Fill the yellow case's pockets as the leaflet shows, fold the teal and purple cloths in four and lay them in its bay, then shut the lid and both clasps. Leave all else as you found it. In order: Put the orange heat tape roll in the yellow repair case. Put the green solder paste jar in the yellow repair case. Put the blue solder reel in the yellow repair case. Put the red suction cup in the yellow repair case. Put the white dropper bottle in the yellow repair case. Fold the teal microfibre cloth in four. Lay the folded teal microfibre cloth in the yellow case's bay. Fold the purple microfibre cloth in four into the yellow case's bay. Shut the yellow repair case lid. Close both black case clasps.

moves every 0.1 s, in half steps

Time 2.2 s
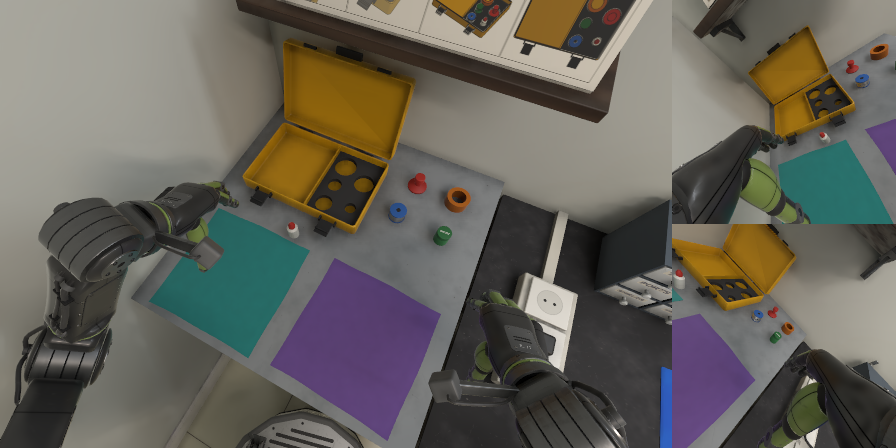C564 R551635266500600499524501597096t515488623i521606624m504606625r487607622l472604602e590623192 L448622307500600501478501403096t515512623i521394624m504394625r487393622l472396602e398631261

R499498498 L499498498
R499494498 L499494498
R498482499e499486502 L499484498e500486500
R498468499e500470500 L498470499e500472500
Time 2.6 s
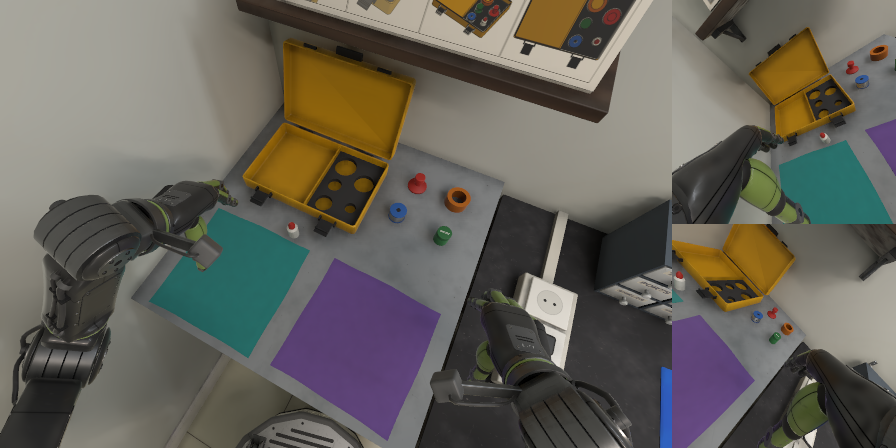C564 R551633266500600499524501597096t515488623i521606624m504606625r487607622l472604602e590622192 L449619307500600500478500403096t515512623i521394624m504394625r487393622l472396602e398629261

R498456499e500460500 L498456499e500460500
R499450498e499456504 L499448498e501452502
R499448498e499456504 L499448498e501452502
R499452498e499458504 L499452498e502456501
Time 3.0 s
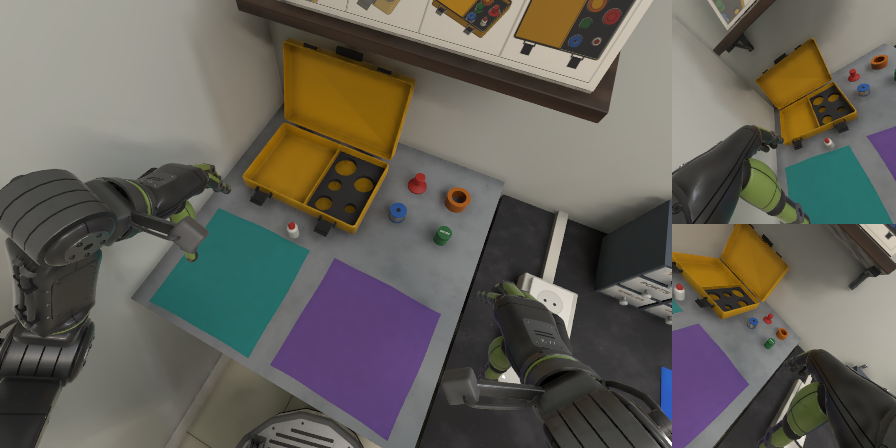C564 R551623266500600499524501597096t515488623i521606624m504606625r487607622l472604602e590613192 L449609307500600500478500403096t515512623i521394624m504394625r487393622l472396602e398619262

R499454498e499458502 L499456498e500458500
R498458499e499460502 L498458499e500460500
R498462499e500462500 L496462499e501464498
R497458497e500460500 L499458498e500462500
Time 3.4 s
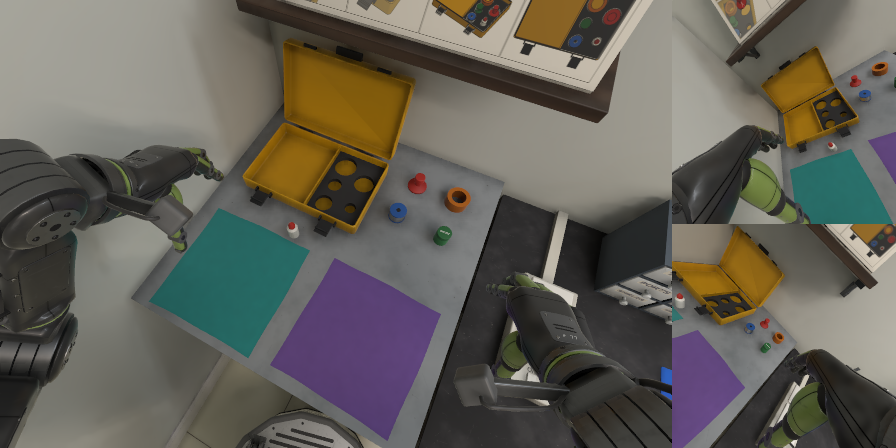C564 R551614266500600499524501597096t515488623i521606624m504606625r487607622l472604602e590604193 L448600307500600500478500403096t515512623i521394624m504394625r487393622l472396602e398611262

R497458497e500462500 L499458498e500460500
R499458498e500462500 L499460498e500460500
R499458498e500462500 L499460498e500462500
R499460498e500462500 L499460498e500462500
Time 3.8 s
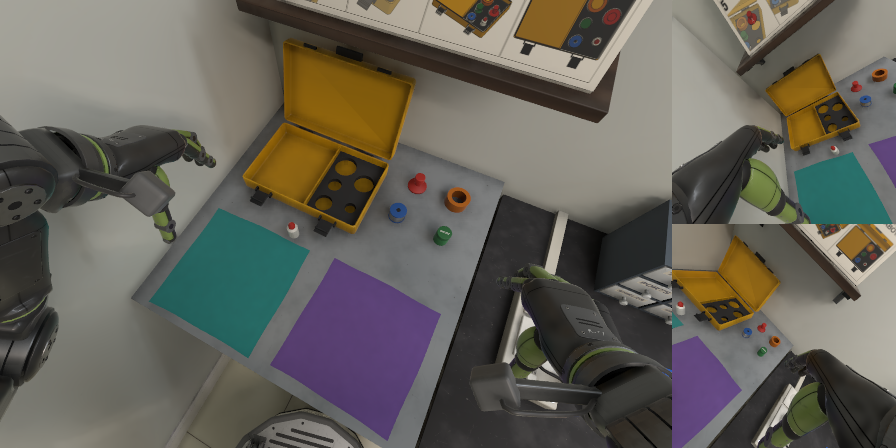C564 R551605266500600499524501597096t515488623i521606624m504606625r487607622l472604602e590595192 L449592307500600500478500403096t515512623i521394624m504394625r487393622l472396602e398602262

R499466498e501464498 L497466497e499466498
R498476499e499472496 L497476497e497476495
Le497488497
R499496498
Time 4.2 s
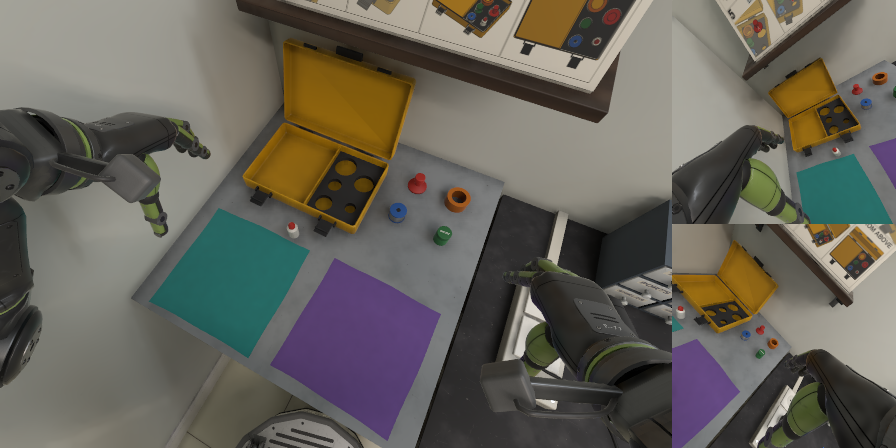C564 R551602266500600499524501597096t515488623i521606624m504606625r487607622l472604602e590589192 L448588307500600500478500403096t515512623i521394624m504394625r487393622l472396602e398596261

hold
hold
hold
hold
R494504498
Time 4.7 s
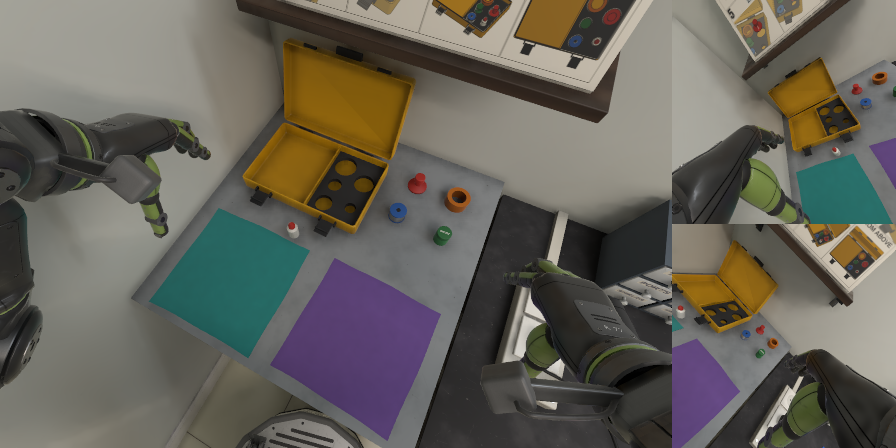C564 R551601266500600499524501597096t515488623i521606624m504606625r487607622l472604602e590589192 L448588307500600500478500403096t515512623i521394624m504394625r487393622l472396602e398597261

R488518499501498498500e493520502
R478536498501496498500e484542506
R470550496501496498500e476558505
R467558491e468570501
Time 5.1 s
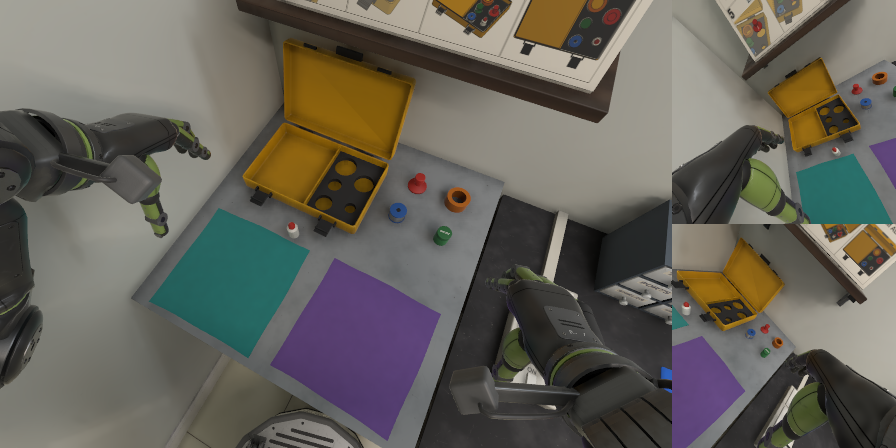C564 R547609266501600500522500598096t515488623i521606624m504606625r487607622l472604602e587597192 L448588307500600500478500403096t515512623i521394624m504394625r487393622l472396602e398597261

R468560487500498500500e464574494
R471556485e466570488
R476546483502502501500e467560486
R484534485e475546486
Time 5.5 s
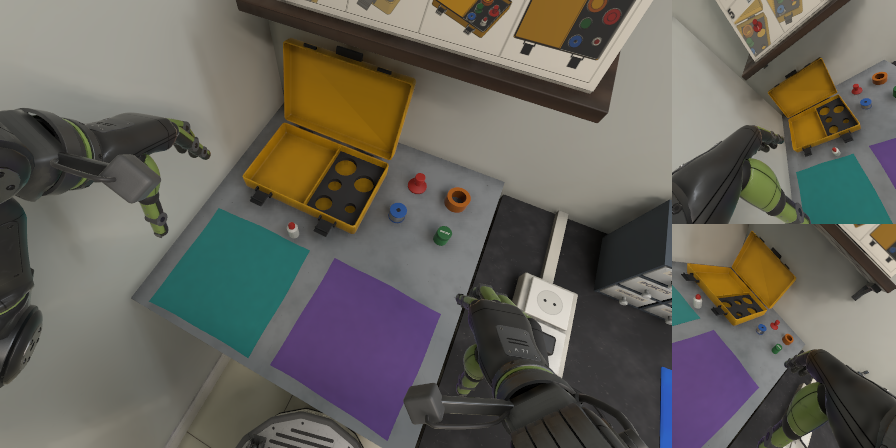C564 R541621263500600500522500598096t515488623i521606624m504606625r487607622l472604602e580612190 L448588307500600500478500403096t515512623i521394624m504394625r487393622l472396602e398596261

R491518489499502502500e483524493
hold
R498498499500500500500
hold
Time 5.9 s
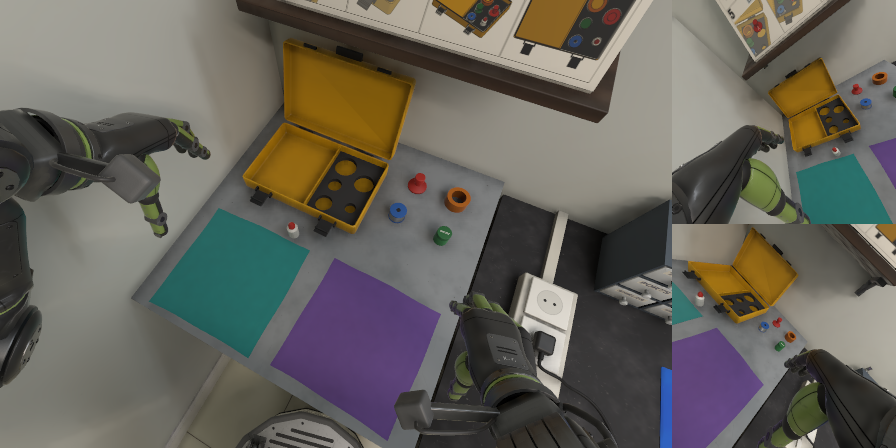C564 R540624262500600500522500597096t515488623i521606624m504606625r487607622l472604602e578615189 L448588307500600500478500403096t515512623i521394624m504394625r487393622l472396602e398596261

hold
hold
hold
R499496496
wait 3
L501500498
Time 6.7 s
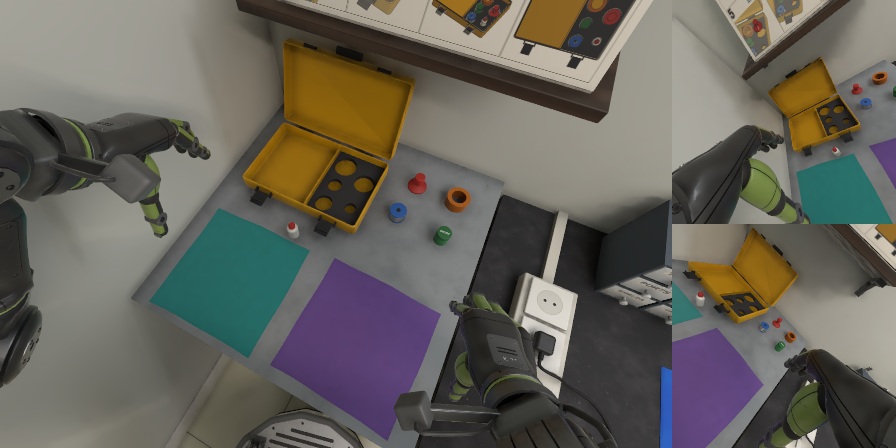C564 R540624262500600500522500597096t515488623i521606624m504606625r487607622l472604602e578615189 L448588307500600500478500403096t515512623i521394624m504394625r487393622l472396602e398596261

R499496498 L504506499501502498500
L508516500503504497500e506520493
L514528502506506495500e508534488
L520540502506508495500e509546482
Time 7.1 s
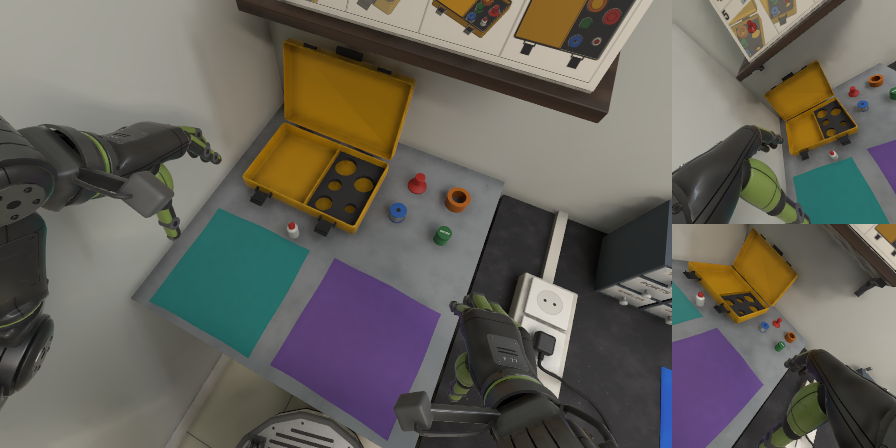C564 R540624262500600500522500597096t515488623i521606624m504606625r487607622l472604602e578615189 L451593308503600503474503403096t515512623i521394624m504394625r487393622l472396602e398601260

L523550500506508493500e512556474
L525560499509508490500e511566463
L526566497512510489500e511572455
L523570492513510489500e512578445
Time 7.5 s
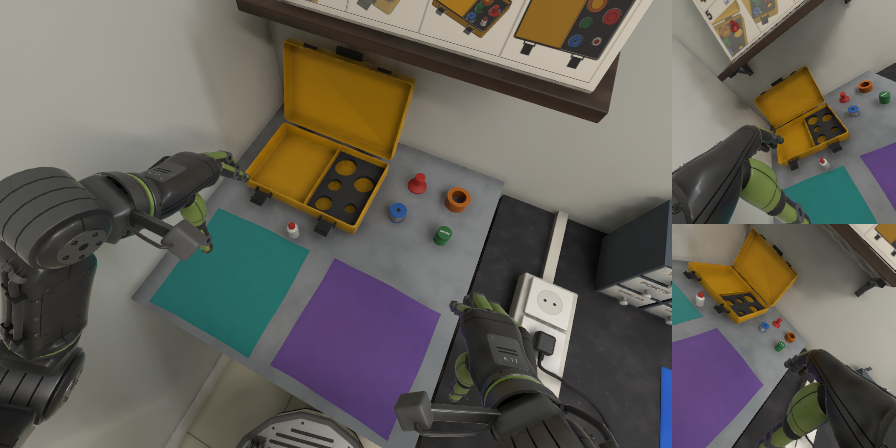C564 R540624262500600500522500597096t515488623i521606624m504606625r487607622l472604602e578615189 L457606308510599509468512406096t515512623i521394624m504394625r487393622l472396602e401614252

L518574489513508489500e512578437
L515574484515504490500e511576426
L507572481515502492500e511574420
L498570477516502494500e510568413
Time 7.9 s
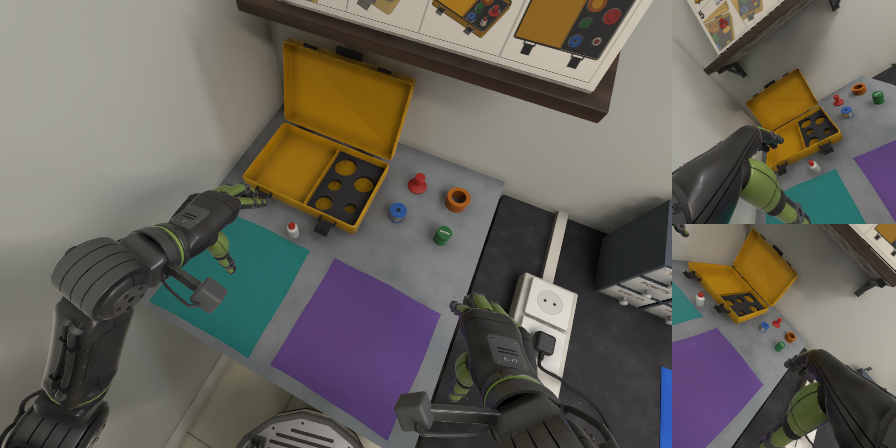C564 R540624262500600500522500597096t515488623i521606624m504606625r487607622l472604602e578615189 L460622306517597519466524409096t515512623i521394624m504394625r487393622l472396602e403631237

L491566473516500494500e508562407
L486560471516496496500e506552406
L479554471515494498500e506542408
L475548470514494502500e505532412
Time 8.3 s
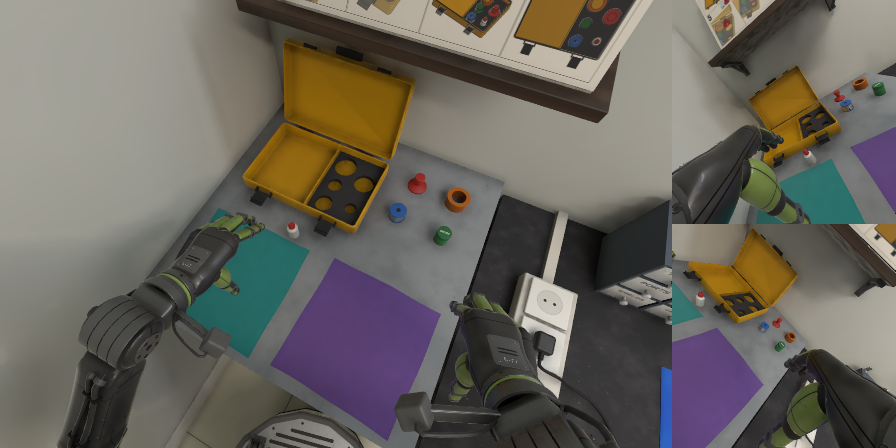C564 R540623262500600500522500597096t515488623i521606624m504606625r487607622l472604602e578615189 L457635300519593531469535412096t515512623i521394624m504394625r487393622l472396602e404643216

L471540471512494503500e505524418
L473534471510494503500e504518428
L476528476509494505500e503512438
L479520479507496504500e501508452
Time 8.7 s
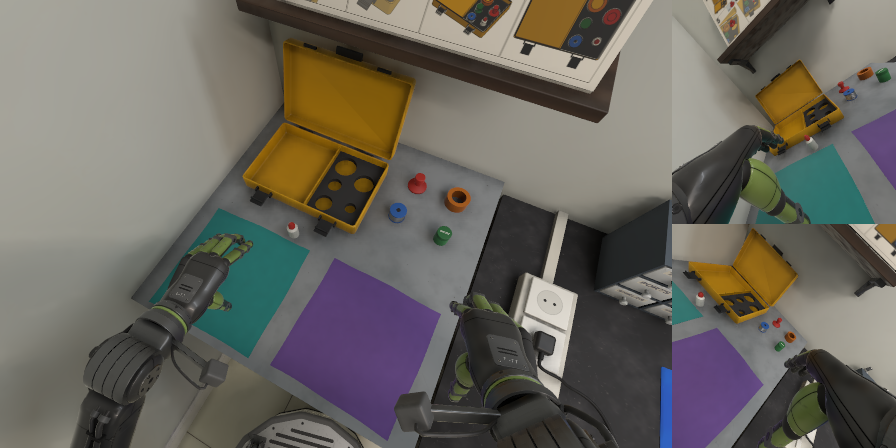C564 R540623262500600500522500597096t515488623i521606624m504606625r487607622l472604602e578615189 L451642295514591539472541413096t515512623i521394624m504394625r487393622l472396602e404647200

L484512485505498504500e501504467
L490506491
L495500496
hold
hold
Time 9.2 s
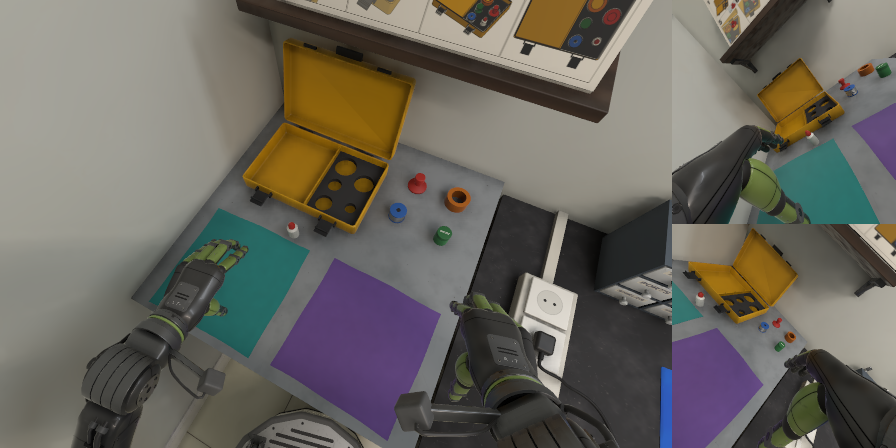C564 R540624262500600500522500597096t515488623i521606624m504606625r487607622l472604602e578615189 L449644294513591540472542414096t515512623i521394624m504394625r487393622l472396602e404647195

L499498498500498500500
hold
B507503503
B520507508
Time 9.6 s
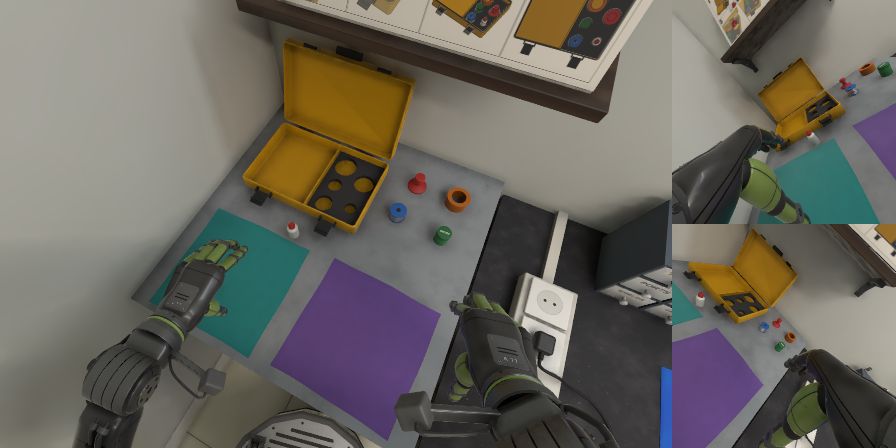C564 R540623262500600500522500598096t515488623i521606624m504606625r487607622l472604602e577615190 L449643294513591541473542414096t515512623i521394624m504394625r487393622l472396602e404647196

B533511514
B542515518
R497504512 B548518520
B548518520
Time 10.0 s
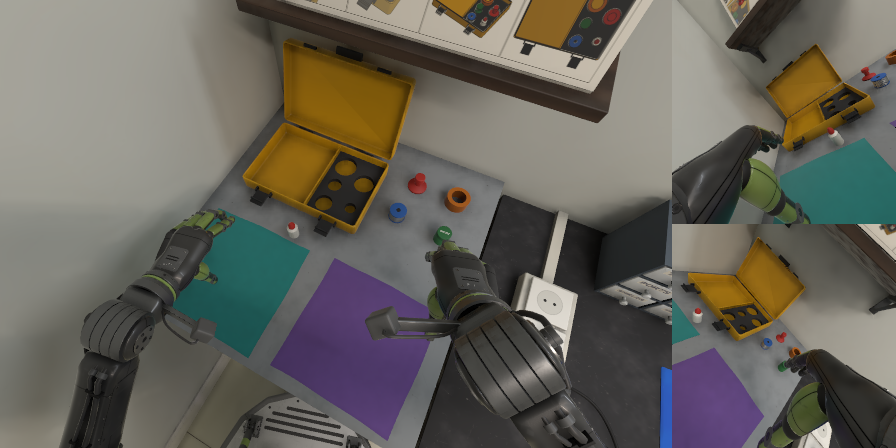C564 R533624285500600500517500599096t515488623i521606624m504606625r487607622l472604602e574615214 L440644312511591541477542412096t515512623i521394624m504394625r487393622l472396602e400647211

B543515518
L500496492 B534512514
B521508509
B508503504
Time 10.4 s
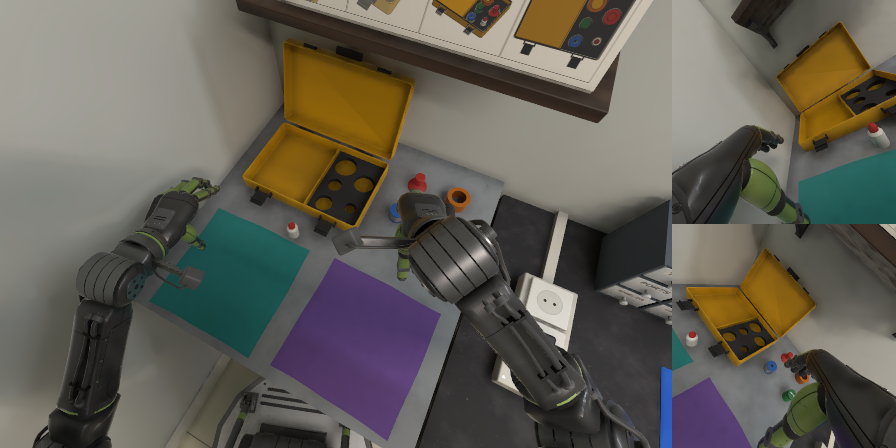C564 R525624304500600499513501599096t515488623i521606624m504606625r487607622l472604602e570615234 L431645327509591541481542411096t515512623i521394624m504394625r487393622l472396602e396647223

hold
hold
hold
hold
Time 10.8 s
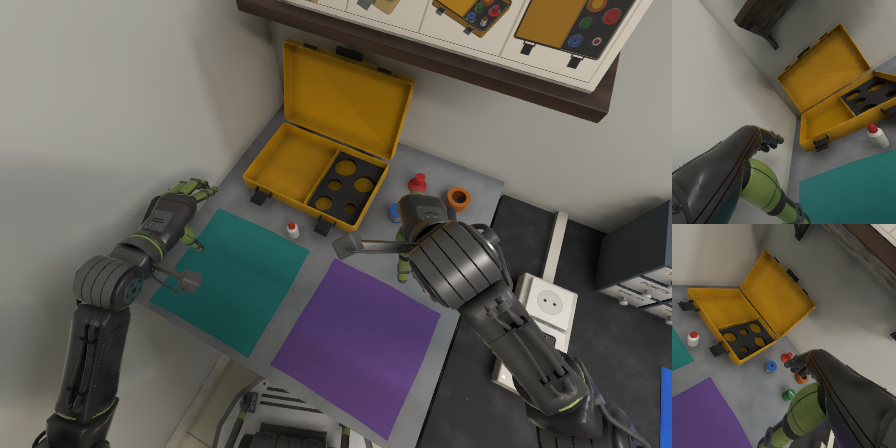C564 R525623302500600500513500599096t515488623i521606624m504606625r487607622l472604602e570615235 L432644325509591542481542412096t515512623i521394624m504394625r487393622l472396602e396647223

hold
hold
hold
hold
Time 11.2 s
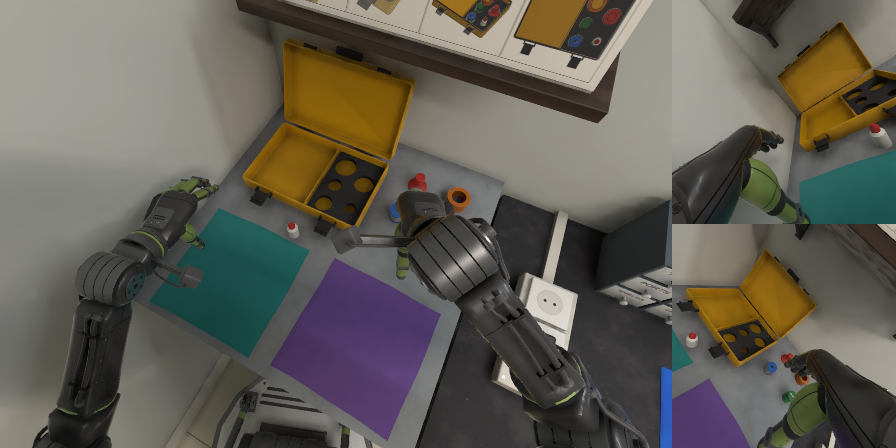C564 R525624304500600500513500599096t515488623i521606624m504606625r487607622l472604602e570615235 L432644327509591541481542411096t515512623i521394624m504394625r487393622l472396602e396647224

hold
hold
Li499500500m500508500r500502501
Li497500500m500530494r500525500l501510505
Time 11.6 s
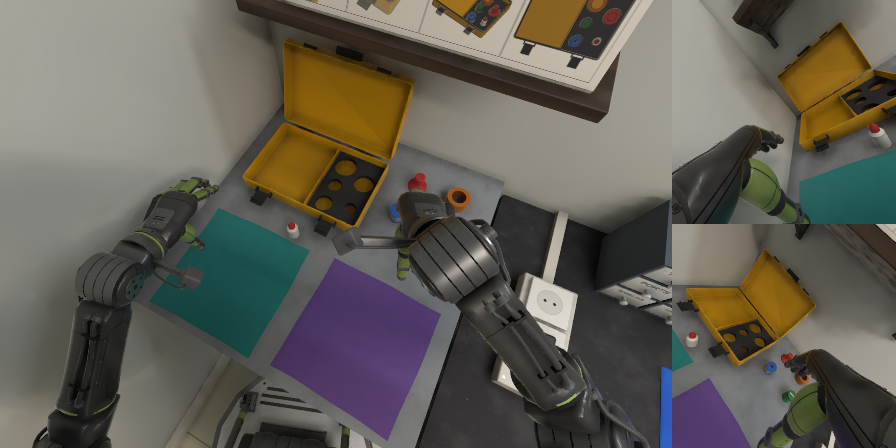C564 R525624304500600500513500599096t515488623i521606624m504606625r487607622l472604602e570615235 L432644327509591541481542411096t515512623i521394624m504395625r487393622l472396602e397647224

Li495500500m501553474r501555484l504540505
Li495500500m502551453r502559458l507562483
Lm502530457r502538446l506552457
Lr502513462l503524456
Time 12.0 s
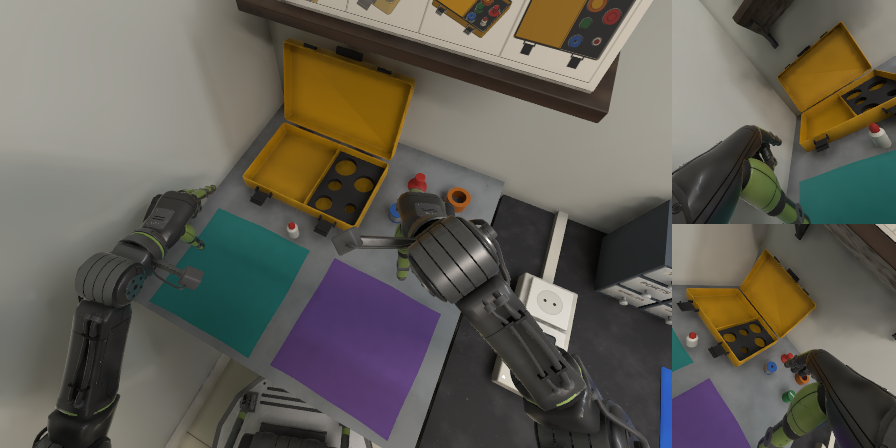C564 R525624303500600500513500599096t515488623i521606624m504606625r487607622l472604602e570615235 L432644326509591541481542411072t515512623i515395624m506455582r489459583l478459587e396647224

Ll500502475
Lr500500496l500499491
Ll500499497
hold
Ll501500499
hold
Rm500498500
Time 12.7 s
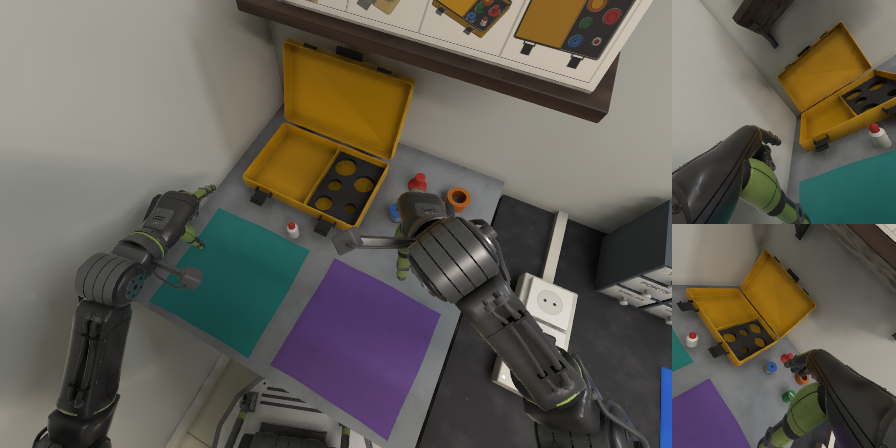C564 R525624303500600500513500599096t515488623i521606624m504606625r487607622l472604602e570615235 L432644326509591541481542411072t515512623i515395624m506457575r490460566l479461560e397647224

Ri498500500m500481499r500489501l500498501 Ll500500499
Ri496500500m500456485r500458494l502476507
Ri495500500m502445462r502437467l506446496
Rm502459456r503449447l507439468
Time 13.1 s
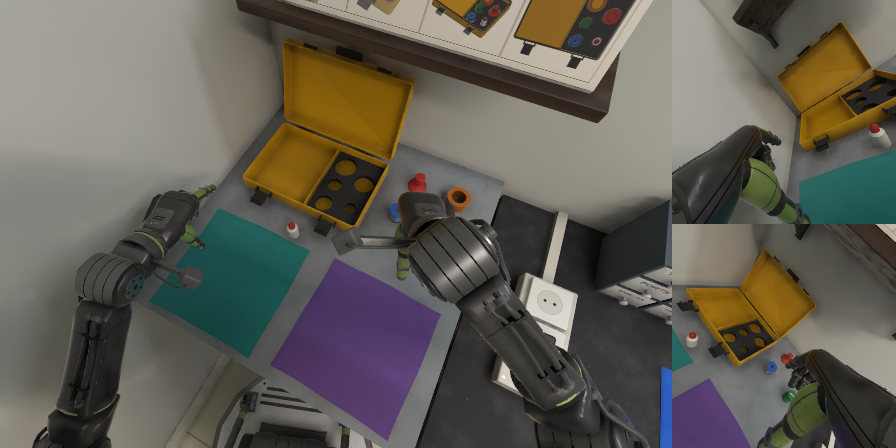C564 R525624303500600500513500599080t515488623i517606624m504561609r488563614l474577609e570615235 L432644327509591541481542411072t515512623i515395624m506457575r490460566l479461560e396647224

Ri498500500m502482469r502477457l505461455
Rl501489465
Rm500499494r500500496l500501484
Rm500500495r500500498l500501494
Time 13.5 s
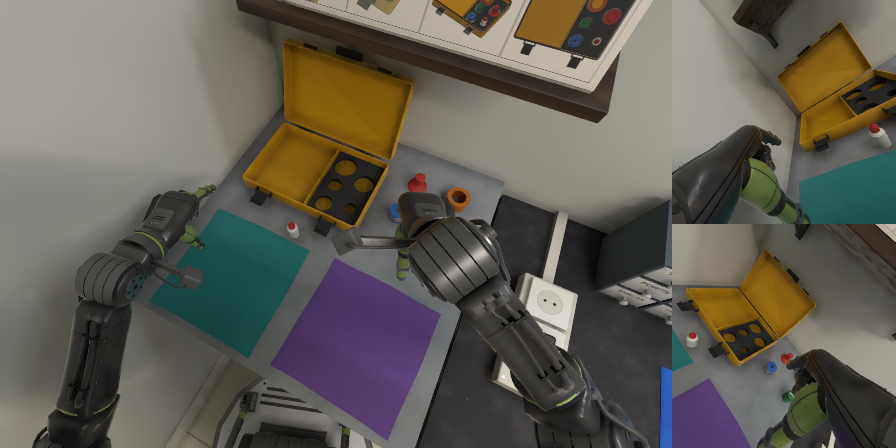C564 R525624303500600500513500599071t515488623i516605624m506543578r490540571l478539563e570615235 L432644327509591541481542411072t515512623i515395624m506457575r490460566l479461560e396647224

Rr500501495l501500497
Rr500501496
Rr500500498
Rr500500499
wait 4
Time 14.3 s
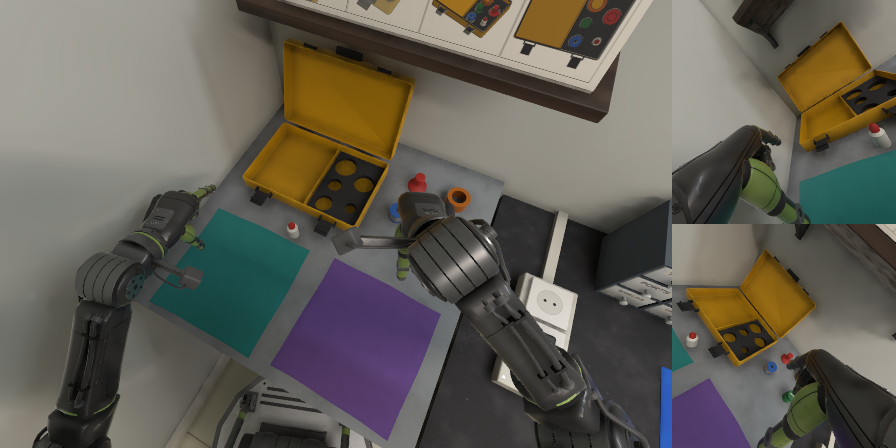C564 R525624303500600500513500599072t515488623i515606624m506544574r490540566l479539560e570615235 L432644327509591541481542411072t515512623i515395624m506457575r490460566l479461560e396647224

hold
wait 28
R516510517500498500500t500505501i500495501
R535522537500494500500t500512501i500489501
R551534552500492500500t500513501i500487501
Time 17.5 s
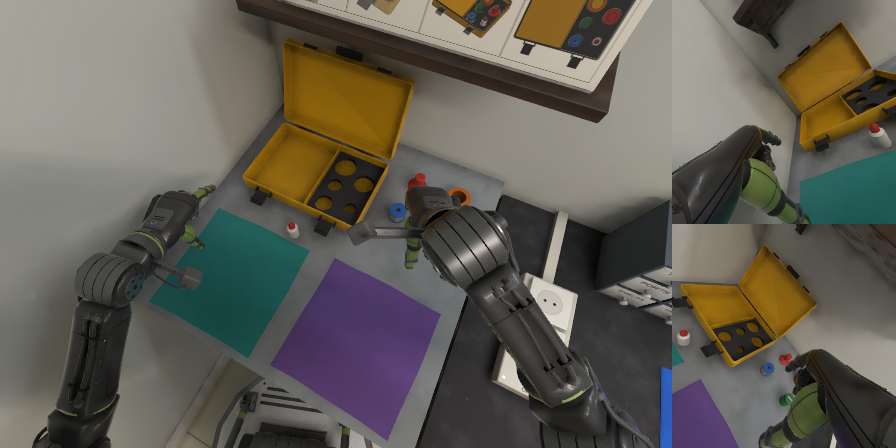C564 R530627309500600500510500600059t515496624i516597625m506544574r490540566l479539560e571615233 L432644326509591541481542411072t515512623i515395624m506457575r490460566l479461560e396647224

R561542563502492501500t500513500i500488500
R565546569502492501500t500512501i500487501m500500499r500500499l500501499
R567544569502490499500t500504500i500497500m500500501r501500500
R567544569502490499500r500499500
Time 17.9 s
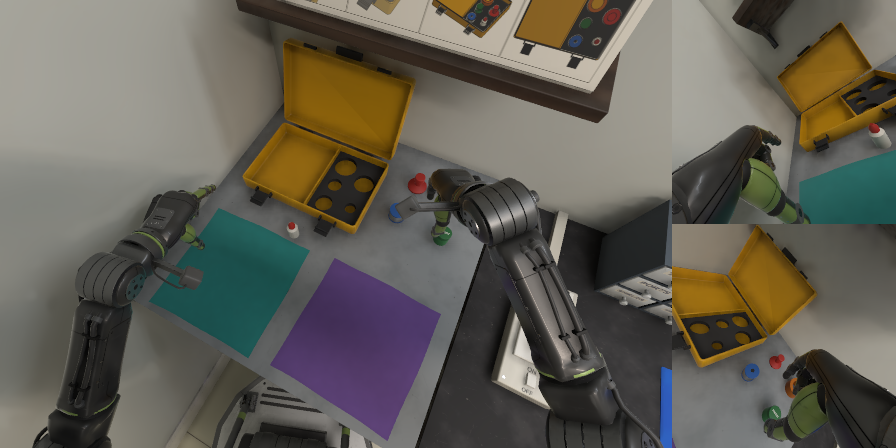C564 R545637324500600500503500600042t515507625i516586626m506543574r490540566l479540559e572614233 L432644327509591541481542411072t515512623i515395624m506457575r490460566l479461560e396647224

R567544569502492499500m500500501r500500501l500500501
R565544569502492499500
R565544571501490498500
R565544571501490498500
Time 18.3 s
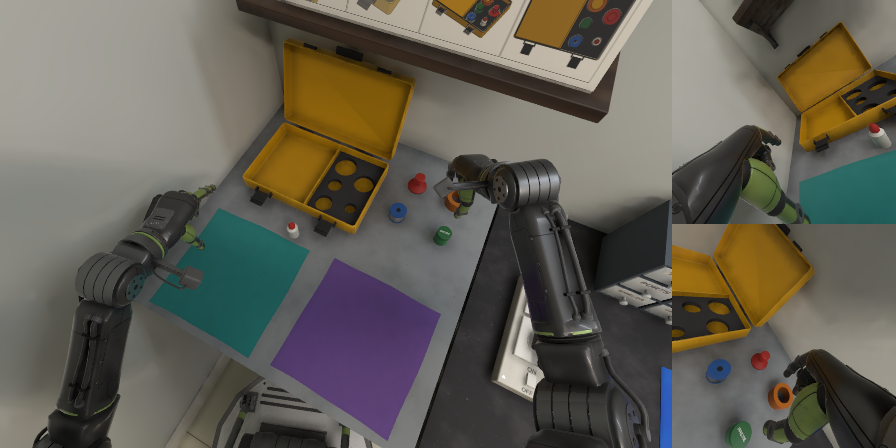C564 R561648339500600499496501600045t515506624i516588625m506544575r490540567l478539560e569612240 L432644326509591541481542411072t515512623i515395624m506457575r490460566l479461560e396647224

R560544565502490499500
R540546543r500500499
R517542521502498499500
R504524507
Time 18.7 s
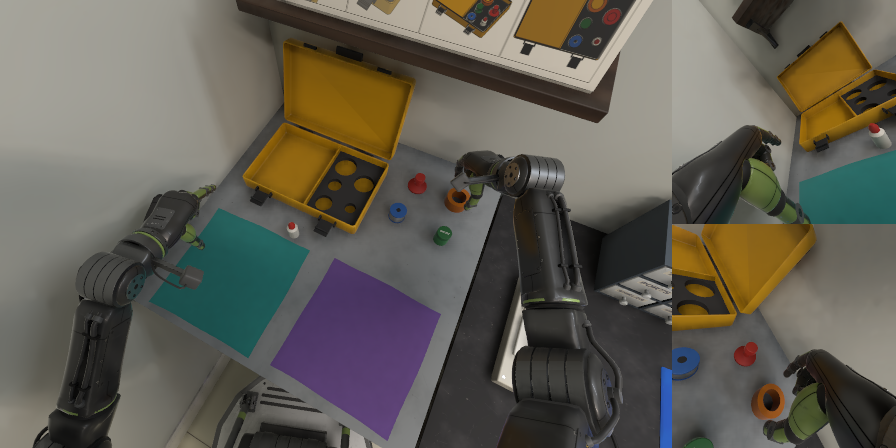C564 R569658347500600499492501600045t515506624i516588625m506544575r490540566l478539560e564611248 L432644327509591541481542411072t515512623i515395624m506457575r490460566l479461560e396647224

R500506500
hold
hold
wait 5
R496496499
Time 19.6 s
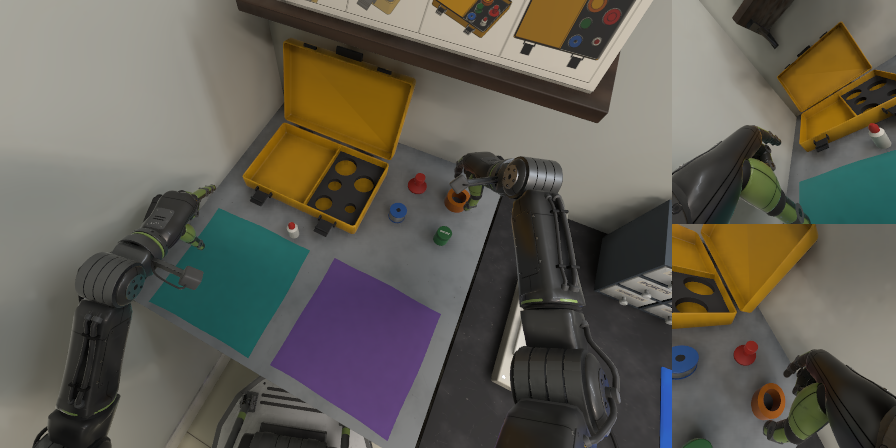C564 R569658347500600500492500600045t515506624i516588625m506544575r490540566l478539560e563611249 L432644326509591541481542411072t515512623i515395624m506457575r490460566l479461560e396647224

hold
hold
hold
R498496499
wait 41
R499514498t500505500i500494500
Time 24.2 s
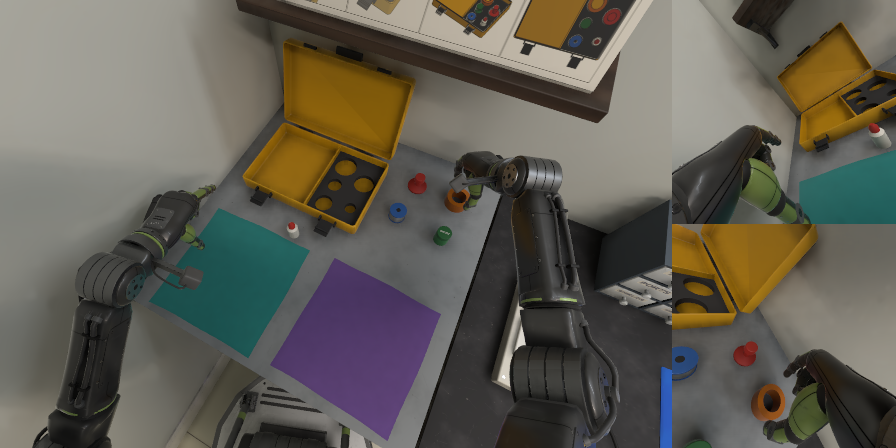C564 R569658347500600500492500600045t515506624i516588625m506544575r490540566l478539560e563611249 L432644327509591541481542411072t515512623i515395624m506457575r490460566l479461560e396647224

R501528498
R499534498i500494500
R499528498t500504500i500495500
R499516498t500504500i500495500
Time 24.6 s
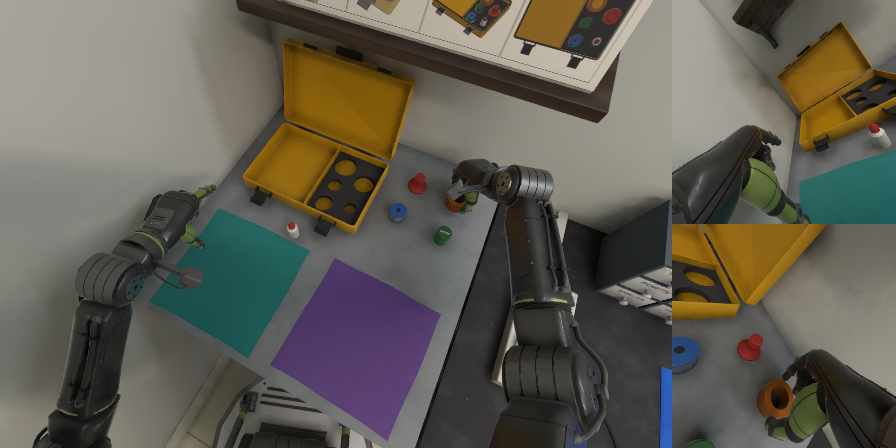C564 R569665347500600500492500600036t515511624i516581625m506544575r490540566l478539560e561613249 L432644327509591541481542411072t515512623i515395624m506457575r490460566l479461560e396647224

Ri500495500
Rt500504500i500495500
Rt500499500i499500500
R499496498t500504500i500496500m500500499l500500499
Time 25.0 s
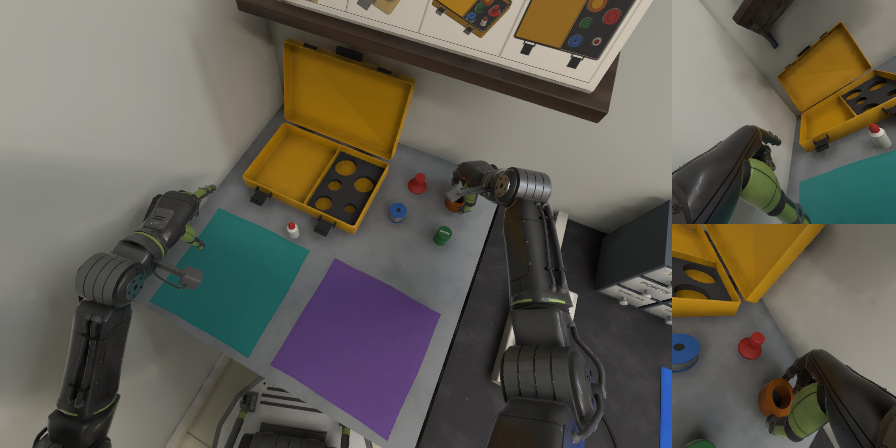C564 R569665347500600500492500600033t515513624i515578625m506544575r490540566l478539560e561613249 L432644326509591541481542411072t515512623i515395624m506457575r490460566l479461560e396647224

Rt501510499i501491499m500500497r500500497l500500497
Rt500514498i501487498l501500497
R499492498m500500497r500500497
R499472498t500514498i501486498m500500497r500500497l501501498
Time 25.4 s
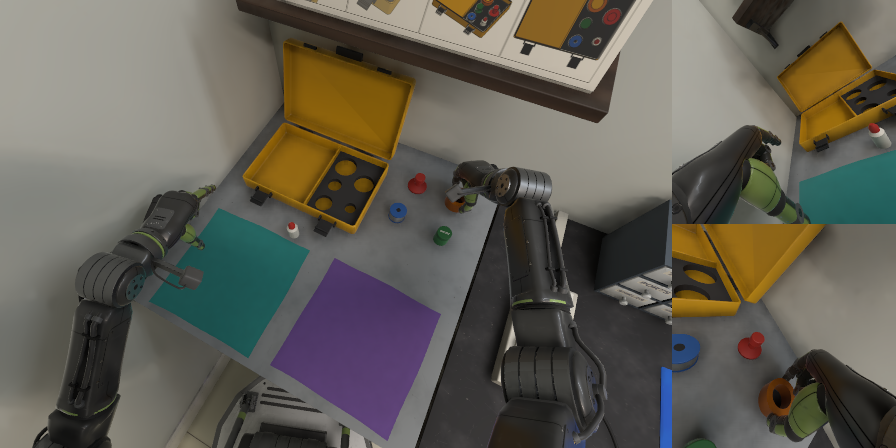C564 R569665347500600500492500600030t515515624i515576625m506544571r490540563l479539557e561613249 L432644327509591541481542411072t515512623i515395624m506457575r490460566l479461560e396647224

R494450498m500500497l501500498
R478436504500498500500m500500497r500500497l500500498
R455438510500496500500m500500497r500500497l500500498
R429460517500494500500
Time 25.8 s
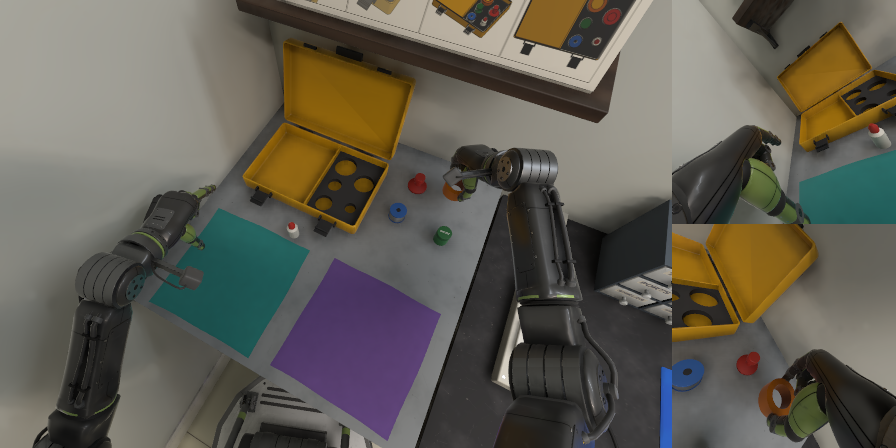C564 R563653349500600500490500600030t515515624i515576625m506544567r490540559l479540554e563610250 L432644326509591541481542411072t515512623i515395624m506457575r490460566l479461560e396647224

R408482523500492500500m500500497r500501497l500501498
R401492526500490500500
R401494526500490500500m500500497l500501498
R401496526500492500500
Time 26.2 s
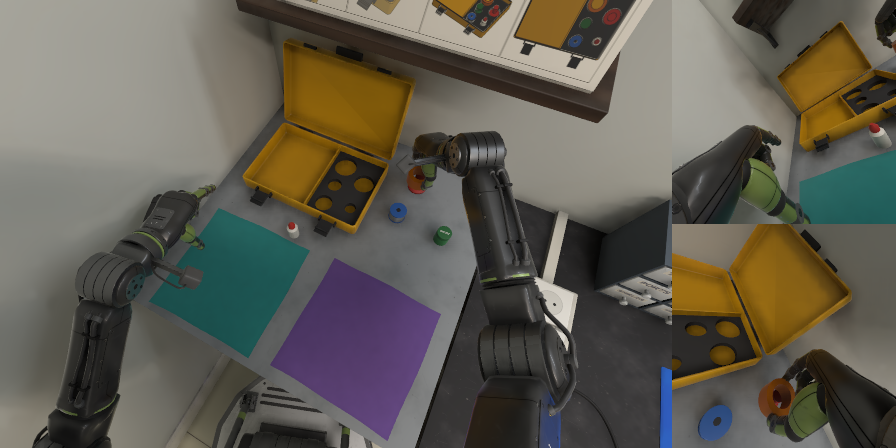C564 R542652355500600500484500599030t515515624i515576625m506544564r490541557l478541552e555611256 L432644327509591541481542411072t515512623i515395624m506457575r490460566l479461560e396647224

R403496526500492500500m500501498r499501499
R404496530500492500500
R405496535502490501500
R406498537502490501500r500502499l500501499
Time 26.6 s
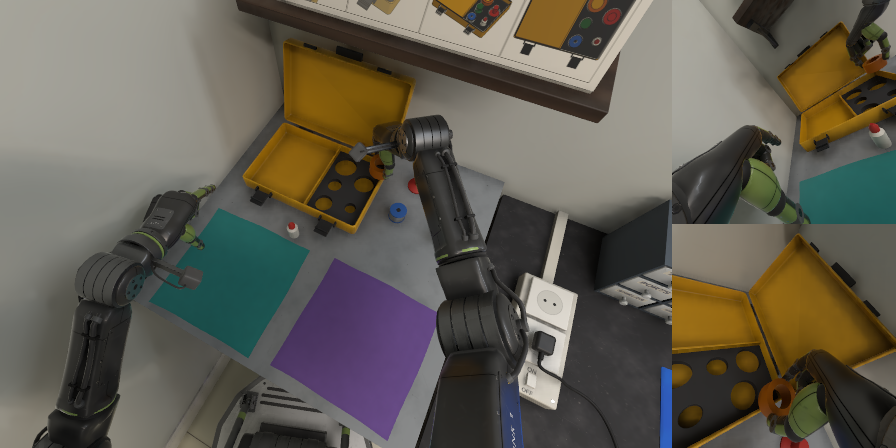C564 R521652363500600500477500597030t515515624i515576625m506545563r490542556l478541551e543610265 L432644327509591541481542411072t515512623i515395624m506457575r490460566l479461560e397647224

R410500538500492500500
R414504538501492498500
R424514534502492499500
R453528520
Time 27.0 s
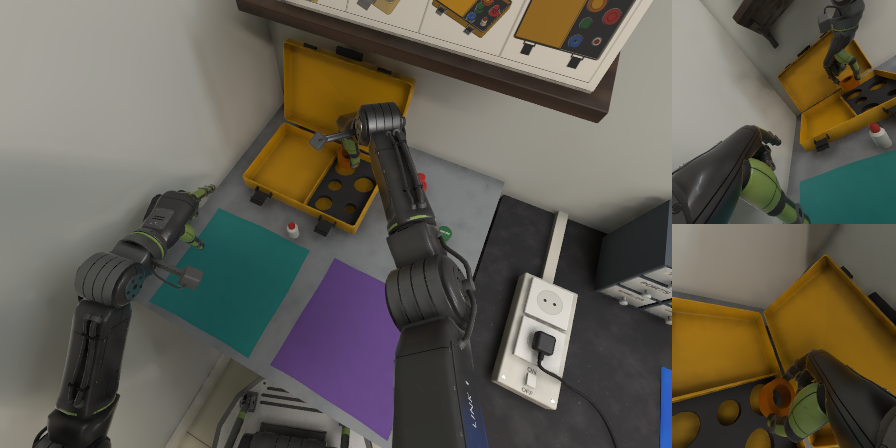C564 R504655372500600500471500596030t515515624i515576625m506545563r490543556l478542551e526603274 L431644327509591541481542411072t515512623i515395624m506457575r490460566l479461560e397647224

R484536504
R501524498
hold
hold
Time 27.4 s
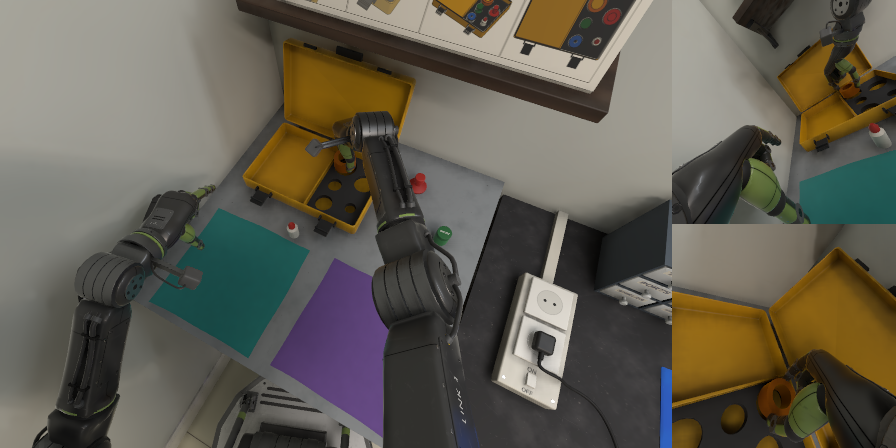C564 R503659372500600500471500596030t515515624i515576625m506545563r490543556l478542551e522602275 L432644327509591541481542411072t515512623i515395624m506457575r490460566l479461560e396647224

hold
R501498496
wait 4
R501496496
hold
R501498496
R501498496
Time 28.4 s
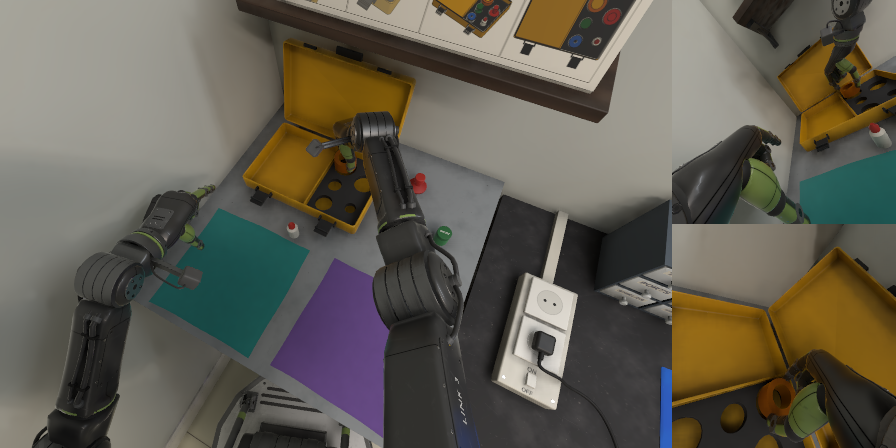C564 R503659372500600500471500596030t515515624i515576625m506545563r490543556l478542551e522602275 L431644327509591541481542411072t515512623i515395624m506457575r490460566l479461560e396647224

hold
R501496496
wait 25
Rt502513499
hold
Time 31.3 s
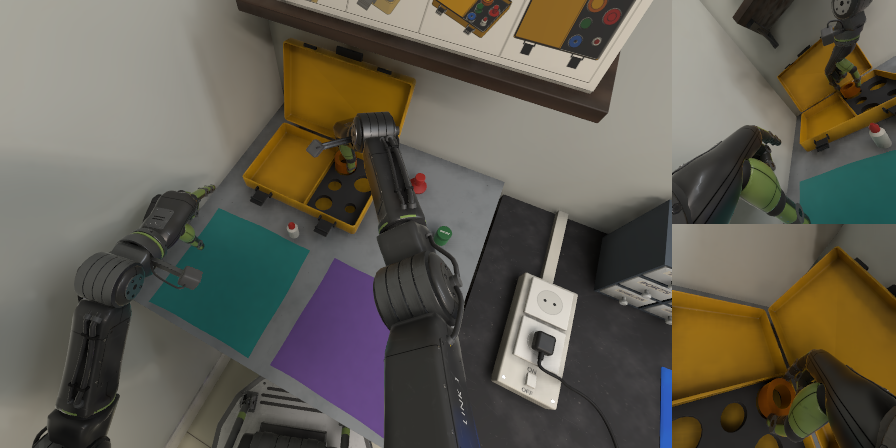C564 R504659372500600500471500596030t515515624i515576625m506545563r490543556l478542551e523602275 L431644327509591541481542411072t515512623i515395624m506457575r490460566l479461560e396647224

hold
hold
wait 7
Rt500514498
hold
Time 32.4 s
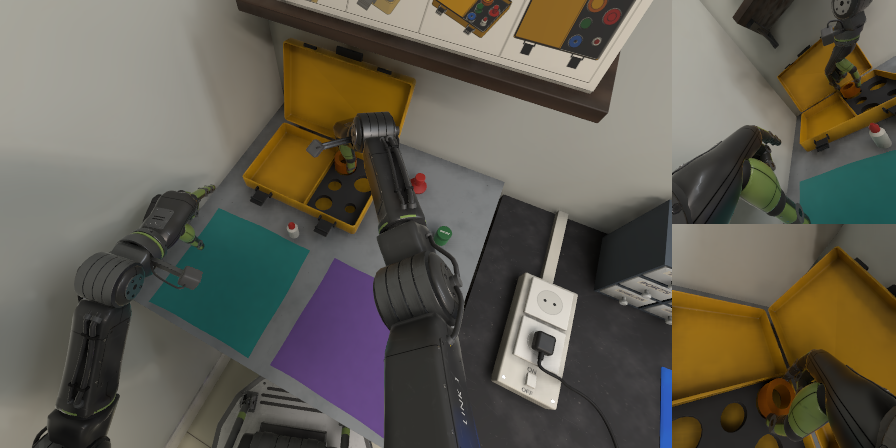C564 R504659372500600500471500596030t515515625i515576625m506545563r490543556l478542551e523602275 L431644327509591541481542411072t515512623i515395624m506457575r490460566l479461560e396647224

hold
hold
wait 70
R501500498
R501504498
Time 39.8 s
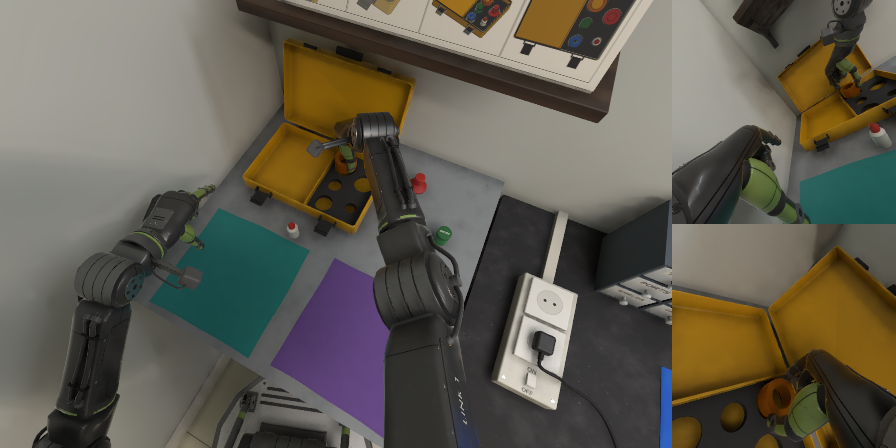C564 R504660372500600500471500596030t515515625i515576625m506545563r490543556l478542551e522602275 L431644327509591541481542411072t515512623i515395624m506457575r490460566l479461560e396647224

R499506496
R499508496
R501508496
R501506498
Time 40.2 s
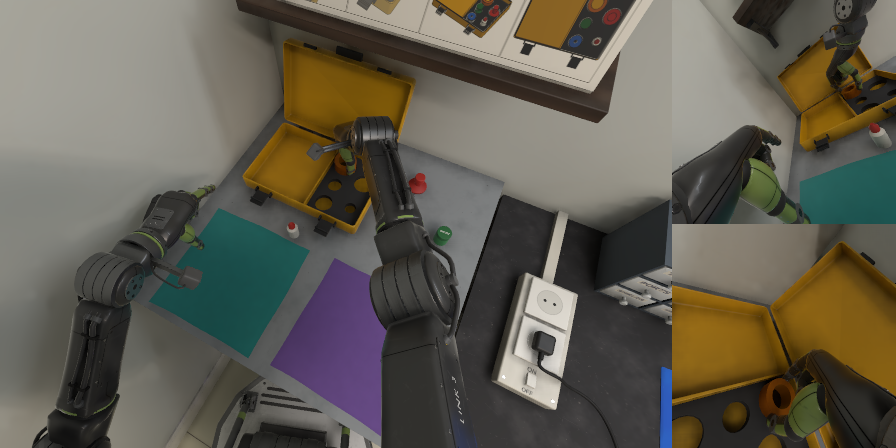C564 R504662372500600500471500596030t515515625i515576625m506545563r490543556l478542551e521602275 L431644327509591541481542411072t515512623i515395624m506457575r490460566l479461560e396647224

R501506496
R501506496
R501508496
R499504498
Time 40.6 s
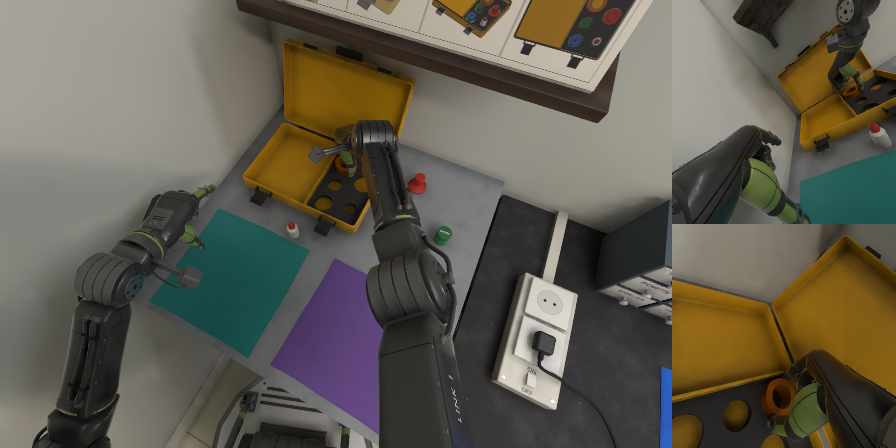C564 R504664372500600500471500596030t515515625i515576625m506545563r490543556l478542551e520601275 L431644327509591541481542411072t515512623i515395624m506457575r490460566l479461560e396647224

hold
hold
hold
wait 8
R501496496t500512499i501487498
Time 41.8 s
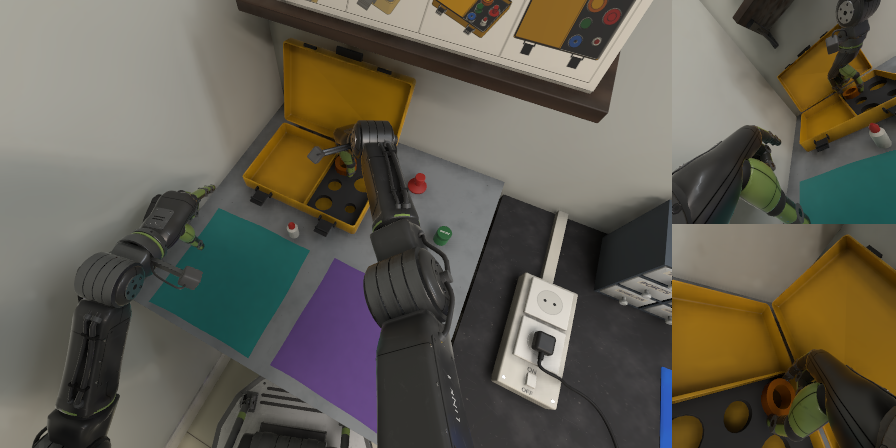C564 R504664372500600500471500596030t514515624i515576625m506545563r490543556l478542551e520601276 L431644327509591541481542411072t515512623i515395624m506457575r490460566l479461560e396647224

R501494496t500506499i501494499
R501488496t500499500i500501500
R499478496500500500500t500498500i500503500
R502460494t500496500i500504500
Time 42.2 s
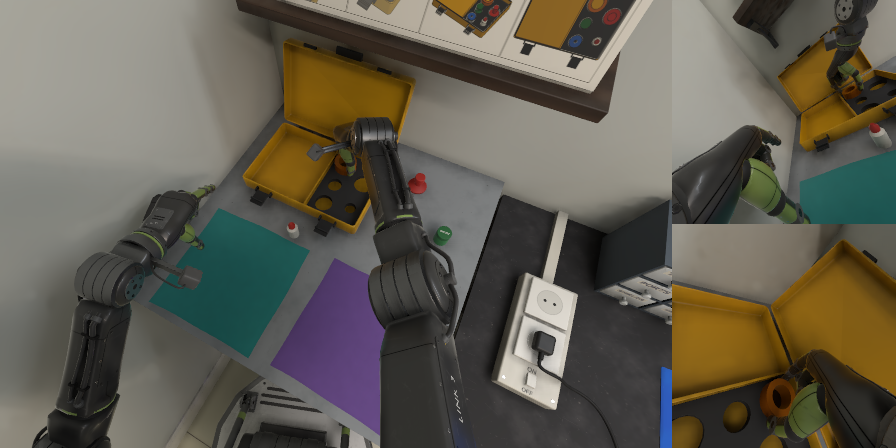C564 R503662372500600500471500596034t514513624i515578625m506545563r490543556l478542551e521602275 L431644327509591541481542411072t515512623i515395624m506457575r490460566l479461560e396647224

R509446490t500495500i500507500m500499504r500499502l500499501
R534454470500502500500t501497500i500505500m500499506r500498506l501497503e565526477
R557474446t501500500m500500506r500498504l501498506e587542459
R574490432499502502500m500500506r500497504l501499503
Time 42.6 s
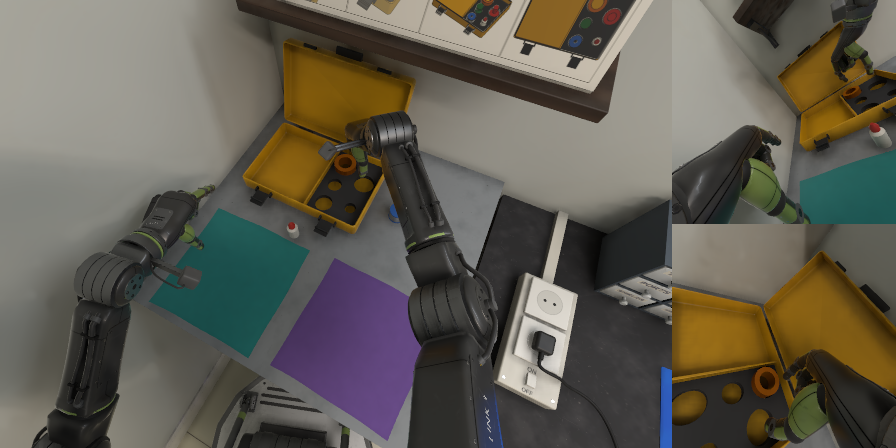C564 R512654364501600501472500596039t515510624i515584625m506544569r490541560l479540555e534608269 L431644327509591541481542411072t515512623i515395624m506457575r490460566l479461560e396648224

R579496429499502502500m500500505r500498504l500500502
R579500429498504501500m500500504l500500502
R579500429
R579500429499502502500r500500502
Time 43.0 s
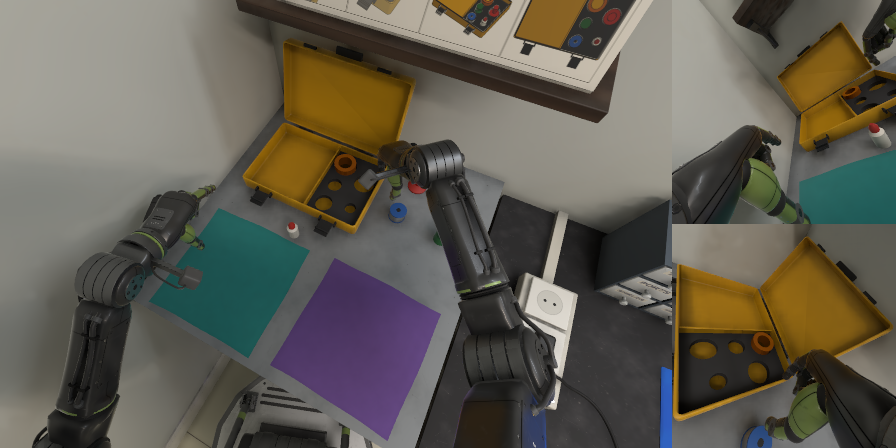C564 R529654349500600501475500597038t515510624i515584625m506544573r490539564l478540557e551615255 L432644326509591541481542411072t515512623i515395624m506457575r490460566l479461560e396647224

R581500430500502500500m500500501l500500502
R580498432498504499500r500501501
R578498431r500501501
R576498430499502502500
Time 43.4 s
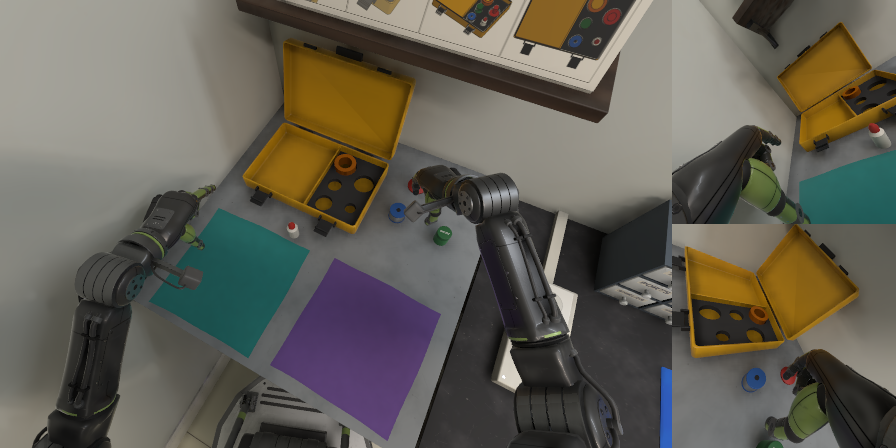C564 R546654334500600500477500597038t515510624i515584625m506544574r490540566l478540559e565617239 L432644326509591541481542411072t515512623i515395624m506457575r490460566l479461560e396647224

R573500434500502500500
R556508450498502499500l501499501
R534514468
R515510484
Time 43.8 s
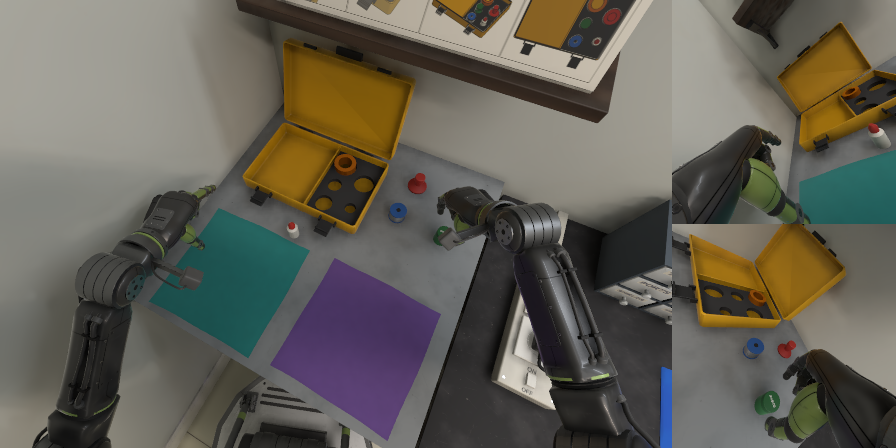C564 R557656324500600500478500597038t515510624i515584625m506544574r490540566l479539560e573615227 L432644326509591541481542411072t515512623i515395624m506457575r490460566l479461560e396647224

R504502495
hold
hold
hold
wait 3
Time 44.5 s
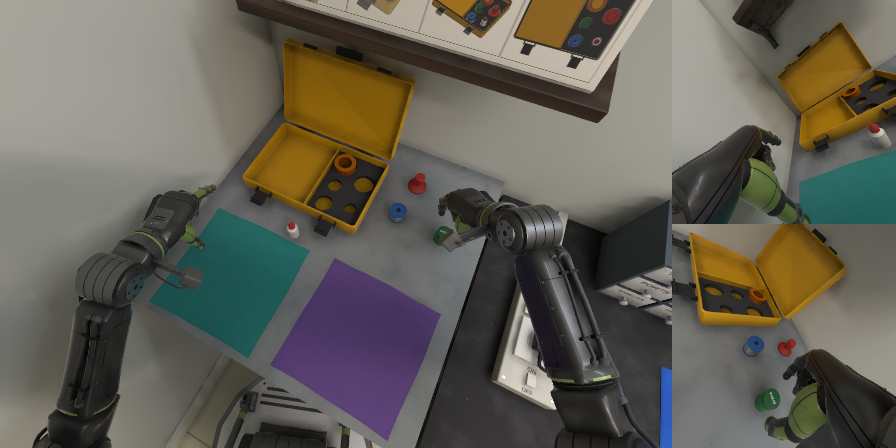C564 R557656324500600500478500597038t515510624i515584625m506544574r490540566l479539560e573615227 L432644326509591541481542411072t515512623i515395624m506457575r490460566l479461560e396647224

hold
R496498499
hold
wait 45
R498512501t500502500i500498500
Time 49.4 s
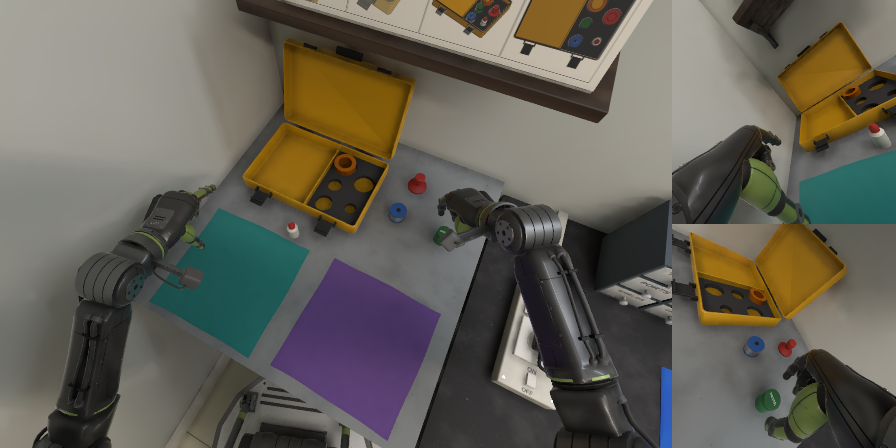C564 R557656324500600500478500597038t515510624i515584625m506544574r490540566l479539560e573615227 L432644326509591541481542411072t515512623i515395624m506457575r490460566l479461560e396647224

R498528501t500504500i500495500
R498532501t500504500
R498526499t500504500i500495500
R498514499t500504500i500495500
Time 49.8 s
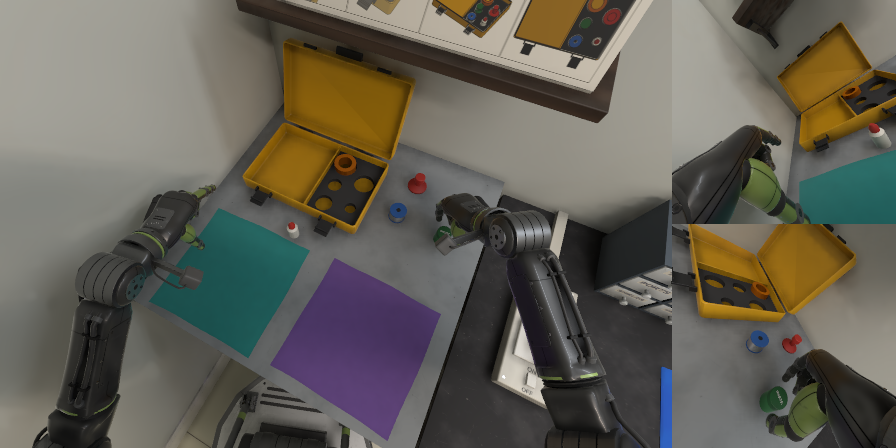C564 R557663325500600500478500597032t515514624i515579625m506544574r490540566l479539560e572617227 L432644327509591541481542411072t515512623i515395624m506457575r490460566l479461560e396647224

Ri500495500
Rt500504500i500495500
Rt500504500i500495500
Rt500504500i500494500
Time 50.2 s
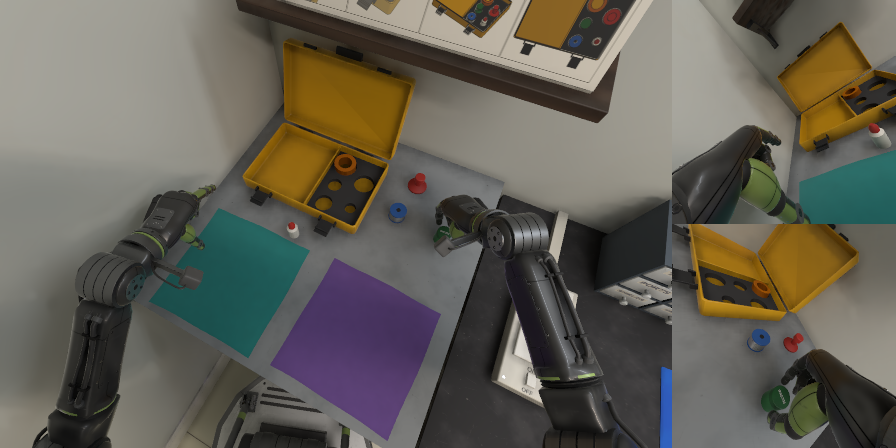C564 R557663325500600500478500597024t515519624i515573626m506544574r490540566l479539560e571618227 L432644326509591541481542411072t515512623i515395624m506457575r490460566l479461560e396647224

Rt500504500i500494500
Rt500504500i500494500
Rt500505500i500494500
Rt500499500i500494500
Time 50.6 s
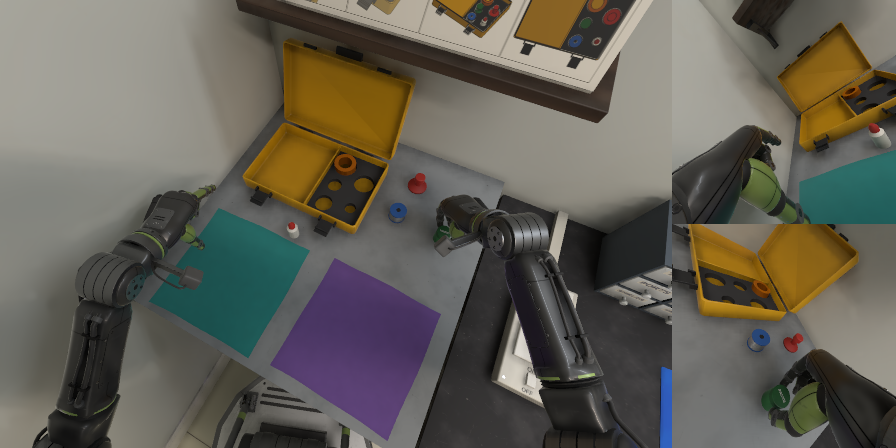C564 R557663325500600500478500597017t515522625i515566626m506544574r490540566l479539560e571618227 L432644326509591541481542411072t515512623i515395624m506457575r490460566l479461560e396647224

Rt500503499i500496499
Rt500509498i501492497m500500498r500500498l500501498
R499494498t501515497i502489496m500500497r500500497l501500497
R499470498t501515497m500500497l501500497
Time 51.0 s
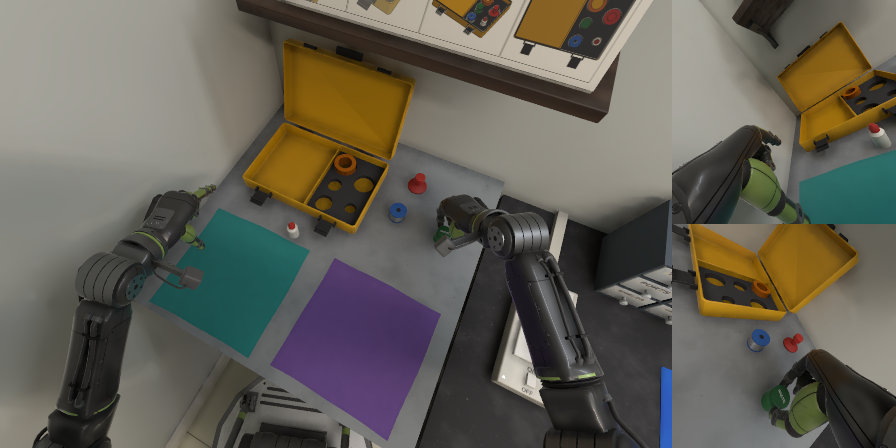C564 R557663324500600499478501597016t515523624i516565625m506544572r490540564l479539558e571618227 L432644327509591541481542411072t515512623i515395624m506457575r490460566l479461560e396647224

R494444500i501488497m500500497r500500497l501500497
R471434514i501488497m500500497r500500497
R444444528m500500497r500500497l500500498
R419466541m500500497r500500497l500500498
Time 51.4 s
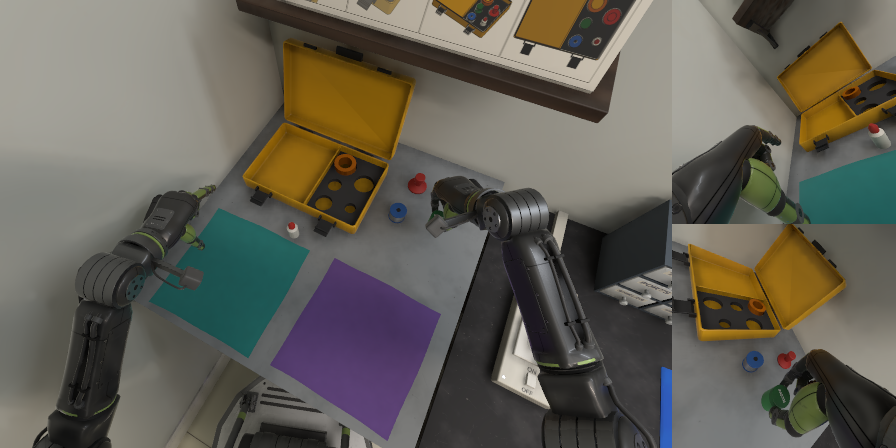C564 R549651329500600500478500598016t515523624i515565625m506544569r490540560l479539555e571616232 L432644326509591541481542411072t515512623i515395624m506457575r490460566l479461560e396647224

R405486549
R400494552m500500497r500501497l500501498
R401496553
R401496553m500500497l500501498
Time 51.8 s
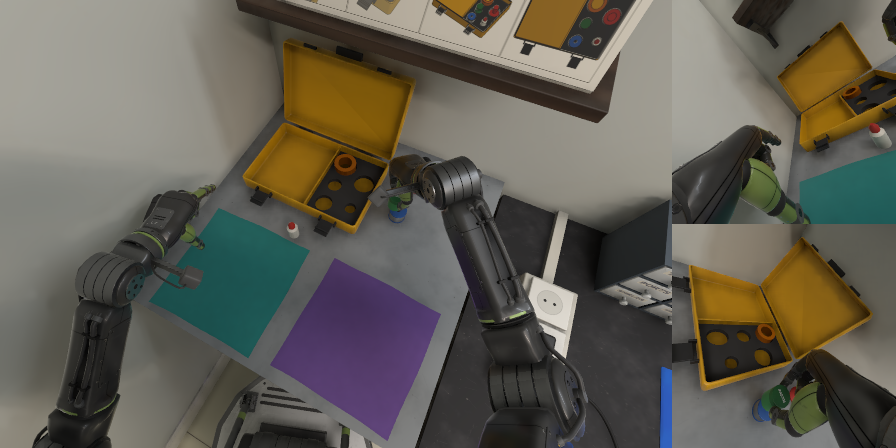C564 R528651341500600499478501598016t515524624i515565625m506544565r490541557l479540552e559618246 L432644327509591541481542411072t515512623i515395624m506457575r490460566l479461560e396647224

R402496551
R402496551m500501498r499501499l500501499
R401496553
R404500551
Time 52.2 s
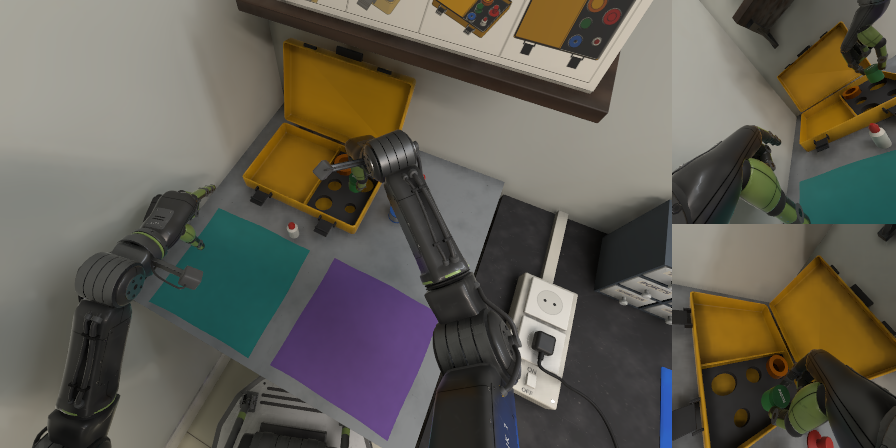C564 R507651354500600499478501597016t515524624i515565625m506545563r490541556l478541551e543616260 L432644327509591541481542411072t515512623i515395624m506457575r490460566l479461560e397647224

R412506545r500502499
R444524528
R478538510
R498532499
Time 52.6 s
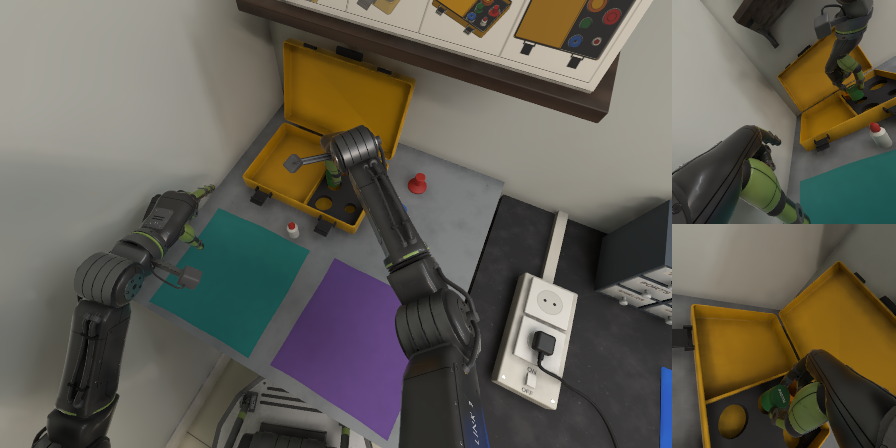C564 R497657359500600499478501598016t515524624i515565625m506545563r490543556l478541551e531614266 L431644327509591541481542411072t515512623i515395624m506457575r490460566l479461560e397647224

hold
hold
hold
hold
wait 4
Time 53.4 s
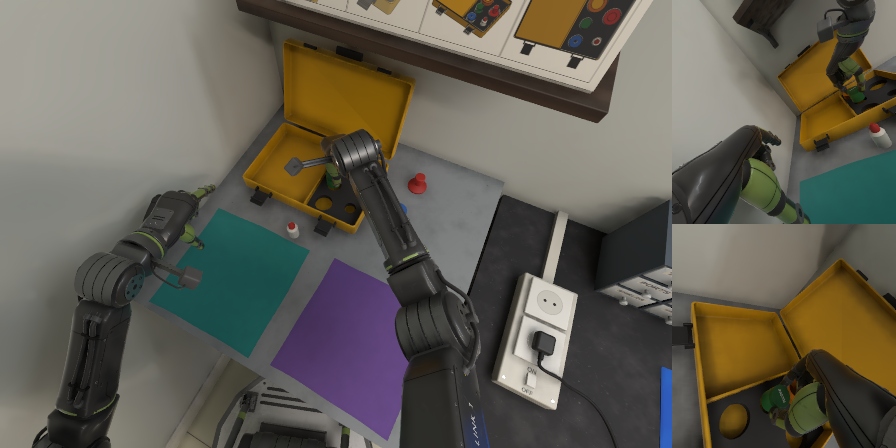C564 R497657359500600500478500598016t515524624i515565625m506545563r490543556l478541551e531615266 L431644327509591541481542411072t515512623i515395624m506457575r490460566l479461560e396647224

R503498497
hold
hold
R501496498
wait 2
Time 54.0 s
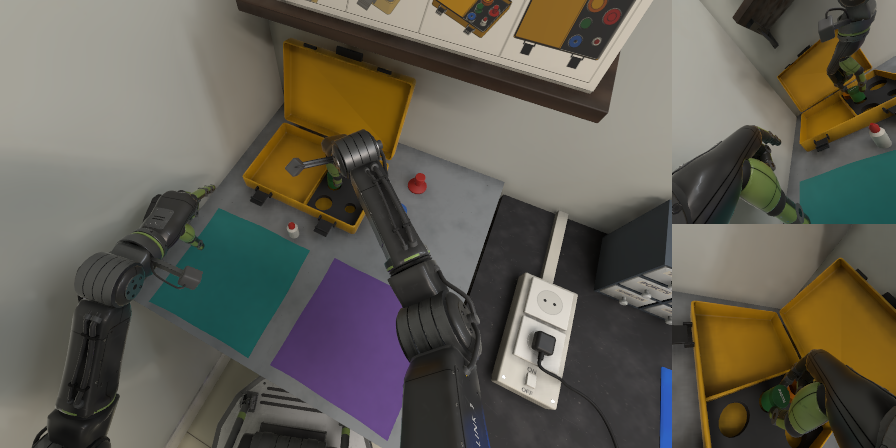C564 R497657359500600500478500598016t515524624i515565625m506545563r490543556l478541551e531615265 L431644327509591541481542411072t515512623i515395624m506457575r490460566l479461560e396647224

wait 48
Rt500513497i502487496
hold
hold
hold
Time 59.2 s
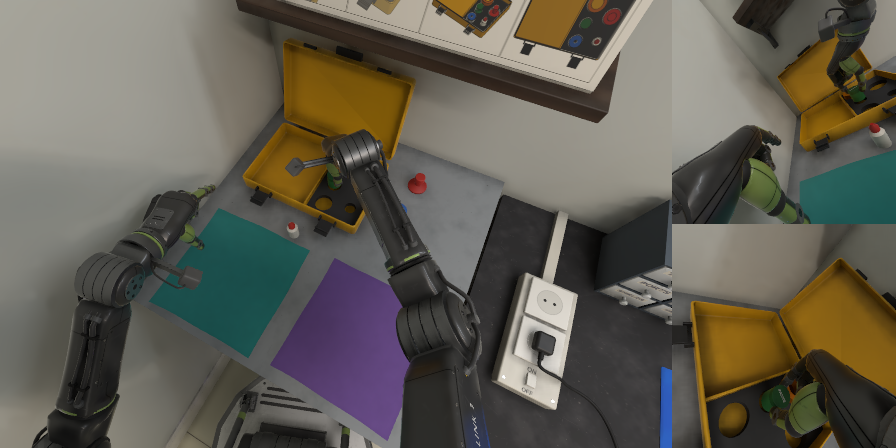C564 R497657359500600500478500598016t514524624i515565625m506545563r490543556l478541551e531615265 L431644327509591541481542411072t515512623i515395624m506457575r490460566l479461560e396647224

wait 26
Rt502513497
hold
hold
hold
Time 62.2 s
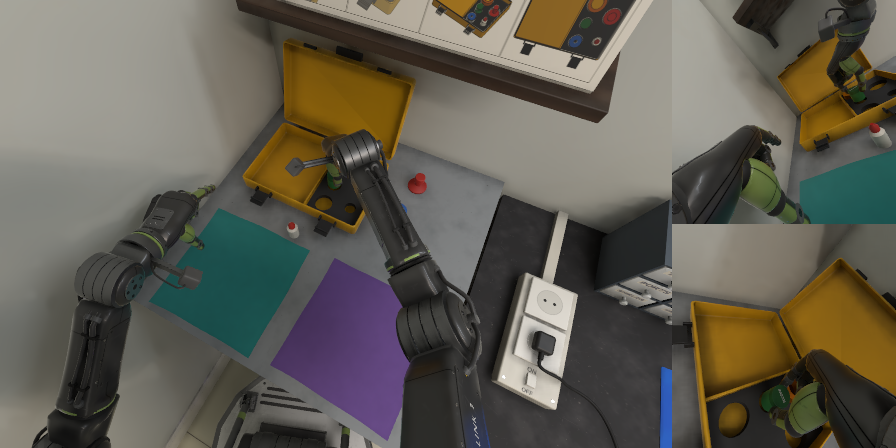C564 R497657359500600500478500598016t515523624i515565625m506545563r490543556l478541551e531615265 L431644327509591541481542411072t515512623i515395624m506457575r490460566l479461560e396647224

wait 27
R501498498
R500502500
R500504500
R500506500
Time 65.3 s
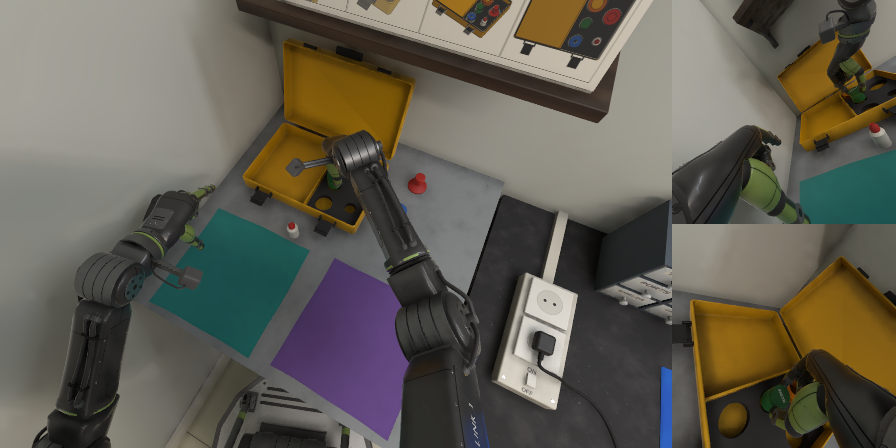C564 R497658359500600499478501598016t515523624i515565625m506545563r490543556l478541551e531615266 L431644327509591541481542411072t515512623i515395624m506457575r490460566l479461560e396647224

R501506498
R499508498
R501508498
R501508498
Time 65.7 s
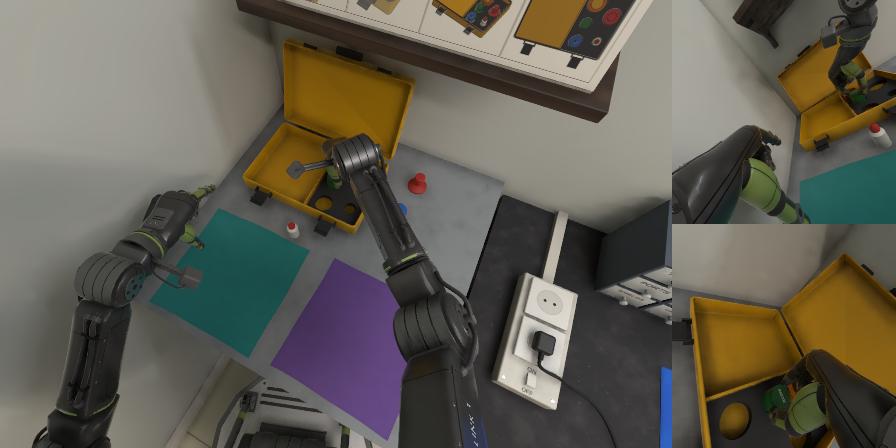C564 R497660359500600500478500598016t515523624i515565625m506545563r490543556l478541551e530615265 L431644327509591541481542411072t515512623i515395624m506457575r490460566l479461560e396647224

R501508498
R499508498
R501506496
R501502496
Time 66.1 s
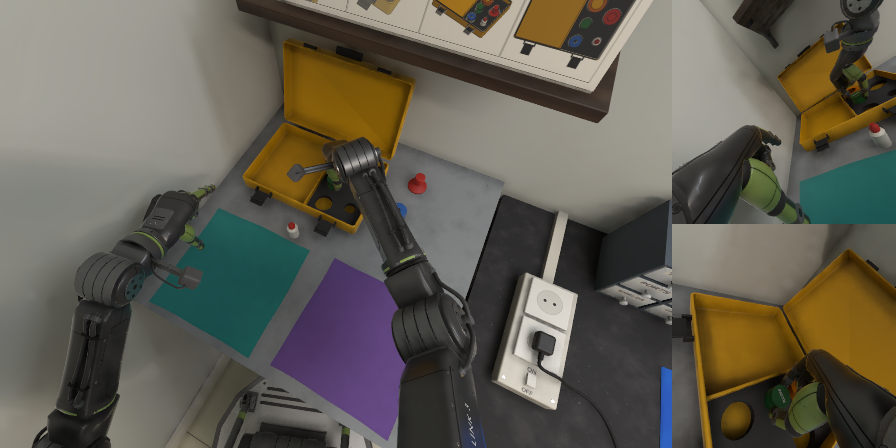C564 R497662359500600500478500598016t515523624i515565625m506545563r490543556l478541551e530616265 L431644327509591541481542411072t515512623i515395624m506457575r490460566l479461560e396647224

hold
R501500498
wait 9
R501498498t500509498i502491498
R501496498t500503500i500497500
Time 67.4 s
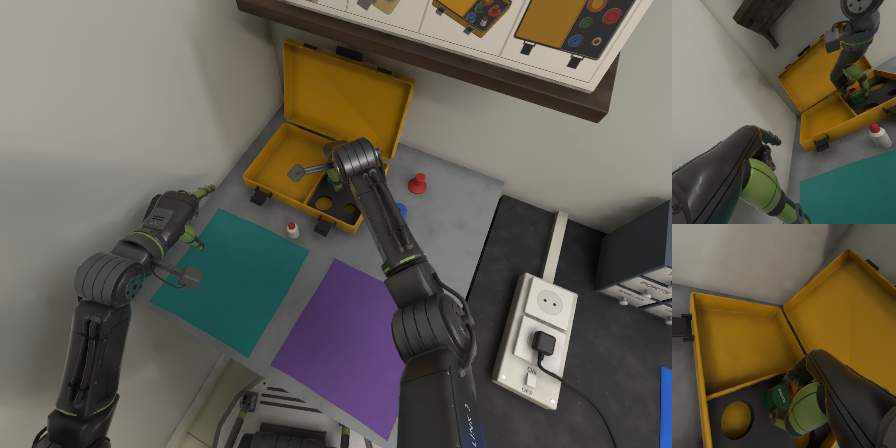C564 R497662359500600500478500598017t515523624i515565625m506545563r490543556l478541551e530616265 L431644327509591541481542411072t515512623i515395624m506457575r490460566l479461560e396647224

R501488498t500499500i500501500
R501478496t500497500i500503500
R508460494502500501500t500495500i500506500m500500501e520490502
R520450487502498501500t500487500i500516500m500501503r500499502l501498503
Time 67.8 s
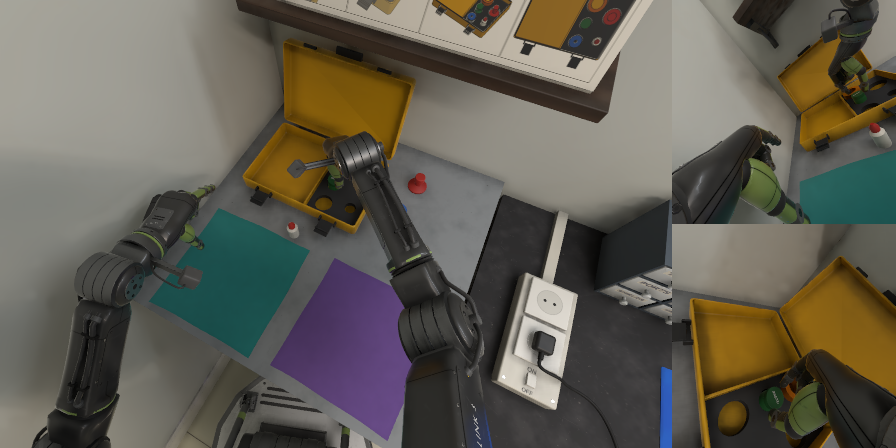C564 R498657359500600500478500598023t515519624i515570626m506545564r490543556l478541551e532615265 L431644327509591541481542411072t515512623i515395624m506457575r490460566l479461560e396647224

R552466471500494500500t500492500i500513500m500500506r500498506l500498505
R584488455500490500500m500500506r500498504l500499504
R599498447500490500500i500501500m500500505r500497504l500500502
R601498446500490500500m500499505r500498503l501500502
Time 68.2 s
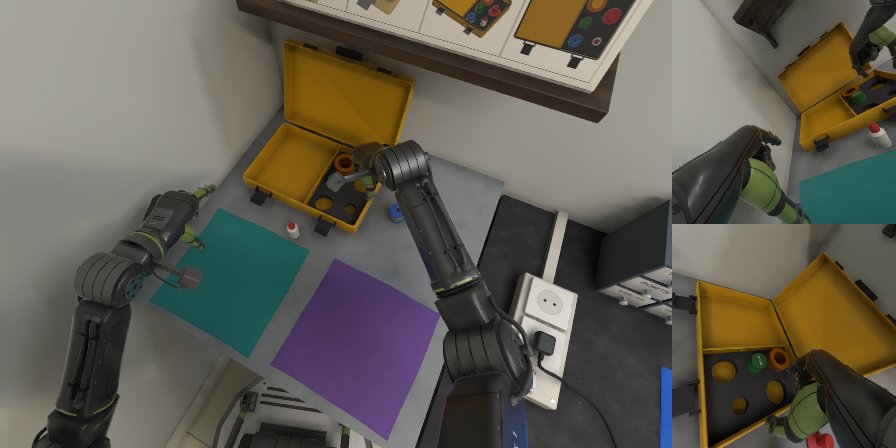C564 R516654349501600501471499596036t515512624i515581626m506545570r490540562l478540556e546617257 L432644326509591541481542411072t515512623i515395624m506457575r490460566l479461560e396647224

R599498447498490501500r500499503
R591500451498490501500m500499503l500500502
R564514466500492500500r500500502l500500502
R535528481r500500502
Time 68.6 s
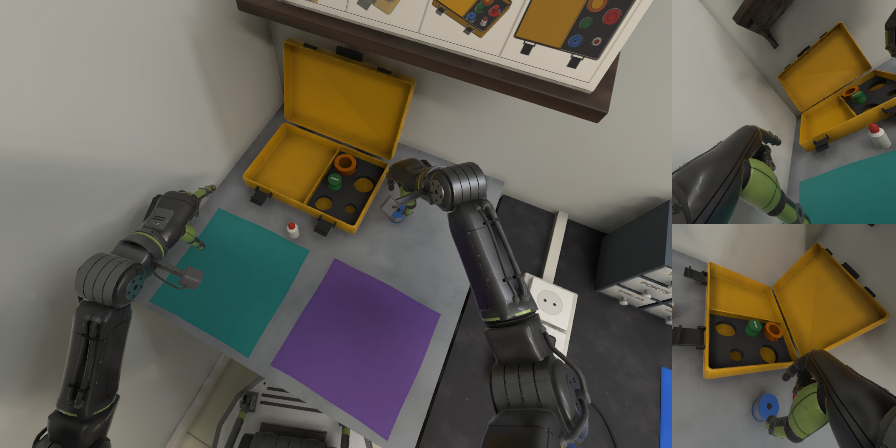C564 R532656340500600501465499594035t515512624i515581626m506544574r490539565l478539558e559617246 L432644326509591541481542411072t515512623i515395624m506457575r490460566l479461560e396647224

R513522491r500501501
Rr500501501l500500501
R499498498500498500500
hold
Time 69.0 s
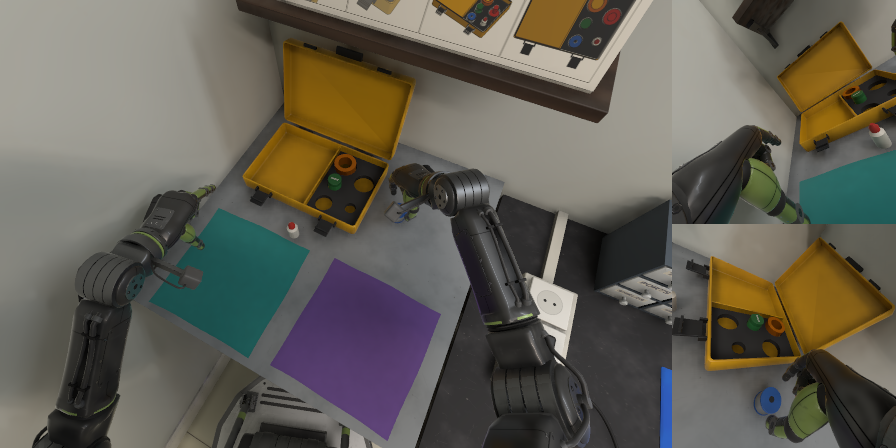C564 R534658340500600500464500593035t515512624i515581626m506544574r490540566l478539559e560618245 L432644327509591541481542411072t515512623i515395624m506457575r490460566l479461560e396647224

hold
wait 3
R496498499
hold
R496496499
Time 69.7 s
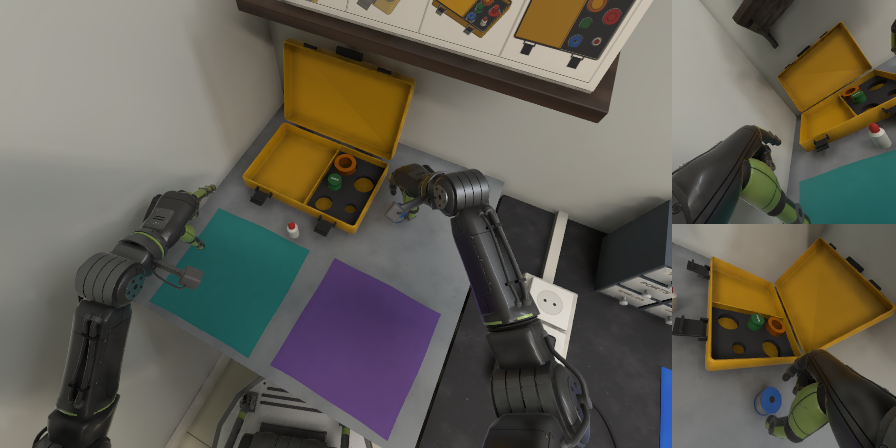C564 R533659340500600500465500593035t515512624i515581626m506544574r490540566l478539559e560618245 L432644327509591541481542411072t515512623i515395624m506457575r490460566l479461560e396647224

hold
hold
hold
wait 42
R497512495t500505500i500495500
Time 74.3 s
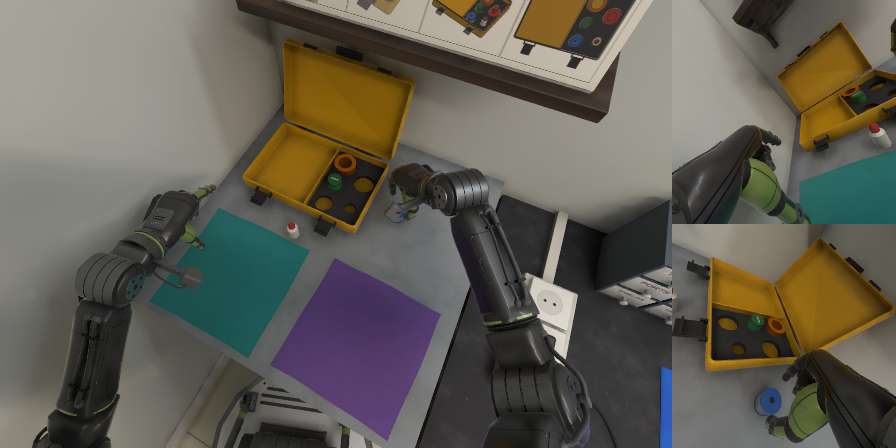C564 R533658340500600500465500594035t515512624i515581626m506544574r490540566l478539559e560618245 L432644327509591541481542411072t515512623i515395624m506457575r490460566l479461560e396647224

R497526495
R497532495t500505500i500494499
R499526498t500504500i500493499
R498514499t500504500i500494500
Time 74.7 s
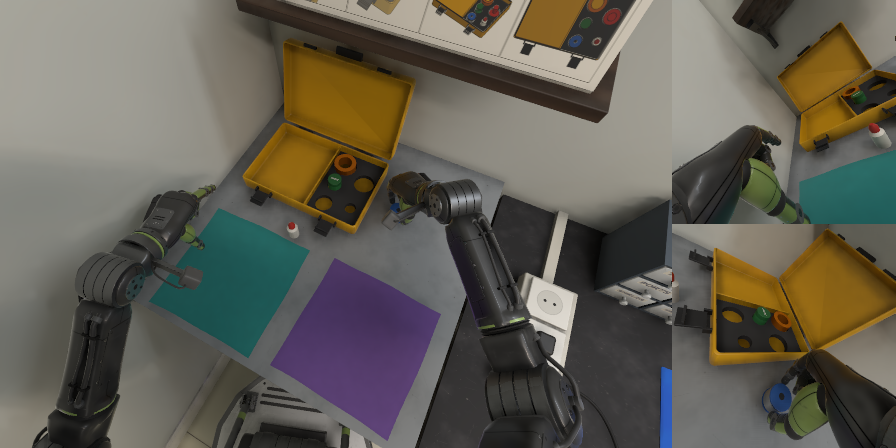C564 R533665339500600500464500593025t515518624i515572625m506544574r490540566l478539559e558620244 L432644327509591541481542411072t515512623i515395624m506457575r490460566l479461560e396647224

Rt500504500
R501498498t500504500i500496500
Rt500499500i500494500
Ri500497500
Rt500505499i500495499
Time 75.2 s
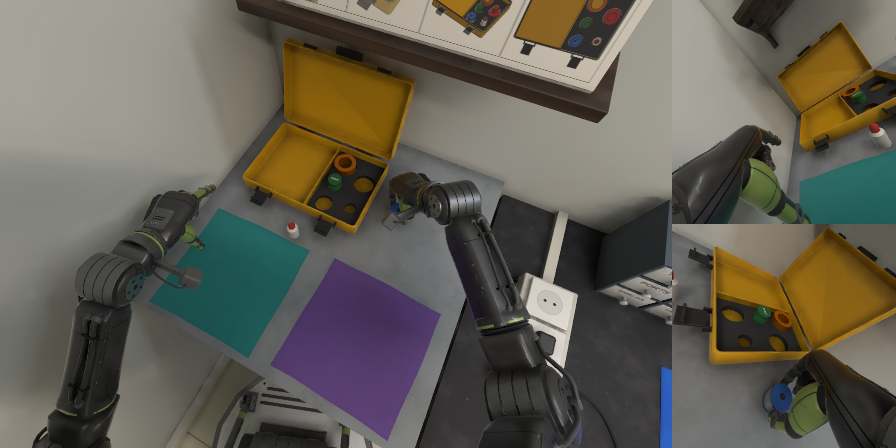C564 R533665339500600500464500593022t515519625i515568626m506544574r490540566l478539559e558620244 L432644327509591541481542411072t515512623i515395624m506457575r490460566l479461560e396647224

Rt501513498i501493498m500500497r500500497l501500498
Rt501515497i502488496
Rm500500497r500500497l501501497
R499492498i501486497m500500497r500500497
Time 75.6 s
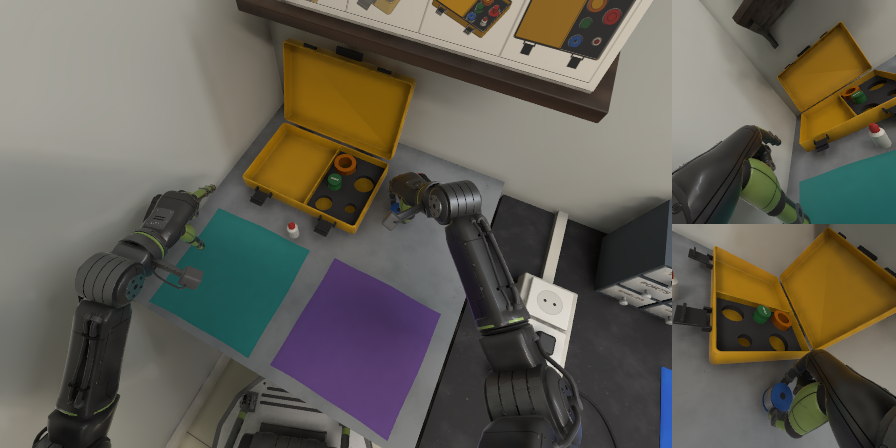C564 R533665339500600500465500593018t515522624i516568625m506544571r490540563l479540557e558620244 L432644327509591541481542411072t515512623i515395624m506457575r490460566l479461560e396647224

R499468498i501486497m500500497r500500497l500500498
R494444500m500500497r500500497l500500498
R470436504
R440444508500498500500t500513498m500500497r500501497l500501498
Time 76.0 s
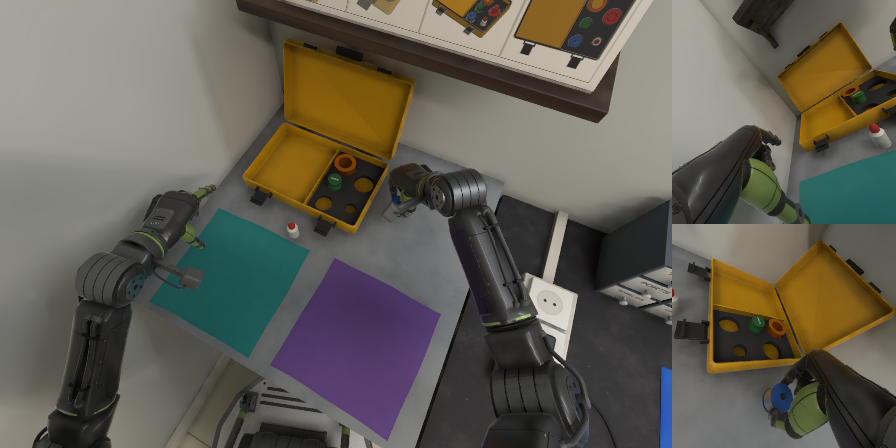C564 R531656340500600501465499594019t515522624i515567625m507544568r490540560l479540555e559618245 L432644326509591541481542411072t515512623i515395624m506457575r490460566l479461560e396647224

R412466510500496500500
R396484514500494500500
R390496514498494499500m500500497r499501498l500501498
R390498514500496500500
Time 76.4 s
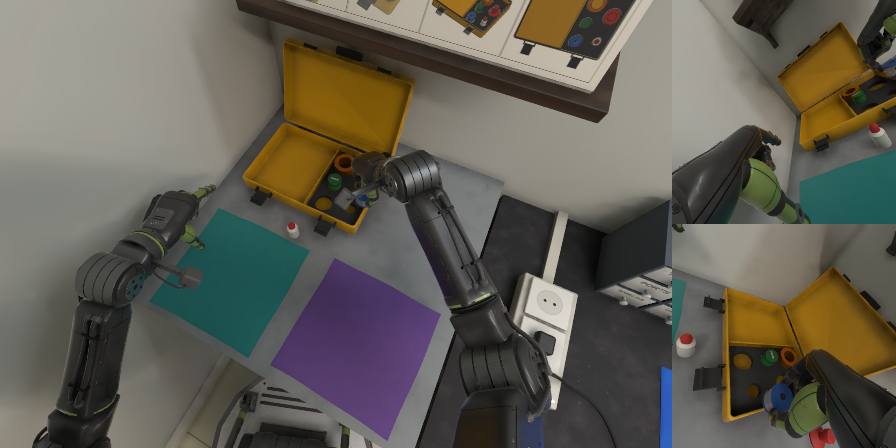C564 R510652343500600500461500592019t515522624i515567625m507544565r490541557l478541553e549619254 L432644327509591541481542411072t515512623i515395624m506457575r490460566l479461560e396647224

R392500513500496500500
R403508512500494500500i502487496m500501499r500502499l500500499
R440524508
R477538502
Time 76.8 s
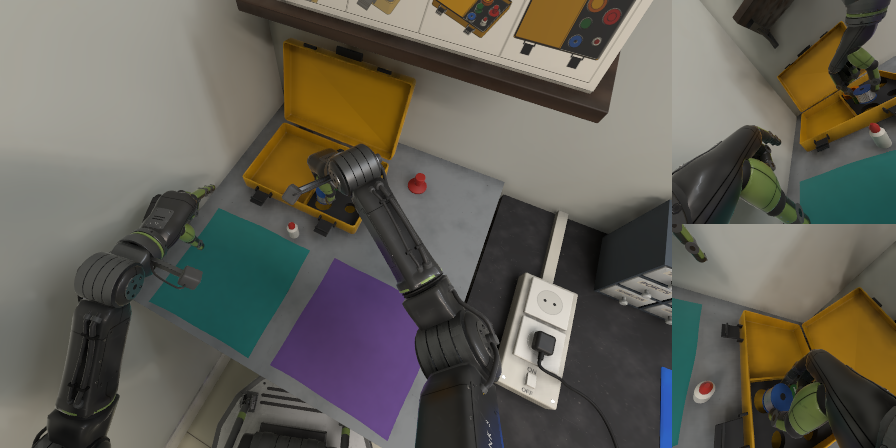C564 R491655346500600499458501591019t515521624i515567625m507545563r490543556l478542551e537619260 L431644327509591541481542411072t515512623i515395624m506457575r490460566l479461560e396647224

R496530499
R501510498502500501500
hold
hold
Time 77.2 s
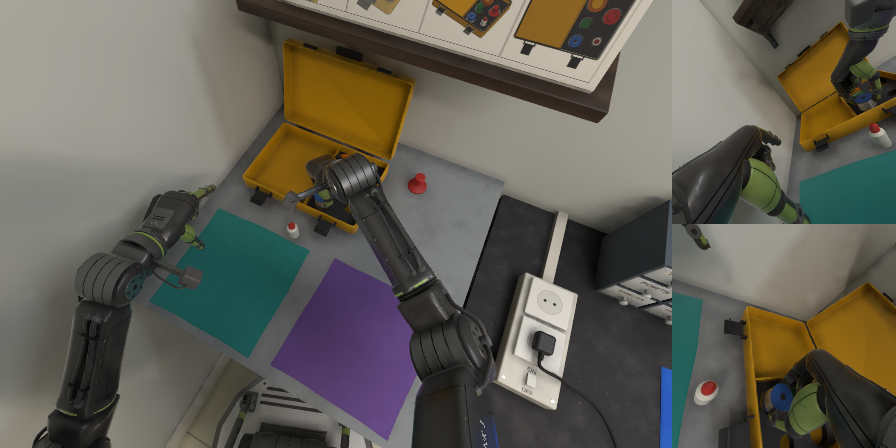C564 R490659346500600500458500591019t515521624i515567625m507545563r490543556l478542551e536621259 L431644327509591541481542411072t515512623i515395624m506457575r490460566l479461560e396647224

hold
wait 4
R503496497
hold
hold
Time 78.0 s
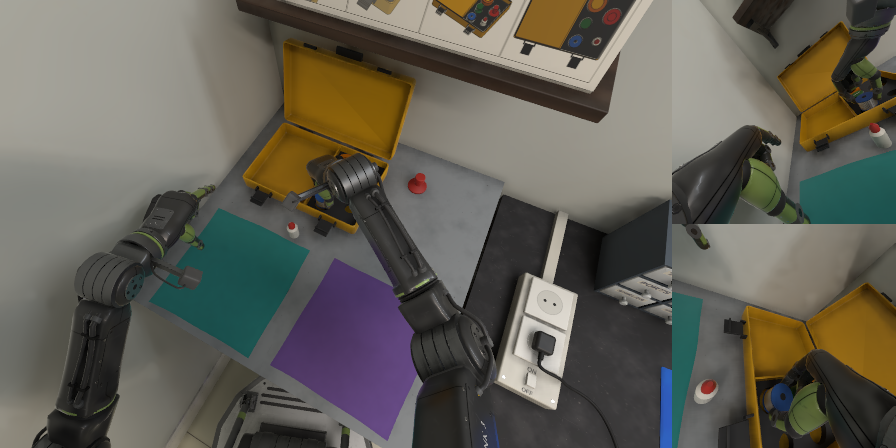C564 R490659346500600500458500591019t515521624i515567625m507545563r490543556l478542551e536621259 L431644327509591541481542411072t515512623i515395624m506457575r490460566l479461560e396647224

R501498498
hold
hold
hold
hold
hold
hold
hold
hold
hold
Ri502488497
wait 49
Rt502514497
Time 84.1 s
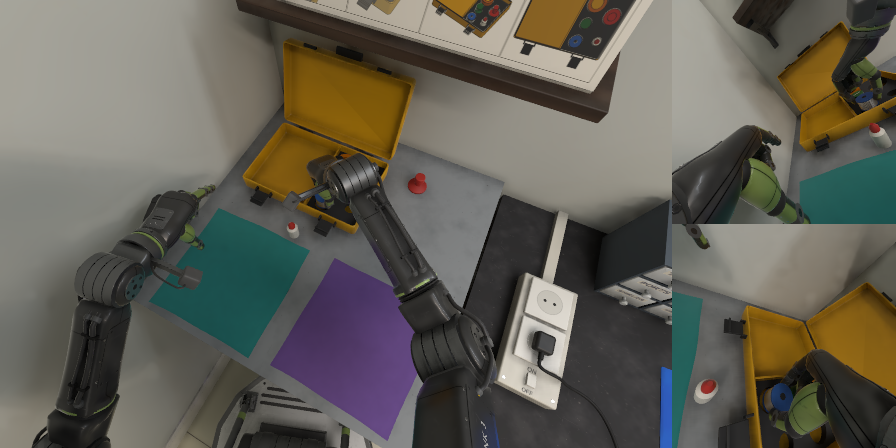C564 R490659346500600500458500591019t515522624i515567625m507545563r490543556l478542551e536621259 L431644327509591541481542411072t515512623i515395624m506457575r490460566l479461560e396647224

hold
hold
hold
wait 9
Rt500513497i502488497
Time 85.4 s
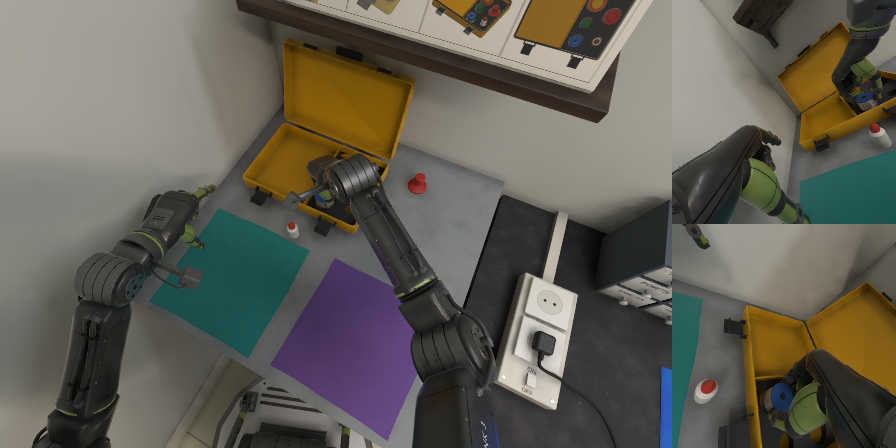C564 R490659346500600500458500591019t516522624i515567625m507545563r490543556l478542551e536621259 L431644327509591541481542411072t515512623i515395624m506457575r490460566l479461560e396647224

hold
hold
hold
hold
hold
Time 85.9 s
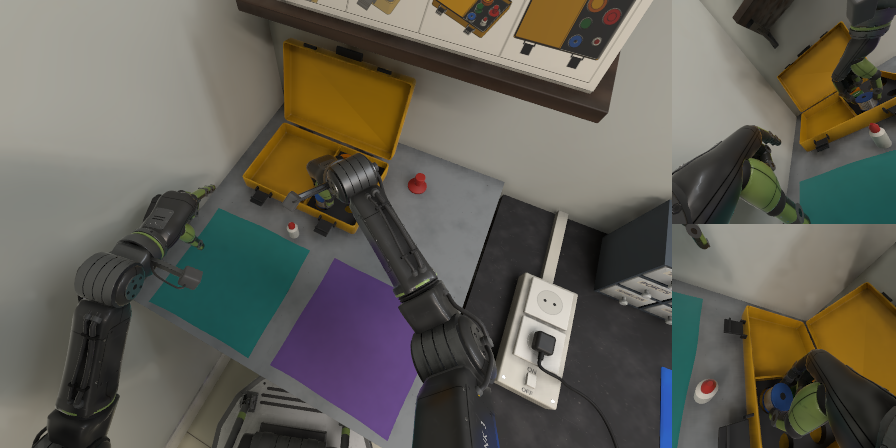C564 R490659346500600500458500591019t515522624i515567625m507545563r490543556l478542551e536621259 L431644327509591541481542411072t515512623i515395624m506457575r490460566l479461560e396647224

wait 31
Rt502513497i501489497
hold
hold
hold
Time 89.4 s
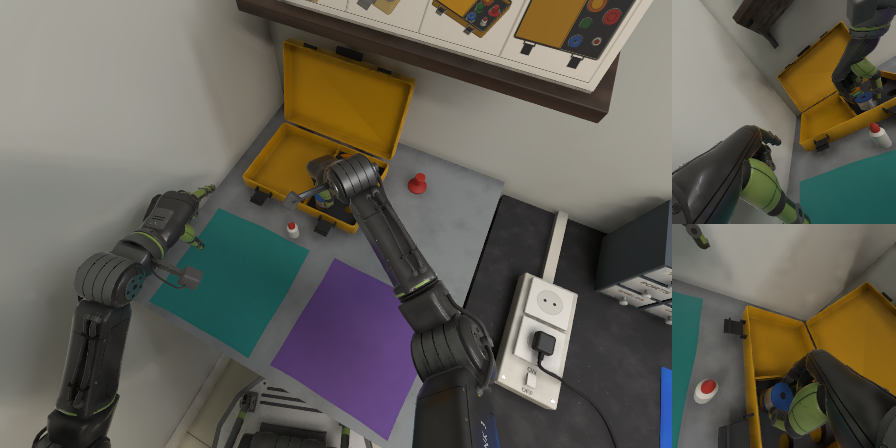C564 R490659346500600500458500591019t516523624i515568625m507545563r490543556l478542551e536621259 L431644327509591541481542411072t515512623i515395624m506457575r490460566l479461560e396647224

hold
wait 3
Rt500512498i502487497
hold
hold
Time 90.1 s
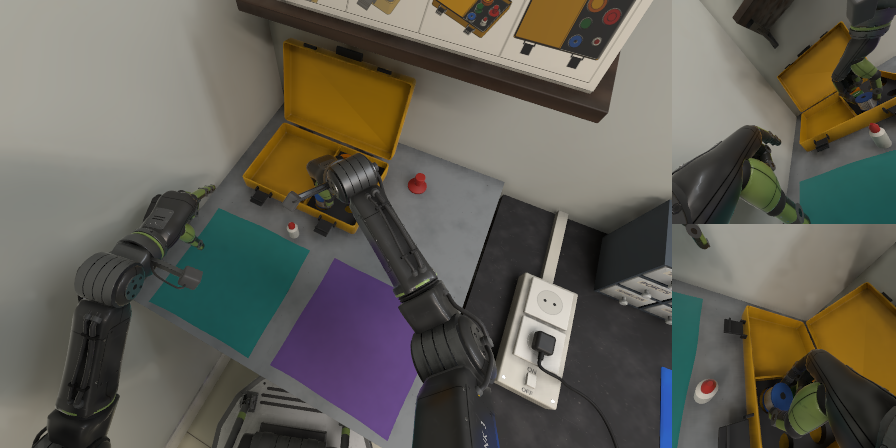C564 R490659346500600500458500591019t516522624i515568625m507545563r490543556l478542551e536621259 L431644327509591541481542411072t515512623i515395624m506457575r490460566l479461560e396647224

hold
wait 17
Rt499513497
hold
hold
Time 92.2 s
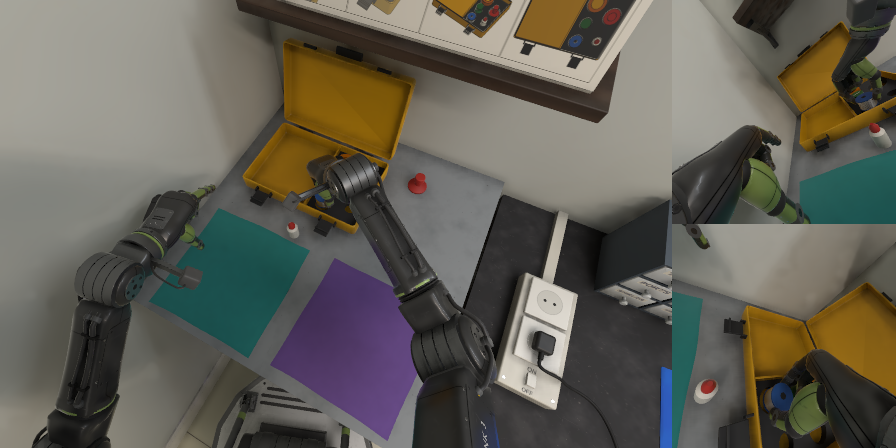C564 R490659346500600500458500591019t514522624i515568625m507545563r490543556l478542551e536621259 L431644327509591541481542411072t515512623i515395624m506457575r490460566l479461560e396647224

hold
hold
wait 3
Rt502513498
hold
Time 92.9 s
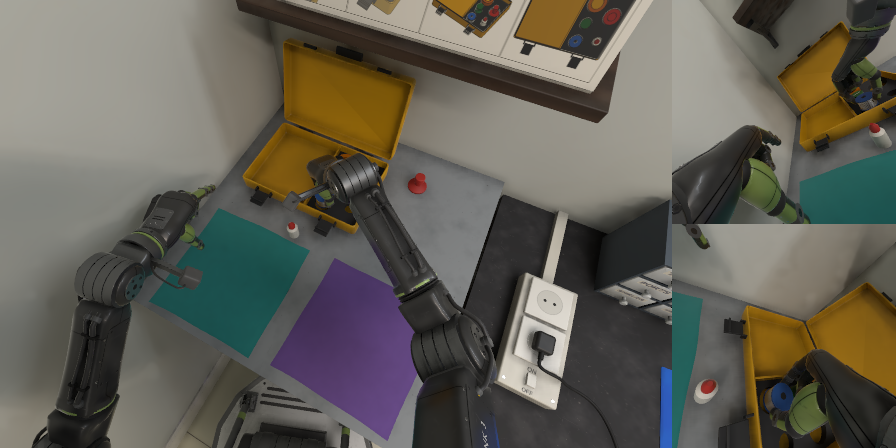C564 R490659346500600500458500591019t514522624i515568625m507545563r490543556l478542551e536621259 L431644327509591541481542411072t515512623i515395624m506457575r490460566l479461560e396647224

hold
hold
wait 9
R498500499
R498502501
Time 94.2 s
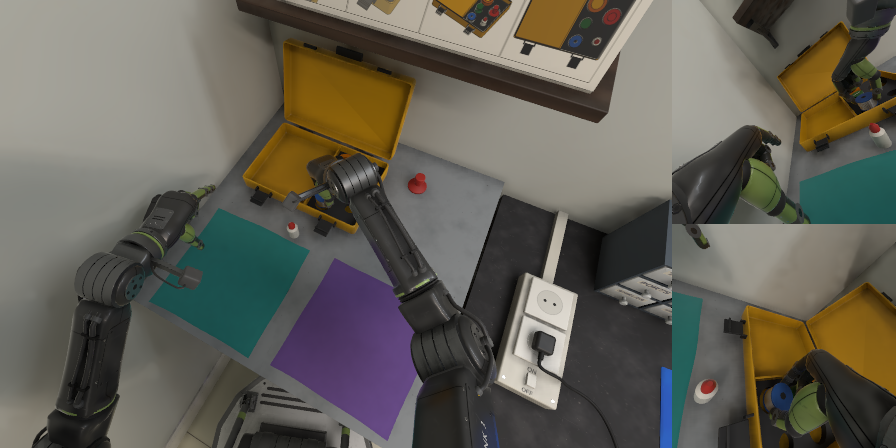C564 R490660346500600500458500591019t515523624i515568625m507545563r490543556l478542551e536621259 L431644327509591541481542411072t515512623i515395624m506457575r490460566l479461560e396647224

R498502501
R498500499
R499502498
R501506498
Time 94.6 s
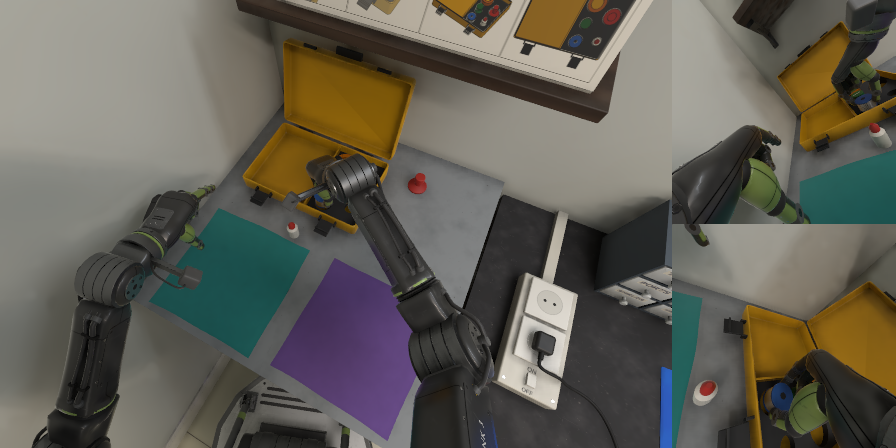C564 R490660347500600500458500591019t515523624i515568625m507545563r490543556l478542551e536621259 L431644327509591541481542411072t515512623i515395624m506457575r490460566l479461560e396647224

R501508498
R499506498
R499506498
R501506498
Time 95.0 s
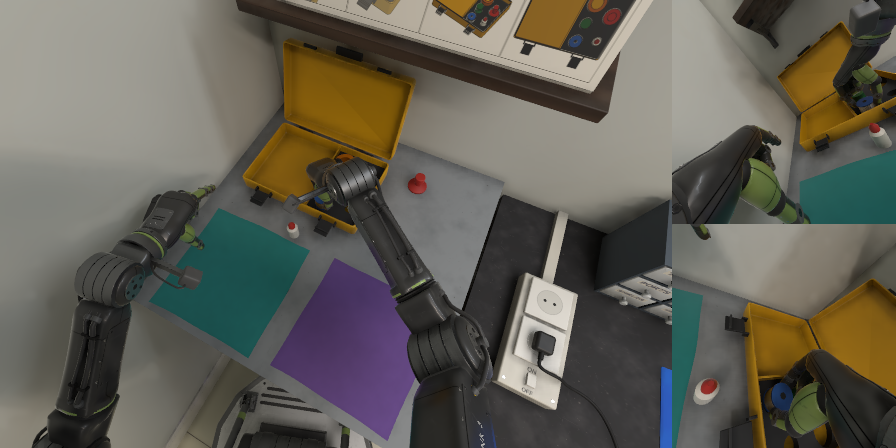C564 R490663347500600500458500591019t515523624i515568625m507545563r490543556l478542551e535621258 L431644327509591541481542411072t515512623i515395624m506457575r490460566l479461560e396647224

R501506498
R501506498
R501504498
hold
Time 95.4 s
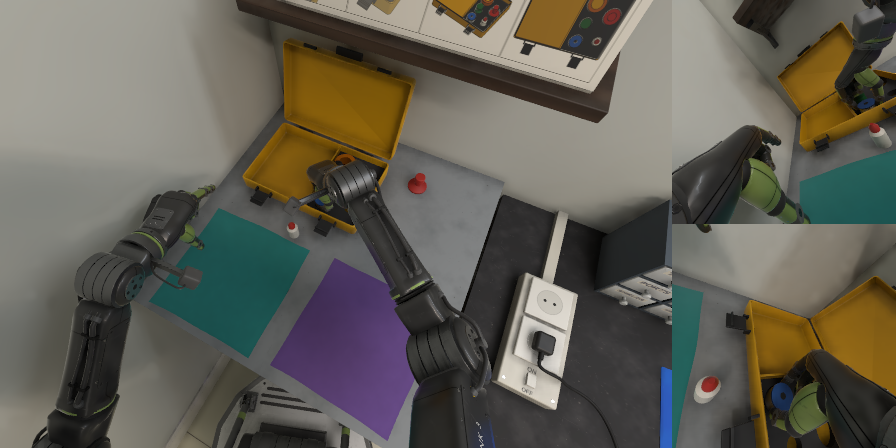C564 R490664347500600500458500591019t515522624i515568625m507545563r490543556l478542551e535622258 L431644326509591541481542411072t515512623i515395624m506457575r490460566l479461560e396647224

R501500498
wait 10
Rt501509498i501491498
R501496498t500503500i500497500
R501488498t500499500i500501500
R501478498t500497500i500503500
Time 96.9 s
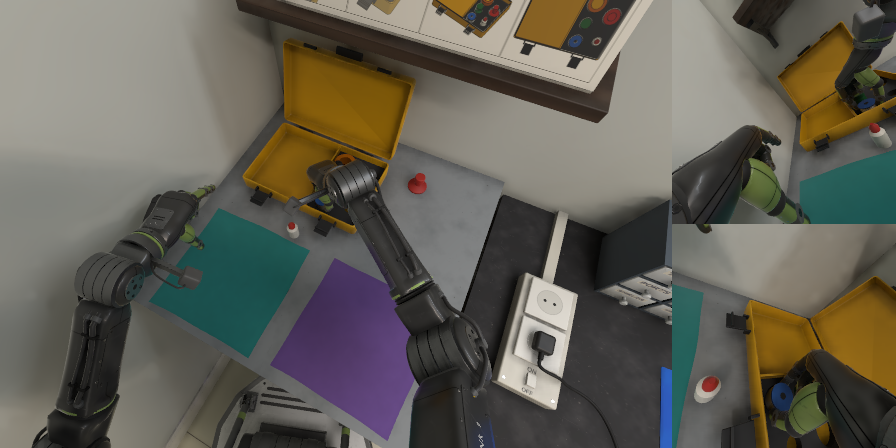C564 R490664347500600500458500591021t515521625i514569626m507545563r490543556l478542551e535622258 L431644327509591541481542411072t515512623i515395624m506457575r490460566l479461560e396647224

R500460500t500495500i500506500m500500501
R508448500t500494500i500508500m500499505r500499502l500500503
R540454507500504500500m500499506r500498506l501498505
R573472515500508500500t501500500i501502500m500500506r500498504l501497505e539478503
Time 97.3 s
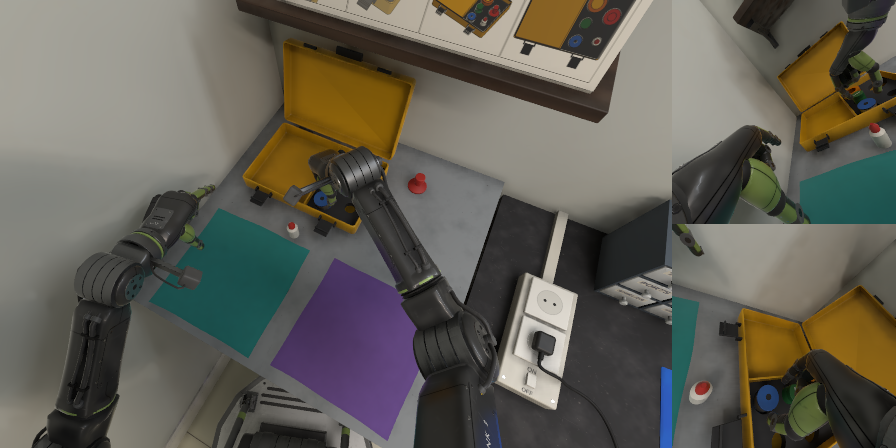C564 R494655348500600500459500591030t514515625i515577626m507544567r490542558l478541554e538619259 L431644326509591541481542411072t515512623i515395624m506457575r490460566l479461560e396647224

R592486520500510500500m500500506r500499506l501498504
R598494522500510500500m500499505r500499505l500500503
R600496523500510500500t500501500l500500502
R600498523500512500500r500500502l500500502
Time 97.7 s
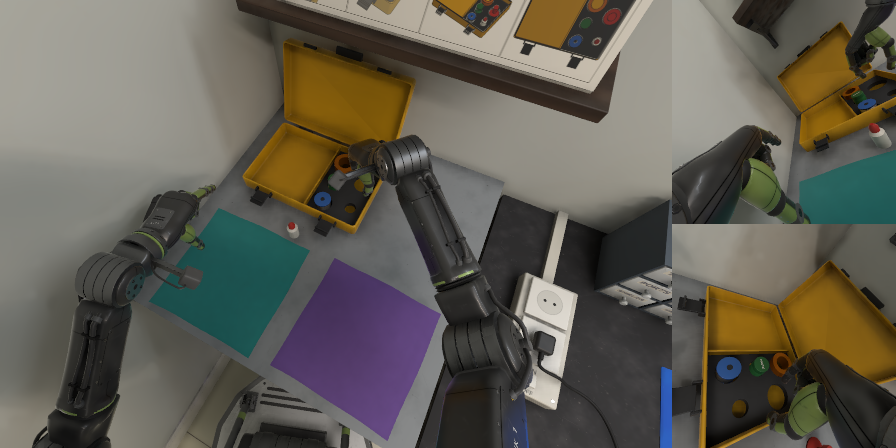C564 R514653352500600500466500594028t515517625i515577626m507543573r490540565l478539558e546615259 L432644327509591541481542411072t515512623i515395624m506457575r490460566l479461560e396647224

R598498522500512500500m499500501r500500501
R598498522500510500500
R596498521501510498500
R590498520501510498500
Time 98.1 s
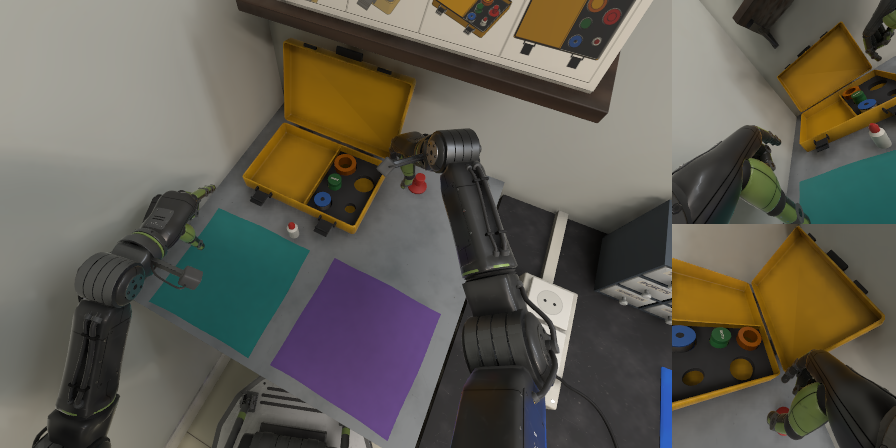C564 R536654357500600500474500597028t515517625i515577626m506543574r490540566l478539559e551610260 L432644327509591541481542411072t515512623i515395624m506457575r490460566l479461560e396647224

R571500514502508501500
R549504510502506501500
R524504505
hold
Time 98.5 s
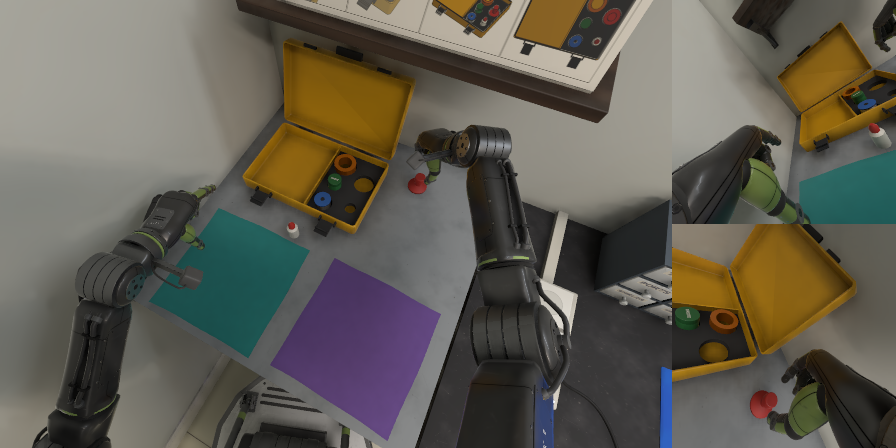C564 R548655359499600500478500598028t515517625i516577626m506543574r490540566l478539559e552607261 L432644327509591541481542411072t515512623i515395624m506457575r490460566l479461560e396647224

R499496498501500498500
hold
R499498498
hold
hold
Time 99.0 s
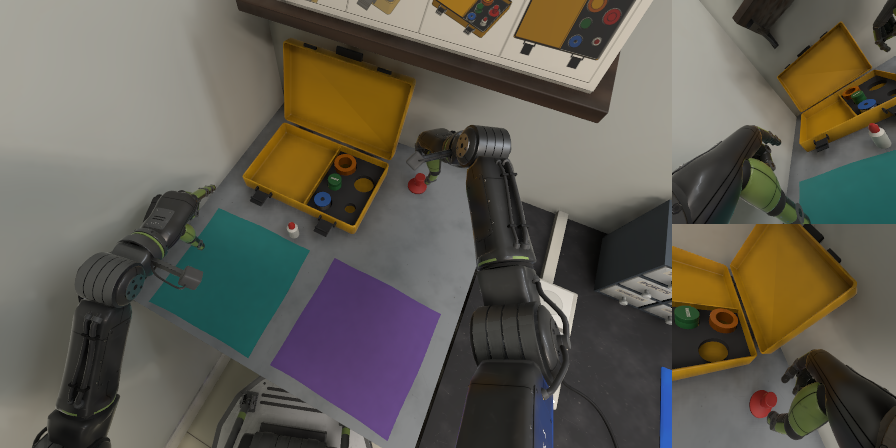C564 R548655359500600500478500598028t515517625i516577626m506543574r490540566l478539559e552607261 L432644327509591541481542411072t515512623i515395624m506457575r490460566l479461560e396647224

hold
hold
hold
R496496499
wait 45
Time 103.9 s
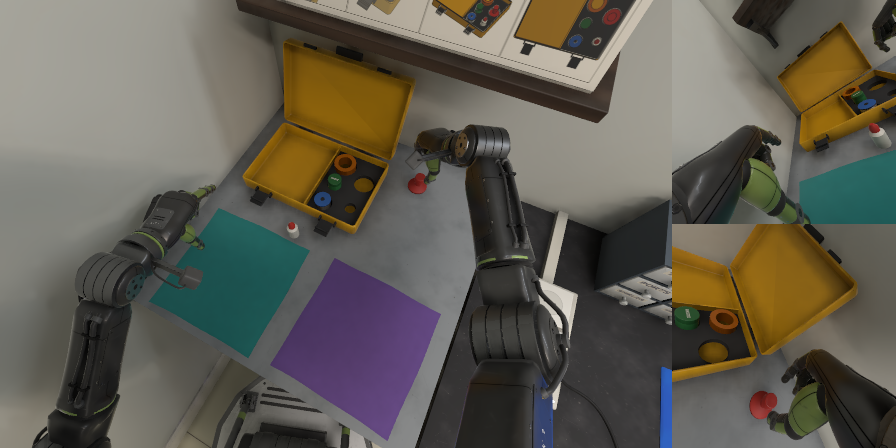C564 R547655360500600500478500598028t515517625i516577626m506543574r490540566l478539559e552607261 L432644327509591541481542411072t515512623i515395624m506457575r490460566l479461560e396647224

R497512495t500505500i500494500
R497528495
R499534498t500505500i500494500
R499528498t500505500i499494500
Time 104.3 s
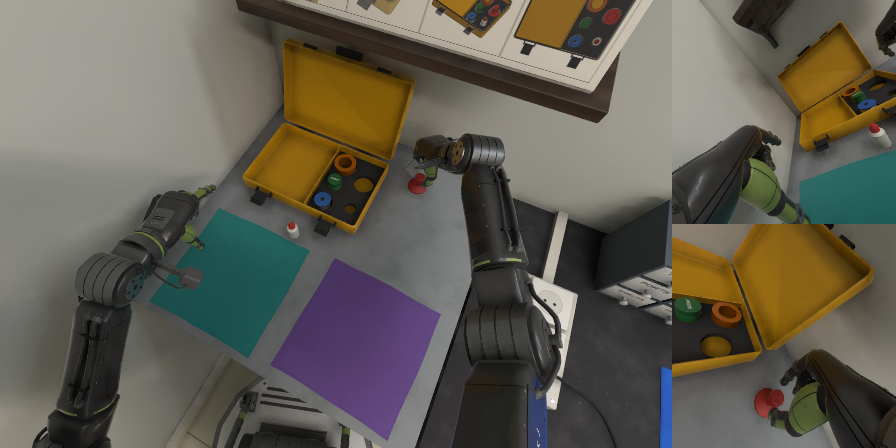C564 R547661359500600500478500598020t515522625i516571626m506543574r490540566l478539559e550609261 L432644327509591541481542411072t515512623i515395624m506457575r490460566l479461560e396647224

R499516498t500504500i500494500
R499504498t500505500i500493500
Rt500505500i500493500
Rt500505500i500493500
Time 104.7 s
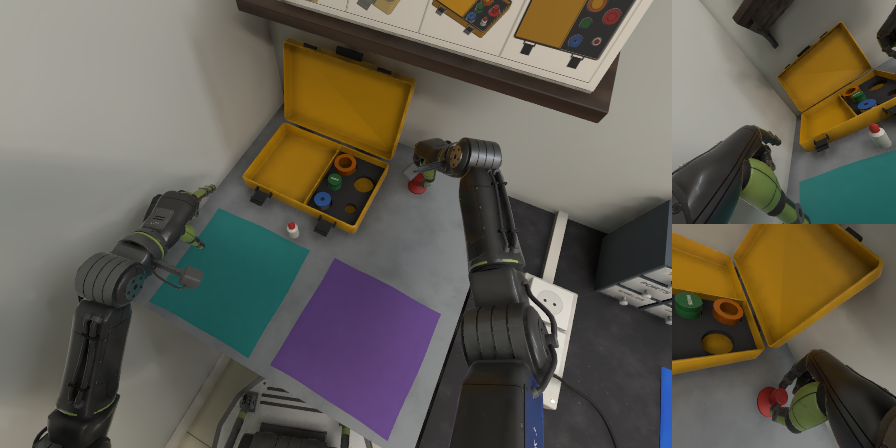C564 R547662359500600500478500598011t515527625i515564626m506543574r490540566l478539559e550609261 L432644327509591541481542411072t515512623i515395624m506457575r490460566l479461560e396647224

Rt500503500i501492500
Rt500505499i501493498
Rt501510497i502489496m501500497r500500498l501500498
Rt501515495i502487494r500500497
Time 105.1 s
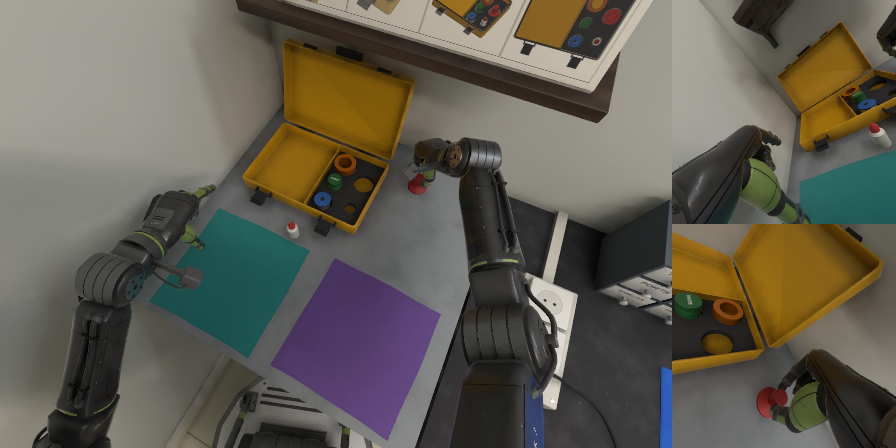C564 R547662359500600500478500598010t515527625i516561626m506543573r490540565l479539558e550609261 L432644327509591541481542411072t515512623i515395624m506457575r490460566l479461560e396647224

Rm500500497l501501497
R499492498m500500497r500500497
R499474498t501513497m500500497r500500497l501500498
R497454497m500500497l500500498
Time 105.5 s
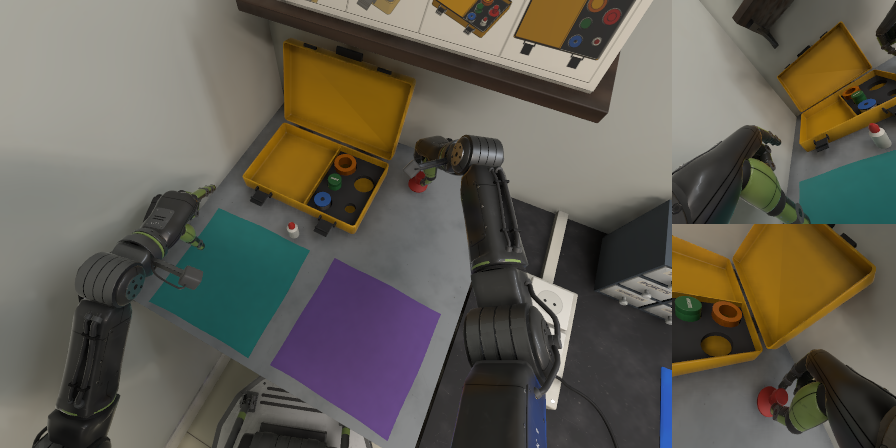C564 R547659359500600500478500598009t515528624i516561625m507544569r490540561l479540555e550609261 L432644327509591541481542411072t515512623i515395624m506457575r490460566l479461560e396647224

R482440497m500500497r500500497l500500498
R463438498
R437458496t502514496m500500497r500501497l500501498
R414482496
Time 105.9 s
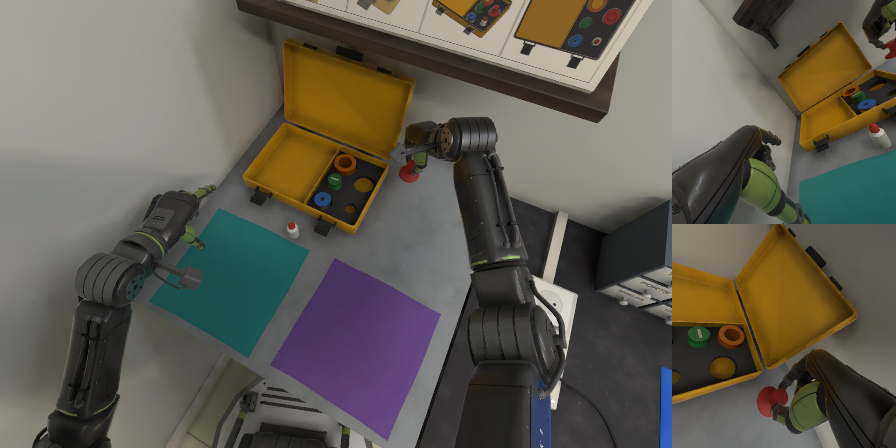C564 R537649359500600500478500598009t515528624i516561625m507544566r490541558l479541553e551608261 L432644326509591541481542411072t515512623i515395624m506457575r490460566l479461560e396647224

R406496496m500500497l500501498
R406500496m500501498r500501498
R412506495
R424514495e470508510
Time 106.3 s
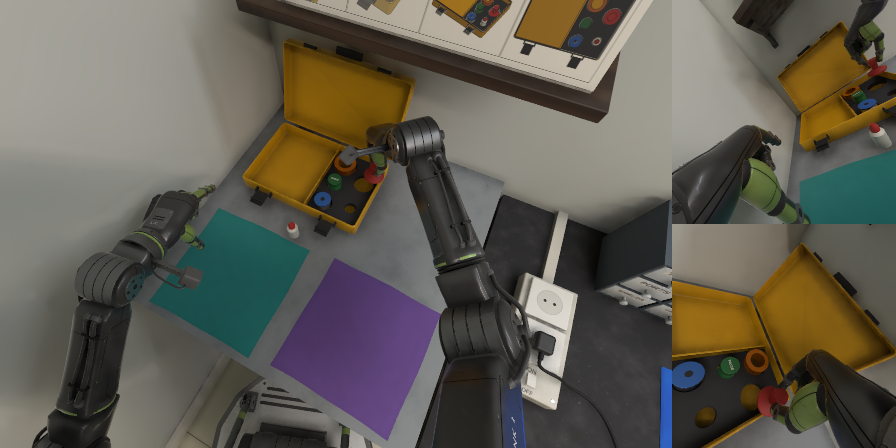C564 R518650359500600500478500598009t515528624i516561625m507545563r490542556l478541551e544611263 L431644327509591541481542411072t515512623i515395624m506457575r490460566l479461560e396647224

R456528495m500501499r499502499l500501499
R484534497
R499524498
hold
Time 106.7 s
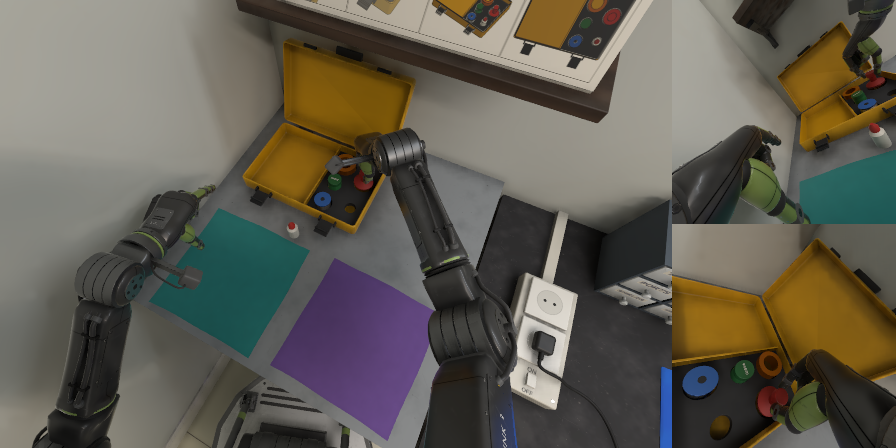C564 R514656359500600500478500598010t515528624i516561625m507545562r490543555l478542551e541613263 L432644327509591541481542411072t515512623i515395624m506457575r490460566l479461560e396647224

hold
hold
hold
hold
hold
hold
hold
R501498498
hold
hold
R501496498
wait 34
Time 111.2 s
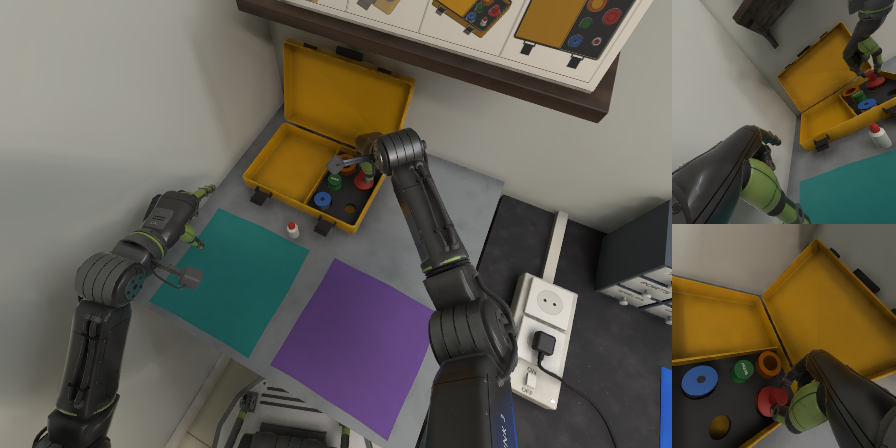C564 R514656359500600500478500598010t515528624i516561625m507545562r490543555l478542551e541613263 L431644327509591541481542411072t515512623i515395624m506457575r490460566l479461560e396647224

Ri501488496
hold
hold
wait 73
Rt500514496i502488497
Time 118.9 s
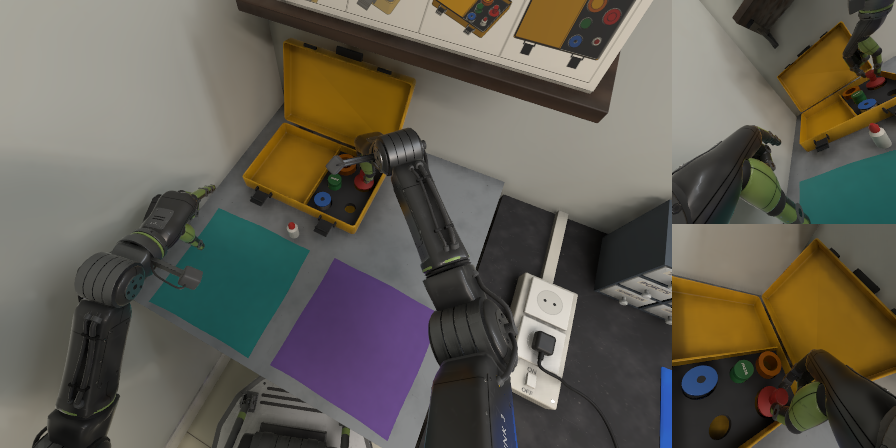C564 R514656359500600500478500598010t515528624i515562625m507545562r490543555l478542551e541613263 L431644327509591541481542411072t515512623i515395624m506457575r490460566l479461560e396647224

hold
hold
hold
hold
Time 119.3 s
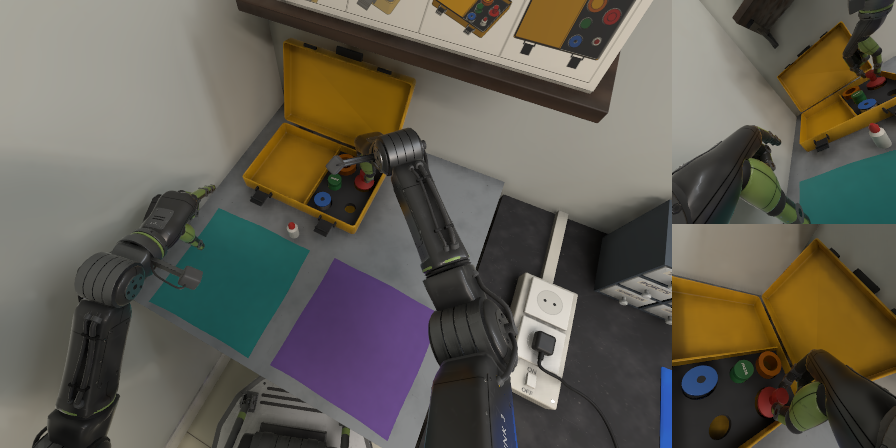C564 R514656359500600500478500598009t514529624i515562626m507545562r490543555l478542551e541613263 L431644327509591541481542411072t515512623i515395624m506457575r490460566l479461560e396647224

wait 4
Rt503513497i502486496
hold
hold
hold
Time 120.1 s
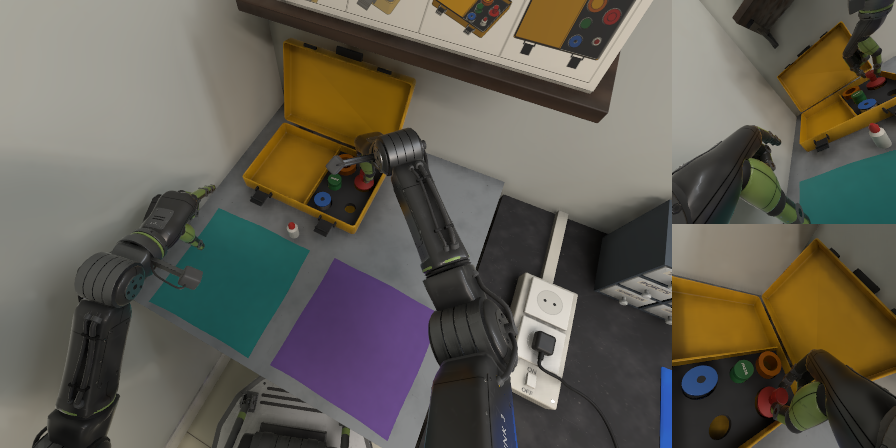C564 R514656359500600500478500598009t515529624i515562626m507545562r490543555l478542551e541613263 L431644327509591541481542411072t515512623i515395624m506457575r490460566l479461560e396647224

hold
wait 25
Rt500513496
hold
hold
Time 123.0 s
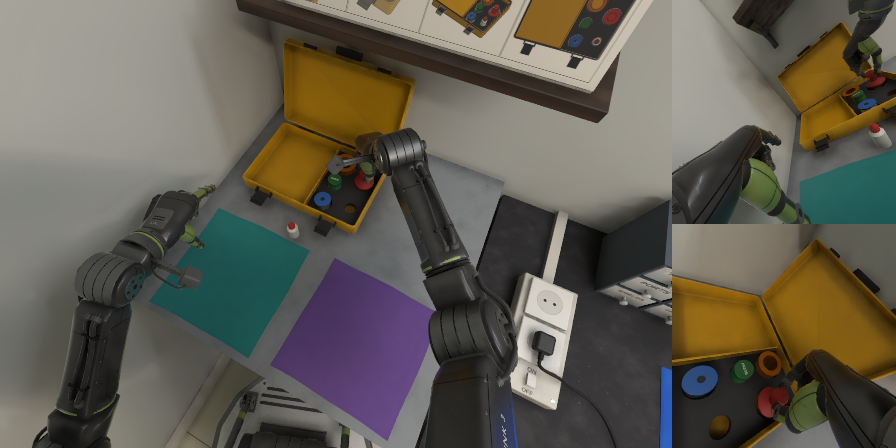C564 R514656359500600500478500598009t515529624i515562626m507545562r490543555l478542551e541613263 L431644327509591541481542411072t515512623i515395624m506457575r490460566l479461560e396647224

hold
hold
R501500498
R501502498
R501504498
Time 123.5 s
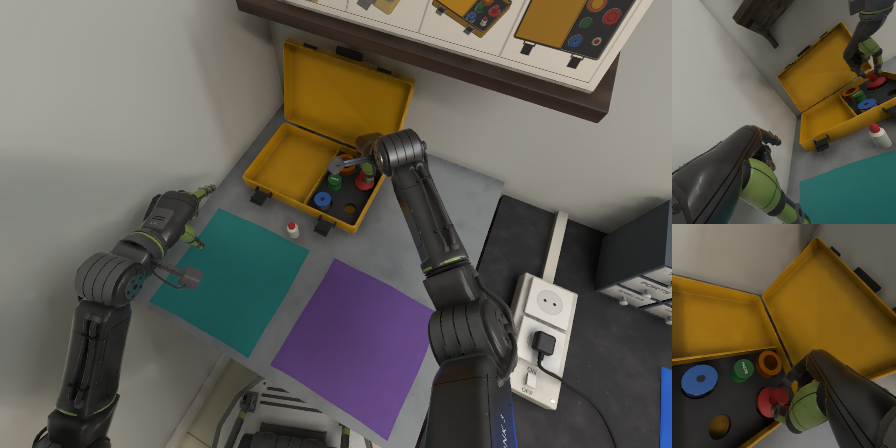C564 R515657359500600500478500598009t514529624i515562626m507545562r490543555l478542551e541613263 L431644327509591541481542411072t515512623i515395624m506457575r490460566l479461560e396647224

R500506500
R500508500t502512496i502486495
R499508498
R499508498
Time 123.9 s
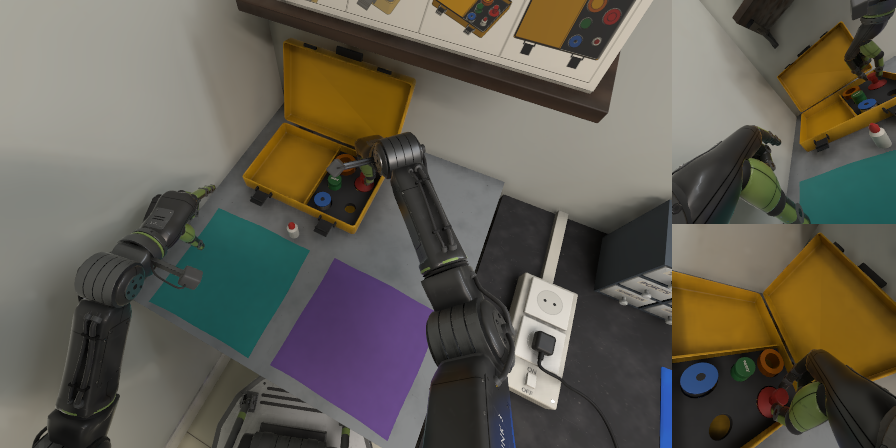C564 R515659359500600500478500598010t515528624i515561626m507545562r490543555l478542551e541614263 L431644327509591541481542411072t515512623i515395624m506457575r490460566l479461560e396647224

R499508498
R501508498
R501508498
R501506498
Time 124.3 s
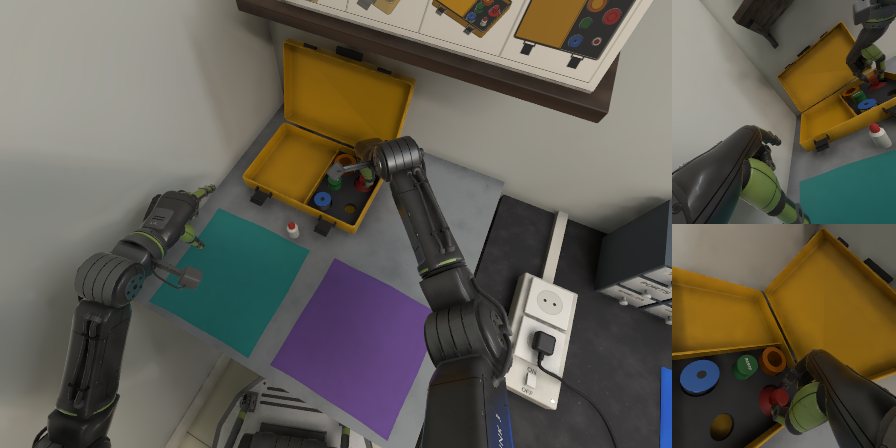C564 R515661359500600500478500598010t515528624i515561625m507545562r490543555l478542551e540614263 L431644327509591541481542411072t515512623i515395624m506457575r490460566l479461560e396647224

hold
Rt502514497i502488497
hold
hold
R501498498
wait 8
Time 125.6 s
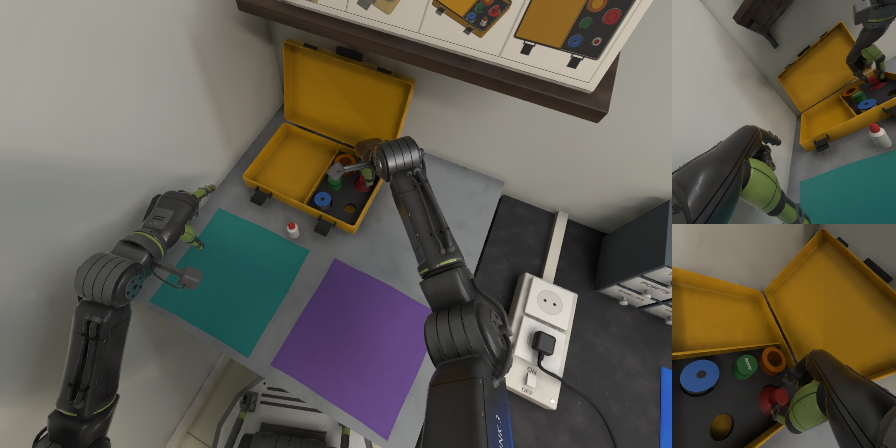C564 R515661359500600500478500598010t515528624i516562626m507545562r490543555l478542551e540614263 L431644327509591541481542411072t515512623i515395624m506457575r490460566l479461560e396647224

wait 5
R499498498t502512497i502489496
R499496498t501505499i501495499
R499488498t500499500i500501500
R499478498t499497500i499503500
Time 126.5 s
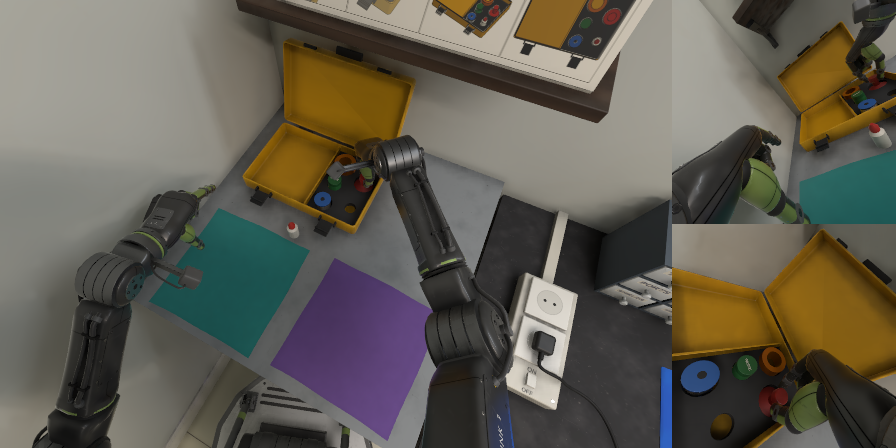C564 R515660359500600500478500598012t515527624i516563626m507545562r490543555l478542551e540614263 L432644327509591541481542411072t515512623i515395624m506457575r490460566l479461560e396647224

R495460496t499495500i499504500
R487450488t500490500i500512499m500499504r500498504l500498503
R461462468t500493500i500510499m500500505l500499503
R435484446t500497500i500506499m500499508r500498507l500499503
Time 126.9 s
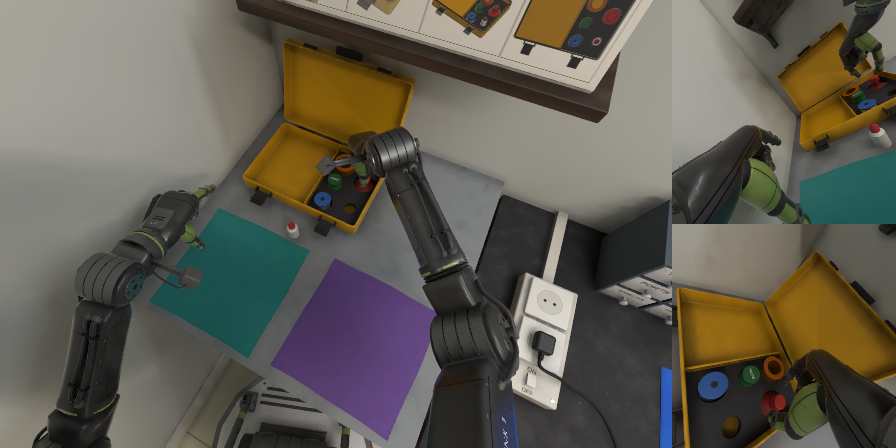C564 R509652355500600500478500598025t515519624i515574625m507545566r490541559l478541553e542614262 L432644327509591541481542411072t515512623i515395624m506457575r490460566l479461560e396647224

R419496435t500501500m500499507r500500504l501498504
R417496434m500499506r500500503
R417498434r500500502l501499503
R419498435r500500502
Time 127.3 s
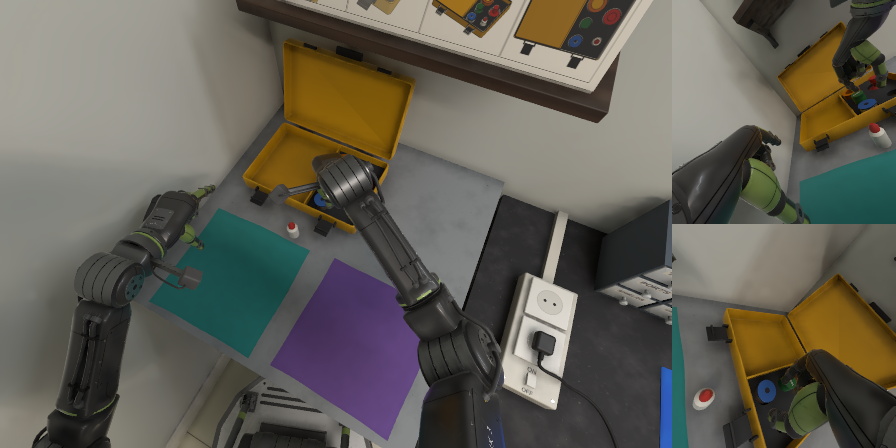C564 R491652341500600501478499598023t515520624i515574625m507544573r490541564l478539557e539621257 L431644326509591541481542411072t515512623i515395624m506457575r490460566l479461560e396647224

R419498435498498501500r500500502l501500502
R424498439m500500501r500500502
R437498451l500500502
R454498464r500499501
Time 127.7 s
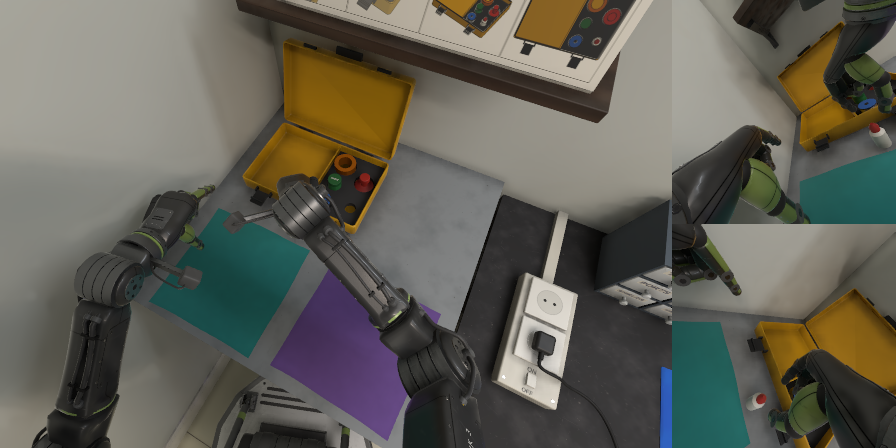C564 R475652330500600500478500597023t515520624i515574625m507544574r490541566l479539559e533626254 L431644326509591541481542411072t515512623i515395624m506457575r490460566l479461560e396647224

R475498478
hold
hold
hold
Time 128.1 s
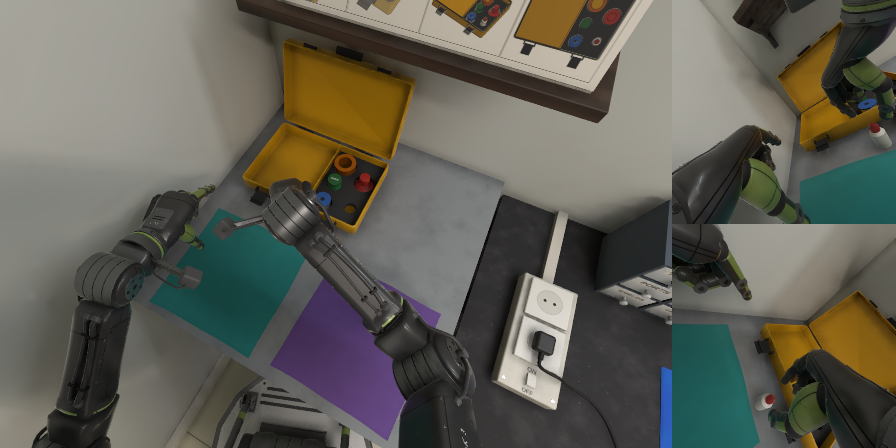C564 R473652328500600500478500597023t515520624i515574625m507544574r490540566l478539560e531627254 L431644327509591541481542411072t515512623i515395624m506457575r490460566l479461560e396647224

hold
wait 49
R501500498t500501500
R500514500t500505500i500496500
R500532500
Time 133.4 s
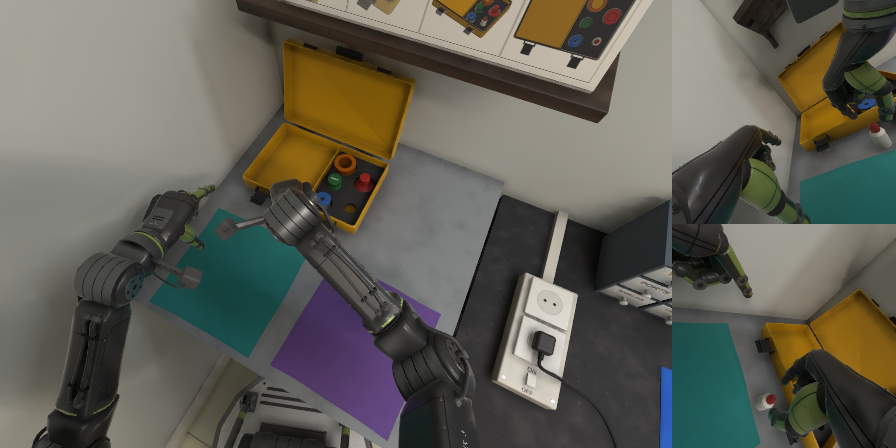C564 R473654328500600500478500597020t515523624i515572625m507544574r490540566l478539560e531628254 L431644327509591541481542411072t515512623i515395624m506457575r490460566l479461560e396647224

R500540500t500504500i500496500
R500540500t500504500i500496500
R501536498t500504500e503506490
R501528498t500504500i500496500e504504493
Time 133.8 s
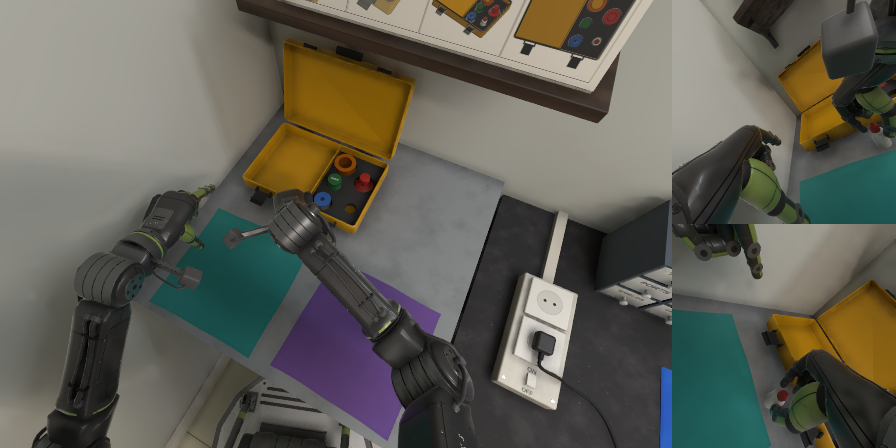C564 R473663329500600499478501597013t515528624i515568625m507544574r490540566l478539560e531630251 L431644327509591541481542411072t515512623i515395624m506457575r490460566l479461560e396647224

R501516498t500504500i500496500
Rt500504500i500496500
Rt500499500i500496500
Rt500504499i500497499
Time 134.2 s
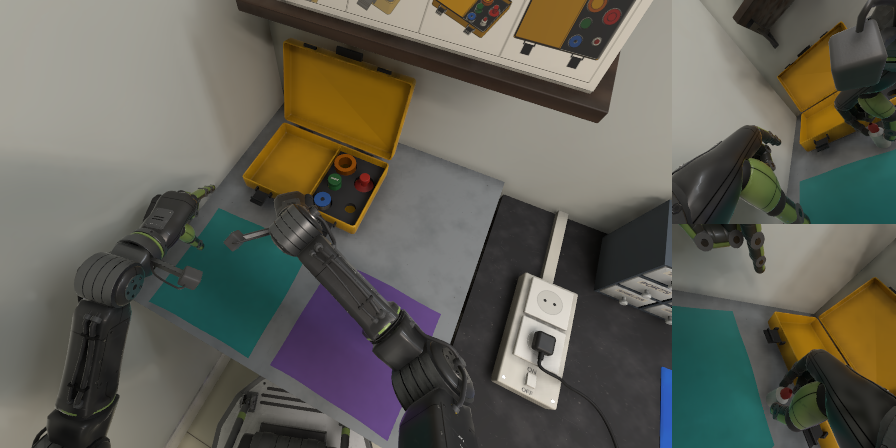C564 R473664329500600500478500597011t515528625i515565626m507544574r490540566l478539560e531630251 L431644326509591541481542411072t515512623i515395624m506457575r490460566l479461560e396647224

Rt501509497i501493498m500500497r500500497l501500498
R501494498t501514496i502490497
R501474498i502489497m500500497r500500497l501500497
R504452499m500500497r500500497l501500497
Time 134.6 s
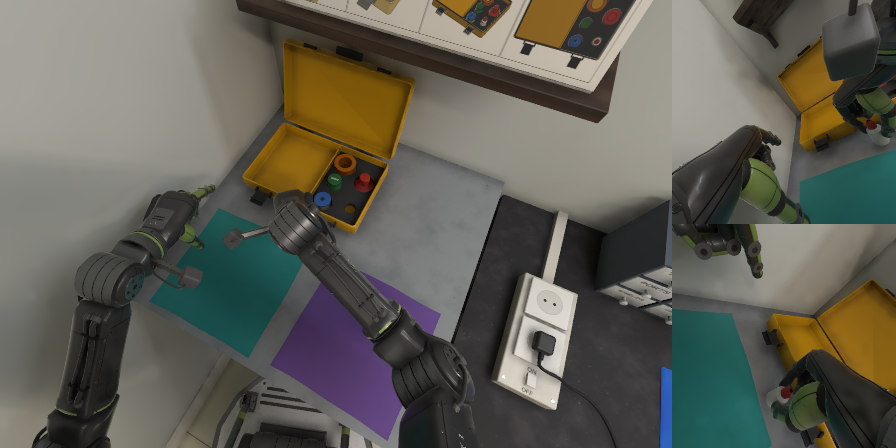C564 R473661329500600500478500597008t515531624i516565625m507544571r490540563l479539557e531630251 L431644327509591541481542411072t515512623i515395624m506457575r490460566l479461560e396647224

R519440507i501488497m500500497
R537440515m500500497r500500497l500500498
R561460526m500500497r500500497l500500498
R580484533
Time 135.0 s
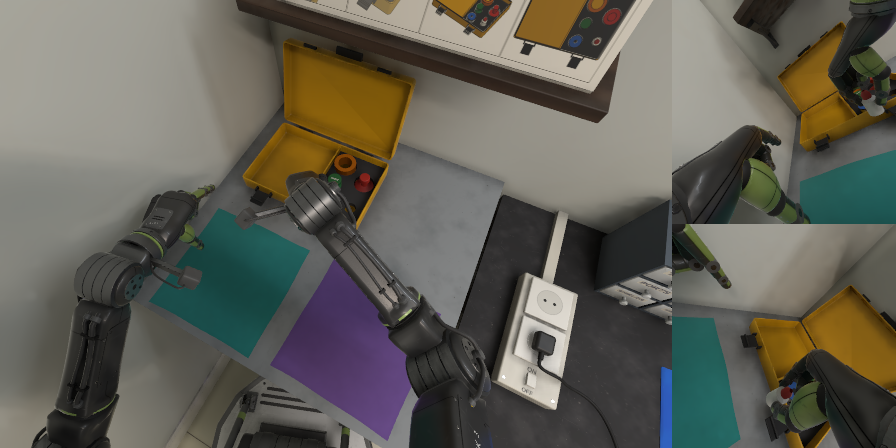C564 R483651333500600500478500597008t515530624i515564625m507544567r490540560l479539554e535625254 L431644327509591541481542411072t515512623i515395624m506457575r490460566l479461560e396647224

R589498538m500500497r500501497l500501498
R589500538
R583506537m500500497l500501498
R572514531
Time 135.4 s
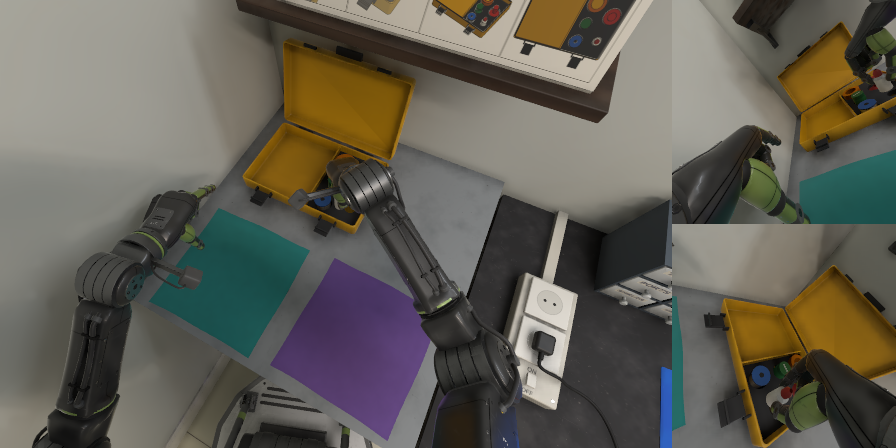C564 R502653341500600499478501597008t515530624i515564625m507544564r490541557l478540552e544622254 L432644327509591541481542411072t515512623i515395624m506457575r490460566l479461560e396647224

R544526519m500501498r500501499l500501499
R515534504
R501524498
Rr500502499l500501499
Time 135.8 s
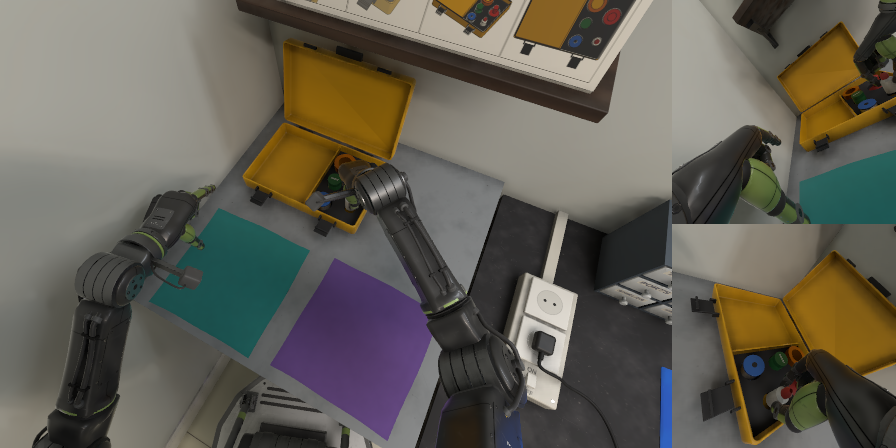C564 R506658343500600500478500597009t515530624i515564625m507545563r490541556l478541551e545622253 L431644327509591541481542411072t515512623i515395624m506457575r490460566l479461560e396647224

R499500498
hold
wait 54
Rt500511497i502488496
hold
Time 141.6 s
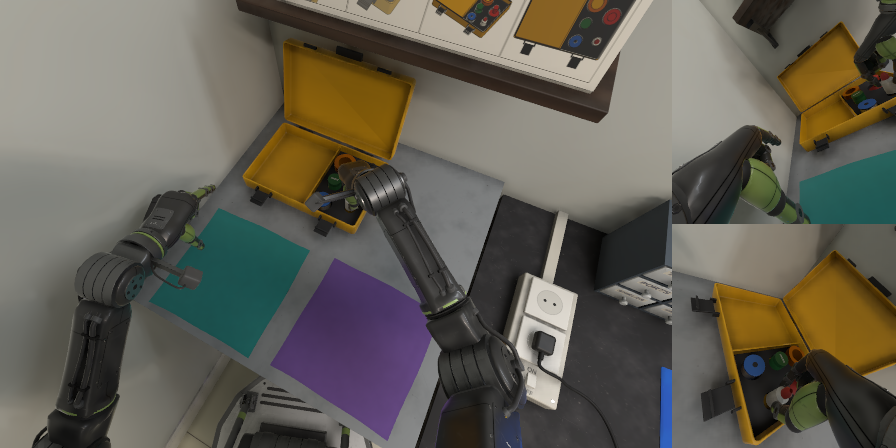C564 R506659343500600500478500597009t515530624i515564625m507545563r490543556l478542550e545622252 L431644327509591541481542411072t515512623i515395624m506457575r490460566l479461560e396647224

hold
hold
hold
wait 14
Rt502512497
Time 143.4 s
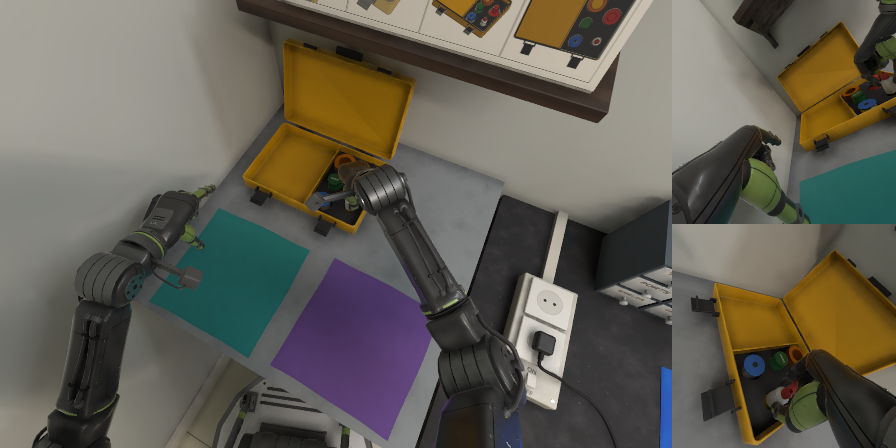C564 R506659343500600500478500597009t515530624i515564625m507545563r490543556l478542550e545622252 L431644327509591541481542411072t515512623i515395624m506457575r490460566l479461560e396647224

hold
hold
hold
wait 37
R499500496
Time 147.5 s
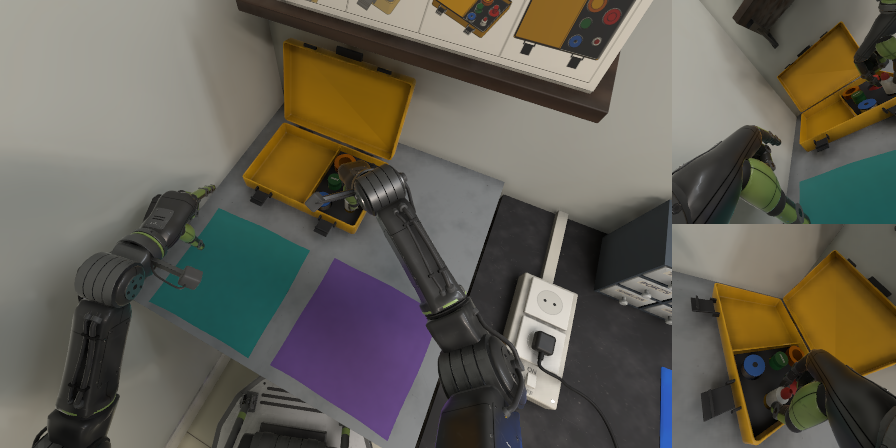C564 R506659343500600500478500597009t515530624i515564625m507545563r490543556l478542550e545622252 L431644327509591541481542411072t515512623i515395624m506457575r490460566l479461560e396647224

R499504496
R501506498
R500508500
R499508498
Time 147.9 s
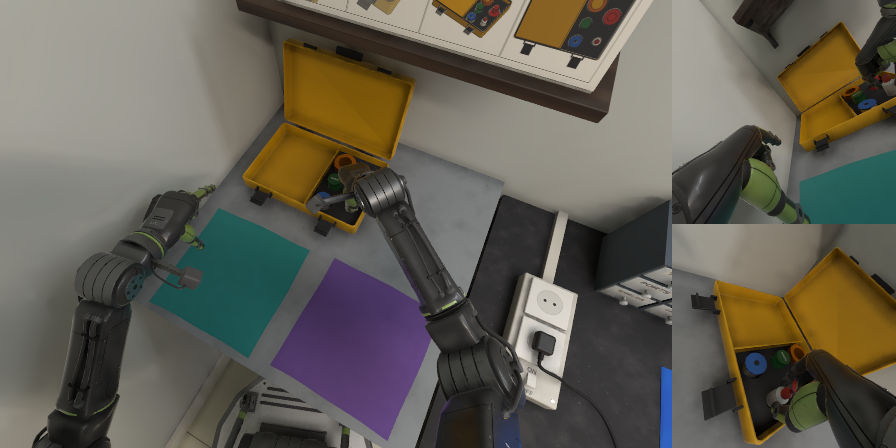C564 R506661342500600500478500597009t515530624i515564625m507545563r490543556l478542550e545623252 L431644327509591541481542411072t515512623i515395624m506457575r490460566l479461560e396647224

R499508498
R501508498
R501508498
R499506498
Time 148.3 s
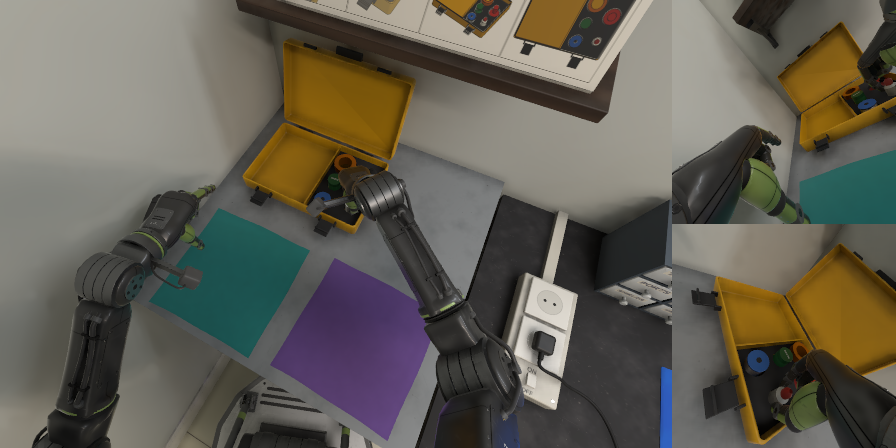C564 R506663342500600500478500597009t515530624i515564625m507545563r490543556l478542550e545624251 L431644327509591541481542411072t515512623i515395624m506457575r490460566l479461560e396647224

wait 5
R499500498
hold
hold
hold
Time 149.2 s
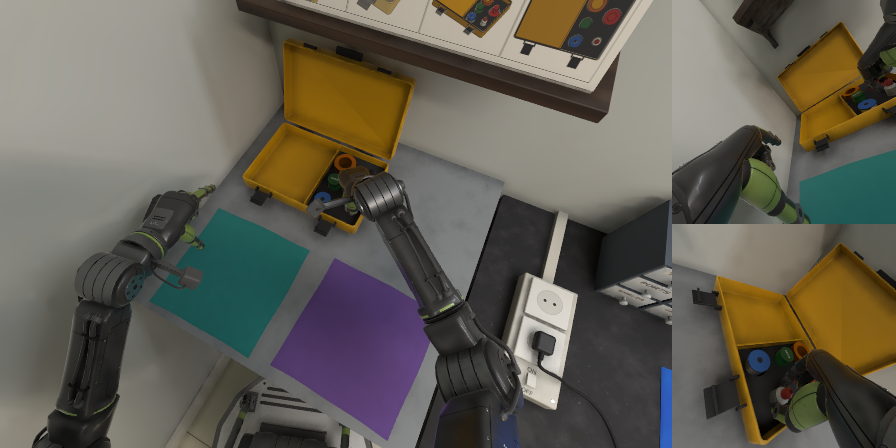C564 R506663342500600500478500597009t515530624i515564625m507545563r490543556l478542550e545624251 L432644327509591541481542411072t515512623i515395624m506457575r490460566l479461560e396647224

R500500500
hold
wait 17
Rt500506499i501494499 Lt500489502i500517502
R501498498t500499500i500499500
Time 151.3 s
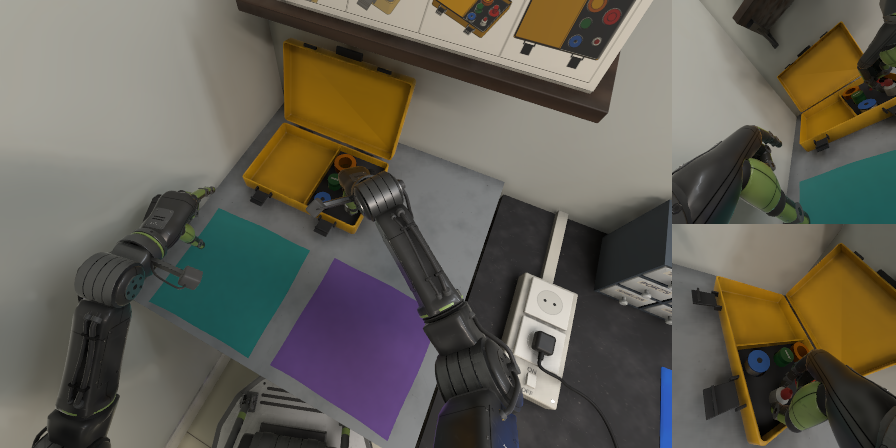C564 R506663342500600500478500597010t515529624i515564625m507545563r490543556l478542550e545624251 L431644326509591541481542411061t515507624i515404626m506457575r490460566l479461560e396647224

R501494498t500498500i500502500 Lt500487501i500515501
R501486498t500496500i500504500 Lt500490500i500510500
R501468498t500489500i500511500m500499503r500499502l500499501 Lt500491500i500511500
R501444498t500489500i500511500m500499507r500497503l501498505 Lt500490500i500509500
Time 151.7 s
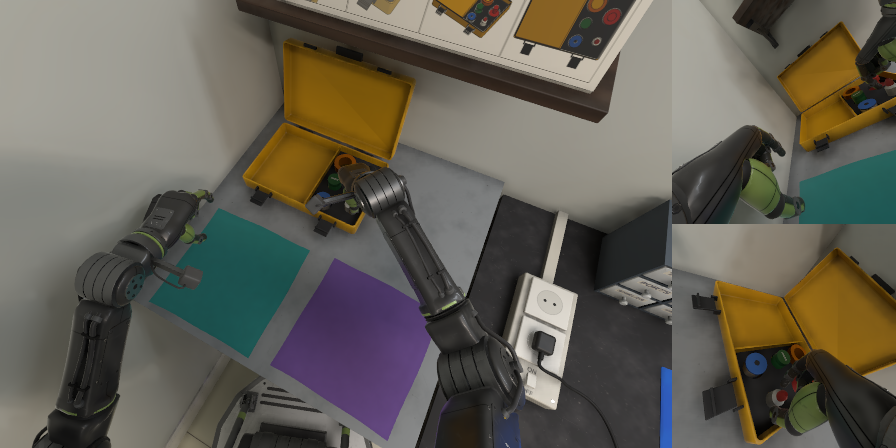C564 R506659342500600500478500597021t515522625i515572625m507544564r490542557l478541551e545623252 L431644327509591541481542411041t515494625i515420626m506457575r490460566l479461560e396647224

R487442482501508502500t500492500m499498507r500498506l500499504 L495502496496502501500t500491500i500504500
R463462454500520506500t500497500m499500506r500499504l501499506 L487510494488504505500t500491500i500502500
R445480430499528510500m499500505 L479516492483504508500t500498499i500507499m500500499
R438482420501532511500r500500502l501499504 L477518491481504509500t501485498i502520496m500500497r500500498l500500498
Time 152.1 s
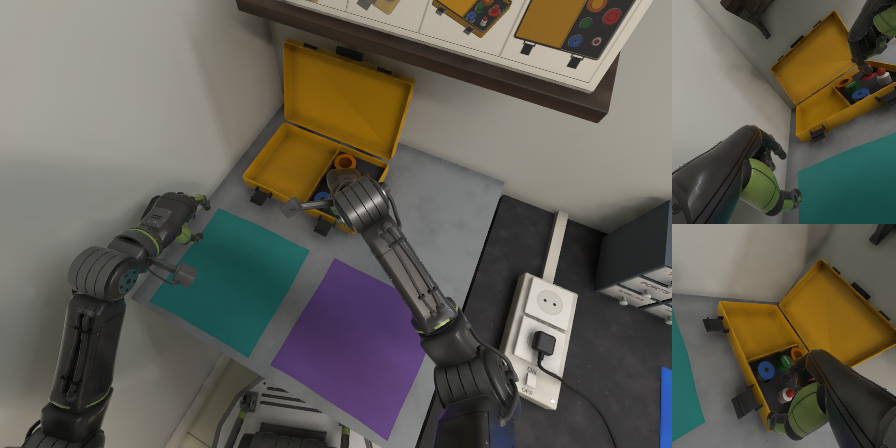C564 R497651332495600501493499600028t515517625i515577625m506543573r490541562l479540557e544626249 L428647325506594532477533408029t515485625i515426625m506457574r490460566l479461559e394647226

R437486417501534511500 L477520491481506509500t500497499i500504499m500500499r501500500l501500500
R435494417501534511500r500500502 L477520491479506508500t499500500i500493501m500500501l500500501
R437508417501534513500m500500501r500500502 L477520491478506510500t499505501i499488502r500500501
R437520417499534512500 L479520492480506511500
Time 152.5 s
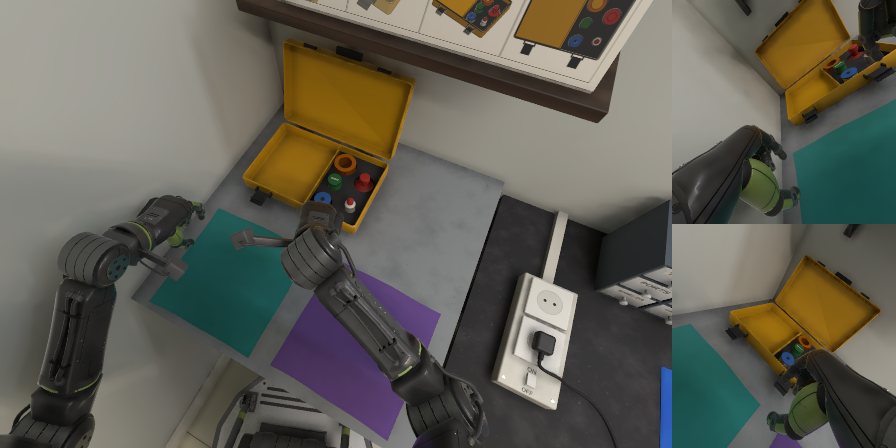C564 R483651315486599505519498598028t515516625i515577625m506543574r490540564l479539559e536635240 L423652323500598517471517406027t515482624i515424625m506457574r490460566l478461560e389645231

R437526417499534510500r500500502 L479520492481506509500t500501500
R436528419501534511500 L481516493481504507500
R444524428501530511500 L485514494484504506500
R456518444500524508500 L489512495488504505500
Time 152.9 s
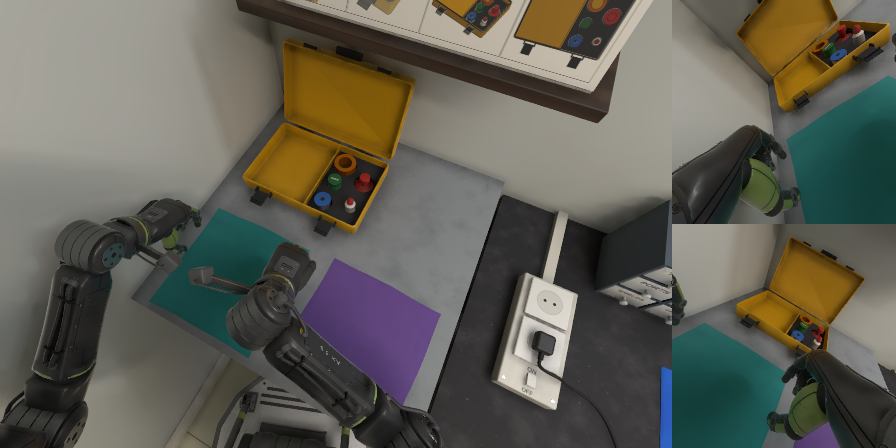C564 R469657299481598510542499591028t515516625i515577625m506543574r491540566l479539559e523643229 L419656322495600505467503406028t515483624i515424625m506457574r490460566l478461560e387644235

R473512463499514504500 L491508495493502504500
hold
R499500496
R502498499500500500500
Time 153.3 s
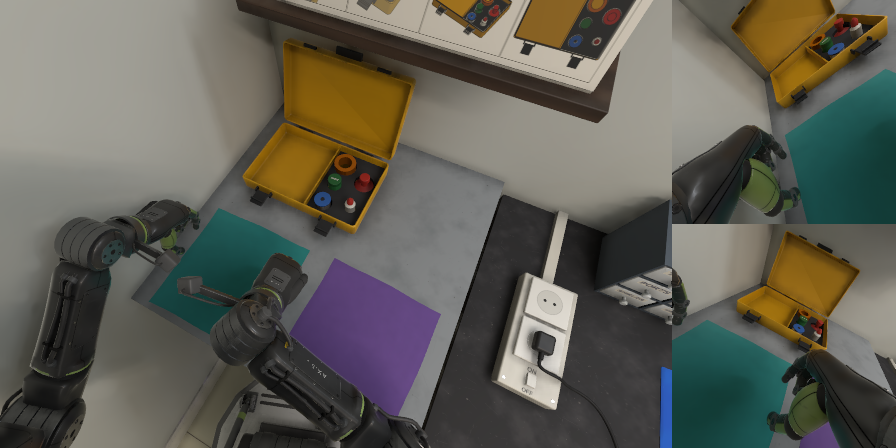C564 R467658296480597510546500589028t515516625i515577625m506543574r491540566l479539559e519645225 L418657321494600503467500406028t515483624i515424625m506457574r490460566l478461560e386643236

hold
hold
R501502498 L501500498
R501518498 L502516499
R501536498 L502534499
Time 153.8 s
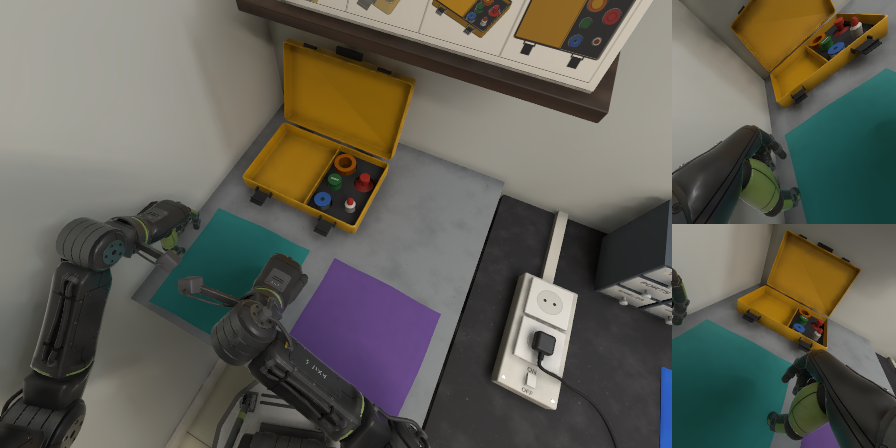C564 R467660296480597510546500589028t515516625i515577625m506543574r491540566l479539559e519645225 L418659322494600503467500406028t515483624i515424625m506457574r490460566l478461560e386644236

R501544498 L503544497
R501542498 L503544497
R501532498 L502532499
R502520499 L502518499
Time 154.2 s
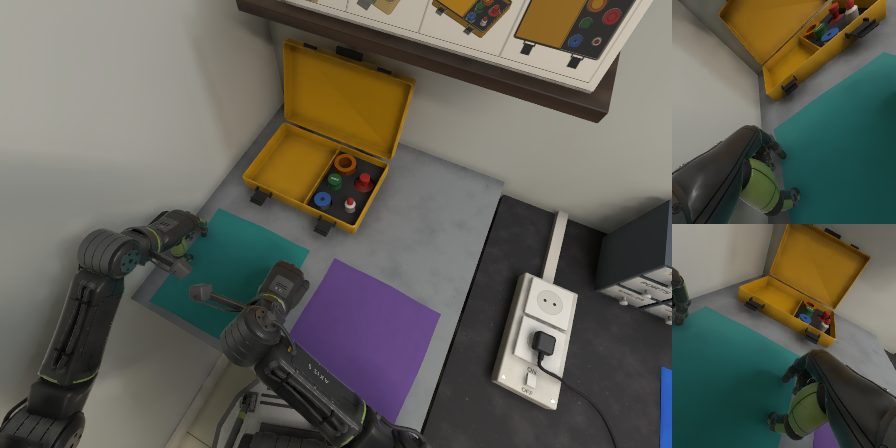C564 R467669296480598510546500589028t515516625i515577625m506543574r491540566l479539559e521646221 L419668322494600503467500406028t515483624i515424625m506457574r490460566l478461560e386644232

R502508499 L501508498
L501508496498500501500i500498500
L501508498
Li500498500
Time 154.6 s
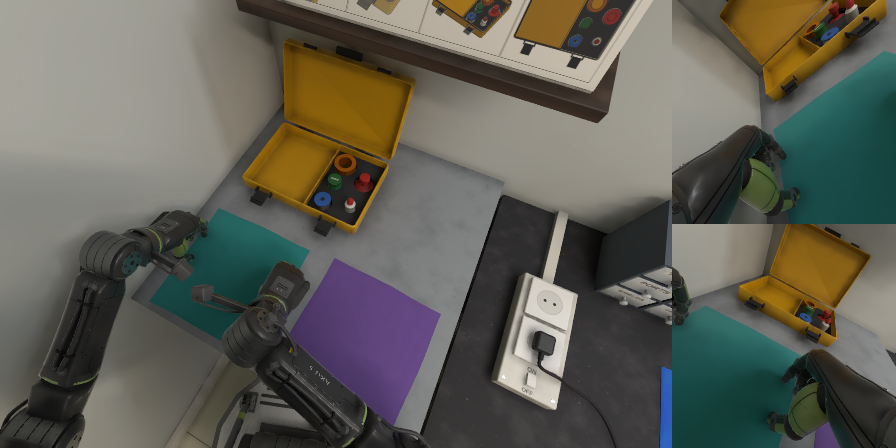C564 R467669296480597510546500589028t516517624i515577625m506543574r491540566l479539559e521646221 L419668322494600503467501406027t515483624i515424625m506457574r490460566l478461560e386644232

Rt499500500 Li500498501
Li500497501
Ri499500501 Lt501501501
hold
Lt501501500
hold
L501506498i500496501
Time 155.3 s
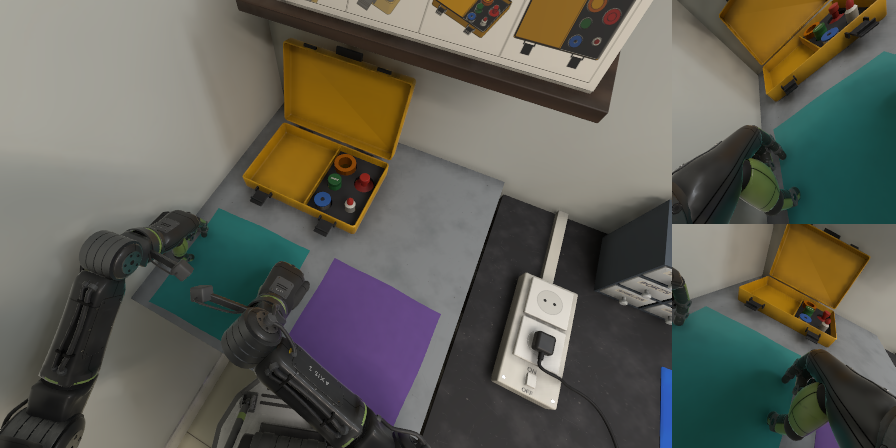C564 R467669296480597511546500589028t515517624i515576626m506543574r491540566l479539559e521646221 L419668322494600503467501406027t515483624i515424625m506457574r490460566l478461560e386644232

L501506498498500499500
hold
Li500496500
R502506501498500501500i500501499 Lt500501500
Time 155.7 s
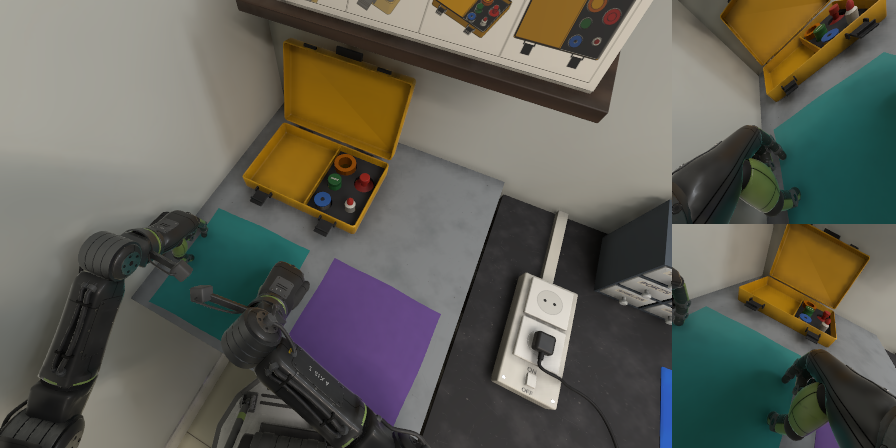C564 R467669296480597511546499589028t515517624i515576626m506543574r491540566l479539559e521646221 L419668321494600504467502406028t515483624i515424626m506457574r490460566l478461560e386645231

Rt499501500
Li500495500
R502506499
Lt500502500
L501506498500500500500
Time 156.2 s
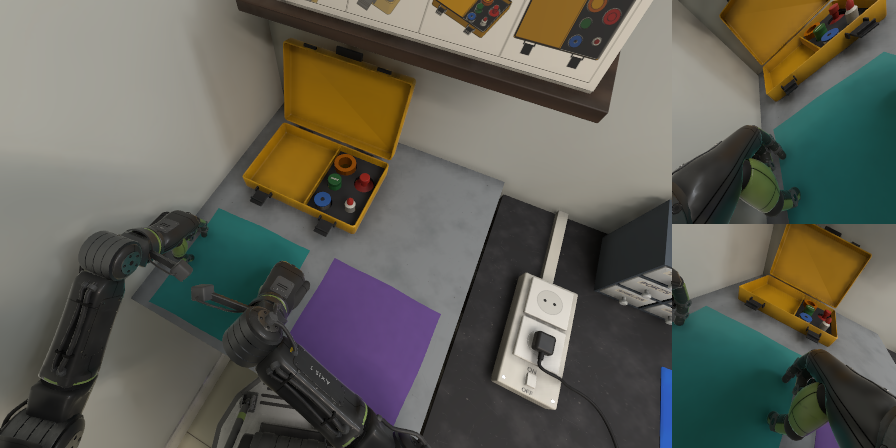C564 R467669296479597510545501589028t515517624i515577625m506543574r491540566l479539559e521646221 L419668321494600503467501406028t515483624i515424625m506457574r490460566l478461560e386645232

Ri500500501
Lt501502501
L500506500
hold
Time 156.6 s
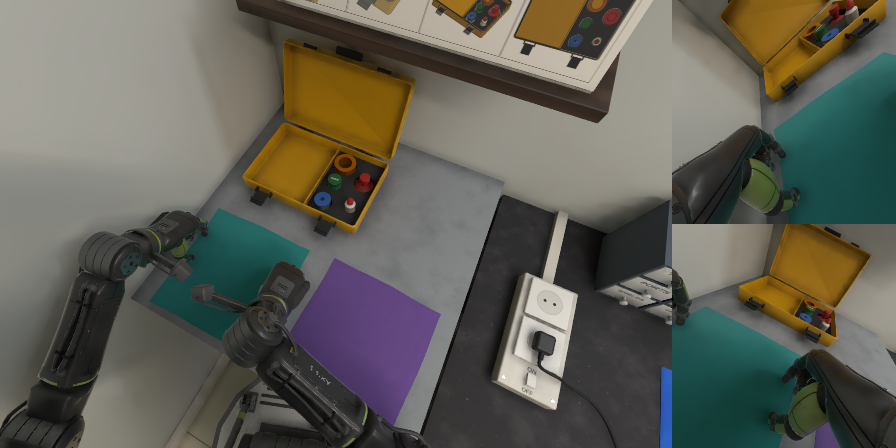C564 R467669296479597510546500589028t515517624i515577626m506543574r491540566l479539559e521646221 L419668321494600504467502406029t515483624i515421625m506457574r490460566l478461560e386645231

Li501499500
Lt501496500i501504500l501500499
Lt501490499i501510499m500500497r500499498l501500498
Lt501484497i501516498r500500497l501500497
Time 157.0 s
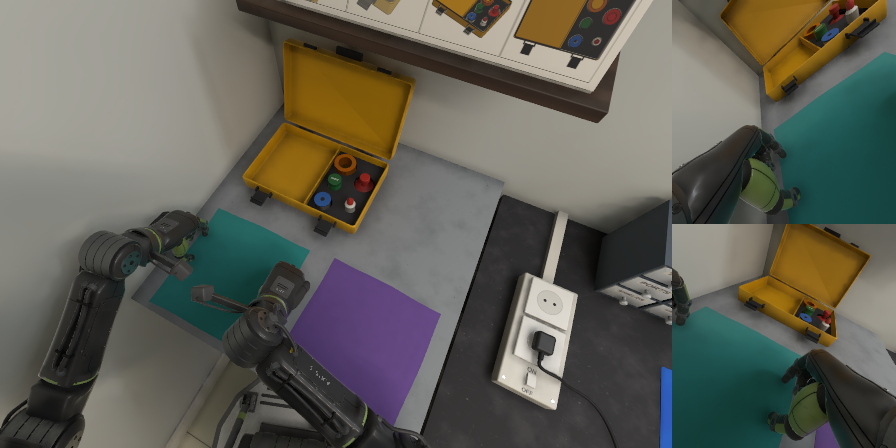C564 R467669296479597511546500589028t515517624i515577626m506543574r491540566l479539559e521646221 L419668321494600503467501406027t515482625i516425625m506457573r490460565l479461559e386645232

L501506498498500501500t501483497i501516498m500500497r500500497
Lt501487498i500508499m500500497r500500497l501500497
Lt500497500i500504500m500500497r500500497
Lt499515502i499489501m500500502r500500502l500500502
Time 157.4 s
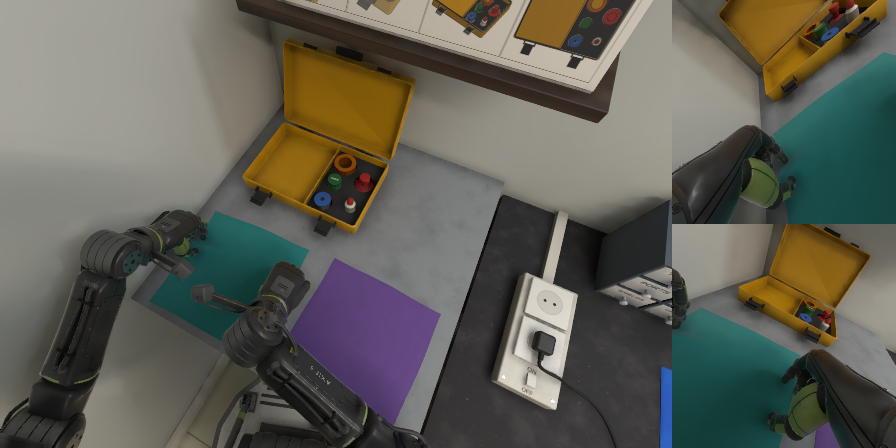C564 R467669296479597510546500589028t515516624i515576626m506543574r491540566l479539559e521646221 L419668322494600503467501406009t516469623i516433624m506457569r490460561l479461556e386644232

R500498500500500500500 L500498500500500500500i499487501m500500505r500500502l500500502
Ri499501500 Li499486501r500500502
Lt500506501i499488501r500500502l500500502
hold
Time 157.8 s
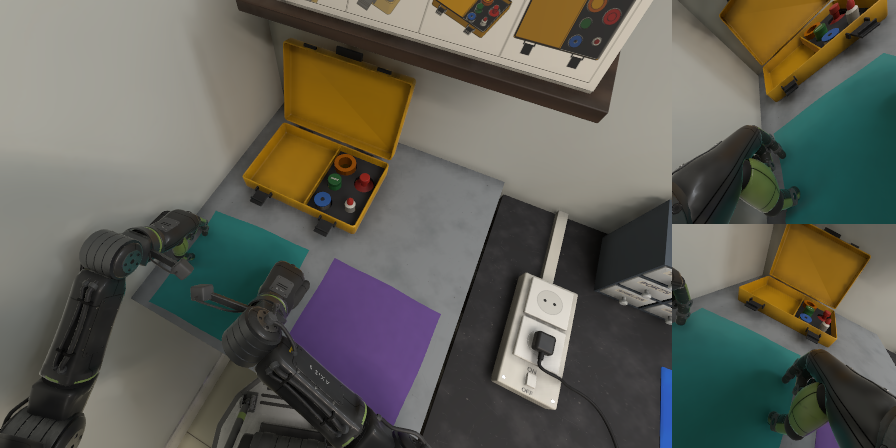C564 R467669296479597510546500589027t514517624i515576626m506543574r491540566l479539559e521646221 L419668322494600503467501406028t515482624i515422625m506457574r490460565l479461559e386645232

Rt501500500i500501500 L501500498t500503500
Li500495500
R502502499
R502504499 L500502500t500499500i500496500
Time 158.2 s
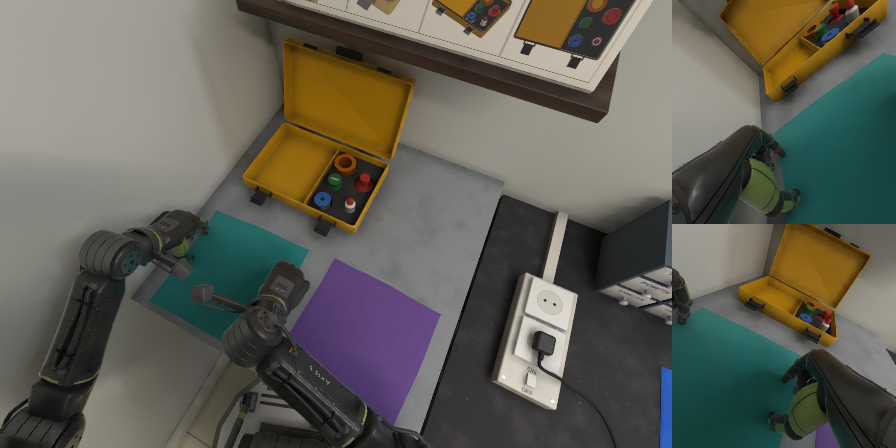C564 R467669296479597511546500589028t515517624i515577625m506543574r491540566l479539559e521646221 L419668322494600503467501406031t515484624i515420625m506457574r490460566l479461559e386645232

L500504500500500500500i500497500
Li500498500
Rt500499500
Li500499500
Li501500500
hold
Rt499499500 Lt500498500i500501500
Ri500501499
R501506498 Li500502500
Lt500497500
hold
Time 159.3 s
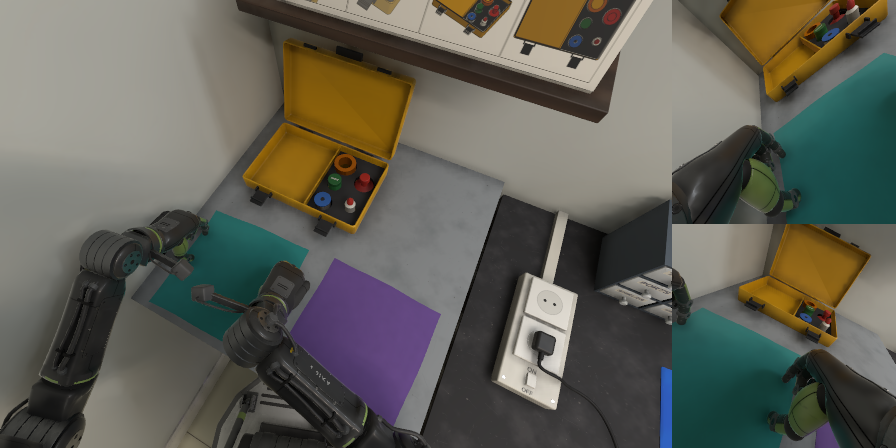C564 R467669296479597511546500589028t515517624i515577624m506543574r491540566l479539559e521646221 L419668322494600503467501406031t515485624i515421625m506457574r490460566l479461559e386644232

Ri500500501 Li500503501
hold
Lt500496500
L501504498i500503500
hold
L501504498500500500500i501503499
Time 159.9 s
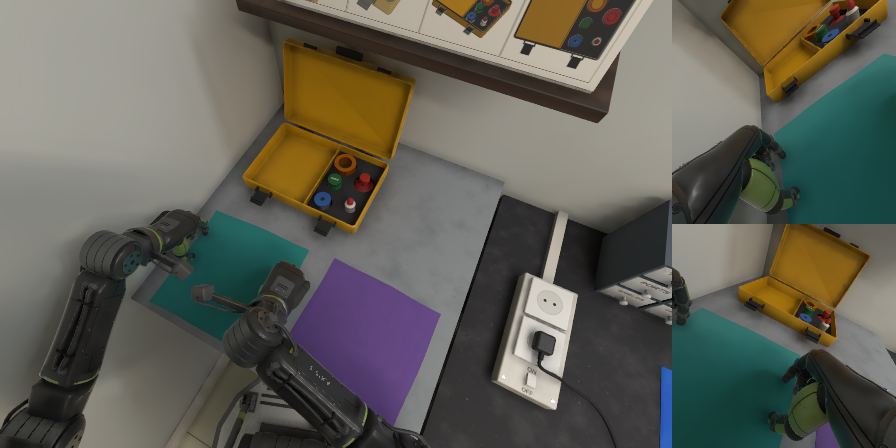C564 R467669296479597511546500589028t515517624i515577625m506543574r491540566l479539559e521646221 L419668322494600504467502406028t515482625i514422626m506457574r490460566l479461559e386645232

L501506498t501499500
L499506498500500500500
Lt501500500i500499500
hold
Lt501501500
Lt501502500
Li500498500
Rt499499501 Li499498500
Lt501502500
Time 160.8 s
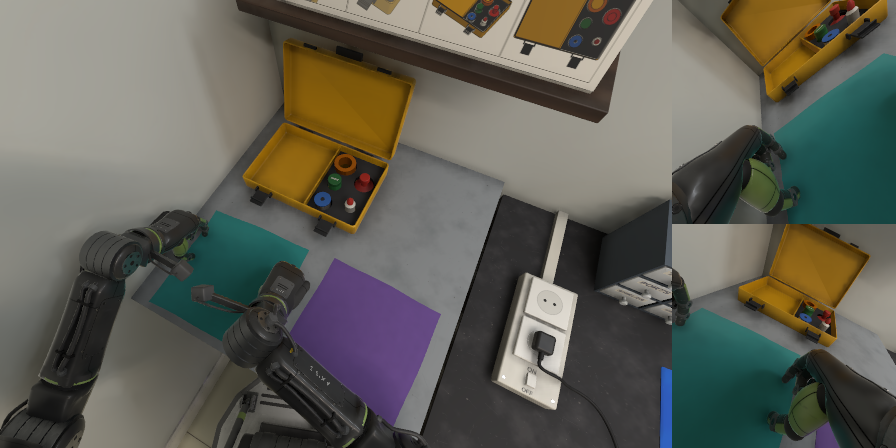C564 R467669296479597511546500589028t515517625i515577625m506543574r491540566l479539559e521646221 L419668322494600504467502406027t515482624i515424625m506457574r490460566l479461559e386645231

L501506498t500503500
Lt501503500
Rt499498500 Lt501503501
hold
Lt501503501
Lt501504501
hold
Rt499502500i500498500 Lt501501500i501502500
Rt500505500i500495500 Lt500496500i500505500
hold
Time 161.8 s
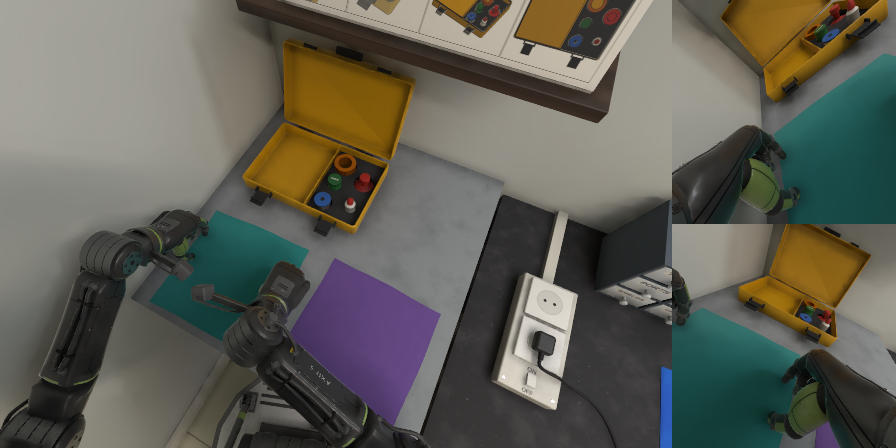C564 R467669296479597510546500589027t515517625i515576626m506543574r491540566l479539559e521646221 L419668322494600504467502406027t515482624i515424625m506457574r490460566l479461559e386645232

Rt500506500i500495500 Lt500496500i500505500
Rt500506500i500494500 Lt500496500i500505500
Rt500507500 Lt500495500i500505500
Rt500507499i500494499 Lt501500500i500505500
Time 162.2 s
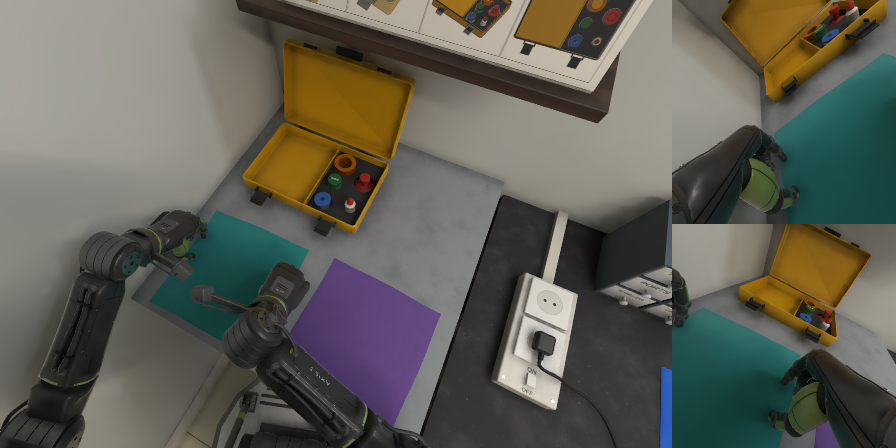C564 R467669296479597510545500589023t515519625i515571626m506543574r491540566l479539559e521646221 L419668322494600504467502406023t514480624i515429626m506457574r490460566l479461559e386645231

Rt500508499i500493500 Li500506500
Rt500508499 Li500506500
Ri500495500 Li500507500
Rt499507500i500493500 Li501508499
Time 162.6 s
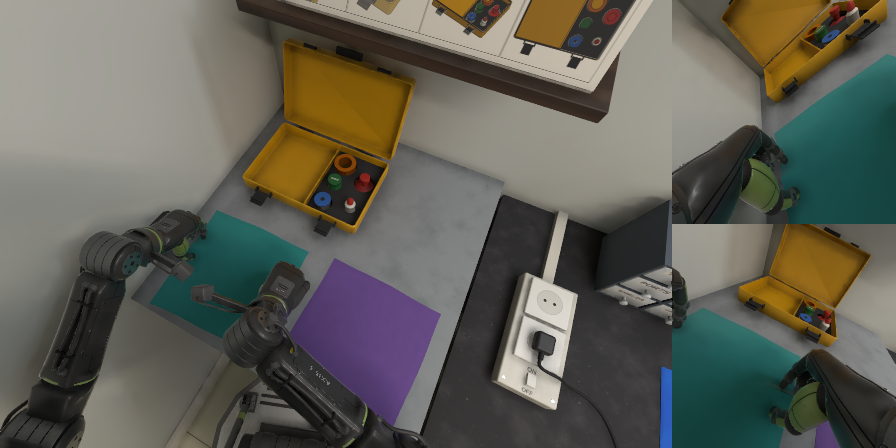C564 R467669296479597511546500589014t516525625i515565626m506543574r491540566l479539559e521646221 L419668322495600505467503406023t514482624i515432626m506457574r490460566l479461559e386645231

Ri500493500 Li501509499
Rt500507499i501492499 Lt501492499i502510498
R501508498t500507499i500497499 Lt501484497i502516495m500500497r500499498l500500498
Rt500507500 Lt502476495i504522492r500500497
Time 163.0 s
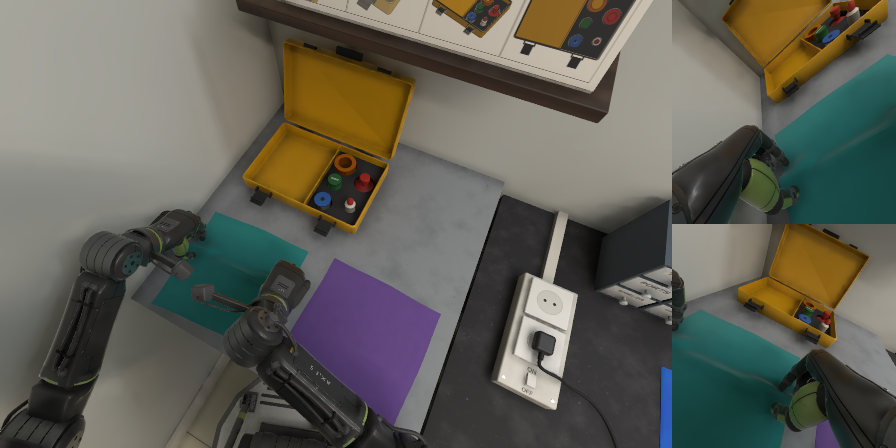C564 R467669297479597511546499589007t515530624i515562626m506543574r491540566l479539559e521646221 L419668322494600505467503406016t515479624i516441625m506457574r490460565l479461559e386645231

Lm500500497l501500497
Rt500505500 Lt502483496m500500497r500500497
Rt500506499 Lt501488497i501506498m500500497r500500497l501499498
Rt500506499 Li501507498m500500497r500500497l500500498
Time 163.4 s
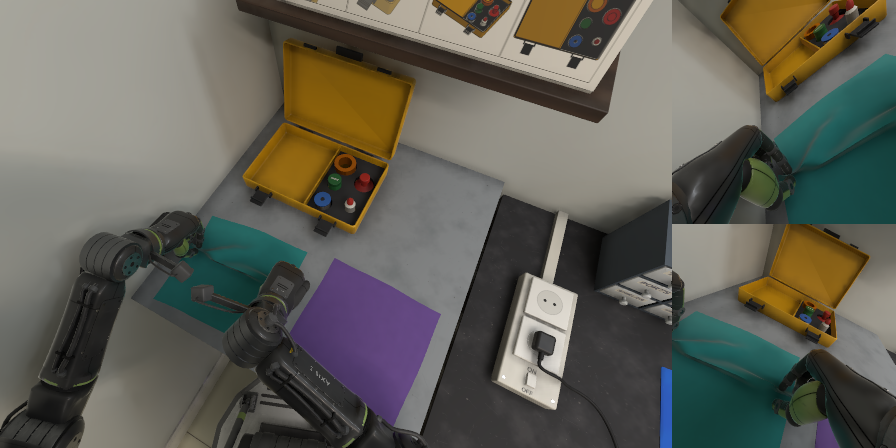C564 R467669296479597511546500589003t515535625i515562626m506543575r491540566l479539559e521646221 L419668322494600504467502406000t515467622i518452621m507456569r490460561l479461556e386645231

Rt500506499 Lt501487496i501508497m500500497r500500497l500500498
Rt500506499 Lt501486496i501510496m500500497l500500498
Rt499504500 Lt501485496i501510496m500500497r500499497l500499498
Rt499504500 Lm500500497l500499498
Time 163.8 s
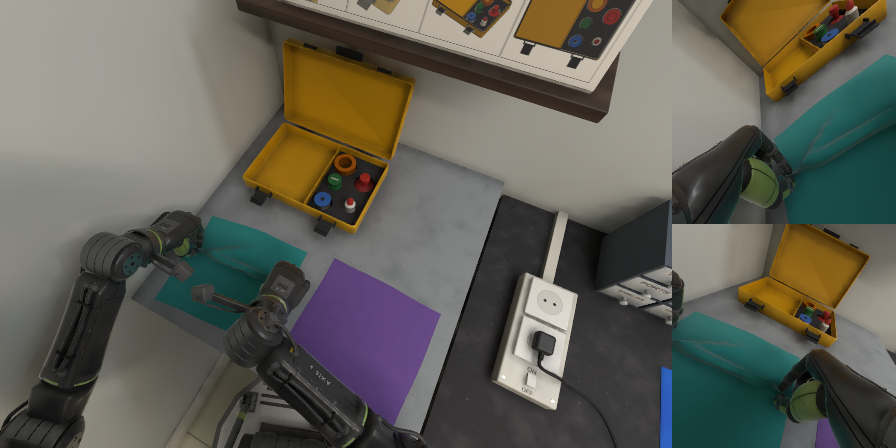C564 R467669296479597511546500589000t515540624i515561626m506543575r491540566l479539559e521646221 L419668322494600504467502406000t515468623i518453622m507456566r491460558l479460553e386645231

Rt499505500 Lt502483495i502511496l500499498
Rt499506500 Li502512495m500499498r499499499
Ll500499499
Rt500505497i501493498 Lt502481494i502513494m500499499r499498499
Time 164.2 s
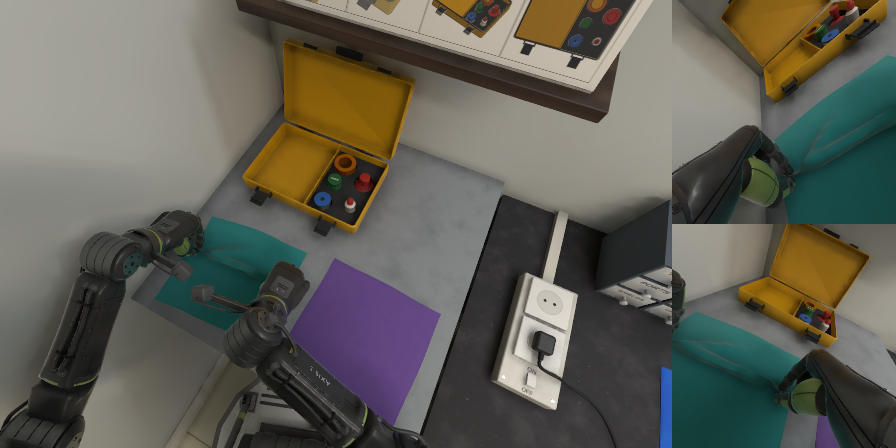C564 R467669296479597511546500589000t515543626i515562626m506543575r491540566l479539559e521646221 L419668322494600504467502406000t515468624i519454623m507456563r490459557l478459551e386645231

Rt501514495i503484496m500500497r500500498l500500498
Rt502522491i504478492r500500497
Rt502523491i504478492m500500497l501500497 Li502514494
Rm500500497r499500497
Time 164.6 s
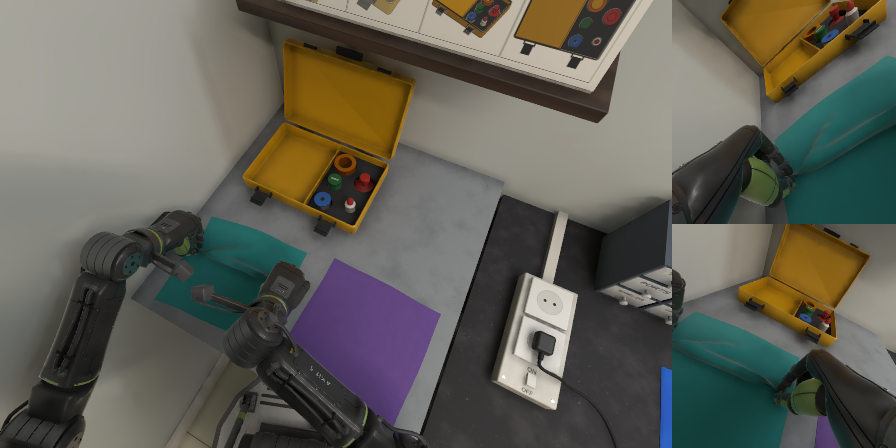C564 R467669296479597511546500589000t516543625i519558626m506544572r491540563l479539557e521646221 L419668322495600505467502406000t514468624i518454623m507455563r490457556l478458551e386645231

Rm500500497r499500497l501501498
Rm501500497l500500498 Lt502479493i502514493
Ri497491495m501500497r500500497l500500498 Li502514493
Rt504514494i496491495r500501497l500500498
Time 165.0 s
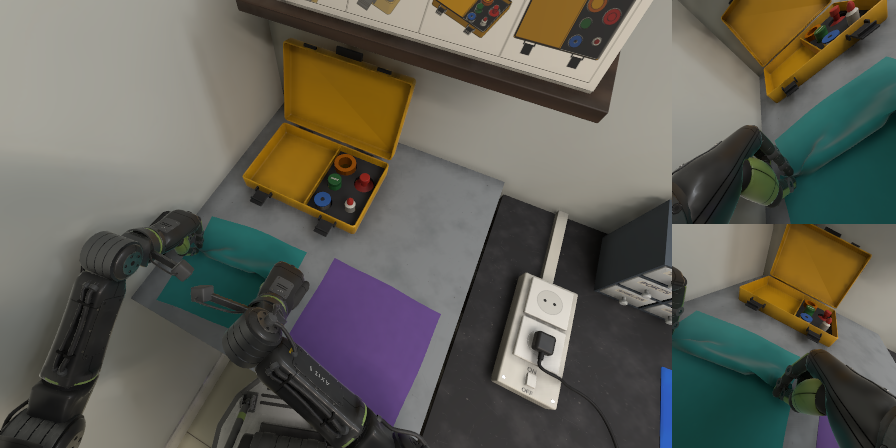C564 R466669296479597511545500589000t513552622i522548623m507544569r490540560l479540555e521646221 L419668322495600505467503406000t515469624i518455623m507455563r490457556l478458551e386645231

Ri497491495m500500497r500501497l500501498
R504502499m500500497l500501498 L499504498
R504500499m500500497r500501498l500501498 L499500498
R507490504501500498500i501490495m500500497 L501490502502500501500
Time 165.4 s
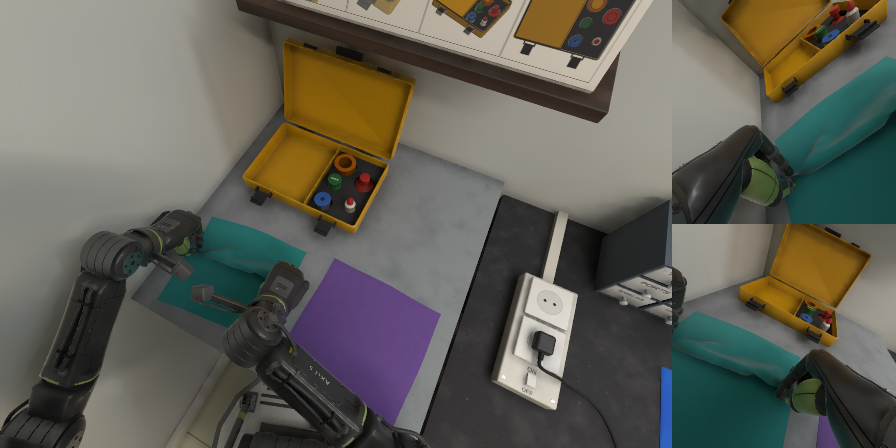C564 R466669296479597511545500589000t509552622i519548623m506546567r490541557l478541552e521646221 L419668322495600504467502406000t515469624i518455623m507455563r490457556l478458551e386645231

R511476512503500497500m500500497r500501499l500501499 L506476508506500500500
R513466518505500497500r500502499 L513466512511500497500
R515464519505500497500 L515464515511500497500
R511476512 L512472510509500498500
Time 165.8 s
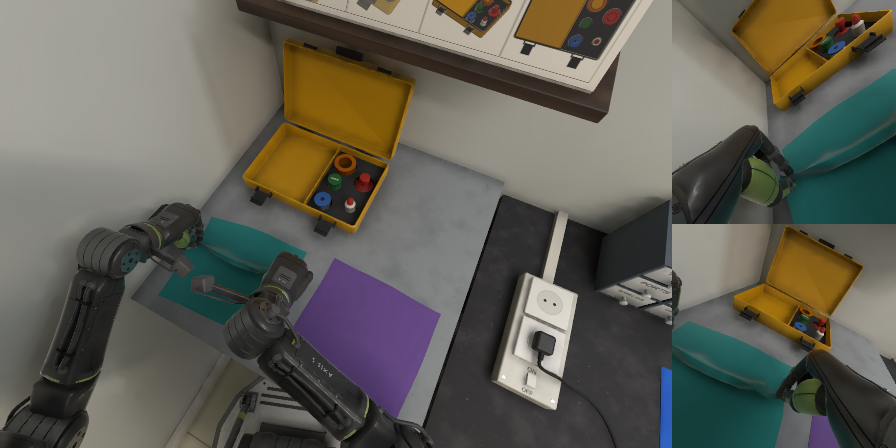C564 R469664300481597513546497589000t508552622i518548622m506547566r490543556l478542551e521645224 L421662325496599510467508406000t515468624i518455623m507455563r490457556l478458551e387645233

R503488503501500498500
R500496500 Lt503478493
hold
Rt509507497i501495498m500500497r499501499l500501499 Li503515493
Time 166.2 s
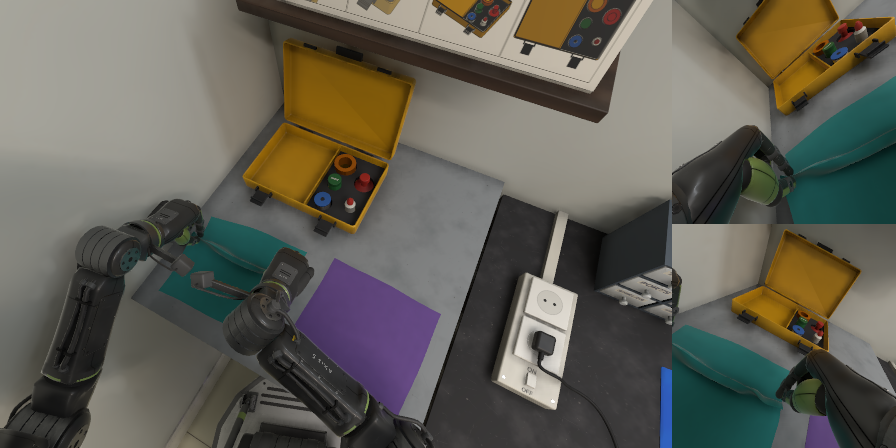C564 R470662301482597513545496589000t508552622i518548622m506547566r490543556l478542551e521645225 L422661325496599512467510406000t515468624i518454624m507455563r490457556l478458551e388645233

Rt507498500i500504502r499501498l500501498
Rt506496500i500506502m500499498r500499500l501500500
Rt506496501i500505502m501497500r500498503l501499502 Lt503475492i503517492
Ri501505502m501497502r500498504l501498504
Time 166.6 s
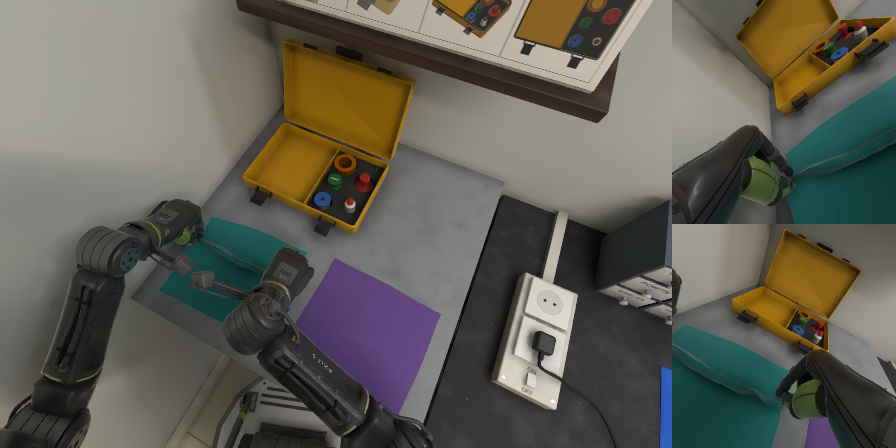C564 R470662301482597513546496589000t508549621i518550623m506546564r490543556l478542551e521645225 L422661325496599512467510406000t514469625i518455623m507455563r490457556l478458551e388645233

R499500498t505494502i500507503m500498503r500499504 Li503517491
R498504499498502501500t505485503i499513503m500501504r500499504l501499504 Lt503474491i503517491
R496508499495502503500t504477502i498518503m500500505r500499503l500499503
R496508499495500503500t503480501i498514501m500500506
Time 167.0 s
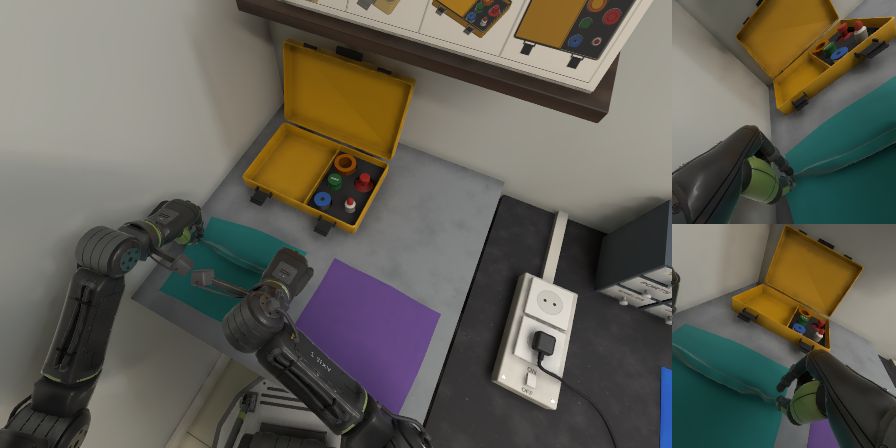C564 R469664301481598512546498589002t513536624i518562626m507545569r490541561l479540555e520645225 L422661325496599512467510406000t514468625i518455624m507455563r490457556l478458551e388645233

R496504499r500498504l501498503
Ri499503499m500499504l501499503
hold
Rt501500500i499500499r500501502
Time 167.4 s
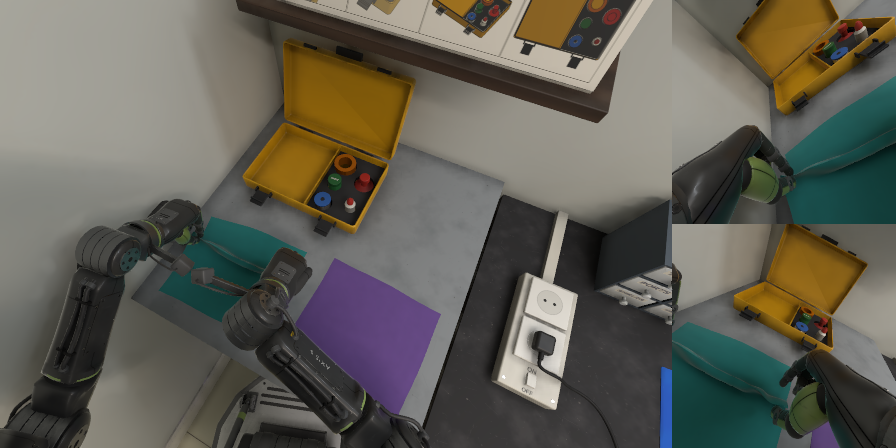C564 R468664301481598510546500589017t514524623i516569626m507543574r490539565l479539559e519645225 L422661325496599512467510406000t514468625i518455624m507455563r490457556l478458551e388645233

Rl500501501
Rt501501501i499499500
Rt501501501
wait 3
R502504499
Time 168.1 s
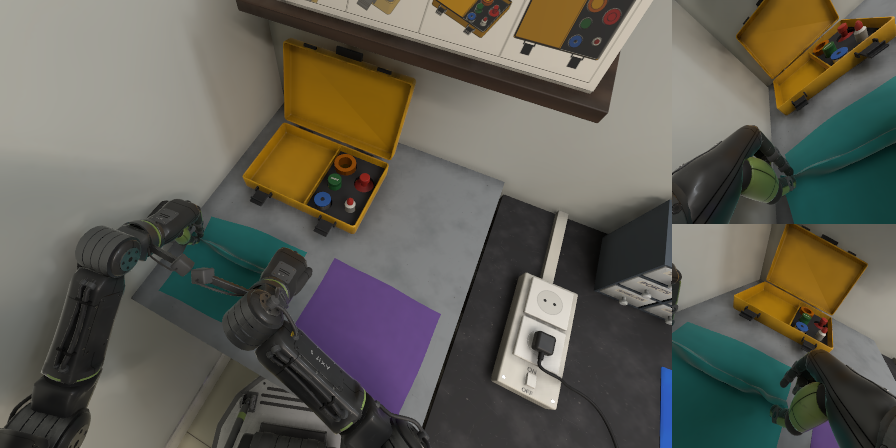C564 R468664301481598510546500589015t515525624i515568626m507543574r490540566l479539560e519645225 L422661325496599512467510406000t514468625i518455624m507455563r490457556l478458551e388645233

R502522499
R501534498
R501528496
R501516496
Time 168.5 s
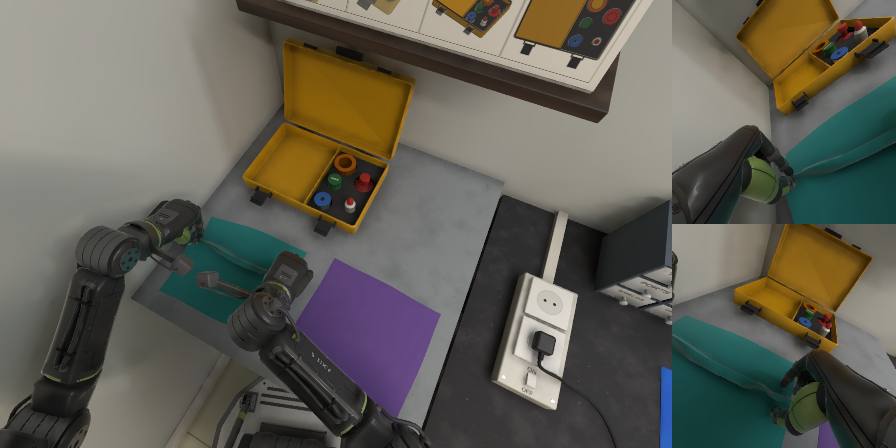C564 R468669301480597511546499589015t515525624i515568626m507543574r490540566l479539560e520645223 L422661325496599512467510406000t514468625i518455624m507455563r490457556l478458551e388645233

R501516496
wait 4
Ri499499499
R501512498
Rt500499501
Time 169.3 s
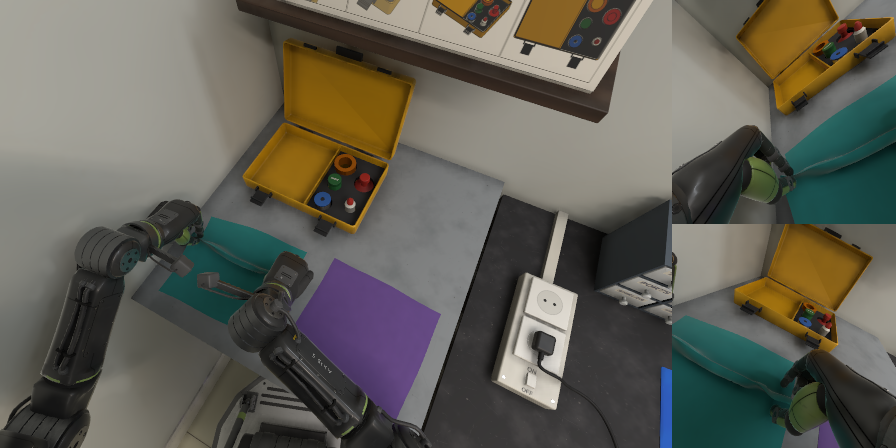C564 R468669301480597511546500589015t515526624i515568625m507543574r490540566l479539560e520645223 L422661325496599512467510406000t514468625i518455624m507455563r490457556l478458551e388645233

R501510498
Rt501503500i501497500m500500499
Rt501508498i502492499m500500497r500500497l500500498
Rt501510498i502492499l501500497
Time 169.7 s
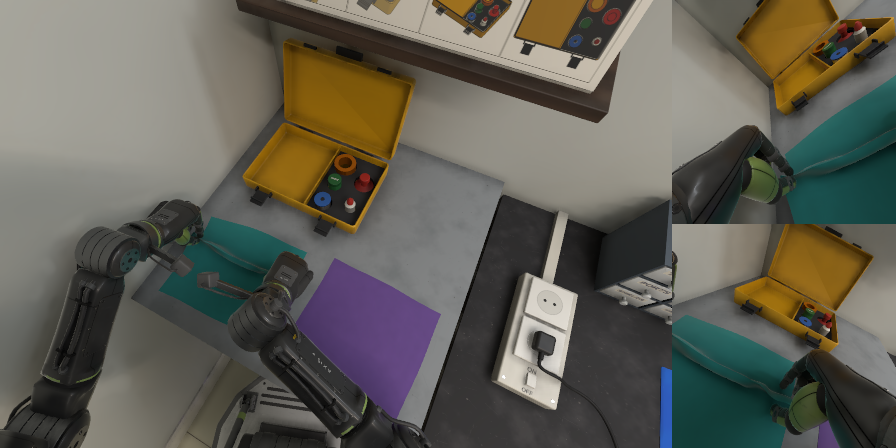C564 R468669301480597510546500589011t515527624i516563624m507543572r490540565l479539558e520645223 L422661325496599512467510406000t514468625i518455624m507455563r490457556l478458551e388645233

Rt500507498i500496499m500500497r500500497
Rt500505499i499500500m500500497r500500497l501501498
Rt500503500i499503501m500500497r500500497l500500498
R504508501t500502500i499504501r500501498l500500498
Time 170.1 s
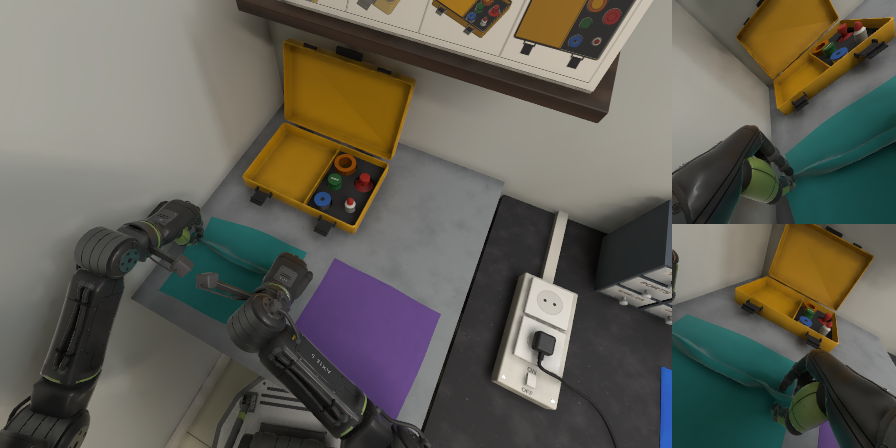C564 R468669301480597510546500589010t515528624i516562624m507543569r490540561l479540555e520645223 L422660325496599512467510406000t514468625i518455624m507455563r490457556l478458551e388645233

R504506501
Rm500500501r500501501l500500501
Rt500502500m499500502r500500502l500500502
Rr500500502
Rt500502500m500500502r500500502l500500502
hold
Ri500501500m500500502
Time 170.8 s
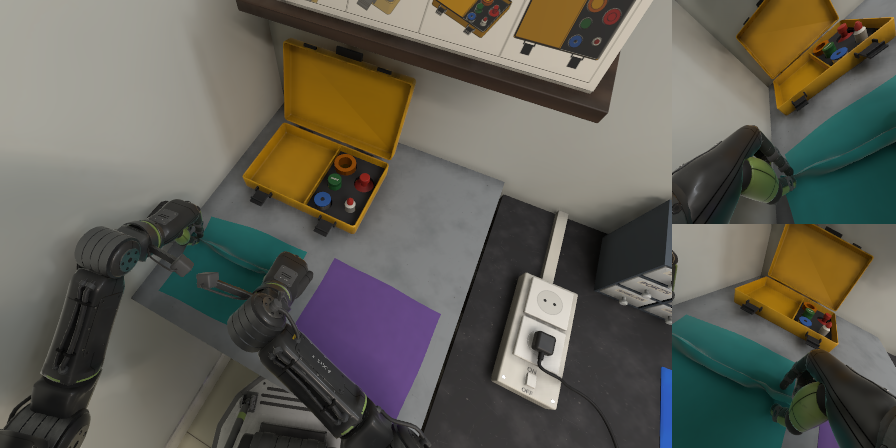C564 R468669301480597510546500589012t515527624i515565625m507543571r490541564l478540558e520645223 L422661325496599512467510406000t514468625i518455624m507455563r490457556l478458551e388645233

Rt500505500i500498500
Rt501511498i501492498m500500499r500500499l501500499
Rt501518495i502485495m500500497r500500497l501500498
Rt502521493i503484494
Ri502489496m500500497r500500497l500500498
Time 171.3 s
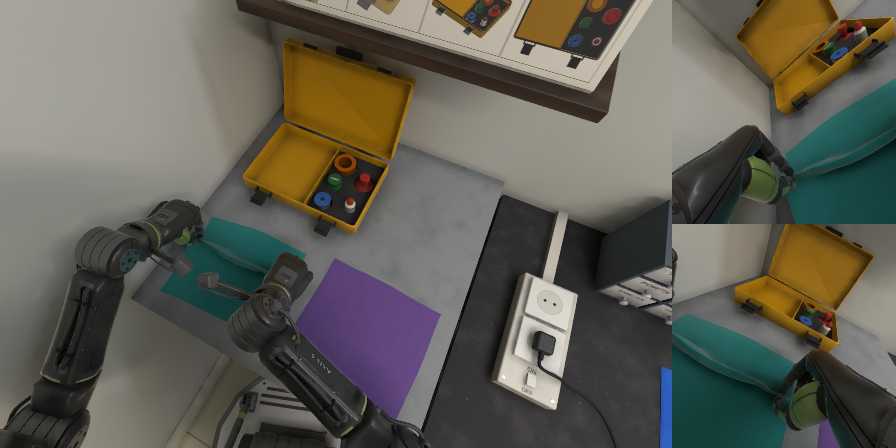C564 R468670301480598510546500589000t516538622i517553621m506543569r490541561l479540556e520645223 L422661325496599512467510406000t514468625i518455624m507455563r490457556l478458551e388645233

R502502501500500500500t501511496i501493498m500500497r500500497l500500498
Rm500500497l500501498
Rt501512496i501492497m500500497r500501497l500501498 L500498500
Rt501513496i501491497m500500497l500501498
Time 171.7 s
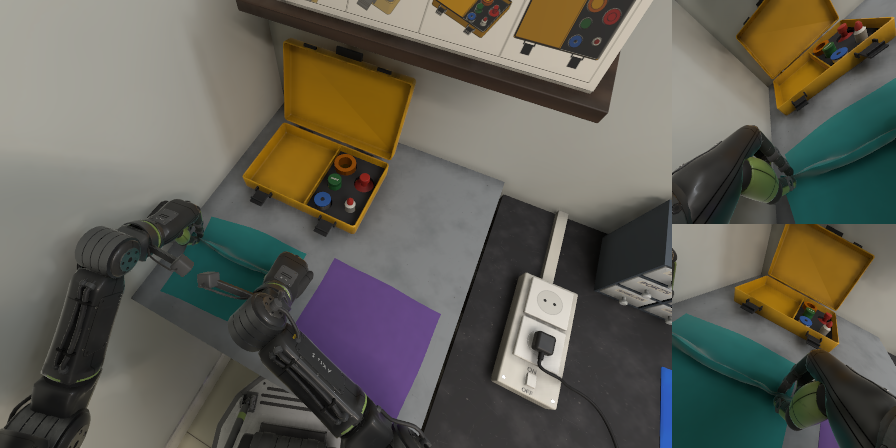C564 R468670301480598510546500589000t516538622i517553622m507543566r490541558l479541553e520645223 L422661325496599512467510406000t514468625i518455624m507455563r490457556l478458551e388645233

Rm500501498l500501498
R502500499t501514496i502490497m500501498r499501498
Rt501514495l500501499
R502500499t501515495i502489496m500501499
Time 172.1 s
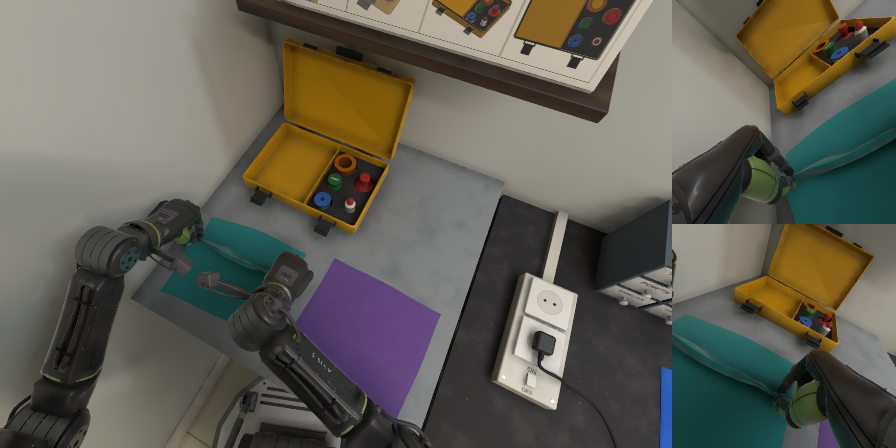C564 R468669301480598510546500589000t516538623i517553623m507544563r490542556l478542551e520645223 L422661325496599512467510406000t514468625i518455624m507455563r490457556l478458551e388645233

R502494501t501516494i501488495 L504498501
R505482506502500499500r500501500 L507498506
R507470512504500499500t501512496i501491497 L512498510
R510464515505500497500t501506498i501497499 L515498513
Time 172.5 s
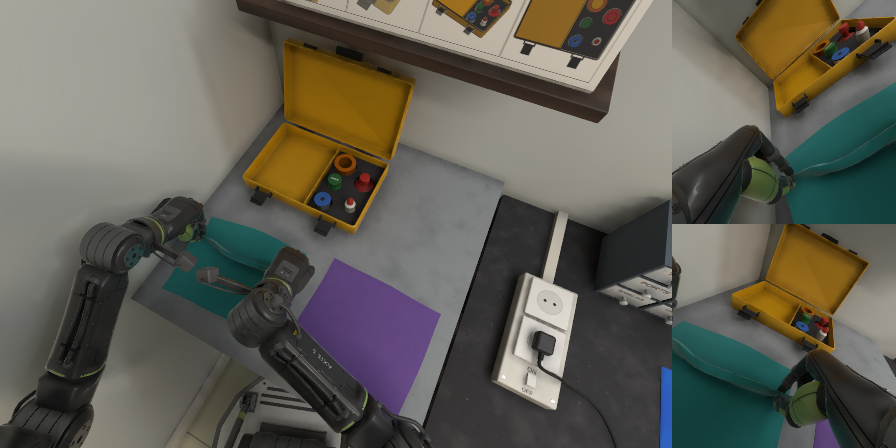C564 R470666303481597512546498589000t515538623i517553623m507545563r490543556l478542551e520645225 L423661327496599512467510406000t514468625i518455624m507455563r490457556l478458551e389644235

R509468513505500497500t500505499i500497500 L513498512
R507480506 L507498506
hold
Rt501507498i501495498
hold
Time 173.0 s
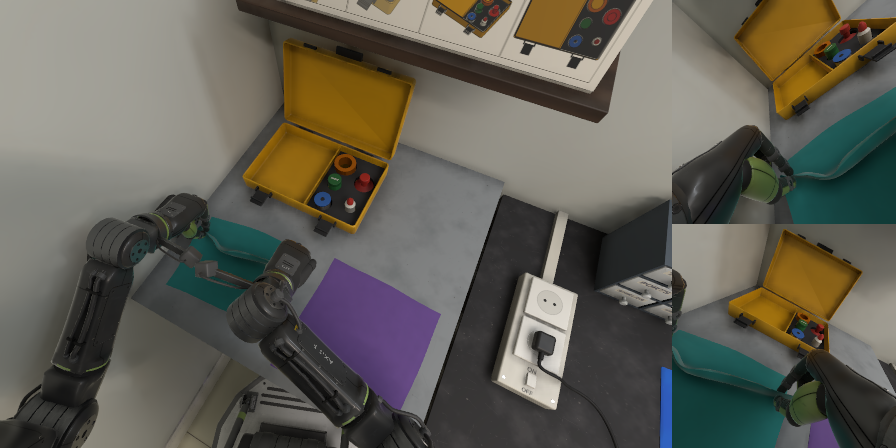C564 R471662305482597513546496589000t515539623i516554624m507545563r490543556l478542551e520644227 L425661329496599512467510406000t514468625i518455624m507455563r490457556l478458551e390644237

hold
R506498502 L508496502
R523492515501500502500 L522490517504498499500
R542482529503498503500 L539480530510498501500
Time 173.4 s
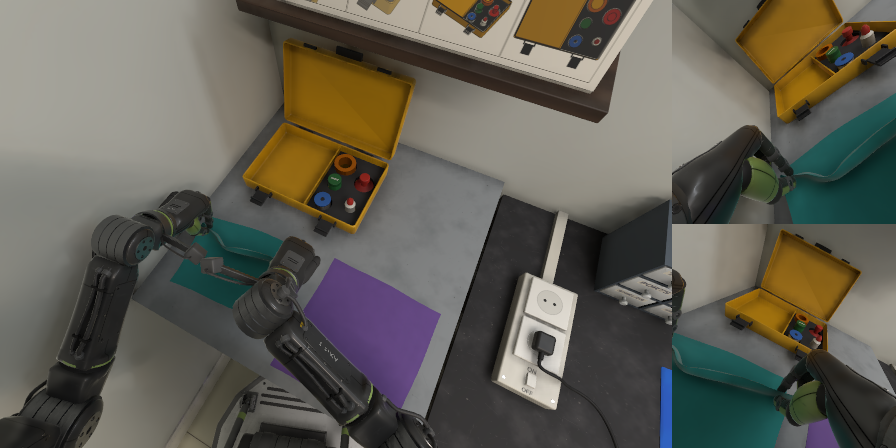C564 R474661307481597514546496589000t515539623i517554624m507545563r490543556l478542551e521644227 L428660331497599514468512406000t514468625i518455624m507455563r490457556l478458551e392644238

R557470539503496503500 L555470541512498501500
R565462542506496502500 L564460546515496500500
R564452537510498503500 L563452541517496499500
R558442529512498501500 L559444534518496501500
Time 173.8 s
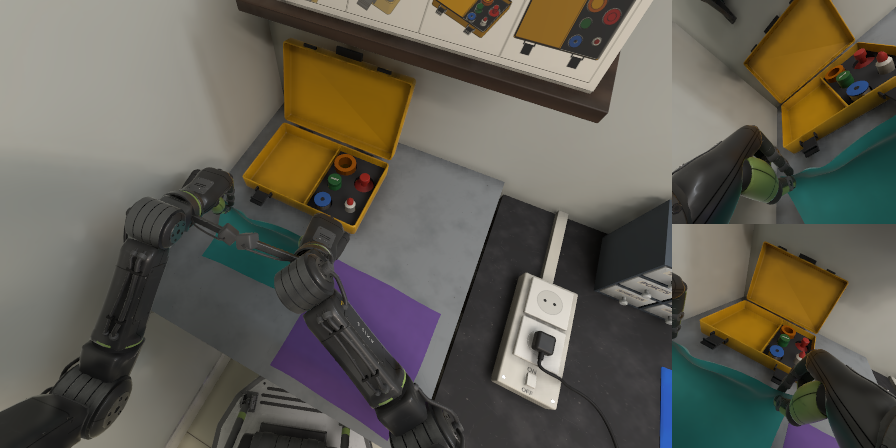C564 R487653316479596518544492590000t515539623i517554624m507545563r490543556l478542551e529641231 L441651341496597525470522407000t514468625i518455624m507455563r490457556l478458551e401643246

R550432521513496499500 L553434524518496501500
R544428513515496498500 L546428515519496499500
R534430506518498495500 L535428508515496498500
R523434500518498495500 L524432503513498499500
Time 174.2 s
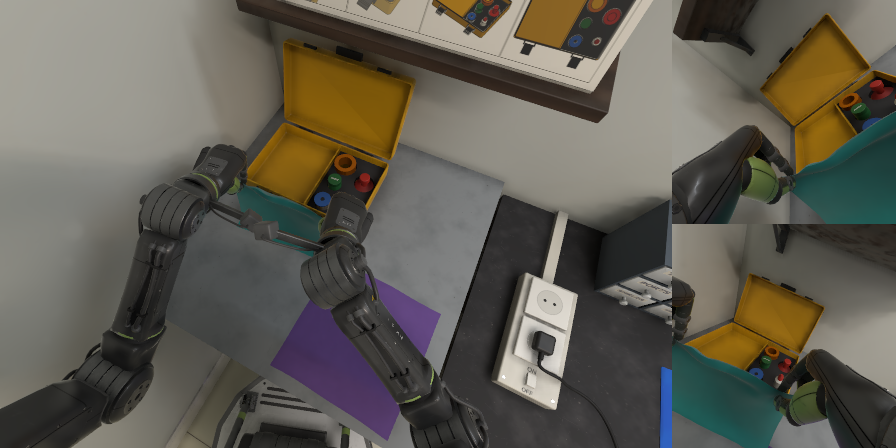C564 R496638319481594529541481589000t515539623i517554624m507545563r490543556l478542551e536639233 L450636345495593536473533410000t514467625i518454624m507455563r490457556l478458551e410641251

R514442496518498495500 L515440500510498501500
R508454494514498496500 L511456497506498500500
R503476497507500498500 L505476497
R501498498502500499500 L499500496
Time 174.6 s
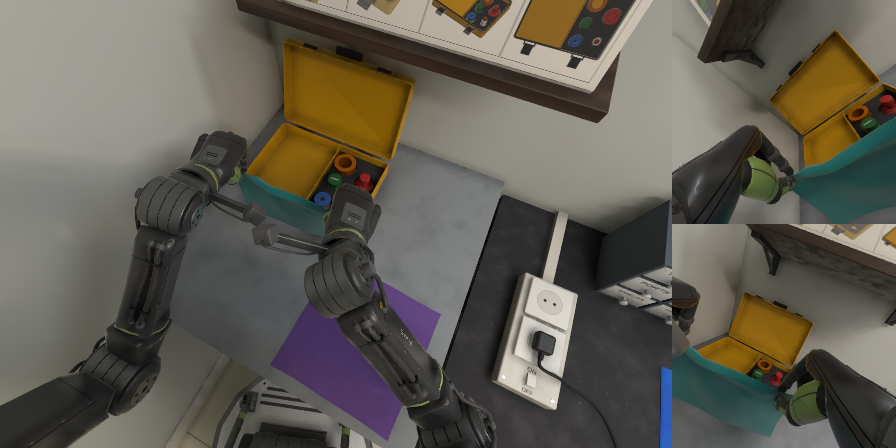C564 R498630319483591537540472587000t515539623i517554624m507545563r490543556l478542551e539637234 L452629345495592540474537411000t514467625i518454624m507455563r490457556l478458551e413639254

R494524492 L494524492
R492540485 L492540485
R488546476 L488544478
R484544468 L482544470498500499500
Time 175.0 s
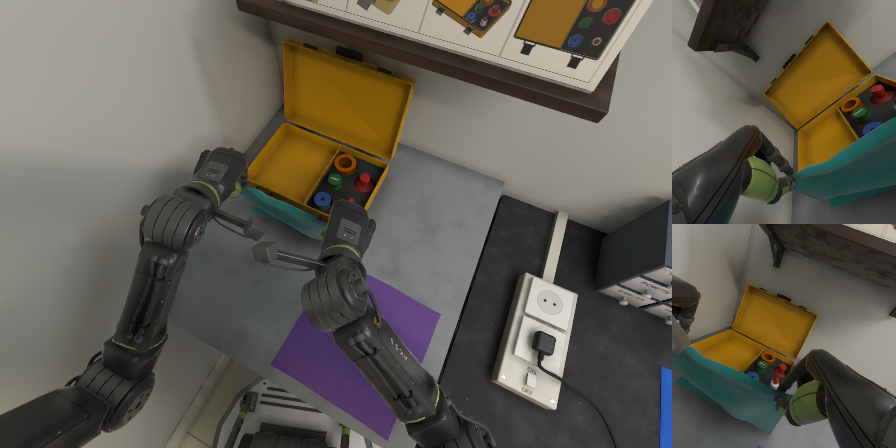C564 R496639315483592537539472588000t515539623i517554624m507545563r490543556l478542551e539640228 L450637341495592539474537411000t514467625i518454624m507455563r490457556l478458551e411642248

R478542460 L478542460496500501500
R475542455 L475542455493500502500
R472544452 L472544452493500502500
R471544450502500501500 L473544450493500502500
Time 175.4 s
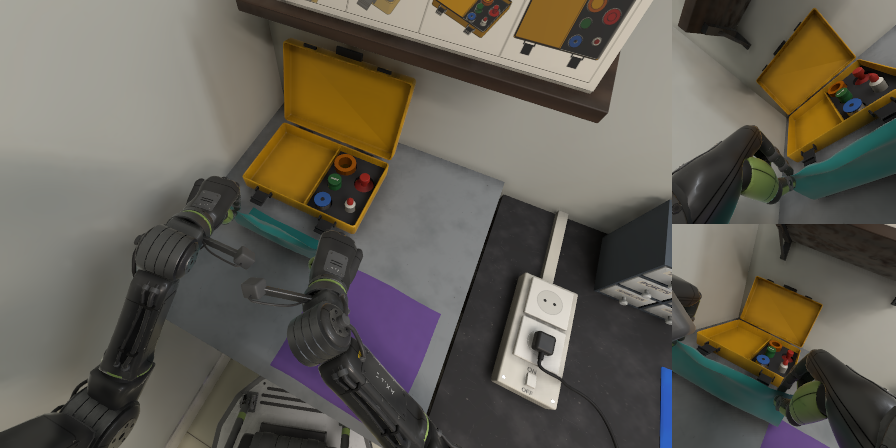C564 R490649306483591537540472587000t515539623i517554624m507545563r490543556l478542551e537643217 L444647332494593535474532409000t514467625i518454624m507455563r490457556l478458551e405645238

R469544447 L471544448
R472544446502500499500 L471544448496500501500
R471546448500500500500 L471546450493500502500
R473546450496500501500 L473544450493500502500
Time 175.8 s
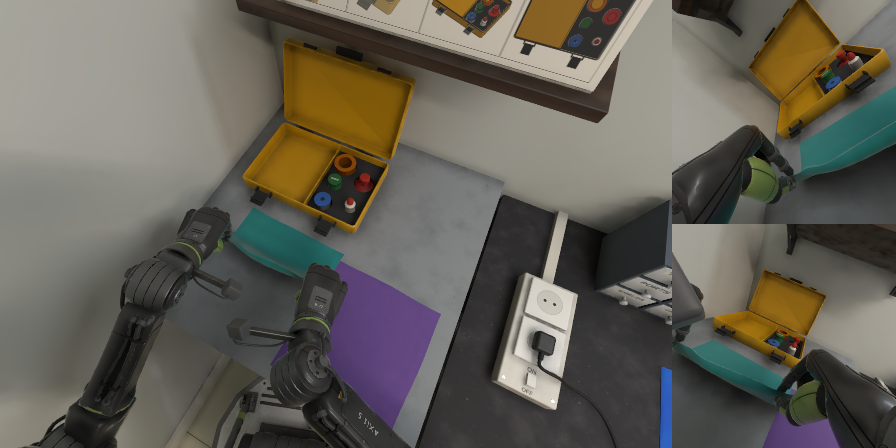C564 R484659295483591537540471587000t515539623i517555624m507545563r490543556l478542551e535645205 L438657321492595531473528408000t514467625i518454624m507455563r490457556l478458551e398647226

R475544455495500503500 L476542453493500502500
R478540460495500503500 L478540460494500500500
R482536468496500501500 L482536468496500501500
R488528476 L486528477498500501500
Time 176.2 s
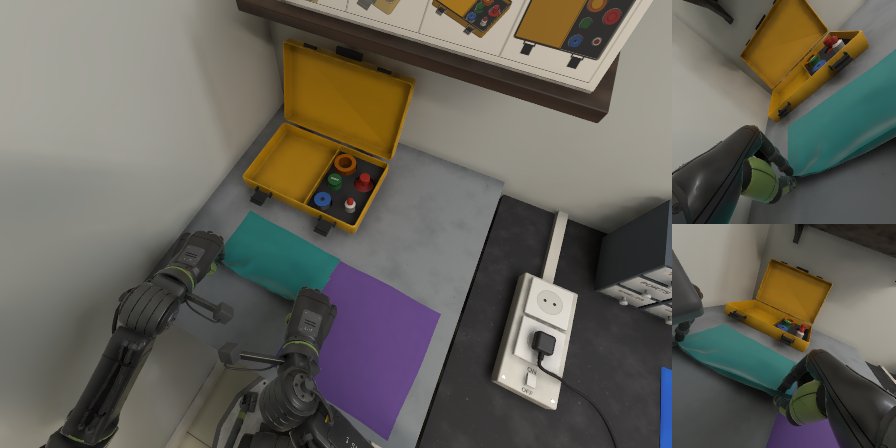C564 R479667287482592534540475588000t515539623i517555624m507545563r490543556l478542551e532646197 L434666313492596528473525407000t514467625i518454624m507455563r490457556l478458551e393647215

R493516488498500501500 L493516488
hold
hold
R502498501
hold
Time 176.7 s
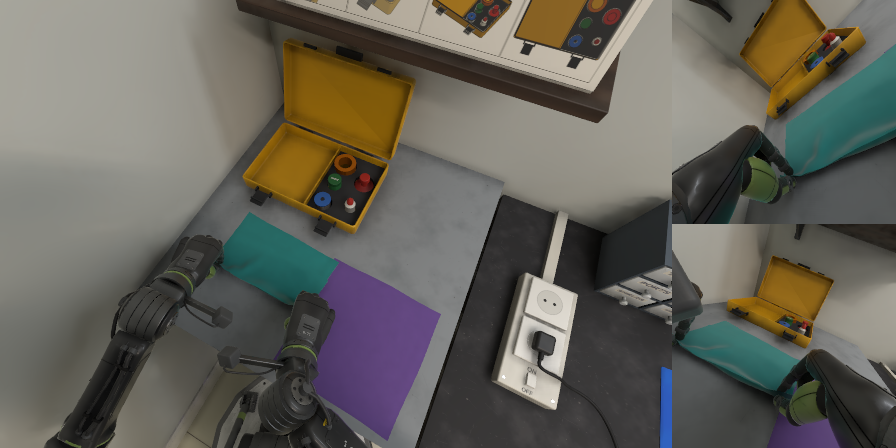C564 R479669286482592534540476588000t515539623i517555624m507545563r490543556l478542551e532645195 L433667312492596528473525407000t514467625i518454624m507455563r490457556l478458551e392647214

R499498496t500502499i500498499m500500501r500499501l501499501 L499502496t503481493i502512494m500500501r500500501l500500501
R495500490t500491501i499510501m500500502r500500503l500499501 L495502490t502497498i499493501m500501506r500501502l501502503
R492500485t500480501i499520501m500497507r500498508l501497505 L492502485t501513499i497473502m500501509r500502505l501503505
R490498483t500479501i499521501m500499506r500499505l501498506 L490500483t501517500i497470501m500499507r500502508l500501504
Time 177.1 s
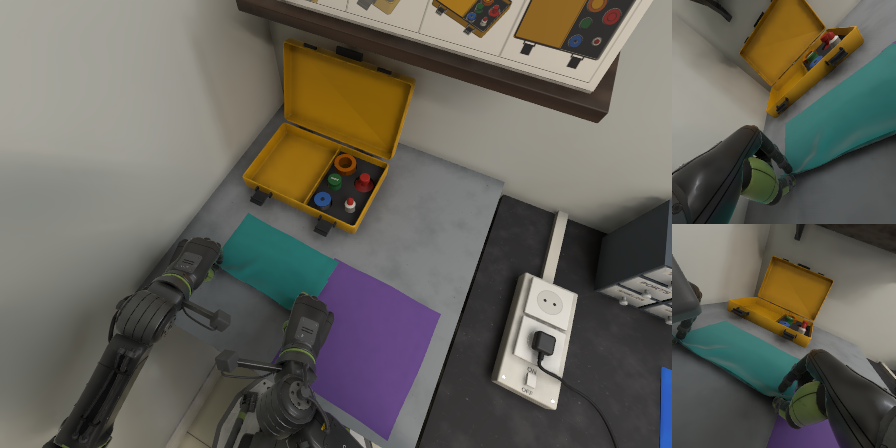C564 R478668284482592534540476588005t516534623i516563625m507544566r490542559l478540553e531645194 L432667310491596527473524407000t515466624i517446625m507456568r490459559l479460554e391647212

R490498483t499479501 L492498483t500521501i498475500m500500503l500501503
R492498485t499482500m499501506r500500502l500500503 L492498483t500518500i499490499m500500502r500500504
R495492490t499484500 L495490490t500516500i500498500m500501503r500500502l501500502
R499480498t499487500r500500502l500500502 L500480500t501513500l501500502
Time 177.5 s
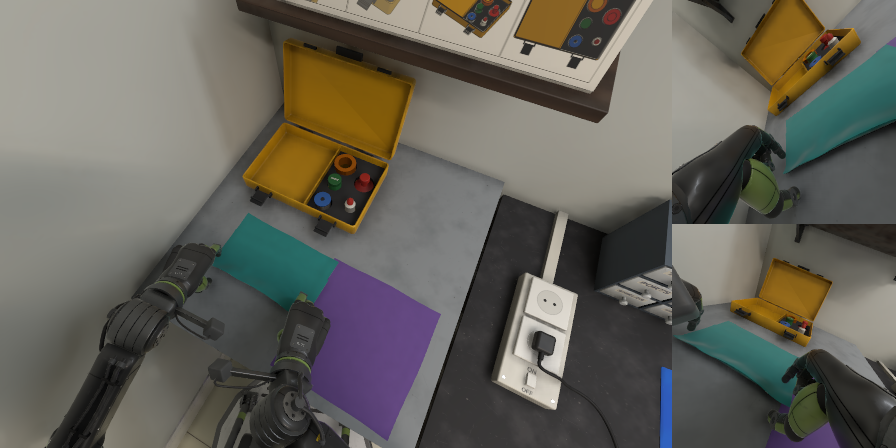C564 R477667281482592534540476588030t515515624i515577625m506544573r490541564l478539558e530645192 L430666307491596527473524407032t515486624i515422625m507456573r490460565l478461557e389646209

R505470510t499495500m500500501r500500502 L507468512t500504500
R510466522498502499500t500504500r500499501 L511466520498500499500t500495501i500501500l500500502
R514476529494504500500t500507500r500499501 L515476527492504500500t500492501
R516490532487504501500 L518490532485506500500
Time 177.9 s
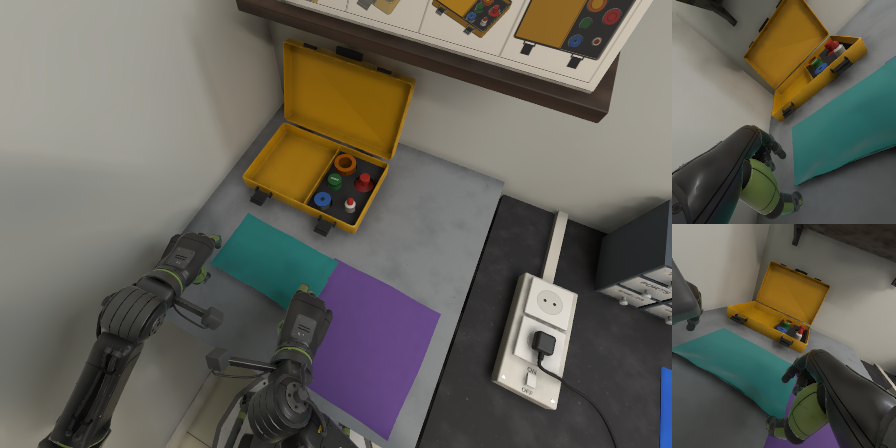C564 R478661285482593532541478588032t515513624i515577625m506544574r490541566l478539560e528646196 L432660311492596525472522407032t515487625i515423625m507456574r490460566l478461559e392647217

R514498531483506501500 L518498530484506499500
R514500531483506501500 L517500528484506499500
R513500529483506501500 L516500525484508499500
R513498527483506501500 L514500523484508499500
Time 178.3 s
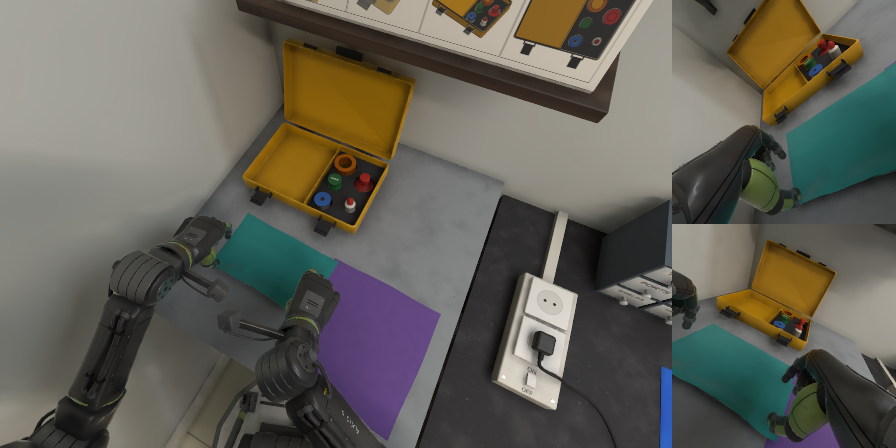C564 R481662291482596520545490588029t515516624i515577625m506544574r490540566l478539560e524647205 L436660317493599513467510406029t515484625i515423625m507456574r490460566l478461560e395647229

R512500524485506502500 L514500523484506499500
R510500522487506502500 L513500520485504500500
R506500514491504502500 L509498513490504499500
R503498505496502501500
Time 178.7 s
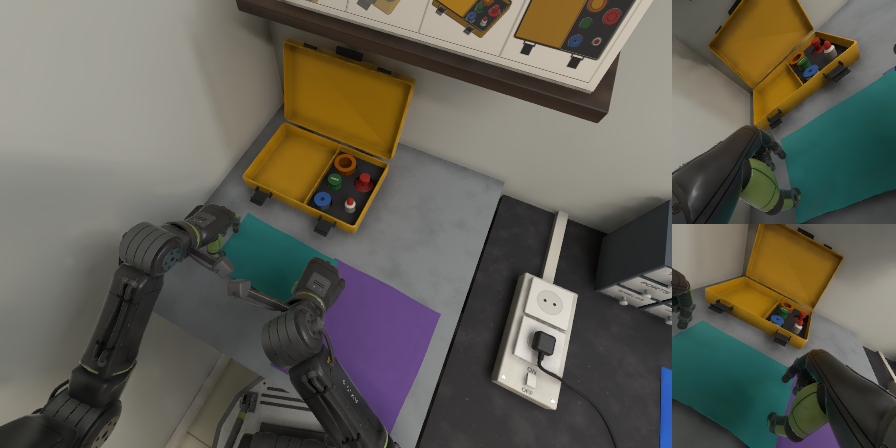C564 R484662296481597512549499587029t515516624i515577625m506544574r490540566l478539560e521647211 L439661321493600503463500407029t515483625i515423625m507456574r490460566l478461560e398645238

L501496498500500500500
hold
hold
hold
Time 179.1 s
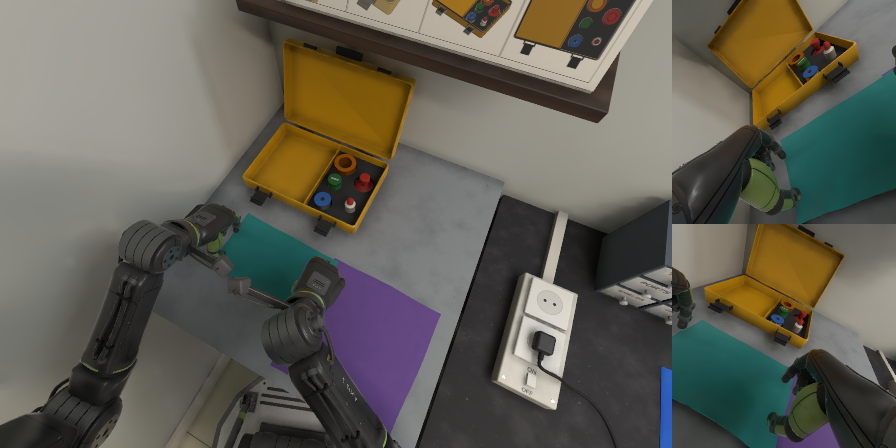C564 R484662296481598511549500587029t515516624i515577625m506544574r490540566l478539560e521647212 L439660321493600502463500407029t515483625i515423625m507456574r490460566l478461560e398645239

R501502498 L500504500
R499516496 L501516498
R500530494500502500500 L499528496500502500500
R498532493 L499532496
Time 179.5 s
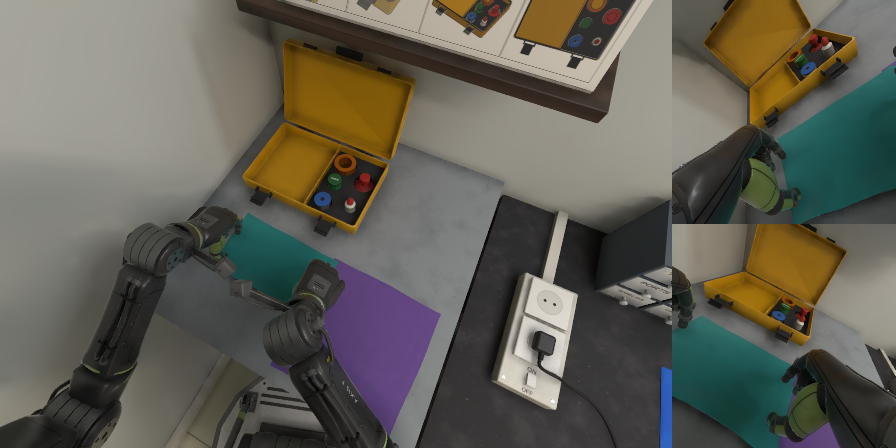C564 R484666295481598511550500587029t515516624i515577625m506544574r490540566l478539560e521647210 L439664321493600502463500407029t515483625i515423625m507456574r490460566l478461560e398645237

R497528495 L499528496502502499500
R499520498 L499520498
R501512498500502500500 L501512498
R501512498t500505500i500494500m500500499l500500499
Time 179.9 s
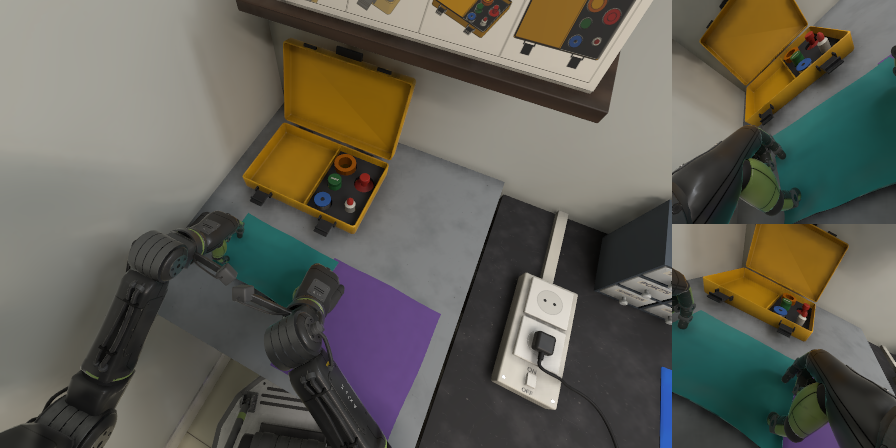C564 R483669295481597512551499586029t515516624i515577625m506544574r490540566l478539560e521647208 L439668320494600504462501408029t515483625i515423625m507456574r490460566l478461560e397646235

Rt501512499i501487498m500500497r500500497l501500497
Rt501518498i501481497 Li501500500
Ri501484497m500500497r500500497 Lt500499500
Rt500510499i500494500m500500497r500500497l501500497
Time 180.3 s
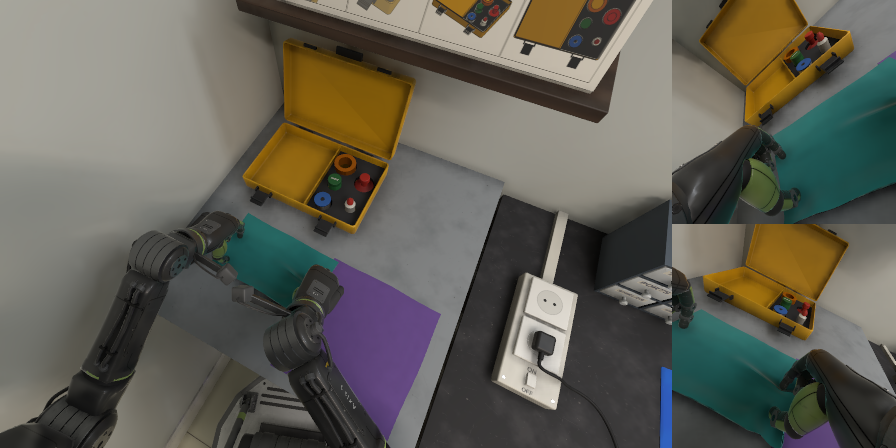C564 R483669294481597511551500586014t516524623i516561623m506544571r490540563l479539557e521648208 L439668320494600504462501407029t515483625i515423625m507456574r490460566l478461560e397646235

Rt499506499i499502501m500500497
Rt499504500i499504502m500500497r500500497
R503510505501500498500t499503500m500500497r500501497l500501498
Rt499502500i499504501r500501499l500501499 Lt501500499
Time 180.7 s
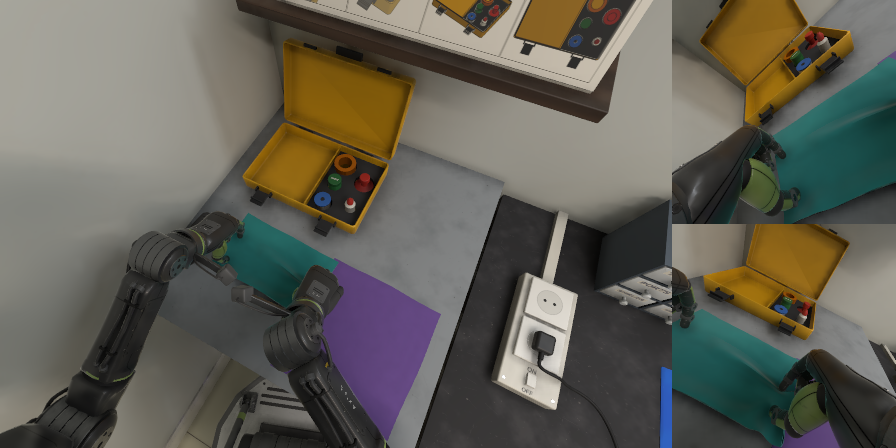C564 R483669294480597511550500586013t516524624i516562624m506544567r490540560l479539554e521648208 L439668320494600504462501407029t515483624i515423625m507456574r490460566l478461560e397646235

R503508503t499503500m500500501l500501501 L500510500
Ri499504501r500500502l500500502 L500508500t501500500i501501500
Rt499502500m500500503r500500503l500500502 L500508500498500501500
Ri499503501m500500503l500499502
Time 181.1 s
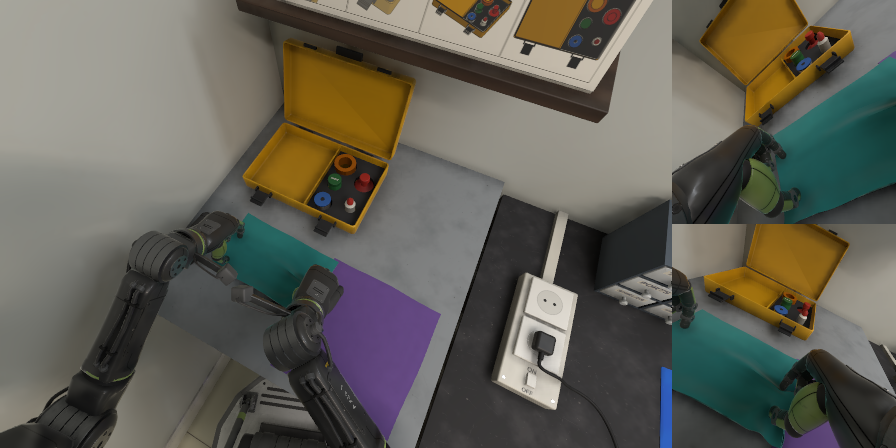C564 R483669294480597511550500586015t516524624i516563624m506543569r490541562l479540555e521648208 L439668321494600504462501407029t515484624i515423625m507456574r490460566l478461560e397646235

Rm500500503r500500502l500499502
Rr500500502
Rt499502500m500500502
Rl500500501
Ri500503501
R503508503r500500501 Lt500499501
R503506503498500499500 Li500500501
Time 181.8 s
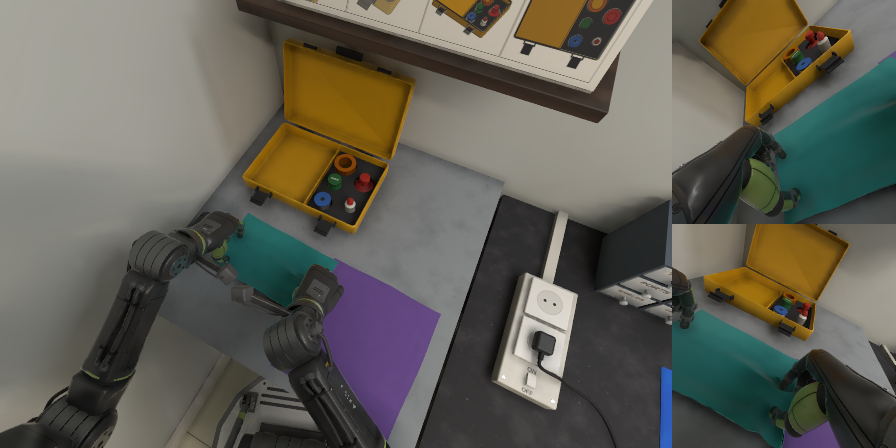C564 R483669294480597511550500586015t516523624i516564625m506543572r490541564l478539558e521648208 L439668321494600504462501407029t515484625i515423625m507456574r490460566l478461560e397646235

Rm500500501
Lt500499500
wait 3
L498508499
hold
hold
Li500500499
Lt500498499
hold
L500506500
hold
Rt500505499i500501500 Lt500495500i500504500
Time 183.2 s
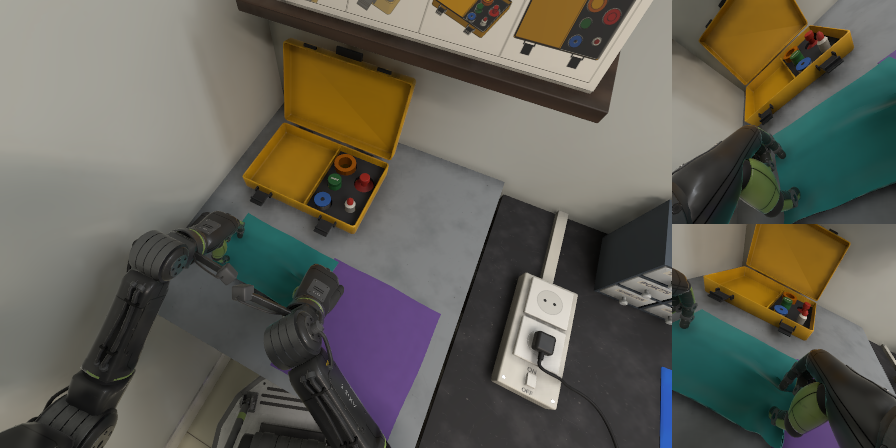C564 R483669294480597511550501586015t516523624i516564625m506543573r490541565l478539558e521648208 L439668320494600504462501407028t515483624i515423625m507456574r490460566l478461560e397646235

Rt500512498i501494499m500500499r500500499l501500499
Rt501519495i502488496m500500497r500500497l501501498
R502506501t501520495i502485495 Lt500496500i500504500
Rt500514496i501488496m500500497r500500497l501500498 Li500504500
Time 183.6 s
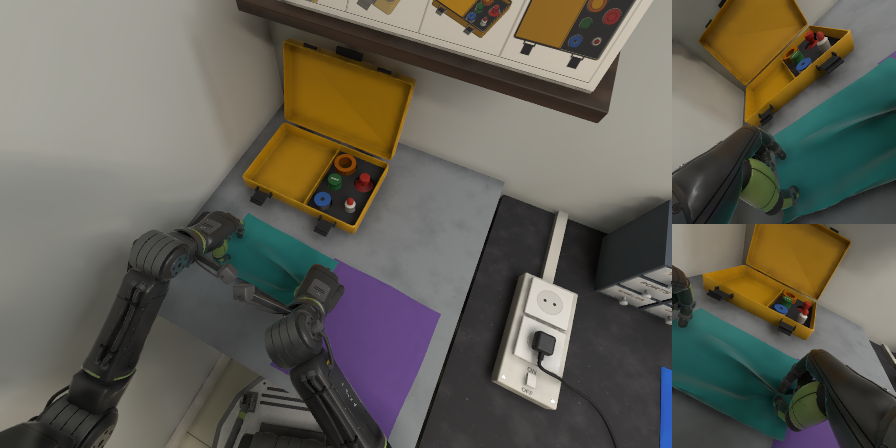C564 R483670295481598511550501586000t517538621i517554622m506543570r490541562l479540556e521648208 L439668321494600504462501407025t515480624i515424625m507456574r490460566l478461560e397646235

Rm500500497r500500497l500500498 Li500504500
Rt500509497i501491497m500500497l500500498 Lt501496500i501500500
Rt501510497i502490497m500500497r500500497l500500498
Rt501511497m500500497l500501498 Lt500496500
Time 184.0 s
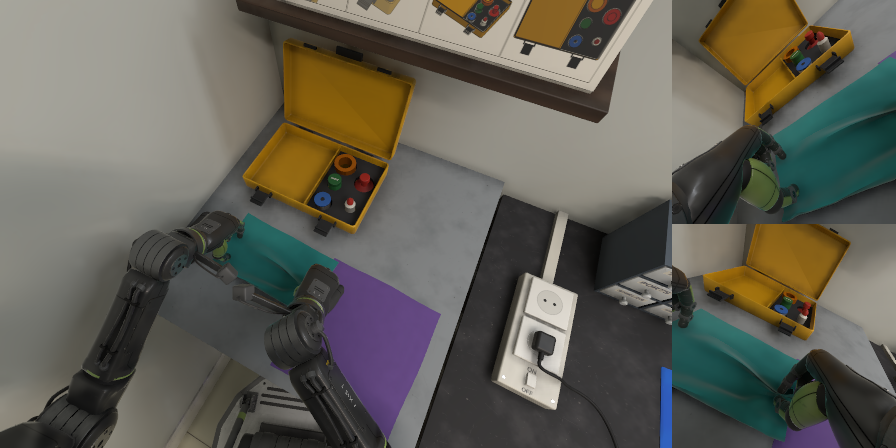C564 R483670295481598511550500586000t516538622i517554623m507543566r491541559l479540553e521648208 L439668321494600504462501407023t515478624i515424625m507456574r490460566l478461560e397646235

Rt501512496i502489496m500500497r499501498l500501498 Li501505500
Rt500513496i501488496m500501498r499501498 Lt501488498i501513499m500500497r500500498l501500498
Rm500501498l500501499 Lt502481495i502520496r500500497
Ri502487495m500501499r500501499l500501499 Lt502481495i502520495m500500497l501500497
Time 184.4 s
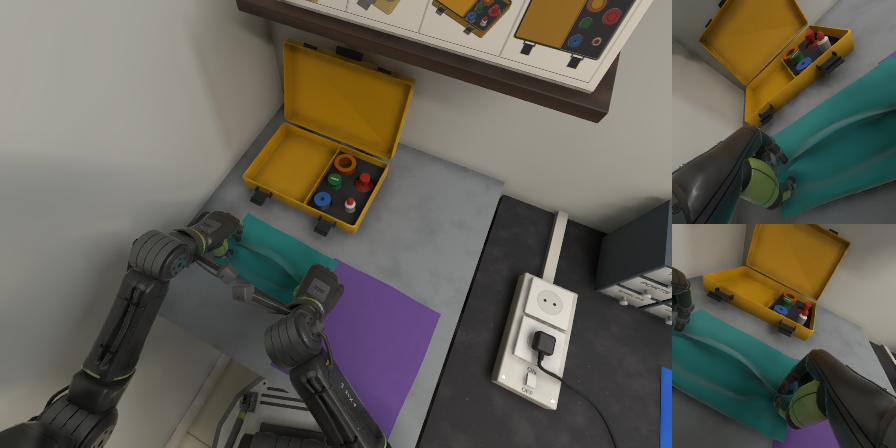C564 R483669295481597511550500586000t516538623i517554623m507544563r490541557l478541552e521648208 L439668321494600503462501407003t516465622i516437623m507456571r490460564l479461558e397646235

Rt501515495m500501499 Lt501486496i502516496m500500497r500500497l501500497
Ri503486495r500502499 Lm500500497r500500497
Lt500493498i501507498m500500497r500500497l500500498
Ri502486494 Lt500492498i501508498m500500497r500500497l500500498
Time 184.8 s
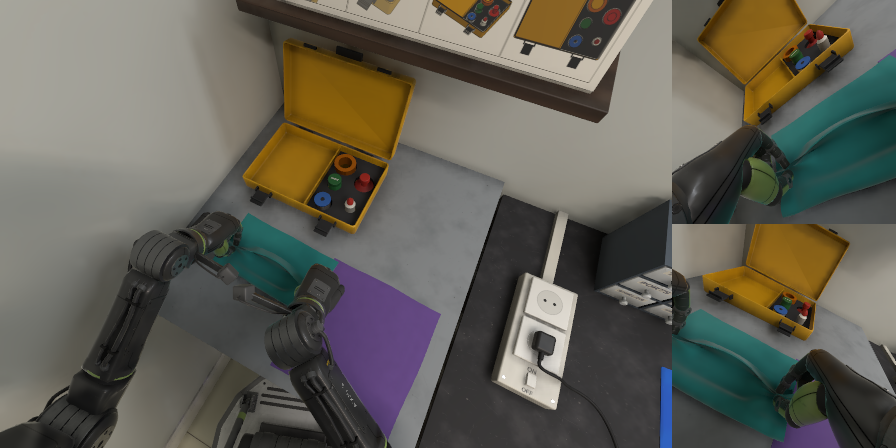C564 R483669295481597511550500586000t517538623i519554624m507545563r490543556l478542551e521648208 L439668321494600503462501407000t516459621i517444622m507456568r490460560l479461555e397646235

Rt501516494i501485493 Lt500491497i501509497m500500497l500500498
Lt501490497m500500497r500499497l500499498
Rt501516494 L498502499500500500500i502511497m500500497l500499498
Rt501515495i501486494 L500502500t501491497i502510497
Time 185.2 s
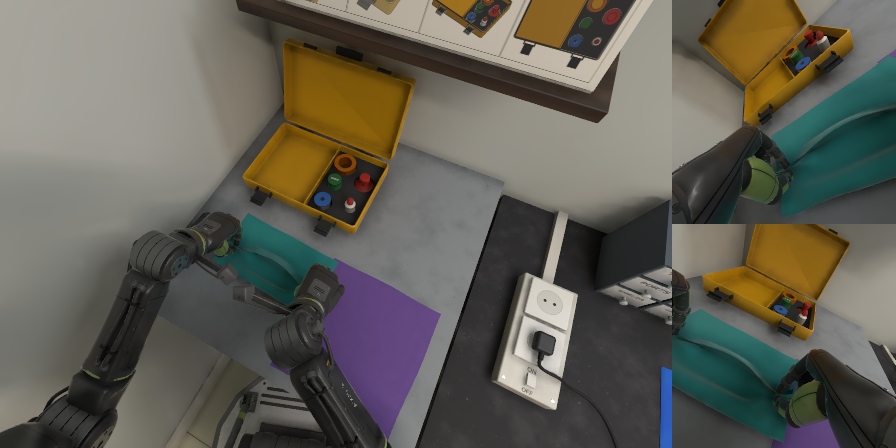C564 R483669295481597511550500586000t517538623i518554624m507545563r490543556l478542551e521648208 L439668320494600504462501407000t516459621i517444623m507456564r490459557l478460552e397646235

R501504502t499504498i499497498m500499504r500498502l501499502 L501502502t500501500i500501500m500500502r500500502l501500502
R503504505t499488501i498513501m500499506r500499504l501497504 L503504505t499515503i499487502m499500505r500501506l500501504
R507504506t499479501i498522501m500499507r500498509l500499505 L504504507t499523503i498479503m499500509l500501507
R508504509t499477502i498525502l500499504 L504502507t499524503i498477503
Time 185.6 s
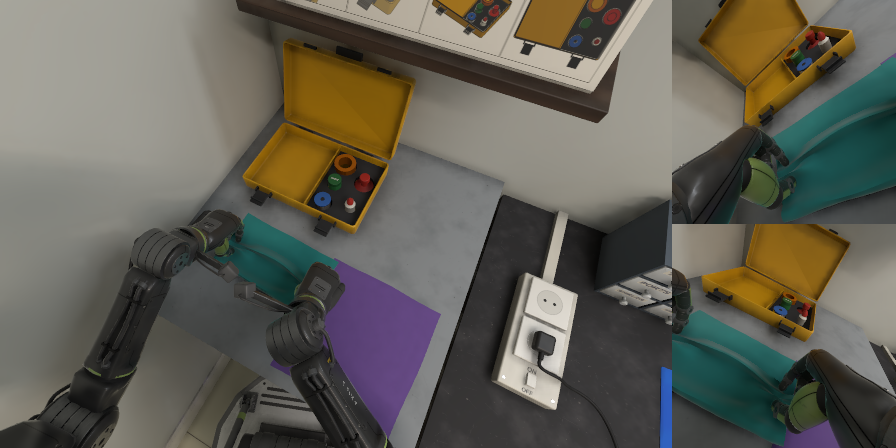C564 R484669296481597511550500586012t516527623i516565624m507544569r490541562l478540555e521647209 L440668322494600504462501407012t515472624i516434625m506457571r490460563l478461558e397646236

R506504508t499479501i498522501r500499505 L505504506t499522501i498480501m500500505r500500502
R505506506t498484500i498517500m500500505l500500502 L505506506t500515500i499484500r500500502
R505506506i498513500r500500501l500500502 L504506507t500511499i499487500
R505506506r500500501 L504506507r500500502
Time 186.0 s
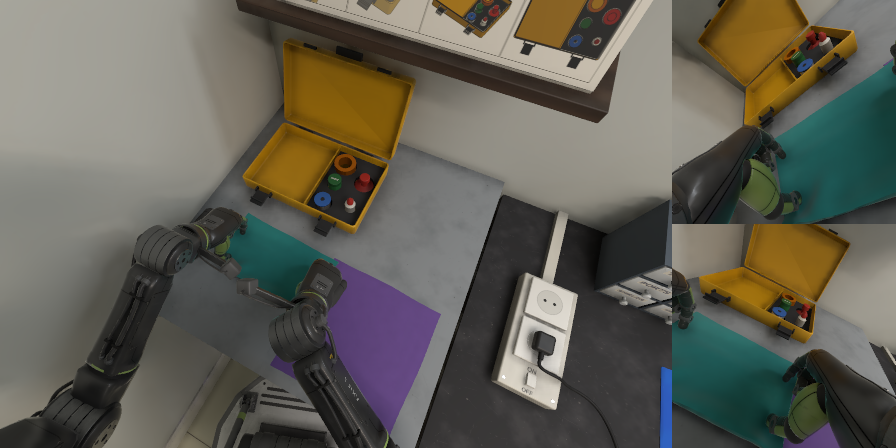C564 R485669297481597511550500586033t516513624i515579624m507543574r490541566l478540558e521647210 L440668323494600504462501407034t515488624i515423625m506457574r490460565l478461559e398645237

R507506506t498495500i499509501l501499502 L504506507t500503500i499491500r500499501
R506506508t500508500i501496501m500500499l501499501 L504506507t501491500i501502500
R508506509t500518498i501487499m500500497r500500497l501500498 L505506510t501481499i501512499m500500497r500499498l501500498
R505506510t501525496i502481497 L505504510t502474497i502519497r500500497
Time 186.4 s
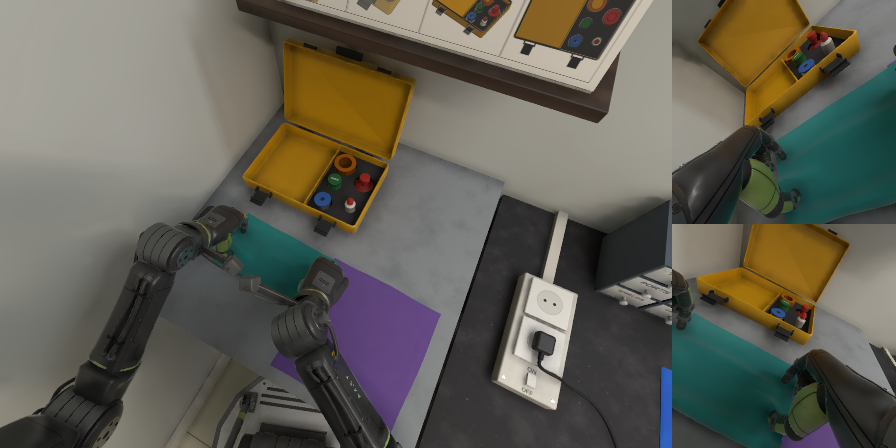C564 R486669299481597511550500586020t515523623i515573625m507544573r490540565l479539558e522647211 L441668325494600504462501407023t515480624i515428624m506456572r490459565l479461558e399645239

R505506510m500500497r500500497 L506506508m500500497l501500497
R503506505t501507499i501492499m500500497r500500497l501500498 L507504506t501489498i501510498m500500497r500500497
R501502502t500499502i500499501m500500497l501500498 L505502504t500498501i500501501m500500497r500500497l501500498
R501502502t499496503i499503502m500500497r500500497l500500498 L506502502t499502502i499497502m500500497l500500498
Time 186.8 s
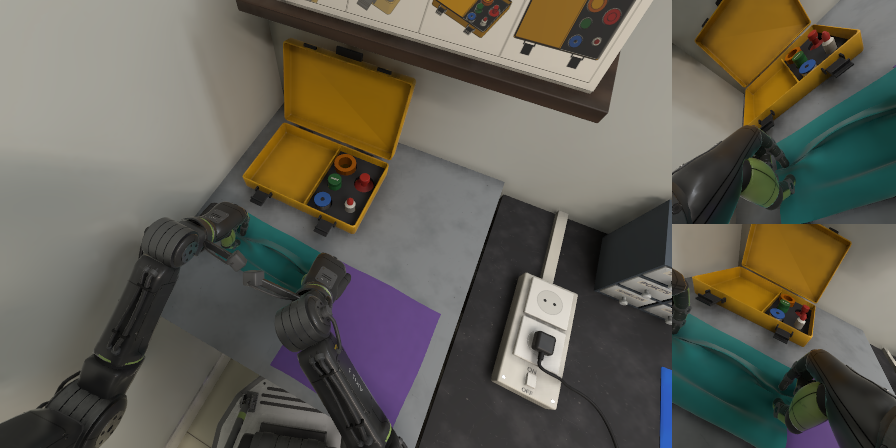C564 R487670300481598511550500586003t516534622i517561623m507544569r490540561l479539555e522647212 L442668326494600503462501407003t516466622i516441623m506457568r491460561l479461556e400645240

R503502503t499496502m500500497r500500497l500500498 L505502504t499503501m500500497r500500497l500500498
R503504505t499498501m500500497r500501498l500501498 L505502506m500499498l500499498
R503504505m500500499l500501500 Lt500502501i499497502m500499500r499499499l500499499
Rt499498501m500500502r500501501 Lt500502501i499496502m500500502r499499501l500499501
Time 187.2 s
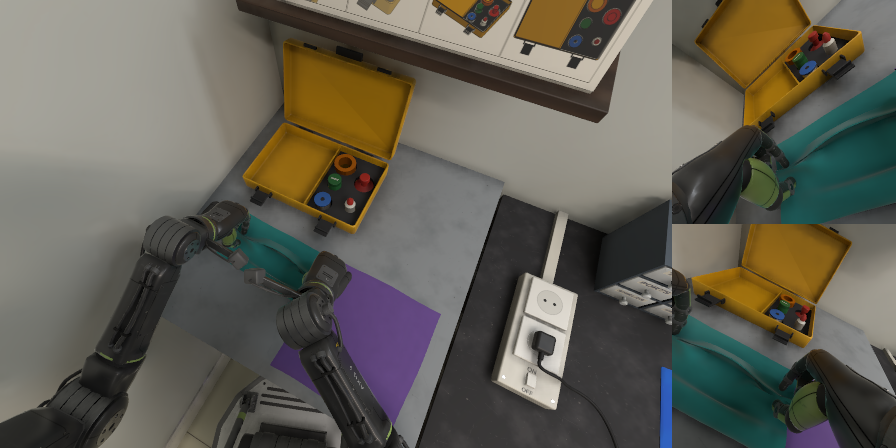C564 R487669301481597511550500586005t516532623i516561624m507544566r490541559l479540554e522647213 L443668327494600503462501407006t515469623i516440624m506456566r490459559l479460554e401644241

R502504501m500500503r500500502l500500502 Lm500500503r500499502l500500502
Ri499504501m500500503r500500503l500499502 Lt500501501i499496501m500500503r500500503l500501502
Rm500500503l500499502 Lm500500503l500501502
Rr500500502l500499502 Lr500500502
Rt499498501i499504501m499500502 Lm500500502r500500502l501500502
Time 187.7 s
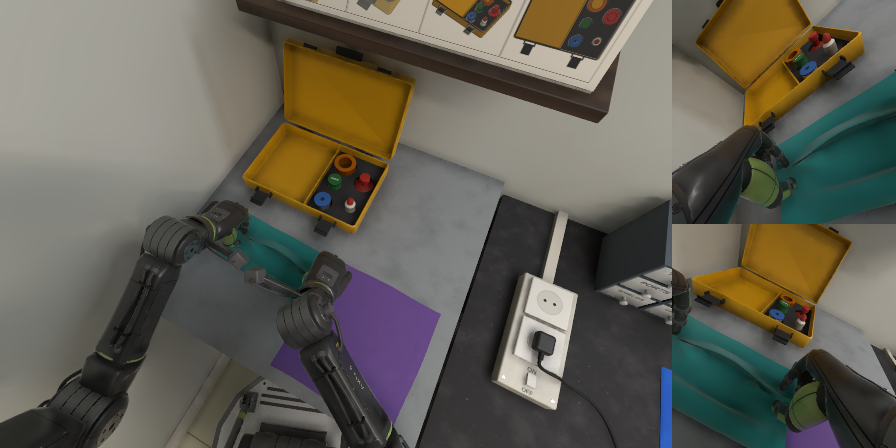C564 R487669301480597511550500586006t516532624i516563624m507543571r490541563l478539557e522647213 L443668327494600503462501407007t515469624i516439624m507456571r490459563l478461557e401644241

Rr500500501l501500501 Lm500500502
Rm500500501r500500501l501500501
Rm500500501
Lr500500501
hold
R500504500m500500501
Lm500500501
Rr500500501
L500502500
hold
R500502500
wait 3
R501502498
hold
hold
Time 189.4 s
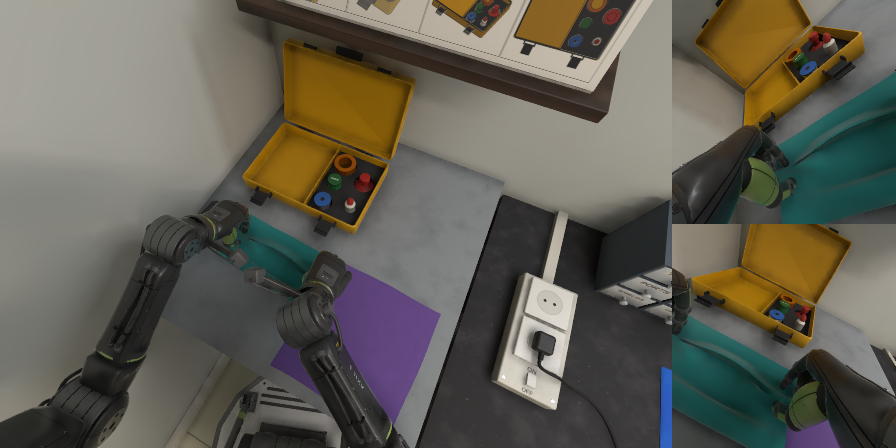C564 R487669301481597511550500586007t515532624i515564624m506543573r491541565l479539558e522647213 L443668327494600503462501407007t515469624i515438624m507457573r490459565l479461558e401644241

hold
hold
L501500498
hold
R502500501
hold
hold
R501500498
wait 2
L500498500
hold
R501498498
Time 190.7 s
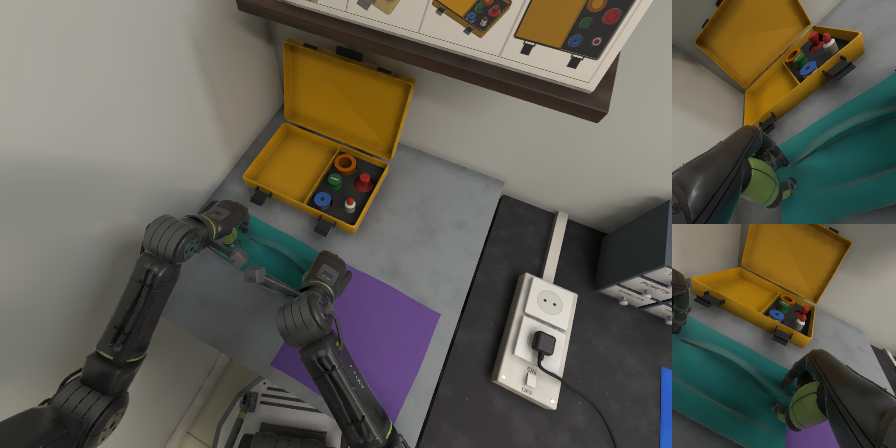C564 R487669301481598511550501586008t515531624i515565625m506543573r491541565l479539558e522647213 L443668327494600503462500407008t515470624i515438624m507457573r490459565l479461558e401644241

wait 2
Rt500499500
R499502498 L499500496
L498502493
R498502493 L496502491
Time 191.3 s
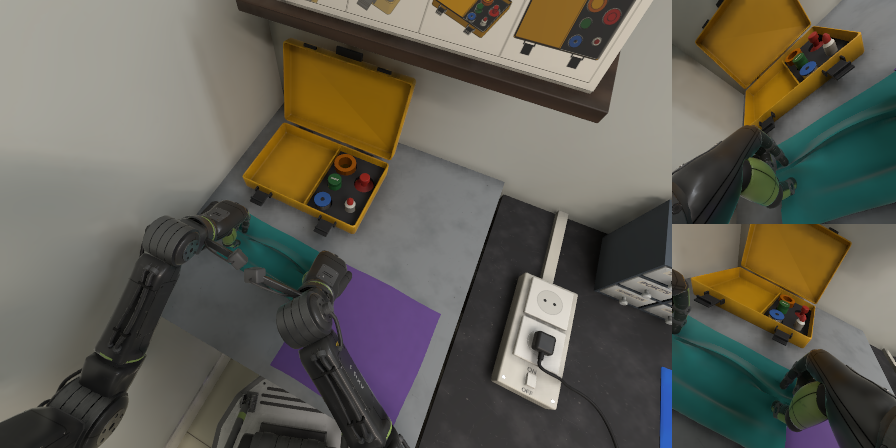C564 R487669301481598511550500586008t515531624i515565625m506543573r491541565l479539558e522647213 L443668327494600504462501407009t515470624i515436625m507456573r490459565l479461558e400644241

R496502491 L495502488
R495502488 L492502485
R493502488i500499500 L490502485
R493502488 L492502485
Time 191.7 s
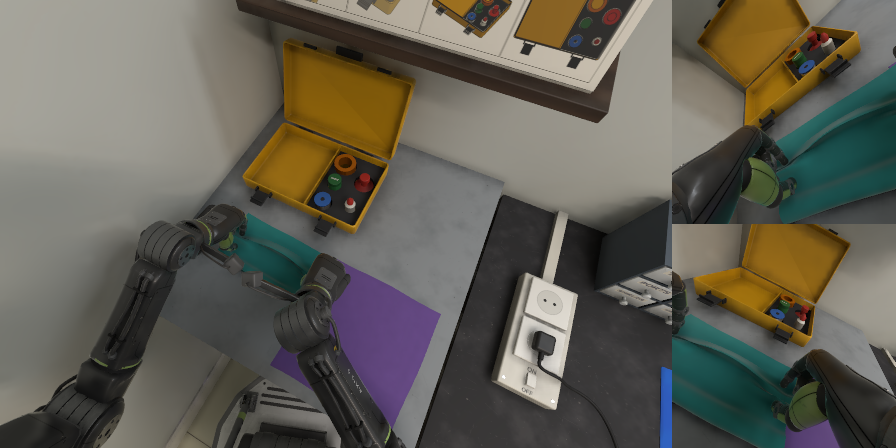C564 R486669300481598511550500586009t515531624i515568625m506543573r491541565l479539558e522647212 L441668324494600504462501407009t515470624i515435625m507456573r490459565l479461558e399645239

R493502488 L494502486
R496500491 L495500490
R497498495 L497496495
R499496498 L499494498
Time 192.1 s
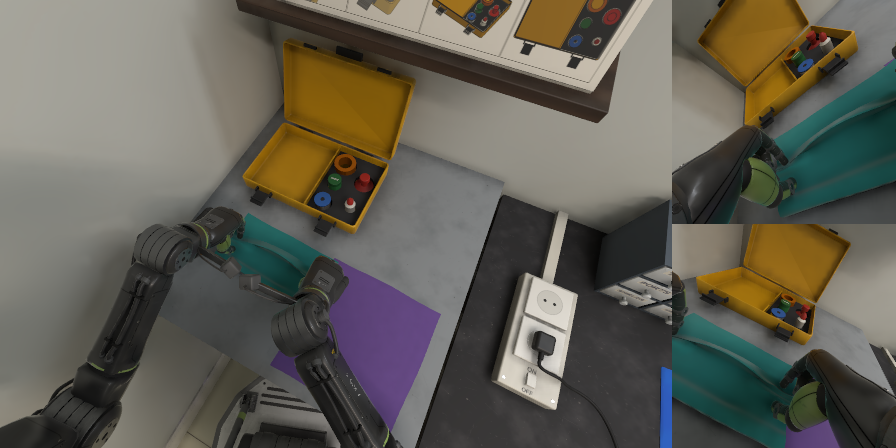C564 R485669298481598511550500586009t515531624i515567625m506543573r491541565l479539558e521647211 L440667323494600503462501407009t515470624i515436625m507456573r490459565l479461558e398645238

R501492498 L501492498
R501490498 L501490498
R501488498t500490500i500507500m500500502r499499501l500500502 L501488498t500509500i500492500m500500501r500500501l500500502
R501484498t500486500i500510500 L501484498t500513500i500487500
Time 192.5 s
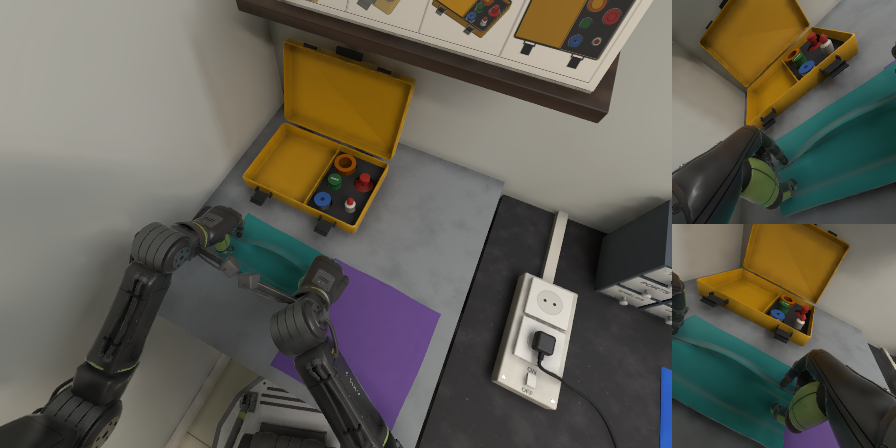C564 R485667298481598510550501586015t515526624i515570625m506543574r490540565l479539559e521647211 L440666323494600503462500407015t515474624i515432625m507456573r490459565l479461559e398645238

R501482498r500500501 L500480500t500512500
R501478498 L500478500
R500478500 L501478498
R501480498 L501480498
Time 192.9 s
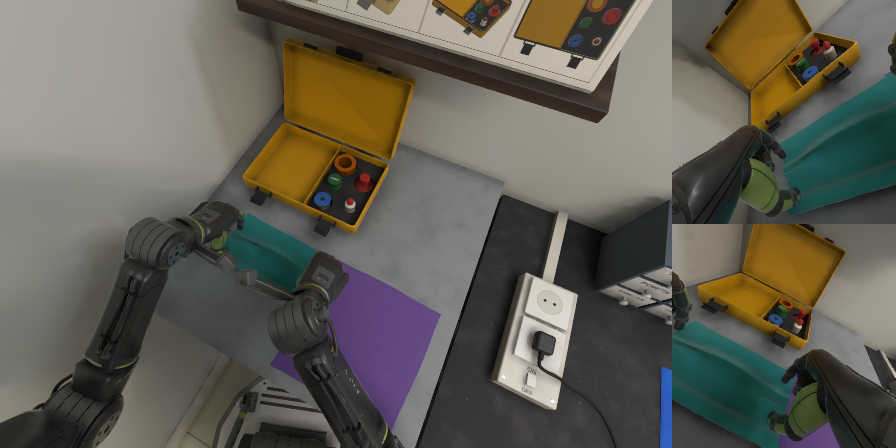C564 R485663299481598510550501586028t515517624i515576625m506543575r490540566l479539560e520647213 L440662323494600503462500407029t515483624i515423625m507456574r490459566l479461560e399645240

R501484498 L501484498
hold
L501496498
hold
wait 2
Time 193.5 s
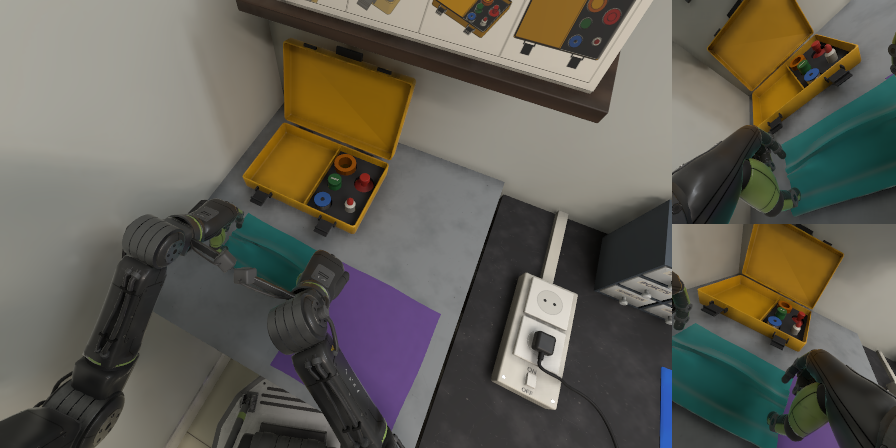C564 R485662299481598510550501586028t515517624i515576625m506543575r490540566l479539560e520647214 L440660323494600503462501407029t515483624i515423625m507456574r490459566l479461560e399644241

R500502500495498503500 L502502499493500502500
R500504500490496505500 L504504499488498505500
R501506502488496507500 L504506501486498506500
R501506502488496507500 L504506501486498506500
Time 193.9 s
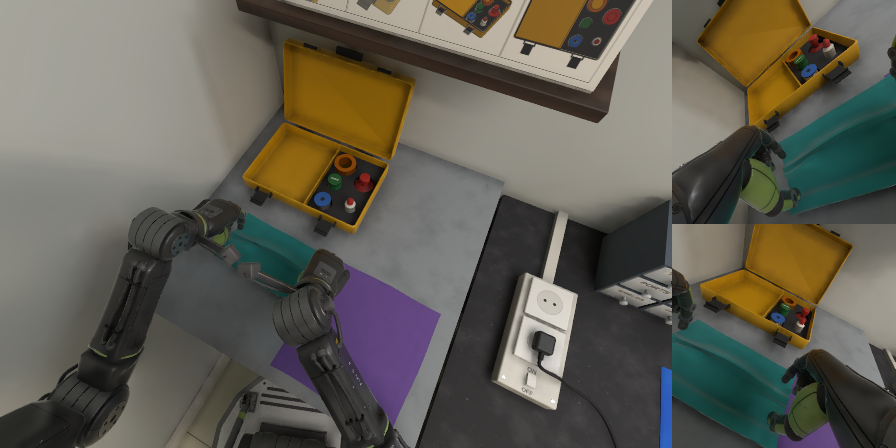C564 R485663299477597504548508587028t515517624i515576625m506543575r490540566l479539560e520647215 L441661323491599496463493407029t515483624i515423625m507456574r490459566l479461560e401643244

R502506501488496507500 L504506501486498506500
R502506501488496507500 L504504501486498506500
R501506502488494507500 L504506499486498506500
R501506502488496507500 L504506499488498505500
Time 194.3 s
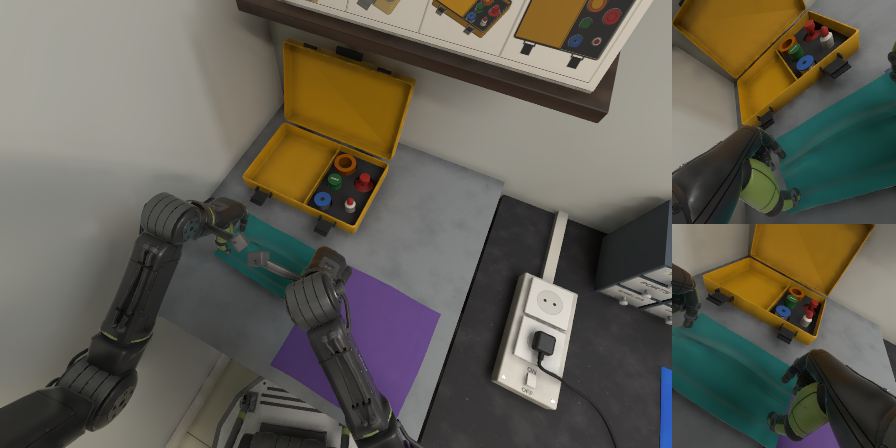C564 R485665299472596494545519588028t515517624i515576625m506543575r490540566l479539560e519646218 L441663323486598485465481408029t515483624i515423625m507456574r490459566l479461560e404642249

R502510501493498504500 L502508501491498504500
R501512498497498503500 L500512500
R501512498 L501514498498500501500
R501510498 L501510498
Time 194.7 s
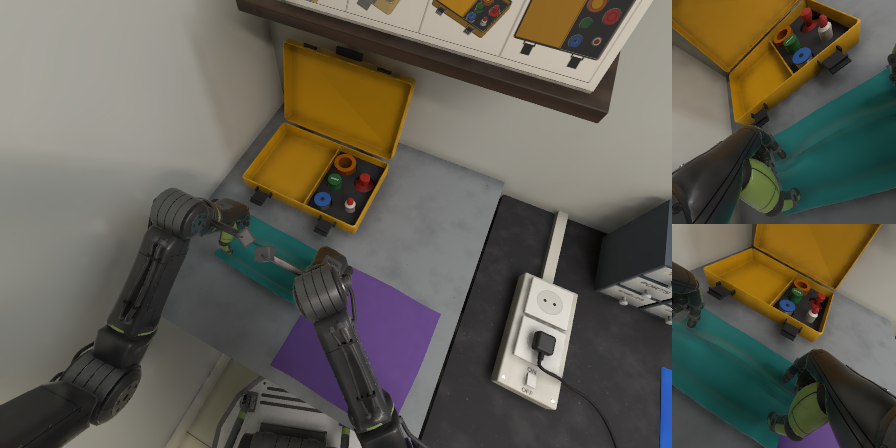C564 R485667299469595490543523587028t515517624i515576625m506543575r490540566l479539560e519646219 L442666323485597480466476409029t515483624i515423625m507456574r490459566l479461560e405641251

hold
L499504498i500500501
Ri499502501
R499504498498500499500 Li500499501
hold
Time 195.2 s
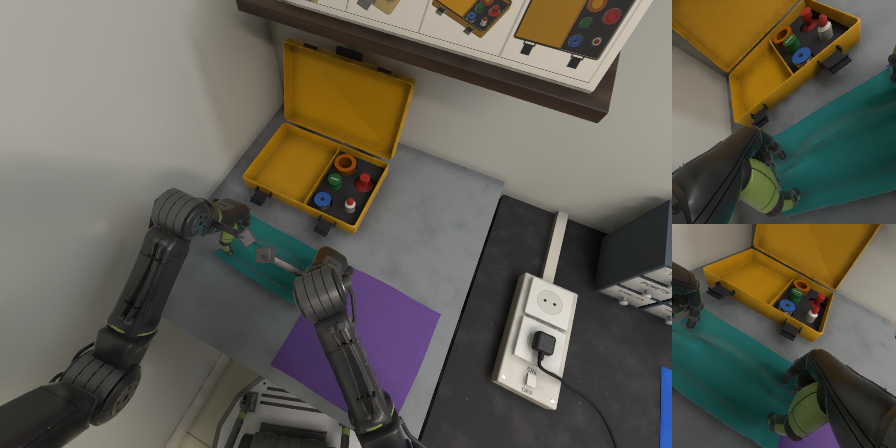C564 R485667299470595490543523587027t515516624i515575625m506543575r490540566l479539560e519646219 L442666324485597480466476409028t515484624i515425625m507456574r490459566l479461560e405641251

hold
R501504498i500503500 Li500498500
Ri500504500 L501504498
R504504501 L501504502i500497500
R505502506 L505504506
R506502508i499505501 L506504508
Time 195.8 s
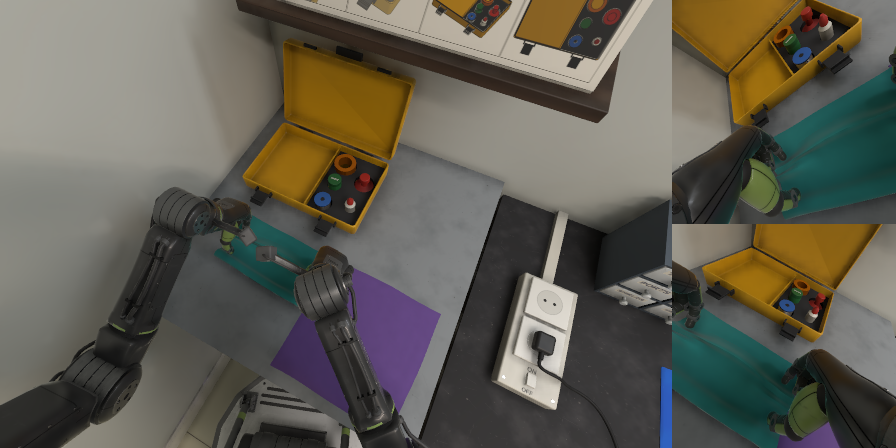C564 R486667300470595490543523587027t515516624i516574625m506543575r490540566l479539560e520646219 L442666324484597480466476409027t515484624i515426625m507456574r490459566l479461560e406641251

R507502510i499506501 L509502513i500494501
R509502513 L510502515i500493501
R509502513i499507500 L510502515i500492501
R509502511i499508500 L509504513i500491501
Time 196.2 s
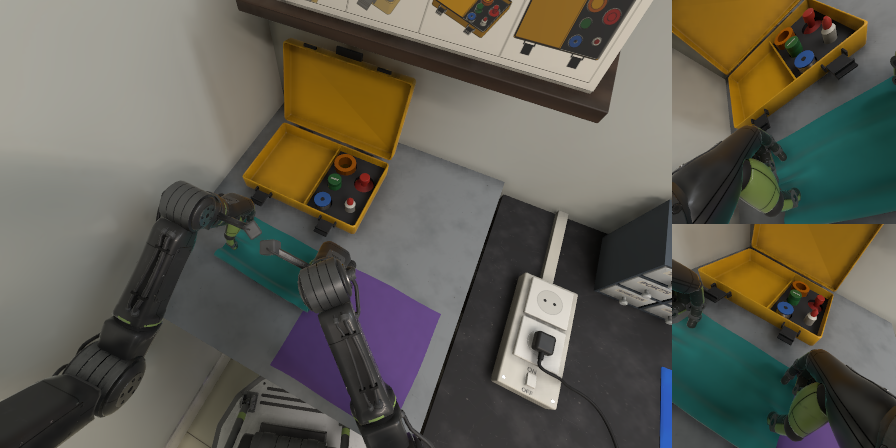C564 R487667302469595490543523587027t515516624i515574625m506543575r490540566l479539560e520646221 L444666327484597480466476409027t515484624i515427625m507456574r490459566l479461560e407639254

R507502510 L507504512
R507502510i499509500 L505504510i500490501
Li500489501
Ri499508501 Li500489501
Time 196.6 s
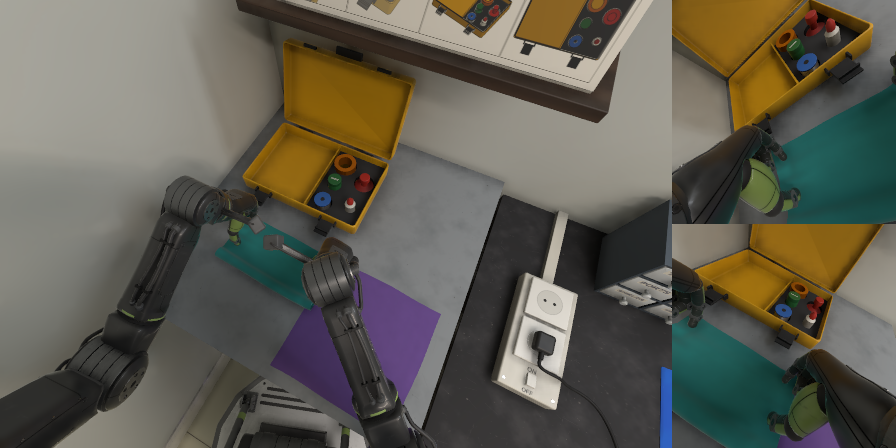C564 R488667304469595490543523587028t515516624i515576625m506543575r490540566l479539560e520645223 L445666329484597480466476409027t515484624i516427625m507456574r490459566l479461560e408638256

Li500488501
hold
L500504500i499488500
R501500498i499507500 L500500500i499488500
R501494498 L499494498i499488500
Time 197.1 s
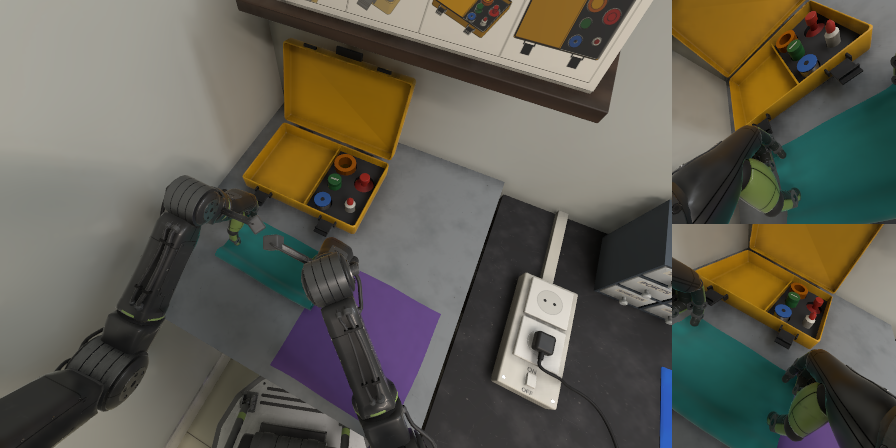C564 R488667304470595490543523587029t515516624i515579626m506543575r490540566l479539560e520645223 L445665329484597480466476409030t515484624i515421626m507456574r490459566l479461560e408638256

R501484498 L499486498
R501472498 L499474498
R499458496i501497500 L499458498i500502500
R495454496502496501500i501494500 L499454496501498498500i500508500
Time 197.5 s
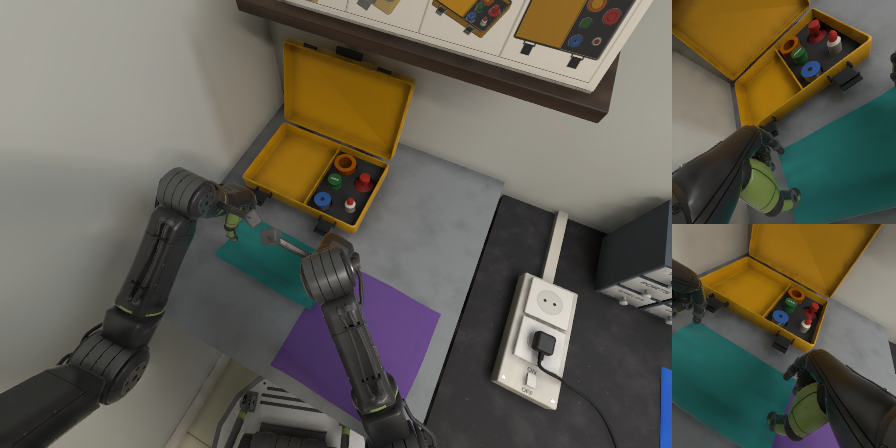C564 R488660304470595490543523587031t515516624i515582626m506543575r490540566l479539560e520645225 L445659329485597480466476409033t515484624i515415626m507456574r490459566l479461560e409638257

R491472502502484501500 L500470494503496497500i500509500
R489490509503472503500 L502490492506494495500
R488500513503466503500 L502500492506494495500
R488500513503464503500i500499500 L502500494507494496500
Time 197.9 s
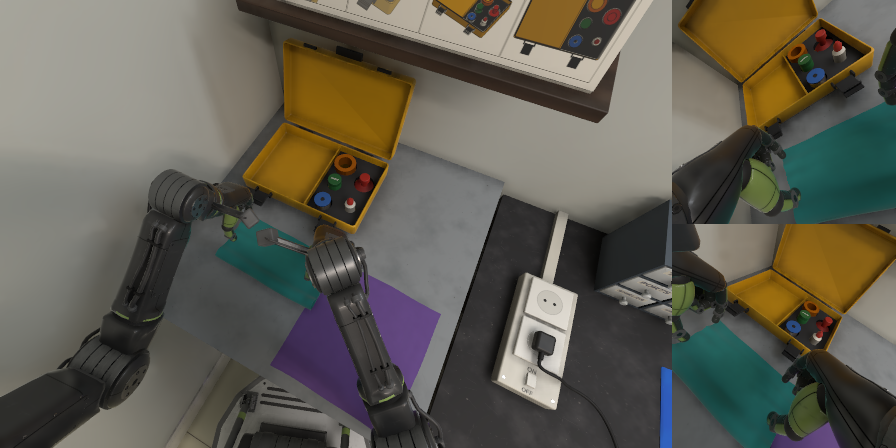C564 R486659306471594485523522595029t515516624i515578626m506543575r490540566l479539560e522644228 L445657328489598483470480407029t515484624i515422626m507456574r490459566l479461560e409638256

R486498513505464504500 L502498492508494494500
R486498513505464504500 L502498492506494493500
R486498513505464504500 L502498492506494493500
R483498514505464504500 L502498492508494494500
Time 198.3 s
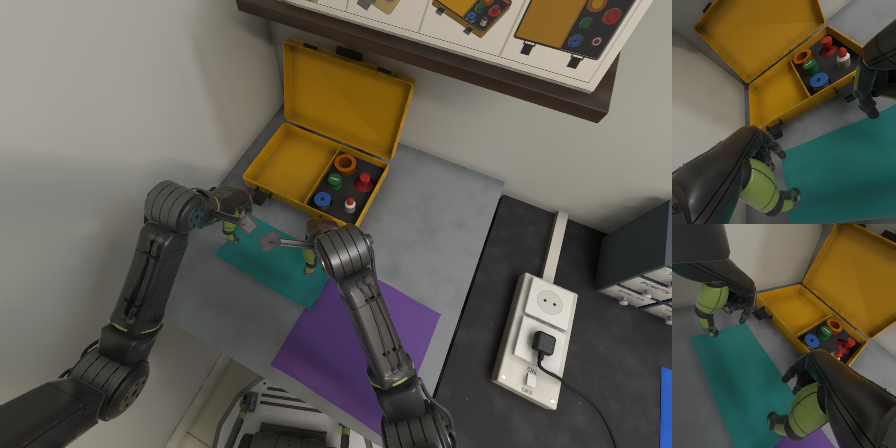C564 R483659309473594480496519598028t515516624i515577626m506543575r490540566l479539560e526642232 L446657327494599488473487405029t515484624i515422626m507456574r490459566l479461560e409640252

R484498512505464504500 L502500492507494496500
R486498513505466504500 L502500492508492494500
R486498513505466504500 L502498492508492494500
R486498513503464503500 L502498492508494494500
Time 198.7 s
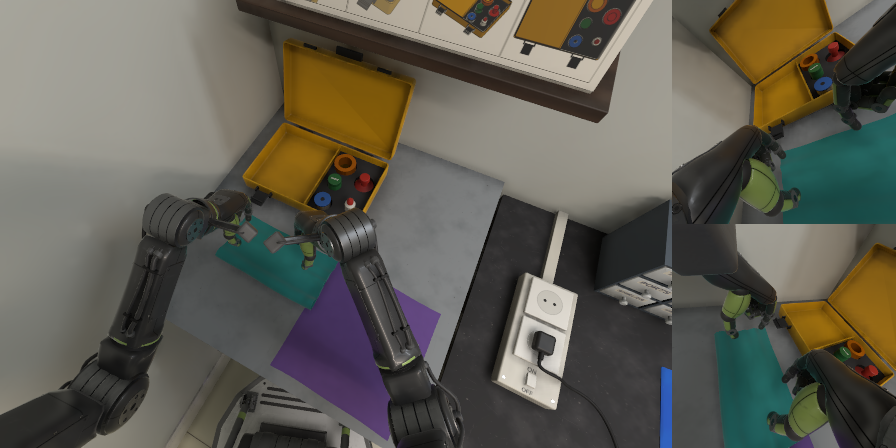C564 R480659312477594477469516594028t515516624i515577626m506543575r490540566l479539560e528639237 L447657326499600493478493403029t515484624i515423626m507456574r490459566l479461560e408642247

R486498513503464503500 L502498492508494494500
R484498512505464506500 L502500492508492494500
R484500512505464506500 L502498492506492493500
R486498513505464504500 L502498492506494493500
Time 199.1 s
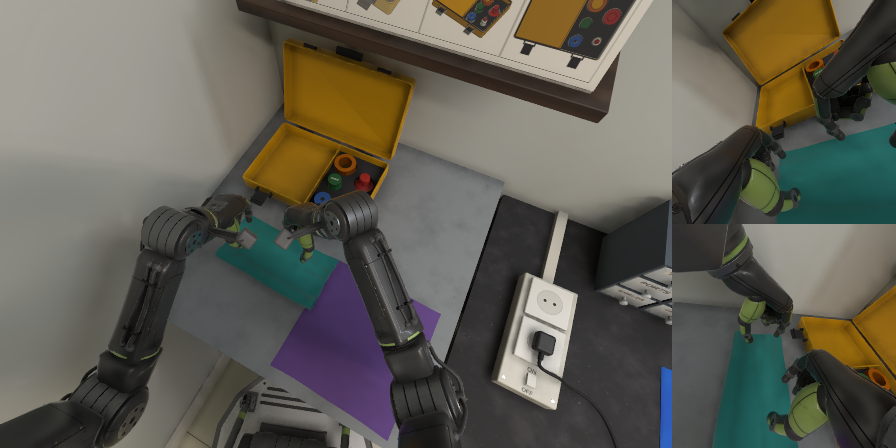C564 R477659315481594473444512582028t515516624i515577626m506543575r490540566l479539560e529635243 L448657325504600499483499401029t515484624i515423626m507456574r490459566l479461560e408644243

R485498515505464504500 L500498492508494494500
R484498512505464504500 L502500492508492494500
R484498512505466504500 L502500492508492494500
R484498512503466503500 L502498492508494494500
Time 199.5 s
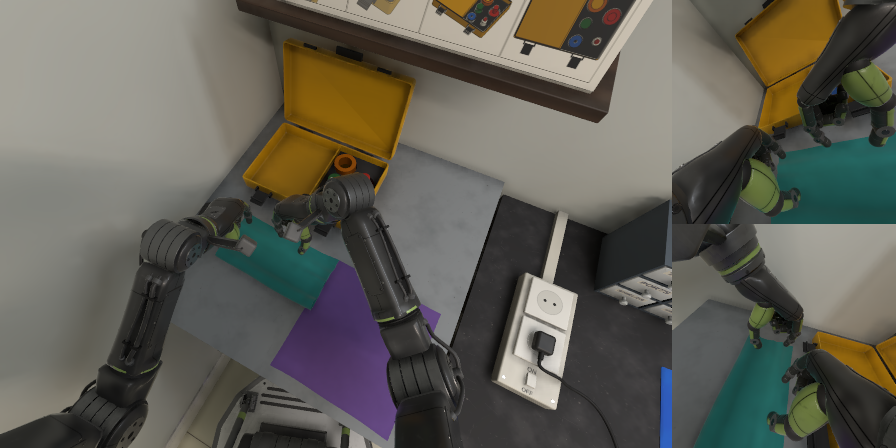C564 R474659319486595472424507565028t515516624i515577626m506543575r490540566l479539560e528631250 L448658324509600505488506401029t515484624i515423626m507456574r490459566l479461560e409645238

R484498512503464503500 L502498492507494496500
R484498512505464504500 L502498492506494495500
R486498513505464504500 L502498492506494495500
R487498511505464504500 L502500494506496495500
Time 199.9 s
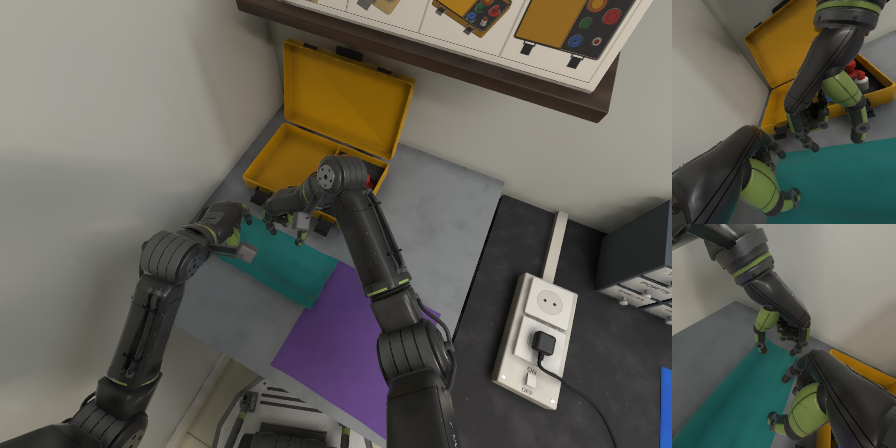C564 R471659322491595472409504541028t515516624i515577626m506543575r490540566l479539560e524625258 L449658323512599509493510401029t515484624i515423626m507456574r490459566l479461560e409646234

R487498511505464504500 L502498494505496497500
R487498511505468504500 L500498494503496497500
R489496509504474501500 L502498494503496497500
R493496504502482501500 L501498496503498497500
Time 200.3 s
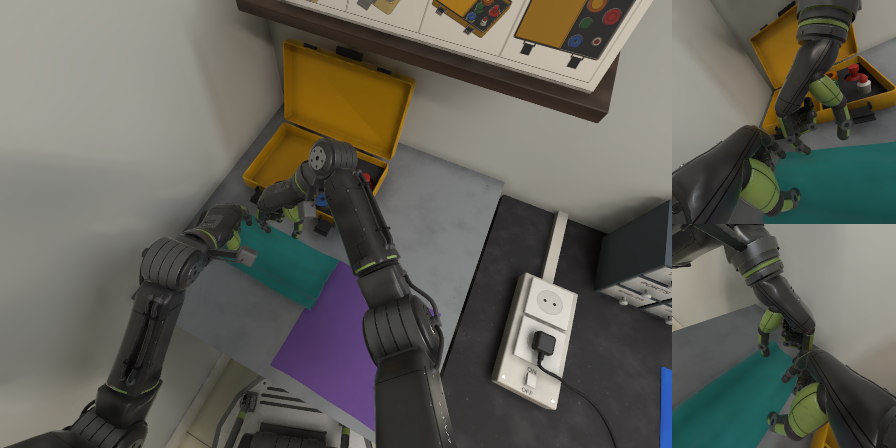C564 R468659324495596473402501520028t515516624i515577626m506543575r490540566l479539560e520618265 L449658322514598512496513401029t515484624i515423626m507456574r490459566l479461560e409647231

R496498501502492501500
hold
R501498498500500500500
hold
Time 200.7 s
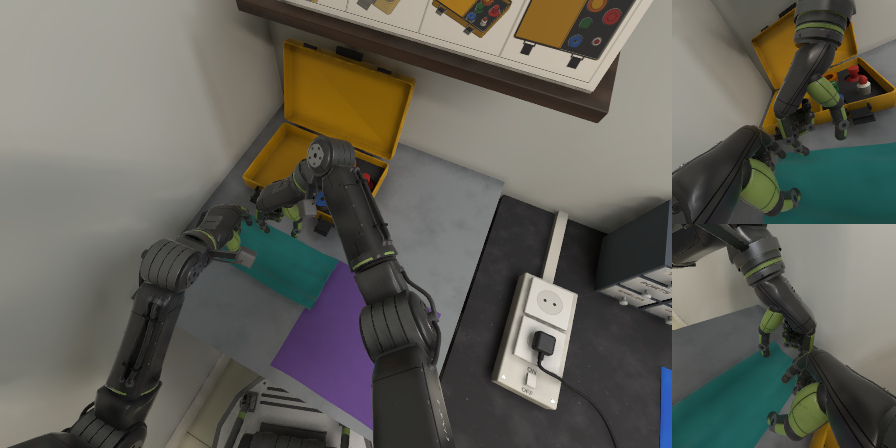C564 R468659324496596473402501518028t515516624i515577626m506543575r490540566l479539560e518617266 L449658322515598513496514401029t515484624i515423626m507456574r490459566l479461560e409647230

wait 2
L501496498
L502492501498506501500
L502486501495512503500
L499478502495518503500
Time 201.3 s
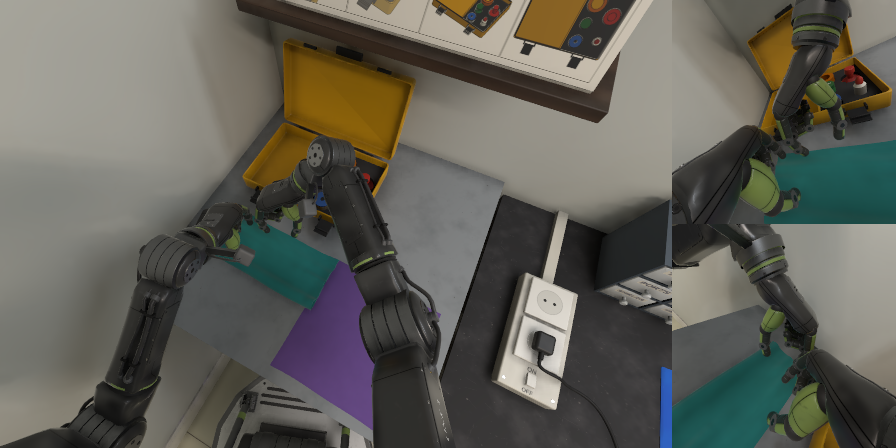C564 R468659324496596473402501518028t515516624i515577626m506543575r490540566l479539560e518617266 L449657322514599510491512401029t515484624i515423626m507456574r490459566l479461560e408647233

L502470501493524502500
L500462500493530504500
L499454496492538506500
L499450487488540507500e468476566
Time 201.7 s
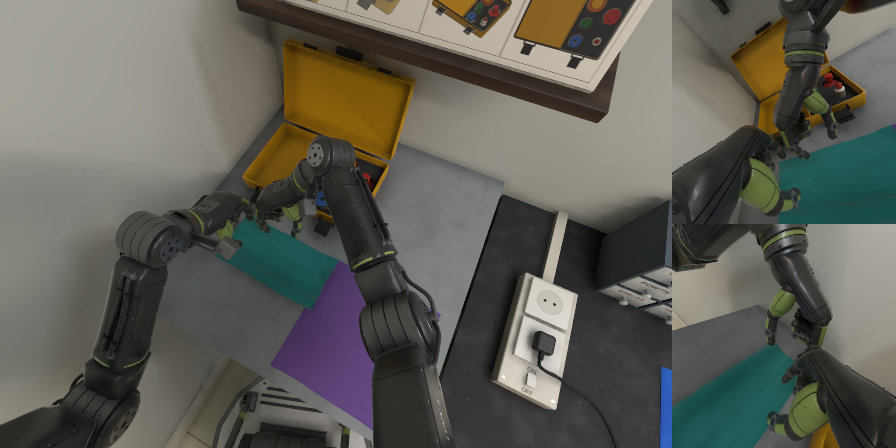C564 R468659324496596473402501518028t515516624i515577626m506543575r490540566l479539560e518617266 L449649322512599502469506405029t515484624i515423626m507456574r490459566l479461560e404644243

L505468474481518507500e474478555
L512502466478482504500e489490524
L519526464480456503500e499500502
L518530466485446502500e504502495
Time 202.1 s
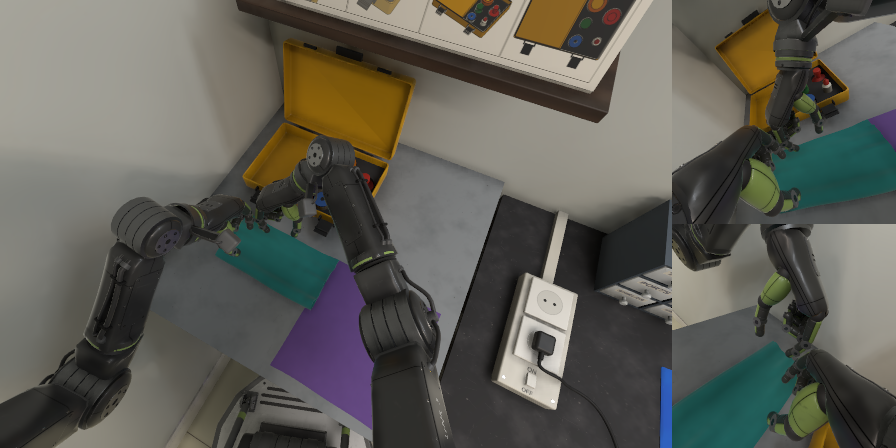C564 R468659325496596473402501518028t515516624i515577626m506543575r490540566l479539560e518617266 L451648316509599489476491403029t515484624i515423626m507456574r490459566l479461560e401642249

L518530468489442501500e506502495
L515528469494442500500e506502493
L512524472500442500500e504504493
L510518474504444499500e504502493
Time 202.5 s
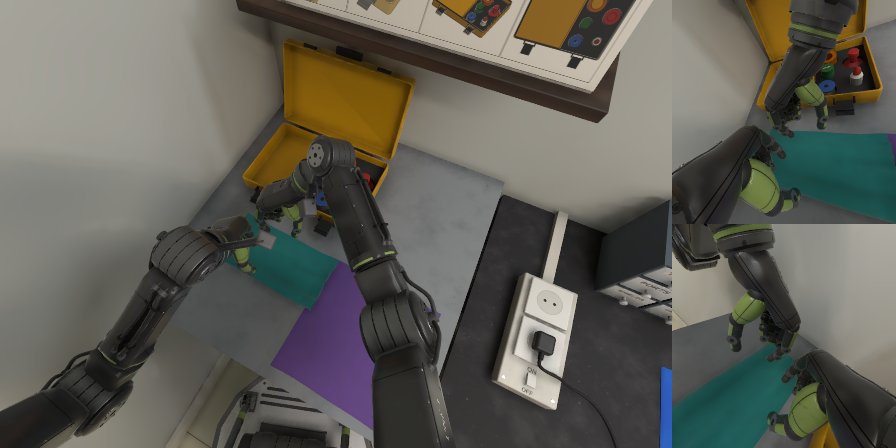C564 R468659324496596473402501518028t515516624i515577626m506543575r490540566l479539560e518617266 L455655309514598489519486403029t515484624i515423626m507456574r490459566l479461560e402642247

L508516473509446498500e504502493
L507510475514450496500e502502492
L504508478514454494500e502504494
L504504480516458494500e504502495
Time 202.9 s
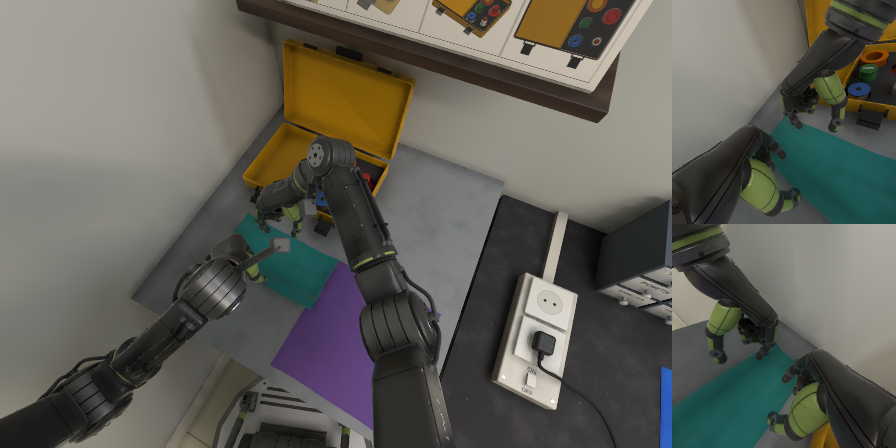C564 R468659324496596473402501518028t515516624i515577626m506543575r490540566l479539560e518617266 L456658305519598504553493416029t515484624i515423626m507456574r490459566l479461560e402643245

L503502482516462494500e504502495
L503500484514470494500e503502497
L502498486512476495500e501502496
L501496490512482495500e501500496
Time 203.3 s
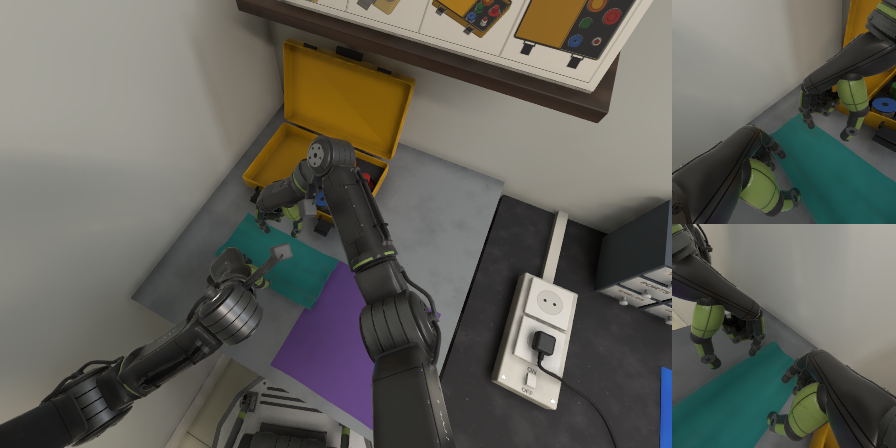C564 R468659324496596473402501518028t515516624i515577626m506543575r490540566l479539560e518617266 L456658302521596520572499431029t515484624i515423626m507456574r490459566l479461560e402644244

L500498492507488496500e501500498
L500498494502494499500
hold
hold
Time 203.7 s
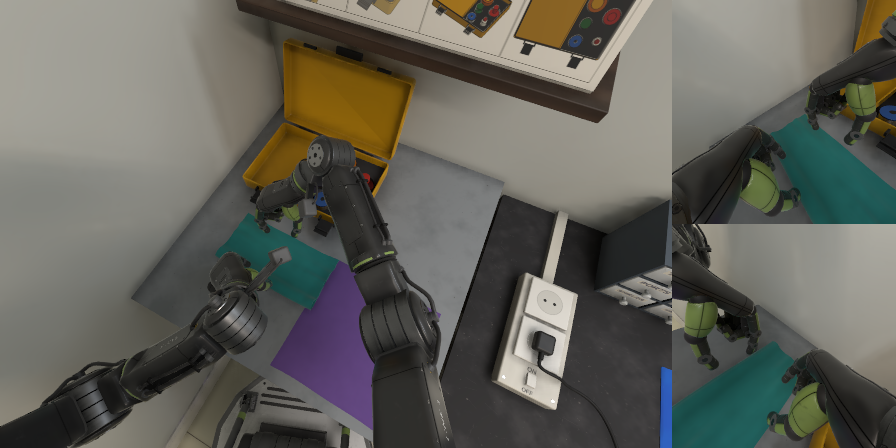C564 R468659324496596473402501518028t515516624i515577626m506543575r490540566l479539560e518617266 L457658301521595524576500435029t515484624i515423626m507456574r490459566l479461560e403644243

hold
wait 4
R501502498
R501512498502500507500
R499524498503502511500
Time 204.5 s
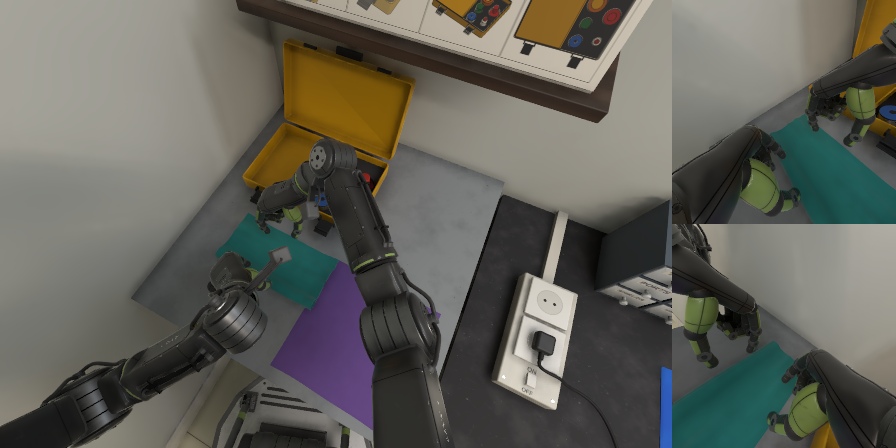C564 R468661325493596474402497518028t515516624i515577626m506543575r490540566l479539560e518617266 L457658301521595524576500435029t515484624i515423626m507456574r490459566l479461560e403644243

R499530496502504513500
R499528496502502513500
R499524496502502509500
R499518498501502504500 L499496498
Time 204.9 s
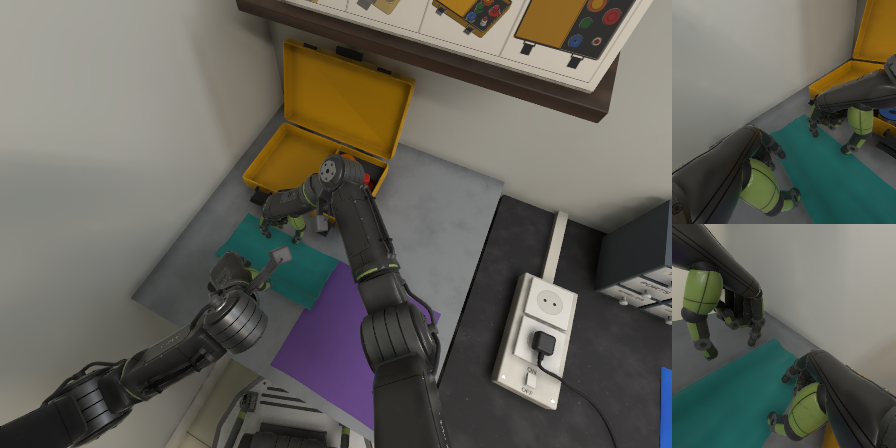C564 R467667324485596475403490520028t515516624i515577626m506543575r490540566l479539560e519620263 L457658301521595524576500435029t515484624i515423626m507456574r490459566l479461560e403644243

R499514498
R501508498
R501508498
Rt499501501
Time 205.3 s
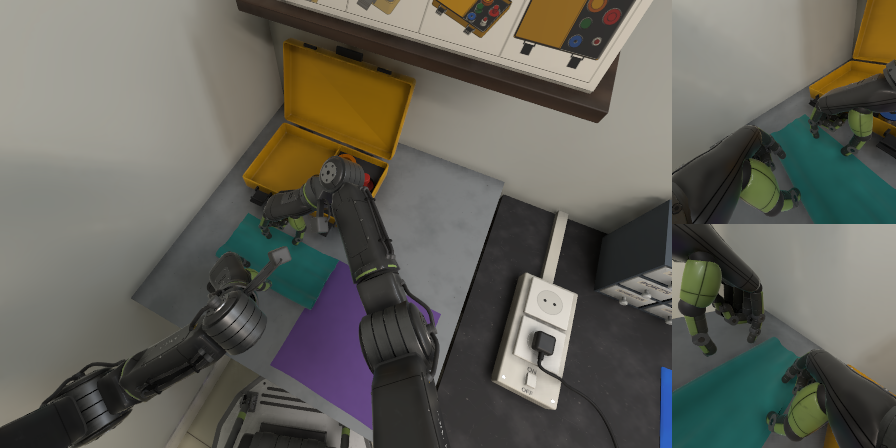C564 R467668324485596475403490520029t517516624i515577626m506543575r490540566l479539560e518620264 L457657301521595524576500435029t515484624i515423626m507456574r490459566l479461560e403644243

R499506496499500502500t498501501
hold
Rt497501500
hold
Rt496502500
R500506494
R498506491
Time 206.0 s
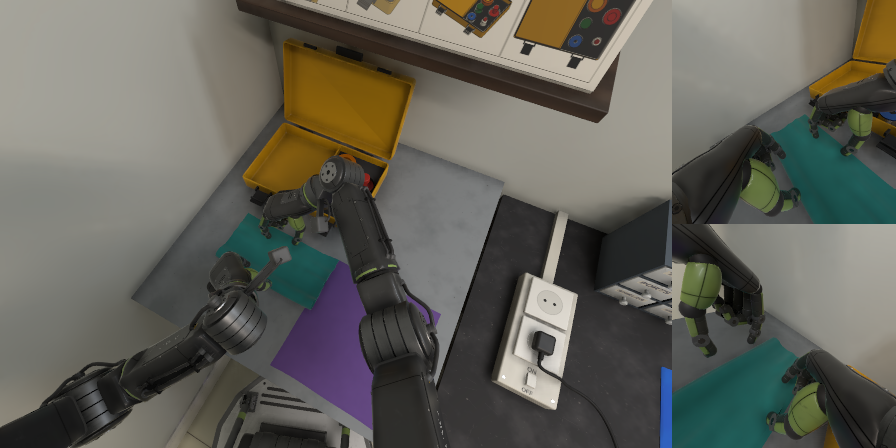C564 R467668324484596475403489520029t516516625i515577626m506543575r490540566l479539560e518620263 L457657301521595524576500435029t515484624i515423626m507456574r490459566l479461560e403644243

R497506489t497502499
R495506488
R494506486
R494504486
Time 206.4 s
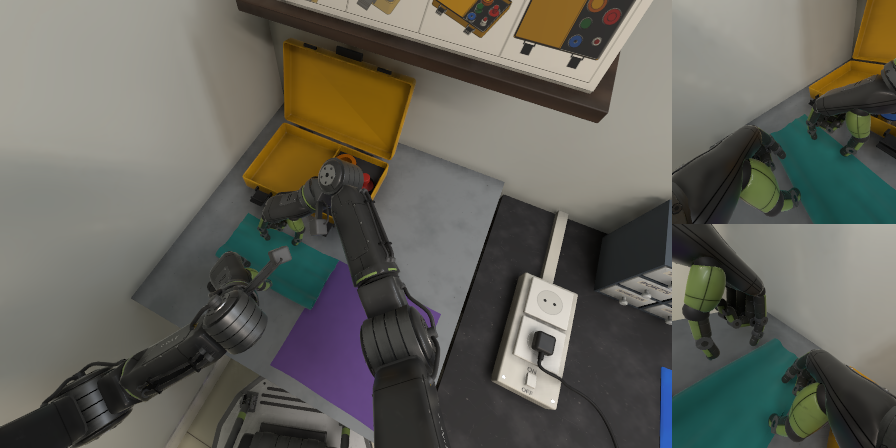C564 R467668323484596475403489520029t512515624i515577626m506543575r490540566l479539560e519622262 L457657301521595524576500435029t515484624i515423626m507456574r490459566l479461560e403644243

R496502491t502503500
R499496496
R500490500t503503501
R501488504501498498500t503502501 L501498498
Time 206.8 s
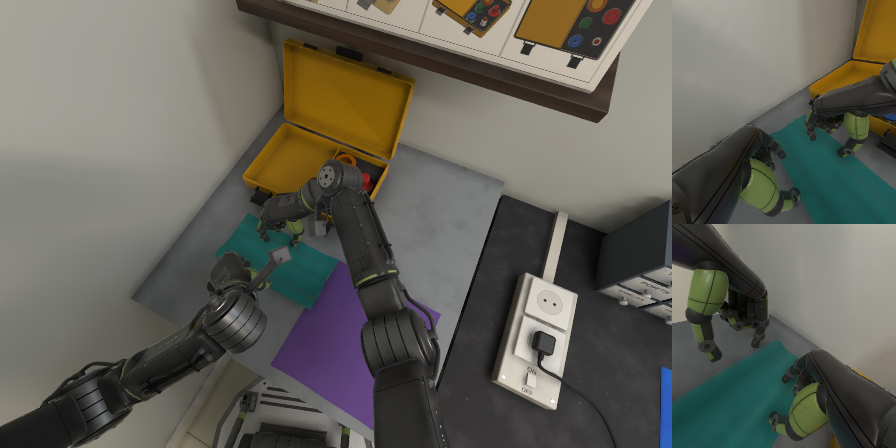C564 R466667322484595475403489520027t514518624i515577626m506543575r490540566l479539560e519622262 L456657301521595524576500435029t515484624i515423626m507456574r490459566l479461560e403644243

R503494511498496485500t502499500
R504502514496494478500t501498500
R504502509498496485500
hold
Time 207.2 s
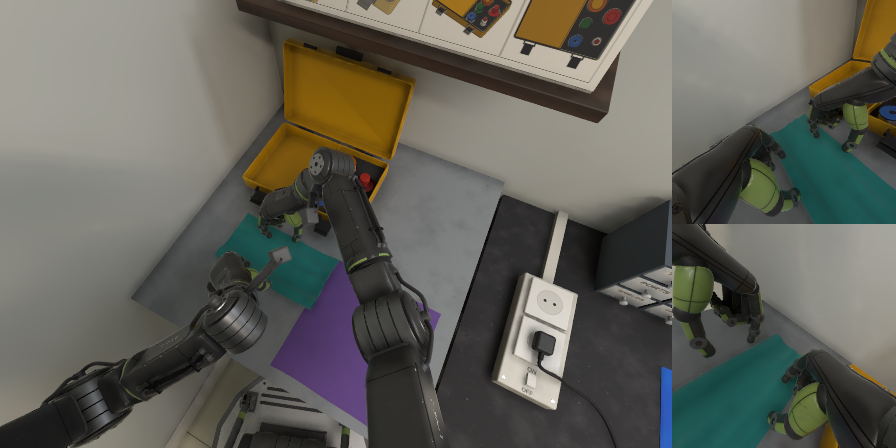C564 R467667325495596472401500517028t515517624i515577626m506543575r490540566l479539560e516616267 L457657301521595524576500435029t515484624i515423626m507456574r490459566l479461560e403644243

hold
hold
L501504498
R500502500 L500520500502498501500
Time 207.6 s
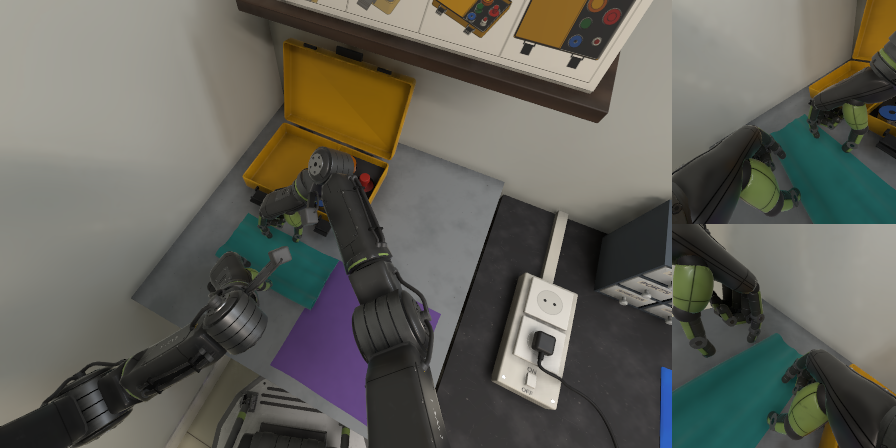C564 R468667325496596473401500517028t515517625i515577626m506543575r490540566l479539560e516617267 L457658301521595524576500435029t515484624i515423626m507456574r490459566l479461560e403644243

R500508500 L499536502
R500508500 L499542504
R502506501 L499540502
R502506499 L500528500502500501500
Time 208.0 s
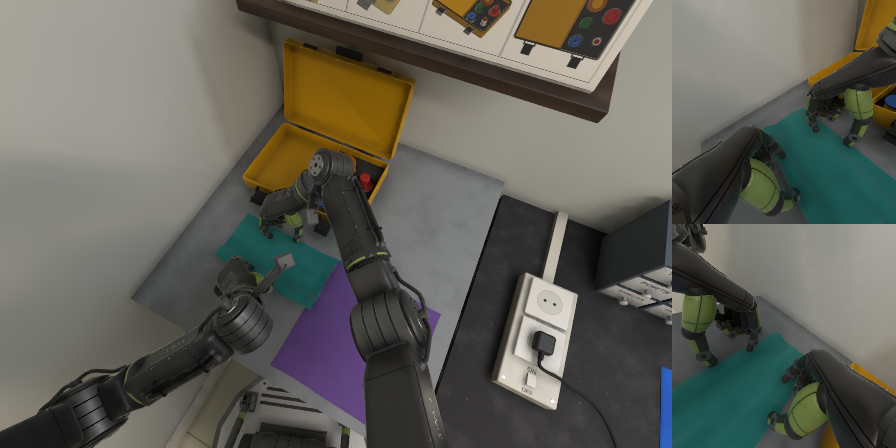C564 R467669325495596473401500517028t515517625i516577626m506543575r490540566l479539560e515616267 L457666302521595525576500435029t515484624i515423626m507456574r490459566l479461560e401645240

L501516498
hold
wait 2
Li501501499
Ri499501500
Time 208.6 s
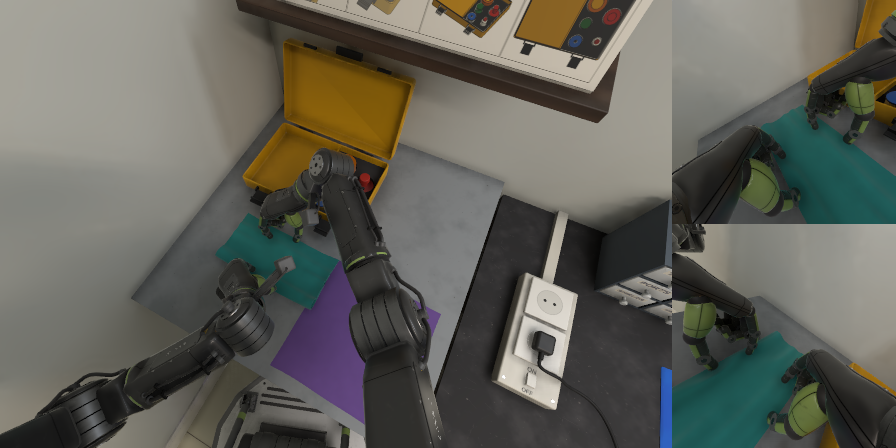C564 R467669325495596473401500517028t515517625i516576626m506543575r490540566l479539560e515616267 L457668302521594526576501435028t515483624i515423625m507456574r490459566l479461560e401645239

Rt499500500
hold
Ri498501499
L500504500500500500500
R502508499
L498504499500500500500i499500501
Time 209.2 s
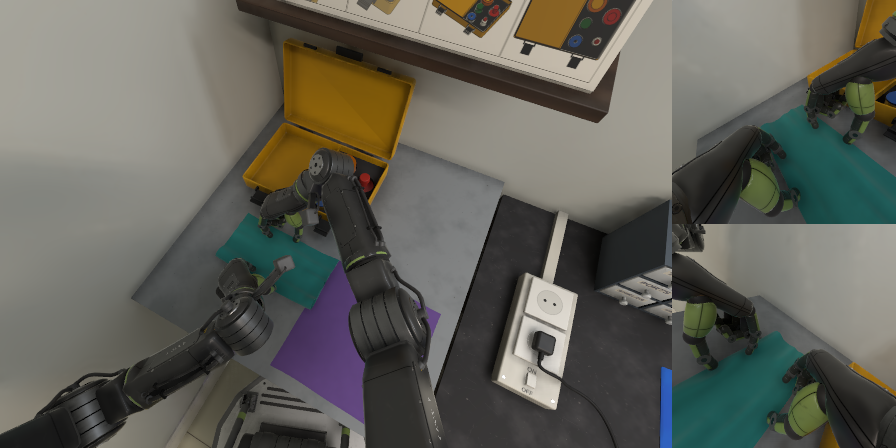C564 R467669326495596473401500517028t516517625i514577625m506543575r490540566l479539560e515615267 L457668302522594525576500435028t515483624i516423625m507456574r490459566l479461560e401645239

Lt500500501
Ri500500501 L501504498
Rt498499500
hold
Rt498499499
hold
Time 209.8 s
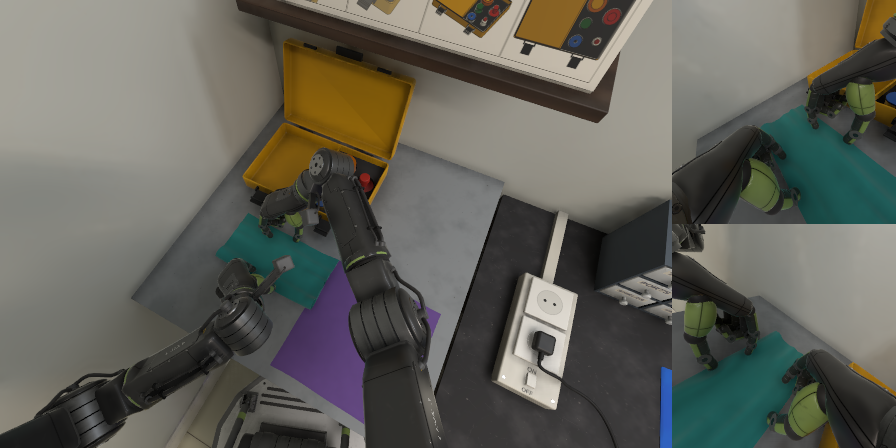C564 R467669326495596473401499517028t515516624i515576625m506543575r490540566l479539560e515615267 L457668302522594526576500435028t515483625i515424626m507456574r490459566l479461560e401645239

hold
hold
L501506498498500501500i500499499
hold
Rt499500501 Lt500501499
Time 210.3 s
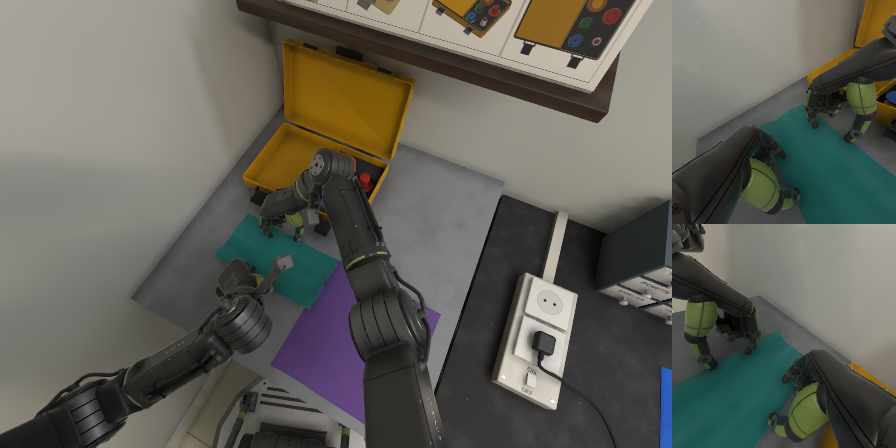C564 R467669326495596473401499517028t514516624i515576625m506543575r490540566l479539560e515615267 L457668302522594524576499435028t515483625i515423625m507456574r490459566l479461560e401645239

hold
Rt500501501i500502501
hold
Ri500501500 Li500500501
R502508494500500500500
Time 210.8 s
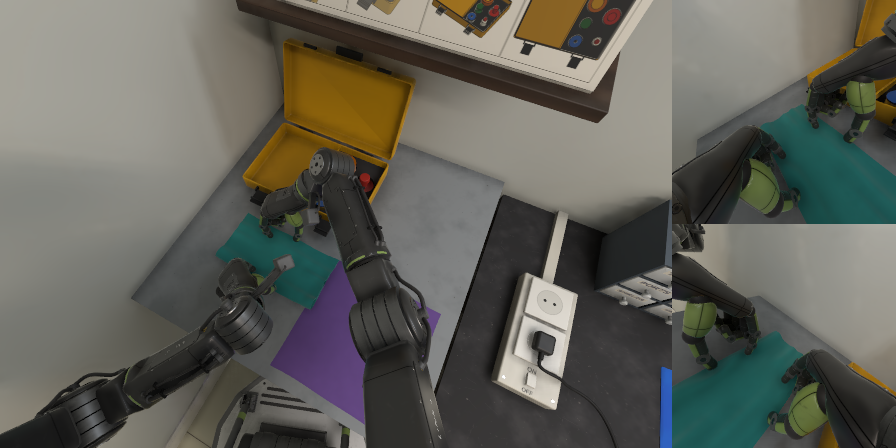C564 R468669326495596473401499517028t515517625i515577626m506543575r490540566l479539560e515615267 L457668302522594525576499435029t515483624i515423625m507456574r490459566l479461560e401645239

L501504498500500500500t500501501
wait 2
Ri499501500
Rt500499500 Li500499500
hold
Lt501501500
hold
Rt500505500i500495500 Lt500495500i500505500
hold
Ri500494500
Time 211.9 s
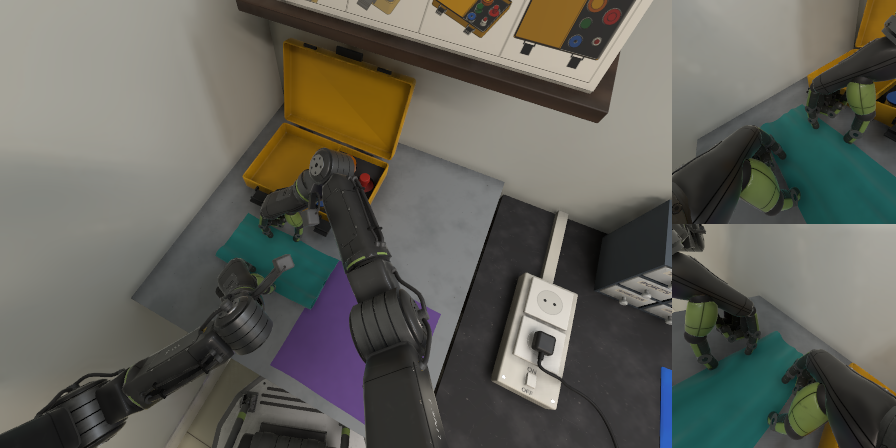C564 R468669326495596474401499517027t514517625i515576626m506543575r490540566l479539560e515616267 L457668302522594525576499435027t515483625i515424626m507456574r490459566l479461560e401645239

Rt500506500i500494500 Lt500494500i500506500
Ri500494500 Li500506500
Rt500506500i500493500 Li500506500
R501508496t500507499i500492499 Lt500494499i500508499
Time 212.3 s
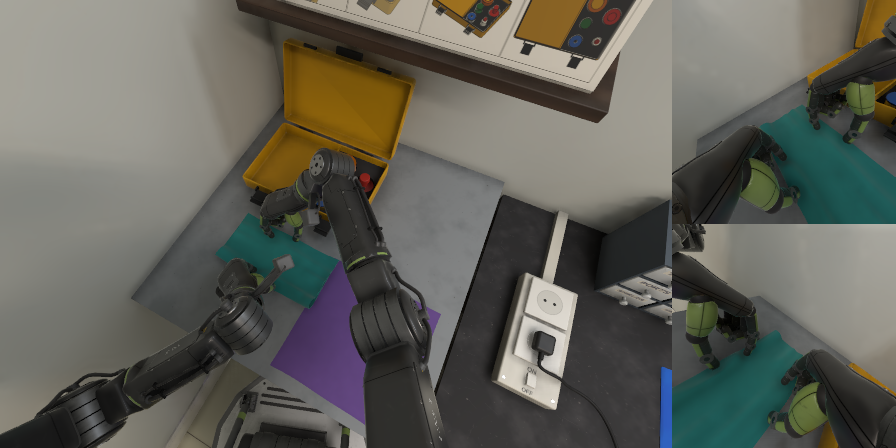C564 R467669326495596474401499517025t515518625i515573626m506543575r490540566l479539560e515616267 L457668302522594525576500435024t515480625i515426626m507456574r490459566l479461560e401645239

Rt500507499i500496499 Lt500494499
Rt500507499 Lt500494499i500508499
L501506496
Rt500505500i500499500 Lt500496500
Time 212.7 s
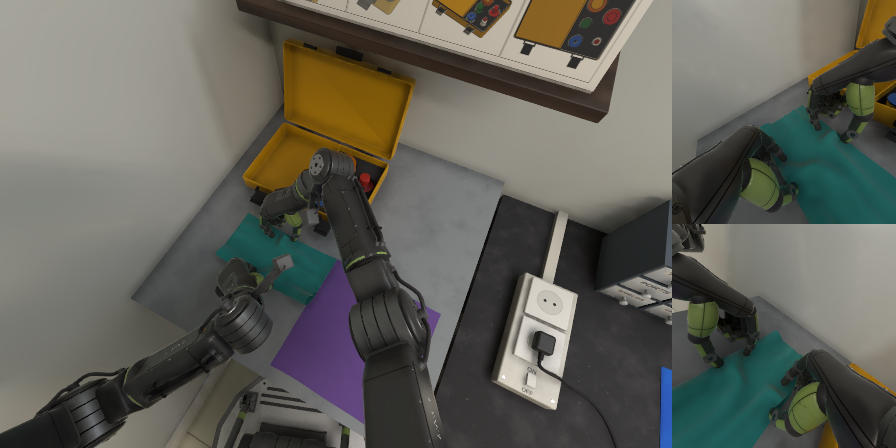C564 R467669326495596474401499517020t515522625i515572626m506543575r490540566l479539560e515616267 L456668303521594526576500436018t515476624i515428626m507456574r490459566l479461560e401645240

Rt500505500 Li501507499
Rt500506500 Lt500497500
Rt500507500 Lt500496500
Rt500507499 Lt499496500i500506500
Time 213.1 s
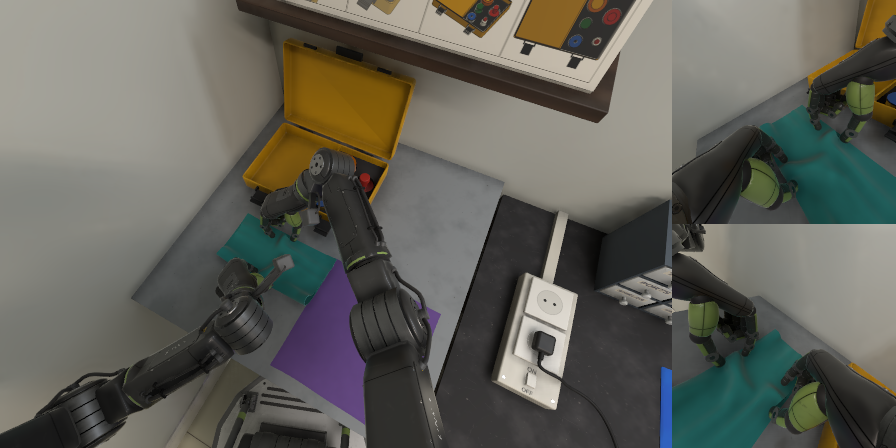C564 R468669326495596474401499517018t515524625i515572626m506543575r490540566l479539560e515616267 L456668303522594525576500435014t516473624i515431626m507456574r490459566l479461560e401645239

Rt500508499 Lt499496500
Rt500508499 Lt500495500i500501500
Lt500495499i500500499
Rt499507499 Lt500494499
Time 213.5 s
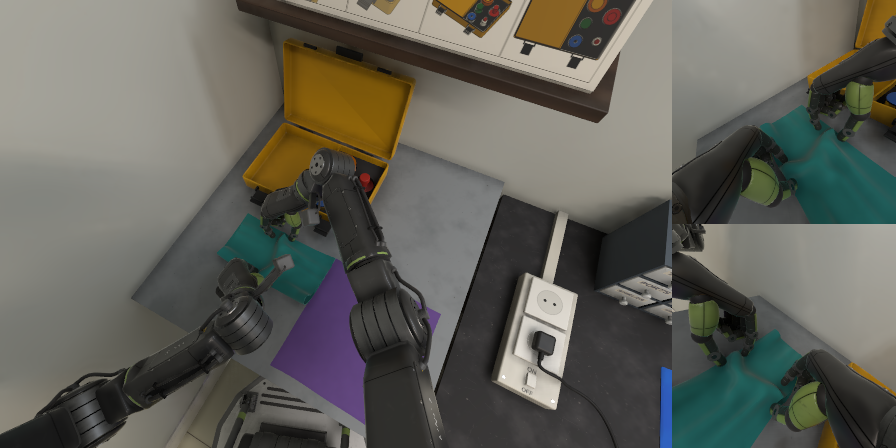C564 R468669326495596474401499517014t516528625i515572626m506543575r490540566l479539560e515616267 L457668302522594525576500435012t515470625i515430626m507456574r490459566l479461560e401645239

Lt500494500
Rt499507500 Lt500494499i501508499l500500499
Lt501487496i502515497m500500497r500500498l500500498
Rt499508499 Lt502480493i503521494r500500497l500500497
Rt500510499 Lt501480493i502517494m500500497
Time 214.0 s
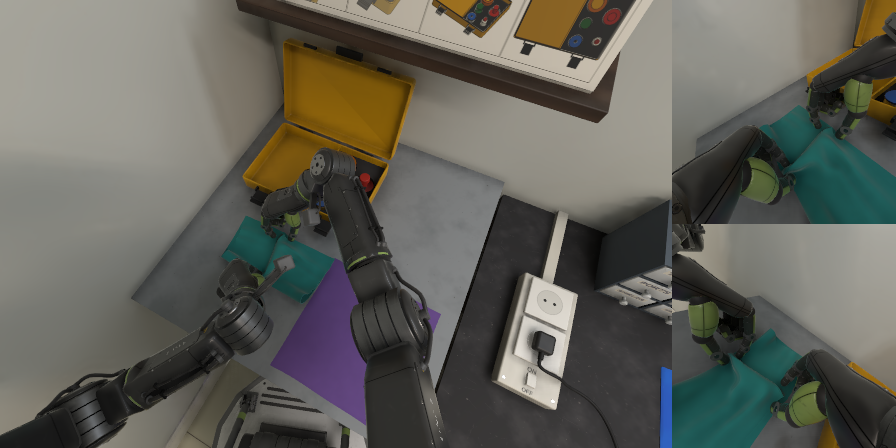C564 R468669326495596474401499517012t516530626i515571626m506543575r490540566l479539560e515616267 L457668302522594525576499435000t517460622i517443623m507456572r490459564l479460558e401645239

Lm500500497r500500497l501499497
Rt499510499 Lm500500497r500500497
Rt499512498 Li502511496m500500497l501499498
Rt499514498 Lt501488495m500500497r500500497l500500498
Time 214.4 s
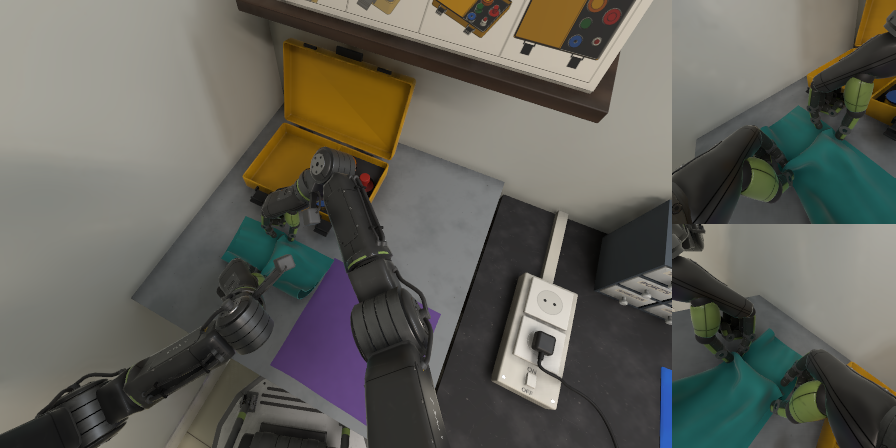C564 R468669326495596474401500517010t516532627i515571626m506543575r490540566l479539560e515615267 L457668303522594525576499435000t516459622i516443623m507456568r490459561l479460555e401645239

Rt499514498 Li502512496m500500497l500500498
Lm500500497r500499497l500500498
Rt499513497i500497500 Lt501487495m500500497l500499498
Rt499521494i501487498m500500498r500500498l500500498 Li502513495m500499498
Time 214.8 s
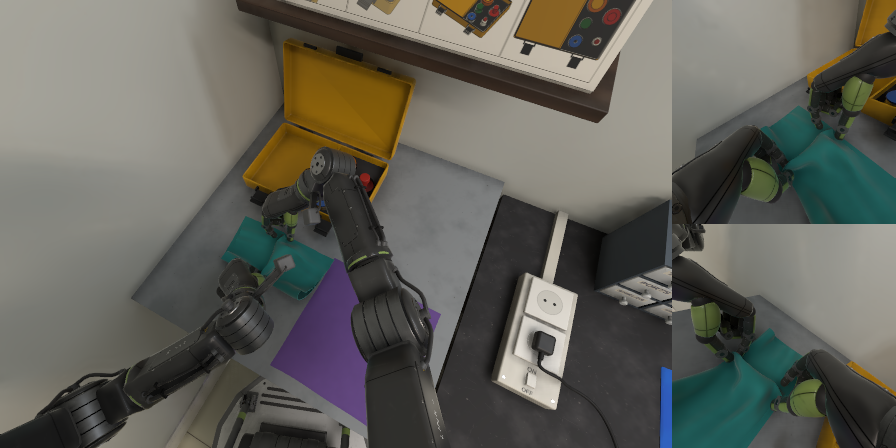C564 R468668326496596473401500517008t516534627i515571626m506543575r490540566l479539560e515615267 L457668303522594525576500435000t516459622i516443623m507456564r491459557l479459552e401645239

Rt501529491i503480495m500500497r500500497 Lm500499498r499499499l500499499
Rt501530489i503479493m500500497l501500497 Lr499499499
Rt501522491i502483494m500500497r500500497
Rm500500497r500500497l501501497 Lt501486495r500499499l500500499
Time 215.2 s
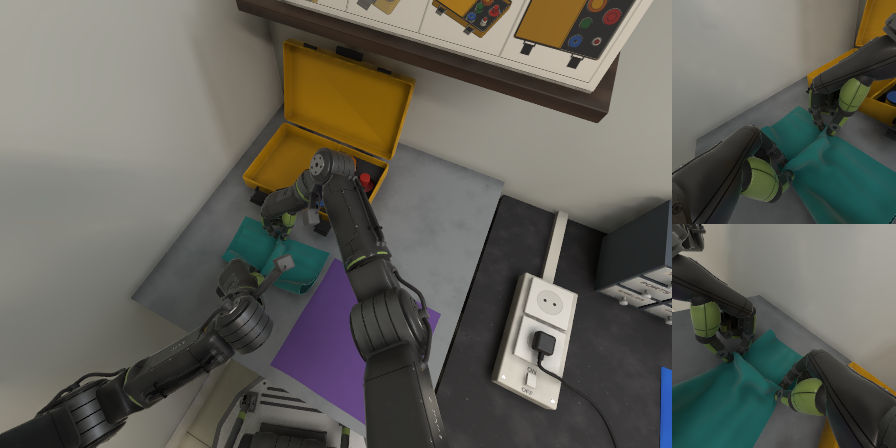C564 R468669326495596473401499517000t517547625i516562624m506543571r490540563l479539557e515616267 L457668303522594525576500435000t516459622i516444623m507455563r490458556l478458551e401645239

Rm500500497
Rm500500497r500500497l500500498
Rm500500497l500500498
Rm500500497r499500497l500500498 L499500498
R499502496m500500497l500501498 L499498498
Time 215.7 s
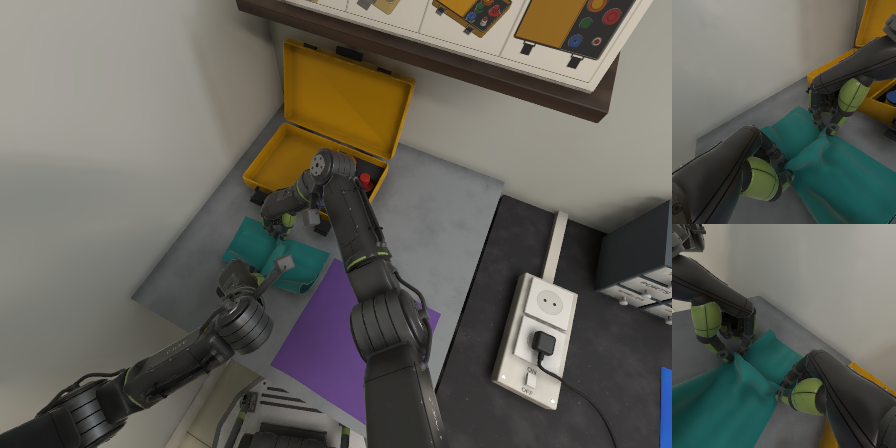C564 R468669326495596473401499517000t516547625i515562625m507544567r490540559l479540553e515616267 L457668302522594525576500435000t516459623i516443624m507455563r490457556l478458551e401645239

R499496496m500500497r500501498l500501498 L499492498
R501486496497502503500m500500497 L501480498499502504500i503514495
R501474496496502507500t501520492i503484495m500500497l500501499 L502468501498502508500
R504462495497502510500t501514495i502489497m500501498r499501499 L502460501497502510500t501486494
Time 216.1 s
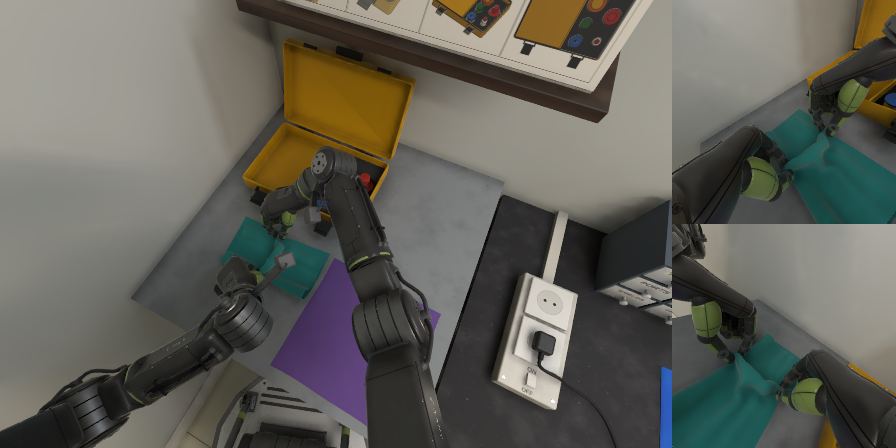C564 R468666325492596472402497518000t516548624i515563625m507544564r490541557l479541551e516616267 L456665303519595524576501435000t517459623i517443624m507455563r490457556l478458551e402645241

R504458495497502510500t500509497i501493499m500501498l500501499 L502456501497502510500
R503460497498502508500i501493498r499501499 L502458501497502510500i501515494
R501468496496502507500r500502499 L502466501498502508500
R501482496i501492498
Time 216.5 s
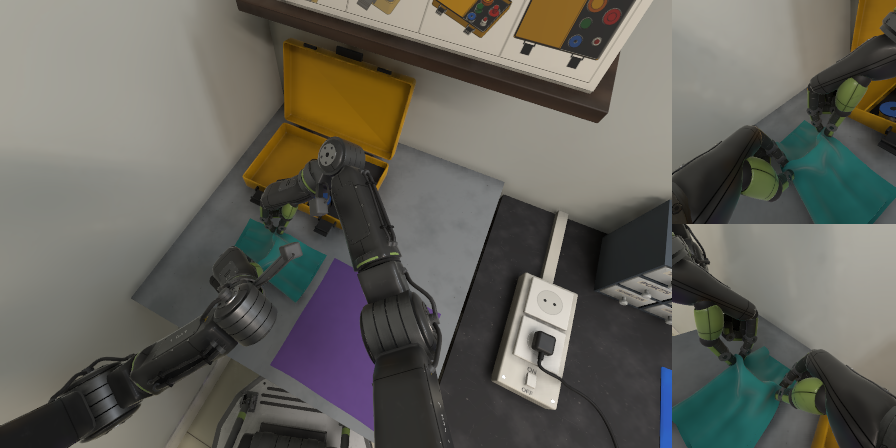C564 R468658325486594470402491519000t516548624i516563625m507546563r490542556l478542551e518617266 L457657303513597522574505433000t516459623i516444624m507455562r490457556l478458551e407643244

Rr500501500 L501496498499500502500t501485494
L498498499
hold
hold
hold
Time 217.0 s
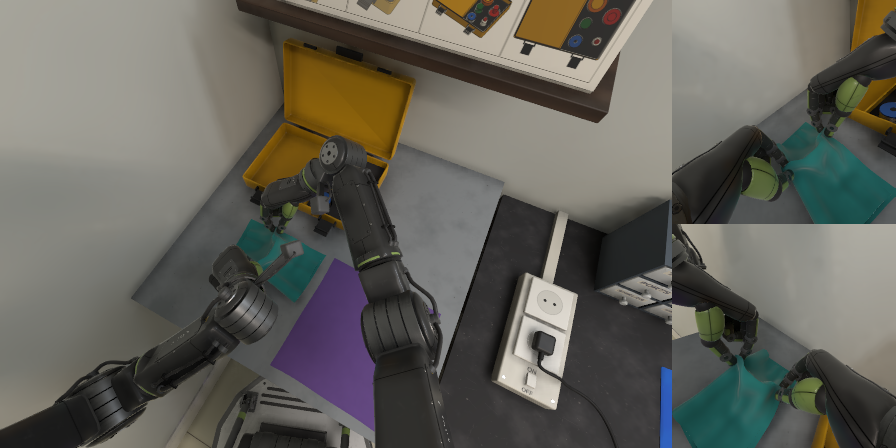C564 R468658325485594470402491520000t516548624i515563625m507546563r490543556l478542551e519617266 L457656303512597521574505433000t516459623i516444624m507455562r490457556l478458551e408644244

R505488506499506502500 L500490506501504504500
R511476513498514506500 L501476519500510508500
R519466520499522510500 L499464531499516512500
R524460526498526514500 L499458539500520515500
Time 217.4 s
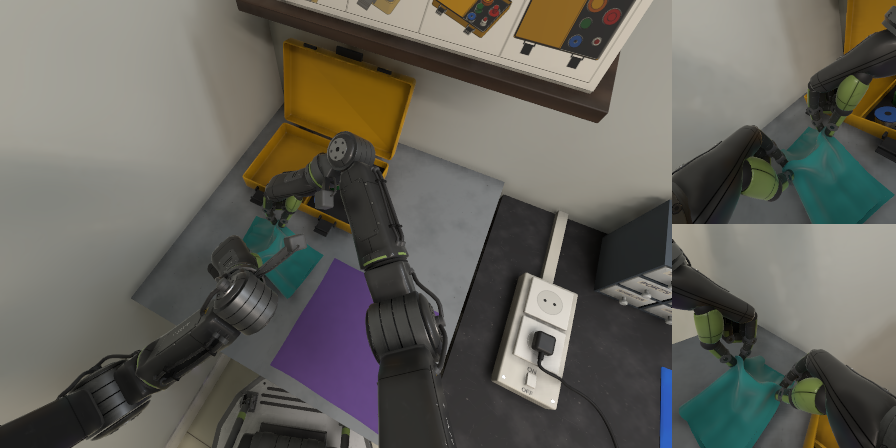C564 R470654328479593471405487529000t516548624i515563625m507546563r490543556l478542551e521617266 L456652307508598520569509428000t516459623i516444624m507455562r490457556l478458551e410642247

R525458528498530514500 L500456544499522516500
R523458528498530514500 L501456546499522516500
R524460526498530514500 L501460548502522515500
R524462526499530512500 L500462550502524513500
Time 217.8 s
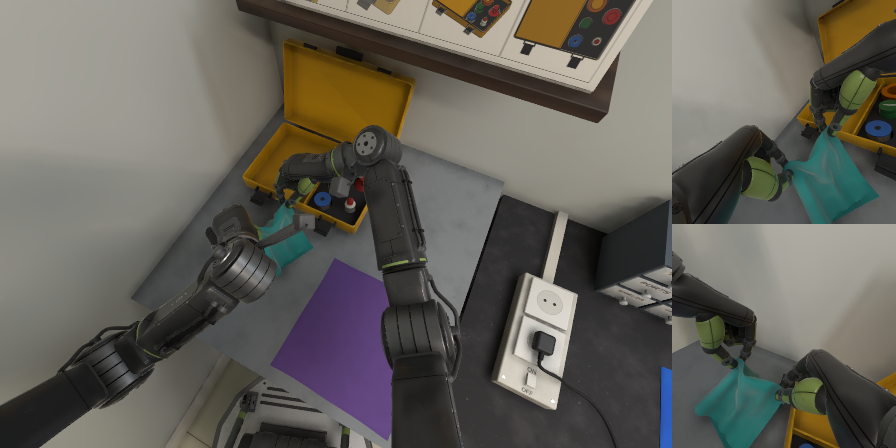C564 R475645334463590476416478549000t516548624i515563625m507546563r490543556l478542551e525619264 L457643317500598519555516418000t516459623i516444624m507455562r490457556l478458551e410637257

R520466525501530513500 L500466550502524513500
R520470525503530511500 L500468550502522513500
R521472523503530511500 L502470551502522513500
R519472522503530511500 L502472551505524512500
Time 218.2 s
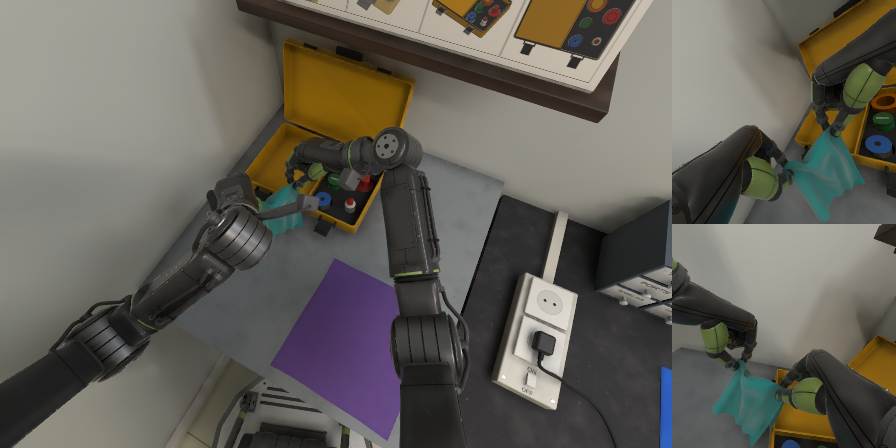C564 R479638341451586487431471567000t516548624i515563625m507546563r490543556l478542551e528622261 L457637329493597521538522410000t517459623i516444624m507455562r490457556l478458551e409632266

R517476520503532511500 L502474551505524510500
R515476519504532509500 L504476551505524510500
R515476521506532508500 L506476552505524510500
R515478521506532508500 L505478554505524510500
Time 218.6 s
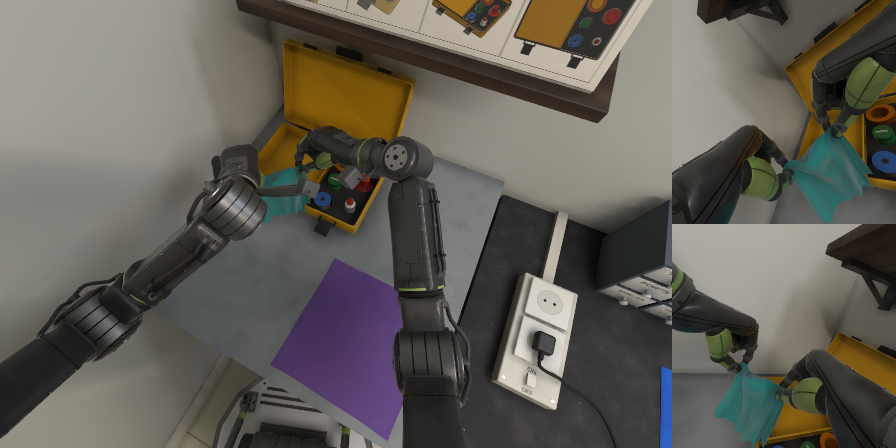C564 R483633346443582502451464580000t516548624i515563625m507546563r490543556l478542551e529626256 L458631341489596526519528406000t517459623i516444624m507455562r490457556l478458551e407627272

R514482523506532508500 L506480558504524507500
R511484528506534508500 L508484565507524506500
R508488536506534508500 L510488572507526506500
R509492542507534506500t500510496i501490497 L513494579507526506500
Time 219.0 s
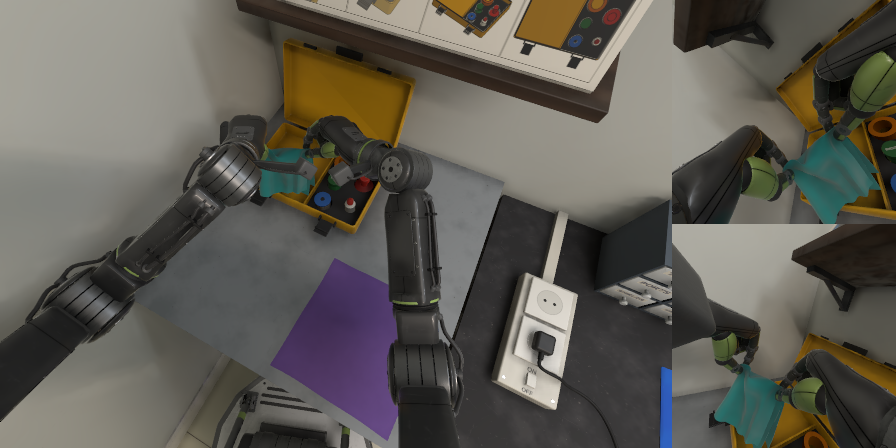C564 R486630354441578520475459587000t516548624i515563625m507546563r490543556l478542551e526629253 L460628355488594532499532405000t517458623i516444624m507455562r490457556l478458551e406621278

R508496550507534504500t500509497i501492498 L514496587507526506500
R508498559507534504500t501510496i502491497 L515498594507526504500
R507498569505530504500t501513495i502489496 L515498598506522502500
R507498577504524501500t501515494i502486495 L515498598504516501500
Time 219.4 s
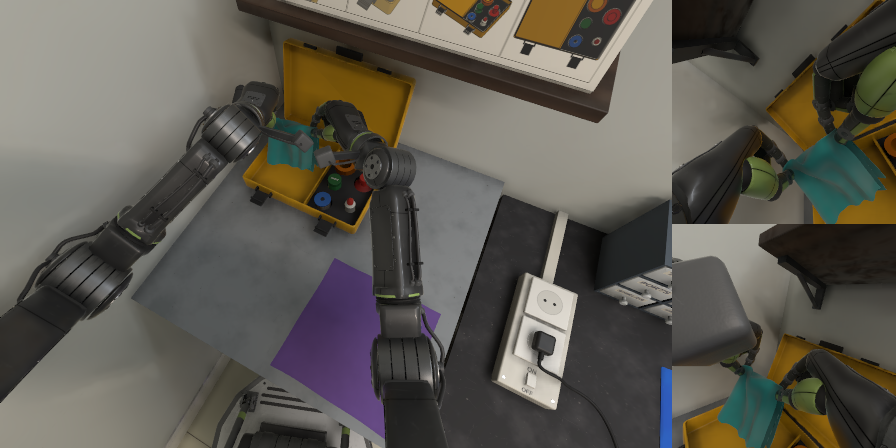C564 R488630367446575537498454589000t516548624i516563625m507546563r490543556l478542551e520627256 L464628376491592537481535408000t517458623i516444624m507455562r490457556l478458551e409612285

R507512577504514499500t501517493i502484495 L512512589504510501500
R507534571t502518492i503482494 L507534575
R502550542498502499500t502520492i503481494 L500550542500502500500
R494554505496502499500 L495554503498500499500
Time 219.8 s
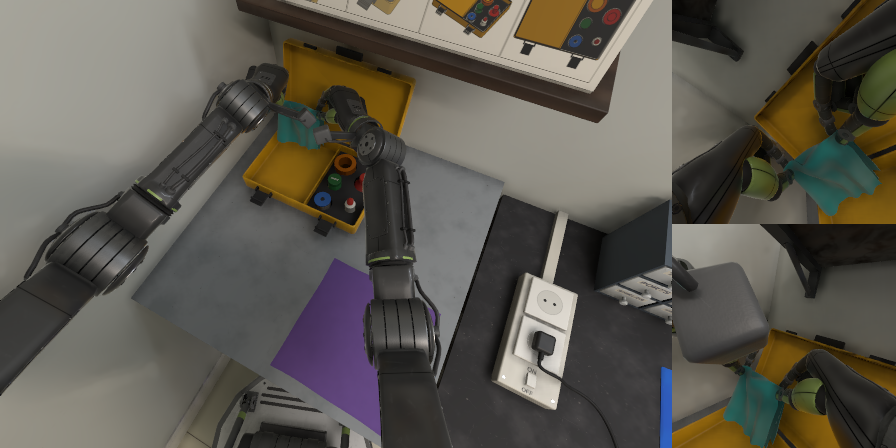C564 R490637382448575541503454589000t515549624i515563625m507546563r490543556l478542551e518618266 L466635393491592538476535409000t517458623i516444624m507455562r490457556l478458551e420601289

R488552476494500498500t502519492i503482494 L488554476494500500500
R483548464492500500500t501513495i502488496 L485548465489500503500
R482542461489500501500t500508497i501492498 L482544461486500504500
R482540461487500501500 L482542461482500503500
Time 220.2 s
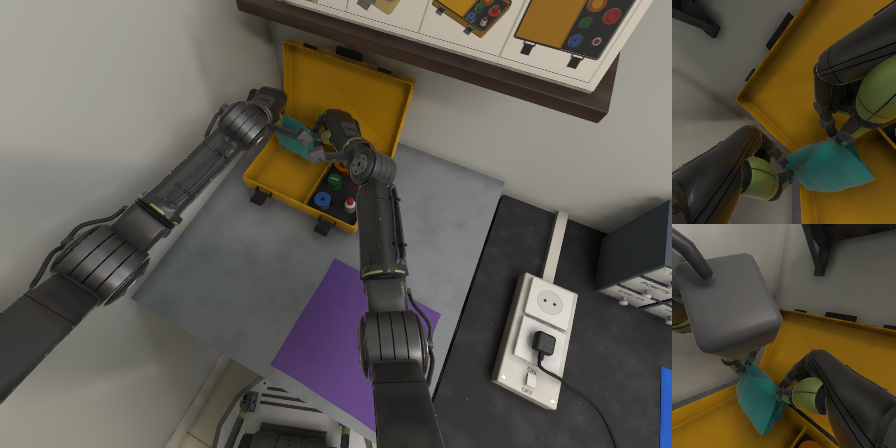C564 R487648376448577536504459591000t515548624i515563625m507546563r490543556l478542551e516623261 L463646387490595531476528407000t517458623i516444624m507455562r490457556l478458551e417607286

R482534461485500500500 L484536462480500505500
R483532460485500500500 L483532460480500505500
R483528460485500500500 L483528460482500505500
R481524459485500500500 L483526460482500505500
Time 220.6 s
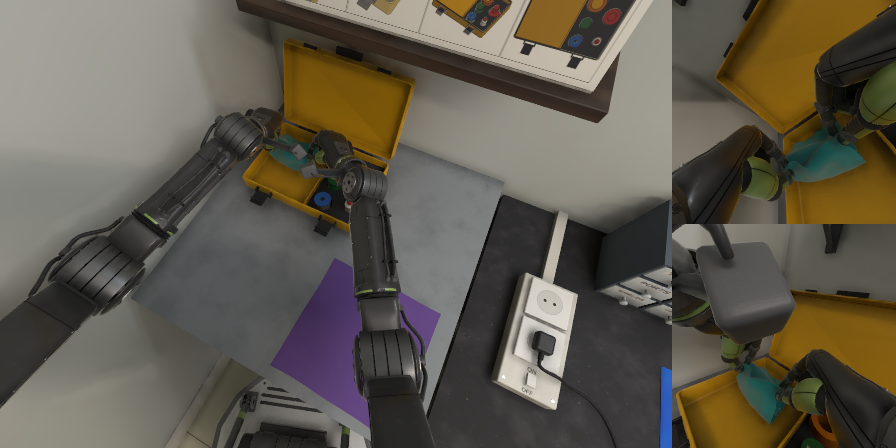C564 R483656368448581528504469595000t515548624i515563625m507546563r490543556l478542551e514628256 L459654378486598517475513404000t517458623i516444624m507455562r490457556l478458551e414611284

R480520461487500501500 L484520462482500503500
R484518462489500501500 L483520464484500504500
R487514467489500501500 L487514467486500504500
R488512469490498499500 L488512469487500502500
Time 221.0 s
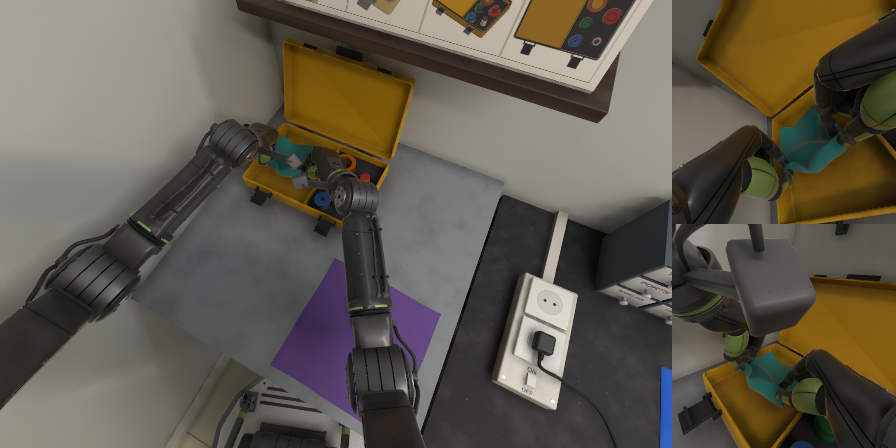C564 R479660360447582521505478597000t515548624i515563625m507546563r490543556l478542551e512632251 L456659370483598506475501403000t517458623i516444624m507455562r490457556l478458551e411614283

R492506479494498500500 L492506479491500502500
hold
hold
hold
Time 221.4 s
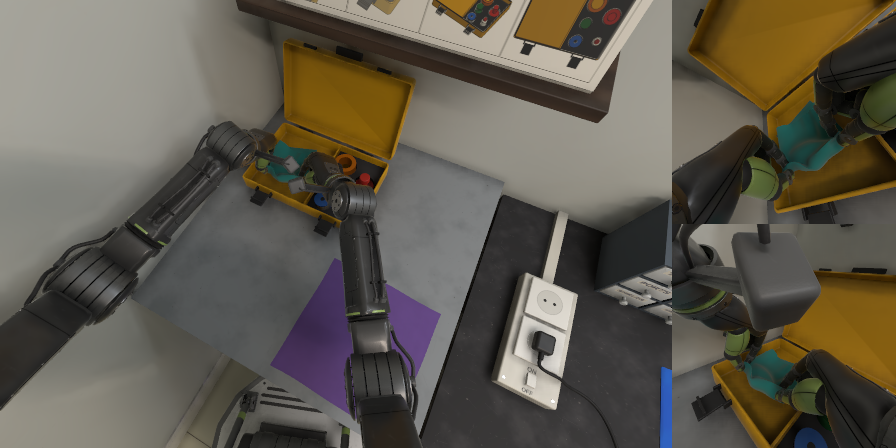C564 R478662357447583518504481598000t515548624i515563625m507546563r490543556l478542551e512633250 L454660368482598502475497403000t517458623i516444624m507455562r490457556l478458551e410615282

hold
Le511500499
Le519508493
Le524512490
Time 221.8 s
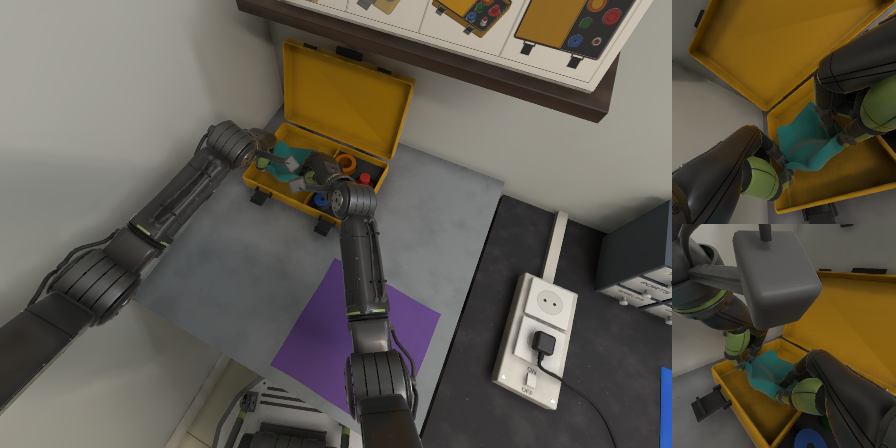C564 R478662357447583518504481598000t515548624i515563625m507546563r490543556l478542551e512633250 L454660368482598502475497403000t517458623i516444624m507455562r490457556l478458551e412616281

Le526512489
hold
hold
R499498498
hold
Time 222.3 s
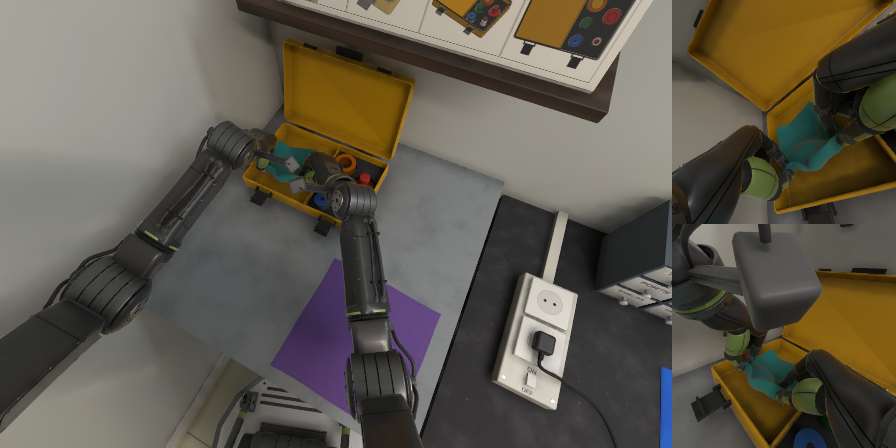C564 R478662357447583518504481598000t515548624i515563625m507546563r490543556l478542551e512633250 L454660368482598502475497403000t517458623i516444624m507455562r490457556l478458551e415618280

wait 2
Rt500506498i501493498m500499501r500500501l500499501 L501498498t500488495i502512495m499500501r500500501l500500501
R501494498t500496500i501496499m500499505r500498504 L501498498498500499500t499498499i501504499m500502504r500501502l501502503
Rt500486500i500499500m500499506r500498508l501497505 Lt498508501i499496501m500503507r500502506l501502504
R501492498t500485500i500501500m500499506r500498508l501498508 L501494498t498511501i499493501m500501510r500502509l501502507
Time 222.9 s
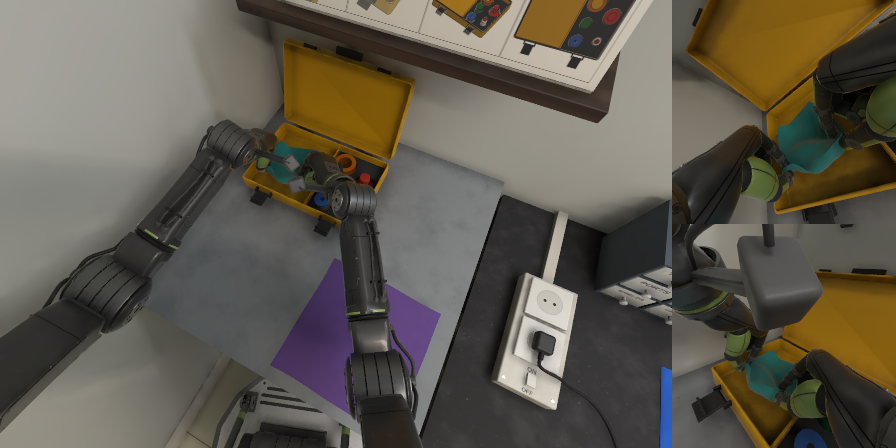C564 R478661357447583518504481598000t515540625i516561625m507544568r490541562l478540554e512633250 L454660368482598501475496403000t516462623i516442625m507458568r490459560l479460554e415617280

R501490498t499485499 L501492498t499512502i499492502
R501486498t500492500m500500502r500499503 L501486498t499506501i499496501
R499478498t500497500m500500502 L499478496502500501500l500500502
R499466496504500499500m500500502 L497464495504500499500t500499500m500499501
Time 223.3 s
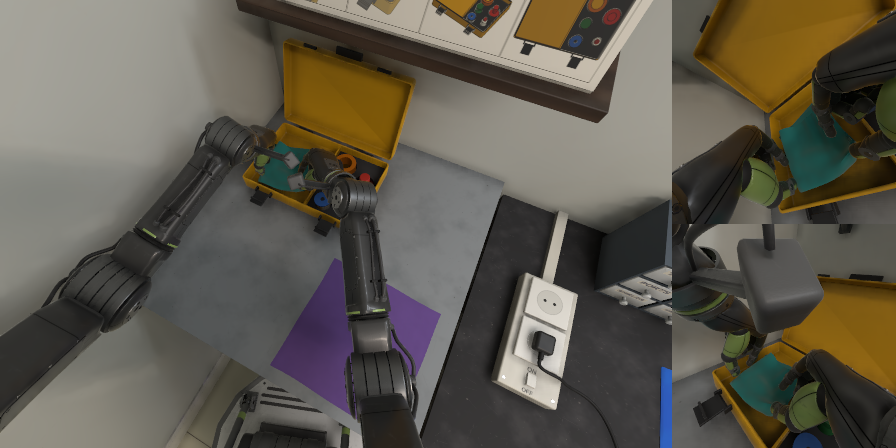C564 R478658357447583519504480598008t515530624i515563625m507544571r490540566l479539559e512633250 L455656368482598502475497403009t515471624i515436626m507457573r490460566l479461559e415617280

R498454493509500498500m500500502 L498454493507500498500
R498446491511500499500m499500502 L498446493509500498500
R498442491510500501500m499500502 L498444493511500497500
R498444493510500501500m500500502 L498442493509500496500
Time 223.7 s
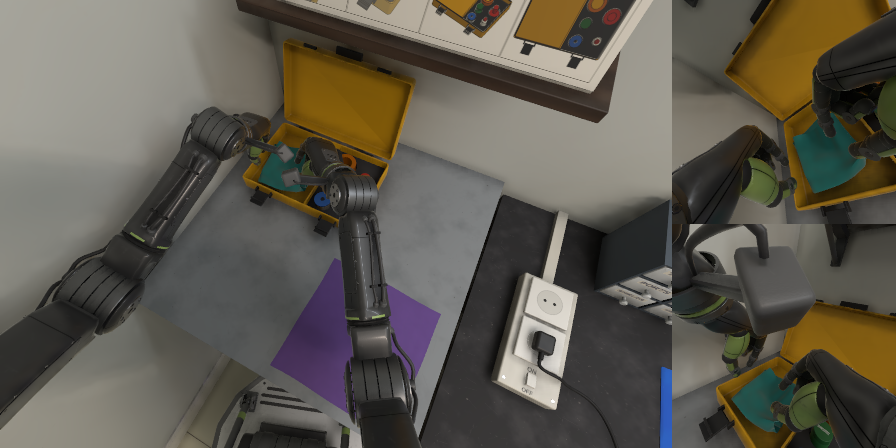C564 R478646356448581525504473596008t515530624i515564625m506543573r490540566l479539559e512634248 L454645367485598509475505403009t515470624i515436626m507456574r490460566l479461560e412618280

R512460474504502499500 L507458475505502497500
R533480443497508497500 L521478450501504498500
R553494417492512498500 L529494427499506498500
R558496408490512497500 L533496420497508497500
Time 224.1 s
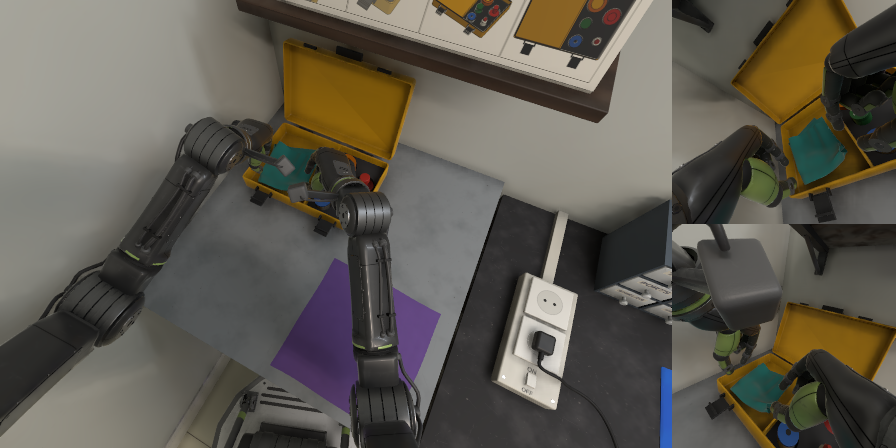C564 R485643344451583527510475596008t515530624i515564625m507543574r490540566l479539559e513639240 L458641356487599510472506404009t515469624i515436626m507456574r490460566l479461560e410623276

R558498406488512497500 L534498418497508497500
R558500406489512495500 L534500418495508496500
R558500406489512495500 L534502418494508498500
R558502406488514497500 L534502418496508499500
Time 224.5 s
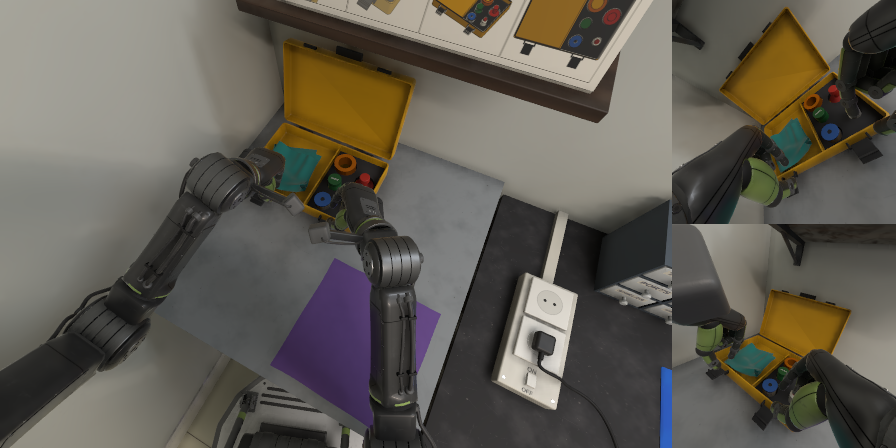C564 R498642323456586525519482596008t515530624i515564625m507543574r490540566l479539559e518645225 L466642338489599508466504406009t515469624i515436626m507456574r490460566l479461560e410630269

R558508408488514497500 L534508418497508497500
R558516408489512495500 L532516420495506496500
R555524410489512495500 L531522422495506496500
R555530410490512497500 L531526422495508496500
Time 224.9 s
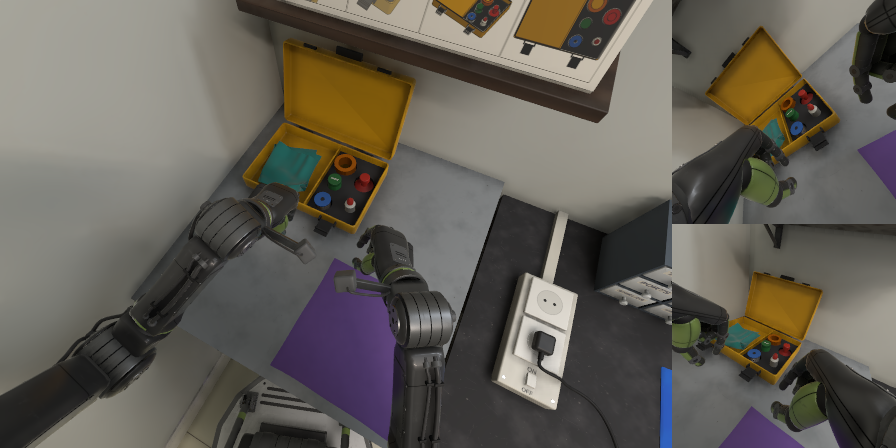C564 R510646303461589523528488595008t515530624i515564625m507543574r490540566l479539559e522647208 L473646320493600506461503408009t515469624i515436626m507456574r490460566l479461560e412636260

R555534412490512497500 L530530423497508497500
R555534412489512495500 L530532423497506497500
R555532412489512495500 L530532423497506497500
R554532414490512497500 L530532423497508497500
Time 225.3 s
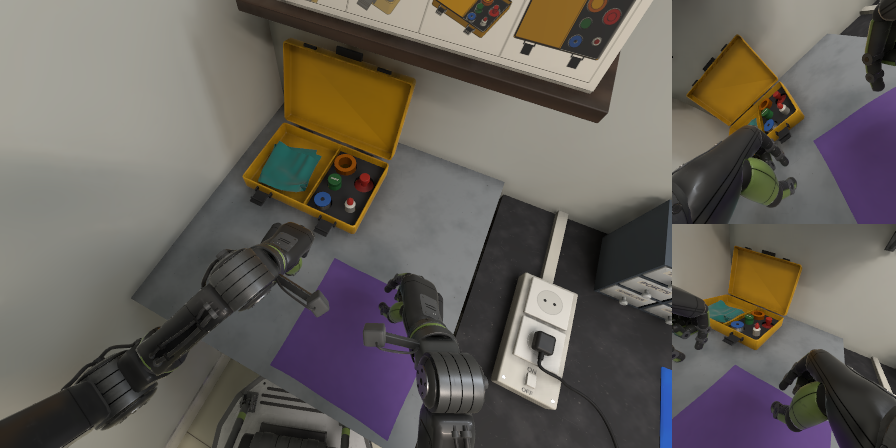C564 R522654284465592520536494593008t515530624i515564625m507543574r490540566l479539559e525645186 L480653304495600504457502410009t515469624i515436626m507456574r490460566l479461560e412641250

R552532413490512497500 L529530427497508497500
R552532413491512495500 L526528431496506499500
R546528426491510495500 L524524440497504497500
R536522442493508496500 L518520453497504497500
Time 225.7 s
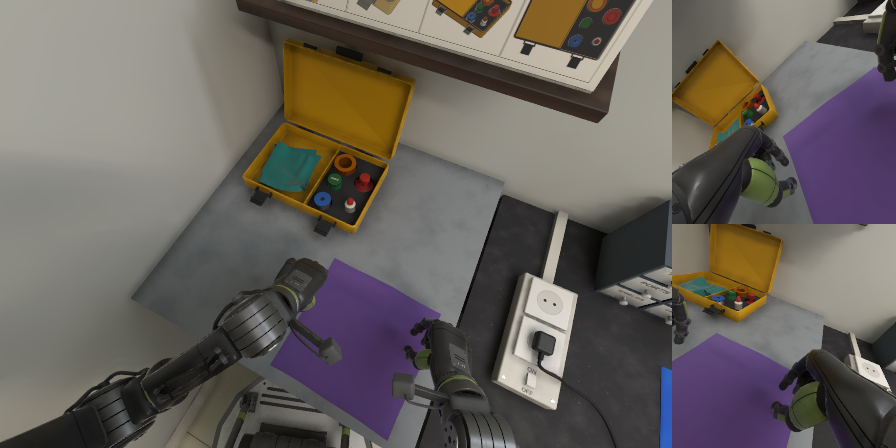C564 R533661266469594516544499590008t515530624i515564625m507543574r490540566l479539559e525638166 L486659289497600502453500412009t515469624i515436626m507456574r490460566l479461560e412644240

R521512464494506498500 L511512470
R506504487 L503504488
R500500500
hold
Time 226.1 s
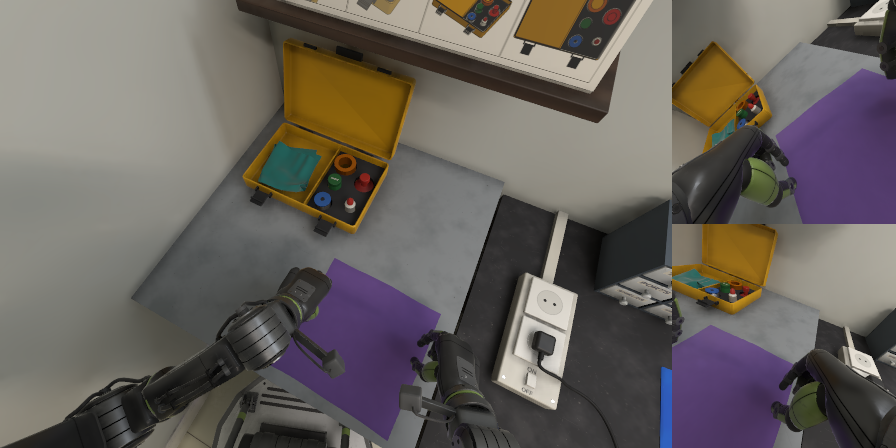C564 R535662263470594515546500589008t515530624i515564625m507543574r490540566l479539559e524635162 L487660287497600502452500412009t515469624i515436626m507456574r490460566l479461560e413645238

L498500501
hold
hold
R496500499t500492500i500507500 Lt500507500i500494500
R495506496t500487500i500513500 L498506501t500514500i500487500
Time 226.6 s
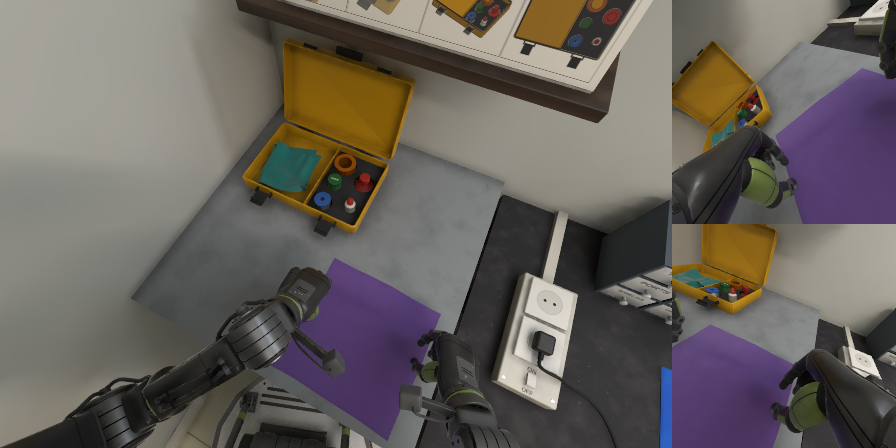C564 R535662263470594515546500589013t515526624i516567625m507543574r490540566l479539559e524635162 L487661287497600501452500412013t515473625i515433626m507456574r490460566l479461560e413645238

R493510494t500488500 L498512501
R494512492 L498514501
R496514493 L499512502
R496514493 L499512502
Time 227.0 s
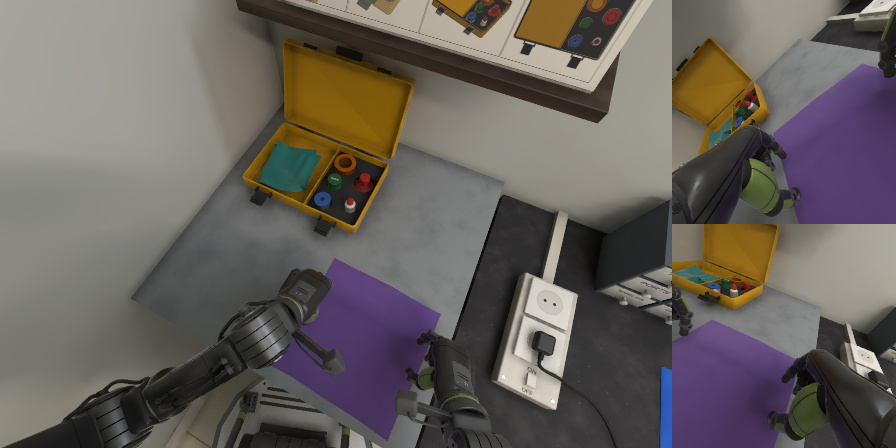C564 R534665261470594515546500589028t515517624i515576625m507543574r490540566l479539559e523634160 L487664287497600501452500412029t515483624i515423626m507456574r490460566l479461560e412645237

R494512492 L499514502
R493512494 L498514501502502499500
R493514494 L498512501
R495512496 L498510501
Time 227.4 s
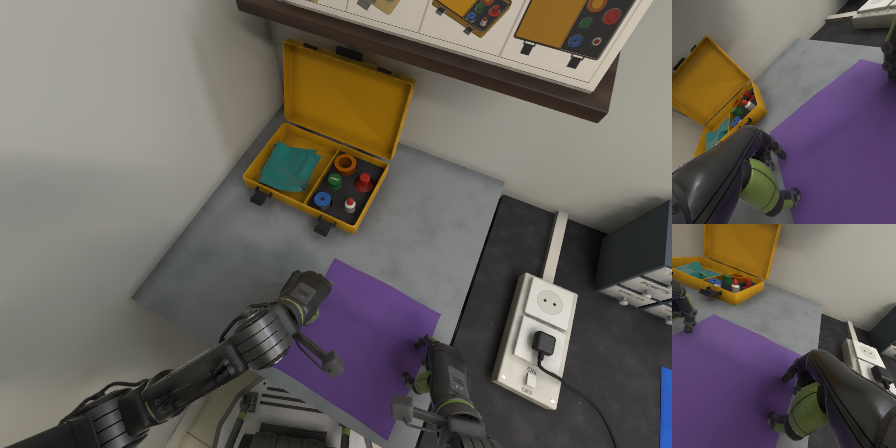C564 R533669260470594515545500589028t515517624i515576625m507543574r490540566l479539559e521633157 L487667287497600502451501413029t515483624i515423626m507456574r490460566l479461560e410646236

R498508499 L498510501
R500506500 L498508501
R498508501 L499506502
R498508501 Li500500499
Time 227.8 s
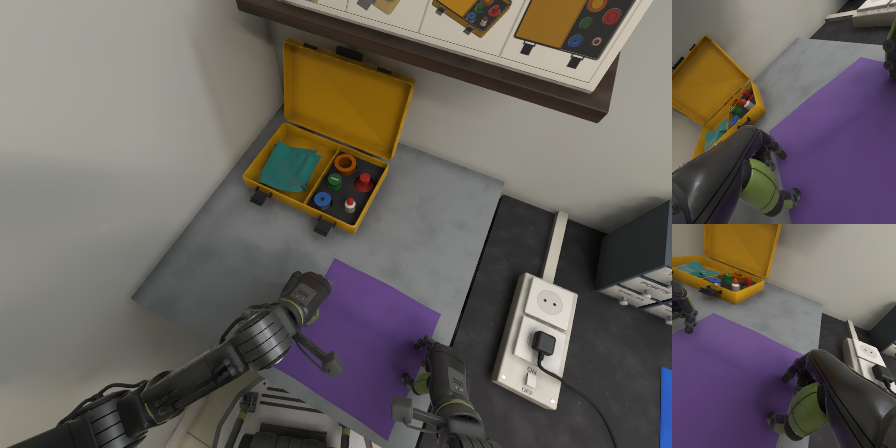C564 R533669260470594515545500589028t516517624i515577625m507543574r490540566l479539559e521633157 L487668288498600503451501413029t515484624i515424626m507456574r490460566l479461560e410646236

Rt499500500
hold
Ri499500500
Lt501499500
Rt498500500
Li500500501
L498504501
Rt499500501 L498506501
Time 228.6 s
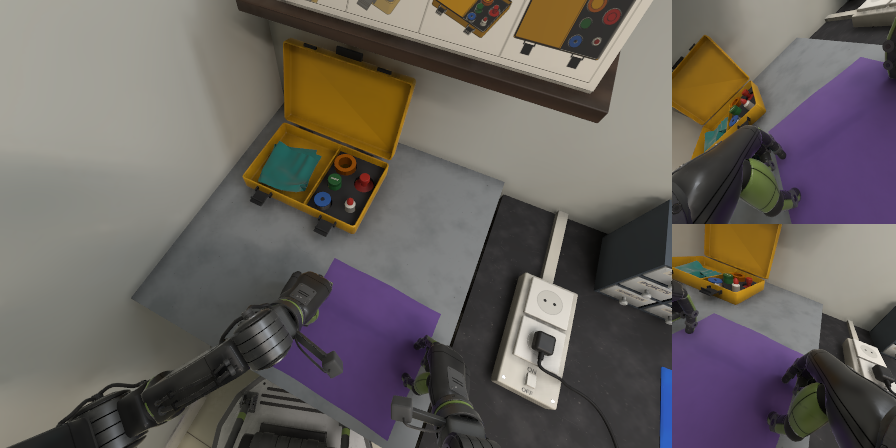C564 R533669260470594515545500589028t515517624i515577625m507543574r490540566l479539559e521633157 L487668288498600503451501413029t515484624i515423626m507456574r490460566l479461560e410646236

hold
L498506501498498501500
Rt498500500
Lt501499500
hold
Li501500500
Ri501500500
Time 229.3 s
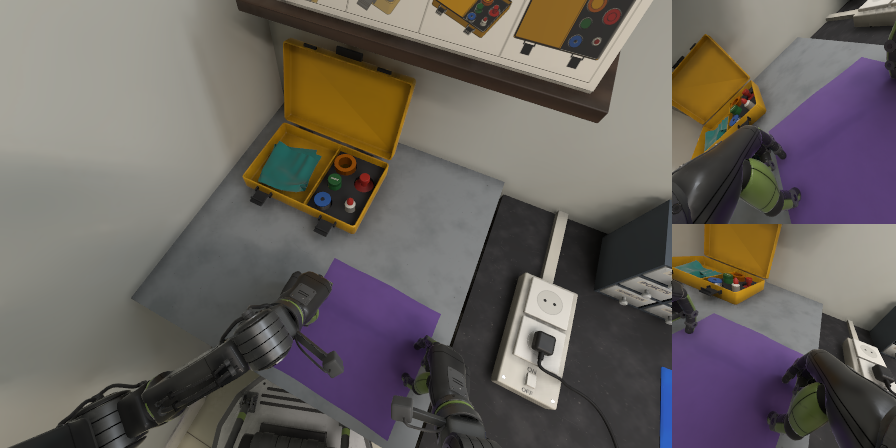C564 R533669260469594515545500589028t515517624i515577625m507543574r490540566l479539559e521633157 L487668288498600503452501412029t515483624i515423626m507456574r490460566l479461560e410646236

R499506502498500499500
hold
L500508500
Rt497500500
Li500499500
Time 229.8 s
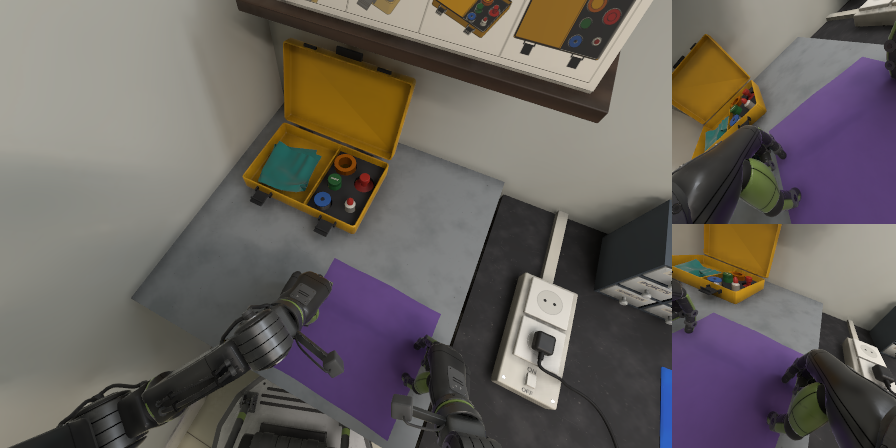C564 R533669260470594514545501589028t515517625i515576625m507543574r490540566l479539559e521633158 L487668288497600503452501412029t515484624i515423625m507456574r490460566l479461560e410646236

hold
Ri499501501 Lt501498500
hold
Lt501498500
hold
R498506499498498501500i500502500
hold
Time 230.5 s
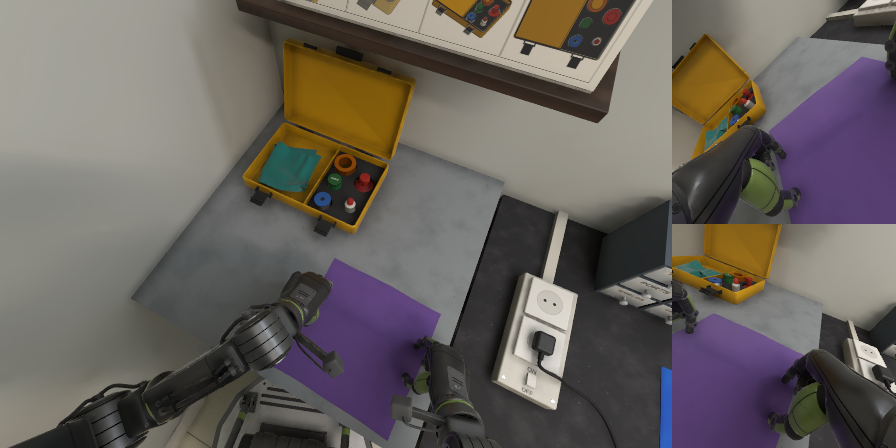C564 R533669260469594515545501589028t515517625i515576626m507543574r490540566l479539559e521633158 L487668288497600503452501412029t515483624i515423625m507456574r490460566l479461560e410646236

R499506502
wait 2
Rt498502500i500499500 Lt501497500i500501500
Rt500505500i500494500 Lt500495500i500505500
hold
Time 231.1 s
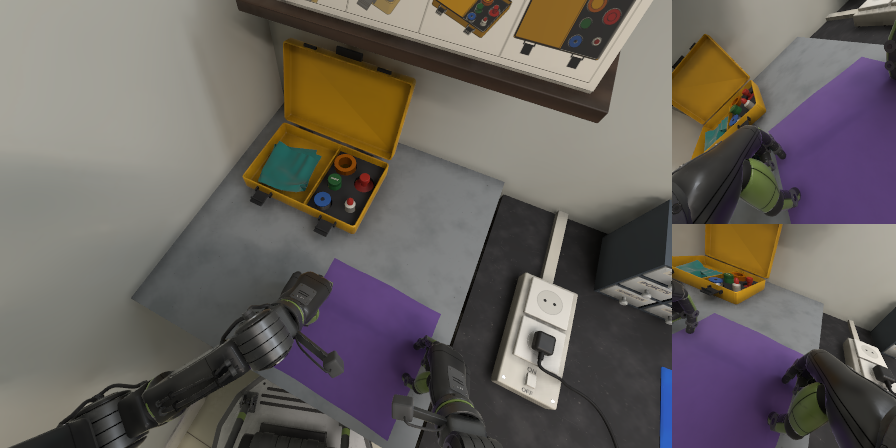C564 R533669260469594514545501589027t515517625i515576626m507543574r490540566l479539559e521633158 L487668287497600503452501412028t515483625i515423625m507456574r490460566l479461560e410646236

Rt500506500i500494500
R498506499t500506500i500492500 Lt501494500i501505500
Ri500492499 Li501506500
Rt500506499i500490499
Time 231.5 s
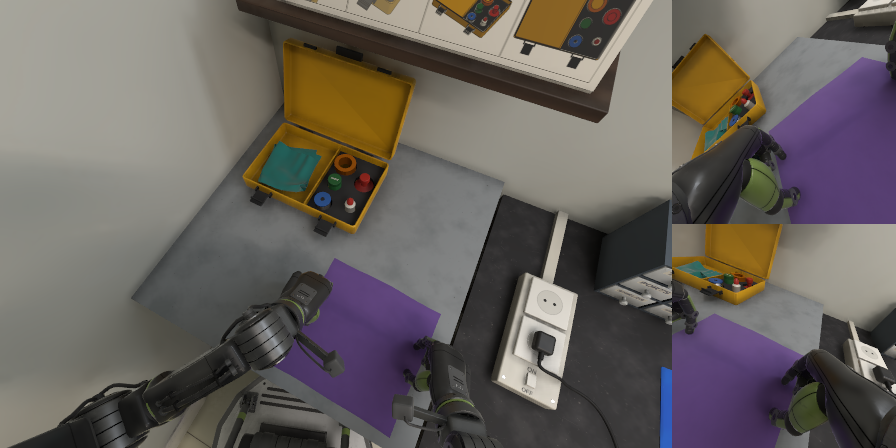C564 R533669260469594515545501589021t515522625i514573626m507543574r490540566l479539559e522633158 L487668288498600503452501412027t515482625i515424626m507456574r490460566l479461560e410646236

Rt500506499i500495499 Lt500494500i500501500
Lt500494500
Rt500504500 L496508499
Rt500503500 L496508501500500500500t501497499i501503499
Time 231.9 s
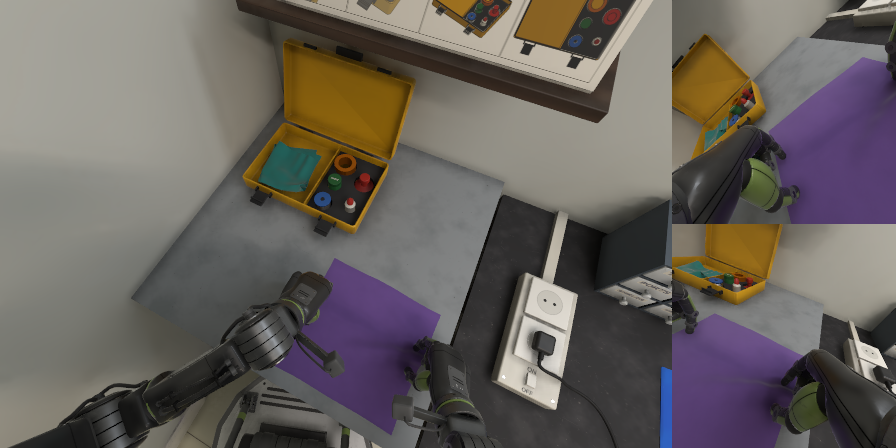C564 R533669260469594515545501589015t515528624i515572626m507543574r490540566l479539559e522633158 L487668287497600502452501412025t514480625i514423626m507456574r490460566l479461560e410646236

Rt500503500 Lt501489497i501511498m500500499r500500499l500500499
Rt500504500 Lt502482496i502518497m500500497r500500497l501500497
Rt500504500 Lt502477495i502519496
Rt500504500 Lt502480495i502514496m500500497r500500497l501499497
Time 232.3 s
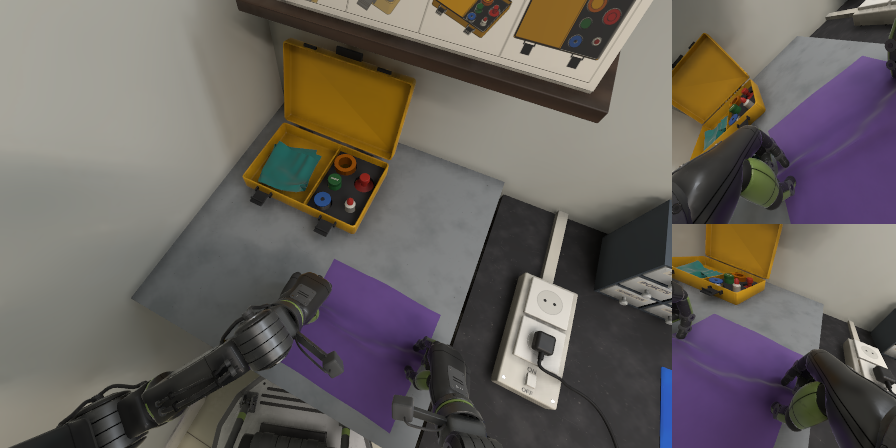C564 R533669260469594515545501589013t515530625i515572626m507543574r490540566l479539559e521633158 L486669287497600502452501412000t516464622i517443622m507456571r490460563l479461557e410646236

Rt500505500 Lt501486496i501510497m500500497r500500497l501500497
Lt501491498i501506499m500500497l500500498
Rt500506500 Li501506499m500500497r500500497l500500498
Rt499507499 Lt501491498i501508498m500500497l500500498
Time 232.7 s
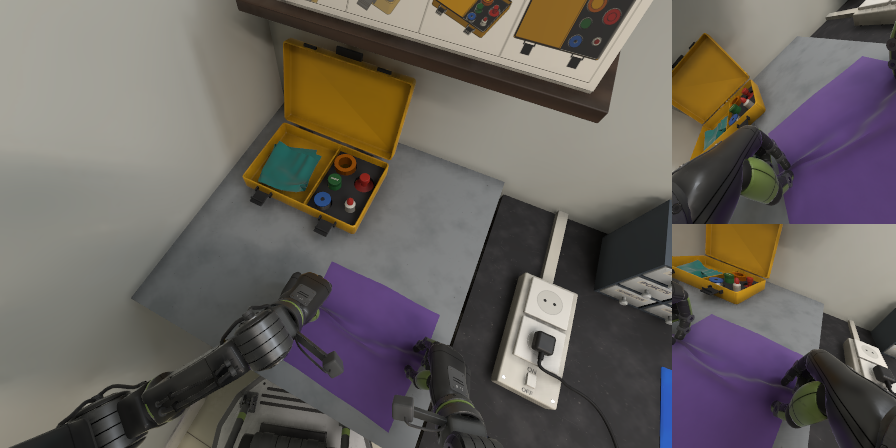C564 R533669260469594514545501590010t516532625i515571626m507543574r490540566l479539559e522633158 L486669287498600503452501412000t516459621i517445622m507456568r490460560l479460554e410646236

Rt499508499i500498500 L499502502t501490497i501509497m500500497r500499497l500499498
Rt499508499 Lt501489496i501510496m500500497l500499498
Li502511496m500500497r500499498
Rt499506499i500497500 Lt501489496l500499499
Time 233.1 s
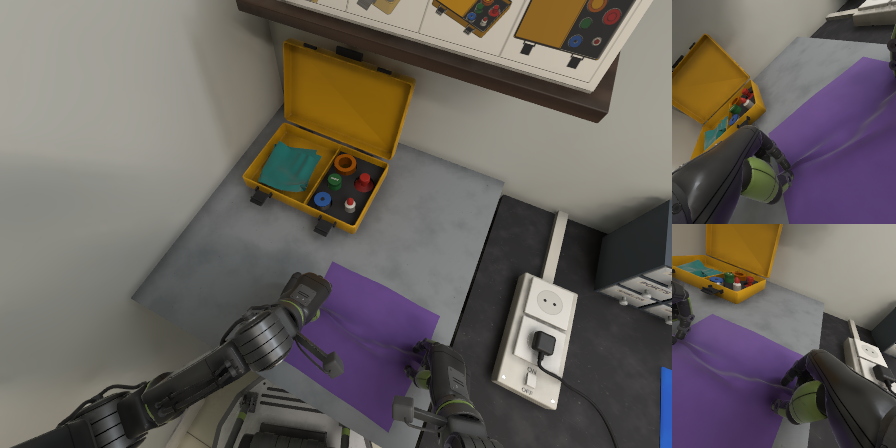C564 R533669259469594514545502590009t516534626i515571626m507543574r490540566l479539559e522633158 L487668287498600503452501412000t516459622i517445623m507456564r490459557l478459552e410646236

Rt500512496i501489498m500500499r500500499l500500499 Lm500499498r499499499l500499499
Rt501521493i503480495m500500497r500500497l500500497 Lt501488496
Rt502526490i504478493l501500497 Lr499499499
Ri502486495m500500497r500500497 Li501512496r500499499
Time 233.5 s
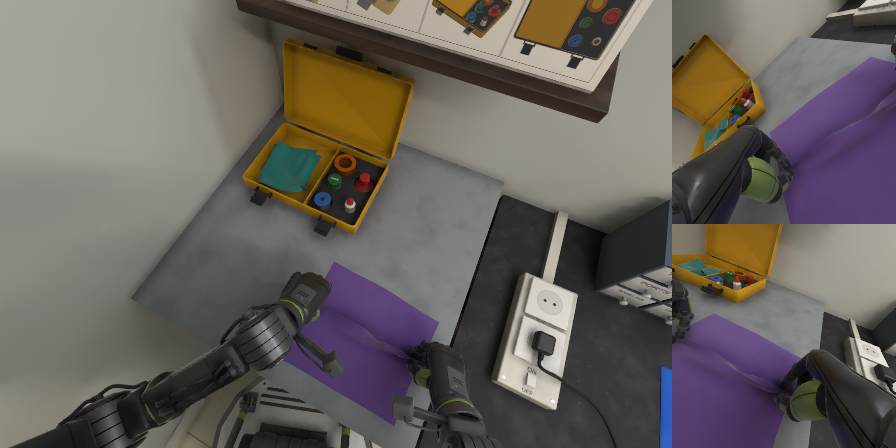C564 R533669259469594514545502590000t517544623i517559624m507544571r490540563l479539557e522633158 L487668287498600503452501412000t516459622i517445623m507455563r490458556l478458551e410646236

Rm500500497r500500497l501501498 Lt501487495
Rm500500497l501501498
Rm500500497r500500497l500500498 Li502513495
Rm500500497r500500497l500500498 Lt501486495
Rm500500497l500500498
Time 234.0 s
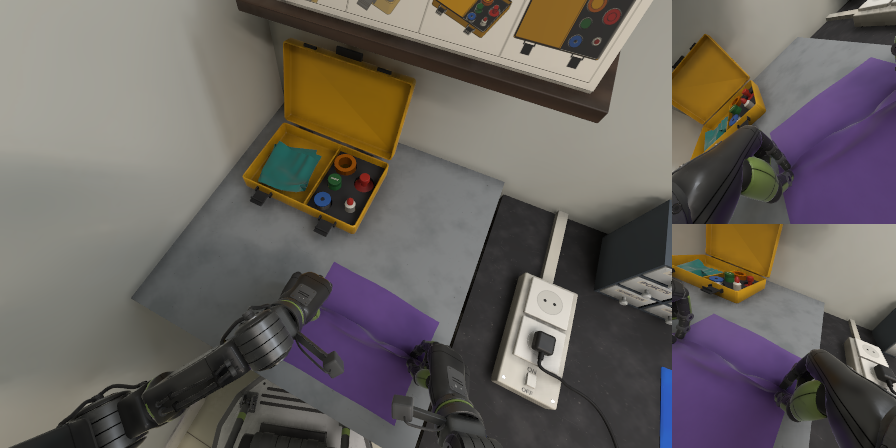C564 R533669260469594514545502590000t516544623i516559624m507544567r490540560l479540554e521633158 L487668287498600503452501412000t516459622i516446623m507455562r490457556l478458551e410646236

R499500502m500500497r500501498l500501498 L498502501
R499498502m500500497r500501498 L498500501t501485494
R500488508501500498500m500501498l500501499 L498490508502500499500
R501476519505500497500t501513495i502490497r500501499l500501499 L500476515507500498500i503514494
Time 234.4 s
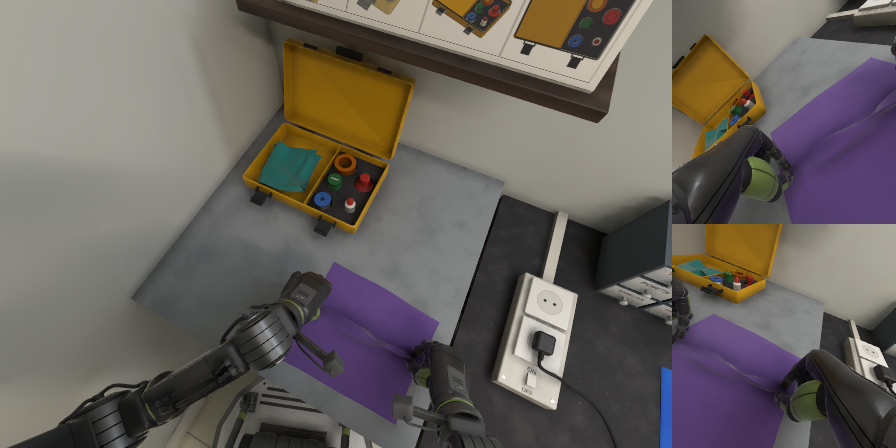C564 R533668260469594514545501589000t516544623i516559624m507544564r490541557l478541552e522633158 L487667288498600503452502412000t515459623i516445624m507455562r490457556l478458551e410646236

R499468525507502498500t500507498i501496499m500501499l500501499 L502466521510500495500
R499466525505502497500t500505498i501497499r500501499 L504462522512498495500
R499474518505500497500r499501499 L501470517509498496500t501485494
Ri500496499r499501499 L500486508i501514494
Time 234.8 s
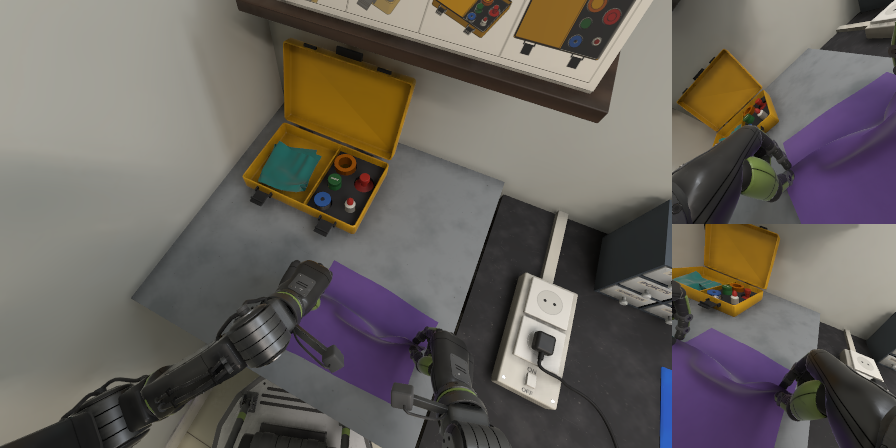C564 R533662265471594518545497589000t516545623i516560624m507545563r490542556l478542551e522636162 L488661292501599511453510412000t517459623i518445624m507455562r490457556l478458551e411645238

Rr499502499
R498498499
Rr500501500
hold
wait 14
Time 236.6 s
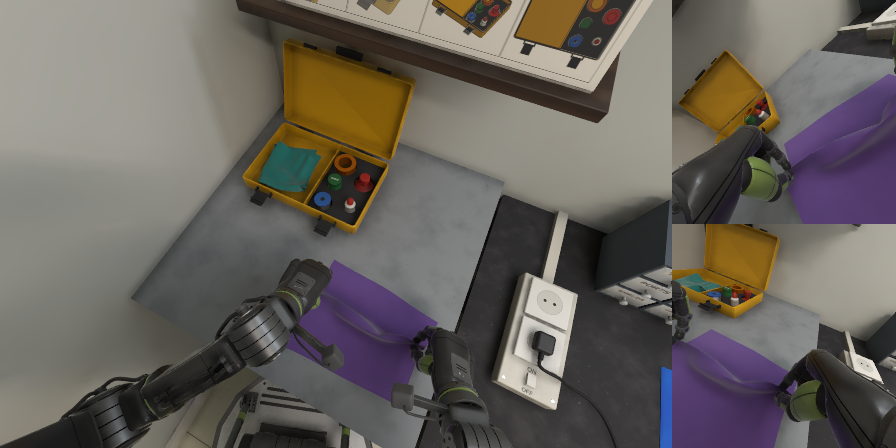C564 R534662265471594519545496589000t516545623i516560624m507545563r490543556l478542551e523636162 L488660293501599511453510412000t516459623i517445624m507455562r490457556l478458551e411645238

R496498507 L494498507502498501500
R485496531 L485496531504496501500
R473492557501498498500 L476492555508492502500
R465486577501496498500 L466488575511488505500
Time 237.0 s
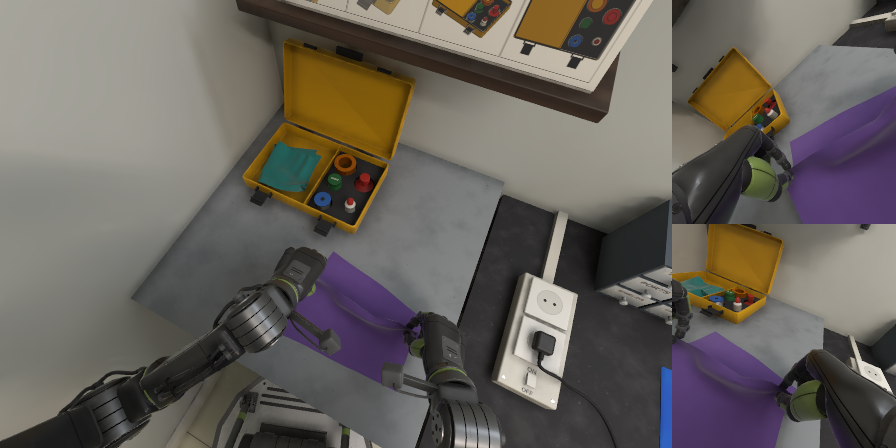C564 R530661274472594519544496590000t516545623i516560624m507545562r490543556l478542551e522640169 L484659301499599515457513411000t516459623i517445624m507455562r490457556l478458551e410644241

R459480586501496498500 L459482584513486506500
R456474587501496496500 L457476585513484506500
R453468584503496497500 L456470581513484506500
R450462579505496497500 L453464576513484506500
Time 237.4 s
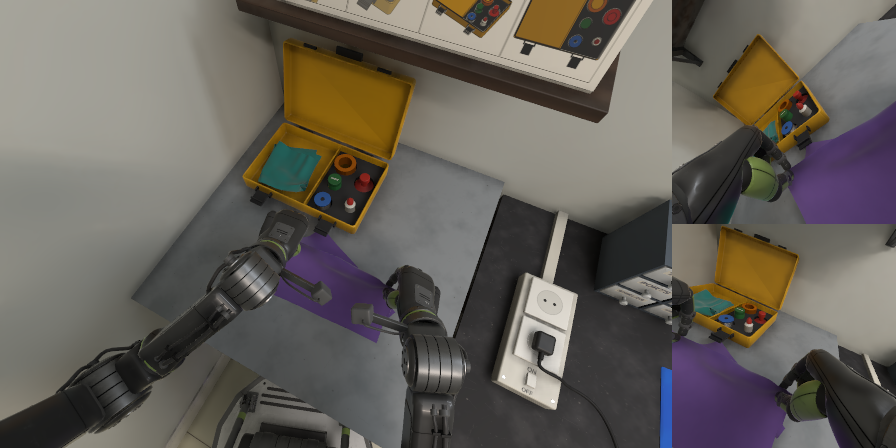C564 R521656293473594519542494591000t516545623i516560624m507545562r490543556l478542551e520647191 L475654320492597524467520408000t516459623i517445624m507455562r490457556l478458551e410642248

R450456573506496495500 L452458573515484506500
R447452568506498495500 L449454569515484506500
R444450563507498496500 L446450564514484508500
R444446557510496495500 L447448555514484508500
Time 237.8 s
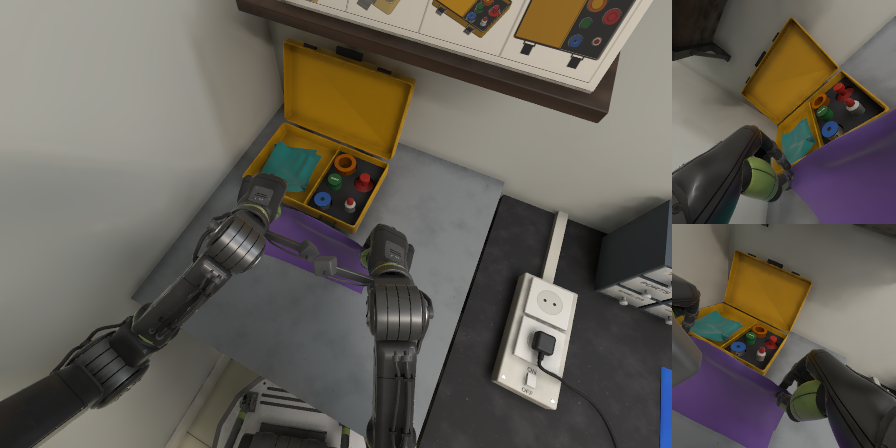C564 R510646308476594522539488591000t516545623i516560624m507545562r490543556l478542551e515648211 L464644335484593532477528407000t516459623i517445624m507455562r490457556l478458551e408638256

R445442547512496493500 L449444548515484506500
R452440536516498494500 L453444539513486506500
R459442528516498494500 L460444530511488505500
R465450521514498494500 L469450522509492505500
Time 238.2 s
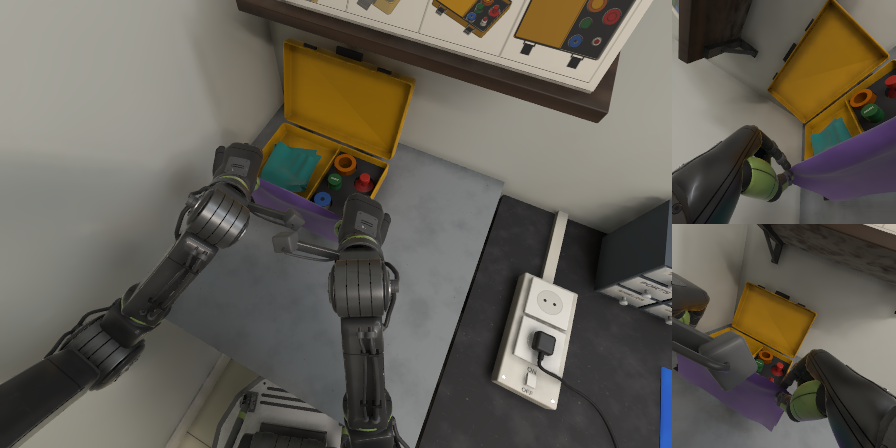C564 R500634317480593532536477590000t516545623i516560624m507545562r490543556l478542551e510646222 L454632344477590538485535408000t516459623i517445624m507455562r490457556l478458551e407634262

R473462515512498495500 L477460516507494504500
R486478506t500505499 L488478507
R496498499 L496498499
R498522491 L496522491
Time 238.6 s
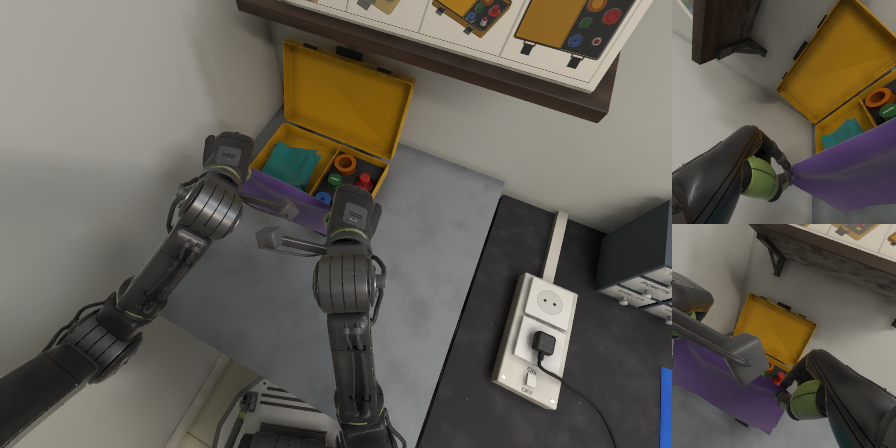C564 R498631318481592535536473589000t516545623i516561624m507545562r490543556l478542551e508645225 L452629345475588540486537408000t516459623i517445624m507455562r490457556l478458551e407633264

R494540484t500505498 L494540484
R488546476i501495499 L490546476
R484544470t500505498 L484544470498500499500
R480542461 L478542462496500501500
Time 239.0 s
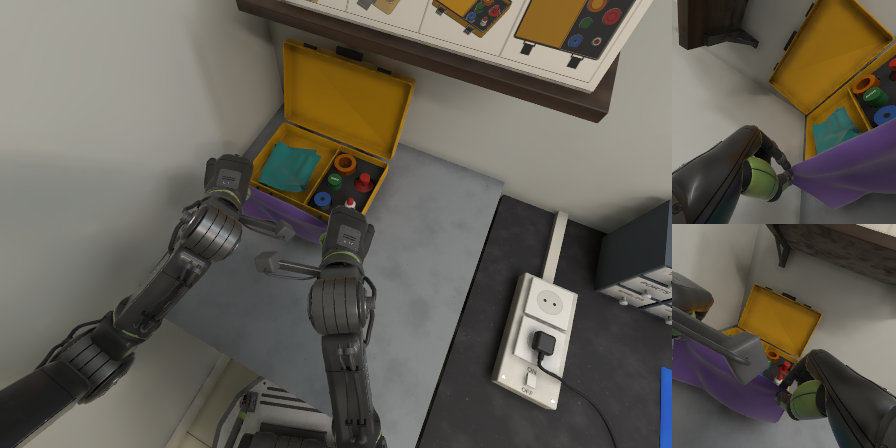C564 R495641313481592535535473589000t516545623i516561625m507545562r490543556l478542551e508647214 L449639340475589539486536408000t516459623i517445624m507455562r490457556l478458551e403637258

R475542455 L475542455494500500500
R475544451502500499500 L475544451494500500500
R473544449 L473544449493498502500
R472546446502500501500 L471544448493498502500
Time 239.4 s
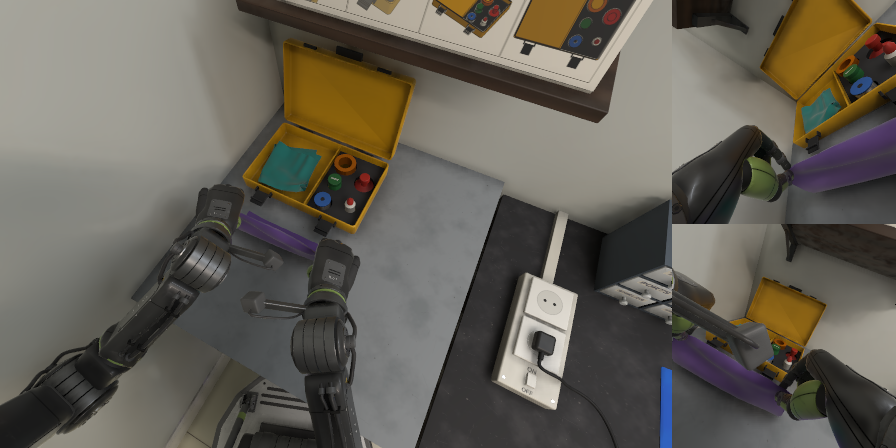C564 R489651303482591536535471589000t516545623i516561625m507545562r490543556l478542551e506647198 L443649330474590534486532406000t516459623i517445624m507455562r490457556l478458551e396641248

R471546448 L471544448494500500500
R473546449 L473544450494500500500
R473544450498500501500 L473544450493500502500
R475544455495500503500 L476544453493500502500
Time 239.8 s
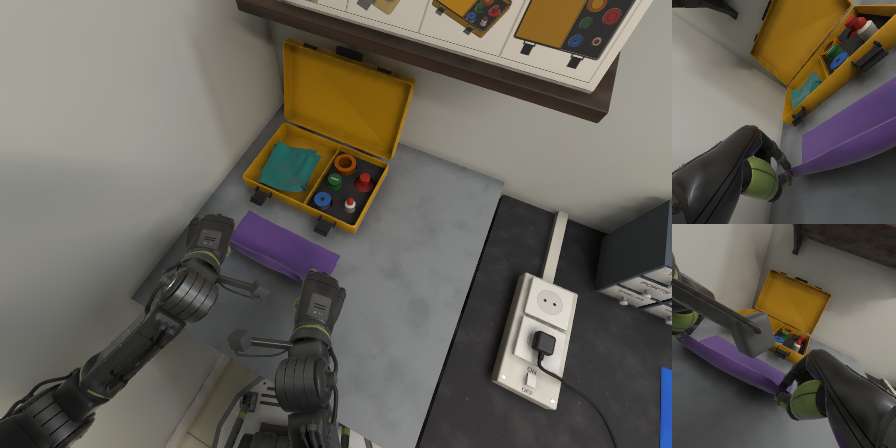C564 R483661292481592536535472589000t516545623i516561625m507545562r490543556l478542551e503645183 L437660319473592530485527405000t516459623i517445624m507455562r490457556l478458551e388644238

R478540460493500502500 L479540458494500500500
R484536468 L482536468
R488530478498500501500 L488528478498500501500
R495516488 L495516488498500501500
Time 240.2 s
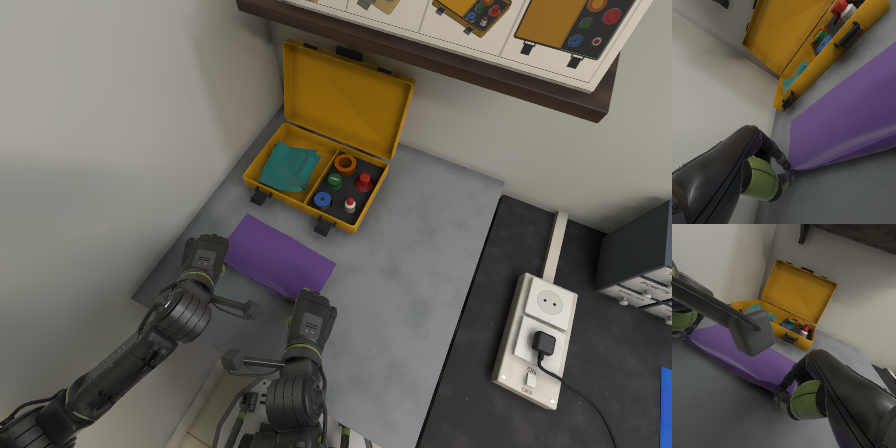C564 R479668286480592533536475590000t516545623i516561625m507545562r490543556l478542551e501642175 L433667313473592528485524404000t516459623i517445624m507455562r490457556l478458551e383644230

hold
hold
hold
R499498498t500504499 L501498498t501486495i502513495
R496498493499496502500t500494501i500502500m500499503r500498502l501499502 L498498493t500497498i500503498m500501503r500501502l500501501
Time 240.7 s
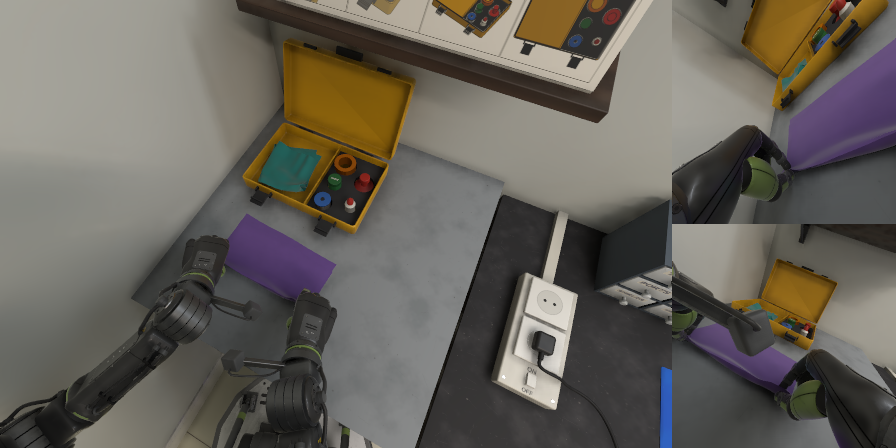C564 R479669285480592533536475590000t516545623i516561625m507545562r490543556l478542551e501642175 L433667312473592527485524404000t516459623i517445624m507455562r490457556l478458551e383644229

R495500488499492504500t499480502i499511501m499499507r500499504l501499503 L493498488t500514501i499487501m499500506r500502507l500501503
R494500484498490506500t499473501i499516501m499498508r500498509l501498507 L492498483t499524502i498479502m499501511r500502506l500501505
R492498483498488506500t499478500m499500508l501498506 L490498483t500524502i499479502l501501504
R492500483496488505500t499481500m500500505 L490498483r500500502
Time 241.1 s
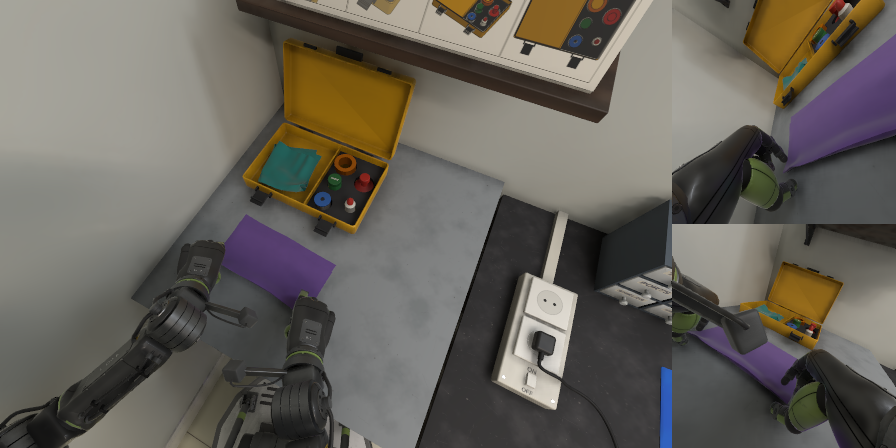C564 R477668282475592531530477593017t516526624i515575626m506543571r490541564l479540557e506642173 L431667309473592528485524404018t515474624i515427626m506456573r490460562l478460555e381644227

R494498486496490505500t499484500m500501503r500500502l500500502 L492496483t500513501i500496500r500500502l500500502
R496486493499494504500t499486500l500500501 L496488493t500510500r500500502l500500502
R501472502499496502500t499489500m500500501l500500501 L501472502t500508500r500500502
R507448512499496502500t500499500 L507448510t500501500r500500502l500500502
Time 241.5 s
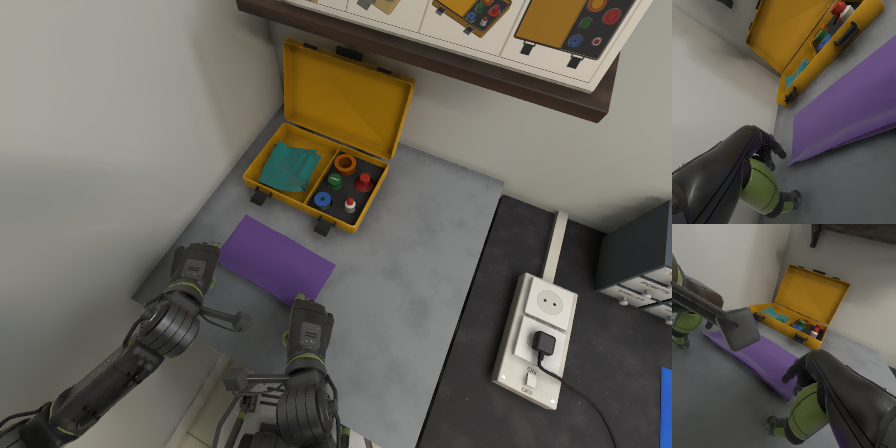C564 R476665281471591528526479594035t515510624i515577626m506544574r490541566l479539559e510642174 L430663308473592527485524404033t515487624i515423626m506456574r490460564l478460558e380644226

R508442517499494502500t500505501 L509442513t500497500
R502464521498484499500t500507501 L508464509499498496500t500496500l501500501
R497490526497472497500t500505500 L506488502498496491500t500497500
R494500529497466495500 L504498499498494491500t500498500l501501501
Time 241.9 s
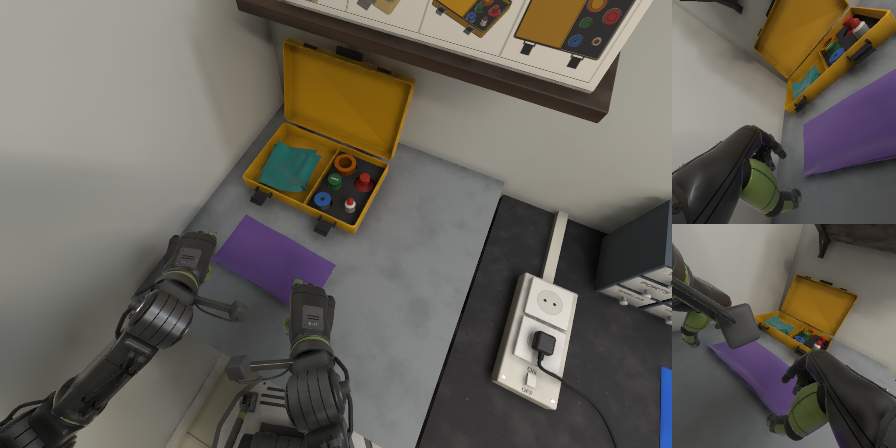C564 R476658285468592523514481597029t515516625i515577626m506543574r490541566l479539560e515646184 L432656309476593526488524404030t515484624i515423626m506456574r490460566l479460559e383644230

R491500531497466495500 L505500497498494491500
R491500531497466495500 L505500497496496491500
R492498529497464495500 L505500497497496489500
R492498529497464495500 L505500497499494489500
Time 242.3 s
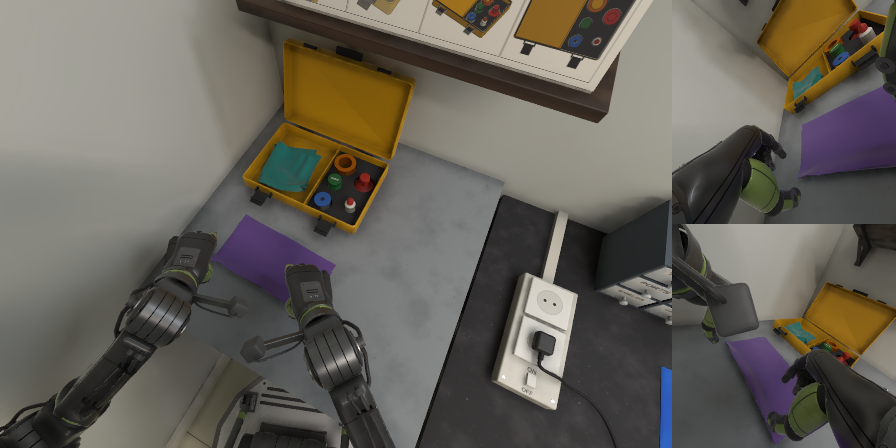C564 R475658292467594512488483598028t515517624i515577626m506543574r490541566l479539560e527647200 L433656309482595523493523403029t515483624i515423626m506456574r490460566l479461560e385645229

R491500531497464497500 L505500497499494489500
R491500531497466497500 L505500497498494491500
R492498529497466495500 L505500497498496491500
R492498529497464495500 L503500497497496489500
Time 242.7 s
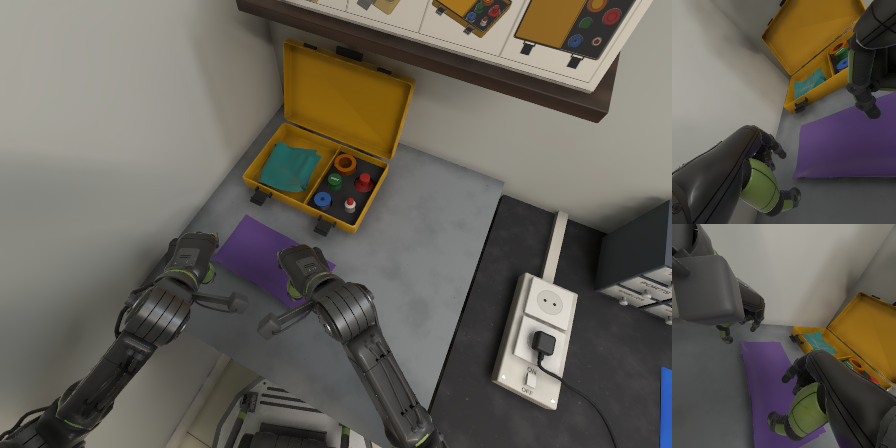C564 R473658298469595501462486591028t515517624i515577626m506543574r490541566l479539560e535644216 L434657308488597522498522402029t515483624i515423626m506456574r490460566l479461560e387645227

R492498529499464498500 L504498495497494489500
R491500531499466498500 L506498495499494489500
R490500528497466495500 L505500497499494489500
R490498528497466495500 L503500497497494489500
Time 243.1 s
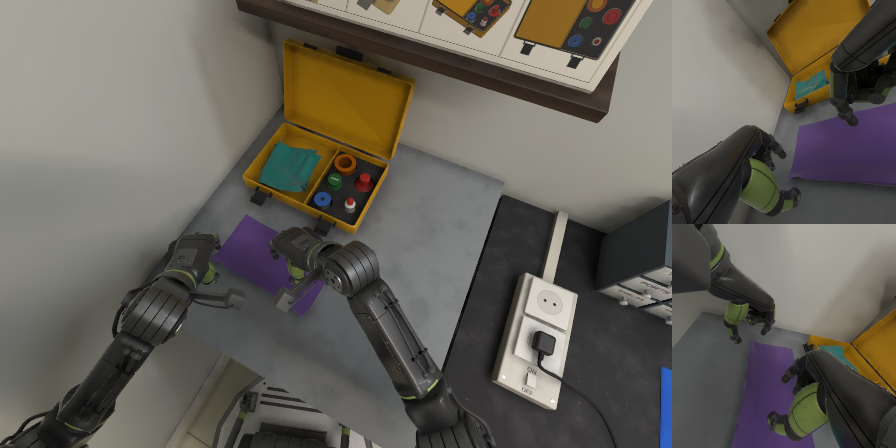C564 R471659304473596491439490578028t515517624i515577626m506543574r490541566l479539560e538639231 L436657308495598520504520402029t515483624i515423626m506456574r490460566l479461560e388646226

R490498528497466495500 L504500495496496491500
R490498528497466495500 L504498495498496491500
R490498528497466495500 L504498495499494489500
R488498528499466496500 L504500495499494489500
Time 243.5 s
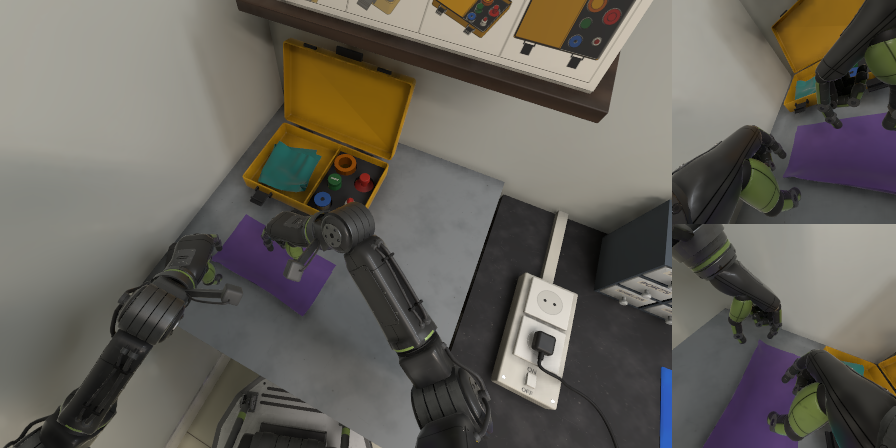C564 R469659311479596482420494560028t515517624i515577626m506543574r490541566l479539560e536633244 L437657307502598517510517402029t515483624i515423626m506456574r490460566l479461560e390646224

R490498528499466496500 L505500497498496491500
R490500528497464495500 L505498497498496491500
R490500528497466495500 L503498497498496493500
R490498528497466495500 L501500496500498494500
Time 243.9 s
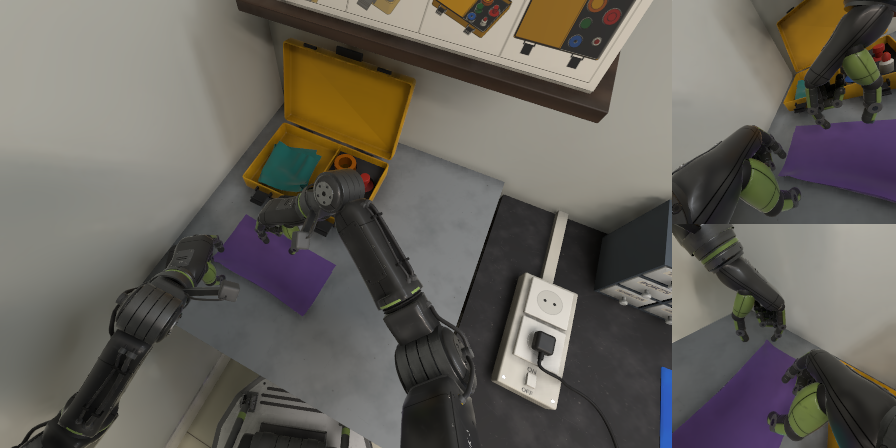C564 R467659317488596476407498537028t515517624i515577626m506543574r490541566l479539560e530625257 L438657307508598516514515402029t515483624i515423626m506456574r490460566l479461560e391647223

R490498526497468495500 L503500497500498494500
R492498521499474498500 L503498497499496496500
R494498513501482498500 L501498496499498496500
hold
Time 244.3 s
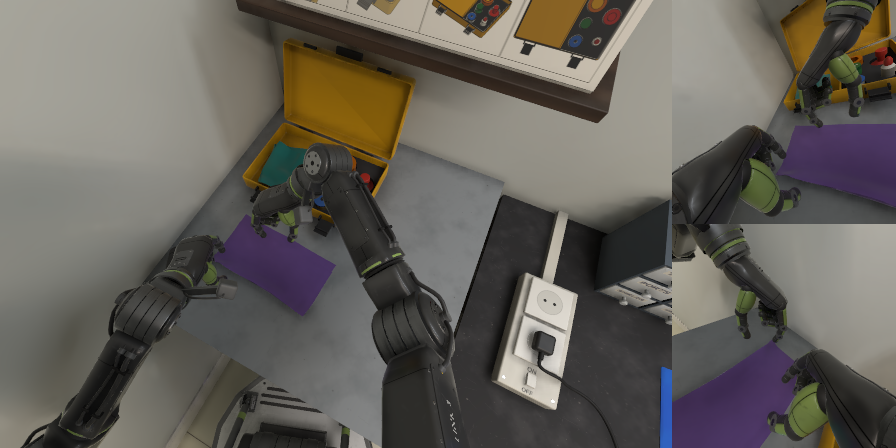C564 R466659322495596473402500518028t515517624i515577626m506543574r490541566l479539560e523616266 L438658306512598516516514402029t515483624i515423626m506456574r490460566l479461560e391647221

L501498498500500500500
hold
hold
hold
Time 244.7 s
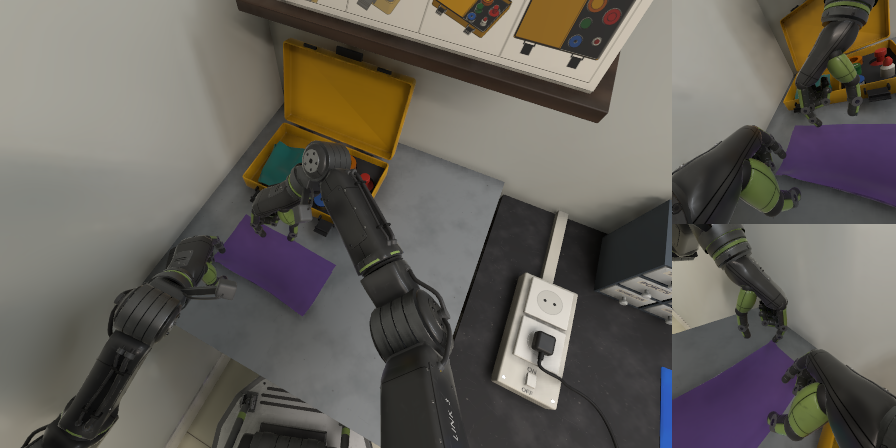C564 R466659322496596473401500517028t515517624i515577626m506543574r490541566l479539560e522616266 L438658306512598516516514402029t515483624i515423626m506456574r490460566l479461560e391647222

L505500497499494498500e505500504
L515504492495486494500e512502510
L527508487493476490500e523504515
L536510483491466487500e531504522
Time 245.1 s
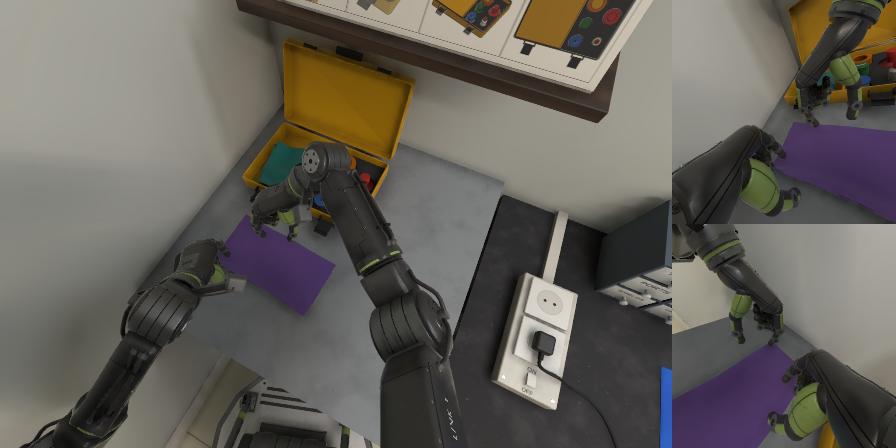C564 R466659322496596473401500517028t515517624i515577626m506543574r490541566l479539560e523616266 L442659305515598513530508405029t515483624i515423626m506456574r490460566l479461560e394647223

L540506483492458485500e538502526
L543502481494452486500e542500529
L541496481498450487500e542498529
L537490481503452488500e538496528
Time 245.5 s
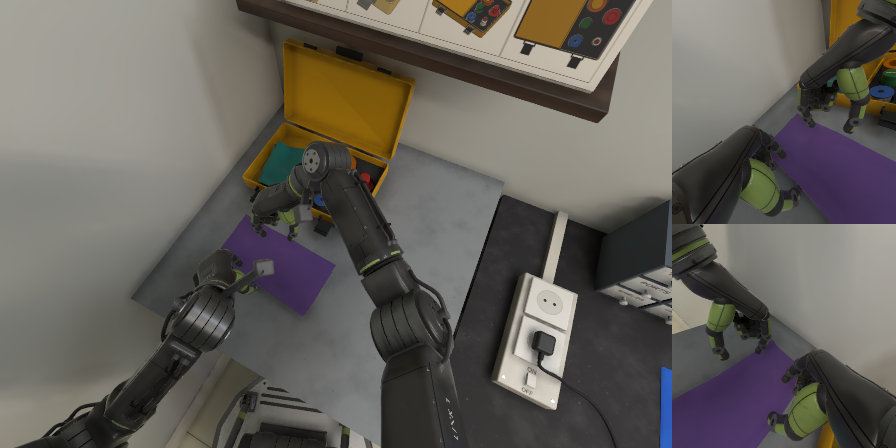C564 R466659322496596473402500517028t515517624i515577626m506543574r490541566l479539560e523616266 L451660301521596517562501421029t515483624i515423626m506456574r490460566l479461560e402647228

L530488484505458491500e533496524
L520488487506466493500e526496518
L511492491506480495500e518498511
L504496495502492499500e507500506
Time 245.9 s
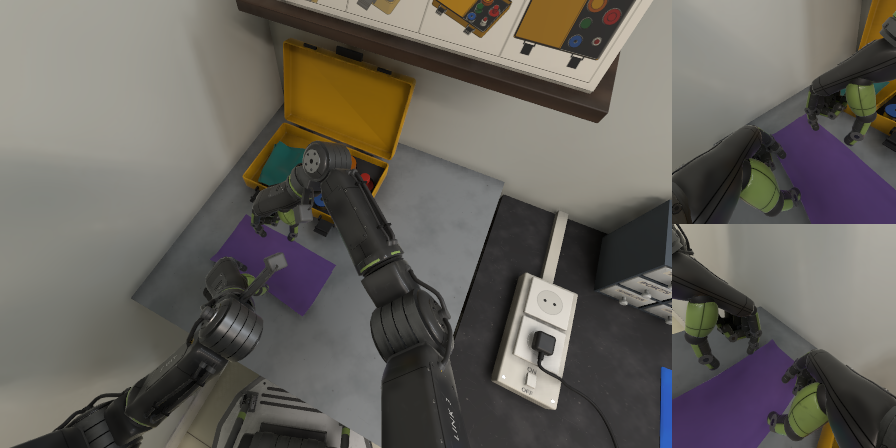C564 R466659322496596473402500517028t515517624i515577626m506543574r490541566l479539560e522616266 L455658299521595525577500436029t515483624i515423626m506456574r490460566l479461560e408647232

hold
hold
L501498498
hold
R500512500 L500512500
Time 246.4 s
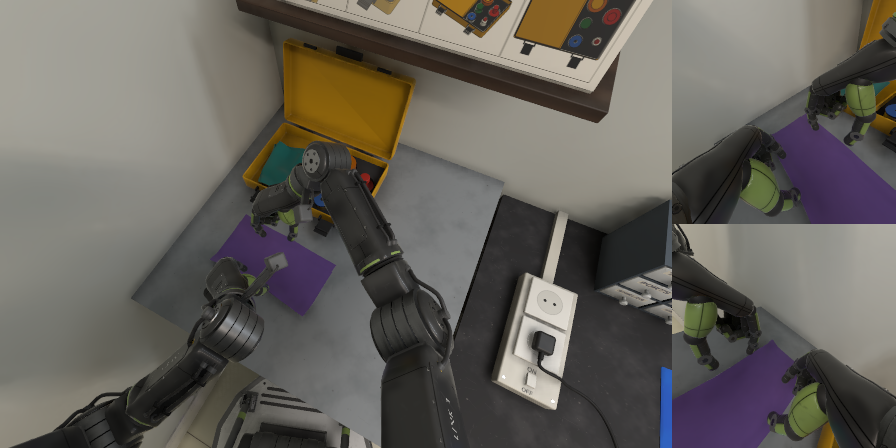C564 R466659322496596473402500517028t515517624i515577626m506543574r490541566l479539560e523616266 L455658299521595525577500436029t515483624i515423626m506456574r490460566l479461560e408647232

R501530502500502500500 L498532501499502498500
R501540504499504502500 L497542503499504498500
R503540505 L497542503500504500500
R501530502502502501500 L498534501500504500500
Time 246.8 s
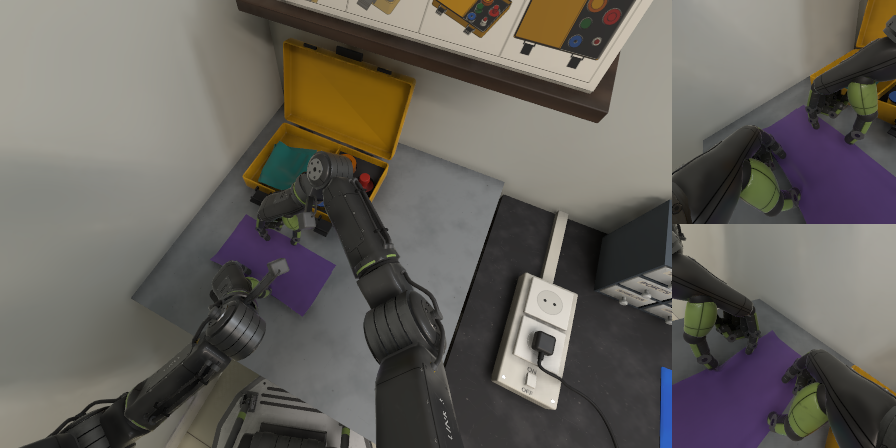C564 R467668323494596473402500519028t515517624i515577626m506543574r490541566l479539560e520617266 L455667300522595524575499434028t515482624i515423626m506456574r490460566l479461560e405647229

R500518500 L498522499
hold
Lt500501500
L501508498
Ri500501500 Li499500500
Lt500502500
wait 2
Rt499501501i499502500
L501506498i499499500
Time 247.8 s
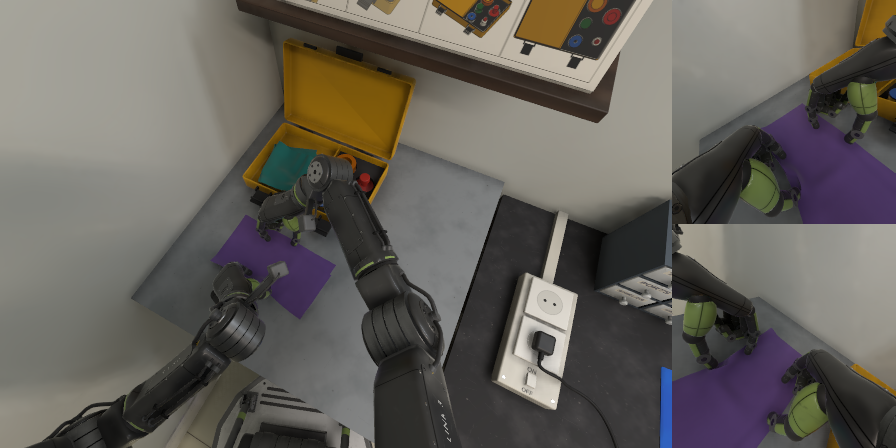C564 R466669324494596474402499520028t515517625i515576625m506543574r490541566l479539560e520617266 L455668300522594525575500434028t515483624i515424625m506456574r490460566l479461560e404647228

L501504498t499502501
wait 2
Lt500503501
hold
Rt499500499 Lt500503500
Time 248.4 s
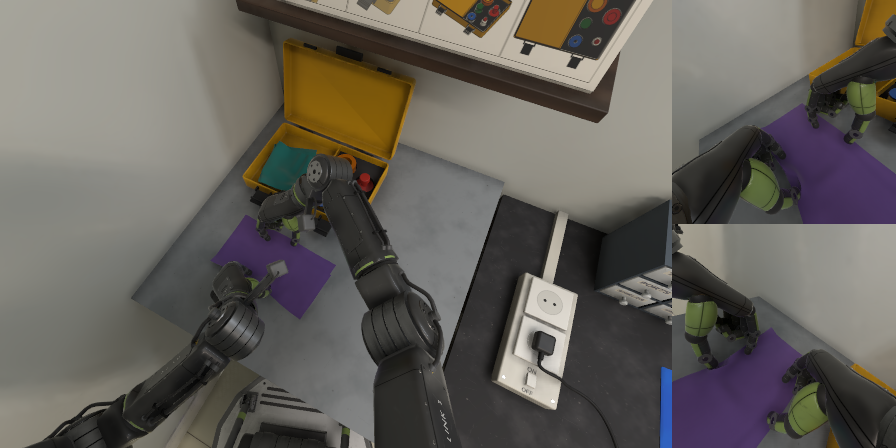C564 R466669324494596474402500520028t515517625i515577625m506543574r490541566l479539560e520617266 L455668300523594524575499434028t515482625i515424625m506456574r490460566l479461560e404647229

L501506496
Rt499506499i500496500 Lt500495500i500504501
Rt500505500i500495500 Lt500495500i500504500
Lt500495500i500505500
Rt500504500i500495500 Lt500494499i500507499
Rt500505500i500495500 Li500506500
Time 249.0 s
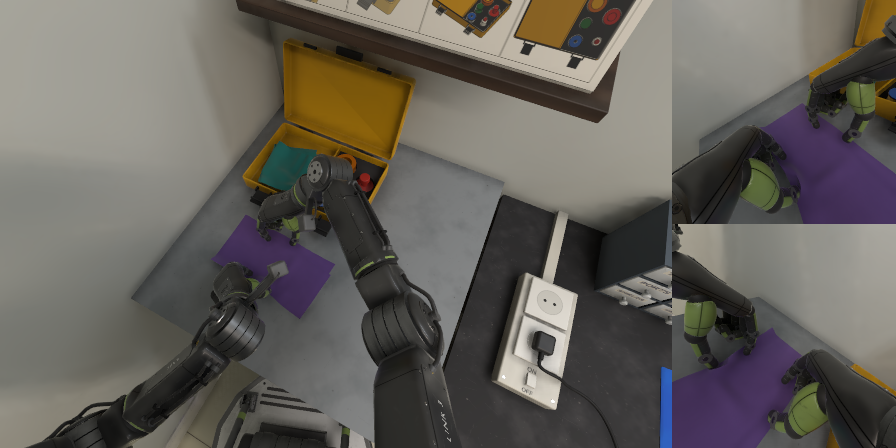C564 R466669324494596474402499520025t515519625i515575625m506543574r490541566l479539560e520617266 L455668300523594524575499434025t515480625i515425626m506456574r490460566l479461560e404647228

Ri500498500
Rt500505500i500499500 Lt500495500i500506500
R503506497t499506500 Lt500497500i500507499
Lt500497500
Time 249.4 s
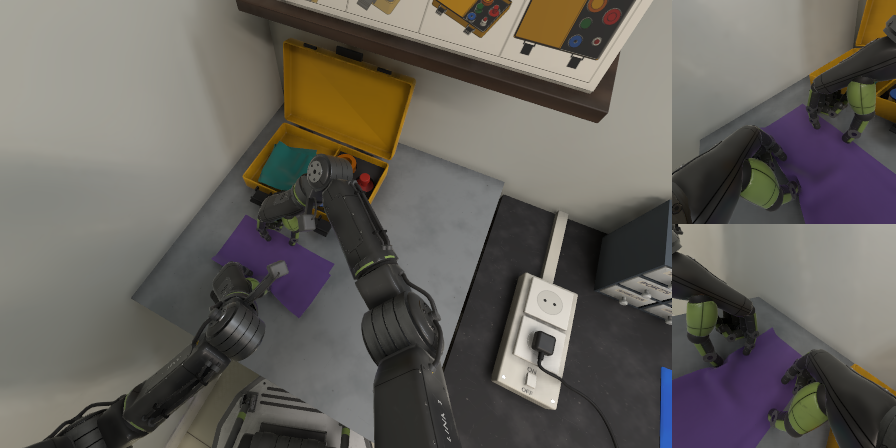C564 R466669324494596474402499520023t516520625i515575626m506543574r490541566l479539560e520617266 L455668300522594525575500434018t515475624i515427626m506456574r490460566l479461560e404647229

Rt499507500i500499500 Lt500496500
Rt499508499 Li500506500
Lt500496500i500505500
Rt500509499 Lt500495500i500506500
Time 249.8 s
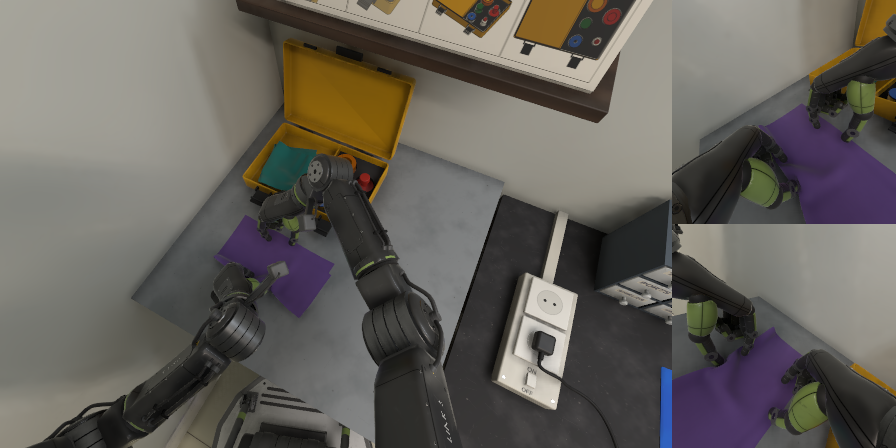C564 R467669324494596474402500520022t516522625i515575626m506543574r490541566l479539560e520617266 L455668300522594524575500434014t515472625i515430626m506456574r490460566l479461560e404647228

Lt500495500i500507500
Rt499507499 Lt499495500
Rt499507499 Lt500494499i501509499
Lt500495500i500504499
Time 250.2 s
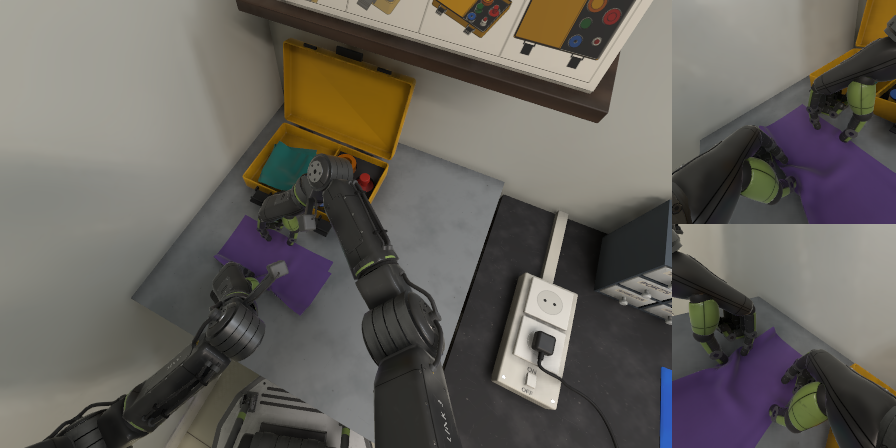C564 R467669324494596474402499520018t516526625i515575626m506543574r490541566l479539560e520617266 L454668300522594525575500434008t515467625i515432627m506456574r490460566l479461560e404647229

L501506496498500499500t500495500
Rt499507499 Lt500496500
Lt500495499
L501506496t500494499
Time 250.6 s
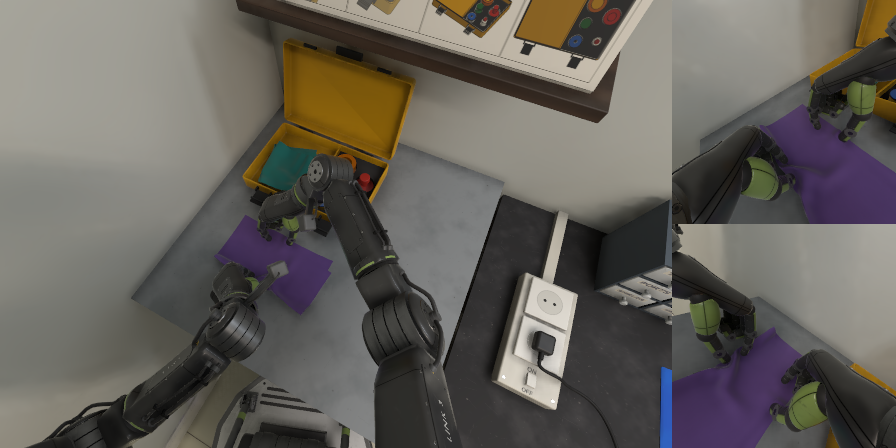C564 R467669324494596474402499520016t516528625i515575626m506543574r490541566l479539560e520617266 L455668300522594525575500434004t515463625i515432626m506456574r490460566l479461560e404647228

Rt499506498i500493499
Rt500514496i501485497m500500497r500500498l500500498 Lt500496500
Rt501521493i502479495r500500497l501500497 Lt500497500
Ri502481495m500500497 Lt500496500
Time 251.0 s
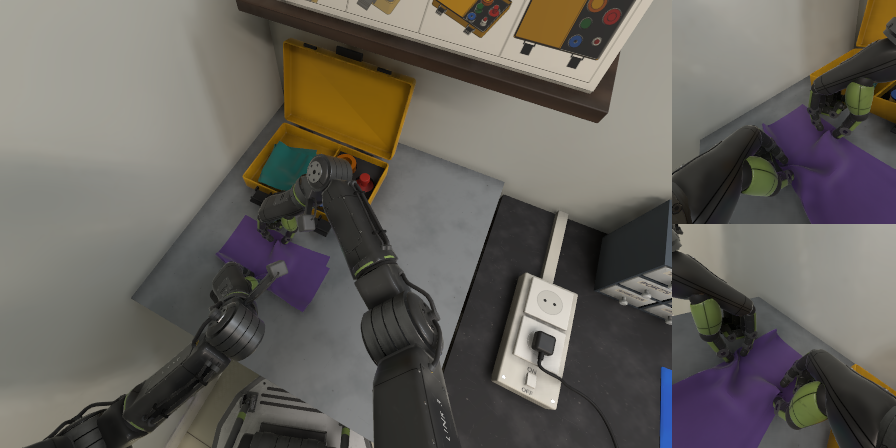C564 R466669324494596474402499519000t516540622i516564624m506543572r490541564l479539558e520617266 L454668300522594525575500434000t515458624i515433626m506456574r490460566l479461560e404647228

Rt501511496i502488496m500500497r500500497l501501497 Lt500496500
Ri501491498m500500497r500500497
Rm500500497l500500498 Lt500496499
Rt501508497i501490497m500500497r500500497l500500498 Lt500494497i501510497m500500499r500500499l500500499
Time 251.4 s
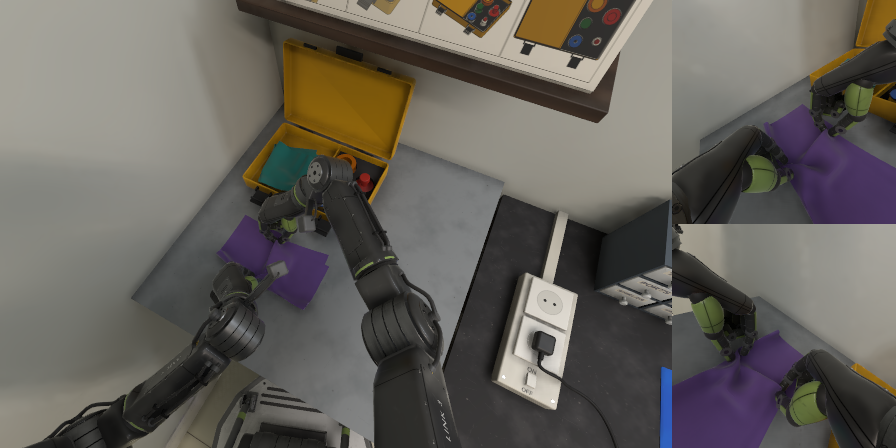C564 R466669323494596473402499520000t516544620i517560623m506543568r490541561l479540555e520617266 L454668300522594525575500434000t515456625i515432626m506456574r490460566l479461560e404647228

Rt500509497i501489497m500500497l500500498 Lt501487494i502518495m500500497r500500497l500500497
Rt500510497m500500497r500501497l500501498 Lt502483491i504523492l501500497
Ri501489496m500500497l500501498 Lt501485493i503521493m500500497r500500497
Rt501511496i502488496m500501498r500501498 Lm500500497r500500497l501499497
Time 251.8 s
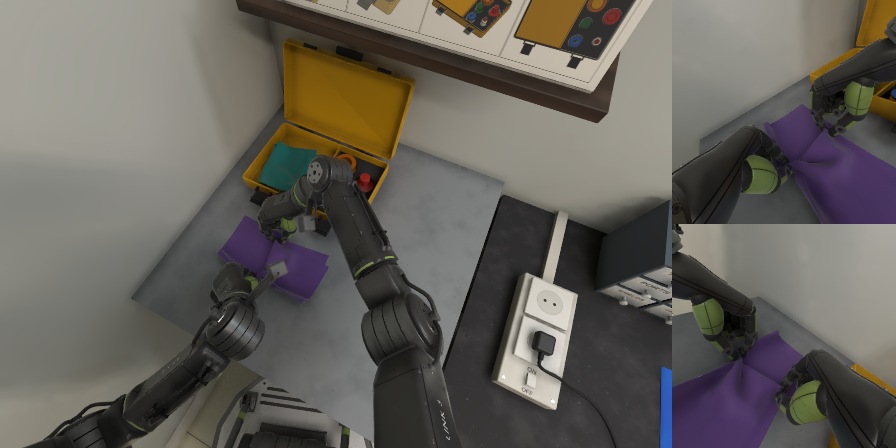C564 R466669323494596473402499520000t516545621i516559624m506543565r490541558l479541552e520617266 L454668300522594525575500434000t517451623i516436625m506456571r490460563l479461557e404647228

Rt501511496m500501498r500501498l500501499 Lm500500497
Ri502487495m500501499l500501499 Lm500500497r500500497l500500498
Rr499501499 Lm500500497r500500497l500500498
Rt500512495 L502504494m500500497l500500498
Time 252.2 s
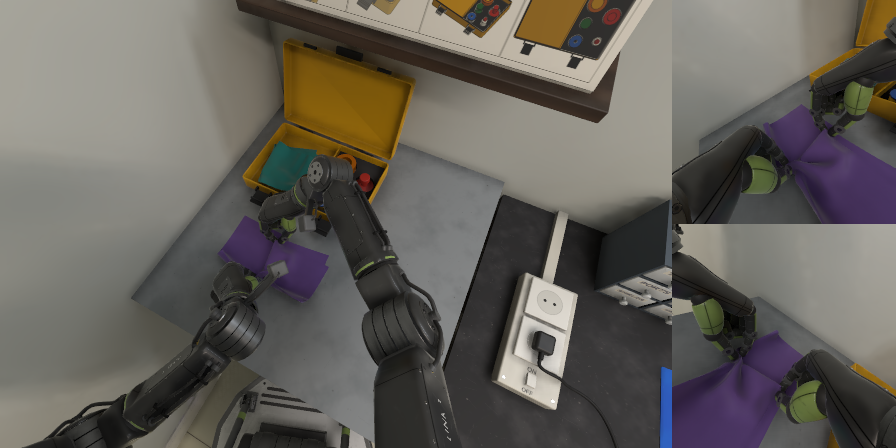C564 R466669324494596473402499520000t516545622i517560624m506545563r490542556l478542551e520617266 L454668301522594525575500434000t516451623i515436625m506456567r490460560l479460554e404647228

Rr500501500 Lm500500497r500499498l500499498
R502498499 L502500494m500500497r500499498l500499498
R502492499 L502494494498500501500m500499498
R502482499499502504500 L501482496496500505500m500499498r499499499l500499499
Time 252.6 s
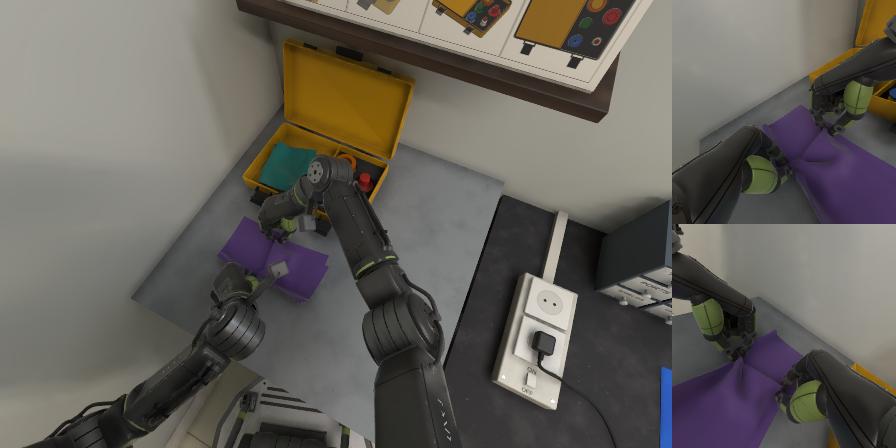C564 R467669324494596473402499520000t516545622i517560624m506545563r490543556l478542551e520617266 L455668300522595524575500434000t517451623i515437625m506456563r490459557l479459552e404647229

R503470497498502508500t501510496i502488496 L502468501498502508500t500487494i503517494
R501460496495502509500t500504499i500493498 L502458501497502510500t500493497i502511497r500499499l500499499
R501456496495502509500t500501500i500496499 L502458501497502510500t499496499i501508498r500498499
R501460496497502510500 L501460502497502510500
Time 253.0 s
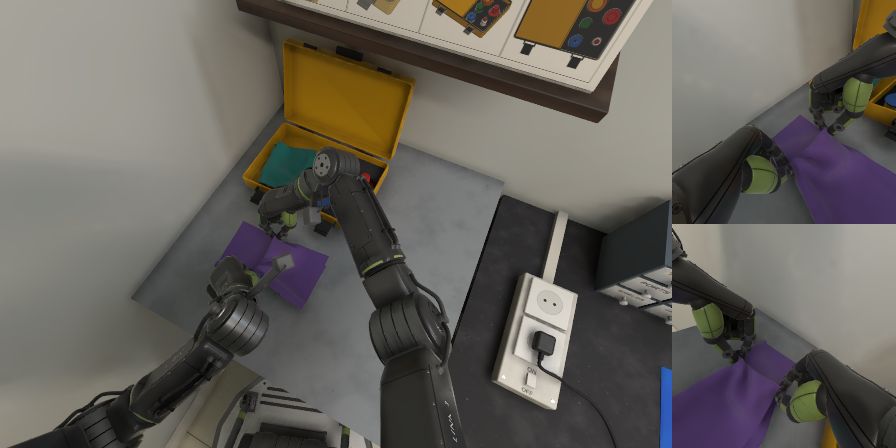C564 R467661323488595471403494521000t516545622i516560624m506545563r490543556l478542551e522617266 L455660300516596522574503433000t517452623i515437625m506455562r490458556l478458551e408647233

R501470496498502508500t500502499 L499470502498502508500
L500484500
L501494498
R499498498
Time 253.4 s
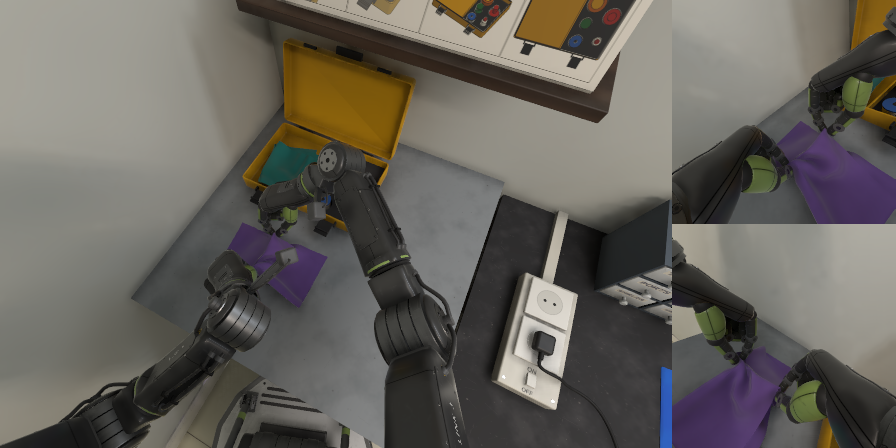C564 R467658323484594470403491522000t516544622i516560624m506545563r490543556l478542551e524617265 L455657301513597521573505432000t517452623i515437625m506455562r490457556l478458550e410646235

hold
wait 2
R497498495
R494500492498498499500
R493504488496498499500
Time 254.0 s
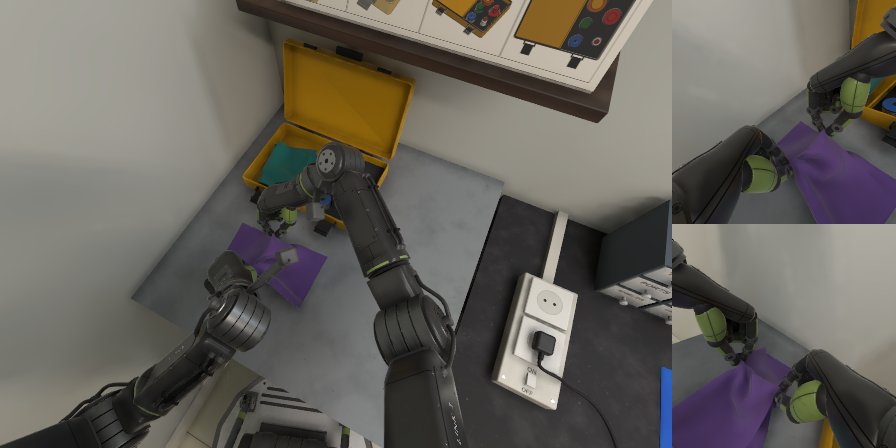C564 R466658322485594470403491522000t516544622i516560624m506545563r490543556l478542551e523617265 L455657301513597521573505432000t517452623i515437625m506455562r490457556l478458550e410646235

R490504485494498498500
R490504485494496498500
R492504485494496498500
R492504485496498499500
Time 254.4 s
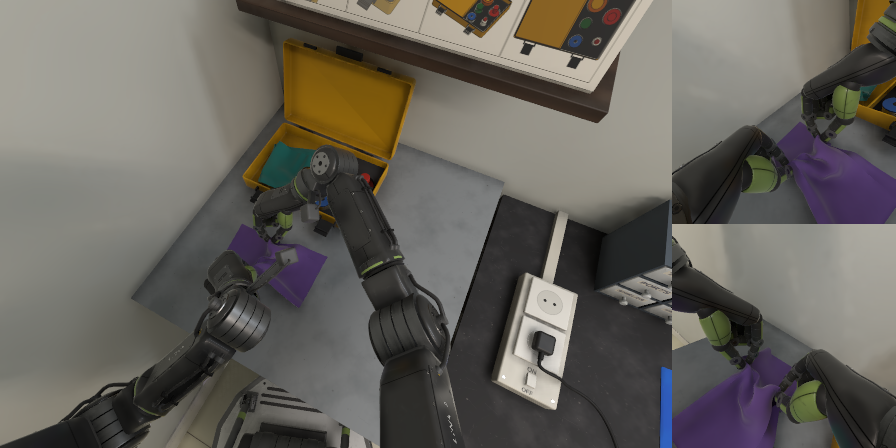C564 R465659319486593465402493520000t516544622i516560624m506545563r490543556l478542551e522618265 L455657301513597521573505432000t517452623i515437625m506455562r490457556l478458550e410646235

R490504485496498499500
R491502487496498499500
hold
hold
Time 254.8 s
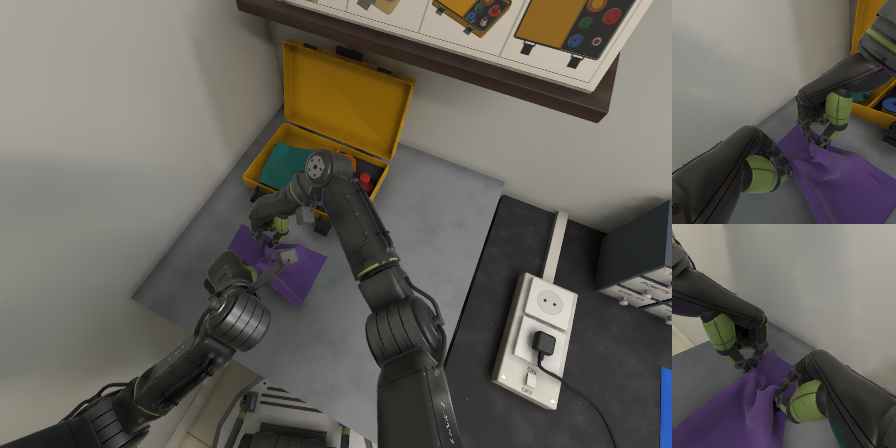C564 R463660317487592463402494519000t516544622i516560624m506545563r490543556l478542551e521618265 L455657301513597521573505432000t517452623i515437625m506455562r490457556l478458550e410646235

R499498498
hold
Rt500501500i500497499
Rt500492502i500504501m500499503r500498502l500499501
Rt499479502i499513501m500499507r500499504l501498505
Rt499474502i499517502m500499510r500498508l501498508
Ri499513501r500499505
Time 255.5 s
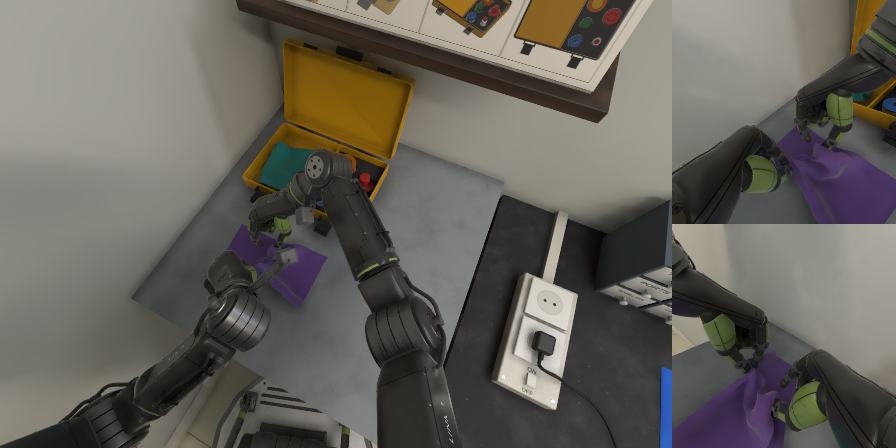C564 R463660317487592463402494519015t515527624i515571625m506543569r490541561l479540555e521618265 L455657301513597521573505432000t517452623i515437625m506455562r490457556l478458550e410646235

Ri500506500m500500505
Rr500500502
Rl500500501
Rr500500502
Rr500500502
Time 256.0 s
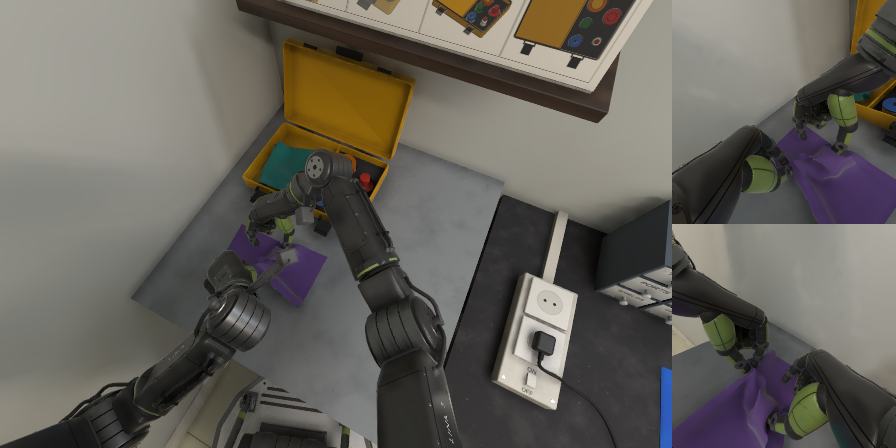C564 R463660317487592463402494519028t515517625i515577625m506543574r490540566l479539560e521618265 L455657301513597521573505432000t517452623i515437625m506455562r490457556l478458550e410646235

hold
R501496498
R502496501501500498500
R505496506503504497500
R504498507504508495500
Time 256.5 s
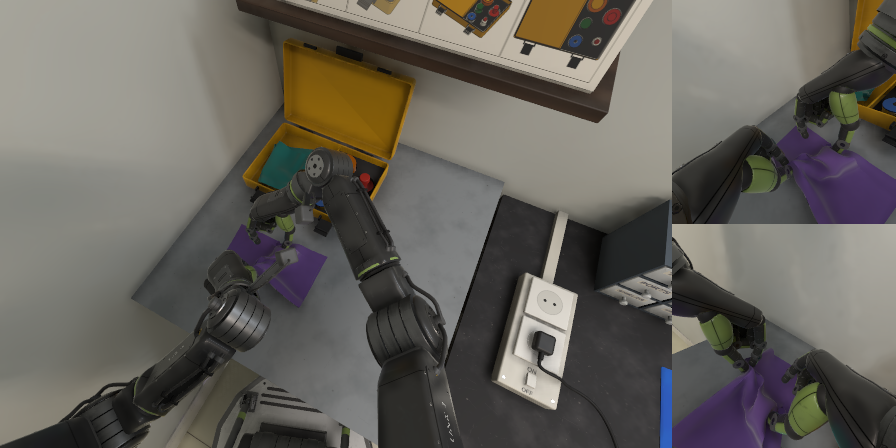C564 R464660318488593464402496521028t515517625i515577625m506543574r490540566l479540560e521618265 L455657301513597521573505432000t517452623i515437625m506455562r490457556l478458550e410646235

R504500507504508493500
R504500507504508493500
R506498508506510493500
R504500507506508495500
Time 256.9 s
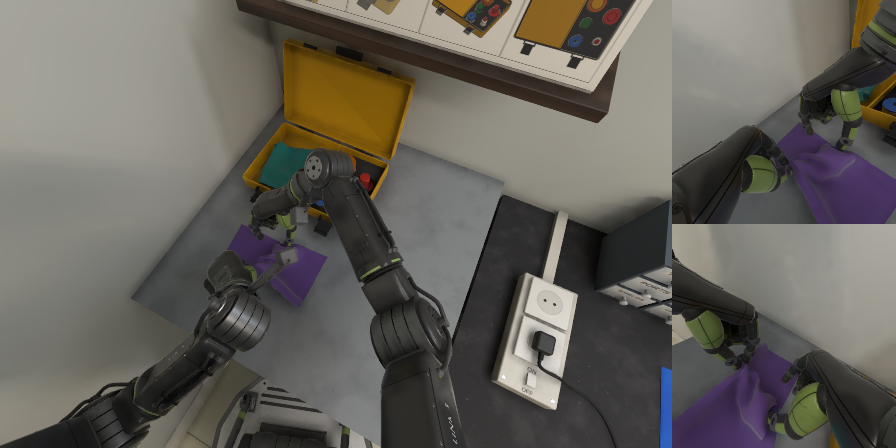C564 R465660321491594468404500527028t515517625i515577625m506543574r490540566l479540560e523619264 L455657301513597521573505432000t517452623i515437625m506455562r490457556l478458550e410646235

R505504506503504497500
R503504505
hold
R500498500
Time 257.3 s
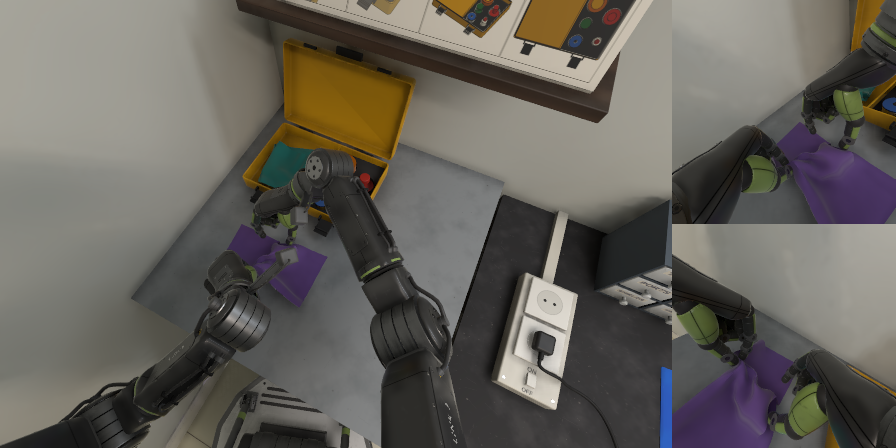C564 R465661322491595469404500528028t515517625i515577625m506543574r490540566l479540560e522618265 L455657301513597521573505432000t517452623i515437625m506455562r490457556l478458550e410646235

hold
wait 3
R501500498500502500500t501506500i500491500
R501506502498508501500i500490500
R503512505496512501500t500505500i500495500
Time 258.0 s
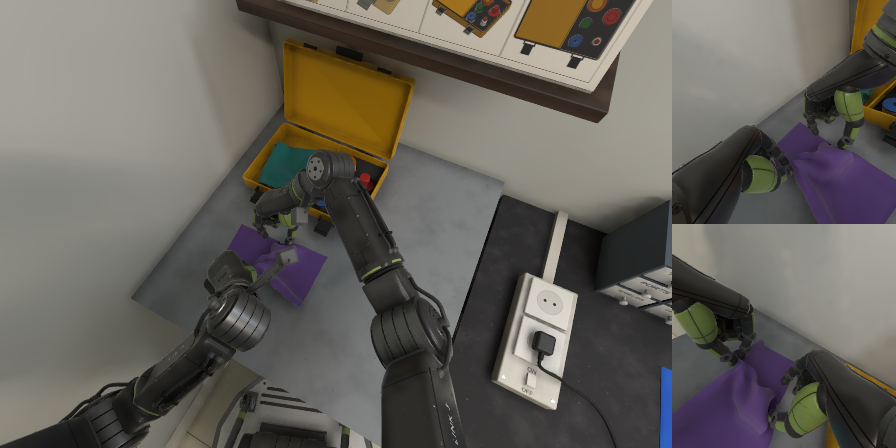C564 R466662322490594468405500531020t515521625i515570626m506543574r490540566l479540560e523619264 L455657301513597521573505432000t517452623i515437625m506455562r490457556l478458550e410646235

R503514503496514501500t500505500i500496500
R503514503498512501500t500505500
R502514501499506502500t500501500
R499514496t500507498i501492498m500500499r500500498l500500499
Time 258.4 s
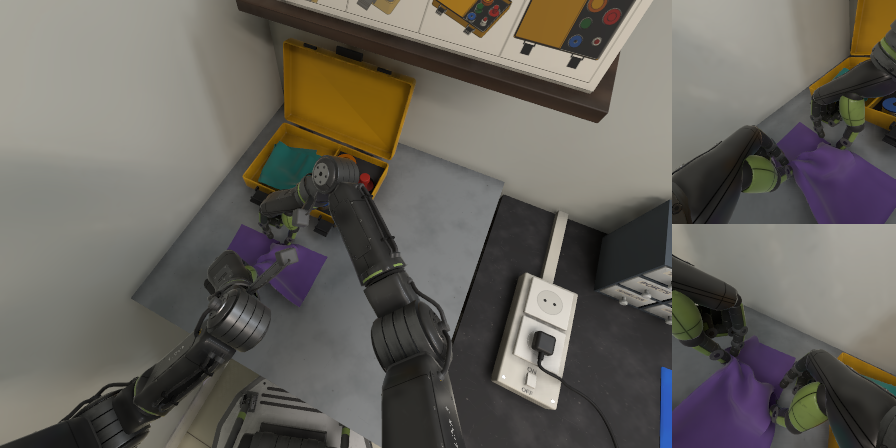C564 R466665323486593467408500538014t515526625i515567626m506543574r490540566l479540560e523620263 L455657301513597521573505432000t517452623i515437625m506455562r490457556l478458550e410646235

R497514495t500501500i499500500m500501500r499500500l500499500
R499512496
R499510496i499504501m500500501r500500501
R499508498i500501500
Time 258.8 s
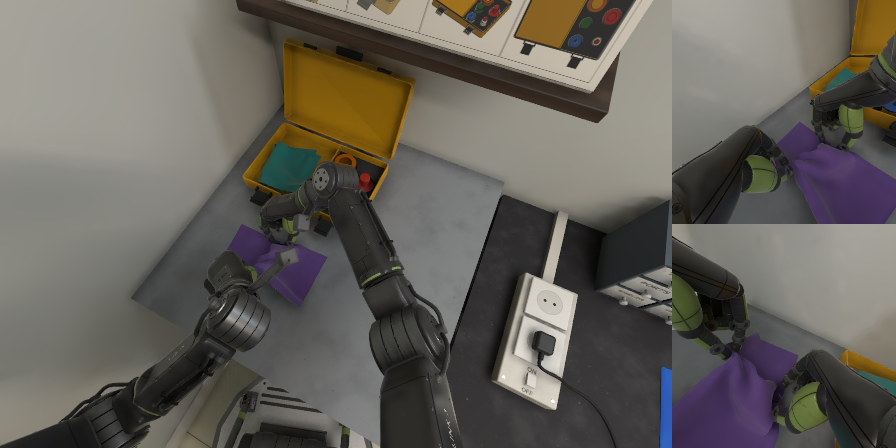C564 R466669322486593467408500538013t515527625i515566626m507544574r490540566l478539560e522621262 L455657301513597521573505432000t517452623i515437625m506455562r490457556l478458550e410646235

R499506498
R501506498t499501500
hold
hold
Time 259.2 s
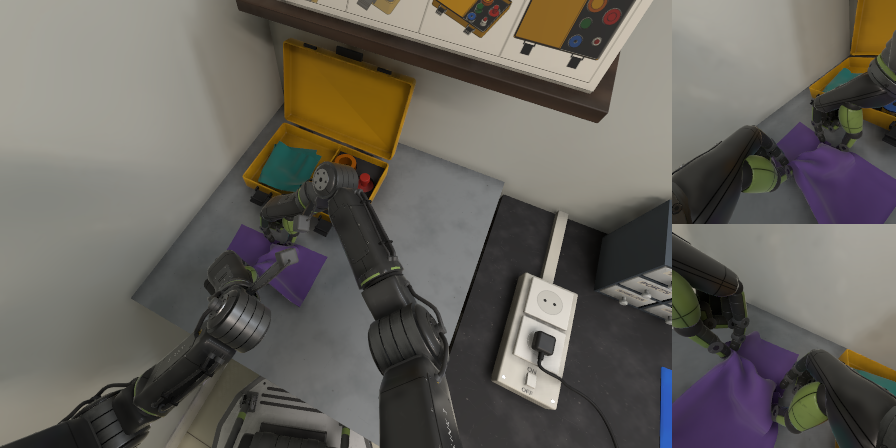C564 R466669323486593467408500538013t516527625i515566625m507544575r490540566l478539560e522621263 L455657301513597521573505432000t517452623i515437625m506455562r490457556l478458550e410646235

hold
Rt498501499
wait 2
Rt497502499
Rt498501500
Rt499505499i500496499m500500499r500500499
Rt500509498i501491498m500500497r500500497l501501498
Rt500513497i502488497
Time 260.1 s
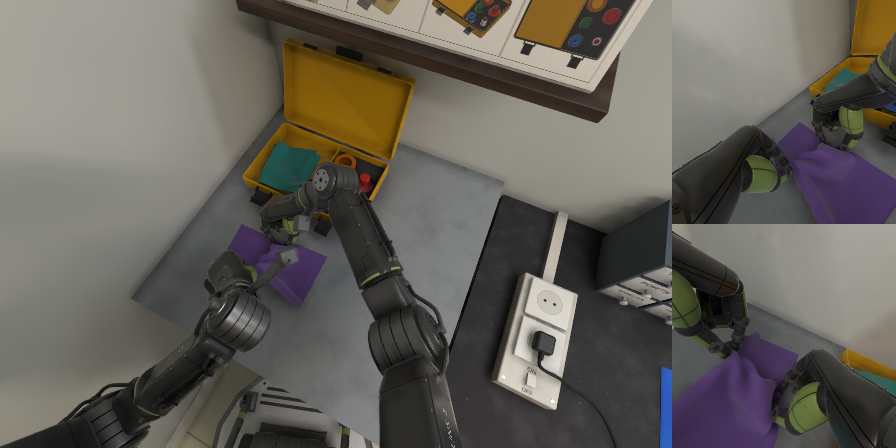C564 R466669323486593467408500538010t516527624i516562624m507544574r490540565l479539559e522621263 L455657301513597521573505432000t517452623i515437625m506455562r490457556l478458550e410646235

Ri501492498m500500497r500500497l501501497
Rt499507499i500498500m500500497r500500497
Rt499500500i500502501m500500497r500500497l500500498
Rt498498501i499503501m500500497r500500497l500500498
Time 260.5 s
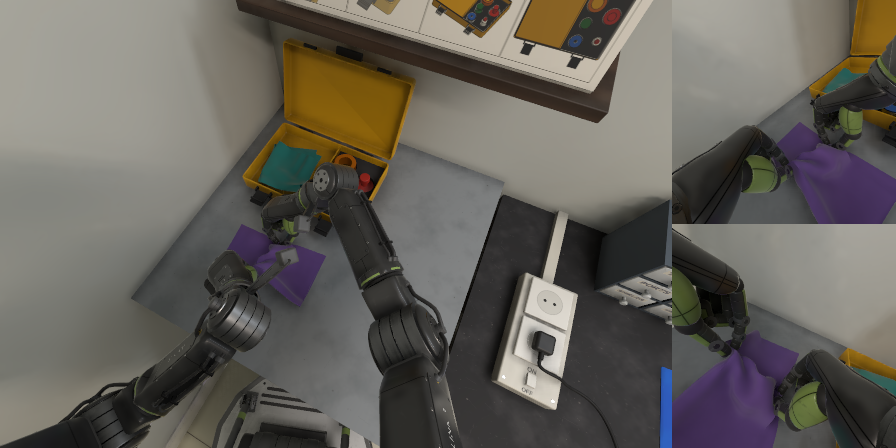C564 R466669323487593467408500538000t517536622i517555623m507544570r490540561l479540556e522621263 L455657301513597521573505432000t517452623i515437625m506455562r490457556l478458550e410646235

Ri499504501m500500497l500500498
Rt499497501r500501499l500501499
R499502498t499497501i500504501m500500501r500501501
Rt499496501r500501502l500500502
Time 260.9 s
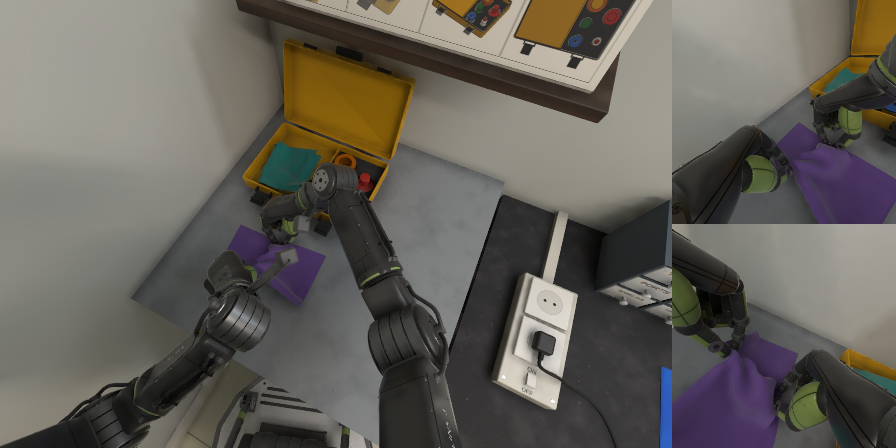C564 R466669323486593467408500538001t516535623i516558624m507544567r490541560l479540554e522621263 L455657301513597521573505432000t517452623i515437625m506455562r490457556l478458550e410646235

R499502496499500498500m500500503r500500502
Ri499503501r500500502l500499502
R501502496500500500500m499500502r500499502
Rm499500502l501500502
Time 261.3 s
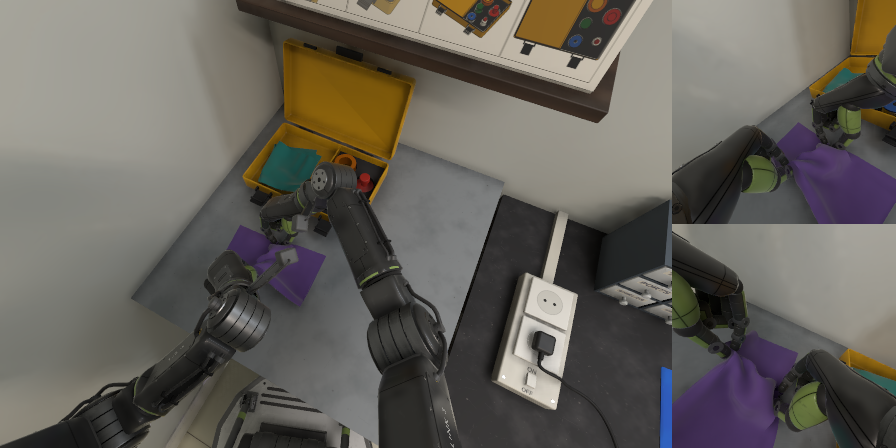C564 R466669323487593467408501538002t516534623i516559624m507544570r490541563l478540557e522621263 L455657301513597521573505432000t517452623i515437625m506455562r490457556l478458550e410646235

hold
Rr500500501
Rt499496501m500500501
hold
Rl500499500
R501504498
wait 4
R501506496
hold
hold
R501506498i499504501m500500501r499500501
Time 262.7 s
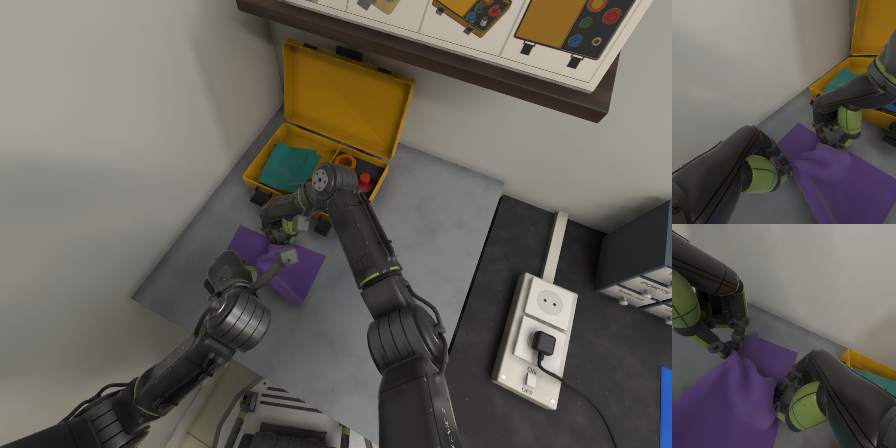C564 R466669323487593467408500538002t516534623i516559624m506543572r491540564l479539558e522621263 L455657301513597521573505432000t517452623i515437625m506455562r490457556l478458550e410646235

R502504499t499492502i499508502l500500501 L499504498
R504504501t499486502i499515502m500500502r500500502 L498508499
R505504506t499483501i499517501l500500501 L498508499
R506504508t498483501i499518501r500500501 L500506500
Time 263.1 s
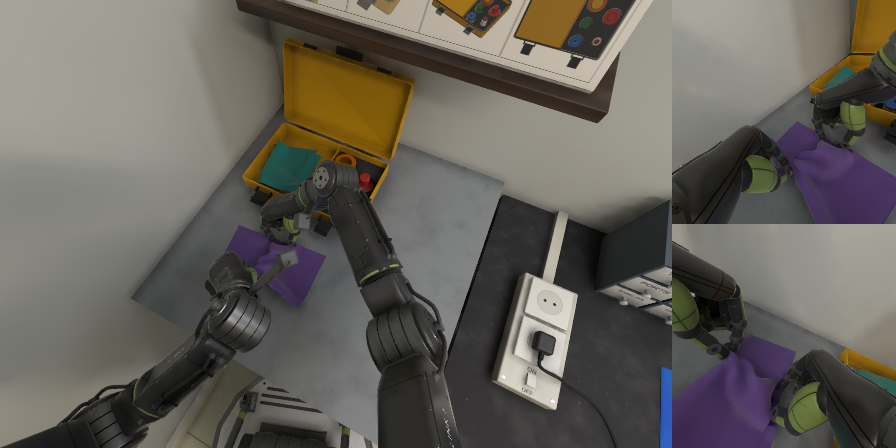C564 R466669324487593467408500538017t517524624i516568625m506543574r490540566l479539559e521620263 L455658301513597521573505432000t517452623i515437625m506455562r490457556l478458550e410646235

R506506508t497486500i498515500 L501506498
R506506508t497489500i499513500 L501504498
R508504509t496490500i498512500 L501502498
R508504509t495492500i498511500 L498502499
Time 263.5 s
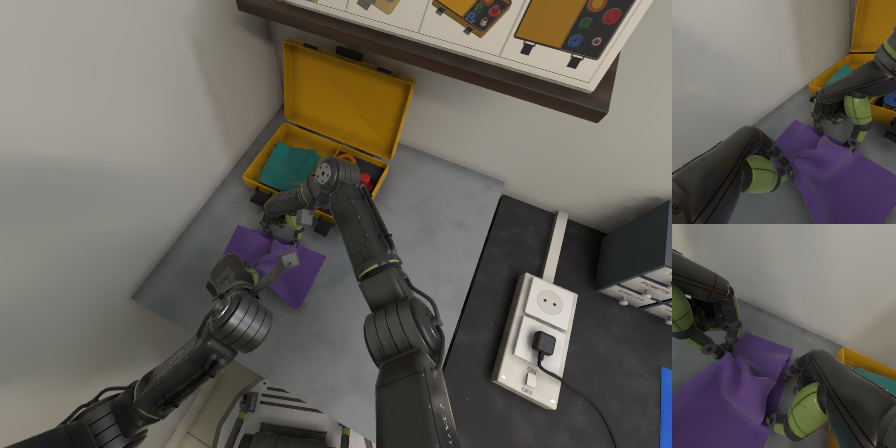C564 R467669325486593467407500538029t517517624i516579625m506543574r490540566l479539559e520618265 L455659301513597521573505432000t517452623i515437625m506455562r490457556l478458550e410646234

R505500504
R504494499t497501500i499501500
R503490497t499511500i501488500m500500498r500500498l500500499
R499486496t501520497i502480498m500500497r500500497l501500497
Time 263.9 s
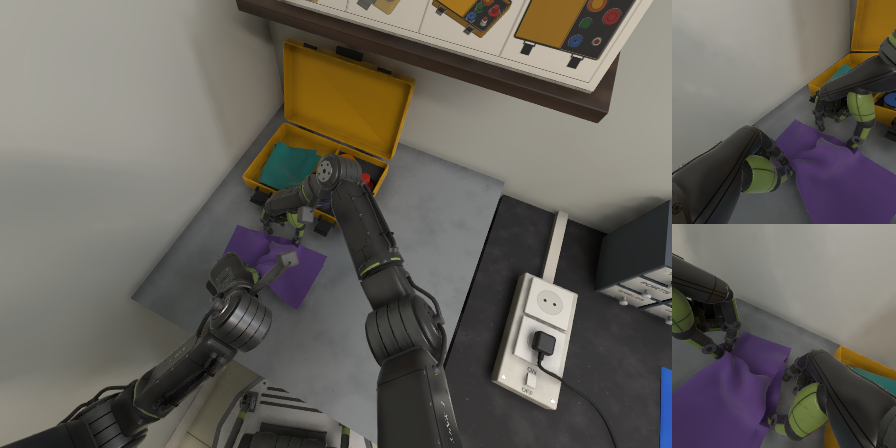C564 R468668326487593467408501538024t515520624i515576625m506543573r490540565l478539559e521618265 L455660301513597521573505432000t517452623i515437625m506455562r490457556l478458550e409646234

R498486493t502521496i502479497m500500497r500500497
R496488493t500493501i500505501m500500502r500500502l500500501
R498492493i499512502m500500502r500500502l500500502 L501498498
R497494495m500500502
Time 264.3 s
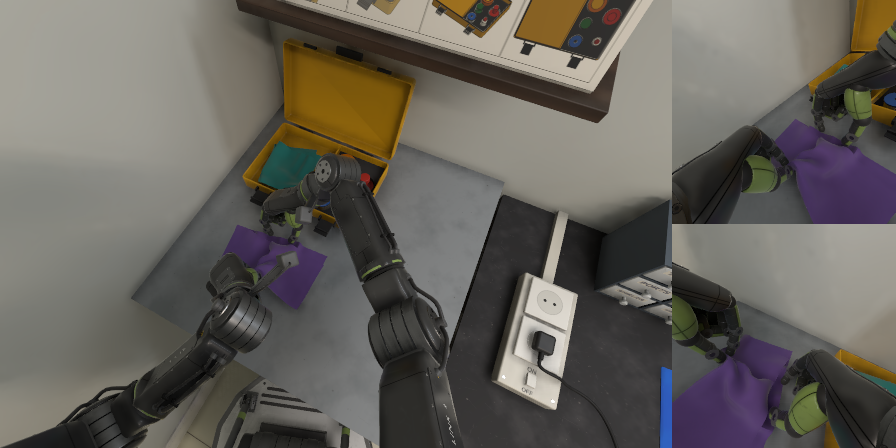C564 R467666325487593467408501538024t515520624i516575625m506543574r490540565l479539559e522619264 L455660301513597521573505432000t517452623i515437625m506455562r490457556l478458550e409646234

Rm500500501r500500501l500500501
hold
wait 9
R499500498500498500500
R497502495502492501500
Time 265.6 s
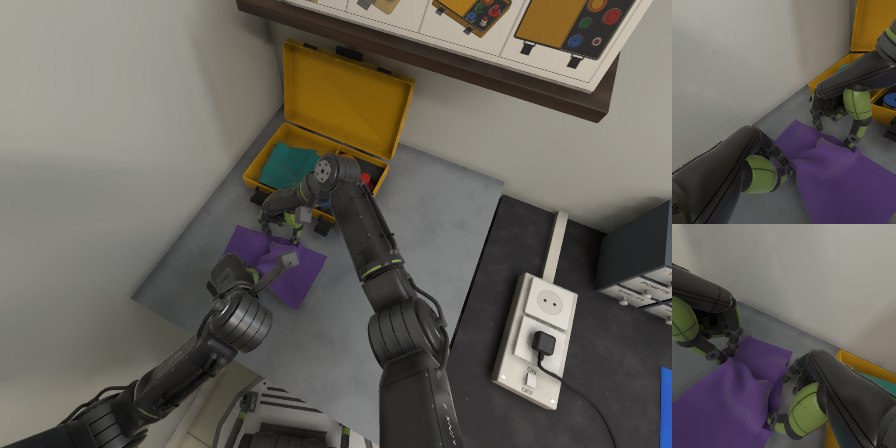C564 R467666325487593467407501538028t515517625i515577625m506543574r490540566l478539559e521619265 L455660301513597521573505432000t517452623i515437625m506455562r490457556l478458550e409646234

R495504494502488499500
R495504494502486499500
R495506494502488501500
R498508493
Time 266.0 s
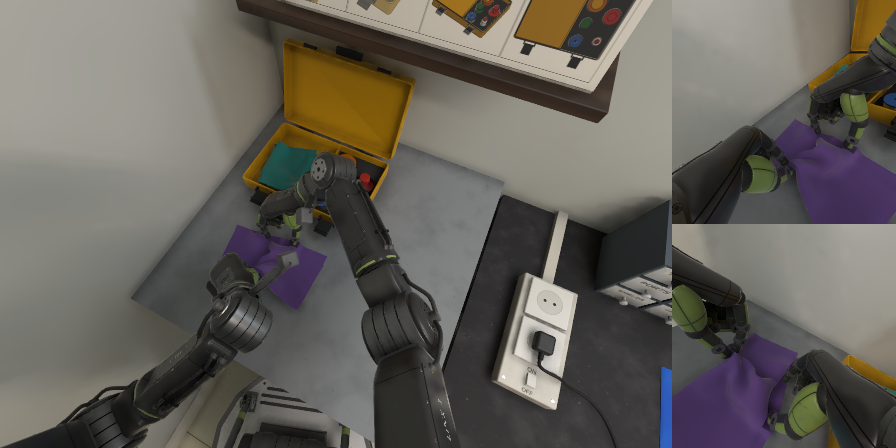C564 R466668324490594467404500529028t515517625i515577625m506543574r490540566l478539559e519617266 L455660301513597521573505432000t517452623i515437625m506455562r490457556l478458550e409646234

R500508494
R501508496
hold
hold
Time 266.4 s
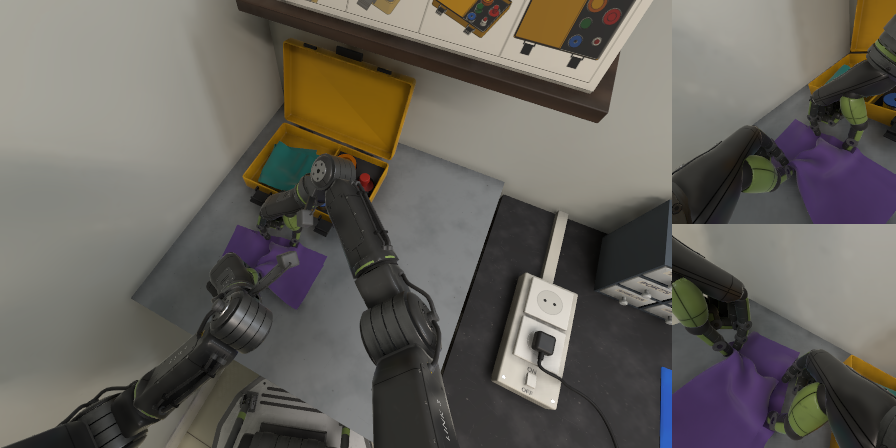C564 R466669324490594467404500528028t516517624i515577625m506543574r490540566l478539559e519617266 L455660301513597521573505432000t517452623i515437625m506455562r490457556l478458550e409646234

R499506496t499499500
hold
hold
hold
hold
hold
Ri499500500
hold
Rt498499500
hold
hold
hold
Rt498500500
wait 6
R501506496500500500500i500501500
hold
hold
Ri500501501
hold
hold
hold
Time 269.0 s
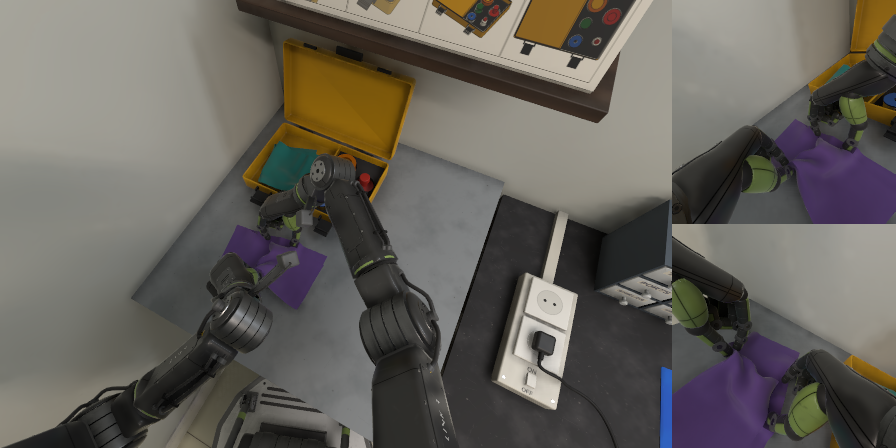C564 R466669324490594467404500528028t515517624i515576626m506543574r490540566l478539559e519617266 L455660301513597521573505432000t517452623i515438625m506455562r490457556l478458550e409646234

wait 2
Rt498501501
Ri501501500
hold
Ri500501499
hold
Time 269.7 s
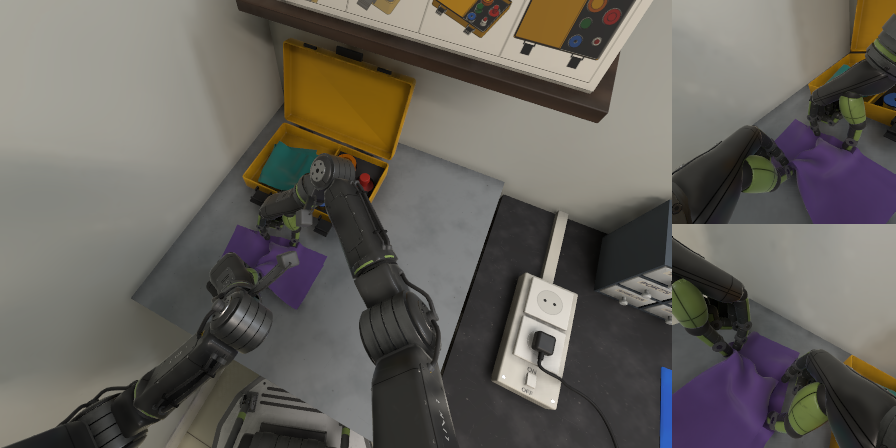C564 R466669324491594467404500528028t515517625i516577625m506543574r490540566l478539559e519617266 L455660301513597521573505432000t517452623i515438625m506455562r490457556l478458550e409646234

Rt497500499
R501506496500500500500i500499500
Rt499506499i500496500
Rt500505500
hold
Ri500495500
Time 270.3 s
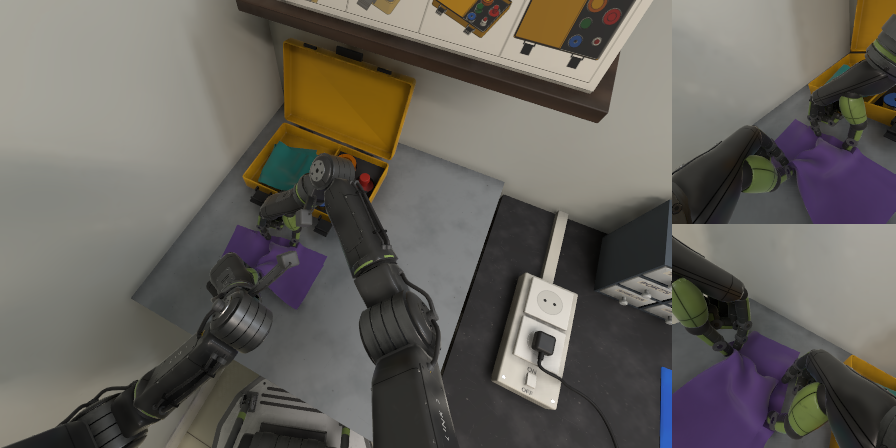C564 R466669324491594467404501528026t516518625i515575625m506543574r490540566l478539559e519617266 L455660301513597521573505432000t517452623i515438625m506455562r490457556l478458550e409646234

Rt500506500
R499506496t499506500i500496500
Ri500495500
Rt499507499i500495500
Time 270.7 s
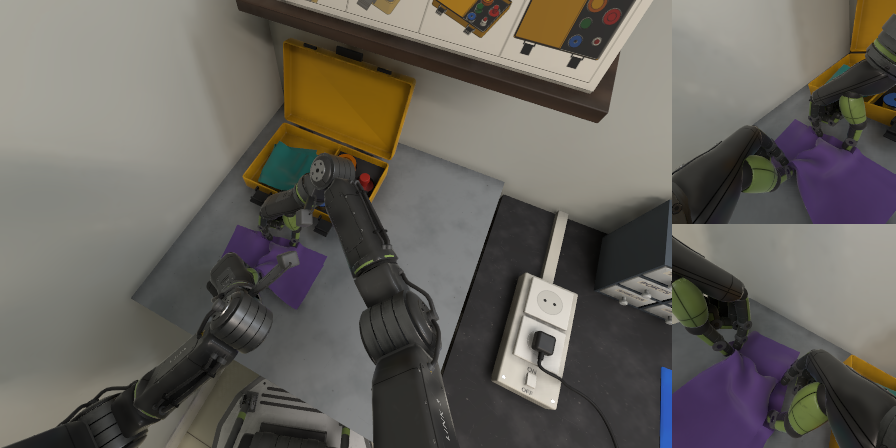C564 R466669324491594467404501528024t516518625i515572625m506543574r490540566l478539559e519617266 L455660301513597521573505432000t517452623i515438625m506455562r490457556l478458550e409646234

Rt499507499i500495500
Ri500494500
Rt499502500
Ri500493500
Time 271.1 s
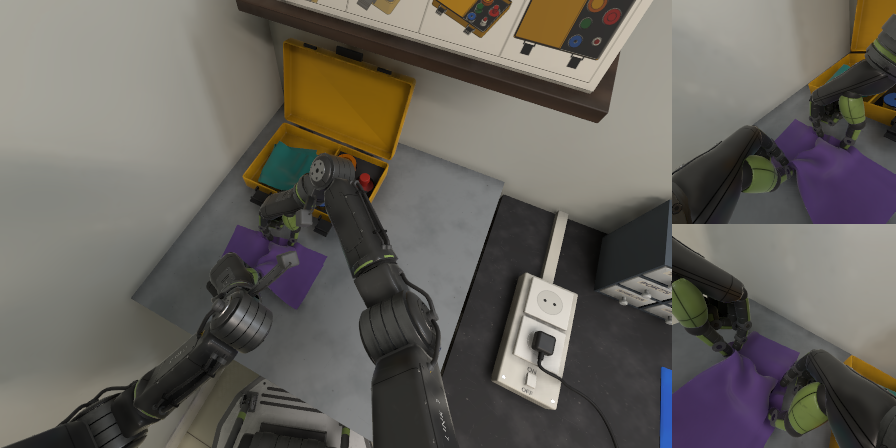C564 R466669324491594468404500528020t516521625i515569626m506543574r490540566l478539559e519617266 L455660301513597521573505432000t517452623i515438625m506455562r490457556l478458550e409646234

Ri500492499
Ri500491499
Rt500506499i501492498
Rt500514497i502487496m500500498r500501498l501501498
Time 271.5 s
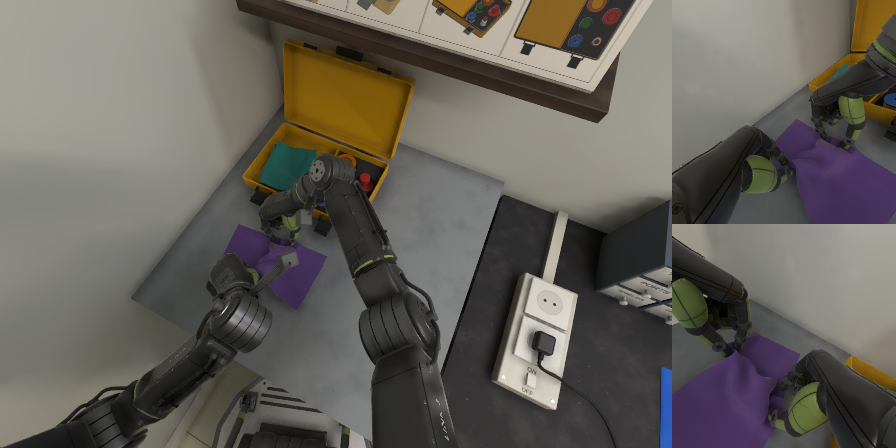C564 R466669324491594467404500528015t516522625i516561625m506543574r490540566l478539559e519617266 L455660301513597521573505432000t517453623i515438625m506455562r490457556l478458550e409646234

Rt501522495i503482494m500500497r500500497
Rt501522494i503484494m500500497r500500497l501501497
Rm500500497r500500497
Rt500513496i501493497m500500497r500500497l500500498
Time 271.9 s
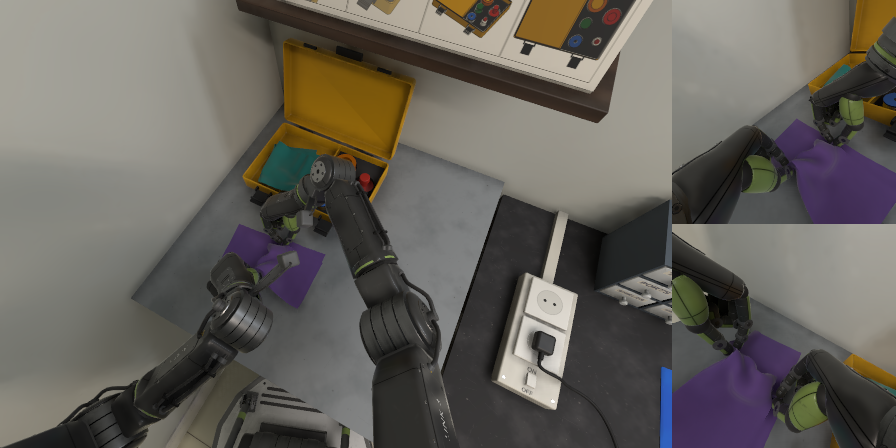C564 R466670324491594467404501528000t517535622i518549621m506543570r490540562l479540556e519617266 L455660301513597521573505432000t517453623i515438625m506455562r490457556l478458550e409646234

Rm500500497r500500497l500500498
Rt500513496i501491497m500500497r500500497l500500498
Rt500514496m500500497l500501498
Ri502490496m500500497r500501497l500501498
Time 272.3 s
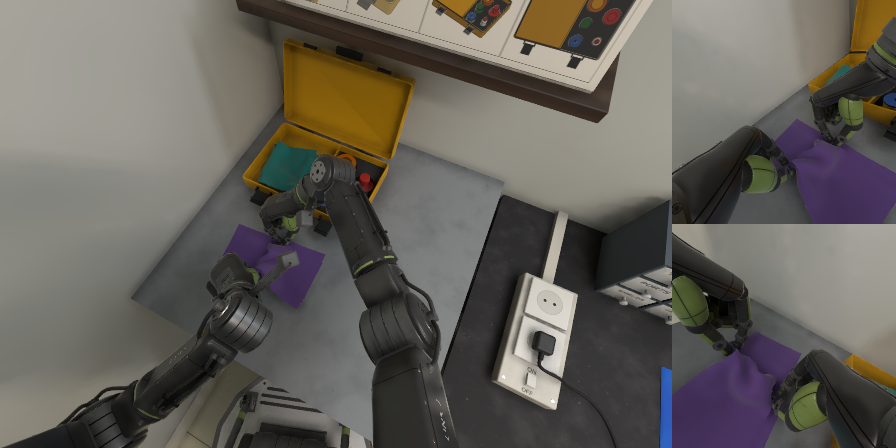C564 R466669324491594467404500528000t517535623i518548622m506544567r490540559l478541554e519617266 L455660301513597521573505432000t517453623i515438625m506455562r490457556l478458550e409646234

Rt501515495i502489496m500500497l500501498
Rt501516495m500500497l500501498
R499500496i501488495m500501498r500501499
R499496496t500517494i501488495
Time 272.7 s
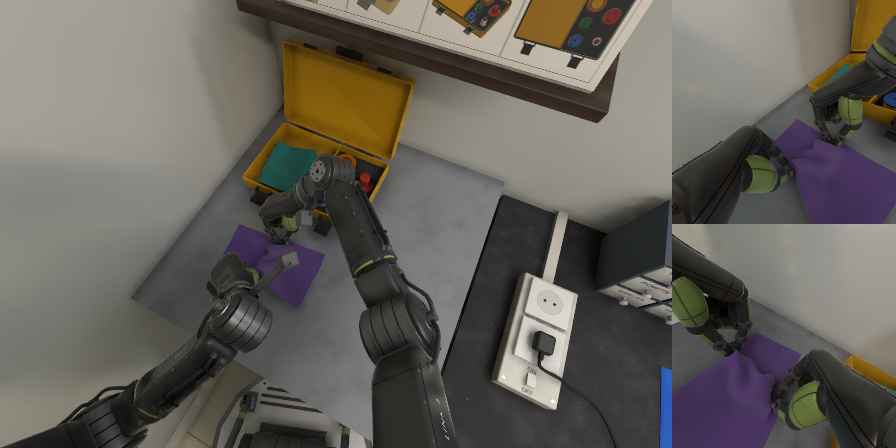C564 R466669324491594467404500528000t517535623i520547623m506544563r490541557l478542551e519617266 L455660301513597521573505432000t517453623i515438625m506455562r490457556l478458550e409646234

R501486496499502502500t500517494m500501499r499501499 L499494498
R503474497498502506500t501515495i500490496r499501499 L498492499
R503464497499502510500t502509498i501495499l500500499 L500488500
R503460497499502510500t502508498i500496499r500501499 L500488500
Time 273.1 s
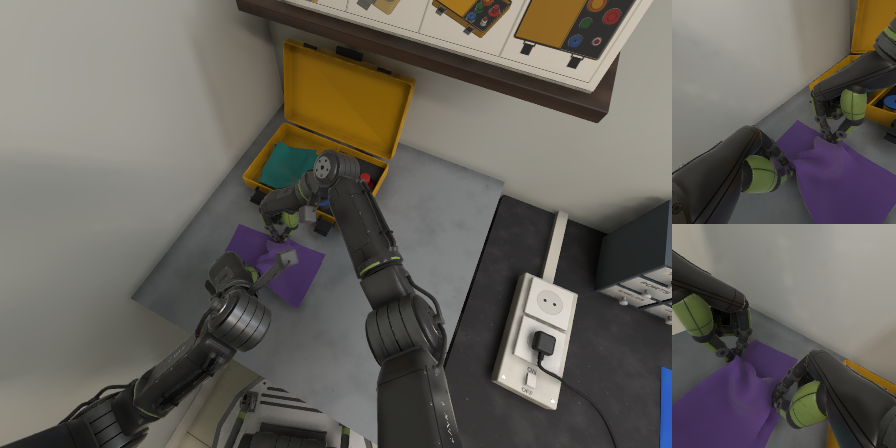C564 R466664324486593467405496530000t514539623i519546623m506545563r490542556l478542551e521618265 L455658301513597521573505432000t517453623i515438625m506455562r490457556l478458550e410646235

R503460497499502510500i498498499 L500488500
R503464497499502510500t502507498i500495498 L500490500
R502478499t502500501i499503501m500499509r500498507l501498507 L498492499
R499510498501498496500t502501502i499503502m500499512r500497510l501497509 L499500498
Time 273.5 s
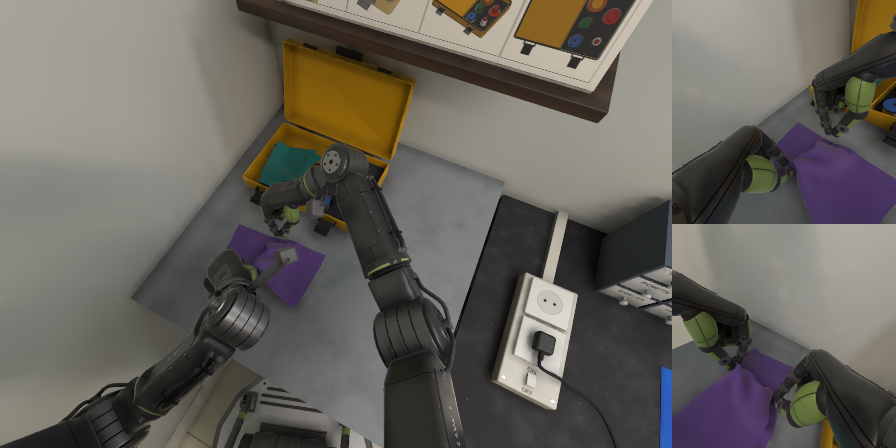C564 R467658324481592467405491531000t512538624i518549624m506544567r490541559l478540554e523618264 L455657301513597521573505432000t517453623i515438625m506455562r490457556l478458550e410646235

Rt503502501r500498509
Rt502505501
R500496500t502504499i500497499m500500501
Rt502509497i501492497m500500498r500501499l500501499
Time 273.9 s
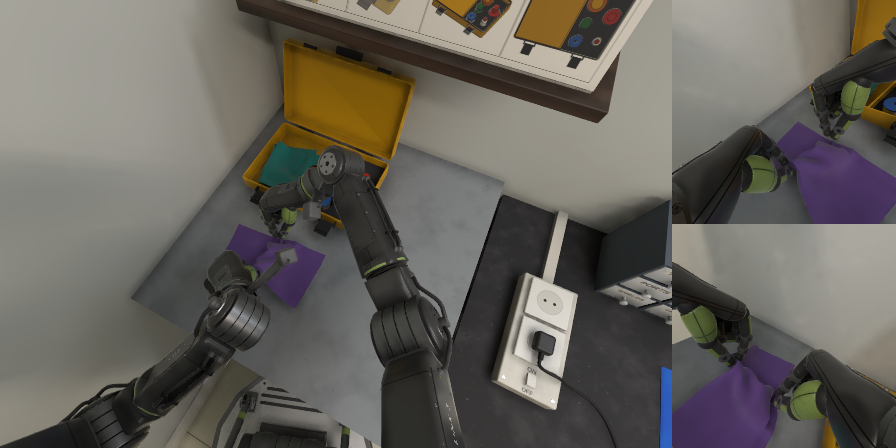C564 R466660323483593467405493530000t514540625i517551625m506544574r490540566l479539559e522618265 L455657301513597521573505432000t517453623i515438625m506455562r490457556l478458550e410646235

R499490498499502502500t502505498i501495498m500500497r500500497l501500497
R499480496498502506500m500500497r500500497l501500497 L499496498
R499478496498502506500m500500497r500500497l501500497
Rm500500497l500501498
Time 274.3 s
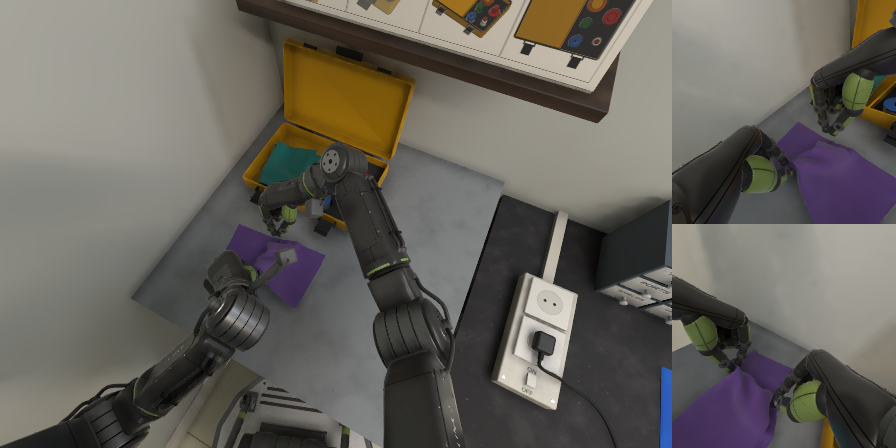C564 R466657323480592467405490531000t514540624i517551625m506544570r490540562l479539556e523618264 L454657301513597521573505432000t517453623i515438625m506455562r490457556l478458550e410646235

Rr500501498
hold
Rm500500499
hold
Rt501501499i500499500
R500502500503500497500t501491500i499510502m500500503r500500502l500500502 L500500500
R500504500t501480500i498522501m500500505r500499504 L500502500
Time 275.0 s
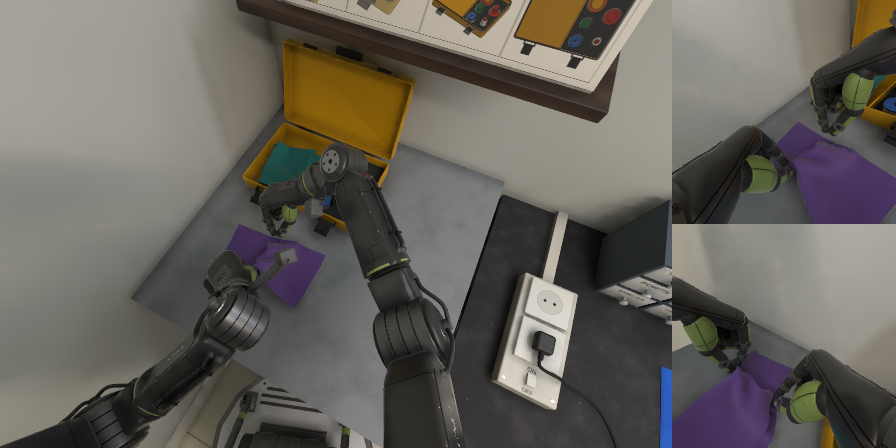C564 R466657323480592467405491531000t514538624i517553626m506544569r490541561l479540555e523618264 L454657301513597521573505432000t517453623i515438625m506455562r490457556l478458550e410646235

R500504500501498496500t500478500i498525500m500500506r500499505 L501502498
R500506500502498494500t500484500m500500502r500499503l500500502 L499502498
R500506500502498494500m500500501r500500502 L499502498
R500506500501498496500 L499502498
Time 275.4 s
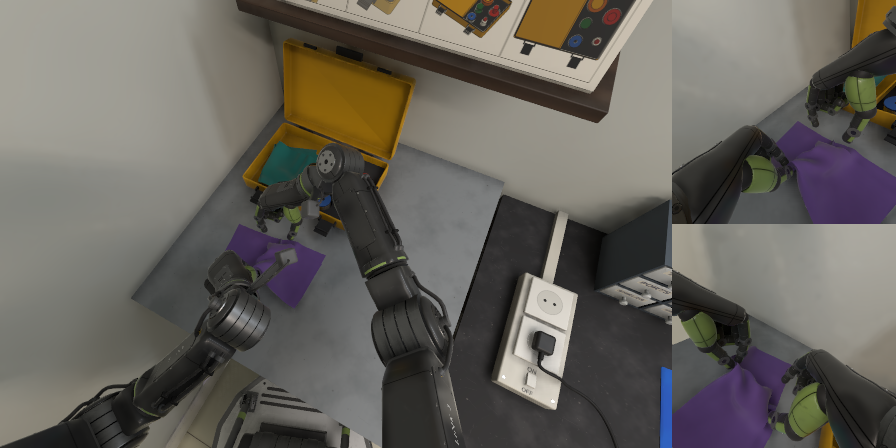C564 R466659324484593468405494530028t515517624i515577626m506544574r490540566l478540558e522618265 L454658301513597521573505432000t517453623i515438625m506455562r490457556l478458550e410646235

R500504500503498497500t501500500i500500499 L501502498
R498504499504500495500l500499501 L501502498
R500506500502500494500t500501500 L501502498
R500506500501498496500 L499502498
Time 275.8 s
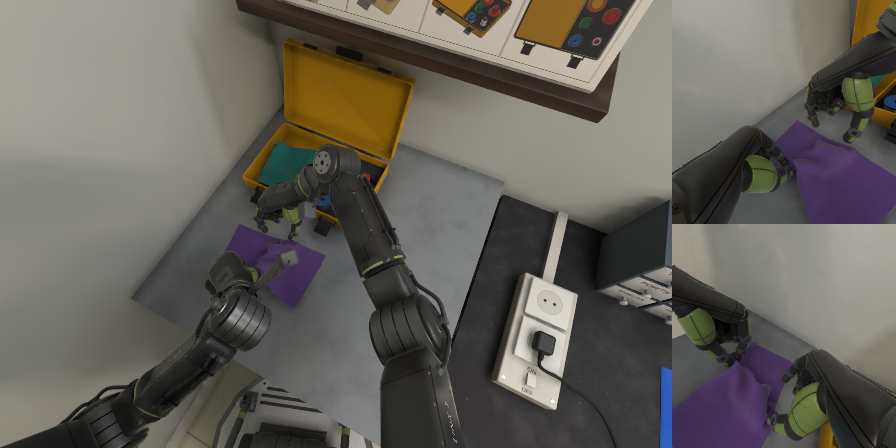C564 R467661324488594469404497529028t515517624i515577625m506544574r490540566l478539559e522617265 L455659301513597521573505432000t517453623i515438625m506455562r490457556l478458550e410646234

R500504500501498496500 L499502498
R498504499501498496500l501500500 L499502498
R498504499503498497500 L499502498
R500502500503498497500
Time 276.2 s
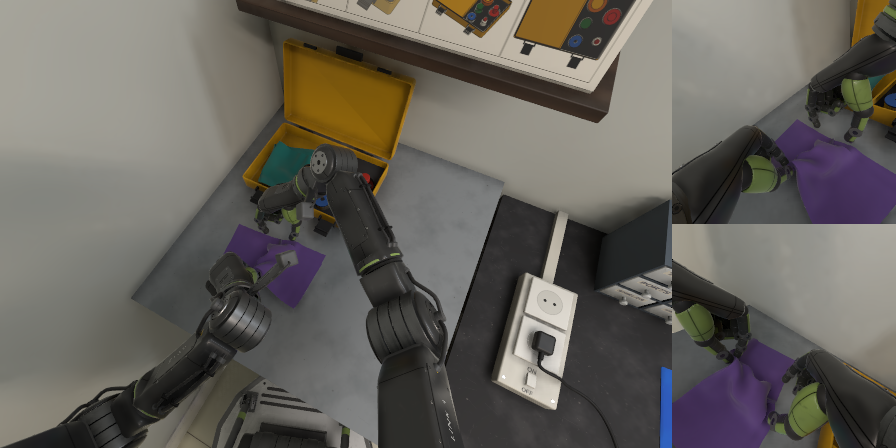C564 R467662325491595470404499527028t515517624i515577625m506544574r490540566l479539559e521617266 L454660301513597521573505432000t517453623i515438625m506455562r490457556l478458550e409646234

R501500498 L501500498
hold
hold
hold
R501502498
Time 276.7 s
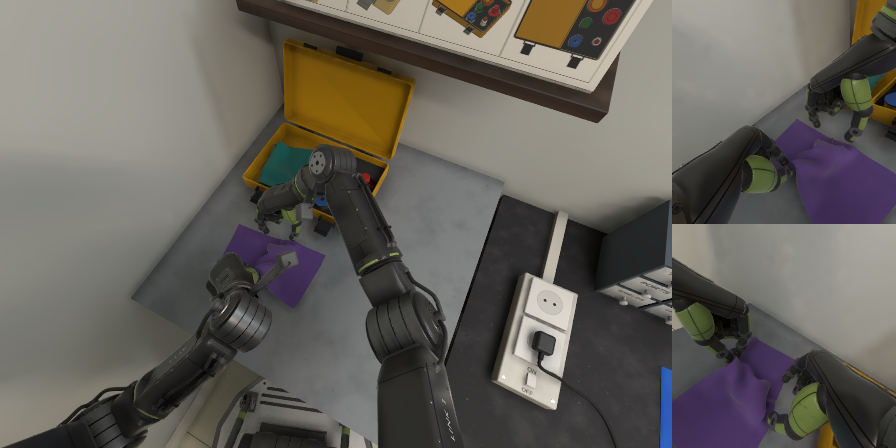C564 R467662325492595470404500527028t515517624i515577625m506544574r490540566l479539559e521617266 L454660301513597521573505432000t517453623i515438625m506455562r490457556l478458550e409646234

R501512496
R500518494
R498520491
R496516491
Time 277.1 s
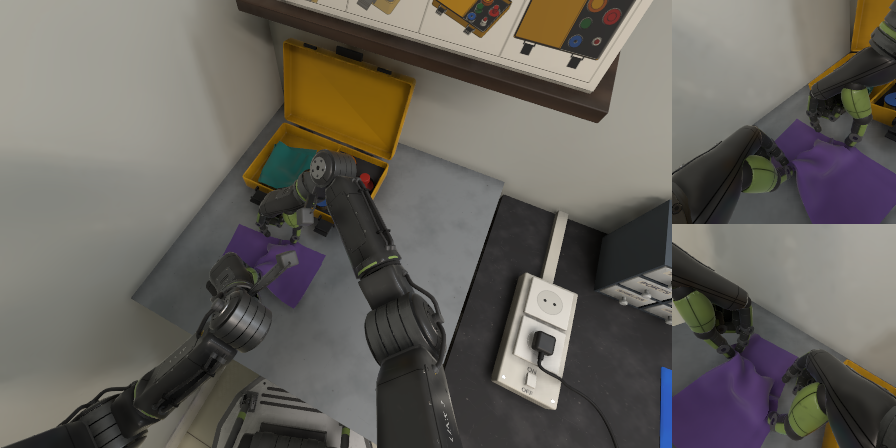C564 R467666324492595470404500527028t515517624i515577625m506544574r490540566l479539559e520618265 L454660301513597521573505432000t517453623i515438625m506455562r490457556l478458550e409646234

R496512491
R498508493
R499506498
hold
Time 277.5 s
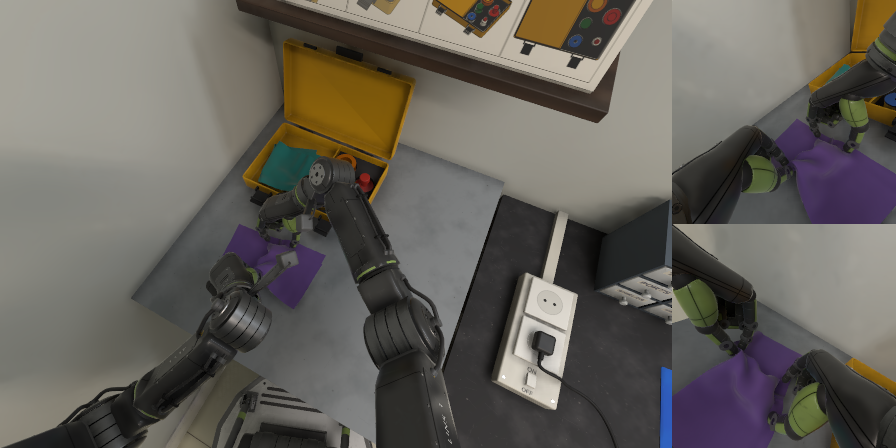C564 R466669323492595470404500527028t515517624i515577625m506544574r490540566l479539559e520619264 L454660301513597521573505432000t517453623i515438625m506455562r490457556l478458550e409646234

R501500498
R501500498
hold
hold
hold
R501502498i500500501
hold
Rt499500500
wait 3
R501504498
R501506498
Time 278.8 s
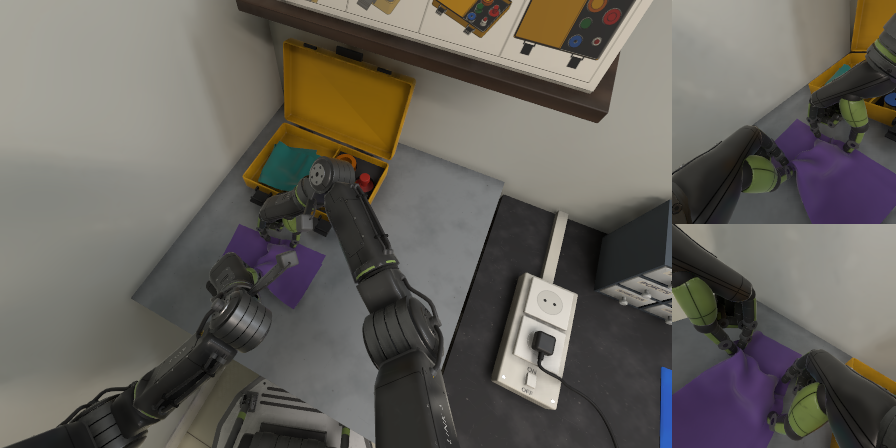C564 R466669323491595470404500527028t516517624i515576626m506544574r490540566l479539559e520619265 L455660301513597521573505432000t517453623i515438625m506455562r490457556l478458550e409646234

hold
Rt498500500i499501499
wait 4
Rt497500500
Ri500501501
hold
hold
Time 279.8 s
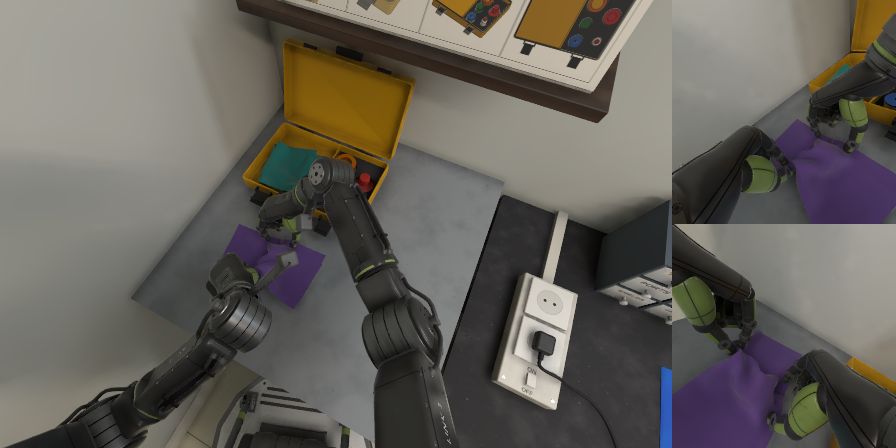C564 R466669323492595470404500527028t516517624i515577625m506544574r490540566l479539559e520618265 L455660301513597521573505432000t517453623i515438625m506455562r490457556l478458550e409646234

Rt496500500
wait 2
Rt498505500i500494500
Rt499505500
hold
Rt499506500i500493500
Ri500492500
Ri500497499
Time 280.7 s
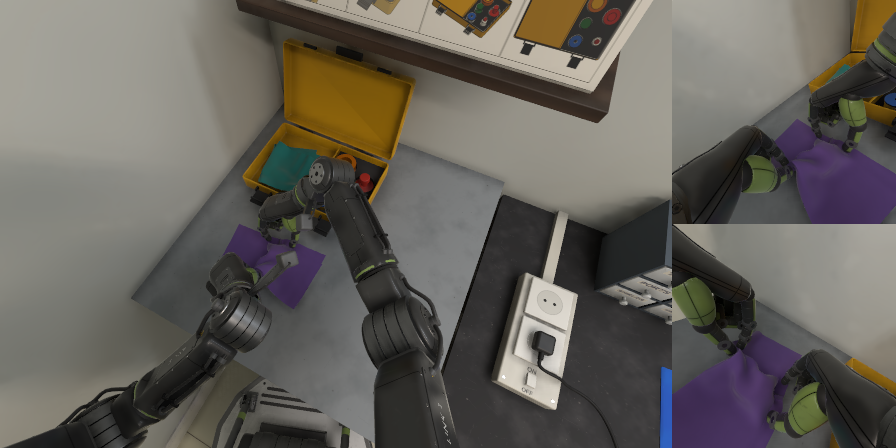C564 R466669323491595470404500527025t516518625i514574627m506544574r490540566l479539559e520618265 L454660301513597521573505432000t517453623i515438625m506455562r490457556l478458550e409646234

Rt499507499
R502506494t499507499
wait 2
Rt499506500 L498498499
Ri501500500
hold
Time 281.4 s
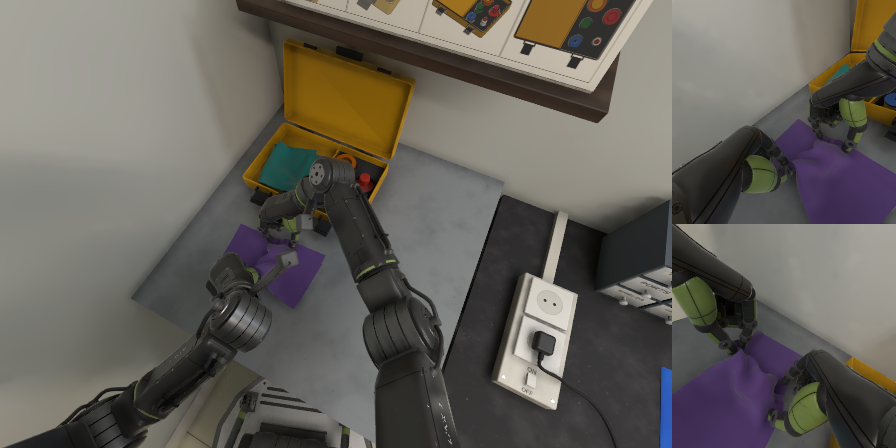C564 R466669323492595470404500527022t516521625i515572625m506544574r490540566l479539559e520619265 L455660301513597521573505432000t517453623i515438625m506455562r490457556l478458550e409646234

Rt499508499
Rt499508499
hold
Rt499508499
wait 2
Rt499506499i500498500
Rt500514497i501490498m500500498r500500498l500500499
Rt501522494i502483496m500500497r500500497l500500497
Rt501525493i502482495m500500497l501500497
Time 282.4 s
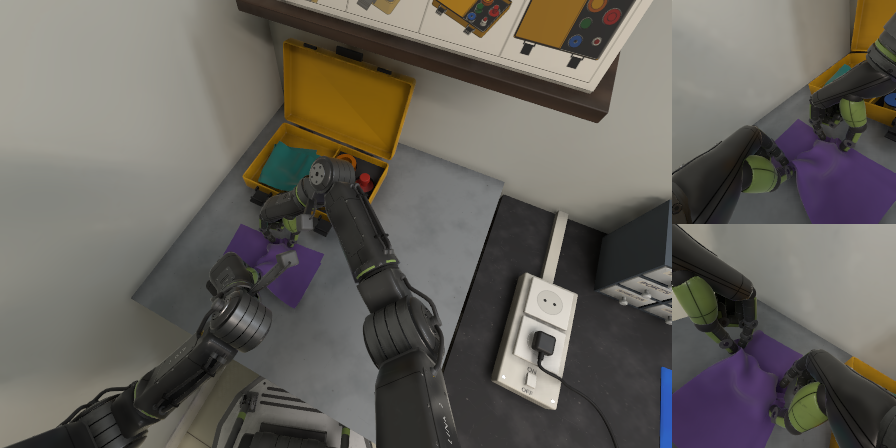C564 R467669323492595470404501527009t517529624i517563623m506544572r490540565l479539558e520619265 L455660301513597521573505432000t517453623i515438625m506455562r490457556l478458550e409646234

Rm500500497r500500497
Rt500506499i500496500m500500497r500500497l501501498
Rt499499501i499502501m500500497r500500497l500500498
Ri499503501m500500497r500500497l500500498
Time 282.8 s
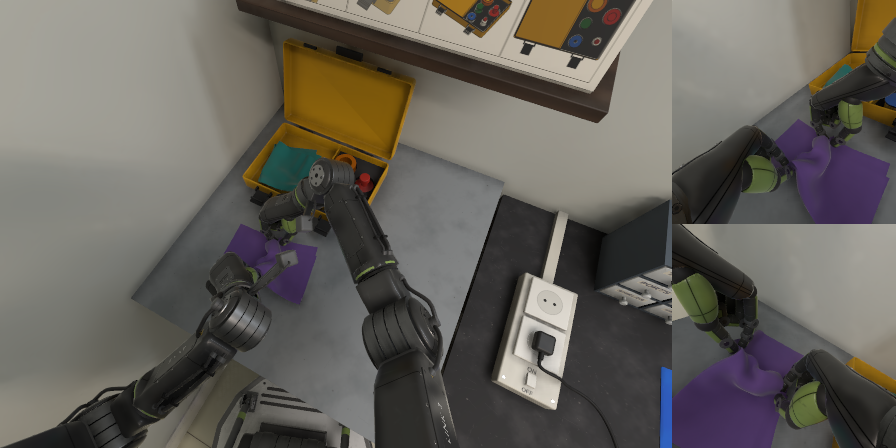C564 R466670323492595470404500527000t517540621i517557622m507544568r490540561l479540555e520619264 L454660301513597521573505432000t517453623i515438625m506455562r490457556l478458550e409646234

Rt499500501i499501501m500500497r500500497l500500498
R501498498m500500497l500501498
R501496498m500500497r500501498l500501498
Rt500504499i501496499r500501498
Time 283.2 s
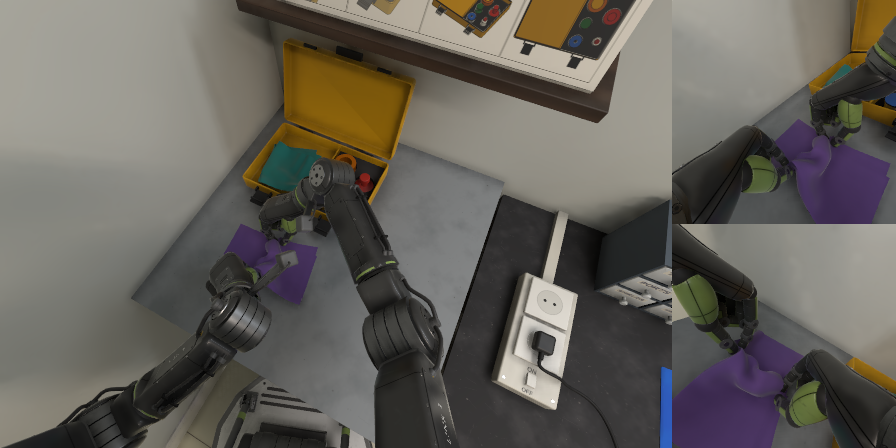C564 R466669323492595470404500527000t516540622i516558623m507544565r490540558l479540552e520619264 L454660301513597521573505432000t517453623i515438625m506455562r490457556l478458550e409646234

R501496498t500503500i500498500m500501498l500501499
Rr499501499l500501499
R501488498499502502500i500497499 L501496498
R501476498499502504500t500504499r499501499 L499492498
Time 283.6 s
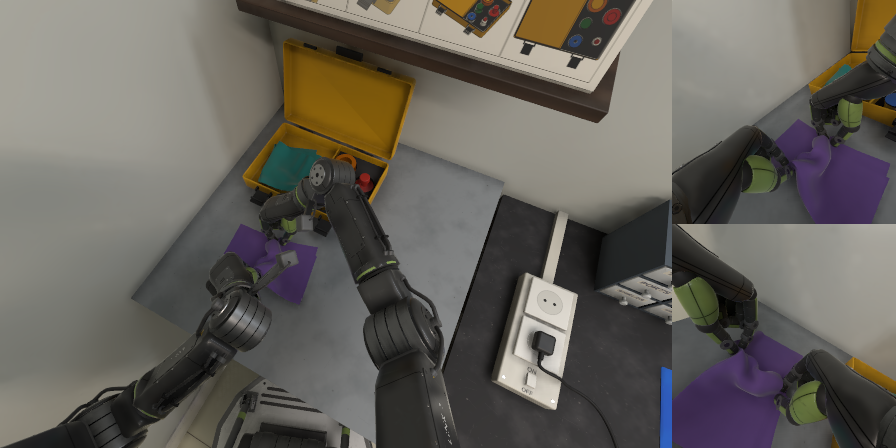C564 R466668323491595470404499527000t516541623i516558624m507545563r490541557l478541551e520619264 L454660301513597521573505432000t517453623i515438625m506455562r490457556l478458550e409646234

R502464499500502508500i501496499r500502499 L499490498
R502458499499502510500 L498488499
R502458499497502510500 L500488500
R502460499497502510500 L500488500
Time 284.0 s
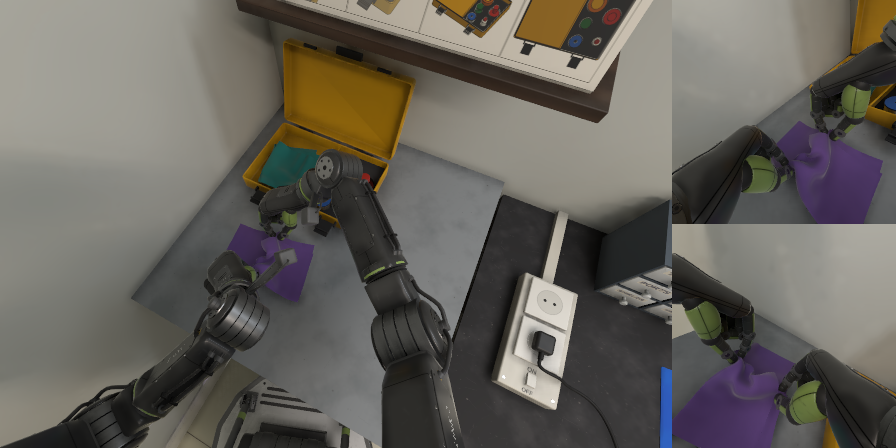C564 R467661323485594469404494529000t516541623i516558624m507545563r490543556l478541551e523619264 L454658301513597521573505432000t517453623i515438625m506455562r490457556l478458550e410646235

R502470499498502508500i500495499
R501484498 L499496498
Rt500504499
R499498498
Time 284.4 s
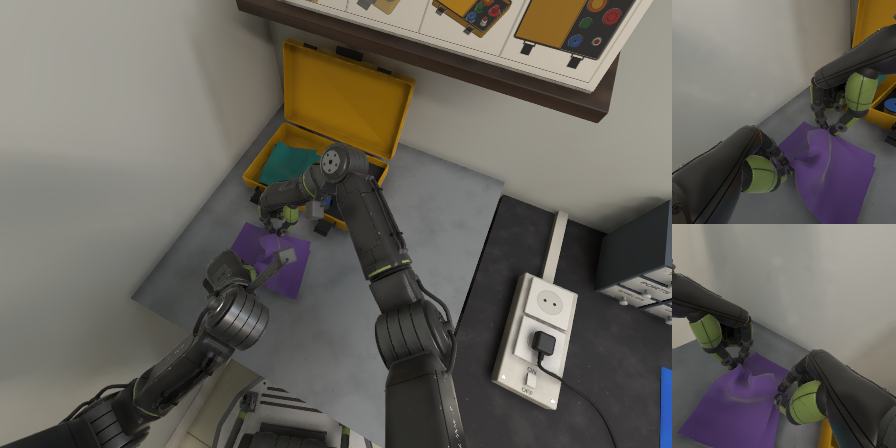C564 R467657323481593469405491530000t516541623i516557624m507545563r490543556l478541551e524619264 L454657301513597521573505432000t517453623i515438625m506455562r490457556l478458550e410646235

Rt500505498i501495498
hold
hold
R503490503501504502500 L500490506499504502500
R511476512500512506500 L501476519500510508500
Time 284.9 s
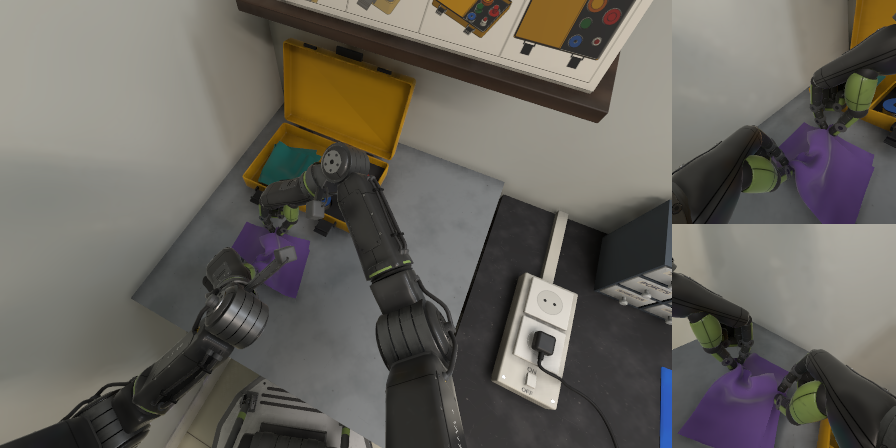C564 R467656324479593469406489532000t516541623i516557624m507545563r490543556l478541551e524619264 L454656302512597520572506430000t517453623i515438625m506455562r490457556l478458550e410646235

R519464520499522510500 L501464534499516512500
R526458526501528513500t500505499 L500458544499520516500
R527456529500530515500 L500454550499522516500
R527456529500530515500 L502454551499524516500
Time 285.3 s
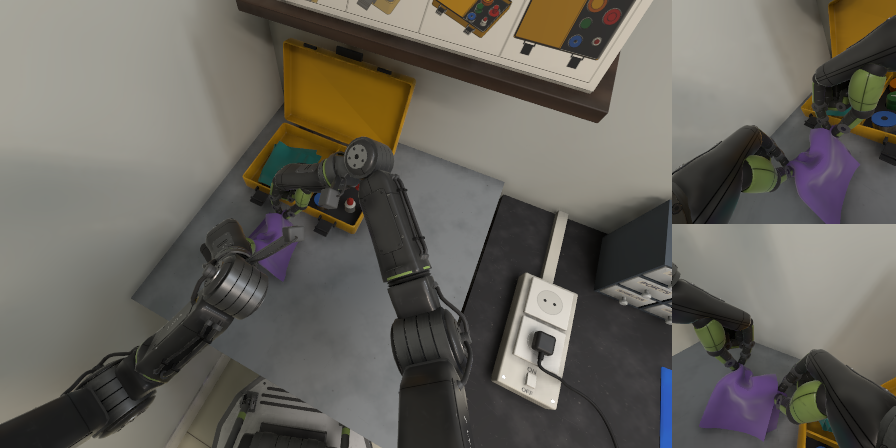C564 R472647330465590475416481550000t516542623i516558624m507545563r490543556l478541551e529620262 L454647312503598519559513420000t517453623i515438625m506455562r490457556l478458550e411642247

R525458528502530513500 L502456551501524517500
R523460528503530511500 L501460552504524516500
R524464526503530511500 L503464555504524514500
R522468525503532511500 L504468557502524513500
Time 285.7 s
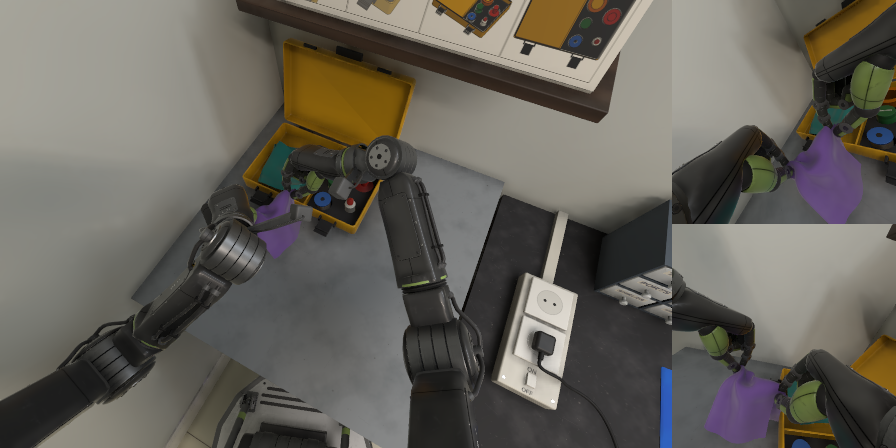C564 R477639337452587487431473568000t515542623i516558624m507545563r490543556l478541551e533622259 L455639325495598521542521412000t517453623i515438625m506455562r490457556l478458550e411637258

R522472525505532512500 L504470557502524513500
R520472525505532512500 L504472557505526512500t500493497i502509497
R518474524505532510500 L506474558505526510500t500491496i502511497
R516474523505532510500 L506474558505526510500t500489495i502513496
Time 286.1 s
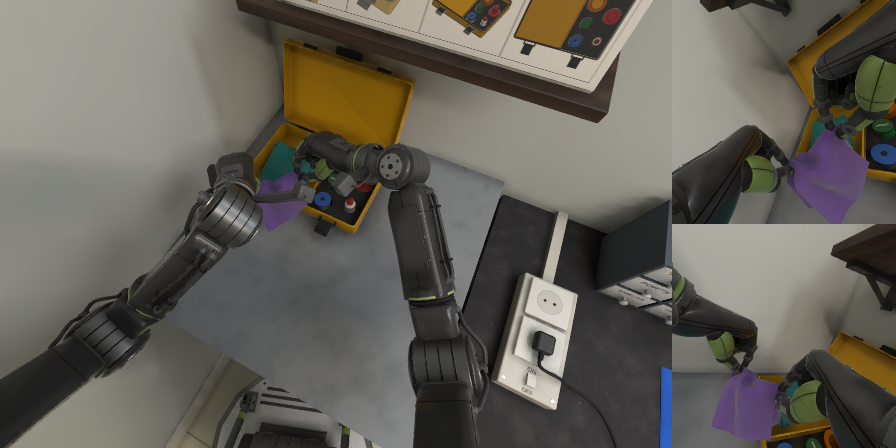C564 R482633343444583503452465581000t515542623i516558624m507545563r490543556l478541551e534626254 L456633338490596524522526406000t517453623i516438625m506455562r490457556l478458550e410631266

R516476525505534510500 L508476560505526510500t500487494i502515495
R513478527508534509500 L508478565508528509500t500485493i502517494
R512484531508534507500 L510484572508528509500t500484493i503517494
R514488539507534506500 L513488579507526506500
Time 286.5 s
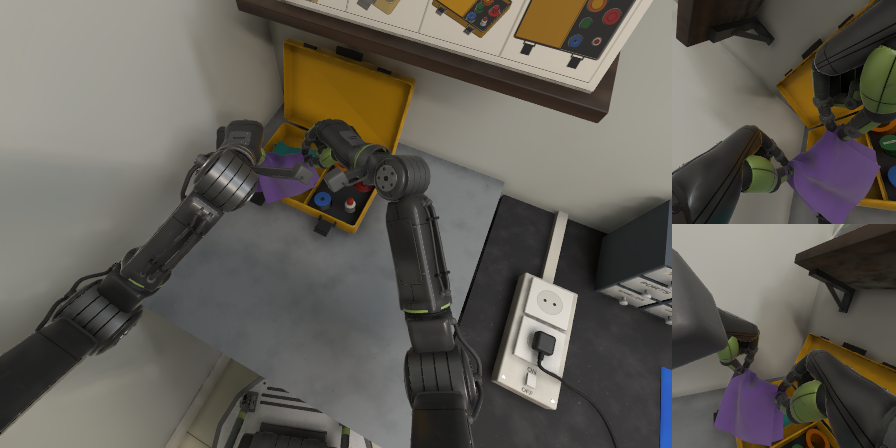C564 R485629351442579522476459588000t515542623i516558624m507545563r490543556l478541551e533629251 L459629353488594531500531405000t517453623i515438625m506455562r490457556l478458550e408625273

R511492549507534504500 L517492586507526506500
R511496557508536502500t501506498i501493498 L517496592507528504500
R509498563506534502500t501508497i501491497 L518498597507526504500
R509498571506530502500t502510496i502489496 L519498601506522502500
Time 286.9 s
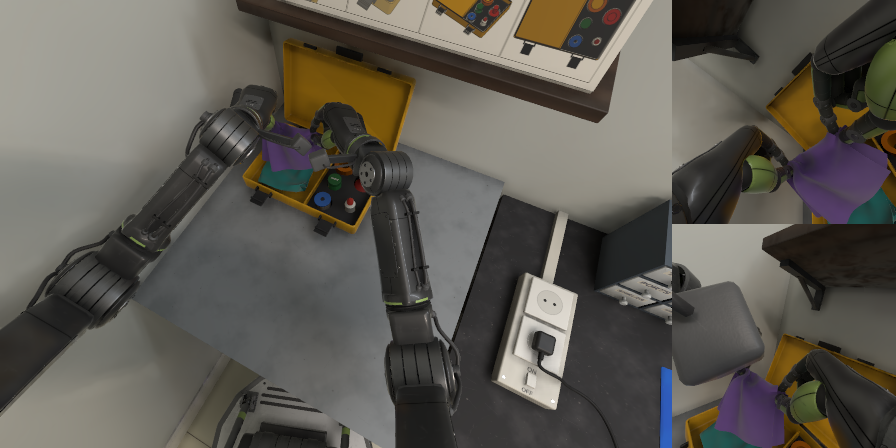C564 R488629365448576539500455589000t514542623i516558624m507545563r490543556l478541551e526629253 L463629375490593536481534408000t517452623i515438625m506455562r490457556l478458550e410616281

R508502579504522499500t502511495i502487495 L517504599504516501500
R509512586502510499500t502513495i502485495 L515514594
R506526566500504500500t503515494i503484494 L509528569
R500544529498502499500 L500544527500500500500
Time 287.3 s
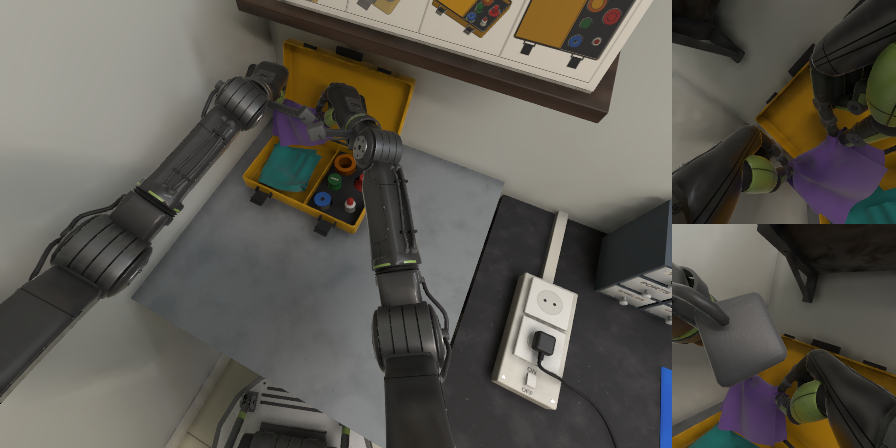C564 R490634381451576543506454589000t515542623i517557625m507545563r490543556l478541551e522619264 L466634393492593537476534409000t517452623i515438625m506455562r490457556l478458550e420602288

R492552493496500499500i503484493 L492552491496500501500
R486550471492500500500t502513495i501486494 L486550471491500502500t500487494i503515495
R482542461490500499500t500507498i499492497 L482546461487500502500t499493497i501509497
R481540459487500501500t501505498i500494498 L481542459482500503500t499495498i501507498
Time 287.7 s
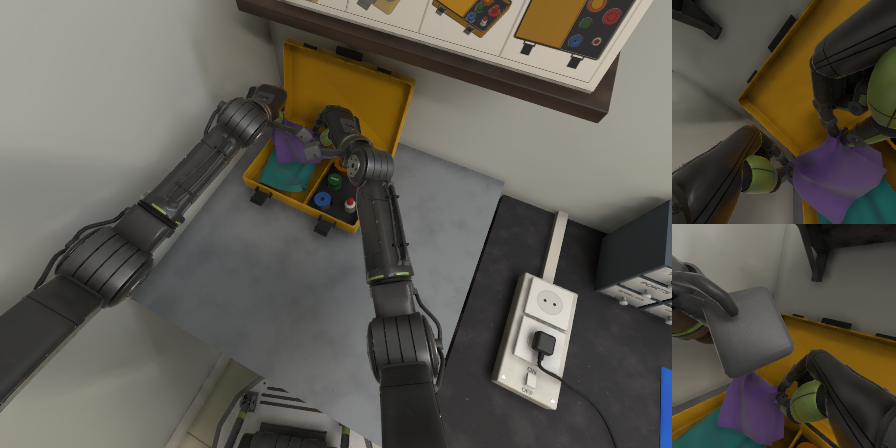C564 R487645375451579538506460591000t514542623i516557625m507545563r490543556l478541551e520623261 L463645387490595530476527407000t517453623i515438625m506455562r490457556l478458550e419607286

R481538459485500502500i500494498 L483538460480500505500
R481534459485500502500 L483536460480500505500
R481532459485500500500 L483534460482500505500
R483532460485500500500 L483532460482500505500
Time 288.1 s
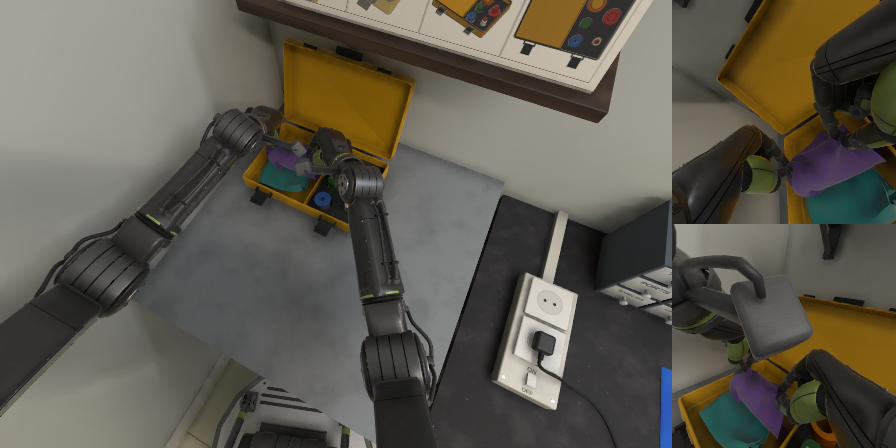C564 R483653366450582529507470595000t514541623i516557625m507545563r490543556l478541551e518628255 L459653378486598516475512404000t517453623i516438625m506455562r490457556l478458550e416611284

R482528461487500501500 L482528461482500505500
R483526464489500501500 L483526464484500504500
R485524466489500501500 L485524466486500504500
R486520469489500501500 L486522469487500502500
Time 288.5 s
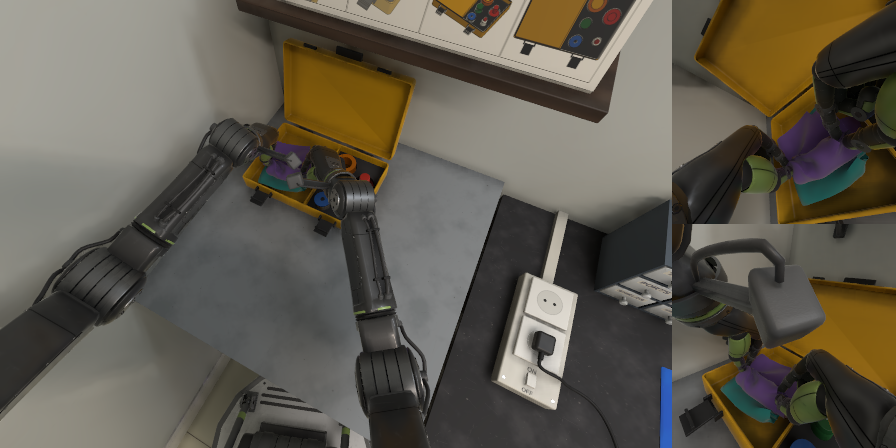C564 R479659359450584522507479597000t514541623i516557625m507545563r490543556l478541551e516632251 L455659370483598505475500403000t517453623i516438625m506455562r490457556l478458550e413615282

R490512476492500500500 L490514476489500501500
R495506488
hold
hold
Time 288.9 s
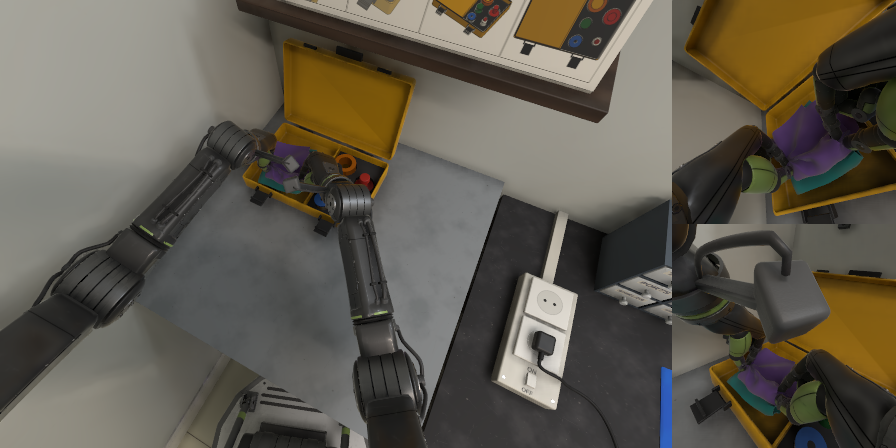C564 R478661357450584520507481598000t514541623i516557625m507545563r490543556l478541551e515633249 L454661368483598501475497403000t517453623i516438625m506455562r490457556l478458550e412616281

hold
hold
Le518504495
Le528510489
Le528510489
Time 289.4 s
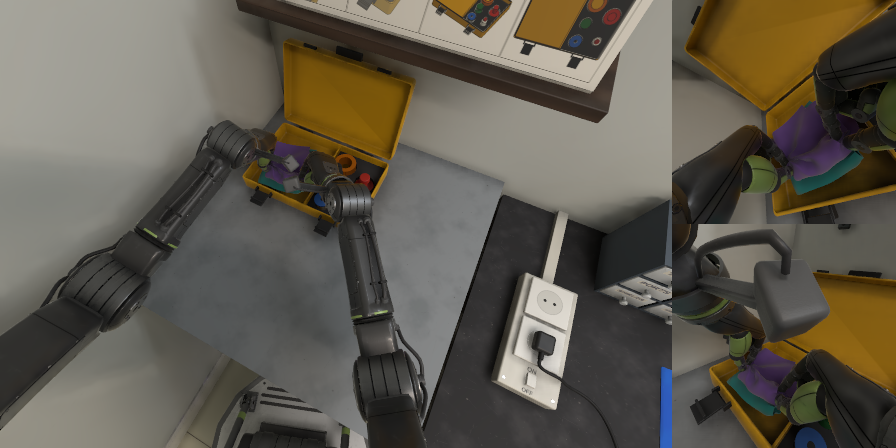C564 R478661357450584520507481598000t514541623i516557625m507545563r490543556l478541551e515633249 L454661368483599501475497403000t517453623i516438625m506455562r490457556l478458550e415617280

hold
hold
R499496498
hold
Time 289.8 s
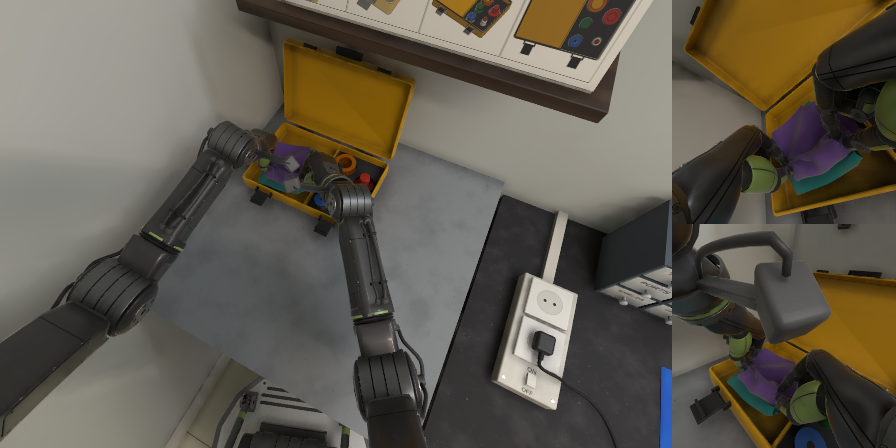C564 R478661357450584520507481598000t514541623i516557625m507545563r490543556l478541551e515633249 L454661368483598501475497403000t517453623i516438625m506455562r490457556l478458550e417618279

hold
hold
Rt502505499i501495499m500500501 L501496498t499496498i501506498m500500501r500500501l500500501
R501496498t501499500i500499499m500500502r500500503l501499503 L501494496499500502500t498504500i500503499m500500502r500501504l500500503
R501494498t501492501i499504500m500499507r500497505l501498507 L501492496t498513501i500500501m500501506r500503508l501502506
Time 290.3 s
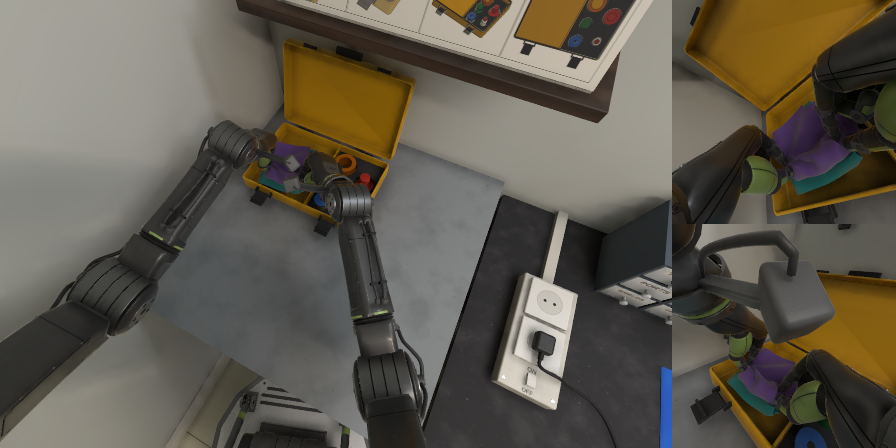C564 R478660357450584520507481598000t514540623i516557624m507545564r490543558l479541553e515633249 L455660368482598501475496403000t516455623i516439624m506455563r490458558l478458552e417618279

R501492498t501489501i499506501m500497508r500498508l500499505 L499492498t498516501i499498501m500501510r500502505l501502505
R499492498i499506501m499499508l500499503 L499492498l500501503
R499488498r500500504l500500502 L499488498i500499500m500500505r500500502l500500502
R499480498502500501500m500501503r500500502 L501480498502500499500m500500502
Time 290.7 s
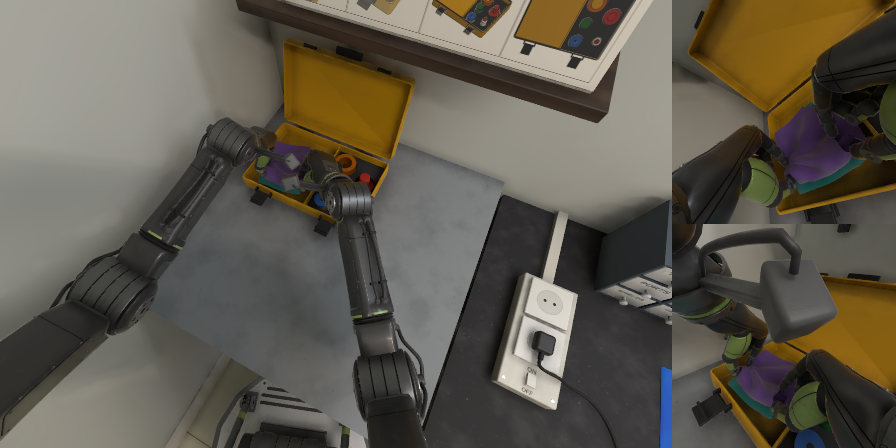C564 R478659357450584520507481598008t515530624i515564625m506543573r490540565l479539558e515633249 L455658368482598501475497403008t515469624i515437626m506456573r490460563l478460557e417618279

R499466496506500500500m500501502l500500502 L499468496504500499500m500500502r500500502l500500502
R500456494508500500500r500500501 L498456493507500498500r500500502
R500448492508500500500 L498446493509500498500
R500444494509500498500 L498444493509500498500l501501501
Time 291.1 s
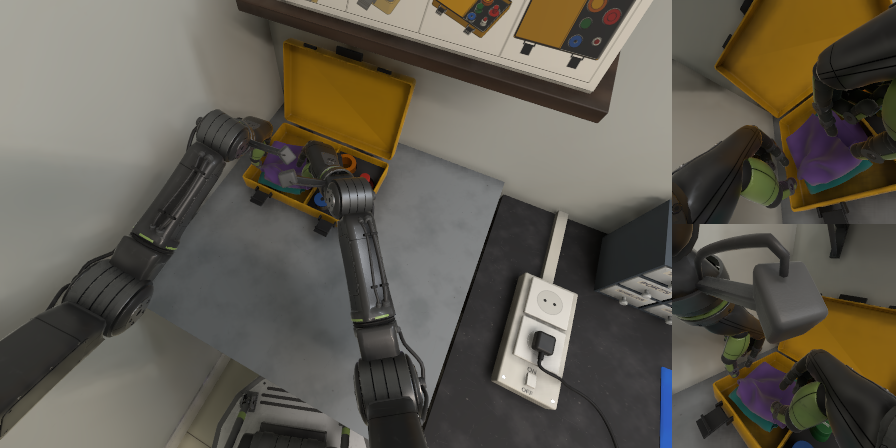C564 R478649356450583525507475597008t515530624i515564625m506544574r490540566l478539559e515634248 L454649368483598507475502403008t515470624i515437626m506456574r490460566l478460559e415619279

R498442493511498499500 L498444493509500498500
R502444501511500497500 L497454495507500498500
R513448518515502490500 L499474496
R522444538520502483500
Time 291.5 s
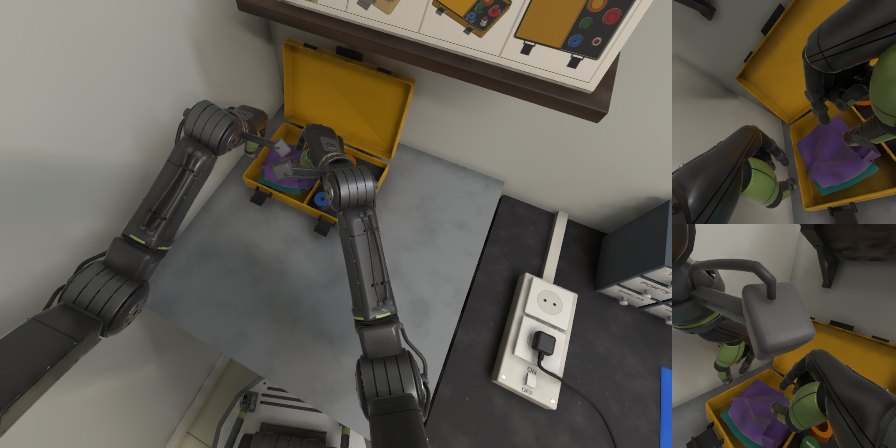C564 R480637359455583534506465594008t515530624i515564625m506544574r490540566l478539559e516633250 L454641367485598511475506403008t515470624i515437626m506456574r490460566l479461559e413619279

R528440546521502479500
R532436549523502478500 L498498491505500497500
R532434549525502478500 L493498475515500490500
R532434549525504478500 L487500459523500486500
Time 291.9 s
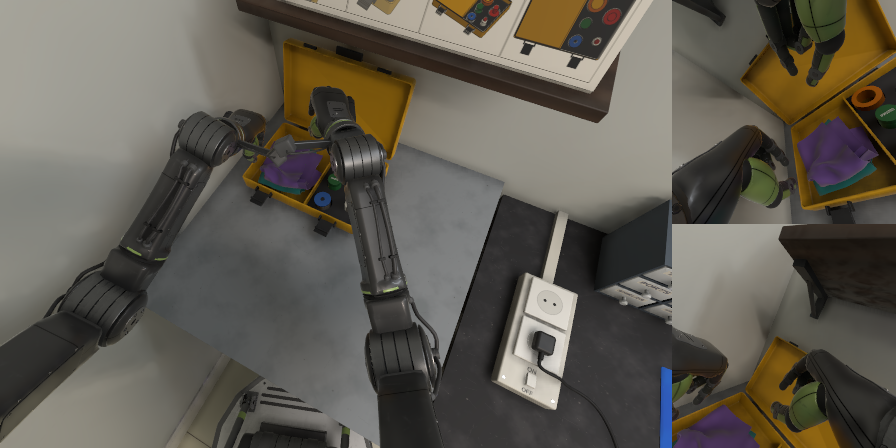C564 R488624371469582548500450586008t515530624i515564625m506544574r490540566l478539559e519626258 L453642364489598518475515404008t515470624i515437626m506456574r490460566l479461559e411623276

R530434548525504478500 L483500451526500482500
R530434548525502478500 L481498449528502481500
R534436549523502478500 L480496446530502484500
R534448554523504479500 L479492444529502486500
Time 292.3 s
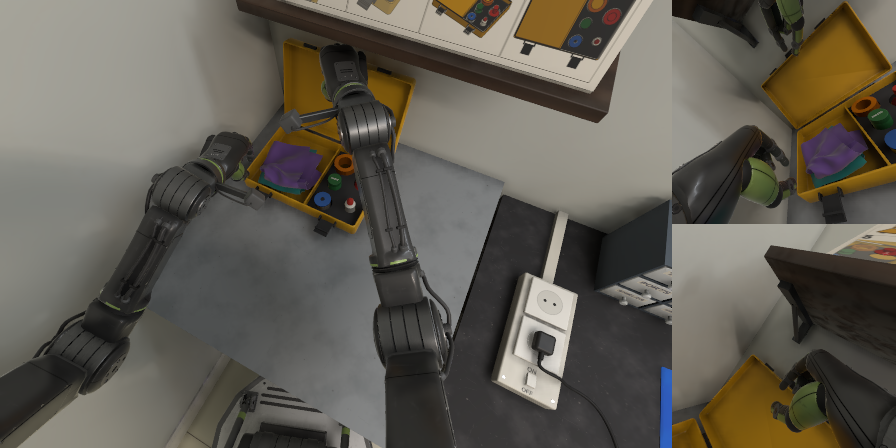C564 R495610383484577562492436576008t515530624i515564625m506544574r490540566l478539559e522618265 L449641354502592538477538410008t515470624i515437626m506456574r490460566l479461559e401636261

R534474562521504485500 L476488439529504486500
R533498559515502492500 L473486436531506488500
R528512548509500498500 L472486438531508488500
R518514530 L474488438531508488500
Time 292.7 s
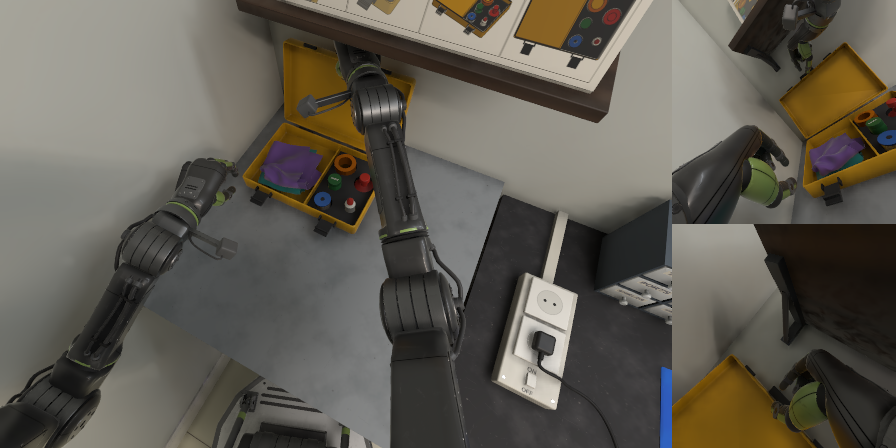C564 R502610395489571569489430571008t515530624i515564625m506544574r490540566l478539559e524608271 L444638342513581558478559422008t515470624i515437626m506456574r490460566l479461559e390643242

R509508511502500501500 L474488438529506487500
L476488445526504489500
L482490455521504492500
L487494471514504496500
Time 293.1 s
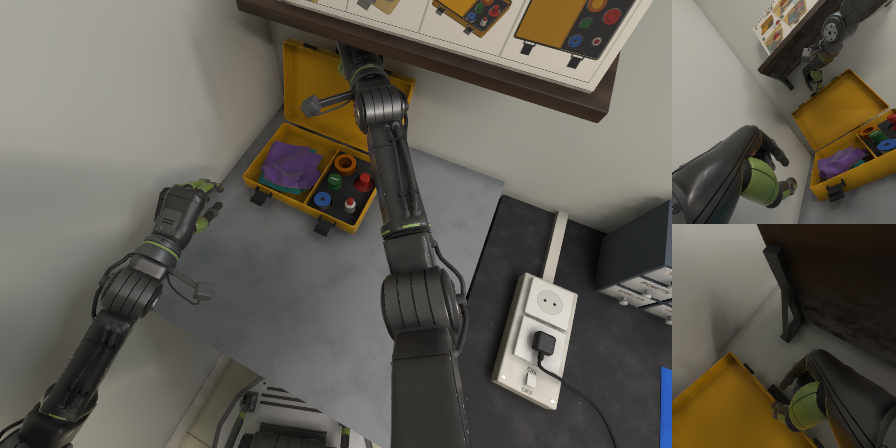C564 R503611396489571570489430570008t515530624i515564625m506544574r490540566l478539559e524606272 L439635331521568570480573435008t515470624i515437626m506456574r490460566l479461559e383645223

L495498488
hold
hold
hold
hold
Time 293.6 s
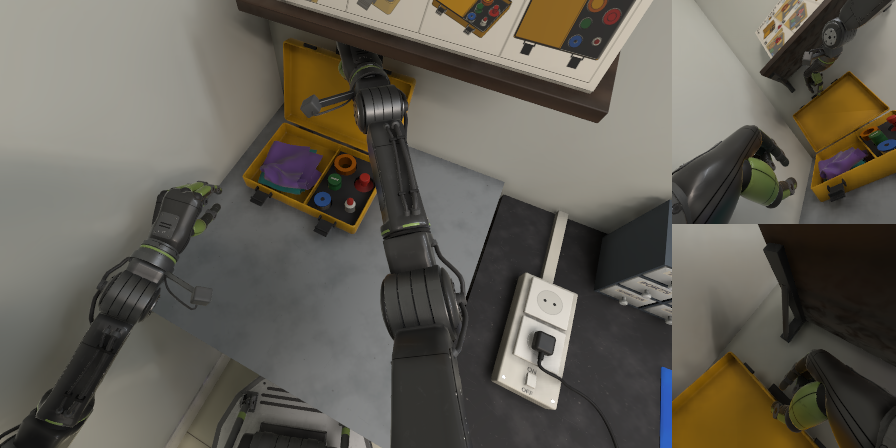C564 R503611396489571569489430570008t515530624i515564625m506544574r490540566l478539559e524606272 L439635331521567571480574436008t515470624i515437626m506456574r490460566l479461559e382645221

R496494491t500505500i501495500
R488486476498500499500
R478486460496500501500
R467500447490500505500t500504500i500495500
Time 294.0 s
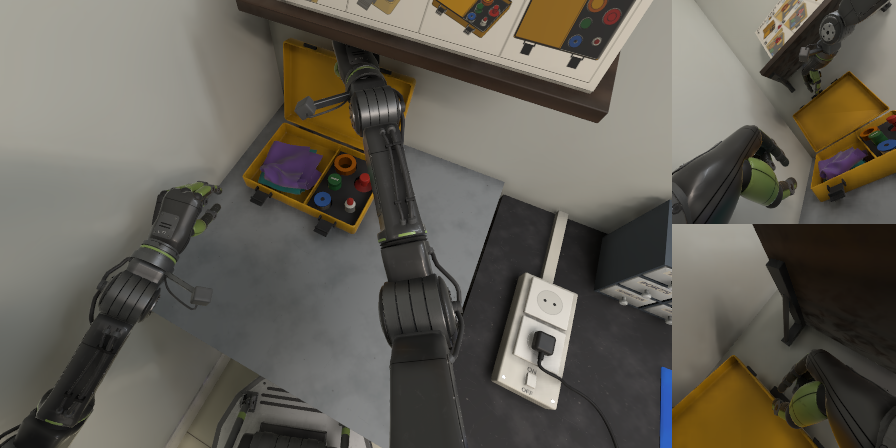C564 R500609392489572568489431571002t515534624i516559625m506544574r490540566l478539559e524611270 L439635331521567571480574436008t515470624i515437626m506456574r490460566l479461559e382645221

R461524449483502510500t500504500
R462546466478506512500t499504500i500495500
R465562484473510515500t500504500i501495500
R467568492471510514500t500504500i501495500
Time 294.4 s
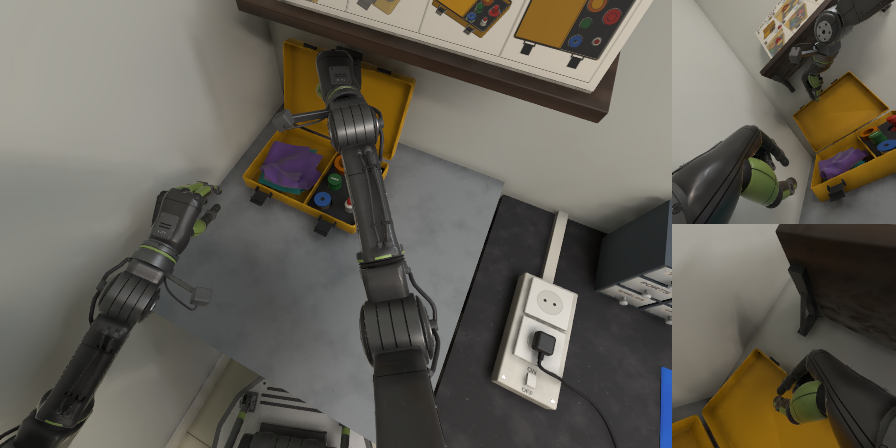C564 R492619384484581557498442582000t515539624i516554626m506544574r490540566l478539559e516617266 L439635331521567571480574436008t515470624i515437626m506456574r490460566l479461559e382645221

R468568495473512515500t500504500
R469566493473512515500t500505498i501493498m500500499r500500499
R469568493473510515500t500508497i501491497m500500497r500500497l501500497
R473572494473510513500t501506498i501494498
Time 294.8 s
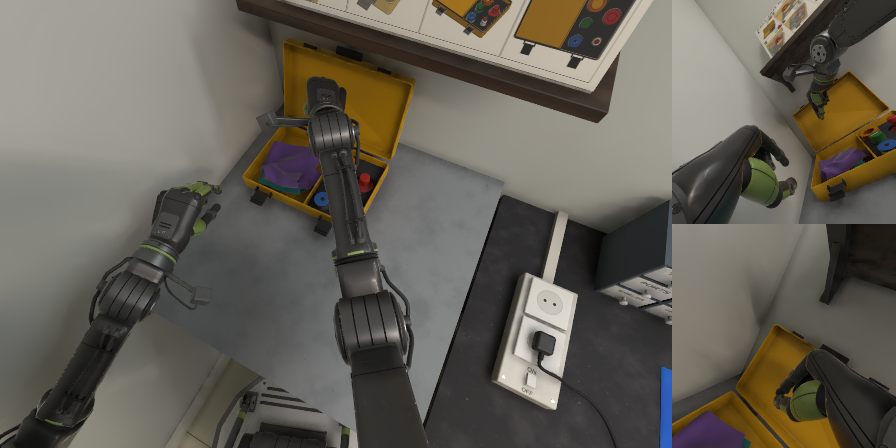C564 R484635383478589541511461591000t515540624i517551626m506544573r490540565l479539559e508615267 L439635331521567571480574436008t515470624i515437626m506456574r490460566l479461559e382645221

R476580495473510513500m500500497r500500497
R483586495478508512500m500500497r500500497l500501498
R489580495483506510500m500500497r500501498
R493562494486506506500t500505498i500495498
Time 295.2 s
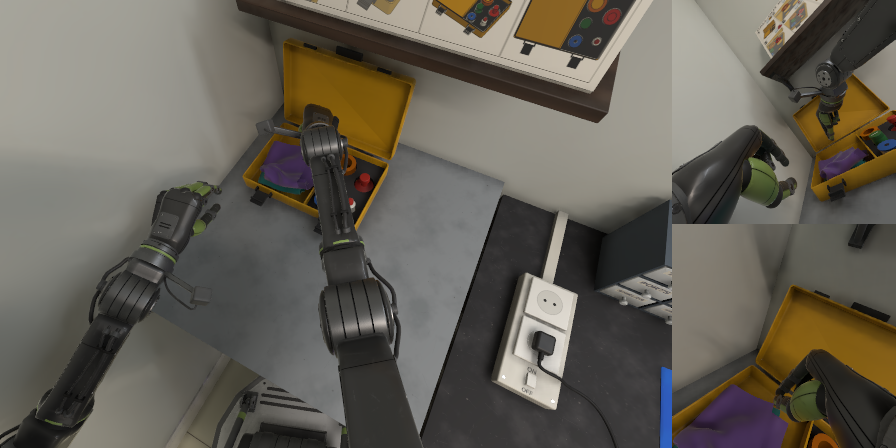C564 R480654381472592526520479596000t515541624i517551626m506544569r490541561l479540555e504610270 L439635331521567571480574436008t515470624i515437626m506456574r490460566l479461559e382645221

R495536494493504504500r500501499
R499516496t500504498
Ri501496499
R503496497500500500500
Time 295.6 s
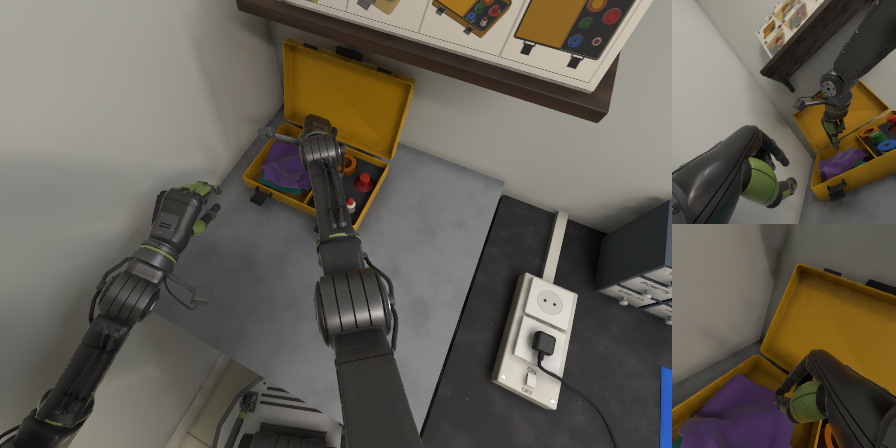C564 R479659381470593524522482596000t515540624i517552626m506544568r490541561l479540555e503607272 L439635331522567571480574436008t515470624i515437626m506456574r490460566l479461559e382645221

hold
hold
hold
R501498496
R501502496
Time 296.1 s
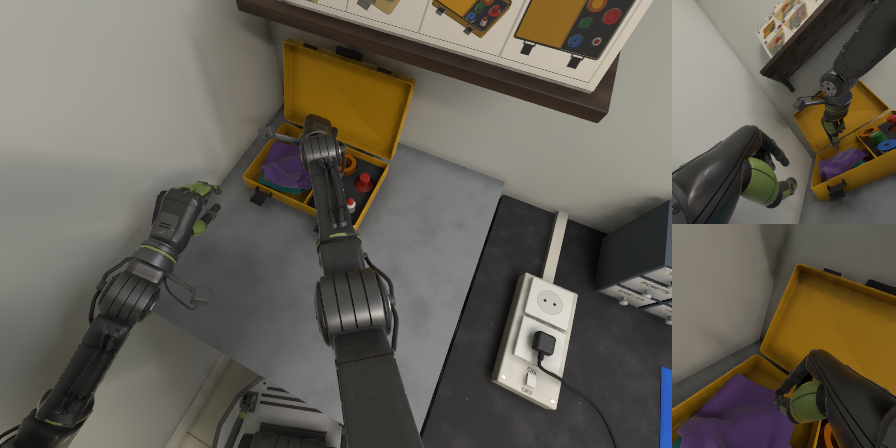C564 R479659381470593524522482596000t515540624i517551626m506544568r490541561l479540555e503607272 L439635331521567571480574436008t515470624i515437626m506456574r490460566l479461559e382645221

R501506496
R501508496
R501508496t501504499
R501506496
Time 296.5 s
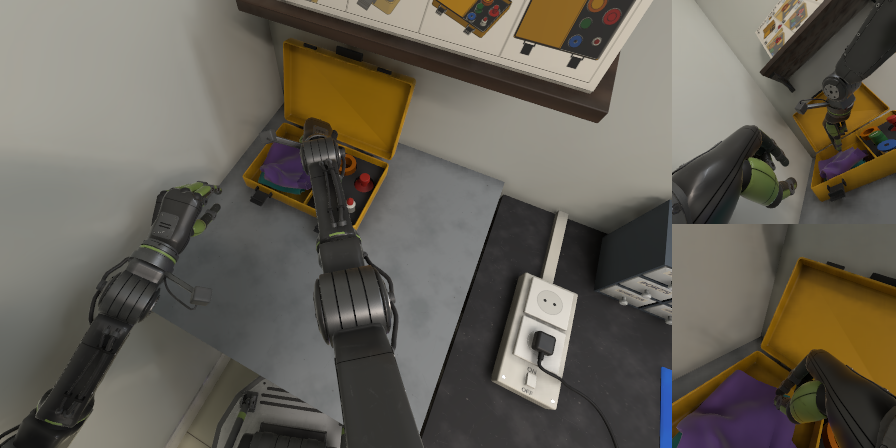C564 R479662381470593524522482596000t515540624i517551626m506544568r490541561l479540555e503606273 L439635331521567571480574436008t515470624i515437626m506456574r490460566l479461559e382645221

R501506496i501497499e505486510
R501508496e505482510
R503508497e501480511
R501506496t500503499e495478511
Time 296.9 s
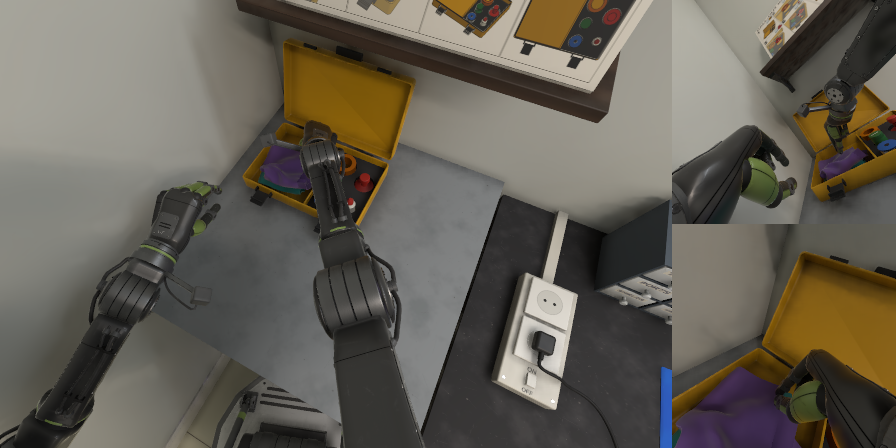C564 R479664381471593524522482596000t515540624i518552626m506544568r490541561l479540555e503603274 L439635331521567571480574436008t515470624i515437626m506456574r490460566l479461559e382645221

R501506496t500504499i500496499e493478510
R500506494t501510497i501490496e494486507
R502506492t502517493i503482492m500500499r500500499l500500499e497494503
Rt502520492i503480491m500500497r500501497l500501498e499498502
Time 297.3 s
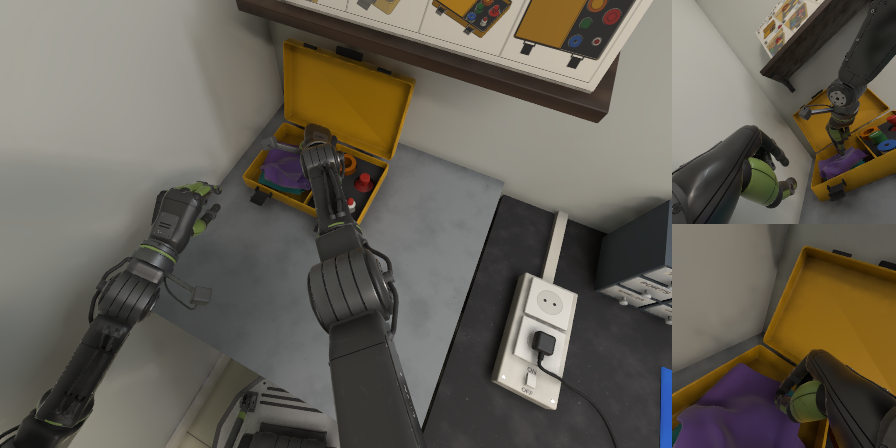C564 R479666381470593524522482596000t514541624i517550625m506544568r490541560l478541554e502600275 L439635331522567571480574436008t515470624i515437626m506456574r490460566l479461559e382645221

hold
Rm500500497r499501497l500501498
Rt504520492i504480491m500501497l500500498
Rl500500498
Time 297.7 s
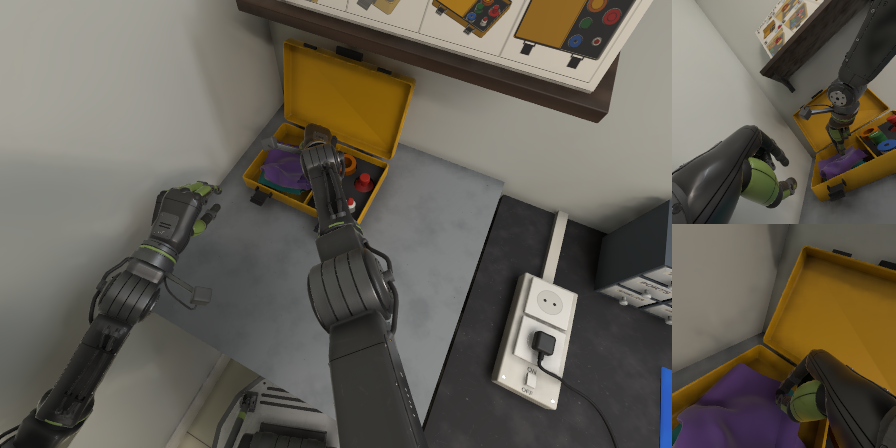C564 R479666381470593524522482596000t514542624i517551625m506544564r490542557l478542552e502600275 L439635331521567571480574436008t515470624i515437626m506456574r490460566l479461559e382645221

Rr500501499
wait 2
R504498495
R504500495
R505500491
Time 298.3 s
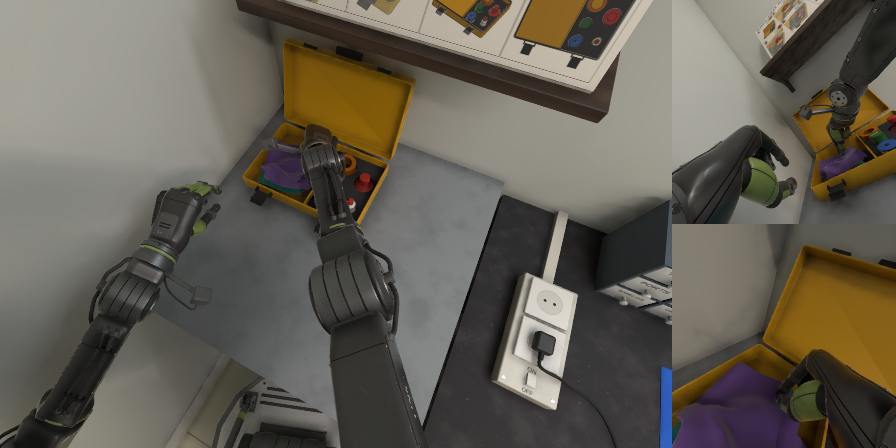C564 R479666380470593524522482596000t514542624i517551625m506545563r490543556l478542551e503600275 L439635331521567571480574436008t515470624i515437626m506456574r490460566l479461559e382645221

R506498487t503519492
R512500481
R514498479
R514498479
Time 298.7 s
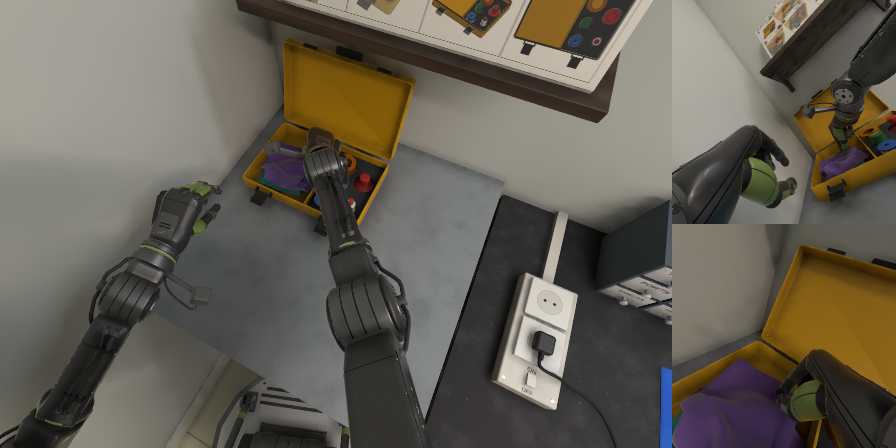C564 R481666378471593524522482596000t514543624i517551625m506545563r490543556l478542551e508611270 L439635331522567571480574436008t515470624i515437626m506456574r490460566l479461559e382645221

R512498481
R511498482
R510498486
R507498492
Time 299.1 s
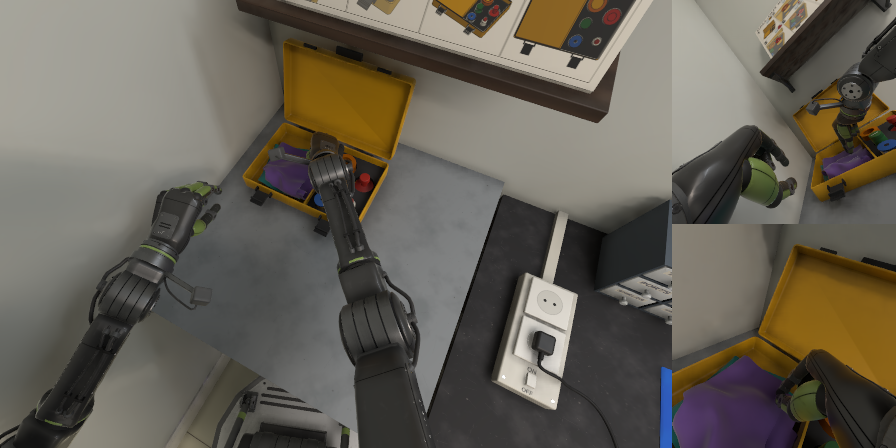C564 R483666375471593524522482596000t513543624i517551625m506545563r490543556l478542551e512617266 L439635331522567571480574436008t515470624i515437626m506456574r490460566l479461559e382645221

hold
R501498496
hold
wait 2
R501494498
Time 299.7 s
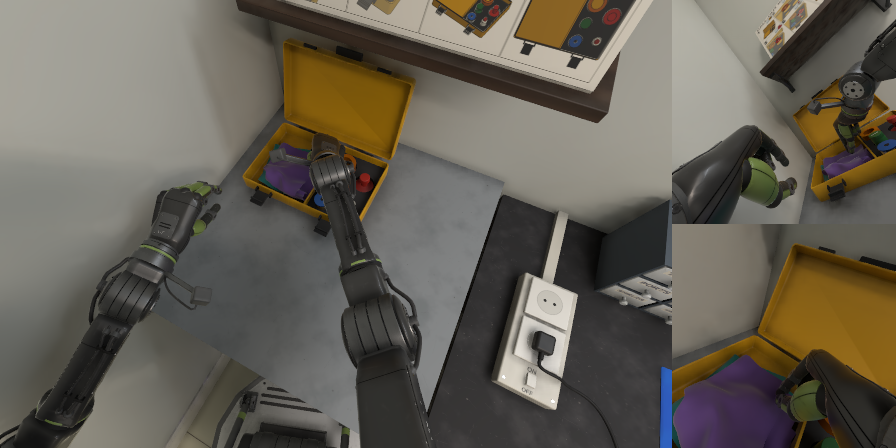C564 R483666374471593524522482596000t513543624i517551625m506545563r490543556l478542551e512618266 L439635331521567571480574436008t515470624i515437626m506456574r490460566l479461559e382645221

R501488498
R501476498
R499466498
R495454496
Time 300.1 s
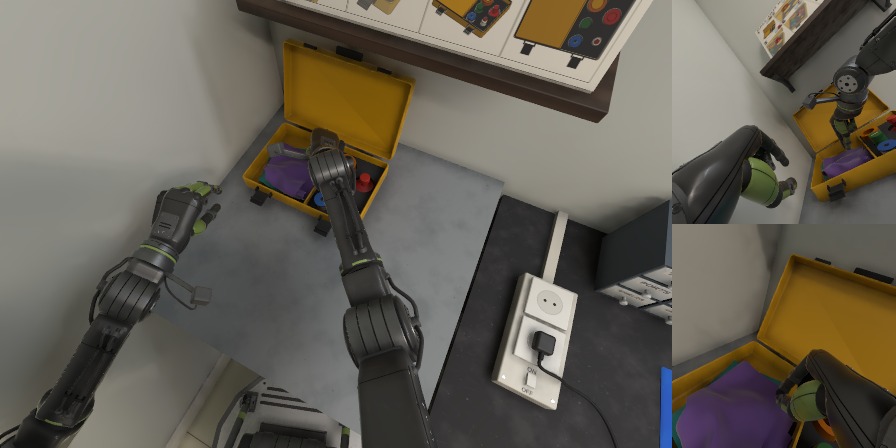C564 R483661374471593524522482596000t513543624i517551625m506545563r490543556l478542551e513618265 L439635331521567571480574436008t515470624i515437626m506456574r490460566l479461559e382645221

R495446496
R495448496
R496458499
R498476499
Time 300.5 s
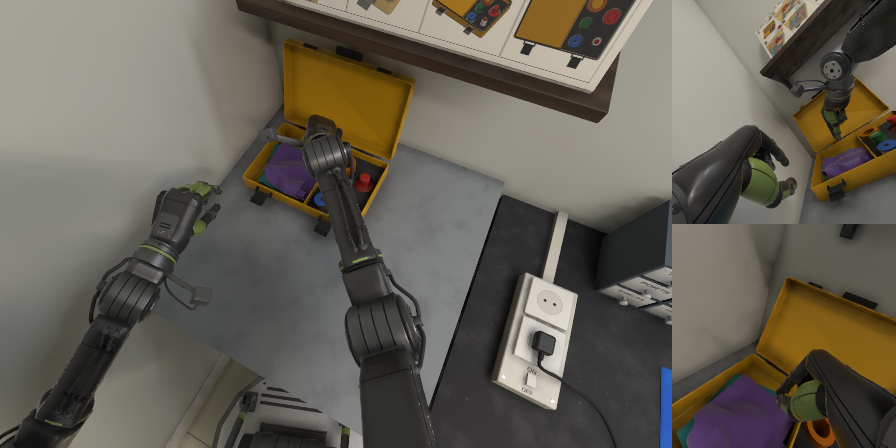C564 R482652374471593524522482596000t513543624i517551625m506545563r490543556l478542551e513618266 L439635331522567571480574436008t515470624i515437626m506456574r490460566l479461559e382645221

R499490498t503512496i503486495m500501498r500501498l500501499
Rt502502499i501496499
Rm500500501r500499500l501500501
R502496499t501502499i499497499m500499503r500499502l501499502
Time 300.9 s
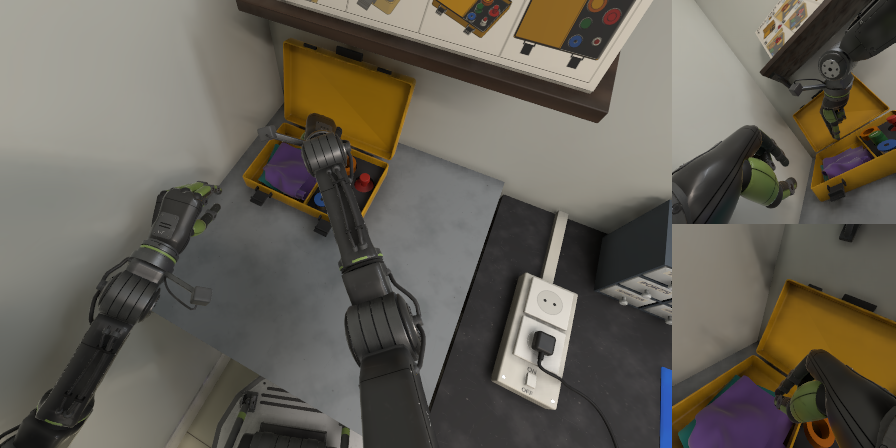C564 R481651374471593524522482596000t514540624i518551626m506545563r490543555l478542551e513617266 L439635331521567571480574436008t515470624i515437626m506456574r490460566l479461559e382645221

R510474503507496496500t501497500i500504501m500499505r500500503l501498502
R518448509517494490500t500485501i498517502m500500506r500499503l501499502
R523432513525492486500t500476500i498527501m500500506r500498507l500499504
R525424515527490485500t500478500i498526500m500500506r500498504l500499504
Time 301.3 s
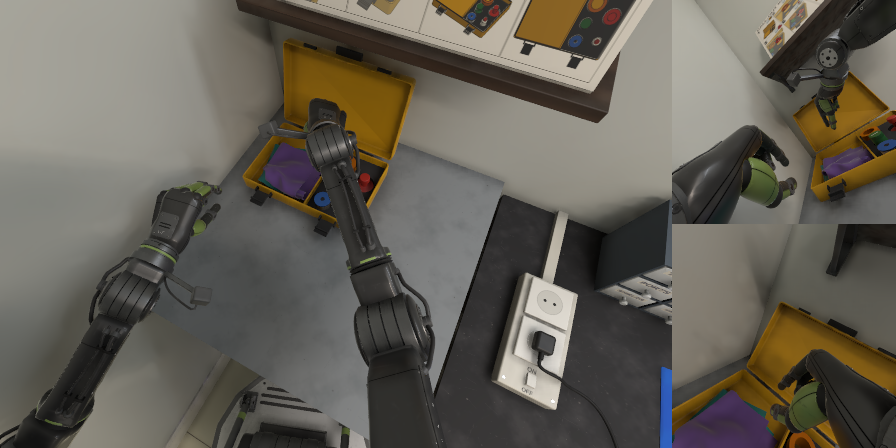C564 R486640377477591535515468594019t514523625i516569628m506545570r490541561l478540554e516617266 L439635331522567571480574436008t515470624i515437626m506456574r490460566l479461559e382645221

R527420516527488485500t500487499i499515497m500499505
R525418515527488485500m500499504r500500502l500500502
R527418516530490484500t500499500i499501499
R527420516530490484500r500500502l500500502
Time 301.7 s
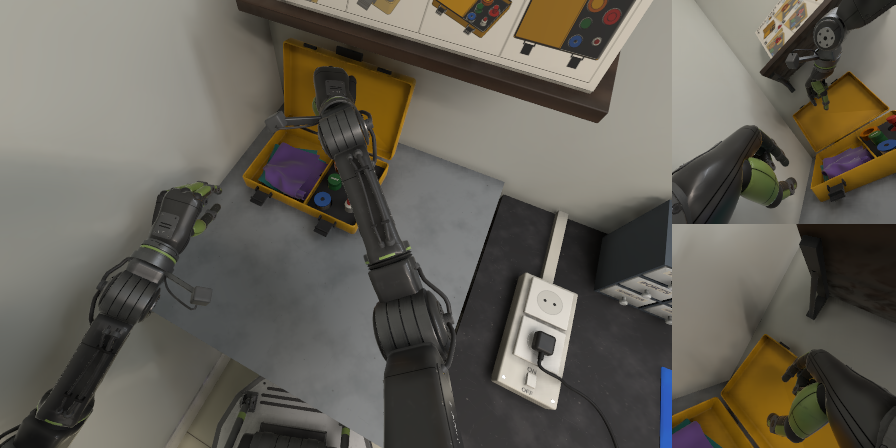C564 R491623382484584552502448585031t514515624i515579625m506544574r490541564l478540557e523615267 L439635331521567571480574436008t515470624i515437626m506456574r490460566l479461559e382645221

R527422516527490485500r500500502
R528422518527490485500t501501500i500499500
R530444532526490489500r500499501l501500501
R533472545521492492500r500499501
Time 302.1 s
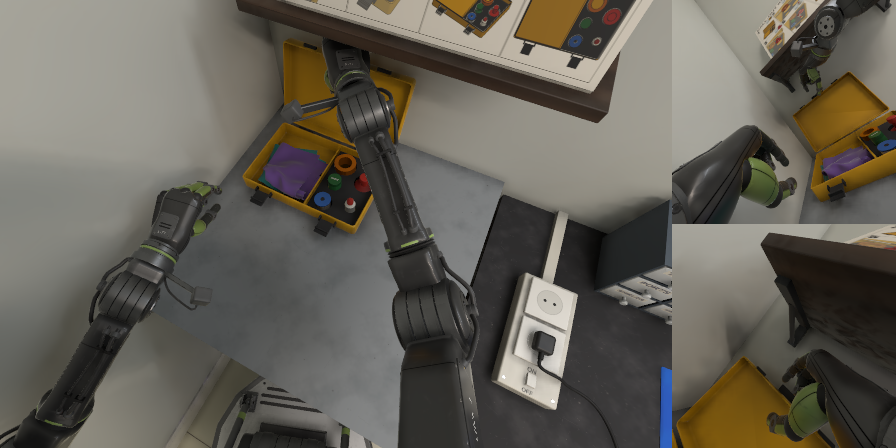C564 R498609388488575566490433574030t515515624i515578625m506544575r490540566l478540559e529610269 L439635331521567571480574436008t515470624i515437626m506456574r490460566l479461559e382645221

R532498547514496496500
R524512540509500498500l500499501
R512512522
hold
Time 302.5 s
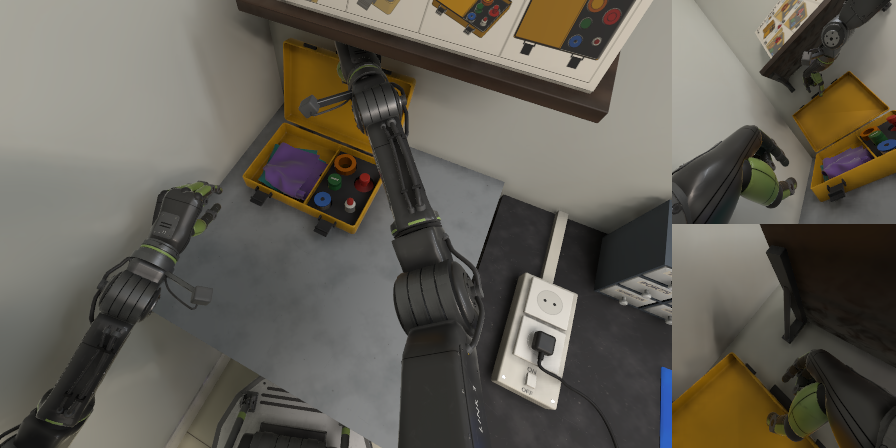C564 R502611396489571569488430570030t515516624i515578625m506544575r490540566l478539560e529604273 L439635331521567571480574436008t515470624i515437626m506456574r490460566l479461559e382645221

hold
hold
hold
hold
R505500506
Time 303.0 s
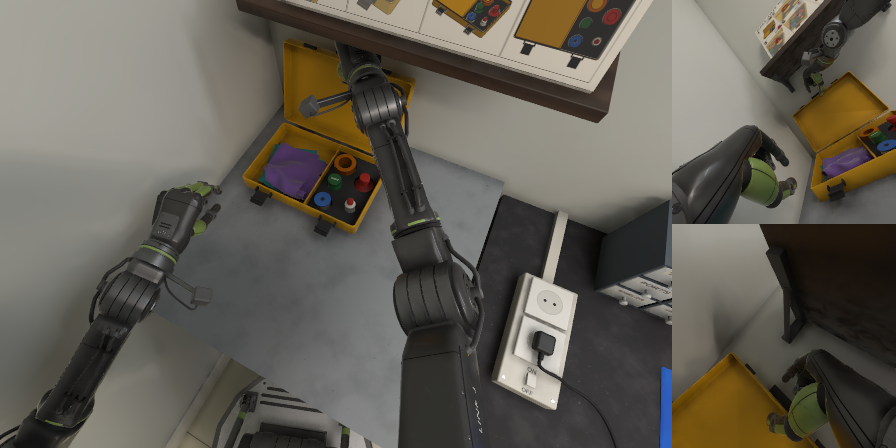C564 R502611396489571569488430570030t515516624i515578625m506544575r490540566l478539560e529604273 L439635331521567571480574436008t515470624i515437626m506456574r490460566l479461559e382645221

R512502522
R514508529
R512518522
R507524510
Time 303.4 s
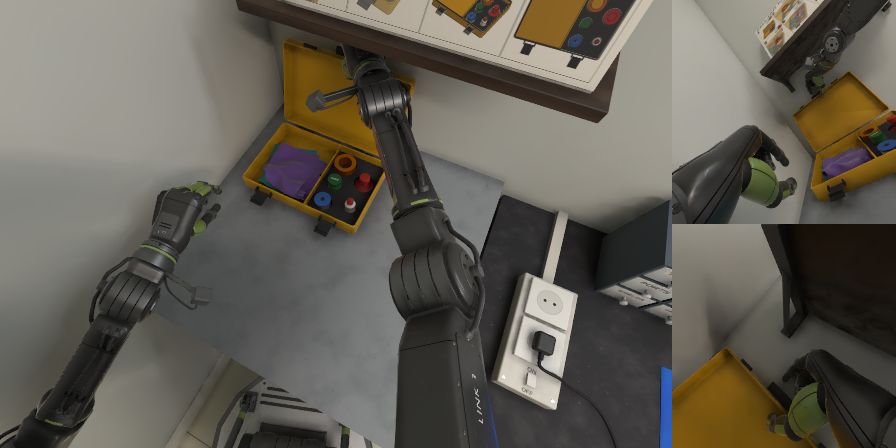C564 R505614401489571569488430570030t515516624i515578625m506544575r490540566l478539560e527596277 L439635331521567571480574436008t515470624i515437626m506456574r490460566l479461559e382645221

R502524499
R497518489
R494508484502498501500
R491494481
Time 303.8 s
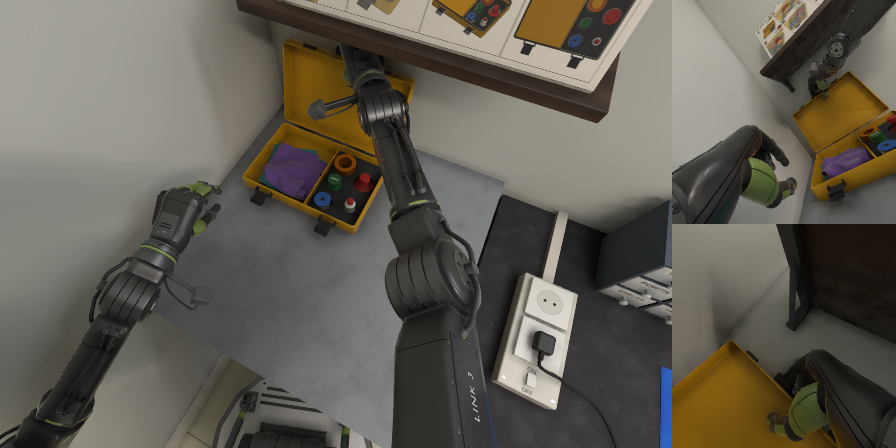C564 R505618401488571570488429570031t515516624i515580625m506544575r490540566l478539560e527597276 L439635331521567571480574436008t515470624i515437626m506456574r490460566l479461559e382645221

R490492476502500501500
R487490471i501497500
R485488466504500501500
R478488454506500502500
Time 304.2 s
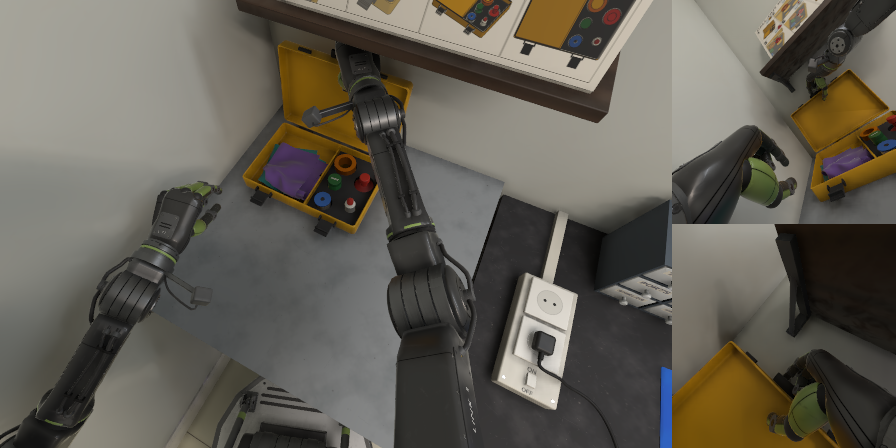C564 R502616396488569571488428568031t515516624i515579626m506544575r490540566l478539560e527607271 L439635331521567571480574436008t515470624i515437626m506456574r490460566l479461559e382645221

R470488437508500502500i500497500
R465490425508500502500
R463496420510500501500i500497499
R462502422510500501500
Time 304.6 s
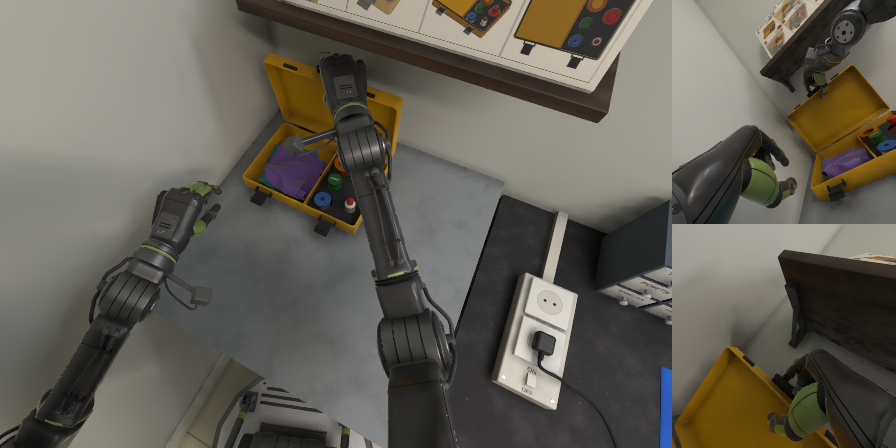C564 R494614381487565575489424564029t515516624i515577625m506544575r490540566l478539560e523623260 L439635331521567571480574436008t515470624i515437626m506456574r490460566l479461559e382645221

R466508432508500502500i500499500
R469508441506500502500i500501500
R472502444i500502500
R474498445i500502500
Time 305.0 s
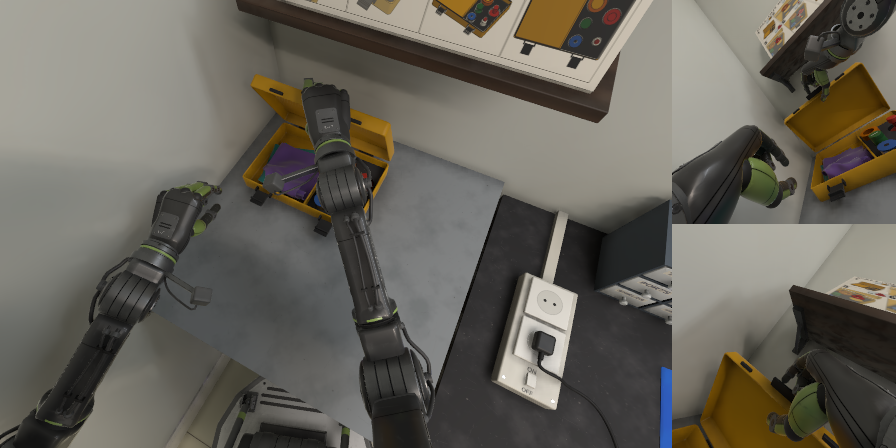C564 R487616368487562578490421561029t515516624i515577625m506544575r490540566l478539560e517634249 L439635331521567571480574436008t515470624i515437626m506456574r490460566l479461559e382645221

R471498442
R472512440
R474532445502500501500
R477548452
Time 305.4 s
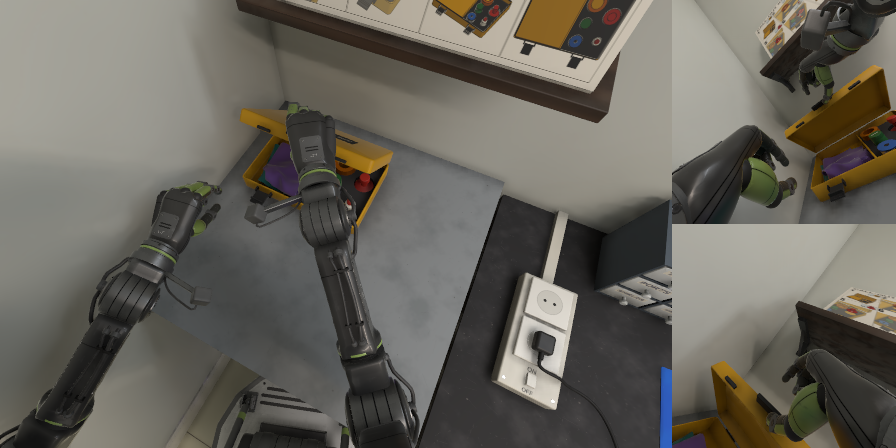C564 R481619356487561578490421560030t515515624i515578625m506544575r490540566l478539560e512640238 L439635331521567571480574436008t515470624i515437626m506456574r490460566l479461559e382645221

R479558457502500501500
R483562460t499501500
R485566465502500501500
R487566471
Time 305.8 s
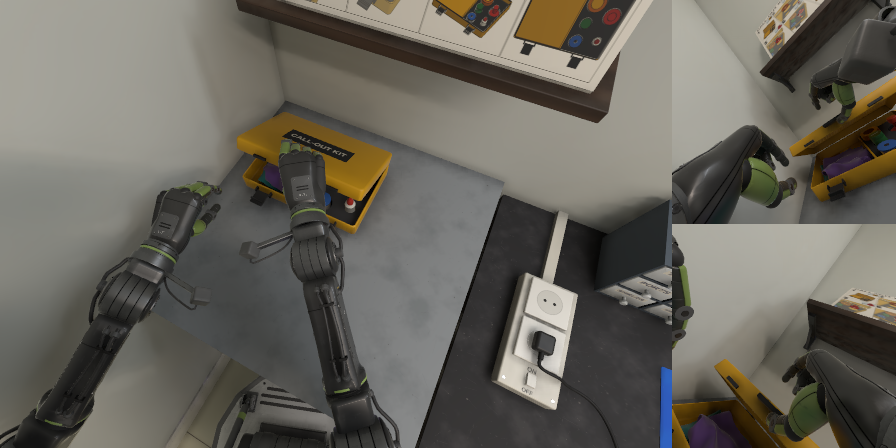C564 R476633347487560579490420559030t515515624i515578625m506544575r490540566l478539560e506644225 L439635331521567571480574436008t515470624i515437626m506456574r490460566l479461559e382645221

R492562479
R494554484
R497544489502500501500t499502500
R498534493
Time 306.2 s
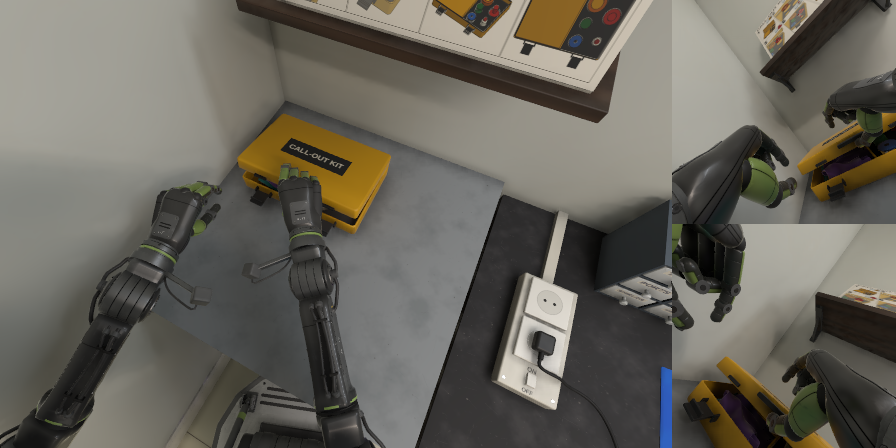C564 R475645344487560579490420559031t515515624i515578625m506544575r490540566l478539560e502646219 L439635331521567571480574436008t515470624i515437626m506456574r490460566l479461559e382645221

R500524494
R501514496
R501510498
R501508498
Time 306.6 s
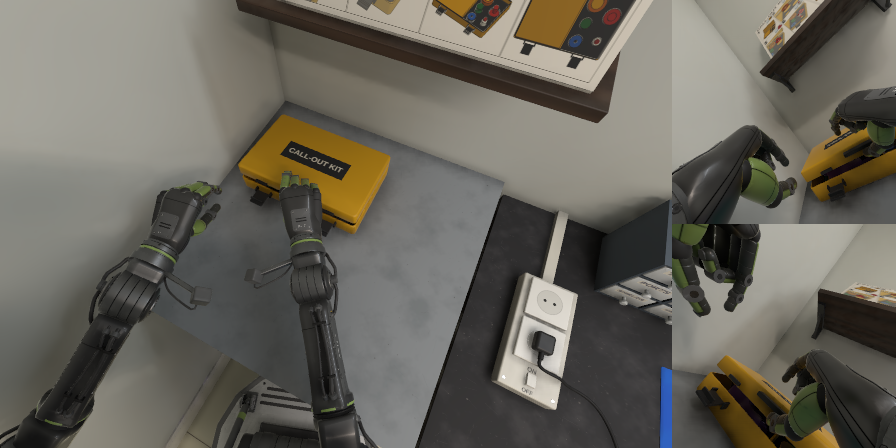C564 R474650343487559579490419558030t515515624i515578625m506544575r490540566l478539560e501646218 L439635331521567571480574436008t515470624i515437626m506456574r490460566l479461559e382645221

R501504498t500502500
R501502498
R501504496
hold
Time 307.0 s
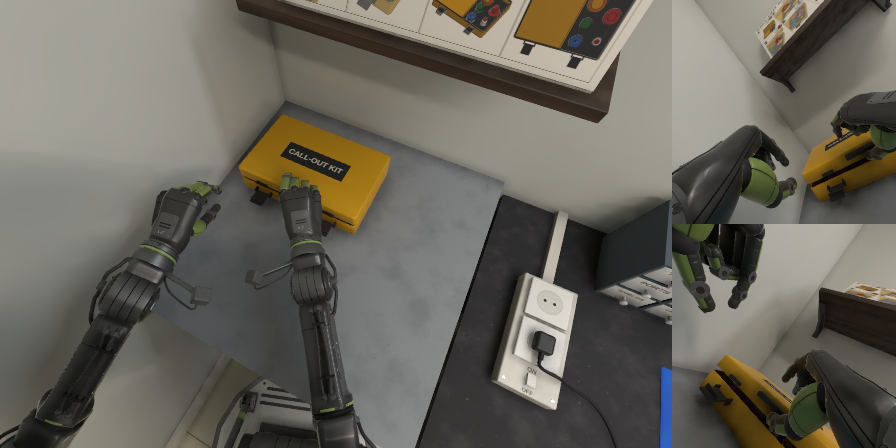C564 R474651343487559579490419558030t515516624i515578625m506544575r490540566l478539560e501646218 L439635331521567571480574436008t515470624i515437626m506456574r490460566l479461559e383645221

R501502498
R501502498
R502502499
R502502499
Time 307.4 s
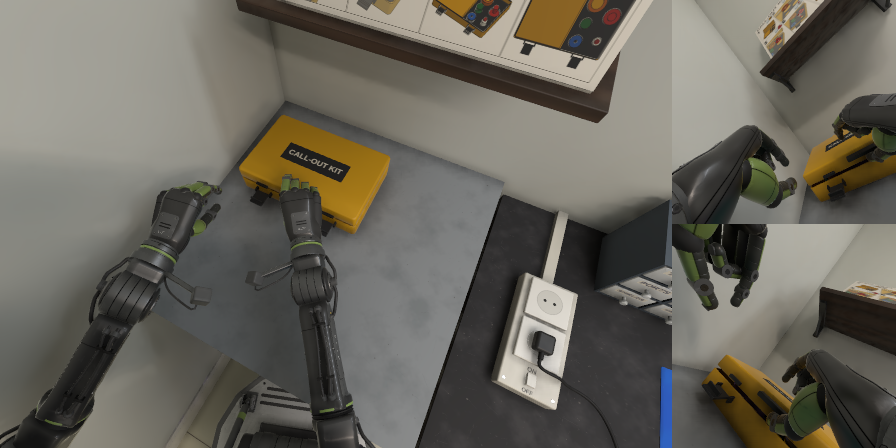C564 R474652343487559579490420559030t515516624i515578625m506544575r490540566l478539560e500646217 L439635331521567571480574436008t515470624i515437626m506456574r490460566l479461559e383645221

R502502499
R501502498
R501502498
hold
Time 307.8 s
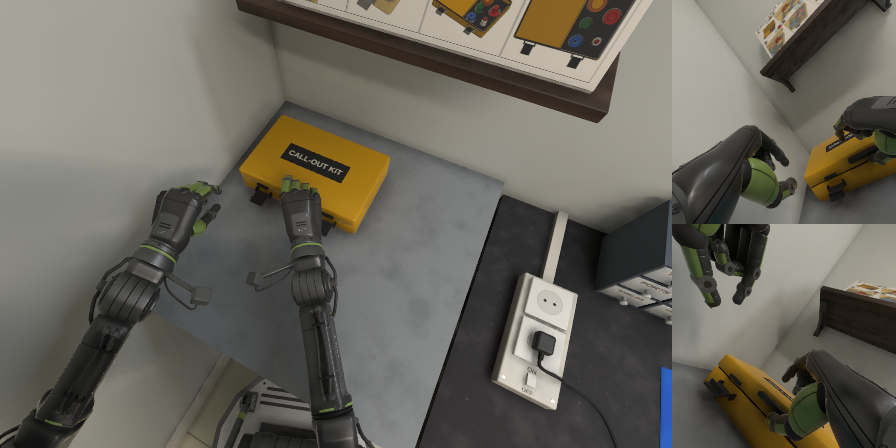C564 R474653343487559579490419559030t515516624i515578625m506544575r490540566l478539560e500646217 L439635331521567571480574436008t515470624i515437626m506456574r490460566l479461559e382645221

hold
hold
R499498496t500490500i500511500 Lt500511500i499489500
R497498489t500474499i500522500 Lt500522500i499477500
R494498484t500467496i500525499 Lt500532500i499468500
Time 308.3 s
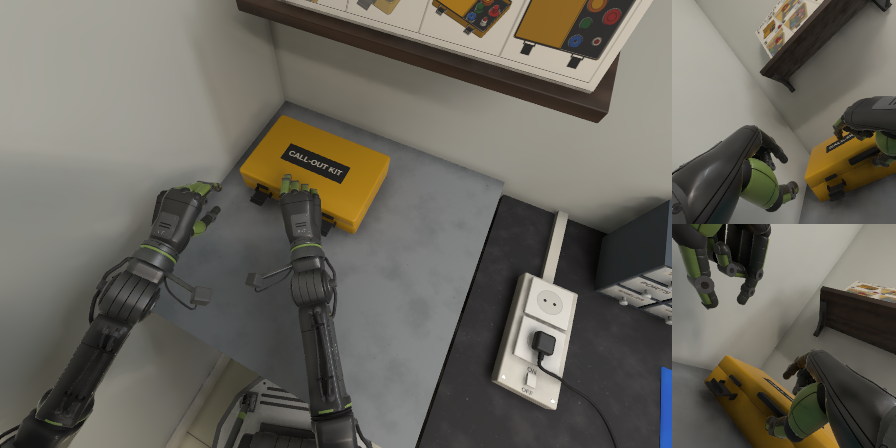C564 R474653342487559579490419558045t515506625i515589626m506544575r490540566l478539560e500646217 L439635331521567571480574436023t515479625i515426626m506456575r490460566l479461559e382645221

R495498482t500480497 Lt500532499i500468498
R497496480500498500500t500494499 Lt501522498
R502496478498496499500t500502501 Li501491498
R508492473498494499500i500501500 L504500501
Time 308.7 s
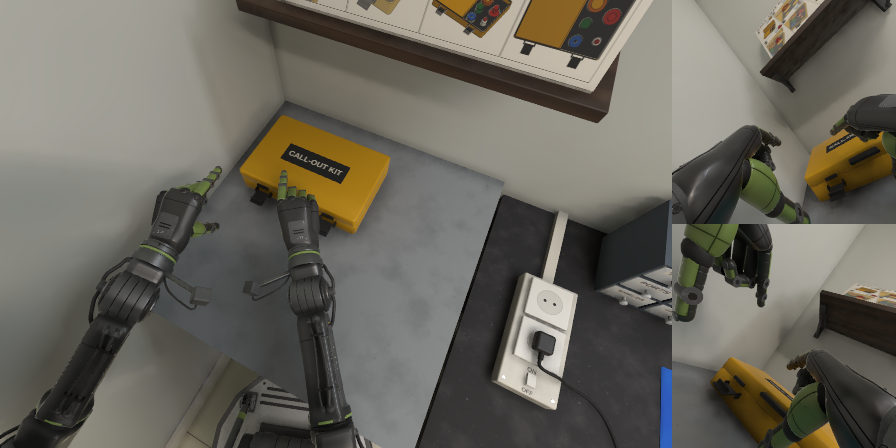C564 R473653338486560579489420559073t515486622i515605624m506544575r490540566l478539560e501646213 L439635331522567571480574436070t515511623i515395624m506456575r490460566l479461559e382645221

R513490470496494501500 L509508511
R515490469494494500500 L515518521
R517490470494492498500 L518524526
R518488468494492498500 L518528530
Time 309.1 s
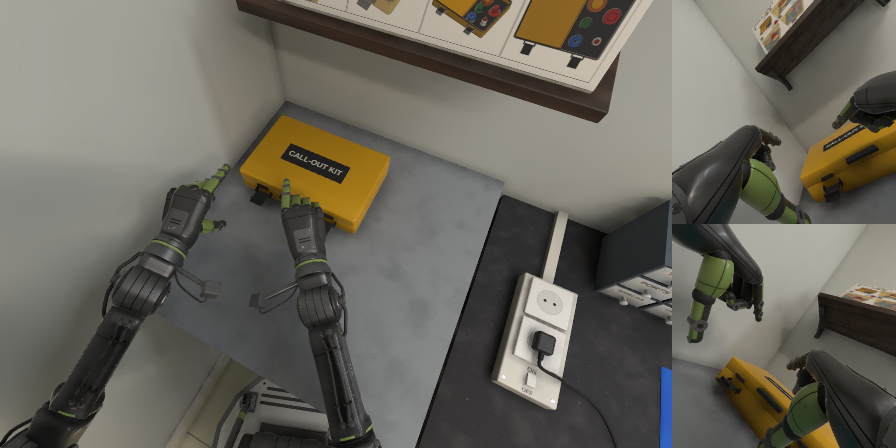C564 R476651332483563576486422561071t515488623i515605624m506544575r490540566l478539560e511648209 L442639335522567571480574436071t516512623i515394624m506456575r490460566l479461559e386645224

R518488468494492498500 L520532533502498501500
R518488468494490498500 L520530533
R520488468494490498500 L520528531
R521498479496494499500 L518530530
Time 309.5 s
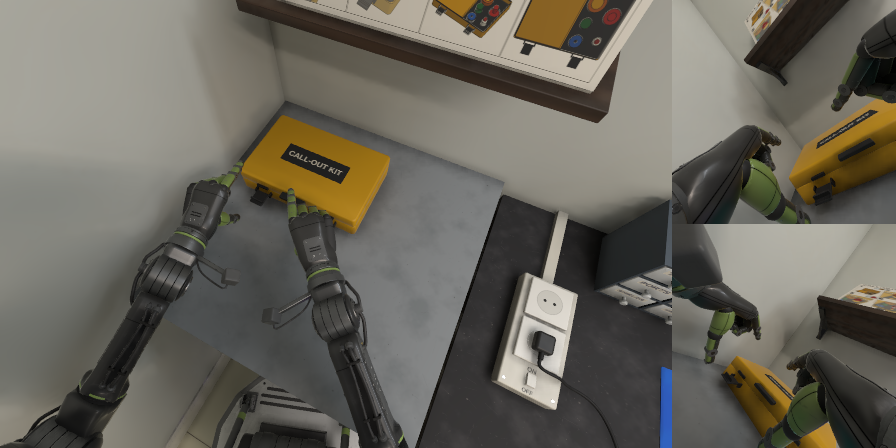C564 R479649325479566572481425564071t515488623i515605624m506544575r490540566l478539560e524647207 L446646342521567571481574436071t516512623i515394624m506456575r490460566l479461559e394647228

R516520503498496499500 L515536527
R514534523 L513536527
R514530531 L514530529
R514520529 L514518529
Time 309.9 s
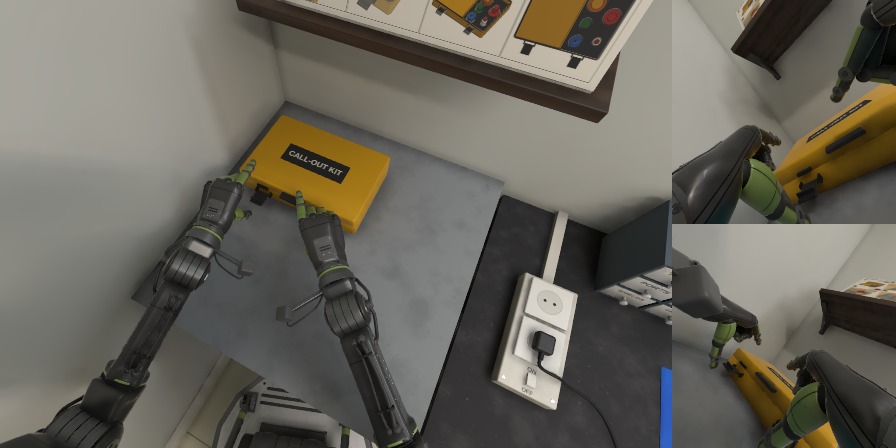C564 R483655328477567571480426564071t515488623i515605624m506544575r490540566l478539560e528646210 L449654349521567571481574436071t516512623i515394624m506456575r490460566l479461559e401647231

R515508527 L514506525
R512494522 L513494520
R510482515 L510484515
R505476510 L507476512
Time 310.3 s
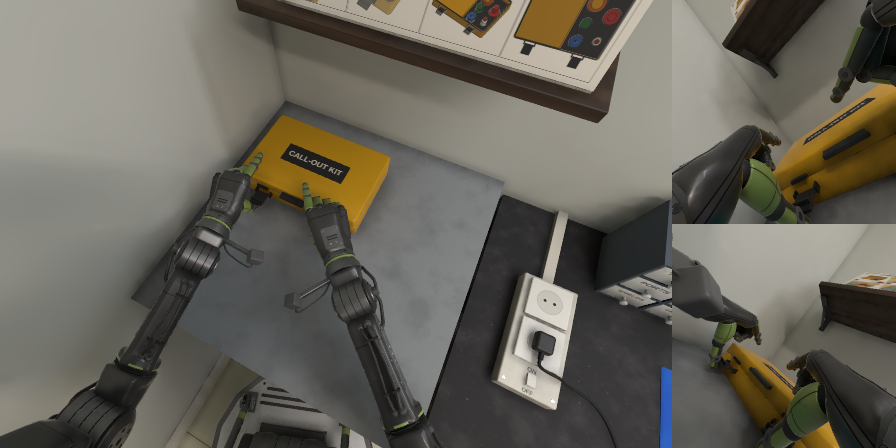C564 R486655333477567570480426564073t517486622i515605624m506544575r490540566l478539560e531645214 L452654354521567571481574436074t515515622i515394624m506456575r490460566l479461559e404646236

R504470507 L504470507t500497501
R504470507t497504501 L504468507
R505472510 L505472510t501495502
R507476510t497504501 L505476510t501496502
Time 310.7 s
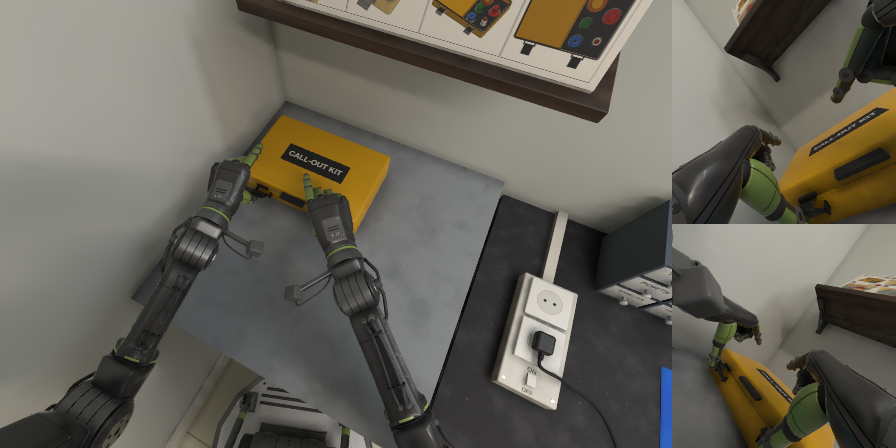C564 R487649335478567571480426564072t515487623i515605624m506544575r490540566l478539560e533644217 L453648356521567571481574436073t515513622i515394624m506456575r490460566l479461559e403645240

R507480510 L505480510t501496501
R505484512 L505484512
R505490512 L507490512
R505496510t500501500 L505494510t500499500
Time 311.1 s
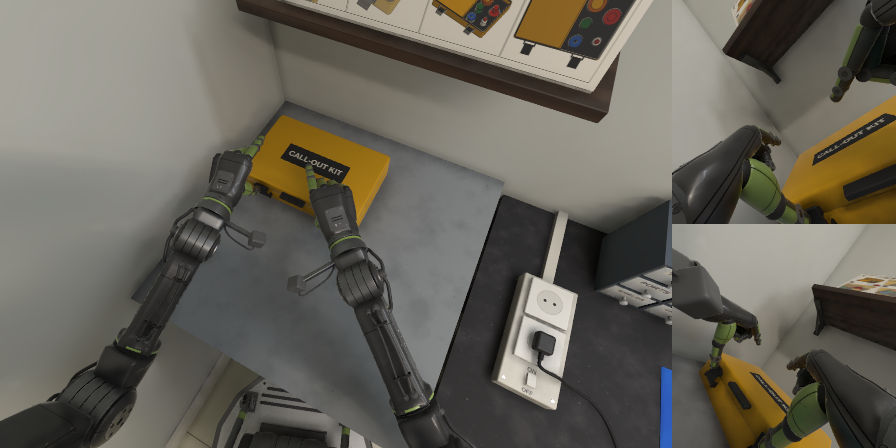C564 R488646338478567571480426564069t514489623i515605624m506544575r490540566l478539560e535643221 L455645359521567571481574436070t516510623i515394624m506456575r490460566l479461559e404644243

Rt501499500 Lt500501500
Rt501499500 L502498501
hold
hold
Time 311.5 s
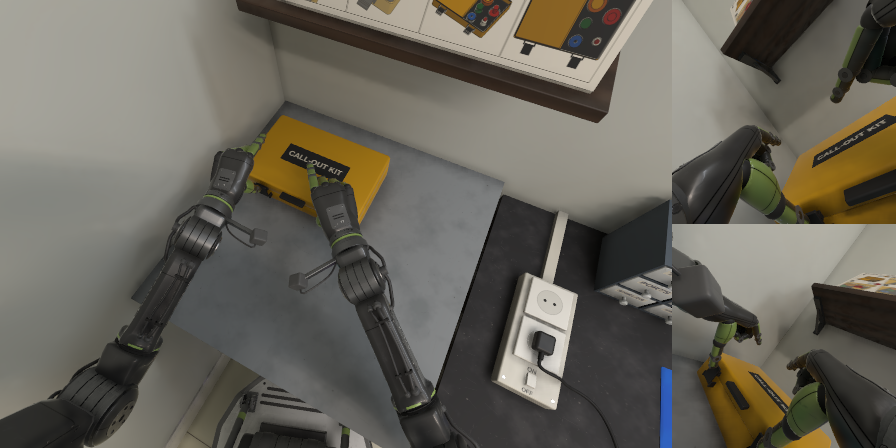C564 R488646339478567571480426564071t516488623i515605624m506544575r490540566l478539560e535643221 L455645360521567571481574436073t515513623i515394624m506456575r490460566l479461559e404644244

R496496491t499500500 L496496493
R490490476 L489492480
R489476459 L485480465
R495460446 L485462452
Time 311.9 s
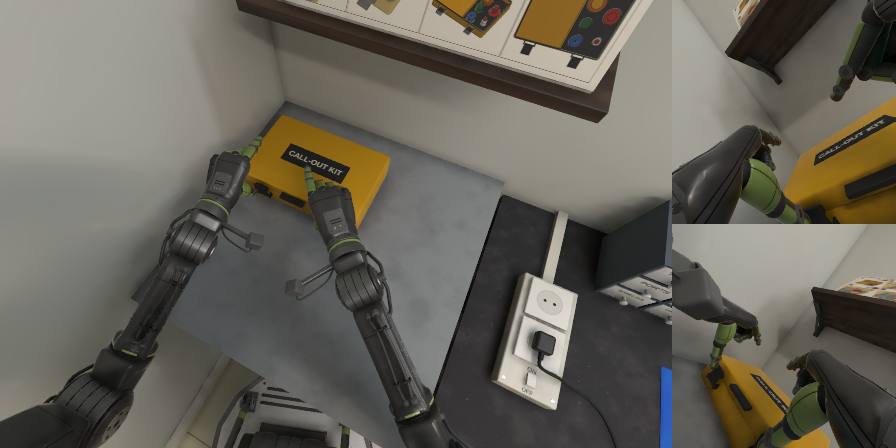C564 R487644334478567571480426564071t515488623i515605624m506544575r490540566l478539560e534644218 L453643356521567571481574436071t515512623i515394624m506456575r490460566l479461559e401645241

R507448440 L488446447t500501500
R516440438 L495438446
R518444445 L499442452
R515456456 L500454465
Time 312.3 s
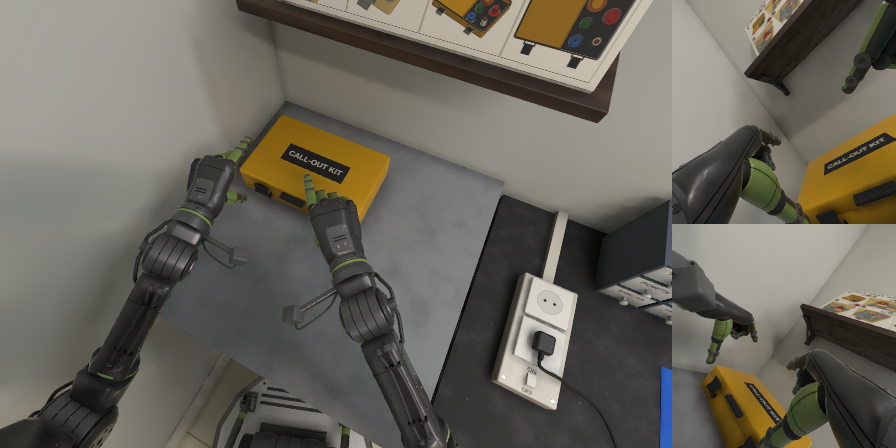C564 R489632322478567571480426564071t515488623i515605624m506544575r490540566l478539560e539643210 L452631345521567572481574436072t515513623i515394624m506456575r490460566l479461559e397645236

R510470472 L498470477
R504484487 L499484489
hold
hold
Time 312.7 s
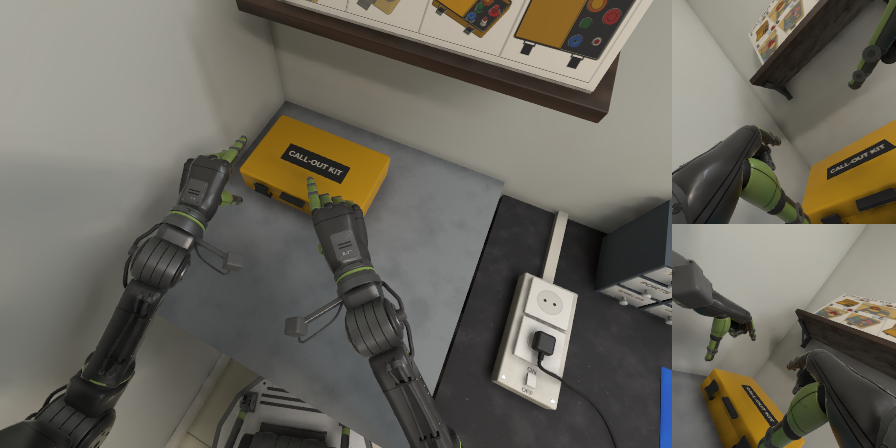C564 R491629318478567571480426564071t515488623i515605624m506544575r490540566l478539560e541643208 L452628342521567571481574436072t515513623i515394624m506456575r490460566l479461559e396645236

hold
hold
hold
hold
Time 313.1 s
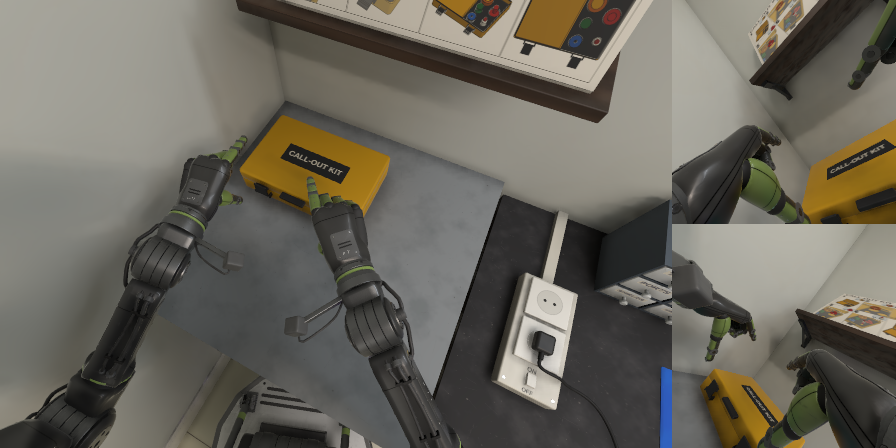C564 R491629318478567571480426564071t515488623i515605624m506544575r490540566l478539560e541643208 L452628342521567571481574436072t515513623i515394624m506456575r490460566l479461559e396645236

hold
hold
hold
hold
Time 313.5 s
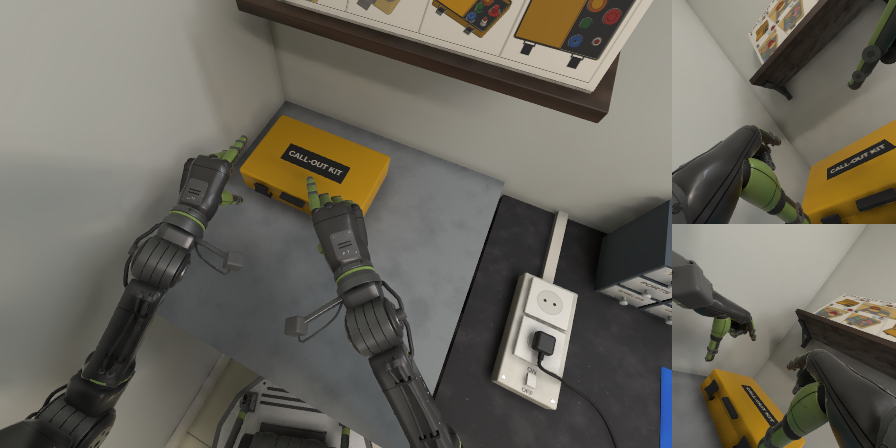C564 R491629318478567571480426564071t515488623i515605624m506544575r490540566l478539560e541643208 L452628342521567571481574436072t515513623i515394624m506456575r490460566l479461559e396645236

done
